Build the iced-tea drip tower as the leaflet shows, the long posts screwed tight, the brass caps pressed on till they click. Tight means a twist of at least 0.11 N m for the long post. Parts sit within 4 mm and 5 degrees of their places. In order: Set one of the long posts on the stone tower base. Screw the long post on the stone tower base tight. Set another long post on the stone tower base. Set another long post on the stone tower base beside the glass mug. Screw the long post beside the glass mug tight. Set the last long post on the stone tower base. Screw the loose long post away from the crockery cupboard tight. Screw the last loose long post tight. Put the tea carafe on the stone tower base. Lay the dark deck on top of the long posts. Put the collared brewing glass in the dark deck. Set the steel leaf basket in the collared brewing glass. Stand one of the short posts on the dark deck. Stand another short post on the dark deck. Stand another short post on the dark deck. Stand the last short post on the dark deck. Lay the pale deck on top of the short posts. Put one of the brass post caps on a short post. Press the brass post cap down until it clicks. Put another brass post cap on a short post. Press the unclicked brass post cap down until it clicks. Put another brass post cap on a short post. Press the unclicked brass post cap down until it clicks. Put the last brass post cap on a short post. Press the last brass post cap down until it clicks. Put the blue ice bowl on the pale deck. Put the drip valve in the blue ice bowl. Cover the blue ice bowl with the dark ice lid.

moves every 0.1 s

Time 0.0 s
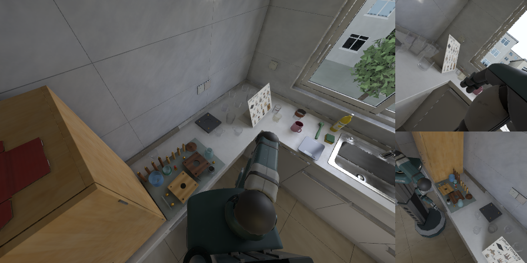C553 R575731325520588543546453575096t515488623i523605624m506606625e584635334 E497553

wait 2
Ri501500500
Ri502500500m501500500
Rm502500500
Rm502500500
hold
Ri501500500
hold
Rt500501500i501499500m500499500
R499495502t500511501i500485501m500488500
R499487505500499500500i500485501
R495482516499495501500t500515501i500487500m500488500
R490482531498491501500t500513500i500489500m500488500
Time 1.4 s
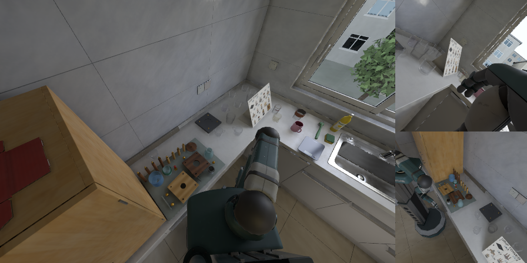C553 R573726330517589543543454578075t515501624i524590625m506594625e582629337 E497553

R483483545497487501500t500513500i500488500m500488500
R477484553496485501500t500513500i500488500m500488500
R471485555496484501500t500505500i500495500m500489500
R466486554496485501500t500503500i500496500m500495500
R462487551497485501500t500503500m500496500
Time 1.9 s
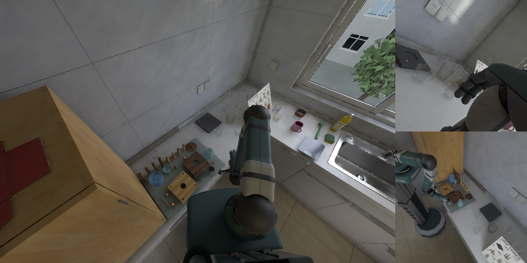C553 R561719354506591540524460588050t515513624i524578625m506578625e563603343 E497553

R458487549497485500500
R454487546496486500500i500498500m500497500
R451487543496486500500t501513498i499493499m500492498
R447487532497486500500t500506499i500497499m500497499
R443486519497486500500t500499500i500502500m500502500
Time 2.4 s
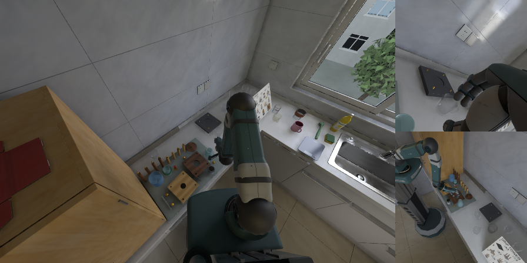C553 R537713376497594535500465594034t516523623i523572625m506572624e542586341 E497553

R440486504496485500500
R439485491495485499500
R439484481495484499500
R440483477496484499500
R442482473495484499500
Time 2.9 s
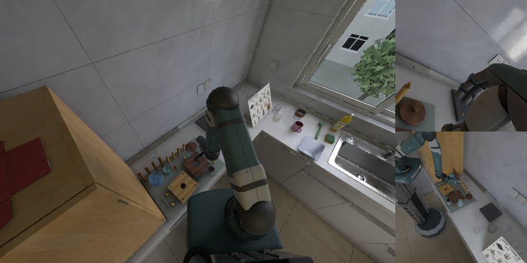C553 R504704370491596525471474592044t515517624i524576625m506577625e523574332 E497553

R444481470495484498500
R447480466495484498500
R449478462494484497500
R454476458494485497500
R460475454494485496500
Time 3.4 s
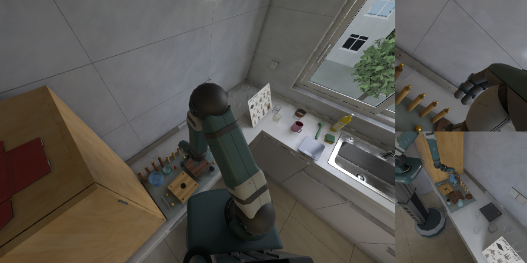C553 R479693352491599513446484583044t515517624i524576625m506577625e510560315 E497553

R458474460493485495500
R451472472493486494500
R447474487494488495500
R449478497495490496500
R458484502497493497500
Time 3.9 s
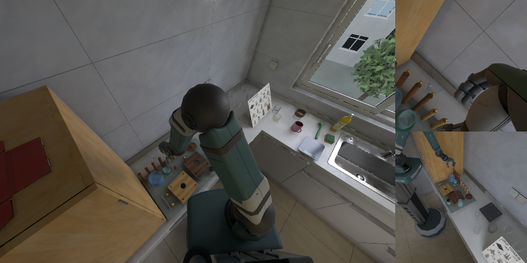C553 R455681342499600502428498569044t515517624i524576625m506577625e507549299 E497553

R470489503498496498500
R483494501499498499500
hold
hold
hold
R500500500 B500500499
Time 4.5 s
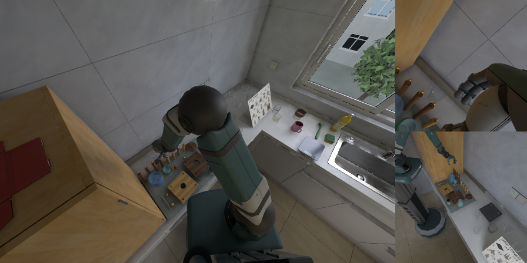C553 R449679343500600500426500567044t515517624i524576625m506577625e505549297 E497553

B500500494
B500500483
B500500471
R501500501 B500500460
B500500450
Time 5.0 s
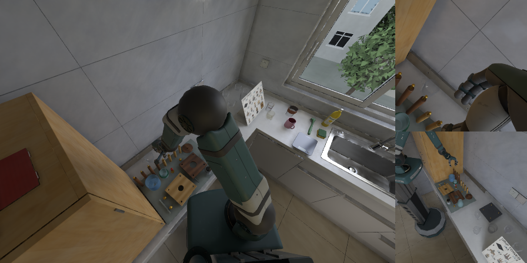C553 R449679343500600500426500567044t515517624i524576625m506577625e505549297 E497553

B500500440
R501500500 B500500433
B500500427
R501499501 B500500422
B500500419
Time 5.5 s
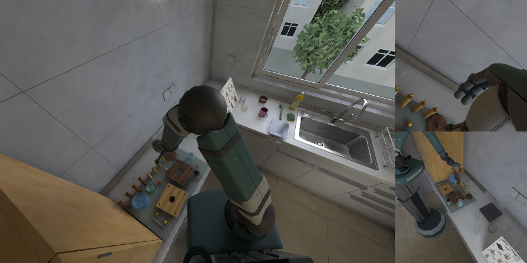C553 R450679343500600500426500567044t515517624i524576625m506577625e505549297 E497553

B500500417
B500500417
B500500419
B500500423
B500500428
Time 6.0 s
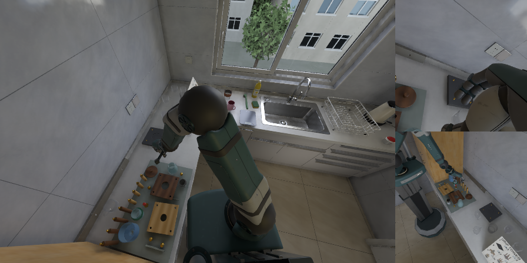C553 R450678343500600500426500567044t515517624i524576625m506577625e505549297 E497553

B500500435
B500500443
B500500452
R500500499 B500500462
B500500474
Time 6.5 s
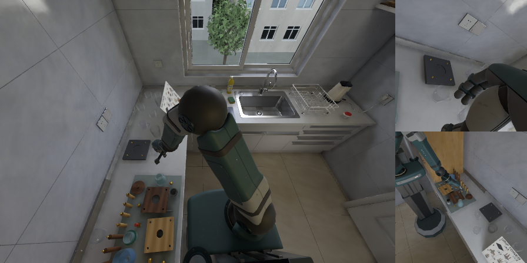C553 R449678343500600500426500567044t515517624i524576625m506577625e505549297 E497553

B500500485
R499500499 B502500495
B507500500
B516500501
B526500501
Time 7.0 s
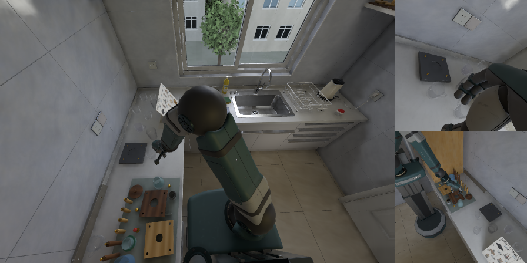C553 R449678343500600500426500567044t515517624i524576625m506577625e505549298 E497553

B536500500
B544500500
B551500500
B557500500
B563500500
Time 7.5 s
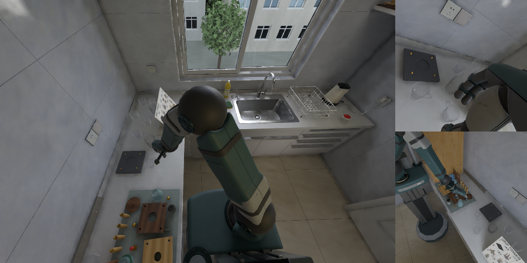C553 R449678343500600500426500567044t515517624i524576625m506577625e505549300 E497553

B568500500
B571500500
B572500500
B573500500
B572500500
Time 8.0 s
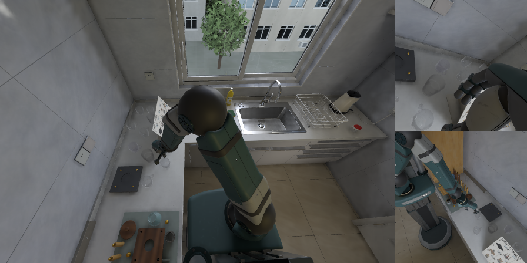C553 R449679343500600500426500567044t515517624i524576625m506577625e505549301 E497553

B570500500
B566500500
B562500500
R501499499500500500500 B557500500
B551500500
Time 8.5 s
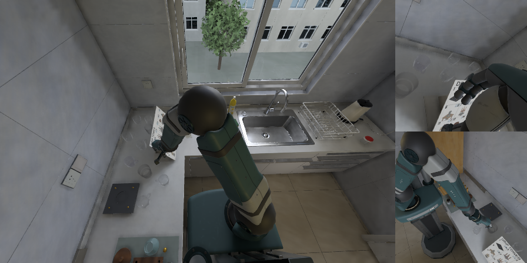C553 R449679343500600500426500567044t515517624i524576625m506577625e505549297 E497553

B543500500
R500500499 B534500500
B525500500
B516500500
B507500501
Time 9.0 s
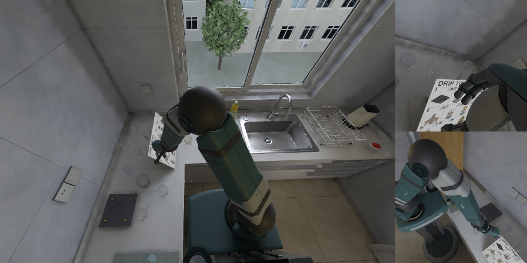C553 R449679343500600500426500567044t515517624i524576625m506577625e505549296 E497553

B501500505
B499500512
B500500522
R500500500 B500500531
B500500540
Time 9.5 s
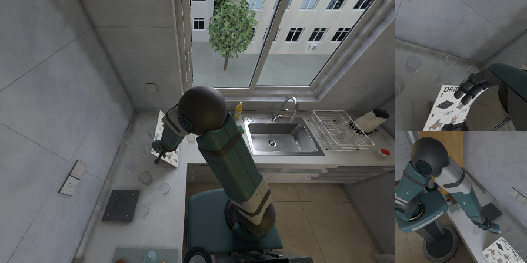C553 R449679343500600500426500567044t515517624i524576625m506577625e505549297 E497553

B500500548
R499499498 B500500555
B500500562
B500500568
B500500574
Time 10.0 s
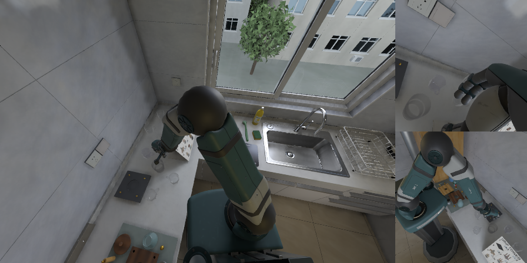C553 R449678342500600500426500567044t515517624i524576625m506577625e504549296 E497553

B500500577
R500500499 B500500581
B500500584
B500500586
B500500586
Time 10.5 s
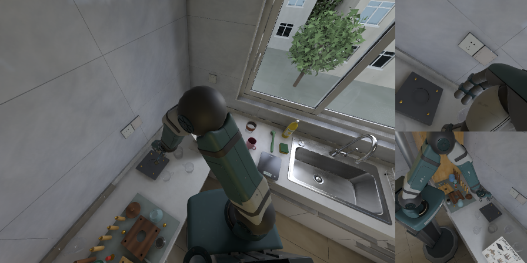C553 R449679342500600500426500567044t515517624i524576625m506577625e505549297 E497553

B500500585
B500500585
B500500582
B500500579
B500500573
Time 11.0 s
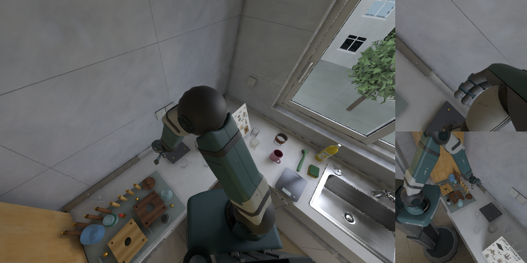C553 R449679342500600500426500567044t515517624i524576625m506577625e505549297 E497553

B500500568
B500500562
B500500556
B500500548
R501500501 B500500540
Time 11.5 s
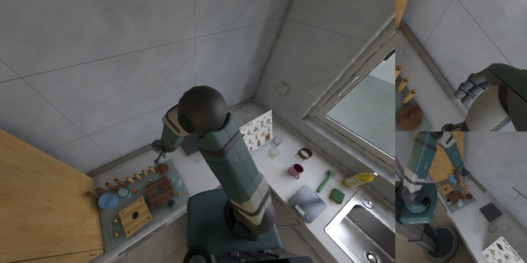C553 R449679342500600500426500567044t515517624i524576625m506577625e505549297 E497553

B500500532
B500500523
B500500514
R501500500
hold
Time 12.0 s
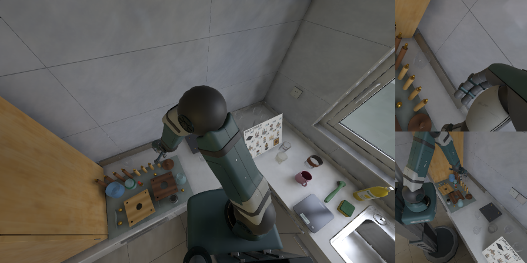C553 R449679343500600500426500567044t515517624i524576625m506577625e505549297 E497553

hold
hold
hold
hold
R500503500e500503500
R500508500e500508500
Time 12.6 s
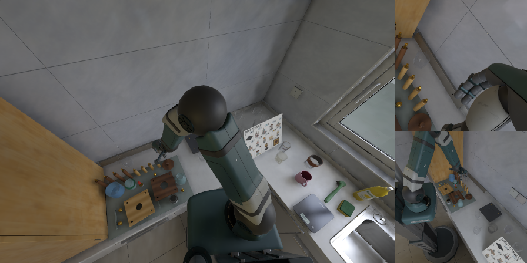C553 R449679343500600500426500567044t515517624i524576625m506577625e505549297 E497553

R500513500e500513500
R500517500e501517500
R501521500e500521500
R501525500e499524501
R500527500e498525502
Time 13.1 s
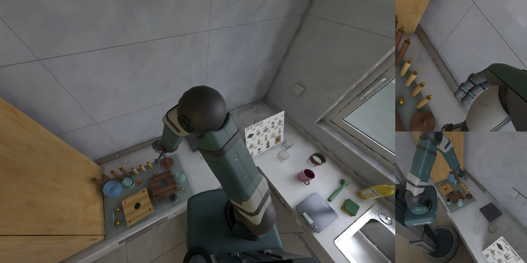C553 R449679343500600500426500567044t515517624i524576625m506577625e505551297 E497553

R500526500e498525502
R500523500e499523501
R501521500e500521500
R501520500e501521500
R500521500e500521500
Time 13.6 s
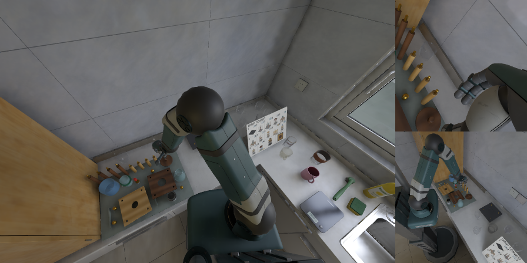C553 R449680343500600500426500567044t515517624i524576625m506577625e504550298 E497553

R500520500e500521500
R500520500e500520500
R500521500e500521500
R500521500e500521500
R500520500e501521499
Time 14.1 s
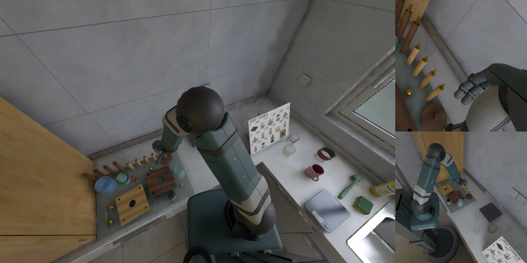C553 R449680343500600500426500567044t515517624i524576625m506577625e504550298 E497553

R501521500e501521499
R501522500e500522500
R500522500e499522500
R500522500e500522500
R500522500e500522500
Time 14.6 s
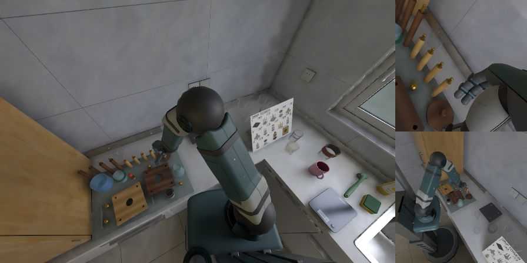C553 R449680343500600500426500567044t515517624i524576625m506577625e504550298 E497553

R500521500e500522500
R500521500e500521500
R500520500e500521500
R501520500e500520500
R501520500e500520500
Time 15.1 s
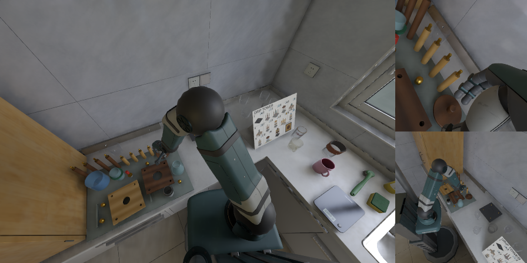C553 R449680343500600500426500567044t515517624i524576625m506577625e504550298 E497553

R500519500e501520499
R500516500e503518497
R500510500e503513497
R500505500e502507498
hold
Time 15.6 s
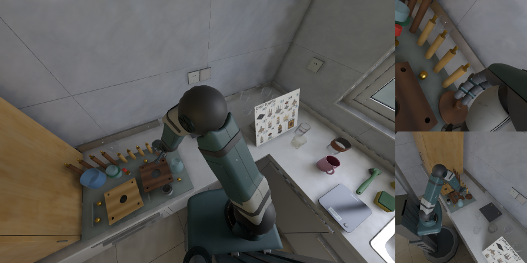C553 R449678343500600500426500567044t515517624i524576625m506577625e505549297 E497553

hold
hold
hold
B503500500
B506500500
B508500500
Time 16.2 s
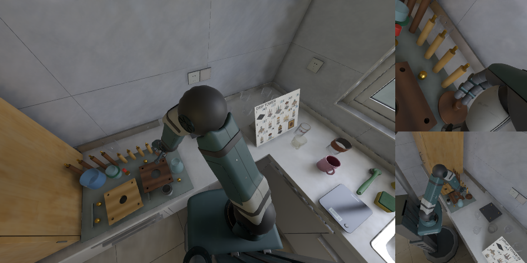C553 R449678343500600500426500567044t515517624i524576625m506577625e505549297 E497553

B508500500
B508500500
hold
hold
B501500500
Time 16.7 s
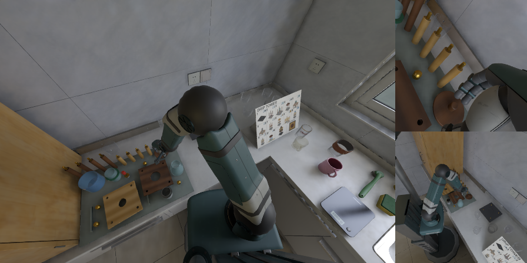C553 R449678342500600500426500567044t515517624i524576625m506577625e505549296 E497553

hold
B503500500
B503500500
B504500500
B504500500
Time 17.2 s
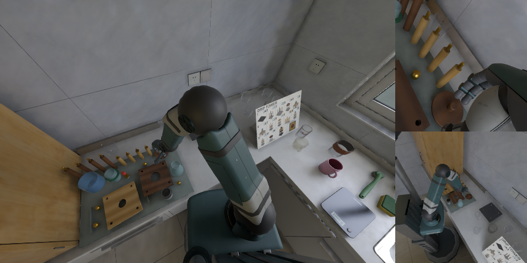C553 R449678343500600500426500567044t515517624i524576625m506577625e505549297 E497553

B505500500
B506500500
B506500500
B505500500
B504500500
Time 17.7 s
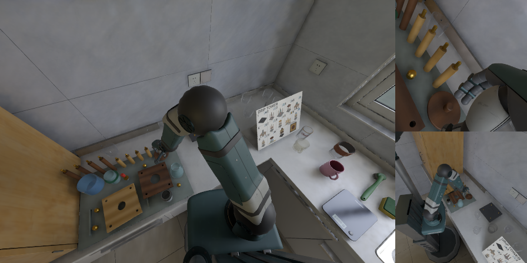C553 R449678343500600500426500567044t515517624i524576625m506577625e505549297 E497553

B504500500
B504500500
B504500500
B496500500
B490500500
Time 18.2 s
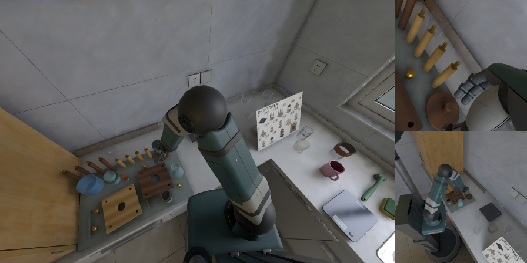C553 R449678343500600500426500567044t515517624i524576625m506577625e505549297 E497553

B489500500
hold
hold
hold
hold
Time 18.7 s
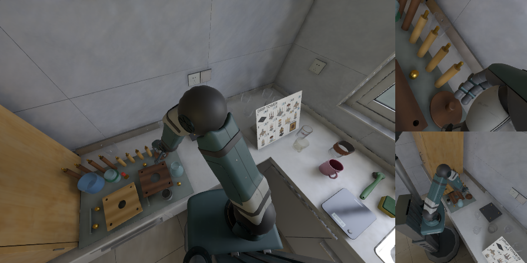C553 R449679342500600500426500567044t515517624i524576625m506577625e505549296 E497553

hold
hold
hold
hold
hold
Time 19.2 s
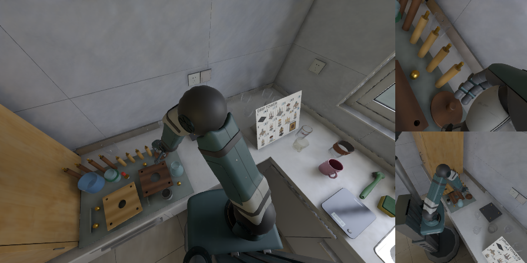C553 R449678343500600500426500567044t515517624i524576625m506577625e505549297 E497553

hold
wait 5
B498500500
B496500500
B494500500
B495500500
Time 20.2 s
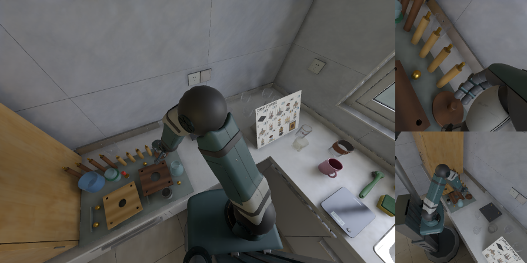C553 R449678343500600500426500567044t515517624i524576625m506577625e505549296 E497553

R498499500 B501500500
R492497499500498500500
R482495499500497500500
R469491495500495500500
R457486492500493500500
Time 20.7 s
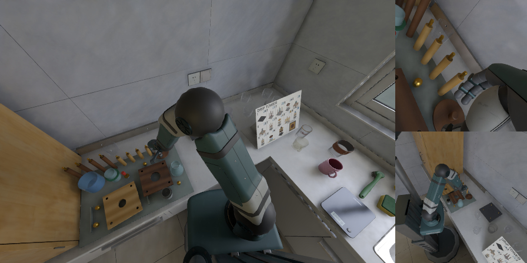C553 R442676342500600500423500564044t515517624i524576625m506577625e503550296 E497553

R447483492500492500500
R442482492500492500500
R439481490500492500500
R439480490500492501500
R439481490500493501500
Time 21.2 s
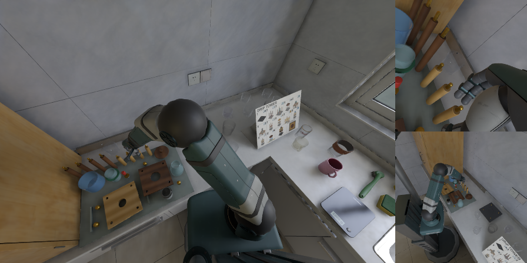C553 R413667338501600500415501552044t515517624i524576625m506577625e494554292 E497553

R439481490500493501500
R439481490500494501500
R441481491500494501500
R447483492500495501500
R455486493500496501500
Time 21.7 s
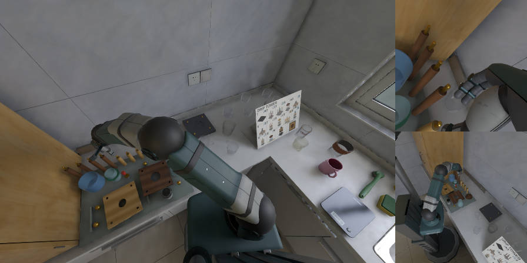C553 R383658334501600500410501543044t515517624i524576625m506577625e482566291 E497553

R467489494500497501500
R479493496
R490496498500499501500
hold
hold
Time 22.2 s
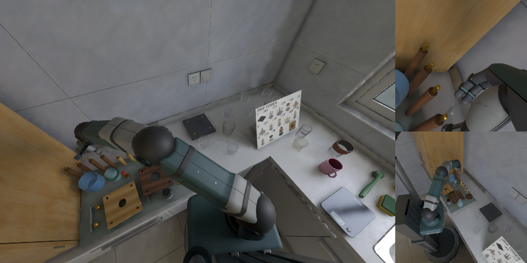C553 R373654332500600500408500540044t515517624i524576625m506577625e477572291 E497553

R500501500
R500508500
R500517501
R501525501
R500528501
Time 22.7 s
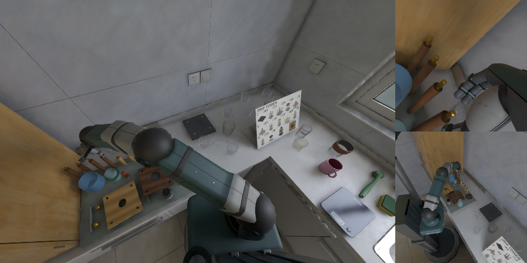C553 R373662332500600500408500540044t515517624i524576625m506577625e476575291 E497553

R501528500
R500526500
R501521500
R500515500
R500508500
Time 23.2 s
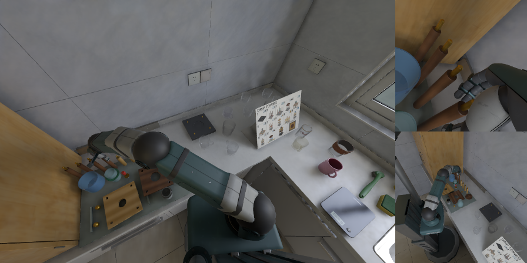C553 R373673332500600500408500540044t515517624i524576625m506577625e473581292 E497553

hold
hold
R501499500
Rt500505500i500495500m500495500
hold
Rt500505500
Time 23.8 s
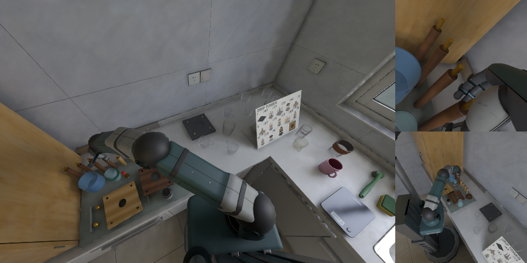C553 R373673332500600500408500540038t515520624i524573625m506573625e473581292 E497553

Rt500504500i500495500m500495500
Rt500504500i500495500m500495500
hold
Rt500504500i500495500m500495500
Rt500504500i500495500m500495500
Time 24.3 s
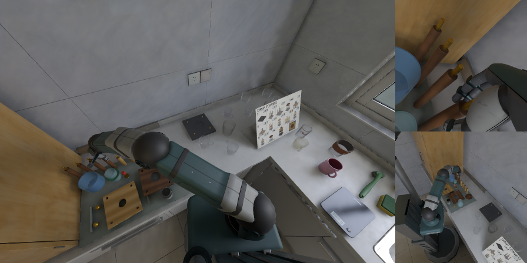C553 R373673332500600500408500540027t515525624i524567625m506567625e473581292 E497553

Rt500504500i500495500
Rt500504500i500495500m500495500
Rt500504500i500495500m500495500
Rt500504500i500495500
Rt499500500i500499500m501500500
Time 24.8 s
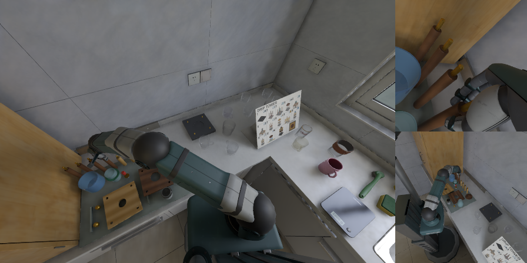C553 R373673332500600500408500540016t516529625i524560626m506561626e473581292 E497553

Rt500505499i500499499m500499499
Rt500509497i499497498m500497498
Rt501512497i499496499m500495498
Rt501510497i499495499
R500496500t501510497m500494498
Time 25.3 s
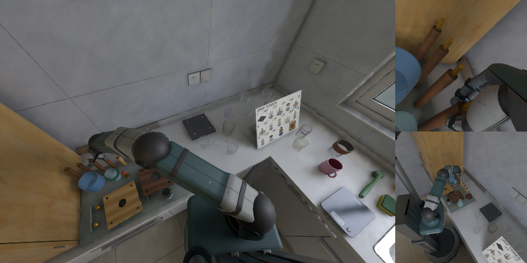C553 R373673332500600500408500540015t516531624i524560626m507561625e473581292 E497553

R500493500i499494498
R500488500
R501485500
R501485500
R500487500
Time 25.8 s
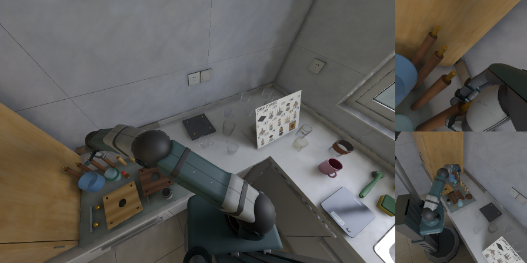C553 R373667332500600500408500540014t516531624i524559625m507560625e474578292 E497553

hold
R500497500
hold
hold
hold
R500491500
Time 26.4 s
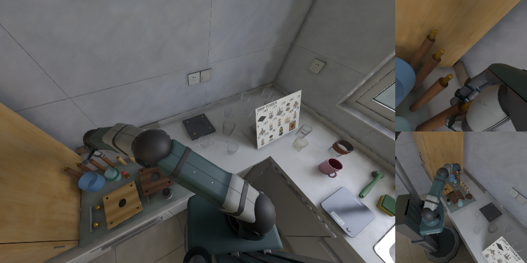C553 R373666332500600500408500540014t516531624i524559625m507560625e475577292 E497553

R500480500
R501465500
R501454500
R502447502500500500500
R505446504500501500500
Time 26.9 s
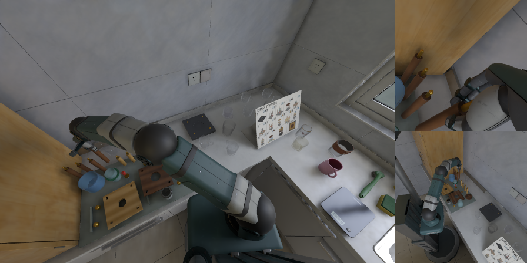C553 R373644333500600500409500540014t516531624i524559625m507560625e479570290 E497553

R516452514500503500500
R529461524500505500500
R541477535500508500500
R548491541500509500500
R550499544500510499500
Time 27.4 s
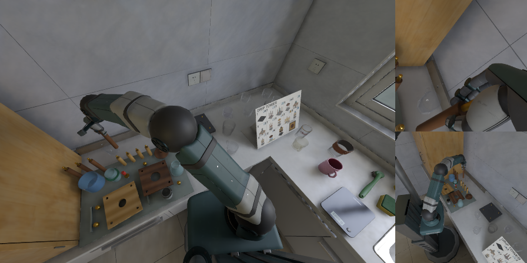C553 R391631348499600500414499551014t516531624i524559625m507560625e490557292 E497553

R551501545500510499500
R552501545500511500500
R552501545500511500500
R552501545500511500500
R552502546500511499500
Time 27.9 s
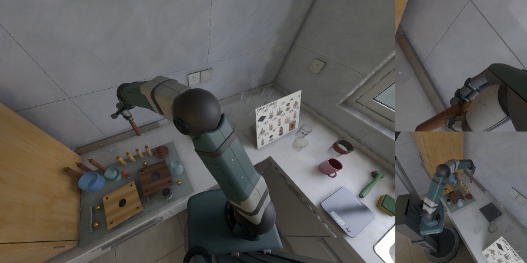C553 R417632370499600500426499567014t516531624i524559625m507560625e502551297 E497553

R552501546500511500500
R553501545500512500500
R553501545500512500500
R553500545500511500500
R552501545500511499500
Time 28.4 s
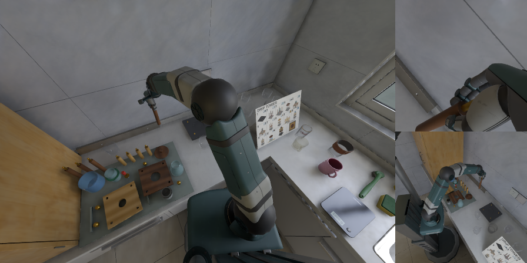C553 R443632393499600500441500581014t516531624i524559625m507560625e512550304 E497553

R553501545500511500500
R553501545501511500500
R553501545501511500500
R552502545500511500500
R550505543500510500500
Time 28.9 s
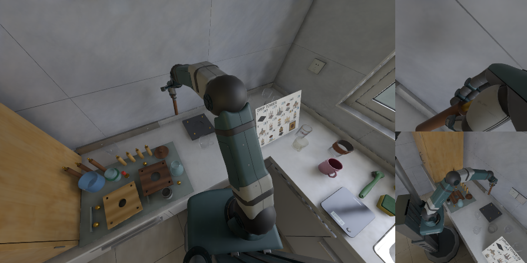C553 R469633416499600500459500591014t516531624i524559625m507560625e519553313 E497553

R544514536500509500500
R535524528501507500500
R523532518501504500500
R512535510
R506534504t502510498
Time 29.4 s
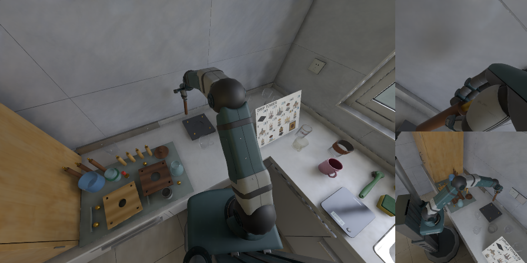C553 R482646426499600501467499594014t516531624i524559625m507560625e522561322 E497553

R502532501500500500500
R501527500
R500521500
R500512500
hold
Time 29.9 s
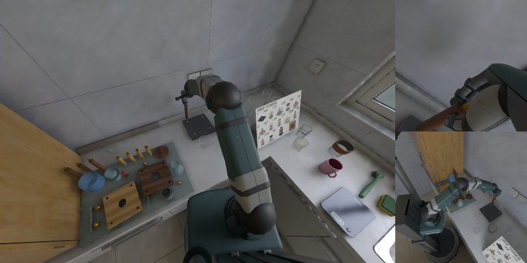C553 R482659427500600501467499594014t517530625i524559625m507560625e521566326 E497553

R500500499
hold
hold
hold
R501505501
R501510501499501500500
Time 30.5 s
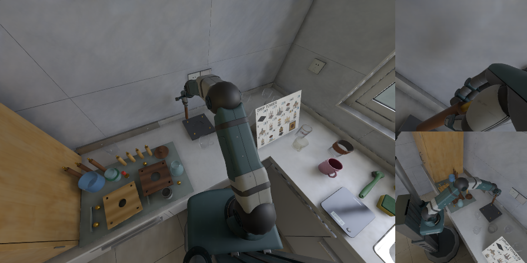C553 R482659426500600501467499594014t517530625i524559625m507560625e521566326 E497553

R502514501498501500500
R502513501498500499500
R501511501
R500509500
Rt500511497i499496499
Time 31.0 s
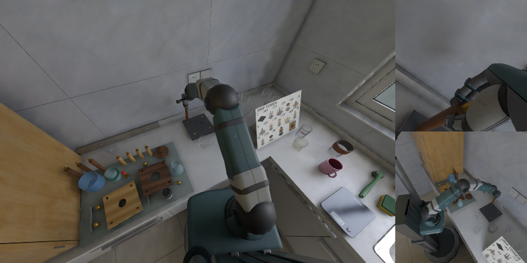C553 R483666427500600498467502595014t517530625i524559625m507560625e521570329 E497553

R500501500
hold
hold
R500502499
R500503499
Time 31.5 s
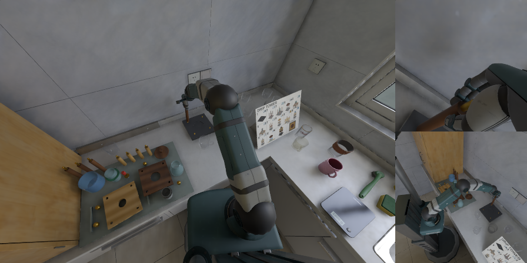C553 R483666427500600498467502595014t517531624i524560626m507560625e521570329 E497553

R500505499
R500505500
R500506500
R500509500
hold
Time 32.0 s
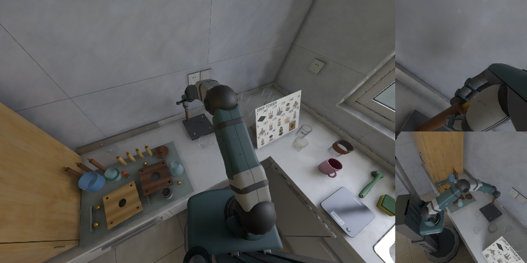C553 R482668427500600499467501595014t517531624i524560626m506560625e520571330 E497553

hold
hold
hold
hold
hold
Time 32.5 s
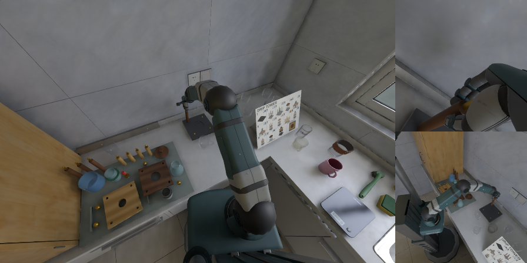C553 R483670427500600498467502595014t517531624i524560626m506560625e520571330 E497553

R500496500
R501493499t499510497
R501492499
R500493500
hold
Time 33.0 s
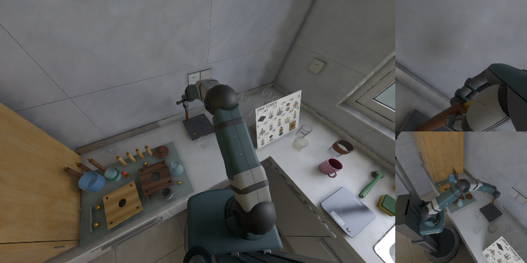C553 R483667427500600499467501595014t516531624i524560626m506560625e521570329 E497553

R500498500
hold
hold
hold
R501501500501501501500
R501502499502501502500
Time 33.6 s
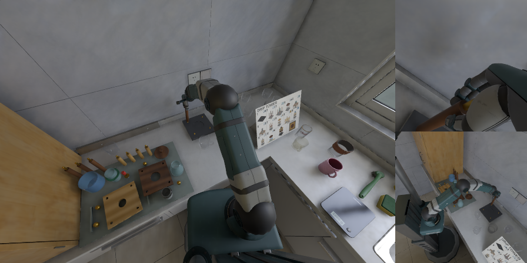C553 R483667427500600499468501595014t516531624i524560626m506560625e521570329 E497553

R501503499
R500504500
R500505501500500500500
R500505500
R501506500
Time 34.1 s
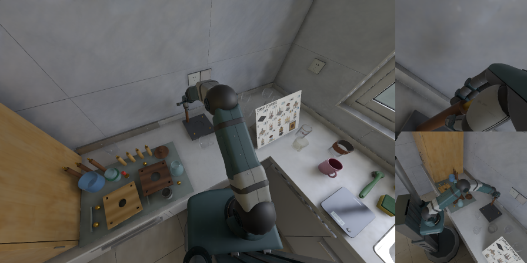C553 R483669427499600500468499595014t516531624i524560626m506560625e521570329 E497553

R501506500
R500504500
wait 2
Rt500505499i500498499m500498499
Rt500499500i500500501m500499500
Rt500498500i500502500m500502500
Rt500496500i500504500m500504500
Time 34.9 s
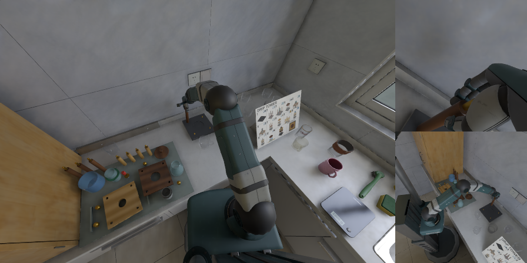C553 R483670427499600500468499595017t516529625i524561626m506560625e520571330 E497553

Rt500490500i500513499m500512500
Rt500488500i500516499m500515500
Rt499492500i500511500m500511500
Rt499497500m500505500
hold
Ri500499500
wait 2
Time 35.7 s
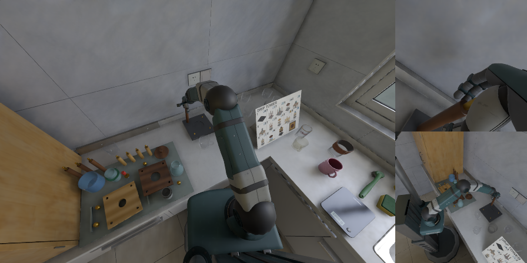C553 R483671427499600500468499595042t515518625i524575626m507575625e520571330 E497553

R500500500499497497500
R499499500498490492500
R497499500496481486500
R496499500494473481500
R495499500493467478500
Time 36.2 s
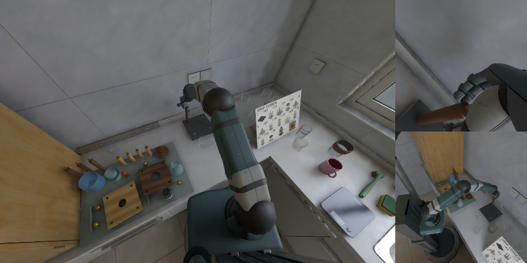C553 R483670427514599497452509587042t515518625i524575625m507575625e519575332 E497553

R496499500492464478500
R497499499491463480500
R497499498490462482500
R497499498490464485500
R498499498491468488500
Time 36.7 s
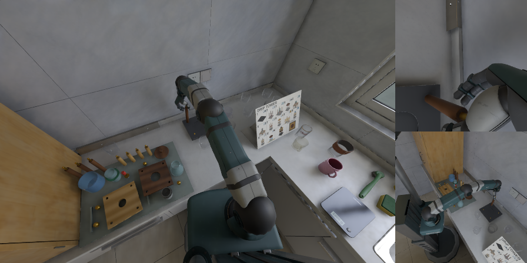C553 R482669426550586506417546532042t515518625i524575625m507575625e513592337 E497553

R500500498494478492500
R501500498497489496500
hold
hold
hold
R500499501t500513500i500488500m500488500
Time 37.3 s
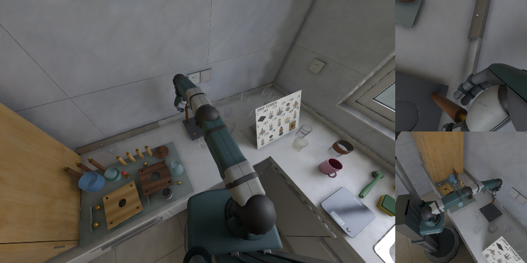C553 R482669426554583512416553512042t515518625i524575625m507575625e512599338 E497553

R501498502500501500500
Rt500513500i500488500m500488500
R501500501500503501500t500502499i499499499m500500499
R500500501500510502500t500506498i499498499m500500499
R501500502500520504500t501508497i499498498m500499498
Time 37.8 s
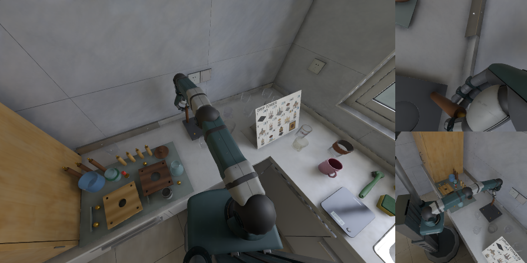C553 R482668426554583510416553515024t515527625i524566626m507565625e512600339 E497553

R502499504500534507500t501510497i499495499m500496499
R503499504499546510500t501510498i499494499
R504499505498551511500t501508498i499495499
R504500504497552511500
R505500504495553510500
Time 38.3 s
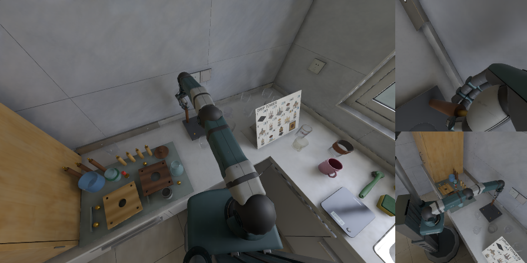C553 R483668427531591471446542573020t515530624i524564625m507565625e515600340 E497553

R506500503494553509500
R506501502493552508500
R506501501493551507500
R506501500492551506500
R505501498491550505500
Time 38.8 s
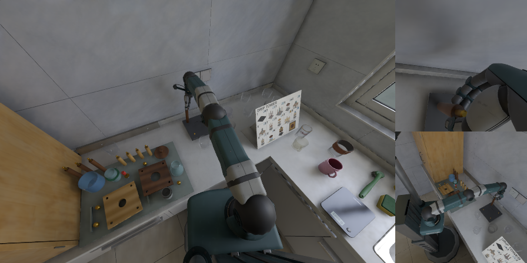C553 R484668427480587455519549585021t515528624i524563625m507565624e519600341 E497553

R504501497491545503500t501511498m499496499
R503501497492537502500t501513497m499495499
R502501498495522501500t502515496
hold
Rm500494498
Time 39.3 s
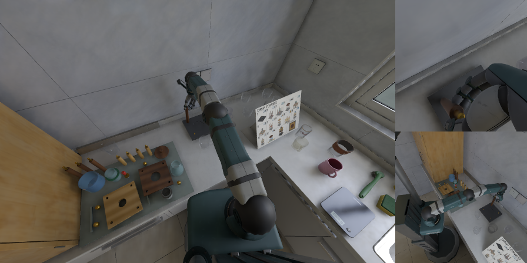C553 R484668427455582465556557560023t514526624i524564625m506566624e520598341 E497553

R500501499498500500500i500496499
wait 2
Rt502511498i499497499m500495499
R500501500499499500500t501504500i500499500m500498500
Rt500499500i500501500m500501500
R499501500499497500500t500497500i500504500m500504500
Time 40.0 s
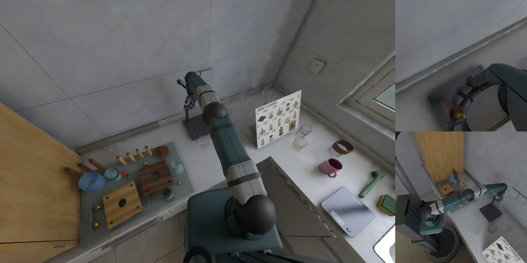C553 R484668427455582464556557560026t514524625i524564625m506566624e520598341 E497553

R499501500501489499500t500496499i500506500m500506500
R498500501503478499500t501494499i500511500m500507500
R496499501506463498500t501495500i500508501m500505501
R494499501508451496500t501497500
R494499500509445495500t501500500m500502501
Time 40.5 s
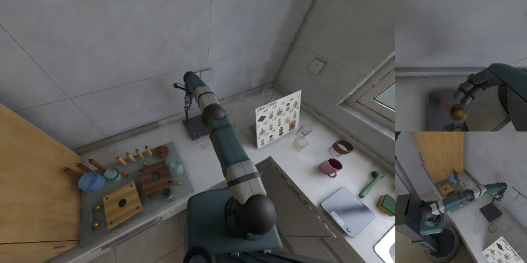C553 R484668427484587454514549586042t515518624i524575626m506574625e519600341 E497553

R494499499509444493500
R494499498508444492500
R494500498507443490500
R494500497505443489500
R494500495504443489500
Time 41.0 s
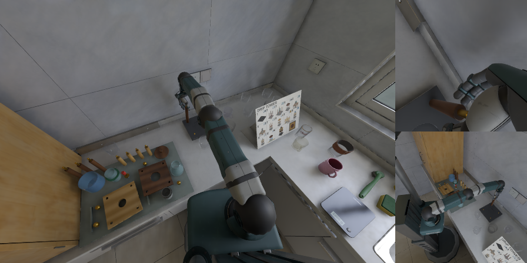C553 R483669427538590477437543565041t515519624i524575626m506575625e515601340 E497553

R496500495503443488500
R498500494501443488500
R499502494499443488500
R500501495497444489500
R501500495496444490500
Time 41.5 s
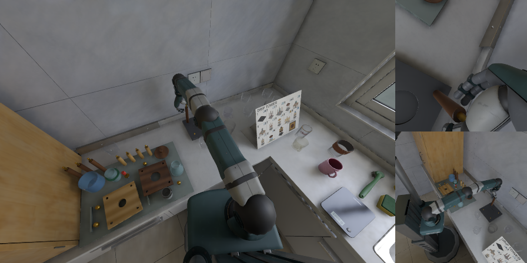C553 R482669426554581523418557493041t515519624i524575626m506575625e511600338 E497553

R502500495495445491500
R503500496494446492500
R504500497494446494500
R505500497495446496500
R506499498497447498500
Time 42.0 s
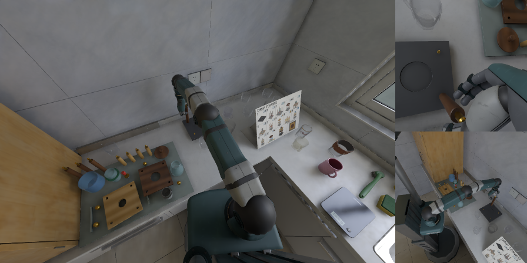C553 R483669425517579558476561424041t515519624i524575626m506575625e511596337 E497553

R506499499498453499500
R504500499499461500500
R502501500500477500500
R501500500500491500500
hold
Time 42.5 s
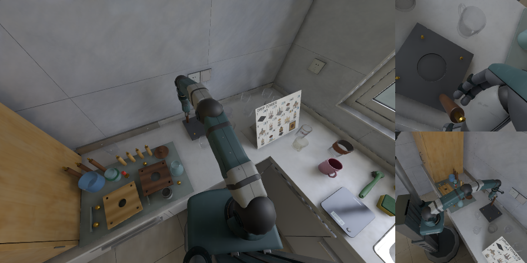C553 R483669425490580559513560421041t515519624i524575626m506575625e513589336 E497553

hold
R500500501500501500500t500505501i500492500m500494500
R501500501t500511501i500486500m500488500
R501500501500501500500t500511500m500488500
R500501500500503500500t500498500m500495500
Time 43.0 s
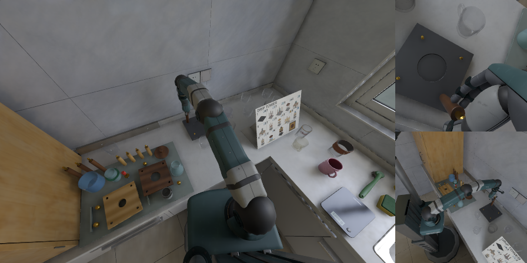C553 R483668426491580559512560421029t515523625i525565626m506568627e514590337 E497553

R499501500500511500500t501504499i499498499m500497498
R498501501501521500500t501511497i499497498m500495497
R496501501501535501500t502518496i499496498m500494497
R495500502502547501500i499494498m500493497
R494501502504553503500t502513497m500491497
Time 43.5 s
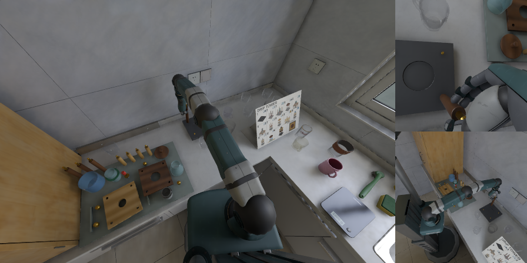C553 R483668426524580555468560427027t515525624i525564625m506569625e511597338 E497553

R495501503506554505500t502512498
R496501504507555506500
R497500505507555508500
R498500507507555509500
R500500507506556510500
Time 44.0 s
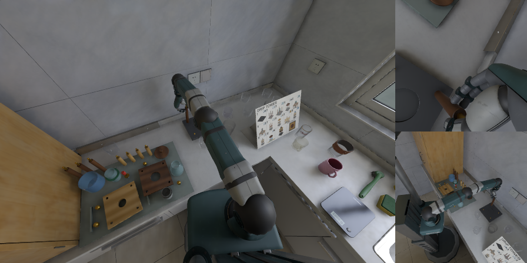C553 R482669426554580526420558486024t516526624i525563625m506567625e511602339 E497553

R502499508504556511500t500509498m500493498
R503499508502556512500t500510498i498495499
R505499507500557512500t499509498
R506498507498557512500t499510498i499494499m499494498
R507499506496557511500i499493498m499493498
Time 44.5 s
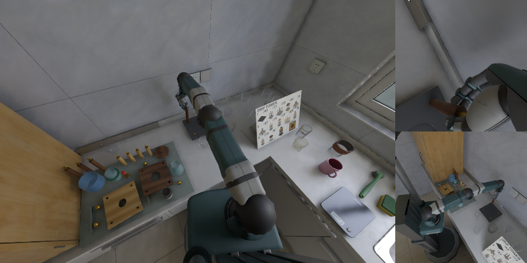C553 R483669427533590472444542571019t516529624i524562625m506564625e515601340 E497553

R508500505495557511500
R508500504493557510500
R509500502492557509500t498510498m500493498
R509501500491556507500
R508501498490555505500
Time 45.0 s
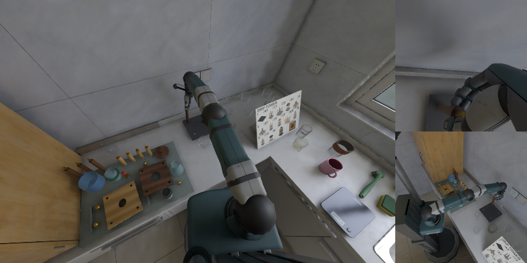C553 R484668428477587456523549584021t516526625i524560625m506564625e519599341 E497553

R507502497490549504500t499513496i499497499m500494498
R505502496491540502500
R503502496493524501500
R502502497496510500500
hold
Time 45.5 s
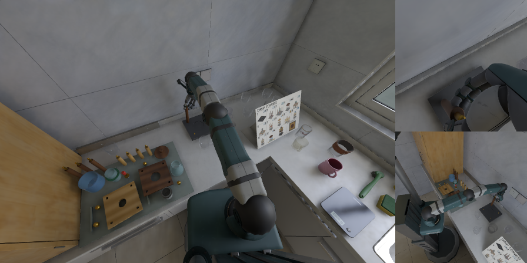C553 R484668428454582466556557560024t514524624i523560625m507565624e520598341 E497553

hold
Rt501512498i500498500m500495499
R501502498498499499500t500504500i500499500m500498500
R501502498498498499500t500499500i500501500m500501500
R500501498498496499500t500497500i500503500m500503500
R500501498500489499500t500496500i500506500m500506500
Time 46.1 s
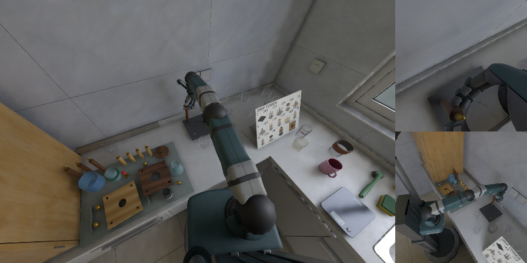C553 R484668428455582464555557561028t514521625i524561625m507566624e520600341 E497553

R499500499503478499500t500495500i500514500m500508501
R497499500506463498500t501495500i500515500
R494499501508452496500t501499500i500509501m500504501
R493500501509446494500t501502499i500503500
R493500499509444493500t500503500i500499500
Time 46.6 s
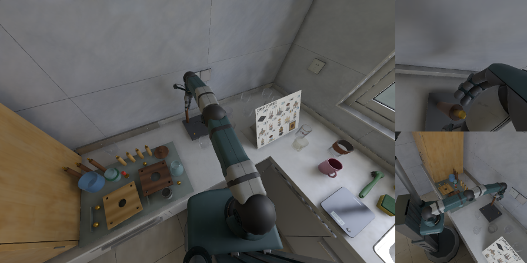C553 R484669427489588454506547588043t515517624i524576626m507574625e518601341 E497553

R494499498508443491500m500501500
R494499497507443490500
R495500496505443489500
R495500496504443489500
R496501495502443488500
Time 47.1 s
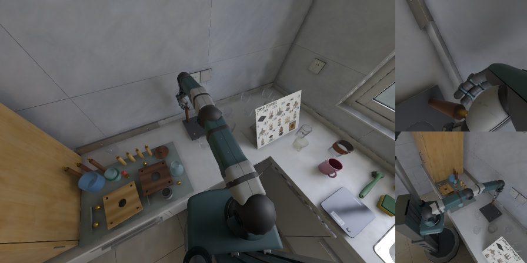C553 R483669427542589482432544558041t515519625i524575625m507575625e514601340 E497553

R497501495501443488500
R498501494499444489500
R500500494498444489500
R501501494496444490500
R502501495495445491500
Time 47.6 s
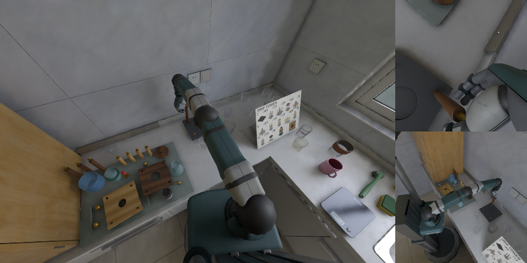C553 R482669426553580528420558485041t515519625i524575625m507575625e511599338 E497553

R503500496494446492500
R505499497494446494500
R506499498495446495500
R506500498497447497500
R505500498498453499500
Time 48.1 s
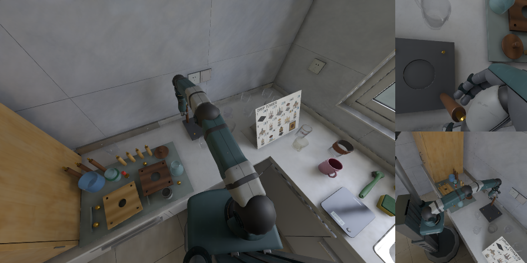C553 R483669426512579560484561422041t515519625i524575625m507575625e512594337 E497553

R504500499499461499500
R503500500500477500500
R501500500500491500500
R500500500
hold
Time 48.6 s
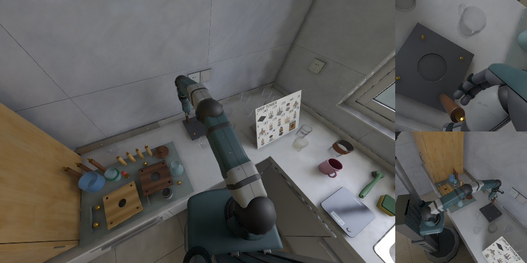C553 R483669425490580559513560421041t515519625i524575625m507575625e513589336 E497553

hold
R500500500500501500500t500506500i500495500m500494500
R500501500t500512500i500488500m500488500
R500501500500501500500t500512500m500488500
R501501500500503500500t500501499i500497500m500499500
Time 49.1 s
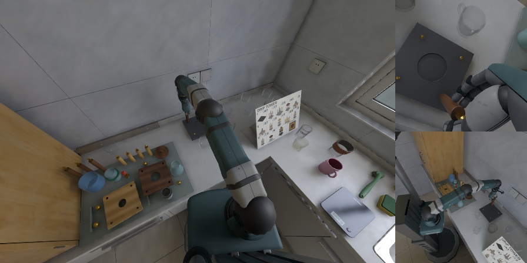C553 R483669426491580559512560421030t515523625i524566625m507569626e513590337 E497553

R500502500500511500500t501506498i499503500m499499498
R498502500501521500500t501512497i499502499m499497497
R496501501501535500500t502514497i499498499m500496498
R495501501502547501500
R495501501504553503500i500496499m500493498
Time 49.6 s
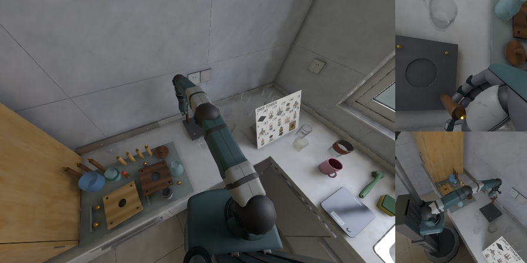C553 R483669426518580557475560424028t515526624i523567625m506569625e511597338 E497553

R495501502506555505500
R496501503506556506500
R497501504506556508500
R498500505506556509500
R500500506505556510500
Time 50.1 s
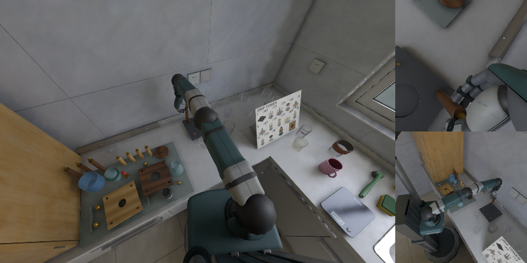C553 R482669426554580526420558486025t515527623i524566624m506568625e511602339 E497553

R501499507504556511500
R502499507502556512500t500509498i499497499m500494498
R504499507500557512500i499496499m500495499
R504499506498557512500t500508498
R505499505496557511500
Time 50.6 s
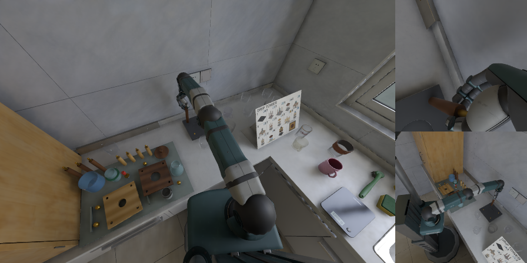C553 R483669427537590476438543566020t515530623i523565624m506564624e515601340 E497553

R506500504495557511500t500509498i500496499
R507501503493557510500t500505499i500498500m500498500
R507501502492557509500t500506499
R507502501491556507500t500505499
R506501499491555505500t501507499
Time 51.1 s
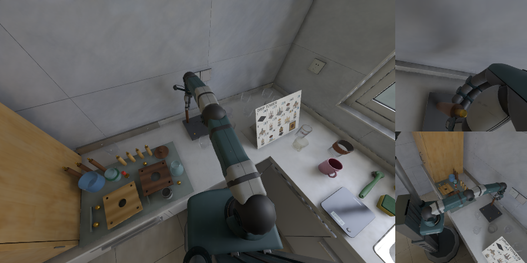C553 R484669427482587454516548586021t514528624i524564624m506564624e519600341 E497553

R504501499491549504500t502509498
R503501499493540502500t503511497i499498499m500497499
R502500499495524501500t504513497
Rt505513497
R500500501t506513497i500498500
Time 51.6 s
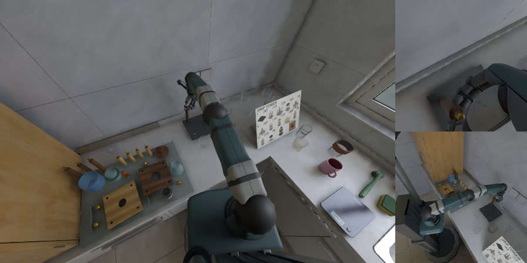C553 R484669427455582465557557560023t512526624i523564624m506565624e520599342 E497553

hold
hold
Rt504510498m500497499
R500500500499499500500t501503500i500499500m500499500
Rt500499500i500501500m500501500
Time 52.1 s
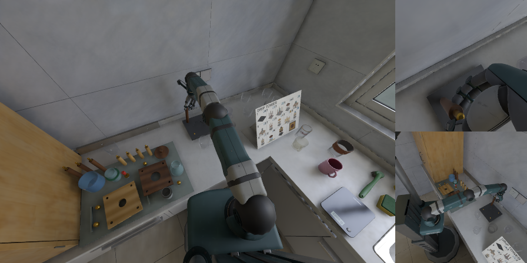C553 R484669427455582465556557560024t512526624i524564624m506564624e520599342 E497553

R500500500499497500500t500497500i500504500m500504500
R499500501501489499500t500496500i500506500m500506500
R498499501503478499500t502494500i500509501m500508501
R496499501506463498500t503494500m500507501
R495499501508451496500t503496500
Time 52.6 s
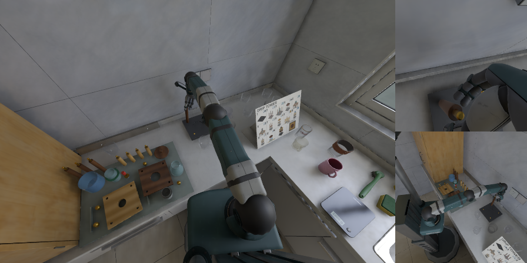C553 R484669427473585455529552580040t514518624i524573625m506573625e519600341 E497553

R494499500509445494500t502499500i500502500
R493499499509444493500t501501500
R493499498508443492500t500501500
R494500497507443490500
R495500497505443489500
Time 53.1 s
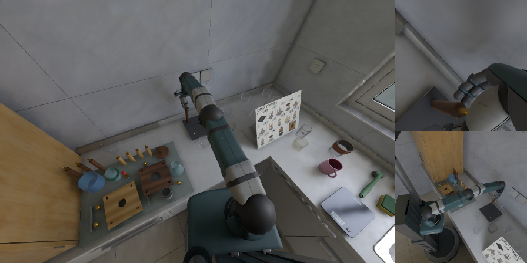C553 R483669427529591469450542576041t515518624i524574625m506574625e516601340 E497553

R495500496504443489500
R496501495503443488500
R497501494501443488500
R498500494499444488500
R500501494497444489500
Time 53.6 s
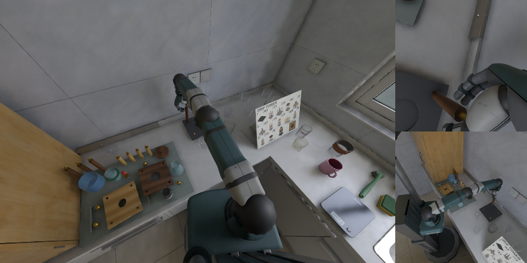C553 R482669427555582518417555502041t515518624i524574625m506574625e512600339 E497553

R501501495496444490500
R502501495495445491500
R503500496494445492500
R505500497494446494500
R506500497495446496500
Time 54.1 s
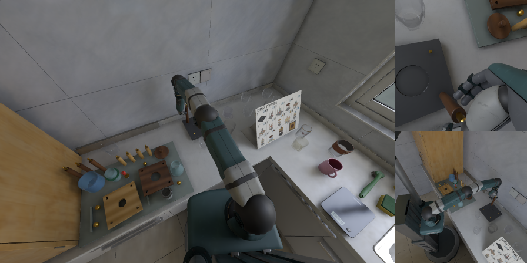C553 R483669426532579553455562436041t515518624i524574625m506574625e511599338 E497553

R506499498497448497500
R505499498498453499500
R504500499499461500500
R502500500500477500500
hold
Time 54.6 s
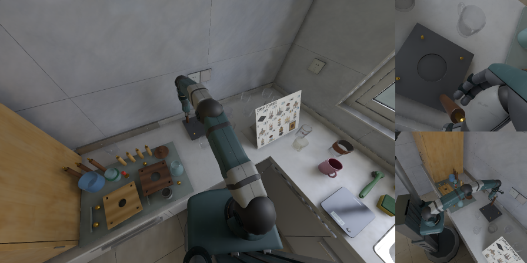C553 R483669426490580560513560421041t515518624i524574625m506574625e513590336 E497553

R500500500500499500500
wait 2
Rt500506500i500495500m500494500
R500501501500501500500t500512500i500489500m500488500
Rt500502500i500489500m500488500
R500501500500503500500t500501500i500498500m500499500
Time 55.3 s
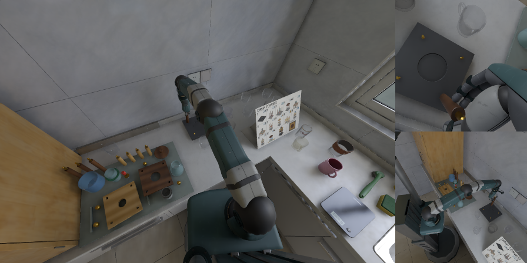C553 R483669426491580559512560421030t515522625i524566625m506568626e513590337 E497553

R499501500500511500500t500505499i500503500m500500499
R498501501500521500500t501512498i499502499m500499498
R496501501501535500500t501514497i499498499m500496498
R495501501502547501500t502511498
R495501502504553503500t502511498i500496499m500492497
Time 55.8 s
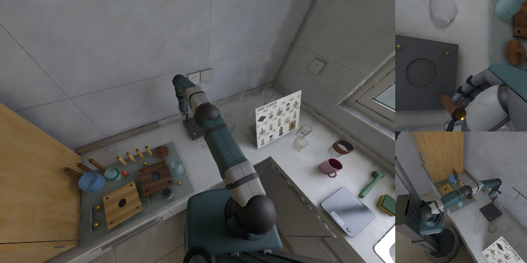C553 R483669426519580558475560424028t515525624i523566625m506569625e511597338 E497553

R495501503505555504500m500491497
R496501504506555506500
R497501505507555508500
R499500506507556509500
R500500506505556510500
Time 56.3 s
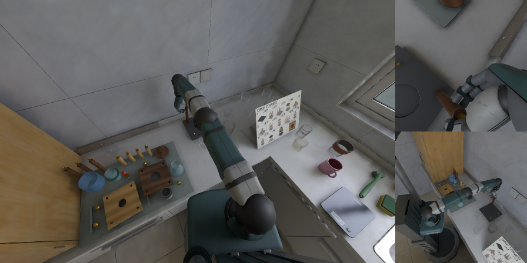C553 R482669426554580526420558486025t516527624i524565624m507568625e511603339 E497553

R501499507503556511500
R503499507502556512500t499508498i499496499m499493498
R504499507500557512500t499508498
R506499506498557512500
R506500505496557511500i500496499
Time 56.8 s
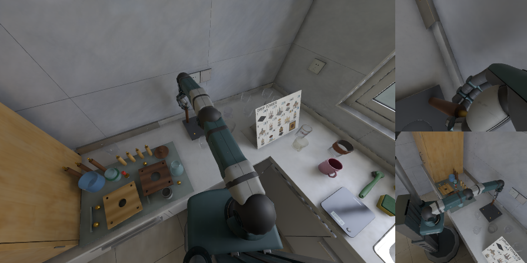C553 R483669427541589481433544560020t515529623i523564624m506564624e515602340 E497553

R507500504495557511500t500506499m500497500
R507500503493557510500t500507499m500496500
R507501502492557509500
R507501501491556507500i499497500
R506501499490555505500t500507498i499498500m500498499
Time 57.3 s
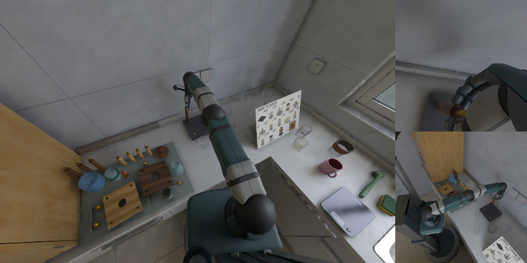C553 R484669428482587454515548586021t515527624i524563624m506563624e519601342 E497553

R505501498491549504500t500509498m500497499
R504501497493540502500t501512497m500496499
R502500498495524501500t502514497i500498500
hold
Rt504513497i499497499
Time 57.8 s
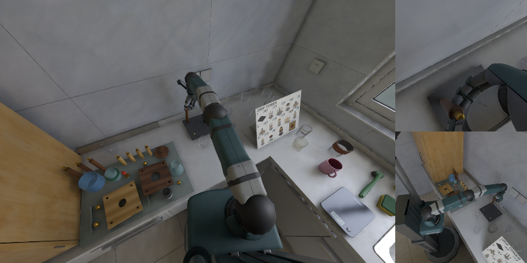C553 R484669427455582465557557560023t512526624i524563625m506564625e520599342 E497553

hold
Rt503510498m500496499
Rt501503500i500499500m500499500
R500501501499499500500t500499500i501501500m500501500
Rt500497500i501503500m500504500
R499500500500497500500t500496499i500506500m500506500
R499499500501488500500t502494500i500510501m500509501
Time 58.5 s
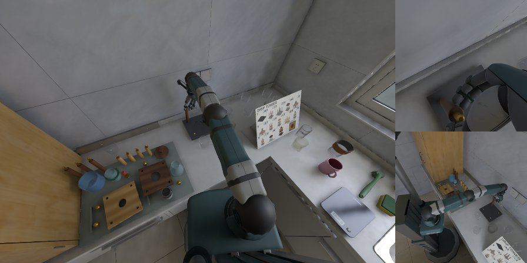C553 R484669427455582464556557560030t511521624i524566624m506567625e520600341 E497553

R498499501503478499500t504495500
R496500501506463498500t503498501m500505501
R494499501509451496500i500502500
R494498500509446495500i500501500
R494499500509445493500
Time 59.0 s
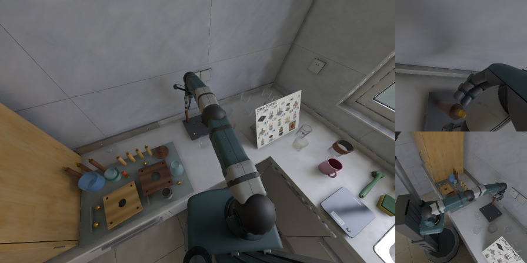C553 R484669427489588454506547588041t515518625i524574625m506574626e518602342 E497553

R493500499508443492500
R494500497507443490500
R495500496505443489500
R495500495504443489500
R496501495502443488500
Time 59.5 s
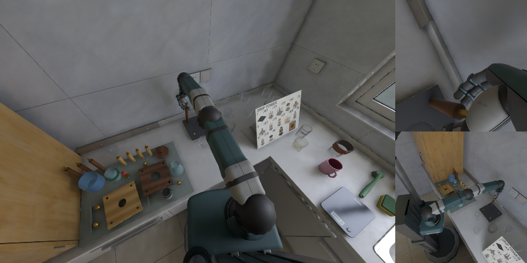C553 R483669427538590477437543565041t515518625i524574625m506574626e514602340 E497553

R497500494501443488500
R498501494499443488500
R500501495498444489500
R502501495496445490500
R502500495495445491500
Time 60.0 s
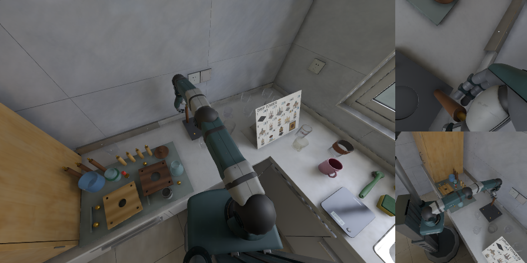C553 R483669427552579532423560477041t515518625i524574625m506574626e511601338 E497553

R503500495494445492500
R504500497494446494500
R506500498495446496500
R506500498496447497500
R505499498498452499500
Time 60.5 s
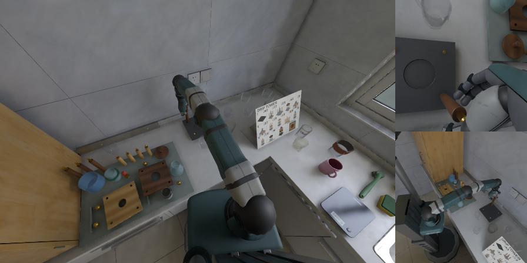C553 R483669426512580559484560422041t515518625i524574625m506574626e512595337 E497553

R504499499500462500500
R503499500500477500500
hold
R500501500
hold
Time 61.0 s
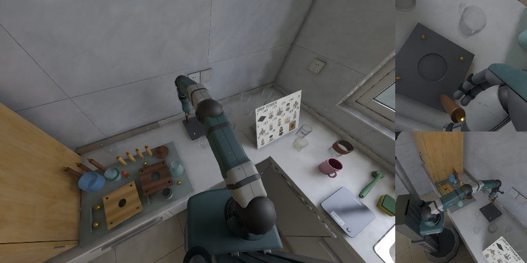C553 R483669426490580559513560421041t515518625i524574625m506574626e514590337 E497553

Rt500507500i500495501m500493500
Rt500514500i500489501m500487500
R500501501t500504500i500488500m500487500
R500501500500501500500t500502499i500500499m500500499
R499502501500503500500t501508498i499502499m500499498
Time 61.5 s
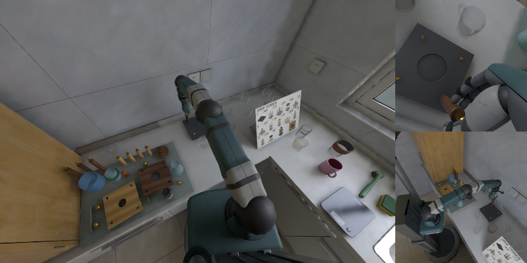C553 R483669426491580559513560421031t515520625i524564626m506567627e513591337 E497553

R498501501501511500500t501515497i499501499m500498497
R497501500501521500500t501514497i499497499m500496498
R496501500501535500500t500513498i500495499m500493498
R495501501502547501500m500492498
R495502502504553503500t501511498
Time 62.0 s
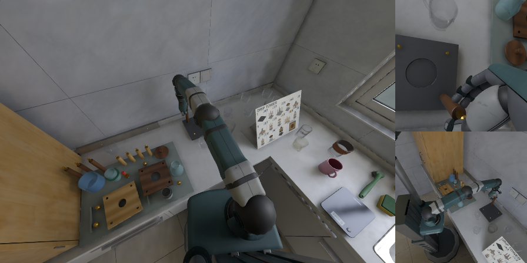C553 R483669426518580557476560424027t515526624i524566625m506569625e511598338 E497553

R495502502506555505500
R496502504507555506500
R497501505507555508500
R498501506506556509500
R500500507505557510500
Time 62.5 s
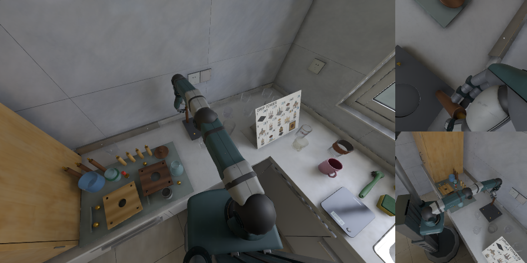C553 R482669426552580531423559477026t515526624i524566625m506567625e511604339 E497553

R501500507503556511500
R502499507502557512500t501511498i499496499m500494498
R504499507500557512500i499495499m500494498
R505499506498557512500i499495499
R505500506496557511500t500507498m500495499
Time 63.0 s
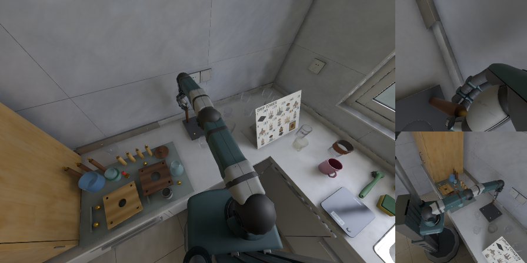C553 R483669427541589480433544559020t516530624i524564625m506564624e515603340 E497553

R506500505495557511500t500506498i499496499m500496499
R507500503494557510500t500506499i499497500
R507500501492556509500t500509498
R507501500491556507500t500508499i500498500m500498500
R506502499490555505500t500509498i500498499
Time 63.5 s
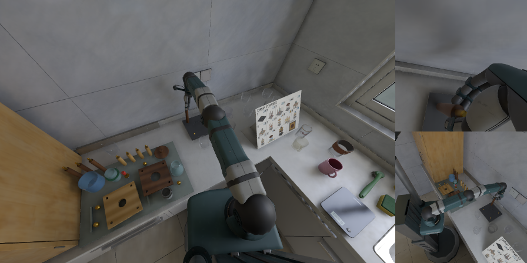C553 R484669428483587454515548586021t515527624i523563625m506564624e519602341 E497553

R505501498491549504500t500511497i500498499m500497500
R503502498492540502500t501513497i499497499m500496499
R502501498495524501500t502515496m500495499
R501502499497509500500t504515497
hold
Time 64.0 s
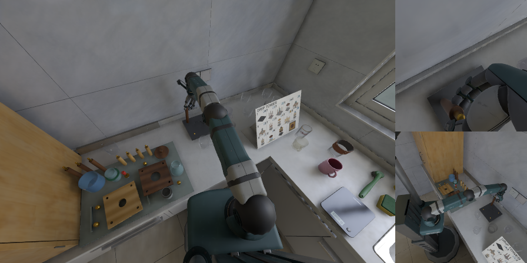C553 R484669428455582465556557560024t513525624i523563625m506565625e520599342 E497553

hold
Rt504511498i500498499m500496499
Rt501504500i500499500m500499500
Rt500499500i500501500m500501500
R499501500499497499500t500497500i500504500m500504500
R499501500501488499500t500496499i500506500m500506500
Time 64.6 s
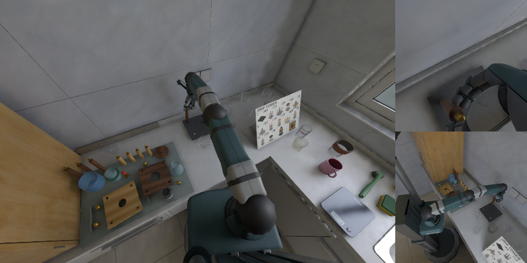C553 R484669428455582464556557561028t512522625i523564625m506566625e520600342 E497553

R498500501503478499500t502495499i500511500m500508500
R496499501506463498500t503496500m500506501
R494499500508451496500t503498501i500506501m500504501
R493499500509446494500t502501501
R493499499509444493500m500501500
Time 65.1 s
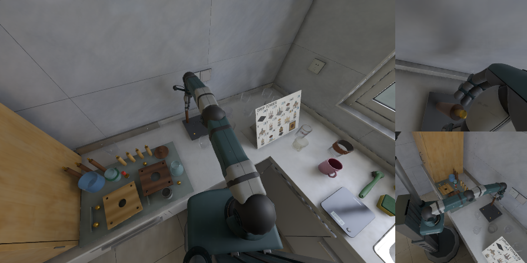C553 R483669428495589455497545589042t515518625i524575626m506574625e518602341 E497553

R494500499508444491500t500502500
R494499497507443490500
R494500496505443489500
R495500495504443488500
R496501495502443488500
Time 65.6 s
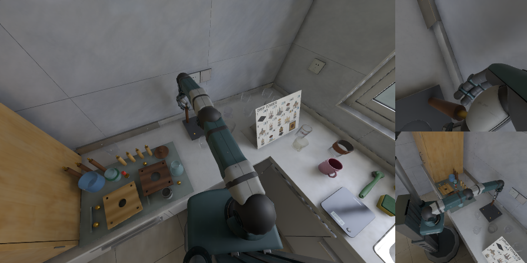C553 R483669427545588487427545552041t515519625i524575626m506575625e514603340 E497553

R498501495501443488500
R498502494499443488500
R500501494497444489500
R501501494496445490500
R502500495495445491500
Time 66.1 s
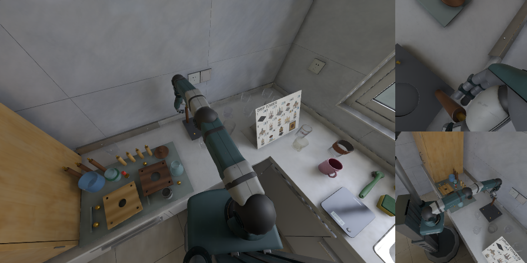C553 R482670426550579536427561469041t515519625i524575626m506575625e511602339 E497553

R503499496494445492500
R505499497494445494500
R506500498495446496500
R506500498497447497500
R505500498498453499500
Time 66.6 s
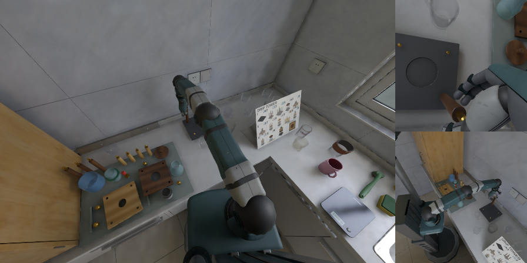C553 R483670426512579559483561422041t515519625i524575626m506575625e512596338 E497553

R504499499499461500500
R502499500500477500500
R501500500500491500500
hold
hold
R501500500500501500500t500507500i500493500m500494500
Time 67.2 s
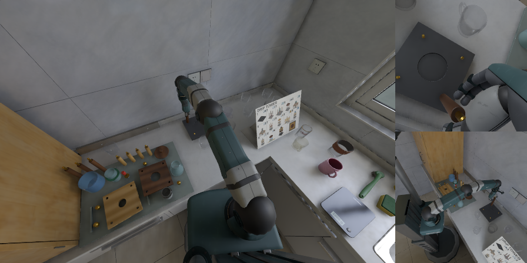C553 R483669426490580559513560421041t515519625i524575626m506575625e513591337 E497553

Rt500513500i500487500m500488500
R501500500500501500500t500503500i500487500m500488500
R500501500500503500500t501502499i500500499m500501499
R499501500500511500500t501508498i500502499m500500498
R498500501501521500500t502516497i499501499m500499498
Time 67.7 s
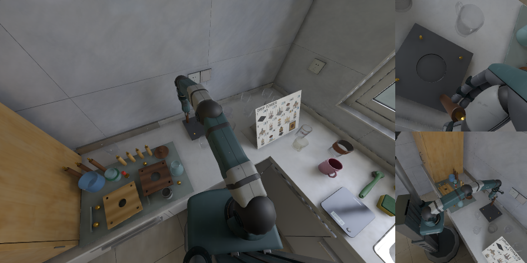C553 R483669426493580559510560420031t515521625i524566626m506568625e513592337 E497553

R496501501501535500500t501514497i499497499m500497499
R495501501502547501500t501513497i499495498m500494498
R495502501504553503500t501511498i500495499m500492498
R495502502506554505500t501510498
R496501504507555506500
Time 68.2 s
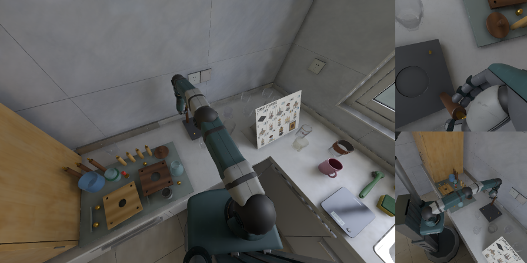C553 R483669426533579552454561436028t514526624i524566625m506570625e511601338 E497553

R497501505507555508500
R498501506506556509500
R500500507505556510500
R501500508503556511500t502511498i499495499
R503499507502557512500
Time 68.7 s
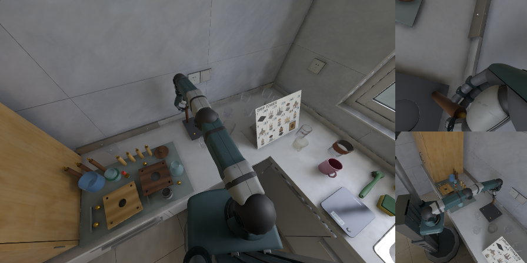C553 R482669427554584506417552520022t515528624i524565625m506566624e512604340 E497553

R504499507500557512500t501510498i499494499m500496499
R505499506498557512500t501508498i499495499
R505500506496557511500t500508498i499494498
R507500505495557511500
R507501503494557510500t501511497i499494498m500496499
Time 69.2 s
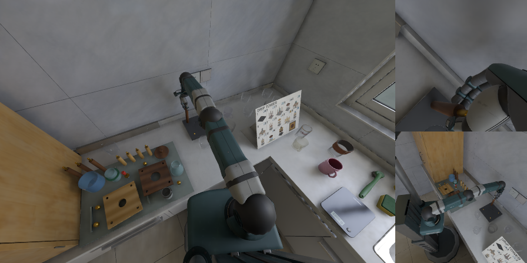C553 R483669428522591464458542581019t515529624i524563625m506564624e517603341 E497553

R507500502492557509500i499495499
R507501501491556507500
R506501500490554505500t505511497
R504500498491549504500
R503500499493540502500t508512497
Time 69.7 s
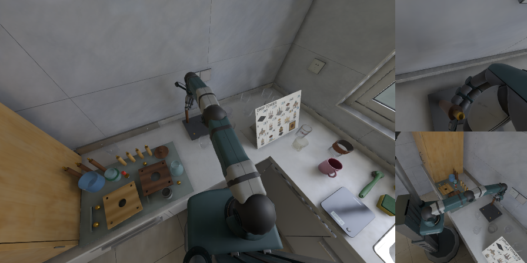C553 R484670428468584457537553576019t510529623i524562624m507563624e519601342 E497553

R501500499495524501500t511513497
hold
R500500500499502500500t512511498
hold
R499499500
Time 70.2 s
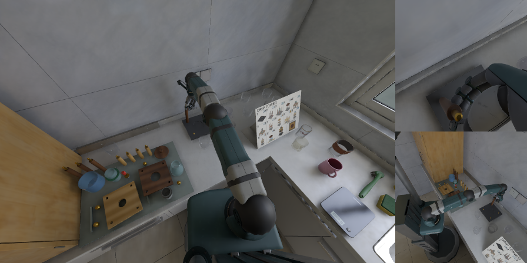C553 R484670428454582465557557560017t509530623i524563625m506561623e520600342 E497553

Rt510508499i499496499
Rt503503500i500498500
Rt500499500i500501500m500501500
R499500500t500497500i500503500m500504500
R499500500499497500500t501495500i500505500m500506501
R498500500501488499500t505490500i500511500m500511501
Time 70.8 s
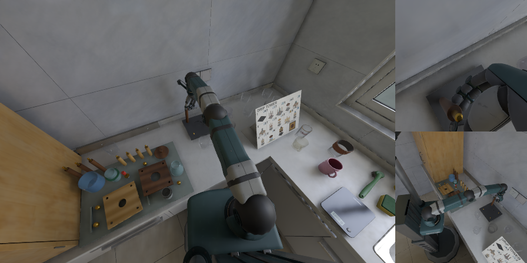C553 R484669428455582465557557559021t508528623i524565625m506563623e520601342 E497553

R498500500504476499500t507489500m500510501
R496499501507461498500t506492500i499506500m500508501
R495498501509450496500t503498501m500504501
R495499501509449495500
R495498500508454494500
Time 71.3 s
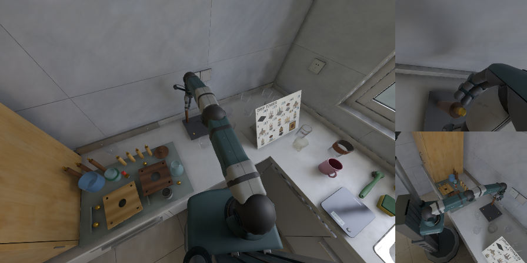C553 R484669428489588454506546588042t515518624i523575625m507574625e519602341 E497553

R495497498508458494500
R495497498508458493500
R496499497507459493500
R496500497506461492500
R497500498505469494500
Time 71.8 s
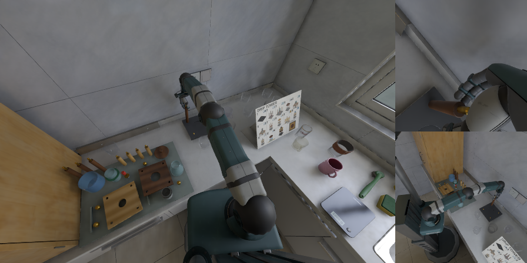C553 R483669427529592473447539576041t515519625i523575625m507574625e516596339 E497553

R498500498503479495500
R500500499501489498500
hold
R500500500500500500500
hold
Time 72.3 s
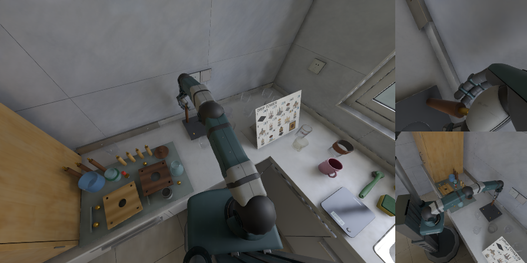C553 R483669427537591482435539565041t515519625i523575625m507574625e515594339 E497553

Rt500507500i500495500m500495500
Rt500513500i500489500m500489500
R499500500t500513500i500489500m500489500
Rt500511500i500489500m500488500
Rt501501499i500500499m500501500
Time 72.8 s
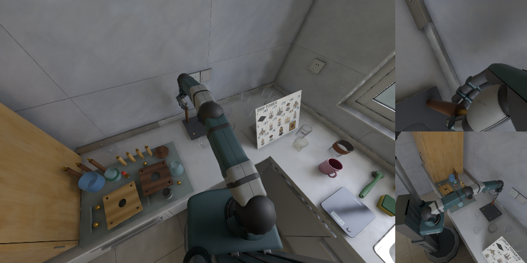C553 R482669427537591483435539565020t515530625i524565626m507564626e515595339 E497553

Rt501511495i499497498m500497497
Rt503523490i498491496m499492494
R500499500499506501500t503529488i498486496m499487494
R501499501498513503500t503526489
R502499502497519504500t503528488i498485495m500485494
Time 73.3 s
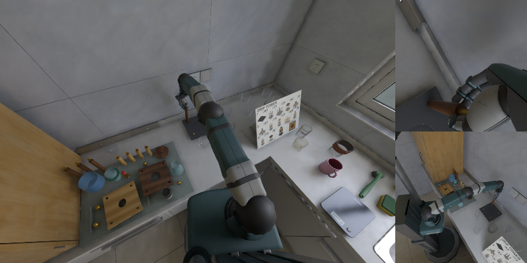C553 R482669427532592477442538572017t514533623i524564625m506565624e515595339 E497553

R502499502496523505500t504529488m500485494
R503499502496526505500
R504499501496527506500i498488496
R504499500497526506500
R505499500497526506500t508530487m499484494
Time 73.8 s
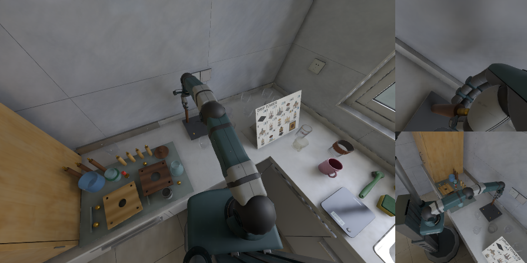C553 R482669428508593463475538589016t510532623i523561624m507565624e517595339 E497553

R505499500498526506500
R505500499498526506500
R505500499498526506500t511530487m498483493
R505500498498526507500
R505500498499525507500t514529488
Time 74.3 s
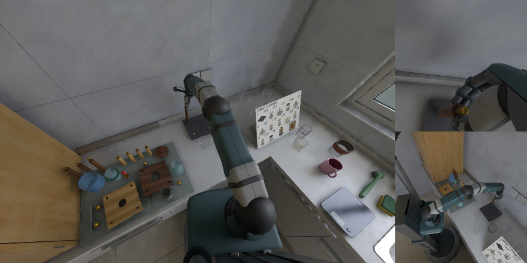C553 R483669428479591465513538592015t508534623i523561624m507566625e520587338 E497553

R505500497500524507500
R504500498500515505500t516529487m498482492
R503500498499506502500
hold
Rt517529487m498481491
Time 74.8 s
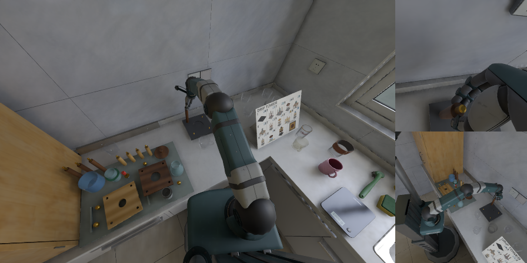C553 R483669428468590471527538589015t509534623i524561624m507566625e521582336 E497553

Rt513522492i498492498m498485494
Rt504508498i499497499m499495498
Rt498499500i499500500m501502501
Rt498497500i500502500m501505501
Rt499495500i500504500m501507501
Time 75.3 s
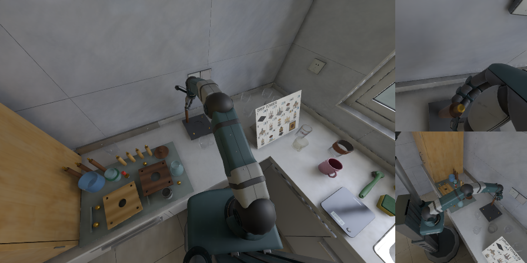C553 R483669427468590470527539588019t508531623i524564625m507567625e521582336 E497553

Rt503490500i500508500m500506500
Rt505491501i500509500m500503500
Rt505494501i500506501
Rt504498501i500501501
Rm499500500
Ri500498500
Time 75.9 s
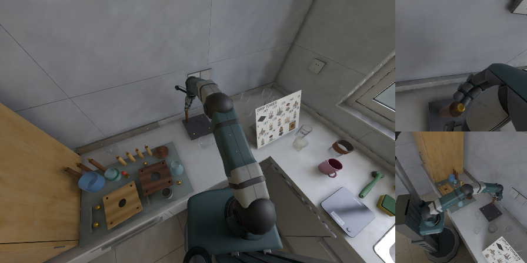C553 R483669427468590470527539588034t514522624i524572626m506571625e521582336 E497553

hold
R500500500500499500500
R499500501500492498500
R498500501501484495500
R497500501502473492500
R496499501502465490500
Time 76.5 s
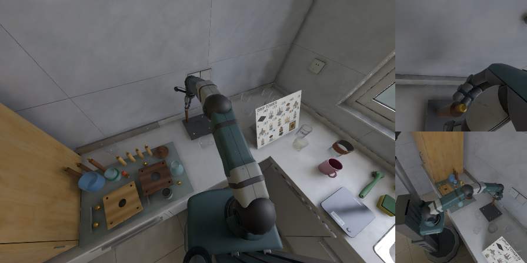C553 R483669427481592466510536593034t515522624i524571625m506571625e520585337 E497553

R495499500503461489500
R495500500503460489500
R495500499503460489500
R496501498502460489500
R496500498502464490500
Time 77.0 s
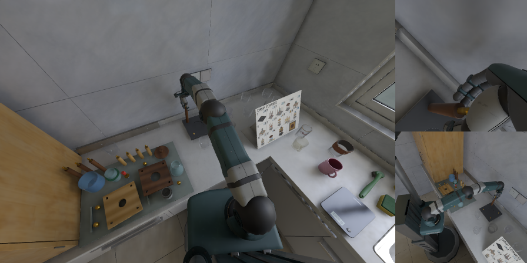C553 R483669428524593472453536580034t515522624i524571625m506571625e516593339 E497553

R497500498502470492500
R499499498501483496500
R500500499500494498500
R500500500500499500500
hold
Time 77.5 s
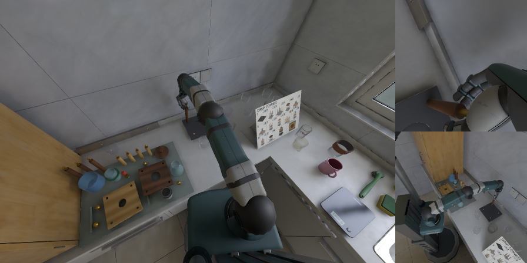C553 R482669427537591483435539565034t515522624i524571625m506571625e515595339 E497553

hold
Rt501506500i500494500m500494500
Rt501512500i500488500m500488500
Rt500512500i500488500m500488500
Rt501508498i499496499m500497499
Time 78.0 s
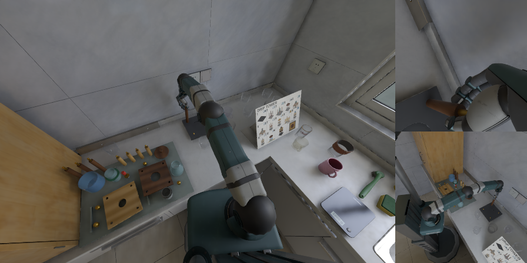C553 R482669427537591483435539565019t515530625i525564626m506564626e515594338 E497553

Rt502516494i498493497m500494496
Rt503528487i497488494m500488492
Rt503529487i498485494m499486493
Rt503529487i498483494m499483492
Rm499484493
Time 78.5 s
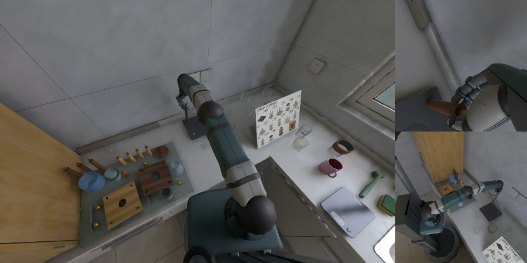C553 R482669427537591483435539565016t515532623i524563625m506564625e515594338 E497553

Ri497485495m500484493
R501499500499501500500t503529487
R501499500498506501500
R502499501497512502500
R502499502496518504500
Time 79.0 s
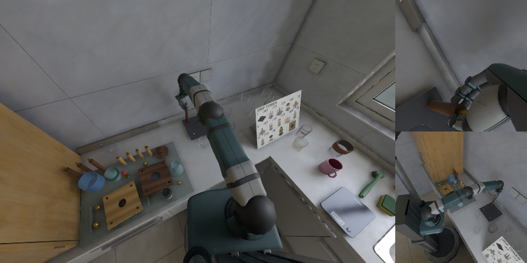C553 R482669428532592477442538572016t514532624i524562625m506564625e515595339 E497553

R503499502496522504500
R504499501496525505500t506531487
R505499501496525505500
R505499501496525505500
R506500501496525505500t510531487i498489496m499483493
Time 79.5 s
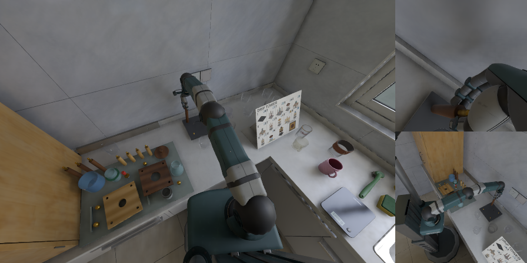C553 R482669428510593464473538589016t509531623i524559624m507565625e517596339 E497553

R506500500497525506500t512532486i498490496
R507500499498525506500
R507500499498525506500
R506500499498523506500t515531487m498481492
R506500499498515504500
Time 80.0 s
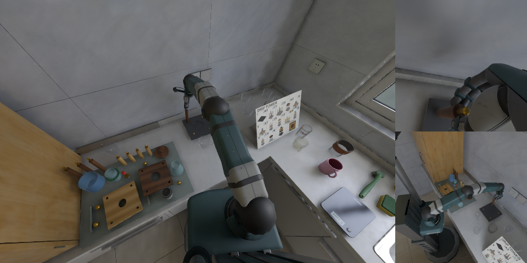C553 R482669428486592464504537593014t507533623i524558624m508566625e519588338 E497553

R504500499498506501500t517530487
Rt518530487m497480491
hold
Rt515523491i498493497m498484493
Rt505508498i499497499m501495498
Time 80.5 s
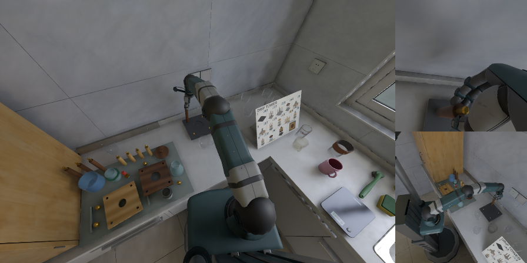C553 R483669428483592464509538592014t508534623i525559624m506566625e519587338 E497553

Rt500499500i500501500m501501500
Rt499497500i500503500m501504500
Rt500495500i500504500m501506500
Rt504484500i501514500m501514500
Rt506485501i500516500m500508500
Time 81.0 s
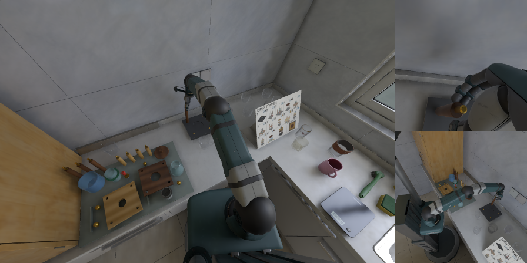C553 R483669428483591463509539592033t509524623i526569625m508575625e519588338 E497553

Rt506489501i498514500m499504500
Rt504497501i498505501
Ri498499501
hold
Rt501500500
R500498500
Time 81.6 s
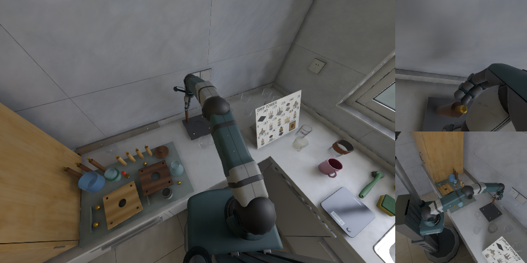C553 R483669428483591463509539592044t514517624i524576626m507576625e519588338 E497553

R500490500
R500480500
R497465497
R492457493501498500500
R476462481502493500500
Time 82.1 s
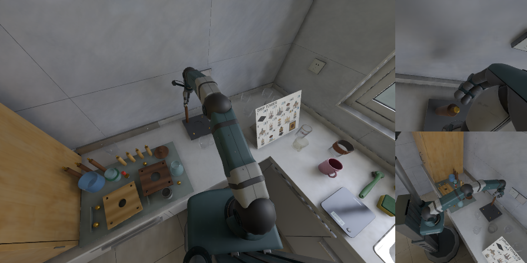C553 R482656426483592463508538592044t515517624i524576626m507576625e519582335 E497553

R461477468503488500500
R450490459504484500500
R446498456505483500500
R445501455505483500500
R445502455505483501500
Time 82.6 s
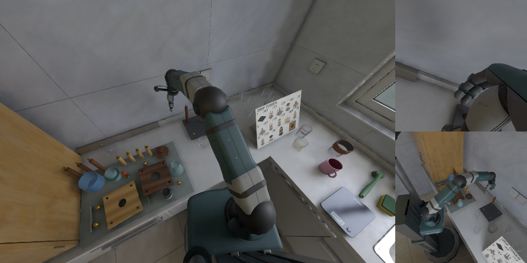C553 R461650409491594467486532594044t515517624i524576626m507576625e511567323 E497553

R445502455505483501500
R445502455505483501500
R445502455505483501500
R444502454505482501500
R445501454505483501500
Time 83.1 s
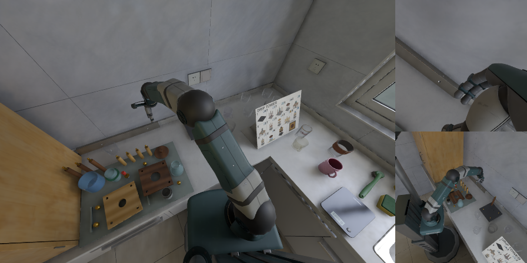C553 R430651384500597475454522586044t515517624i524576626m507576625e501563312 E497553

R445502454505483501500
R445502454505483502500
R445502454505483502500
R445502454505484502500
R446502454505484502500
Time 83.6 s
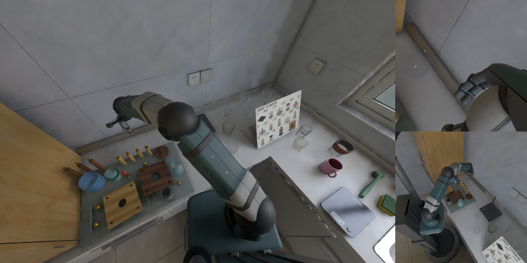C553 R402653362504599485429514569044t515517624i524576626m507576625e489565303 E497553

R446502454505484503500
R446502453505485503500
R446502453505485503500
R447502454505485503500
R451502458505487503500
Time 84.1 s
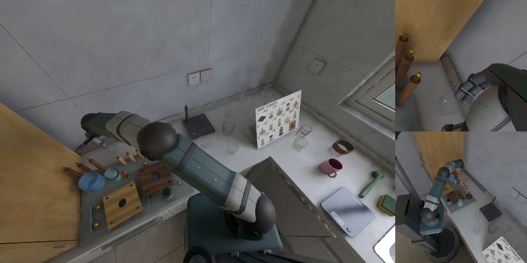C553 R375654339503600495412505548044t515517624i524576626m507576625e477575294 E497553

R457501463504489503500
R468501472503492502500
R479501481502495502500
R490500490501497501500
hold
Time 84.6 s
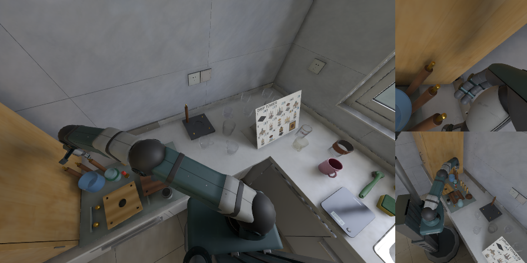C553 R360654327500600500406500535044t515517624i524576626m507576625e470585289 E497553

hold
R500500500
R500501500
R500508500
R501516499500500501500
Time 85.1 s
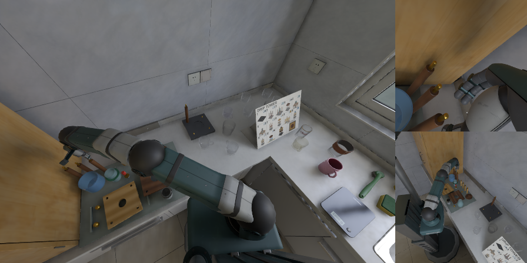C553 R360655326500600500406500535044t515517624i524576626m507576625e469586289 E497553

R501524499
R500528500
R500529500
R500527500
R501520500
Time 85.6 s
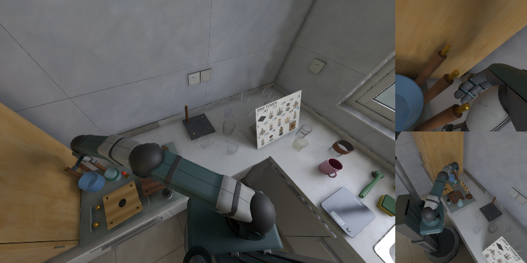C553 R360670326500600500406500535044t515517624i524576626m507576625e468591290 E497553

R501514500
R501508500
hold
R500500500
hold
Rt500505500i500495500m500495500
hold
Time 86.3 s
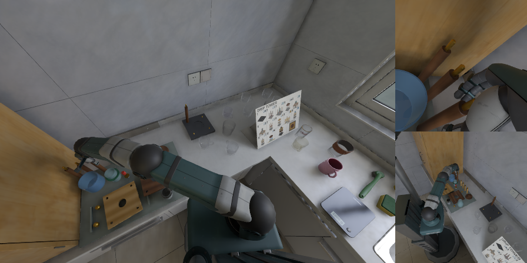C553 R360673326499600500406499535044t515517624i524576626m507576625e467593290 E497553

Ri500495500m500495500
Rt500504500i500494500m500495500
Rt500503500i500494500m500495500
Rt500504500i500494500m500495500
Rt500504500i500494500m500495500
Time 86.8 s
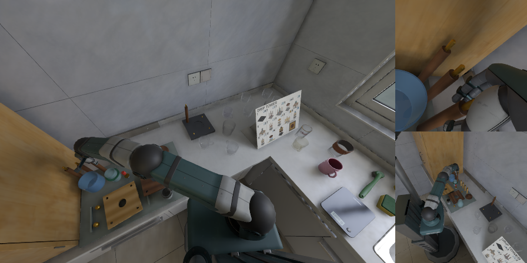C553 R360673326499600500406499535028t515524624i524566626m507567625e467593290 E497553

Rt500504500i500494500m500495500
Rt500504500i500494500m500495500
Rt500504500i500494500m500495500
Rt500504500i500494500m500495500
Rt500499500m500494500
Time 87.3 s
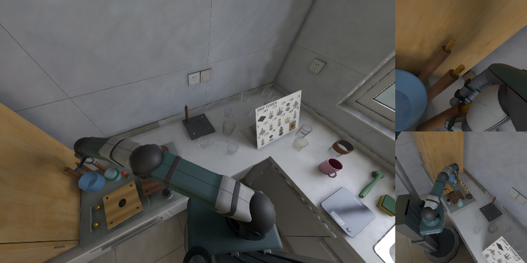C553 R360673326499600500406499535017t515528625i524559626m507561626e467593290 E497553

Rt500503499i500498499m499499499
Rt501509498i499497498m499498498
Rt501514497i499497498m499498498
Ri499496498
Ri499494498m500495498
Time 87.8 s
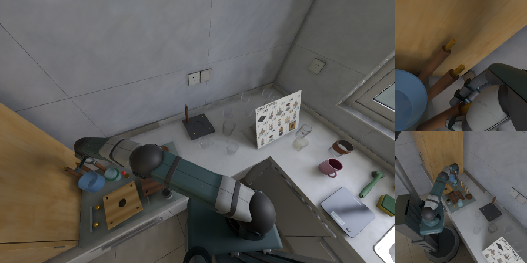C553 R360673326499600500406499535015t515530624i524558626m506560625e467593290 E497553

R500496500i499493498
R500493500
R500487500
R501485500
R501485500
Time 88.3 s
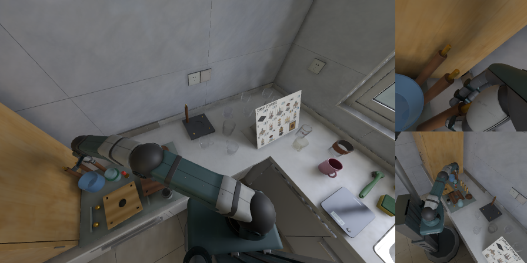C553 R360669326499600500406499535014t515530624i524558626m506560625e468591290 E497553

R500488500
R500493500
R500497500
hold
hold
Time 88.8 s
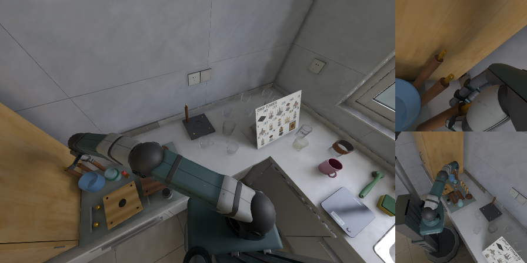C553 R360666326499600500406499535014t515530624i524558626m506560625e468589290 E497553

R501490500
R501479500
R501463501
R504454503500501500500
R514449511500502500500
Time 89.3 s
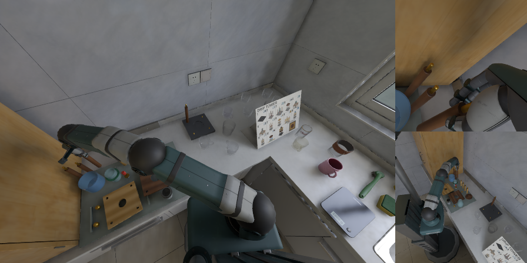C553 R361650327499600500407499536014t515530624i524557626m506560625e471583289 E497553

R526454520500504500500
R540465530500507500500
R548479537499508499500
R553487541500509499500
R554490542500510499500
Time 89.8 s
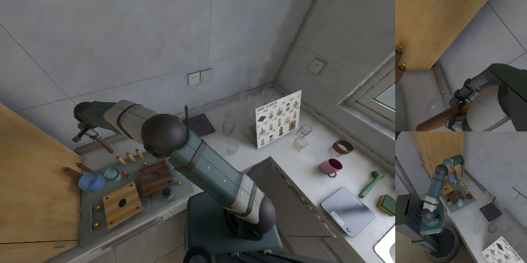C553 R380637342499600500411500546014t515530624i524557626m506560625e484564292 E497553

R556490542500510500500
R556490543500510499500
R555490543500511499500
R555490543500511499500
R555490543500511499500
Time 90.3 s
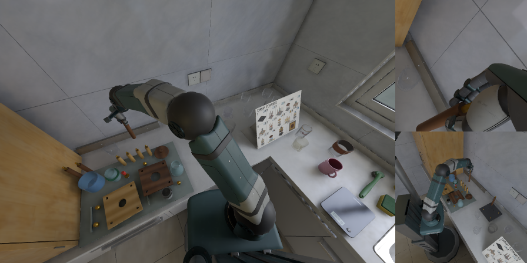C553 R411631365499600500423500564014t515530624i524557626m506560625e500552296 E497553

R556489543500511499500
R556489544500512499500
R556490543500512500500
R556491543500512500500
R556490543500512499500
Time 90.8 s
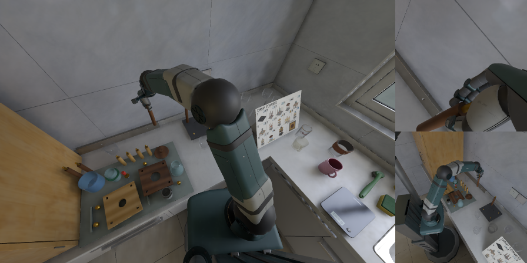C553 R439626387500600500438500579014t515530624i524557626m506560625e512547300 E497553

R556490543500511499500
R556490543500511499500
R556490543500512500500
R556490543500512500500
R556490543500511500500
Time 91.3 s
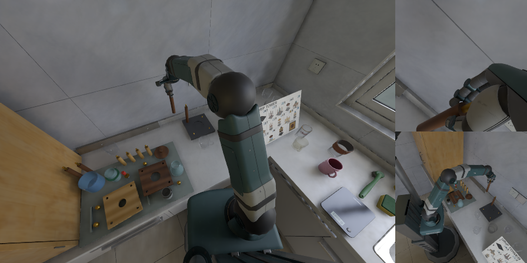C553 R467621408500600499456501590014t515530624i524557626m506560625e521548306 E497553

R557490542500511500500
R557490542500511500500
R557490542500511500500
R556490542501510500500
R555492541501510500500
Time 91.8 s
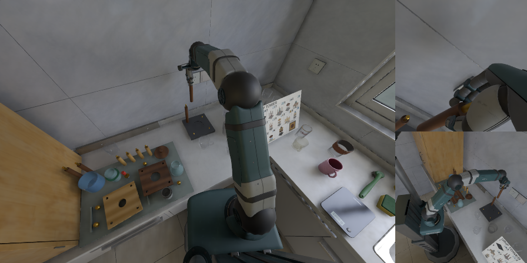C553 R495616429500600499475501597014t515530624i524557626m506560625e528553317 E497553

R551501538500509500500
R545512533500507500500
R531524523500505499500
R518532513
R508535505501501500500
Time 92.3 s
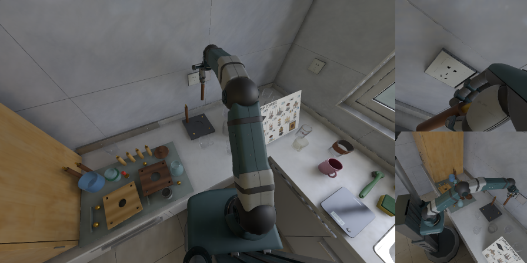C553 R511626442500600498484502599014t515530624i524557626m506560625e533563328 E497553

R503534501
R501533500
R500533500
R500532500
R500533499
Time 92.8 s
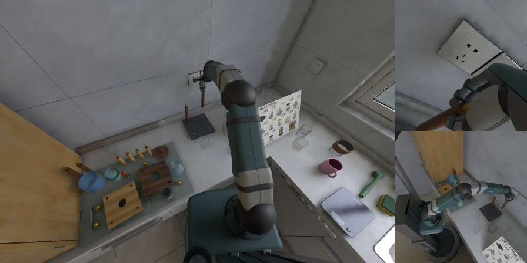C553 R512644442500600499484501599014t515530624i524557626m506560625e533567330 E497553

R500532500
R500532500
R500528500
R500522500
R500512499
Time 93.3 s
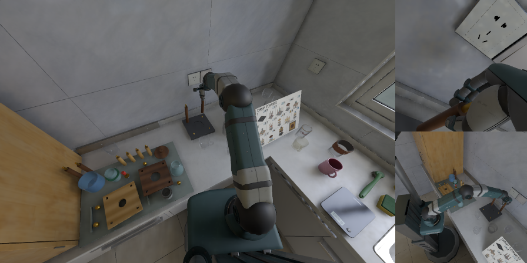C553 R512657442500600499484501599014t515530624i524557626m506560625e533572333 E497553

R500504500t502511497i498493498
hold
hold
R500505499
R500510497
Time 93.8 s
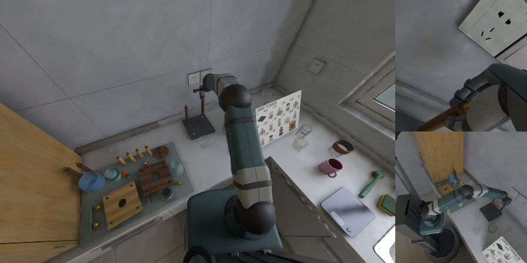C553 R512660442500600499484501599014t515530624i524557626m506560625e533573334 E497553

R500513497
R500513497
R500512498
R500509499
R500504500
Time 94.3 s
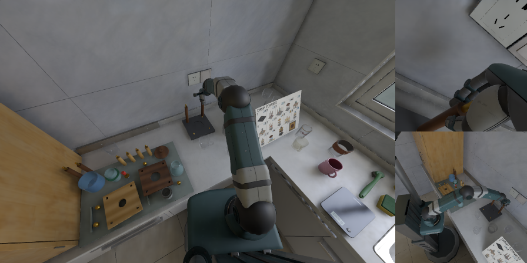C553 R512666441500600499484501599014t515530624i524557626m506560625e532574335 E497553

hold
hold
R499501500
R498502501
R498503501
R499503500
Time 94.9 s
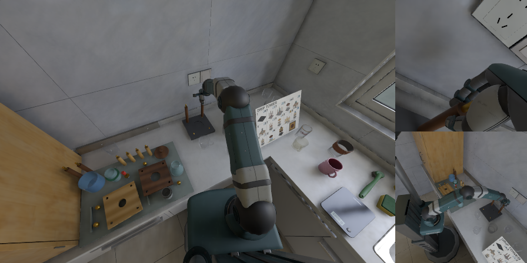C553 R511666441500600499484501599014t515530624i524557626m506560625e532575335 E497553

R500504500
R500505500
R500505500
R500505500
hold
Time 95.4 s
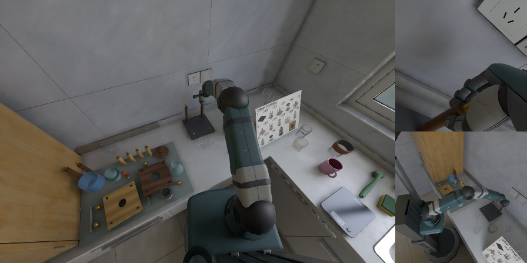C553 R511669441500600499484501599014t515529624i524556626m506560625e532576336 E497553

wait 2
Rt501506498i499498499m500498499
Rt500501500i500501500m500500501
Rt500498500i500502500m500502500
Rt500496500i500504500m500504500
Rt501490500i500516500m500511499
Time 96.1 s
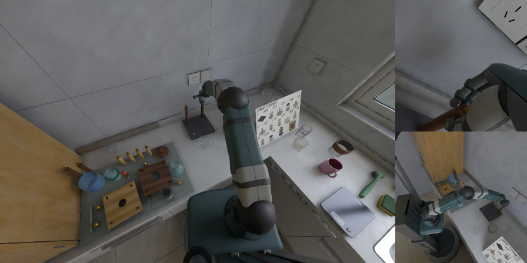C553 R511669441500600499484501599020t514526624i524559625m506563625e532577336 E497553

Rt501485500i500519500m500516500
Rt501492500m500512500
Rt500497500
Ri500502500
hold
Rt500501500
hold
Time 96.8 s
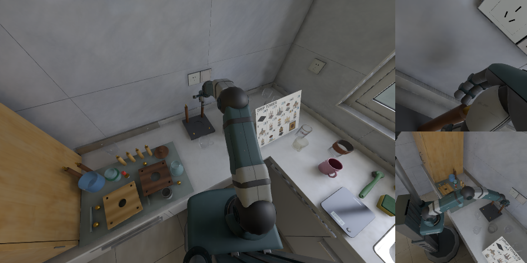C553 R511669441500600499484501599045t515517625i524576625m506576625e532577336 E497553

R500495500
R500487500
R499474499
R498461497
R490459488500498500500
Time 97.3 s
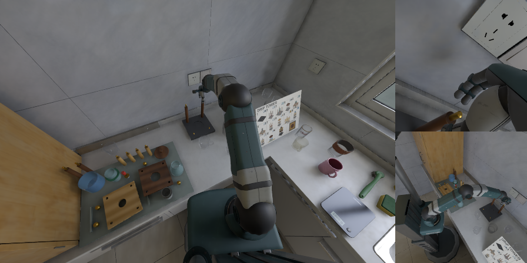C553 R510657440500600499484501599044t515517625i524576625m506577625e532572333 E497553

R476467474500495500500
R464480462500493500500
R457492455499492500500
R455500452499491500500
R454503451499490500500
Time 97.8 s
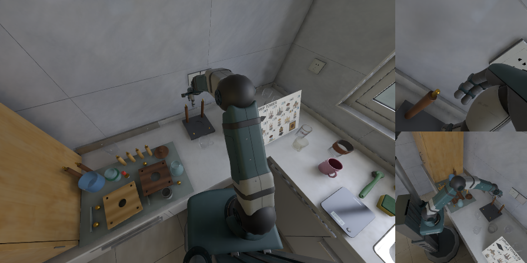C553 R491650419500600499471501596044t515517625i524576625m506577625e527557320 E497553

R453503451500490500500
R453503451500489500500
R453503451500489500500
R453503451499489500500
R453502451499489500500
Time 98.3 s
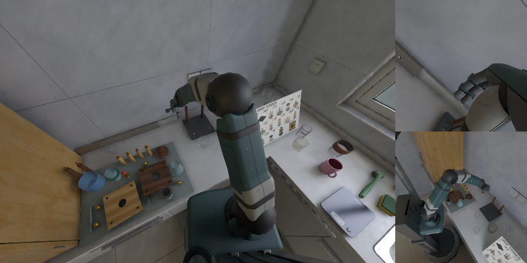C553 R468652394500600500452500588044t515517625i524576625m506577625e520549308 E497553

R453502451499488500500
R453502450500488500500
R453502450500488500500
R452503450500487500500
R452503451500487500500
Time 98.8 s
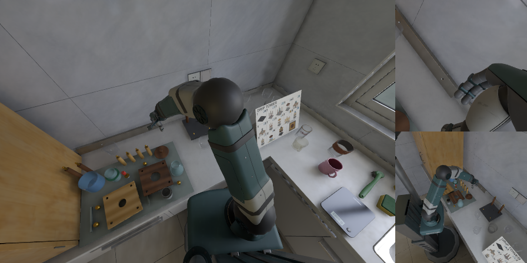C553 R447653372501600500436500576044t515517625i524576625m506577625e513546299 E497553

R452502450500487500500
R453502449499488501500
R453502449499488501500
R453503450500487500500
R453503450500487500500
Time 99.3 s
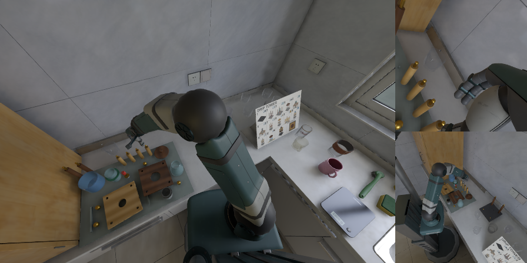C553 R423654347500600500420500560044t515517625i524576625m506577625e504547291 E497553

R454503449500488500500
R454502449500488501500
R454502449500488501500
R456502452500489501500
R460502456500490500500
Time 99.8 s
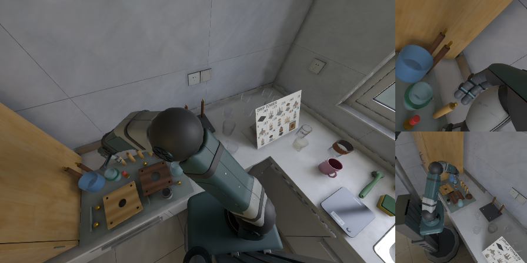C553 R400656322500600500409500541044t515517625i524576625m506577625e493552284 E497553

R468501465500493500500
R478501475499495500500
R488501485
R495500493500499501500
hold
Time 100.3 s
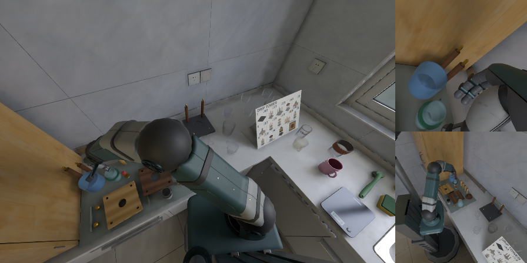C553 R390656311500600500406500533044t515517625i524576625m506577625e488555281 E497553

hold
hold
B498500500
B492500500
B488500500
B491500500
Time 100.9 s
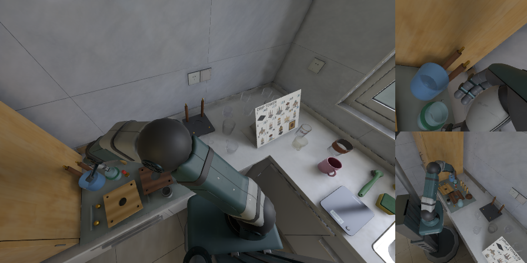C553 R390656311500600500406500533044t515517625i524576625m506577625e488555281 E497553

B497500496
B500500487
B501500476
B500500465
B500500456
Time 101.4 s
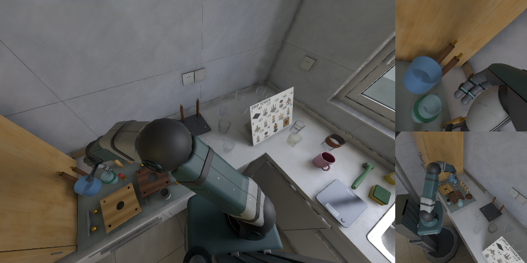C553 R390656311500600500406500533044t515517625i524576625m506577625e488555281 E497553

R501500502 B500500447
B500500440
B500500433
B500500427
B500500422
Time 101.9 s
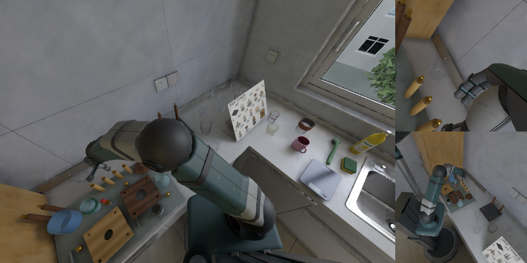C553 R390656311500600500406500533044t515517625i524576625m506577625e488555281 E497553

R500500501 B500500419
B500500416
R501500501 B500500415
B500500415
B500500417
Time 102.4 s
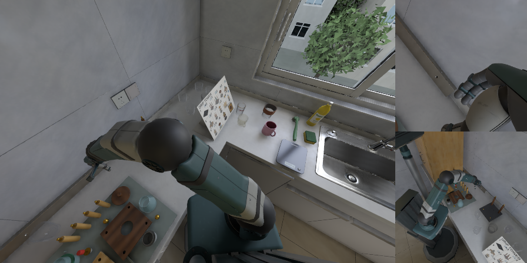C553 R390656312500600500406500533044t515517625i524576625m506577625e488555281 E497553

B500500420
B500500425
B500500431
R500499499 B500500438
B500500446
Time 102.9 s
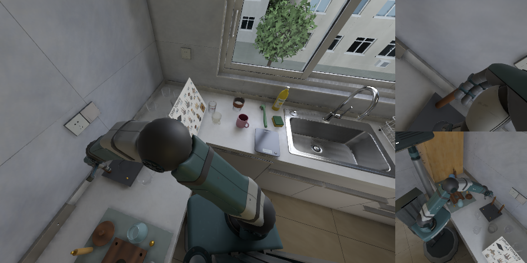C553 R390656311500600500406500533044t515517625i524576625m506577625e488555281 E497553

B500500454
R500500500 B500500463
B500500473
R500500499 B500500484
R500500498 B499500493
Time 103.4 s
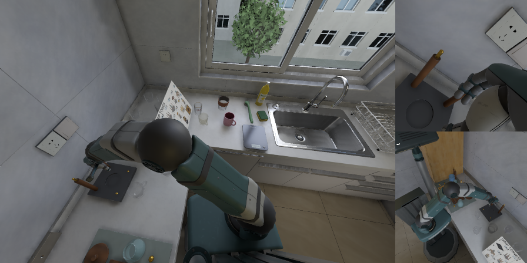C553 R390656311500600500406500533044t515517625i524576625m506577625e488555281 E497553

R500500499 B491500499
B478500501
B463500501
B451500500
B442500500
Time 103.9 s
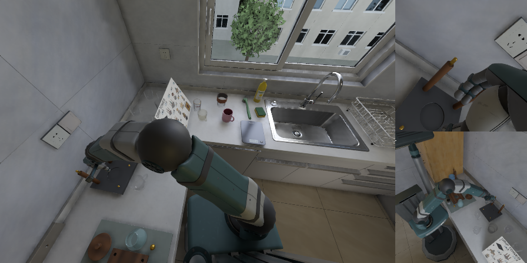C553 R390656311500600500406500533044t515517625i524576625m506577625e488555278 E497553

B438500500
B439500500
B443500500
B451500500
B462500500
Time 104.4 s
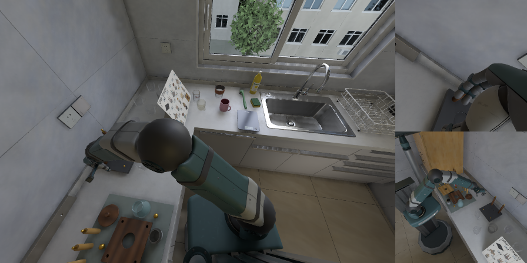C553 R390656311500600500406500533044t515517625i524576625m506577625e488555282 E497553

B476500499
B491500501
B500500509
B502500523
R499500498 B500500538
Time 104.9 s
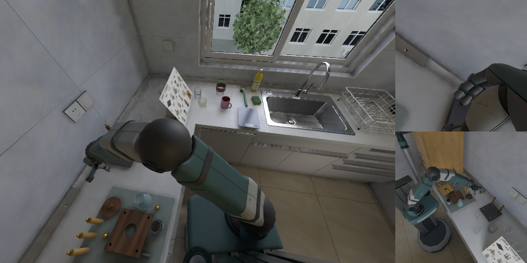C553 R390656311500600500406500533044t515517625i524576625m506577625e488555280 E497553

B500500551
B500500561
R500500500 B500500569
B500500574
R500499498 B500500578
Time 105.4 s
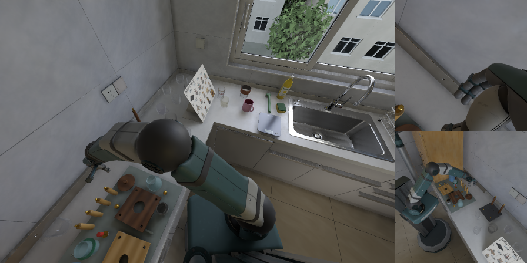C553 R389656310500600500406500533044t515517625i524576625m506577625e488555281 E497553

B500500578
B500500574
B500500567
B500500558
B500500548
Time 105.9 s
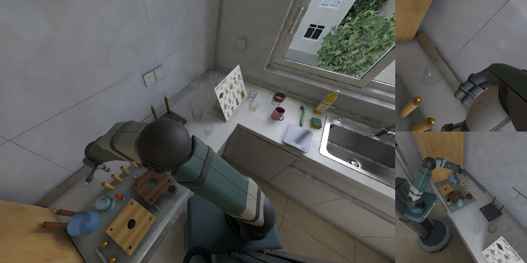C553 R389656311500600500406500533044t515517625i524576625m506577625e488555281 E497553

R501500501 B500500535
B500500520
hold
R501500501
hold
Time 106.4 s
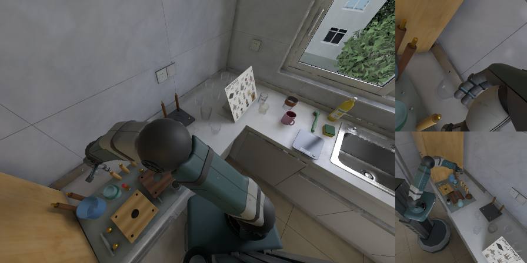C553 R390656311500600500406500533044t515517625i524576625m506577625e488555281 E497553

hold
hold
R494499495500499500500
R486499488500497500500
R474499478500495500500
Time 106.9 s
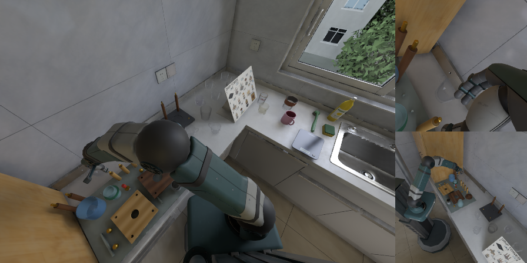C553 R388656310500600500405500532044t515517625i524576625m506577625e486556280 E497553

R465499470500493500500
R457497464500492500500
R453497460500492500500
R456497461500493501500
R461498466500494501500
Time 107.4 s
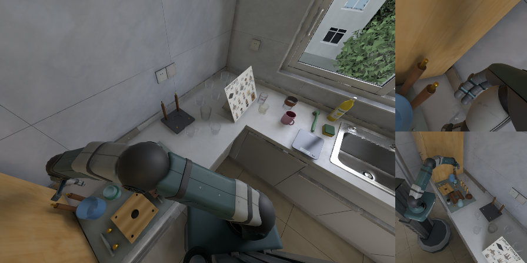C553 R366655291501600500402501519044t515517625i524576625m506577625e475568275 E497553

R471498475500495501500
R481499483
R491499491
hold
hold
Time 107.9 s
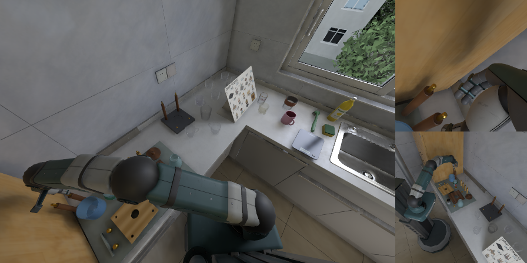C553 R357654284500600500401500514044t515517625i524576625m506577625e470576272 E497553

hold
hold
R500507499500499500500
R500516498
R500525498
R500528499
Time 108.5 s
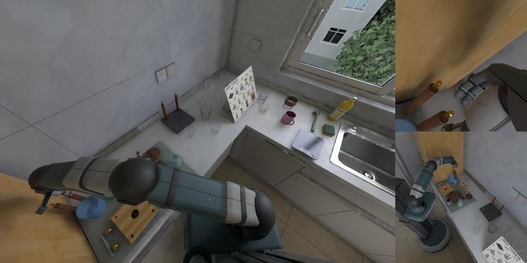C553 R357660283500600500401500513044t515517625i524576625m506577625e469578272 E497553

R500528500
R500525500
R500521500
R500515500
R501508500
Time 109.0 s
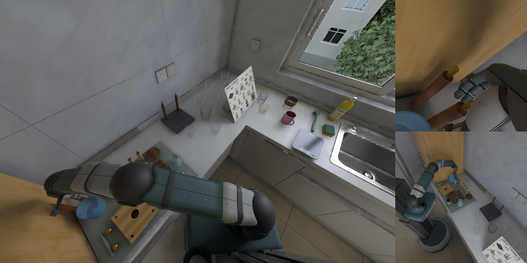C553 R357672283500600500401500513044t515517625i524576625m506577625e466584272 E497553

hold
hold
hold
Rt500505500i500495500m500495500
hold
Rt500505500i500495500m500495500
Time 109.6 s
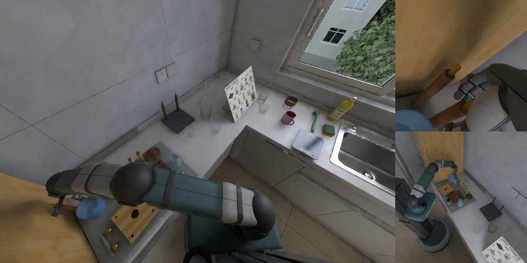C553 R357673283500600500401500513038t515520625i524573625m506573625e466584272 E497553

Rt500505500i500495500m500495500
Rt500504500i500495500m500495500
Rt500504500i500495500m500495500
Rt500505500i500495500m500495500
Rt500505500i500495500m500495500
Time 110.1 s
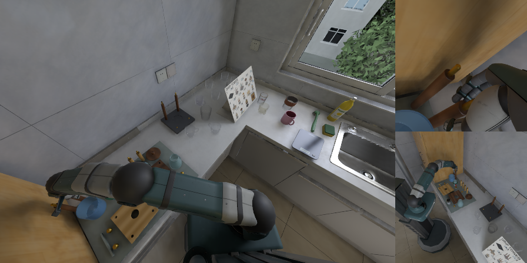C553 R357673283500600500401500513026t515525625i524567625m506567625e466584272 E497553

Rt500505500i500495500m500495500
Rt500505500i500494500m500495500
Rt500505500i500494500m500495500
Rt499500500i500496500m501500500
Rt500505498i500498499m500498499
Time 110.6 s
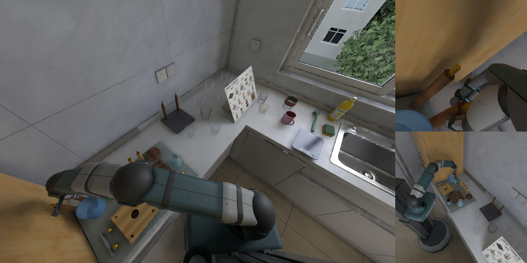C553 R357673283500600500401500513016t516530625i524560626m506561626e466584272 E497553

Rt500510497i499498498m500497498
Rt501513496i499497498m499495497
R500497500t501510497m500496498
R500492500i499495499m500495498
R500487500
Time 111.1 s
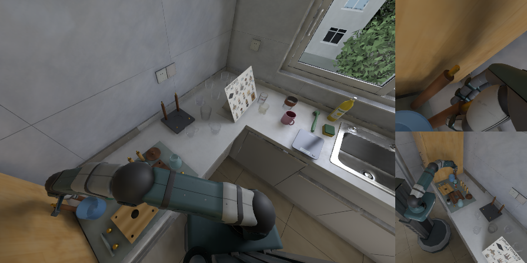C553 R357672283500600500401500513015t516532624i524560625m506562625e466583272 E497553

R500484500
R500485500
R501488500t501511497m500494498
R501493500
hold
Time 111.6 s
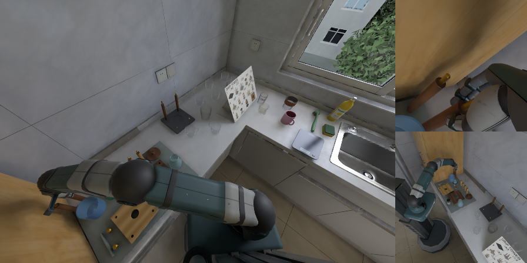C553 R357665283500600500401500513015t516531624i524560626m507561625e468580272 E497553

hold
hold
R500490500
R501479501
R503465504500501500500
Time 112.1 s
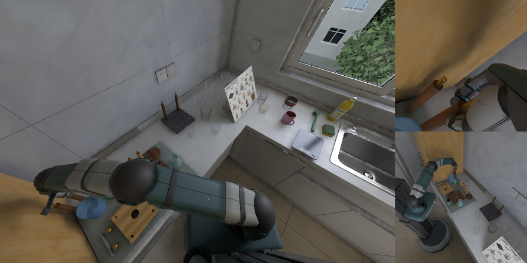C553 R357662283500600500401500514015t516531624i524560626m507561625e468578272 E497553

R508457510500502500500
R519459523500504499500
R530467537499507499500
R538480547499510499500
R542490551499511499500
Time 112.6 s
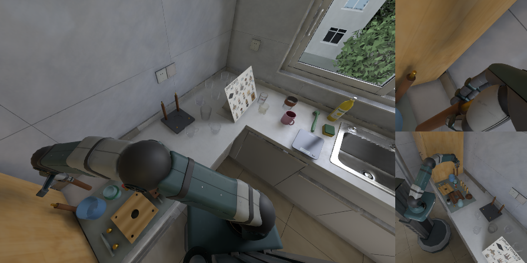C553 R368644297500600499403500523015t516531624i524560626m507561625e479563276 E497553

R543495553499511499500
R543495554499512499500
R544495554499512499500
R544495554499512498500
R544495554499513498500
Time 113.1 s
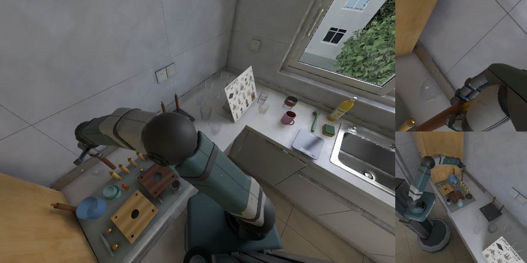C553 R390642323501600497410502543015t516531624i524560626m507561625e491553284 E497553

R544495555498513499500
R544495555499513499500
R544494555499513499500
R544495555499514499500
R544495554499514500500
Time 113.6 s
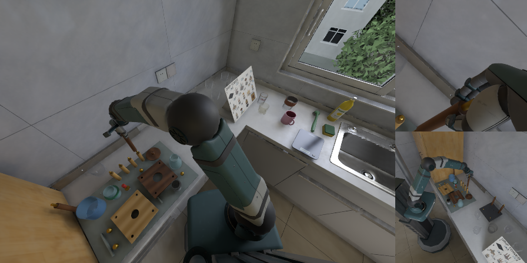C553 R412639350501600493423505563015t516531624i524560626m507561625e502549292 E497553

R544495554499514500500
R545495554499513499500
R545495555499513499500
R545495555499514500500
R545495554499514500500
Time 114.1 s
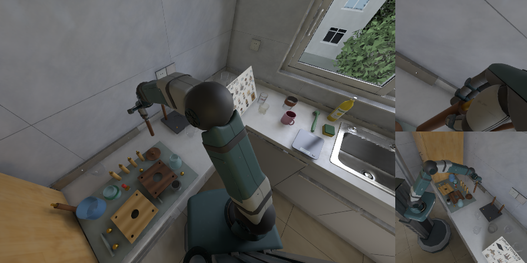C553 R434637377499600491440507580015t516531624i524560626m507561625e509549300 E497553

R545495554499513500500
R545495553499513499500
R545497553499512500500
R542504549499511500500
R537513543499510500500
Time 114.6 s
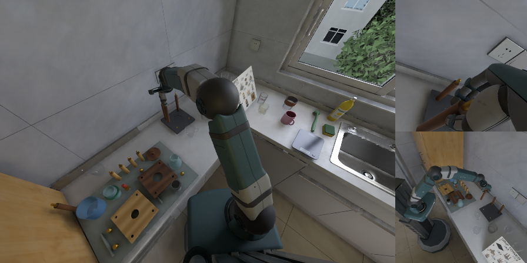C553 R454635402497599489458509590015t516531624i524560626m507561625e515554312 E497553

R526524531500507500500
R516532519500504500500
R508535508
R504534503
R502533501
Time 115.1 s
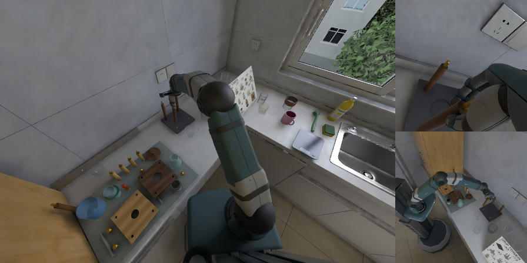C553 R464649413496599488467510594015t516531624i524560626m507561625e515562320 E497553

R501531500
R500527500
R500522499
R500512500
hold
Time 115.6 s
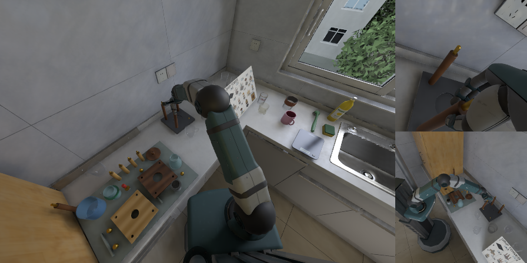C553 R464664413496599488467510594015t516531624i524560626m507561625e513567324 E497553

R500499500
hold
hold
hold
R500497499502499500500
R499494499504497500500
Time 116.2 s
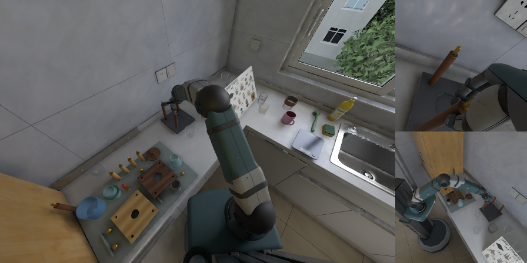C553 R464663413496599490466508594015t516531624i524560626m507561625e514566323 E497553

R498490498507494500500
R497489497508493499500
R497489497507494499500
R498493498505496499500t501510498i499494498
R499496499
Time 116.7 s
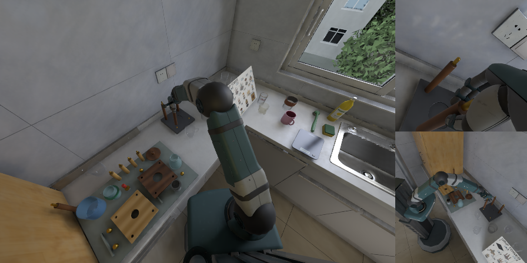C553 R463659413498600501457498590015t516531624i524560626m507561625e514562320 E497553

hold
R500500500500500500500
hold
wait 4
R501504500499500499500
R501509500
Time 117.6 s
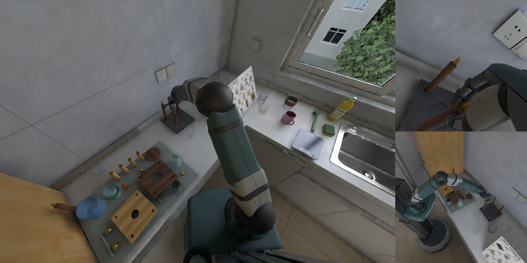C553 R463659413498600501456498590015t516531625i524560625m507561625e514562320 E497553

R500513500498499499500
R500513501498499498500
R500512500
R501509500
R500504500
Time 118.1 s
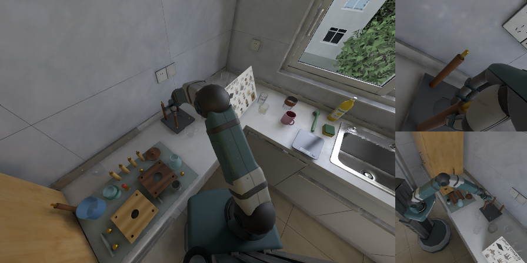C553 R463665412500600498456502590015t516531625i524560625m507561625e513566322 E497553

hold
hold
R500502500
R500504500
R500505500
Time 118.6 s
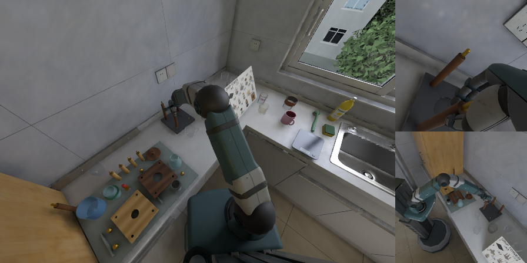C553 R463667413500600498456502590015t516531625i524560625m507561625e513566323 E497553

R500505500
R500506500
R500506500
hold
hold
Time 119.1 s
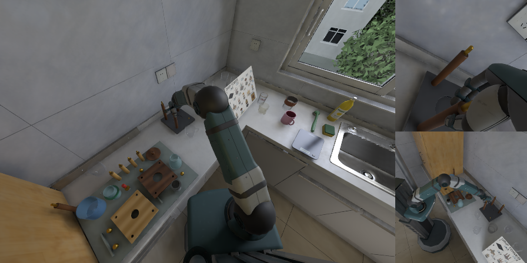C553 R463669413500600498455502590015t516531625i524559625m507561625e512568324 E497553

R500502500t500508498i499497499m499496499
Rt500503500i500499500m500499500
Rt500499500i500501500m500501500
Rt500497500i500503500m501503500
Rt500495500i500505500m500505500
Rt500487499i500516500m500515500
Rt500490499i500513500m500512500
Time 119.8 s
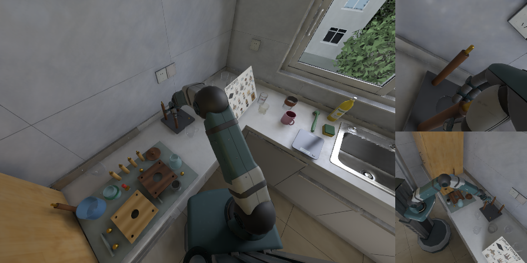C553 R463670413500600498455502590033t516522625i524570626m507570626e512568324 E497553

Ri500509500m500508500
Rt499499500
hold
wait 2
R500499500500499499500
R499499500498495496500
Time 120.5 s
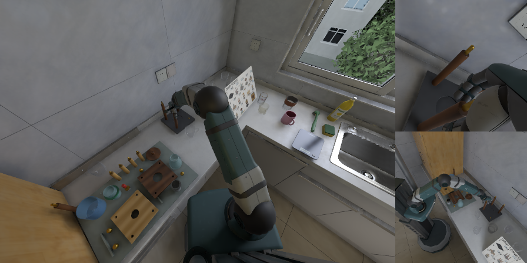C553 R463669413501600498454503589041t515519625i524575626m507575625e512568324 E497553

R498499500495491491500
R497500501491484485500
R497500501489478482500
R496500501487475481500
R496500501486475483500
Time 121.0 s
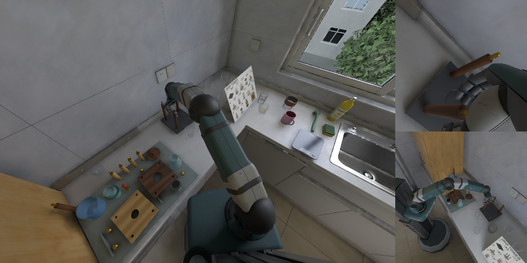C553 R462669413528595487434529570041t515519625i524575626m507575625e508579329 E497553

R497501500487477485500
R498500500489480489500
R499499499493488494500
hold
R501499500
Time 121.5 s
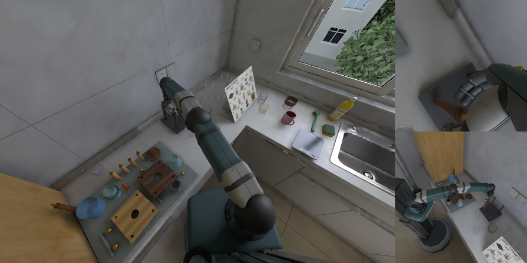C553 R462669412548586484425550543041t515519625i524575626m507575625e504599334 E497553

hold
Rt500507500i500493500m500494500
R500499501t500513500i500487500m500488500
R501498501500501500500t500513500i500487500m500487500
Rt500503499i500498499m500498499
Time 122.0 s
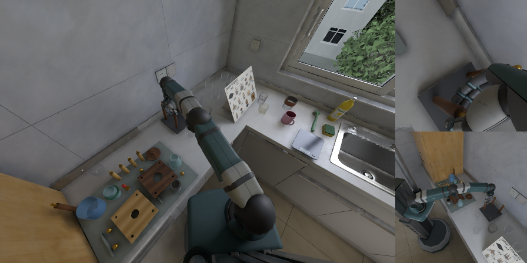C553 R462669413547586483425550544023t515527625i524565626m507566626e504599335 E497553

R501499500500503500500t500506498i499499499m499498498
R501500501499511501500t501511496i499497498m499495497
R502499502498522503500t501508498i499497499m500497499
R503499503497537504500i499496499m500496499
R505500504496549505500t500507499
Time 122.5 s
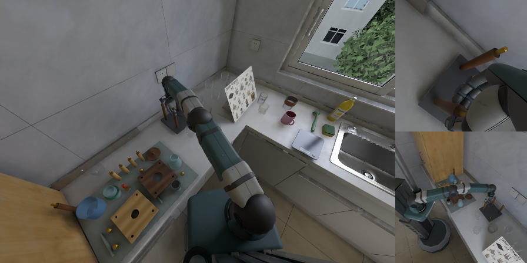C553 R463669413533588464446548569021t516529624i523564625m506567625e505600335 E497553

R506500503494554505500
R507500502493555504500i500498500
R507501501492555502500t500509498i500497500m500495499
R507501500492555501500t499510497i500496499m500494498
R506502499492555500500t499512496m500493498
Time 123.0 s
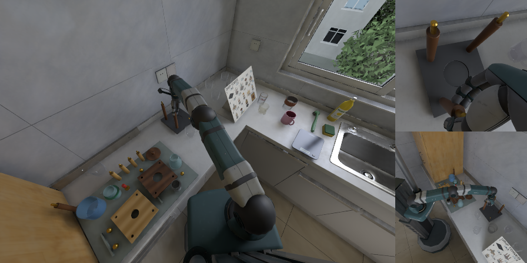C553 R464668413480583448522556580024t516527624i524564625m506567625e509598337 E497553

R506502497492554499500
R505501496494553499500
R504501494496553499500
R504501493497553499500
R503501493498552500500
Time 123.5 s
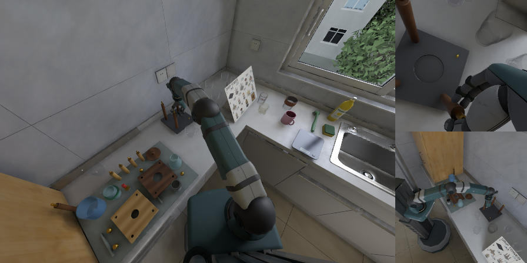C553 R464668413443580482576560525026t515526624i525565625m506568625e510587334 E497553

R502501493499552500500
R501501493499551500500
R500501493499551500500
R499501494499549500500
R498501494500544500500
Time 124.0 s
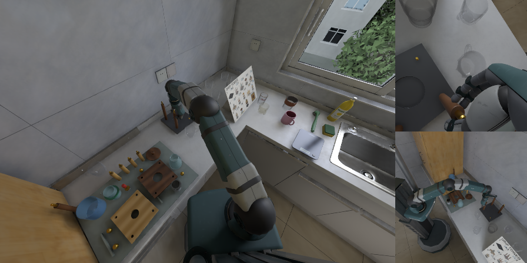C553 R464668412450580532567559456025t515526624i525565625m506567625e508581330 E497553

R498501495501536500500
R499501497501522500500
hold
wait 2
Rt501508499i499498500m500497499
Rt500499500i500499500m500499500
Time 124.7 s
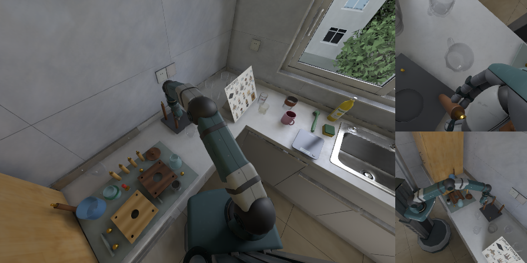C553 R464668412461581544553559439025t514525624i524564625m506567625e507581329 E497553

R501501498502498501500t500498500i500502500m500502500
R501500499502496501500t500497500i500505500m500505500
R501500500501488501500t500497500i500510500m500508500
R502500501501478501500t501497500i500509500
R503499503501464501500t501497500
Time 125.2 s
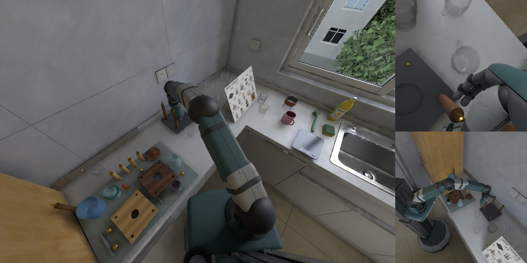C553 R464669411451580535565560453041t515518624i524573625m506574625e508580329 E497553

R503499505500453500500t501498500
R502500506500447500500i499500500
R501500507500445500500t500502500
R499500506501444501500
R498500506501444501500
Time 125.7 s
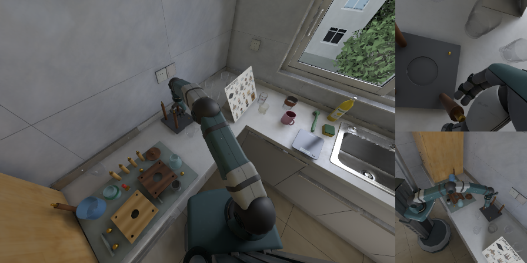C553 R464669412442580486578560518041t515518624i524574625m506574625e510586333 E497553

R497500506501444500500
R496500505501443500500
R496500503504443501500
R495500502507442501500
R494499500508441500500
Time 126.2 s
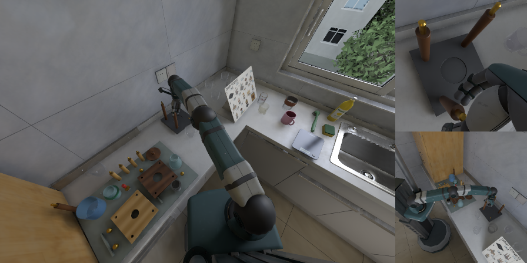C553 R464669413485583446515556582040t515519624i523574625m506574625e509599337 E497553

R494499499508441499500
R494499499508441497500
R494499497507441496500
R494500496506440495500
R495500495505439493500
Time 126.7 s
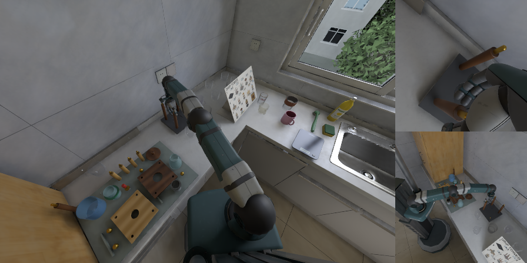C553 R463669413535587467442548565040t515519624i523574625m506574625e505600335 E497553

R497500494503440492500
R498500494501440492500
R499501494499441492500
R500501494497441492500
R501500494496441492500
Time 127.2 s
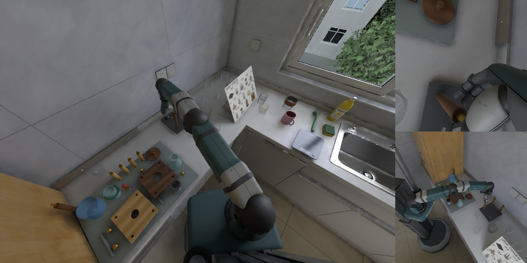C553 R462669412555581521420558484040t515519624i523574625m506574625e501599333 E497553

R503500495495442494500
R504500496496442495500
R505500497497443497500
R506499497499443499500
R507499498500445500500
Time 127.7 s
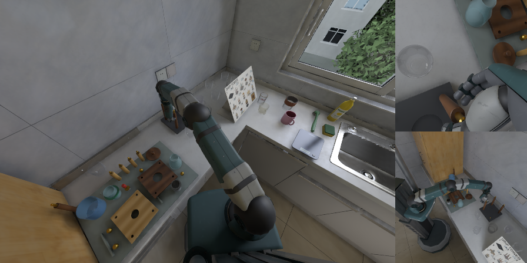C553 R463669411516580558478560423040t515519624i523574625m506574625e502589330 E497553

R506500499500451500500
R504500500500460500500
R502500500500476500500
hold
hold
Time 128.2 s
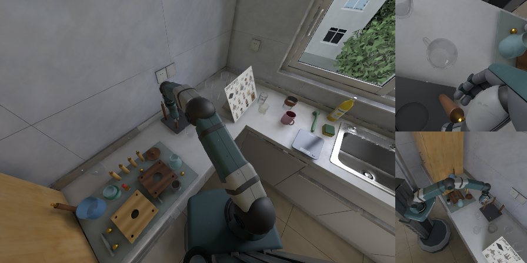C553 R463669411482580558524560424041t515519624i523574625m506574625e505582329 E497553

R500500500500500500500
hold
hold
R501500502
R501500504
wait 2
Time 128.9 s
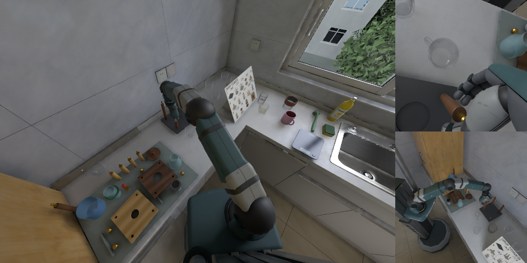C553 R464669412482580558524560424041t515519624i523574625m506574625e505583329 E497553

hold
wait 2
R500500500500501500500t500512500i500489500m500489500
R500501500
R500501500500501500500t500511500i500489500m500489500
R499501500500503500500t500502499i500502500m500499499
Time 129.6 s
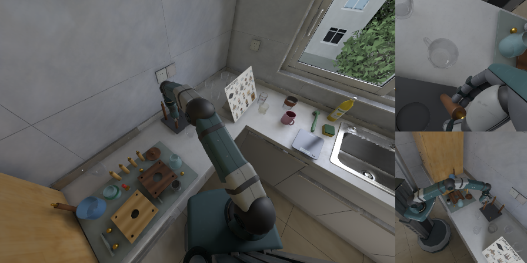C553 R464668412483580558523560423029t515524625i524565625m506570626e505583330 E497553

R498502500500511500500t500507498i500502499m500497498
R497502501500521500500t501512497i499500499m500495497
R495501501501536500500t501512497i499497499
R494501501501549500500t501511498i499496500m499492498
R494501502501556501500i500496499m499491498
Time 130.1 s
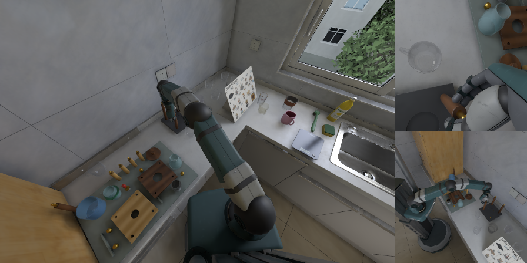C553 R463669412512580558485559421027t516527624i523566625m507571625e502590331 E497553

R494501504502557501500t500509498
R494502505504558503500
R495501506505559505500
R497501507506559507500
R499501507505559508500
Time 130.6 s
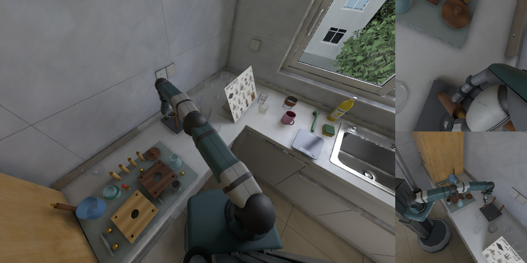C553 R462669412552580529427560468026t516527624i524566625m506569625e501603334 E497553

R501500508503559508500
R502500508501559508500t500510498i499495499
R503500508500560508500
R505500507498561508500t500510498i499495499
R506500506496560507500m500497499
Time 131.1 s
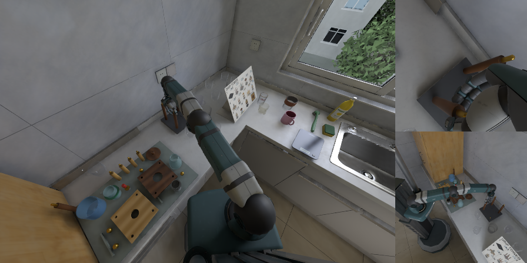C553 R463669414539587470437549561021t515529624i524565624m506564624e505602336 E497553

R506501505494560506500t500510498
R506501504493559504500
R507501503492559503500t501511497
R507502501491559501500t502512497
R506501500491559500500t503513497i499498500
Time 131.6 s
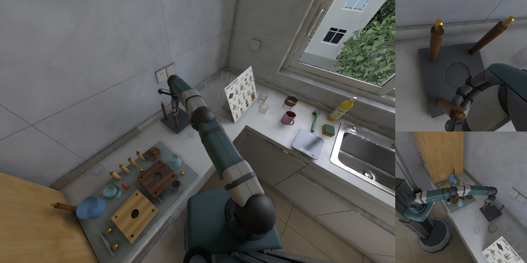C553 R464669414484583447517556581023t513525624i524563624m506564623e508600338 E497553

R505501499493558499500
R505501497495557499500t505515497
R504501496496557499500
R503501495497557500500
R502502495498556500500
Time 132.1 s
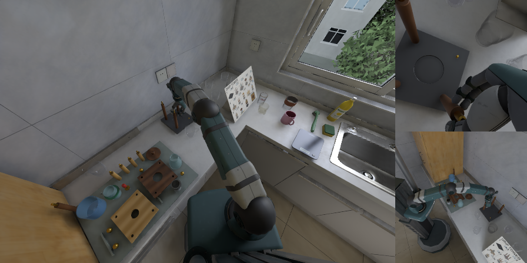C553 R464668413442580483576560525025t512524624i523564625m506565623e510587334 E497553

R501502495498556500500
R500502496499555500500
R499502496499554500500t506515497
R498502497499548500500
R498502498500540500500
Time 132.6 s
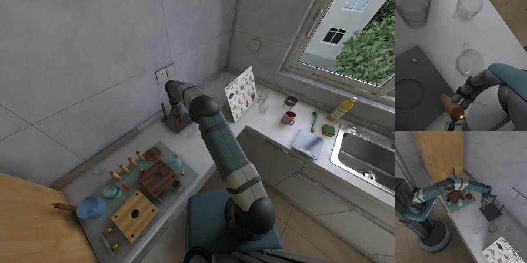C553 R464668412452580536564560452025t513525624i523565625m506566624e508581330 E497553

R499502500501524500500
hold
Rt506514497i499495498m500495499
hold
Rt505510498i500496499m500496499
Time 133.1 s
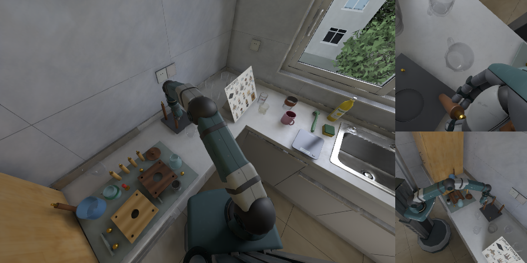C553 R464668412461581545553559439025t514526624i523565625m505565624e507582330 E497553

R502502502501499501500t501503500i500498500m500499500
Rt499499500i500501500m500501500
R502502502501498501500t499497500i500503500m500504500
R502502502501496501500t500496499i500506500m500506500
R502501502501489501500t502495500i500509501m501508501
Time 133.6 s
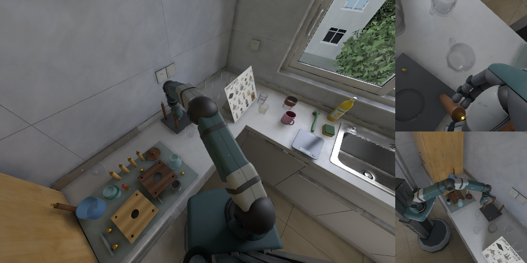C553 R464669412460580544554560441032t513522624i524568625m505569624e507581330 E497553

R502500502500479500500t502495500m501506501
R502499502500464500500i500504500
R502500504500452500500t501500501i500501500
R502500506500447500500
R501500506500445500500
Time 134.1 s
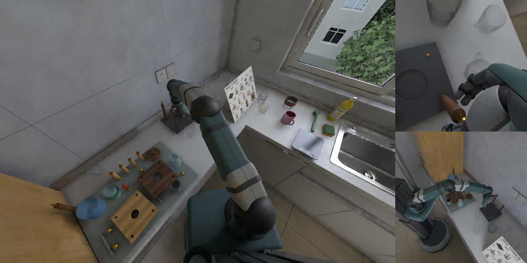C553 R464669413442580515577560479042t515517624i524575625m506574625e509583332 E497553

R499500506500444500500t500501500
R499500506501444501500
R498500506501444501500
R497500505502443501500
R496500504504443501500
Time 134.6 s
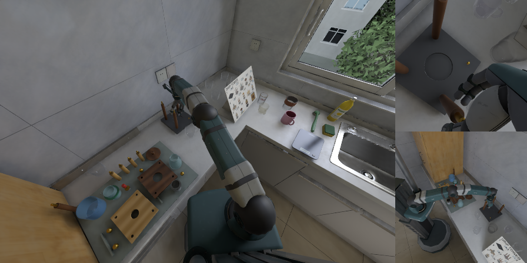C553 R464669414455580460559560554041t515518625i524575625m506574625e509597337 E497553

R495500503507442501500
R495499501508442500500
R494499499508441499500t500501500
R493499498508441497500
R494500497507440496500
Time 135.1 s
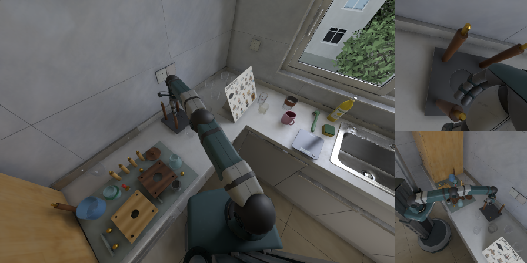C553 R463669414509586450480551584041t515519625i524575625m506574625e507603337 E497553

R495500496506440495500
R495500495505440493500
R496500495503440492500
R497500494501440492500
R499501494499441491500
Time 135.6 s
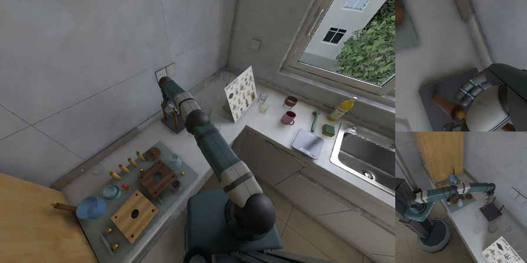C553 R462669413552585494419552528040t515519625i524575625m506574625e502602335 E497553

R501501494497441492500
R502501494496441492500
R503500495495442494500
R504499496496443495500
R505500496497443497500
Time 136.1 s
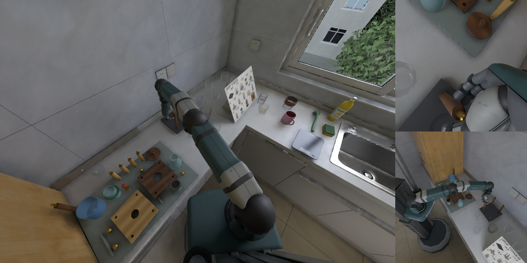C553 R463669413538580547449561439040t515519625i524575625m506574625e501598332 E497553

R506499497499443499500
R507499498500444500500
R506500499500450500500
R504500500500460500500
R502500500500476500500
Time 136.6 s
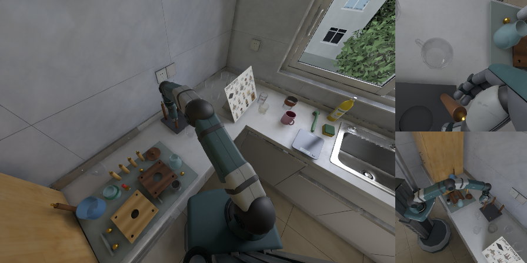C553 R463669412487580559517560422040t515519625i524575625m506574625e504584330 E497553

hold
hold
hold
Rt500506500i500494500m500495501
R500501500500501500500t500512500i500488500m500489501
R500501500500502500500t500512500i500488500m500489500
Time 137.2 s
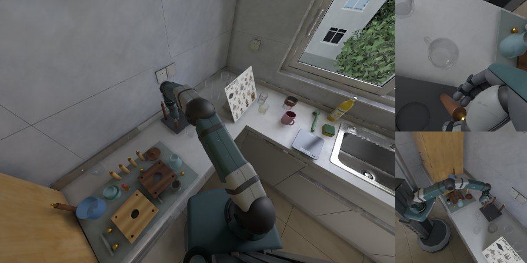C553 R463669412482580558523560424032t515523625i524570626m506570626e505583329 E497553

R499501500500503500500t500501499i500501499m500500499
R498502500500511500500t500506498i500503499m500498497
R497501500500521500500t501511497i499501499m500495497
R496500500500536500500t501512497i499497499
R495501501501549500500i499495499m500493498
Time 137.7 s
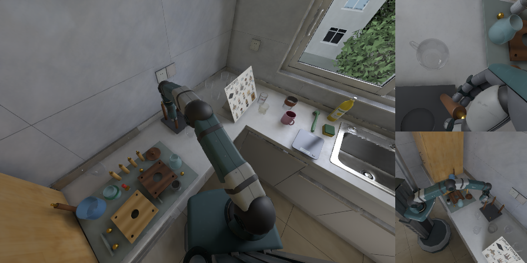C553 R463669412501580560500560420028t515526624i523568625m506571625e503587330 E497553

R494501502501556500500t501510498
R494501504502557501500m500492498
R495501505504557503500t500509498
R496501506505558505500
R497500507506559507500
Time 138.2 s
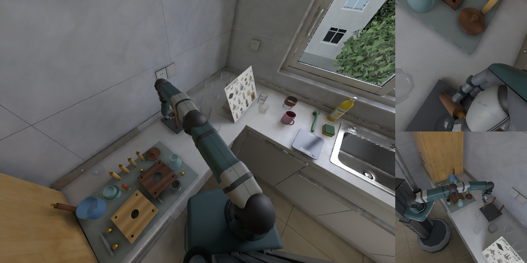C553 R462669412550580534431560460027t516527623i523567625m507570625e500603334 E497553

R499500507505559508500
R501500508503559508500
R502500508501559508500m499497499
R503500507500560508500t501509498i500495499
R504499507498560508500t501510498
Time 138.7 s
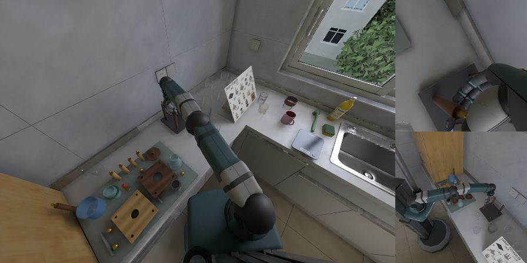C553 R463669413547586481427550546022t515528623i523566624m506564623e504604335 E497553

R505499506496560507500m500498500
R506501505494560506500
R506501504493560504500t503510498
R506501503492559503500
R506501502492558501500t504511498
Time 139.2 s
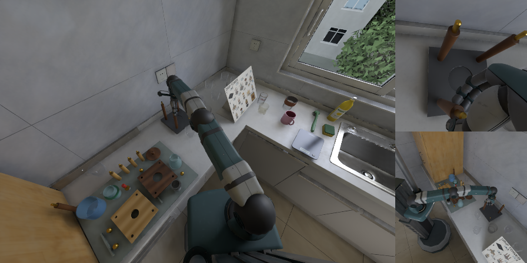C553 R463669414496584447499553585021t513527624i524564624m506563623e508602338 E497553

R506501500492559500500
R505500499493559499500t505513497i499499500
R505500498495558499500t506514497
R504501497496557499500
R503501496497556500500
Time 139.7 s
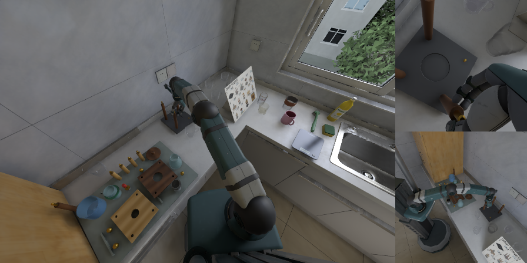C553 R464669414447580471569560540025t512525624i523565624m506565624e510590336 E497553

R502501496498556500500
R502501496498556500500
R501501497499556500500t508514497i500496499
R500501497499554500500
R499501498499549500500
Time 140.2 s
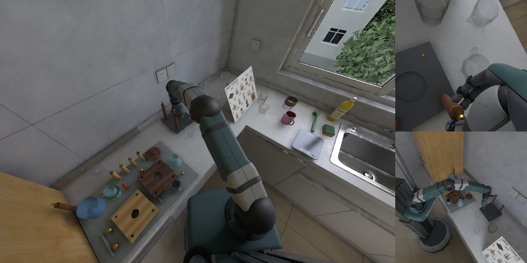C553 R464669412444580523574560471025t512526624i524566624m506565624e508581331 E497553

R500501499499540500500
R501501501500524500500
Rt508513498m500496499
hold
R504501502501500501500
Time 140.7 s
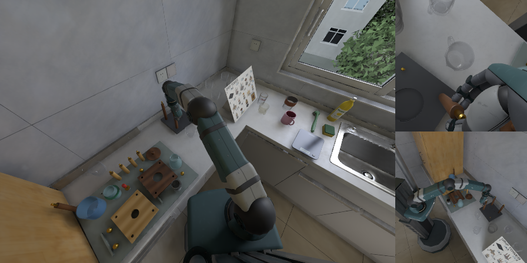C553 R463669412461581544553559439024t514527624i524566624m506565624e507582330 E497553

hold
hold
Rt506509498i499496499m500497498
R504502502501499501500t502503500i500499500m500499500
R505502502501498501500t500499500i500501500m500501500
R505501503501497501500t500497500i500504500m500504500
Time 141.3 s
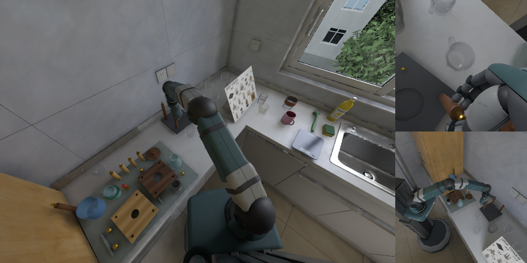C553 R463669412460580544554559440026t512524624i524566624m506565624e507582330 E497553

R504501503501490501500t501496500i500506500m500506500
R504500503501479501500t503497500i500506501m501509501
R503500503500464500500t503497500i500505501
R502500504500452500500t503498500m501504501
R501500505500446500500t503498500
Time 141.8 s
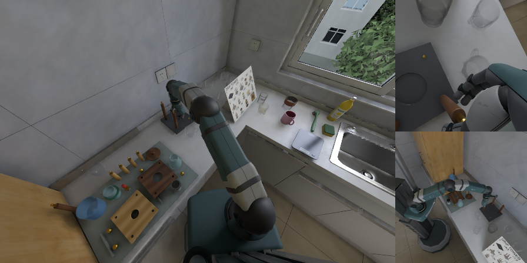C553 R464669413444580521575560471041t515519624i524573625m506575625e509582331 E497553

R501500506500445500500t501499500i500501500
R500500506500445500500t499500500
R499500506501444500500t499501500
R498500506501443501500
R497500505502443501500
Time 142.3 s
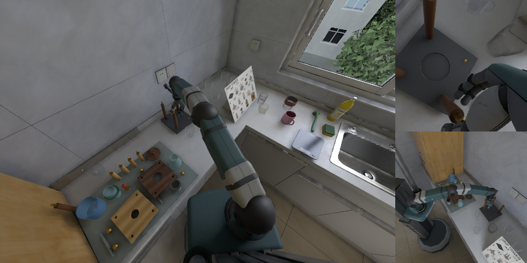C553 R464669414455580460559560554042t516518624i524574625m507575625e510593336 E497553

R496500504504443501500
R495499503506442501500
R495499501508442500500t499501500
R494499500509442499500
R494499498508441497500
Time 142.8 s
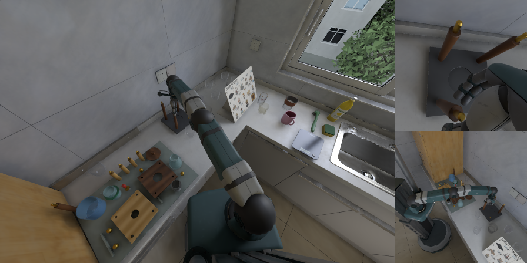C553 R463669414508586450481551584041t515519624i524574625m507575625e507603337 E497553

R494500497507440496500
R494500496506440494500
R495500495505440493500
R497500494503440492500
R497501494501440492500
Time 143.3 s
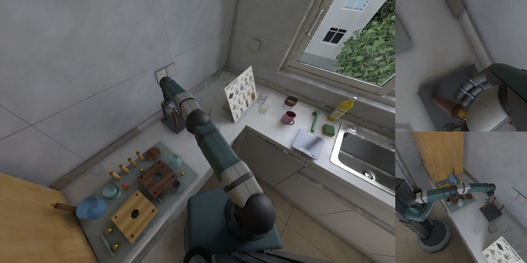C553 R463669413550586488422551537041t515519624i524574625m507575625e503602335 E497553

R498501494499441492500
R500501494497441492500
R502500494496441492500
R503500495495442493500
R505499496496443495500
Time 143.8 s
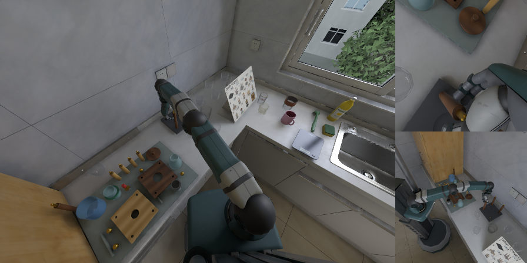C553 R462669413542580544442561445041t515519624i524574625m507575625e501601333 E497553

R506500496497443497500
R506499497499443499500
R506500498500444500500
R506500499500451500500
R505499500500460500500
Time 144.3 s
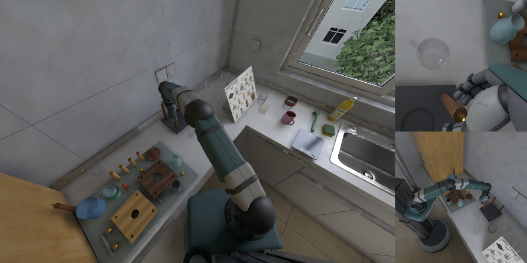C553 R463669412491580560512560421041t515519624i524574625m507575625e504585330 E497553

R502499500500476500500
hold
hold
R500500501500500500500
hold
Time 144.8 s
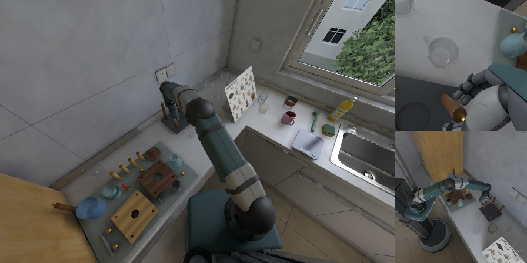C553 R463669412482580558523560424041t515519624i524574625m507575625e505583329 E497553

hold
R500500499t500505500i500494500m500494500
R500500499500501500500t500511500i500488500m500488500
Rt500511500i500488500m500488500
R499500500500503500500t501500500i500501500m500501500
R498501500500511500500t501504499i499503499m499499498
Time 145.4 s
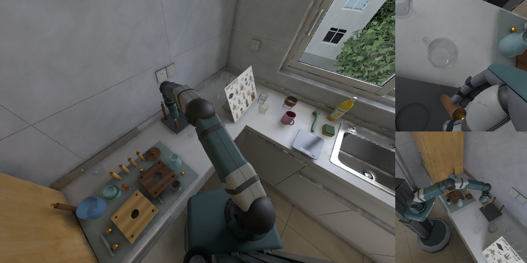C553 R463669412484580558522560423029t515523625i524564626m507570627e504584330 E497553

R497501500500521500500t501509497i499501499m499496497
R496501500500536500500t501512497i499497499
R495501501501549500500t500508498i500498499
R494501502501555500500i500498499m500495498
R494501503502557501500t500507499
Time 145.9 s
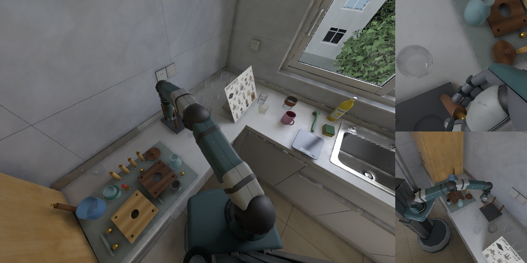C553 R463669412524580555469560426027t516527623i523566624m506570625e501594332 E497553

R495501505504557503500t500508499i500496500m500492499
R496500506505558505500m500492499
R498500506505558506500
R500500508505559508500
R501500508504560508500
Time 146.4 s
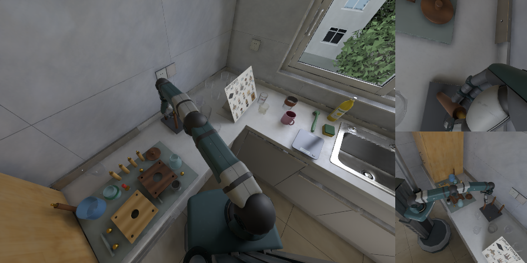C553 R462669413556582514418557494025t515527624i524566625m506568625e501603334 E497553

R503500508501560508500
R504500507499559508500t500510498i499493498m500494498
R505500507498560508500
R506499506496560507500m500496499
R507500505494560506500t500510498i498494499m500496499
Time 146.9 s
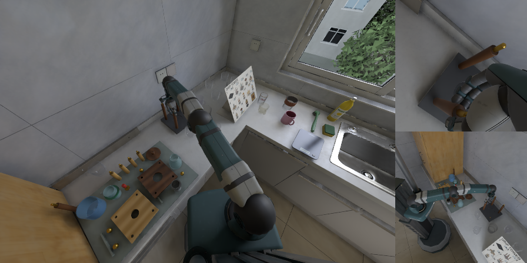C553 R463669413530587462450548572021t515529624i524564625m506565624e505603336 E497553

R507501504493560504500
R507501502492559503500t500511497i499495499
R508501501491558501500
R507501499491558500500
R507501498492558499500
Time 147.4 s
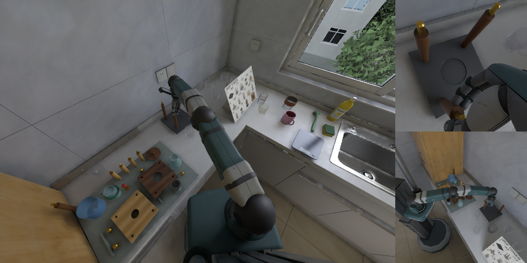C553 R463669414473582449533557575025t514524624i524562625m506565624e509599338 E497553

R506501496494558499500i499497499m500497500
R505501495496558499500
R504501494497557500500
R503501494498556500500t504516497m500496500
R501501494499555500500
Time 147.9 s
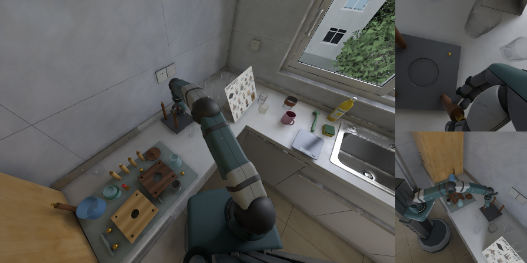C553 R464669413440580494579560509026t512524624i524563625m506566624e510585333 E497553

R500502494499555500500
R499502495499554500500
R498502496499549500500t508516497m500493499
R498502497499540500500
R499502498500524500500t511515498i499496499
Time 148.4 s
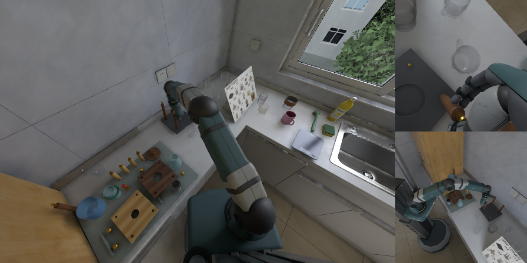C553 R464669412457580542557560444025t509526623i524563625m507569626e507581330 E497553

R500502500500509500500
Rt512515498
hold
Rt507511498m499493498
Rt501504499i500499499m500497499
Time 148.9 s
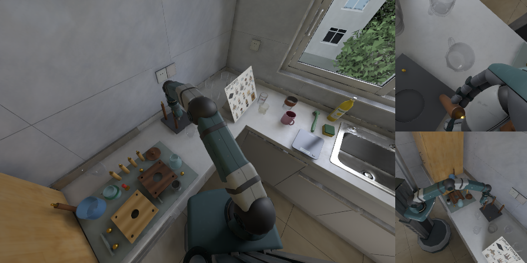C553 R464669412461581545553559439026t515526624i524563625m507569626e507582330 E497553

Rt495499500i500501500m500501500
R501503500501499501500t496497500i500504500m501504500
R500502500501497501500t497495500i500506501m501506500
R500501500501489500500t500495500i500510501m500506500
R500500500500479500500t502495500
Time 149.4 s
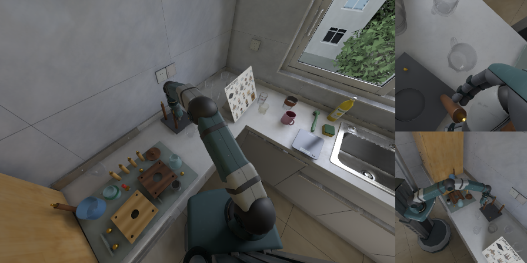C553 R464669412459580544554560441035t512520624i524567625m508573626e507581330 E497553

R502500502500467500500t503496500m499501499
R503500504500457500500t502500500
R503500506500451500500t501502500i500501500
R501500506500449500500
R500500505500449500500
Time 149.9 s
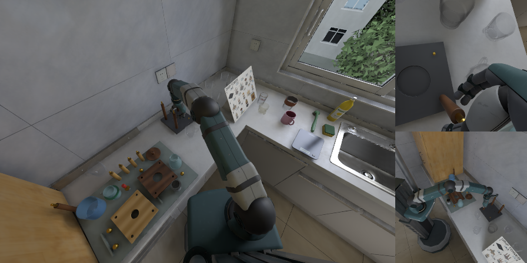C553 R464669413441580507579560489042t515518624i524574625m507575625e509585333 E497553

R500500506501449501500
R499500506501449501500
R498500505501448500500
R496500504502448500500t500501500
R496500503504447501500
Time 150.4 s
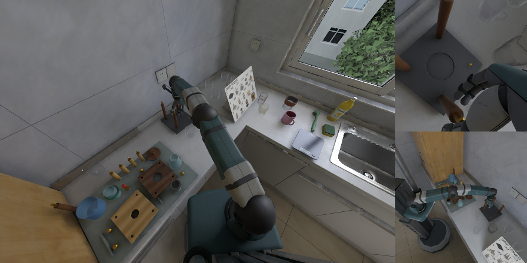C553 R464669414462580454550560562042t515518624i524574625m507575625e509598337 E497553

R495500502506447501500
R495499501508447500500t500501500
R495498500510452500500
R496497498511456500500
R497497497513459499500
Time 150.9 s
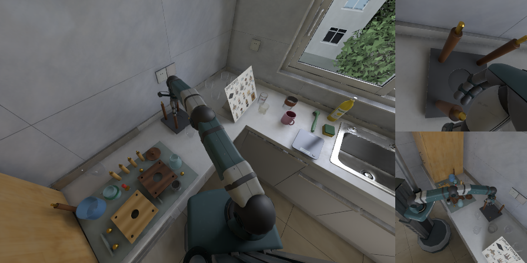C553 R463669414507588452480548585041t515519624i524574625m507575625e508596336 E497553

R496498497513460498500
R496498496511460496500
R496499496508462494500
R498500497505469494500
R499500498504479496500
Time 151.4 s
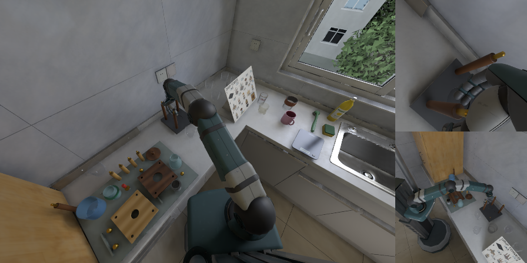C553 R463669413534592481434538564041t515519624i524574625m507575625e506586332 E497553

R500500499502489498500
hold
R500500500
hold
hold
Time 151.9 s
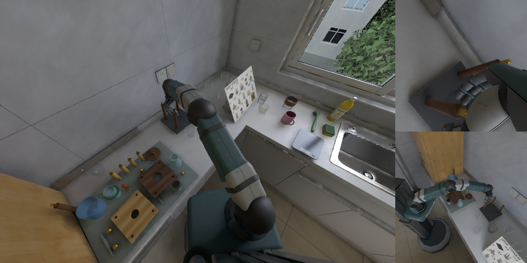C553 R463669413539591488426539555041t515519624i524574625m507575625e506586331 E497553

R499500498
R499500497
R499500497
hold
hold
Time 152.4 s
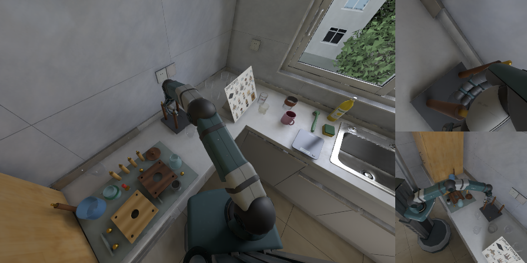C553 R462669412539591488426539555041t515519624i524574625m507575625e506585331 E497553

hold
Rt500512500i500488500m499488500
R500500501
Rt500512500i500487500m500488500
Rt500504500m500495500
Rt500499500i500498500m501500500
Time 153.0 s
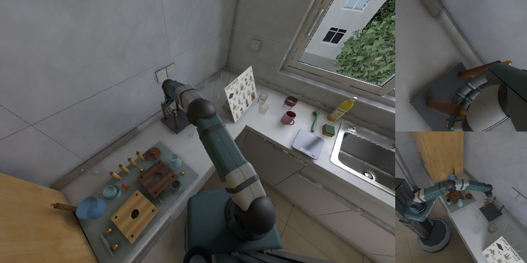C553 R462669413539591488426539556020t515529625i525563626m506563626e506585331 E497553

R501500500t501512496i498493497m500495497
R502500501499506501500t503525491i497487495m499489495
R502500501497513502500t504533486i497483493m499484493
R502499502496519504500
R503500502496523504500i497483494m499484493
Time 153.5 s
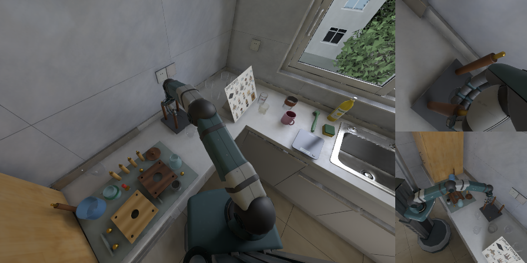C553 R462669413532592478437538568017t514531624i524561625m507563625e506586332 E497553

R504500502495526505500
R504500502495527505500i497485495m499483493
R505500502496526505500
R505500501496526505500t509532486i498487495
R505500500497526506500
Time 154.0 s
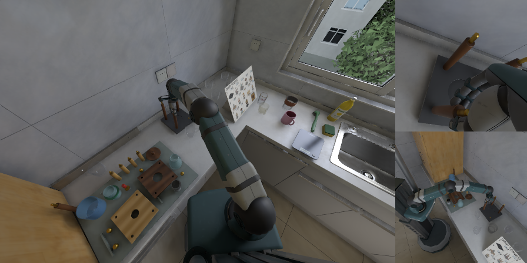C553 R462669413508593463470538588015t509531624i524559625m507564625e508585332 E497553

R506500500497526506500t512531486m498482492
R506500500497526506500
R506501500497526506500t515530487m498480491
R506501499498526507500
R506501499499524507500
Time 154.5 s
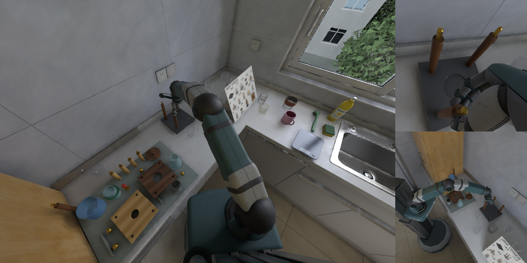C553 R463669413478591465507537592014t508533623i525558625m508565625e511579330 E497553

R504501499499516505500t517530487
R503501499
Rt519530487i496487495
R502501499498500499500
hold
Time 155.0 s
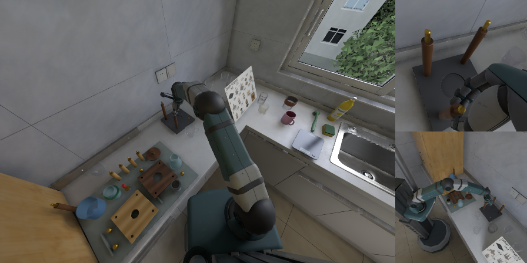C553 R463669413472590467514538591014t508533623i524559625m507564625e512576329 E497553

Rt519531486i496486494m498480490
Rt516524491i497489496m498485493
Rt506508498i499496499m499495498
Rt500499500i500501500m500501500
Rt500497500i500503500m501504500
Rt500495500i500504500m501506500
R500500500t504490500i500510499m500509500
Rt506491501i499511499m499504500
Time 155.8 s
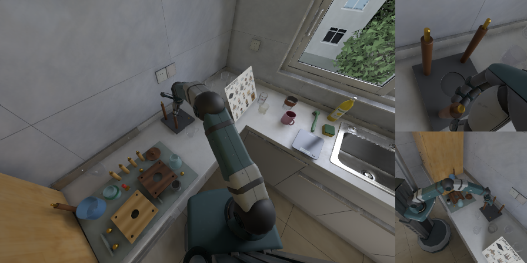C553 R464669413473590466515539591025t508527623i525565625m508570625e512577330 E497553

Rt506495501i499508499
Ri499502500
hold
Ri500498501
Rt501500500
R500500500500499500500
R499500500501492498500
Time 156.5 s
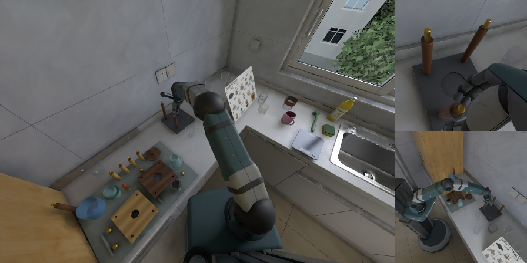C553 R463669413473590466514539591034t515522624i524571626m506571625e512577330 E497553

R498500500502483495500
R496499500503473492500
R496499500504465490500
R495499500504461489500
R495500499504460489500
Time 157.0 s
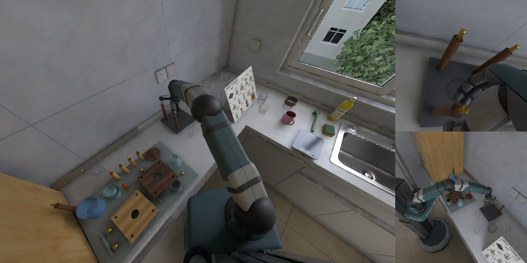C553 R463669413504594465473535590034t515522624i524571626m506571625e510581331 E497553

R495500498504460489500
R496500497504460490500
R497500498504464491500
R498500498503471493500
R499501498502483496500
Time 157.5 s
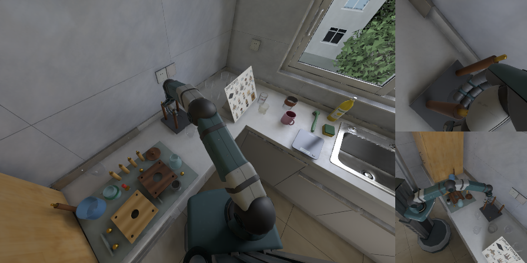C553 R462669413535592484431537562034t515522624i524571626m506571625e506585331 E497553

R499500499501493498500
hold
hold
Rt500505500i500493500m500494500
Rt500511500i500487500m500488500
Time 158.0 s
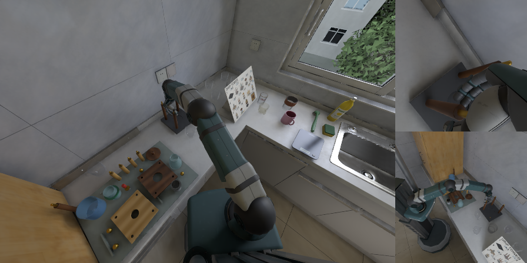C553 R462669413539591489426539555032t515523624i524570626m506570625e506585331 E497553

Rm500488500
Rt500509500i500493499m500495500
Rt501504498i499495498m500498498
R501500499499501500500t502517494i498490496m499492496
R501500500498506501500t503528488i497484494m499486493
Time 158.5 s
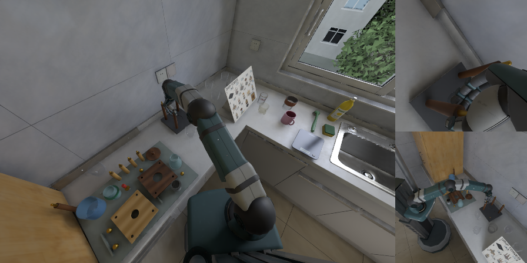C553 R462669413539591488426539555018t515529624i524562626m506563625e506585331 E497553

R502500501497512502500t504531487i497482493m499484492
R503500502496519503500t505531487m499483492
R503500502496523504500i497485494
R504500502496525505500t507532487i496487495
R506500502496525505500t509532486
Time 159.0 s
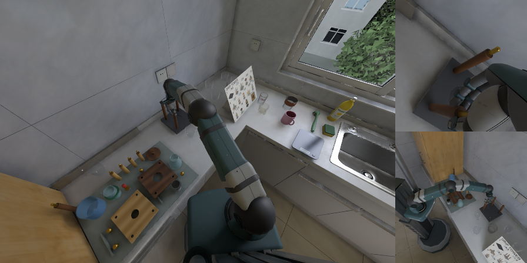C553 R462669413526593473445538575015t511530624i524556624m505563625e507586332 E497553

R506500502496525505500i497490496m500482492
R507500502496525505500
R508501502496526505500
R508501501496526505500t513532487m499480492
R508501501496525506500
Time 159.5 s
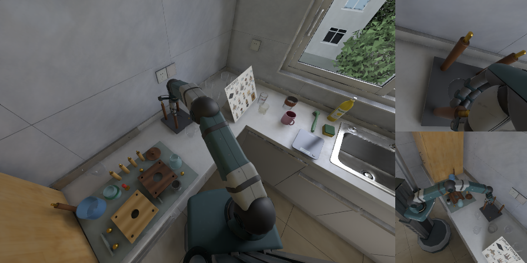C553 R462669413504593463474537589014t507531623i524555624m507565625e509583332 E497553

R508501500497523505500t516531487m499479491
R506501500498516503500
R505501500498507501500t518530487
hold
Rt519530487m496478490
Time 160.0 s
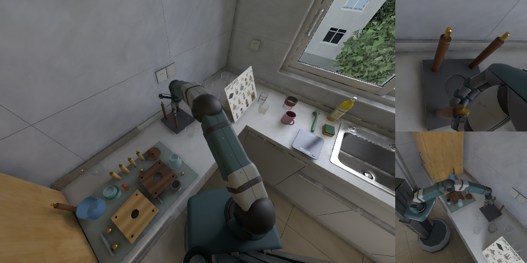C553 R463669413488592462496537593014t507533623i525557624m508565626e511580331 E497553

Rt515523492i497492497m497483493
Rt505508498i499497499m499494498
Rt500499500i500501500m501501500
Rt500497500i500503500m501503500
Rt500495500i500505500m501506500
Rt505485501i501518500m500515500
Rt506486501i500519500m498511500
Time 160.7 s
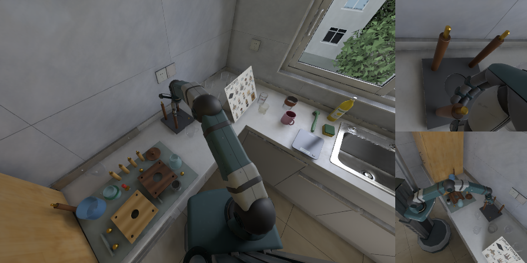C553 R463669413488591461496539592027t508526623i526564625m509572626e510581331 E497553

R500500499t506490501i498516500m498505500
Rt504497500i498504500m498499499
hold
Ri499497500
Rt501500500
R500498500
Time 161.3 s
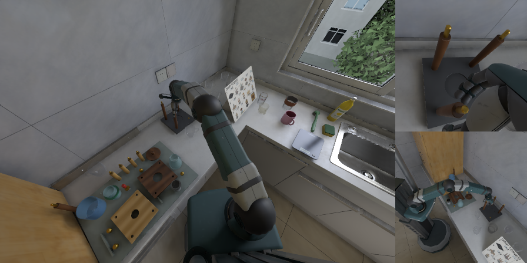C553 R463669413488591461496539592045t514517624i524577625m507577625e510581331 E497553

R500490500
R501480500
R499467498
R495458494500498500500
R482462479502494500500
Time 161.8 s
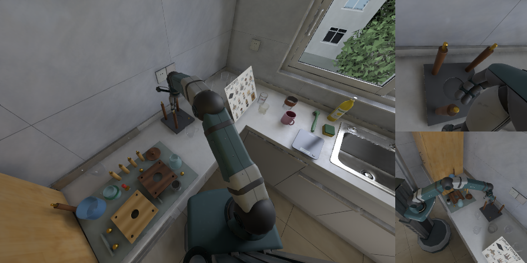C553 R462654411489592461495538592045t515517624i523576625m507577625e511575328 E497553

R470474464503490501500
R461488453504487501500
R457497449504486501500
R456502448504486502500
R456502447504486502500
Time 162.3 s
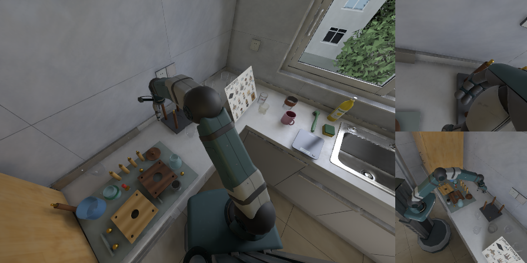C553 R441650387495594467472531591045t515517624i523576625m507577625e506561314 E497553

R456501447504485502500
R456501447504485502500
R456502447504485502500
R456502446504485503500
R455501446504485503500
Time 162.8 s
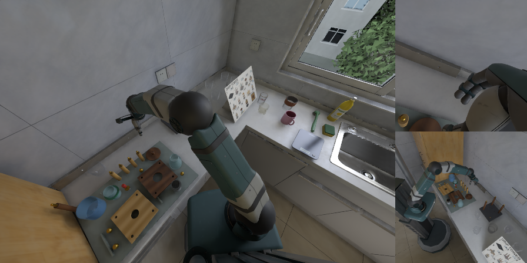C553 R419651360499596473447522582045t515517624i523576625m507577625e499556302 E497553

R456502446504485503500
R456502446504485503500
R456502446504485503500
R457502446504485503500
R457502446504485503500
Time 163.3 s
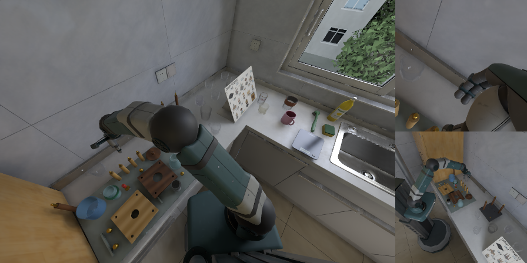C553 R397653333501598480425514565045t515517624i523576625m507577625e491557291 E497553

R457501446503486504500
R456501446503486504500
R457502446503486504500
R457502446503487504500
R457502446503487505500
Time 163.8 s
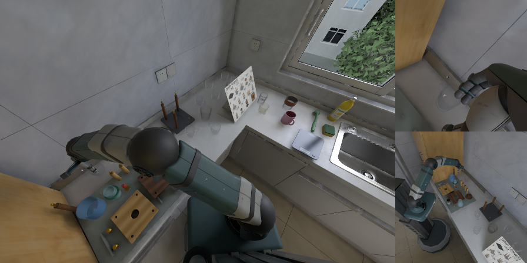C553 R375653306499599486411505545045t515517624i523576625m507577625e481563282 E497553

R457502446503487505500
R458502446503488505500
R459502447503488505500
R462501452502490504500
R467501458502492504500
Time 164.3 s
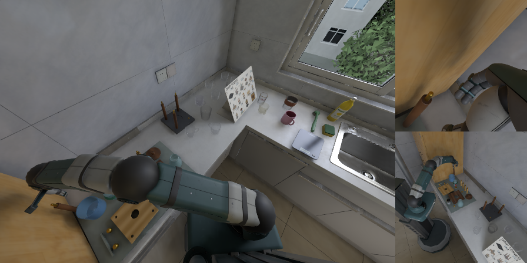C553 R356654283495599491404498527045t515517624i523576625m507577625e470575272 E497553

R476501469501494503500
R485501479501496502500
R492500489
R497499496500499501500
hold
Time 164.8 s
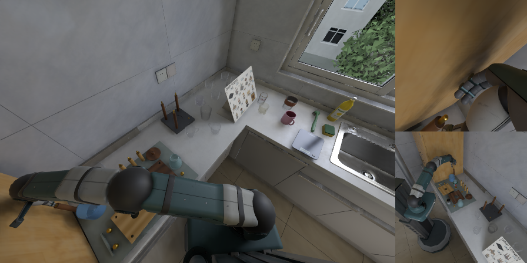C553 R348654273492599492402494520045t515517624i523576625m507577625e466583268 E497553

hold
hold
R500508500
R500517499
R500525499
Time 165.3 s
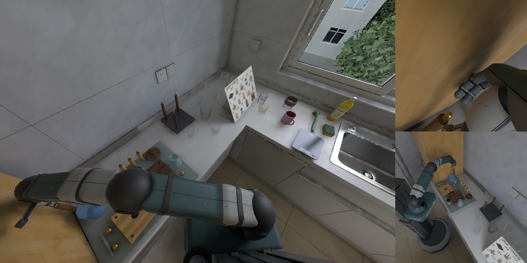C553 R348659273492599492402494520045t515517624i523576625m507577625e465584268 E497553

R500528500
R501529500
R501526500
R500521500
R500514500
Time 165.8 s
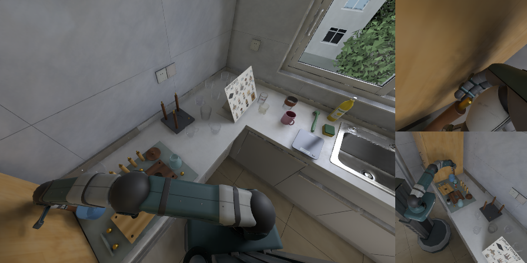C553 R348672273492599492402494520045t515517624i523576625m507577625e463590268 E497553

R500508500
hold
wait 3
Rt500504500i500496500m499496500
hold
Rt500504500i500496500m500496500
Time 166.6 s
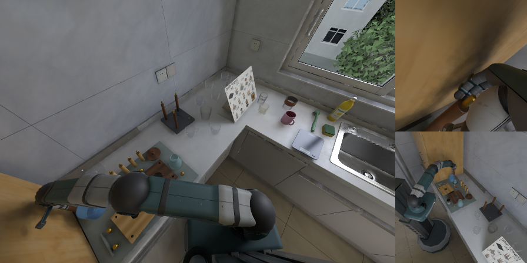C553 R348673273492599492402494520042t515518624i523575625m506575625e463591268 E497553

Rt500503500i500496500m500496500
Rt500503500i500496500m500496500
Rt500503500i500496500m500496500
Rt500503500i500496500m500496500
Rt500503500i500496500m500496500
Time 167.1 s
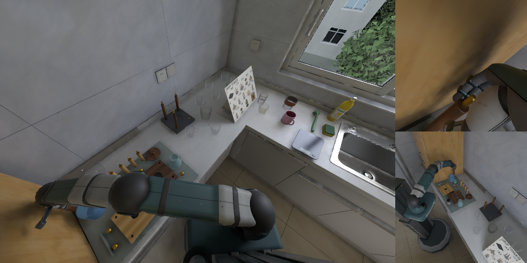C553 R348673273492599492402494520030t515523624i523568625m506568625e463591268 E497553

Rt500503500i500496500m500496500
Rt500498500i500496500m500496500
Ri500496500m500496500
Ri500496500m500496500
Ri500496500m500496500
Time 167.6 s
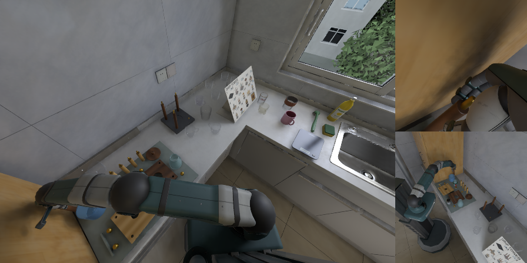C553 R348673273492599492402494520025t515523624i523562625m506562625e463591268 E497553

Ri500496500m500496500
Ri500496500m500496500
Ri500496500m500496500
Ri500496500m500496500
Ri500496500m500496500
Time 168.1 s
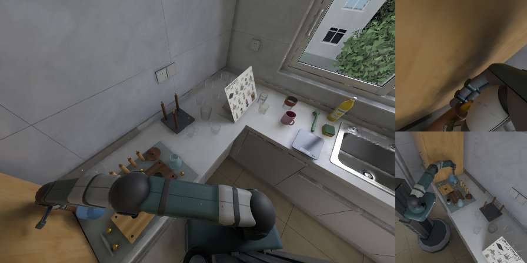C553 R348673273492599492402494520019t515522624i524556625m506557625e463591268 E497553

Ri500495500m500495500
Ri500495500m500495500
Rt500505500i500500499m500500499
Rt501510499i499499499m500500499
Rt501515498i499498498m500498498
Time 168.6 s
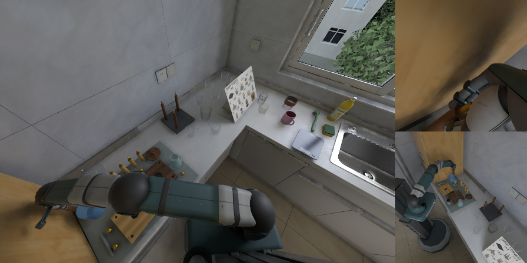C553 R348673273492599492402494520017t515521624i524553625m506554625e463591268 E497553

Rt501512498
R501499500t500512498i499493498m499493497
R501496500t500511498
R500492500
R500488500
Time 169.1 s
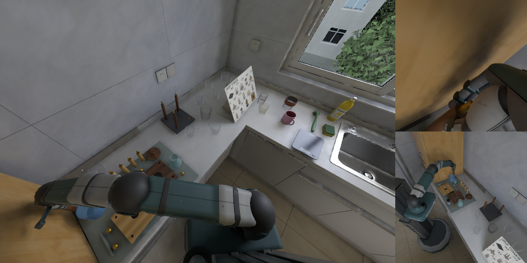C553 R348672273492599492402494520015t515524625i524554625m506554625e463590268 E497553

R500485500
R500485500
R500487500
R500492500
hold
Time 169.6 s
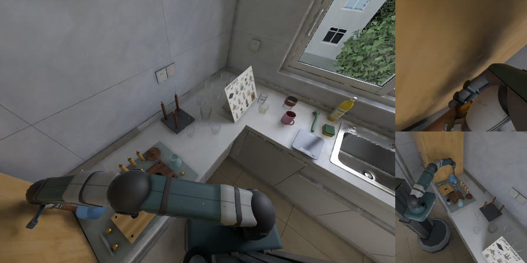C553 R348666273492599492402494520015t515524625i524553625m506554625e464587268 E497553

hold
hold
R501490501
R501479501
R504464505500501500500
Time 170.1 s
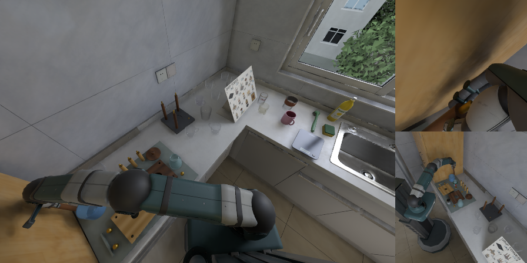C553 R348662273492599492402494520015t515524625i524553625m506554625e465585268 E497553

R509455510500502500500
R520455524500504500500
R531464537500506500500
R540476547500508499500
R543485551499509499500
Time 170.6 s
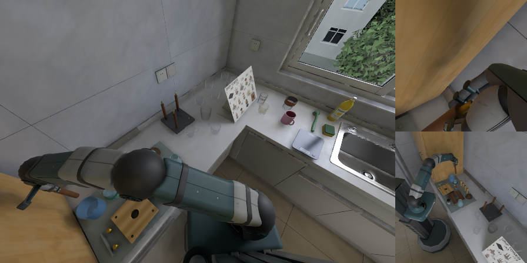C553 R357644285491599492404494527014t515524625i524553625m506554625e476566273 E497553

R544489553500510499500
R544490554500510499500t500512497m500495498
R545490554500510499500
R545490554500511498500
R545489555499511498500
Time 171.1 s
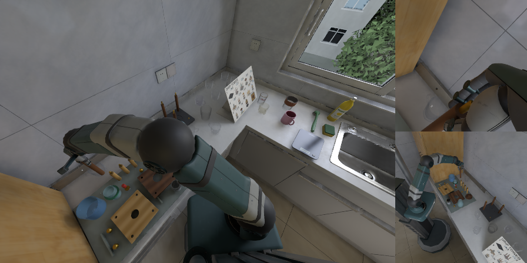C553 R382638314491599493411495546014t515525624i524554626m506555626e491552280 E497553

R545489556500512499500
R545490555500512499500
R545490555500512499500
R545490555500512499500
R545489556500512499500
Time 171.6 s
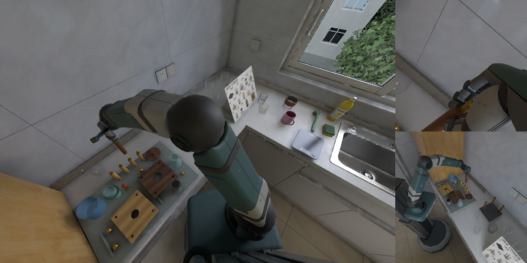C553 R403633338490599494422496562014t515525624i524554626m506555626e503546287 E497553

R545489555499513499500
R545489555499513499500
R546490555500513499500
R546490555500512499500
R546490555500512499500
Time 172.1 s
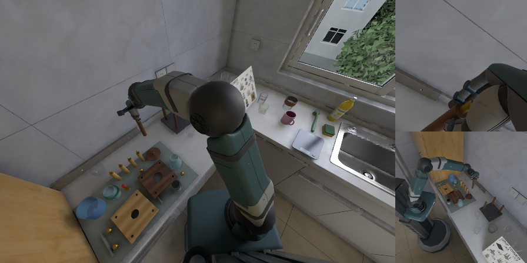C553 R427627369490599495439498579014t515525624i524554626m506555626e512544293 E497553

R546490555500512499500
R546489555500513500500
R546489555500513500500
R547489555500512500500
R546490555500511499500
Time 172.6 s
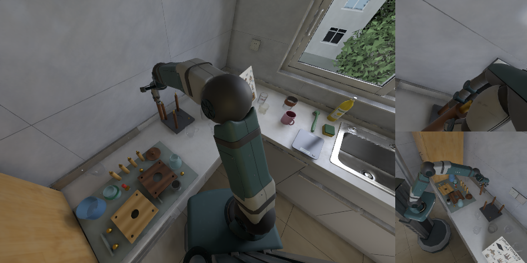C553 R450622396489599496458499591014t515525624i524554626m506555626e518546302 E497553

R546490554499511499500
R546490554499511500500
R546490554500511500500
R546491553500510500500
R543499549500509500500
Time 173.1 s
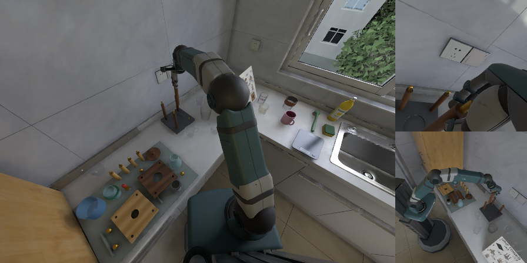C553 R471617421489599496475501597014t515525624i524554626m506555626e522555317 E497553

R538509544500508500500
R528522531500505500500
R517532518501503500500
R507535507
R503535502
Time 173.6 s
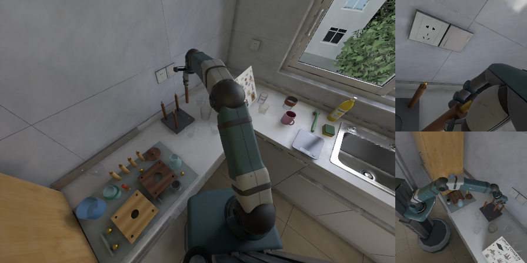C553 R485628438489599497485501599014t515525624i524554626m506555626e524565327 E497553

R502534501500500500500
R501533500
R500533500
R500533500
R500533500
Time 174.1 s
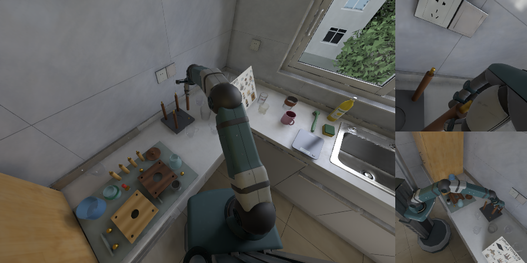C553 R485646438489599497485501599014t515525624i524554626m506555626e523570330 E497553

R500532500
R500528499
R500522500
R501513500
hold
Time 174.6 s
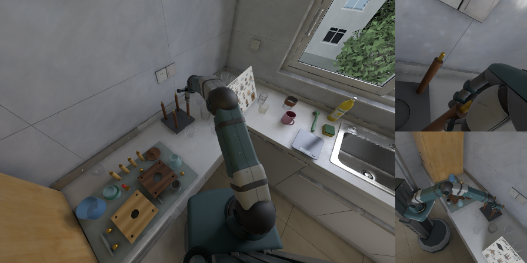C553 R485659438489599497485501599014t515525624i524554626m506555626e523574332 E497553

hold
hold
hold
R499505499501499500500
R499510499
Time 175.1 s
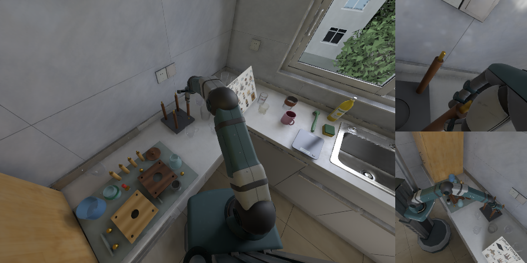C553 R485660438489599498485500599014t515525624i524554626m506555626e522574333 E497553

R498513499501498499500
R498513500501498499500
R499512499t502512497i498493497m500494497
R500509500
hold
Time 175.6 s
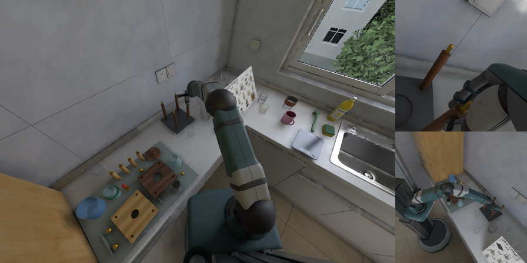C553 R485666438490600499483499599014t515525624i524553625m506554625e522577334 E497553

R500501500
hold
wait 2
R501501500
R502502499
R502503499
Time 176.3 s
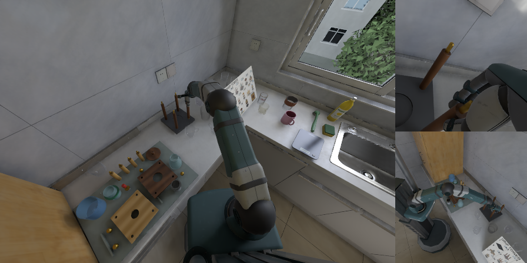C553 R485667438490600499483499599014t516524624i524553625m506554625e522577334 E497553

R502504500
R501505500
R500505500
R500504500
R500504500
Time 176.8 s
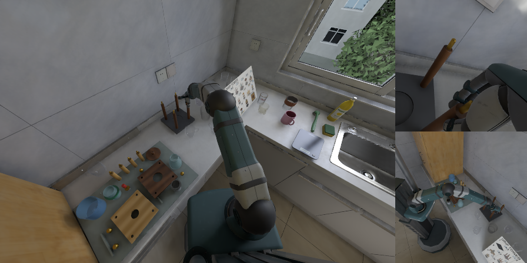C553 R485669438491600499483499599014t516524624i524553625m506554625e522578334 E497553

hold
Rt500512498i498493498
hold
R501501500
Rt500509498i499495498m500496498
Rt500503499i500498499m500499499
Rt500499500i500501500m500501500
Rt500497500i500503500m500503500
Rt500495500i500505500m500505500
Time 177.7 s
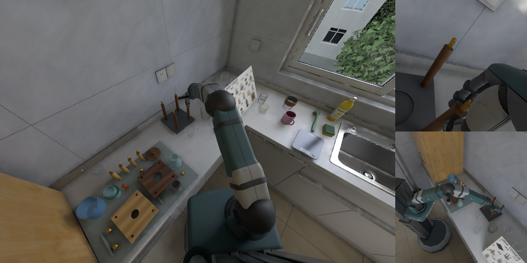C553 R485670438491600499483499599018t516523625i525556626m507556625e522579335 E497553

Rt500484499i501524499m500522499
Rt500489500i499526498m500521500
Rt500496500i499518499m500516500
Rt499503500i499505500
Rt500505500i500498501
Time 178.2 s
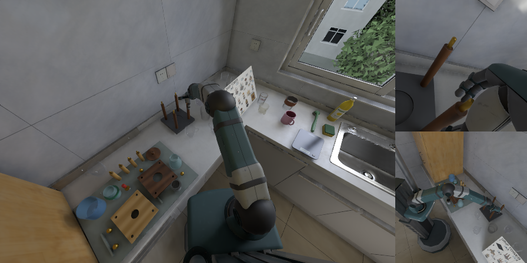C553 R485670438491600499483499599049t515514624i524579625m507577625e522579335 E497553

hold
hold
R500498500
R500491500
R500482499
R500469498500499499500
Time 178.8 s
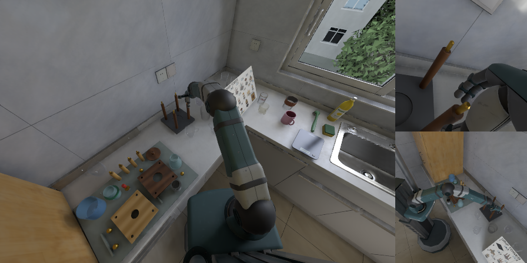C553 R485666438491600499483499599046t516516624i524577626m507578625e522577334 E497553

R499458495499496497500
R497452484498488491500
R496451472496480486500
R495453463494474482500
R494455461493471482500
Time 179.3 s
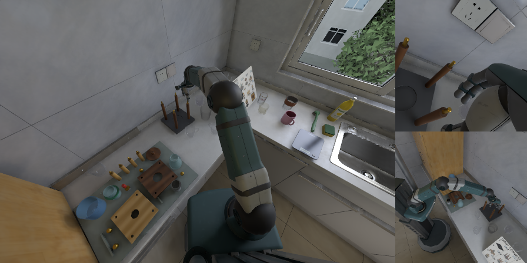C553 R485643427509599494459509591046t516516624i524577626m507578625e522564325 E497553

R495460464494472484500
R495466468494476486500
R497475476495482490500
R497484485497488494500
R498492493498494497500
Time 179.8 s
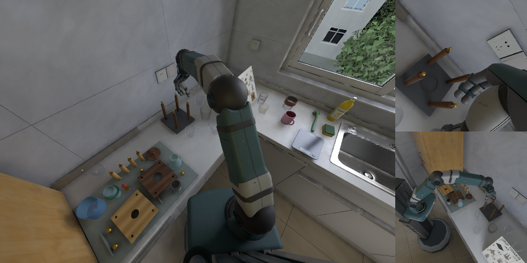C553 R484627413532595495432527569046t516516624i524577626m507578625e522556317 E497553

hold
hold
R500501500500500500500
hold
hold
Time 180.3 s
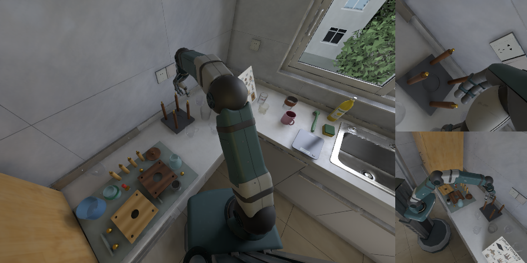C553 R483627412533594495431528567046t516516624i524577626m507578625e521556317 E497553

hold
B500500494
B500500483
B500500469
R502500501 B500500456
B500500445
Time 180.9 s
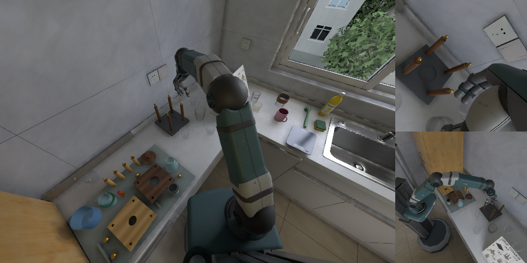C553 R484627413533594495432528567046t516516624i524577626m507578625e521556317 E497553

R502500500 B500500436
B500500429
R501499500 B500500424
B500500421
B500500420
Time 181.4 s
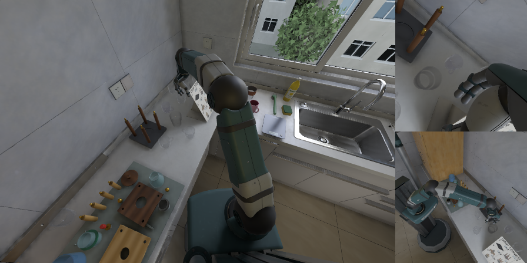C553 R484627413533594495432528567046t516516624i524577626m507578625e524556318 E497553

R501500500 B500500421
B500500424
B500500430
R499500500 B500500438
B500500448
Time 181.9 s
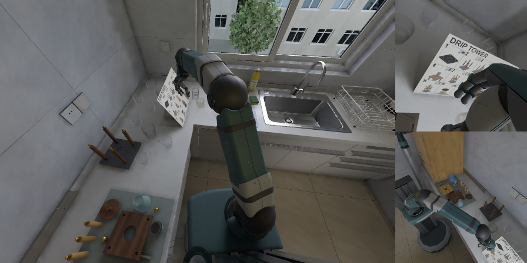C553 R484627413533594495432528567046t516516624i524577626m507578625e523556318 E497553

B500500460
R500500499 B500500472
B500500485
R498499499 B502500495
B509500500
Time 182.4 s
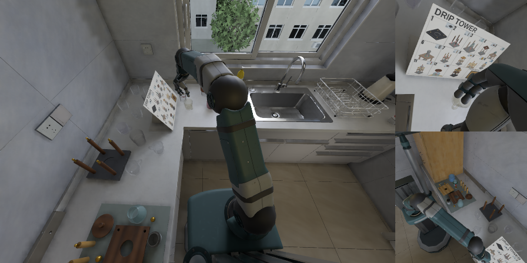C553 R484627412533594495432528567046t516516624i524577626m507578625e521556317 E497553

B520500501
B531500500
R501502503 B541500500
B549500501
B557500501
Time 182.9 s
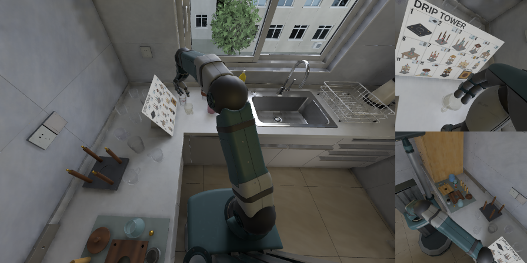C553 R483626413533594495432528567046t516516624i524577626m507578625e521556318 E497553

B563500501
B567500500
B569500500
B571500500
B571500500
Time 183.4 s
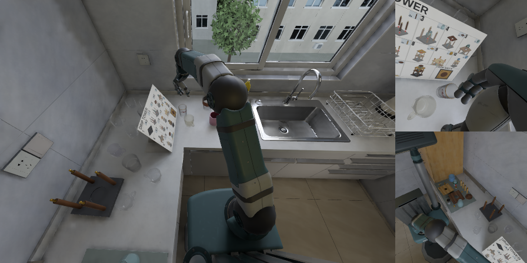C553 R484627413533594495432528567046t516516624i524577626m507578625e521556321 E497553

B568500500
B564500500
B558500501
B551500501
B542500500
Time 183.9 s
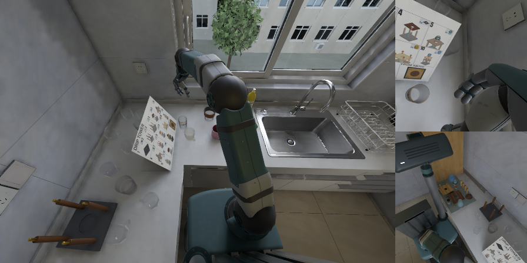C553 R483627412533594494432528567046t516516624i524577626m507578625e521556317 E497553

B532500500
B522500500
B512500500
B504500502
B500500509
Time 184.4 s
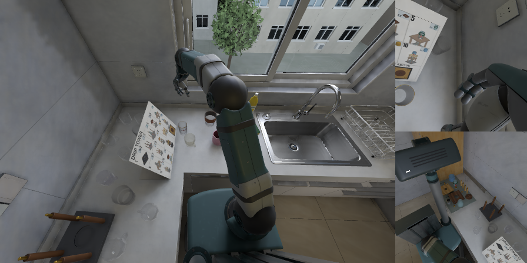C553 R484627412533594494432528567046t516516624i524577626m507578625e521556317 E497553

B499500519
B500500529
R499500500 B500500538
R499500499 B500500546
R499500499 B500500554
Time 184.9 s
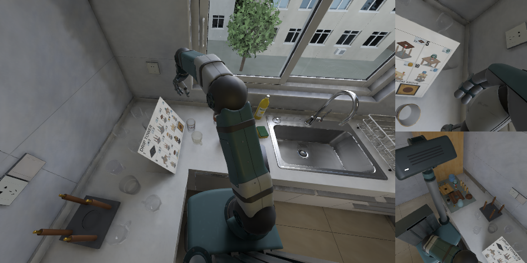C553 R483627412533594495432528567046t516516624i524577626m507578625e521556317 E497553

B500500561
B500500568
R500500500 B500500573
R499499499 B500500577
R499500500500499500500 B500500582
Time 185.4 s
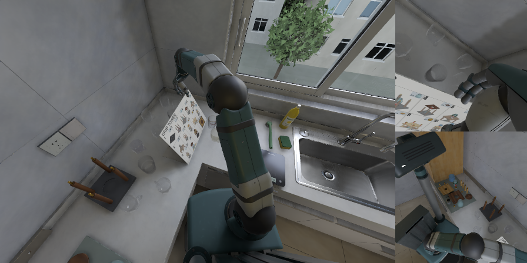C553 R483627412533594495431528567046t516516624i524577626m507578625e521556317 E497553

B500500584
R500500499 B500500585
B500500586
B500500586
B500500583
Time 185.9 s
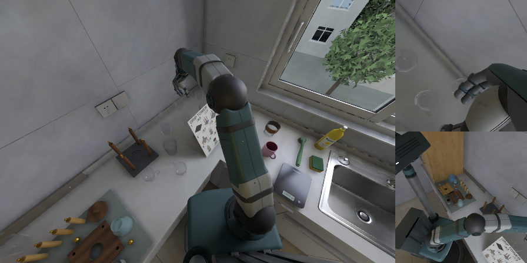C553 R483627412533594495431528567046t516516624i524577626m507578625e521556317 E497553

B500500580
B500500576
B500500571
B500500565
R501500501 B500500558
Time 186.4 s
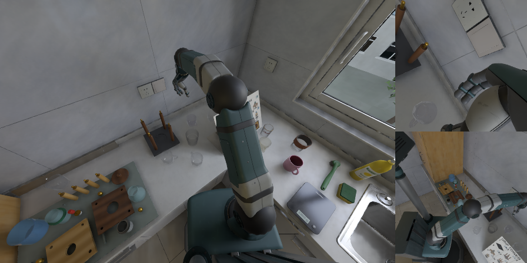C553 R483627412533594495431528567046t516516624i524577626m507578625e521556317 E497553

B500500551
B500500543
B500500534
R501500500 B500500524
B500500515
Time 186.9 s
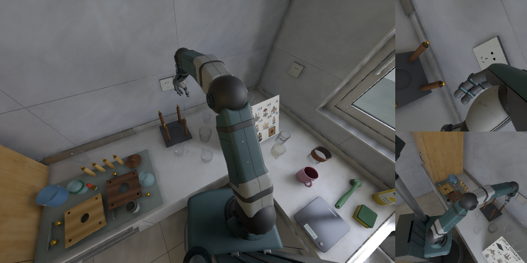C553 R483627412534594495431528567046t516516624i524577626m507578625e521556317 E497553

R502499500500501500500
hold
hold
hold
hold
hold
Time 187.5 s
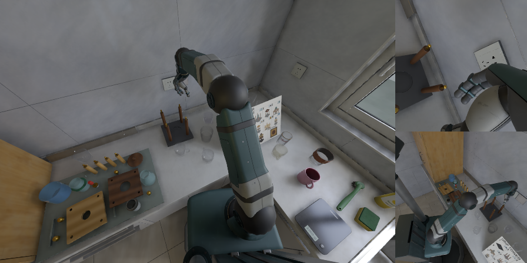C553 R484627412533594495432528567046t516516624i524577626m507578625e521556317 E497553

B505500500
B509500500
B509500500
hold
hold
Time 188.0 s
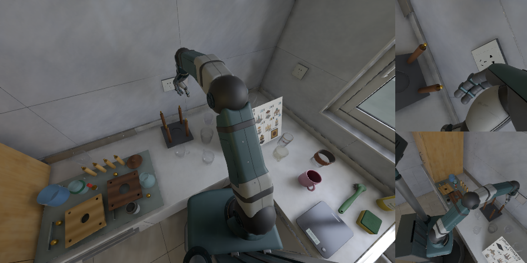C553 R484627412533594494432528567046t516516624i524577626m507578625e521556316 E497553

hold
hold
R500501500
R500504496498500499500
R500510492495499498500
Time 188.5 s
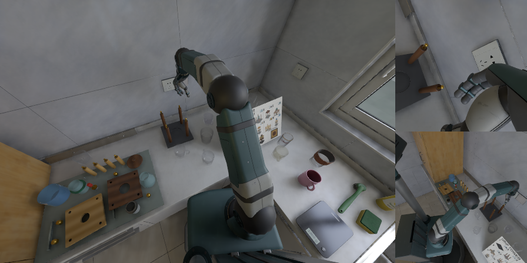C553 R483627412534594494432529567046t516516624i524577626m507578625e521556317 E497553

R500519488492498496500
R499526483489497495500
R499531477486497494500
R499535474485496493500
R499533476485496493500
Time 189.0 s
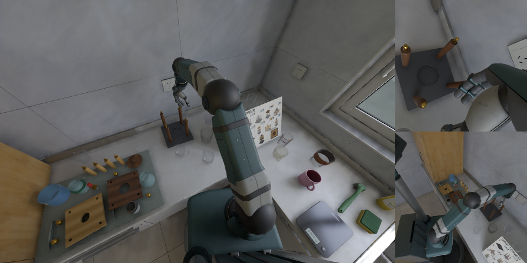C553 R484641401543587477432548555046t516516624i524577626m507578625e518561321 E497553

R499528480487497494500
R500521485491498496500
R500514490494499497500
R500506495
hold
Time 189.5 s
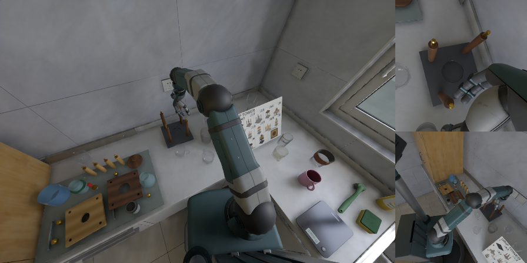C553 R484650394550580466434560545046t516516624i524577626m507578625e515567324 E497553

R500500500
hold
R500501500i500499500
R500508500t500504500i499497500m500498500
R500517500t500503500i500497500m500497500
R500524500t500504500
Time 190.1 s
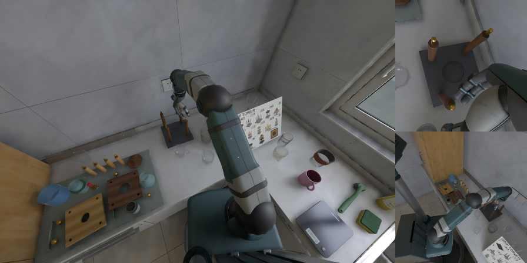C553 R484654394550580466434560545042t516519624i524575626m507576625e514568325 E497553

R500527500t499500500m499500500
R500527500m500499500
R500525500
R501521499m500499500
R501515500
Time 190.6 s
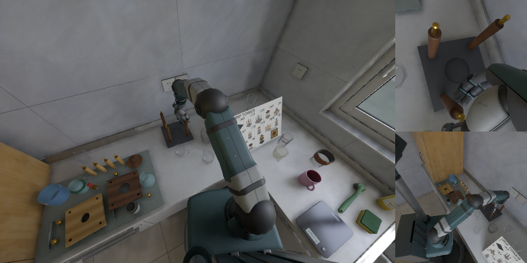C553 R484667394550580466434560545041t515519624i524574626m507574625e513572328 E497553

R500508500
R500503500
hold
hold
Rt500506500i500493500m500494500
Rt500512500i500487500m500488500
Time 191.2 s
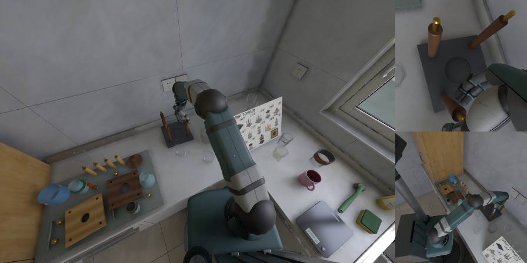C553 R484669394550580466434560545039t515519624i524573626m506573625e513573328 E497553

R500499500500501500500t500512500i500487500m500488500
R500500501500503500500t500501500i499500500m500500499
R501501501499512500500t501505498i499501498m500498497
R502501502499523500500t501511497i499499498m500495497
R503500503499529500500m500496498
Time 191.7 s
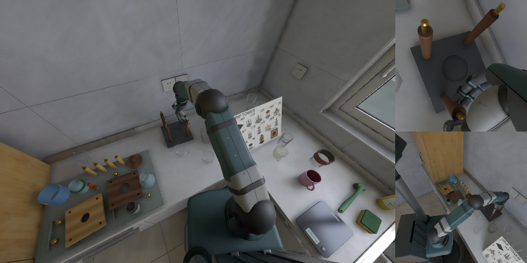C553 R484669394543580458443560556029t515524624i524567625m506569625e514573329 E497553

R503500502500531500500i499497499m500495499
R503500502500532500500t501509498i499496499
R504500502499533500500
R505500501499543500500
R506500501499554500500m499494498
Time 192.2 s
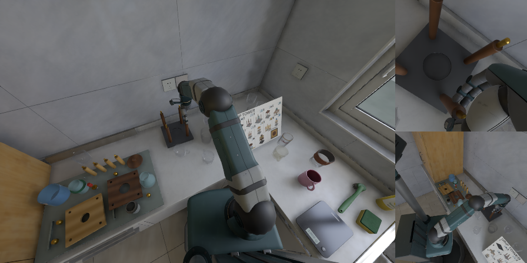C553 R484669394510581442486559579027t516527623i524567625m507570625e517571328 E497553

R507500499499560500500
R507500498499561500500
R507500496498561500500
R506500495498560500500
R505500494499558500500t499507498
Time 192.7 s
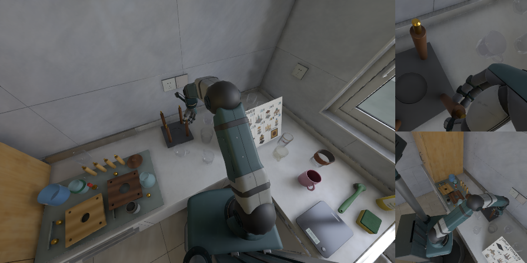C553 R485669394453580463562560550026t516527623i524567625m506569624e521564324 E497553

R504500493499557500500
R503500493499557500500
R501500493499556500500
R500499492499556500500t498509498m501496499
R499499493499554500500
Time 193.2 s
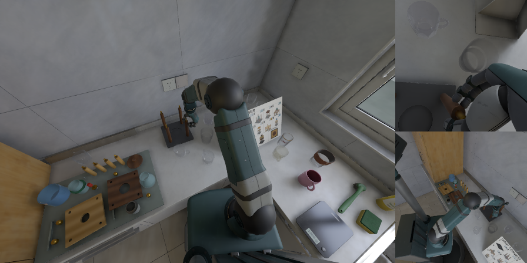C553 R485669393443580521575560473027t516525623i524566625m506568624e520559319 E497553

R498499493500548500500
R498499494500539500500
R499499496500523500500
R500499497501509500500
hold
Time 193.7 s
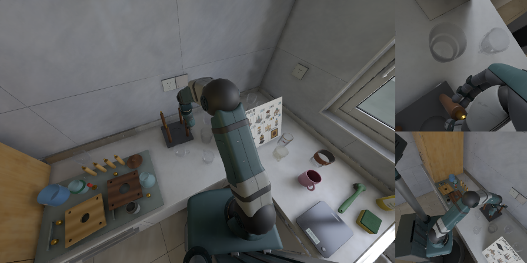C553 R485669393463581547549559436026t514525623i524566624m507568624e518559318 E497553

hold
Rt500507499i500498500m500497499
R501499498501498501500t500502500i500499500m500499500
Rt500499500i500501500m500501500
R501499498501496501500t500497500i500503500m500504500
R501499499501489501500i500504500
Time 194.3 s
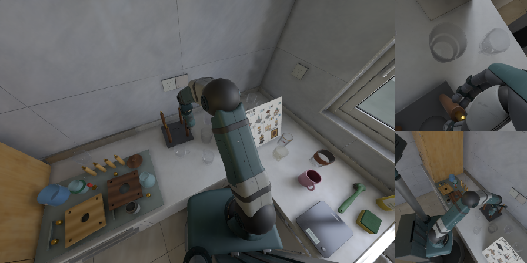C553 R485669393462580546550560438031t514522624i524567625m507569624e518558318 E497553

R502500500501479500500
R503500502500465500500
R503500504500453500500
R503500506500447500500
R501500506501446500500
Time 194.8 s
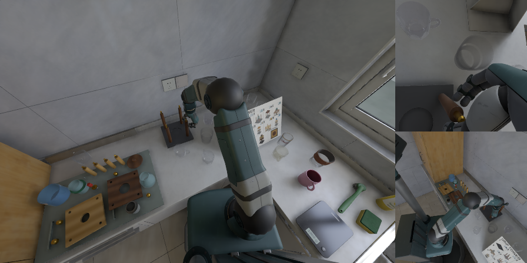C553 R485669393442580514578560481035t514521623i524570625m507572624e520559320 E497553

R500500506501445500500
R499500506500445500500
R498499506500444500500
R497500505500444500500i500502500m500501500
R496500504500443500500t500499500i500503500m500502500
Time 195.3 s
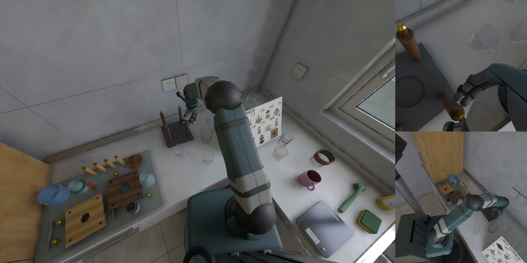C553 R485669394456580459558560554035t514521623i524570625m507572624e520565325 E497553

R495500504500442500500t500499501i500504501m500502501
R494500503501440500500t501498501m500502501
R493500501501440500500
R493500499500439500500
R494500498500439500500
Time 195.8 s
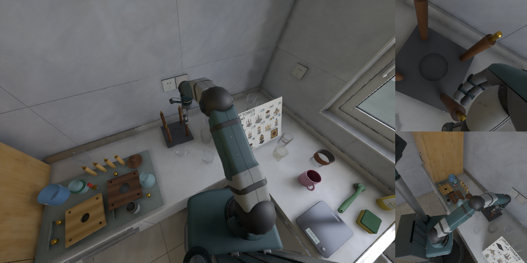C553 R484669394515580442480560577040t515519624i524574626m507574625e516572329 E497553

R494500497500439500500
R495500495500439500500
R496500494500439500500
R498499494500439500500
R499499494500440500500
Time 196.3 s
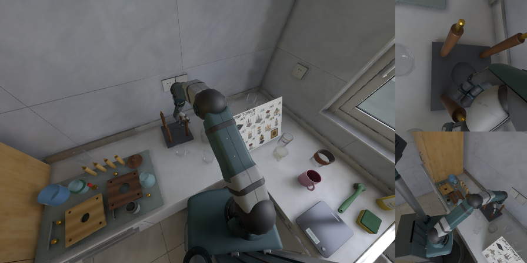C553 R484669393559580487422560518040t515519624i524574626m507574625e512572327 E497553

R500500493500440500500
R501500493500440500500
R503500494500441500500
R504500495499442500500
R505500496499442500500
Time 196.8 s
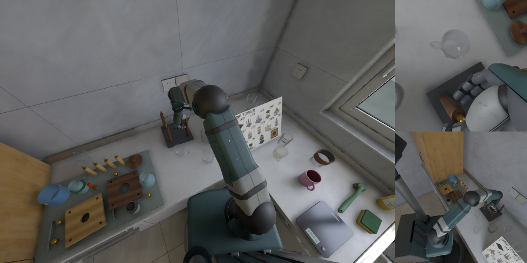C553 R484669393540580545446560441040t516519624i524574626m507574625e512565321 E497553

R506500497500443500500t499500500
R506500498500446500500
R505499499500452500500
R504500500500460500500
R502500500500476500500
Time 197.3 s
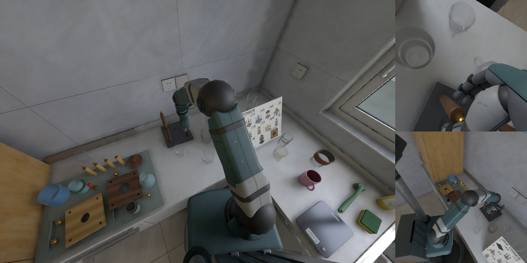C553 R484669392490580560513560421041t515518624i524574626m507574625e515559318 E497553

hold
hold
Rt500501500
Ri500493500m500494500
R501500501500501500500i500487500m500488500
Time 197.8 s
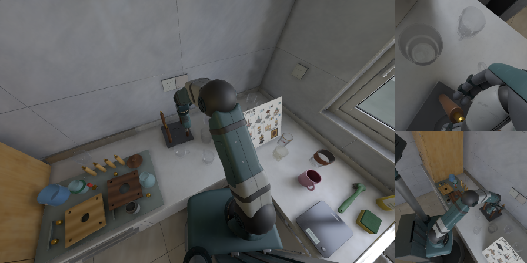C553 R484669392485580558519560423038t515518625i524571626m507572626e516559318 E497553

R501501502m500488500
R500501502500502500500t500504499i500500499m500501499
R500501501500503500500t501508499i499502499m500503499
R499501501500511500500t501509499m500502499
R498500500500521500500t501510499i499497499m500497499
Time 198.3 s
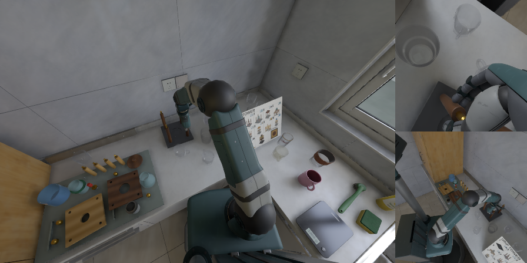C553 R485669393490580559514560421030t515523624i524566625m507569625e515560318 E497553

R496500500500535500500
R495501501500548500500i500496499m499495499
R494501502501555500500t501509498i500496499
R494501503501557500500t501510498i499495499m499494498
R495501505501557500500t501511498m500493498
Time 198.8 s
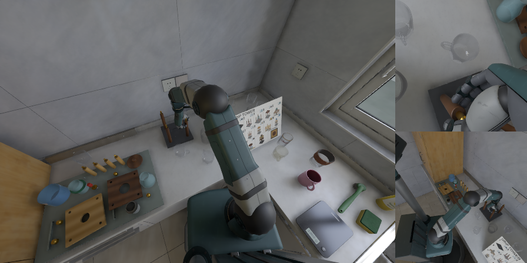C553 R484669393542580543445560441027t515525624i524565625m506569625e512565322 E497553

R496500506501558500500
R497501507501559500500
R499501508501560500500
R501501508501560500500
R502501508501561500500
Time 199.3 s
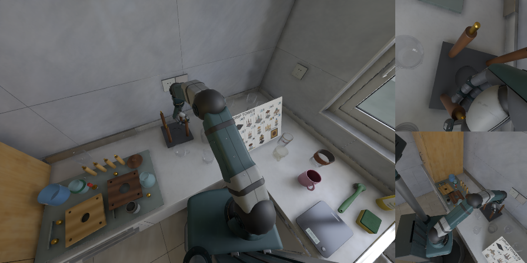C553 R484669394558580485423560519027t516525624i524565625m506569625e512572327 E497553

R504501507501561500500
R505501507500561500500
R506501505500562500500
R508500504499562500500
R508500503499561500500
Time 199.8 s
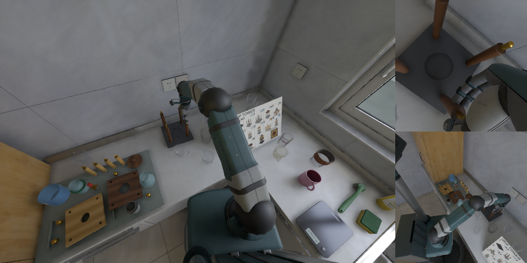C553 R484669395513580442482560578027t516525624i524565625m506568625e516572329 E497553

R508501501499560500500
R508500499499560500500
R508500498499559500500
R507500497499558500500t499510498
R506500495498558500500
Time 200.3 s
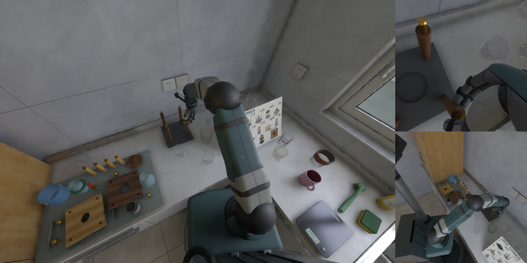C553 R485669394459580456553560560027t516525624i523565625m506568625e520565325 E497553

R505500495498557500500
R504500494499556500500
R502500493499556500500
R501500493499555500500
R500500494499554500500
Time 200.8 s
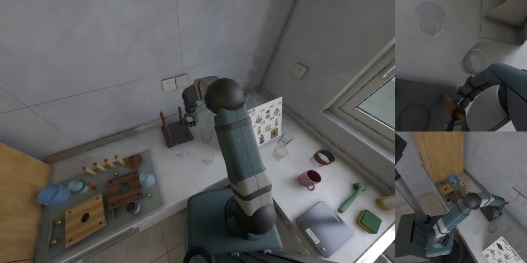C553 R485669393442580516577560479027t515525624i523565625m506568625e520560320 E497553

R498500494500552500500
R498500495500547500500
R498500496501539500500
R499500497501523500500
R500500498501509500500
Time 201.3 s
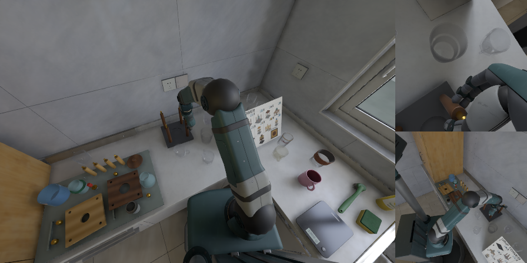C553 R485669393463580547549559436027t515525624i523565625m506568625e518559318 E497553

R500500499
hold
Rt500508499i500497499m500495498
R500500499501498501500t500503500i500499500m500498500
Rt500499500i500501500m500501500
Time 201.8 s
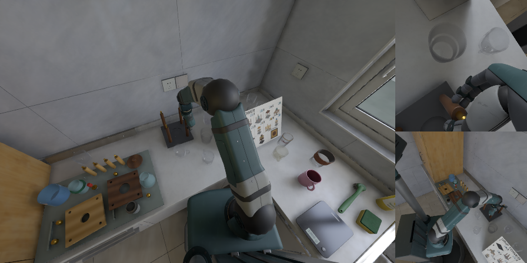C553 R485669393464581547549559436028t515524624i524565625m506568625e517559319 E497553

R501500499501498501500t500497500i500504500m500504500
R501500500501496501500t500496500i500505500m500505500
R501500500501489501500
R502499501501479500500
R503499503500465500500m500501500
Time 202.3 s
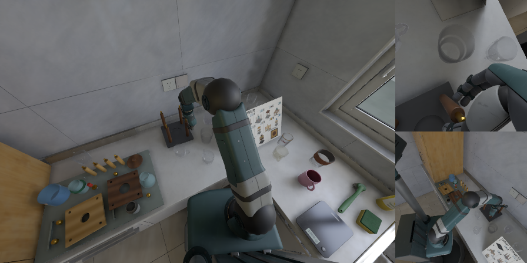C553 R485669393456580541558560445037t515519624i524570625m506573625e518558319 E497553

R503500505500453500500
R503500506500448500500
R501500506501446500500
R500500506501445500500
R499500506500445500500t500501500i500503500m500501500
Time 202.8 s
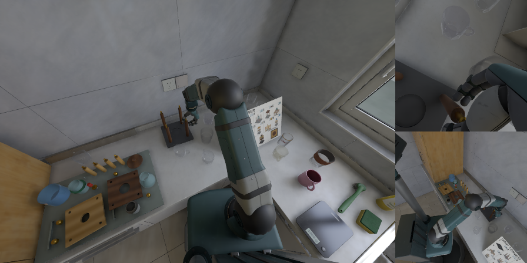C553 R485669394442580485577560520038t515519624i524570625m506573625e521561322 E497553

R498500506500444500500
R497500505500443500500
R496500504500443500500
R495500504500442500500
R494500502500441500500
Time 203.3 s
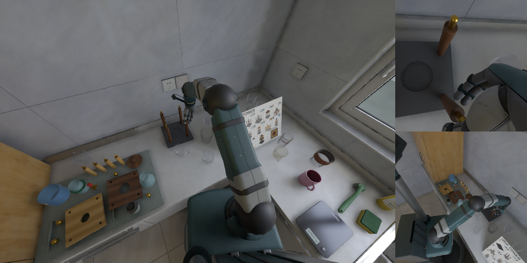C553 R485669395483580442523561576039t515520624i524573625m506574625e519569328 E497553

R494500501500440500500
R493500499500440500500
R493500498500439500500
R494500497500439500500
R495500496500439500500
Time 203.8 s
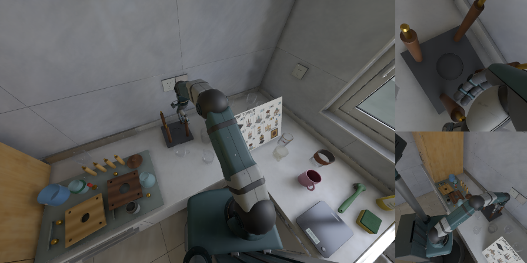C553 R484669394543580457443560556039t515520624i524573625m506574625e514574329 E497553

R497500495500439500500
R498499494500439500500
R499499493500439500500t500501500
R500500493500439500500t501500500i500501500
R501500493500440500500
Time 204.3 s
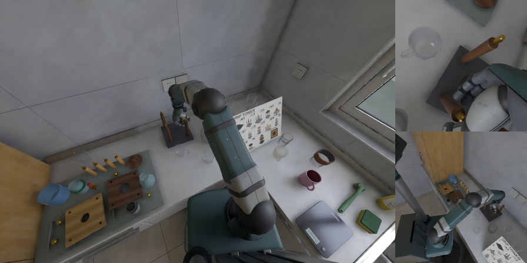C553 R484669394559580512422560484039t515520624i524573625m506574625e511570325 E497553

R503500494500441500500t500499500
R504499495500442500500i500501500
R505500496500443500500
R506500497500444500500
R506500498500445500500
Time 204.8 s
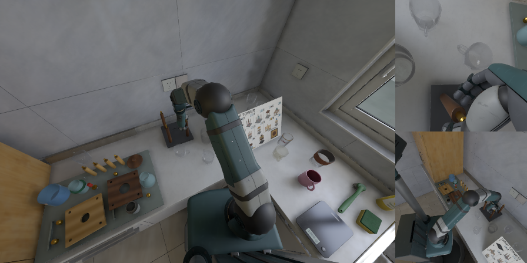C553 R484669393513580559482561423040t515519624i524574625m506574625e513562320 E497553

R505499499500451500500
R504500500499461500500
R503500501499477500500
R501501500500491500500
hold
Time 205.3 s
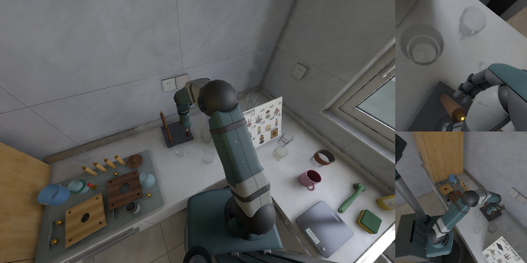C553 R485669393485580559519560423040t515519624i524574625m506574625e516559318 E497553

R500500500500500500500
R500499500t500506500i500495500m500494500
R500500500500501500500t500512500i500489500m500488500
Ri500489500m500488500
R500501500500502500500t500499500i500498500m500499500
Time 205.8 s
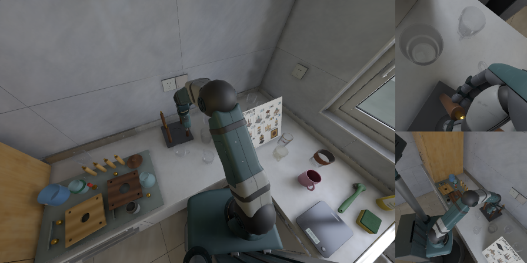C553 R484669393486580558519560422029t515523625i524565625m507568627e516559318 E497553

R500501500500503500500t501504499i500503500m500499498
R499501500500511500500t501510497i499502499m500497497
R497501500500521500500t501514497i499498499m500495498
R496501500501535500500t501511497
R495501501501548500500t501511498i500496499m499493498
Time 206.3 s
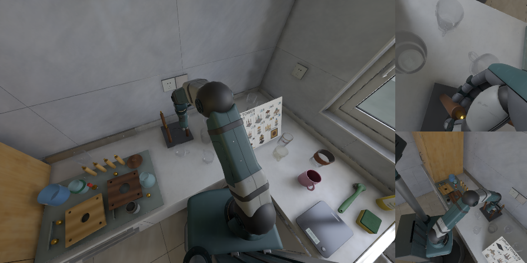C553 R484669393509580559488560421027t515526623i523567625m507569625e514561319 E497553

R494501502501555500500
R495501503501557500500
R495501504501558500500t500510498m500492498
R496501506501559500500
R497501507501560500500
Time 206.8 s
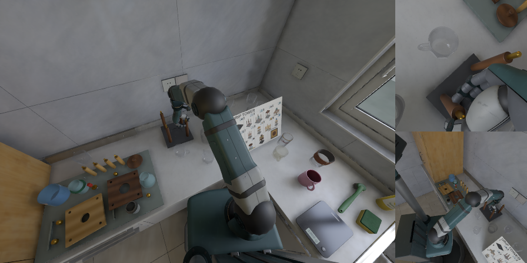C553 R484669393553580528430560461027t516526623i524566624m506569625e511568324 E497553

R499501507501560500500
R500501507501560500500
R502501507501561500500
R503501507500562500500
R504501507500562500500
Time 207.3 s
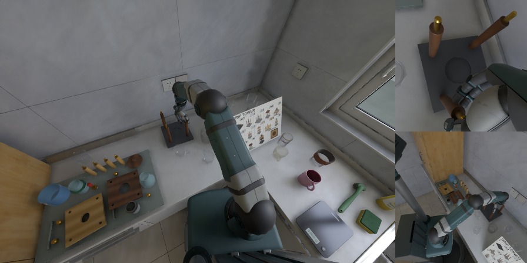C553 R484669394546580462438560551027t516526624i524566624m506568625e513574329 E497553

R506500506499562500500
R507500504499562500500
R507500503499561500500
R507500501499561500500
R507500500499560500500
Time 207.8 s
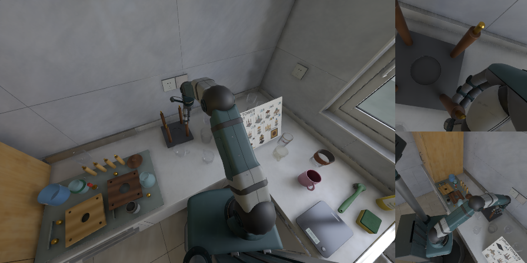C553 R485669395487580442516560579026t516526624i524566624m506568625e518570328 E497553

R507500499499560500500
R507500497499559500500
R506500496499558500500
R504500495499557500500
R503500495499556500500
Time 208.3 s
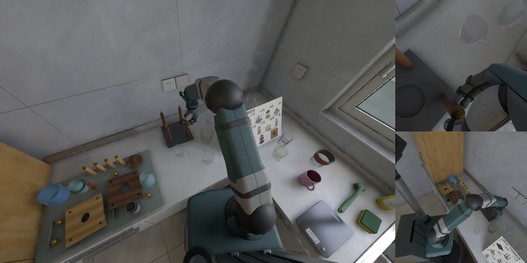C553 R485669394443580481575560526027t516526624i524566624m506569625e521562323 E497553

R502500495499555500500t499511498
R501500494499555500500
R499500494500554500500
R498500495500552500500
R498500495500547500500
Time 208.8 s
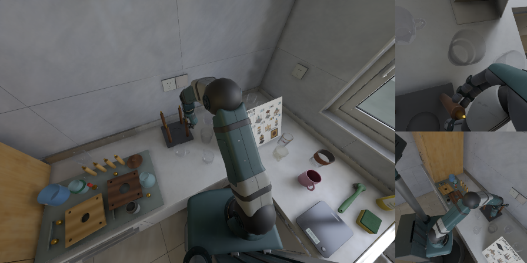C553 R485669393449580531569560459027t515526624i524566624m506569625e519559319 E497553

R498500496501539500500
R499500498501523500500
R500500499501509500500
hold
hold
Rt500508499i499499500m500494498
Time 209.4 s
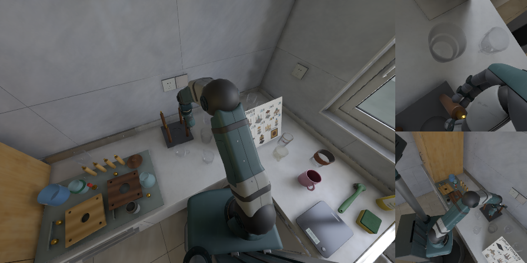C553 R485669393464581547549559436026t514526624i524566624m506569625e517559319 E497553

R501500500501498501500t500503500i500499500m500498500
Rt500499500i500501500m500501500
R501500500501496501500t500497500i500503500m500504500
R501500500501489501500t500496500i500504500m500505500
R502500501501479501500t500498500i500504500
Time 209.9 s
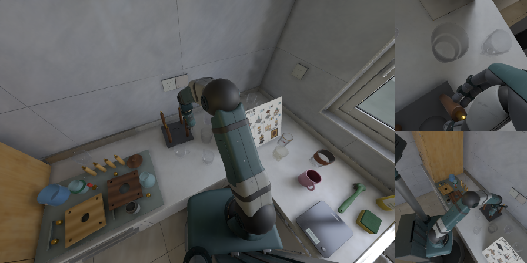C553 R485669393462580546551560438032t514522624i524567624m506570625e518559319 E497553

R503500503501465500500
R504500504500453500500
R503500506500448500500
R502500506500446500500
R500500506501445500500
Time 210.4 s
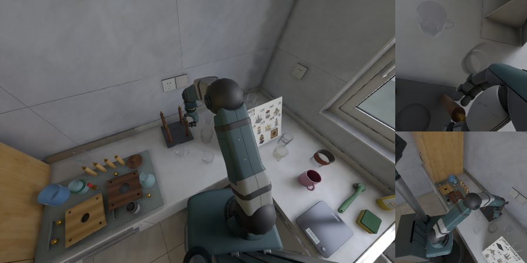C553 R485669394440580503580560496036t514521624i524571624m506573625e520560321 E497553

R499500506500445500500
R498500505500444500500
R497500505500443500500t500500499
R496500505501442500500
R495499504501442500500
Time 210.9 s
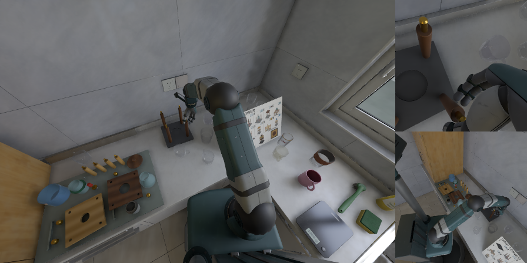C553 R485669394466580450546560565037t514521623i524571624m506573625e520567327 E497553

R494500502500441500500
R494500501500441500500
R493500500500440500500t500500501i500501501m500501500
R494500498500439500500
R494500496500439500500i500501500
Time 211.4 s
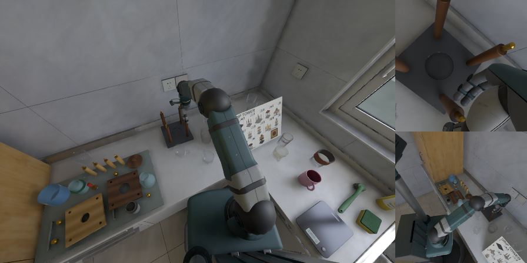C553 R484669395527580446464560571038t514520624i524572625m506574625e515574329 E497553

R495500495500439500500
R496500495500439500500
R498500494500439500500
R499499493500439500500
R500499493500440500500
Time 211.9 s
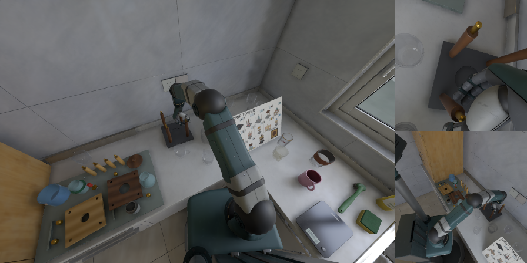C553 R484669394560580493421560510038t514520624i524572625m506574625e511571326 E497553

R501500494500441500500t500499500i500501501
R503500494500441500500i500502501
R504500495499442500500t501499500
R505500496499442500500
R506500497500443500500i500501500
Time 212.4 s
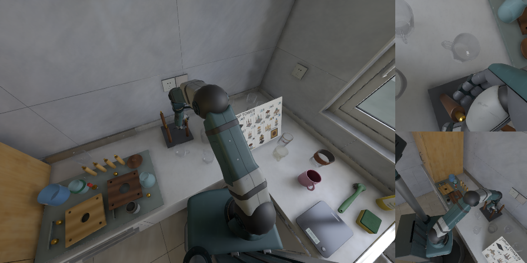C553 R484669393531580552459560431039t515520624i524573625m506574625e512564321 E497553

R506499498500445500500
R506499499500451500500
R504500500500461500500
R502500500500476500500
R501500500
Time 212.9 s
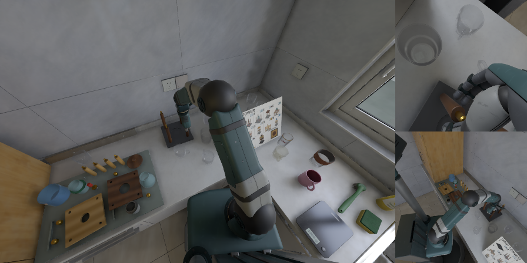C553 R484669393486580559518560422040t515520624i524574625m506574625e515560318 E497553

hold
hold
R500501500500501500500t500506500i500494500m500494500
R500502500t500512500i500488500m500488500
R500502500500502500500i500488500m500488500
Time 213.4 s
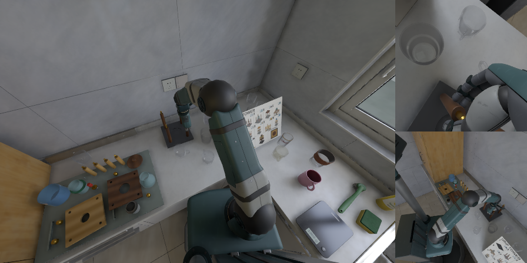C553 R484669393486580559519560422030t515523625i524567626m506569626e515560319 E497553

R500502500500503500500t500500499i500501500m500501500
R499502500500511500500t501506498i499503499m500499498
R497502500500521500500t501511497i499501499m500497497
R496501500500536500500t501512498i499497499
R495501501500548500500t501512498i499495499m500494498
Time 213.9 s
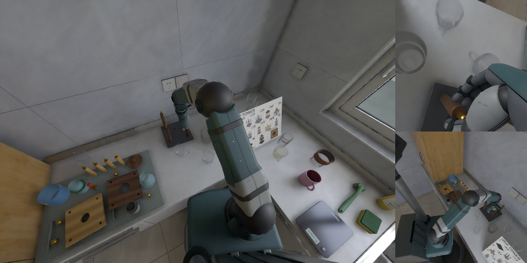C553 R484669393509580559488560421028t515526623i523568625m506569625e514562319 E497553

R494501502501555500500t501510498
R494501503501557500500
R495501504501558500500
R496501506501559500500
R497501507501560500500
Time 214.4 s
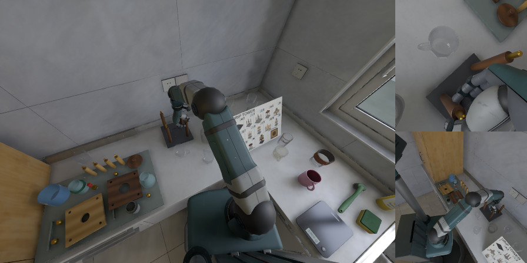C553 R484669394556580523427560468028t516526623i523567625m506569625e511569324 E497553

R498501507501560500500
R500501507501561500500
R501501507501561500500
R503501507500562500500
R504501507500562500500
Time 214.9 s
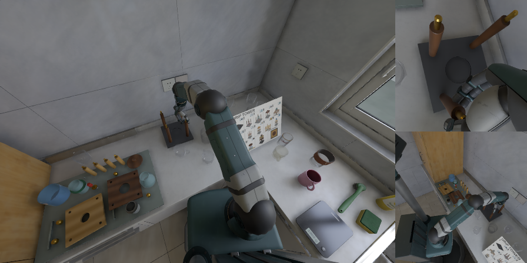C553 R484670395547580462438560551028t516525623i523567625m506569625e513574329 E497553

R505500506500562500500
R506500504500562500500
R507501503499561500500
R507501501499561500500
R507500500499561500500
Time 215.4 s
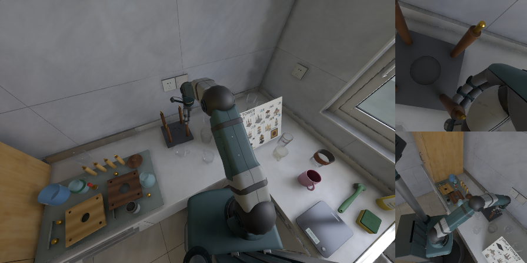C553 R485670395494580441507559580027t515525623i523566625m506568624e518570329 E497553

R507501499499560500500
R506501498499559500500
R505500496499559500500
R504501495499558500500
R503501495498557500500
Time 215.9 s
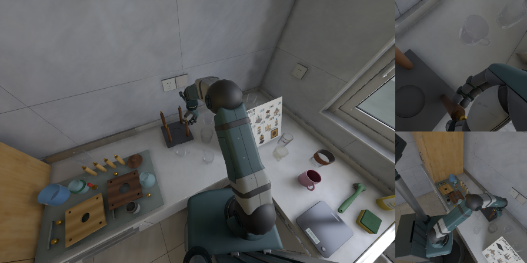C553 R485669394443580482575560527027t512525623i523566625m506568624e521562324 E497553

R502501495498555500500
R501501495499555500500
R499501495499555500500t506511498i500497499
R498501496499554500500
R498501497499548500500t508511499m500497500
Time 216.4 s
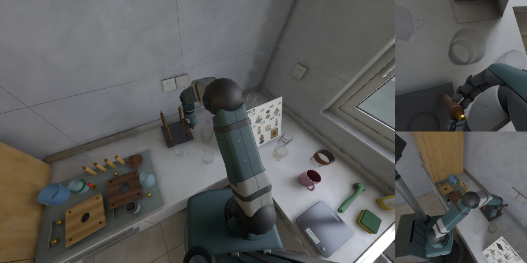C553 R485669393448580531568561459025t511526623i524566625m506567624e519559319 E497553

R498501498499539500500
R500501500500524500500
R502501501500510500500t509509498i499496499
hold
hold
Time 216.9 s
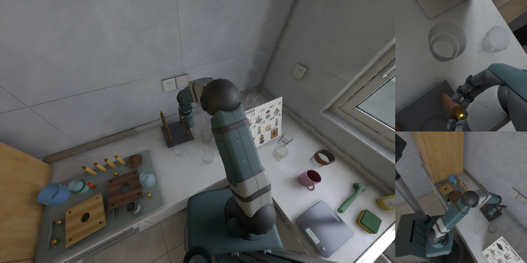C553 R485669393463580547549560437025t512527623i524566625m506566625e518559319 E497553

Rt507507499
Rt502502500i500499500m500499500
Rt500499500i500501500m500501500
R503501501500498500500t500497500i500504500m500504500
R503501502500490500500t501496500i500506500m500506500
R503501503501480500500
R503500503501467500500
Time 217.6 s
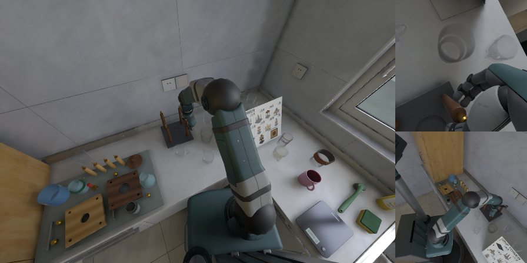C553 R485670393457580542557560444035t511521623i524572625m506571625e518559319 E497553

R503500503500457500500
R503500505500452500500
R502500506500451500500
R501500506500450500500
R500500505500449500500
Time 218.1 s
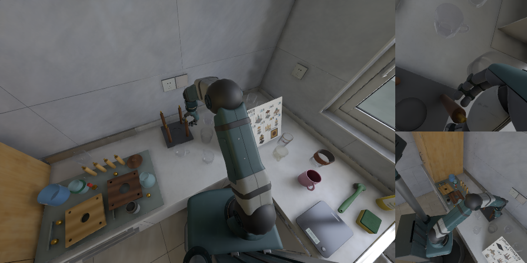C553 R485670394440580496580560504036t512521623i524572625m506572625e520561322 E497553

R499500505501449500500
R498500505501449500500t499501500
R497500505500448500500
R496500504500447500500
R496500503500446500500
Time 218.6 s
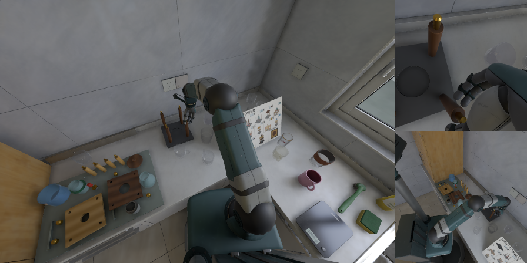C553 R485670395467580449544560566037t511521623i524572625m506572625e520567327 E497553

R495499502501447500500
R495499500507451501500
R496497499514455503500
R497496496517458502500
R497497495517459500500t501500500m500502500
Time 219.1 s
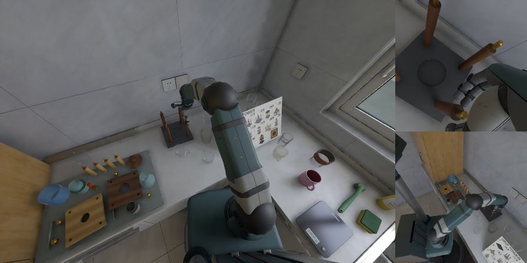C553 R484669395512588454475547585036t511521623i524572625m506572625e518565325 E497553

R496499496513459497500t503499501i500501501
R496499497509461494500t503498501m500502501
R497500498505469494500t503498501i499501501
R499500498503479496500i499501500
R499500499502489498500
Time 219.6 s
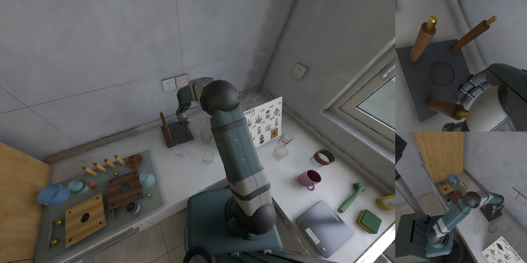C553 R484669394538591485431539561040t514519624i524574626m506574626e517561320 E497553

hold
hold
hold
R500500499500500500500t501512500i500488500m500488500
R500500498
R500499498t500512500i500487500m500487500
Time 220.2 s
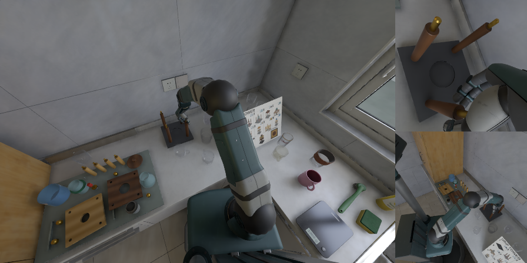C553 R484669394538591486430539560025t515527625i524566626m506566626e517561320 E497553

Rt500503499i500497499m500498499
Rt501514496i499493498m500495497
Rt503525490i498488495m500490494
R501500500499506501500t502522492i498489496m500490495
R501500501497513502500t502522492i498488496m500488495
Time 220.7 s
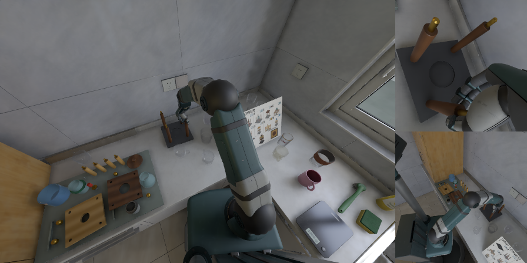C553 R484669394536592483433538564017t515531624i524563625m506563625e517560320 E497553

R502500502496520504500
R503500502496524504500t503523491m499487495
R504500502496526505500t505527489i498488496m499486494
R504500501496527505500t507530487i498487495m499484493
R505500501496526505500t508532486m499483493
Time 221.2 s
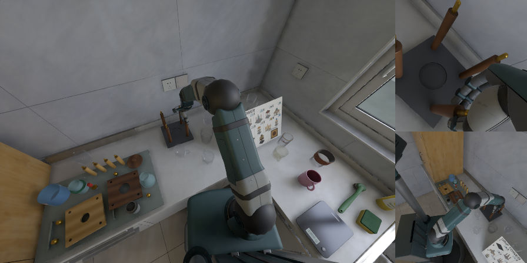C553 R484669394516593466462538585016t511531624i524560624m507564625e519561321 E497553

R505500501496526505500
R505500500497526506500t510531487
R505500500497527506500
R505501499498526506500
R505501499498526507500t513531487m499481492
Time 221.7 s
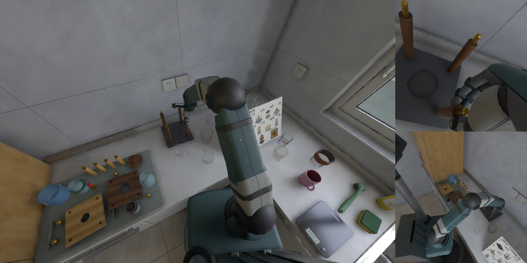C553 R484669394488592463499537593015t509531623i524559624m507564625e521559320 E497553

R505501498499526507500
R505501498499524507500
R504501498499516505500t515531486
hold
Rt518530486m497480490
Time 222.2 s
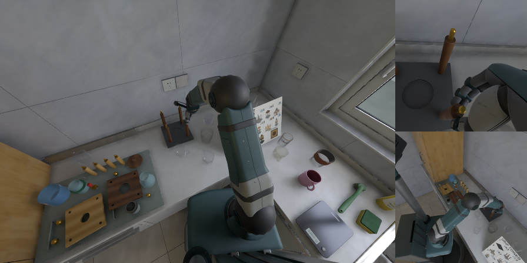C553 R485669394470590470521537590014t508533623i524559624m509565626e523556318 E497553

hold
Rt515523491i498491497m497484493
Rt505508498i499497499m498494498
Rt500499500i500501500m500501500
Rt500497500i500503500m500503500
Rt500495500i500505500m501506500
Rt504490501i500510500m499508500
Rt506492501i499511500m499505499
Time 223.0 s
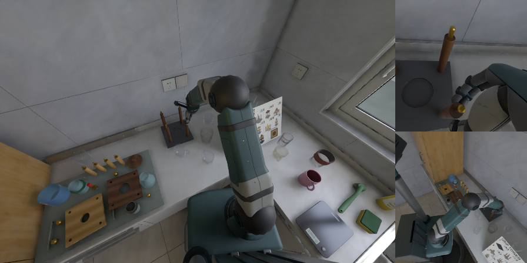C553 R485669394470590468522539590026t508527623i525565624m509570626e523556318 E497553

Rt506495501i499507501m498502500
Ri499502501
Rm499499500
Rt501500500
Ri500499500
R499500500500499500500
R499500500500492498500
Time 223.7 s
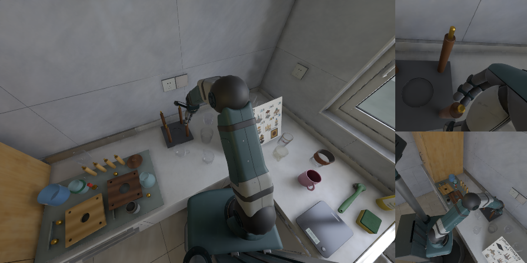C553 R485669394470590468522539590034t514522624i524571625m507571625e522557318 E497553

R498500500501483495500
R497499501502473492500
R496499501503465490500
R495499500503460489500
R495500499503459489500
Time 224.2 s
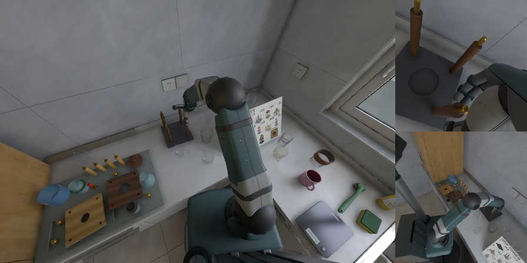C553 R485669394501593464480535592034t515522624i524571625m507571625e520559320 E497553

R495500499504459489500
R495500498504460490500
R496501497503464491500
R497500498502470492500
R499500499501482495500
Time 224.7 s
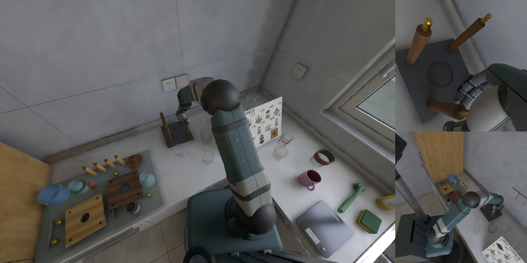C553 R484669394536592483433538564034t515522624i524571625m507571625e517560320 E497553

hold
R500500499
R500500499500500500500
hold
Rt501505500i500494500m500494500
R500499501t501511500i500488500m500488500
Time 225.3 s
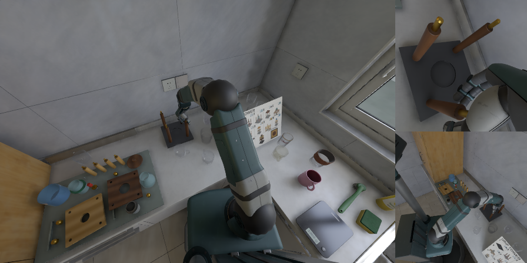C553 R484669394539591485430539560033t515523624i524570626m507570625e517560320 E497553

Ri500488500m500488500
Rt500509500i500494500m500495500
R500500499t500504499i499496499m499497499
Rt501517494i498490496m499492496
R500500500500501500500t503528489i497484494m499486493
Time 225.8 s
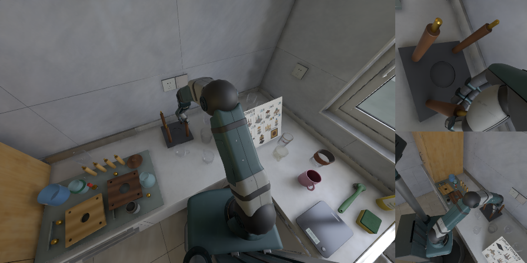C553 R484669394538591486430539560019t515529625i524563626m506563626e517560320 E497553

R501500501499506501500t504531486i497483493m499484492
R502500501497512502500t504532487i497483494m499483492
R503500502496519503500m499482492
R504500502496523504500t506532486
R505500502496525505500t508533486
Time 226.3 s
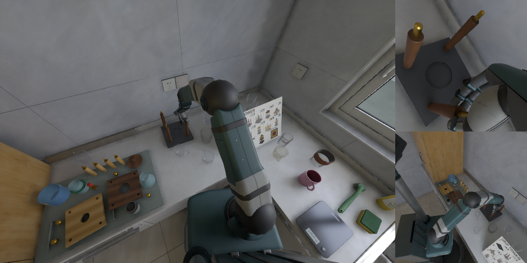C553 R483669394529592474444538574016t511529624i523558625m505563625e518561321 E497553

R506500502496525505500
R506500502496526505500t511533486i498488495
R507500502496526505500
R507501501496525505500
R508501501496525505500t514532487i498492497m500480491
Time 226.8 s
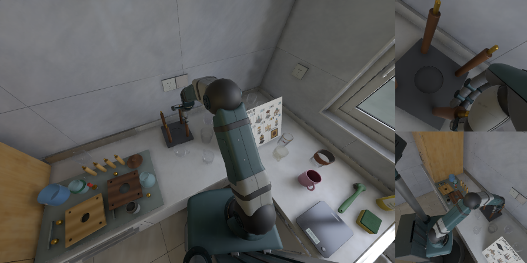C553 R483668394504593463477537590014t507531623i524555624m506564626e520560320 E497553

R508501500497526506500
R508501499497524506500t517531487
R505501499497515503500t517530488m497481492
Rt518527489i498492497m496481492
Rt519526490m496482492
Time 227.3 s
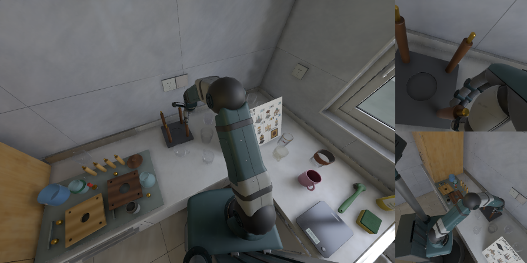C553 R484668394485592463503538593014t506532623i524556625m509565626e521558320 E497553

Rt520525490i498493497m497481491
Rt515519494i498495498m499485494
Rt505506499i499498499m500495498
Rt500499500i500501500m501501500
R503501500499501500500t500497500i500503500m501503500
Rt500495500i500504500m501506500
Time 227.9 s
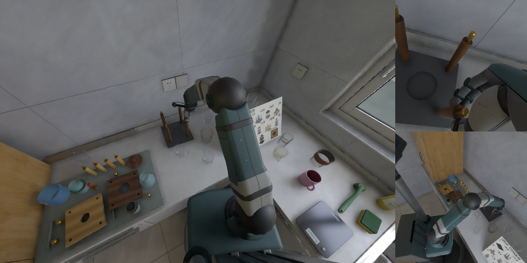C553 R484669394485592463503538592017t506530623i525559625m507566626e521558320 E497553

Rt505484500i501519500m500517499
Rt507485501i501521499m500511499
Rt507490501i498518499m499506499
Ri498506500
Ri498499501
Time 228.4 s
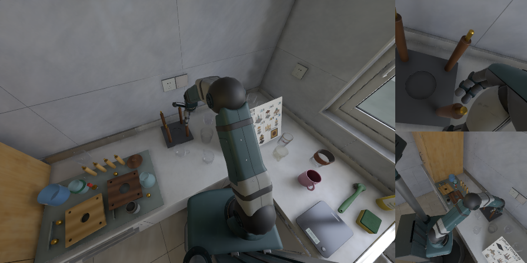C553 R485669394485591462504539592049t514516624i524581624m506578625e521559320 E497553

Rt501501500i499497501
hold
R500498500
R500492499t501500500
R500482500
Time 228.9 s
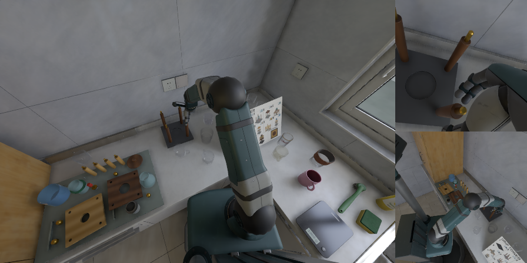C553 R485667394485591462504539592047t514516624i523578625m506578625e522558319 E497553

R499469501500497499500
R498461504500492498500
R493470511501478494500
R487485518502464491500
R484495522502456489500
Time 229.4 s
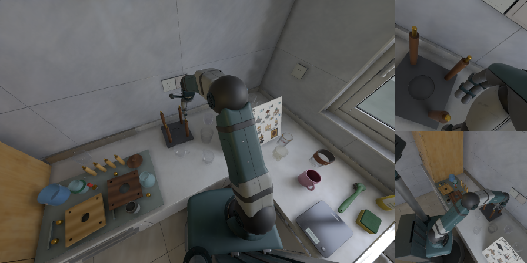C553 R482653398503592462479538590047t515516624i523578625m506578625e521557319 E497553

R484497522502454489500
R486497520502453489500
R486497520503453490500
R486498520503454490500
R487498519503454491500
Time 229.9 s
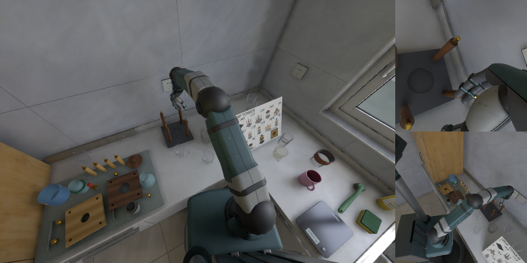C553 R477652410544589487426544550047t515516624i523578625m506578625e513572327 E497553

R488497518502454491500
R490497519502455491500
R491498517502459492500
R493498515502465494500
R495498510501474495500
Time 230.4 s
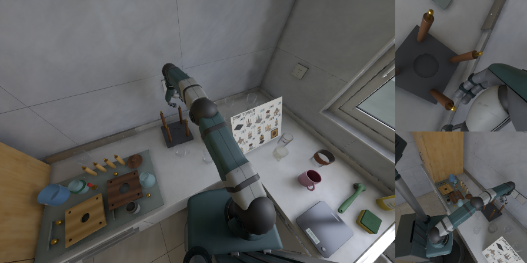C553 R472650421551581529418556490047t515516624i523578625m506578625e508587333 E497553

R497499507501483497500
R499500504501492499500
R500499502500497500500
R501500500
hold
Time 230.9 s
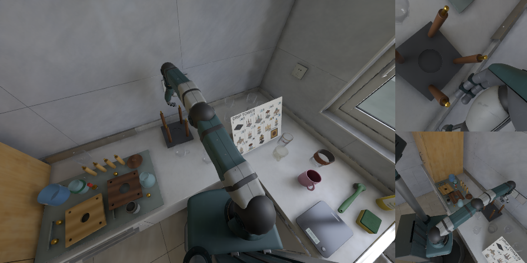C553 R470650423548579537422558477047t515516624i523578625m506578625e507592334 E497553

hold
R502508500499501500500
R502517500498501499500t500508499i500496499m500496499
R502525501t500502500i500497500m500497500
R501527501t501512498i500494499m500495499
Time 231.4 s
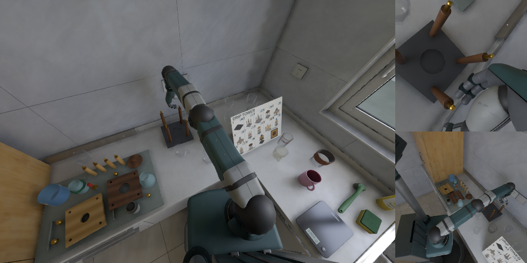C553 R471654423549579535422559477042t515519624i523576625m506576625e507596335 E497553

R500526500t500499501i500501501m500501501
R500525500t500498501i500501501m500501501
R500521500i500502501
R500516499
R500508499
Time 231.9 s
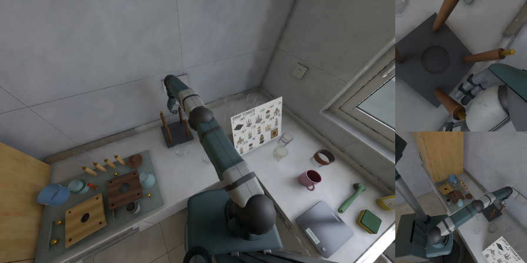C553 R471667423550579535422559477041t515520625i523575626m506576626e506599336 E497553

hold
hold
hold
hold
R499500501t500513500i500487500m500488500
hold
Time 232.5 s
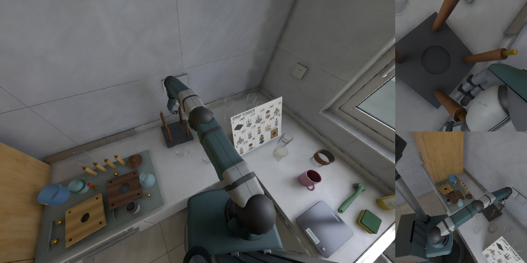C553 R471668423549579535422559477038t515521625i524573626m506574626e506599336 E497553

R499501501t500512500i500487500m500487500
R500500500500502501500t500499499i500498499m500497499
R500501501500510502500t500507498i499494498
R500500503501521504500t500513496i499492497m500496497
R501499504501535507500t500517496i499491498m500495498
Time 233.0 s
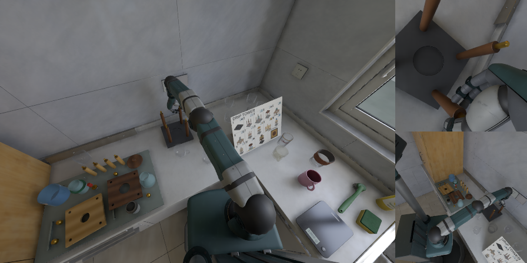C553 R471669423552581525417555494023t516527624i524565626m506565625e506600336 E497553

R501499505500545510500m500495498
R502499505499551512500
R503499506499552512500t501508498i499495498m500497499
R504498506497553512500t501509498i499495499m500496499
R505499505495553512500t501507498m500497499
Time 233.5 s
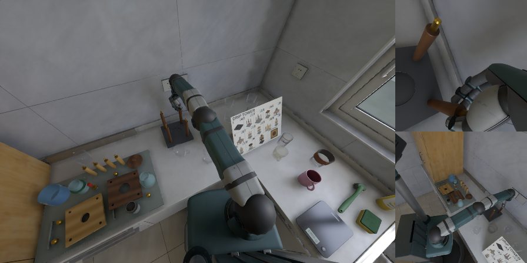C553 R471668424536591479436540565019t515530624i524563625m506564625e509601338 E497553

R506500504494553511500i499496499
R506500503493553510500
R506501502492553509500t501507498
R506501501491553508500
R506501500490552507500
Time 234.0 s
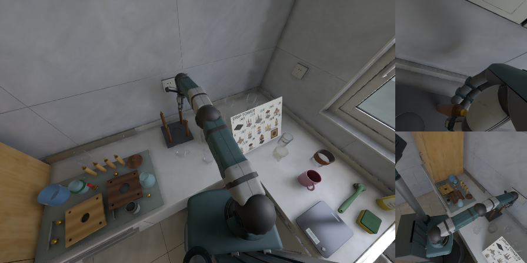C553 R472668424486588455508546588020t515528624i524563625m506564624e513600339 E497553

R506502499490551505500t501509498
R505502498491546504500t501512497
R503501497492537502500t502514497i499497499
R502501498495522501500t502515496m500496499
Ri499496499m500495499
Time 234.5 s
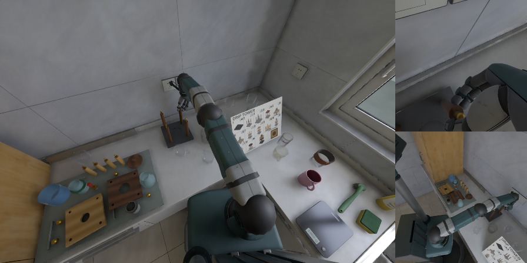C553 R473668424455582465554556563023t514526624i524563625m506565624e515598340 E497553

hold
Rt504515496
Rt503512497i499497499m500496499
Rt501504500i500499500m500499500
Rt500499500i500501500m500501500
Rt500497500i500504500m500504500
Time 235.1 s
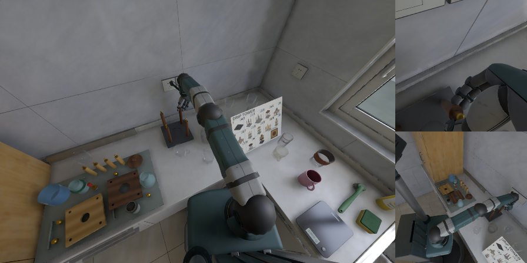C553 R473668424455582465554556563025t514524625i524563625m507565624e515598339 E497553

R499500499499497499500t500496500i500506500m500506501
R498500500501489499500t501494500i500512500m500508501
R497499501504479499500t501494500i500509500
R496499501506465498500t501497499
R496499501508454496500t501500500m500502500
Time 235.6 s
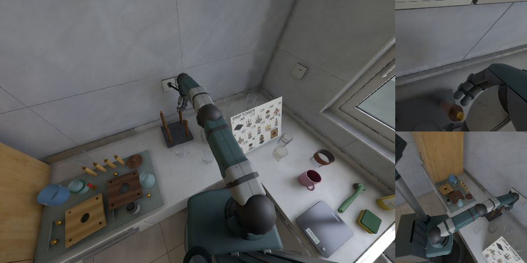C553 R472669424464584459540554574042t515517625i524574625m507573625e514600339 E497553

R495499501509449495500
R494499499510448494500
R493499498509447492500t500501500
R494499497508447491500
R495501497507446489500
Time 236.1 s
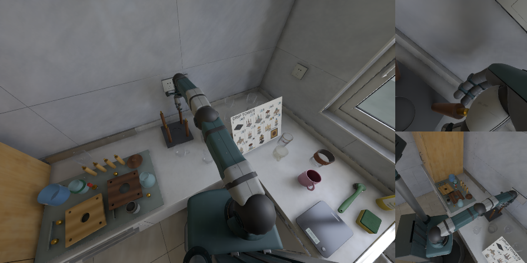C553 R472668424514592463466540585042t515518624i524575625m507575625e511601339 E497553

R495499496506446489500
R496500495505446488500
R497501495503447488500
R498502495501447488500
R499501495500447488500
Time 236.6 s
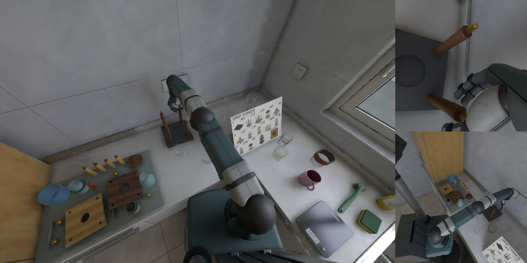C553 R471669423552585510415549520041t515518624i524575625m507575625e507601337 E497553

R501501495499447488500
R502500494498449489500
R502501495497454491500
R502500497497462493500
R502500499499477496500
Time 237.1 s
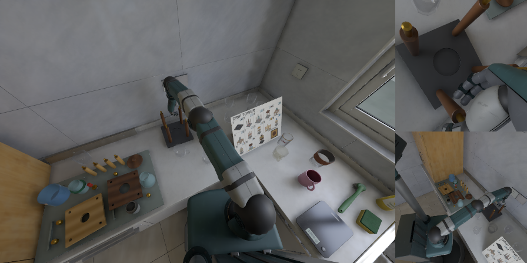C553 R471669423540578549438562452041t515518624i524575625m507575625e506599335 E497553

hold
hold
hold
Rt500506500i500495500m500495500
R501500500500501500500t500512500i500489500m500489500
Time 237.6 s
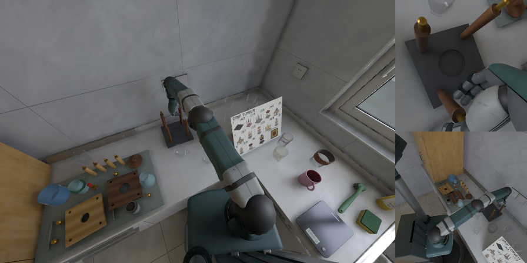C553 R471669423537577552443563447040t515519624i524574625m507574625e506597335 E497553

Rt500512500i500489500m500489500
R500501500500503500500t500500499i500495500m500495500
R500502501500510501500t500504499i499502500m500499499
R500502502501521503500t500510497i499501499m500497497
R499500503502535506500t501515497i499500499m500497498
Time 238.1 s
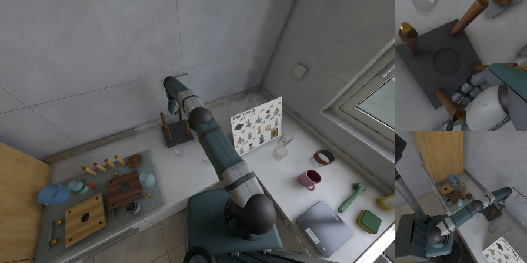C553 R471669423545578543431561461028t516525624i524568625m507569625e506599336 E497553

R499499505503546509500t500512498i499497499
R499500505503551511500i499495499m499494499
R500499505502552512500
R501499506500553512500i499495499
R503499506498554512500t501509498i500494499m500495499
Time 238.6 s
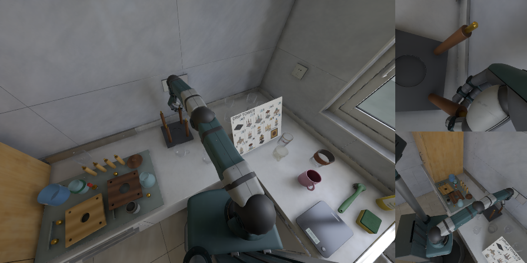C553 R471669423549587499419546537021t515530624i523565624m506565624e508600337 E497553

R504499506497554512500m500495499
R505499505496554512500i500494499
R506500504495554511500t500509498i499494499m500495499
R506500504493554511500
R506501503492553509500
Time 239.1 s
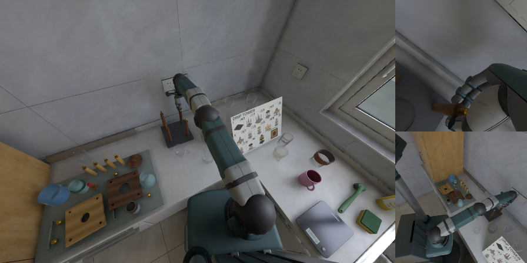C553 R472669424507591460476540588019t515530624i524563625m506564624e512600339 E497553

R507501501491553508500m500495498
R507501500490553507500
R506502499490552505500
R505501498491546504500t500512497
R504501497492538502500i499497499m500496500
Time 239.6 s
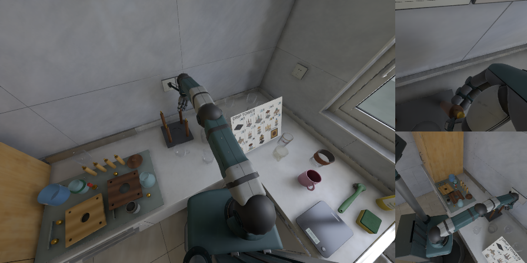C553 R473669424460583462545554571022t514526625i524562625m506564623e515598339 E497553

R502501498494522501500
R501501499497509500500
Rt503515496
hold
Rt503512498i500498500m500497500
Rt501504500i500499500m500499500
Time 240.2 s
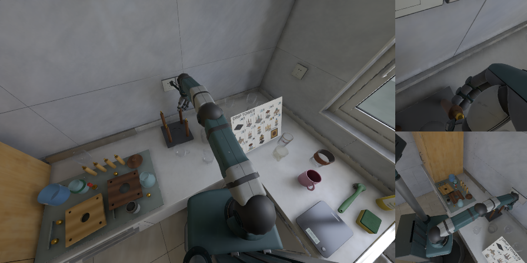C553 R473669424454582466554556562023t513526624i524563625m506564624e515597339 E497553

R500501499498499499500t500499500i500501500m500501500
Rt500497500i500503500m500504500
R499501499499497500500t500496500i500505500m500506500
R498500500502489500500t501494499i500511500m500508500
R497499501504479499500t502495500m500507501
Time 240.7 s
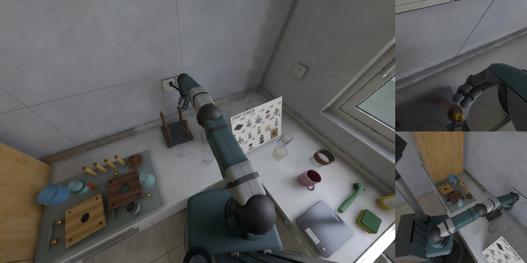C553 R473669424457582463550556566034t513520625i524568625m506570624e515599339 E497553

R496499501506465498500t502497500
R495499501508454496500t502500500
R495499500509449495500
R494499499510448493500m500501500
R494499498509447492500t500501500
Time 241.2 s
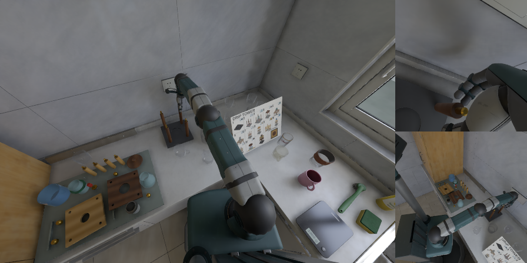C553 R472669424498590457490543590042t515518624i524575625m506574625e513600339 E497553

R494499498508446491500
R495500497507446489500i500500501
R495501496506446489500
R496501495505447488500
R497501495503447488500
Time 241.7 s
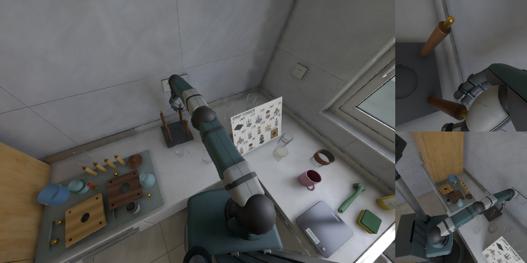C553 R471669424546588495421544543042t515518624i524575626m506575625e509600337 E497553

R498501495501447487500
R499501494500447488500
R501501494499447488500
R502500495498448489500
R502500496497454491500
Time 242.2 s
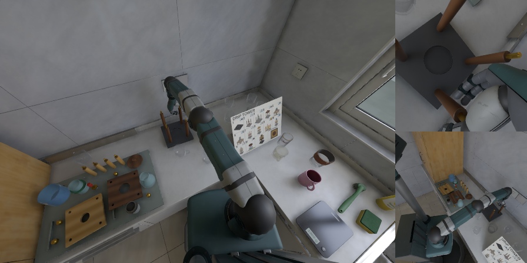C553 R471669423548579538424559473042t515518624i524575626m506575625e506599336 E497553

R502500497498462493500
R502500498499477496500
hold
hold
hold
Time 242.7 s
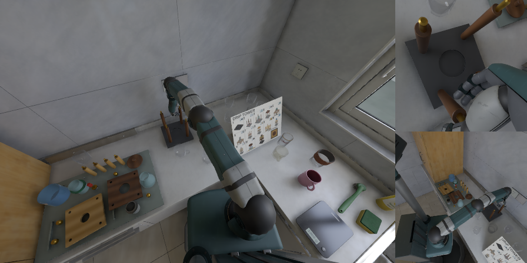C553 R471669423537577552443563447042t515518624i524575626m506575625e506597335 E497553

Rt500512500i500487500m500488500
R500500501500501500500
R500500501t500512500i500487499m500488500
R500501501500502500500t500502499i500498499m500498499
R500501502500510501500t500508498i499497499m500496498
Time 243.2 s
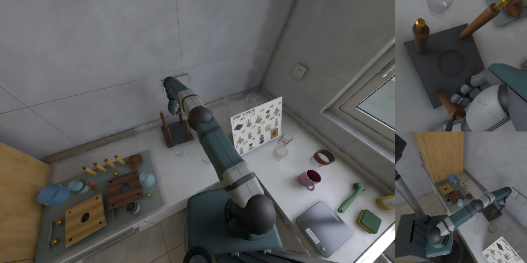C553 R471669423538577551442563448029t516523625i525565626m506569627e506598335 E497553

R499501503501521503500t500513496i499495498m500494496
R499500504503535506500t500514496m500493497
R499500505503546509500t499513497i498493498m500492497
R500499506503552511500t499511498
R501499507502552512500t499505500i498495499m500495499
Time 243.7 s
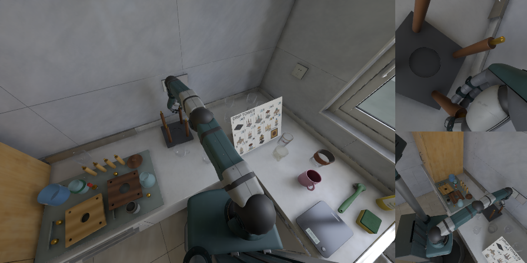C553 R471669423553583518415553505022t516529624i524564625m506566625e507600336 E497553

R502498507500553512500t499506499i499495499m500495499
R504499507499553512500t499507498i499494498
R505499506497554512500t499509497m500495498
R506499506496554512500
R507500505494554511500t500509498i499493499m499493498
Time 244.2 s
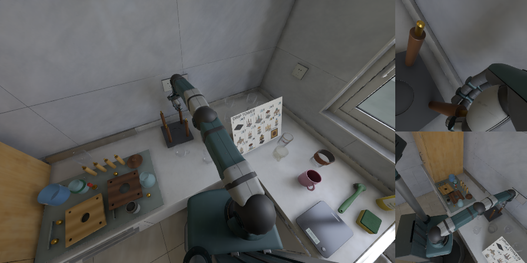C553 R471669424528592472447539575019t515530623i524562625m507565624e510601338 E497553

R508500504493554511500
R508500503492554509500
R508501501491553508500m500495498
R508501500490553507500
R507501498490551505500
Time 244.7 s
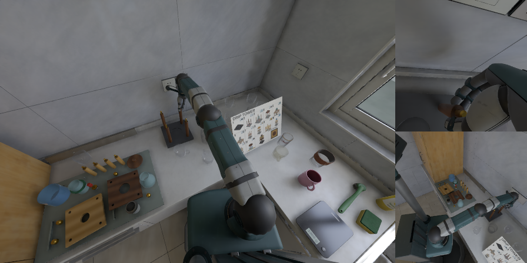C553 R472669424475587456522549584020t515527624i524561625m506564624e514599339 E497553

R506501497490546504500
R505501497492538502500t500513497i499497499m500496500
R503501497494523501500
R502501498
hold
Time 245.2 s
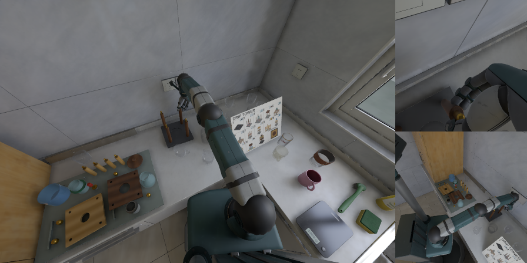C553 R473668425455582466554556563023t513525624i524562625m506565624e515598340 E497553

hold
Rt502508498i500498499m500498499
Rt501500500i501500500m500500499
Rt500498500i500502500m500502500
R500501499499497499500t500496500i499505500m500505500
R500500499501489499500t500493500i499514500m500509501
R498500500503479499500t502493500i500515500m500508501
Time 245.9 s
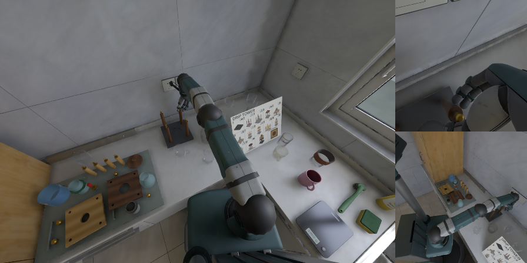C553 R473669424457582463550556566033t513520624i524567625m506569624e515599339 E497553

R496499501506465498500t502495500i500509500
R495499501508454496500t502500500i500502500
R495499500509449495500t501502500
R494499499510447493500t500503500m500501500
R494499498509447492500
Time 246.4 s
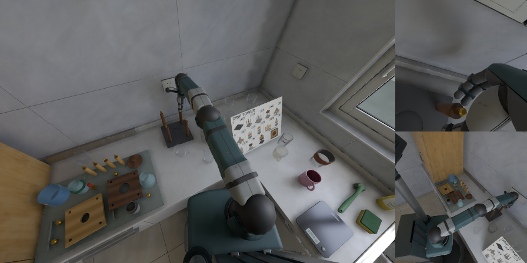C553 R472669424498590457490543590042t515518624i524575625m506574625e513600339 E497553

R494500497508447491500
R495500497507447490500
R495500496506446489500
R496500495505446488500
R497501495503446488500
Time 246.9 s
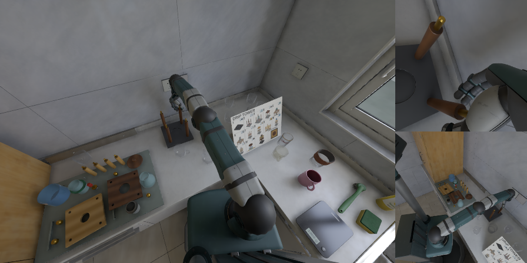C553 R471669424544589490425542550042t515519624i524575625m506575625e509600337 E497553

R498501495501447488500
R499501495500447488500
R501501494499447488500
R502500495498448489500
R502500496497454491500
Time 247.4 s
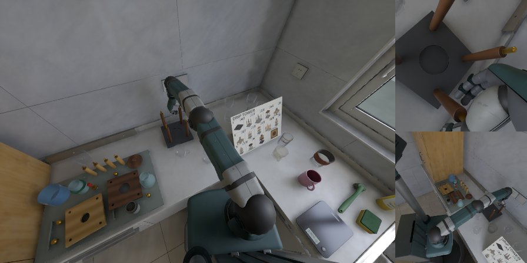C553 R471669423550580534421558480042t515519624i524575625m506575625e506599336 E497553

R502500497497462493500
R502500498498478496500
R501500499500492499500
R501501500500499500500
R500500500
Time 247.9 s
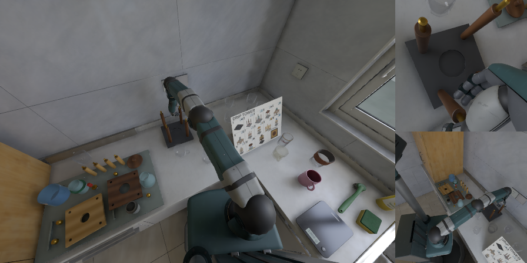C553 R471669423537577552443563447042t515519624i524575625m506575625e506597335 E497553

hold
Rt500506500i500494500m500495500
Rt500512500i500488500m500489500
Rt500512500i500488500m500489500
R500500500500501500500t500501500i500495500m500495500
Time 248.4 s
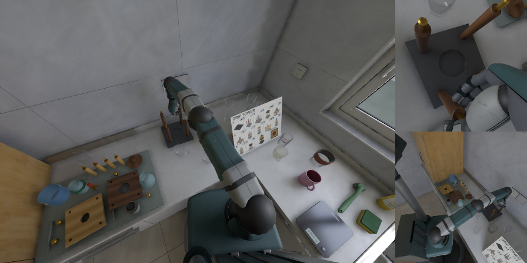C553 R471669423537577551443563447030t515524625i524567626m506569626e506598335 E497553

R500501501500503500500t500504498i500501499m500499498
R500501501501510502500t500510497i499500499m500497498
R499500502501520503500t501515497i499498499m500497498
R499500503502534506500t500512498i499497499
R498500505503546509500t500511498i499494499m500493498
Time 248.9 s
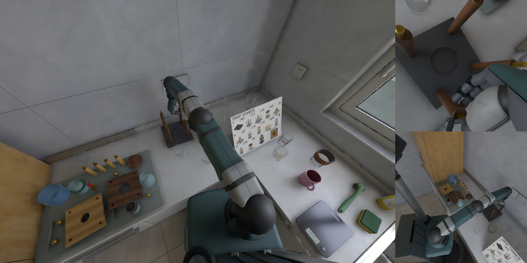C553 R471669423547579540428560467026t516527624i524567625m506569625e506600336 E497553

R499499506503552511500
R500499506501553512500t500508498
R502499506500553512500t500509498i499495499
R503499506499553512500
R504499506497554512500t499509498i500494499m500495499
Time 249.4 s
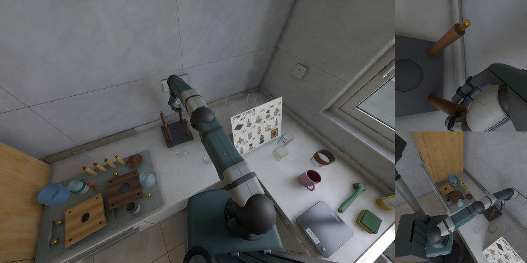C553 R471669423546588494422544544020t516530623i523565625m506565624e509600337 E497553

R505500506496554512500t500509498m500495499
R506500505494553511500t500507498m500496499
R507500504493553510500t500509498m500496499
R507501503492554509500
R507501501491554508500
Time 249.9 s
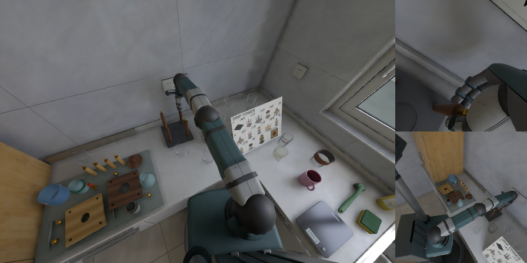C553 R472669424502591458483542589019t515530624i524563625m506564624e513601339 E497553

R507501500490553507500t501511497
R506502499490551505500
R505501498491546504500
R504501497492538502500
R502501498495523501500
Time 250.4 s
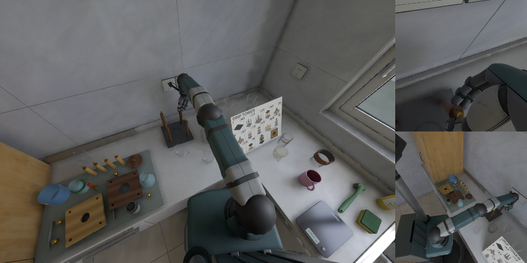C553 R473669424460583461545554571022t514526624i524562625m506565624e515598340 E497553

R501501499497509500500
hold
hold
Rt503511498i499498499m500497500
Rt501504499i500499500m500499500
R500501499t500499500i500501500m500501500
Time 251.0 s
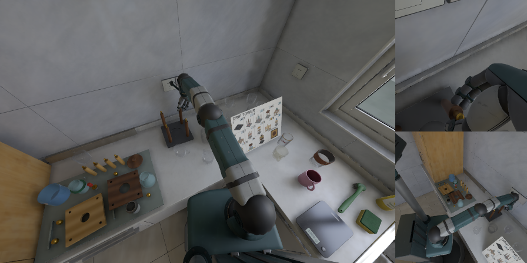C553 R473669424455582465554556562024t513525624i524562625m507565624e515598340 E497553

R500501499499497499500t500497500i500503500m500504500
R499500499501489499500t500496500i500506500m500506500
R498500500503478499500t501494500i500513500m500508501
R496499501506465498500t502494499i500511500m500506501
R495499501508454496500t502498500i500507500m500504501
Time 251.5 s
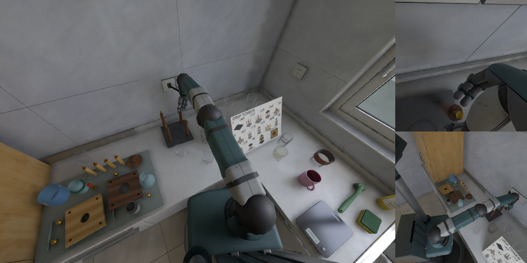C553 R473669424468585457535552578040t514518624i524574625m507572624e514600340 E497553

R494498500509449495500m500502501
R494499499510447493500
R493499498509447492500m500501500
R494500497508447491500m500501500
R495500497507447490500
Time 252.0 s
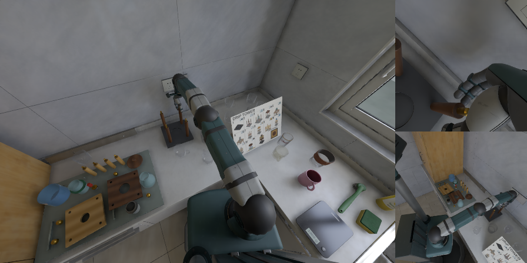C553 R472669424524592469452539579042t515518624i524575625m507575625e511600338 E497553

R495500496506446489500
R496500495505446488500
R497501495503446488500
R498501495501447487500
R499501495500447488500
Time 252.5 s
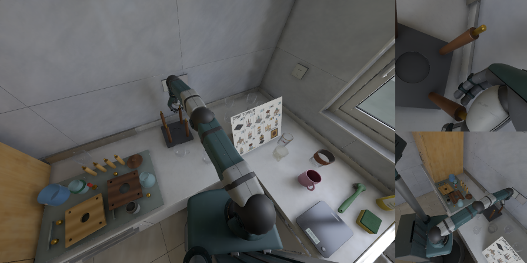C553 R471669423553584514415551512042t515518624i524575625m507575625e507600337 E497553

R501501495499447488500
R502500495498448489500
R502501495497454491500
R502501497497462493500
R502500498499478496500
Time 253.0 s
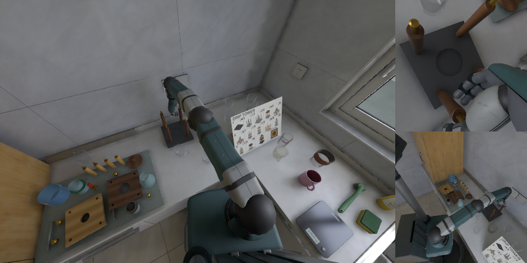C553 R471669423538577551441563449042t515518624i524575625m507575625e506598335 E497553

R501500499500492499500
R500499500500499500500
hold
hold
R501501500t500506500i500495500m500494500
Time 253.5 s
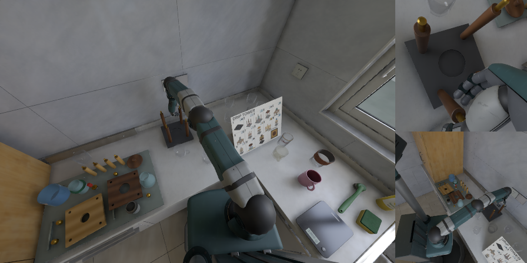C553 R471669423537577552443563447042t515518624i524575625m507575625e506597335 E497553

Rt500512500i500489500m500488500
R501501501500501500500t500512500i500489500m500488500
R500500501500503500500t500498500i499489500m500495500
R500501501500510501500t500504499i499502500m500497498
R500502502501521503500t500510497i499501499m500495497
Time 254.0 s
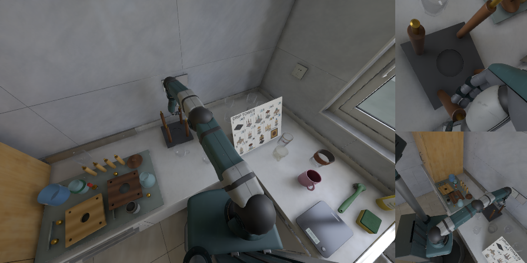C553 R471669423541578547437562453031t516522625i524566625m507569626e506599336 E497553

R500500504503535506500t501517496i499501499m499495497
R499500505503545509500t500509498i500500499m499496498
R500499506503551511500t499506499i500498499m499493498
R501499506501553512500i500496500m500494499
R502499505500553512500t500505499i499496499
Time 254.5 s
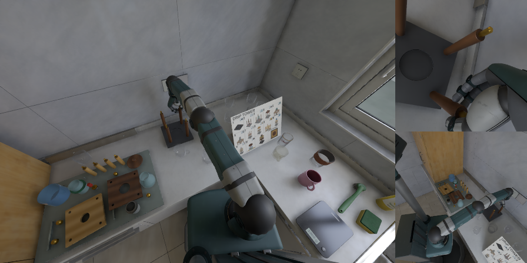C553 R471669423552585508416549522022t515529623i524567625m506566625e507600337 E497553

R503499506499553512500t500506499i499495499
R504499506497554512500t501507499m500496499
R505499505496554512500
R505500504494554511500t500508498i499494499m500495499
R506500503493554511500i499493499
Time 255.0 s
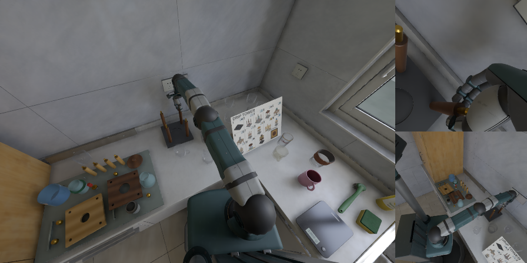C553 R472669424518592465461540583018t515531623i524565624m506563624e511600338 E497553

R506501503492553509500t500506498i499494499m500497499
R506501501491553508500t500505499i500496499m500499500
R506501500490553507500
R506501499490551505500t501507499i500498500
R505501498491546504500t502508498
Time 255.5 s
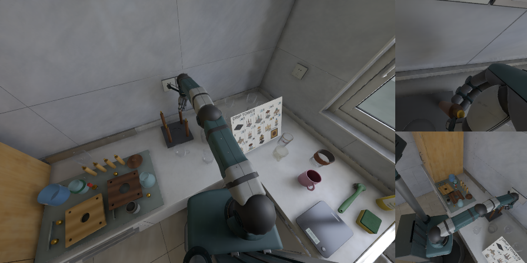C553 R473669424467584458535553577021t513527624i524563625m506563624e514600340 E497553

R503501498493538502500
R502500499495523501500t503512497m500498500
Rt504513497i499497499m500497499
Rt505514497i499496499
Rm500496499
Rt504510498i499497499m500497499
Rt501503500i500499500m500499500
Rt500499500i500501500m500501500
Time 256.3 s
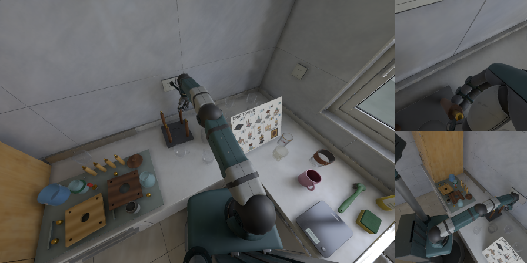C553 R473669424455582465554557562022t511526624i524563625m506563624e515598340 E497553

R500500500500499500500t500497500i500504500m500504500
R499500500500497500500t501496500i500506500m500506500
R499499500501489499500t503493500i500510501m500510501
R498500501503479499500t504493500
R496499501506466498500
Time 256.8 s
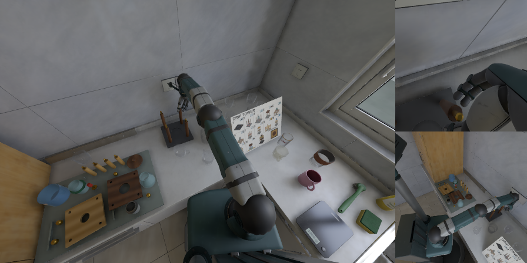C553 R473669424464584459540554574041t514518624i524573626m506573625e515599339 E497553

R495499501509454496500t502499500
R495499500510449495500t501501500m500501500
R494499500509447493500
R494499499509447492500
R494500498508447491500
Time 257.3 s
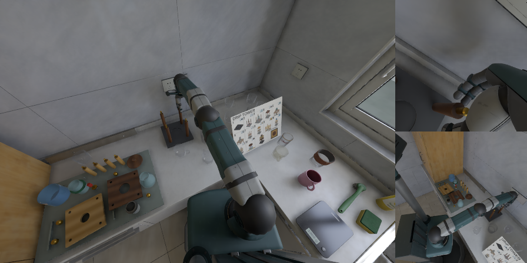C553 R472669424514592463467540585041t515518624i524574626m506575625e512601339 E497553

R495499496507447490500
R495500495506446489500
R496501495505446488500
R497501495503446488500
R498501495501447487500
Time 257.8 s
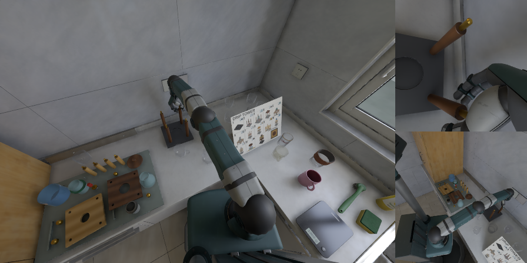C553 R471669423551586505417547528041t515518624i524574626m506575625e508600337 E497553

R499501495500447488500i500501500
R501501495499447488500
R502500495498448489500
R502500495497454491500
R502500497498463493500
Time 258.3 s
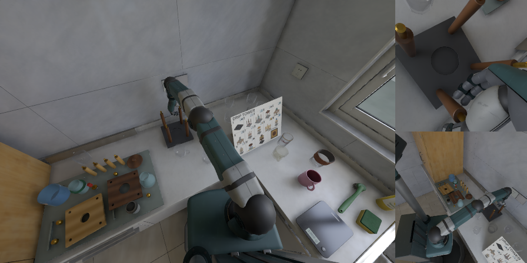C553 R471669423542578547435562456042t515518624i524575626m506575625e506599336 E497553

R502500498499478496500
R501500499499491499500
hold
hold
R500500501500501500500t500506500i500493500m500494500
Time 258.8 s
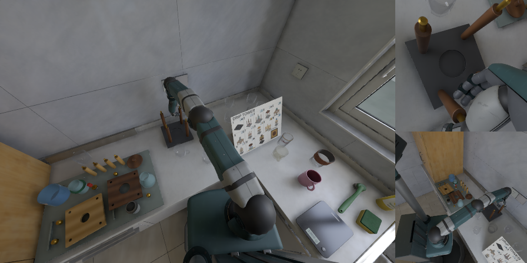C553 R471669423537577552443563447042t515518624i524575626m506575625e506597335 E497553

Rt500512500i500487500m500488500
R500500501500501500500t500512500i500487500m500488500
R500500500500503500500t500501500i499500500m500501500
R500501501501510502500t500505498i499501498m500499497
R500501503501520503500t500511497i498499498m500497497
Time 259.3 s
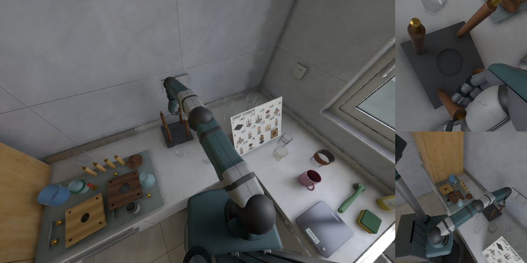C553 R471669423540578549439562451031t516522625i524568626m506569625e506599335 E497553

R499500504502535506500t500513497i499496498m500496498
R499500505503546509500t500506499
R499499505503551511500i500495499m500495499
R500498506502552512500t499505499
R502499506500553512500t500506498i499495499
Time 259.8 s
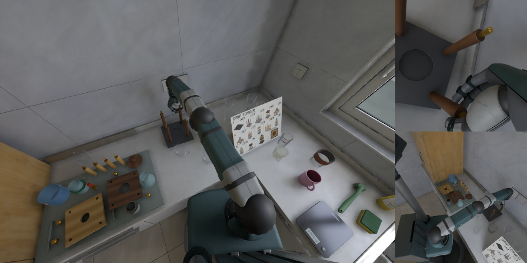C553 R471669424552585509415549521022t515528623i524565624m506565624e507600337 E497553

R503499506498553512500t500507498
R504499506497554512500t501508498i499494499m500497499
R505499505496554512500t501506499
R505499504494554511500t501507499m500497499
R506500504493554511500
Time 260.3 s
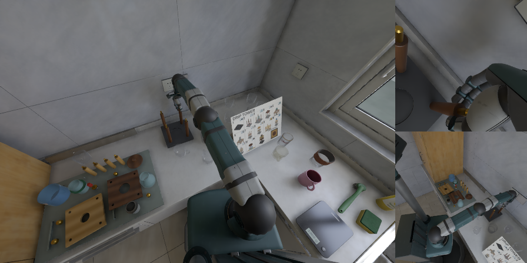C553 R472669424518592465461540583019t515530623i524564625m506564623e511601339 E497553

R506501503492553509500t500506499i499495499m500497500
R507501501491553508500m500497500
R507501500491553507500t501509498
R506501499491552505500t501507499i499497500
R505501499491546504500i500498500m500498500
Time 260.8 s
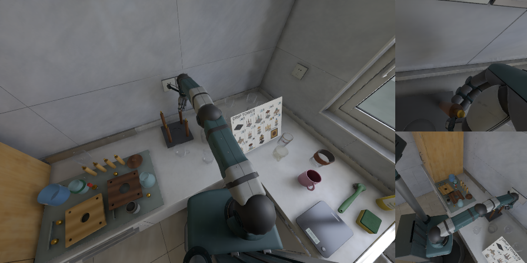C553 R473669424467585458536552577021t514527624i524563625m506563624e514599340 E497553

R503501499492538502500t502509498i499497500
R502500499495522501500t503512497m500497499
Rt504513497i499497499
R500500500499502500500t505514497
hold
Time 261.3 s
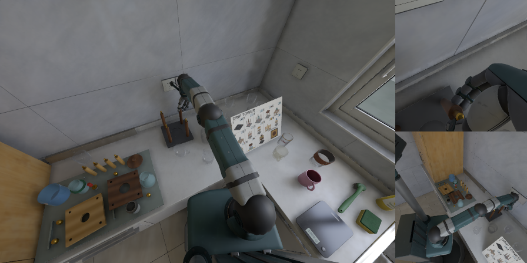C553 R473669424455582465554556562022t512526624i524563625m506564624e515598340 E497553

Rt506513497m500496499
Rt504510498m500497499
R500500501499499500500t501503500i500499500m500499500
Rt500499500i500501500m500501500
R500500500499499500500t500497500i500504500m500504500
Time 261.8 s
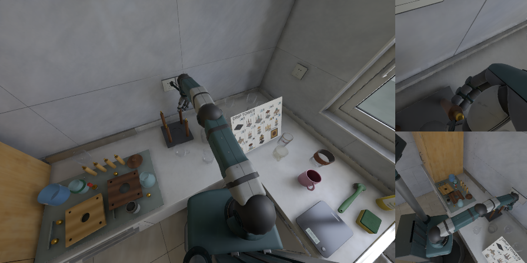C553 R473669424455582465554557562025t512524625i524564625m506564624e515598340 E497553

R500500500499497500500t501496499i500506500m500506500
R499499500501489499500t502493500i500511500m500509501
R498499501503479499500t503494500m500508501
R496499501506465498500t503497500
R495500501509454496500t502500500
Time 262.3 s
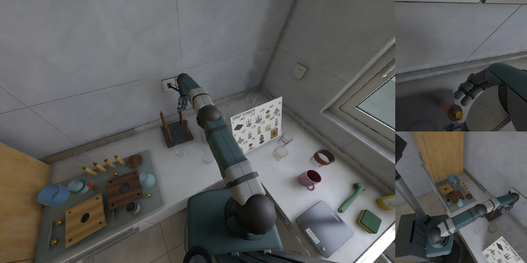C553 R473669424472585456528551581042t515517624i524575625m506574625e514601340 E497553

R494499500510448495500
R494499499510448493500t500501500
R494499499509447492500
R494500498508447491500
R495500497507446489500
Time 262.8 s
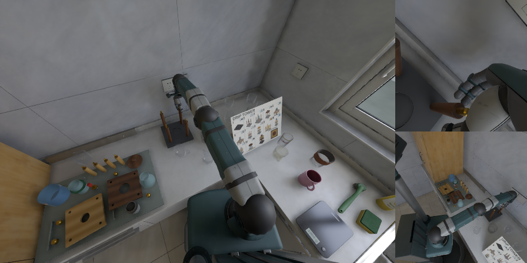C553 R472669424519592465459539583042t515518624i524575625m506574625e511601339 E497553

R495500496506446489500
R496500495504446488500
R497501495503446488500
R498501494502447488500
R499500494500447488500
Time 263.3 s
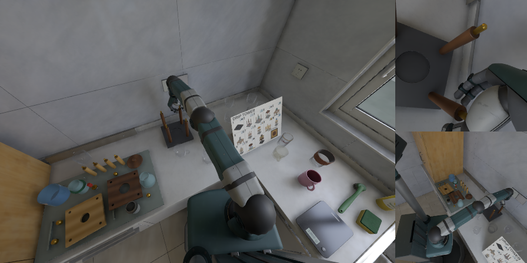C553 R471669424552585510415549520042t515518624i524575625m506574625e508600337 E497553

R501501494499447488500
R501502496498448489500
R502500496497454491500
R502500497497463493500
R502500498498478496500
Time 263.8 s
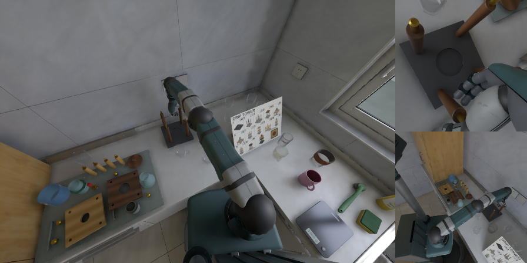C553 R471669423538577550441562449042t515518624i524575625m506574625e506599336 E497553

R501500500500491499500
hold
hold
R501500500500501500500t500506500i500495500m500495500
Rt500512500i500489500m500489500
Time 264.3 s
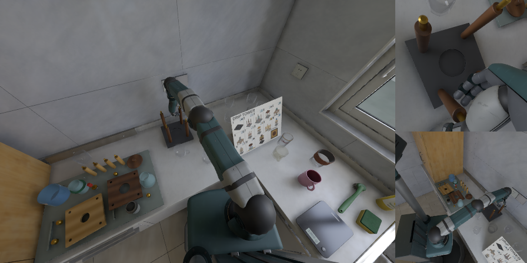C553 R471669423537577552443563447037t515521624i524573625m506572625e506597335 E497553

R500500499500501500500i500489500m500489500
R500500499500503500500t500501500i500490500m500490500
R500501501500510501500t500503499i500502500m500498499
R499501502501521503500t501510497i499502499m500497497
R500500504502535506500t501516496i499501499m500497497
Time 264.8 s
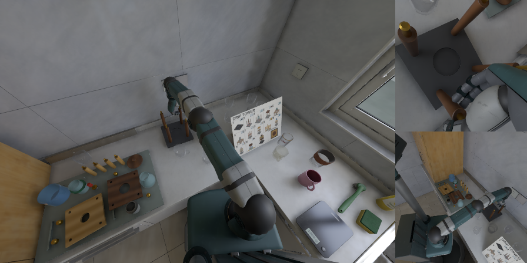C553 R471669423545578543431561461028t516525624i524568625m506568625e506599336 E497553

R499499504503545509500t501513497i499498499
R499499505503551511500t500508499i500496500m500494499
R500499506502553512500t499504500m500495499
R502499506500553512500t499505499i499496499m500495499
R503499506498553512500t499506499i499496499
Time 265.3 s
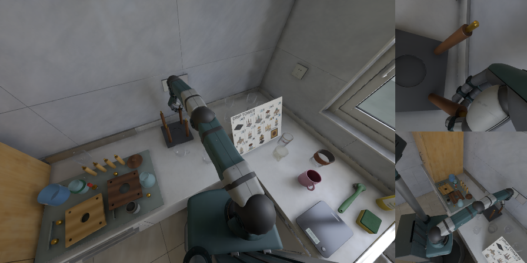C553 R471669423549587499419546537021t515530623i524566625m506565624e508600337 E497553

R504499506497554512500t500507498
R505499505496554512500t501505499
R506500504494554511500t501506498
R506500504493554511500t500501500i500499500m500499500
R506501503492553509500t500505499i500495499m500496499
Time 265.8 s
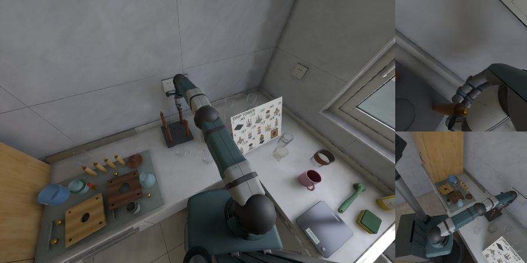C553 R472669424513592462468540586020t515530623i524565625m506565624e512600339 E497553

R507501501491553508500t500507499
R506501500491553507500t501506499i499496499m500497500
R505501499491552505500
R505501498491546504500
R503501499492538502500t502509498
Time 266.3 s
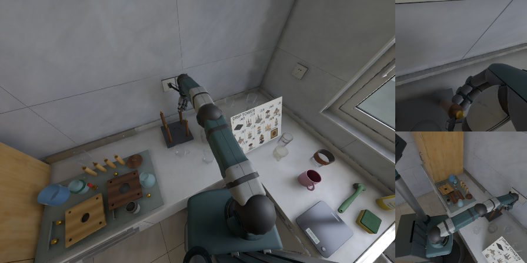C553 R473669424460583461546555570022t514527624i523564625m506564625e514599339 E497553

R502500499495523501500t503512497m500497499
Rt504513497i500497499m500496499
Rt505514497
hold
Rt503510498m500497499
Rt501503500i500499500m500499500
Rt500499500i500501500m500501500
R499500500499499500500t500497500i500503500m500504500
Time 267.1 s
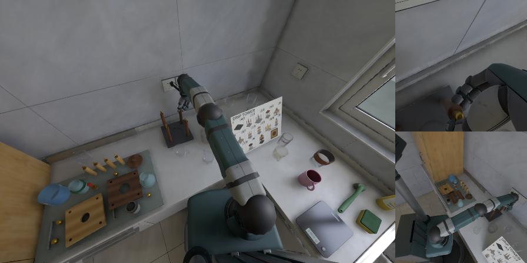C553 R473669424455582465554557562024t513525625i524564624m506564625e515598340 E497553

R499500500500497500500t500496499i500506500m500506500
R499499501501489499500t502493500i500511501m500509501
R498499501503479499500t503493500i500508501m500508501
R497500501506465498500t503496500
R495499501509454496500t501499500
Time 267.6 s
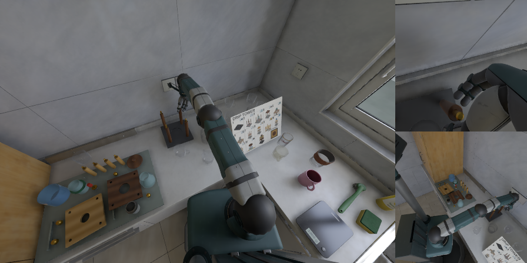C553 R473669424468584457535553578042t515518624i524574625m506574625e514600339 E497553

R494499500510449495500
R494499499510447493500t500501500
R494499499509447492500
R495499498508447491500
R495500497507446489500
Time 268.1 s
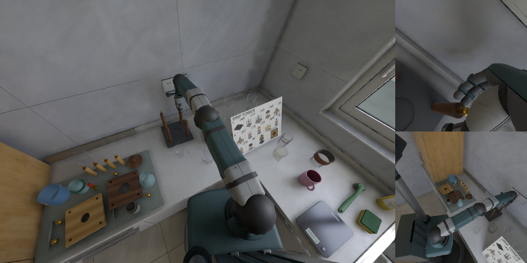C553 R472669424514592463467540585041t515518624i524574625m506575625e511600339 E497553

R495500496506446489500
R496501495504447488500
R497501495503446488500
R498501494502447488500
R499501494500447488500
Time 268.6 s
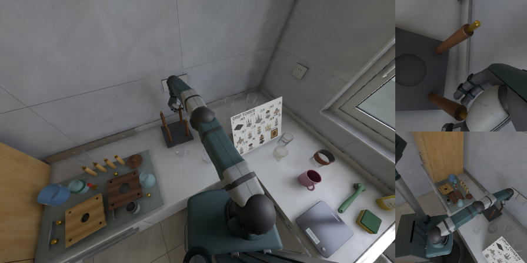C553 R471669423552585510415549520041t515519624i524574625m506575625e508599336 E497553

R501501495499447488500
R501501496498448489500
R502500496497454491500
R502499496497463493500
R502500498498478496500
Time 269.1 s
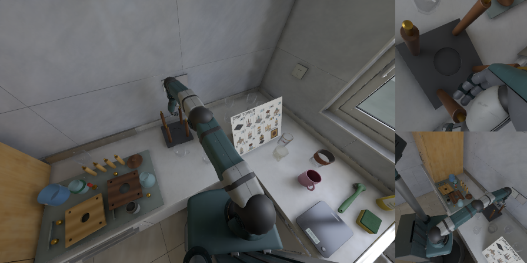C553 R471669423542578547435562456041t515519624i524574625m506575625e506598336 E497553

R501500500500491499500
hold
hold
Rt500506500i500494500m500494500
R500501500500501500500t500512500i500488500m500488500
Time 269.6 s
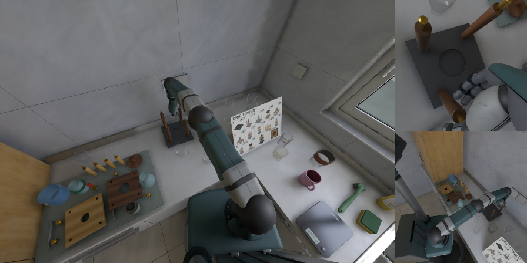C553 R471669423537577552443563447040t515519624i524574625m506574626e506597335 E497553

Ri500488500m500488500
R500500500500503500500t500499500i499500500m500500499
R500501501500511501500t500504499i499502499m500498498
R500501502501521503500t500510497i499500498m500496496
R499500503502534506500i499498499m500497499
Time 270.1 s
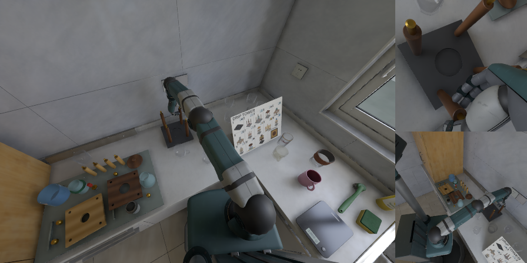C553 R471670423543578546434562457029t516524624i524568625m506569625e506599336 E497553

R499499505503545509500t500507498
R499499506503551511500t500503500i500499500
R500499506501553512500t500503500i500498500m500497499
R502499505500553512500
R503499505499553512500t500504499i500497499
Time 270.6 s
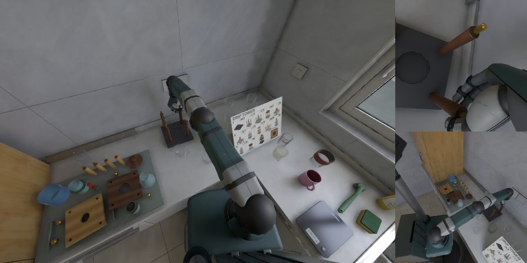C553 R471670423552585508416549521023t516528623i524567625m506566624e508600337 E497553

R504498505497554512500t500505499i499497499m500499500
R505499505495554512500i499496499
R505500505494554511500t500506499i499493499m500496499
R506500504493554511500t500504499i500494499
R506500503492554509500t500506499i499494499m500496499
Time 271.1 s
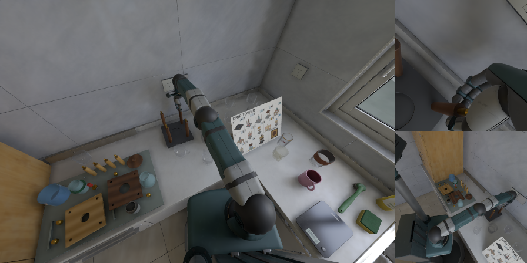C553 R472669424513592462468540586019t515530623i524564625m506564624e512601339 E497553

R507501501491553508500i499495499
R507501500491553507500t501509498i499494499m500495499
R506501498491552505500i499495499
R505501498491546504500t501511497
R504501498492538502500i499496499
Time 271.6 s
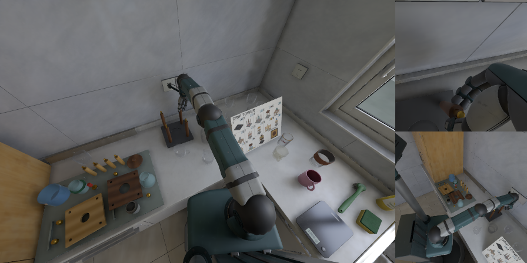C553 R473669424463584460541553574022t515526624i523563625m506564624e514599339 E497553

R502501498495523501500
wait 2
Rt504513497m500496499
Rt503510498i500497499m500497499
Rt501503500i500499500m500499500
Rt500499500i500501500m500501500
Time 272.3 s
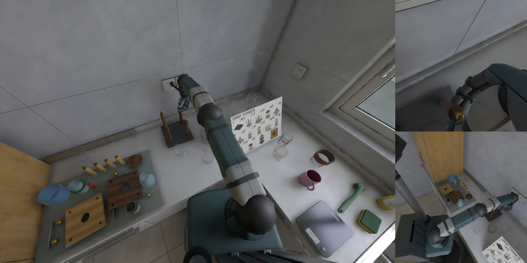C553 R473670424455582465554556562023t513526624i524563625m506564624e515598339 E497553

Rt500497500i500503500m500504500
R500500500499498499500t500496500i500505500m500506500
R499500500501491499500t501493500i500511500m500509501
R498499500503483499500t502493500m500507501
R497498501505472498500t503495500m500505501
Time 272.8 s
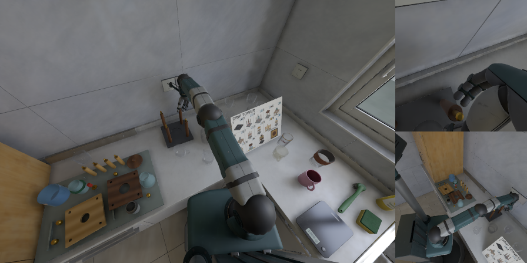C553 R473670424460583461547555569039t513518624i524573625m506572625e515599339 E497553

R496499501507464497500t502500500
R496500501508460496500t501502500m500502500
R495499500508459495500m500501500
R495498500507460495500
R496499499506463494500
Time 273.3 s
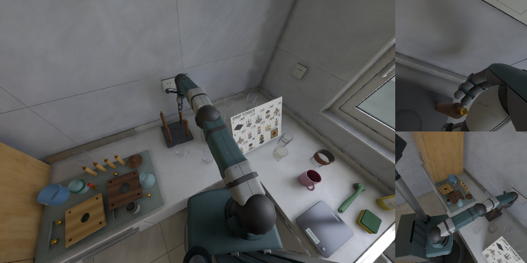C553 R472669424500590457487543590042t515518624i524575625m506575625e513600339 E497553

R496499499506464494500
R496498498506464494500
R496498497506463493500
R497499497506463493500
R498500497505469494500
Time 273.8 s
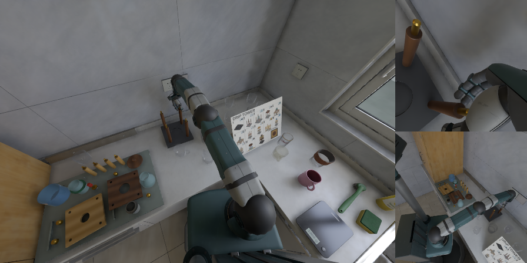C553 R472669424533592478439538569042t515518624i524575625m506575625e511598338 E497553

R499500498504478496500
R499500499502489498500
hold
hold
R500500500500500500500
Rt500506500i500495500m500495500
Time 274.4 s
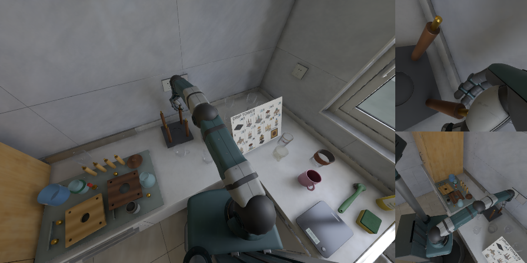C553 R471669424538591486430539561042t515518624i524575625m506575625e510595337 E497553

Rt500512500i500489500m500489500
R499499500t500512500m500488500
Rt500511500i500489500m500488500
Rt500502499i500499500m500499499
Rt501513495i499495498m500496497
R501500500500501500500t502525490i498490496m499490495
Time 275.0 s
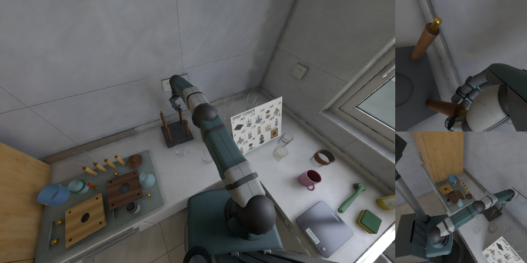C553 R471669424538591486431539561020t515529625i524565625m506563625e510596337 E497553

R501500500499506501500t503530487i498486495m499487494
R501499501497513502500
R501499502496519504500t503529488i498485495m500486494
R502500502496524505500
R503499502496526505500
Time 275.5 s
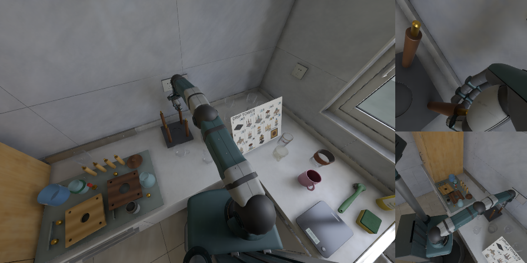C553 R471669424530592476442538572016t515531624i524562624m506563624e511598338 E497553

R503500501496526505500t505530487i497488496
R504500501496526505500
R504500500497526506500
R504500500497526506500
R504500499497526506500
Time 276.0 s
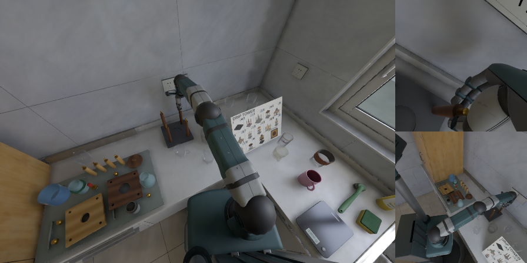C553 R472669424502593462481537591016t511531623i524560624m506564624e513594338 E497553

R505501499498526507500t509530487i498490496m499484494
R505501498498526507500
R505501498499526508500t511530487
R504501498499524507500
R503501498499515505500t513530488m499483493
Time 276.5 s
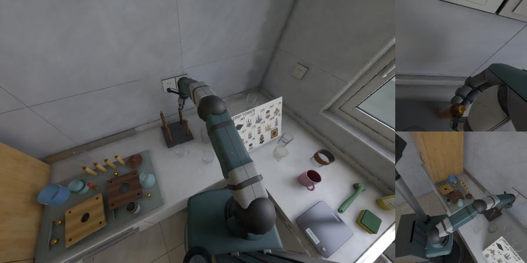C553 R472669424473591468517537591014t509533623i524560624m506563625e516584335 E497553

R501501499499506502500
Rt514529487i497489496
hold
Rt511522492i498492497m499488495
Rt504508498i500497499m500496498
Rt500499500i500501500m500501500
Rt500497500i500503500m500504500
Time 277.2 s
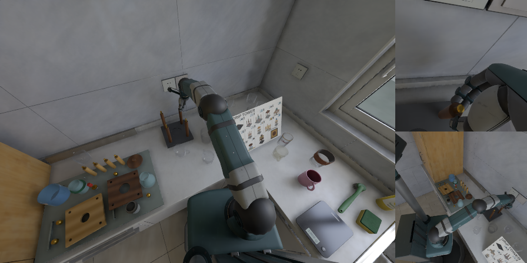C553 R473669424470590469521538590016t510532623i525562624m506563625e516583335 E497553

Rt500495500i500505500m500506500
Rt503491501i500509501m500507501
Rt505491501i500510501
Rt504495501i499504501
Rt503498501m500501500
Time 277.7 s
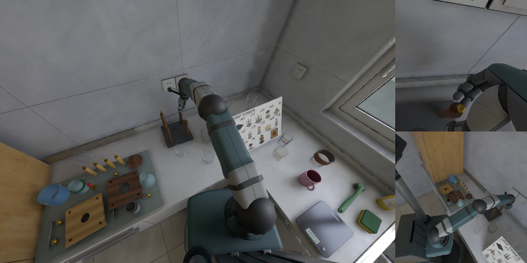C553 R472669424470590469521538590034t513522624i524572625m506571626e516583335 E497553

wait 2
Rt501501500
R500499500500499500500
R499499500500492498500
R498500500501484495500
R496500501502473492500
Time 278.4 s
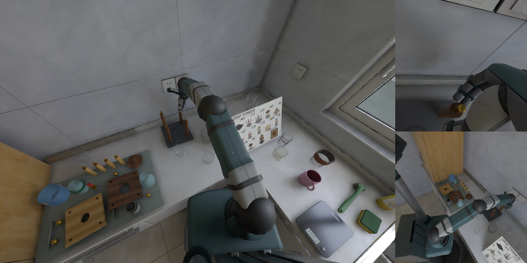C553 R472669424477591466513537592033t515523625i523571625m506571625e515585335 E497553

R496500501503465490500
R495499500504461489500
R495500499504460489500
R495500499503459489500
R496500498503460489500
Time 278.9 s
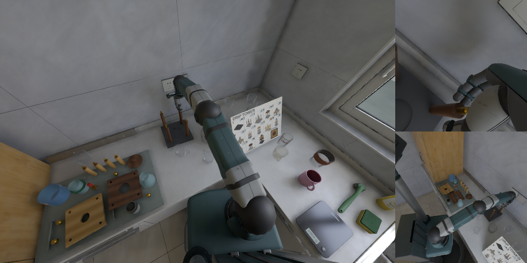C553 R472669424518594470457535584033t515523625i523571625m506571625e512593337 E497553

R497500497503464490500
R498500497503470492500
R499500499501483495500
R499501500500494498500
R500500500500499500500
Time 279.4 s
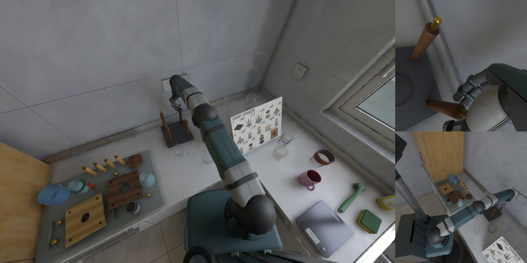C553 R471669424538591485431539561033t515523625i523571625m506571625e510596337 E497553

hold
hold
Rt500507500i500494500m500494500
R500501500t500513500i500488500m500488500
Rt500509500i500491500m500491500
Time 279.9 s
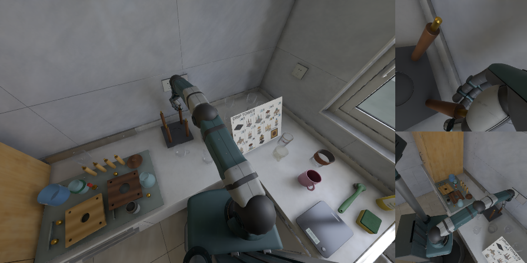C553 R471669424538591486430539561023t515528625i524566626m506566626e510596337 E497553

Rt501508498i500497499m500497499
Rt502517493i499493497m500495496
Rt503528488i498488495m499490494
Ri498487495m499488494
Rt503528489i497485495m499486494
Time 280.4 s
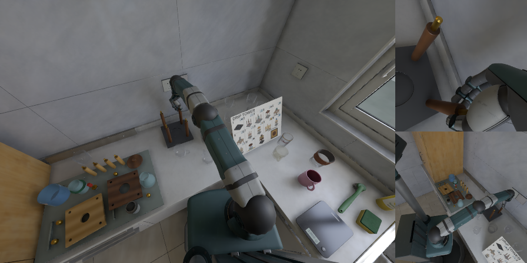C553 R471669424538591486430538561016t515532624i524564625m506564625e510595337 E497553

Rt503529488i497485495m500485494
R500499500t504530487
R500499500499501500500i498485495
R500499500498506501500
R501499501497512502500
R502499502496518503500
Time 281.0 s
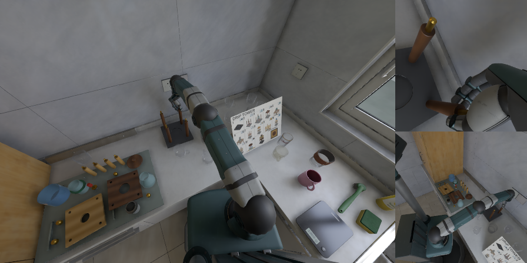C553 R471669424536592483433538564016t515532624i524563625m506563625e510596337 E497553

R503499502495523504500
R503500502496525505500
R504500501496526505500
R504499501496526505500t508532486i498489496
R505500501496526505500
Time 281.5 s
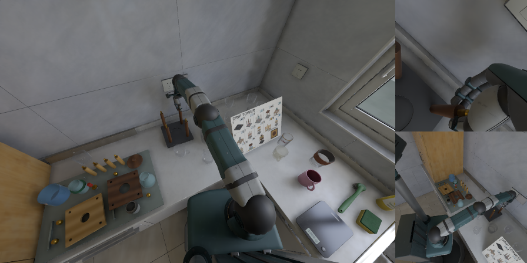C553 R471669424517593467460537584016t510531624i524560624m507564625e512597338 E497553

R505500500497525505500t512532486m499484493
R505500500497525506500
R505500499497525506500
R505500499497523506500t516531486
R504500499498515503500
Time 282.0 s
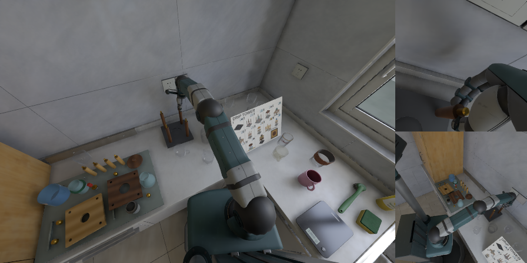C553 R471669424490592463495537593014t506533623i524559624m508565625e514589336 E497553

R503500499498506501500t518531486m497481492
hold
Rt520531486
R502500500
Rt519531486i497489496
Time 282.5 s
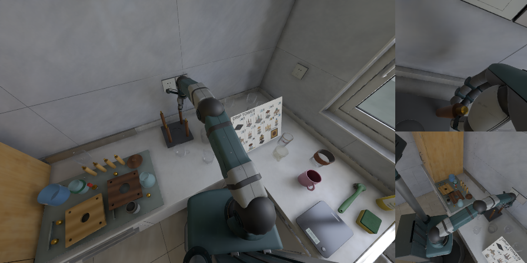C553 R472669424485592463503538593014t509533623i525560624m506565625e514588336 E497553

Rt510516495i498494498m499491497
Rt499500500i500499500m500501500
Rt499498500i500502500m500503500
Rt499496500i500504500m501505500
Rt502491500i500509500m501509500
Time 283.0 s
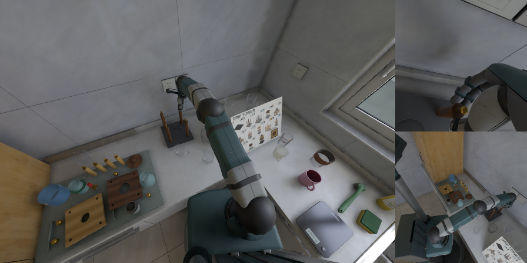C553 R472669424485592463503538592020t508530623i525562625m506567625e514589336 E497553

Rt505490500i500510500m500504500
Rt506494501i499507501
Rt505498501
Ri499500501
hold
Ri500499500
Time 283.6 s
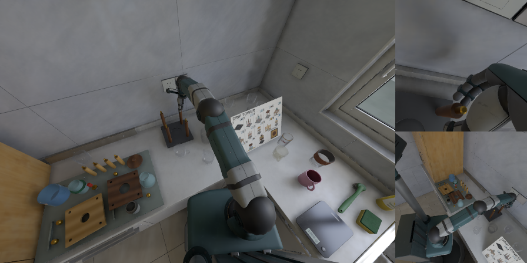C553 R472669424485591462503539592034t514522624i524571626m506571625e514589337 E497553

Rt501500500
R500500500500497499500
R499500500501490498500
R498500500502482496500
R497500499503474494500
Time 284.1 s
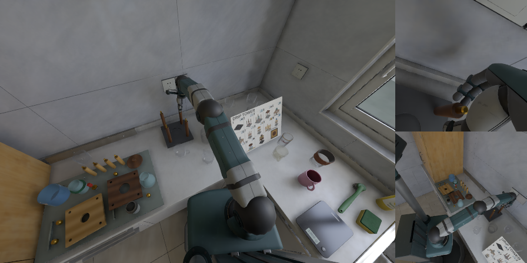C553 R472669424496593462488537592034t515522624i524571626m506571625e514591337 E497553

R497500499503469492500
R497499499503468492500
R497500499504468492500
R497500498504467492500
R497500497503469492500
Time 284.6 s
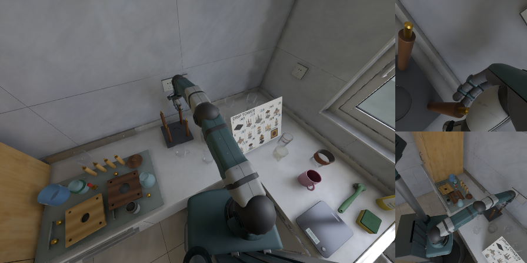C553 R472669424529593476444537574034t515522624i524571626m506571625e511595337 E497553

R498500498503473493500
R499500499502481495500
R500499499501491498500
hold
hold
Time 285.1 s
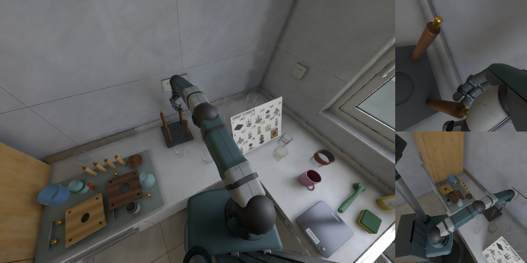C553 R472669424538591486430539561034t515522624i524571626m506571625e510595337 E497553

hold
R499501500t500512500i500488500m500489501
hold
R499500500t500512500i500493500m500489500
Rt500500499i499496499m500498499
Rt501512496i498491497m500494497
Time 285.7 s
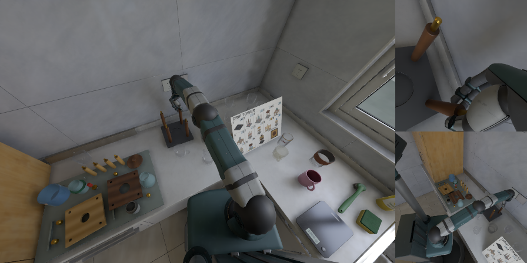C553 R471669424538591486431538561019t515529625i525564627m506563627e510595337 E497553

R500500500500501500500t502523491i497485495m500489494
R501500500499506501500t504531487i497481493m499485492
R501499501497512502500t504532486i497481493m499484492
R502499501496518503500
R503499501496522504500
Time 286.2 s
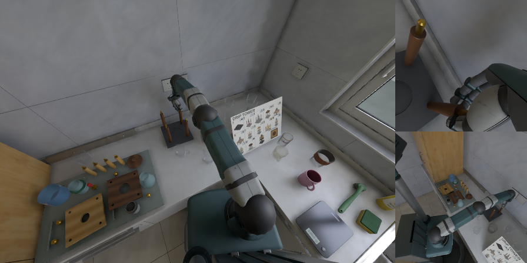C553 R471669424530592476442538572016t513531624i525561626m506562625e510598337 E497553

R504499501496524505500i496484494
R504499501496525505500
R504500501496525505500
R505500500496525505500
R506500500497525505500t512532486m499482492
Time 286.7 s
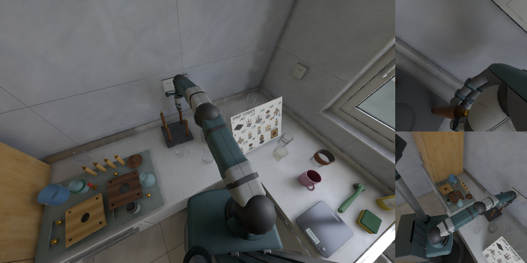C553 R471669424507593463474537589015t507532623i524558625m506564625e512596338 E497553

R506500500497525506500
R506500499497525506500
R507500499497523506500t518531487i498488495
R506500499498515503500
R504500499498506501500
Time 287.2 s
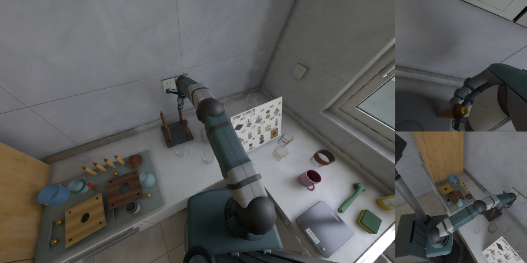C553 R472669424485592463502537593012t506534622i525558625m505563625e514589336 E497553

Rt519530487i496487494
hold
Rt515523492i497489496m501486494
Rt505508498i499496499m500495498
R501500499t499499500i500501500m500501500
Rt499497500i500503500m499503500
Rt500495500i500504500m499506500
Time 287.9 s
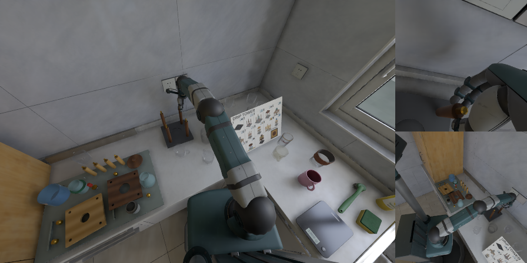C553 R472669424485592462503538592017t506532623i526562625m504565625e514589336 E497553

Rt505482501i501518500m500517500
Rt507471501i500531499m501527500
Rt507475501i498530499m502522500
Ri497516499m502512500
Rt503494500i498503500
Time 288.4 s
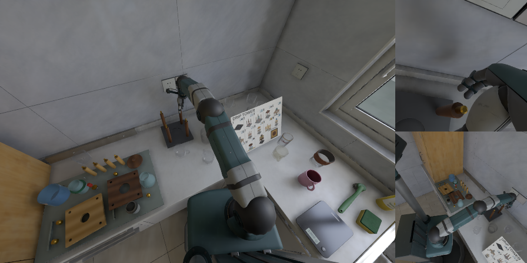C553 R472669424485591462503539592074t514503624i524593625m506591625e514589337 E497553

hold
hold
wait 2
R500498500
R500490500
R500480500
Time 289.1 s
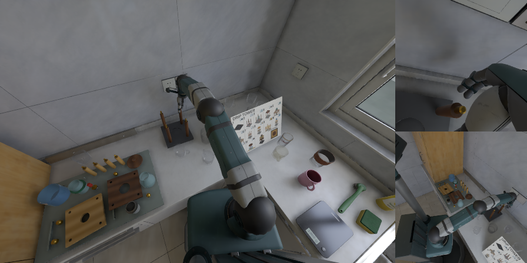C553 R472666424485591462503539592075t515502624i524591625m506591625e514589336 E497553

R500465498
R498454493501499500500
R492454478502495500500
R486464461504491500500
R480481446505487500500
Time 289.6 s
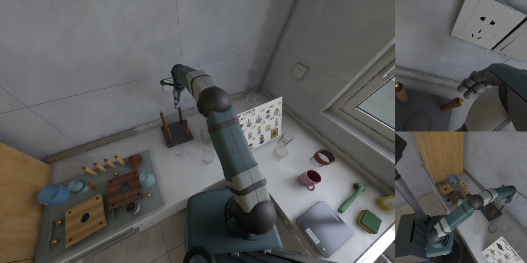C553 R469648415487592464497536593075t515502624i524591625m506591625e515571327 E497553

R477497438506484500500
R476506434506483500500
R475508433506483500500
R475508432506483500500
R475508432506482500500
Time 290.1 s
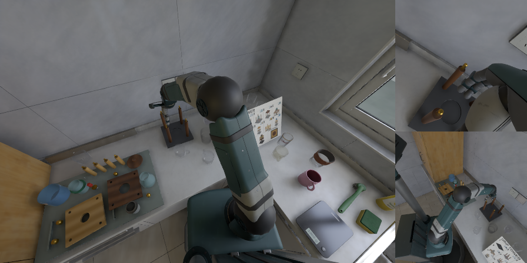C553 R457649383496596473468524592075t515502624i524591625m506591625e515550306 E497553

R475508433506481501500
R474508433506481501500
R474508432506480501500
R474508432506479501500
R474508432506479502500
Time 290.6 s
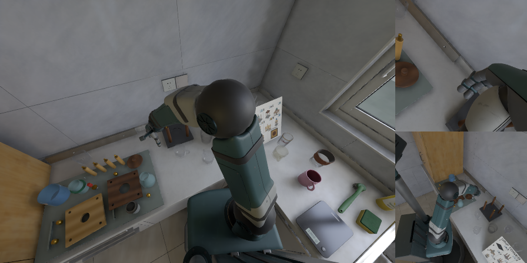C553 R445653349502599485438513577075t515502624i524591625m506591625e514542290 E497553

R474508432506479502500
R475508432506478502500
R475510433506478502500
R478518441505481503500
R483526453504486502500
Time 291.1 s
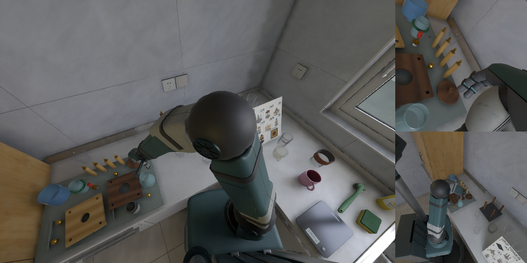C553 R433660315501600499412501547075t515502624i524591625m506591625e511540280 E497553

R489528472502492501500
R494523487500496501500
R498514495
hold
hold
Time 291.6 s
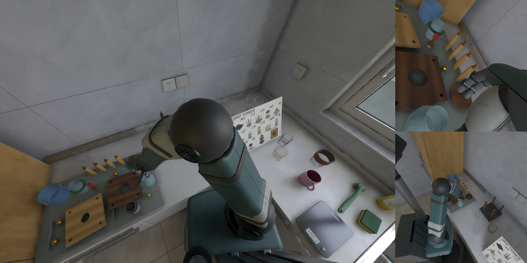C553 R431668310500600500410500543075t515502624i524591625m506591625e504543280 E497553

R499500500500500500500
R499501500
R499507500
R499515500
R498524501
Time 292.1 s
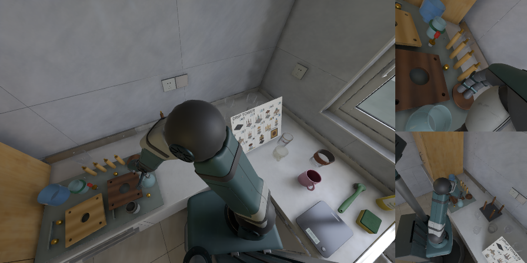C553 R431672310500600500409500542075t515502624i524591625m506591625e502545281 E497553

R498529501
R499529501
R500525500
R500520500
R500514500
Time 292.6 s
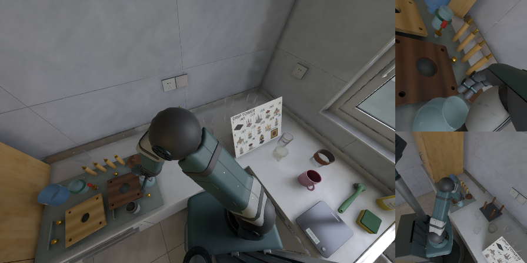C553 R430685310500600500409500542075t515502624i524591625m506591625e493553285 E497553

R500508500
hold
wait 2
Rt500506500i500494500m500495500
hold
Rt500506500i500494500m500495500
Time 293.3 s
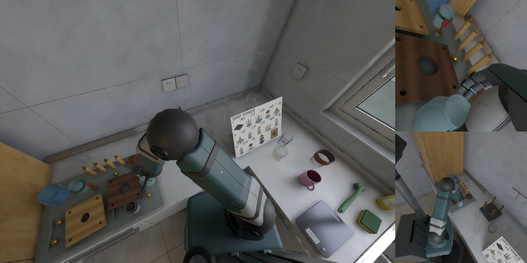C553 R430687310500600500409500542065t515506624i524586625m506587625e491554286 E497553

Rt500505500i500494500m500495500
Rt500505500i500494500m500495500
Rt500505500i500495500m500495500
Rt500505500i500495500m500495500
Rt500504500i500495500m500495500
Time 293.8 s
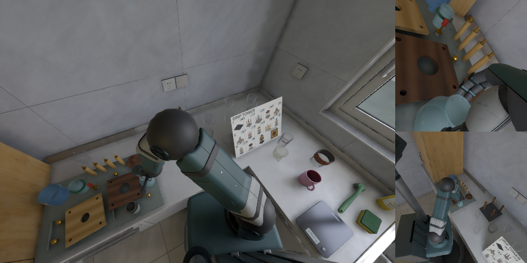C553 R430687310500600500409500542053t515512624i524580625m506581626e491554286 E497553

Rt500504500i500495500m500495500
Rt500504500i500495500m500495500
Rt500499500i500499500m500499500
Rt500506500i500498500m500497499
Rt501514498i499495499m500494498
Rt501520497i499492499m500491498
R500498500
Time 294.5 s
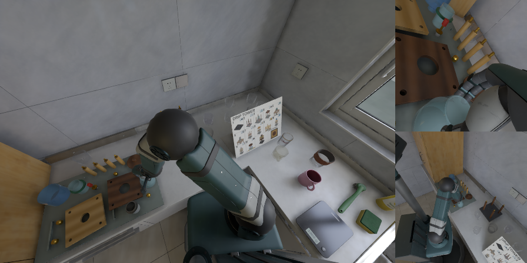C553 R430687310500600500409500542045t515516624i524575625m506577625e491554286 E497553

R500495500t501519497i499490499m500489498
R500490500m500489497
R501485500i499490498
R500484500
R500486500
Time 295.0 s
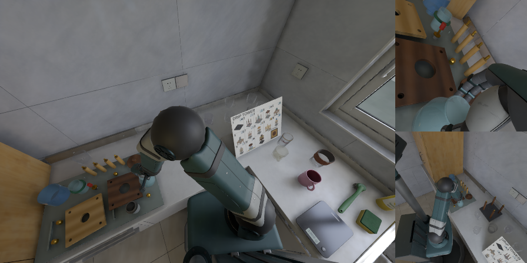C553 R430682310500600500409500542044t515516624i524574625m506576625e494551284 E497553

R500489500
hold
hold
hold
R500491500
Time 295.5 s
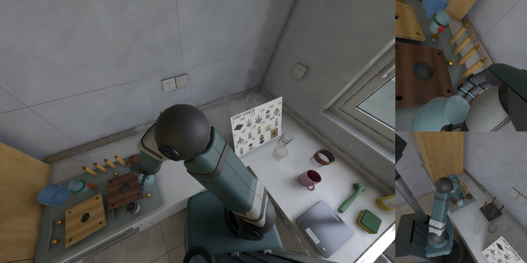C553 R430679310500600500409500542044t515516625i524574625m506576625e496549284 E497553

R500480500
R500466500
R501455501
R502448506500501500500
R505447513500503500500
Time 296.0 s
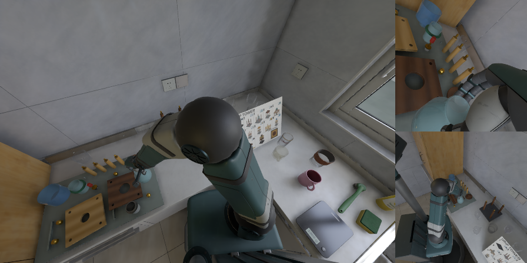C553 R430661311500600500410500543044t515516625i524574625m506576625e509540278 E497553

R509453527500507500500
R514462541500510500500
R519472553500512499500
R521479560500513499500
R522483562500514500500
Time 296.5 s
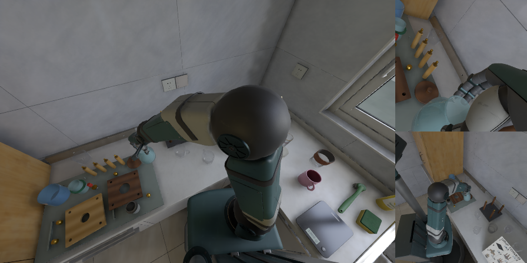C553 R437643332500600499419501558044t515516625i524574625m506576625e520536278 E497553

R523485563500513500500
R524484563501513500500
R524484563501512500500
R524484564501512500500
R523484564500511499500
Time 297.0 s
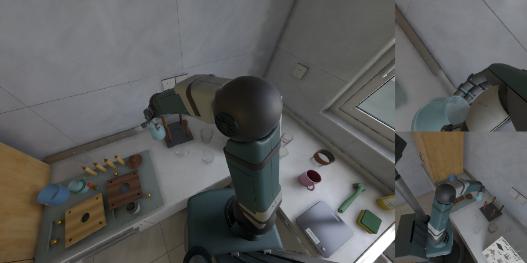C553 R448634363500600499434500575044t515516625i524574625m506576625e521538287 E497553

R524485563500511499500
R524485563501510500500
R523489561501509500500
R521496556501508500500
R517512544501506500500
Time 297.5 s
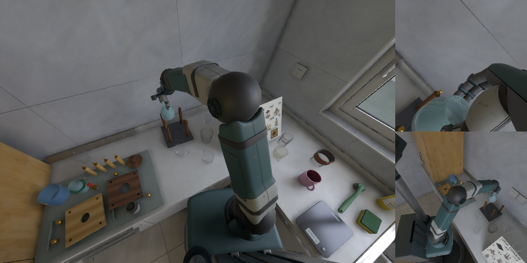C553 R459629394501600499448501585044t515516625i524574625m506576625e520545301 E497553

R512526530501504500500
R507534515
R503534506
R502532501500501500500
R501531500
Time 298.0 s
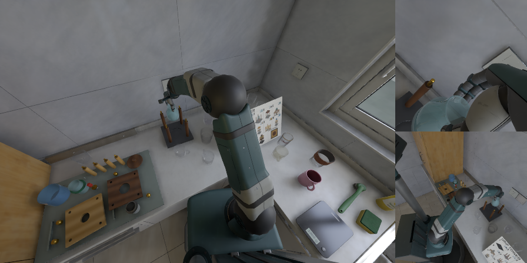C553 R462644402501600499451501587044t515516625i524574625m506576625e517552310 E497553

R501532500
R500532500
R500531500t500520496i499492499m500491498
R500531499
R500531499
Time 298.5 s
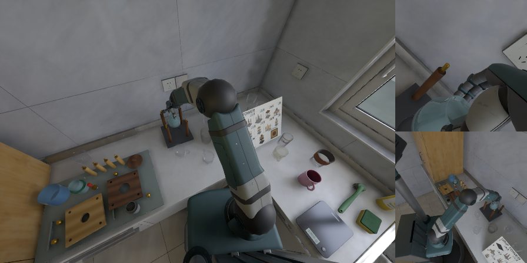C553 R462659402501600499452501588044t515516624i524574625m506576625e514558316 E497553

R500531500
R500531500
R501530500
R500526500
R500520500
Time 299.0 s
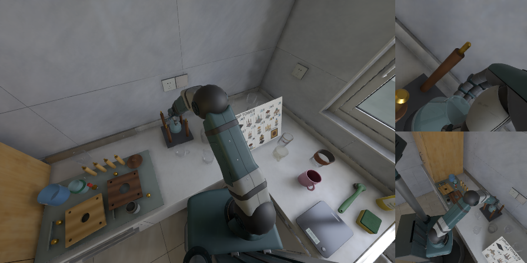C553 R462677402501600499452501588044t515516624i524575626m507576626e511565321 E497553

R500511500
hold
hold
R500499499
hold
R500502499501500500500
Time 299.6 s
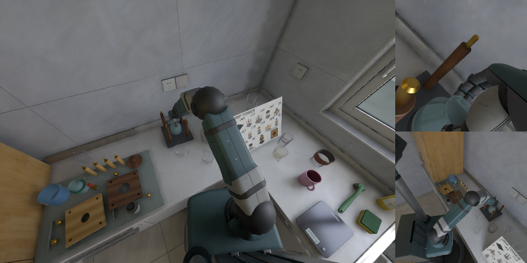C553 R462680402501600499452501588044t515516624i524575626m507576626e510567322 E497553

R501505499502499500500
R501507498
R500506499
R500505500
R500504500
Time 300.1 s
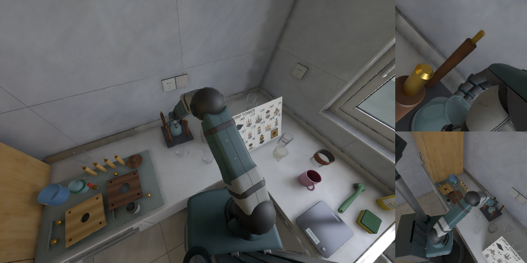C553 R462683402500600501451499587044t515516624i524575626m507576626e510568323 E497553

R500504500
R500503500
R500503500
hold
hold
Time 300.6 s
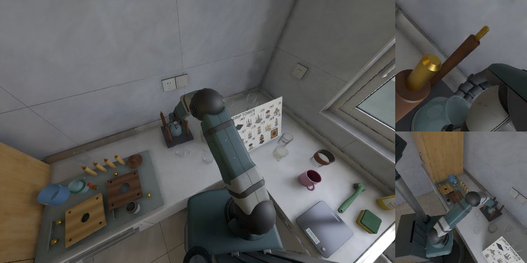C553 R462685402500600501451499587044t515516624i524575626m507576626e510570324 E497553

hold
Rt501510499i500495499m500495499
Rt501500500i500499500m500499500
Rt500498500i500502500m500502500
Rt500496500i500504500m500504500
Rt500491500i500512500m500510500
Rt500483499i499519499m500516499
Rt500487500i499514500
Rt500493500m500507500
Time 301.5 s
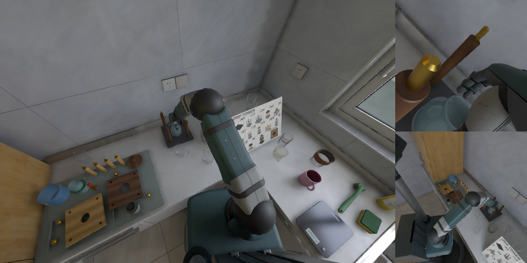C553 R462685402500600501451499587076t515501624i524592625m507592625e510570324 E497553

Ri500501500m500502500
Rt500501500
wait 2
R500496500
R500488499
R501476499
R501464500
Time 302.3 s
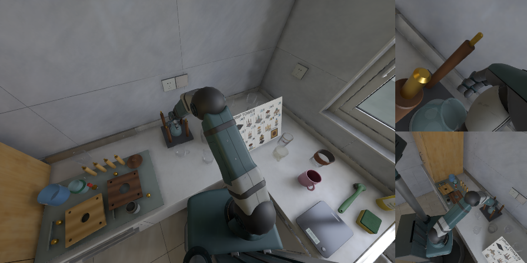C553 R462680402500600501451499587078t515500624i524593625m507594625e511567322 E497553

R500455500
R501451499
R504448495500501500500
R509446489
R514445483500502501500
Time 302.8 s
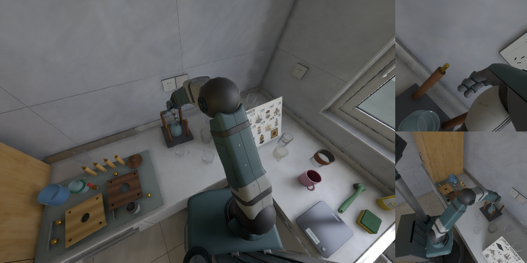C553 R464657400500600501451499587078t515500624i524593625m507594625e517553311 E497553

R517446478499502501500
R518450477499502500500
R517456479499502500500
R513465484
R509476489499501500500
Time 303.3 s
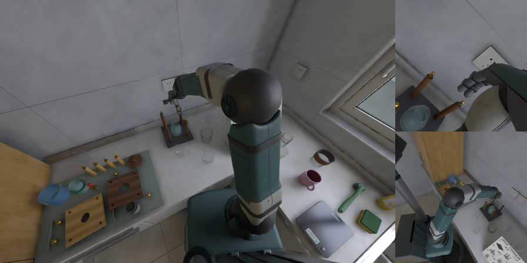C553 R472632390499600501454499589078t515500624i524593625m507594625e527540295 E497553

R506486494499501500500
hold
hold
hold
R500500500
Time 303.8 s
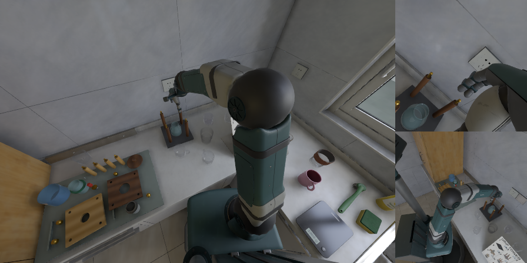C553 R474627388499600500455499589078t515500624i524593625m507594625e528538292 E497553

B495500500
B489500500
B488500500
B494500498
B499500491
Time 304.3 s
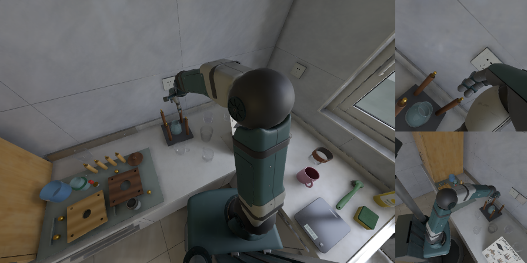C553 R474626388499600500455499589078t515500624i524593625m507594625e528538293 E497553

B501500479
B500500466
R501499499 B500500455
B500500446
R501500501 B500500437
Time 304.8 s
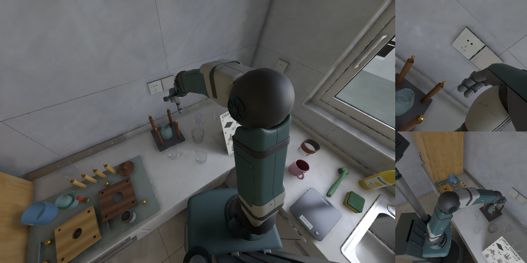C553 R474627388499600500455499589078t515500624i524593625m507594625e529538293 E497553

R501500501 B500500430
B500500424
R501500500 B500500420
B500500418
B500500418
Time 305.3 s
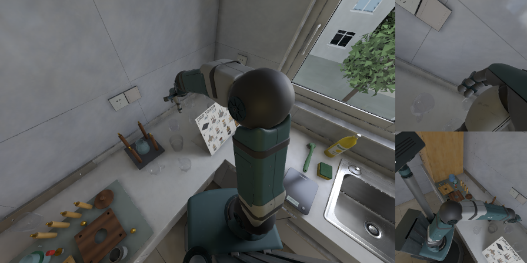C553 R474627388499600500455499590078t515500624i524593625m507594625e528538292 E497553

B500500419
B500500422
B500500427
B500500434
B500500442
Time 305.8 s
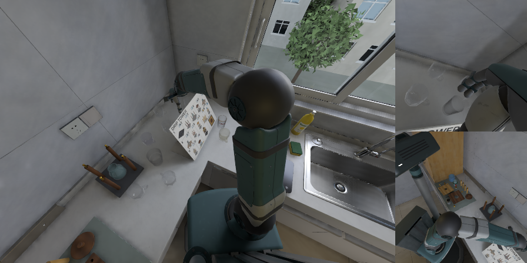C553 R474627388499600500455499590078t515500624i524593625m507594625e529538292 E497553

R500500500 B500500452
B500500463
B500500474
R499500499 B500500486
B498500496
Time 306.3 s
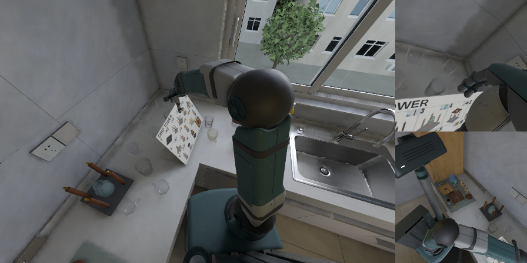C553 R474627388499600500455499589078t515500624i524593625m507594625e528538292 E497553

B492500500
B483500501
B473500500
B465500500
R500499499 B457500500
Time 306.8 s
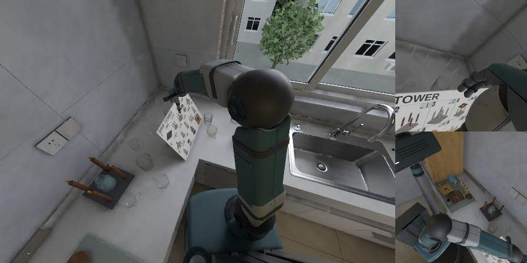C553 R474627387499600500455499589078t515500624i524593625m507594625e528538292 E497553

B449500500
B442500500
B438500500
B433500500
B430500500
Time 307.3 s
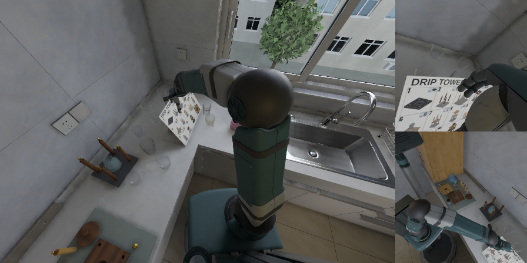C553 R474627387499600500455499589078t515500624i524593625m507594625e528538292 E497553

B427500500
B427500500
B427500500
B428500500
B431500500
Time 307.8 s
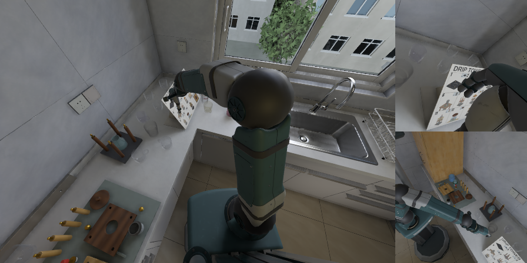C553 R474627388499600500455499589078t515500624i524593625m507594625e528538292 E497553

B435500500
B440500500
B446500500
B453500500
B460500501
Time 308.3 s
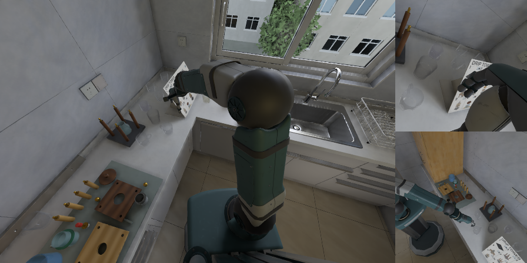C553 R474627388499600500455499589078t515500624i524593625m507594625e528538293 E497553

B469500500
B478500500
B487500500
B495500502
B500500509
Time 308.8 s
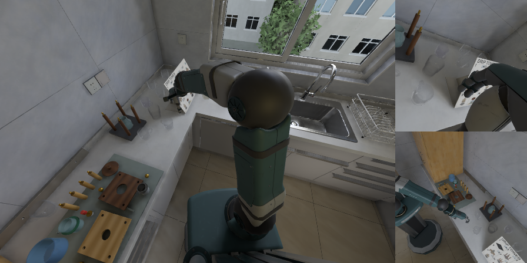C553 R474627388499600500455499589078t515500624i524593625m507594625e528538292 E497553

B501500520
R499500500 B500500532
R499499498 B500500543
B500500554
R500500500 B500500563
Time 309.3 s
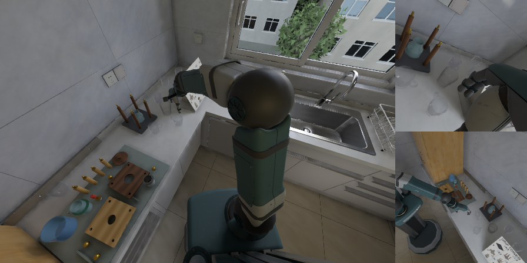C553 R473627387498600500455499589078t515500624i524593625m507594625e528538292 E497553

R499500500 B500500569
B500500575
B500500580
B500500582
R500500499 B500500582
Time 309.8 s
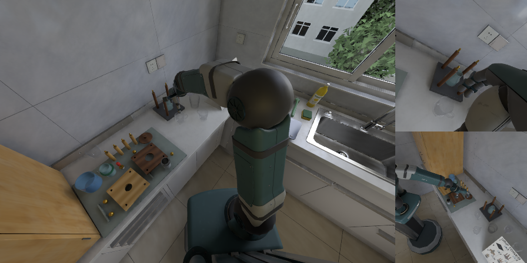C553 R473627387498600500455499589078t515500624i524593625m507594625e528538292 E497553

B500500580
B500500577
B500500572
B500500565
B500500556
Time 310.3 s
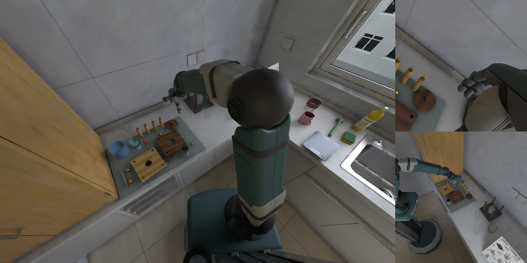C553 R473627387498600500455499589078t515500624i524593625m507594625e527538292 E497553

B500500548
R501500500 B500500537
B500500525
R501499501 B500500513
R501499501
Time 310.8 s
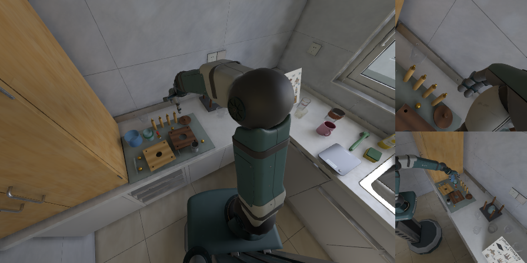C553 R474627387499600500455499589078t515500624i524593625m507594625e528538292 E497553

hold
hold
R500500500
hold
hold
R501509498
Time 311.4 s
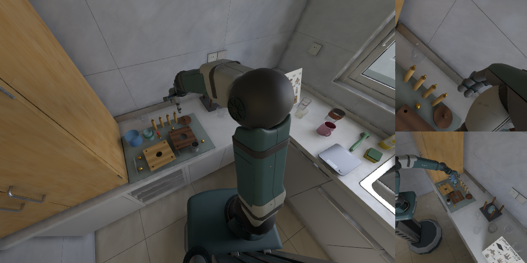C553 R474627388498600500455499589078t515500624i524593625m507594625e528538292 E497553

R503520496
R505535494
R507547493500501500500
R509558491
R510563489
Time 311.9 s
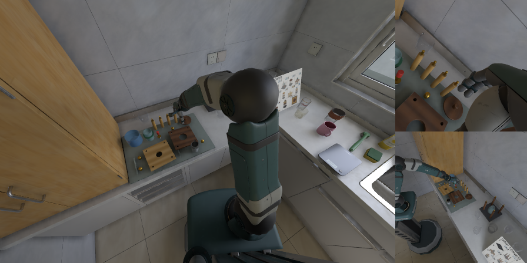C553 R477649384499600500456499590078t515500624i524593625m507594625e526541297 E497553

R510565488
R510565489500501500500
R509560490
R508552491
R506538493
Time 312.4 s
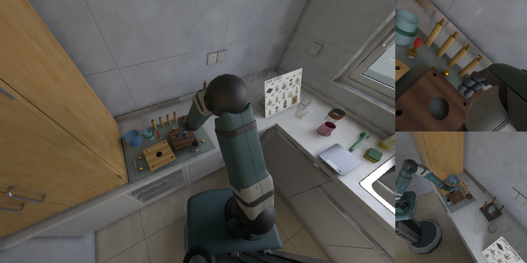C553 R481678379499600500457500590078t515500624i524593625m507594625e519552311 E497553

R504525496
R503512498
hold
hold
hold
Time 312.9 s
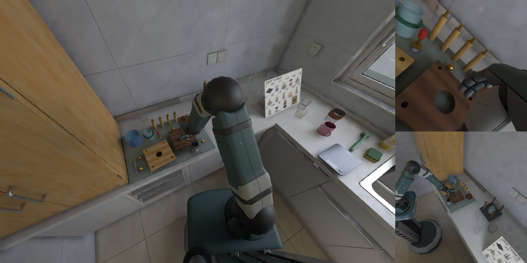C553 R482685378499600500457499590078t515500624i524593625m507594625e518555315 E497553

R499508500
R499518500
R499528499
R499531499
R499531499500501501500
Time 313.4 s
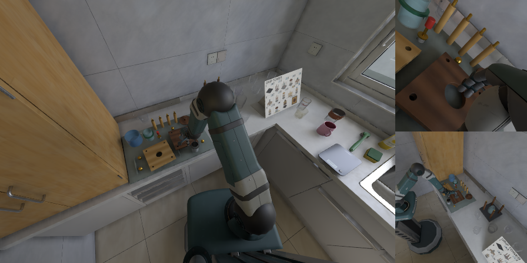C553 R482696377499600500457500590078t515500624i524593625m507594625e515562320 E497553

R500528499
R500522500
R500515500
R500508500
hold
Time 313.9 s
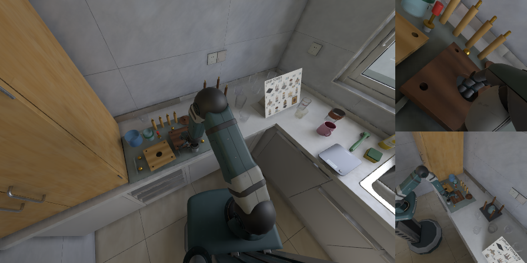C553 R482705377498600500458499591078t515500624i524593625m507594625e512570325 E497553

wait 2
Rt500505500i500495500m500495500
hold
Rt500505500i500495500m500495500
Rt500505500i500495500m500495500
Rt500505500i500495500m500495500
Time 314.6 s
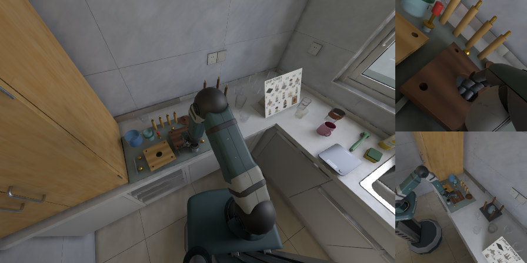C553 R482705377498600500458499591067t515506624i524587625m507588625e512570325 E497553

Ri500495500m500495500
Rt500504500i500495500m500495500
Rt500504500i500495500m500495500
Rt500504500i500499500m500495500
Rt500504500i500501500m500495500
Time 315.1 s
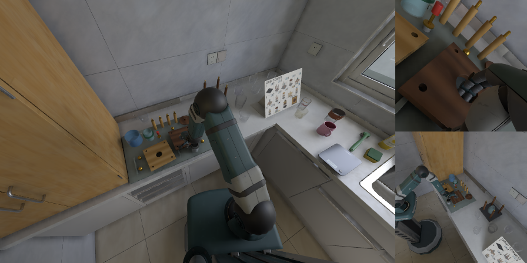C553 R482705377498600500458499591055t515511624i524582625m507580626e512570325 E497553

Rt500501500i500499500m500499500
Rt501509500i500495500m500496499
Rt501518498i500490499m500492498
Rt502525496i499488499m499488497
R500498500t501524496
R500494500t501525495i499487498m499487497
R500489500
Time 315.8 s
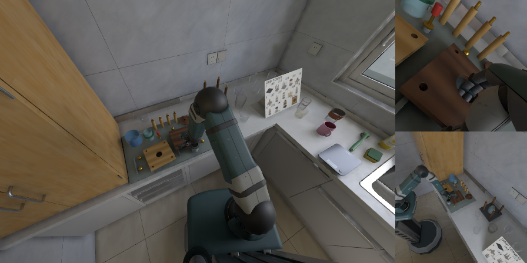C553 R482703377498600500458500591051t515514624i523580625m506579625e512569325 E497553

R500483500i500486498
R500481500
R500482500
R500488500
hold
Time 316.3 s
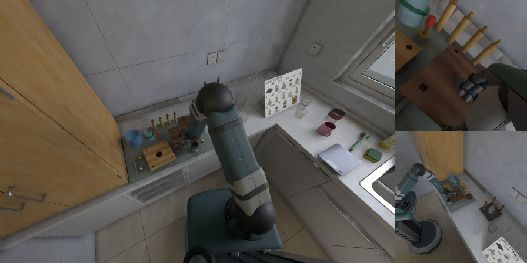C553 R482696377498600500458500591051t515513624i524580625m507579625e514563321 E497553

hold
hold
R505493502501501500500
R511485506501502500500
R519475510501504500500
R525468513500506500500
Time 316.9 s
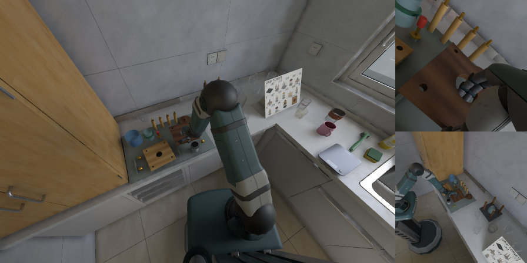C553 R486691379498600500460499592051t515513624i524580625m507579625e518559319 E497553

R531460516500508500500
R535454519500509500500
R537452520500509500500
R537452520500508500500
R538452520501508500500
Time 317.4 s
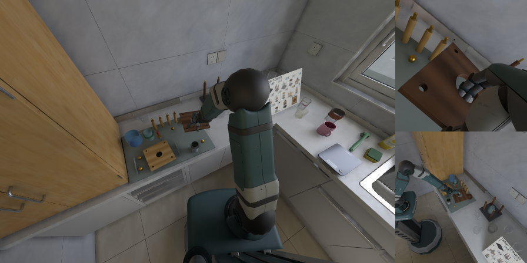C553 R502668389498600500474500597051t515513624i524580625m507579625e530547309 E497553

R538452520501508500500
R538452520500508500500
R538452520500508500500
R538452520500508500500
R538453519501508500500t503524496
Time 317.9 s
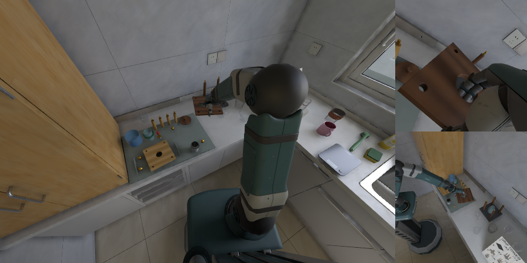C553 R521643399498600500489500599051t515513624i524580625m507579625e539540299 E497553

R534458518501507500500
R529464515501505500500
R521474511500504500500
R515483507
R508491504500501500500
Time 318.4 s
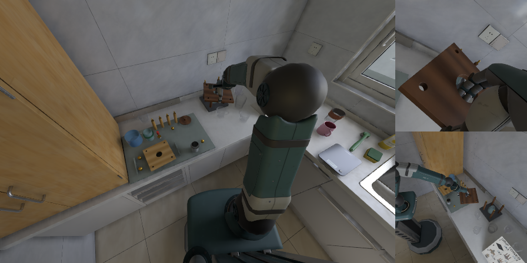C553 R533628405498600500498500600051t516513624i524580625m507579625e543538296 E497553

hold
R501499500501500500500
hold
hold
hold
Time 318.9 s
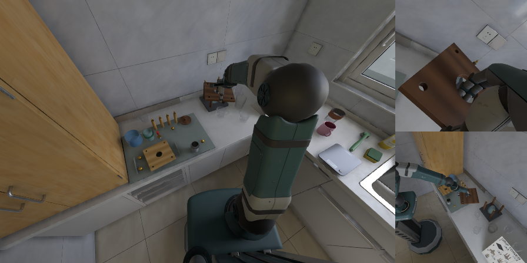C553 R535626406498600501499499600051t516513624i524580625m507579625e543538296 E497553

B500500494
B500500484
B500500472
R502500500 B500500461
B500500450
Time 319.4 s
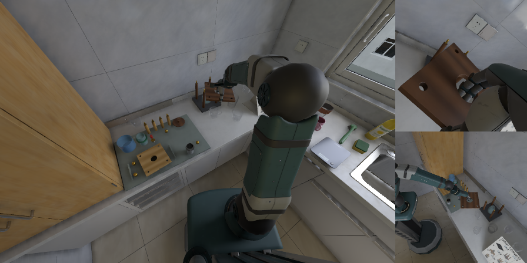C553 R535627406498600501499499600051t516513624i524580625m507579625e542538296 E497553

R501499500 B500500440
B500500432
R501499500 B500500426
Rt501525495 B500500422
B500500419
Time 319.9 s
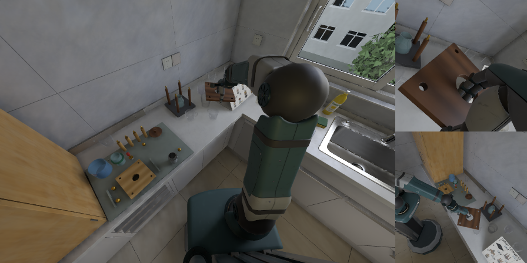C553 R535627406498600501499499600051t516513624i524580625m507579625e543538296 E497553

B500500418
B500500419
B500500421
B500500425
B500500430
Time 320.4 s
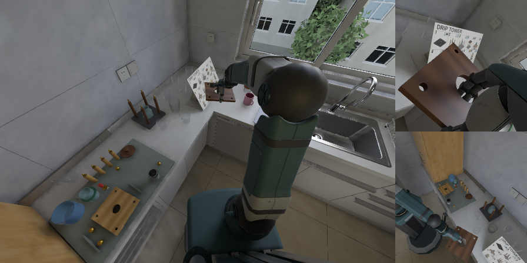C553 R535627406498600501499499600051t515513624i524580625m507579625e543538296 E497553

B500500438
B500500446
B500500456
R499499500 B500500467
B500500479
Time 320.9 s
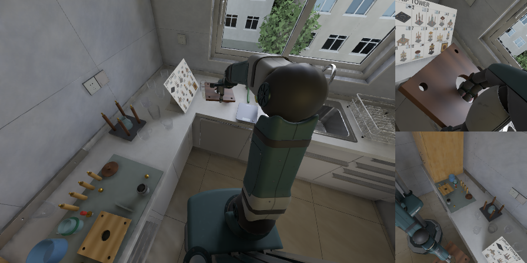C553 R535627406498600501499499600051t515513624i524580625m507579625e542538296 E497553

hold
R499499499 B505500498
B513500501
B524500501
B534500501
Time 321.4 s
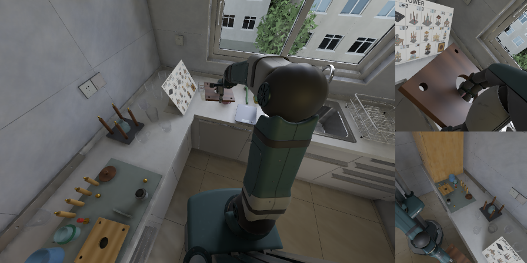C553 R535626406498600501499499600051t515513624i524580625m507579625e543538297 E497553

B544500500
B552500500
B559500500
B565500500
B569500500
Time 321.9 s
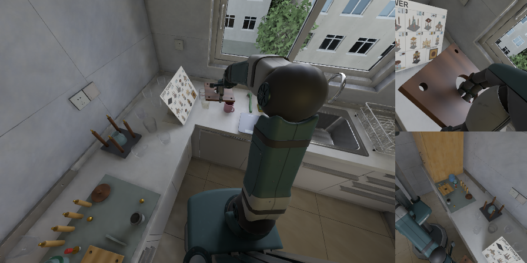C553 R535626406498600501499499600051t515513624i524580625m507579625e543538293 E497553

B571500500
B571500499
B571500499
B568500500
B564500500
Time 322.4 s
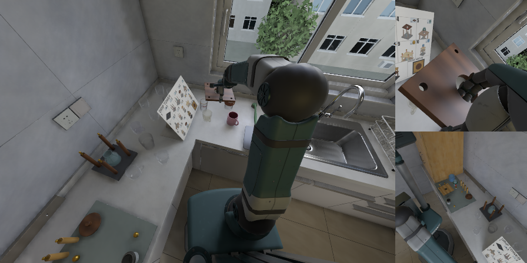C553 R535627406498600500499499600051t515513624i524580625m507579625e543538292 E497553

B557500500
B550500500
B542500500
B533500500
B522500500
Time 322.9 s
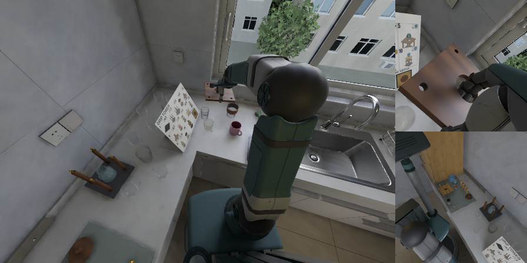C553 R535627406498600500499500600051t515513624i524580625m507579625e543538294 E497553

B511500500
B503500502
B500500508
B500500517
B500500527
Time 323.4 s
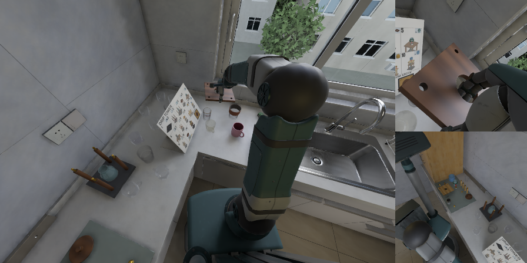C553 R535627406498600501499499600051t515513624i524580625m507579625e543538296 E497553

Rt500524496 B500500536
R499499500 B500500544
B500500551
B500500558
R500499499 B500500565
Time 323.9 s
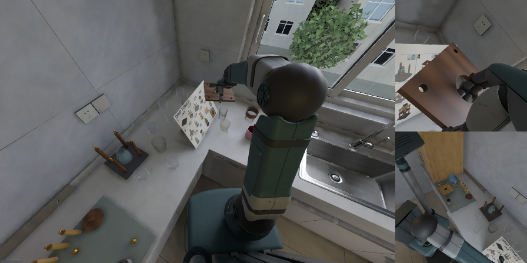C553 R534627406498600501499499600051t514513624i524580625m507579625e544538296 E497553

B500500571
B500500575
R500499500t503525496i499488498 B500500579
B500500582
R499499500 B500500585
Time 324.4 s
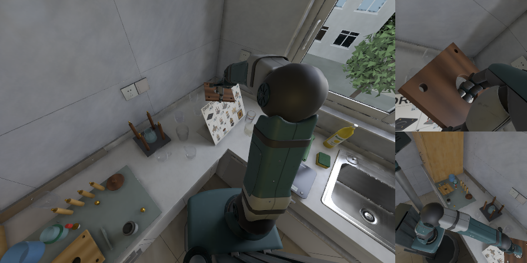C553 R534627406498600501499499600051t515513624i523580625m507579625e544538296 E497553

B500500587
B500500587
B500500586
B500500585
B500500582
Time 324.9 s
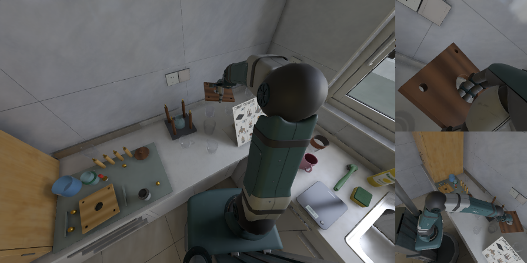C553 R534627406498600501499499600051t515513624i523580625m507579625e544538296 E497553

B500500579
B500500575
B500500570
B500500563
R501499500 B500500557
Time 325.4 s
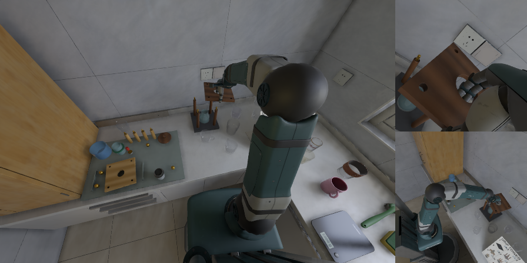C553 R534627406498600501498499600051t515513624i523580625m507579625e543538296 E497553

B500500550
B500500542
B500500534
R501499500 B500500526
B500500517
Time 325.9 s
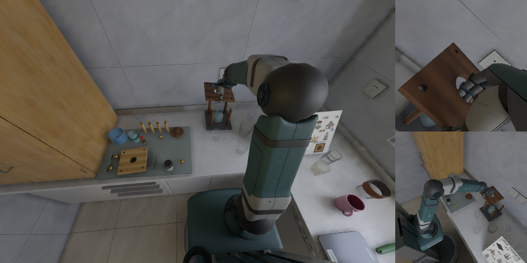C553 R535626406498600501499499600051t515513624i523580625m507579625e543538296 E497553

R502499500 B500500508
hold
hold
hold
R504506505
R509514512501500499500
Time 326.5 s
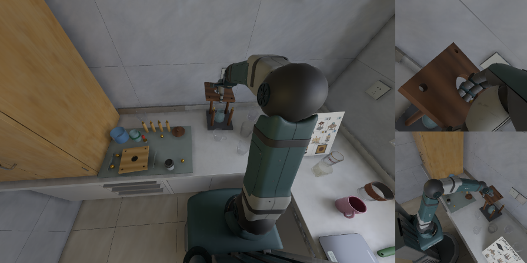C553 R536627407499600501499499600051t515513624i523580625m507579625e543539297 E497553

R515526521501500498500
R520534527501500498500
R522539530501500497500
R521539528
R514532517501500498500
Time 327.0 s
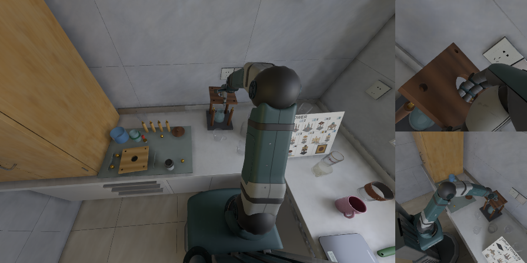C553 R545645420503600501499499600051t515513624i523580625m507579625e545549313 E497553

R506523506
R502512500
hold
R500500500501500500500
hold
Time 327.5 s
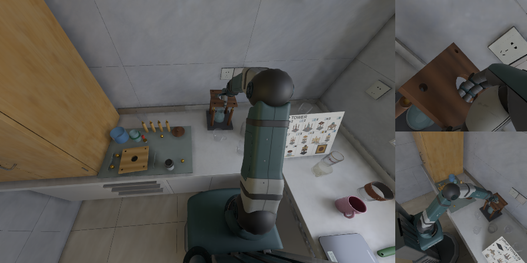C553 R547651421503600502499498600051t515513624i523580625m507579625e546552317 E497553

hold
hold
R500503500
R500507500501500500500
R500509500
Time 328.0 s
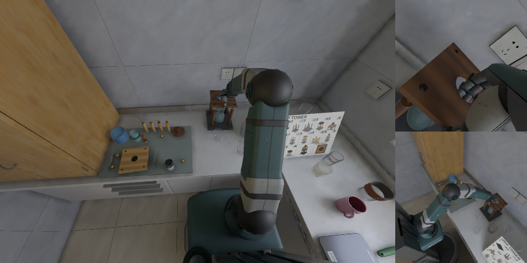C553 R546653422503600502499498600051t515513624i523580625m507579625e546552318 E497553

R500507500
R500503500
hold
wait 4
R499499500
hold
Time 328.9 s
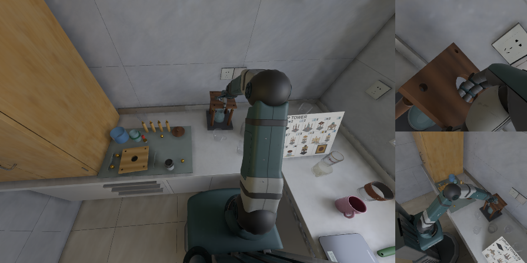C553 R546655422503600502499498600051t515513624i523580625m507579625e546553319 E497553

hold
hold
R501501500
R501503500
R500504500
R500505499
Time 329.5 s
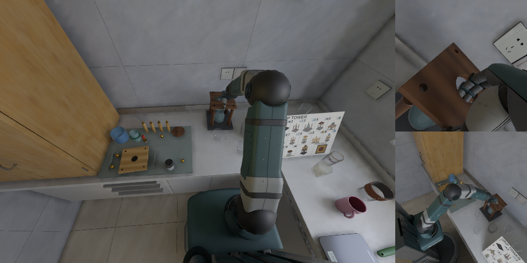C553 R546656422503600502499498600051t515513624i523580625m507579625e546554319 E497553

R500506499
R500507500
R500507500
R500507500
R500507500
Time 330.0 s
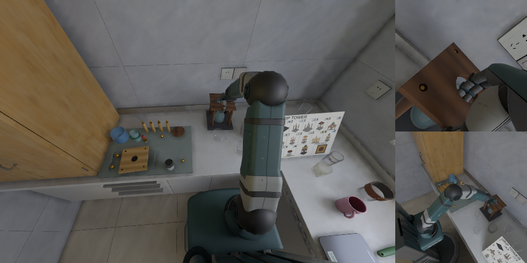C553 R546660422503600502499498600051t515513624i523580625m507579625e546555321 E497553

R500508500
R500507500
R500506500
R500503500
R500501500
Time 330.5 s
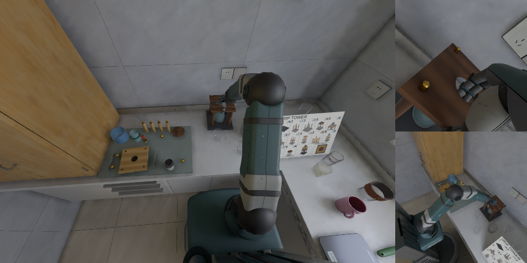C553 R546663422503600502499498600051t515513624i523580625m507579625e546557322 E497553

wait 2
Rt502513499i500494500m499494499
Rt500501500i500499500m500499500
Rt500498500i500502500m500502500
Rt500496500i500504500m500504500
Rt500491500i500511500m500511500
Rt500487500i500514500m500514500
Rt500491500i500509500m500511500
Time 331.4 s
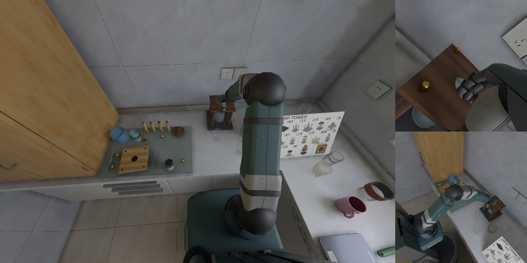C553 R546663422503600503499497600071t515504625i523590626m507589626e546557322 E497553

Rt500496500m500505500
hold
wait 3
R500496500
R500487500
R494476498500499500500
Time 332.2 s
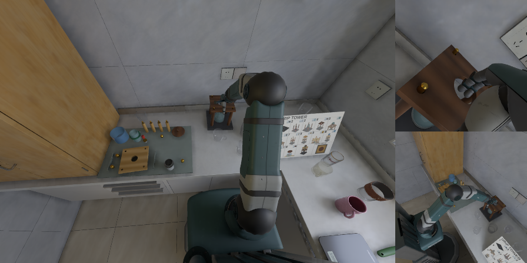C553 R546661422503600503499497600079t515500625i523594626m507594626e546556321 E497553

R485467496500497500500
R469473493500495500500
R451489489499493501500
R439503487499491502500
R435508486499490502500
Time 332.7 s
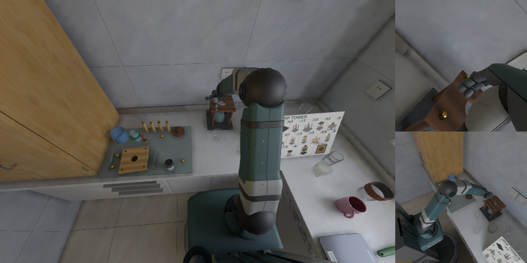C553 R528652418502600503489498599079t515500625i523594626m507594626e540550315 E497553

R434510485499490502500
R434510485499490502500
R434509486500490502500
R433508486500490502500
R433508485499490502500
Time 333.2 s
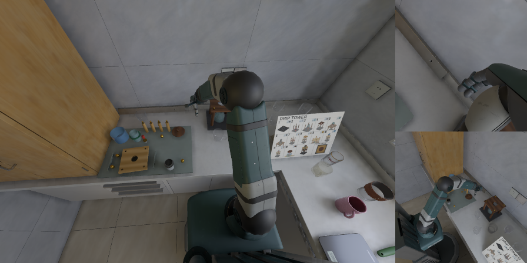C553 R495657410499600502471498596079t515500625i523594626m507594626e528552315 E497553

R433509484499490502500
R434510484499491502500
R434509485499491502500
R434509485499491502500
R434509485499491502500
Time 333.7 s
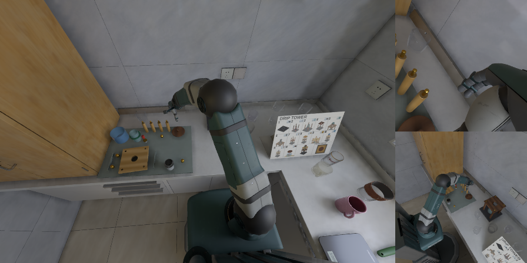C553 R461662403497600499456499590079t515500625i523594626m507594626e514558316 E497553

R434509484499491501500
R434508485499491501500
R434509485499492502500
R434509485499493502500
R435509484499493502500
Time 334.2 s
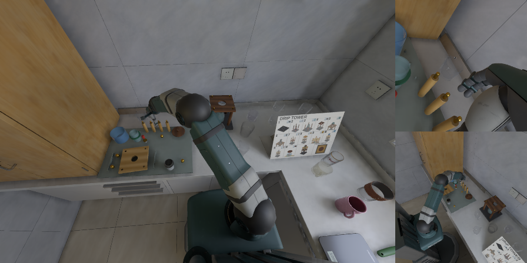C553 R431666396495600497444500583079t515500625i523594626m507594626e498570317 E497553

R435509484499493502500
R438509485499494502500
R444508487500495502500
R455506490500496501500
R469504493500497501500
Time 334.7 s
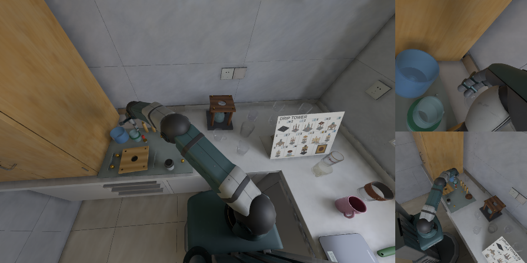C553 R398671389494600494434500575079t515500625i523594626m507594626e484590316 E497553

R482502496
hold
R498499499
R500499499500500500500
hold
hold
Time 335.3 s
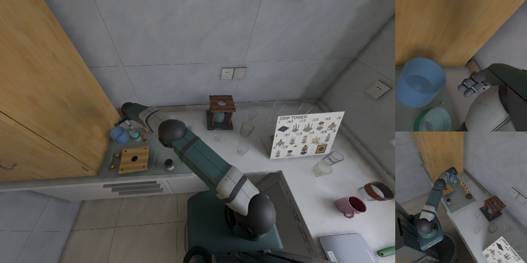C553 R393671387493600494433500574079t515500625i523594626m507594626e482594316 E497553

R500508500
R500517500
R500526499
R500529499
R500529499
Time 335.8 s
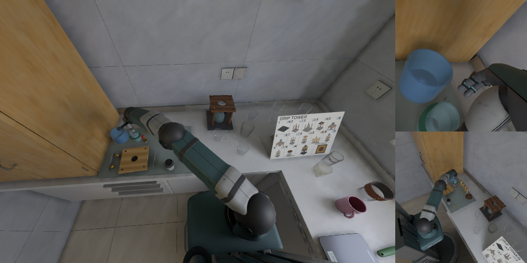C553 R393679387493600494433500574079t515500625i523594626m507594626e481599316 E497553

R500526500
R500520500
R500515499
R500507500
hold
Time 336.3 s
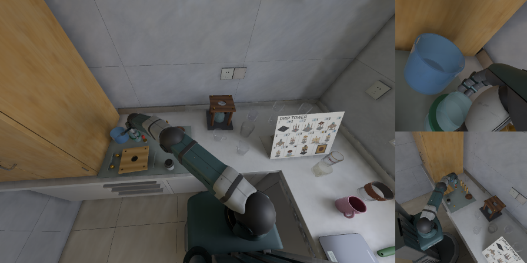C553 R393690387493600494433500574079t515500625i523594626m507594626e480606317 E497553

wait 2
Rt500504500i500496500m500496500
hold
Ri500496500m500496500
Rt500504500i500496500m500495500
Ri500496500m500495500
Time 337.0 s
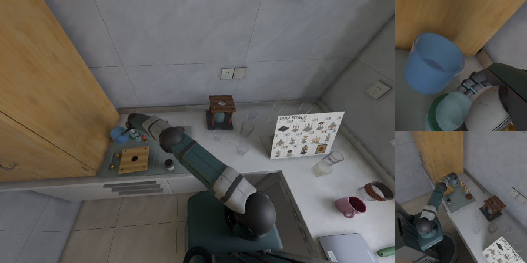C553 R393690387493600494433500574072t515503625i523590626m507590626e480606317 E497553

Rt500504500i500496500m500495500
Rt500504500i501496500m500495500
Ri501496500m500495500
Rt500504500i500496500m500494500
Rt500504500i500495500m500494500
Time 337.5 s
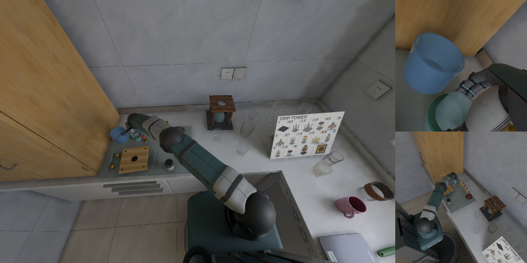C553 R393690387493600494433500574059t515509625i524583626m507581626e480606317 E497553

Rt500504500i500495500m500494500
Rt500504500i500495500m500494500
Rt500499500i500495500m500499499
Ri500495500
Ri500495500
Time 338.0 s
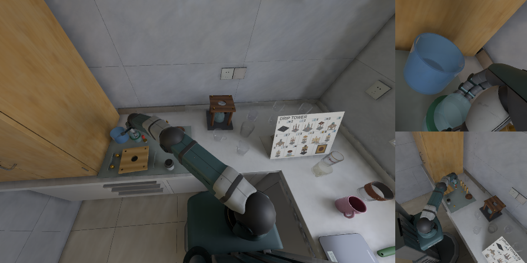C553 R393690387493600494433500574053t515509625i524576626m507578625e480606317 E497553

Rt500505500i500499500m500496500
Rt501512499i499497499m500494499
Rt501519498i499494499m500491498
R500498500
R500495500t501518498i499492499m499490498
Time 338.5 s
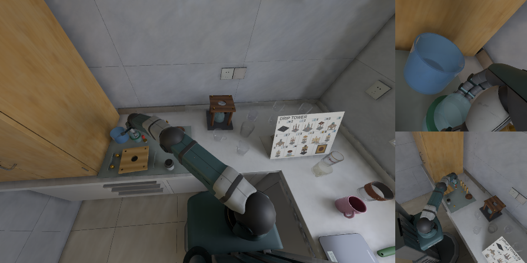C553 R393690387493600494433500574049t515512624i524575625m507576625e480606317 E497553

R500490500
R500486500
R500484500
R501485500
R501490499
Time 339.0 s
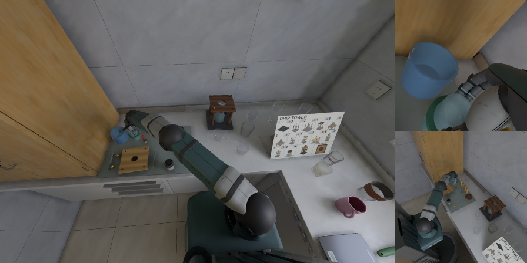C553 R393684387493600494433500574049t515511624i524575626m506576626e481601317 E497553

hold
R500499500
hold
hold
R500490500
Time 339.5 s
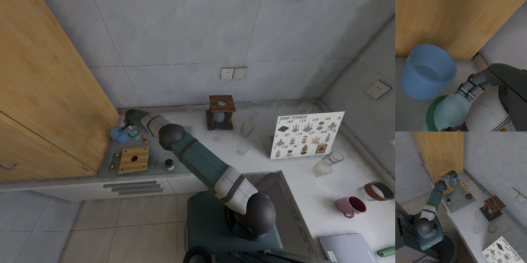C553 R393683387493600494433500574049t515511624i524575626m506576626e481601316 E497553

R501479500
R505465501
R512456503500501500500
R526455508500503500500t499518498
R542462513500506500500
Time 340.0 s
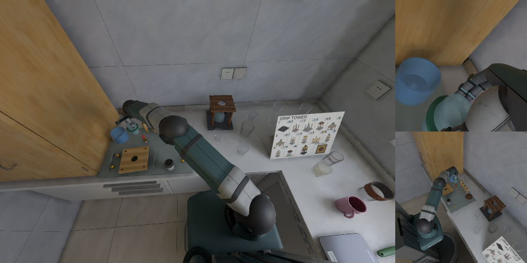C553 R398666389493600494435500576049t515511624i524575626m506576626e485586315 E497553

R554474518500508500500
R561483520500508500500
R564487521500509499500
R564487520500509499500
R563488520500509499500
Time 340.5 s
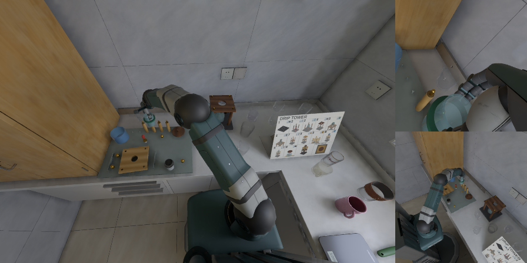C553 R428656398492600496447499585049t514511624i524575626m506576626e501567315 E497553

R564488521500510499500
R565488522500511499500
R565488522500511499500
R565488522500511499500
R565488521500511499500
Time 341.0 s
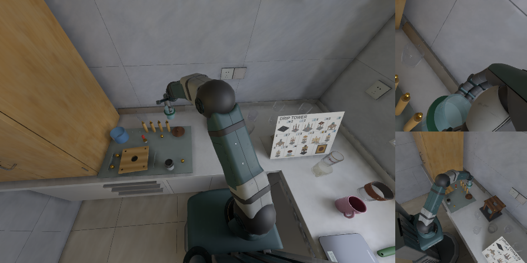C553 R457650408492600497462499592049t514511624i524575626m506576626e515557316 E497553

R565488521500511499500
R565488521500511499500t502517498
R566487522500511499500
R565488521500511499500
R565488521500511500500
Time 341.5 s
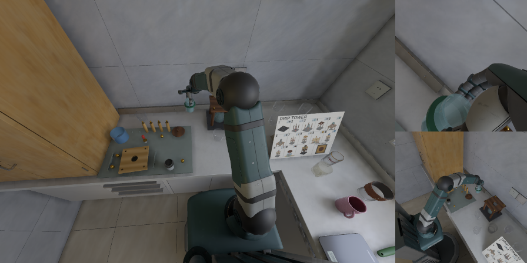C553 R493644419492600499483500598049t515511624i524575626m506576626e528553316 E497553

R565488521500511500500
R565488521500511499500
R565488520500511499500
R566488520501511499500
R565488520501510499500
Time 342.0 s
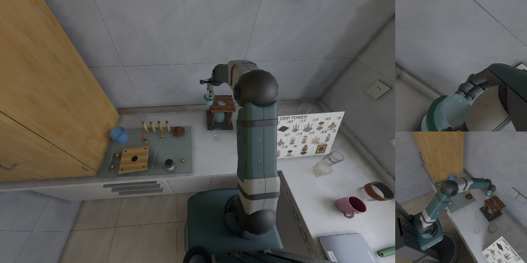C553 R526638430492600501503500600049t515511624i524575626m506576626e540553319 E497553

R559490518500509499500
R550495515500508500500
R531505509500505500500
R513513504
R503511501
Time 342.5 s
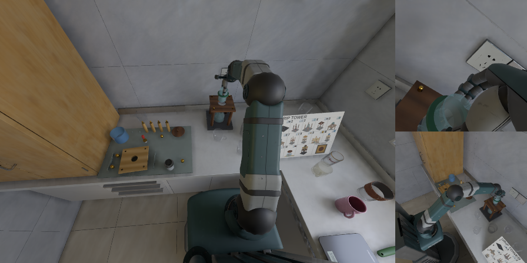C553 R546637436492600501514500599049t515511624i523575626m506576626e546557323 E497553

R501505500
hold
hold
Rt500518498m501490497
hold
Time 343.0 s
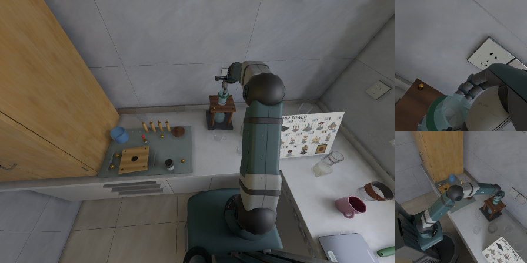C553 R546639436493600501514500599049t515511624i524575626m506576626e547558323 E497553

R500500500
R500505500
R500510500501500500500
R501511500
R501508500
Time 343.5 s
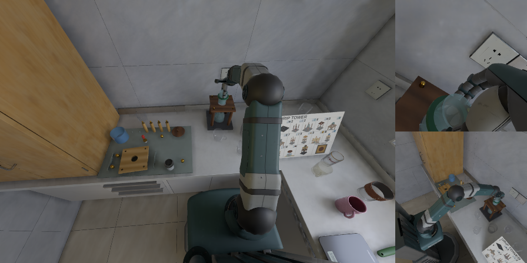C553 R546643436493600502514499599049t515511624i524575626m507576626e547558324 E497553

R500505500
R500506500
R500509500
R500512500
R500513499
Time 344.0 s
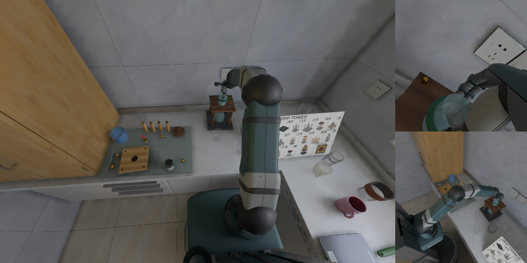C553 R546648437493600502514499599049t515511624i524575626m507576626e547560325 E497553

R500514499
R500514500
R500514500
R500513500
R500512500
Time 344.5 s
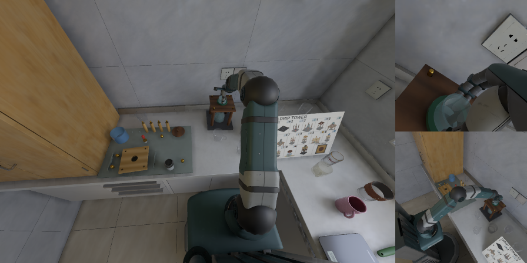C553 R546655436493600502514499599049t515511624i524575626m507576626e547563328 E497553

R500507500
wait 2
Rt501509499i500496499m500495498
Rt500501500i500499500m500499500
Rt500498500i500502500m500502500
Rt500496500i500505500m500504500
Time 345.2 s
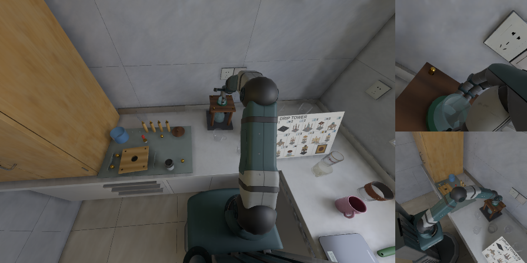C553 R546656436493600502514499599053t515509624i524576626m507577626e547563328 E497553

Rt500491500i500514500m500513500
Rt500491500m500512500
Rt500497500i500508500m499508500
Rt500502500
hold
hold
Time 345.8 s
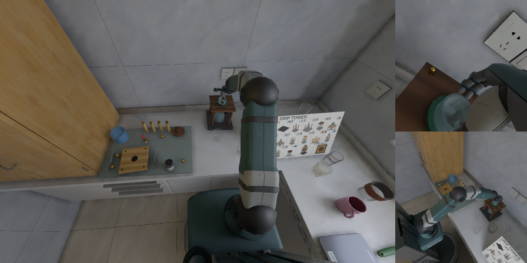C553 R546656436493600502514499599069t515504624i524588626m506589626e547563328 E497553

R500495500
R500487500
R496478496500499500500
R490471487500498500500
R479477475500496499500
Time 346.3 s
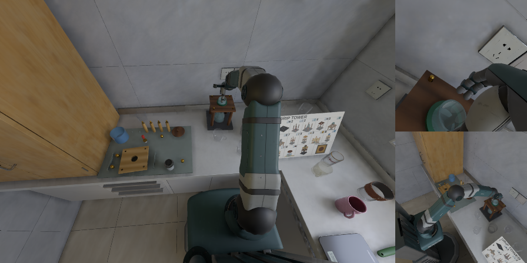C553 R543647433493600502512499599069t515504625i524588626m506589626e546559324 E497553

R468492462499493499500
R461505454499492499500
R459510452499491499500
R458511451499490499500
R457511451499490499500
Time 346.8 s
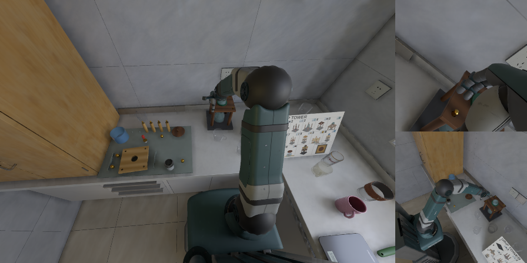C553 R526649412495600501498499600069t515504625i524588626m506589626e540547311 E497553

R457511451500490499500
R457511451500489499500
R457511451499488499500
R456511451499488499500
R456510451499487499500
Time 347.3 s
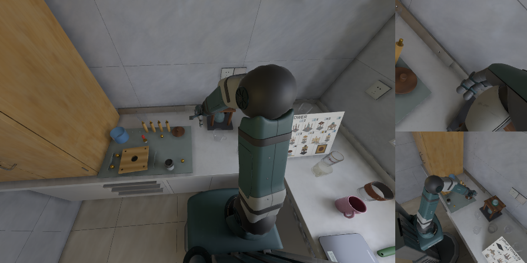C553 R503655384497600500475499597069t515504625i524588626m506589626e534540299 E497553

R456510451499486499500
R456511451500486499500
R455511451500485500500
R455510450500484500500
R454510450500484499500
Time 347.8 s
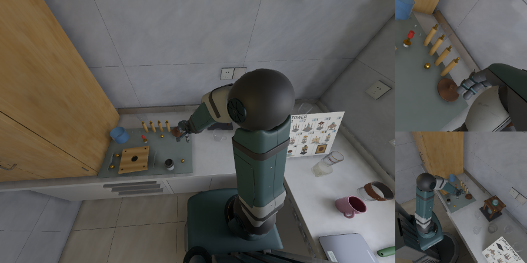C553 R482661359499600500450499587069t515504625i524588626m506589626e528538291 E497553

R454511450499483499500
R455511450499483499500
R458512453500484500500
R463513458500486500500
R472515468500489500500
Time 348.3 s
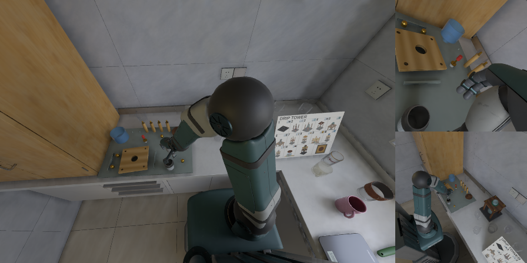C553 R463667337500600500428500570069t515504625i524588626m506589626e519539287 E497553

R483516481
R492514492
hold
R498502499500500500500
hold
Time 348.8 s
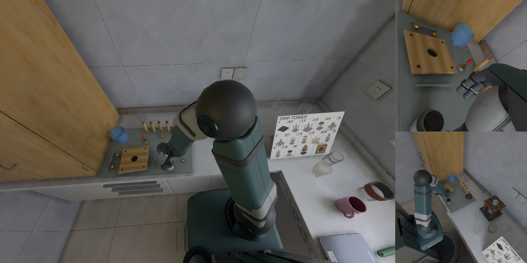C553 R459671333500600500426500567069t515504625i524588626m506589626e514541289 E497553

R500500499
hold
R500501500
R500508500
R500516500
R500525499
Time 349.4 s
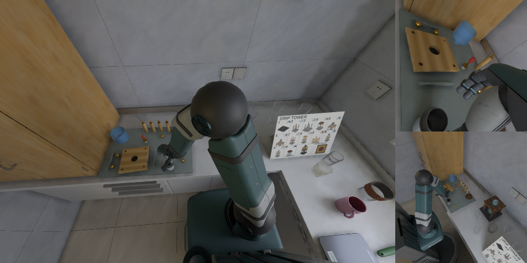C553 R460676333500600500426500567069t515504625i524588626m506589626e512543291 E497553

R500530499
R501530499
R501526500
R500519500
R500514500
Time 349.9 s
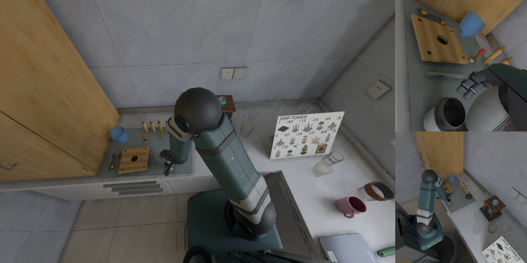C553 R460689333500600500426500567069t515504625i524588626m506589626e503551299 E497553

R500507500
hold
R500500500
hold
Rt500504500i500496500m500495500
hold
Rt500504500i500496500m500495500
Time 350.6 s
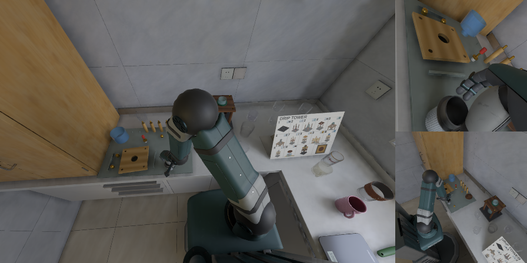C553 R460690333500600500426500567066t515506625i524587626m506586626e502553300 E497553

Rt500504500i500496500m500495500
Rt500504500i500496500m500495500
Rt500504500i500496500m500495500
Rt500504500i500495500m500495500
Rt500504500i500495500m500494500
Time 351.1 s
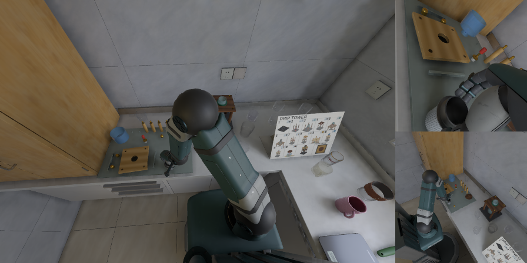C553 R460690333500600500426500567052t515512625i524580626m506578626e502553300 E497553

Rt500504500i500495500m500494500
Rt500504500i500494500m500494500
Rt500504500i500494500m500494500
Rt500499500i500494500m500499500
Ri500494500
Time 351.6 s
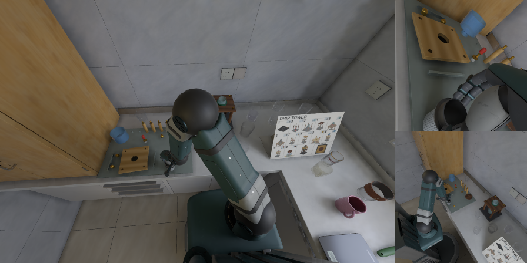C553 R460690333500600500426500567043t515515625i524572626m506573626e502553300 E497553

Ri500494500
Rt500504500i500498500m500497499
Rt501511499i499497499m500495498
Rt501516498i499495498m500493498
Rt501513498i499495498
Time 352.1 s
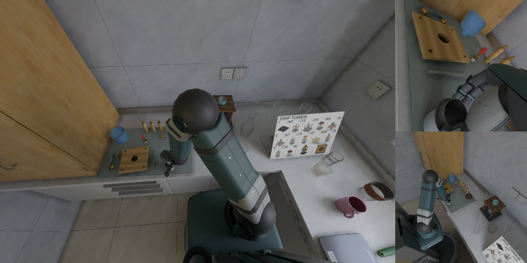C553 R460690333500600500426500567039t515516625i524570626m506571625e502553300 E497553

R500499500t501513498i499492498m500494498
R500496500t501512498
R500493500
R500489500m500494499
R500485500
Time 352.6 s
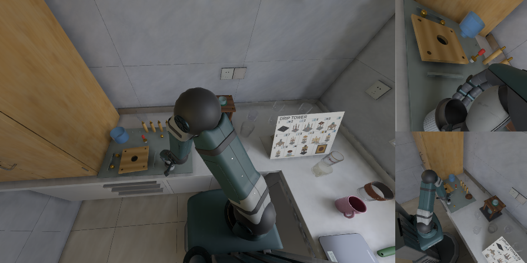C553 R460688333500600500426500567039t515516624i524569625m506570625e503551298 E497553

R500485500
R501488500
R501493500
hold
hold
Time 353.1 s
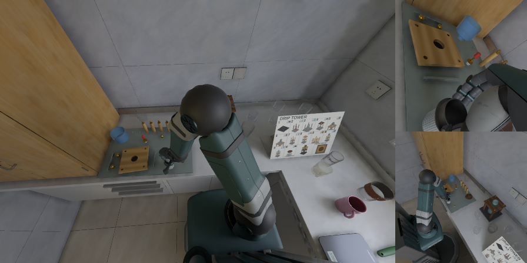C553 R460683333500600500426500567038t515516624i524569625m506570625e507548295 E497553

hold
hold
R500491500
R502481503
R510471511500504500500
R518467522500507500500
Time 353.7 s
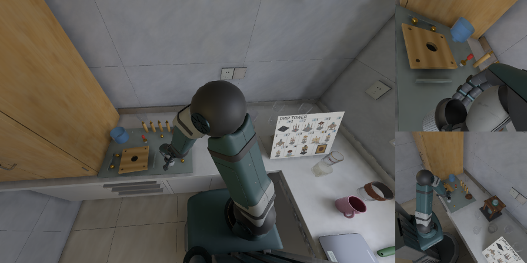C553 R462674336500600500429500570038t515516624i524569625m506570625e512543292 E497553

R528469535500511500500
R536473545500514500500
R541477549500516500500t500514498m500493498
R543478550500515500500t501516498i499492499
R544478550501515499500t501518497i499491498m500492497
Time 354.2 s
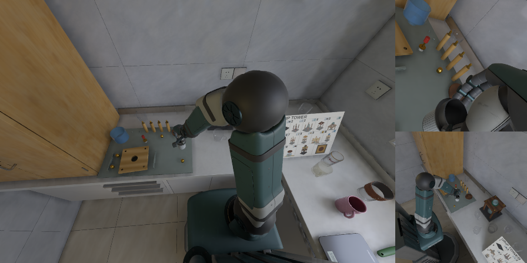C553 R480661358500600500448500586038t515516624i524569626m506570625e525538290 E497553

R544478550501514499500
R544479550500514499500t501517497
R544478550500513499500
R544478551501513500500
R544478551501512500500
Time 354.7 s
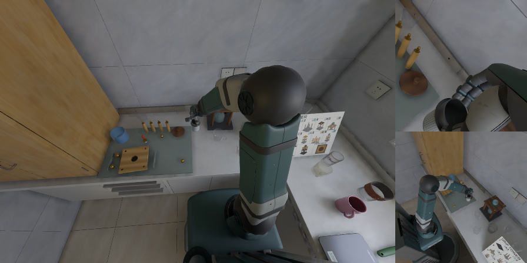C553 R501650383500600500470500595038t515516624i524568626m506570625e533538294 E497553

R544479550501511499500
R543478550501510499500
R543478549500510500500
R544478550500510500500
R543479549501509500500
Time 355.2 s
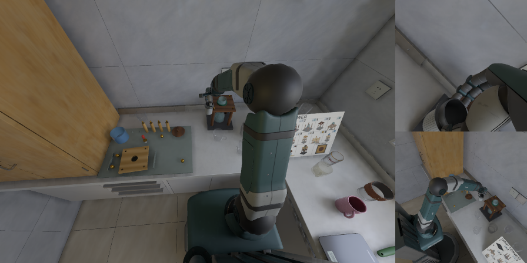C553 R522638409500600500488501599038t515516624i524568626m506570625e538542303 E497553

R543479549501508500500
R542478548501508499500
R542479548501507499500
R538482544501506500500
R532488537501505500500
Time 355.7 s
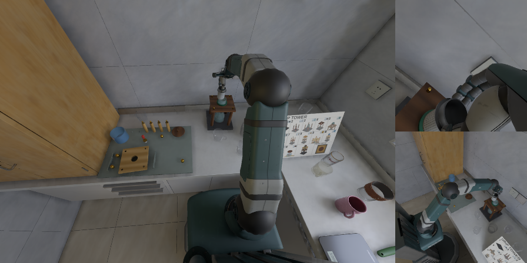C553 R542628432500600500501500600038t515516624i524568626m506570625e544551317 E497553

R520500521501503500500
R509511508
R502510501t501515498i498492498m500494498
R500505500t501512499i499494499m500495499
hold
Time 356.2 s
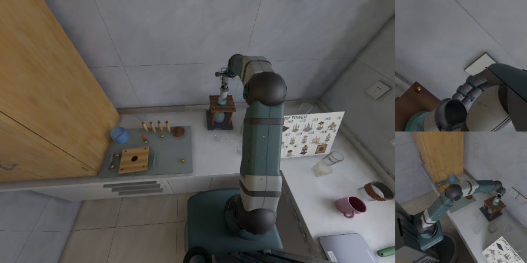C553 R546631436501600501502499600038t515516624i524568626m506570625e546556322 E497553

Rt501513498
Ri499493498
hold
R500501500
R501505500
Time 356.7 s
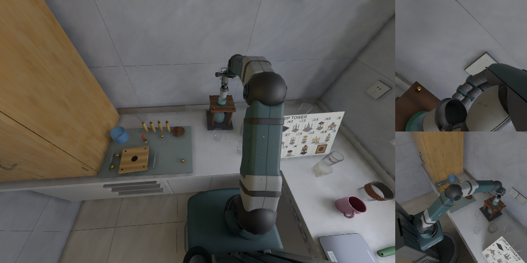C553 R546631436501600501502499600038t515516624i524569626m506570625e546556322 E497553

R501510500
R501510500
R500508500
R500506500
R500506500
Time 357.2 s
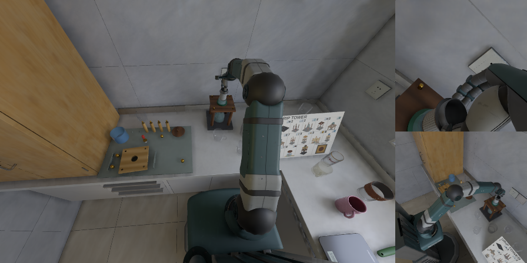C553 R546636436501600501502499600038t515516624i524569625m506570625e546557323 E497553

R500509500
R500512499
R500514499
R500513500
R500513500
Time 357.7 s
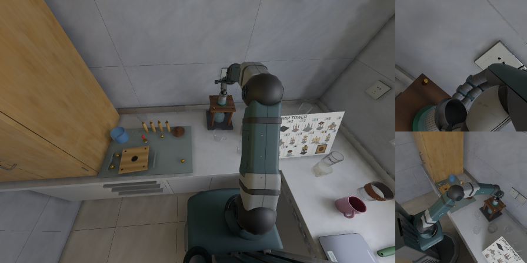C553 R546642436501600501502499600038t515516624i524569625m506570625e546558324 E497553

R500514500
R500514500
R500514500
R500513500
R500512500
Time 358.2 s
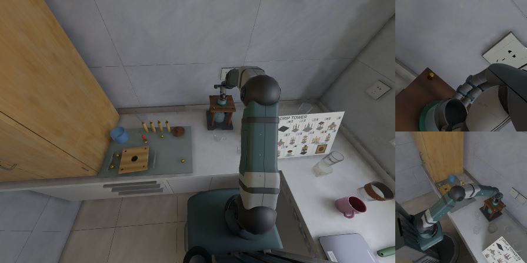C553 R546649436501600501502499600038t515516624i524569625m506570625e546561326 E497553

R500507500
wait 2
Rt501509499i499495499m500495499
Rt500503500i500498500m500498500
Rt500499500i500501500m500501500
Rt500497500i500503500m500504500
Rt500495500i500505500m500506500
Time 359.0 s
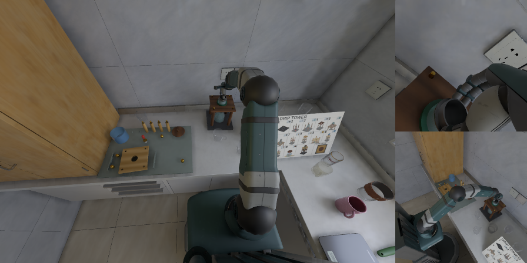C553 R546650436501600501502499600042t515514625i525570626m506572626e546561327 E497553

Rt500489499i500517499m500515499
Rt500493500i499514500m500512500
Rt500498500i499509500m500508500
Rt500502500
Rt500503500
R500499500m500499500
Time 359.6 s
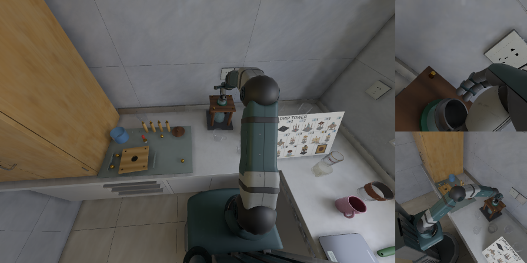C553 R546651436501600501502499600062t515508624i524584626m506585626e546561327 E497553

R500492500
R496486499500499500500
R481490494500497500500
R463501489500494500500
R449510485500492500500
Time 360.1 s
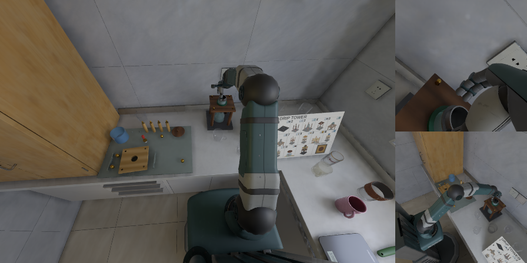C553 R541647435501600501499499600060t515509624i524584626m506584626e543559325 E497553

R442513483500490500500
R439514482499490500500
R438515482499490500500
R438515482500490500500
R438515482500490500500
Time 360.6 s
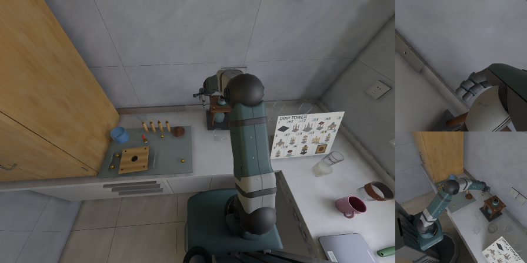C553 R511654426501600500482500598060t515509624i524584626m506584626e532558323 E497553

R438514482500489500500
R438514482500490500500
R438514482500490501500
R438514481500490501500
R438514482500490500500
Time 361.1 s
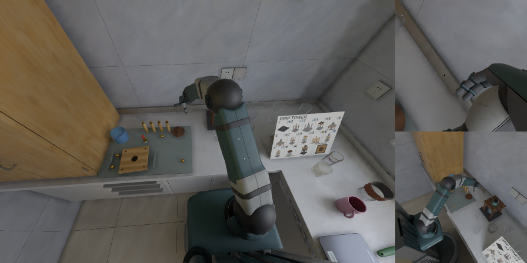C553 R477662416500600500462500592060t515509624i524584626m506584626e519562322 E497553

R439514482500490500500
R445513483500491500500
R453511485500492500500
R465508489500495500500
R476505493500497501500
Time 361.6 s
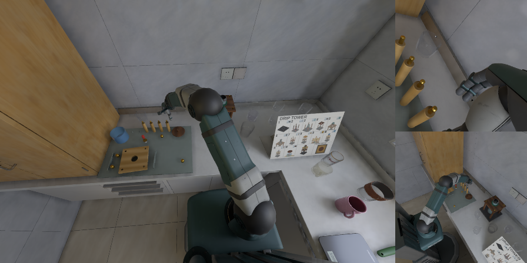C553 R452668409501600500448500586060t515509624i524584626m506584626e508568322 E497553

R488502496
R495500498
hold
hold
hold
hold
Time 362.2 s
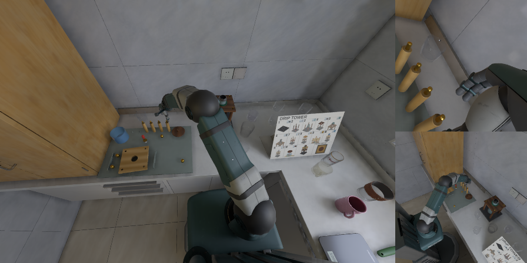C553 R448669408500600500447500585060t515509624i524584626m506584626e506569322 E497553

R500508499500499499500t500505500i500496500m500495500
R500517498
R500525499m500495500
R500528499t500504500i500495500m500496500
R500528500t500504500
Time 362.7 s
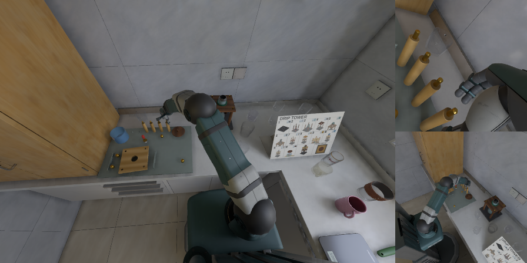C553 R448680407501600500447501584049t515514624i524579626m506578626e505574324 E497553

R500526500i500498500m500497499
R500521500i500498500m500499500
R500515500t500505499i500496499m500497499
R500508500t500499500i500499500m501500500
Rt501500500
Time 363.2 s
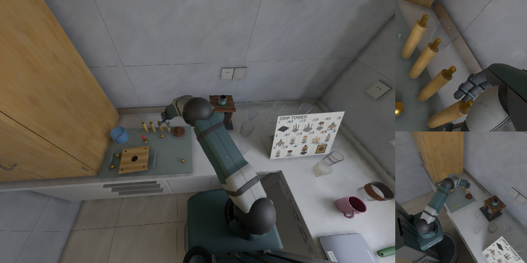C553 R448688407500600500447500585041t515519624i524575625m506575625e503580327 E497553

Rt500498500m500501500
hold
Rt500505500i500494500m500495500
hold
Ri500494499
Rt500504500i500494499m500495500
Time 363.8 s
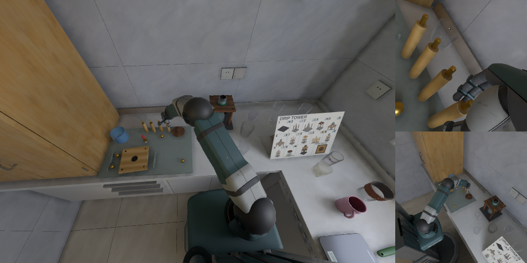C553 R448688407500600500447500585034t516522624i524570625m507571625e503580327 E497553

Rt500503500i500494500m500495500
Rt500503500i500496500
Rt500503500i500496500m500495500
Rt500504500i500495500m500495500
Rm500495500
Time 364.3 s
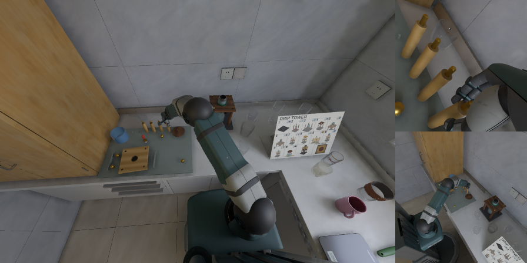C553 R448688407500600500447500585024t516526624i524564625m507565625e503580327 E497553

Rt499504500i500496500m500495500
Rt499504500i500495500m500495500
Rt500504500i500495500m500495500
Rt500499500i500497500m500501500
Rt500505499i500499499m499498499
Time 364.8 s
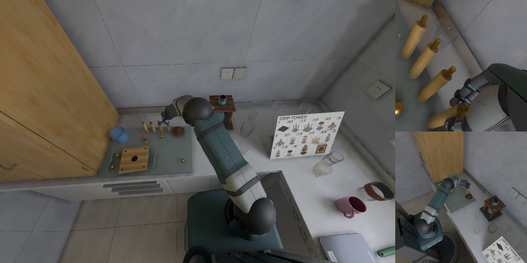C553 R448688407500600500447500585017t515527625i524558626m507561626e503580327 E497553

Rt501510497i499498498m499496497
Rm500496498
R500499500i499497499m500495498
R500496500i499496499
R500493500
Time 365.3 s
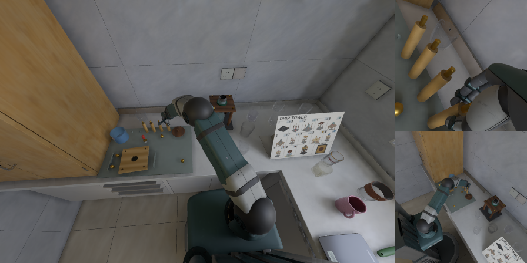C553 R448687407500600500447500585015t516530624i524559625m506561625e503579326 E497553

R500488500
R500485500
R500484500
R501488499
R500493500
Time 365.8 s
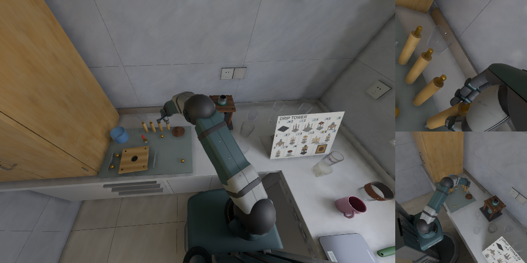C553 R448680407500600500447500585015t515530624i524559625m506560625e504575325 E497553

hold
R500500500
hold
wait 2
R500490500t499508498
R501479500
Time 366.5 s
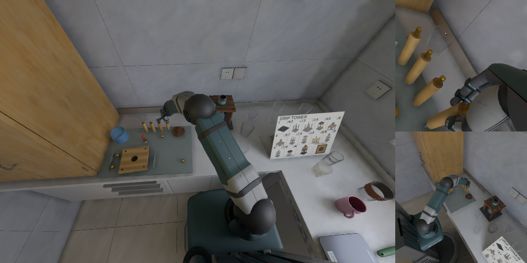C553 R448679407500600500447500585015t515530624i524559625m506560625e505575324 E497553

R505464501500501500500
R511455504500502500500
R524452510500504500500
R538457515500506500500
R550465520499509500500
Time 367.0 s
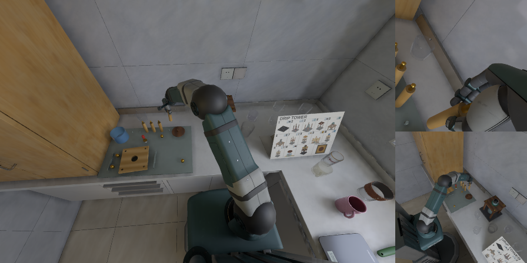C553 R455660410500600500450500587015t515530624i524559625m506560625e512563320 E497553

R557473523499510499500
R561477525500510499500
R562477525500510499500
R562477524500510499500
R562477525500510500500
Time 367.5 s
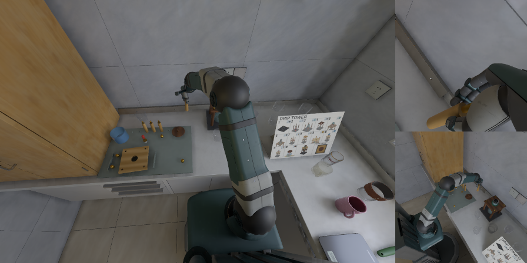C553 R484646421501600499466501594015t515530624i524559625m506560625e525557320 E497553

R562477525500511500500t501509498m500494498
R562477524500510500500
R562477524500510499500t501508498
R562477524500510499500
R562478525500510499500t500509498
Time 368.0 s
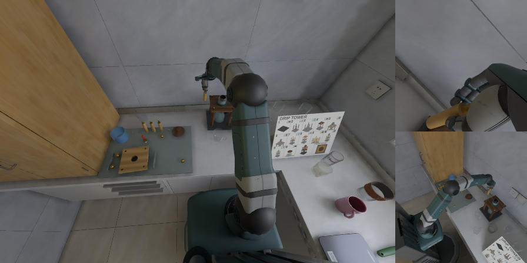C553 R515634434501600499484501599015t515529624i524559625m507560625e536558323 E497553

R562478524500509499500t500511498i499496499
R561478524500509499500t500509498
R561478524500509500500t501511497m499494497
R560482524500509500500t500509498
R557489522500508500500t501510497
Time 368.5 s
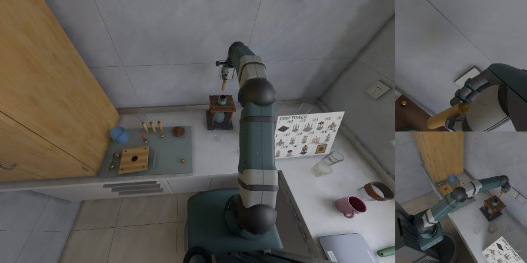C553 R546623446501600498501502600015t515530624i523559625m506560625e547567331 E497553

R543507516500505499500t501511497i499495498m500493497
R527523510500503499500
R512527504
R504522501
R501513500t500508498i500497499m500495498
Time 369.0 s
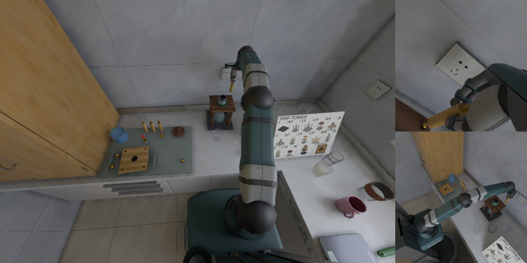C553 R562631452502600497508503600014t515530624i523558625m506560625e552577336 E497553

R501505500
hold
hold
hold
R500506500
R499511501499500500500
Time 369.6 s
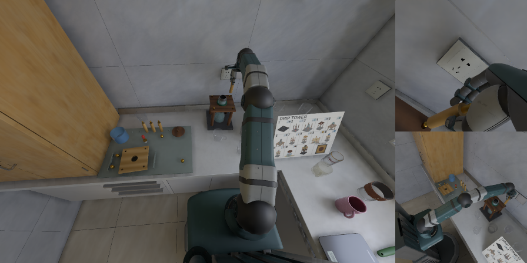C553 R562633452502600498508502600015t515530624i524558625m507560625e553577337 E497553

R499513501
R500510501
R500506499
hold
R500499500
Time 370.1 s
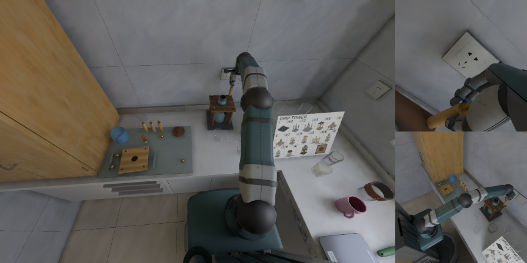C553 R562637452502600497508503600015t515530624i524558625m507560625e553578337 E497553

hold
hold
R500502500
R501503500
R501505500
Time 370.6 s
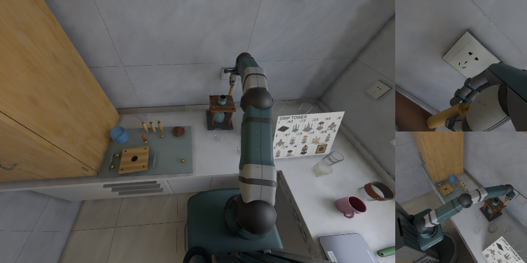C553 R562638453502600497508503600015t515530624i524558625m507560625e553579337 E497553

R501505500
R500506500
R500507500
R500507499
R500506499
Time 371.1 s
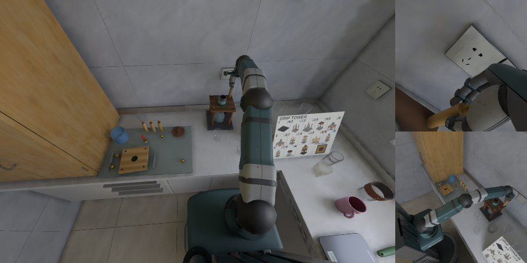C553 R562641453502600497508503600015t515530624i524558625m507560625e553579338 E497553

R500503500
hold
hold
R500501500t500504499i500499500m500497499
Rt500499500i500499500m500499500
Rt500498500i500502500m500502500
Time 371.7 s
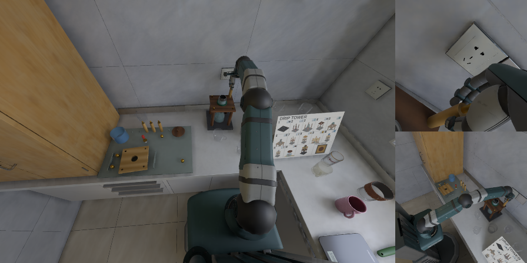C553 R562642453502600497508503600016t515528624i524559625m507560625e553579338 E497553

Rt500496500i500504500m500505500
Rt500490500i501514500m500513500
Rt500487500i500517500m500516500
Rt500492500i500513500m500511500
hold
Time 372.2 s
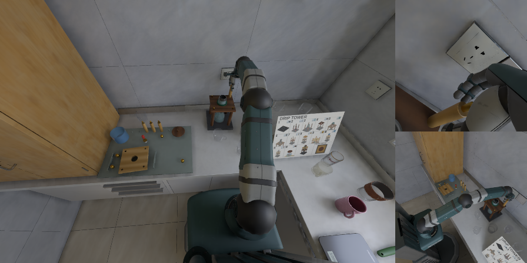C553 R562642453502600497508503600043t515517624i524574625m507576625e553579338 E497553

Ri499502500
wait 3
R500495500
R500487500
R496477498500499500500
R489468495500498500500
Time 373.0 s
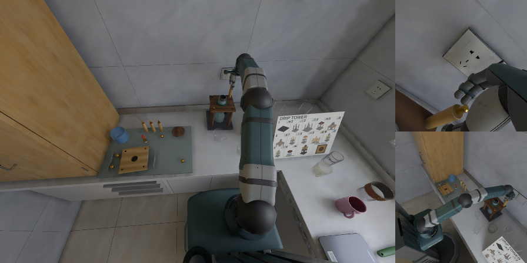C553 R562639453502600497508503600045t515517624i523576625m507576625e552578337 E497553

R474475491500496500500
R456496485500494500500
R444513480500492500500
R440519478500491500500
R440519478500491501500
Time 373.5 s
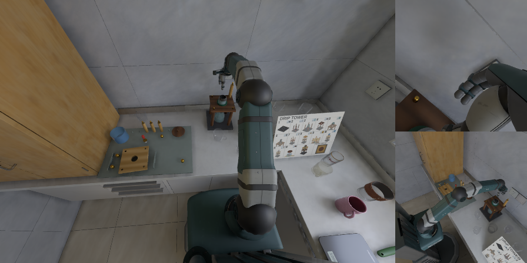C553 R543635446502600497498503600045t515517624i523576625m507576625e544566330 E497553

R439519479500491501500
R439518479500491501500
R439519478500491501500
R439519478500491501500
R438519478500490501500
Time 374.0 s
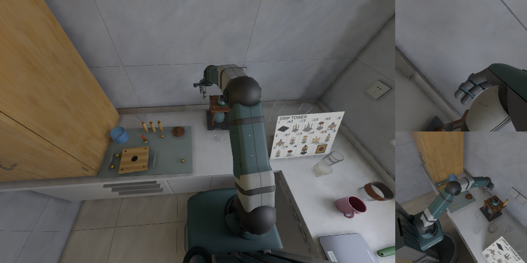C553 R509646434502600498480502598045t515517624i523576625m507576625e532561326 E497553

R438518479501490500500
R439518478501490501500
R439519478500490501500
R439519478500490501500
R439520478500490501500
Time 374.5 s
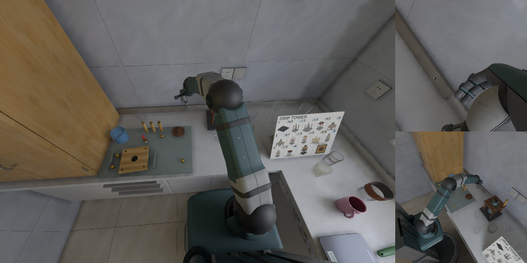C553 R478655423501600499463501593045t515517624i523576625m507576625e520563324 E497553

R439519478500490501500
R439519478500490501500
R439518478500490501500
R442517479500491501500
R448515481500492501500
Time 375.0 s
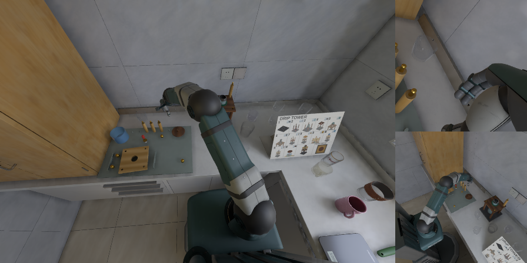C553 R448665412501600500447501585045t515517624i523576625m507576625e507571323 E497553

R459513484500494501500
R471509489500496501500
R482505493
R492502497500499500500
hold
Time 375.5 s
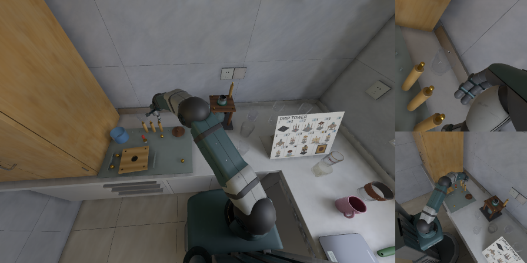C553 R434669407500600499442500581045t515517624i523576625m507576625e500576322 E497553

hold
R500507499501500501500
R500516498
R500524498
R500528499
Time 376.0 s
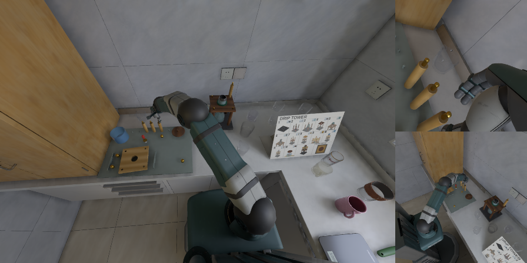C553 R434675406500600500441500581045t515517624i523576625m507576625e499578323 E497553

R500528500
R500526500
R500520500
R500515500
R500507500
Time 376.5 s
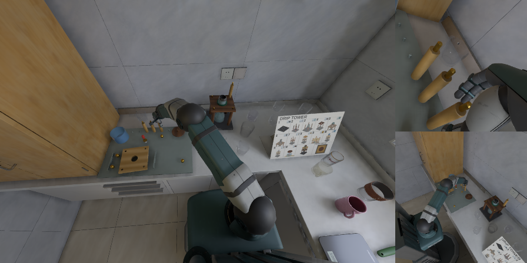C553 R434687406500600500441500581045t515517624i523576625m507576625e497585326 E497553

R501503500
hold
hold
Rt500506500i500496500m500495500
hold
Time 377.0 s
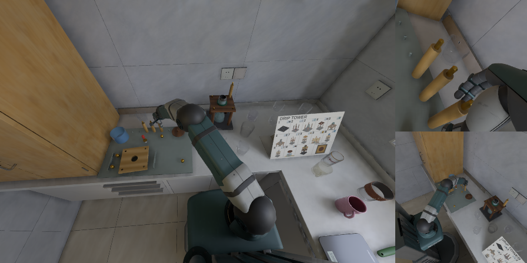C553 R434688406500600500441499581041t515519624i523575625m507574625e497586326 E497553

Ri500496500m500495500
Rt500505500i500496500m500495500
Rt500504500i500496500m500495500
Rt500504500i500496500m500495500
Rt500504500i500496500m500495500
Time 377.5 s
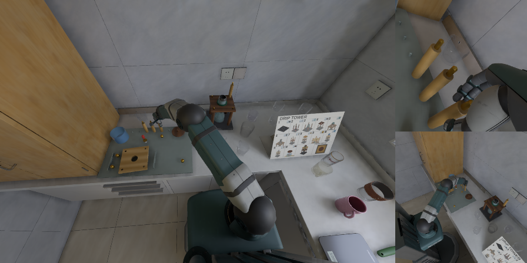C553 R434688406500600500441499581028t515525625i523569625m507567625e497586326 E497553

Rt500505500i500496500m500495500
Rt500505500i500496500m500495500
Rt500505500i500496500m500494500
Rt500505500i500496500m500494500
Rt500499499i500496500m500500499
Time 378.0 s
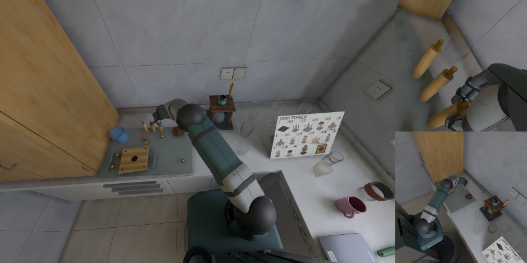C553 R434688406500600500441499581017t515530625i523563625m507561626e497586326 E497553

Rt500499499i500496500
Ri500495500
Rt500506499i500500499m500496499
Rt501511498i500499499m499494499
R500499500t501510498i500500499
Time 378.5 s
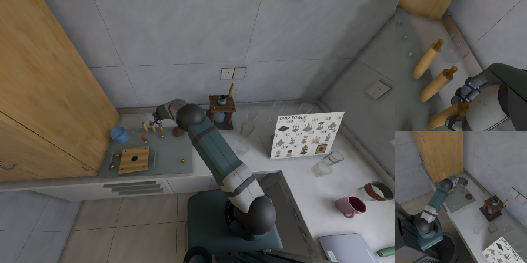C553 R434688406500600500441499581015t515531624i524561625m506561625e497586326 E497553

R500496500t501509498i499498499
R500493500t500508498i499497499m500494498
R500488500
R500485500
R500485500
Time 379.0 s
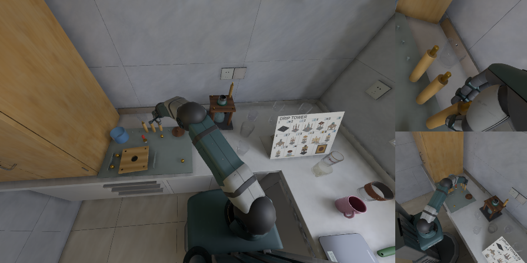C553 R434683406499600500441499581015t516531624i523561625m506561626e498583325 E497553

R500488500
R500493499
hold
hold
hold
R501491501
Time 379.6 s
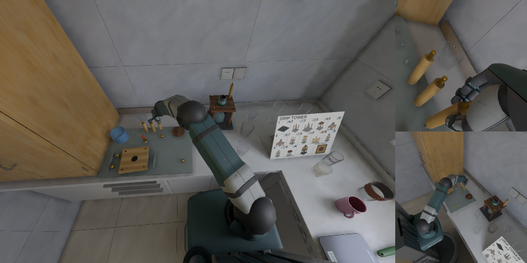C553 R434680406499600500441499581015t516531624i523561625m506561626e498581324 E497553

R503480502
R510466505500501500500
R519459508500503500500
R533459515500505500500
R545465521500507499500t499508498m500494497
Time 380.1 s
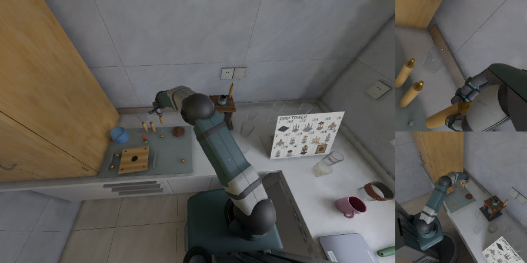C553 R439666409500600501444499583015t516531624i523561625m506561626e504571322 E497553

R553471525500509500500
R557475527500510500500
R558477527500510499500
R558477527500509499500
R559477528500509499500
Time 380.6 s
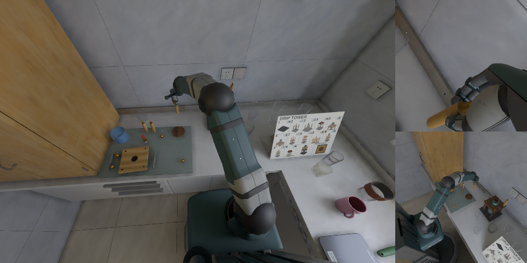C553 R467652422500600501458499591015t516531624i523561625m507560625e517564323 E497553

R559477528500510499500
R559477528500510499500
R559477528500509499500t498508498i500498500
R559477528500509499500
R559477528500509499500
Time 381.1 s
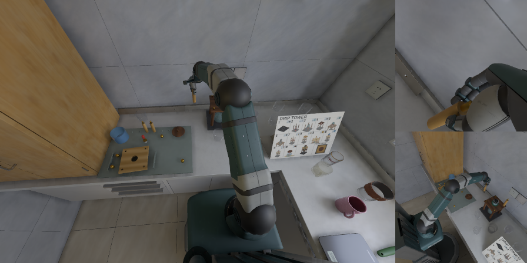C553 R500639437501600500475500597015t515531624i524561625m507560625e529564327 E497553

R559477527500509499500t499509498m499493497
R558478526500509499500
R554481524501508500500t500509498
R546487521501507500500m500493497
R529499513
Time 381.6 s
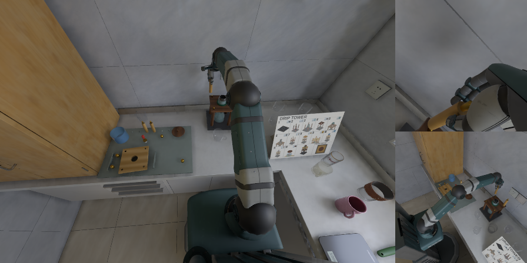C553 R527629450502600500490500600015t515531624i524561625m506560625e539571333 E497553

R512511505
R502511501
R501505500500500500500
R501501500
hold
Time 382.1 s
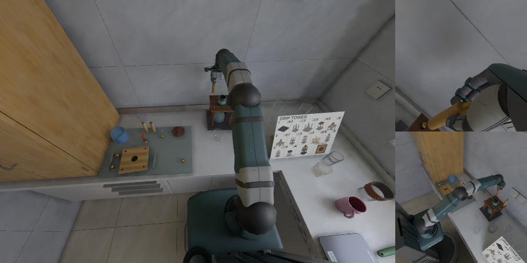C553 R530632451502600500492500600015t515531624i524561625m506560625e540573335 E497553

hold
hold
R500505501500503502500
R499511501499505504500
R499514501499505503500
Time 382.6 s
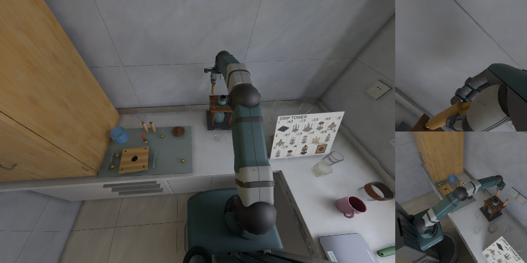C553 R530635452499600499496500600015t515531624i524561625m506560625e540573335 E497553

R500511500
R500505500500501501500
R500501500
R500500500
hold
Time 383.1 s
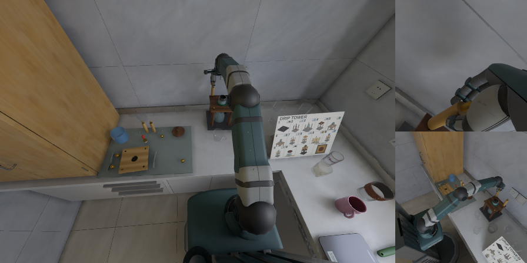C553 R530637452498600499498501600015t515531624i524561625m506560625e540574335 E497553

hold
R501501499
R501504499
R501505499
R500505500
R500506500
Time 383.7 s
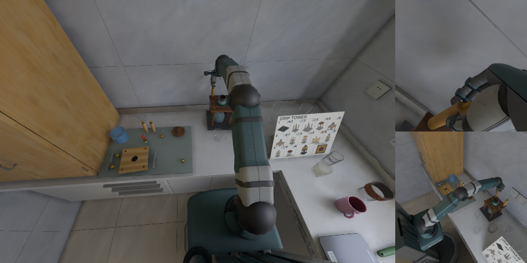C553 R530639451498600499498501600015t515531624i524561625m506560625e540574335 E497553

R500507500
R500507500
R500507500
Rt500508498
hold
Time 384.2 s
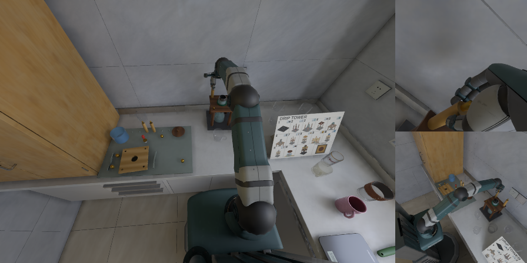C553 R530642452498600500498500600015t515531624i524561625m506560625e540575336 E497553

Rt501509498i499497499
Rt501510497m500492497
Rt500508498m500494498
Rt500503499i500499500m500498499
Rt500499500i500501500m500501500
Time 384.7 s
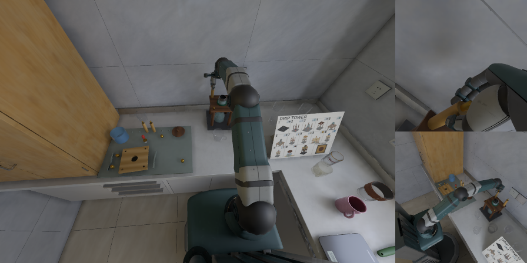C553 R530642452498600500498500600015t515531624i523561625m507560625e540575336 E497553

Rt500497500i500504500m500503500
Rt500495500i500506500m500505500
Rt500485500i500516500m500517500
Rt500488500i500513500m500514500
Rt500492500i500509500m500510500
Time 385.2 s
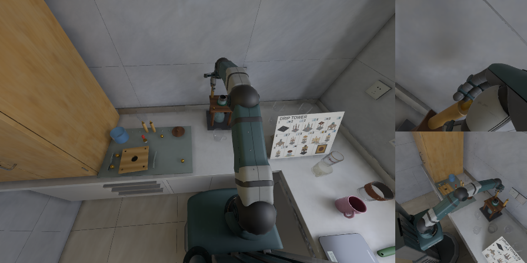C553 R530642452498600499498501600040t515519625i524574625m507574625e540575336 E497553

hold
hold
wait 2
R500499500
R500492500
R499482499
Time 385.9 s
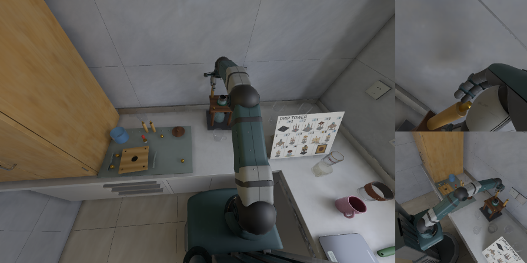C553 R530640451498600499498501600045t515517625i523576625m507577625e540575336 E497553

R494472497500499500500
R485469493500497500500
R468485487500495500500
R452507480500492500500
R444520477500490499500
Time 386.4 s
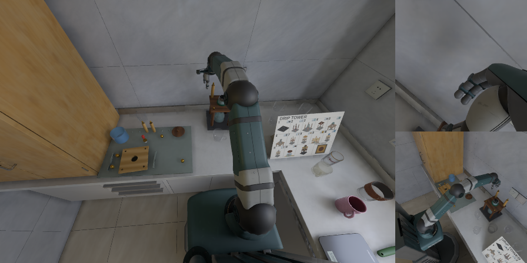C553 R515634445498600500489500599045t515517625i523576625m507577625e536568331 E497553

R443521476500490500500
R442521476500491500500
R442521476500490500500
R442521476500490500500
R442520476500490500500
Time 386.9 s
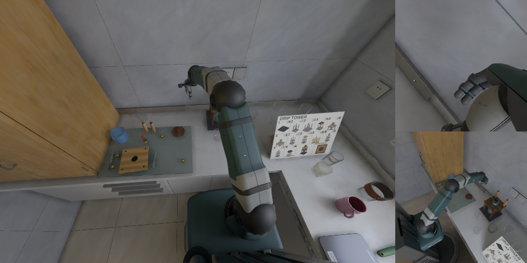C553 R486645433499600500471500596045t515517625i523576625m507577625e525565327 E497553

R441520476500490500500
R442521476500490500500
R442522476500490500500
R442521476500490500500
R442520476500490500500
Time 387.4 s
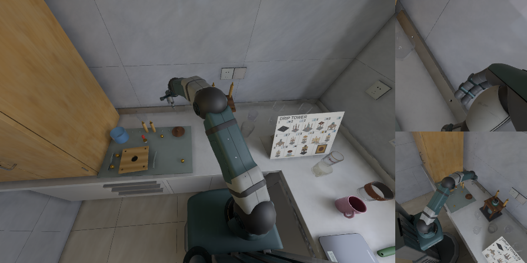C553 R456656421500600499454500589045t515517625i523576625m507577625e512569325 E497553

R442521476500490500500
R442521476500490500500
R443520476500491500500
R448518478500492500500
R456516481501493501500
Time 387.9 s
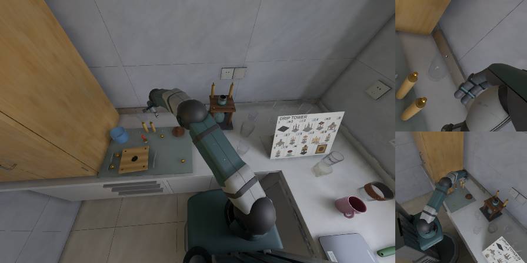C553 R431666411501600499441501581045t515517625i523576625m507577625e499580324 E497553

R467511485501495501500
R478507490500496500500
R489504495500498500500
hold
hold
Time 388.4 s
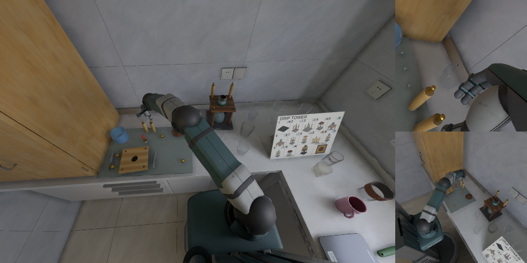C553 R420669406500600500437500577045t515517625i523576625m507577625e494585323 E497553

hold
hold
R500508499
R500516498
R500525498
R500528499
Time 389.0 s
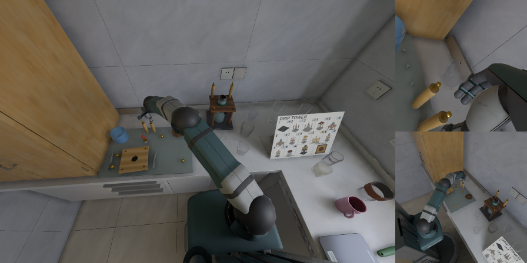C553 R420675406500600500437500577045t515517625i523576625m507577625e493587323 E497553

R500529500
R500525500
R500520500
R500515500
R500508500
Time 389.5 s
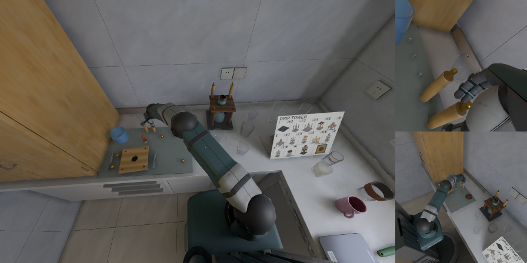C553 R420687406500600500437500577045t515517625i523576625m507577625e492595325 E497553

hold
hold
hold
Rt500506500i500495500m500495500
hold
Rt500506500m500495500
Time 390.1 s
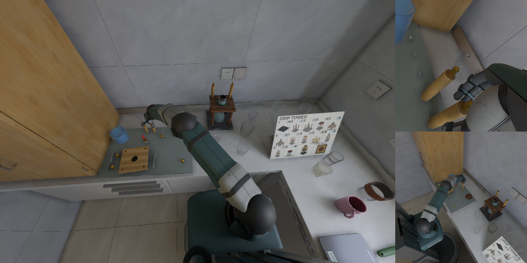C553 R420688406500600500437500577038t515521625i523573625m507573625e491595325 E497553

Rt500505500i500495500m500495500
Rt500505500i500496500m500495500
Rt500505500i500496500m500495500
Rt500505500i500495500m500495500
Rt500505500m500495500
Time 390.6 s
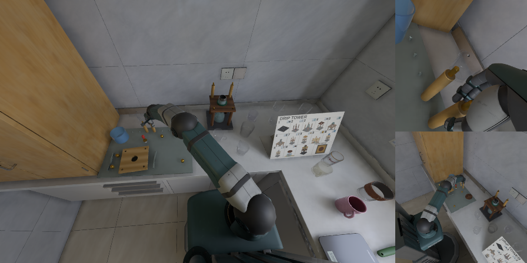C553 R420688406500600500437500577024t515527625i523567625m507566625e491595325 E497553

Rt500505500i500495500m500495500
Rt500505500i500495500m500495500
Rt500501500i500495500m500499500
Ri500495500
Rt500505499i500499500m500497499
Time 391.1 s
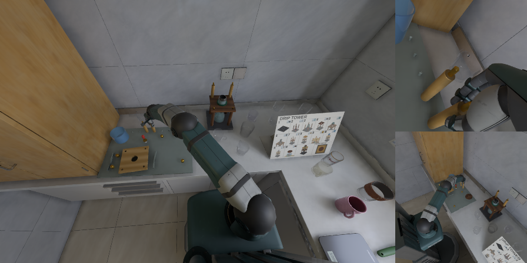C553 R420688406500600500437500577017t515530625i524561626m507563626e491595325 E497553

Rt501510497i500498499m500495498
Rt501512497
Ri499496498m499494498
R501498500
R501495500
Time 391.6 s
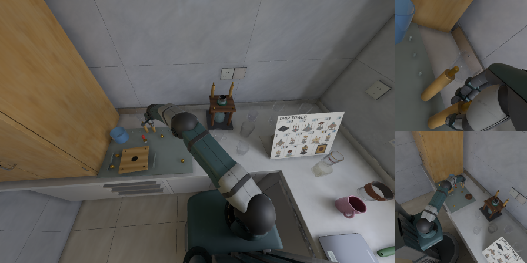C553 R420688405500600500437500577015t516532625i524561625m506562626e492595325 E497553

R500490500t500510497m500494498
R500486500
R500484500t500511497
R500486500i499495499
R500490500
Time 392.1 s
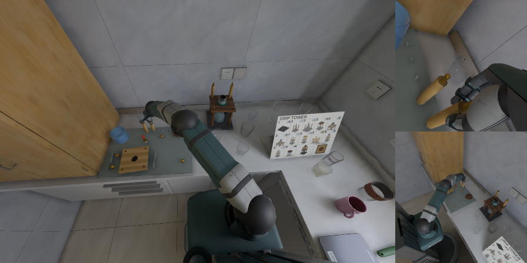C553 R420681406500600500437500577014t516532625i524561625m506562626e492591324 E497553

hold
hold
R500500500
hold
R505497500
R512494501500501500500
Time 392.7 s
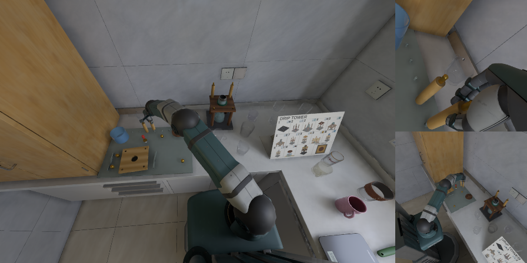C553 R422680406500600500437500577014t516532625i524561625m506562626e493590324 E497553

R524488503500503500500
R537482505500505500500
R548476506500507500500
R555473507500508500500
R559471507500508500500t500513496i499494498m500493497
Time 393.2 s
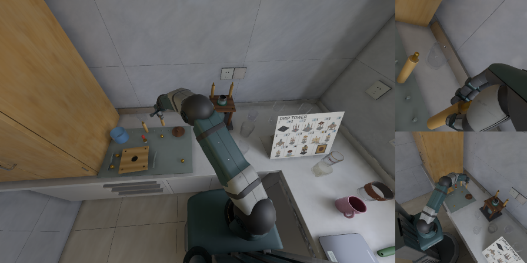C553 R443669408499600500446499584014t516532625i524561625m506562626e503574323 E497553

R561471508500509500500
R561471508500509499500
R561471508500509499500
R562470508500509499500
R562470508499510499500
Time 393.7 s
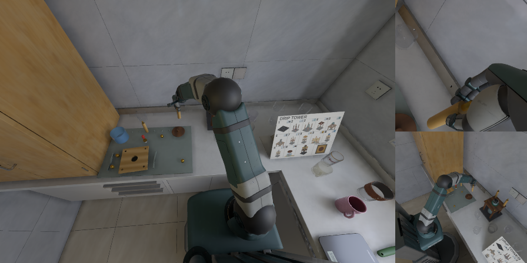C553 R474654412500600501460499592014t515532625i524561625m507562626e518557318 E497553

R562471509499510500500
R562471509500510500500
R561471508500510500500
R562471508500510500500
R562471508500511499500
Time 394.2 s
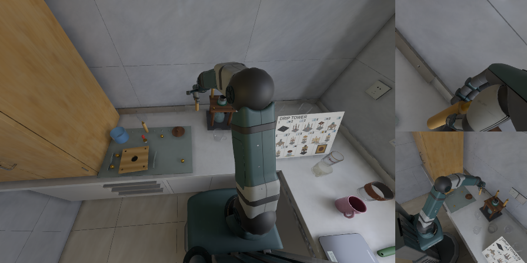C553 R505639416500600501478499597014t515532625i524561625m507562626e532548311 E497553

R562471508500511499500
R559473507500510499500
R554477506500509499500
R540489505500507500500
R521505503
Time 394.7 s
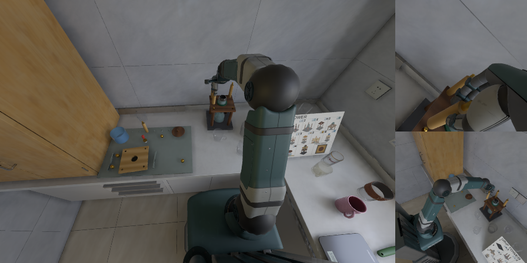C553 R529629419500600501493499600014t515532625i524561625m507562626e540544307 E497553

R507512501
R502508501
R501502500
R501500500500500500500
hold
hold
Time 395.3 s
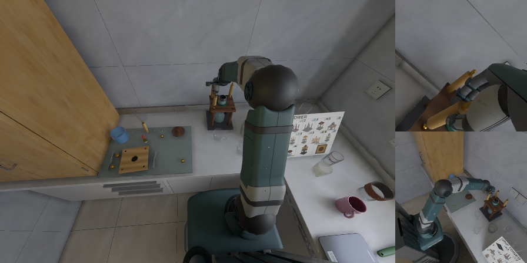C553 R531632419500600501493499600014t515532625i524561625m507562626e541545308 E497553

R500506500
R500512500
R499514500
R499512500
R500509500
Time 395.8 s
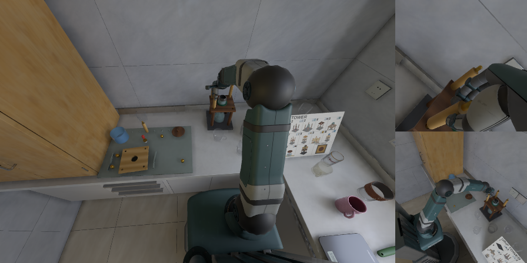C553 R530637419500600501493499600014t515532625i524561625m507562626e541546310 E497553

R500506500
R500505500
R500505500
R500506500
R501507500
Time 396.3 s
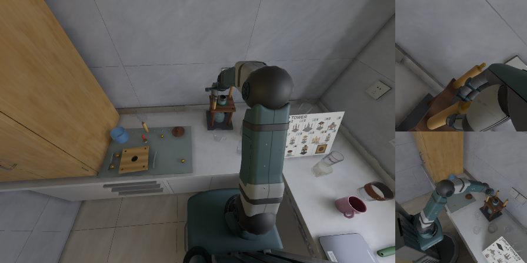C553 R530640419500600501493499600014t515532625i524561625m507562626e541547311 E497553

R500507500
R500506500
hold
hold
Rt500506498i500497499m500496499
Rt500499500i500500501m500499500
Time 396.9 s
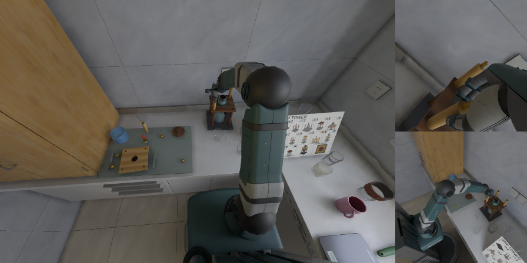C553 R530642419500600501493499600014t515532625i524561625m506562625e541548312 E497553

Rt500498500i500502500m500502500
Rt500496500i500505500m500505500
Rt500490500i500511500m500511500
Rt500485500i500515500m500514500
Rt500489500i500511500m500510500
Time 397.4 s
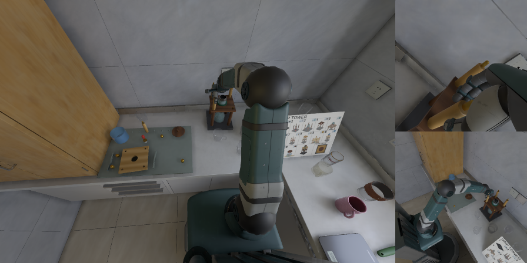C553 R530642419500600501493499600034t515522625i524571626m507571626e541548312 E497553

Rt500495500
Ri500501500
hold
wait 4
R500495499
R500487499
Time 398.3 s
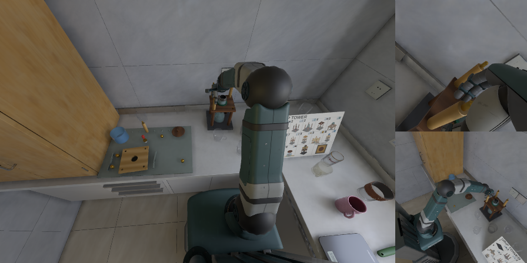C553 R530641419500600501493499600044t515517625i524576626m507576626e541548312 E497553

R496477499500499500500
R487469499500498500500
R471477497500495500500
R453498495500491500500
R440516494499489500500
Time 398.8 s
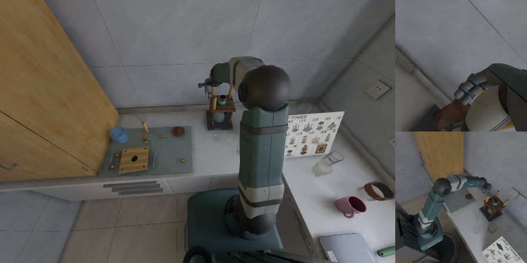C553 R516633417500600501484499599044t515517625i524576626m507576626e538545309 E497553

R435522493499489500500
R435521493500489500500
R435520492500489500500
R434520493500489500500
R434521492500489501500
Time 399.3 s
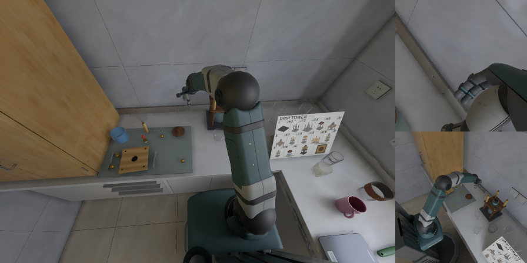C553 R483644414501600500464500593044t515517625i524576626m507576626e526551314 E497553

R434520492500490501500
R434520492500490501500
R435521492500490500500
R435521492500490500500
R435520492500491501500
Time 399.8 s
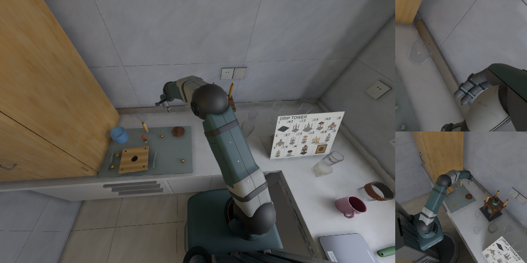C553 R454654411501600500450501586044t515517625i524576626m507576626e511563319 E497553

R435520492500491501500
R435521492501491501500
R436521492501491500500
R439519493500492500500
R445517493500494501500
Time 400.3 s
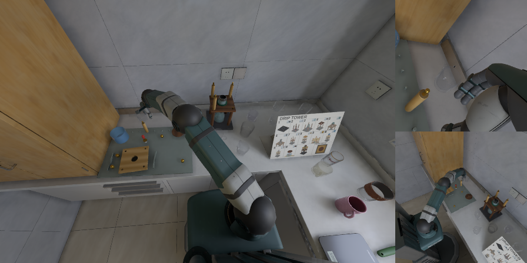C553 R418665407501600499436501577044t515517625i524576626m507576626e495583322 E497553

R456514495500495501500
R469510496
R482506497501498501500
R492502499501499501500
hold
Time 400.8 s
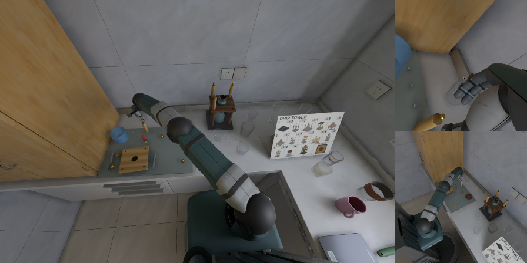C553 R406669405500600500432500574044t515517625i524576626m507576626e488599323 E497553

hold
hold
R500507499
R500516499
R500525499
R500529499
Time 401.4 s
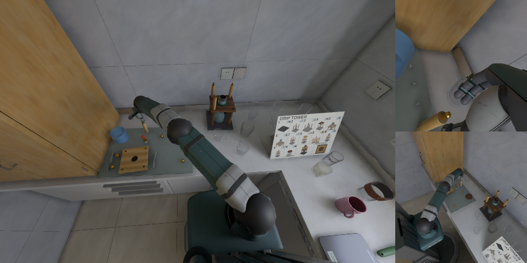C553 R406675405500600500432500574044t515517625i524576626m507576626e487602323 E497553

R500528500
R500526500
R500520500
R500515500
R500508500
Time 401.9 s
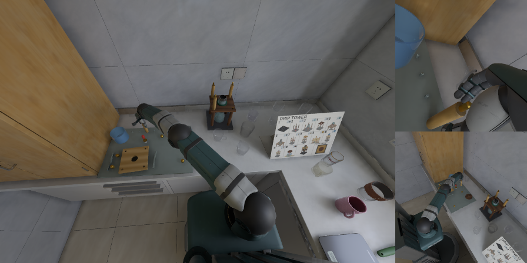C553 R406686405500600500432500574044t515517625i524576626m507576626e486610324 E497553

hold
hold
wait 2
Rt500506500i500494500m500494500
hold
Rt500506500m500494500
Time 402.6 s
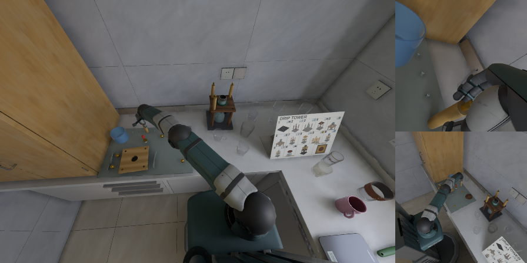C553 R406688405500600500432500574035t515522625i524571626m507572626e486611324 E497553

Rt500506500i500494500m500494500
Rt500505500i500494500m500494500
Rt500505500i500494500m500494500
Rt500505500i500494500m500494500
Rt500505500i500494500m500494500
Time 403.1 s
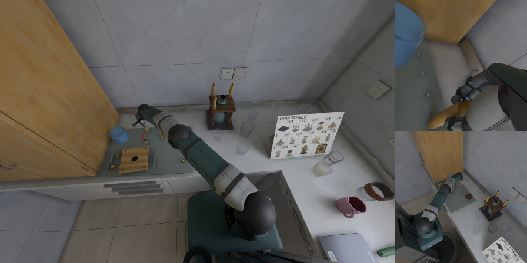C553 R406688405500600500432500574019t515529625i524563626m507563626e486611324 E497553

Rt500505500i500494500m500494500
Rt500501500i500494500m500499500
Rt500504499i500498499m500498499
Rt500509497i499497498m500496497
Rt501514496i499496498m499494497
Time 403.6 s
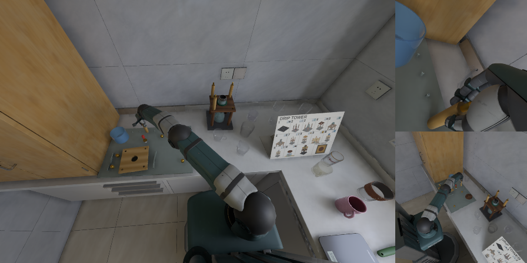C553 R406688405500600500432500574016t515530625i524560626m507561626e486611324 E497553

Rt501510497i499496499m499495498
R500499500
R500496500
R500493500i499495498
R500488500
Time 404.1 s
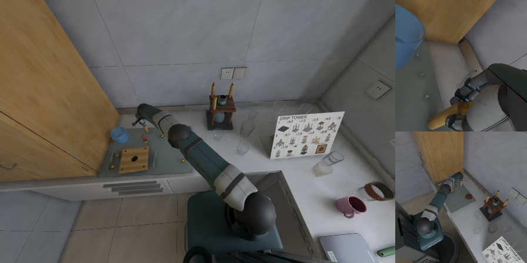C553 R406686405500600500432500574014t516531624i524560625m506561625e486610324 E497553

R501485500
R500484500
R500487500
R500492500
hold
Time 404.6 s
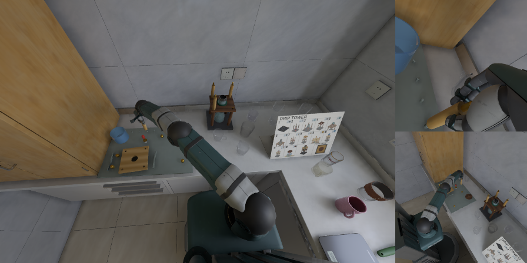C553 R406680405500600500432500574014t516531624i524560625m506561625e487605323 E497553

hold
hold
R502492500
R507482500
R521473502500502500500
R537470503500504500500
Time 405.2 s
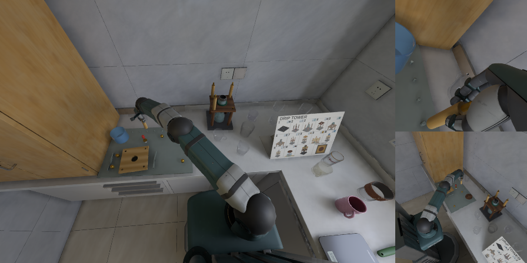C553 R410674405500600500433500574014t516531624i524560625m506561625e489596323 E497553

R550468505500506500500t499509498
R556467505499507500500t500510497
R559467506499508499500t500512497i499494499m500494498
R559467506499508499500t500513496i499494498
R560467506500508499500
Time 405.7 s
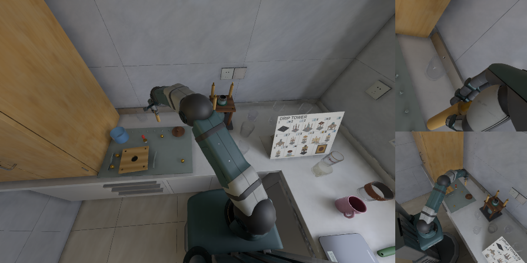C553 R437657408500600500443500582014t515531624i524560626m506561626e503569320 E497553

R560467507500508499500
R560467507500508499500
R561466507499509499500
R561466507499509500500
R561466507500510500500
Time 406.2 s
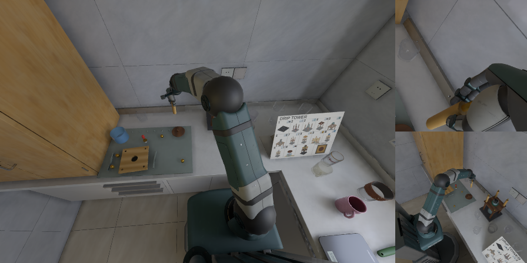C553 R468640410500600500456500590014t515532624i524560625m506561626e519553313 E497553

R560467507500510499500
R560467507499510499500
R561467508499510499500
R561467508500510499500
R561467507500510499500t502512497m500493497
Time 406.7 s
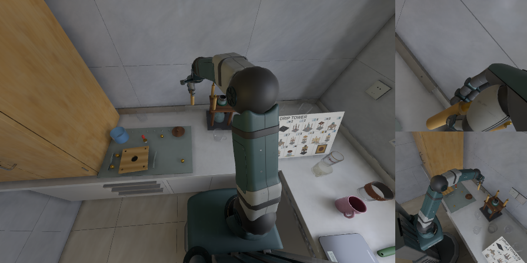C553 R498623413500600500473500596014t515532624i524560625m506561626e532544305 E497553

R561466506500510500500
R561466506500511500500
R561467507500511500500
R561468507499510499500
R561467506500510499500
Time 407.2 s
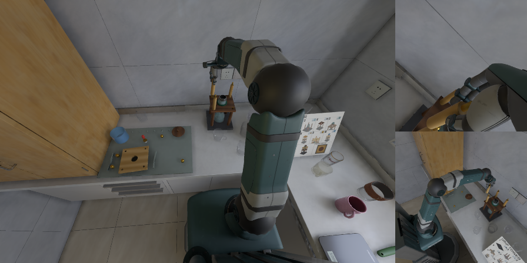C553 R528606417500600500492500600014t515531625i524560625m506561626e541541301 E497553

R561467506500511500500
R561468506500511500500
R559478506500510499500
R554492505500509499500
R539511503500506499500
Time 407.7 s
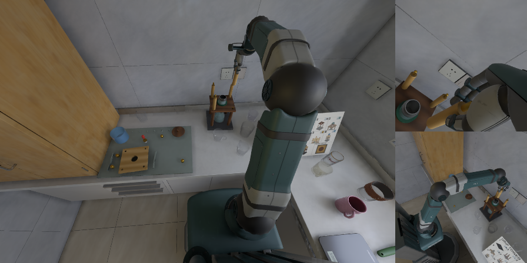C553 R557594419501600500510500600014t516531625i524560625m506561626e548541302 E497553

R522527502500503500500
R509534501
R503533500
R502532499500500500500
R501532499
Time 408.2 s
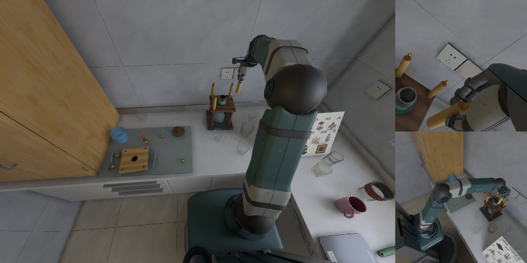C553 R563609420501600499513501599014t516531625i524560625m506561626e550543305 E497553

R500533500
R500532500
R500532500
R500531500
R500527500
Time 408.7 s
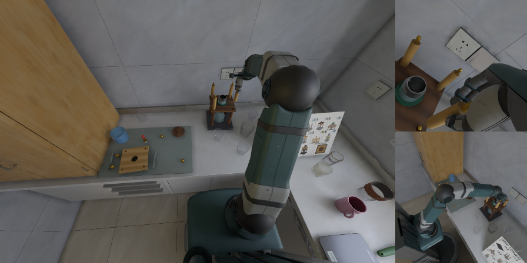C553 R563625420501600499513501599014t516531625i524560625m506561626e551545308 E497553

R500521500
R500513499
hold
R500500500
hold
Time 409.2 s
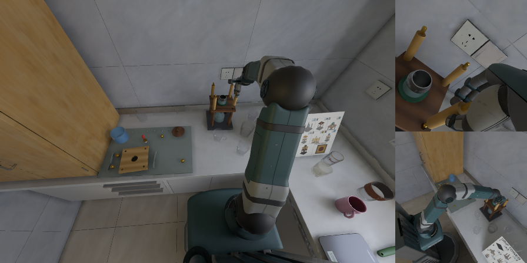C553 R563632420501600499513501599014t516531625i524560625m506561626e551546310 E497553

hold
R499505501
R498510501500499499500
R499513501
R499511500
hold
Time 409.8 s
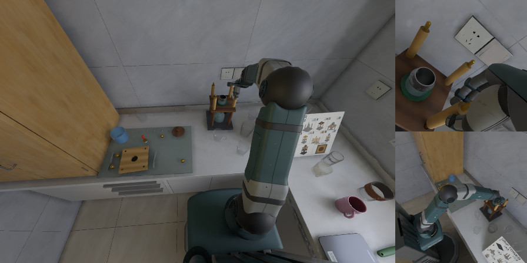C553 R563637420501600499512500599014t516531625i524560625m506561626e551548312 E497553

hold
R500500500
hold
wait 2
R500501500
R500503500
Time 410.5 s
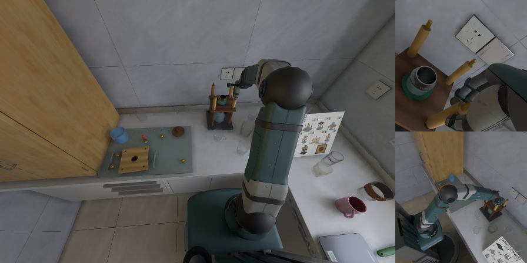C553 R563637420501600499512500599014t516531625i524560625m506561626e551548312 E497553

R500505500
R500505500
R500506500
R500506500
R500507500
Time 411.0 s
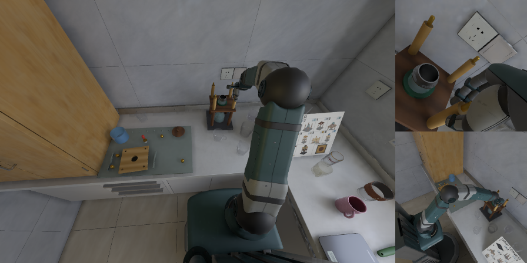C553 R563640420501600499512500599014t516531625i524560625m506561626e551549313 E497553

R500506500
R500504500
hold
hold
Rt500506498i499497499m500497499
Rt500501500i500500501m500499500
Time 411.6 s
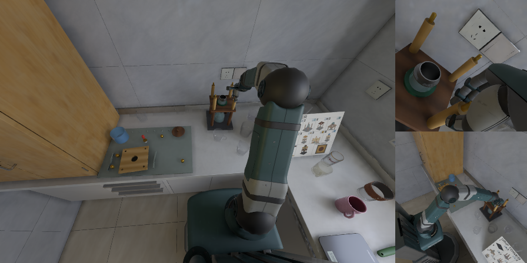C553 R563642420501600499512500599014t515531625i524560625m506561626e551549313 E497553

Rt500498500i500502500m500502500
Rt500496500i500504500m500505500
Rt500490499i500511499m500512499
Rt500478499i500523499m500523499
Rt500470500i500532500m500531500
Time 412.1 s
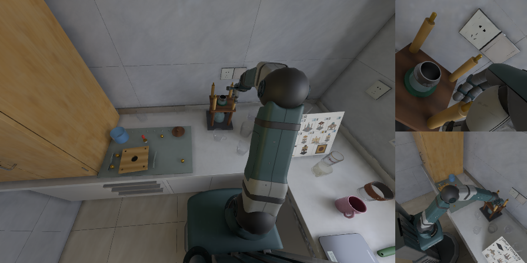C553 R563642420501600499512500599036t515521624i524571625m506572625e551549313 E497553

Ri500526500m500525500
hold
hold
Rm500501500
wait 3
R500495500
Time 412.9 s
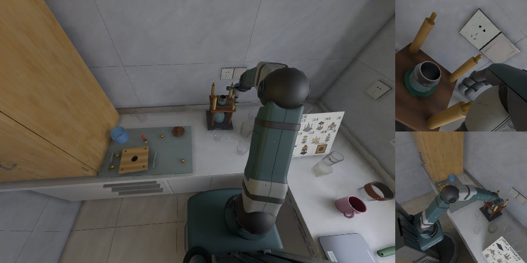C553 R563642420501600499512500599085t515497624i524596625m506597625e551549313 E497553

R500486500
R498473499500499500500
R495459496
R482459489500498501500
R464471477500496501500
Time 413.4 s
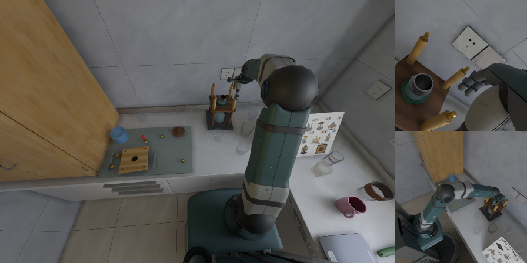C553 R560627418501600500510500599085t515497624i524597625m506597625e549544307 E497553

R450486468500494502500
R444496465500492502500
R441501464500492502500
R440503464500491502500
R439503463499490502500
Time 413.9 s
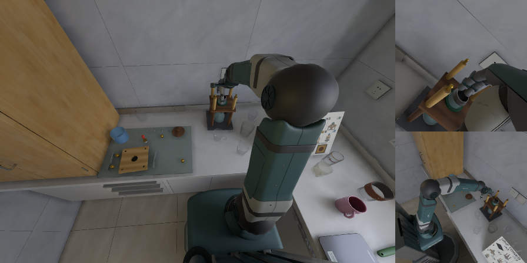C553 R532624401498600500497499600085t515497624i524597625m506597625e542536291 E497553

R439503463499490502500
R439504463499490503500
R439504462499489503500
R441503464499489502500
R445502467499489502500
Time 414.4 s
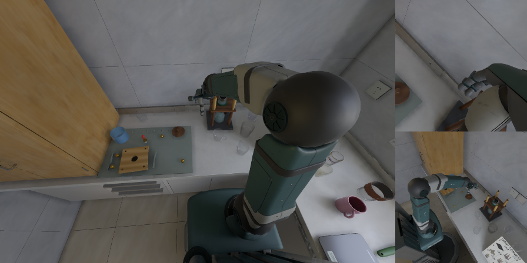C553 R503626382495600499478500598085t515497624i524597625m506597625e538533280 E497553

R455502474499491502500
R467502481499494502500
R479501488
R490500494500498501500
R496500498500499500500
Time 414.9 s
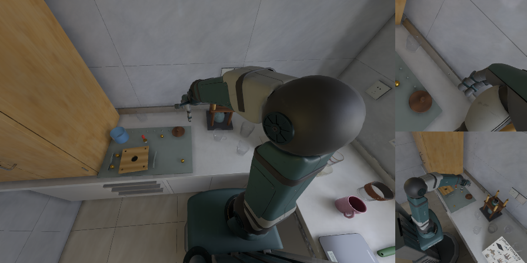C553 R489626373493600498468500595085t515497624i524597625m506597625e537533277 E497553

hold
hold
hold
hold
B500500496
B500500489
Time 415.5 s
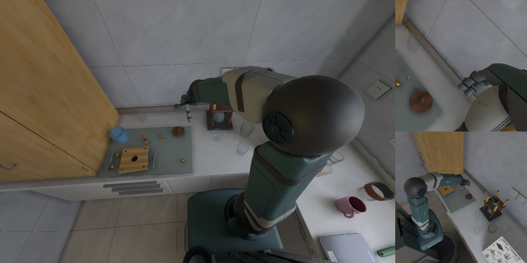C553 R488626373493600497468500595085t515497624i524597625m506597625e537533277 E497553

B500500480
R501500501 B500500471
B500500463
R501500500 B500500455
R501500500 B500500448
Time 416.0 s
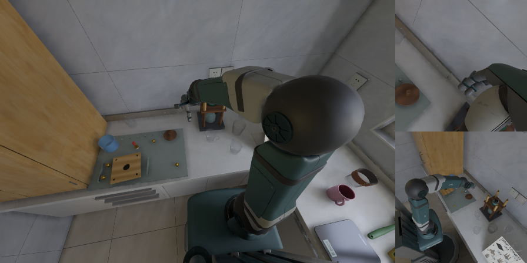C553 R489626373493600497468500595085t515497624i524597625m506597625e537533278 E497553

B500500441
B500500435
B500500430
R501500500 B500500426
R501500500500501500500 B500500421
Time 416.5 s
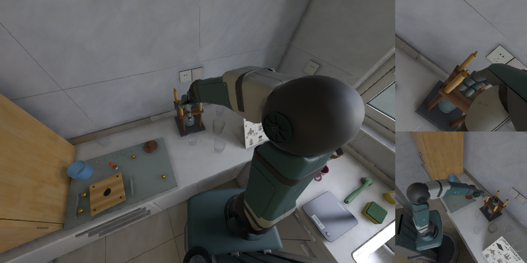C553 R489626374493600497468500595085t515497624i524597625m506597625e538533278 E497553

B500500417
B500500415
R501500500500500500500 B500500415
B500500413
B500500413
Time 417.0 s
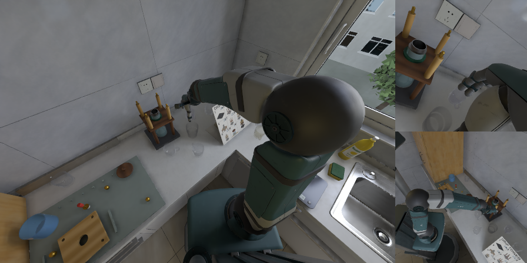C553 R489626374493600497469500595085t515497624i524597625m506597625e537533277 E497553

B500500414
B500500417
B500500419
B500500423
B500500427
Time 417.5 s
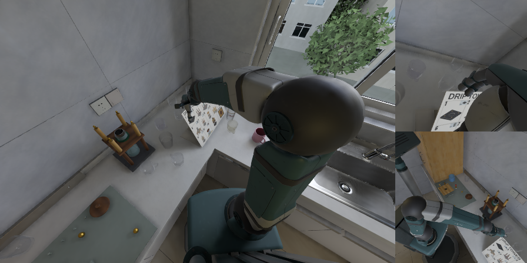C553 R489626373493600497469500595085t515497624i524597625m506597625e537533277 E497553

R500500500 B500500432
B500500437
B500500444
B500500452
R500499500 B500500459
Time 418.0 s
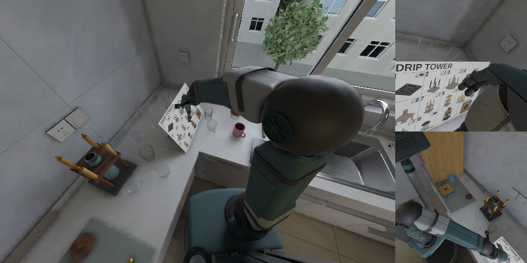C553 R489627373493600497469500595085t515497624i524597625m506597625e537533277 E497553

B500500467
R499500500 B500500474
B500500483
R499500499 B500500491
B497500498
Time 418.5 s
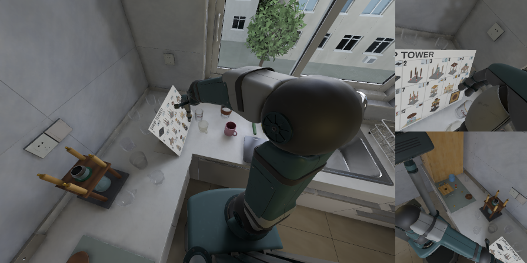C553 R489626373493600497469500595085t515497624i524597625m506597625e537533277 E497553

B490500501
B481500501
B471500501
B463500500
B455500500
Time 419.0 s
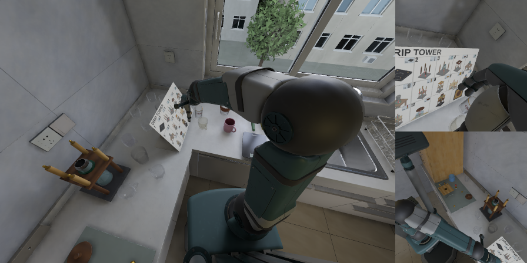C553 R488627373493600497469501595085t515497624i524597625m506597625e537533277 E497553

B448500500
B441500501
B435500501
B432500500
B429500500
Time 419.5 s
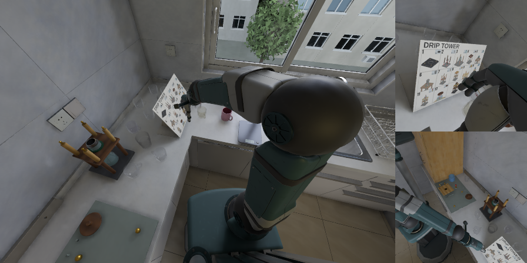C553 R488626373493600497469501595085t515497624i524597625m506597625e537533277 E497553

B427500500
B426500500
B428500500
B430500501
B433500501
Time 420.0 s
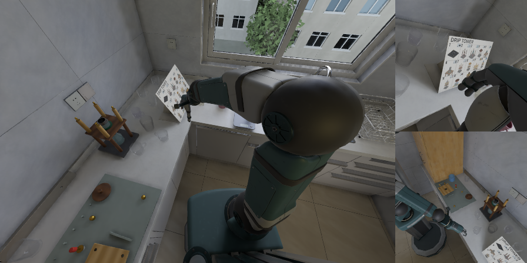C553 R488626373493600497469500595085t515497624i524597625m506597625e537533274 E497553

B437500500
B443500500
B449500500
B457500500
B465500500
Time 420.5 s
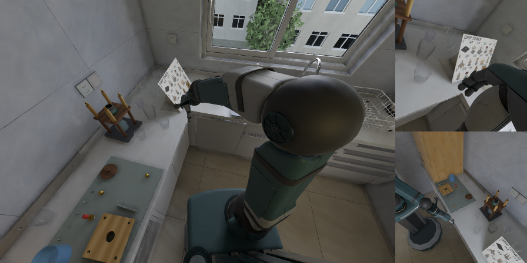C553 R488626373493600497469500595085t515497624i524597625m506597625e537533278 E497553

B474500500
B483500500
hold
hold
hold
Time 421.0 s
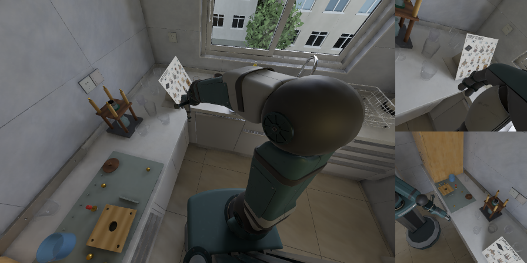C553 R488626373493600497469500595085t515497624i524597625m506597625e537533278 E497553

hold
hold
hold
hold
hold
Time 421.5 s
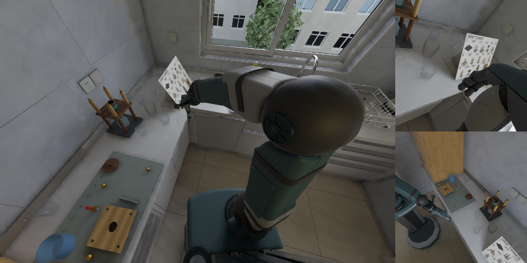C553 R488626373493600497469500595085t515497624i524597625m506597625e537533277 E497553

hold
R495503493500498500500
R490506484500496500500
R482511471500493500500
R475514461500491500500
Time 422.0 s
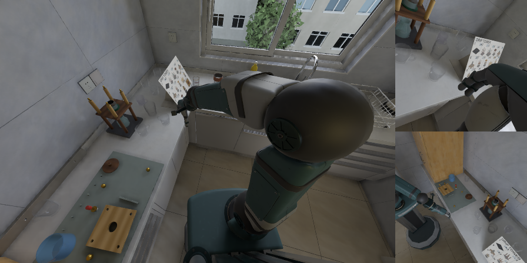C553 R483630365493600497462500592085t515497624i524597625m506597625e537532275 E497553

R468518453500488500500
R464519449500486500500
R461521447500485500500
R459521446499484500500
R459521446499484500500
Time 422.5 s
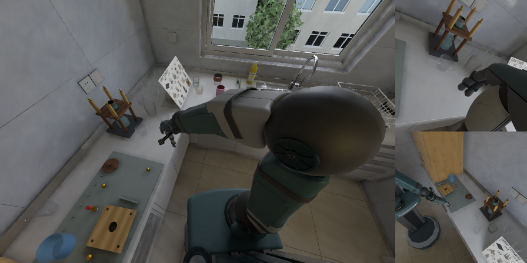C553 R466640340495600495439501580085t515497624i524597625m506597625e536532271 E497553

R459521445499483500500
R460521444500483501500
R461520443500483501500
R462520442499483501500
R463520440499483500500
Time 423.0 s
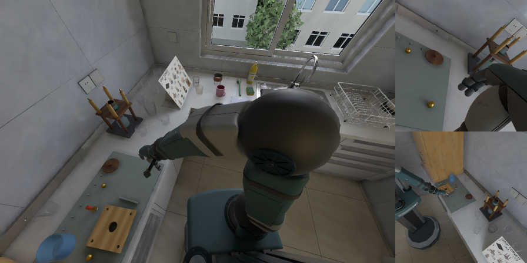C553 R447650312496600494418500558085t515497624i524597625m506597625e527533272 E497553

R465521440499483500500
R466521439499483501500
R466521439499484501500
R466521440499484501500
R465521441500484501500
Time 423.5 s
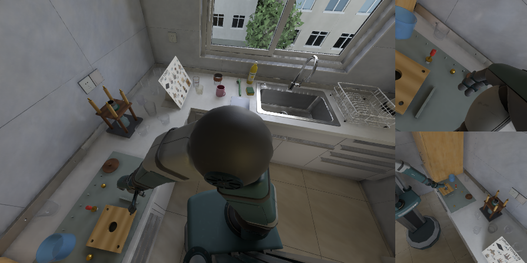C553 R430661283498600493405500532085t515497624i524597625m506597625e512537270 E497553

R464521441500485500500
R464521441499486500500
R465523443499487500500
R471528453499490501500
R479533465499493501500
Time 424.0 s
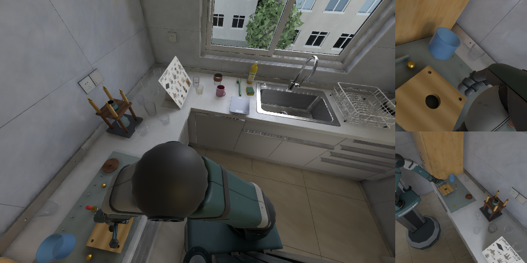C553 R414674258500600493401501510085t515497624i524597625m506597625e494547263 E497553

R488530479499496501500
R495523490
R499512496
hold
R500501499
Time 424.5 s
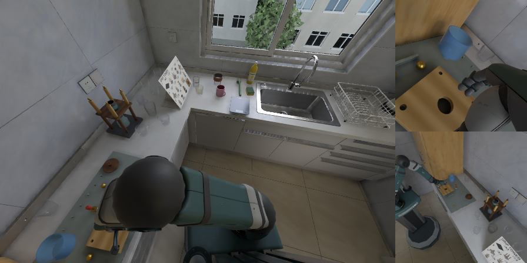C553 R412682254499600493400500508085t515497624i524597625m506597625e486554260 E497553

hold
R500502500
R501509500
R501518500
R501527500
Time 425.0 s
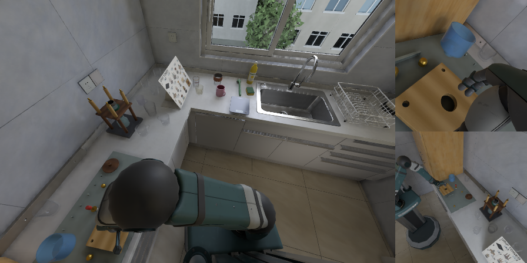C553 R412687254500600492400500508085t515497624i524597625m506597625e483556260 E497553

R501533500
R501534500
R501530500
R500523500
R500516500
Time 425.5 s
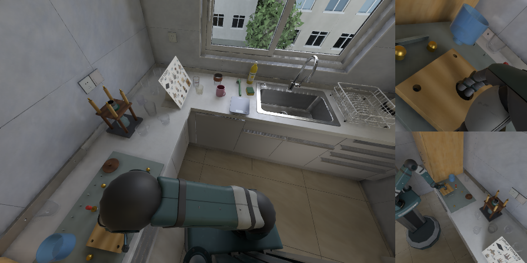C553 R412702254500600492400500508085t515497624i524597625m506597625e474567260 E497553

R500508500
hold
hold
Rt500505500i499494500m500495500
hold
Ri500494500m500495500
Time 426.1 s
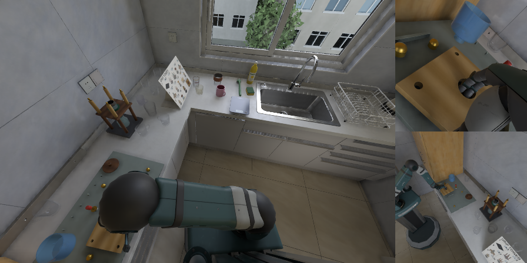C553 R412703254499600492400500508078t515500625i524592625m506593625e473569260 E497553

Rt500504500i500494500m500495500
Rt500504500i500494500m500495500
Rt500504500i500494500m500495500
Rt500504500i500500501m500495500
Rt500504500i500502500m500495500
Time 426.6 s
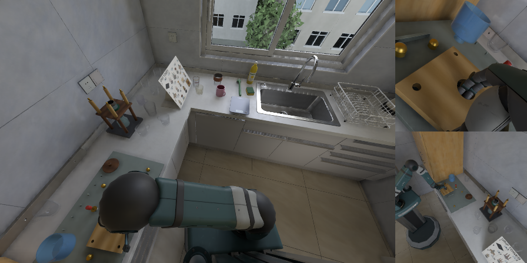C553 R412703254499600492400500508066t515505625i524586625m506587625e473569260 E497553

Rt500504500m500495500
Rt499500500m500499500
Rt500509500i500496500m500496499
Rt501518499i500491500m500492498
Rt502525498i499488500m500489498
R500496500i499490500m500489498
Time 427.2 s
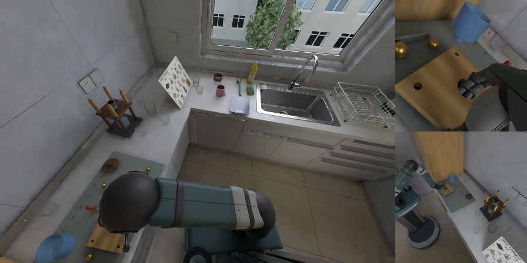C553 R412703254500600492400500508061t515509625i524585625m507584625e473569260 E497553

R500492500t501525497i499488500m499486498
R500486500i500488499
R501482500
R500481501
R501485501
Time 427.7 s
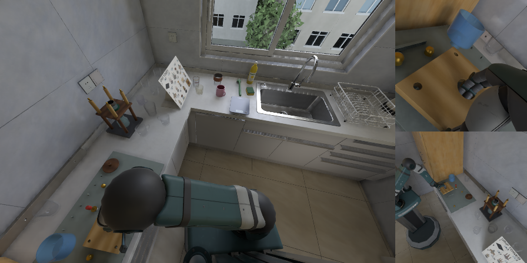C553 R412696254500600492400500508060t516509625i523585625m506584626e477564260 E497553

R500491500
hold
R500499500
hold
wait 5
R502493508500501501500
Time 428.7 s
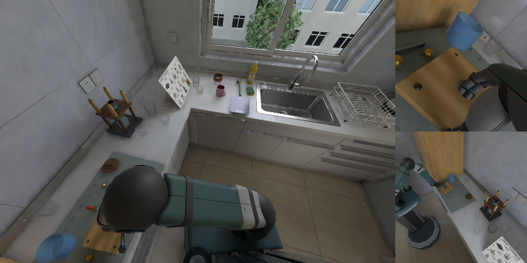C553 R412695254500600492400500508060t515509625i523585625m506584626e478562260 E497553

R503486517500503501500
R505475529500506500500
R506467539500508500500
R507460548500510500500
R508457553500512501500
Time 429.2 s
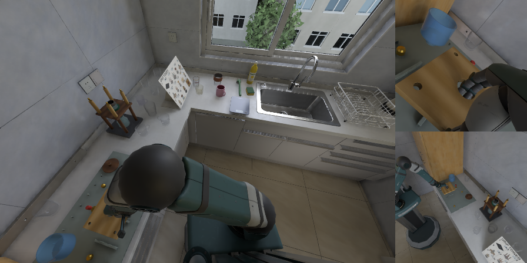C553 R415682269499600493402500519060t515509625i523585625m506584626e487553267 E497553

R509455555500512501500
R509455556500512500500
R509455556500512500500
R509455557501512500500
R509454556501511500500
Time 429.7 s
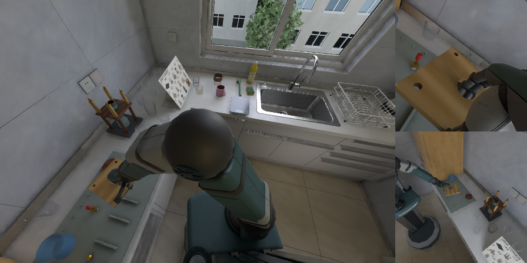C553 R419659297497600493408500540060t515509625i523585625m506584626e505542274 E497553

R508454556501511500500
R508455557500511500500
R509455557500511500500
R509455556500511500500
R509455556501511501500
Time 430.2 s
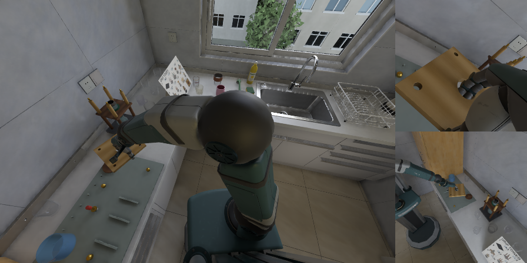C553 R422638321496600493417501556060t515509625i523585625m506584626e516537277 E497553

R509458552501509501500
R508463546501508500500
R506473535500506500500
R505482523500504500500
R503491512
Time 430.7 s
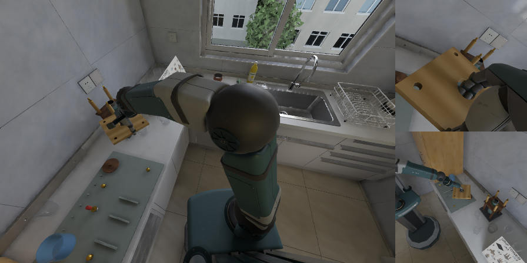C553 R426620344496600494427501568060t515509625i523585625m506584626e518537281 E497553

hold
R501499501501500501500
hold
hold
B500500501
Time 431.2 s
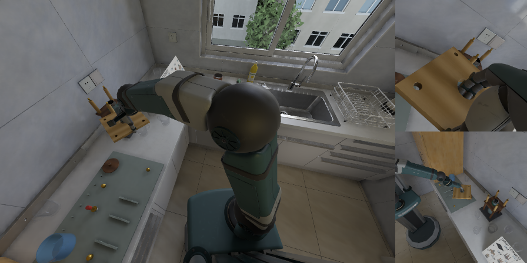C553 R426619345495600494427500568060t515509625i523585625m506584626e519537281 E497553

B500500506
B500500512
B500500513
B501500507
B506500502
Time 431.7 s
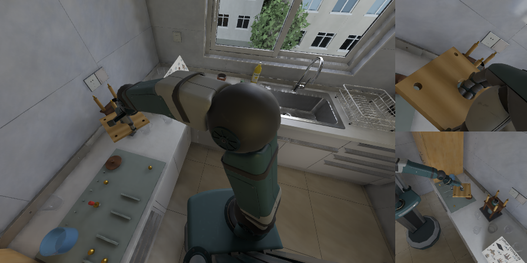C553 R426619345495600495427500568060t515509625i523585625m506584626e519537281 E497553

B515500499
B524500499
B531500499
B538500500
B546500500
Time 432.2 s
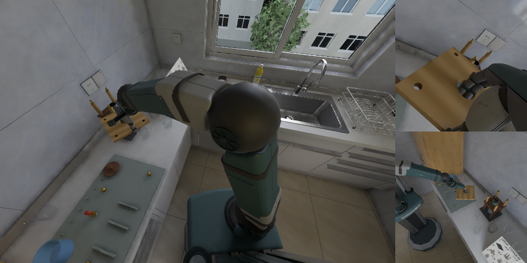C553 R426619345495600495427500568060t515509625i523585625m506584626e518537283 E497553

B553500500
B558500500
B563500500
B567500500
B570500500
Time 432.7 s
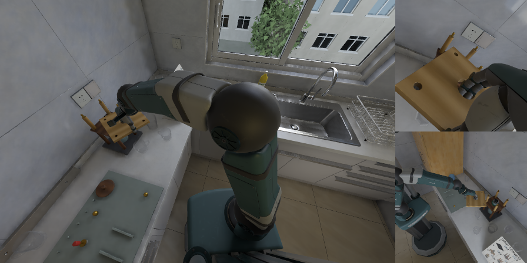C553 R426619346495600495427500568060t515509625i523585625m506584626e518537285 E497553

B573500500
B574500500
B575500500
B575500500
B573500500
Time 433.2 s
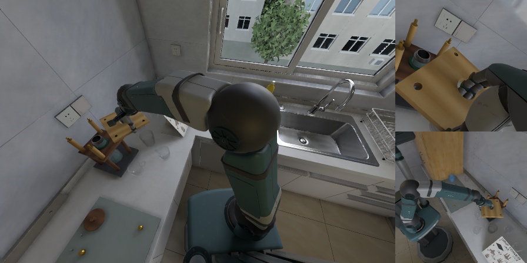C553 R426619345495600495427500568060t515509625i523585625m506584626e518537285 E497553

B570500499
B567500499
B563500500
B558500500
B552500500
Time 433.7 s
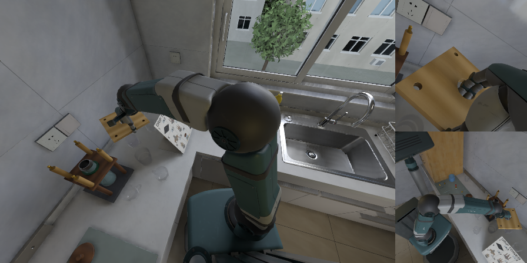C553 R426619345495600494427500568060t515509625i523585625m506584626e518537283 E497553

B546500500
B539500500
B531500500
B523500500
B514500500
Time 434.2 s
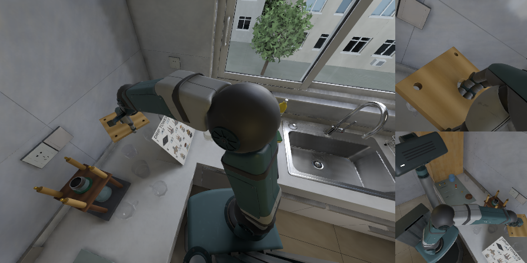C553 R426619345495600494427500568060t515509625i523585625m506584626e519537280 E497553

B507500501
B502500507
B500500521
R500499499 B499500538
B500500553
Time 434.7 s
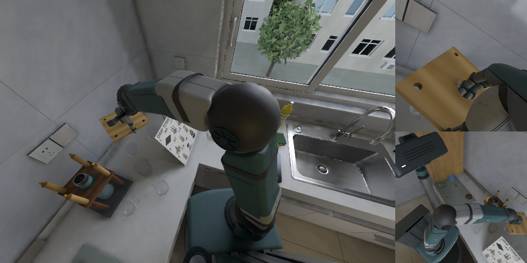C553 R426619345495600494427500568060t515509625i523585625m506584626e518537281 E497553

R499499499 B500500563
B500500571
B500500574
R500499499501499500500 B500500573
B500500567
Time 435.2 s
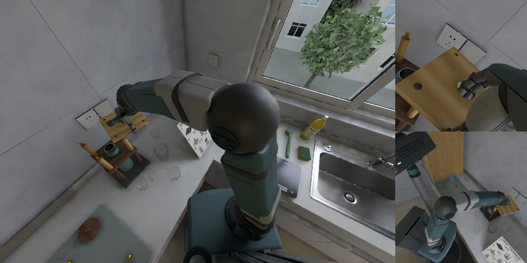C553 R426619345495600495426500568060t515509625i523585625m506584626e519537281 E497553

R501499500 B500500558
B500500546
R501499501 B500500530
B500500514
R502499502500501501500
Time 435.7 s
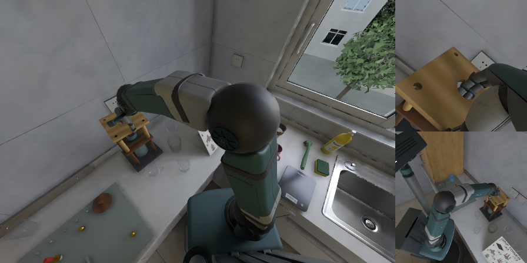C553 R426619345495600495426500567060t515509625i523585625m506584626e518537281 E497553

hold
hold
R500499499500500500500
hold
hold
E501500
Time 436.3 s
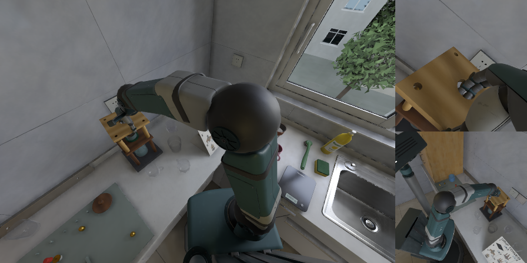C553 R426619345495600495427500568060t515509625i523585625m506584626e519537281 E497553

E513502
E538505
E572509
E605513
E632516
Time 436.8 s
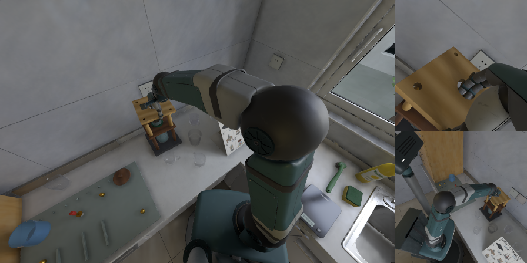C555 R464618363494600496450500587060t515509625i523585625m506584626e533536274 E514555

E650518
E656519
E649519
E631516
E602513
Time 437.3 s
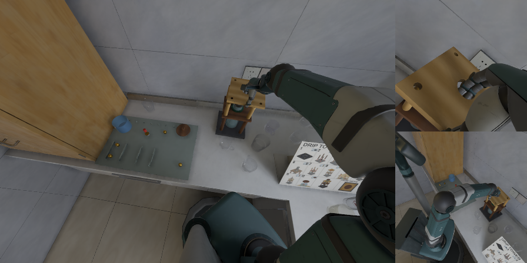C561 R567617354493600502524500597060t515509625i523585625m506584626e556534242 E557560

E567508
hold
hold
hold
hold
hold
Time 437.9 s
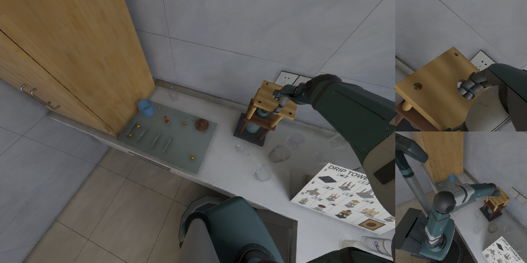C562 R588616342493600503540500591060t515509625i523585625m506584626e557534233 E567562

hold
R503499507500499499500
R505499515500497498500
R508502524500496497500
R510505527501496496500
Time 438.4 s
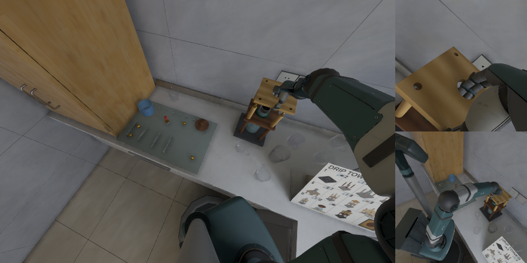C562 R590617349496600502537500593060t515509625i523585625m506584626e559536238 E567562

R507510518501497497500
R503512506
R500508500
R500503499
Ri501489499
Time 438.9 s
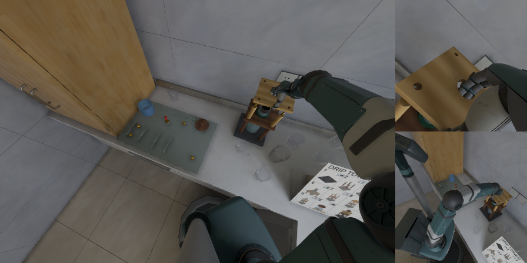C562 R592621352498600502535498594060t515509625i523585625m506584626e560539243 E567562

hold
hold
hold
hold
R500503500500500500500
R500507500
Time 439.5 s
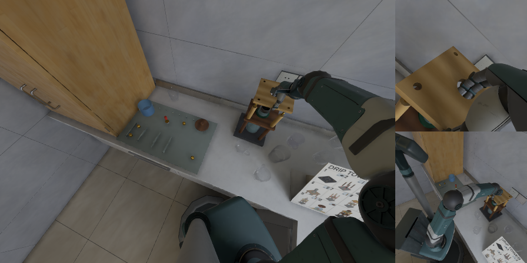C562 R592622352498600502535499594060t515509625i524585625m507584626e560539243 E567562

R500509500
R500507500500500500500
R500503499
hold
hold
hold
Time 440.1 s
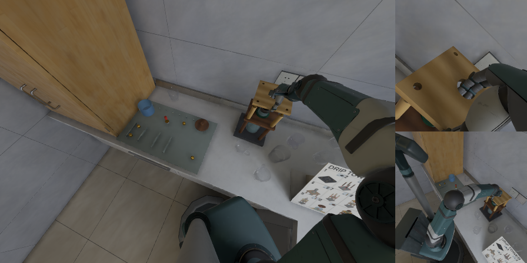C562 R592625352498600502535499594060t515509625i524585625m507584626e561540244 E567562

R501501500
R501503500
R501504500
R500504500
R500504500
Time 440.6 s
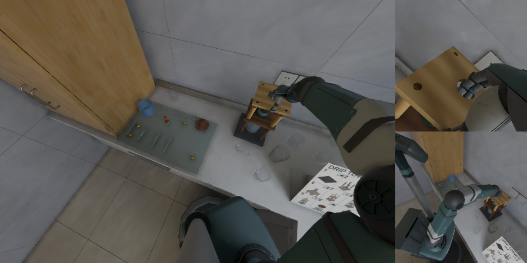C562 R592627352498600502535499594060t515509625i524585625m507584626e561541245 E567562

R500505499
R500506499
R500507499
R500506500
R500506500t502525496m498486497
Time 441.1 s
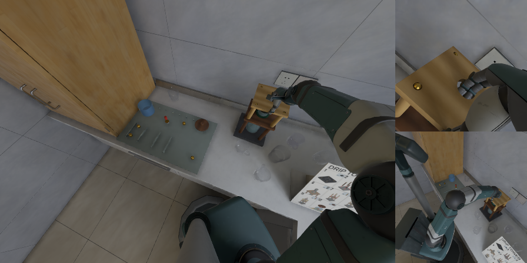C562 R592630352498600502535499594060t515509625i524585625m507584626e561541246 E567562

R500506500
R500505499
R500503499
hold
hold
R501500500t501519498i500492500m499490498
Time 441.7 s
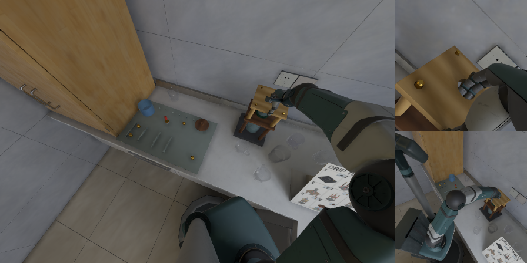C562 R592632352498600502535499594060t516509624i524585625m506584626e562542247 E567562

Rt500506500i500497500m500496500
Rt500499500i500501500m500501500
Rt500497500i500503500m500503500
Rt500495500i500505500m500505500
Rt500493500i500508500m500508500
Rt500495500i500505500
Rt500498500i500502500m500503499
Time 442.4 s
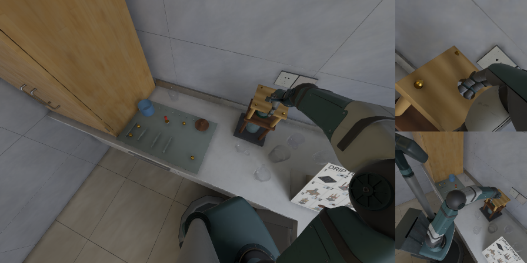C562 R592632352498600502535499594076t516501624i524593625m507592626e562542247 E567562

hold
Ri500499500
R500498500
R500491500
R500480500
R498466499
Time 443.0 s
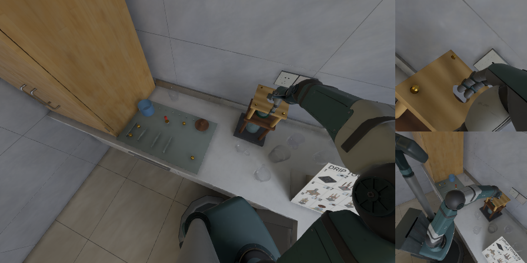C562 R592628352498600502535499594076t516501624i524592625m507592625e561541246 E567562

R497459498
R497470498
hold
hold
hold
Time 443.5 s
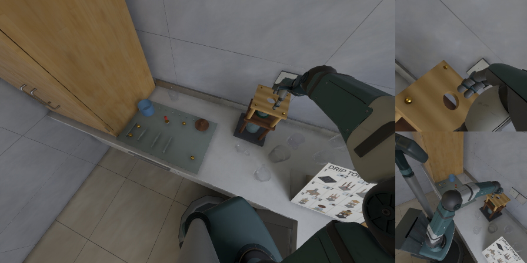C562 R591617352498600502535499594076t516501624i524592625m507592625e560538242 E567562

R481495492500497500500t500506500i500494500m500494500
R461493483500493500500t500512500i500487500m500488500
R448504477500491499500m500488500
R445521476499490500500t499511500i500488500m500488500
R445531478499490500500t499509500i500495500m500495500
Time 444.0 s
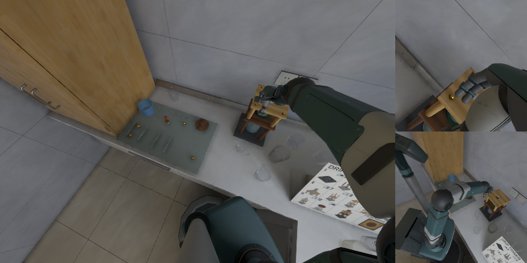C562 R570621342498600502522499598049t515514625i524577625m506578625e554534234 E567562

R444531478499489500500t500503500i500495500m500495500
R443530477500488500500t500502500
R443530476500488500500m500499500
R443532477499488500500t501509498i500495499m500496499
R443531477499487500500t500504500i500498500m500498500
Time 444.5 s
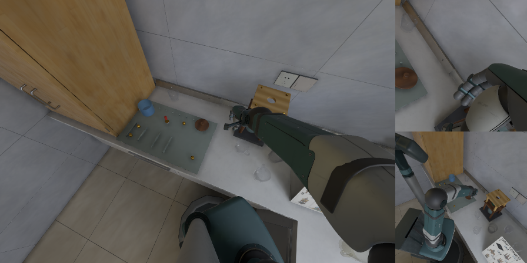C562 R542637331499600501501499600037t515521624i524572625m506573625e547532230 E567562

R442531477500487500500t501511498i500495499m500494499
R442531476500486500500t500497501i500503501m500502501
R442531476500486500500
R443531477499486500500t499494501
R444532477499486500500i500501500
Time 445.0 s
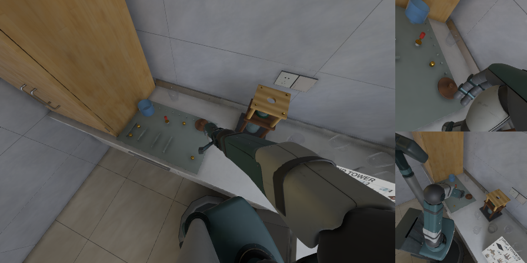C562 R514653319500600500476500597040t515520624i524574626m506574625e540534234 E567562

R445534478500486500500
R453539481500488500500
R463544485500491500500
R477546490500495501500
R487544495500498501500
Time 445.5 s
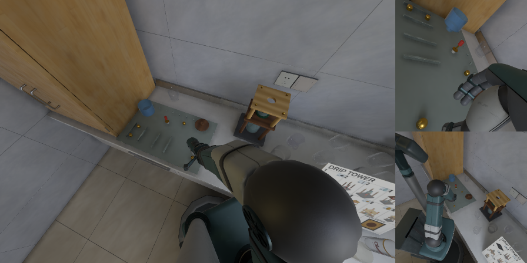C562 R496675311500600500460500592040t515519624i524574626m506575625e528543247 E567562

R494535498
R497524499500499500500
R499512499
R500504499
hold
hold
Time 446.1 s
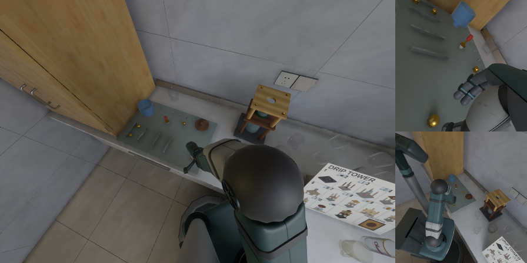C562 R495684311500600500459500591040t515519624i524574626m506575625e524550255 E567562

R500508500
R499517501
R499525501
R499529501
R500529500
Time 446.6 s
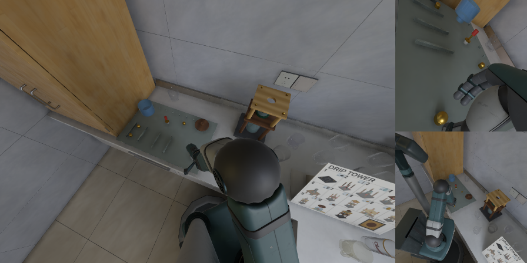C562 R495691311500600500459500591040t515519624i524574626m506575625e521557261 E567562

R500525500
R500520499
R500514499
R500507500
hold
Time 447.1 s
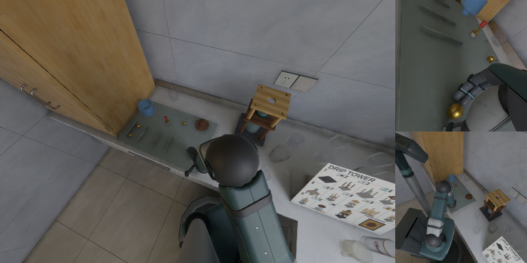C562 R495702311500600500459500591040t515519624i524574626m506575625e519564266 E567562

R500500500
hold
Rt500506500i500495500m500495500
hold
Ri500495500m500495500
Rt500505500i500494500m500495500
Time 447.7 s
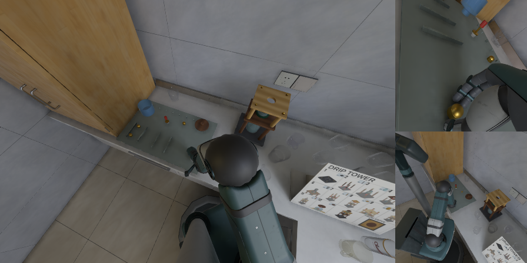C562 R495702311500600500459500591029t515525624i524569626m506570625e519564267 E567562

Rt500504500i500494500m500495500
Rt500504500i500494500m500495500
Rt500504500i500494500m500495500
Rt500504500i500494500m500495500
Rt500504500i500494500m500495500
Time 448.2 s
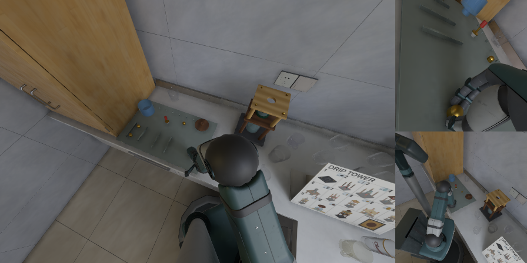C562 R495702311500600500459500591017t515530625i524561626m506562626e519564266 E567562

Rt500500499i500499500m500497500
Rt500508498i499497499m500497499
Rt501515495i499494497m500495497
Rt502520494i498491497m499492496
R500497500
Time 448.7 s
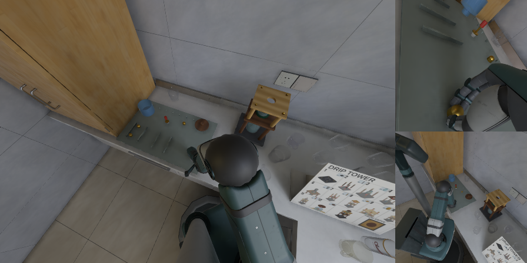C562 R495702311500600500459500591014t515532624i524559626m506561625e519564267 E567562

R500493500i498491497m499491496
R500488500
R500485500i498490496
R500485500
R501488499
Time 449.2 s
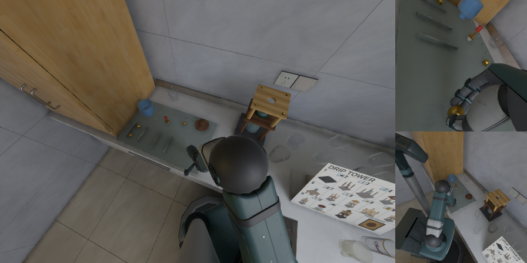C562 R495696311500600500459500591013t515532624i523559625m506561625e520560263 E567562

R500493500
R500497500t501515495i499492497m500493497
Rt501512497i499494498m501495498
hold
R500498500
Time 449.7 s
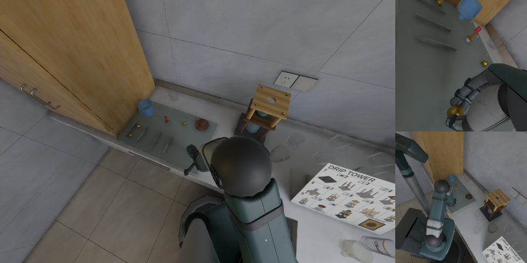C562 R495695311500600500459500591014t515531624i524559625m506561625e521558262 E567562

R500491500t501513496
R500481500
R500467500
R500456500
R500449499t502514496i499493498m499493498
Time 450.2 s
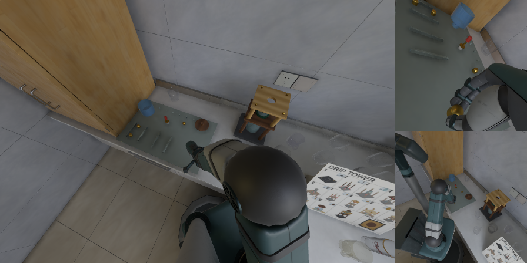C562 R495680311500600500459500591014t515531624i524559625m507561625e524549254 E567562

R501446500500501500500t502515495i499492497m499493497
R506446503500502500500t502517494i498491497m499492496
R513447507500504500500t502518494
R526452513500507500500m500491496
R539460519500510500500i498491497
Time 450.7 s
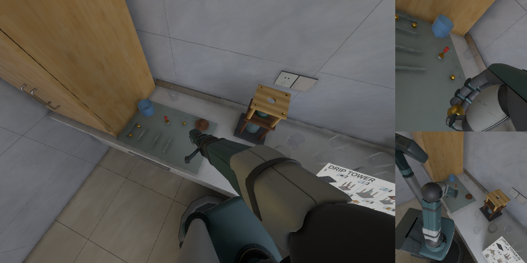C562 R502653315499600501467499594013t515532624i524559625m506561625e535535235 E567562

R549468524500512500500
R554474527500513500500
R557476529500514500500
R558477529500514500500
R558477529500513499500
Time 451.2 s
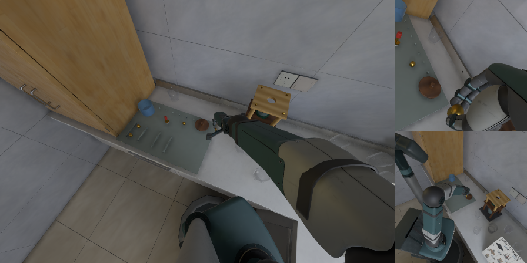C562 R529640328499600500490500599013t515532624i524559625m506561625e543533231 E567562

R559478528500512499500
R559478528500512499500
R559477529500512500500
R559477529500512500500
R559477528500511499500
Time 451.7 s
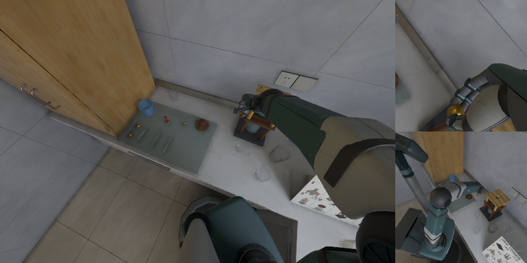C562 R558628343499600500511500599013t515532624i524559625m506561625e550534235 E567562

R559477528501510499500
R558477528501510499500
R558477527500509500500
R558477527500509500500
R558477527501508499500
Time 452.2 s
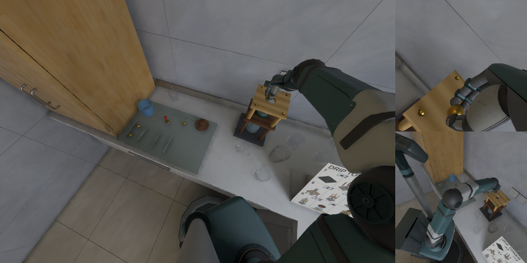C562 R584617356499600500526501596013t515532624i524559625m506561625e558540245 E567562

R557477527501508499500
R557479527501507499500
R555483526500507500500
R547498522500506500500
R537514518501504499500
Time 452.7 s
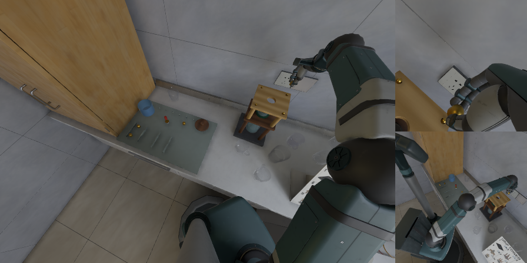C562 R613610370499600499539501592013t515532624i524559625m506561625e570554259 E567562

R523526511501502499500
R511530505
R504527501
R501521499
R500511499
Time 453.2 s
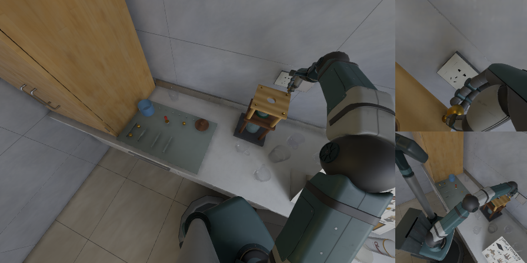C562 R617622372500600500540500592013t515532624i524559625m506561625e574560264 E567562

R500504499501500500500
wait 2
R500499500
hold
R500500500
R500503499
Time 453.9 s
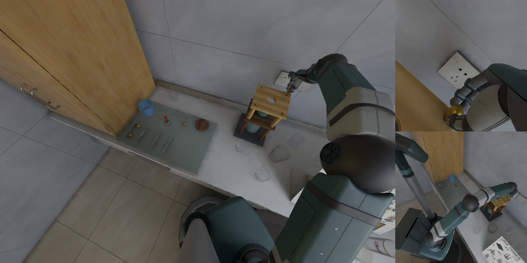C562 R617623372500600501540499592013t515532624i524559625m506561625e574560264 E567562

R501506499
R501506499
R501505500
R500505500
R500505499t500517495i498490497m500492497
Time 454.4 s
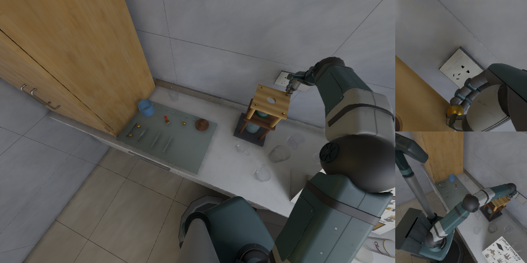C562 R618626372500600501540499592013t515532624i524559625m506561625e574560264 E567562

R500506499
R500505499
R500503500
R500501500
Rt503517494
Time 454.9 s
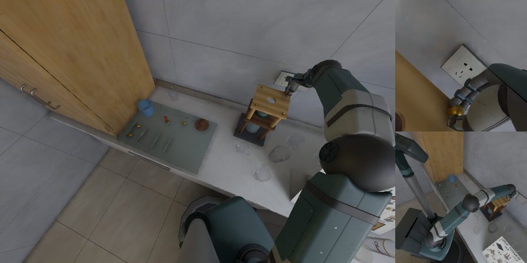C562 R618628372500600501540499592013t514532624i524558626m506562625e574561264 E567562

hold
Rt502513496i499493498m500493498
Rt500504499i500498499m500498499
Rt499499500i500501500m500501500
Rt500497500i499503500m500503500
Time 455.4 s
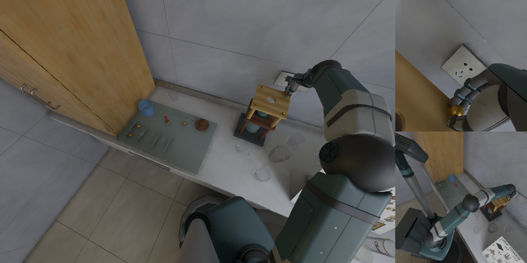C562 R618628372500600501540499592014t514531624i525559626m507562626e574561264 E567562

Rt500495500i500505500m500505500
Rt501488500i500515500m500513500
Rt501490500m500510500
Rt501494500i500509500m500506500
hold
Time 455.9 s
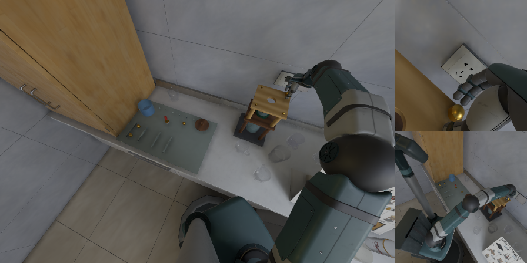C562 R617628372500600500540499592038t514520624i524573626m507574626e574561264 E567562

Ri500499500m500499500
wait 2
R500498500
R500492500
R500485499
R498481494
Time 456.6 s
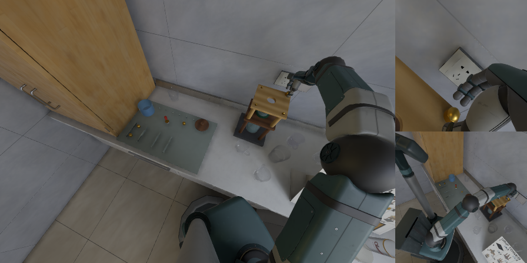C562 R617624372500600501540499592038t515520624i524573626m507573626e574560264 E567562

R496483488
R495489485500500500500
R495496485
R497500490
hold
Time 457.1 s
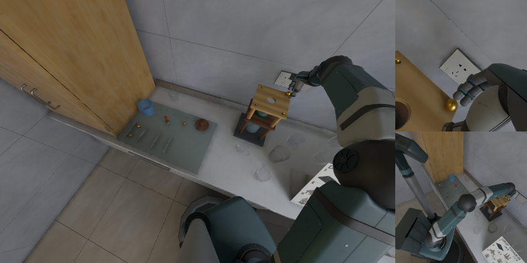C562 R615621366500600501540499591038t515520624i524573626m507573626e572553258 E567562

R500500499
hold
hold
R500504500
R500509500
R500511500
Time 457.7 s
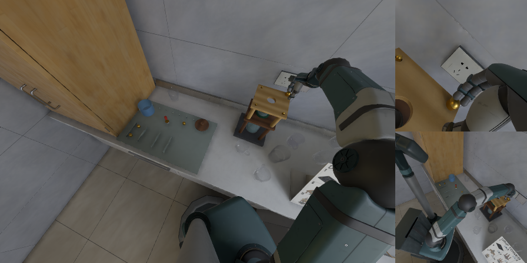C562 R615623366500600500540500591038t515520624i524573626m507573626e572553258 E567562

R499510499
R499512498
R499518498i499500500
R500523499498500501500
R500528498i499500500
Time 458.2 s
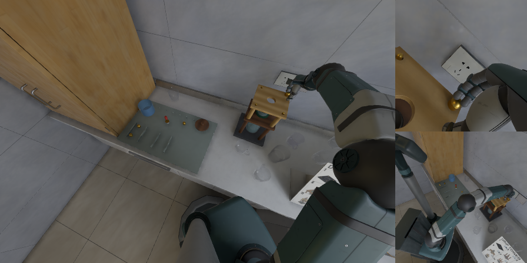C562 R615625367502600504540496591038t515520624i524573625m506572624e572553259 E567562

R500532497m500502501
R500536497m501503502
R500537497
R500536497m501503503
hold
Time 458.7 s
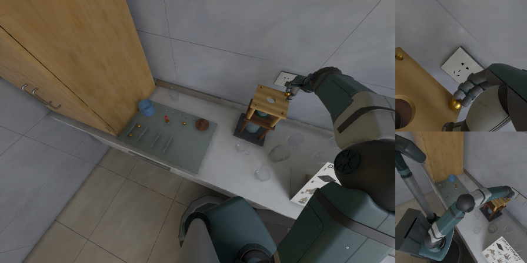C562 R616625368503600508540492591038t515520624i524574624m506572623e572553259 E567562

Rm501503504
Rt500499500m502505504
Ri498500502m502506505
hold
Rm502507505
R500535498
R501527499
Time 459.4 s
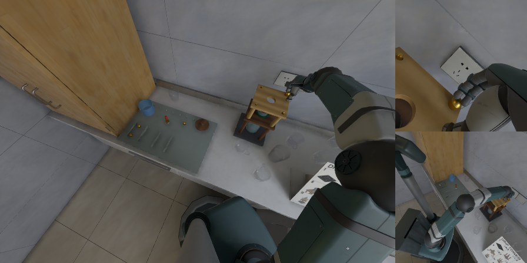C561 R616625368503600508540491591040t515519624i524575625m506573624e572552259 E567562

R501516499m503507505
R500497499
R497477499i498498500
R484464501496498502500
R467462500498495501500i501499499m499498498
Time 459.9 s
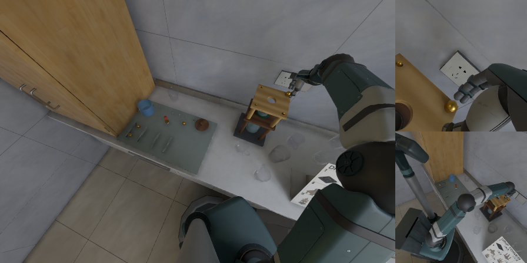C562 R614618365500600501540499592043t515519624i522574626m509579629e570551256 E567562

R451485501499492500500i501500499m498495497
R441509504500490500500m498495497
R437525504500490500500
R435527503500490501500
R435527503500490501500
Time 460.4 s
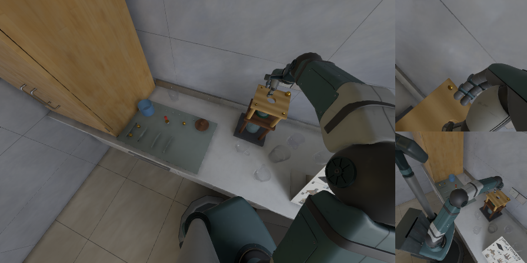C562 R584619367500600501524499597040t515519624i523574625m507574626e560546254 E567562

R435527504500489500500
R435528504499489500500
R435527504500489500500
R435527503500489500500
R435527503500489501500
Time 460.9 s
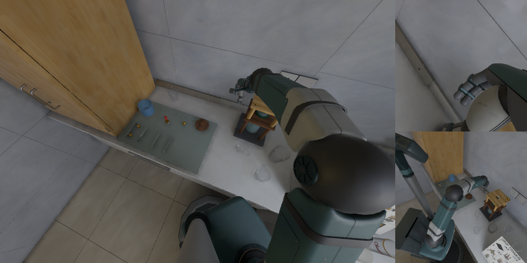C562 R551633369500600500504500600040t515519624i523574625m507574626e550548258 E567562

R434527503500490501500
R434527503500490501500
R435527503500489500500
R436527503500489500500
R435527503500490500500
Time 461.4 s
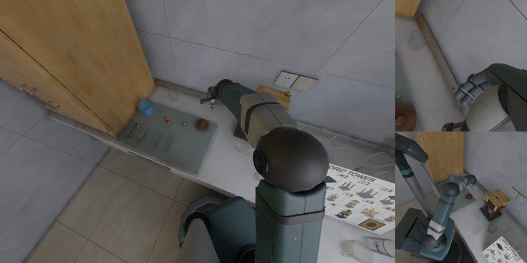C562 R518647370500600500485500599040t515519624i523574625m507574626e538555265 E567562

R435527503501490501500
R435527502501490501500
R438529502500491500500
R447535502500492500500
R458541502500494501500
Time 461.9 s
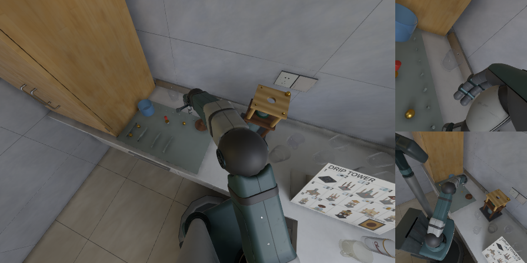C562 R487663372500600500469501595040t515519624i523574625m507574626e524569272 E567562

R473545501501497501500
R485545500501498501500
R494537499
R498525499
R500512499
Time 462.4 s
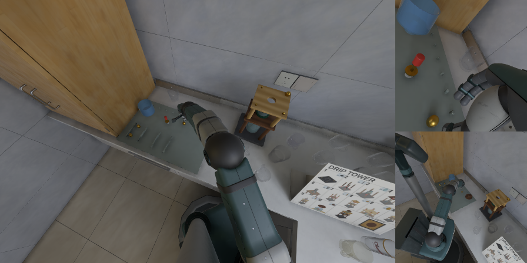C562 R479682372500600500465500594040t515519624i523574625m507574626e519582277 E567562

hold
R500500500
hold
R500501500
R500507501
R499516503
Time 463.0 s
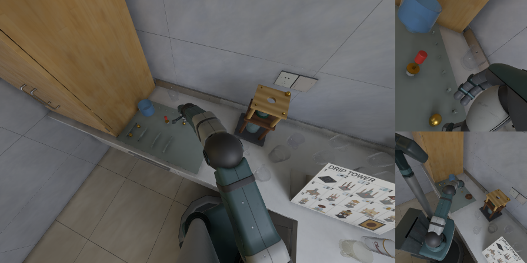C562 R479685373500600500465500594040t515519624i523574625m507574626e519584278 E567562

R499525504
R499529503
R500528501
R500526500500500500500
R500521499
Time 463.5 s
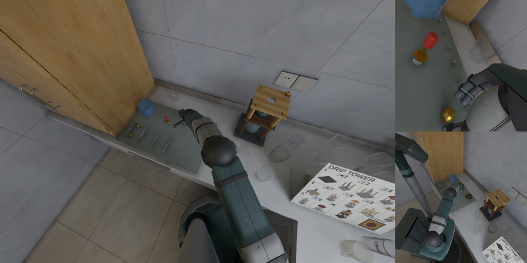C562 R479698374500600500465500594040t515519624i523574625m507574626e518595281 E567562

R500515500
R500507500
hold
hold
Rt500505500i500496500m500494500
hold
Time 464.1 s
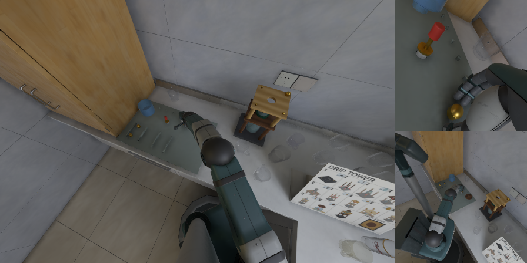C562 R479702374500600500465500594039t515520624i523573625m507573626e518598281 E567562

Ri500496500m500494500
Rt500504500i500496500m500494499
Rt500504500i500496500m500494500
Rt500504500i500496500m500494500
Rt500505500i500495500m500495500
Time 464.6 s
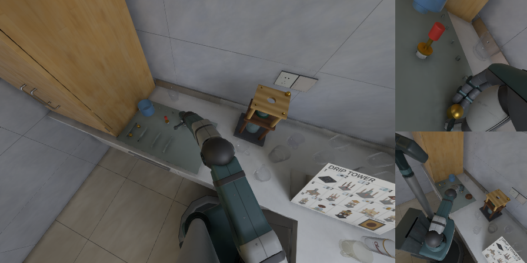C562 R479702374500600500465500594024t515526624i523567625m507564626e518598281 E567562

Rt500505500i500496500m500494500
Rt500505500i500495500m500494500
Rt500500499i500495500m500499500
Rt500499500i500495500
Ri500495500m500501499
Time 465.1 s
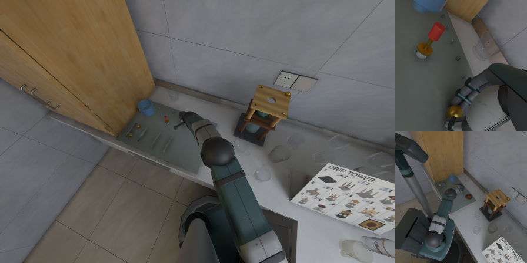C562 R479702374500600500465500594018t515528625i524560626m507560626e518598281 E567562

Rt500503500i500499500m500497499
Rt501511498i500498499m499494498
Rt502516496i499496498m499492497
Ri499495498
Rt501514496i499493498m500492497
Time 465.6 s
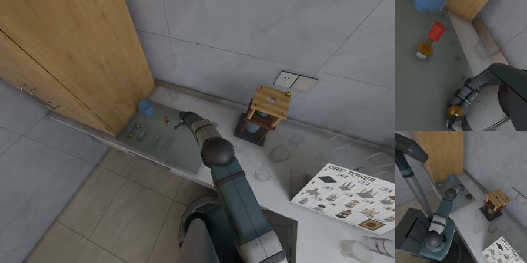C562 R479702374500600500465500594014t516530625i524559625m506559625e518598281 E567562

R500497500
R500493500
R500488500
R500485499
R500485499
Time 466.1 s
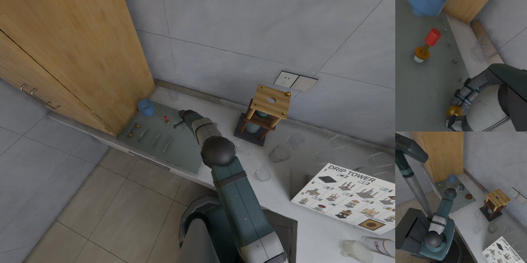C562 R479698374500600500465500594014t516530625i524559625m507559626e518595281 E567562

R500487500
R500492500
hold
hold
hold
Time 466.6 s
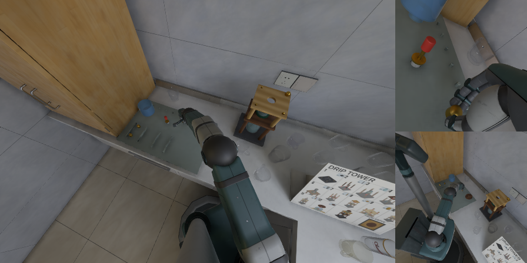C562 R479695374500600500465500594014t516530625i524559625m507559626e518592280 E567562

R508495500500501500500
R516489501500502500500
R528480503500504500500
R538473505500506500500
R546467506499507500500
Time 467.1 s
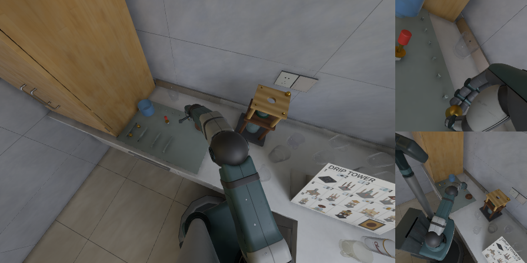C562 R489688375500600500471500596014t516530625i524559625m507559626e523585279 E567562

R552464506499508500500
R554462505500508500500t499515496
R555462505500508500500
R555462506500508500500
R555462507499509500500
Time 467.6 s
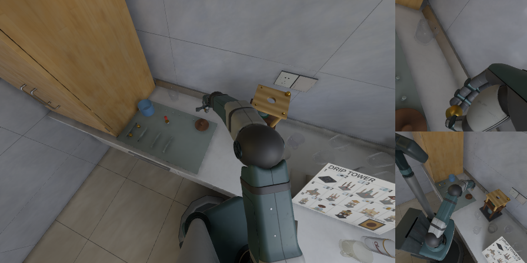C562 R519667378500600500487500599014t515530625i524558625m507559626e536570275 E567562

R555462506499509500500t501514496
R555462506500509500500
R555463506500508500500t501516495i498492497m499491496
R555463506500508500500t501518494m499490496
R555463506500508500500t501519494i498491497
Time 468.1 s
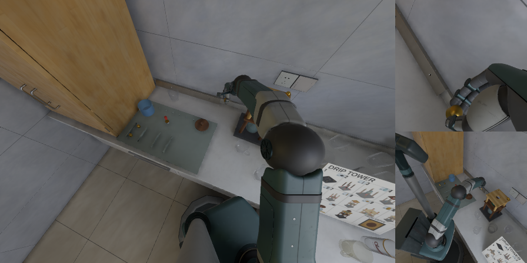C562 R546647381500600500502500600013t515530624i524558625m506559626e547562271 E567562

R555462505500508500500m500489495
R555462505500508500500
R555462506500508500500
R555463506500508500500
R554464505500508500500
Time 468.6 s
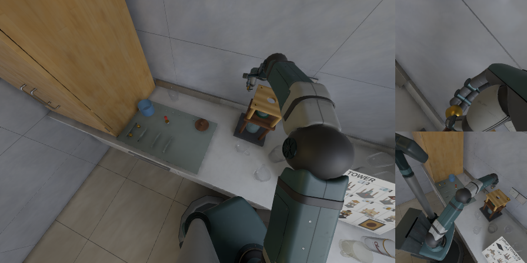C562 R574628384500600500517500598013t515530624i524558625m507559626e557561269 E567562

R549468505500507500500
R542475504500506500500
R526493502
R512508501
R502511500
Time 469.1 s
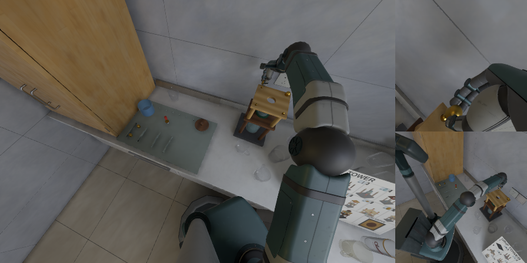C562 R589622386500600500524501597013t515530624i524558625m507559626e564565271 E567562

hold
hold
R500500499t501513496i498494498m499492496
R500500500500500500500
R500500500
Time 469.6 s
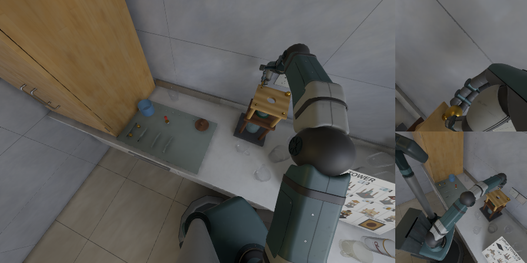C562 R589623386500600500524500597014t515529625i523558625m507558626e564565271 E567562

Rt501514496i499494498
R500503500
R500506500
R500507500
R500506500
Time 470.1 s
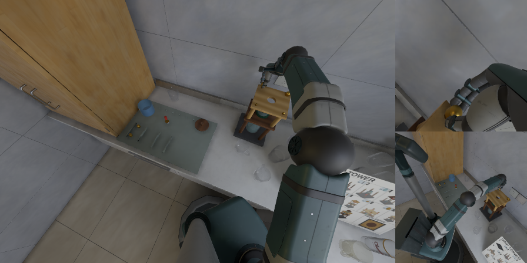C562 R589625386500600500524500597014t515529625i524558625m507558626e564566271 E567562

R500505500
R500505500
R500505500
R500505499
hold
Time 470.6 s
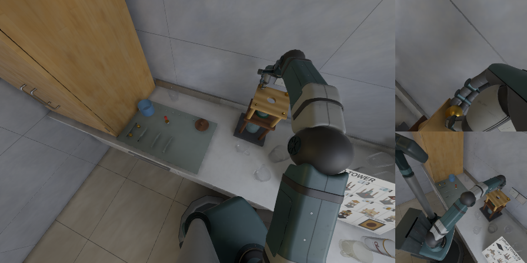C562 R589628386500600500524500597014t515529625i524558625m507558625e564566272 E567562

R500501499
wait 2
Rt500512497i499495498m499494498
Rt500504499i500498499m500498499
Rt500499500i500501500m500501500
Rt500497500i500503500m500503500
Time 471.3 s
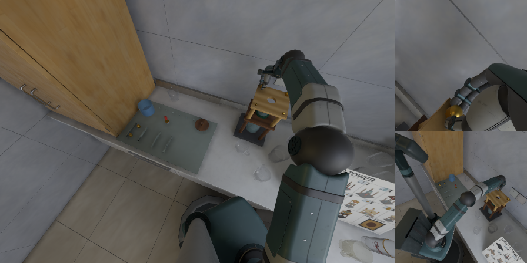C562 R589628386500600500524500597016t515528625i524559625m507559625e564566272 E567562

Rt500495500i500505500m500505500
Rt500488500i500516500m500516500
Rt500492500i500514500
Rt500496500i500509500m500509500
Rt500501500
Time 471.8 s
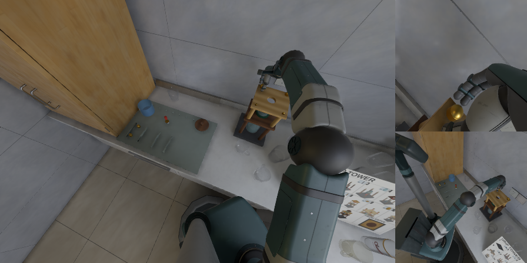C562 R589628386500600500524500597040t515519625i524574625m507574626e564566272 E567562

Ri500499500
Rm500499500
hold
R500498500
R500491500
R500484499
R499481493
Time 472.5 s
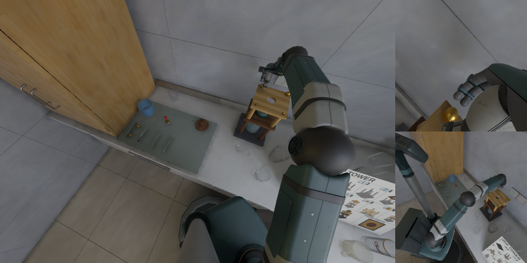C562 R588624386500600500524500597038t515520625i524573625m507573626e564565271 E567562

R497484487
R496490483
R495496483
R497500489500500500500
R499500496
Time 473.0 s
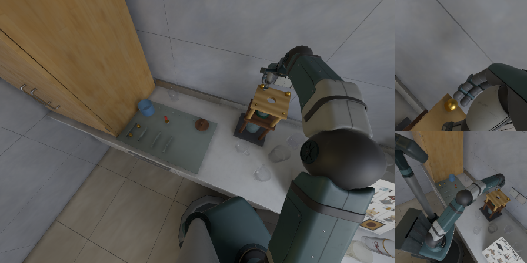C562 R587621379500600500524500597038t515520625i524573625m507573626e562557265 E567562

hold
hold
R500505499
R500509499
R500511500
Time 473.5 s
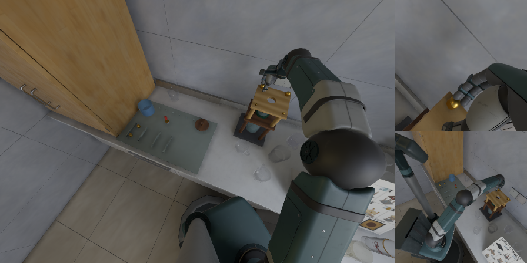C562 R587623379500600500524500597038t515520625i524573625m507573626e562557265 E567562

R500511500
R500513499
R500519498
R500524498
R500528498m500502501
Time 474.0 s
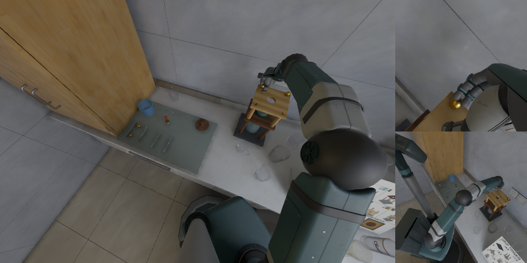C562 R587625380501600504524496597036t515520625i525572625m506570624e563557266 E567562

R501533498i499502501m500504502
R502536498
R502535498m501506505
Ri497502501m502507507
Ri497502501m502508508
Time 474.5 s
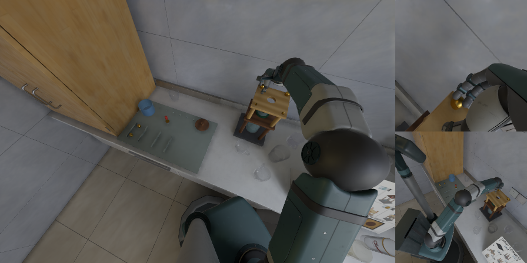C562 R587626381502600507524493597036t515520625i526573625m505570620e563556266 E567562

Ri496502501
Rt500499500i496503501m503511509
Rm503512509
Ri495503500m504513510
hold
R501533500i494502499m504512508
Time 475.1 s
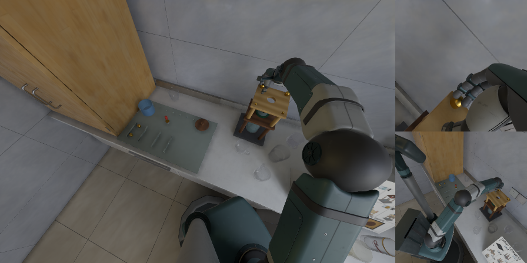C561 R587626381502600508524492597039t515520625i526575626m505571623e563556266 E567562

R500526500i494500499m504512507
R500515500
R500495500i494497499m505513506
R498477497
R488465486497502503500i497494499m503511502
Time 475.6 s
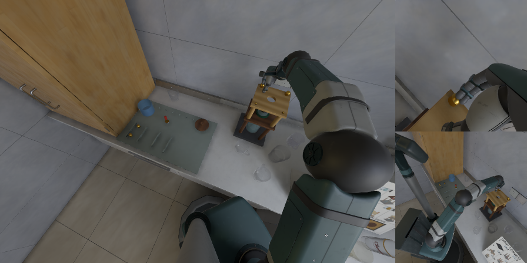C562 R586621378500600502524498597044t515519625i520576625m509581630e562555262 E567562

R475465471500503504500i501498500m499498497
R465487459502504506500i503500501m498492496
R460512455502504507500m497491496
R458525453501504507500i503500500
R457527451501503507500
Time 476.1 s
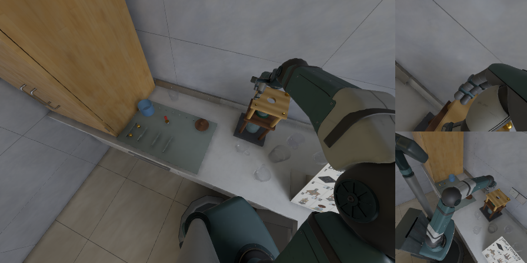C562 R571617361492600505530498596041t515519625i522575626m507576626e554539244 E567562

R457526451502503507500m499499499
R457527452502503508500
R457528452501502508500
R458529453500501507500
R464533461500500506500
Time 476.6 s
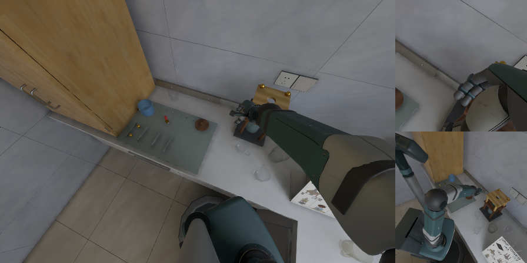C562 R549630336479597509534498594040t515519625i524574625m506574625e548532228 E567562

R473537472500500505500
R484534485500500503500
R492525493
R497514497
hold
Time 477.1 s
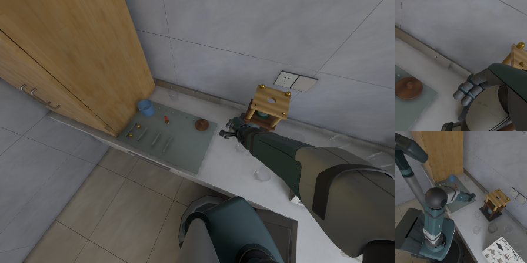C562 R539646326474596510534500594040t515519625i524574625m506574625e547533231 E567562

hold
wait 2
B500500499
B500500493
B500500480
R501500500 B500500464
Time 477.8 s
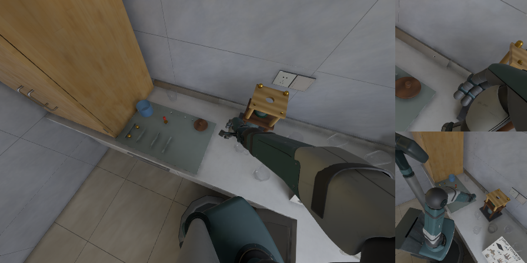C562 R539646326474596510534500594040t515519625i524574625m506574625e547533231 E567562

B500500449
R501500500 B500500438
R501500500 B500500430
B500500425
B500500424
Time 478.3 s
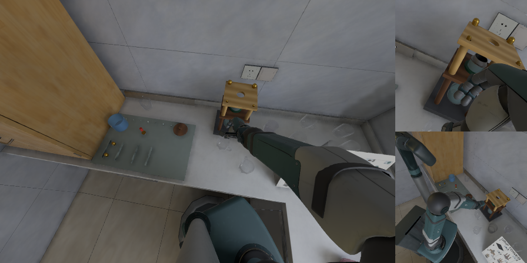C562 R540646326474596510534500594040t515519625i524574625m506574625e547533231 E567562

B500500425
B500500430
B500500438
B500500450
B500500462
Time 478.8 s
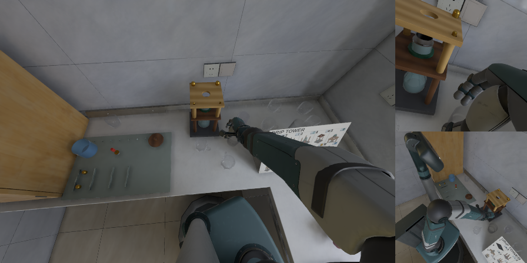C562 R540646326474596510534500594040t515519625i524574625m506574625e547533231 E567562

B500500477
R499500500
B496500500
R499500500 B489500502
B481500501
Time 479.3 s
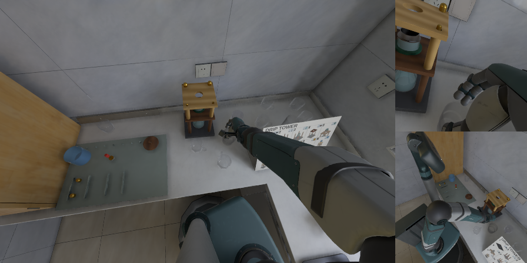C562 R539646326474596510534500594040t515519625i524574625m506574625e546533231 E567562

B474500500
B467500500
B461500500
B455500500
B450500500
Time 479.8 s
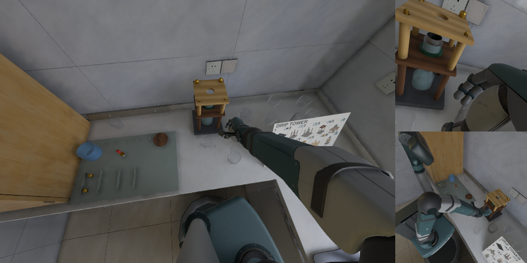C562 R539646326474596510534500594040t515519625i524574625m506574625e544533230 E567562

B444500500
B439500499
B435500499
B432500500
B429500500
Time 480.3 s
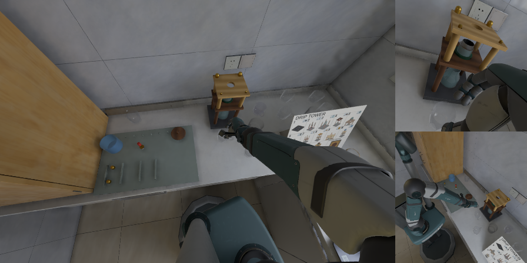C562 R539646326474596510534500594040t515519625i524574625m506574625e543533230 E567562

B427500500
B425500500
B424500500
B423500499
B424500499
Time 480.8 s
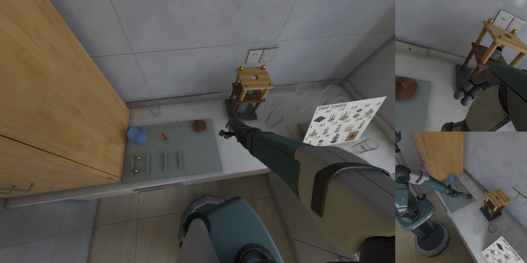C562 R539646326474596510534500594040t515519625i524574625m506574625e547533231 E567562

B426500500
B427500500
B430500500
B433500500
B437500500
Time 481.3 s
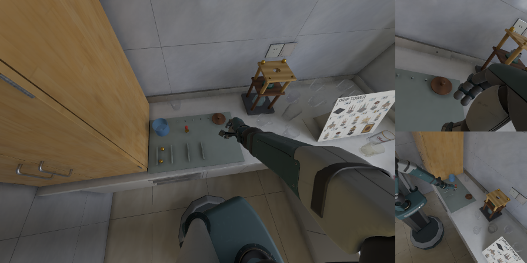C562 R539646326474596510534500594040t515519625i524574625m506574625e547533232 E567562

B442500500
B447500500
B452500500
B457500500
B463500500
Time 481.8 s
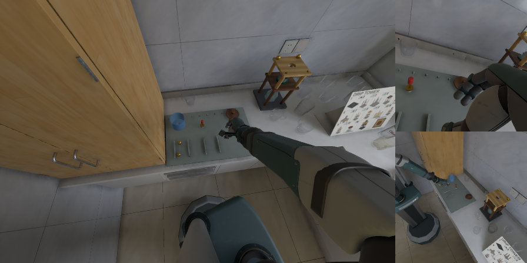C562 R539646326474596510534500594040t515519625i524574625m506574625e547533232 E567562

B470500500
B477500499
B485500499
B492500500
B498500505
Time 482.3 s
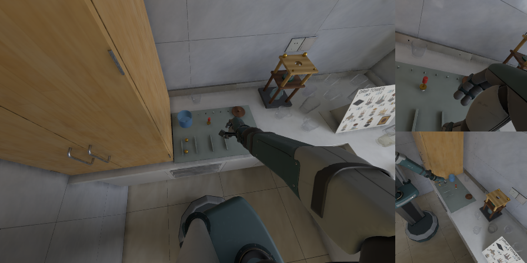C562 R539646326474596510534500594040t515519625i524574625m506574625e547533232 E567562

B500500519
B500500536
R498500500 B500500545
B500500540
B500500523
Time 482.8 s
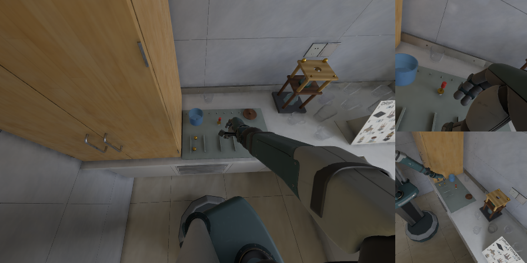C562 R539646326474596510534500594040t515519625i524574625m506574625e547533232 E567562

hold
R501500499
hold
hold
hold
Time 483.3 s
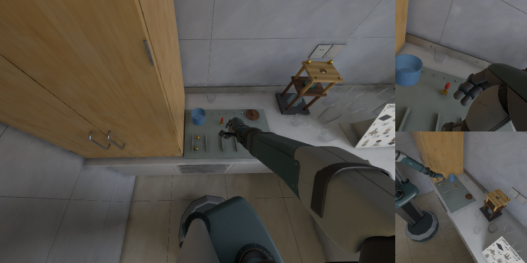C562 R539646326474596510534500594040t515519625i524574625m506574625e547533231 E567562

R494506500500499500500
R487513500500497500500
R477522501500495500500
R469529501500493500500
R461537501500491500500
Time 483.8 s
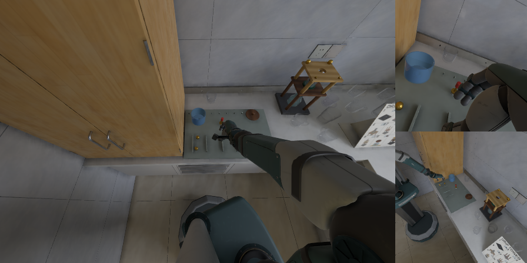C562 R533653326473596508529500596040t515519625i524574625m506574625e544536239 E567562

R456542501500490500500
R454544501500490500500
R454543501500490500500
R458539500500491500500
R464533500500493501500
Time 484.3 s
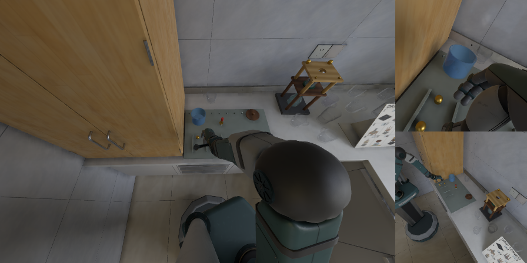C562 R509676326473596502511500599040t515519625i524574625m506574625e534548256 E567562

R473524500501495501500
R482516500501496500500
R490508499500498500500
hold
hold
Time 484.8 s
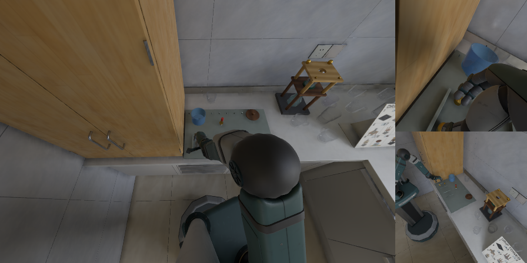C562 R501684327472596501505500600040t515519625i524574625m506574625e528554261 E567562

hold
hold
hold
R501508500
R501516500
R501525500
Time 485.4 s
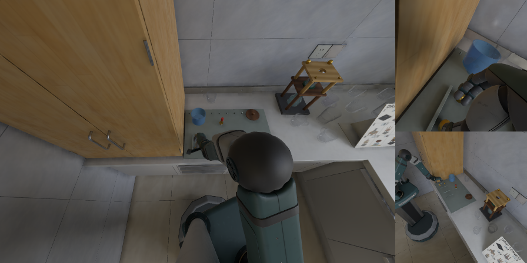C562 R501688327472596501505500600040t515519625i524574625m506574625e528557263 E567562

R501529500
R501529500
R501525499
R501520499
R500514500
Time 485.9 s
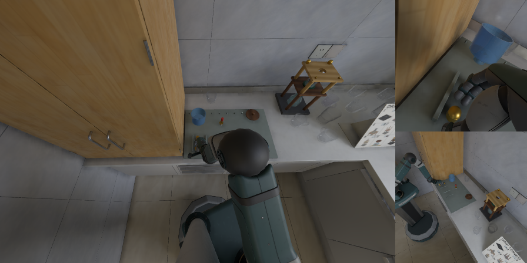C562 R501700326472596501505500600040t515519625i524574625m506574625e526567271 E567562

R500508500
hold
hold
Rt500506499i500495500m500496500
hold
hold
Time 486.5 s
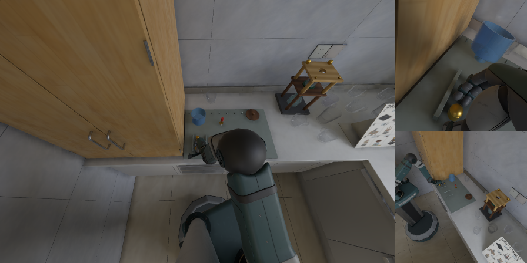C562 R501702326472596501505500600034t515523624i524571625m506572625e525569272 E567562

Rt500503500i500496500m500496500
Rt500503500i500496500m500496500
Ri500496500
Rt500503500i500495500m500496500
Rt500503500i500496500m500496500
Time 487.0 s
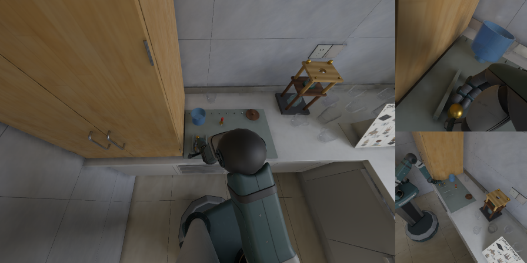C562 R501702326472596501505500600025t516527624i524566625m506567625e525569272 E567562

Rt500503500i500495500
Rt499503500i500495500m500496500
Rt499503500i500495500m500496500
Rt500499500i499500500m500496501
Ri500501500m500499501
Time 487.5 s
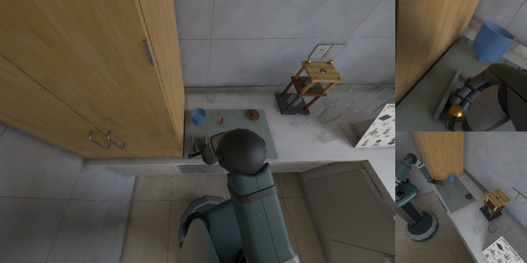C562 R501702326472596501505500600017t515529624i524560626m506562625e525569272 E567562

Rt501507498i499496498m500499499
Rt501515496i499492498m500497498
Rt501520494i498490497m500494497
R500499500t501518495
R500497500i498490497m499493497
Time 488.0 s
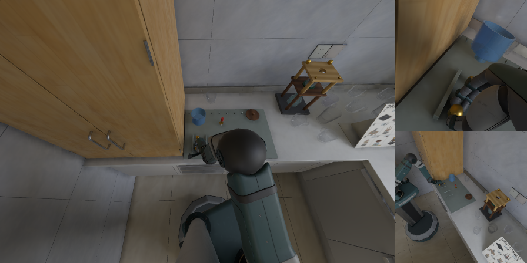C562 R501702326472596501505500600014t515532624i524560625m507561625e525569272 E567562

R500493500t502516495
R500488500
R500485500
R500485500
R500488500
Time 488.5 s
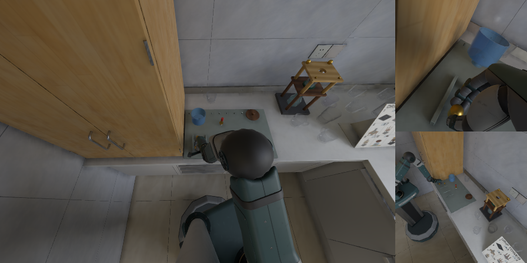C562 R501697326472596501505500600014t515532624i524560626m506561625e526564269 E567562

R500493500
hold
hold
hold
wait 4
R501492499500501501500
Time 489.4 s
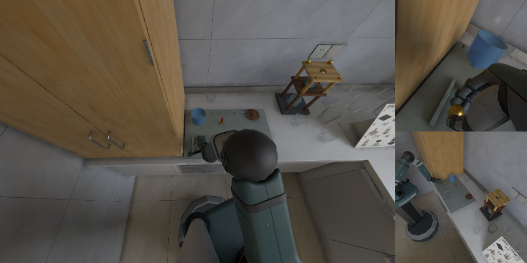C562 R501695326472596501505500600014t515532624i524560626m506561625e527563268 E567562

R506483499500502501500
R520477499500504500500
R534477499500507500500
R547477499500510500500
R555476499500512500500
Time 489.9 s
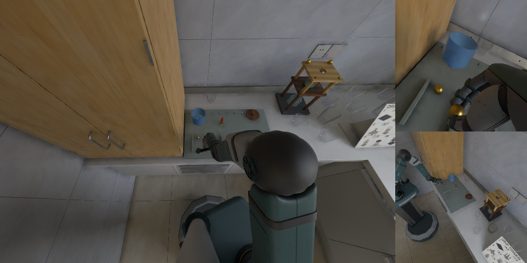C562 R513685326472596504515500599014t515532624i524560626m506561624e534554262 E567562

R559475498500513500500
R560476498500513500500
R561476499500514499500
R562476499500514499500
R562475499500514499500
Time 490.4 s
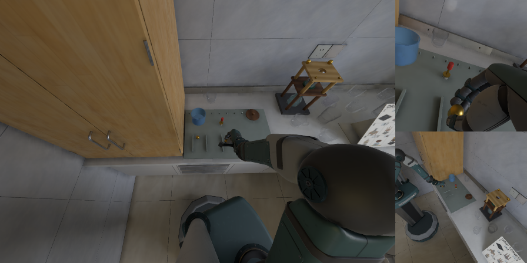C562 R543672326474596511538500593014t515532624i524560626m506561624e548544252 E567562

R560476498500513500500
R555479498500512500500
R548482499500510500500
R536486499500508499500
R525491499500505500500
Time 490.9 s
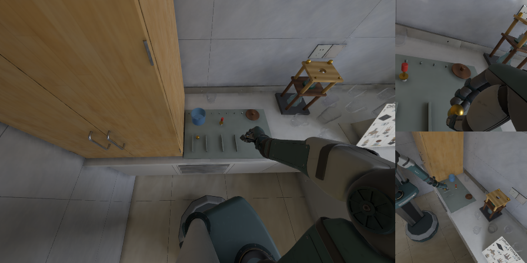C562 R569662325476596516556500583014t515532624i524560626m506561624e556539244 E567562

R514495500
hold
R502500500500500500500
hold
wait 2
B500500505
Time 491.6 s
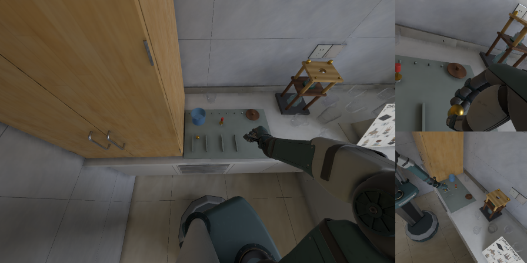C562 R571661325477596516558500582014t515532624i524560626m506561624e557539243 E567562

Ri498489496 B500500520
R499499500 B500500538
B500500551
B500500551
B500500542
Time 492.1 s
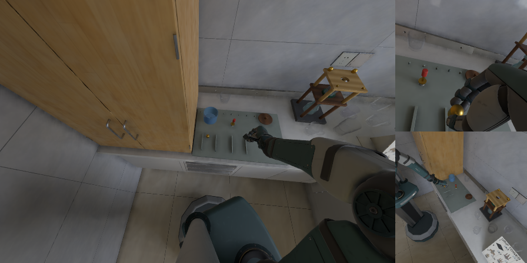C562 R571661325477596516557500582014t515532624i523559626m506561624e558539243 E567562

B500500523
B504500507
R501500499 B512500499
B524500498
B536500498
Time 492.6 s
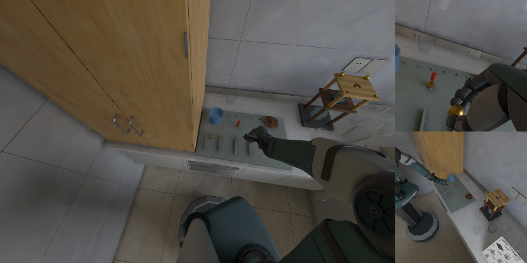C562 R572661325477596516558500582014t515532624i523559626m506561624e560539244 E567562

B547500499
B555500499
B561500500
B566500500
B569500500
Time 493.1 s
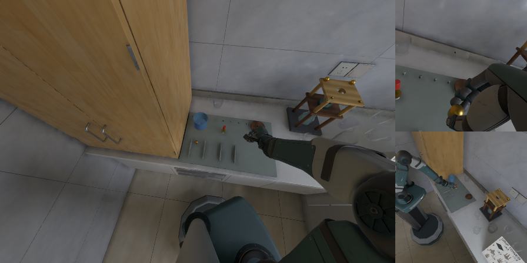C562 R571661325477596516558500582014t515532624i523559626m506561624e561539244 E567562

B569500499
B568500499
B563500500
Rt501515495 B558500500
B549500500
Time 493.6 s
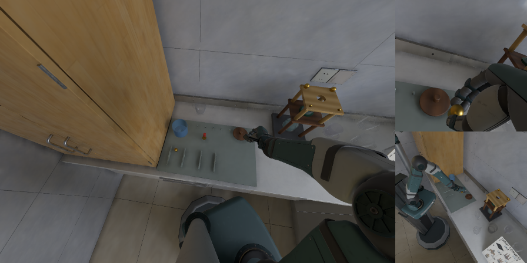C562 R571661325477596516557500582014t515532624i523559626m506561624e557539243 E567562

B540500500
B529500500
B518500500
B507500502
B501500513
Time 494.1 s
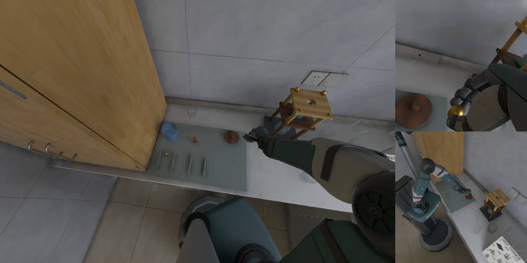C562 R571661325477596516557500582014t514532624i523559625m506561624e557539243 E567562

B499500532
R499500500 B500500550
B500500559
B500500558
R500499500 B500500549
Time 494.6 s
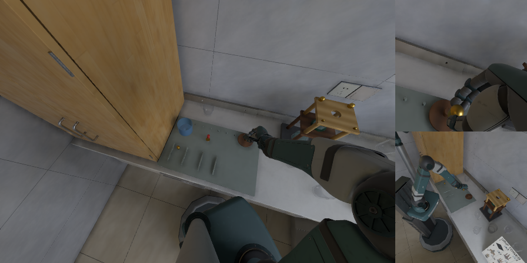C562 R571661325477596516557500582014t514532624i523559625m506561624e556539243 E567562

B500500534
hold
R502500499
hold
hold
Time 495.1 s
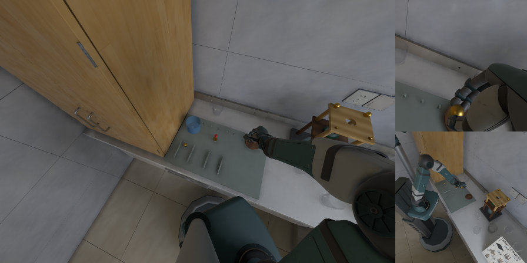C562 R571661325477596516558500582014t514532624i523559625m506561624e557539243 E567562

hold
R501499500500500500500
R508496499500502500500
R518491499500504500500
R531484499500507500500
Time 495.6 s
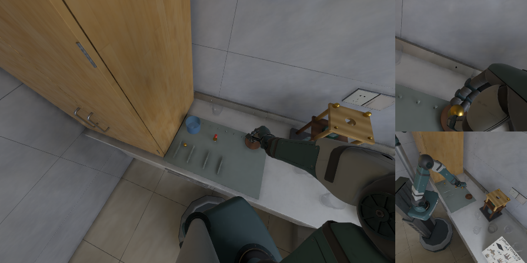C562 R575659325477596517560500580014t514532624i523559625m506561624e558538242 E567562

R542479498500509500500
R552474498500511500500
R558471498500511500500
R561470497500512499500
R562470497500511499500
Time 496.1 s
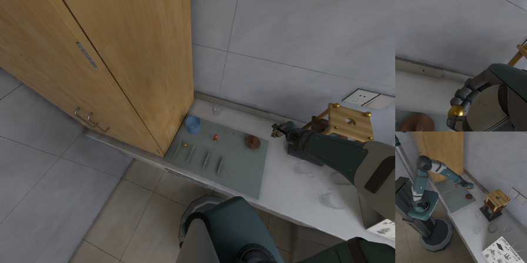C562 R601646324481596521574500568014t514532624i523559625m506561624e563536235 E567562

R562470497499511500500
R562470497499511500500
R562470496500510499500
R562470496500509499500t503515495
R562470497500509499500
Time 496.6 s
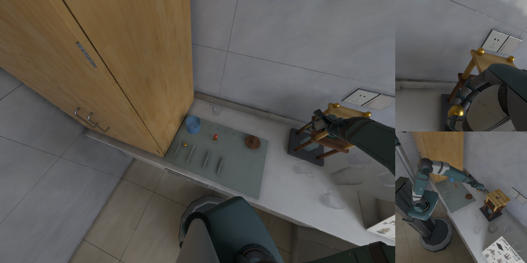C562 R632631324485596523585500553014t514532624i523559625m506561624e570537233 E567562

R561471497500509500500
R556475497500508500500
R548481497500506499500
R530496497
R513509498
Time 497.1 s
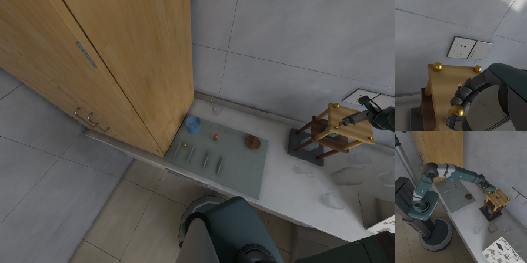C562 R657620323488596525591500542014t515531624i523559625m506561624e579541235 E567562

R502511499
hold
R500501499
R500500499500501500500
hold
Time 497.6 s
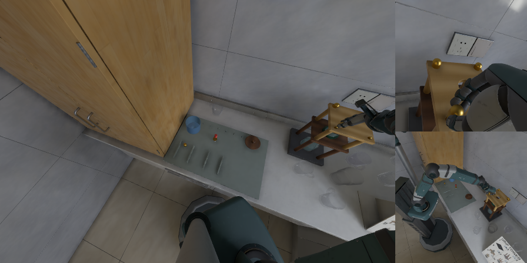C562 R658623323489596525591500542014t515531624i523559625m506561624e580542236 E567562

R500500500500500500500
hold
R499501502
R499502503
R499504502
R500504501
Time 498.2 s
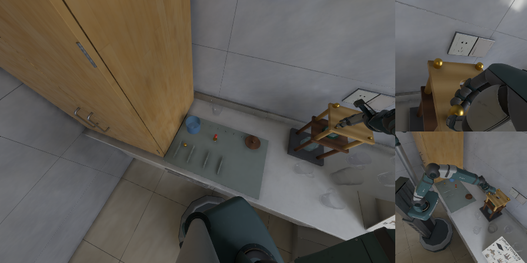C562 R657624323488596525591500542014t515531624i523559625m506561624e581542236 E567562

R500503500
hold
hold
hold
R500501500
R500503500
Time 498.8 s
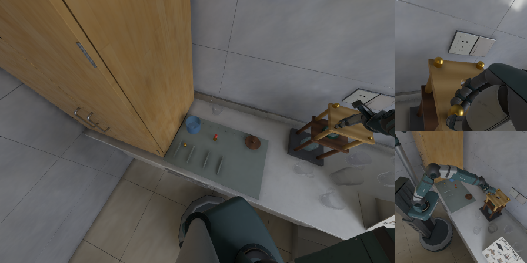C562 R657625324488596525591500542014t515531624i523559625m506561624e581543237 E567562

R499505500
R499505500
R500506500
R500506500
R500504500
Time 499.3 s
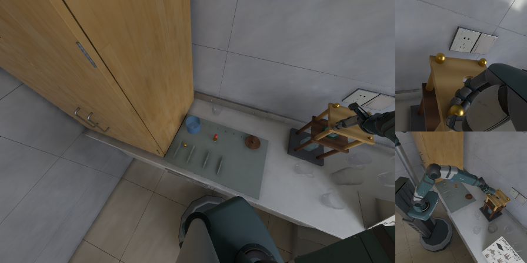C562 R657628324488596525591500542014t515531624i523559625m506561624e582543238 E567562

hold
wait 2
Rt501512497i499491497m500495498
Rt500504499i500497499m500498499
Rt500499500i500501500m500501500
Rt500497500i499504500m500504500
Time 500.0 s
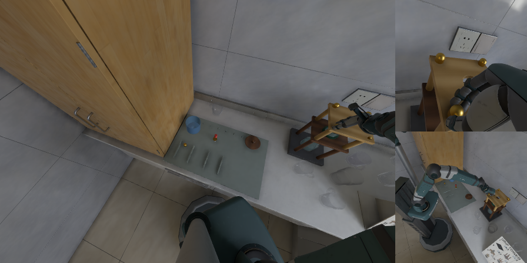C562 R657628324488596525591500542015t515530624i524560626m506561624e582543238 E567562

Rt500495500i500505500m500505500
Rt500489500i500514500m500512501
Rt500492500i500512500m500509501
Ri500508500
Rm501503500
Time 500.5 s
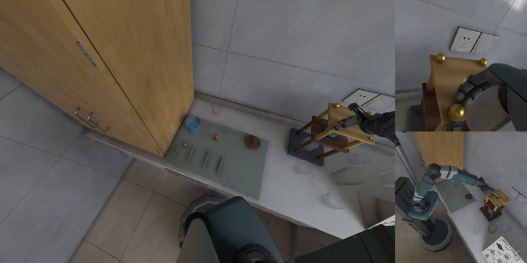C562 R657628324488596525591500542038t514520624i524573626m506572625e582543238 E567562

hold
Rm501502501
Rm500500501
R500498500
R500492500
R500484500499499500500
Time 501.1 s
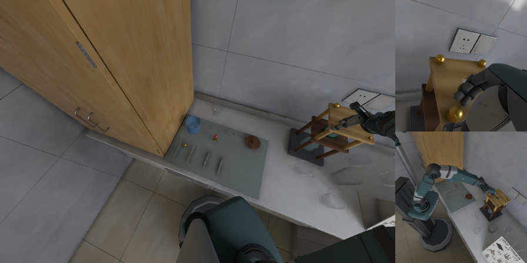C562 R657626324488596525591500542038t514520624i524573626m506573626e581543237 E567562

R497481498496495498500
R494483496493489495500
R491490494489482492500
R489496492486478490500
R490499493488480491500
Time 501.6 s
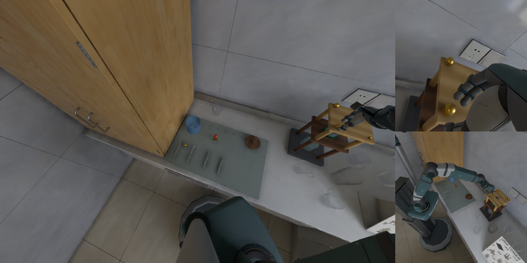C562 R654621320496600506576499565038t514520624i524573626m506573626e578541235 E567562

R493500495491485494500
R496500498495492497500
hold
hold
hold
R500504499
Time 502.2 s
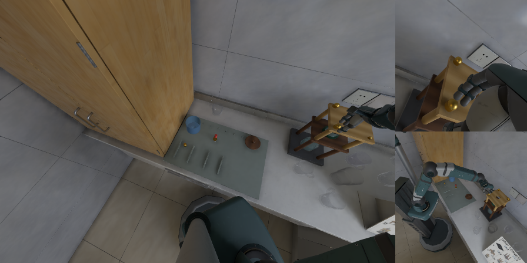C562 R652621319500600500569500573038t514520624i524573626m506573626e578540235 E567562

R500509499
R500511499
R500510499
R499512499
R499517499m500501500
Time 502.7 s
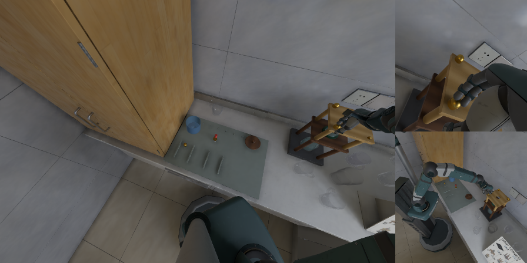C562 R653624319501600501569498572037t514520624i524573625m506572625e579541236 E567562

R499523499
R499527498
R499530497m501503502
R499534497m501504503
R499534497
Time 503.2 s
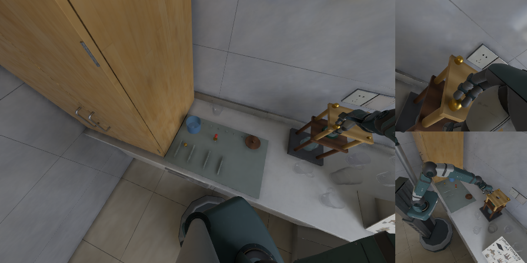C562 R654625320505600505569493572037t514520624i525573624m505570623e579541237 E567562

R499534497m502505504
Ri498499501m502506504
Rm502506505
Rt501499500i498500501m502508505
Ri497501502m503509506
Rm503510506
Rm503510506
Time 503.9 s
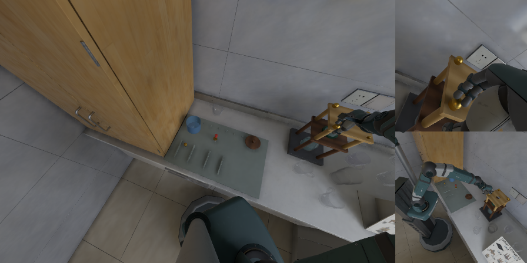C562 R654625320506600506569492572039t515519624i525574625m506572623e579540236 E567562

R500532498m503510506
R500525498m503511506
R500513498i496499501
R500494499
R497475500i496497500m503510505
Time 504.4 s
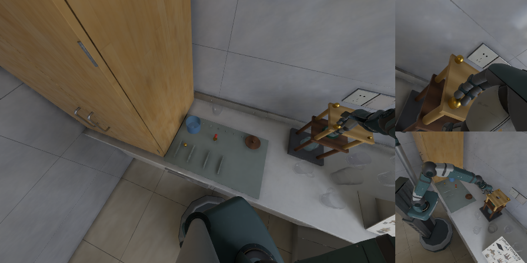C562 R652624319503600503569495573042t515519624i524577627m507574626e577540235 E567562

R482464502498499503500i499496499
R463467502500497502500i502499499m499497499
R448491503501495502500m498492496
R440515505502495503500
R437527506502494503500m499495497
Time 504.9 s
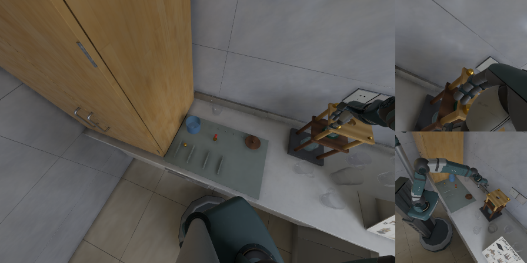C562 R633615320498600503565499576041t515519624i523574626m507576627e567534228 E567562

R435529506502493503500i501501500
R435529506502492503500
R435530507502492503500
R435530507502491503500
R435530506502491503500
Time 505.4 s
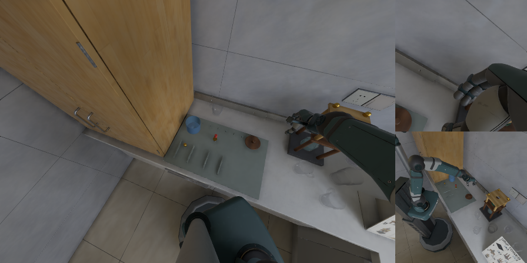C562 R604629322494600505555499584041t515519624i524575626m507574625e558532226 E567562

R435529506502491503500
R435529507501491503500
R434530507501490503500
R433530507501490503500
R434529506501490504500
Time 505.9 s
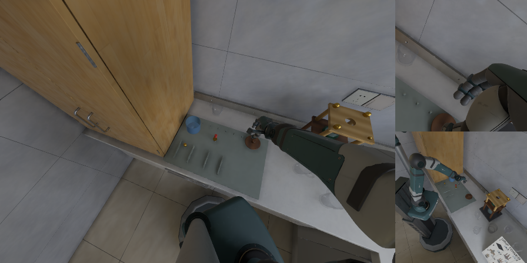C562 R568645325488599506538499593041t515519624i524575626m507574625e553533231 E567562

R434529506501490504500
R434530506501489504500
R433530507501489503500
R433529507501489504500
R434529507501490504500
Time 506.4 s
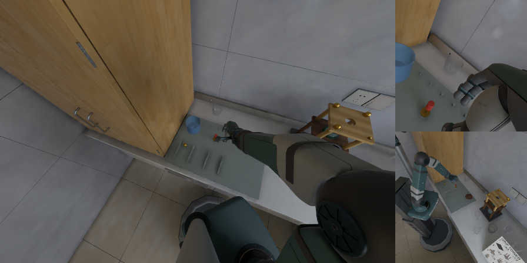C562 R538659328482598505522499598041t515519624i524575626m507574625e545539244 E567562

R434529506501490504500
R434530506501490504500
R433530506500491504500
R435529506500492504500
R439526506500492503500
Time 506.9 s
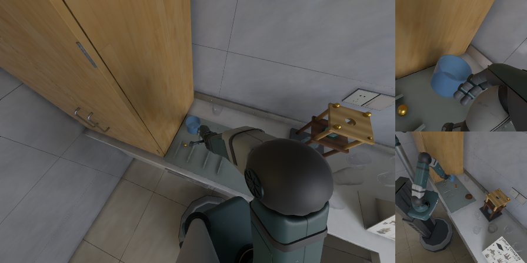C562 R502675331475597501504500600041t515519624i524575626m507574625e531550258 E567562

R446524505500493503500
R459518503500495503500
R473512502
R486505501
hold
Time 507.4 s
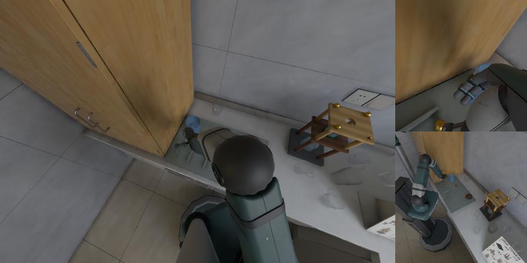C562 R485684332472596498496500600041t515519624i524575626m507574625e522558263 E567562

R499500500
hold
R500502500
R499508500500499500500
R498516501
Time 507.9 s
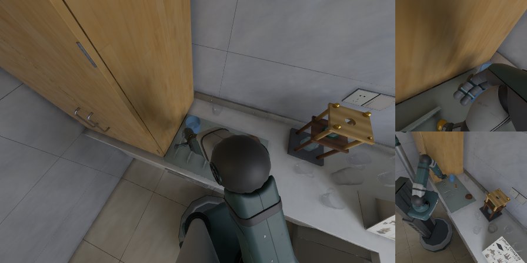C562 R484685333472596499496500600041t515519624i524575626m507574625e521559264 E567562

R497525501
R498530500500499500500
R499529500
R500526500
R500521500
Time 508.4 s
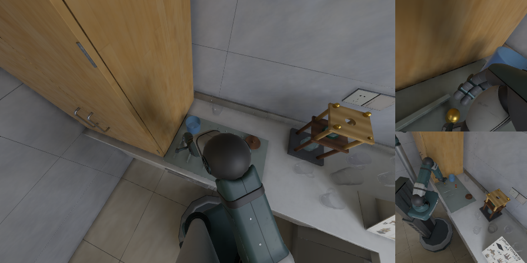C562 R483699333472596498495500600041t515519624i524575626m507574625e518570270 E567562

R500515500
R501507500
hold
R501501499500500500500
Rm499501500
Rt500504500i500493499m499496500
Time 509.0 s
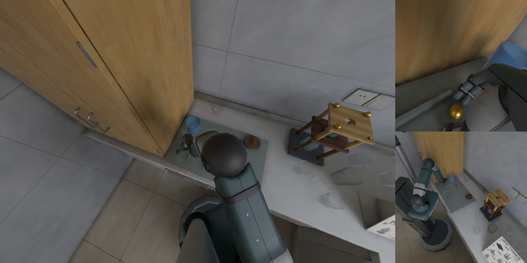C562 R483702333472596499495500600040t515519624i524575626m507574625e517573272 E567562

hold
R500501500i500494500
Rt500503500i500496500m500496500
Rt500503500i500496500m500496500
Rt500503500i500495500
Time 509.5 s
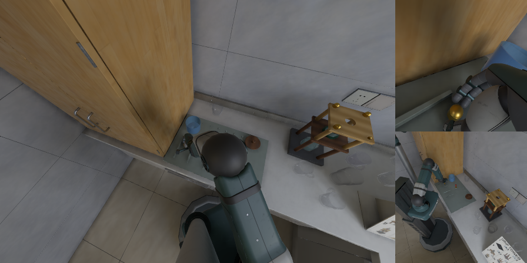C562 R483702333472596499495500600030t515523624i524567625m506570625e517573272 E567562

Rt500503500i500495500m500496500
Rt500504500i500495500m500496501
Ri500495500
Rt500504500i500495500m500496501
Rt499504500i500495500m500495500
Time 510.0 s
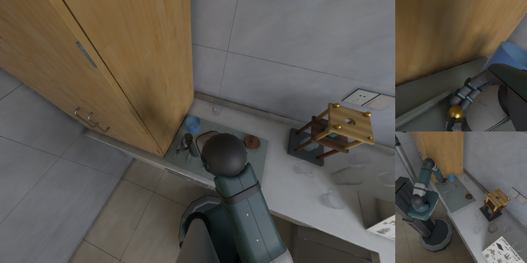C562 R483702333472596499495500600020t516528624i524560626m506565625e517573272 E567562

Rt499499500i500499500m500495500
Rm500495500
Rt501504499i499497499m500499500
Rt501513497i498493498m500497498
Rt502519495i498490497m499495497
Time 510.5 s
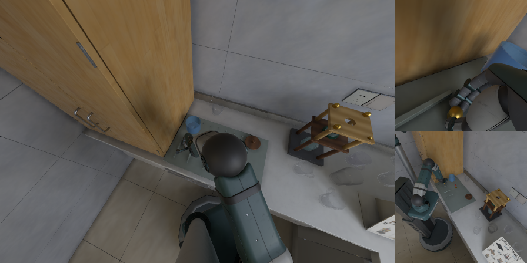C562 R483702333472596499495500600017t515528624i524558626m507560625e517573272 E567562

Rt502520494i498490497m499493497
R500497499
R500494499
R500488500t502517495i498491496m500492497
R500485500
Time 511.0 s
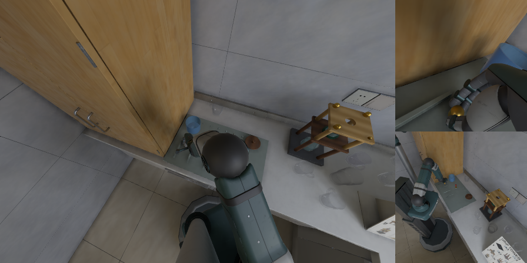C562 R483700333472596498495500600013t515531624i524557626m506561625e518571271 E567562

R500485500
R500488500
R500492500
hold
hold
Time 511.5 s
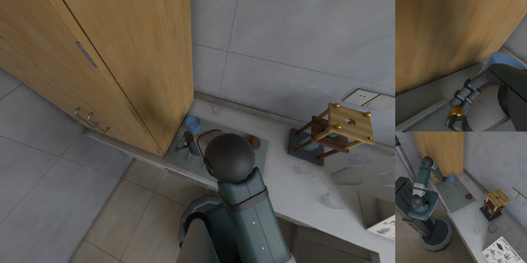C562 R483695333472596499495500600013t515531624i524556625m506561625e518567268 E567562

hold
R508496499500501500500
R518492497500503500500
R533485496500506500500
R544480495500508500500
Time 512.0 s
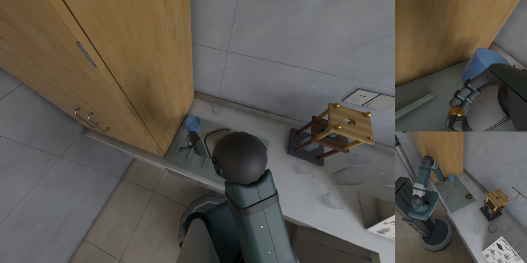C562 R493691332472596500501500600013t515531624i524556625m506561625e522563267 E567562

R554475494500510500500
R560473493500512500500
R563472493500513500500
R563472493500513500500
R563472494500513499500
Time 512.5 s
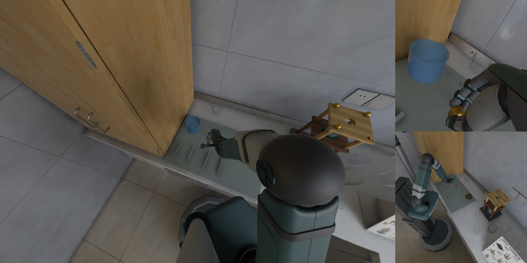C562 R519678329472596506520500598013t515531624i524556625m506561625e538550259 E567562

R564472493499514499500t501517495
R565472493499514500500
R565471493500514500500
R565471493500514499500
R565472493500515499500
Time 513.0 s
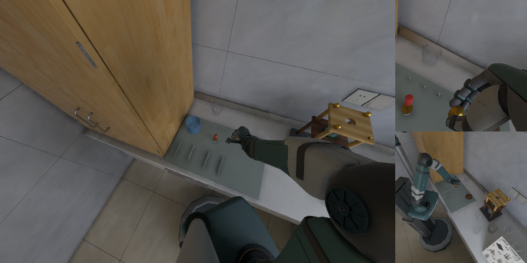C562 R554662325475596513546500589013t515531624i524556625m506561625e551539245 E567562

R565472493500515500500
R565472493499515500500
R565471493499514499500
R565471493500514499500
R566471493500514499500
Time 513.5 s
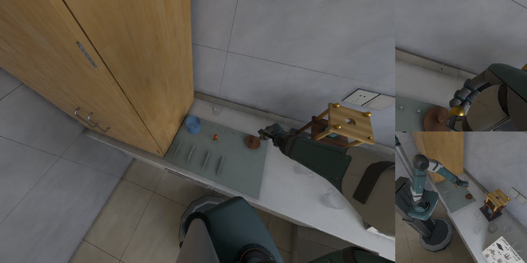C562 R586648322479596519567500574013t515531624i524556625m506561625e558534233 E567562

R566472492500514500500
R565472492500513500500
R565471492500513499500
R565471492500512499500
R566471492500512499500
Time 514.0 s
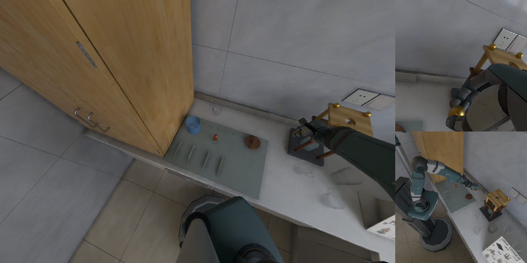C562 R618634318484596523582500557013t515531624i524556625m506561625e563533228 E567562

R566472492500511500500
R565471492500511500500
R564471492500510500500
R564471492500510499500
R564472491500509499500
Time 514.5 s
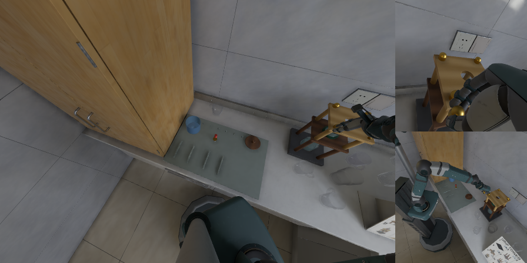C562 R650619315488596525591500541013t515531624i524556625m506561625e572536229 E567562

R564472491500509499500
R563473492500508499500
R561477492500508499500
R555492493500507500500
R546508493500505500500
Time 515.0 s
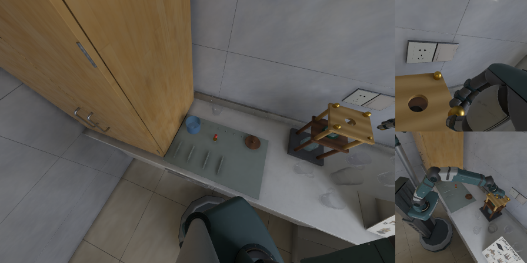C562 R680610312491596526596501528013t515531624i524556625m506561625e587544233 E567562

R529523495500503499500
R514530497
R504529498
R501523499
R500513500
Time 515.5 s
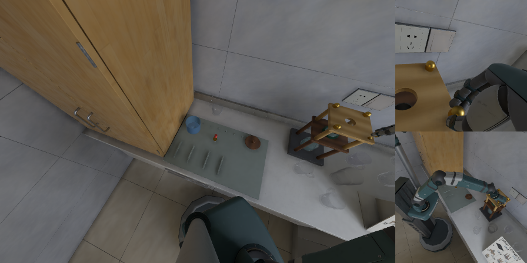C562 R686623311493596526596500527013t515531624i524556625m506561625e594550236 E567562

R500504500
hold
R500500499
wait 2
R501501499500501500500
R502503499
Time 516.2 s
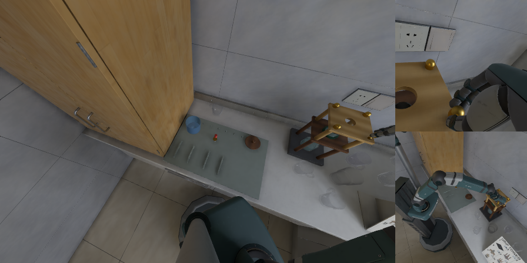C562 R687623311493596527596500526013t515531624i524556625m506561625e594550236 E567562

R502504499i498492498m499491496
R501504499
hold
R500501500
hold
hold
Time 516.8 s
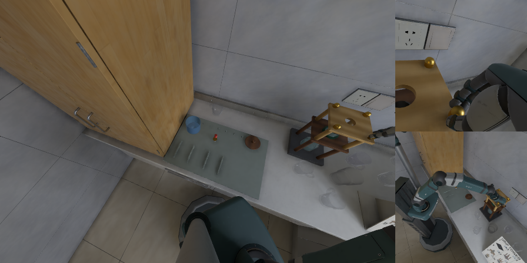C562 R687625310493596527597500526013t515531624i524556626m505561625e595551236 E567562

R500502500
R500504500
R500505500
R500505500
R500506500
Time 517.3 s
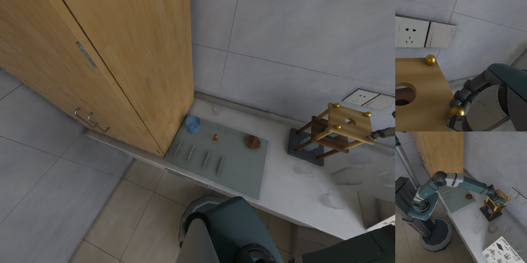C562 R687627311493596527597500526013t515531624i524556626m505561625e595551237 E567562

R500506500
R500504500
hold
hold
Rt500508497i499496498m500496498
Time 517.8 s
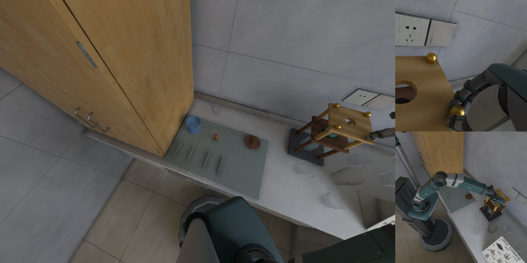C562 R687628311493596527597500526013t515531624i524556626m505561625e595552237 E567562

Rt499500500i500499500m500500501
Rt500498500i500502500m500502500
Rt500496500i500504500m500504500
Rt500490500i500516500m500511500
Rt500488500i500519499m500515500
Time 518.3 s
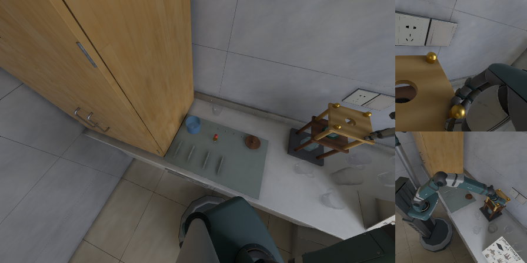C562 R687628311493596527597500526027t515524624i524565626m505567624e595552237 E567562

Rt500494500i500514499m501515500
Ri500504499m501512500
Ri500499500m501500500
Rm500495501
hold
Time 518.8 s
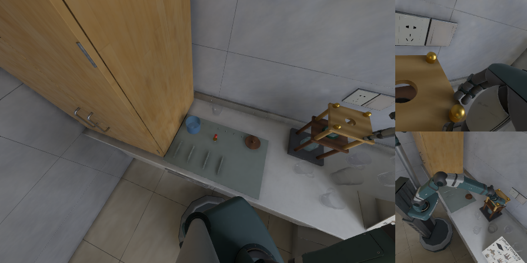C562 R687629311493596527597500526040t515520624i524574625m506575625e595552237 E567562

hold
R500495500
R500487500
R498481499498497499500
R495482497494493498500
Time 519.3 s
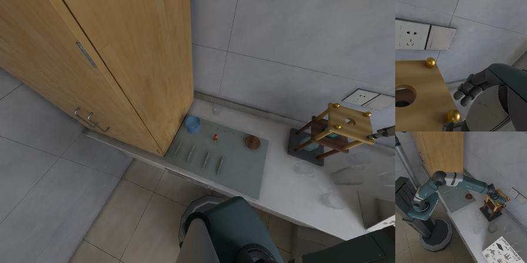C562 R687624310493596526596500528038t515520624i524573625m506573625e594551236 E567562

R492487495490486495500
R488493494486479493500
R487498493485478493500
R490500494488482495500
R494501497493489497500
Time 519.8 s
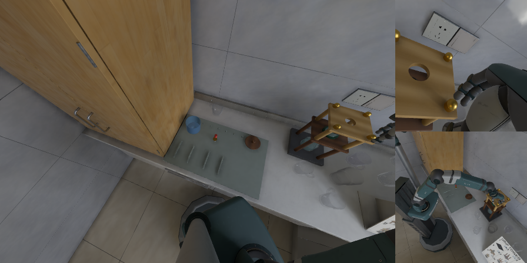C562 R682621306499600501582500558038t515520624i524573625m506573625e591548235 E567562

R498500499497495499500
hold
R500500500500500500500
hold
hold
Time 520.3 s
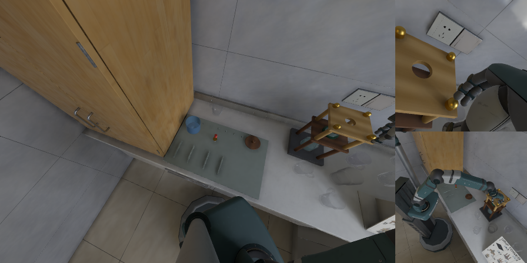C562 R681621306500600500580500559038t515520624i524573625m506573625e591548235 E567562

R500504500
R500509500
R500511500
R500510500
R499513499
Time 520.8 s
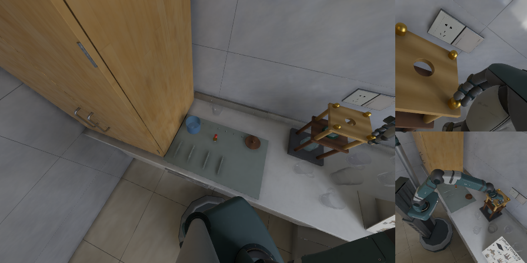C562 R682624307501600501581499559038t515520624i524573625m506573625e592548236 E567562

R499519499
R499524499
R499528498m501502501
R499532498
R500536498i498502502m502504503
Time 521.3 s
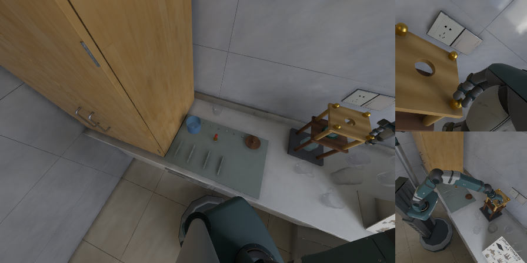C562 R683625308505600504580494559036t515520624i525572624m505570623e593548236 E567562

R500536498m502505504
hold
R505504503499500501500t500499500i498504502m503508504
R505504504499500501500i497504502m503508504
Ri497503501m503508503
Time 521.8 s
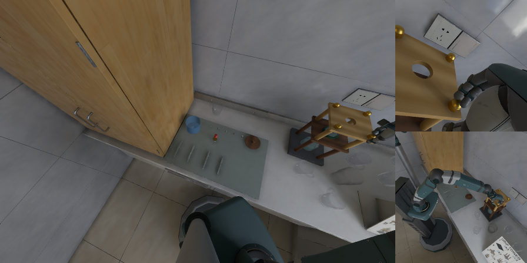C562 R682624308507600506580491559038t515520624i523576626m507569624e590547235 E567562

Ri500500499m502511504
Ri501498499m501512504
R501506501i502497499m501512504
R500505500m500513504
R500504500m500514504
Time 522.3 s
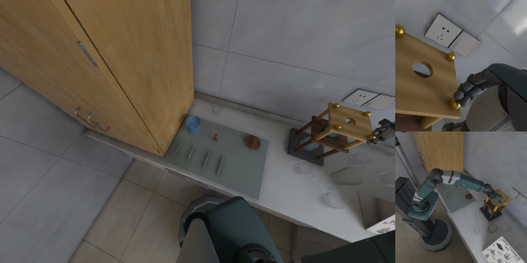C562 R682624307506600505580492559038t515519624i524574625m508572625e591547235 E567562

R500504501
R500503501m499514502
R500503501
R500502500
Rm499513502
R500501500
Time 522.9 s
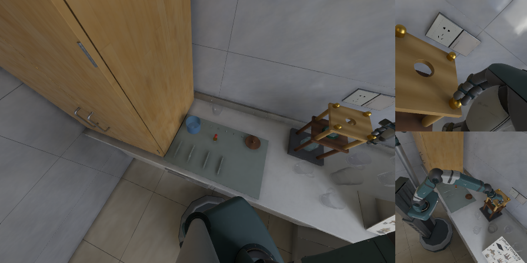C562 R682624307506600504580493559040t515519624i524574625m506575626e590547235 E567562

Rt500495500i500505500m499516501
Rt500483500i500517500m499529498
Rt501472500i500528500m499543494
R500501501t501473499i499527499m500528496
Rm501507500
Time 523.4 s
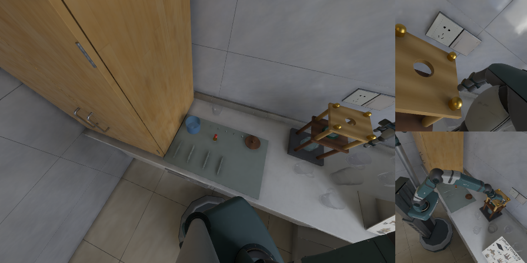C562 R681624307505600504580493559096t515495625i524600626m505614623e590547234 E567562

Rm501493502
Rm501491502
hold
Rm500498501
hold
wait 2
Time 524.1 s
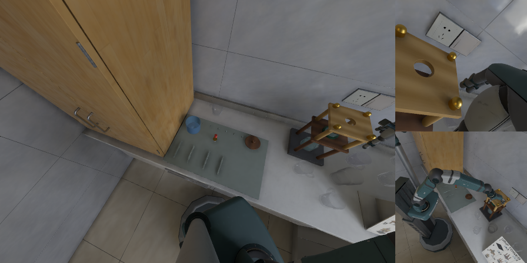C562 R681624307505600504580493559096t516488623i523604625m506606625e590547234 E567562

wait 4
R500499500
R500492500
R498483500
R488474503500498500500
R474471508500496500500
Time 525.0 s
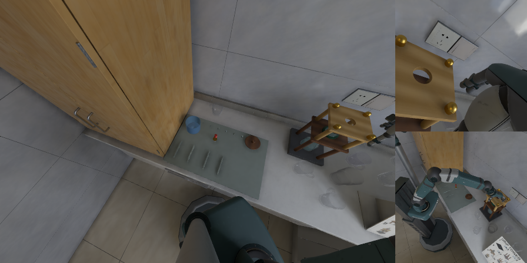C562 R678617308505600504579493560096t516488623i523604625m506606625e587545233 E567562

R458484513500494500500
R445501516499492501500
R439513518499490501500
R437515519499490501500
R436516520500489501500
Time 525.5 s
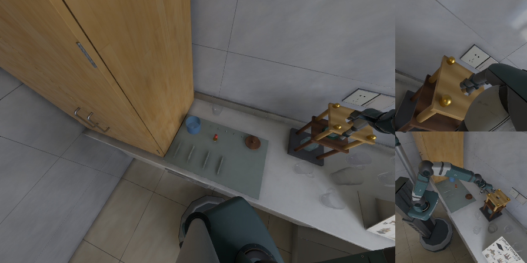C562 R650619316504600504569494572096t516488623i523604625m506606625e574537230 E567562

R437516520500489501500
R436516520499488501500
R436516520499488501500
R435515520499488501500
R435516520500488501500
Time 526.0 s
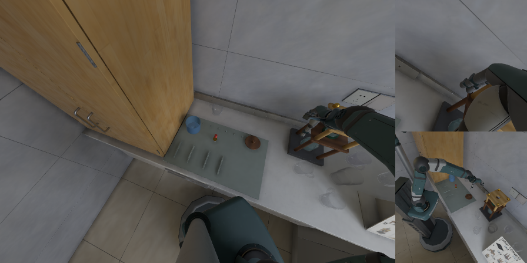C562 R617627325503600504552495585096t516488623i523604625m506606625e565534230 E567562

R436515520500487501500
R435516520499487501500
R435516520499487501500
R435516521499487501500
R435516520500486501500
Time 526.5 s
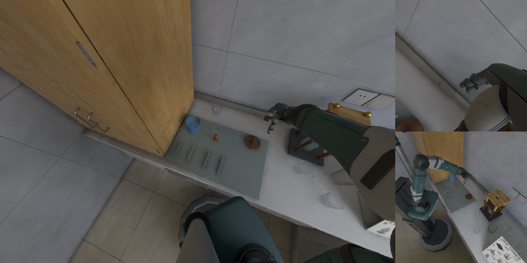C562 R585635335501600503530497595096t516488623i523604625m506606625e558535234 E567562

R434516520500486500500
R434516520500486501500
R434515520499487501500
R435515520499487501500
R434516520500487501500
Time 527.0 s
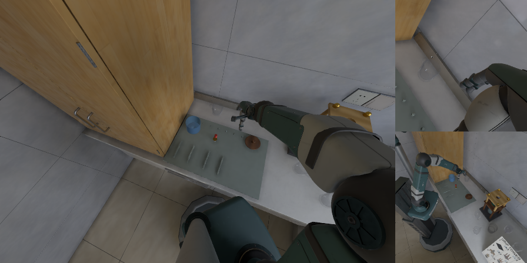C562 R553643345500600501507499600096t516488623i523604625m506606625e551538243 E567562

R434515520500488501500
R434516519500488501500
R435516519500488500500
R435516519500488500500
R435515519500489500500
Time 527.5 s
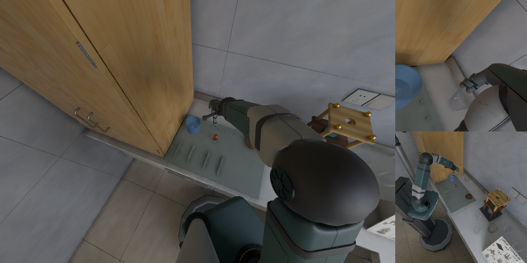C562 R521651354500600500485500599096t516488623i523604625m506606625e540546255 E567562

R435516519500490500500
R441517517500491500500
R450517514500493500500
R467518509500495500500
R483518504
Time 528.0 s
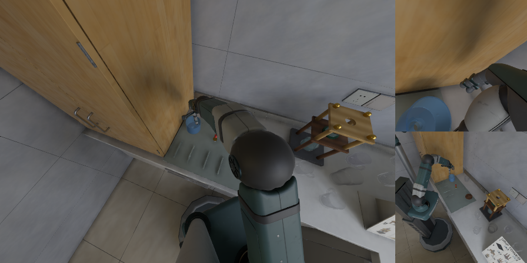C562 R497661361501600499472501596096t516488623i523604625m506606625e529557264 E567562

R495512501
R498504500
hold
hold
R500508500
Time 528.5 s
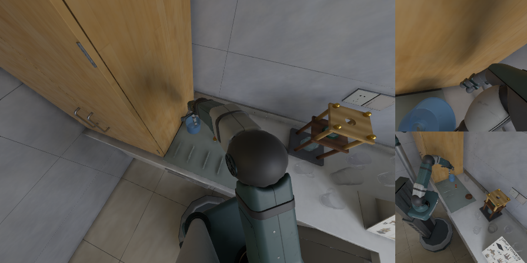C562 R496663361500600500472500596096t516488623i523604625m506606625e528559266 E567562

R500516499
R500525498
R499529498
R499529499
R500525500501500500500
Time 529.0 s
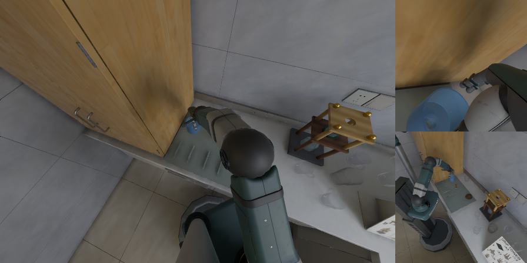C562 R496676361500600500472500596096t516488623i523604625m506606625e527565270 E567562

R500519500
R500514499
R500507499
hold
R501500500i501502499
hold
R500500500
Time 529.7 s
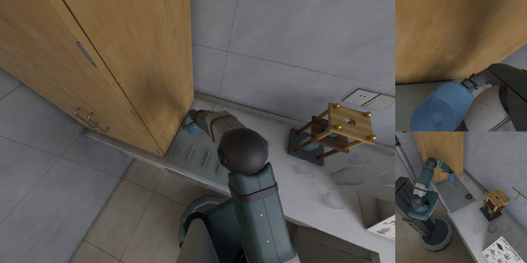C562 R496681361500600500471500596096t516488623i524603625m506606625e526569272 E567562

Ri500503499
Ri500504499
hold
Rt499509502i500495501m500495500
Ri500492501
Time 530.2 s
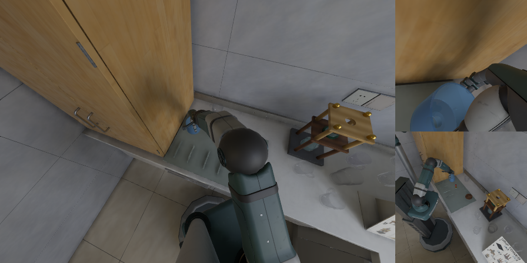C562 R496681361500600500471500596096t515491624i524603625m506604625e526569272 E567562

Rt500508501i500492501
Rt500499500i500499500m500495500
Rt500499500
Rm500495500
Rt500510502i500495501m500499500
Rt500518502i499491501m500496500
Rt500524503i499489502m500492501
Rt500521502i499489502m500491501
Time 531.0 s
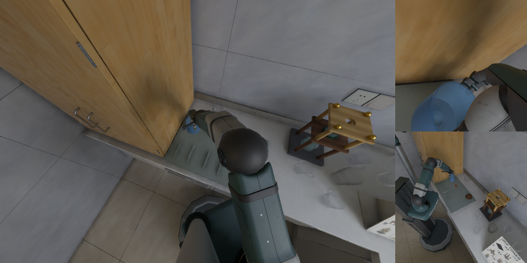C562 R496681361500600500471500596090t515496625i524600625m506601625e526569272 E567562

R500498500i499488502m500490501
R500495500i499487502
R500490500
R500484500
R500483499
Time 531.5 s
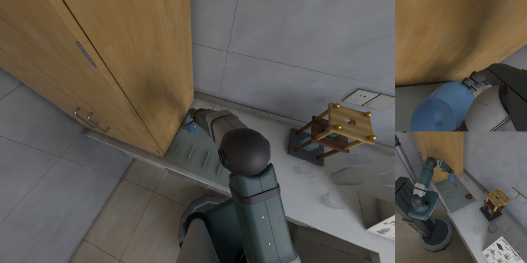C562 R496679361500600500471500596089t515496625i524600625m506600626e527567271 E567562

R500485499
R500489500
hold
hold
hold
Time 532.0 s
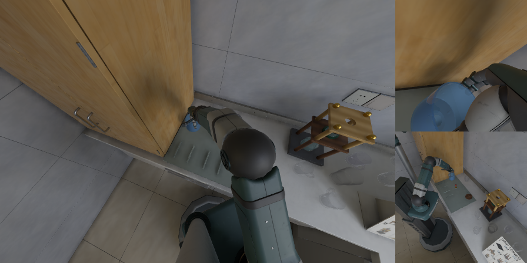C562 R496674361500600500471500596089t515496625i524599625m506600626e527564269 E567562

R508495498500501500500
R519490497500503500500
R533483495500505500500
R544478493500507500500
R554473491500509500500
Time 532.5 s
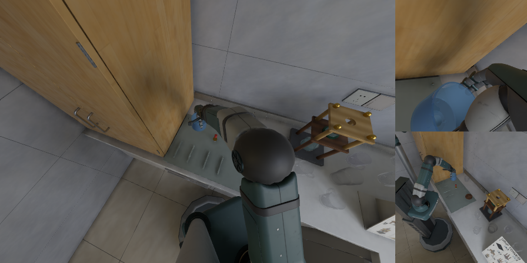C562 R508668359500600500478500598089t515496625i524599625m506600626e533558266 E567562

R559471490500510500500
R562471490500510500500
R563471490499511499500
R563471490499511499500
R564470490500511499500
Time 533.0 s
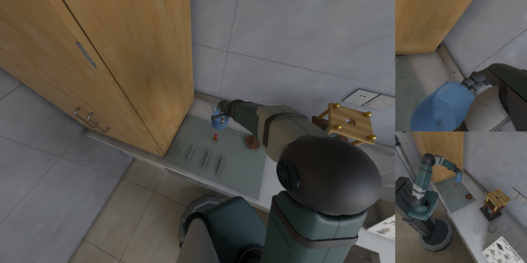C562 R535655354500600500495500600089t515496625i524599625m506600626e545546256 E567562

R563470490500511499500
R564470490499512500500
R564470491499512500500t501518502m500490500
R564470491500512499500
R564470490500511499500
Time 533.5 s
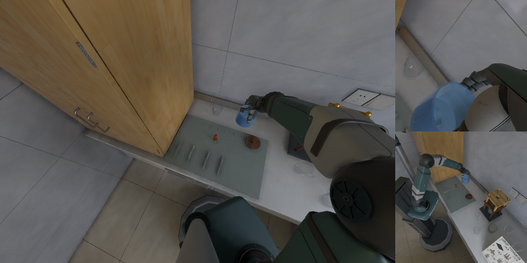C562 R570638349500600500518500598089t515496625i524599625m506600626e555540246 E567562

R564470489500511499500
R564470490500512499500
R564470490500512500500
R564470490500511499500
R563470489500511499500
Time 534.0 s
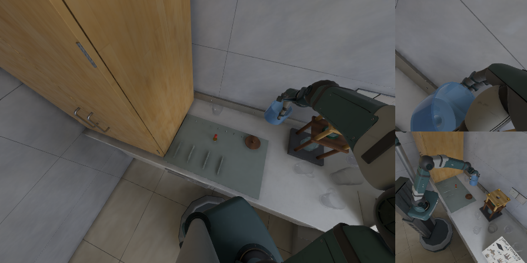C562 R601623344501600500537500593089t515495625i524599625m506600626e562538240 E567562

R563470489500511499500
R563471489500510499500
R563471489500510499500
R563470489500510499500
R563470489500510500500
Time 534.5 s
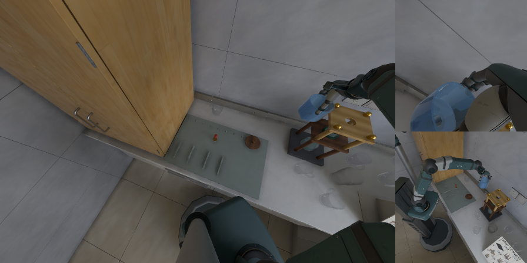C562 R633608339501600500554500584089t515495625i524599625m506600626e572541240 E567562

R563471489500509499500
R563471489500509499500
R562471489500508499500
R562474489500508499500
R558481490500507499500
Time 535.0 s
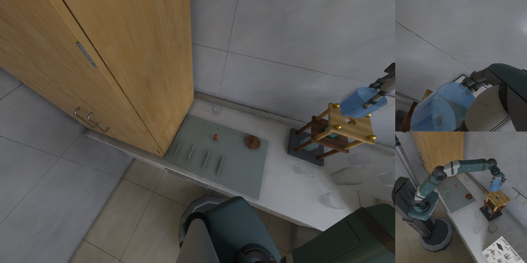C562 R665594334501600499566500575089t515495625i524599625m506600626e588552246 E567562

R544501492500506499500
R528519495
R513525497501502499500
R504520498
R501511499
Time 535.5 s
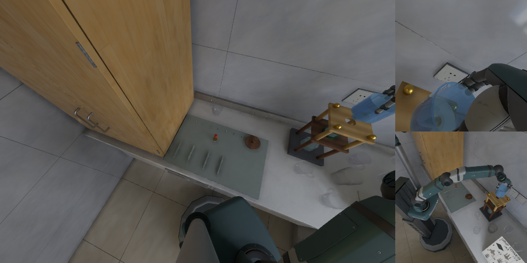C562 R678600332501600499571500570089t515495625i524599625m506600626e595560249 E567562

hold
R500499500
hold
hold
hold
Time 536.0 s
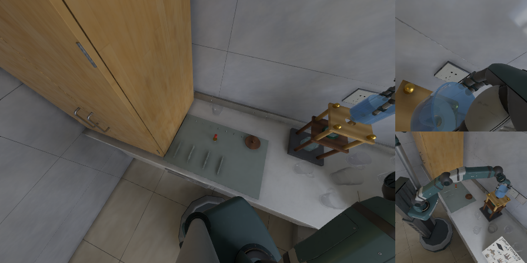C562 R678602332502600499571499570089t515495625i524599625m506600626e595560248 E567562

R500505500499499500500
R500510500
R500510500499499500500
R500506499
R500505499
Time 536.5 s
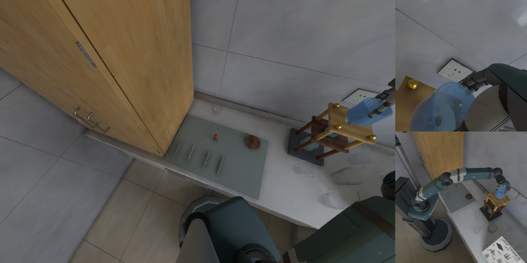C562 R678607332502600498570500571089t515495625i524599625m506600626e595560249 E567562

R500505499
R499506500
R499508500
R500511500
R501514499
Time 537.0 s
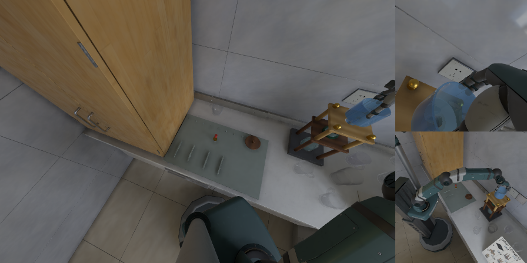C562 R678608332503600499570499571089t515496625i524600625m506600625e596560249 E567562

R501517499
R500517499
R500518499t500520502i499488502
R500521499
hold
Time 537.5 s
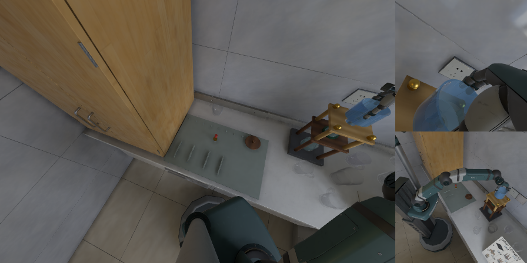C562 R679610333503600500570498571090t516498625i525603624m506602625e596560249 E567562

hold
hold
hold
R500510497
R500505497
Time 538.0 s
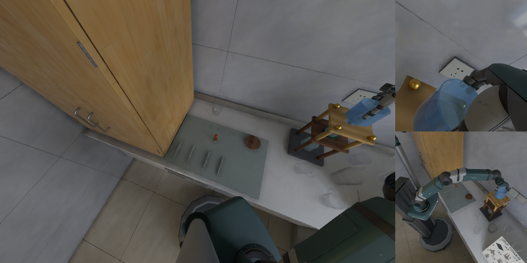C562 R679610333503600500570498571090t517498625i525603624m506603625e595559248 E567562

R500501497
R500496497
R499492497
R499489498
hold
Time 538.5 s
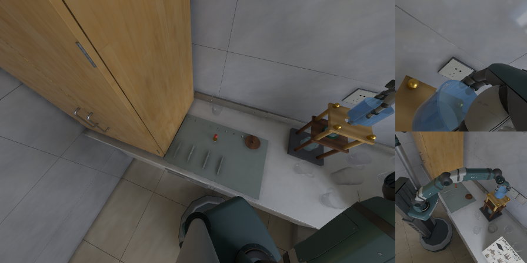C562 R678607332502600498570500571090t516496625i525601625m506601625e595560249 E567562

R500497500i499488502m500491500
hold
hold
hold
R500499499
R500499499501500499500
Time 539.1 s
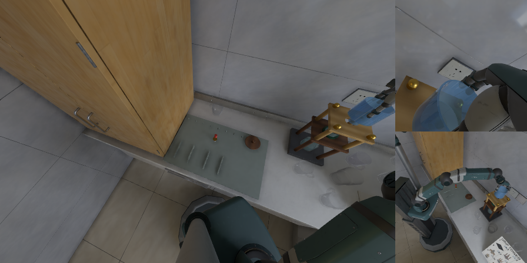C562 R678607332502600498570500571090t516496625i525601624m506601625e595560249 E567562

R500499499503501498500
R499500498505502497500
R498501497507503497500t501519501
R498501497507503497500
R498500498506503497500
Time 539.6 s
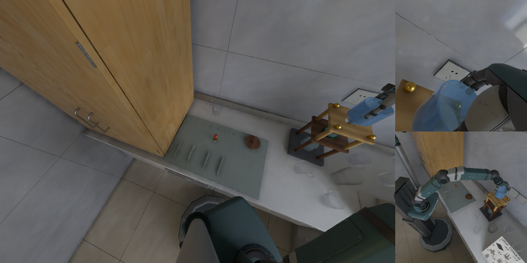C562 R678608332507600507573491568090t516496625i525601625m506601625e592554245 E567562

R499500499
hold
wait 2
Rt502520502
hold
hold
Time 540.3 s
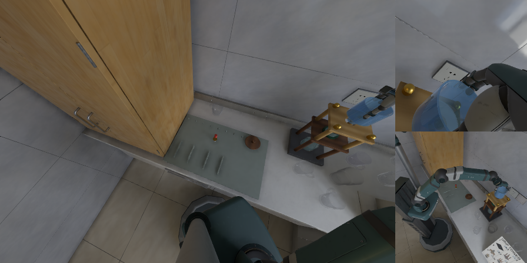C562 R678608331508599509573488567090t517496625i525601625m506601625e591552244 E567562

hold
hold
R500501500
R500504500
R500505500
R500504500
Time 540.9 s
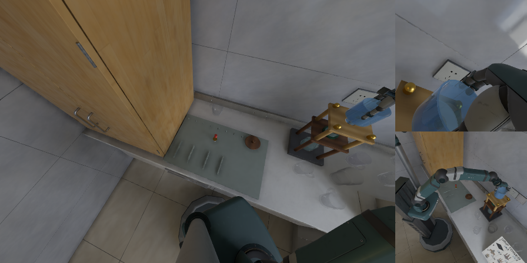C562 R678610332508599509573488567090t517496625i525601625m506601625e591553244 E567562

R500502499
hold
R500500500
hold
hold
R500504499t500521502i499490502
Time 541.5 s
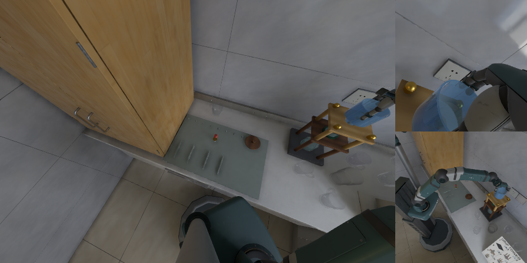C562 R678610332508599509573488567090t517496625i525601625m506601625e591553244 E567562

R500509499
R500512500
R500511500
R499509500
R500506499
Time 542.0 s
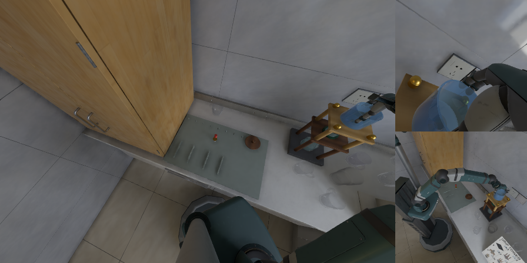C562 R678616332508599509573488567090t516496625i525601625m506601625e591554245 E567562

hold
R500500499
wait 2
R500499500t500510501i499495501m500496500
Rt500501500i500500501m500500501
Rt500498500i500502500m500502500
Rt500496500i500504500m500504500
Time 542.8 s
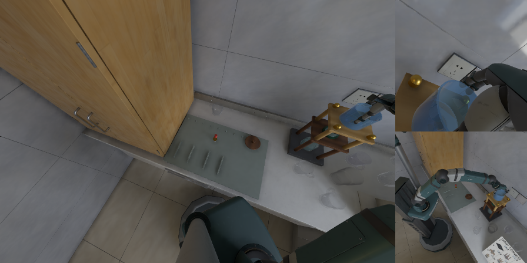C562 R678617332508599509573487567095t516494624i525604624m505602625e592554245 E567562

Rt500494499i500505499m500505500
Rt499494498i499504499
Rt499495499i499501500m501502500
Rt499498499i499498501
hold
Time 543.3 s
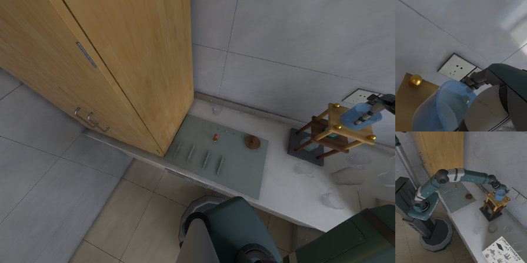C562 R678617332508599509573488567096t515486622i524607624m506607625e591554245 E567562

Rt500502501
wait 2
R500496500i500499501
R500488500
R498475500t500501500
R494462500
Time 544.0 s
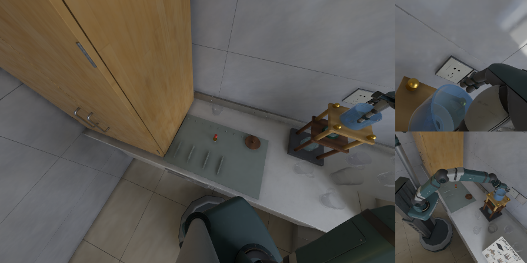C562 R678614332508599509573488567096t515488623i524605624m506607625e591553244 E567562

R493465500500499500500t500499500
R496481500
R500495500500500500500
hold
R500500500
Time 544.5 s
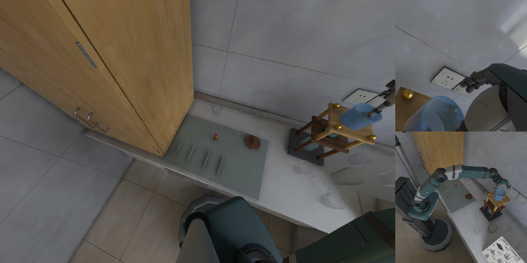C562 R676602332508599510573487567096t515487623i524605624m506607625e589551243 E567562

hold
hold
hold
R477501501500497500500t500517501i500484501m500488500
R454503503500494500500
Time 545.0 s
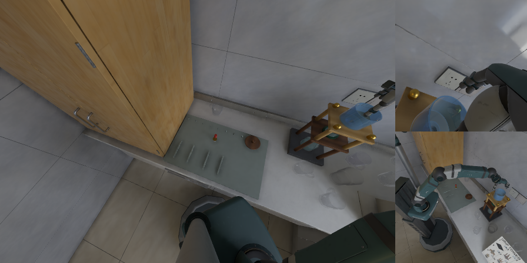C562 R670603332508599510571487569089t515495624i524597626m506601626e587549242 E567562

R441510504500493500500t500515501i500486501m500488500
R441522504500492500500t500512500i500489500m500488500
R443529505500492500500t500514500i500488500m500488500
R442530505499492500500t500513500i500489500m500488500
R441529504499491501500t500511500i500490500m500488500
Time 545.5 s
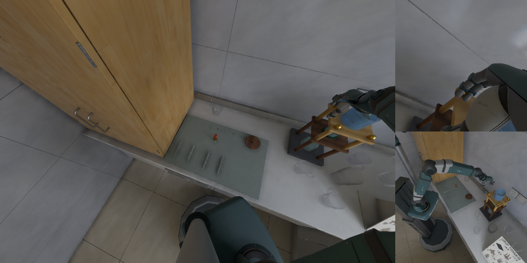C562 R640615334507599511560487579050t515516624i524578626m506583625e573539237 E567562

R441529505499491501500t500502500i500495500m500489500
R441529505500490500500t500502500i500496500m500495500
R440529505500490500500t500499500m500499500
R440529505500490501500t500505499i500496499m500499499
R440529505499490501500t500502500i500499500m500498500
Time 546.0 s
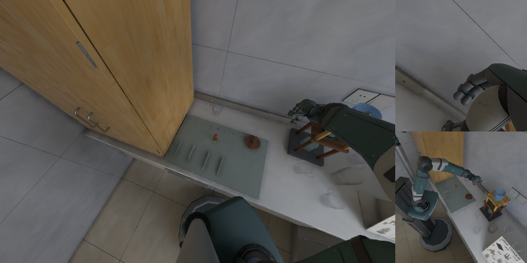C562 R610630336505599512546487588039t515520624i524572625m506575625e564536235 E567562

R441529506499489500500t500506499i500497499m500496499
R440529505500489500500t500499500i500501500m500501500
R439529505500489500500t500499500i500501500m500499500
R439529505500488500500
R440529505500488500500
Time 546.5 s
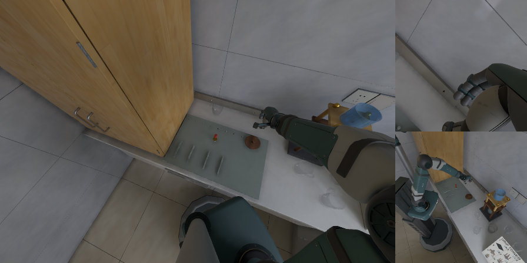C562 R580645339504599512526487596037t515521624i524573625m506573625e558537240 E567562

R440530505500488501500
R439530505500488501500
R439529505500488500500
R440529504500488500500
R441528504500488500500
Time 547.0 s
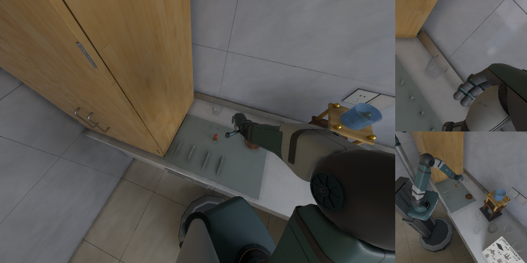C562 R553659341501599512507488599037t515521624i524573625m506573625e551542250 E567562

R445526504500489500500
R452523503500491501500
R465516502500493501500
R476510501500495500500
R487505501
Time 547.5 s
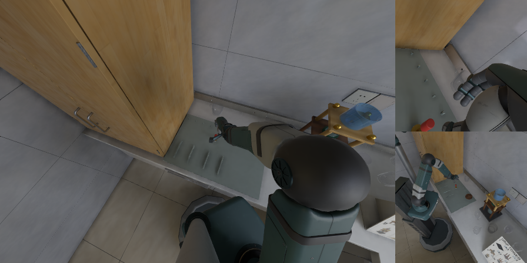C562 R533670342500599512492488599037t515521624i524573625m506573625e543548258 E567562

hold
hold
hold
R500507499
R500516499
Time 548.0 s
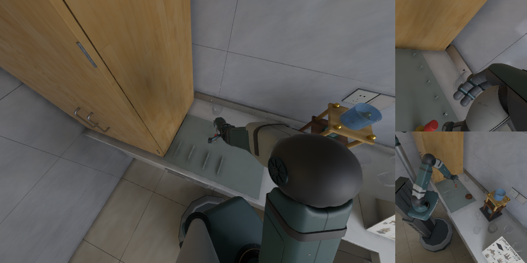C562 R531672342499599512491488599037t515521624i524573625m506573625e542549259 E567562

R500526499
R500530500500501501500
R500529500
R500525500
R500519499
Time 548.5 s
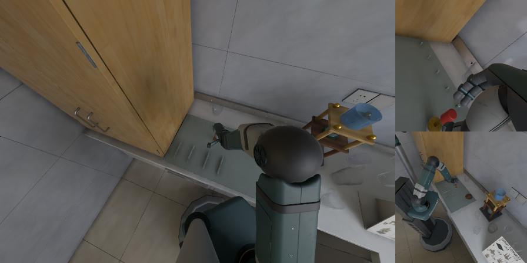C562 R531686342498599512492488599037t515521624i524573625m506573625e541558267 E567562

R500514499
R501508500
hold
hold
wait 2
Rt500504500i500496500m500495500
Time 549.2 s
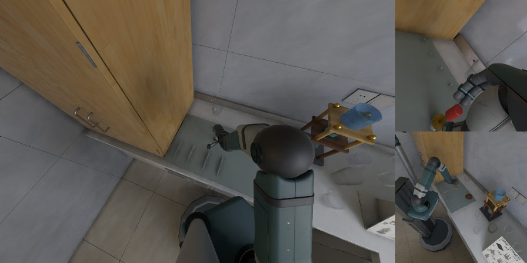C562 R531689342498599512492488599037t515521624i524573625m506573625e541561270 E567562

hold
Rt500504500i500496500
Rt500504500i500496500m500495500
Ri500496500m500495500
Rt500503500i500496500
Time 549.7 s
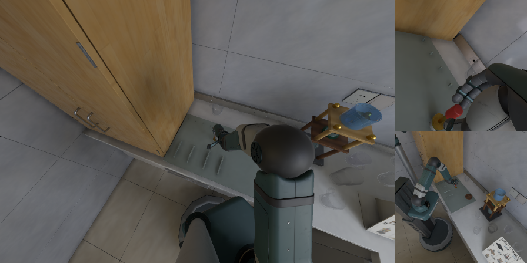C562 R531689342498599512492488599024t516526624i524566625m506565625e541561270 E567562

Rt500503500i500496500m500495500
Rt499504500i500496500m500495500
Ri500495500
Rt500504500i500495500m500495500
Rt500504500i500495500m500495500
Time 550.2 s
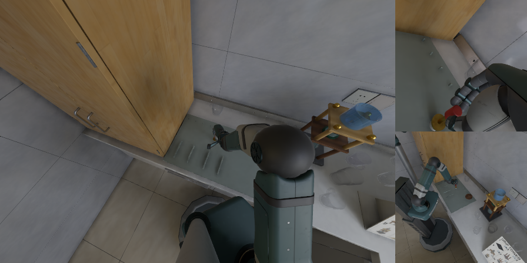C562 R531689342498599512492488599014t515531624i524560625m506559625e541561270 E567562

Rt500504500i500495500m500495500
Rt500499500i500495500m500501500
Rt500503499i500499499m500498499
Rt501508498i499498499m500496498
Rt501511497m500495498
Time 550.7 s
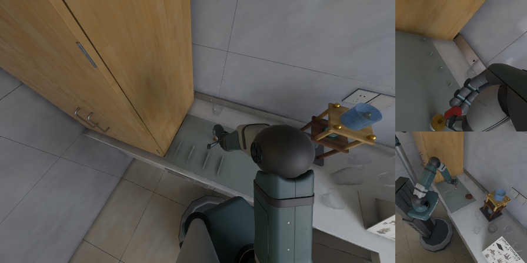C562 R531689342498599512492488599012t515531624i524557625m506557625e541561270 E567562

R500499500i499497499
R500496500i499496499
R500493500
R500488499
R500485500
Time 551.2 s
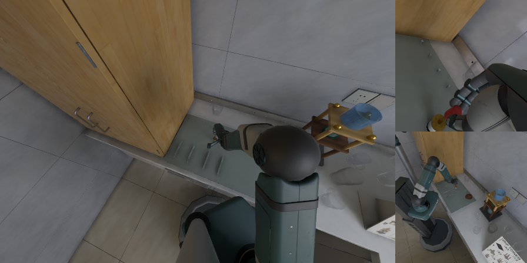C562 R531686342498599512492488599011t515532624i524558626m507557626e541559268 E567562

R500485500
R500488500
R500493499
hold
hold
hold
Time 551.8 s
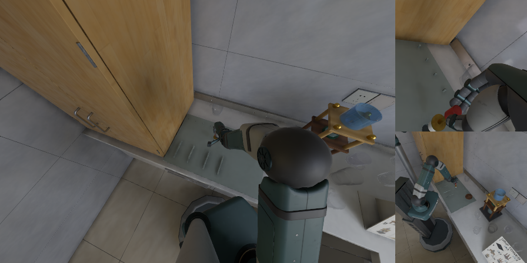C562 R531681342498599512492488599011t515532624i524558626m507557626e542555265 E567562

R502491500
R507481500500501500500
R521472498500504500500
R535468497500507500500
R548466496500510500500
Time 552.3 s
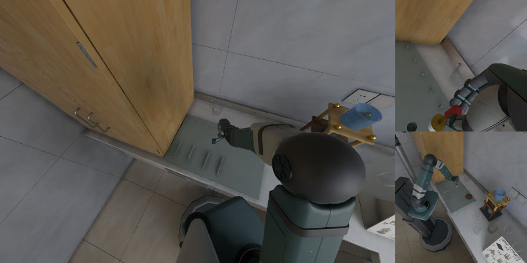C562 R539671341499599512498488599011t515532624i524558626m507557626e545549258 E567562

R555464497499512500500
R558463496499512500500
R559462496500512500500t500510498i499495498m499494498
R559463495500512500500t500511497i499494498m499494497
R559463496499512500500m499493497
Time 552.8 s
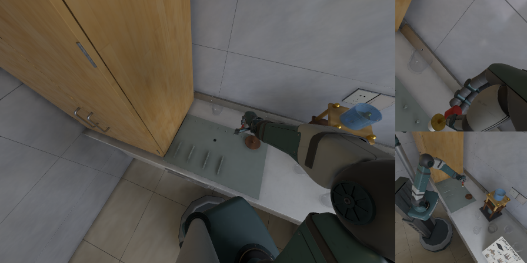C562 R567652340501599512519488598010t515532624i524557625m506557626e554539245 E567562

R560463496499512500500t501512496m500494497
R560462496500512500500
R560462495500512500500
R560463495500511500500
R559463495500511500500
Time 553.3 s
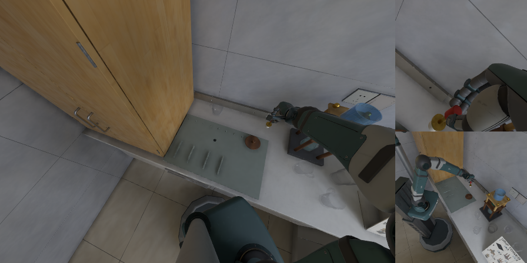C562 R597633338503599511539489591010t515532624i524557625m506557625e560536236 E567562

R559463495500511500500
R560462495500510500500
R560463495500510500500
R559463495500510500500
R559463495500509500500
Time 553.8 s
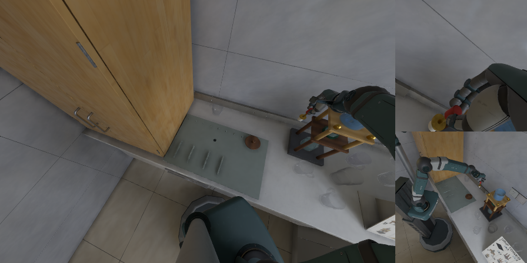C562 R626614336504599510556490583010t515532624i524557625m506557625e567536234 E567562

R559463495500509499500
R559463495500508500500
R558463495500508500500
R558463494500508500500
R558463494500508500500
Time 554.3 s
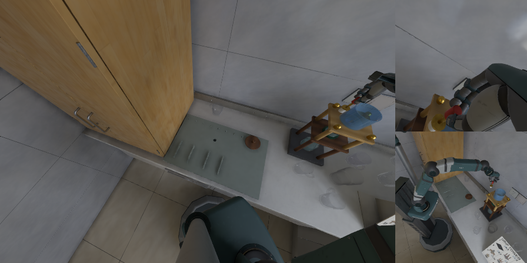C562 R656594333505600508568491573010t515532624i524557625m506557625e579543239 E567562

R557466495500507499500
R550479496501506499500
R540495497501505499500
R523508498
R509514499
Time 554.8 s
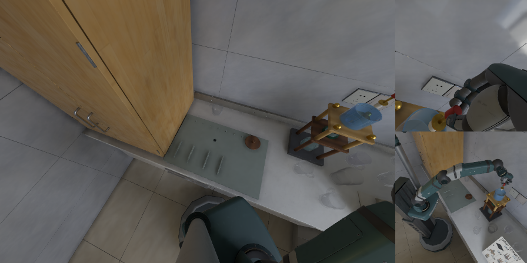C562 R678587332505600508574491566010t515532624i524557625m506557625e593556246 E567562

R502511499
hold
hold
Rt501508498i499496498m500496498
hold
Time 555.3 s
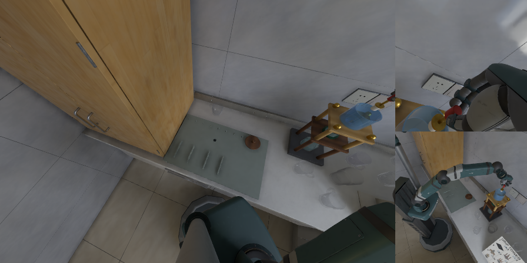C562 R679590332506599508574490566010t515532624i524557625m506557625e593556246 E567562

hold
R500493499i499496499
R499488499499500501500
R499496499
R500509500
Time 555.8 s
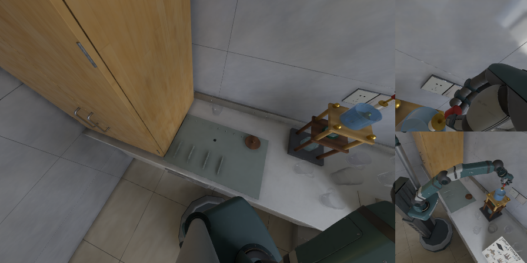C562 R679587331505600508574491566011t515532624i524557625m507557625e594556246 E567562

R500510500
R500504500
R500500500
hold
hold
hold
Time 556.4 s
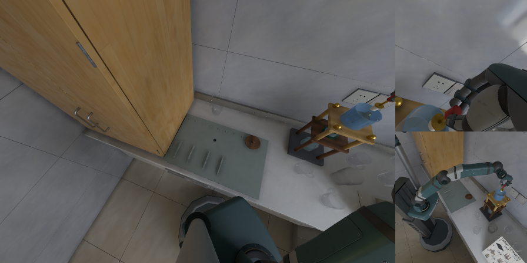C562 R679590332505600507574491566011t515532624i524557625m507557625e593556246 E567562

R500506500
R500512500
R500516500
R500517499
R500517499
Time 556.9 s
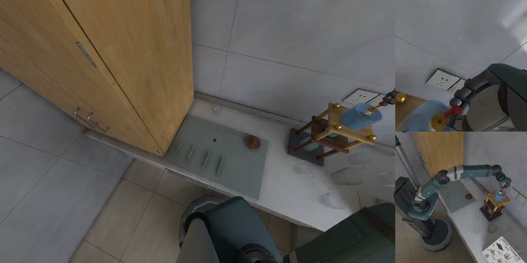C562 R679597331505600507574491566011t515532624i524557625m507557625e593555245 E567562

R501517500499500500500
R501518500
R500519500
R500517500500500500500
R500516500
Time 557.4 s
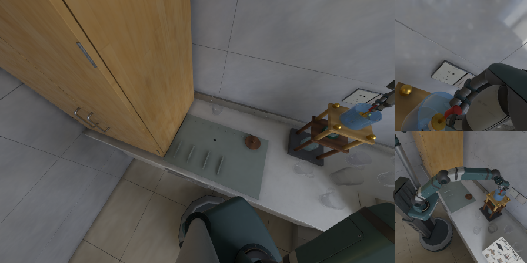C562 R679607332505600507574492567011t515532624i524557625m507557625e593555246 E567562

R500514500
R500511499
R500505499
hold
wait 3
R500501500
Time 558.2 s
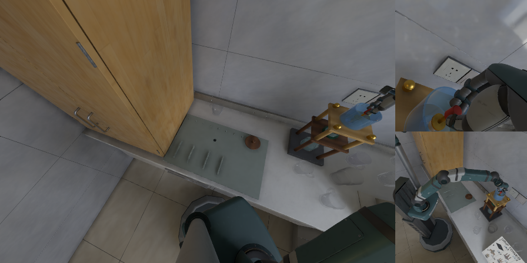C562 R679611331505600507574492567011t515532624i524557625m507557625e593556246 E567562

R499504501
R499505501
R500505500
R500506499
R500507499
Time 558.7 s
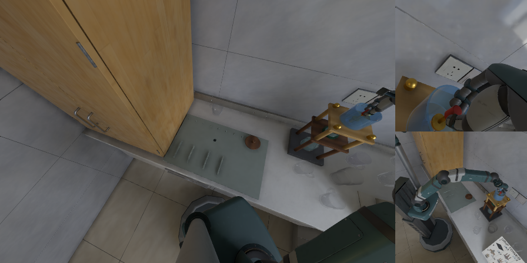C562 R679613332505600507574492567011t515532624i524557625m507557625e593556246 E567562

R500508500
R500507500
R500507500
R500506500
R500504500
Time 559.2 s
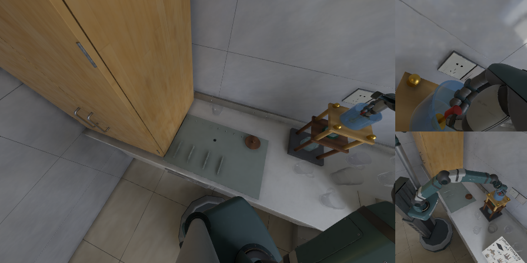C562 R679616332505600507574492567011t515532624i524557625m507557625e593556246 E567562

R500502500
hold
hold
Rt500506499i499497499m500497499
Rt500502500i500499500m500499500
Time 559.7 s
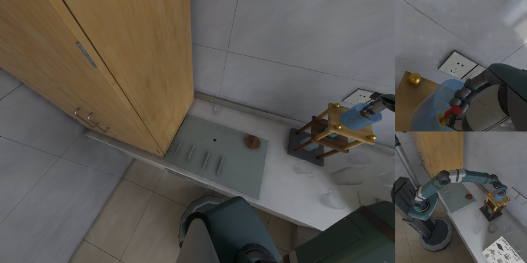C562 R679617332505600507574492567011t515532624i524557625m507557625e593556246 E567562

Rt500499500i500501500m500501500
Rt500497500i500503500m500503500
Rt500495500i500505500m500505500
Rt500492500i500511500m500511500
Rt500496500i500508500m500509500
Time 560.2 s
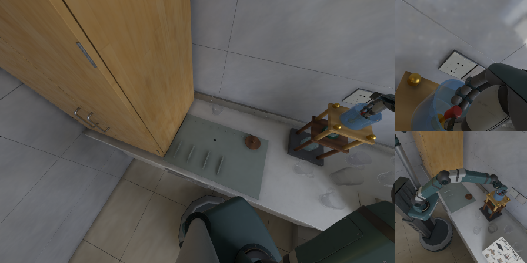C562 R679617332505600507574492567021t515526625i524563626m507563626e593556246 E567562

Rt500499500m500505500
Rm500502500
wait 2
Rm499502500
R500498500
R500491500
R500481500
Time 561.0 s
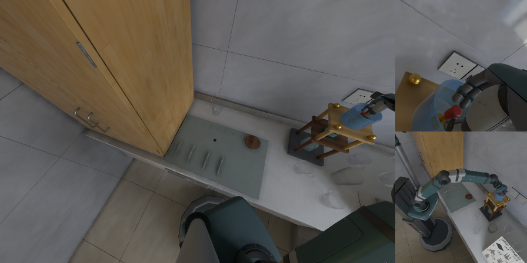C562 R679616332505600507574492567028t515525625i524568625m506568625e593556246 E567562

R499466500
R495457500499499500500m501499500
R478465501499497501500
R461483502499495501500
R449506504499494501500
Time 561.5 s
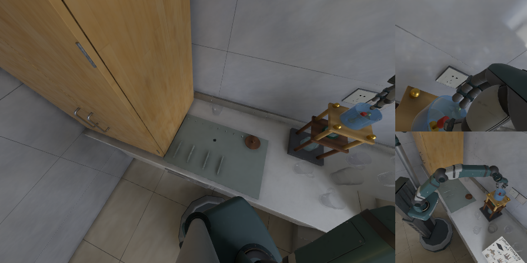C562 R670601332504600506572493569028t515525625i524568625m507568625e588550244 E567562

R445526504499493501500
R444537505498492501500
R443538505498492501500
R443537504498492501500
R443537504499491501500
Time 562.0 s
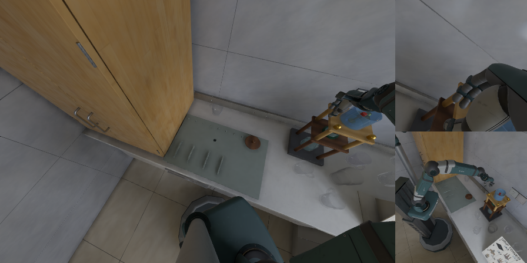C562 R642617334502600504561496579028t515525625i524568625m507568625e575541239 E567562

R444537505499491501500
R443538506498491501500
R443537505498490501500
R444537505498490501500
R445538505499490501500
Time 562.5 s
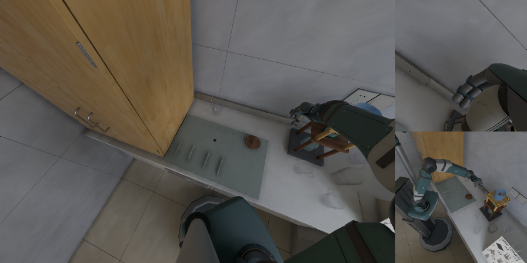C562 R614637336501600501547498588028t515525625i524568625m507568625e567540241 E567562

R447540505499491501500
R455543504499492501500
R466547503499494501500
R479549502499496500500
R489548501500498500500
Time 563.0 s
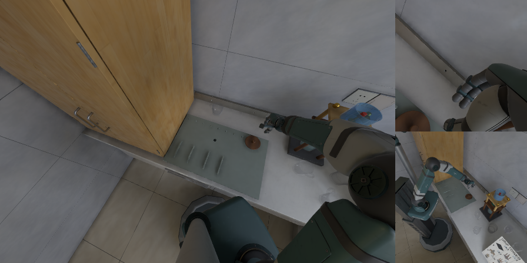C562 R594660337500600499535500594028t515525625i524568625m507568625e565545251 E567562

R494546500
R498543500
R500534500
R500524500
R500512500
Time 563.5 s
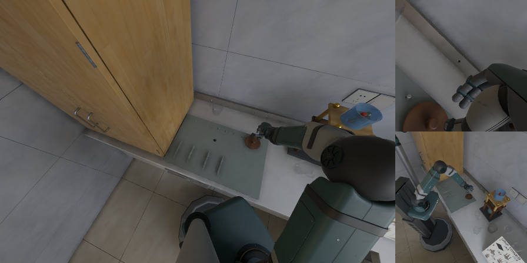C562 R593679338500600500535500594028t515525625i524568625m507568625e568555261 E567562

hold
hold
hold
hold
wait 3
R500507499t500494500i500506500m500506500
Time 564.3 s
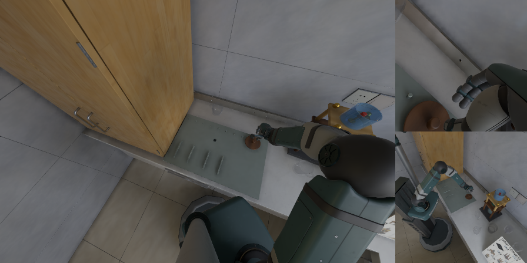C562 R593681338500600500535500594028t515525625i524568625m507568625e569556262 E567562

R500516498
R500525498
R500529498
R499529499
R499525499
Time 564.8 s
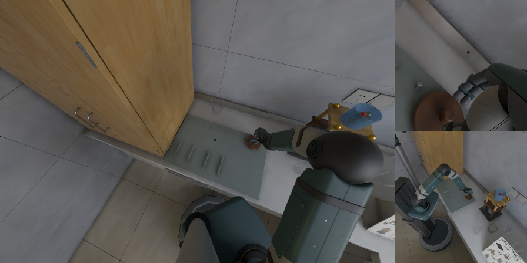C562 R592694337500600500535500594039t515520625i524574626m507574625e571563268 E567562

R500520499
R500514500
R500507500
hold
hold
Rt500507500i500495500m500495500
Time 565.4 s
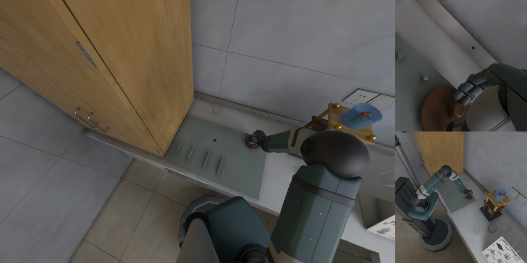C562 R592699337500600500535500594039t515520625i524574626m507574625e572568270 E567562

hold
Rt500507500i500495500m500495500
Rt500506500i500494500m500495500
Rt500505500i500495500m500495500
Rt500505500i500494500m500495500
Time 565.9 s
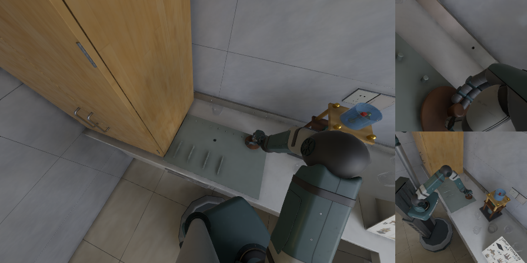C562 R592699337500600500535500594021t515529625i524565626m507566625e572568270 E567562

Rt500505500i500494500m500495500
Rt500505500i500494500m500495500
Rt500501500i500494500m500499500
Rt500505498i499498499m499498499
Rt501513496i499495498m499495498
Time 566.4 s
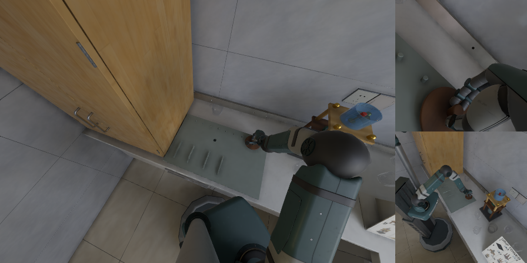C562 R592699337500600500535500594015t515531625i524560626m506563626e572568270 E567562

Rt502517495i499495498m499493497
Rt502515495i499494498
R500497500i499493498m500492497
R500493500
R500488500t501513496
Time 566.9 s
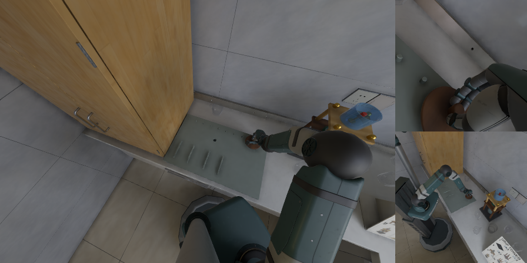C562 R592697337500600500535500594013t516534624i525560626m506563625e572567270 E567562

R500485500
R500485500
R500488499
R500493500t501515496
R500497500t501517494i498492497m500491496
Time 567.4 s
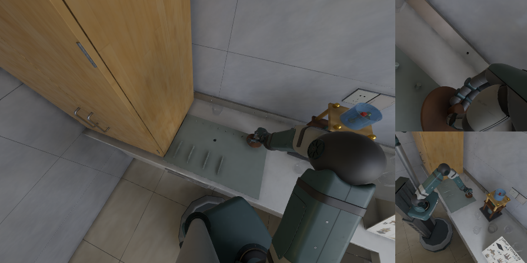C562 R593691337500600500535500594013t515533624i525560626m506562625e571563267 E567562

Rt501519494i498491497m500490496
Rt501519493
R500498499
R500491499
R500480500
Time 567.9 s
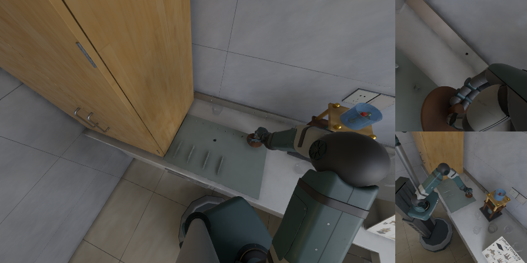C562 R592690337500600500535500594012t515534624i524560625m507563626e570561266 E567562

R500466500
R500454500
R500447500
R500445500
R500444500
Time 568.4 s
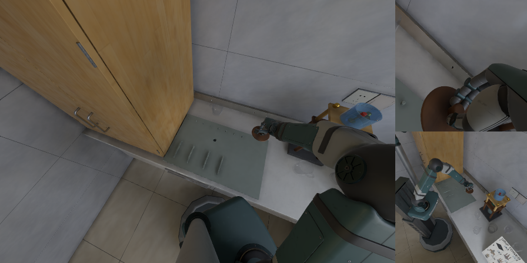C562 R592664337500600500535500594012t515534624i524560625m507563626e566548254 E567562

R500444500
R500444500
R501444500
R506444500500501500500
R514445499500503500500
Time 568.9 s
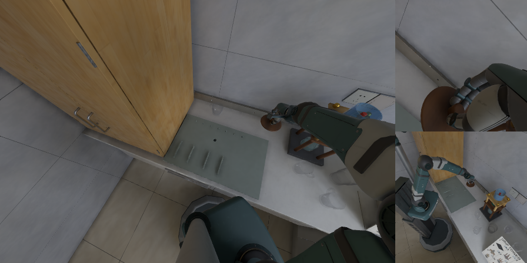C562 R594635337500600500536500593012t515534624i525560625m507563626e561537239 E567562

R528450498500505500500
R542456498500508500500
R554465497500510500500
R561472496500510500500
R564475495500510499500
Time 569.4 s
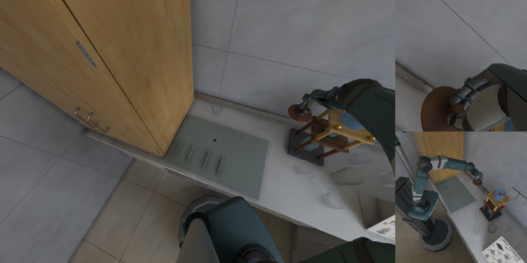C562 R618615335500600500550500587012t515534624i525560625m507563626e564536235 E567562

R565475495500510499500
R565474495500510499500
R565475495501510499500
R564475495501509499500t502519493i497490496m499489495
R564475494500509499500
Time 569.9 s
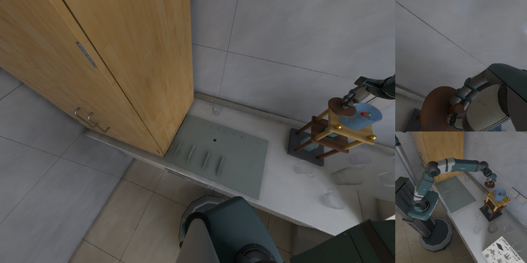C562 R648604334500600501563499578012t515534624i524560625m507563626e577543240 E567562

R564475494500508499500
R563477495501508499500
R554490496501507499500
R541504496501505499500
R524514497
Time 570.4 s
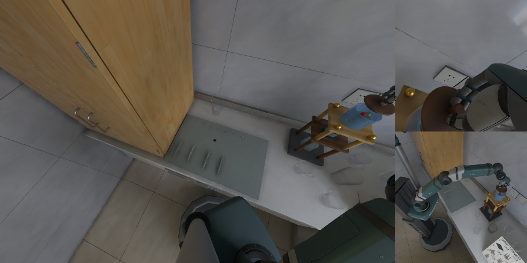C562 R676597332501600501572499569012t515534624i523560625m506562625e594558248 E567562

R509516498
R501511499
hold
R500500500500500500500
hold
R500500500
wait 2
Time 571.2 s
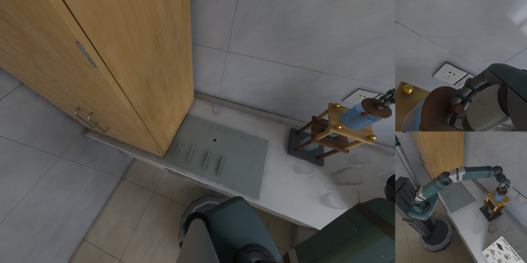C562 R678602331501600501572498569012t515534624i523560625m506562625e595559248 E567562

R500505500
R500510501
R500511501
R500508500
R500505500
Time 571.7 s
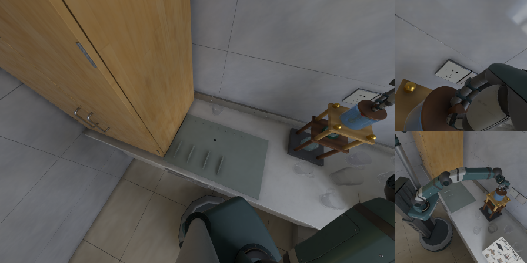C562 R678606332501600501572498569012t515534624i523560625m506562625e595559248 E567562

R500505499t501513496i499494498m500492497
R500506500
R500505500
R500503500
hold
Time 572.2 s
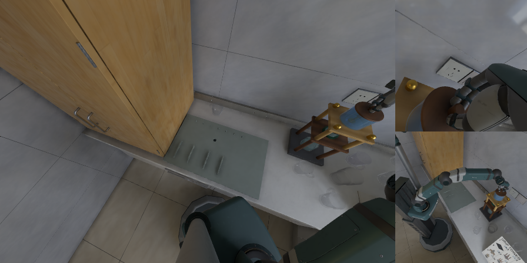C562 R678608332502600501572498569013t515533624i524560625m507562625e595559248 E567562

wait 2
Rt501510497i499495498m500494497
Rt500503499i500498499m500498499
Rt500499500i500501500m500501500
Rt500497500i500503500m500503500
Rt500495500i500505500m500505500
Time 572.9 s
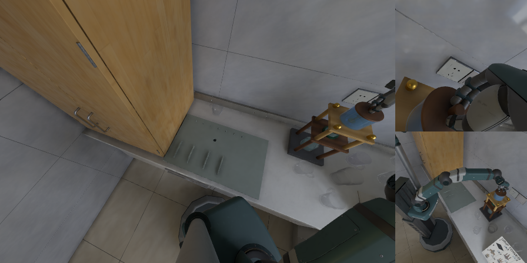C562 R678608332501600501572498569018t515531624i524562625m507565625e595559248 E567562

Rt500483500i501518500m500517500
Rt500478500i500523500m500521500
Rt500482500i500518500m500516500
Rm500507500
Rt500497500
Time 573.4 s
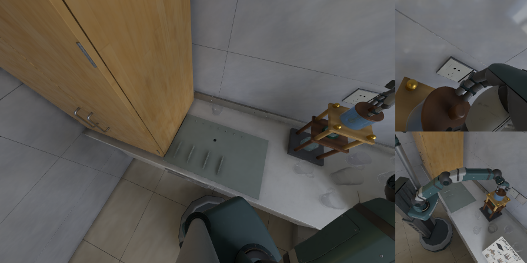C562 R678608332501600501572498569060t515510625i524584625m507585625e595559248 E567562

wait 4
R500499500
R500493500
R499485499
R496474495
R491467490
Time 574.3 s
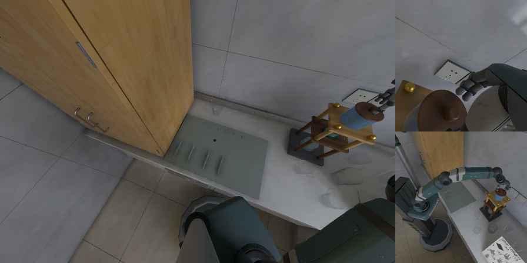C562 R678602331501600501572498569061t515509625i524584625m507585626e594558247 E567562

R479467479
R469471469
R463472463
R463474463
R468477468
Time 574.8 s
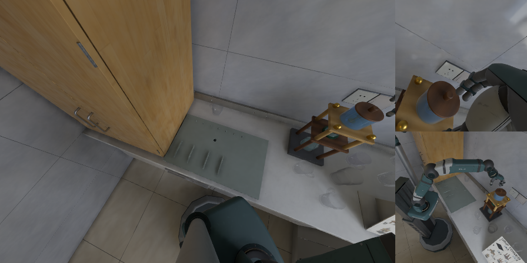C562 R665588318502600501572497569061t515509625i524584625m507585626e579540233 E567562

R473481473
R481486481499500501500
R487491487
R494496494
hold
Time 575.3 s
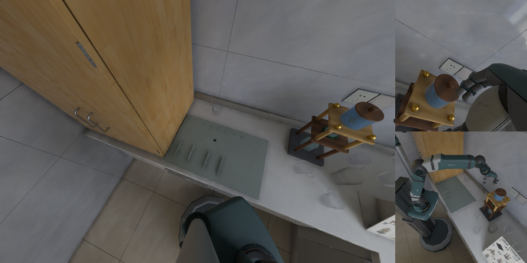C562 R653581307502600501573498569061t515509625i524584625m507585626e570534224 E567562

hold
hold
hold
hold
hold
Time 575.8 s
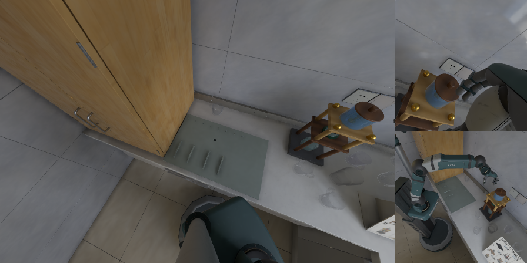C562 R653581307501600501573499569061t515509625i524584625m507585626e570534224 E567562

hold
hold
hold
hold
hold
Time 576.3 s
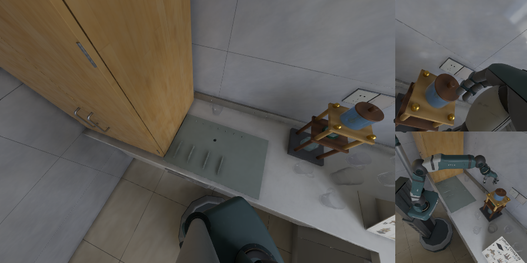C562 R653581307501600500573499569061t515509625i524584625m507585626e570534224 E567562

done
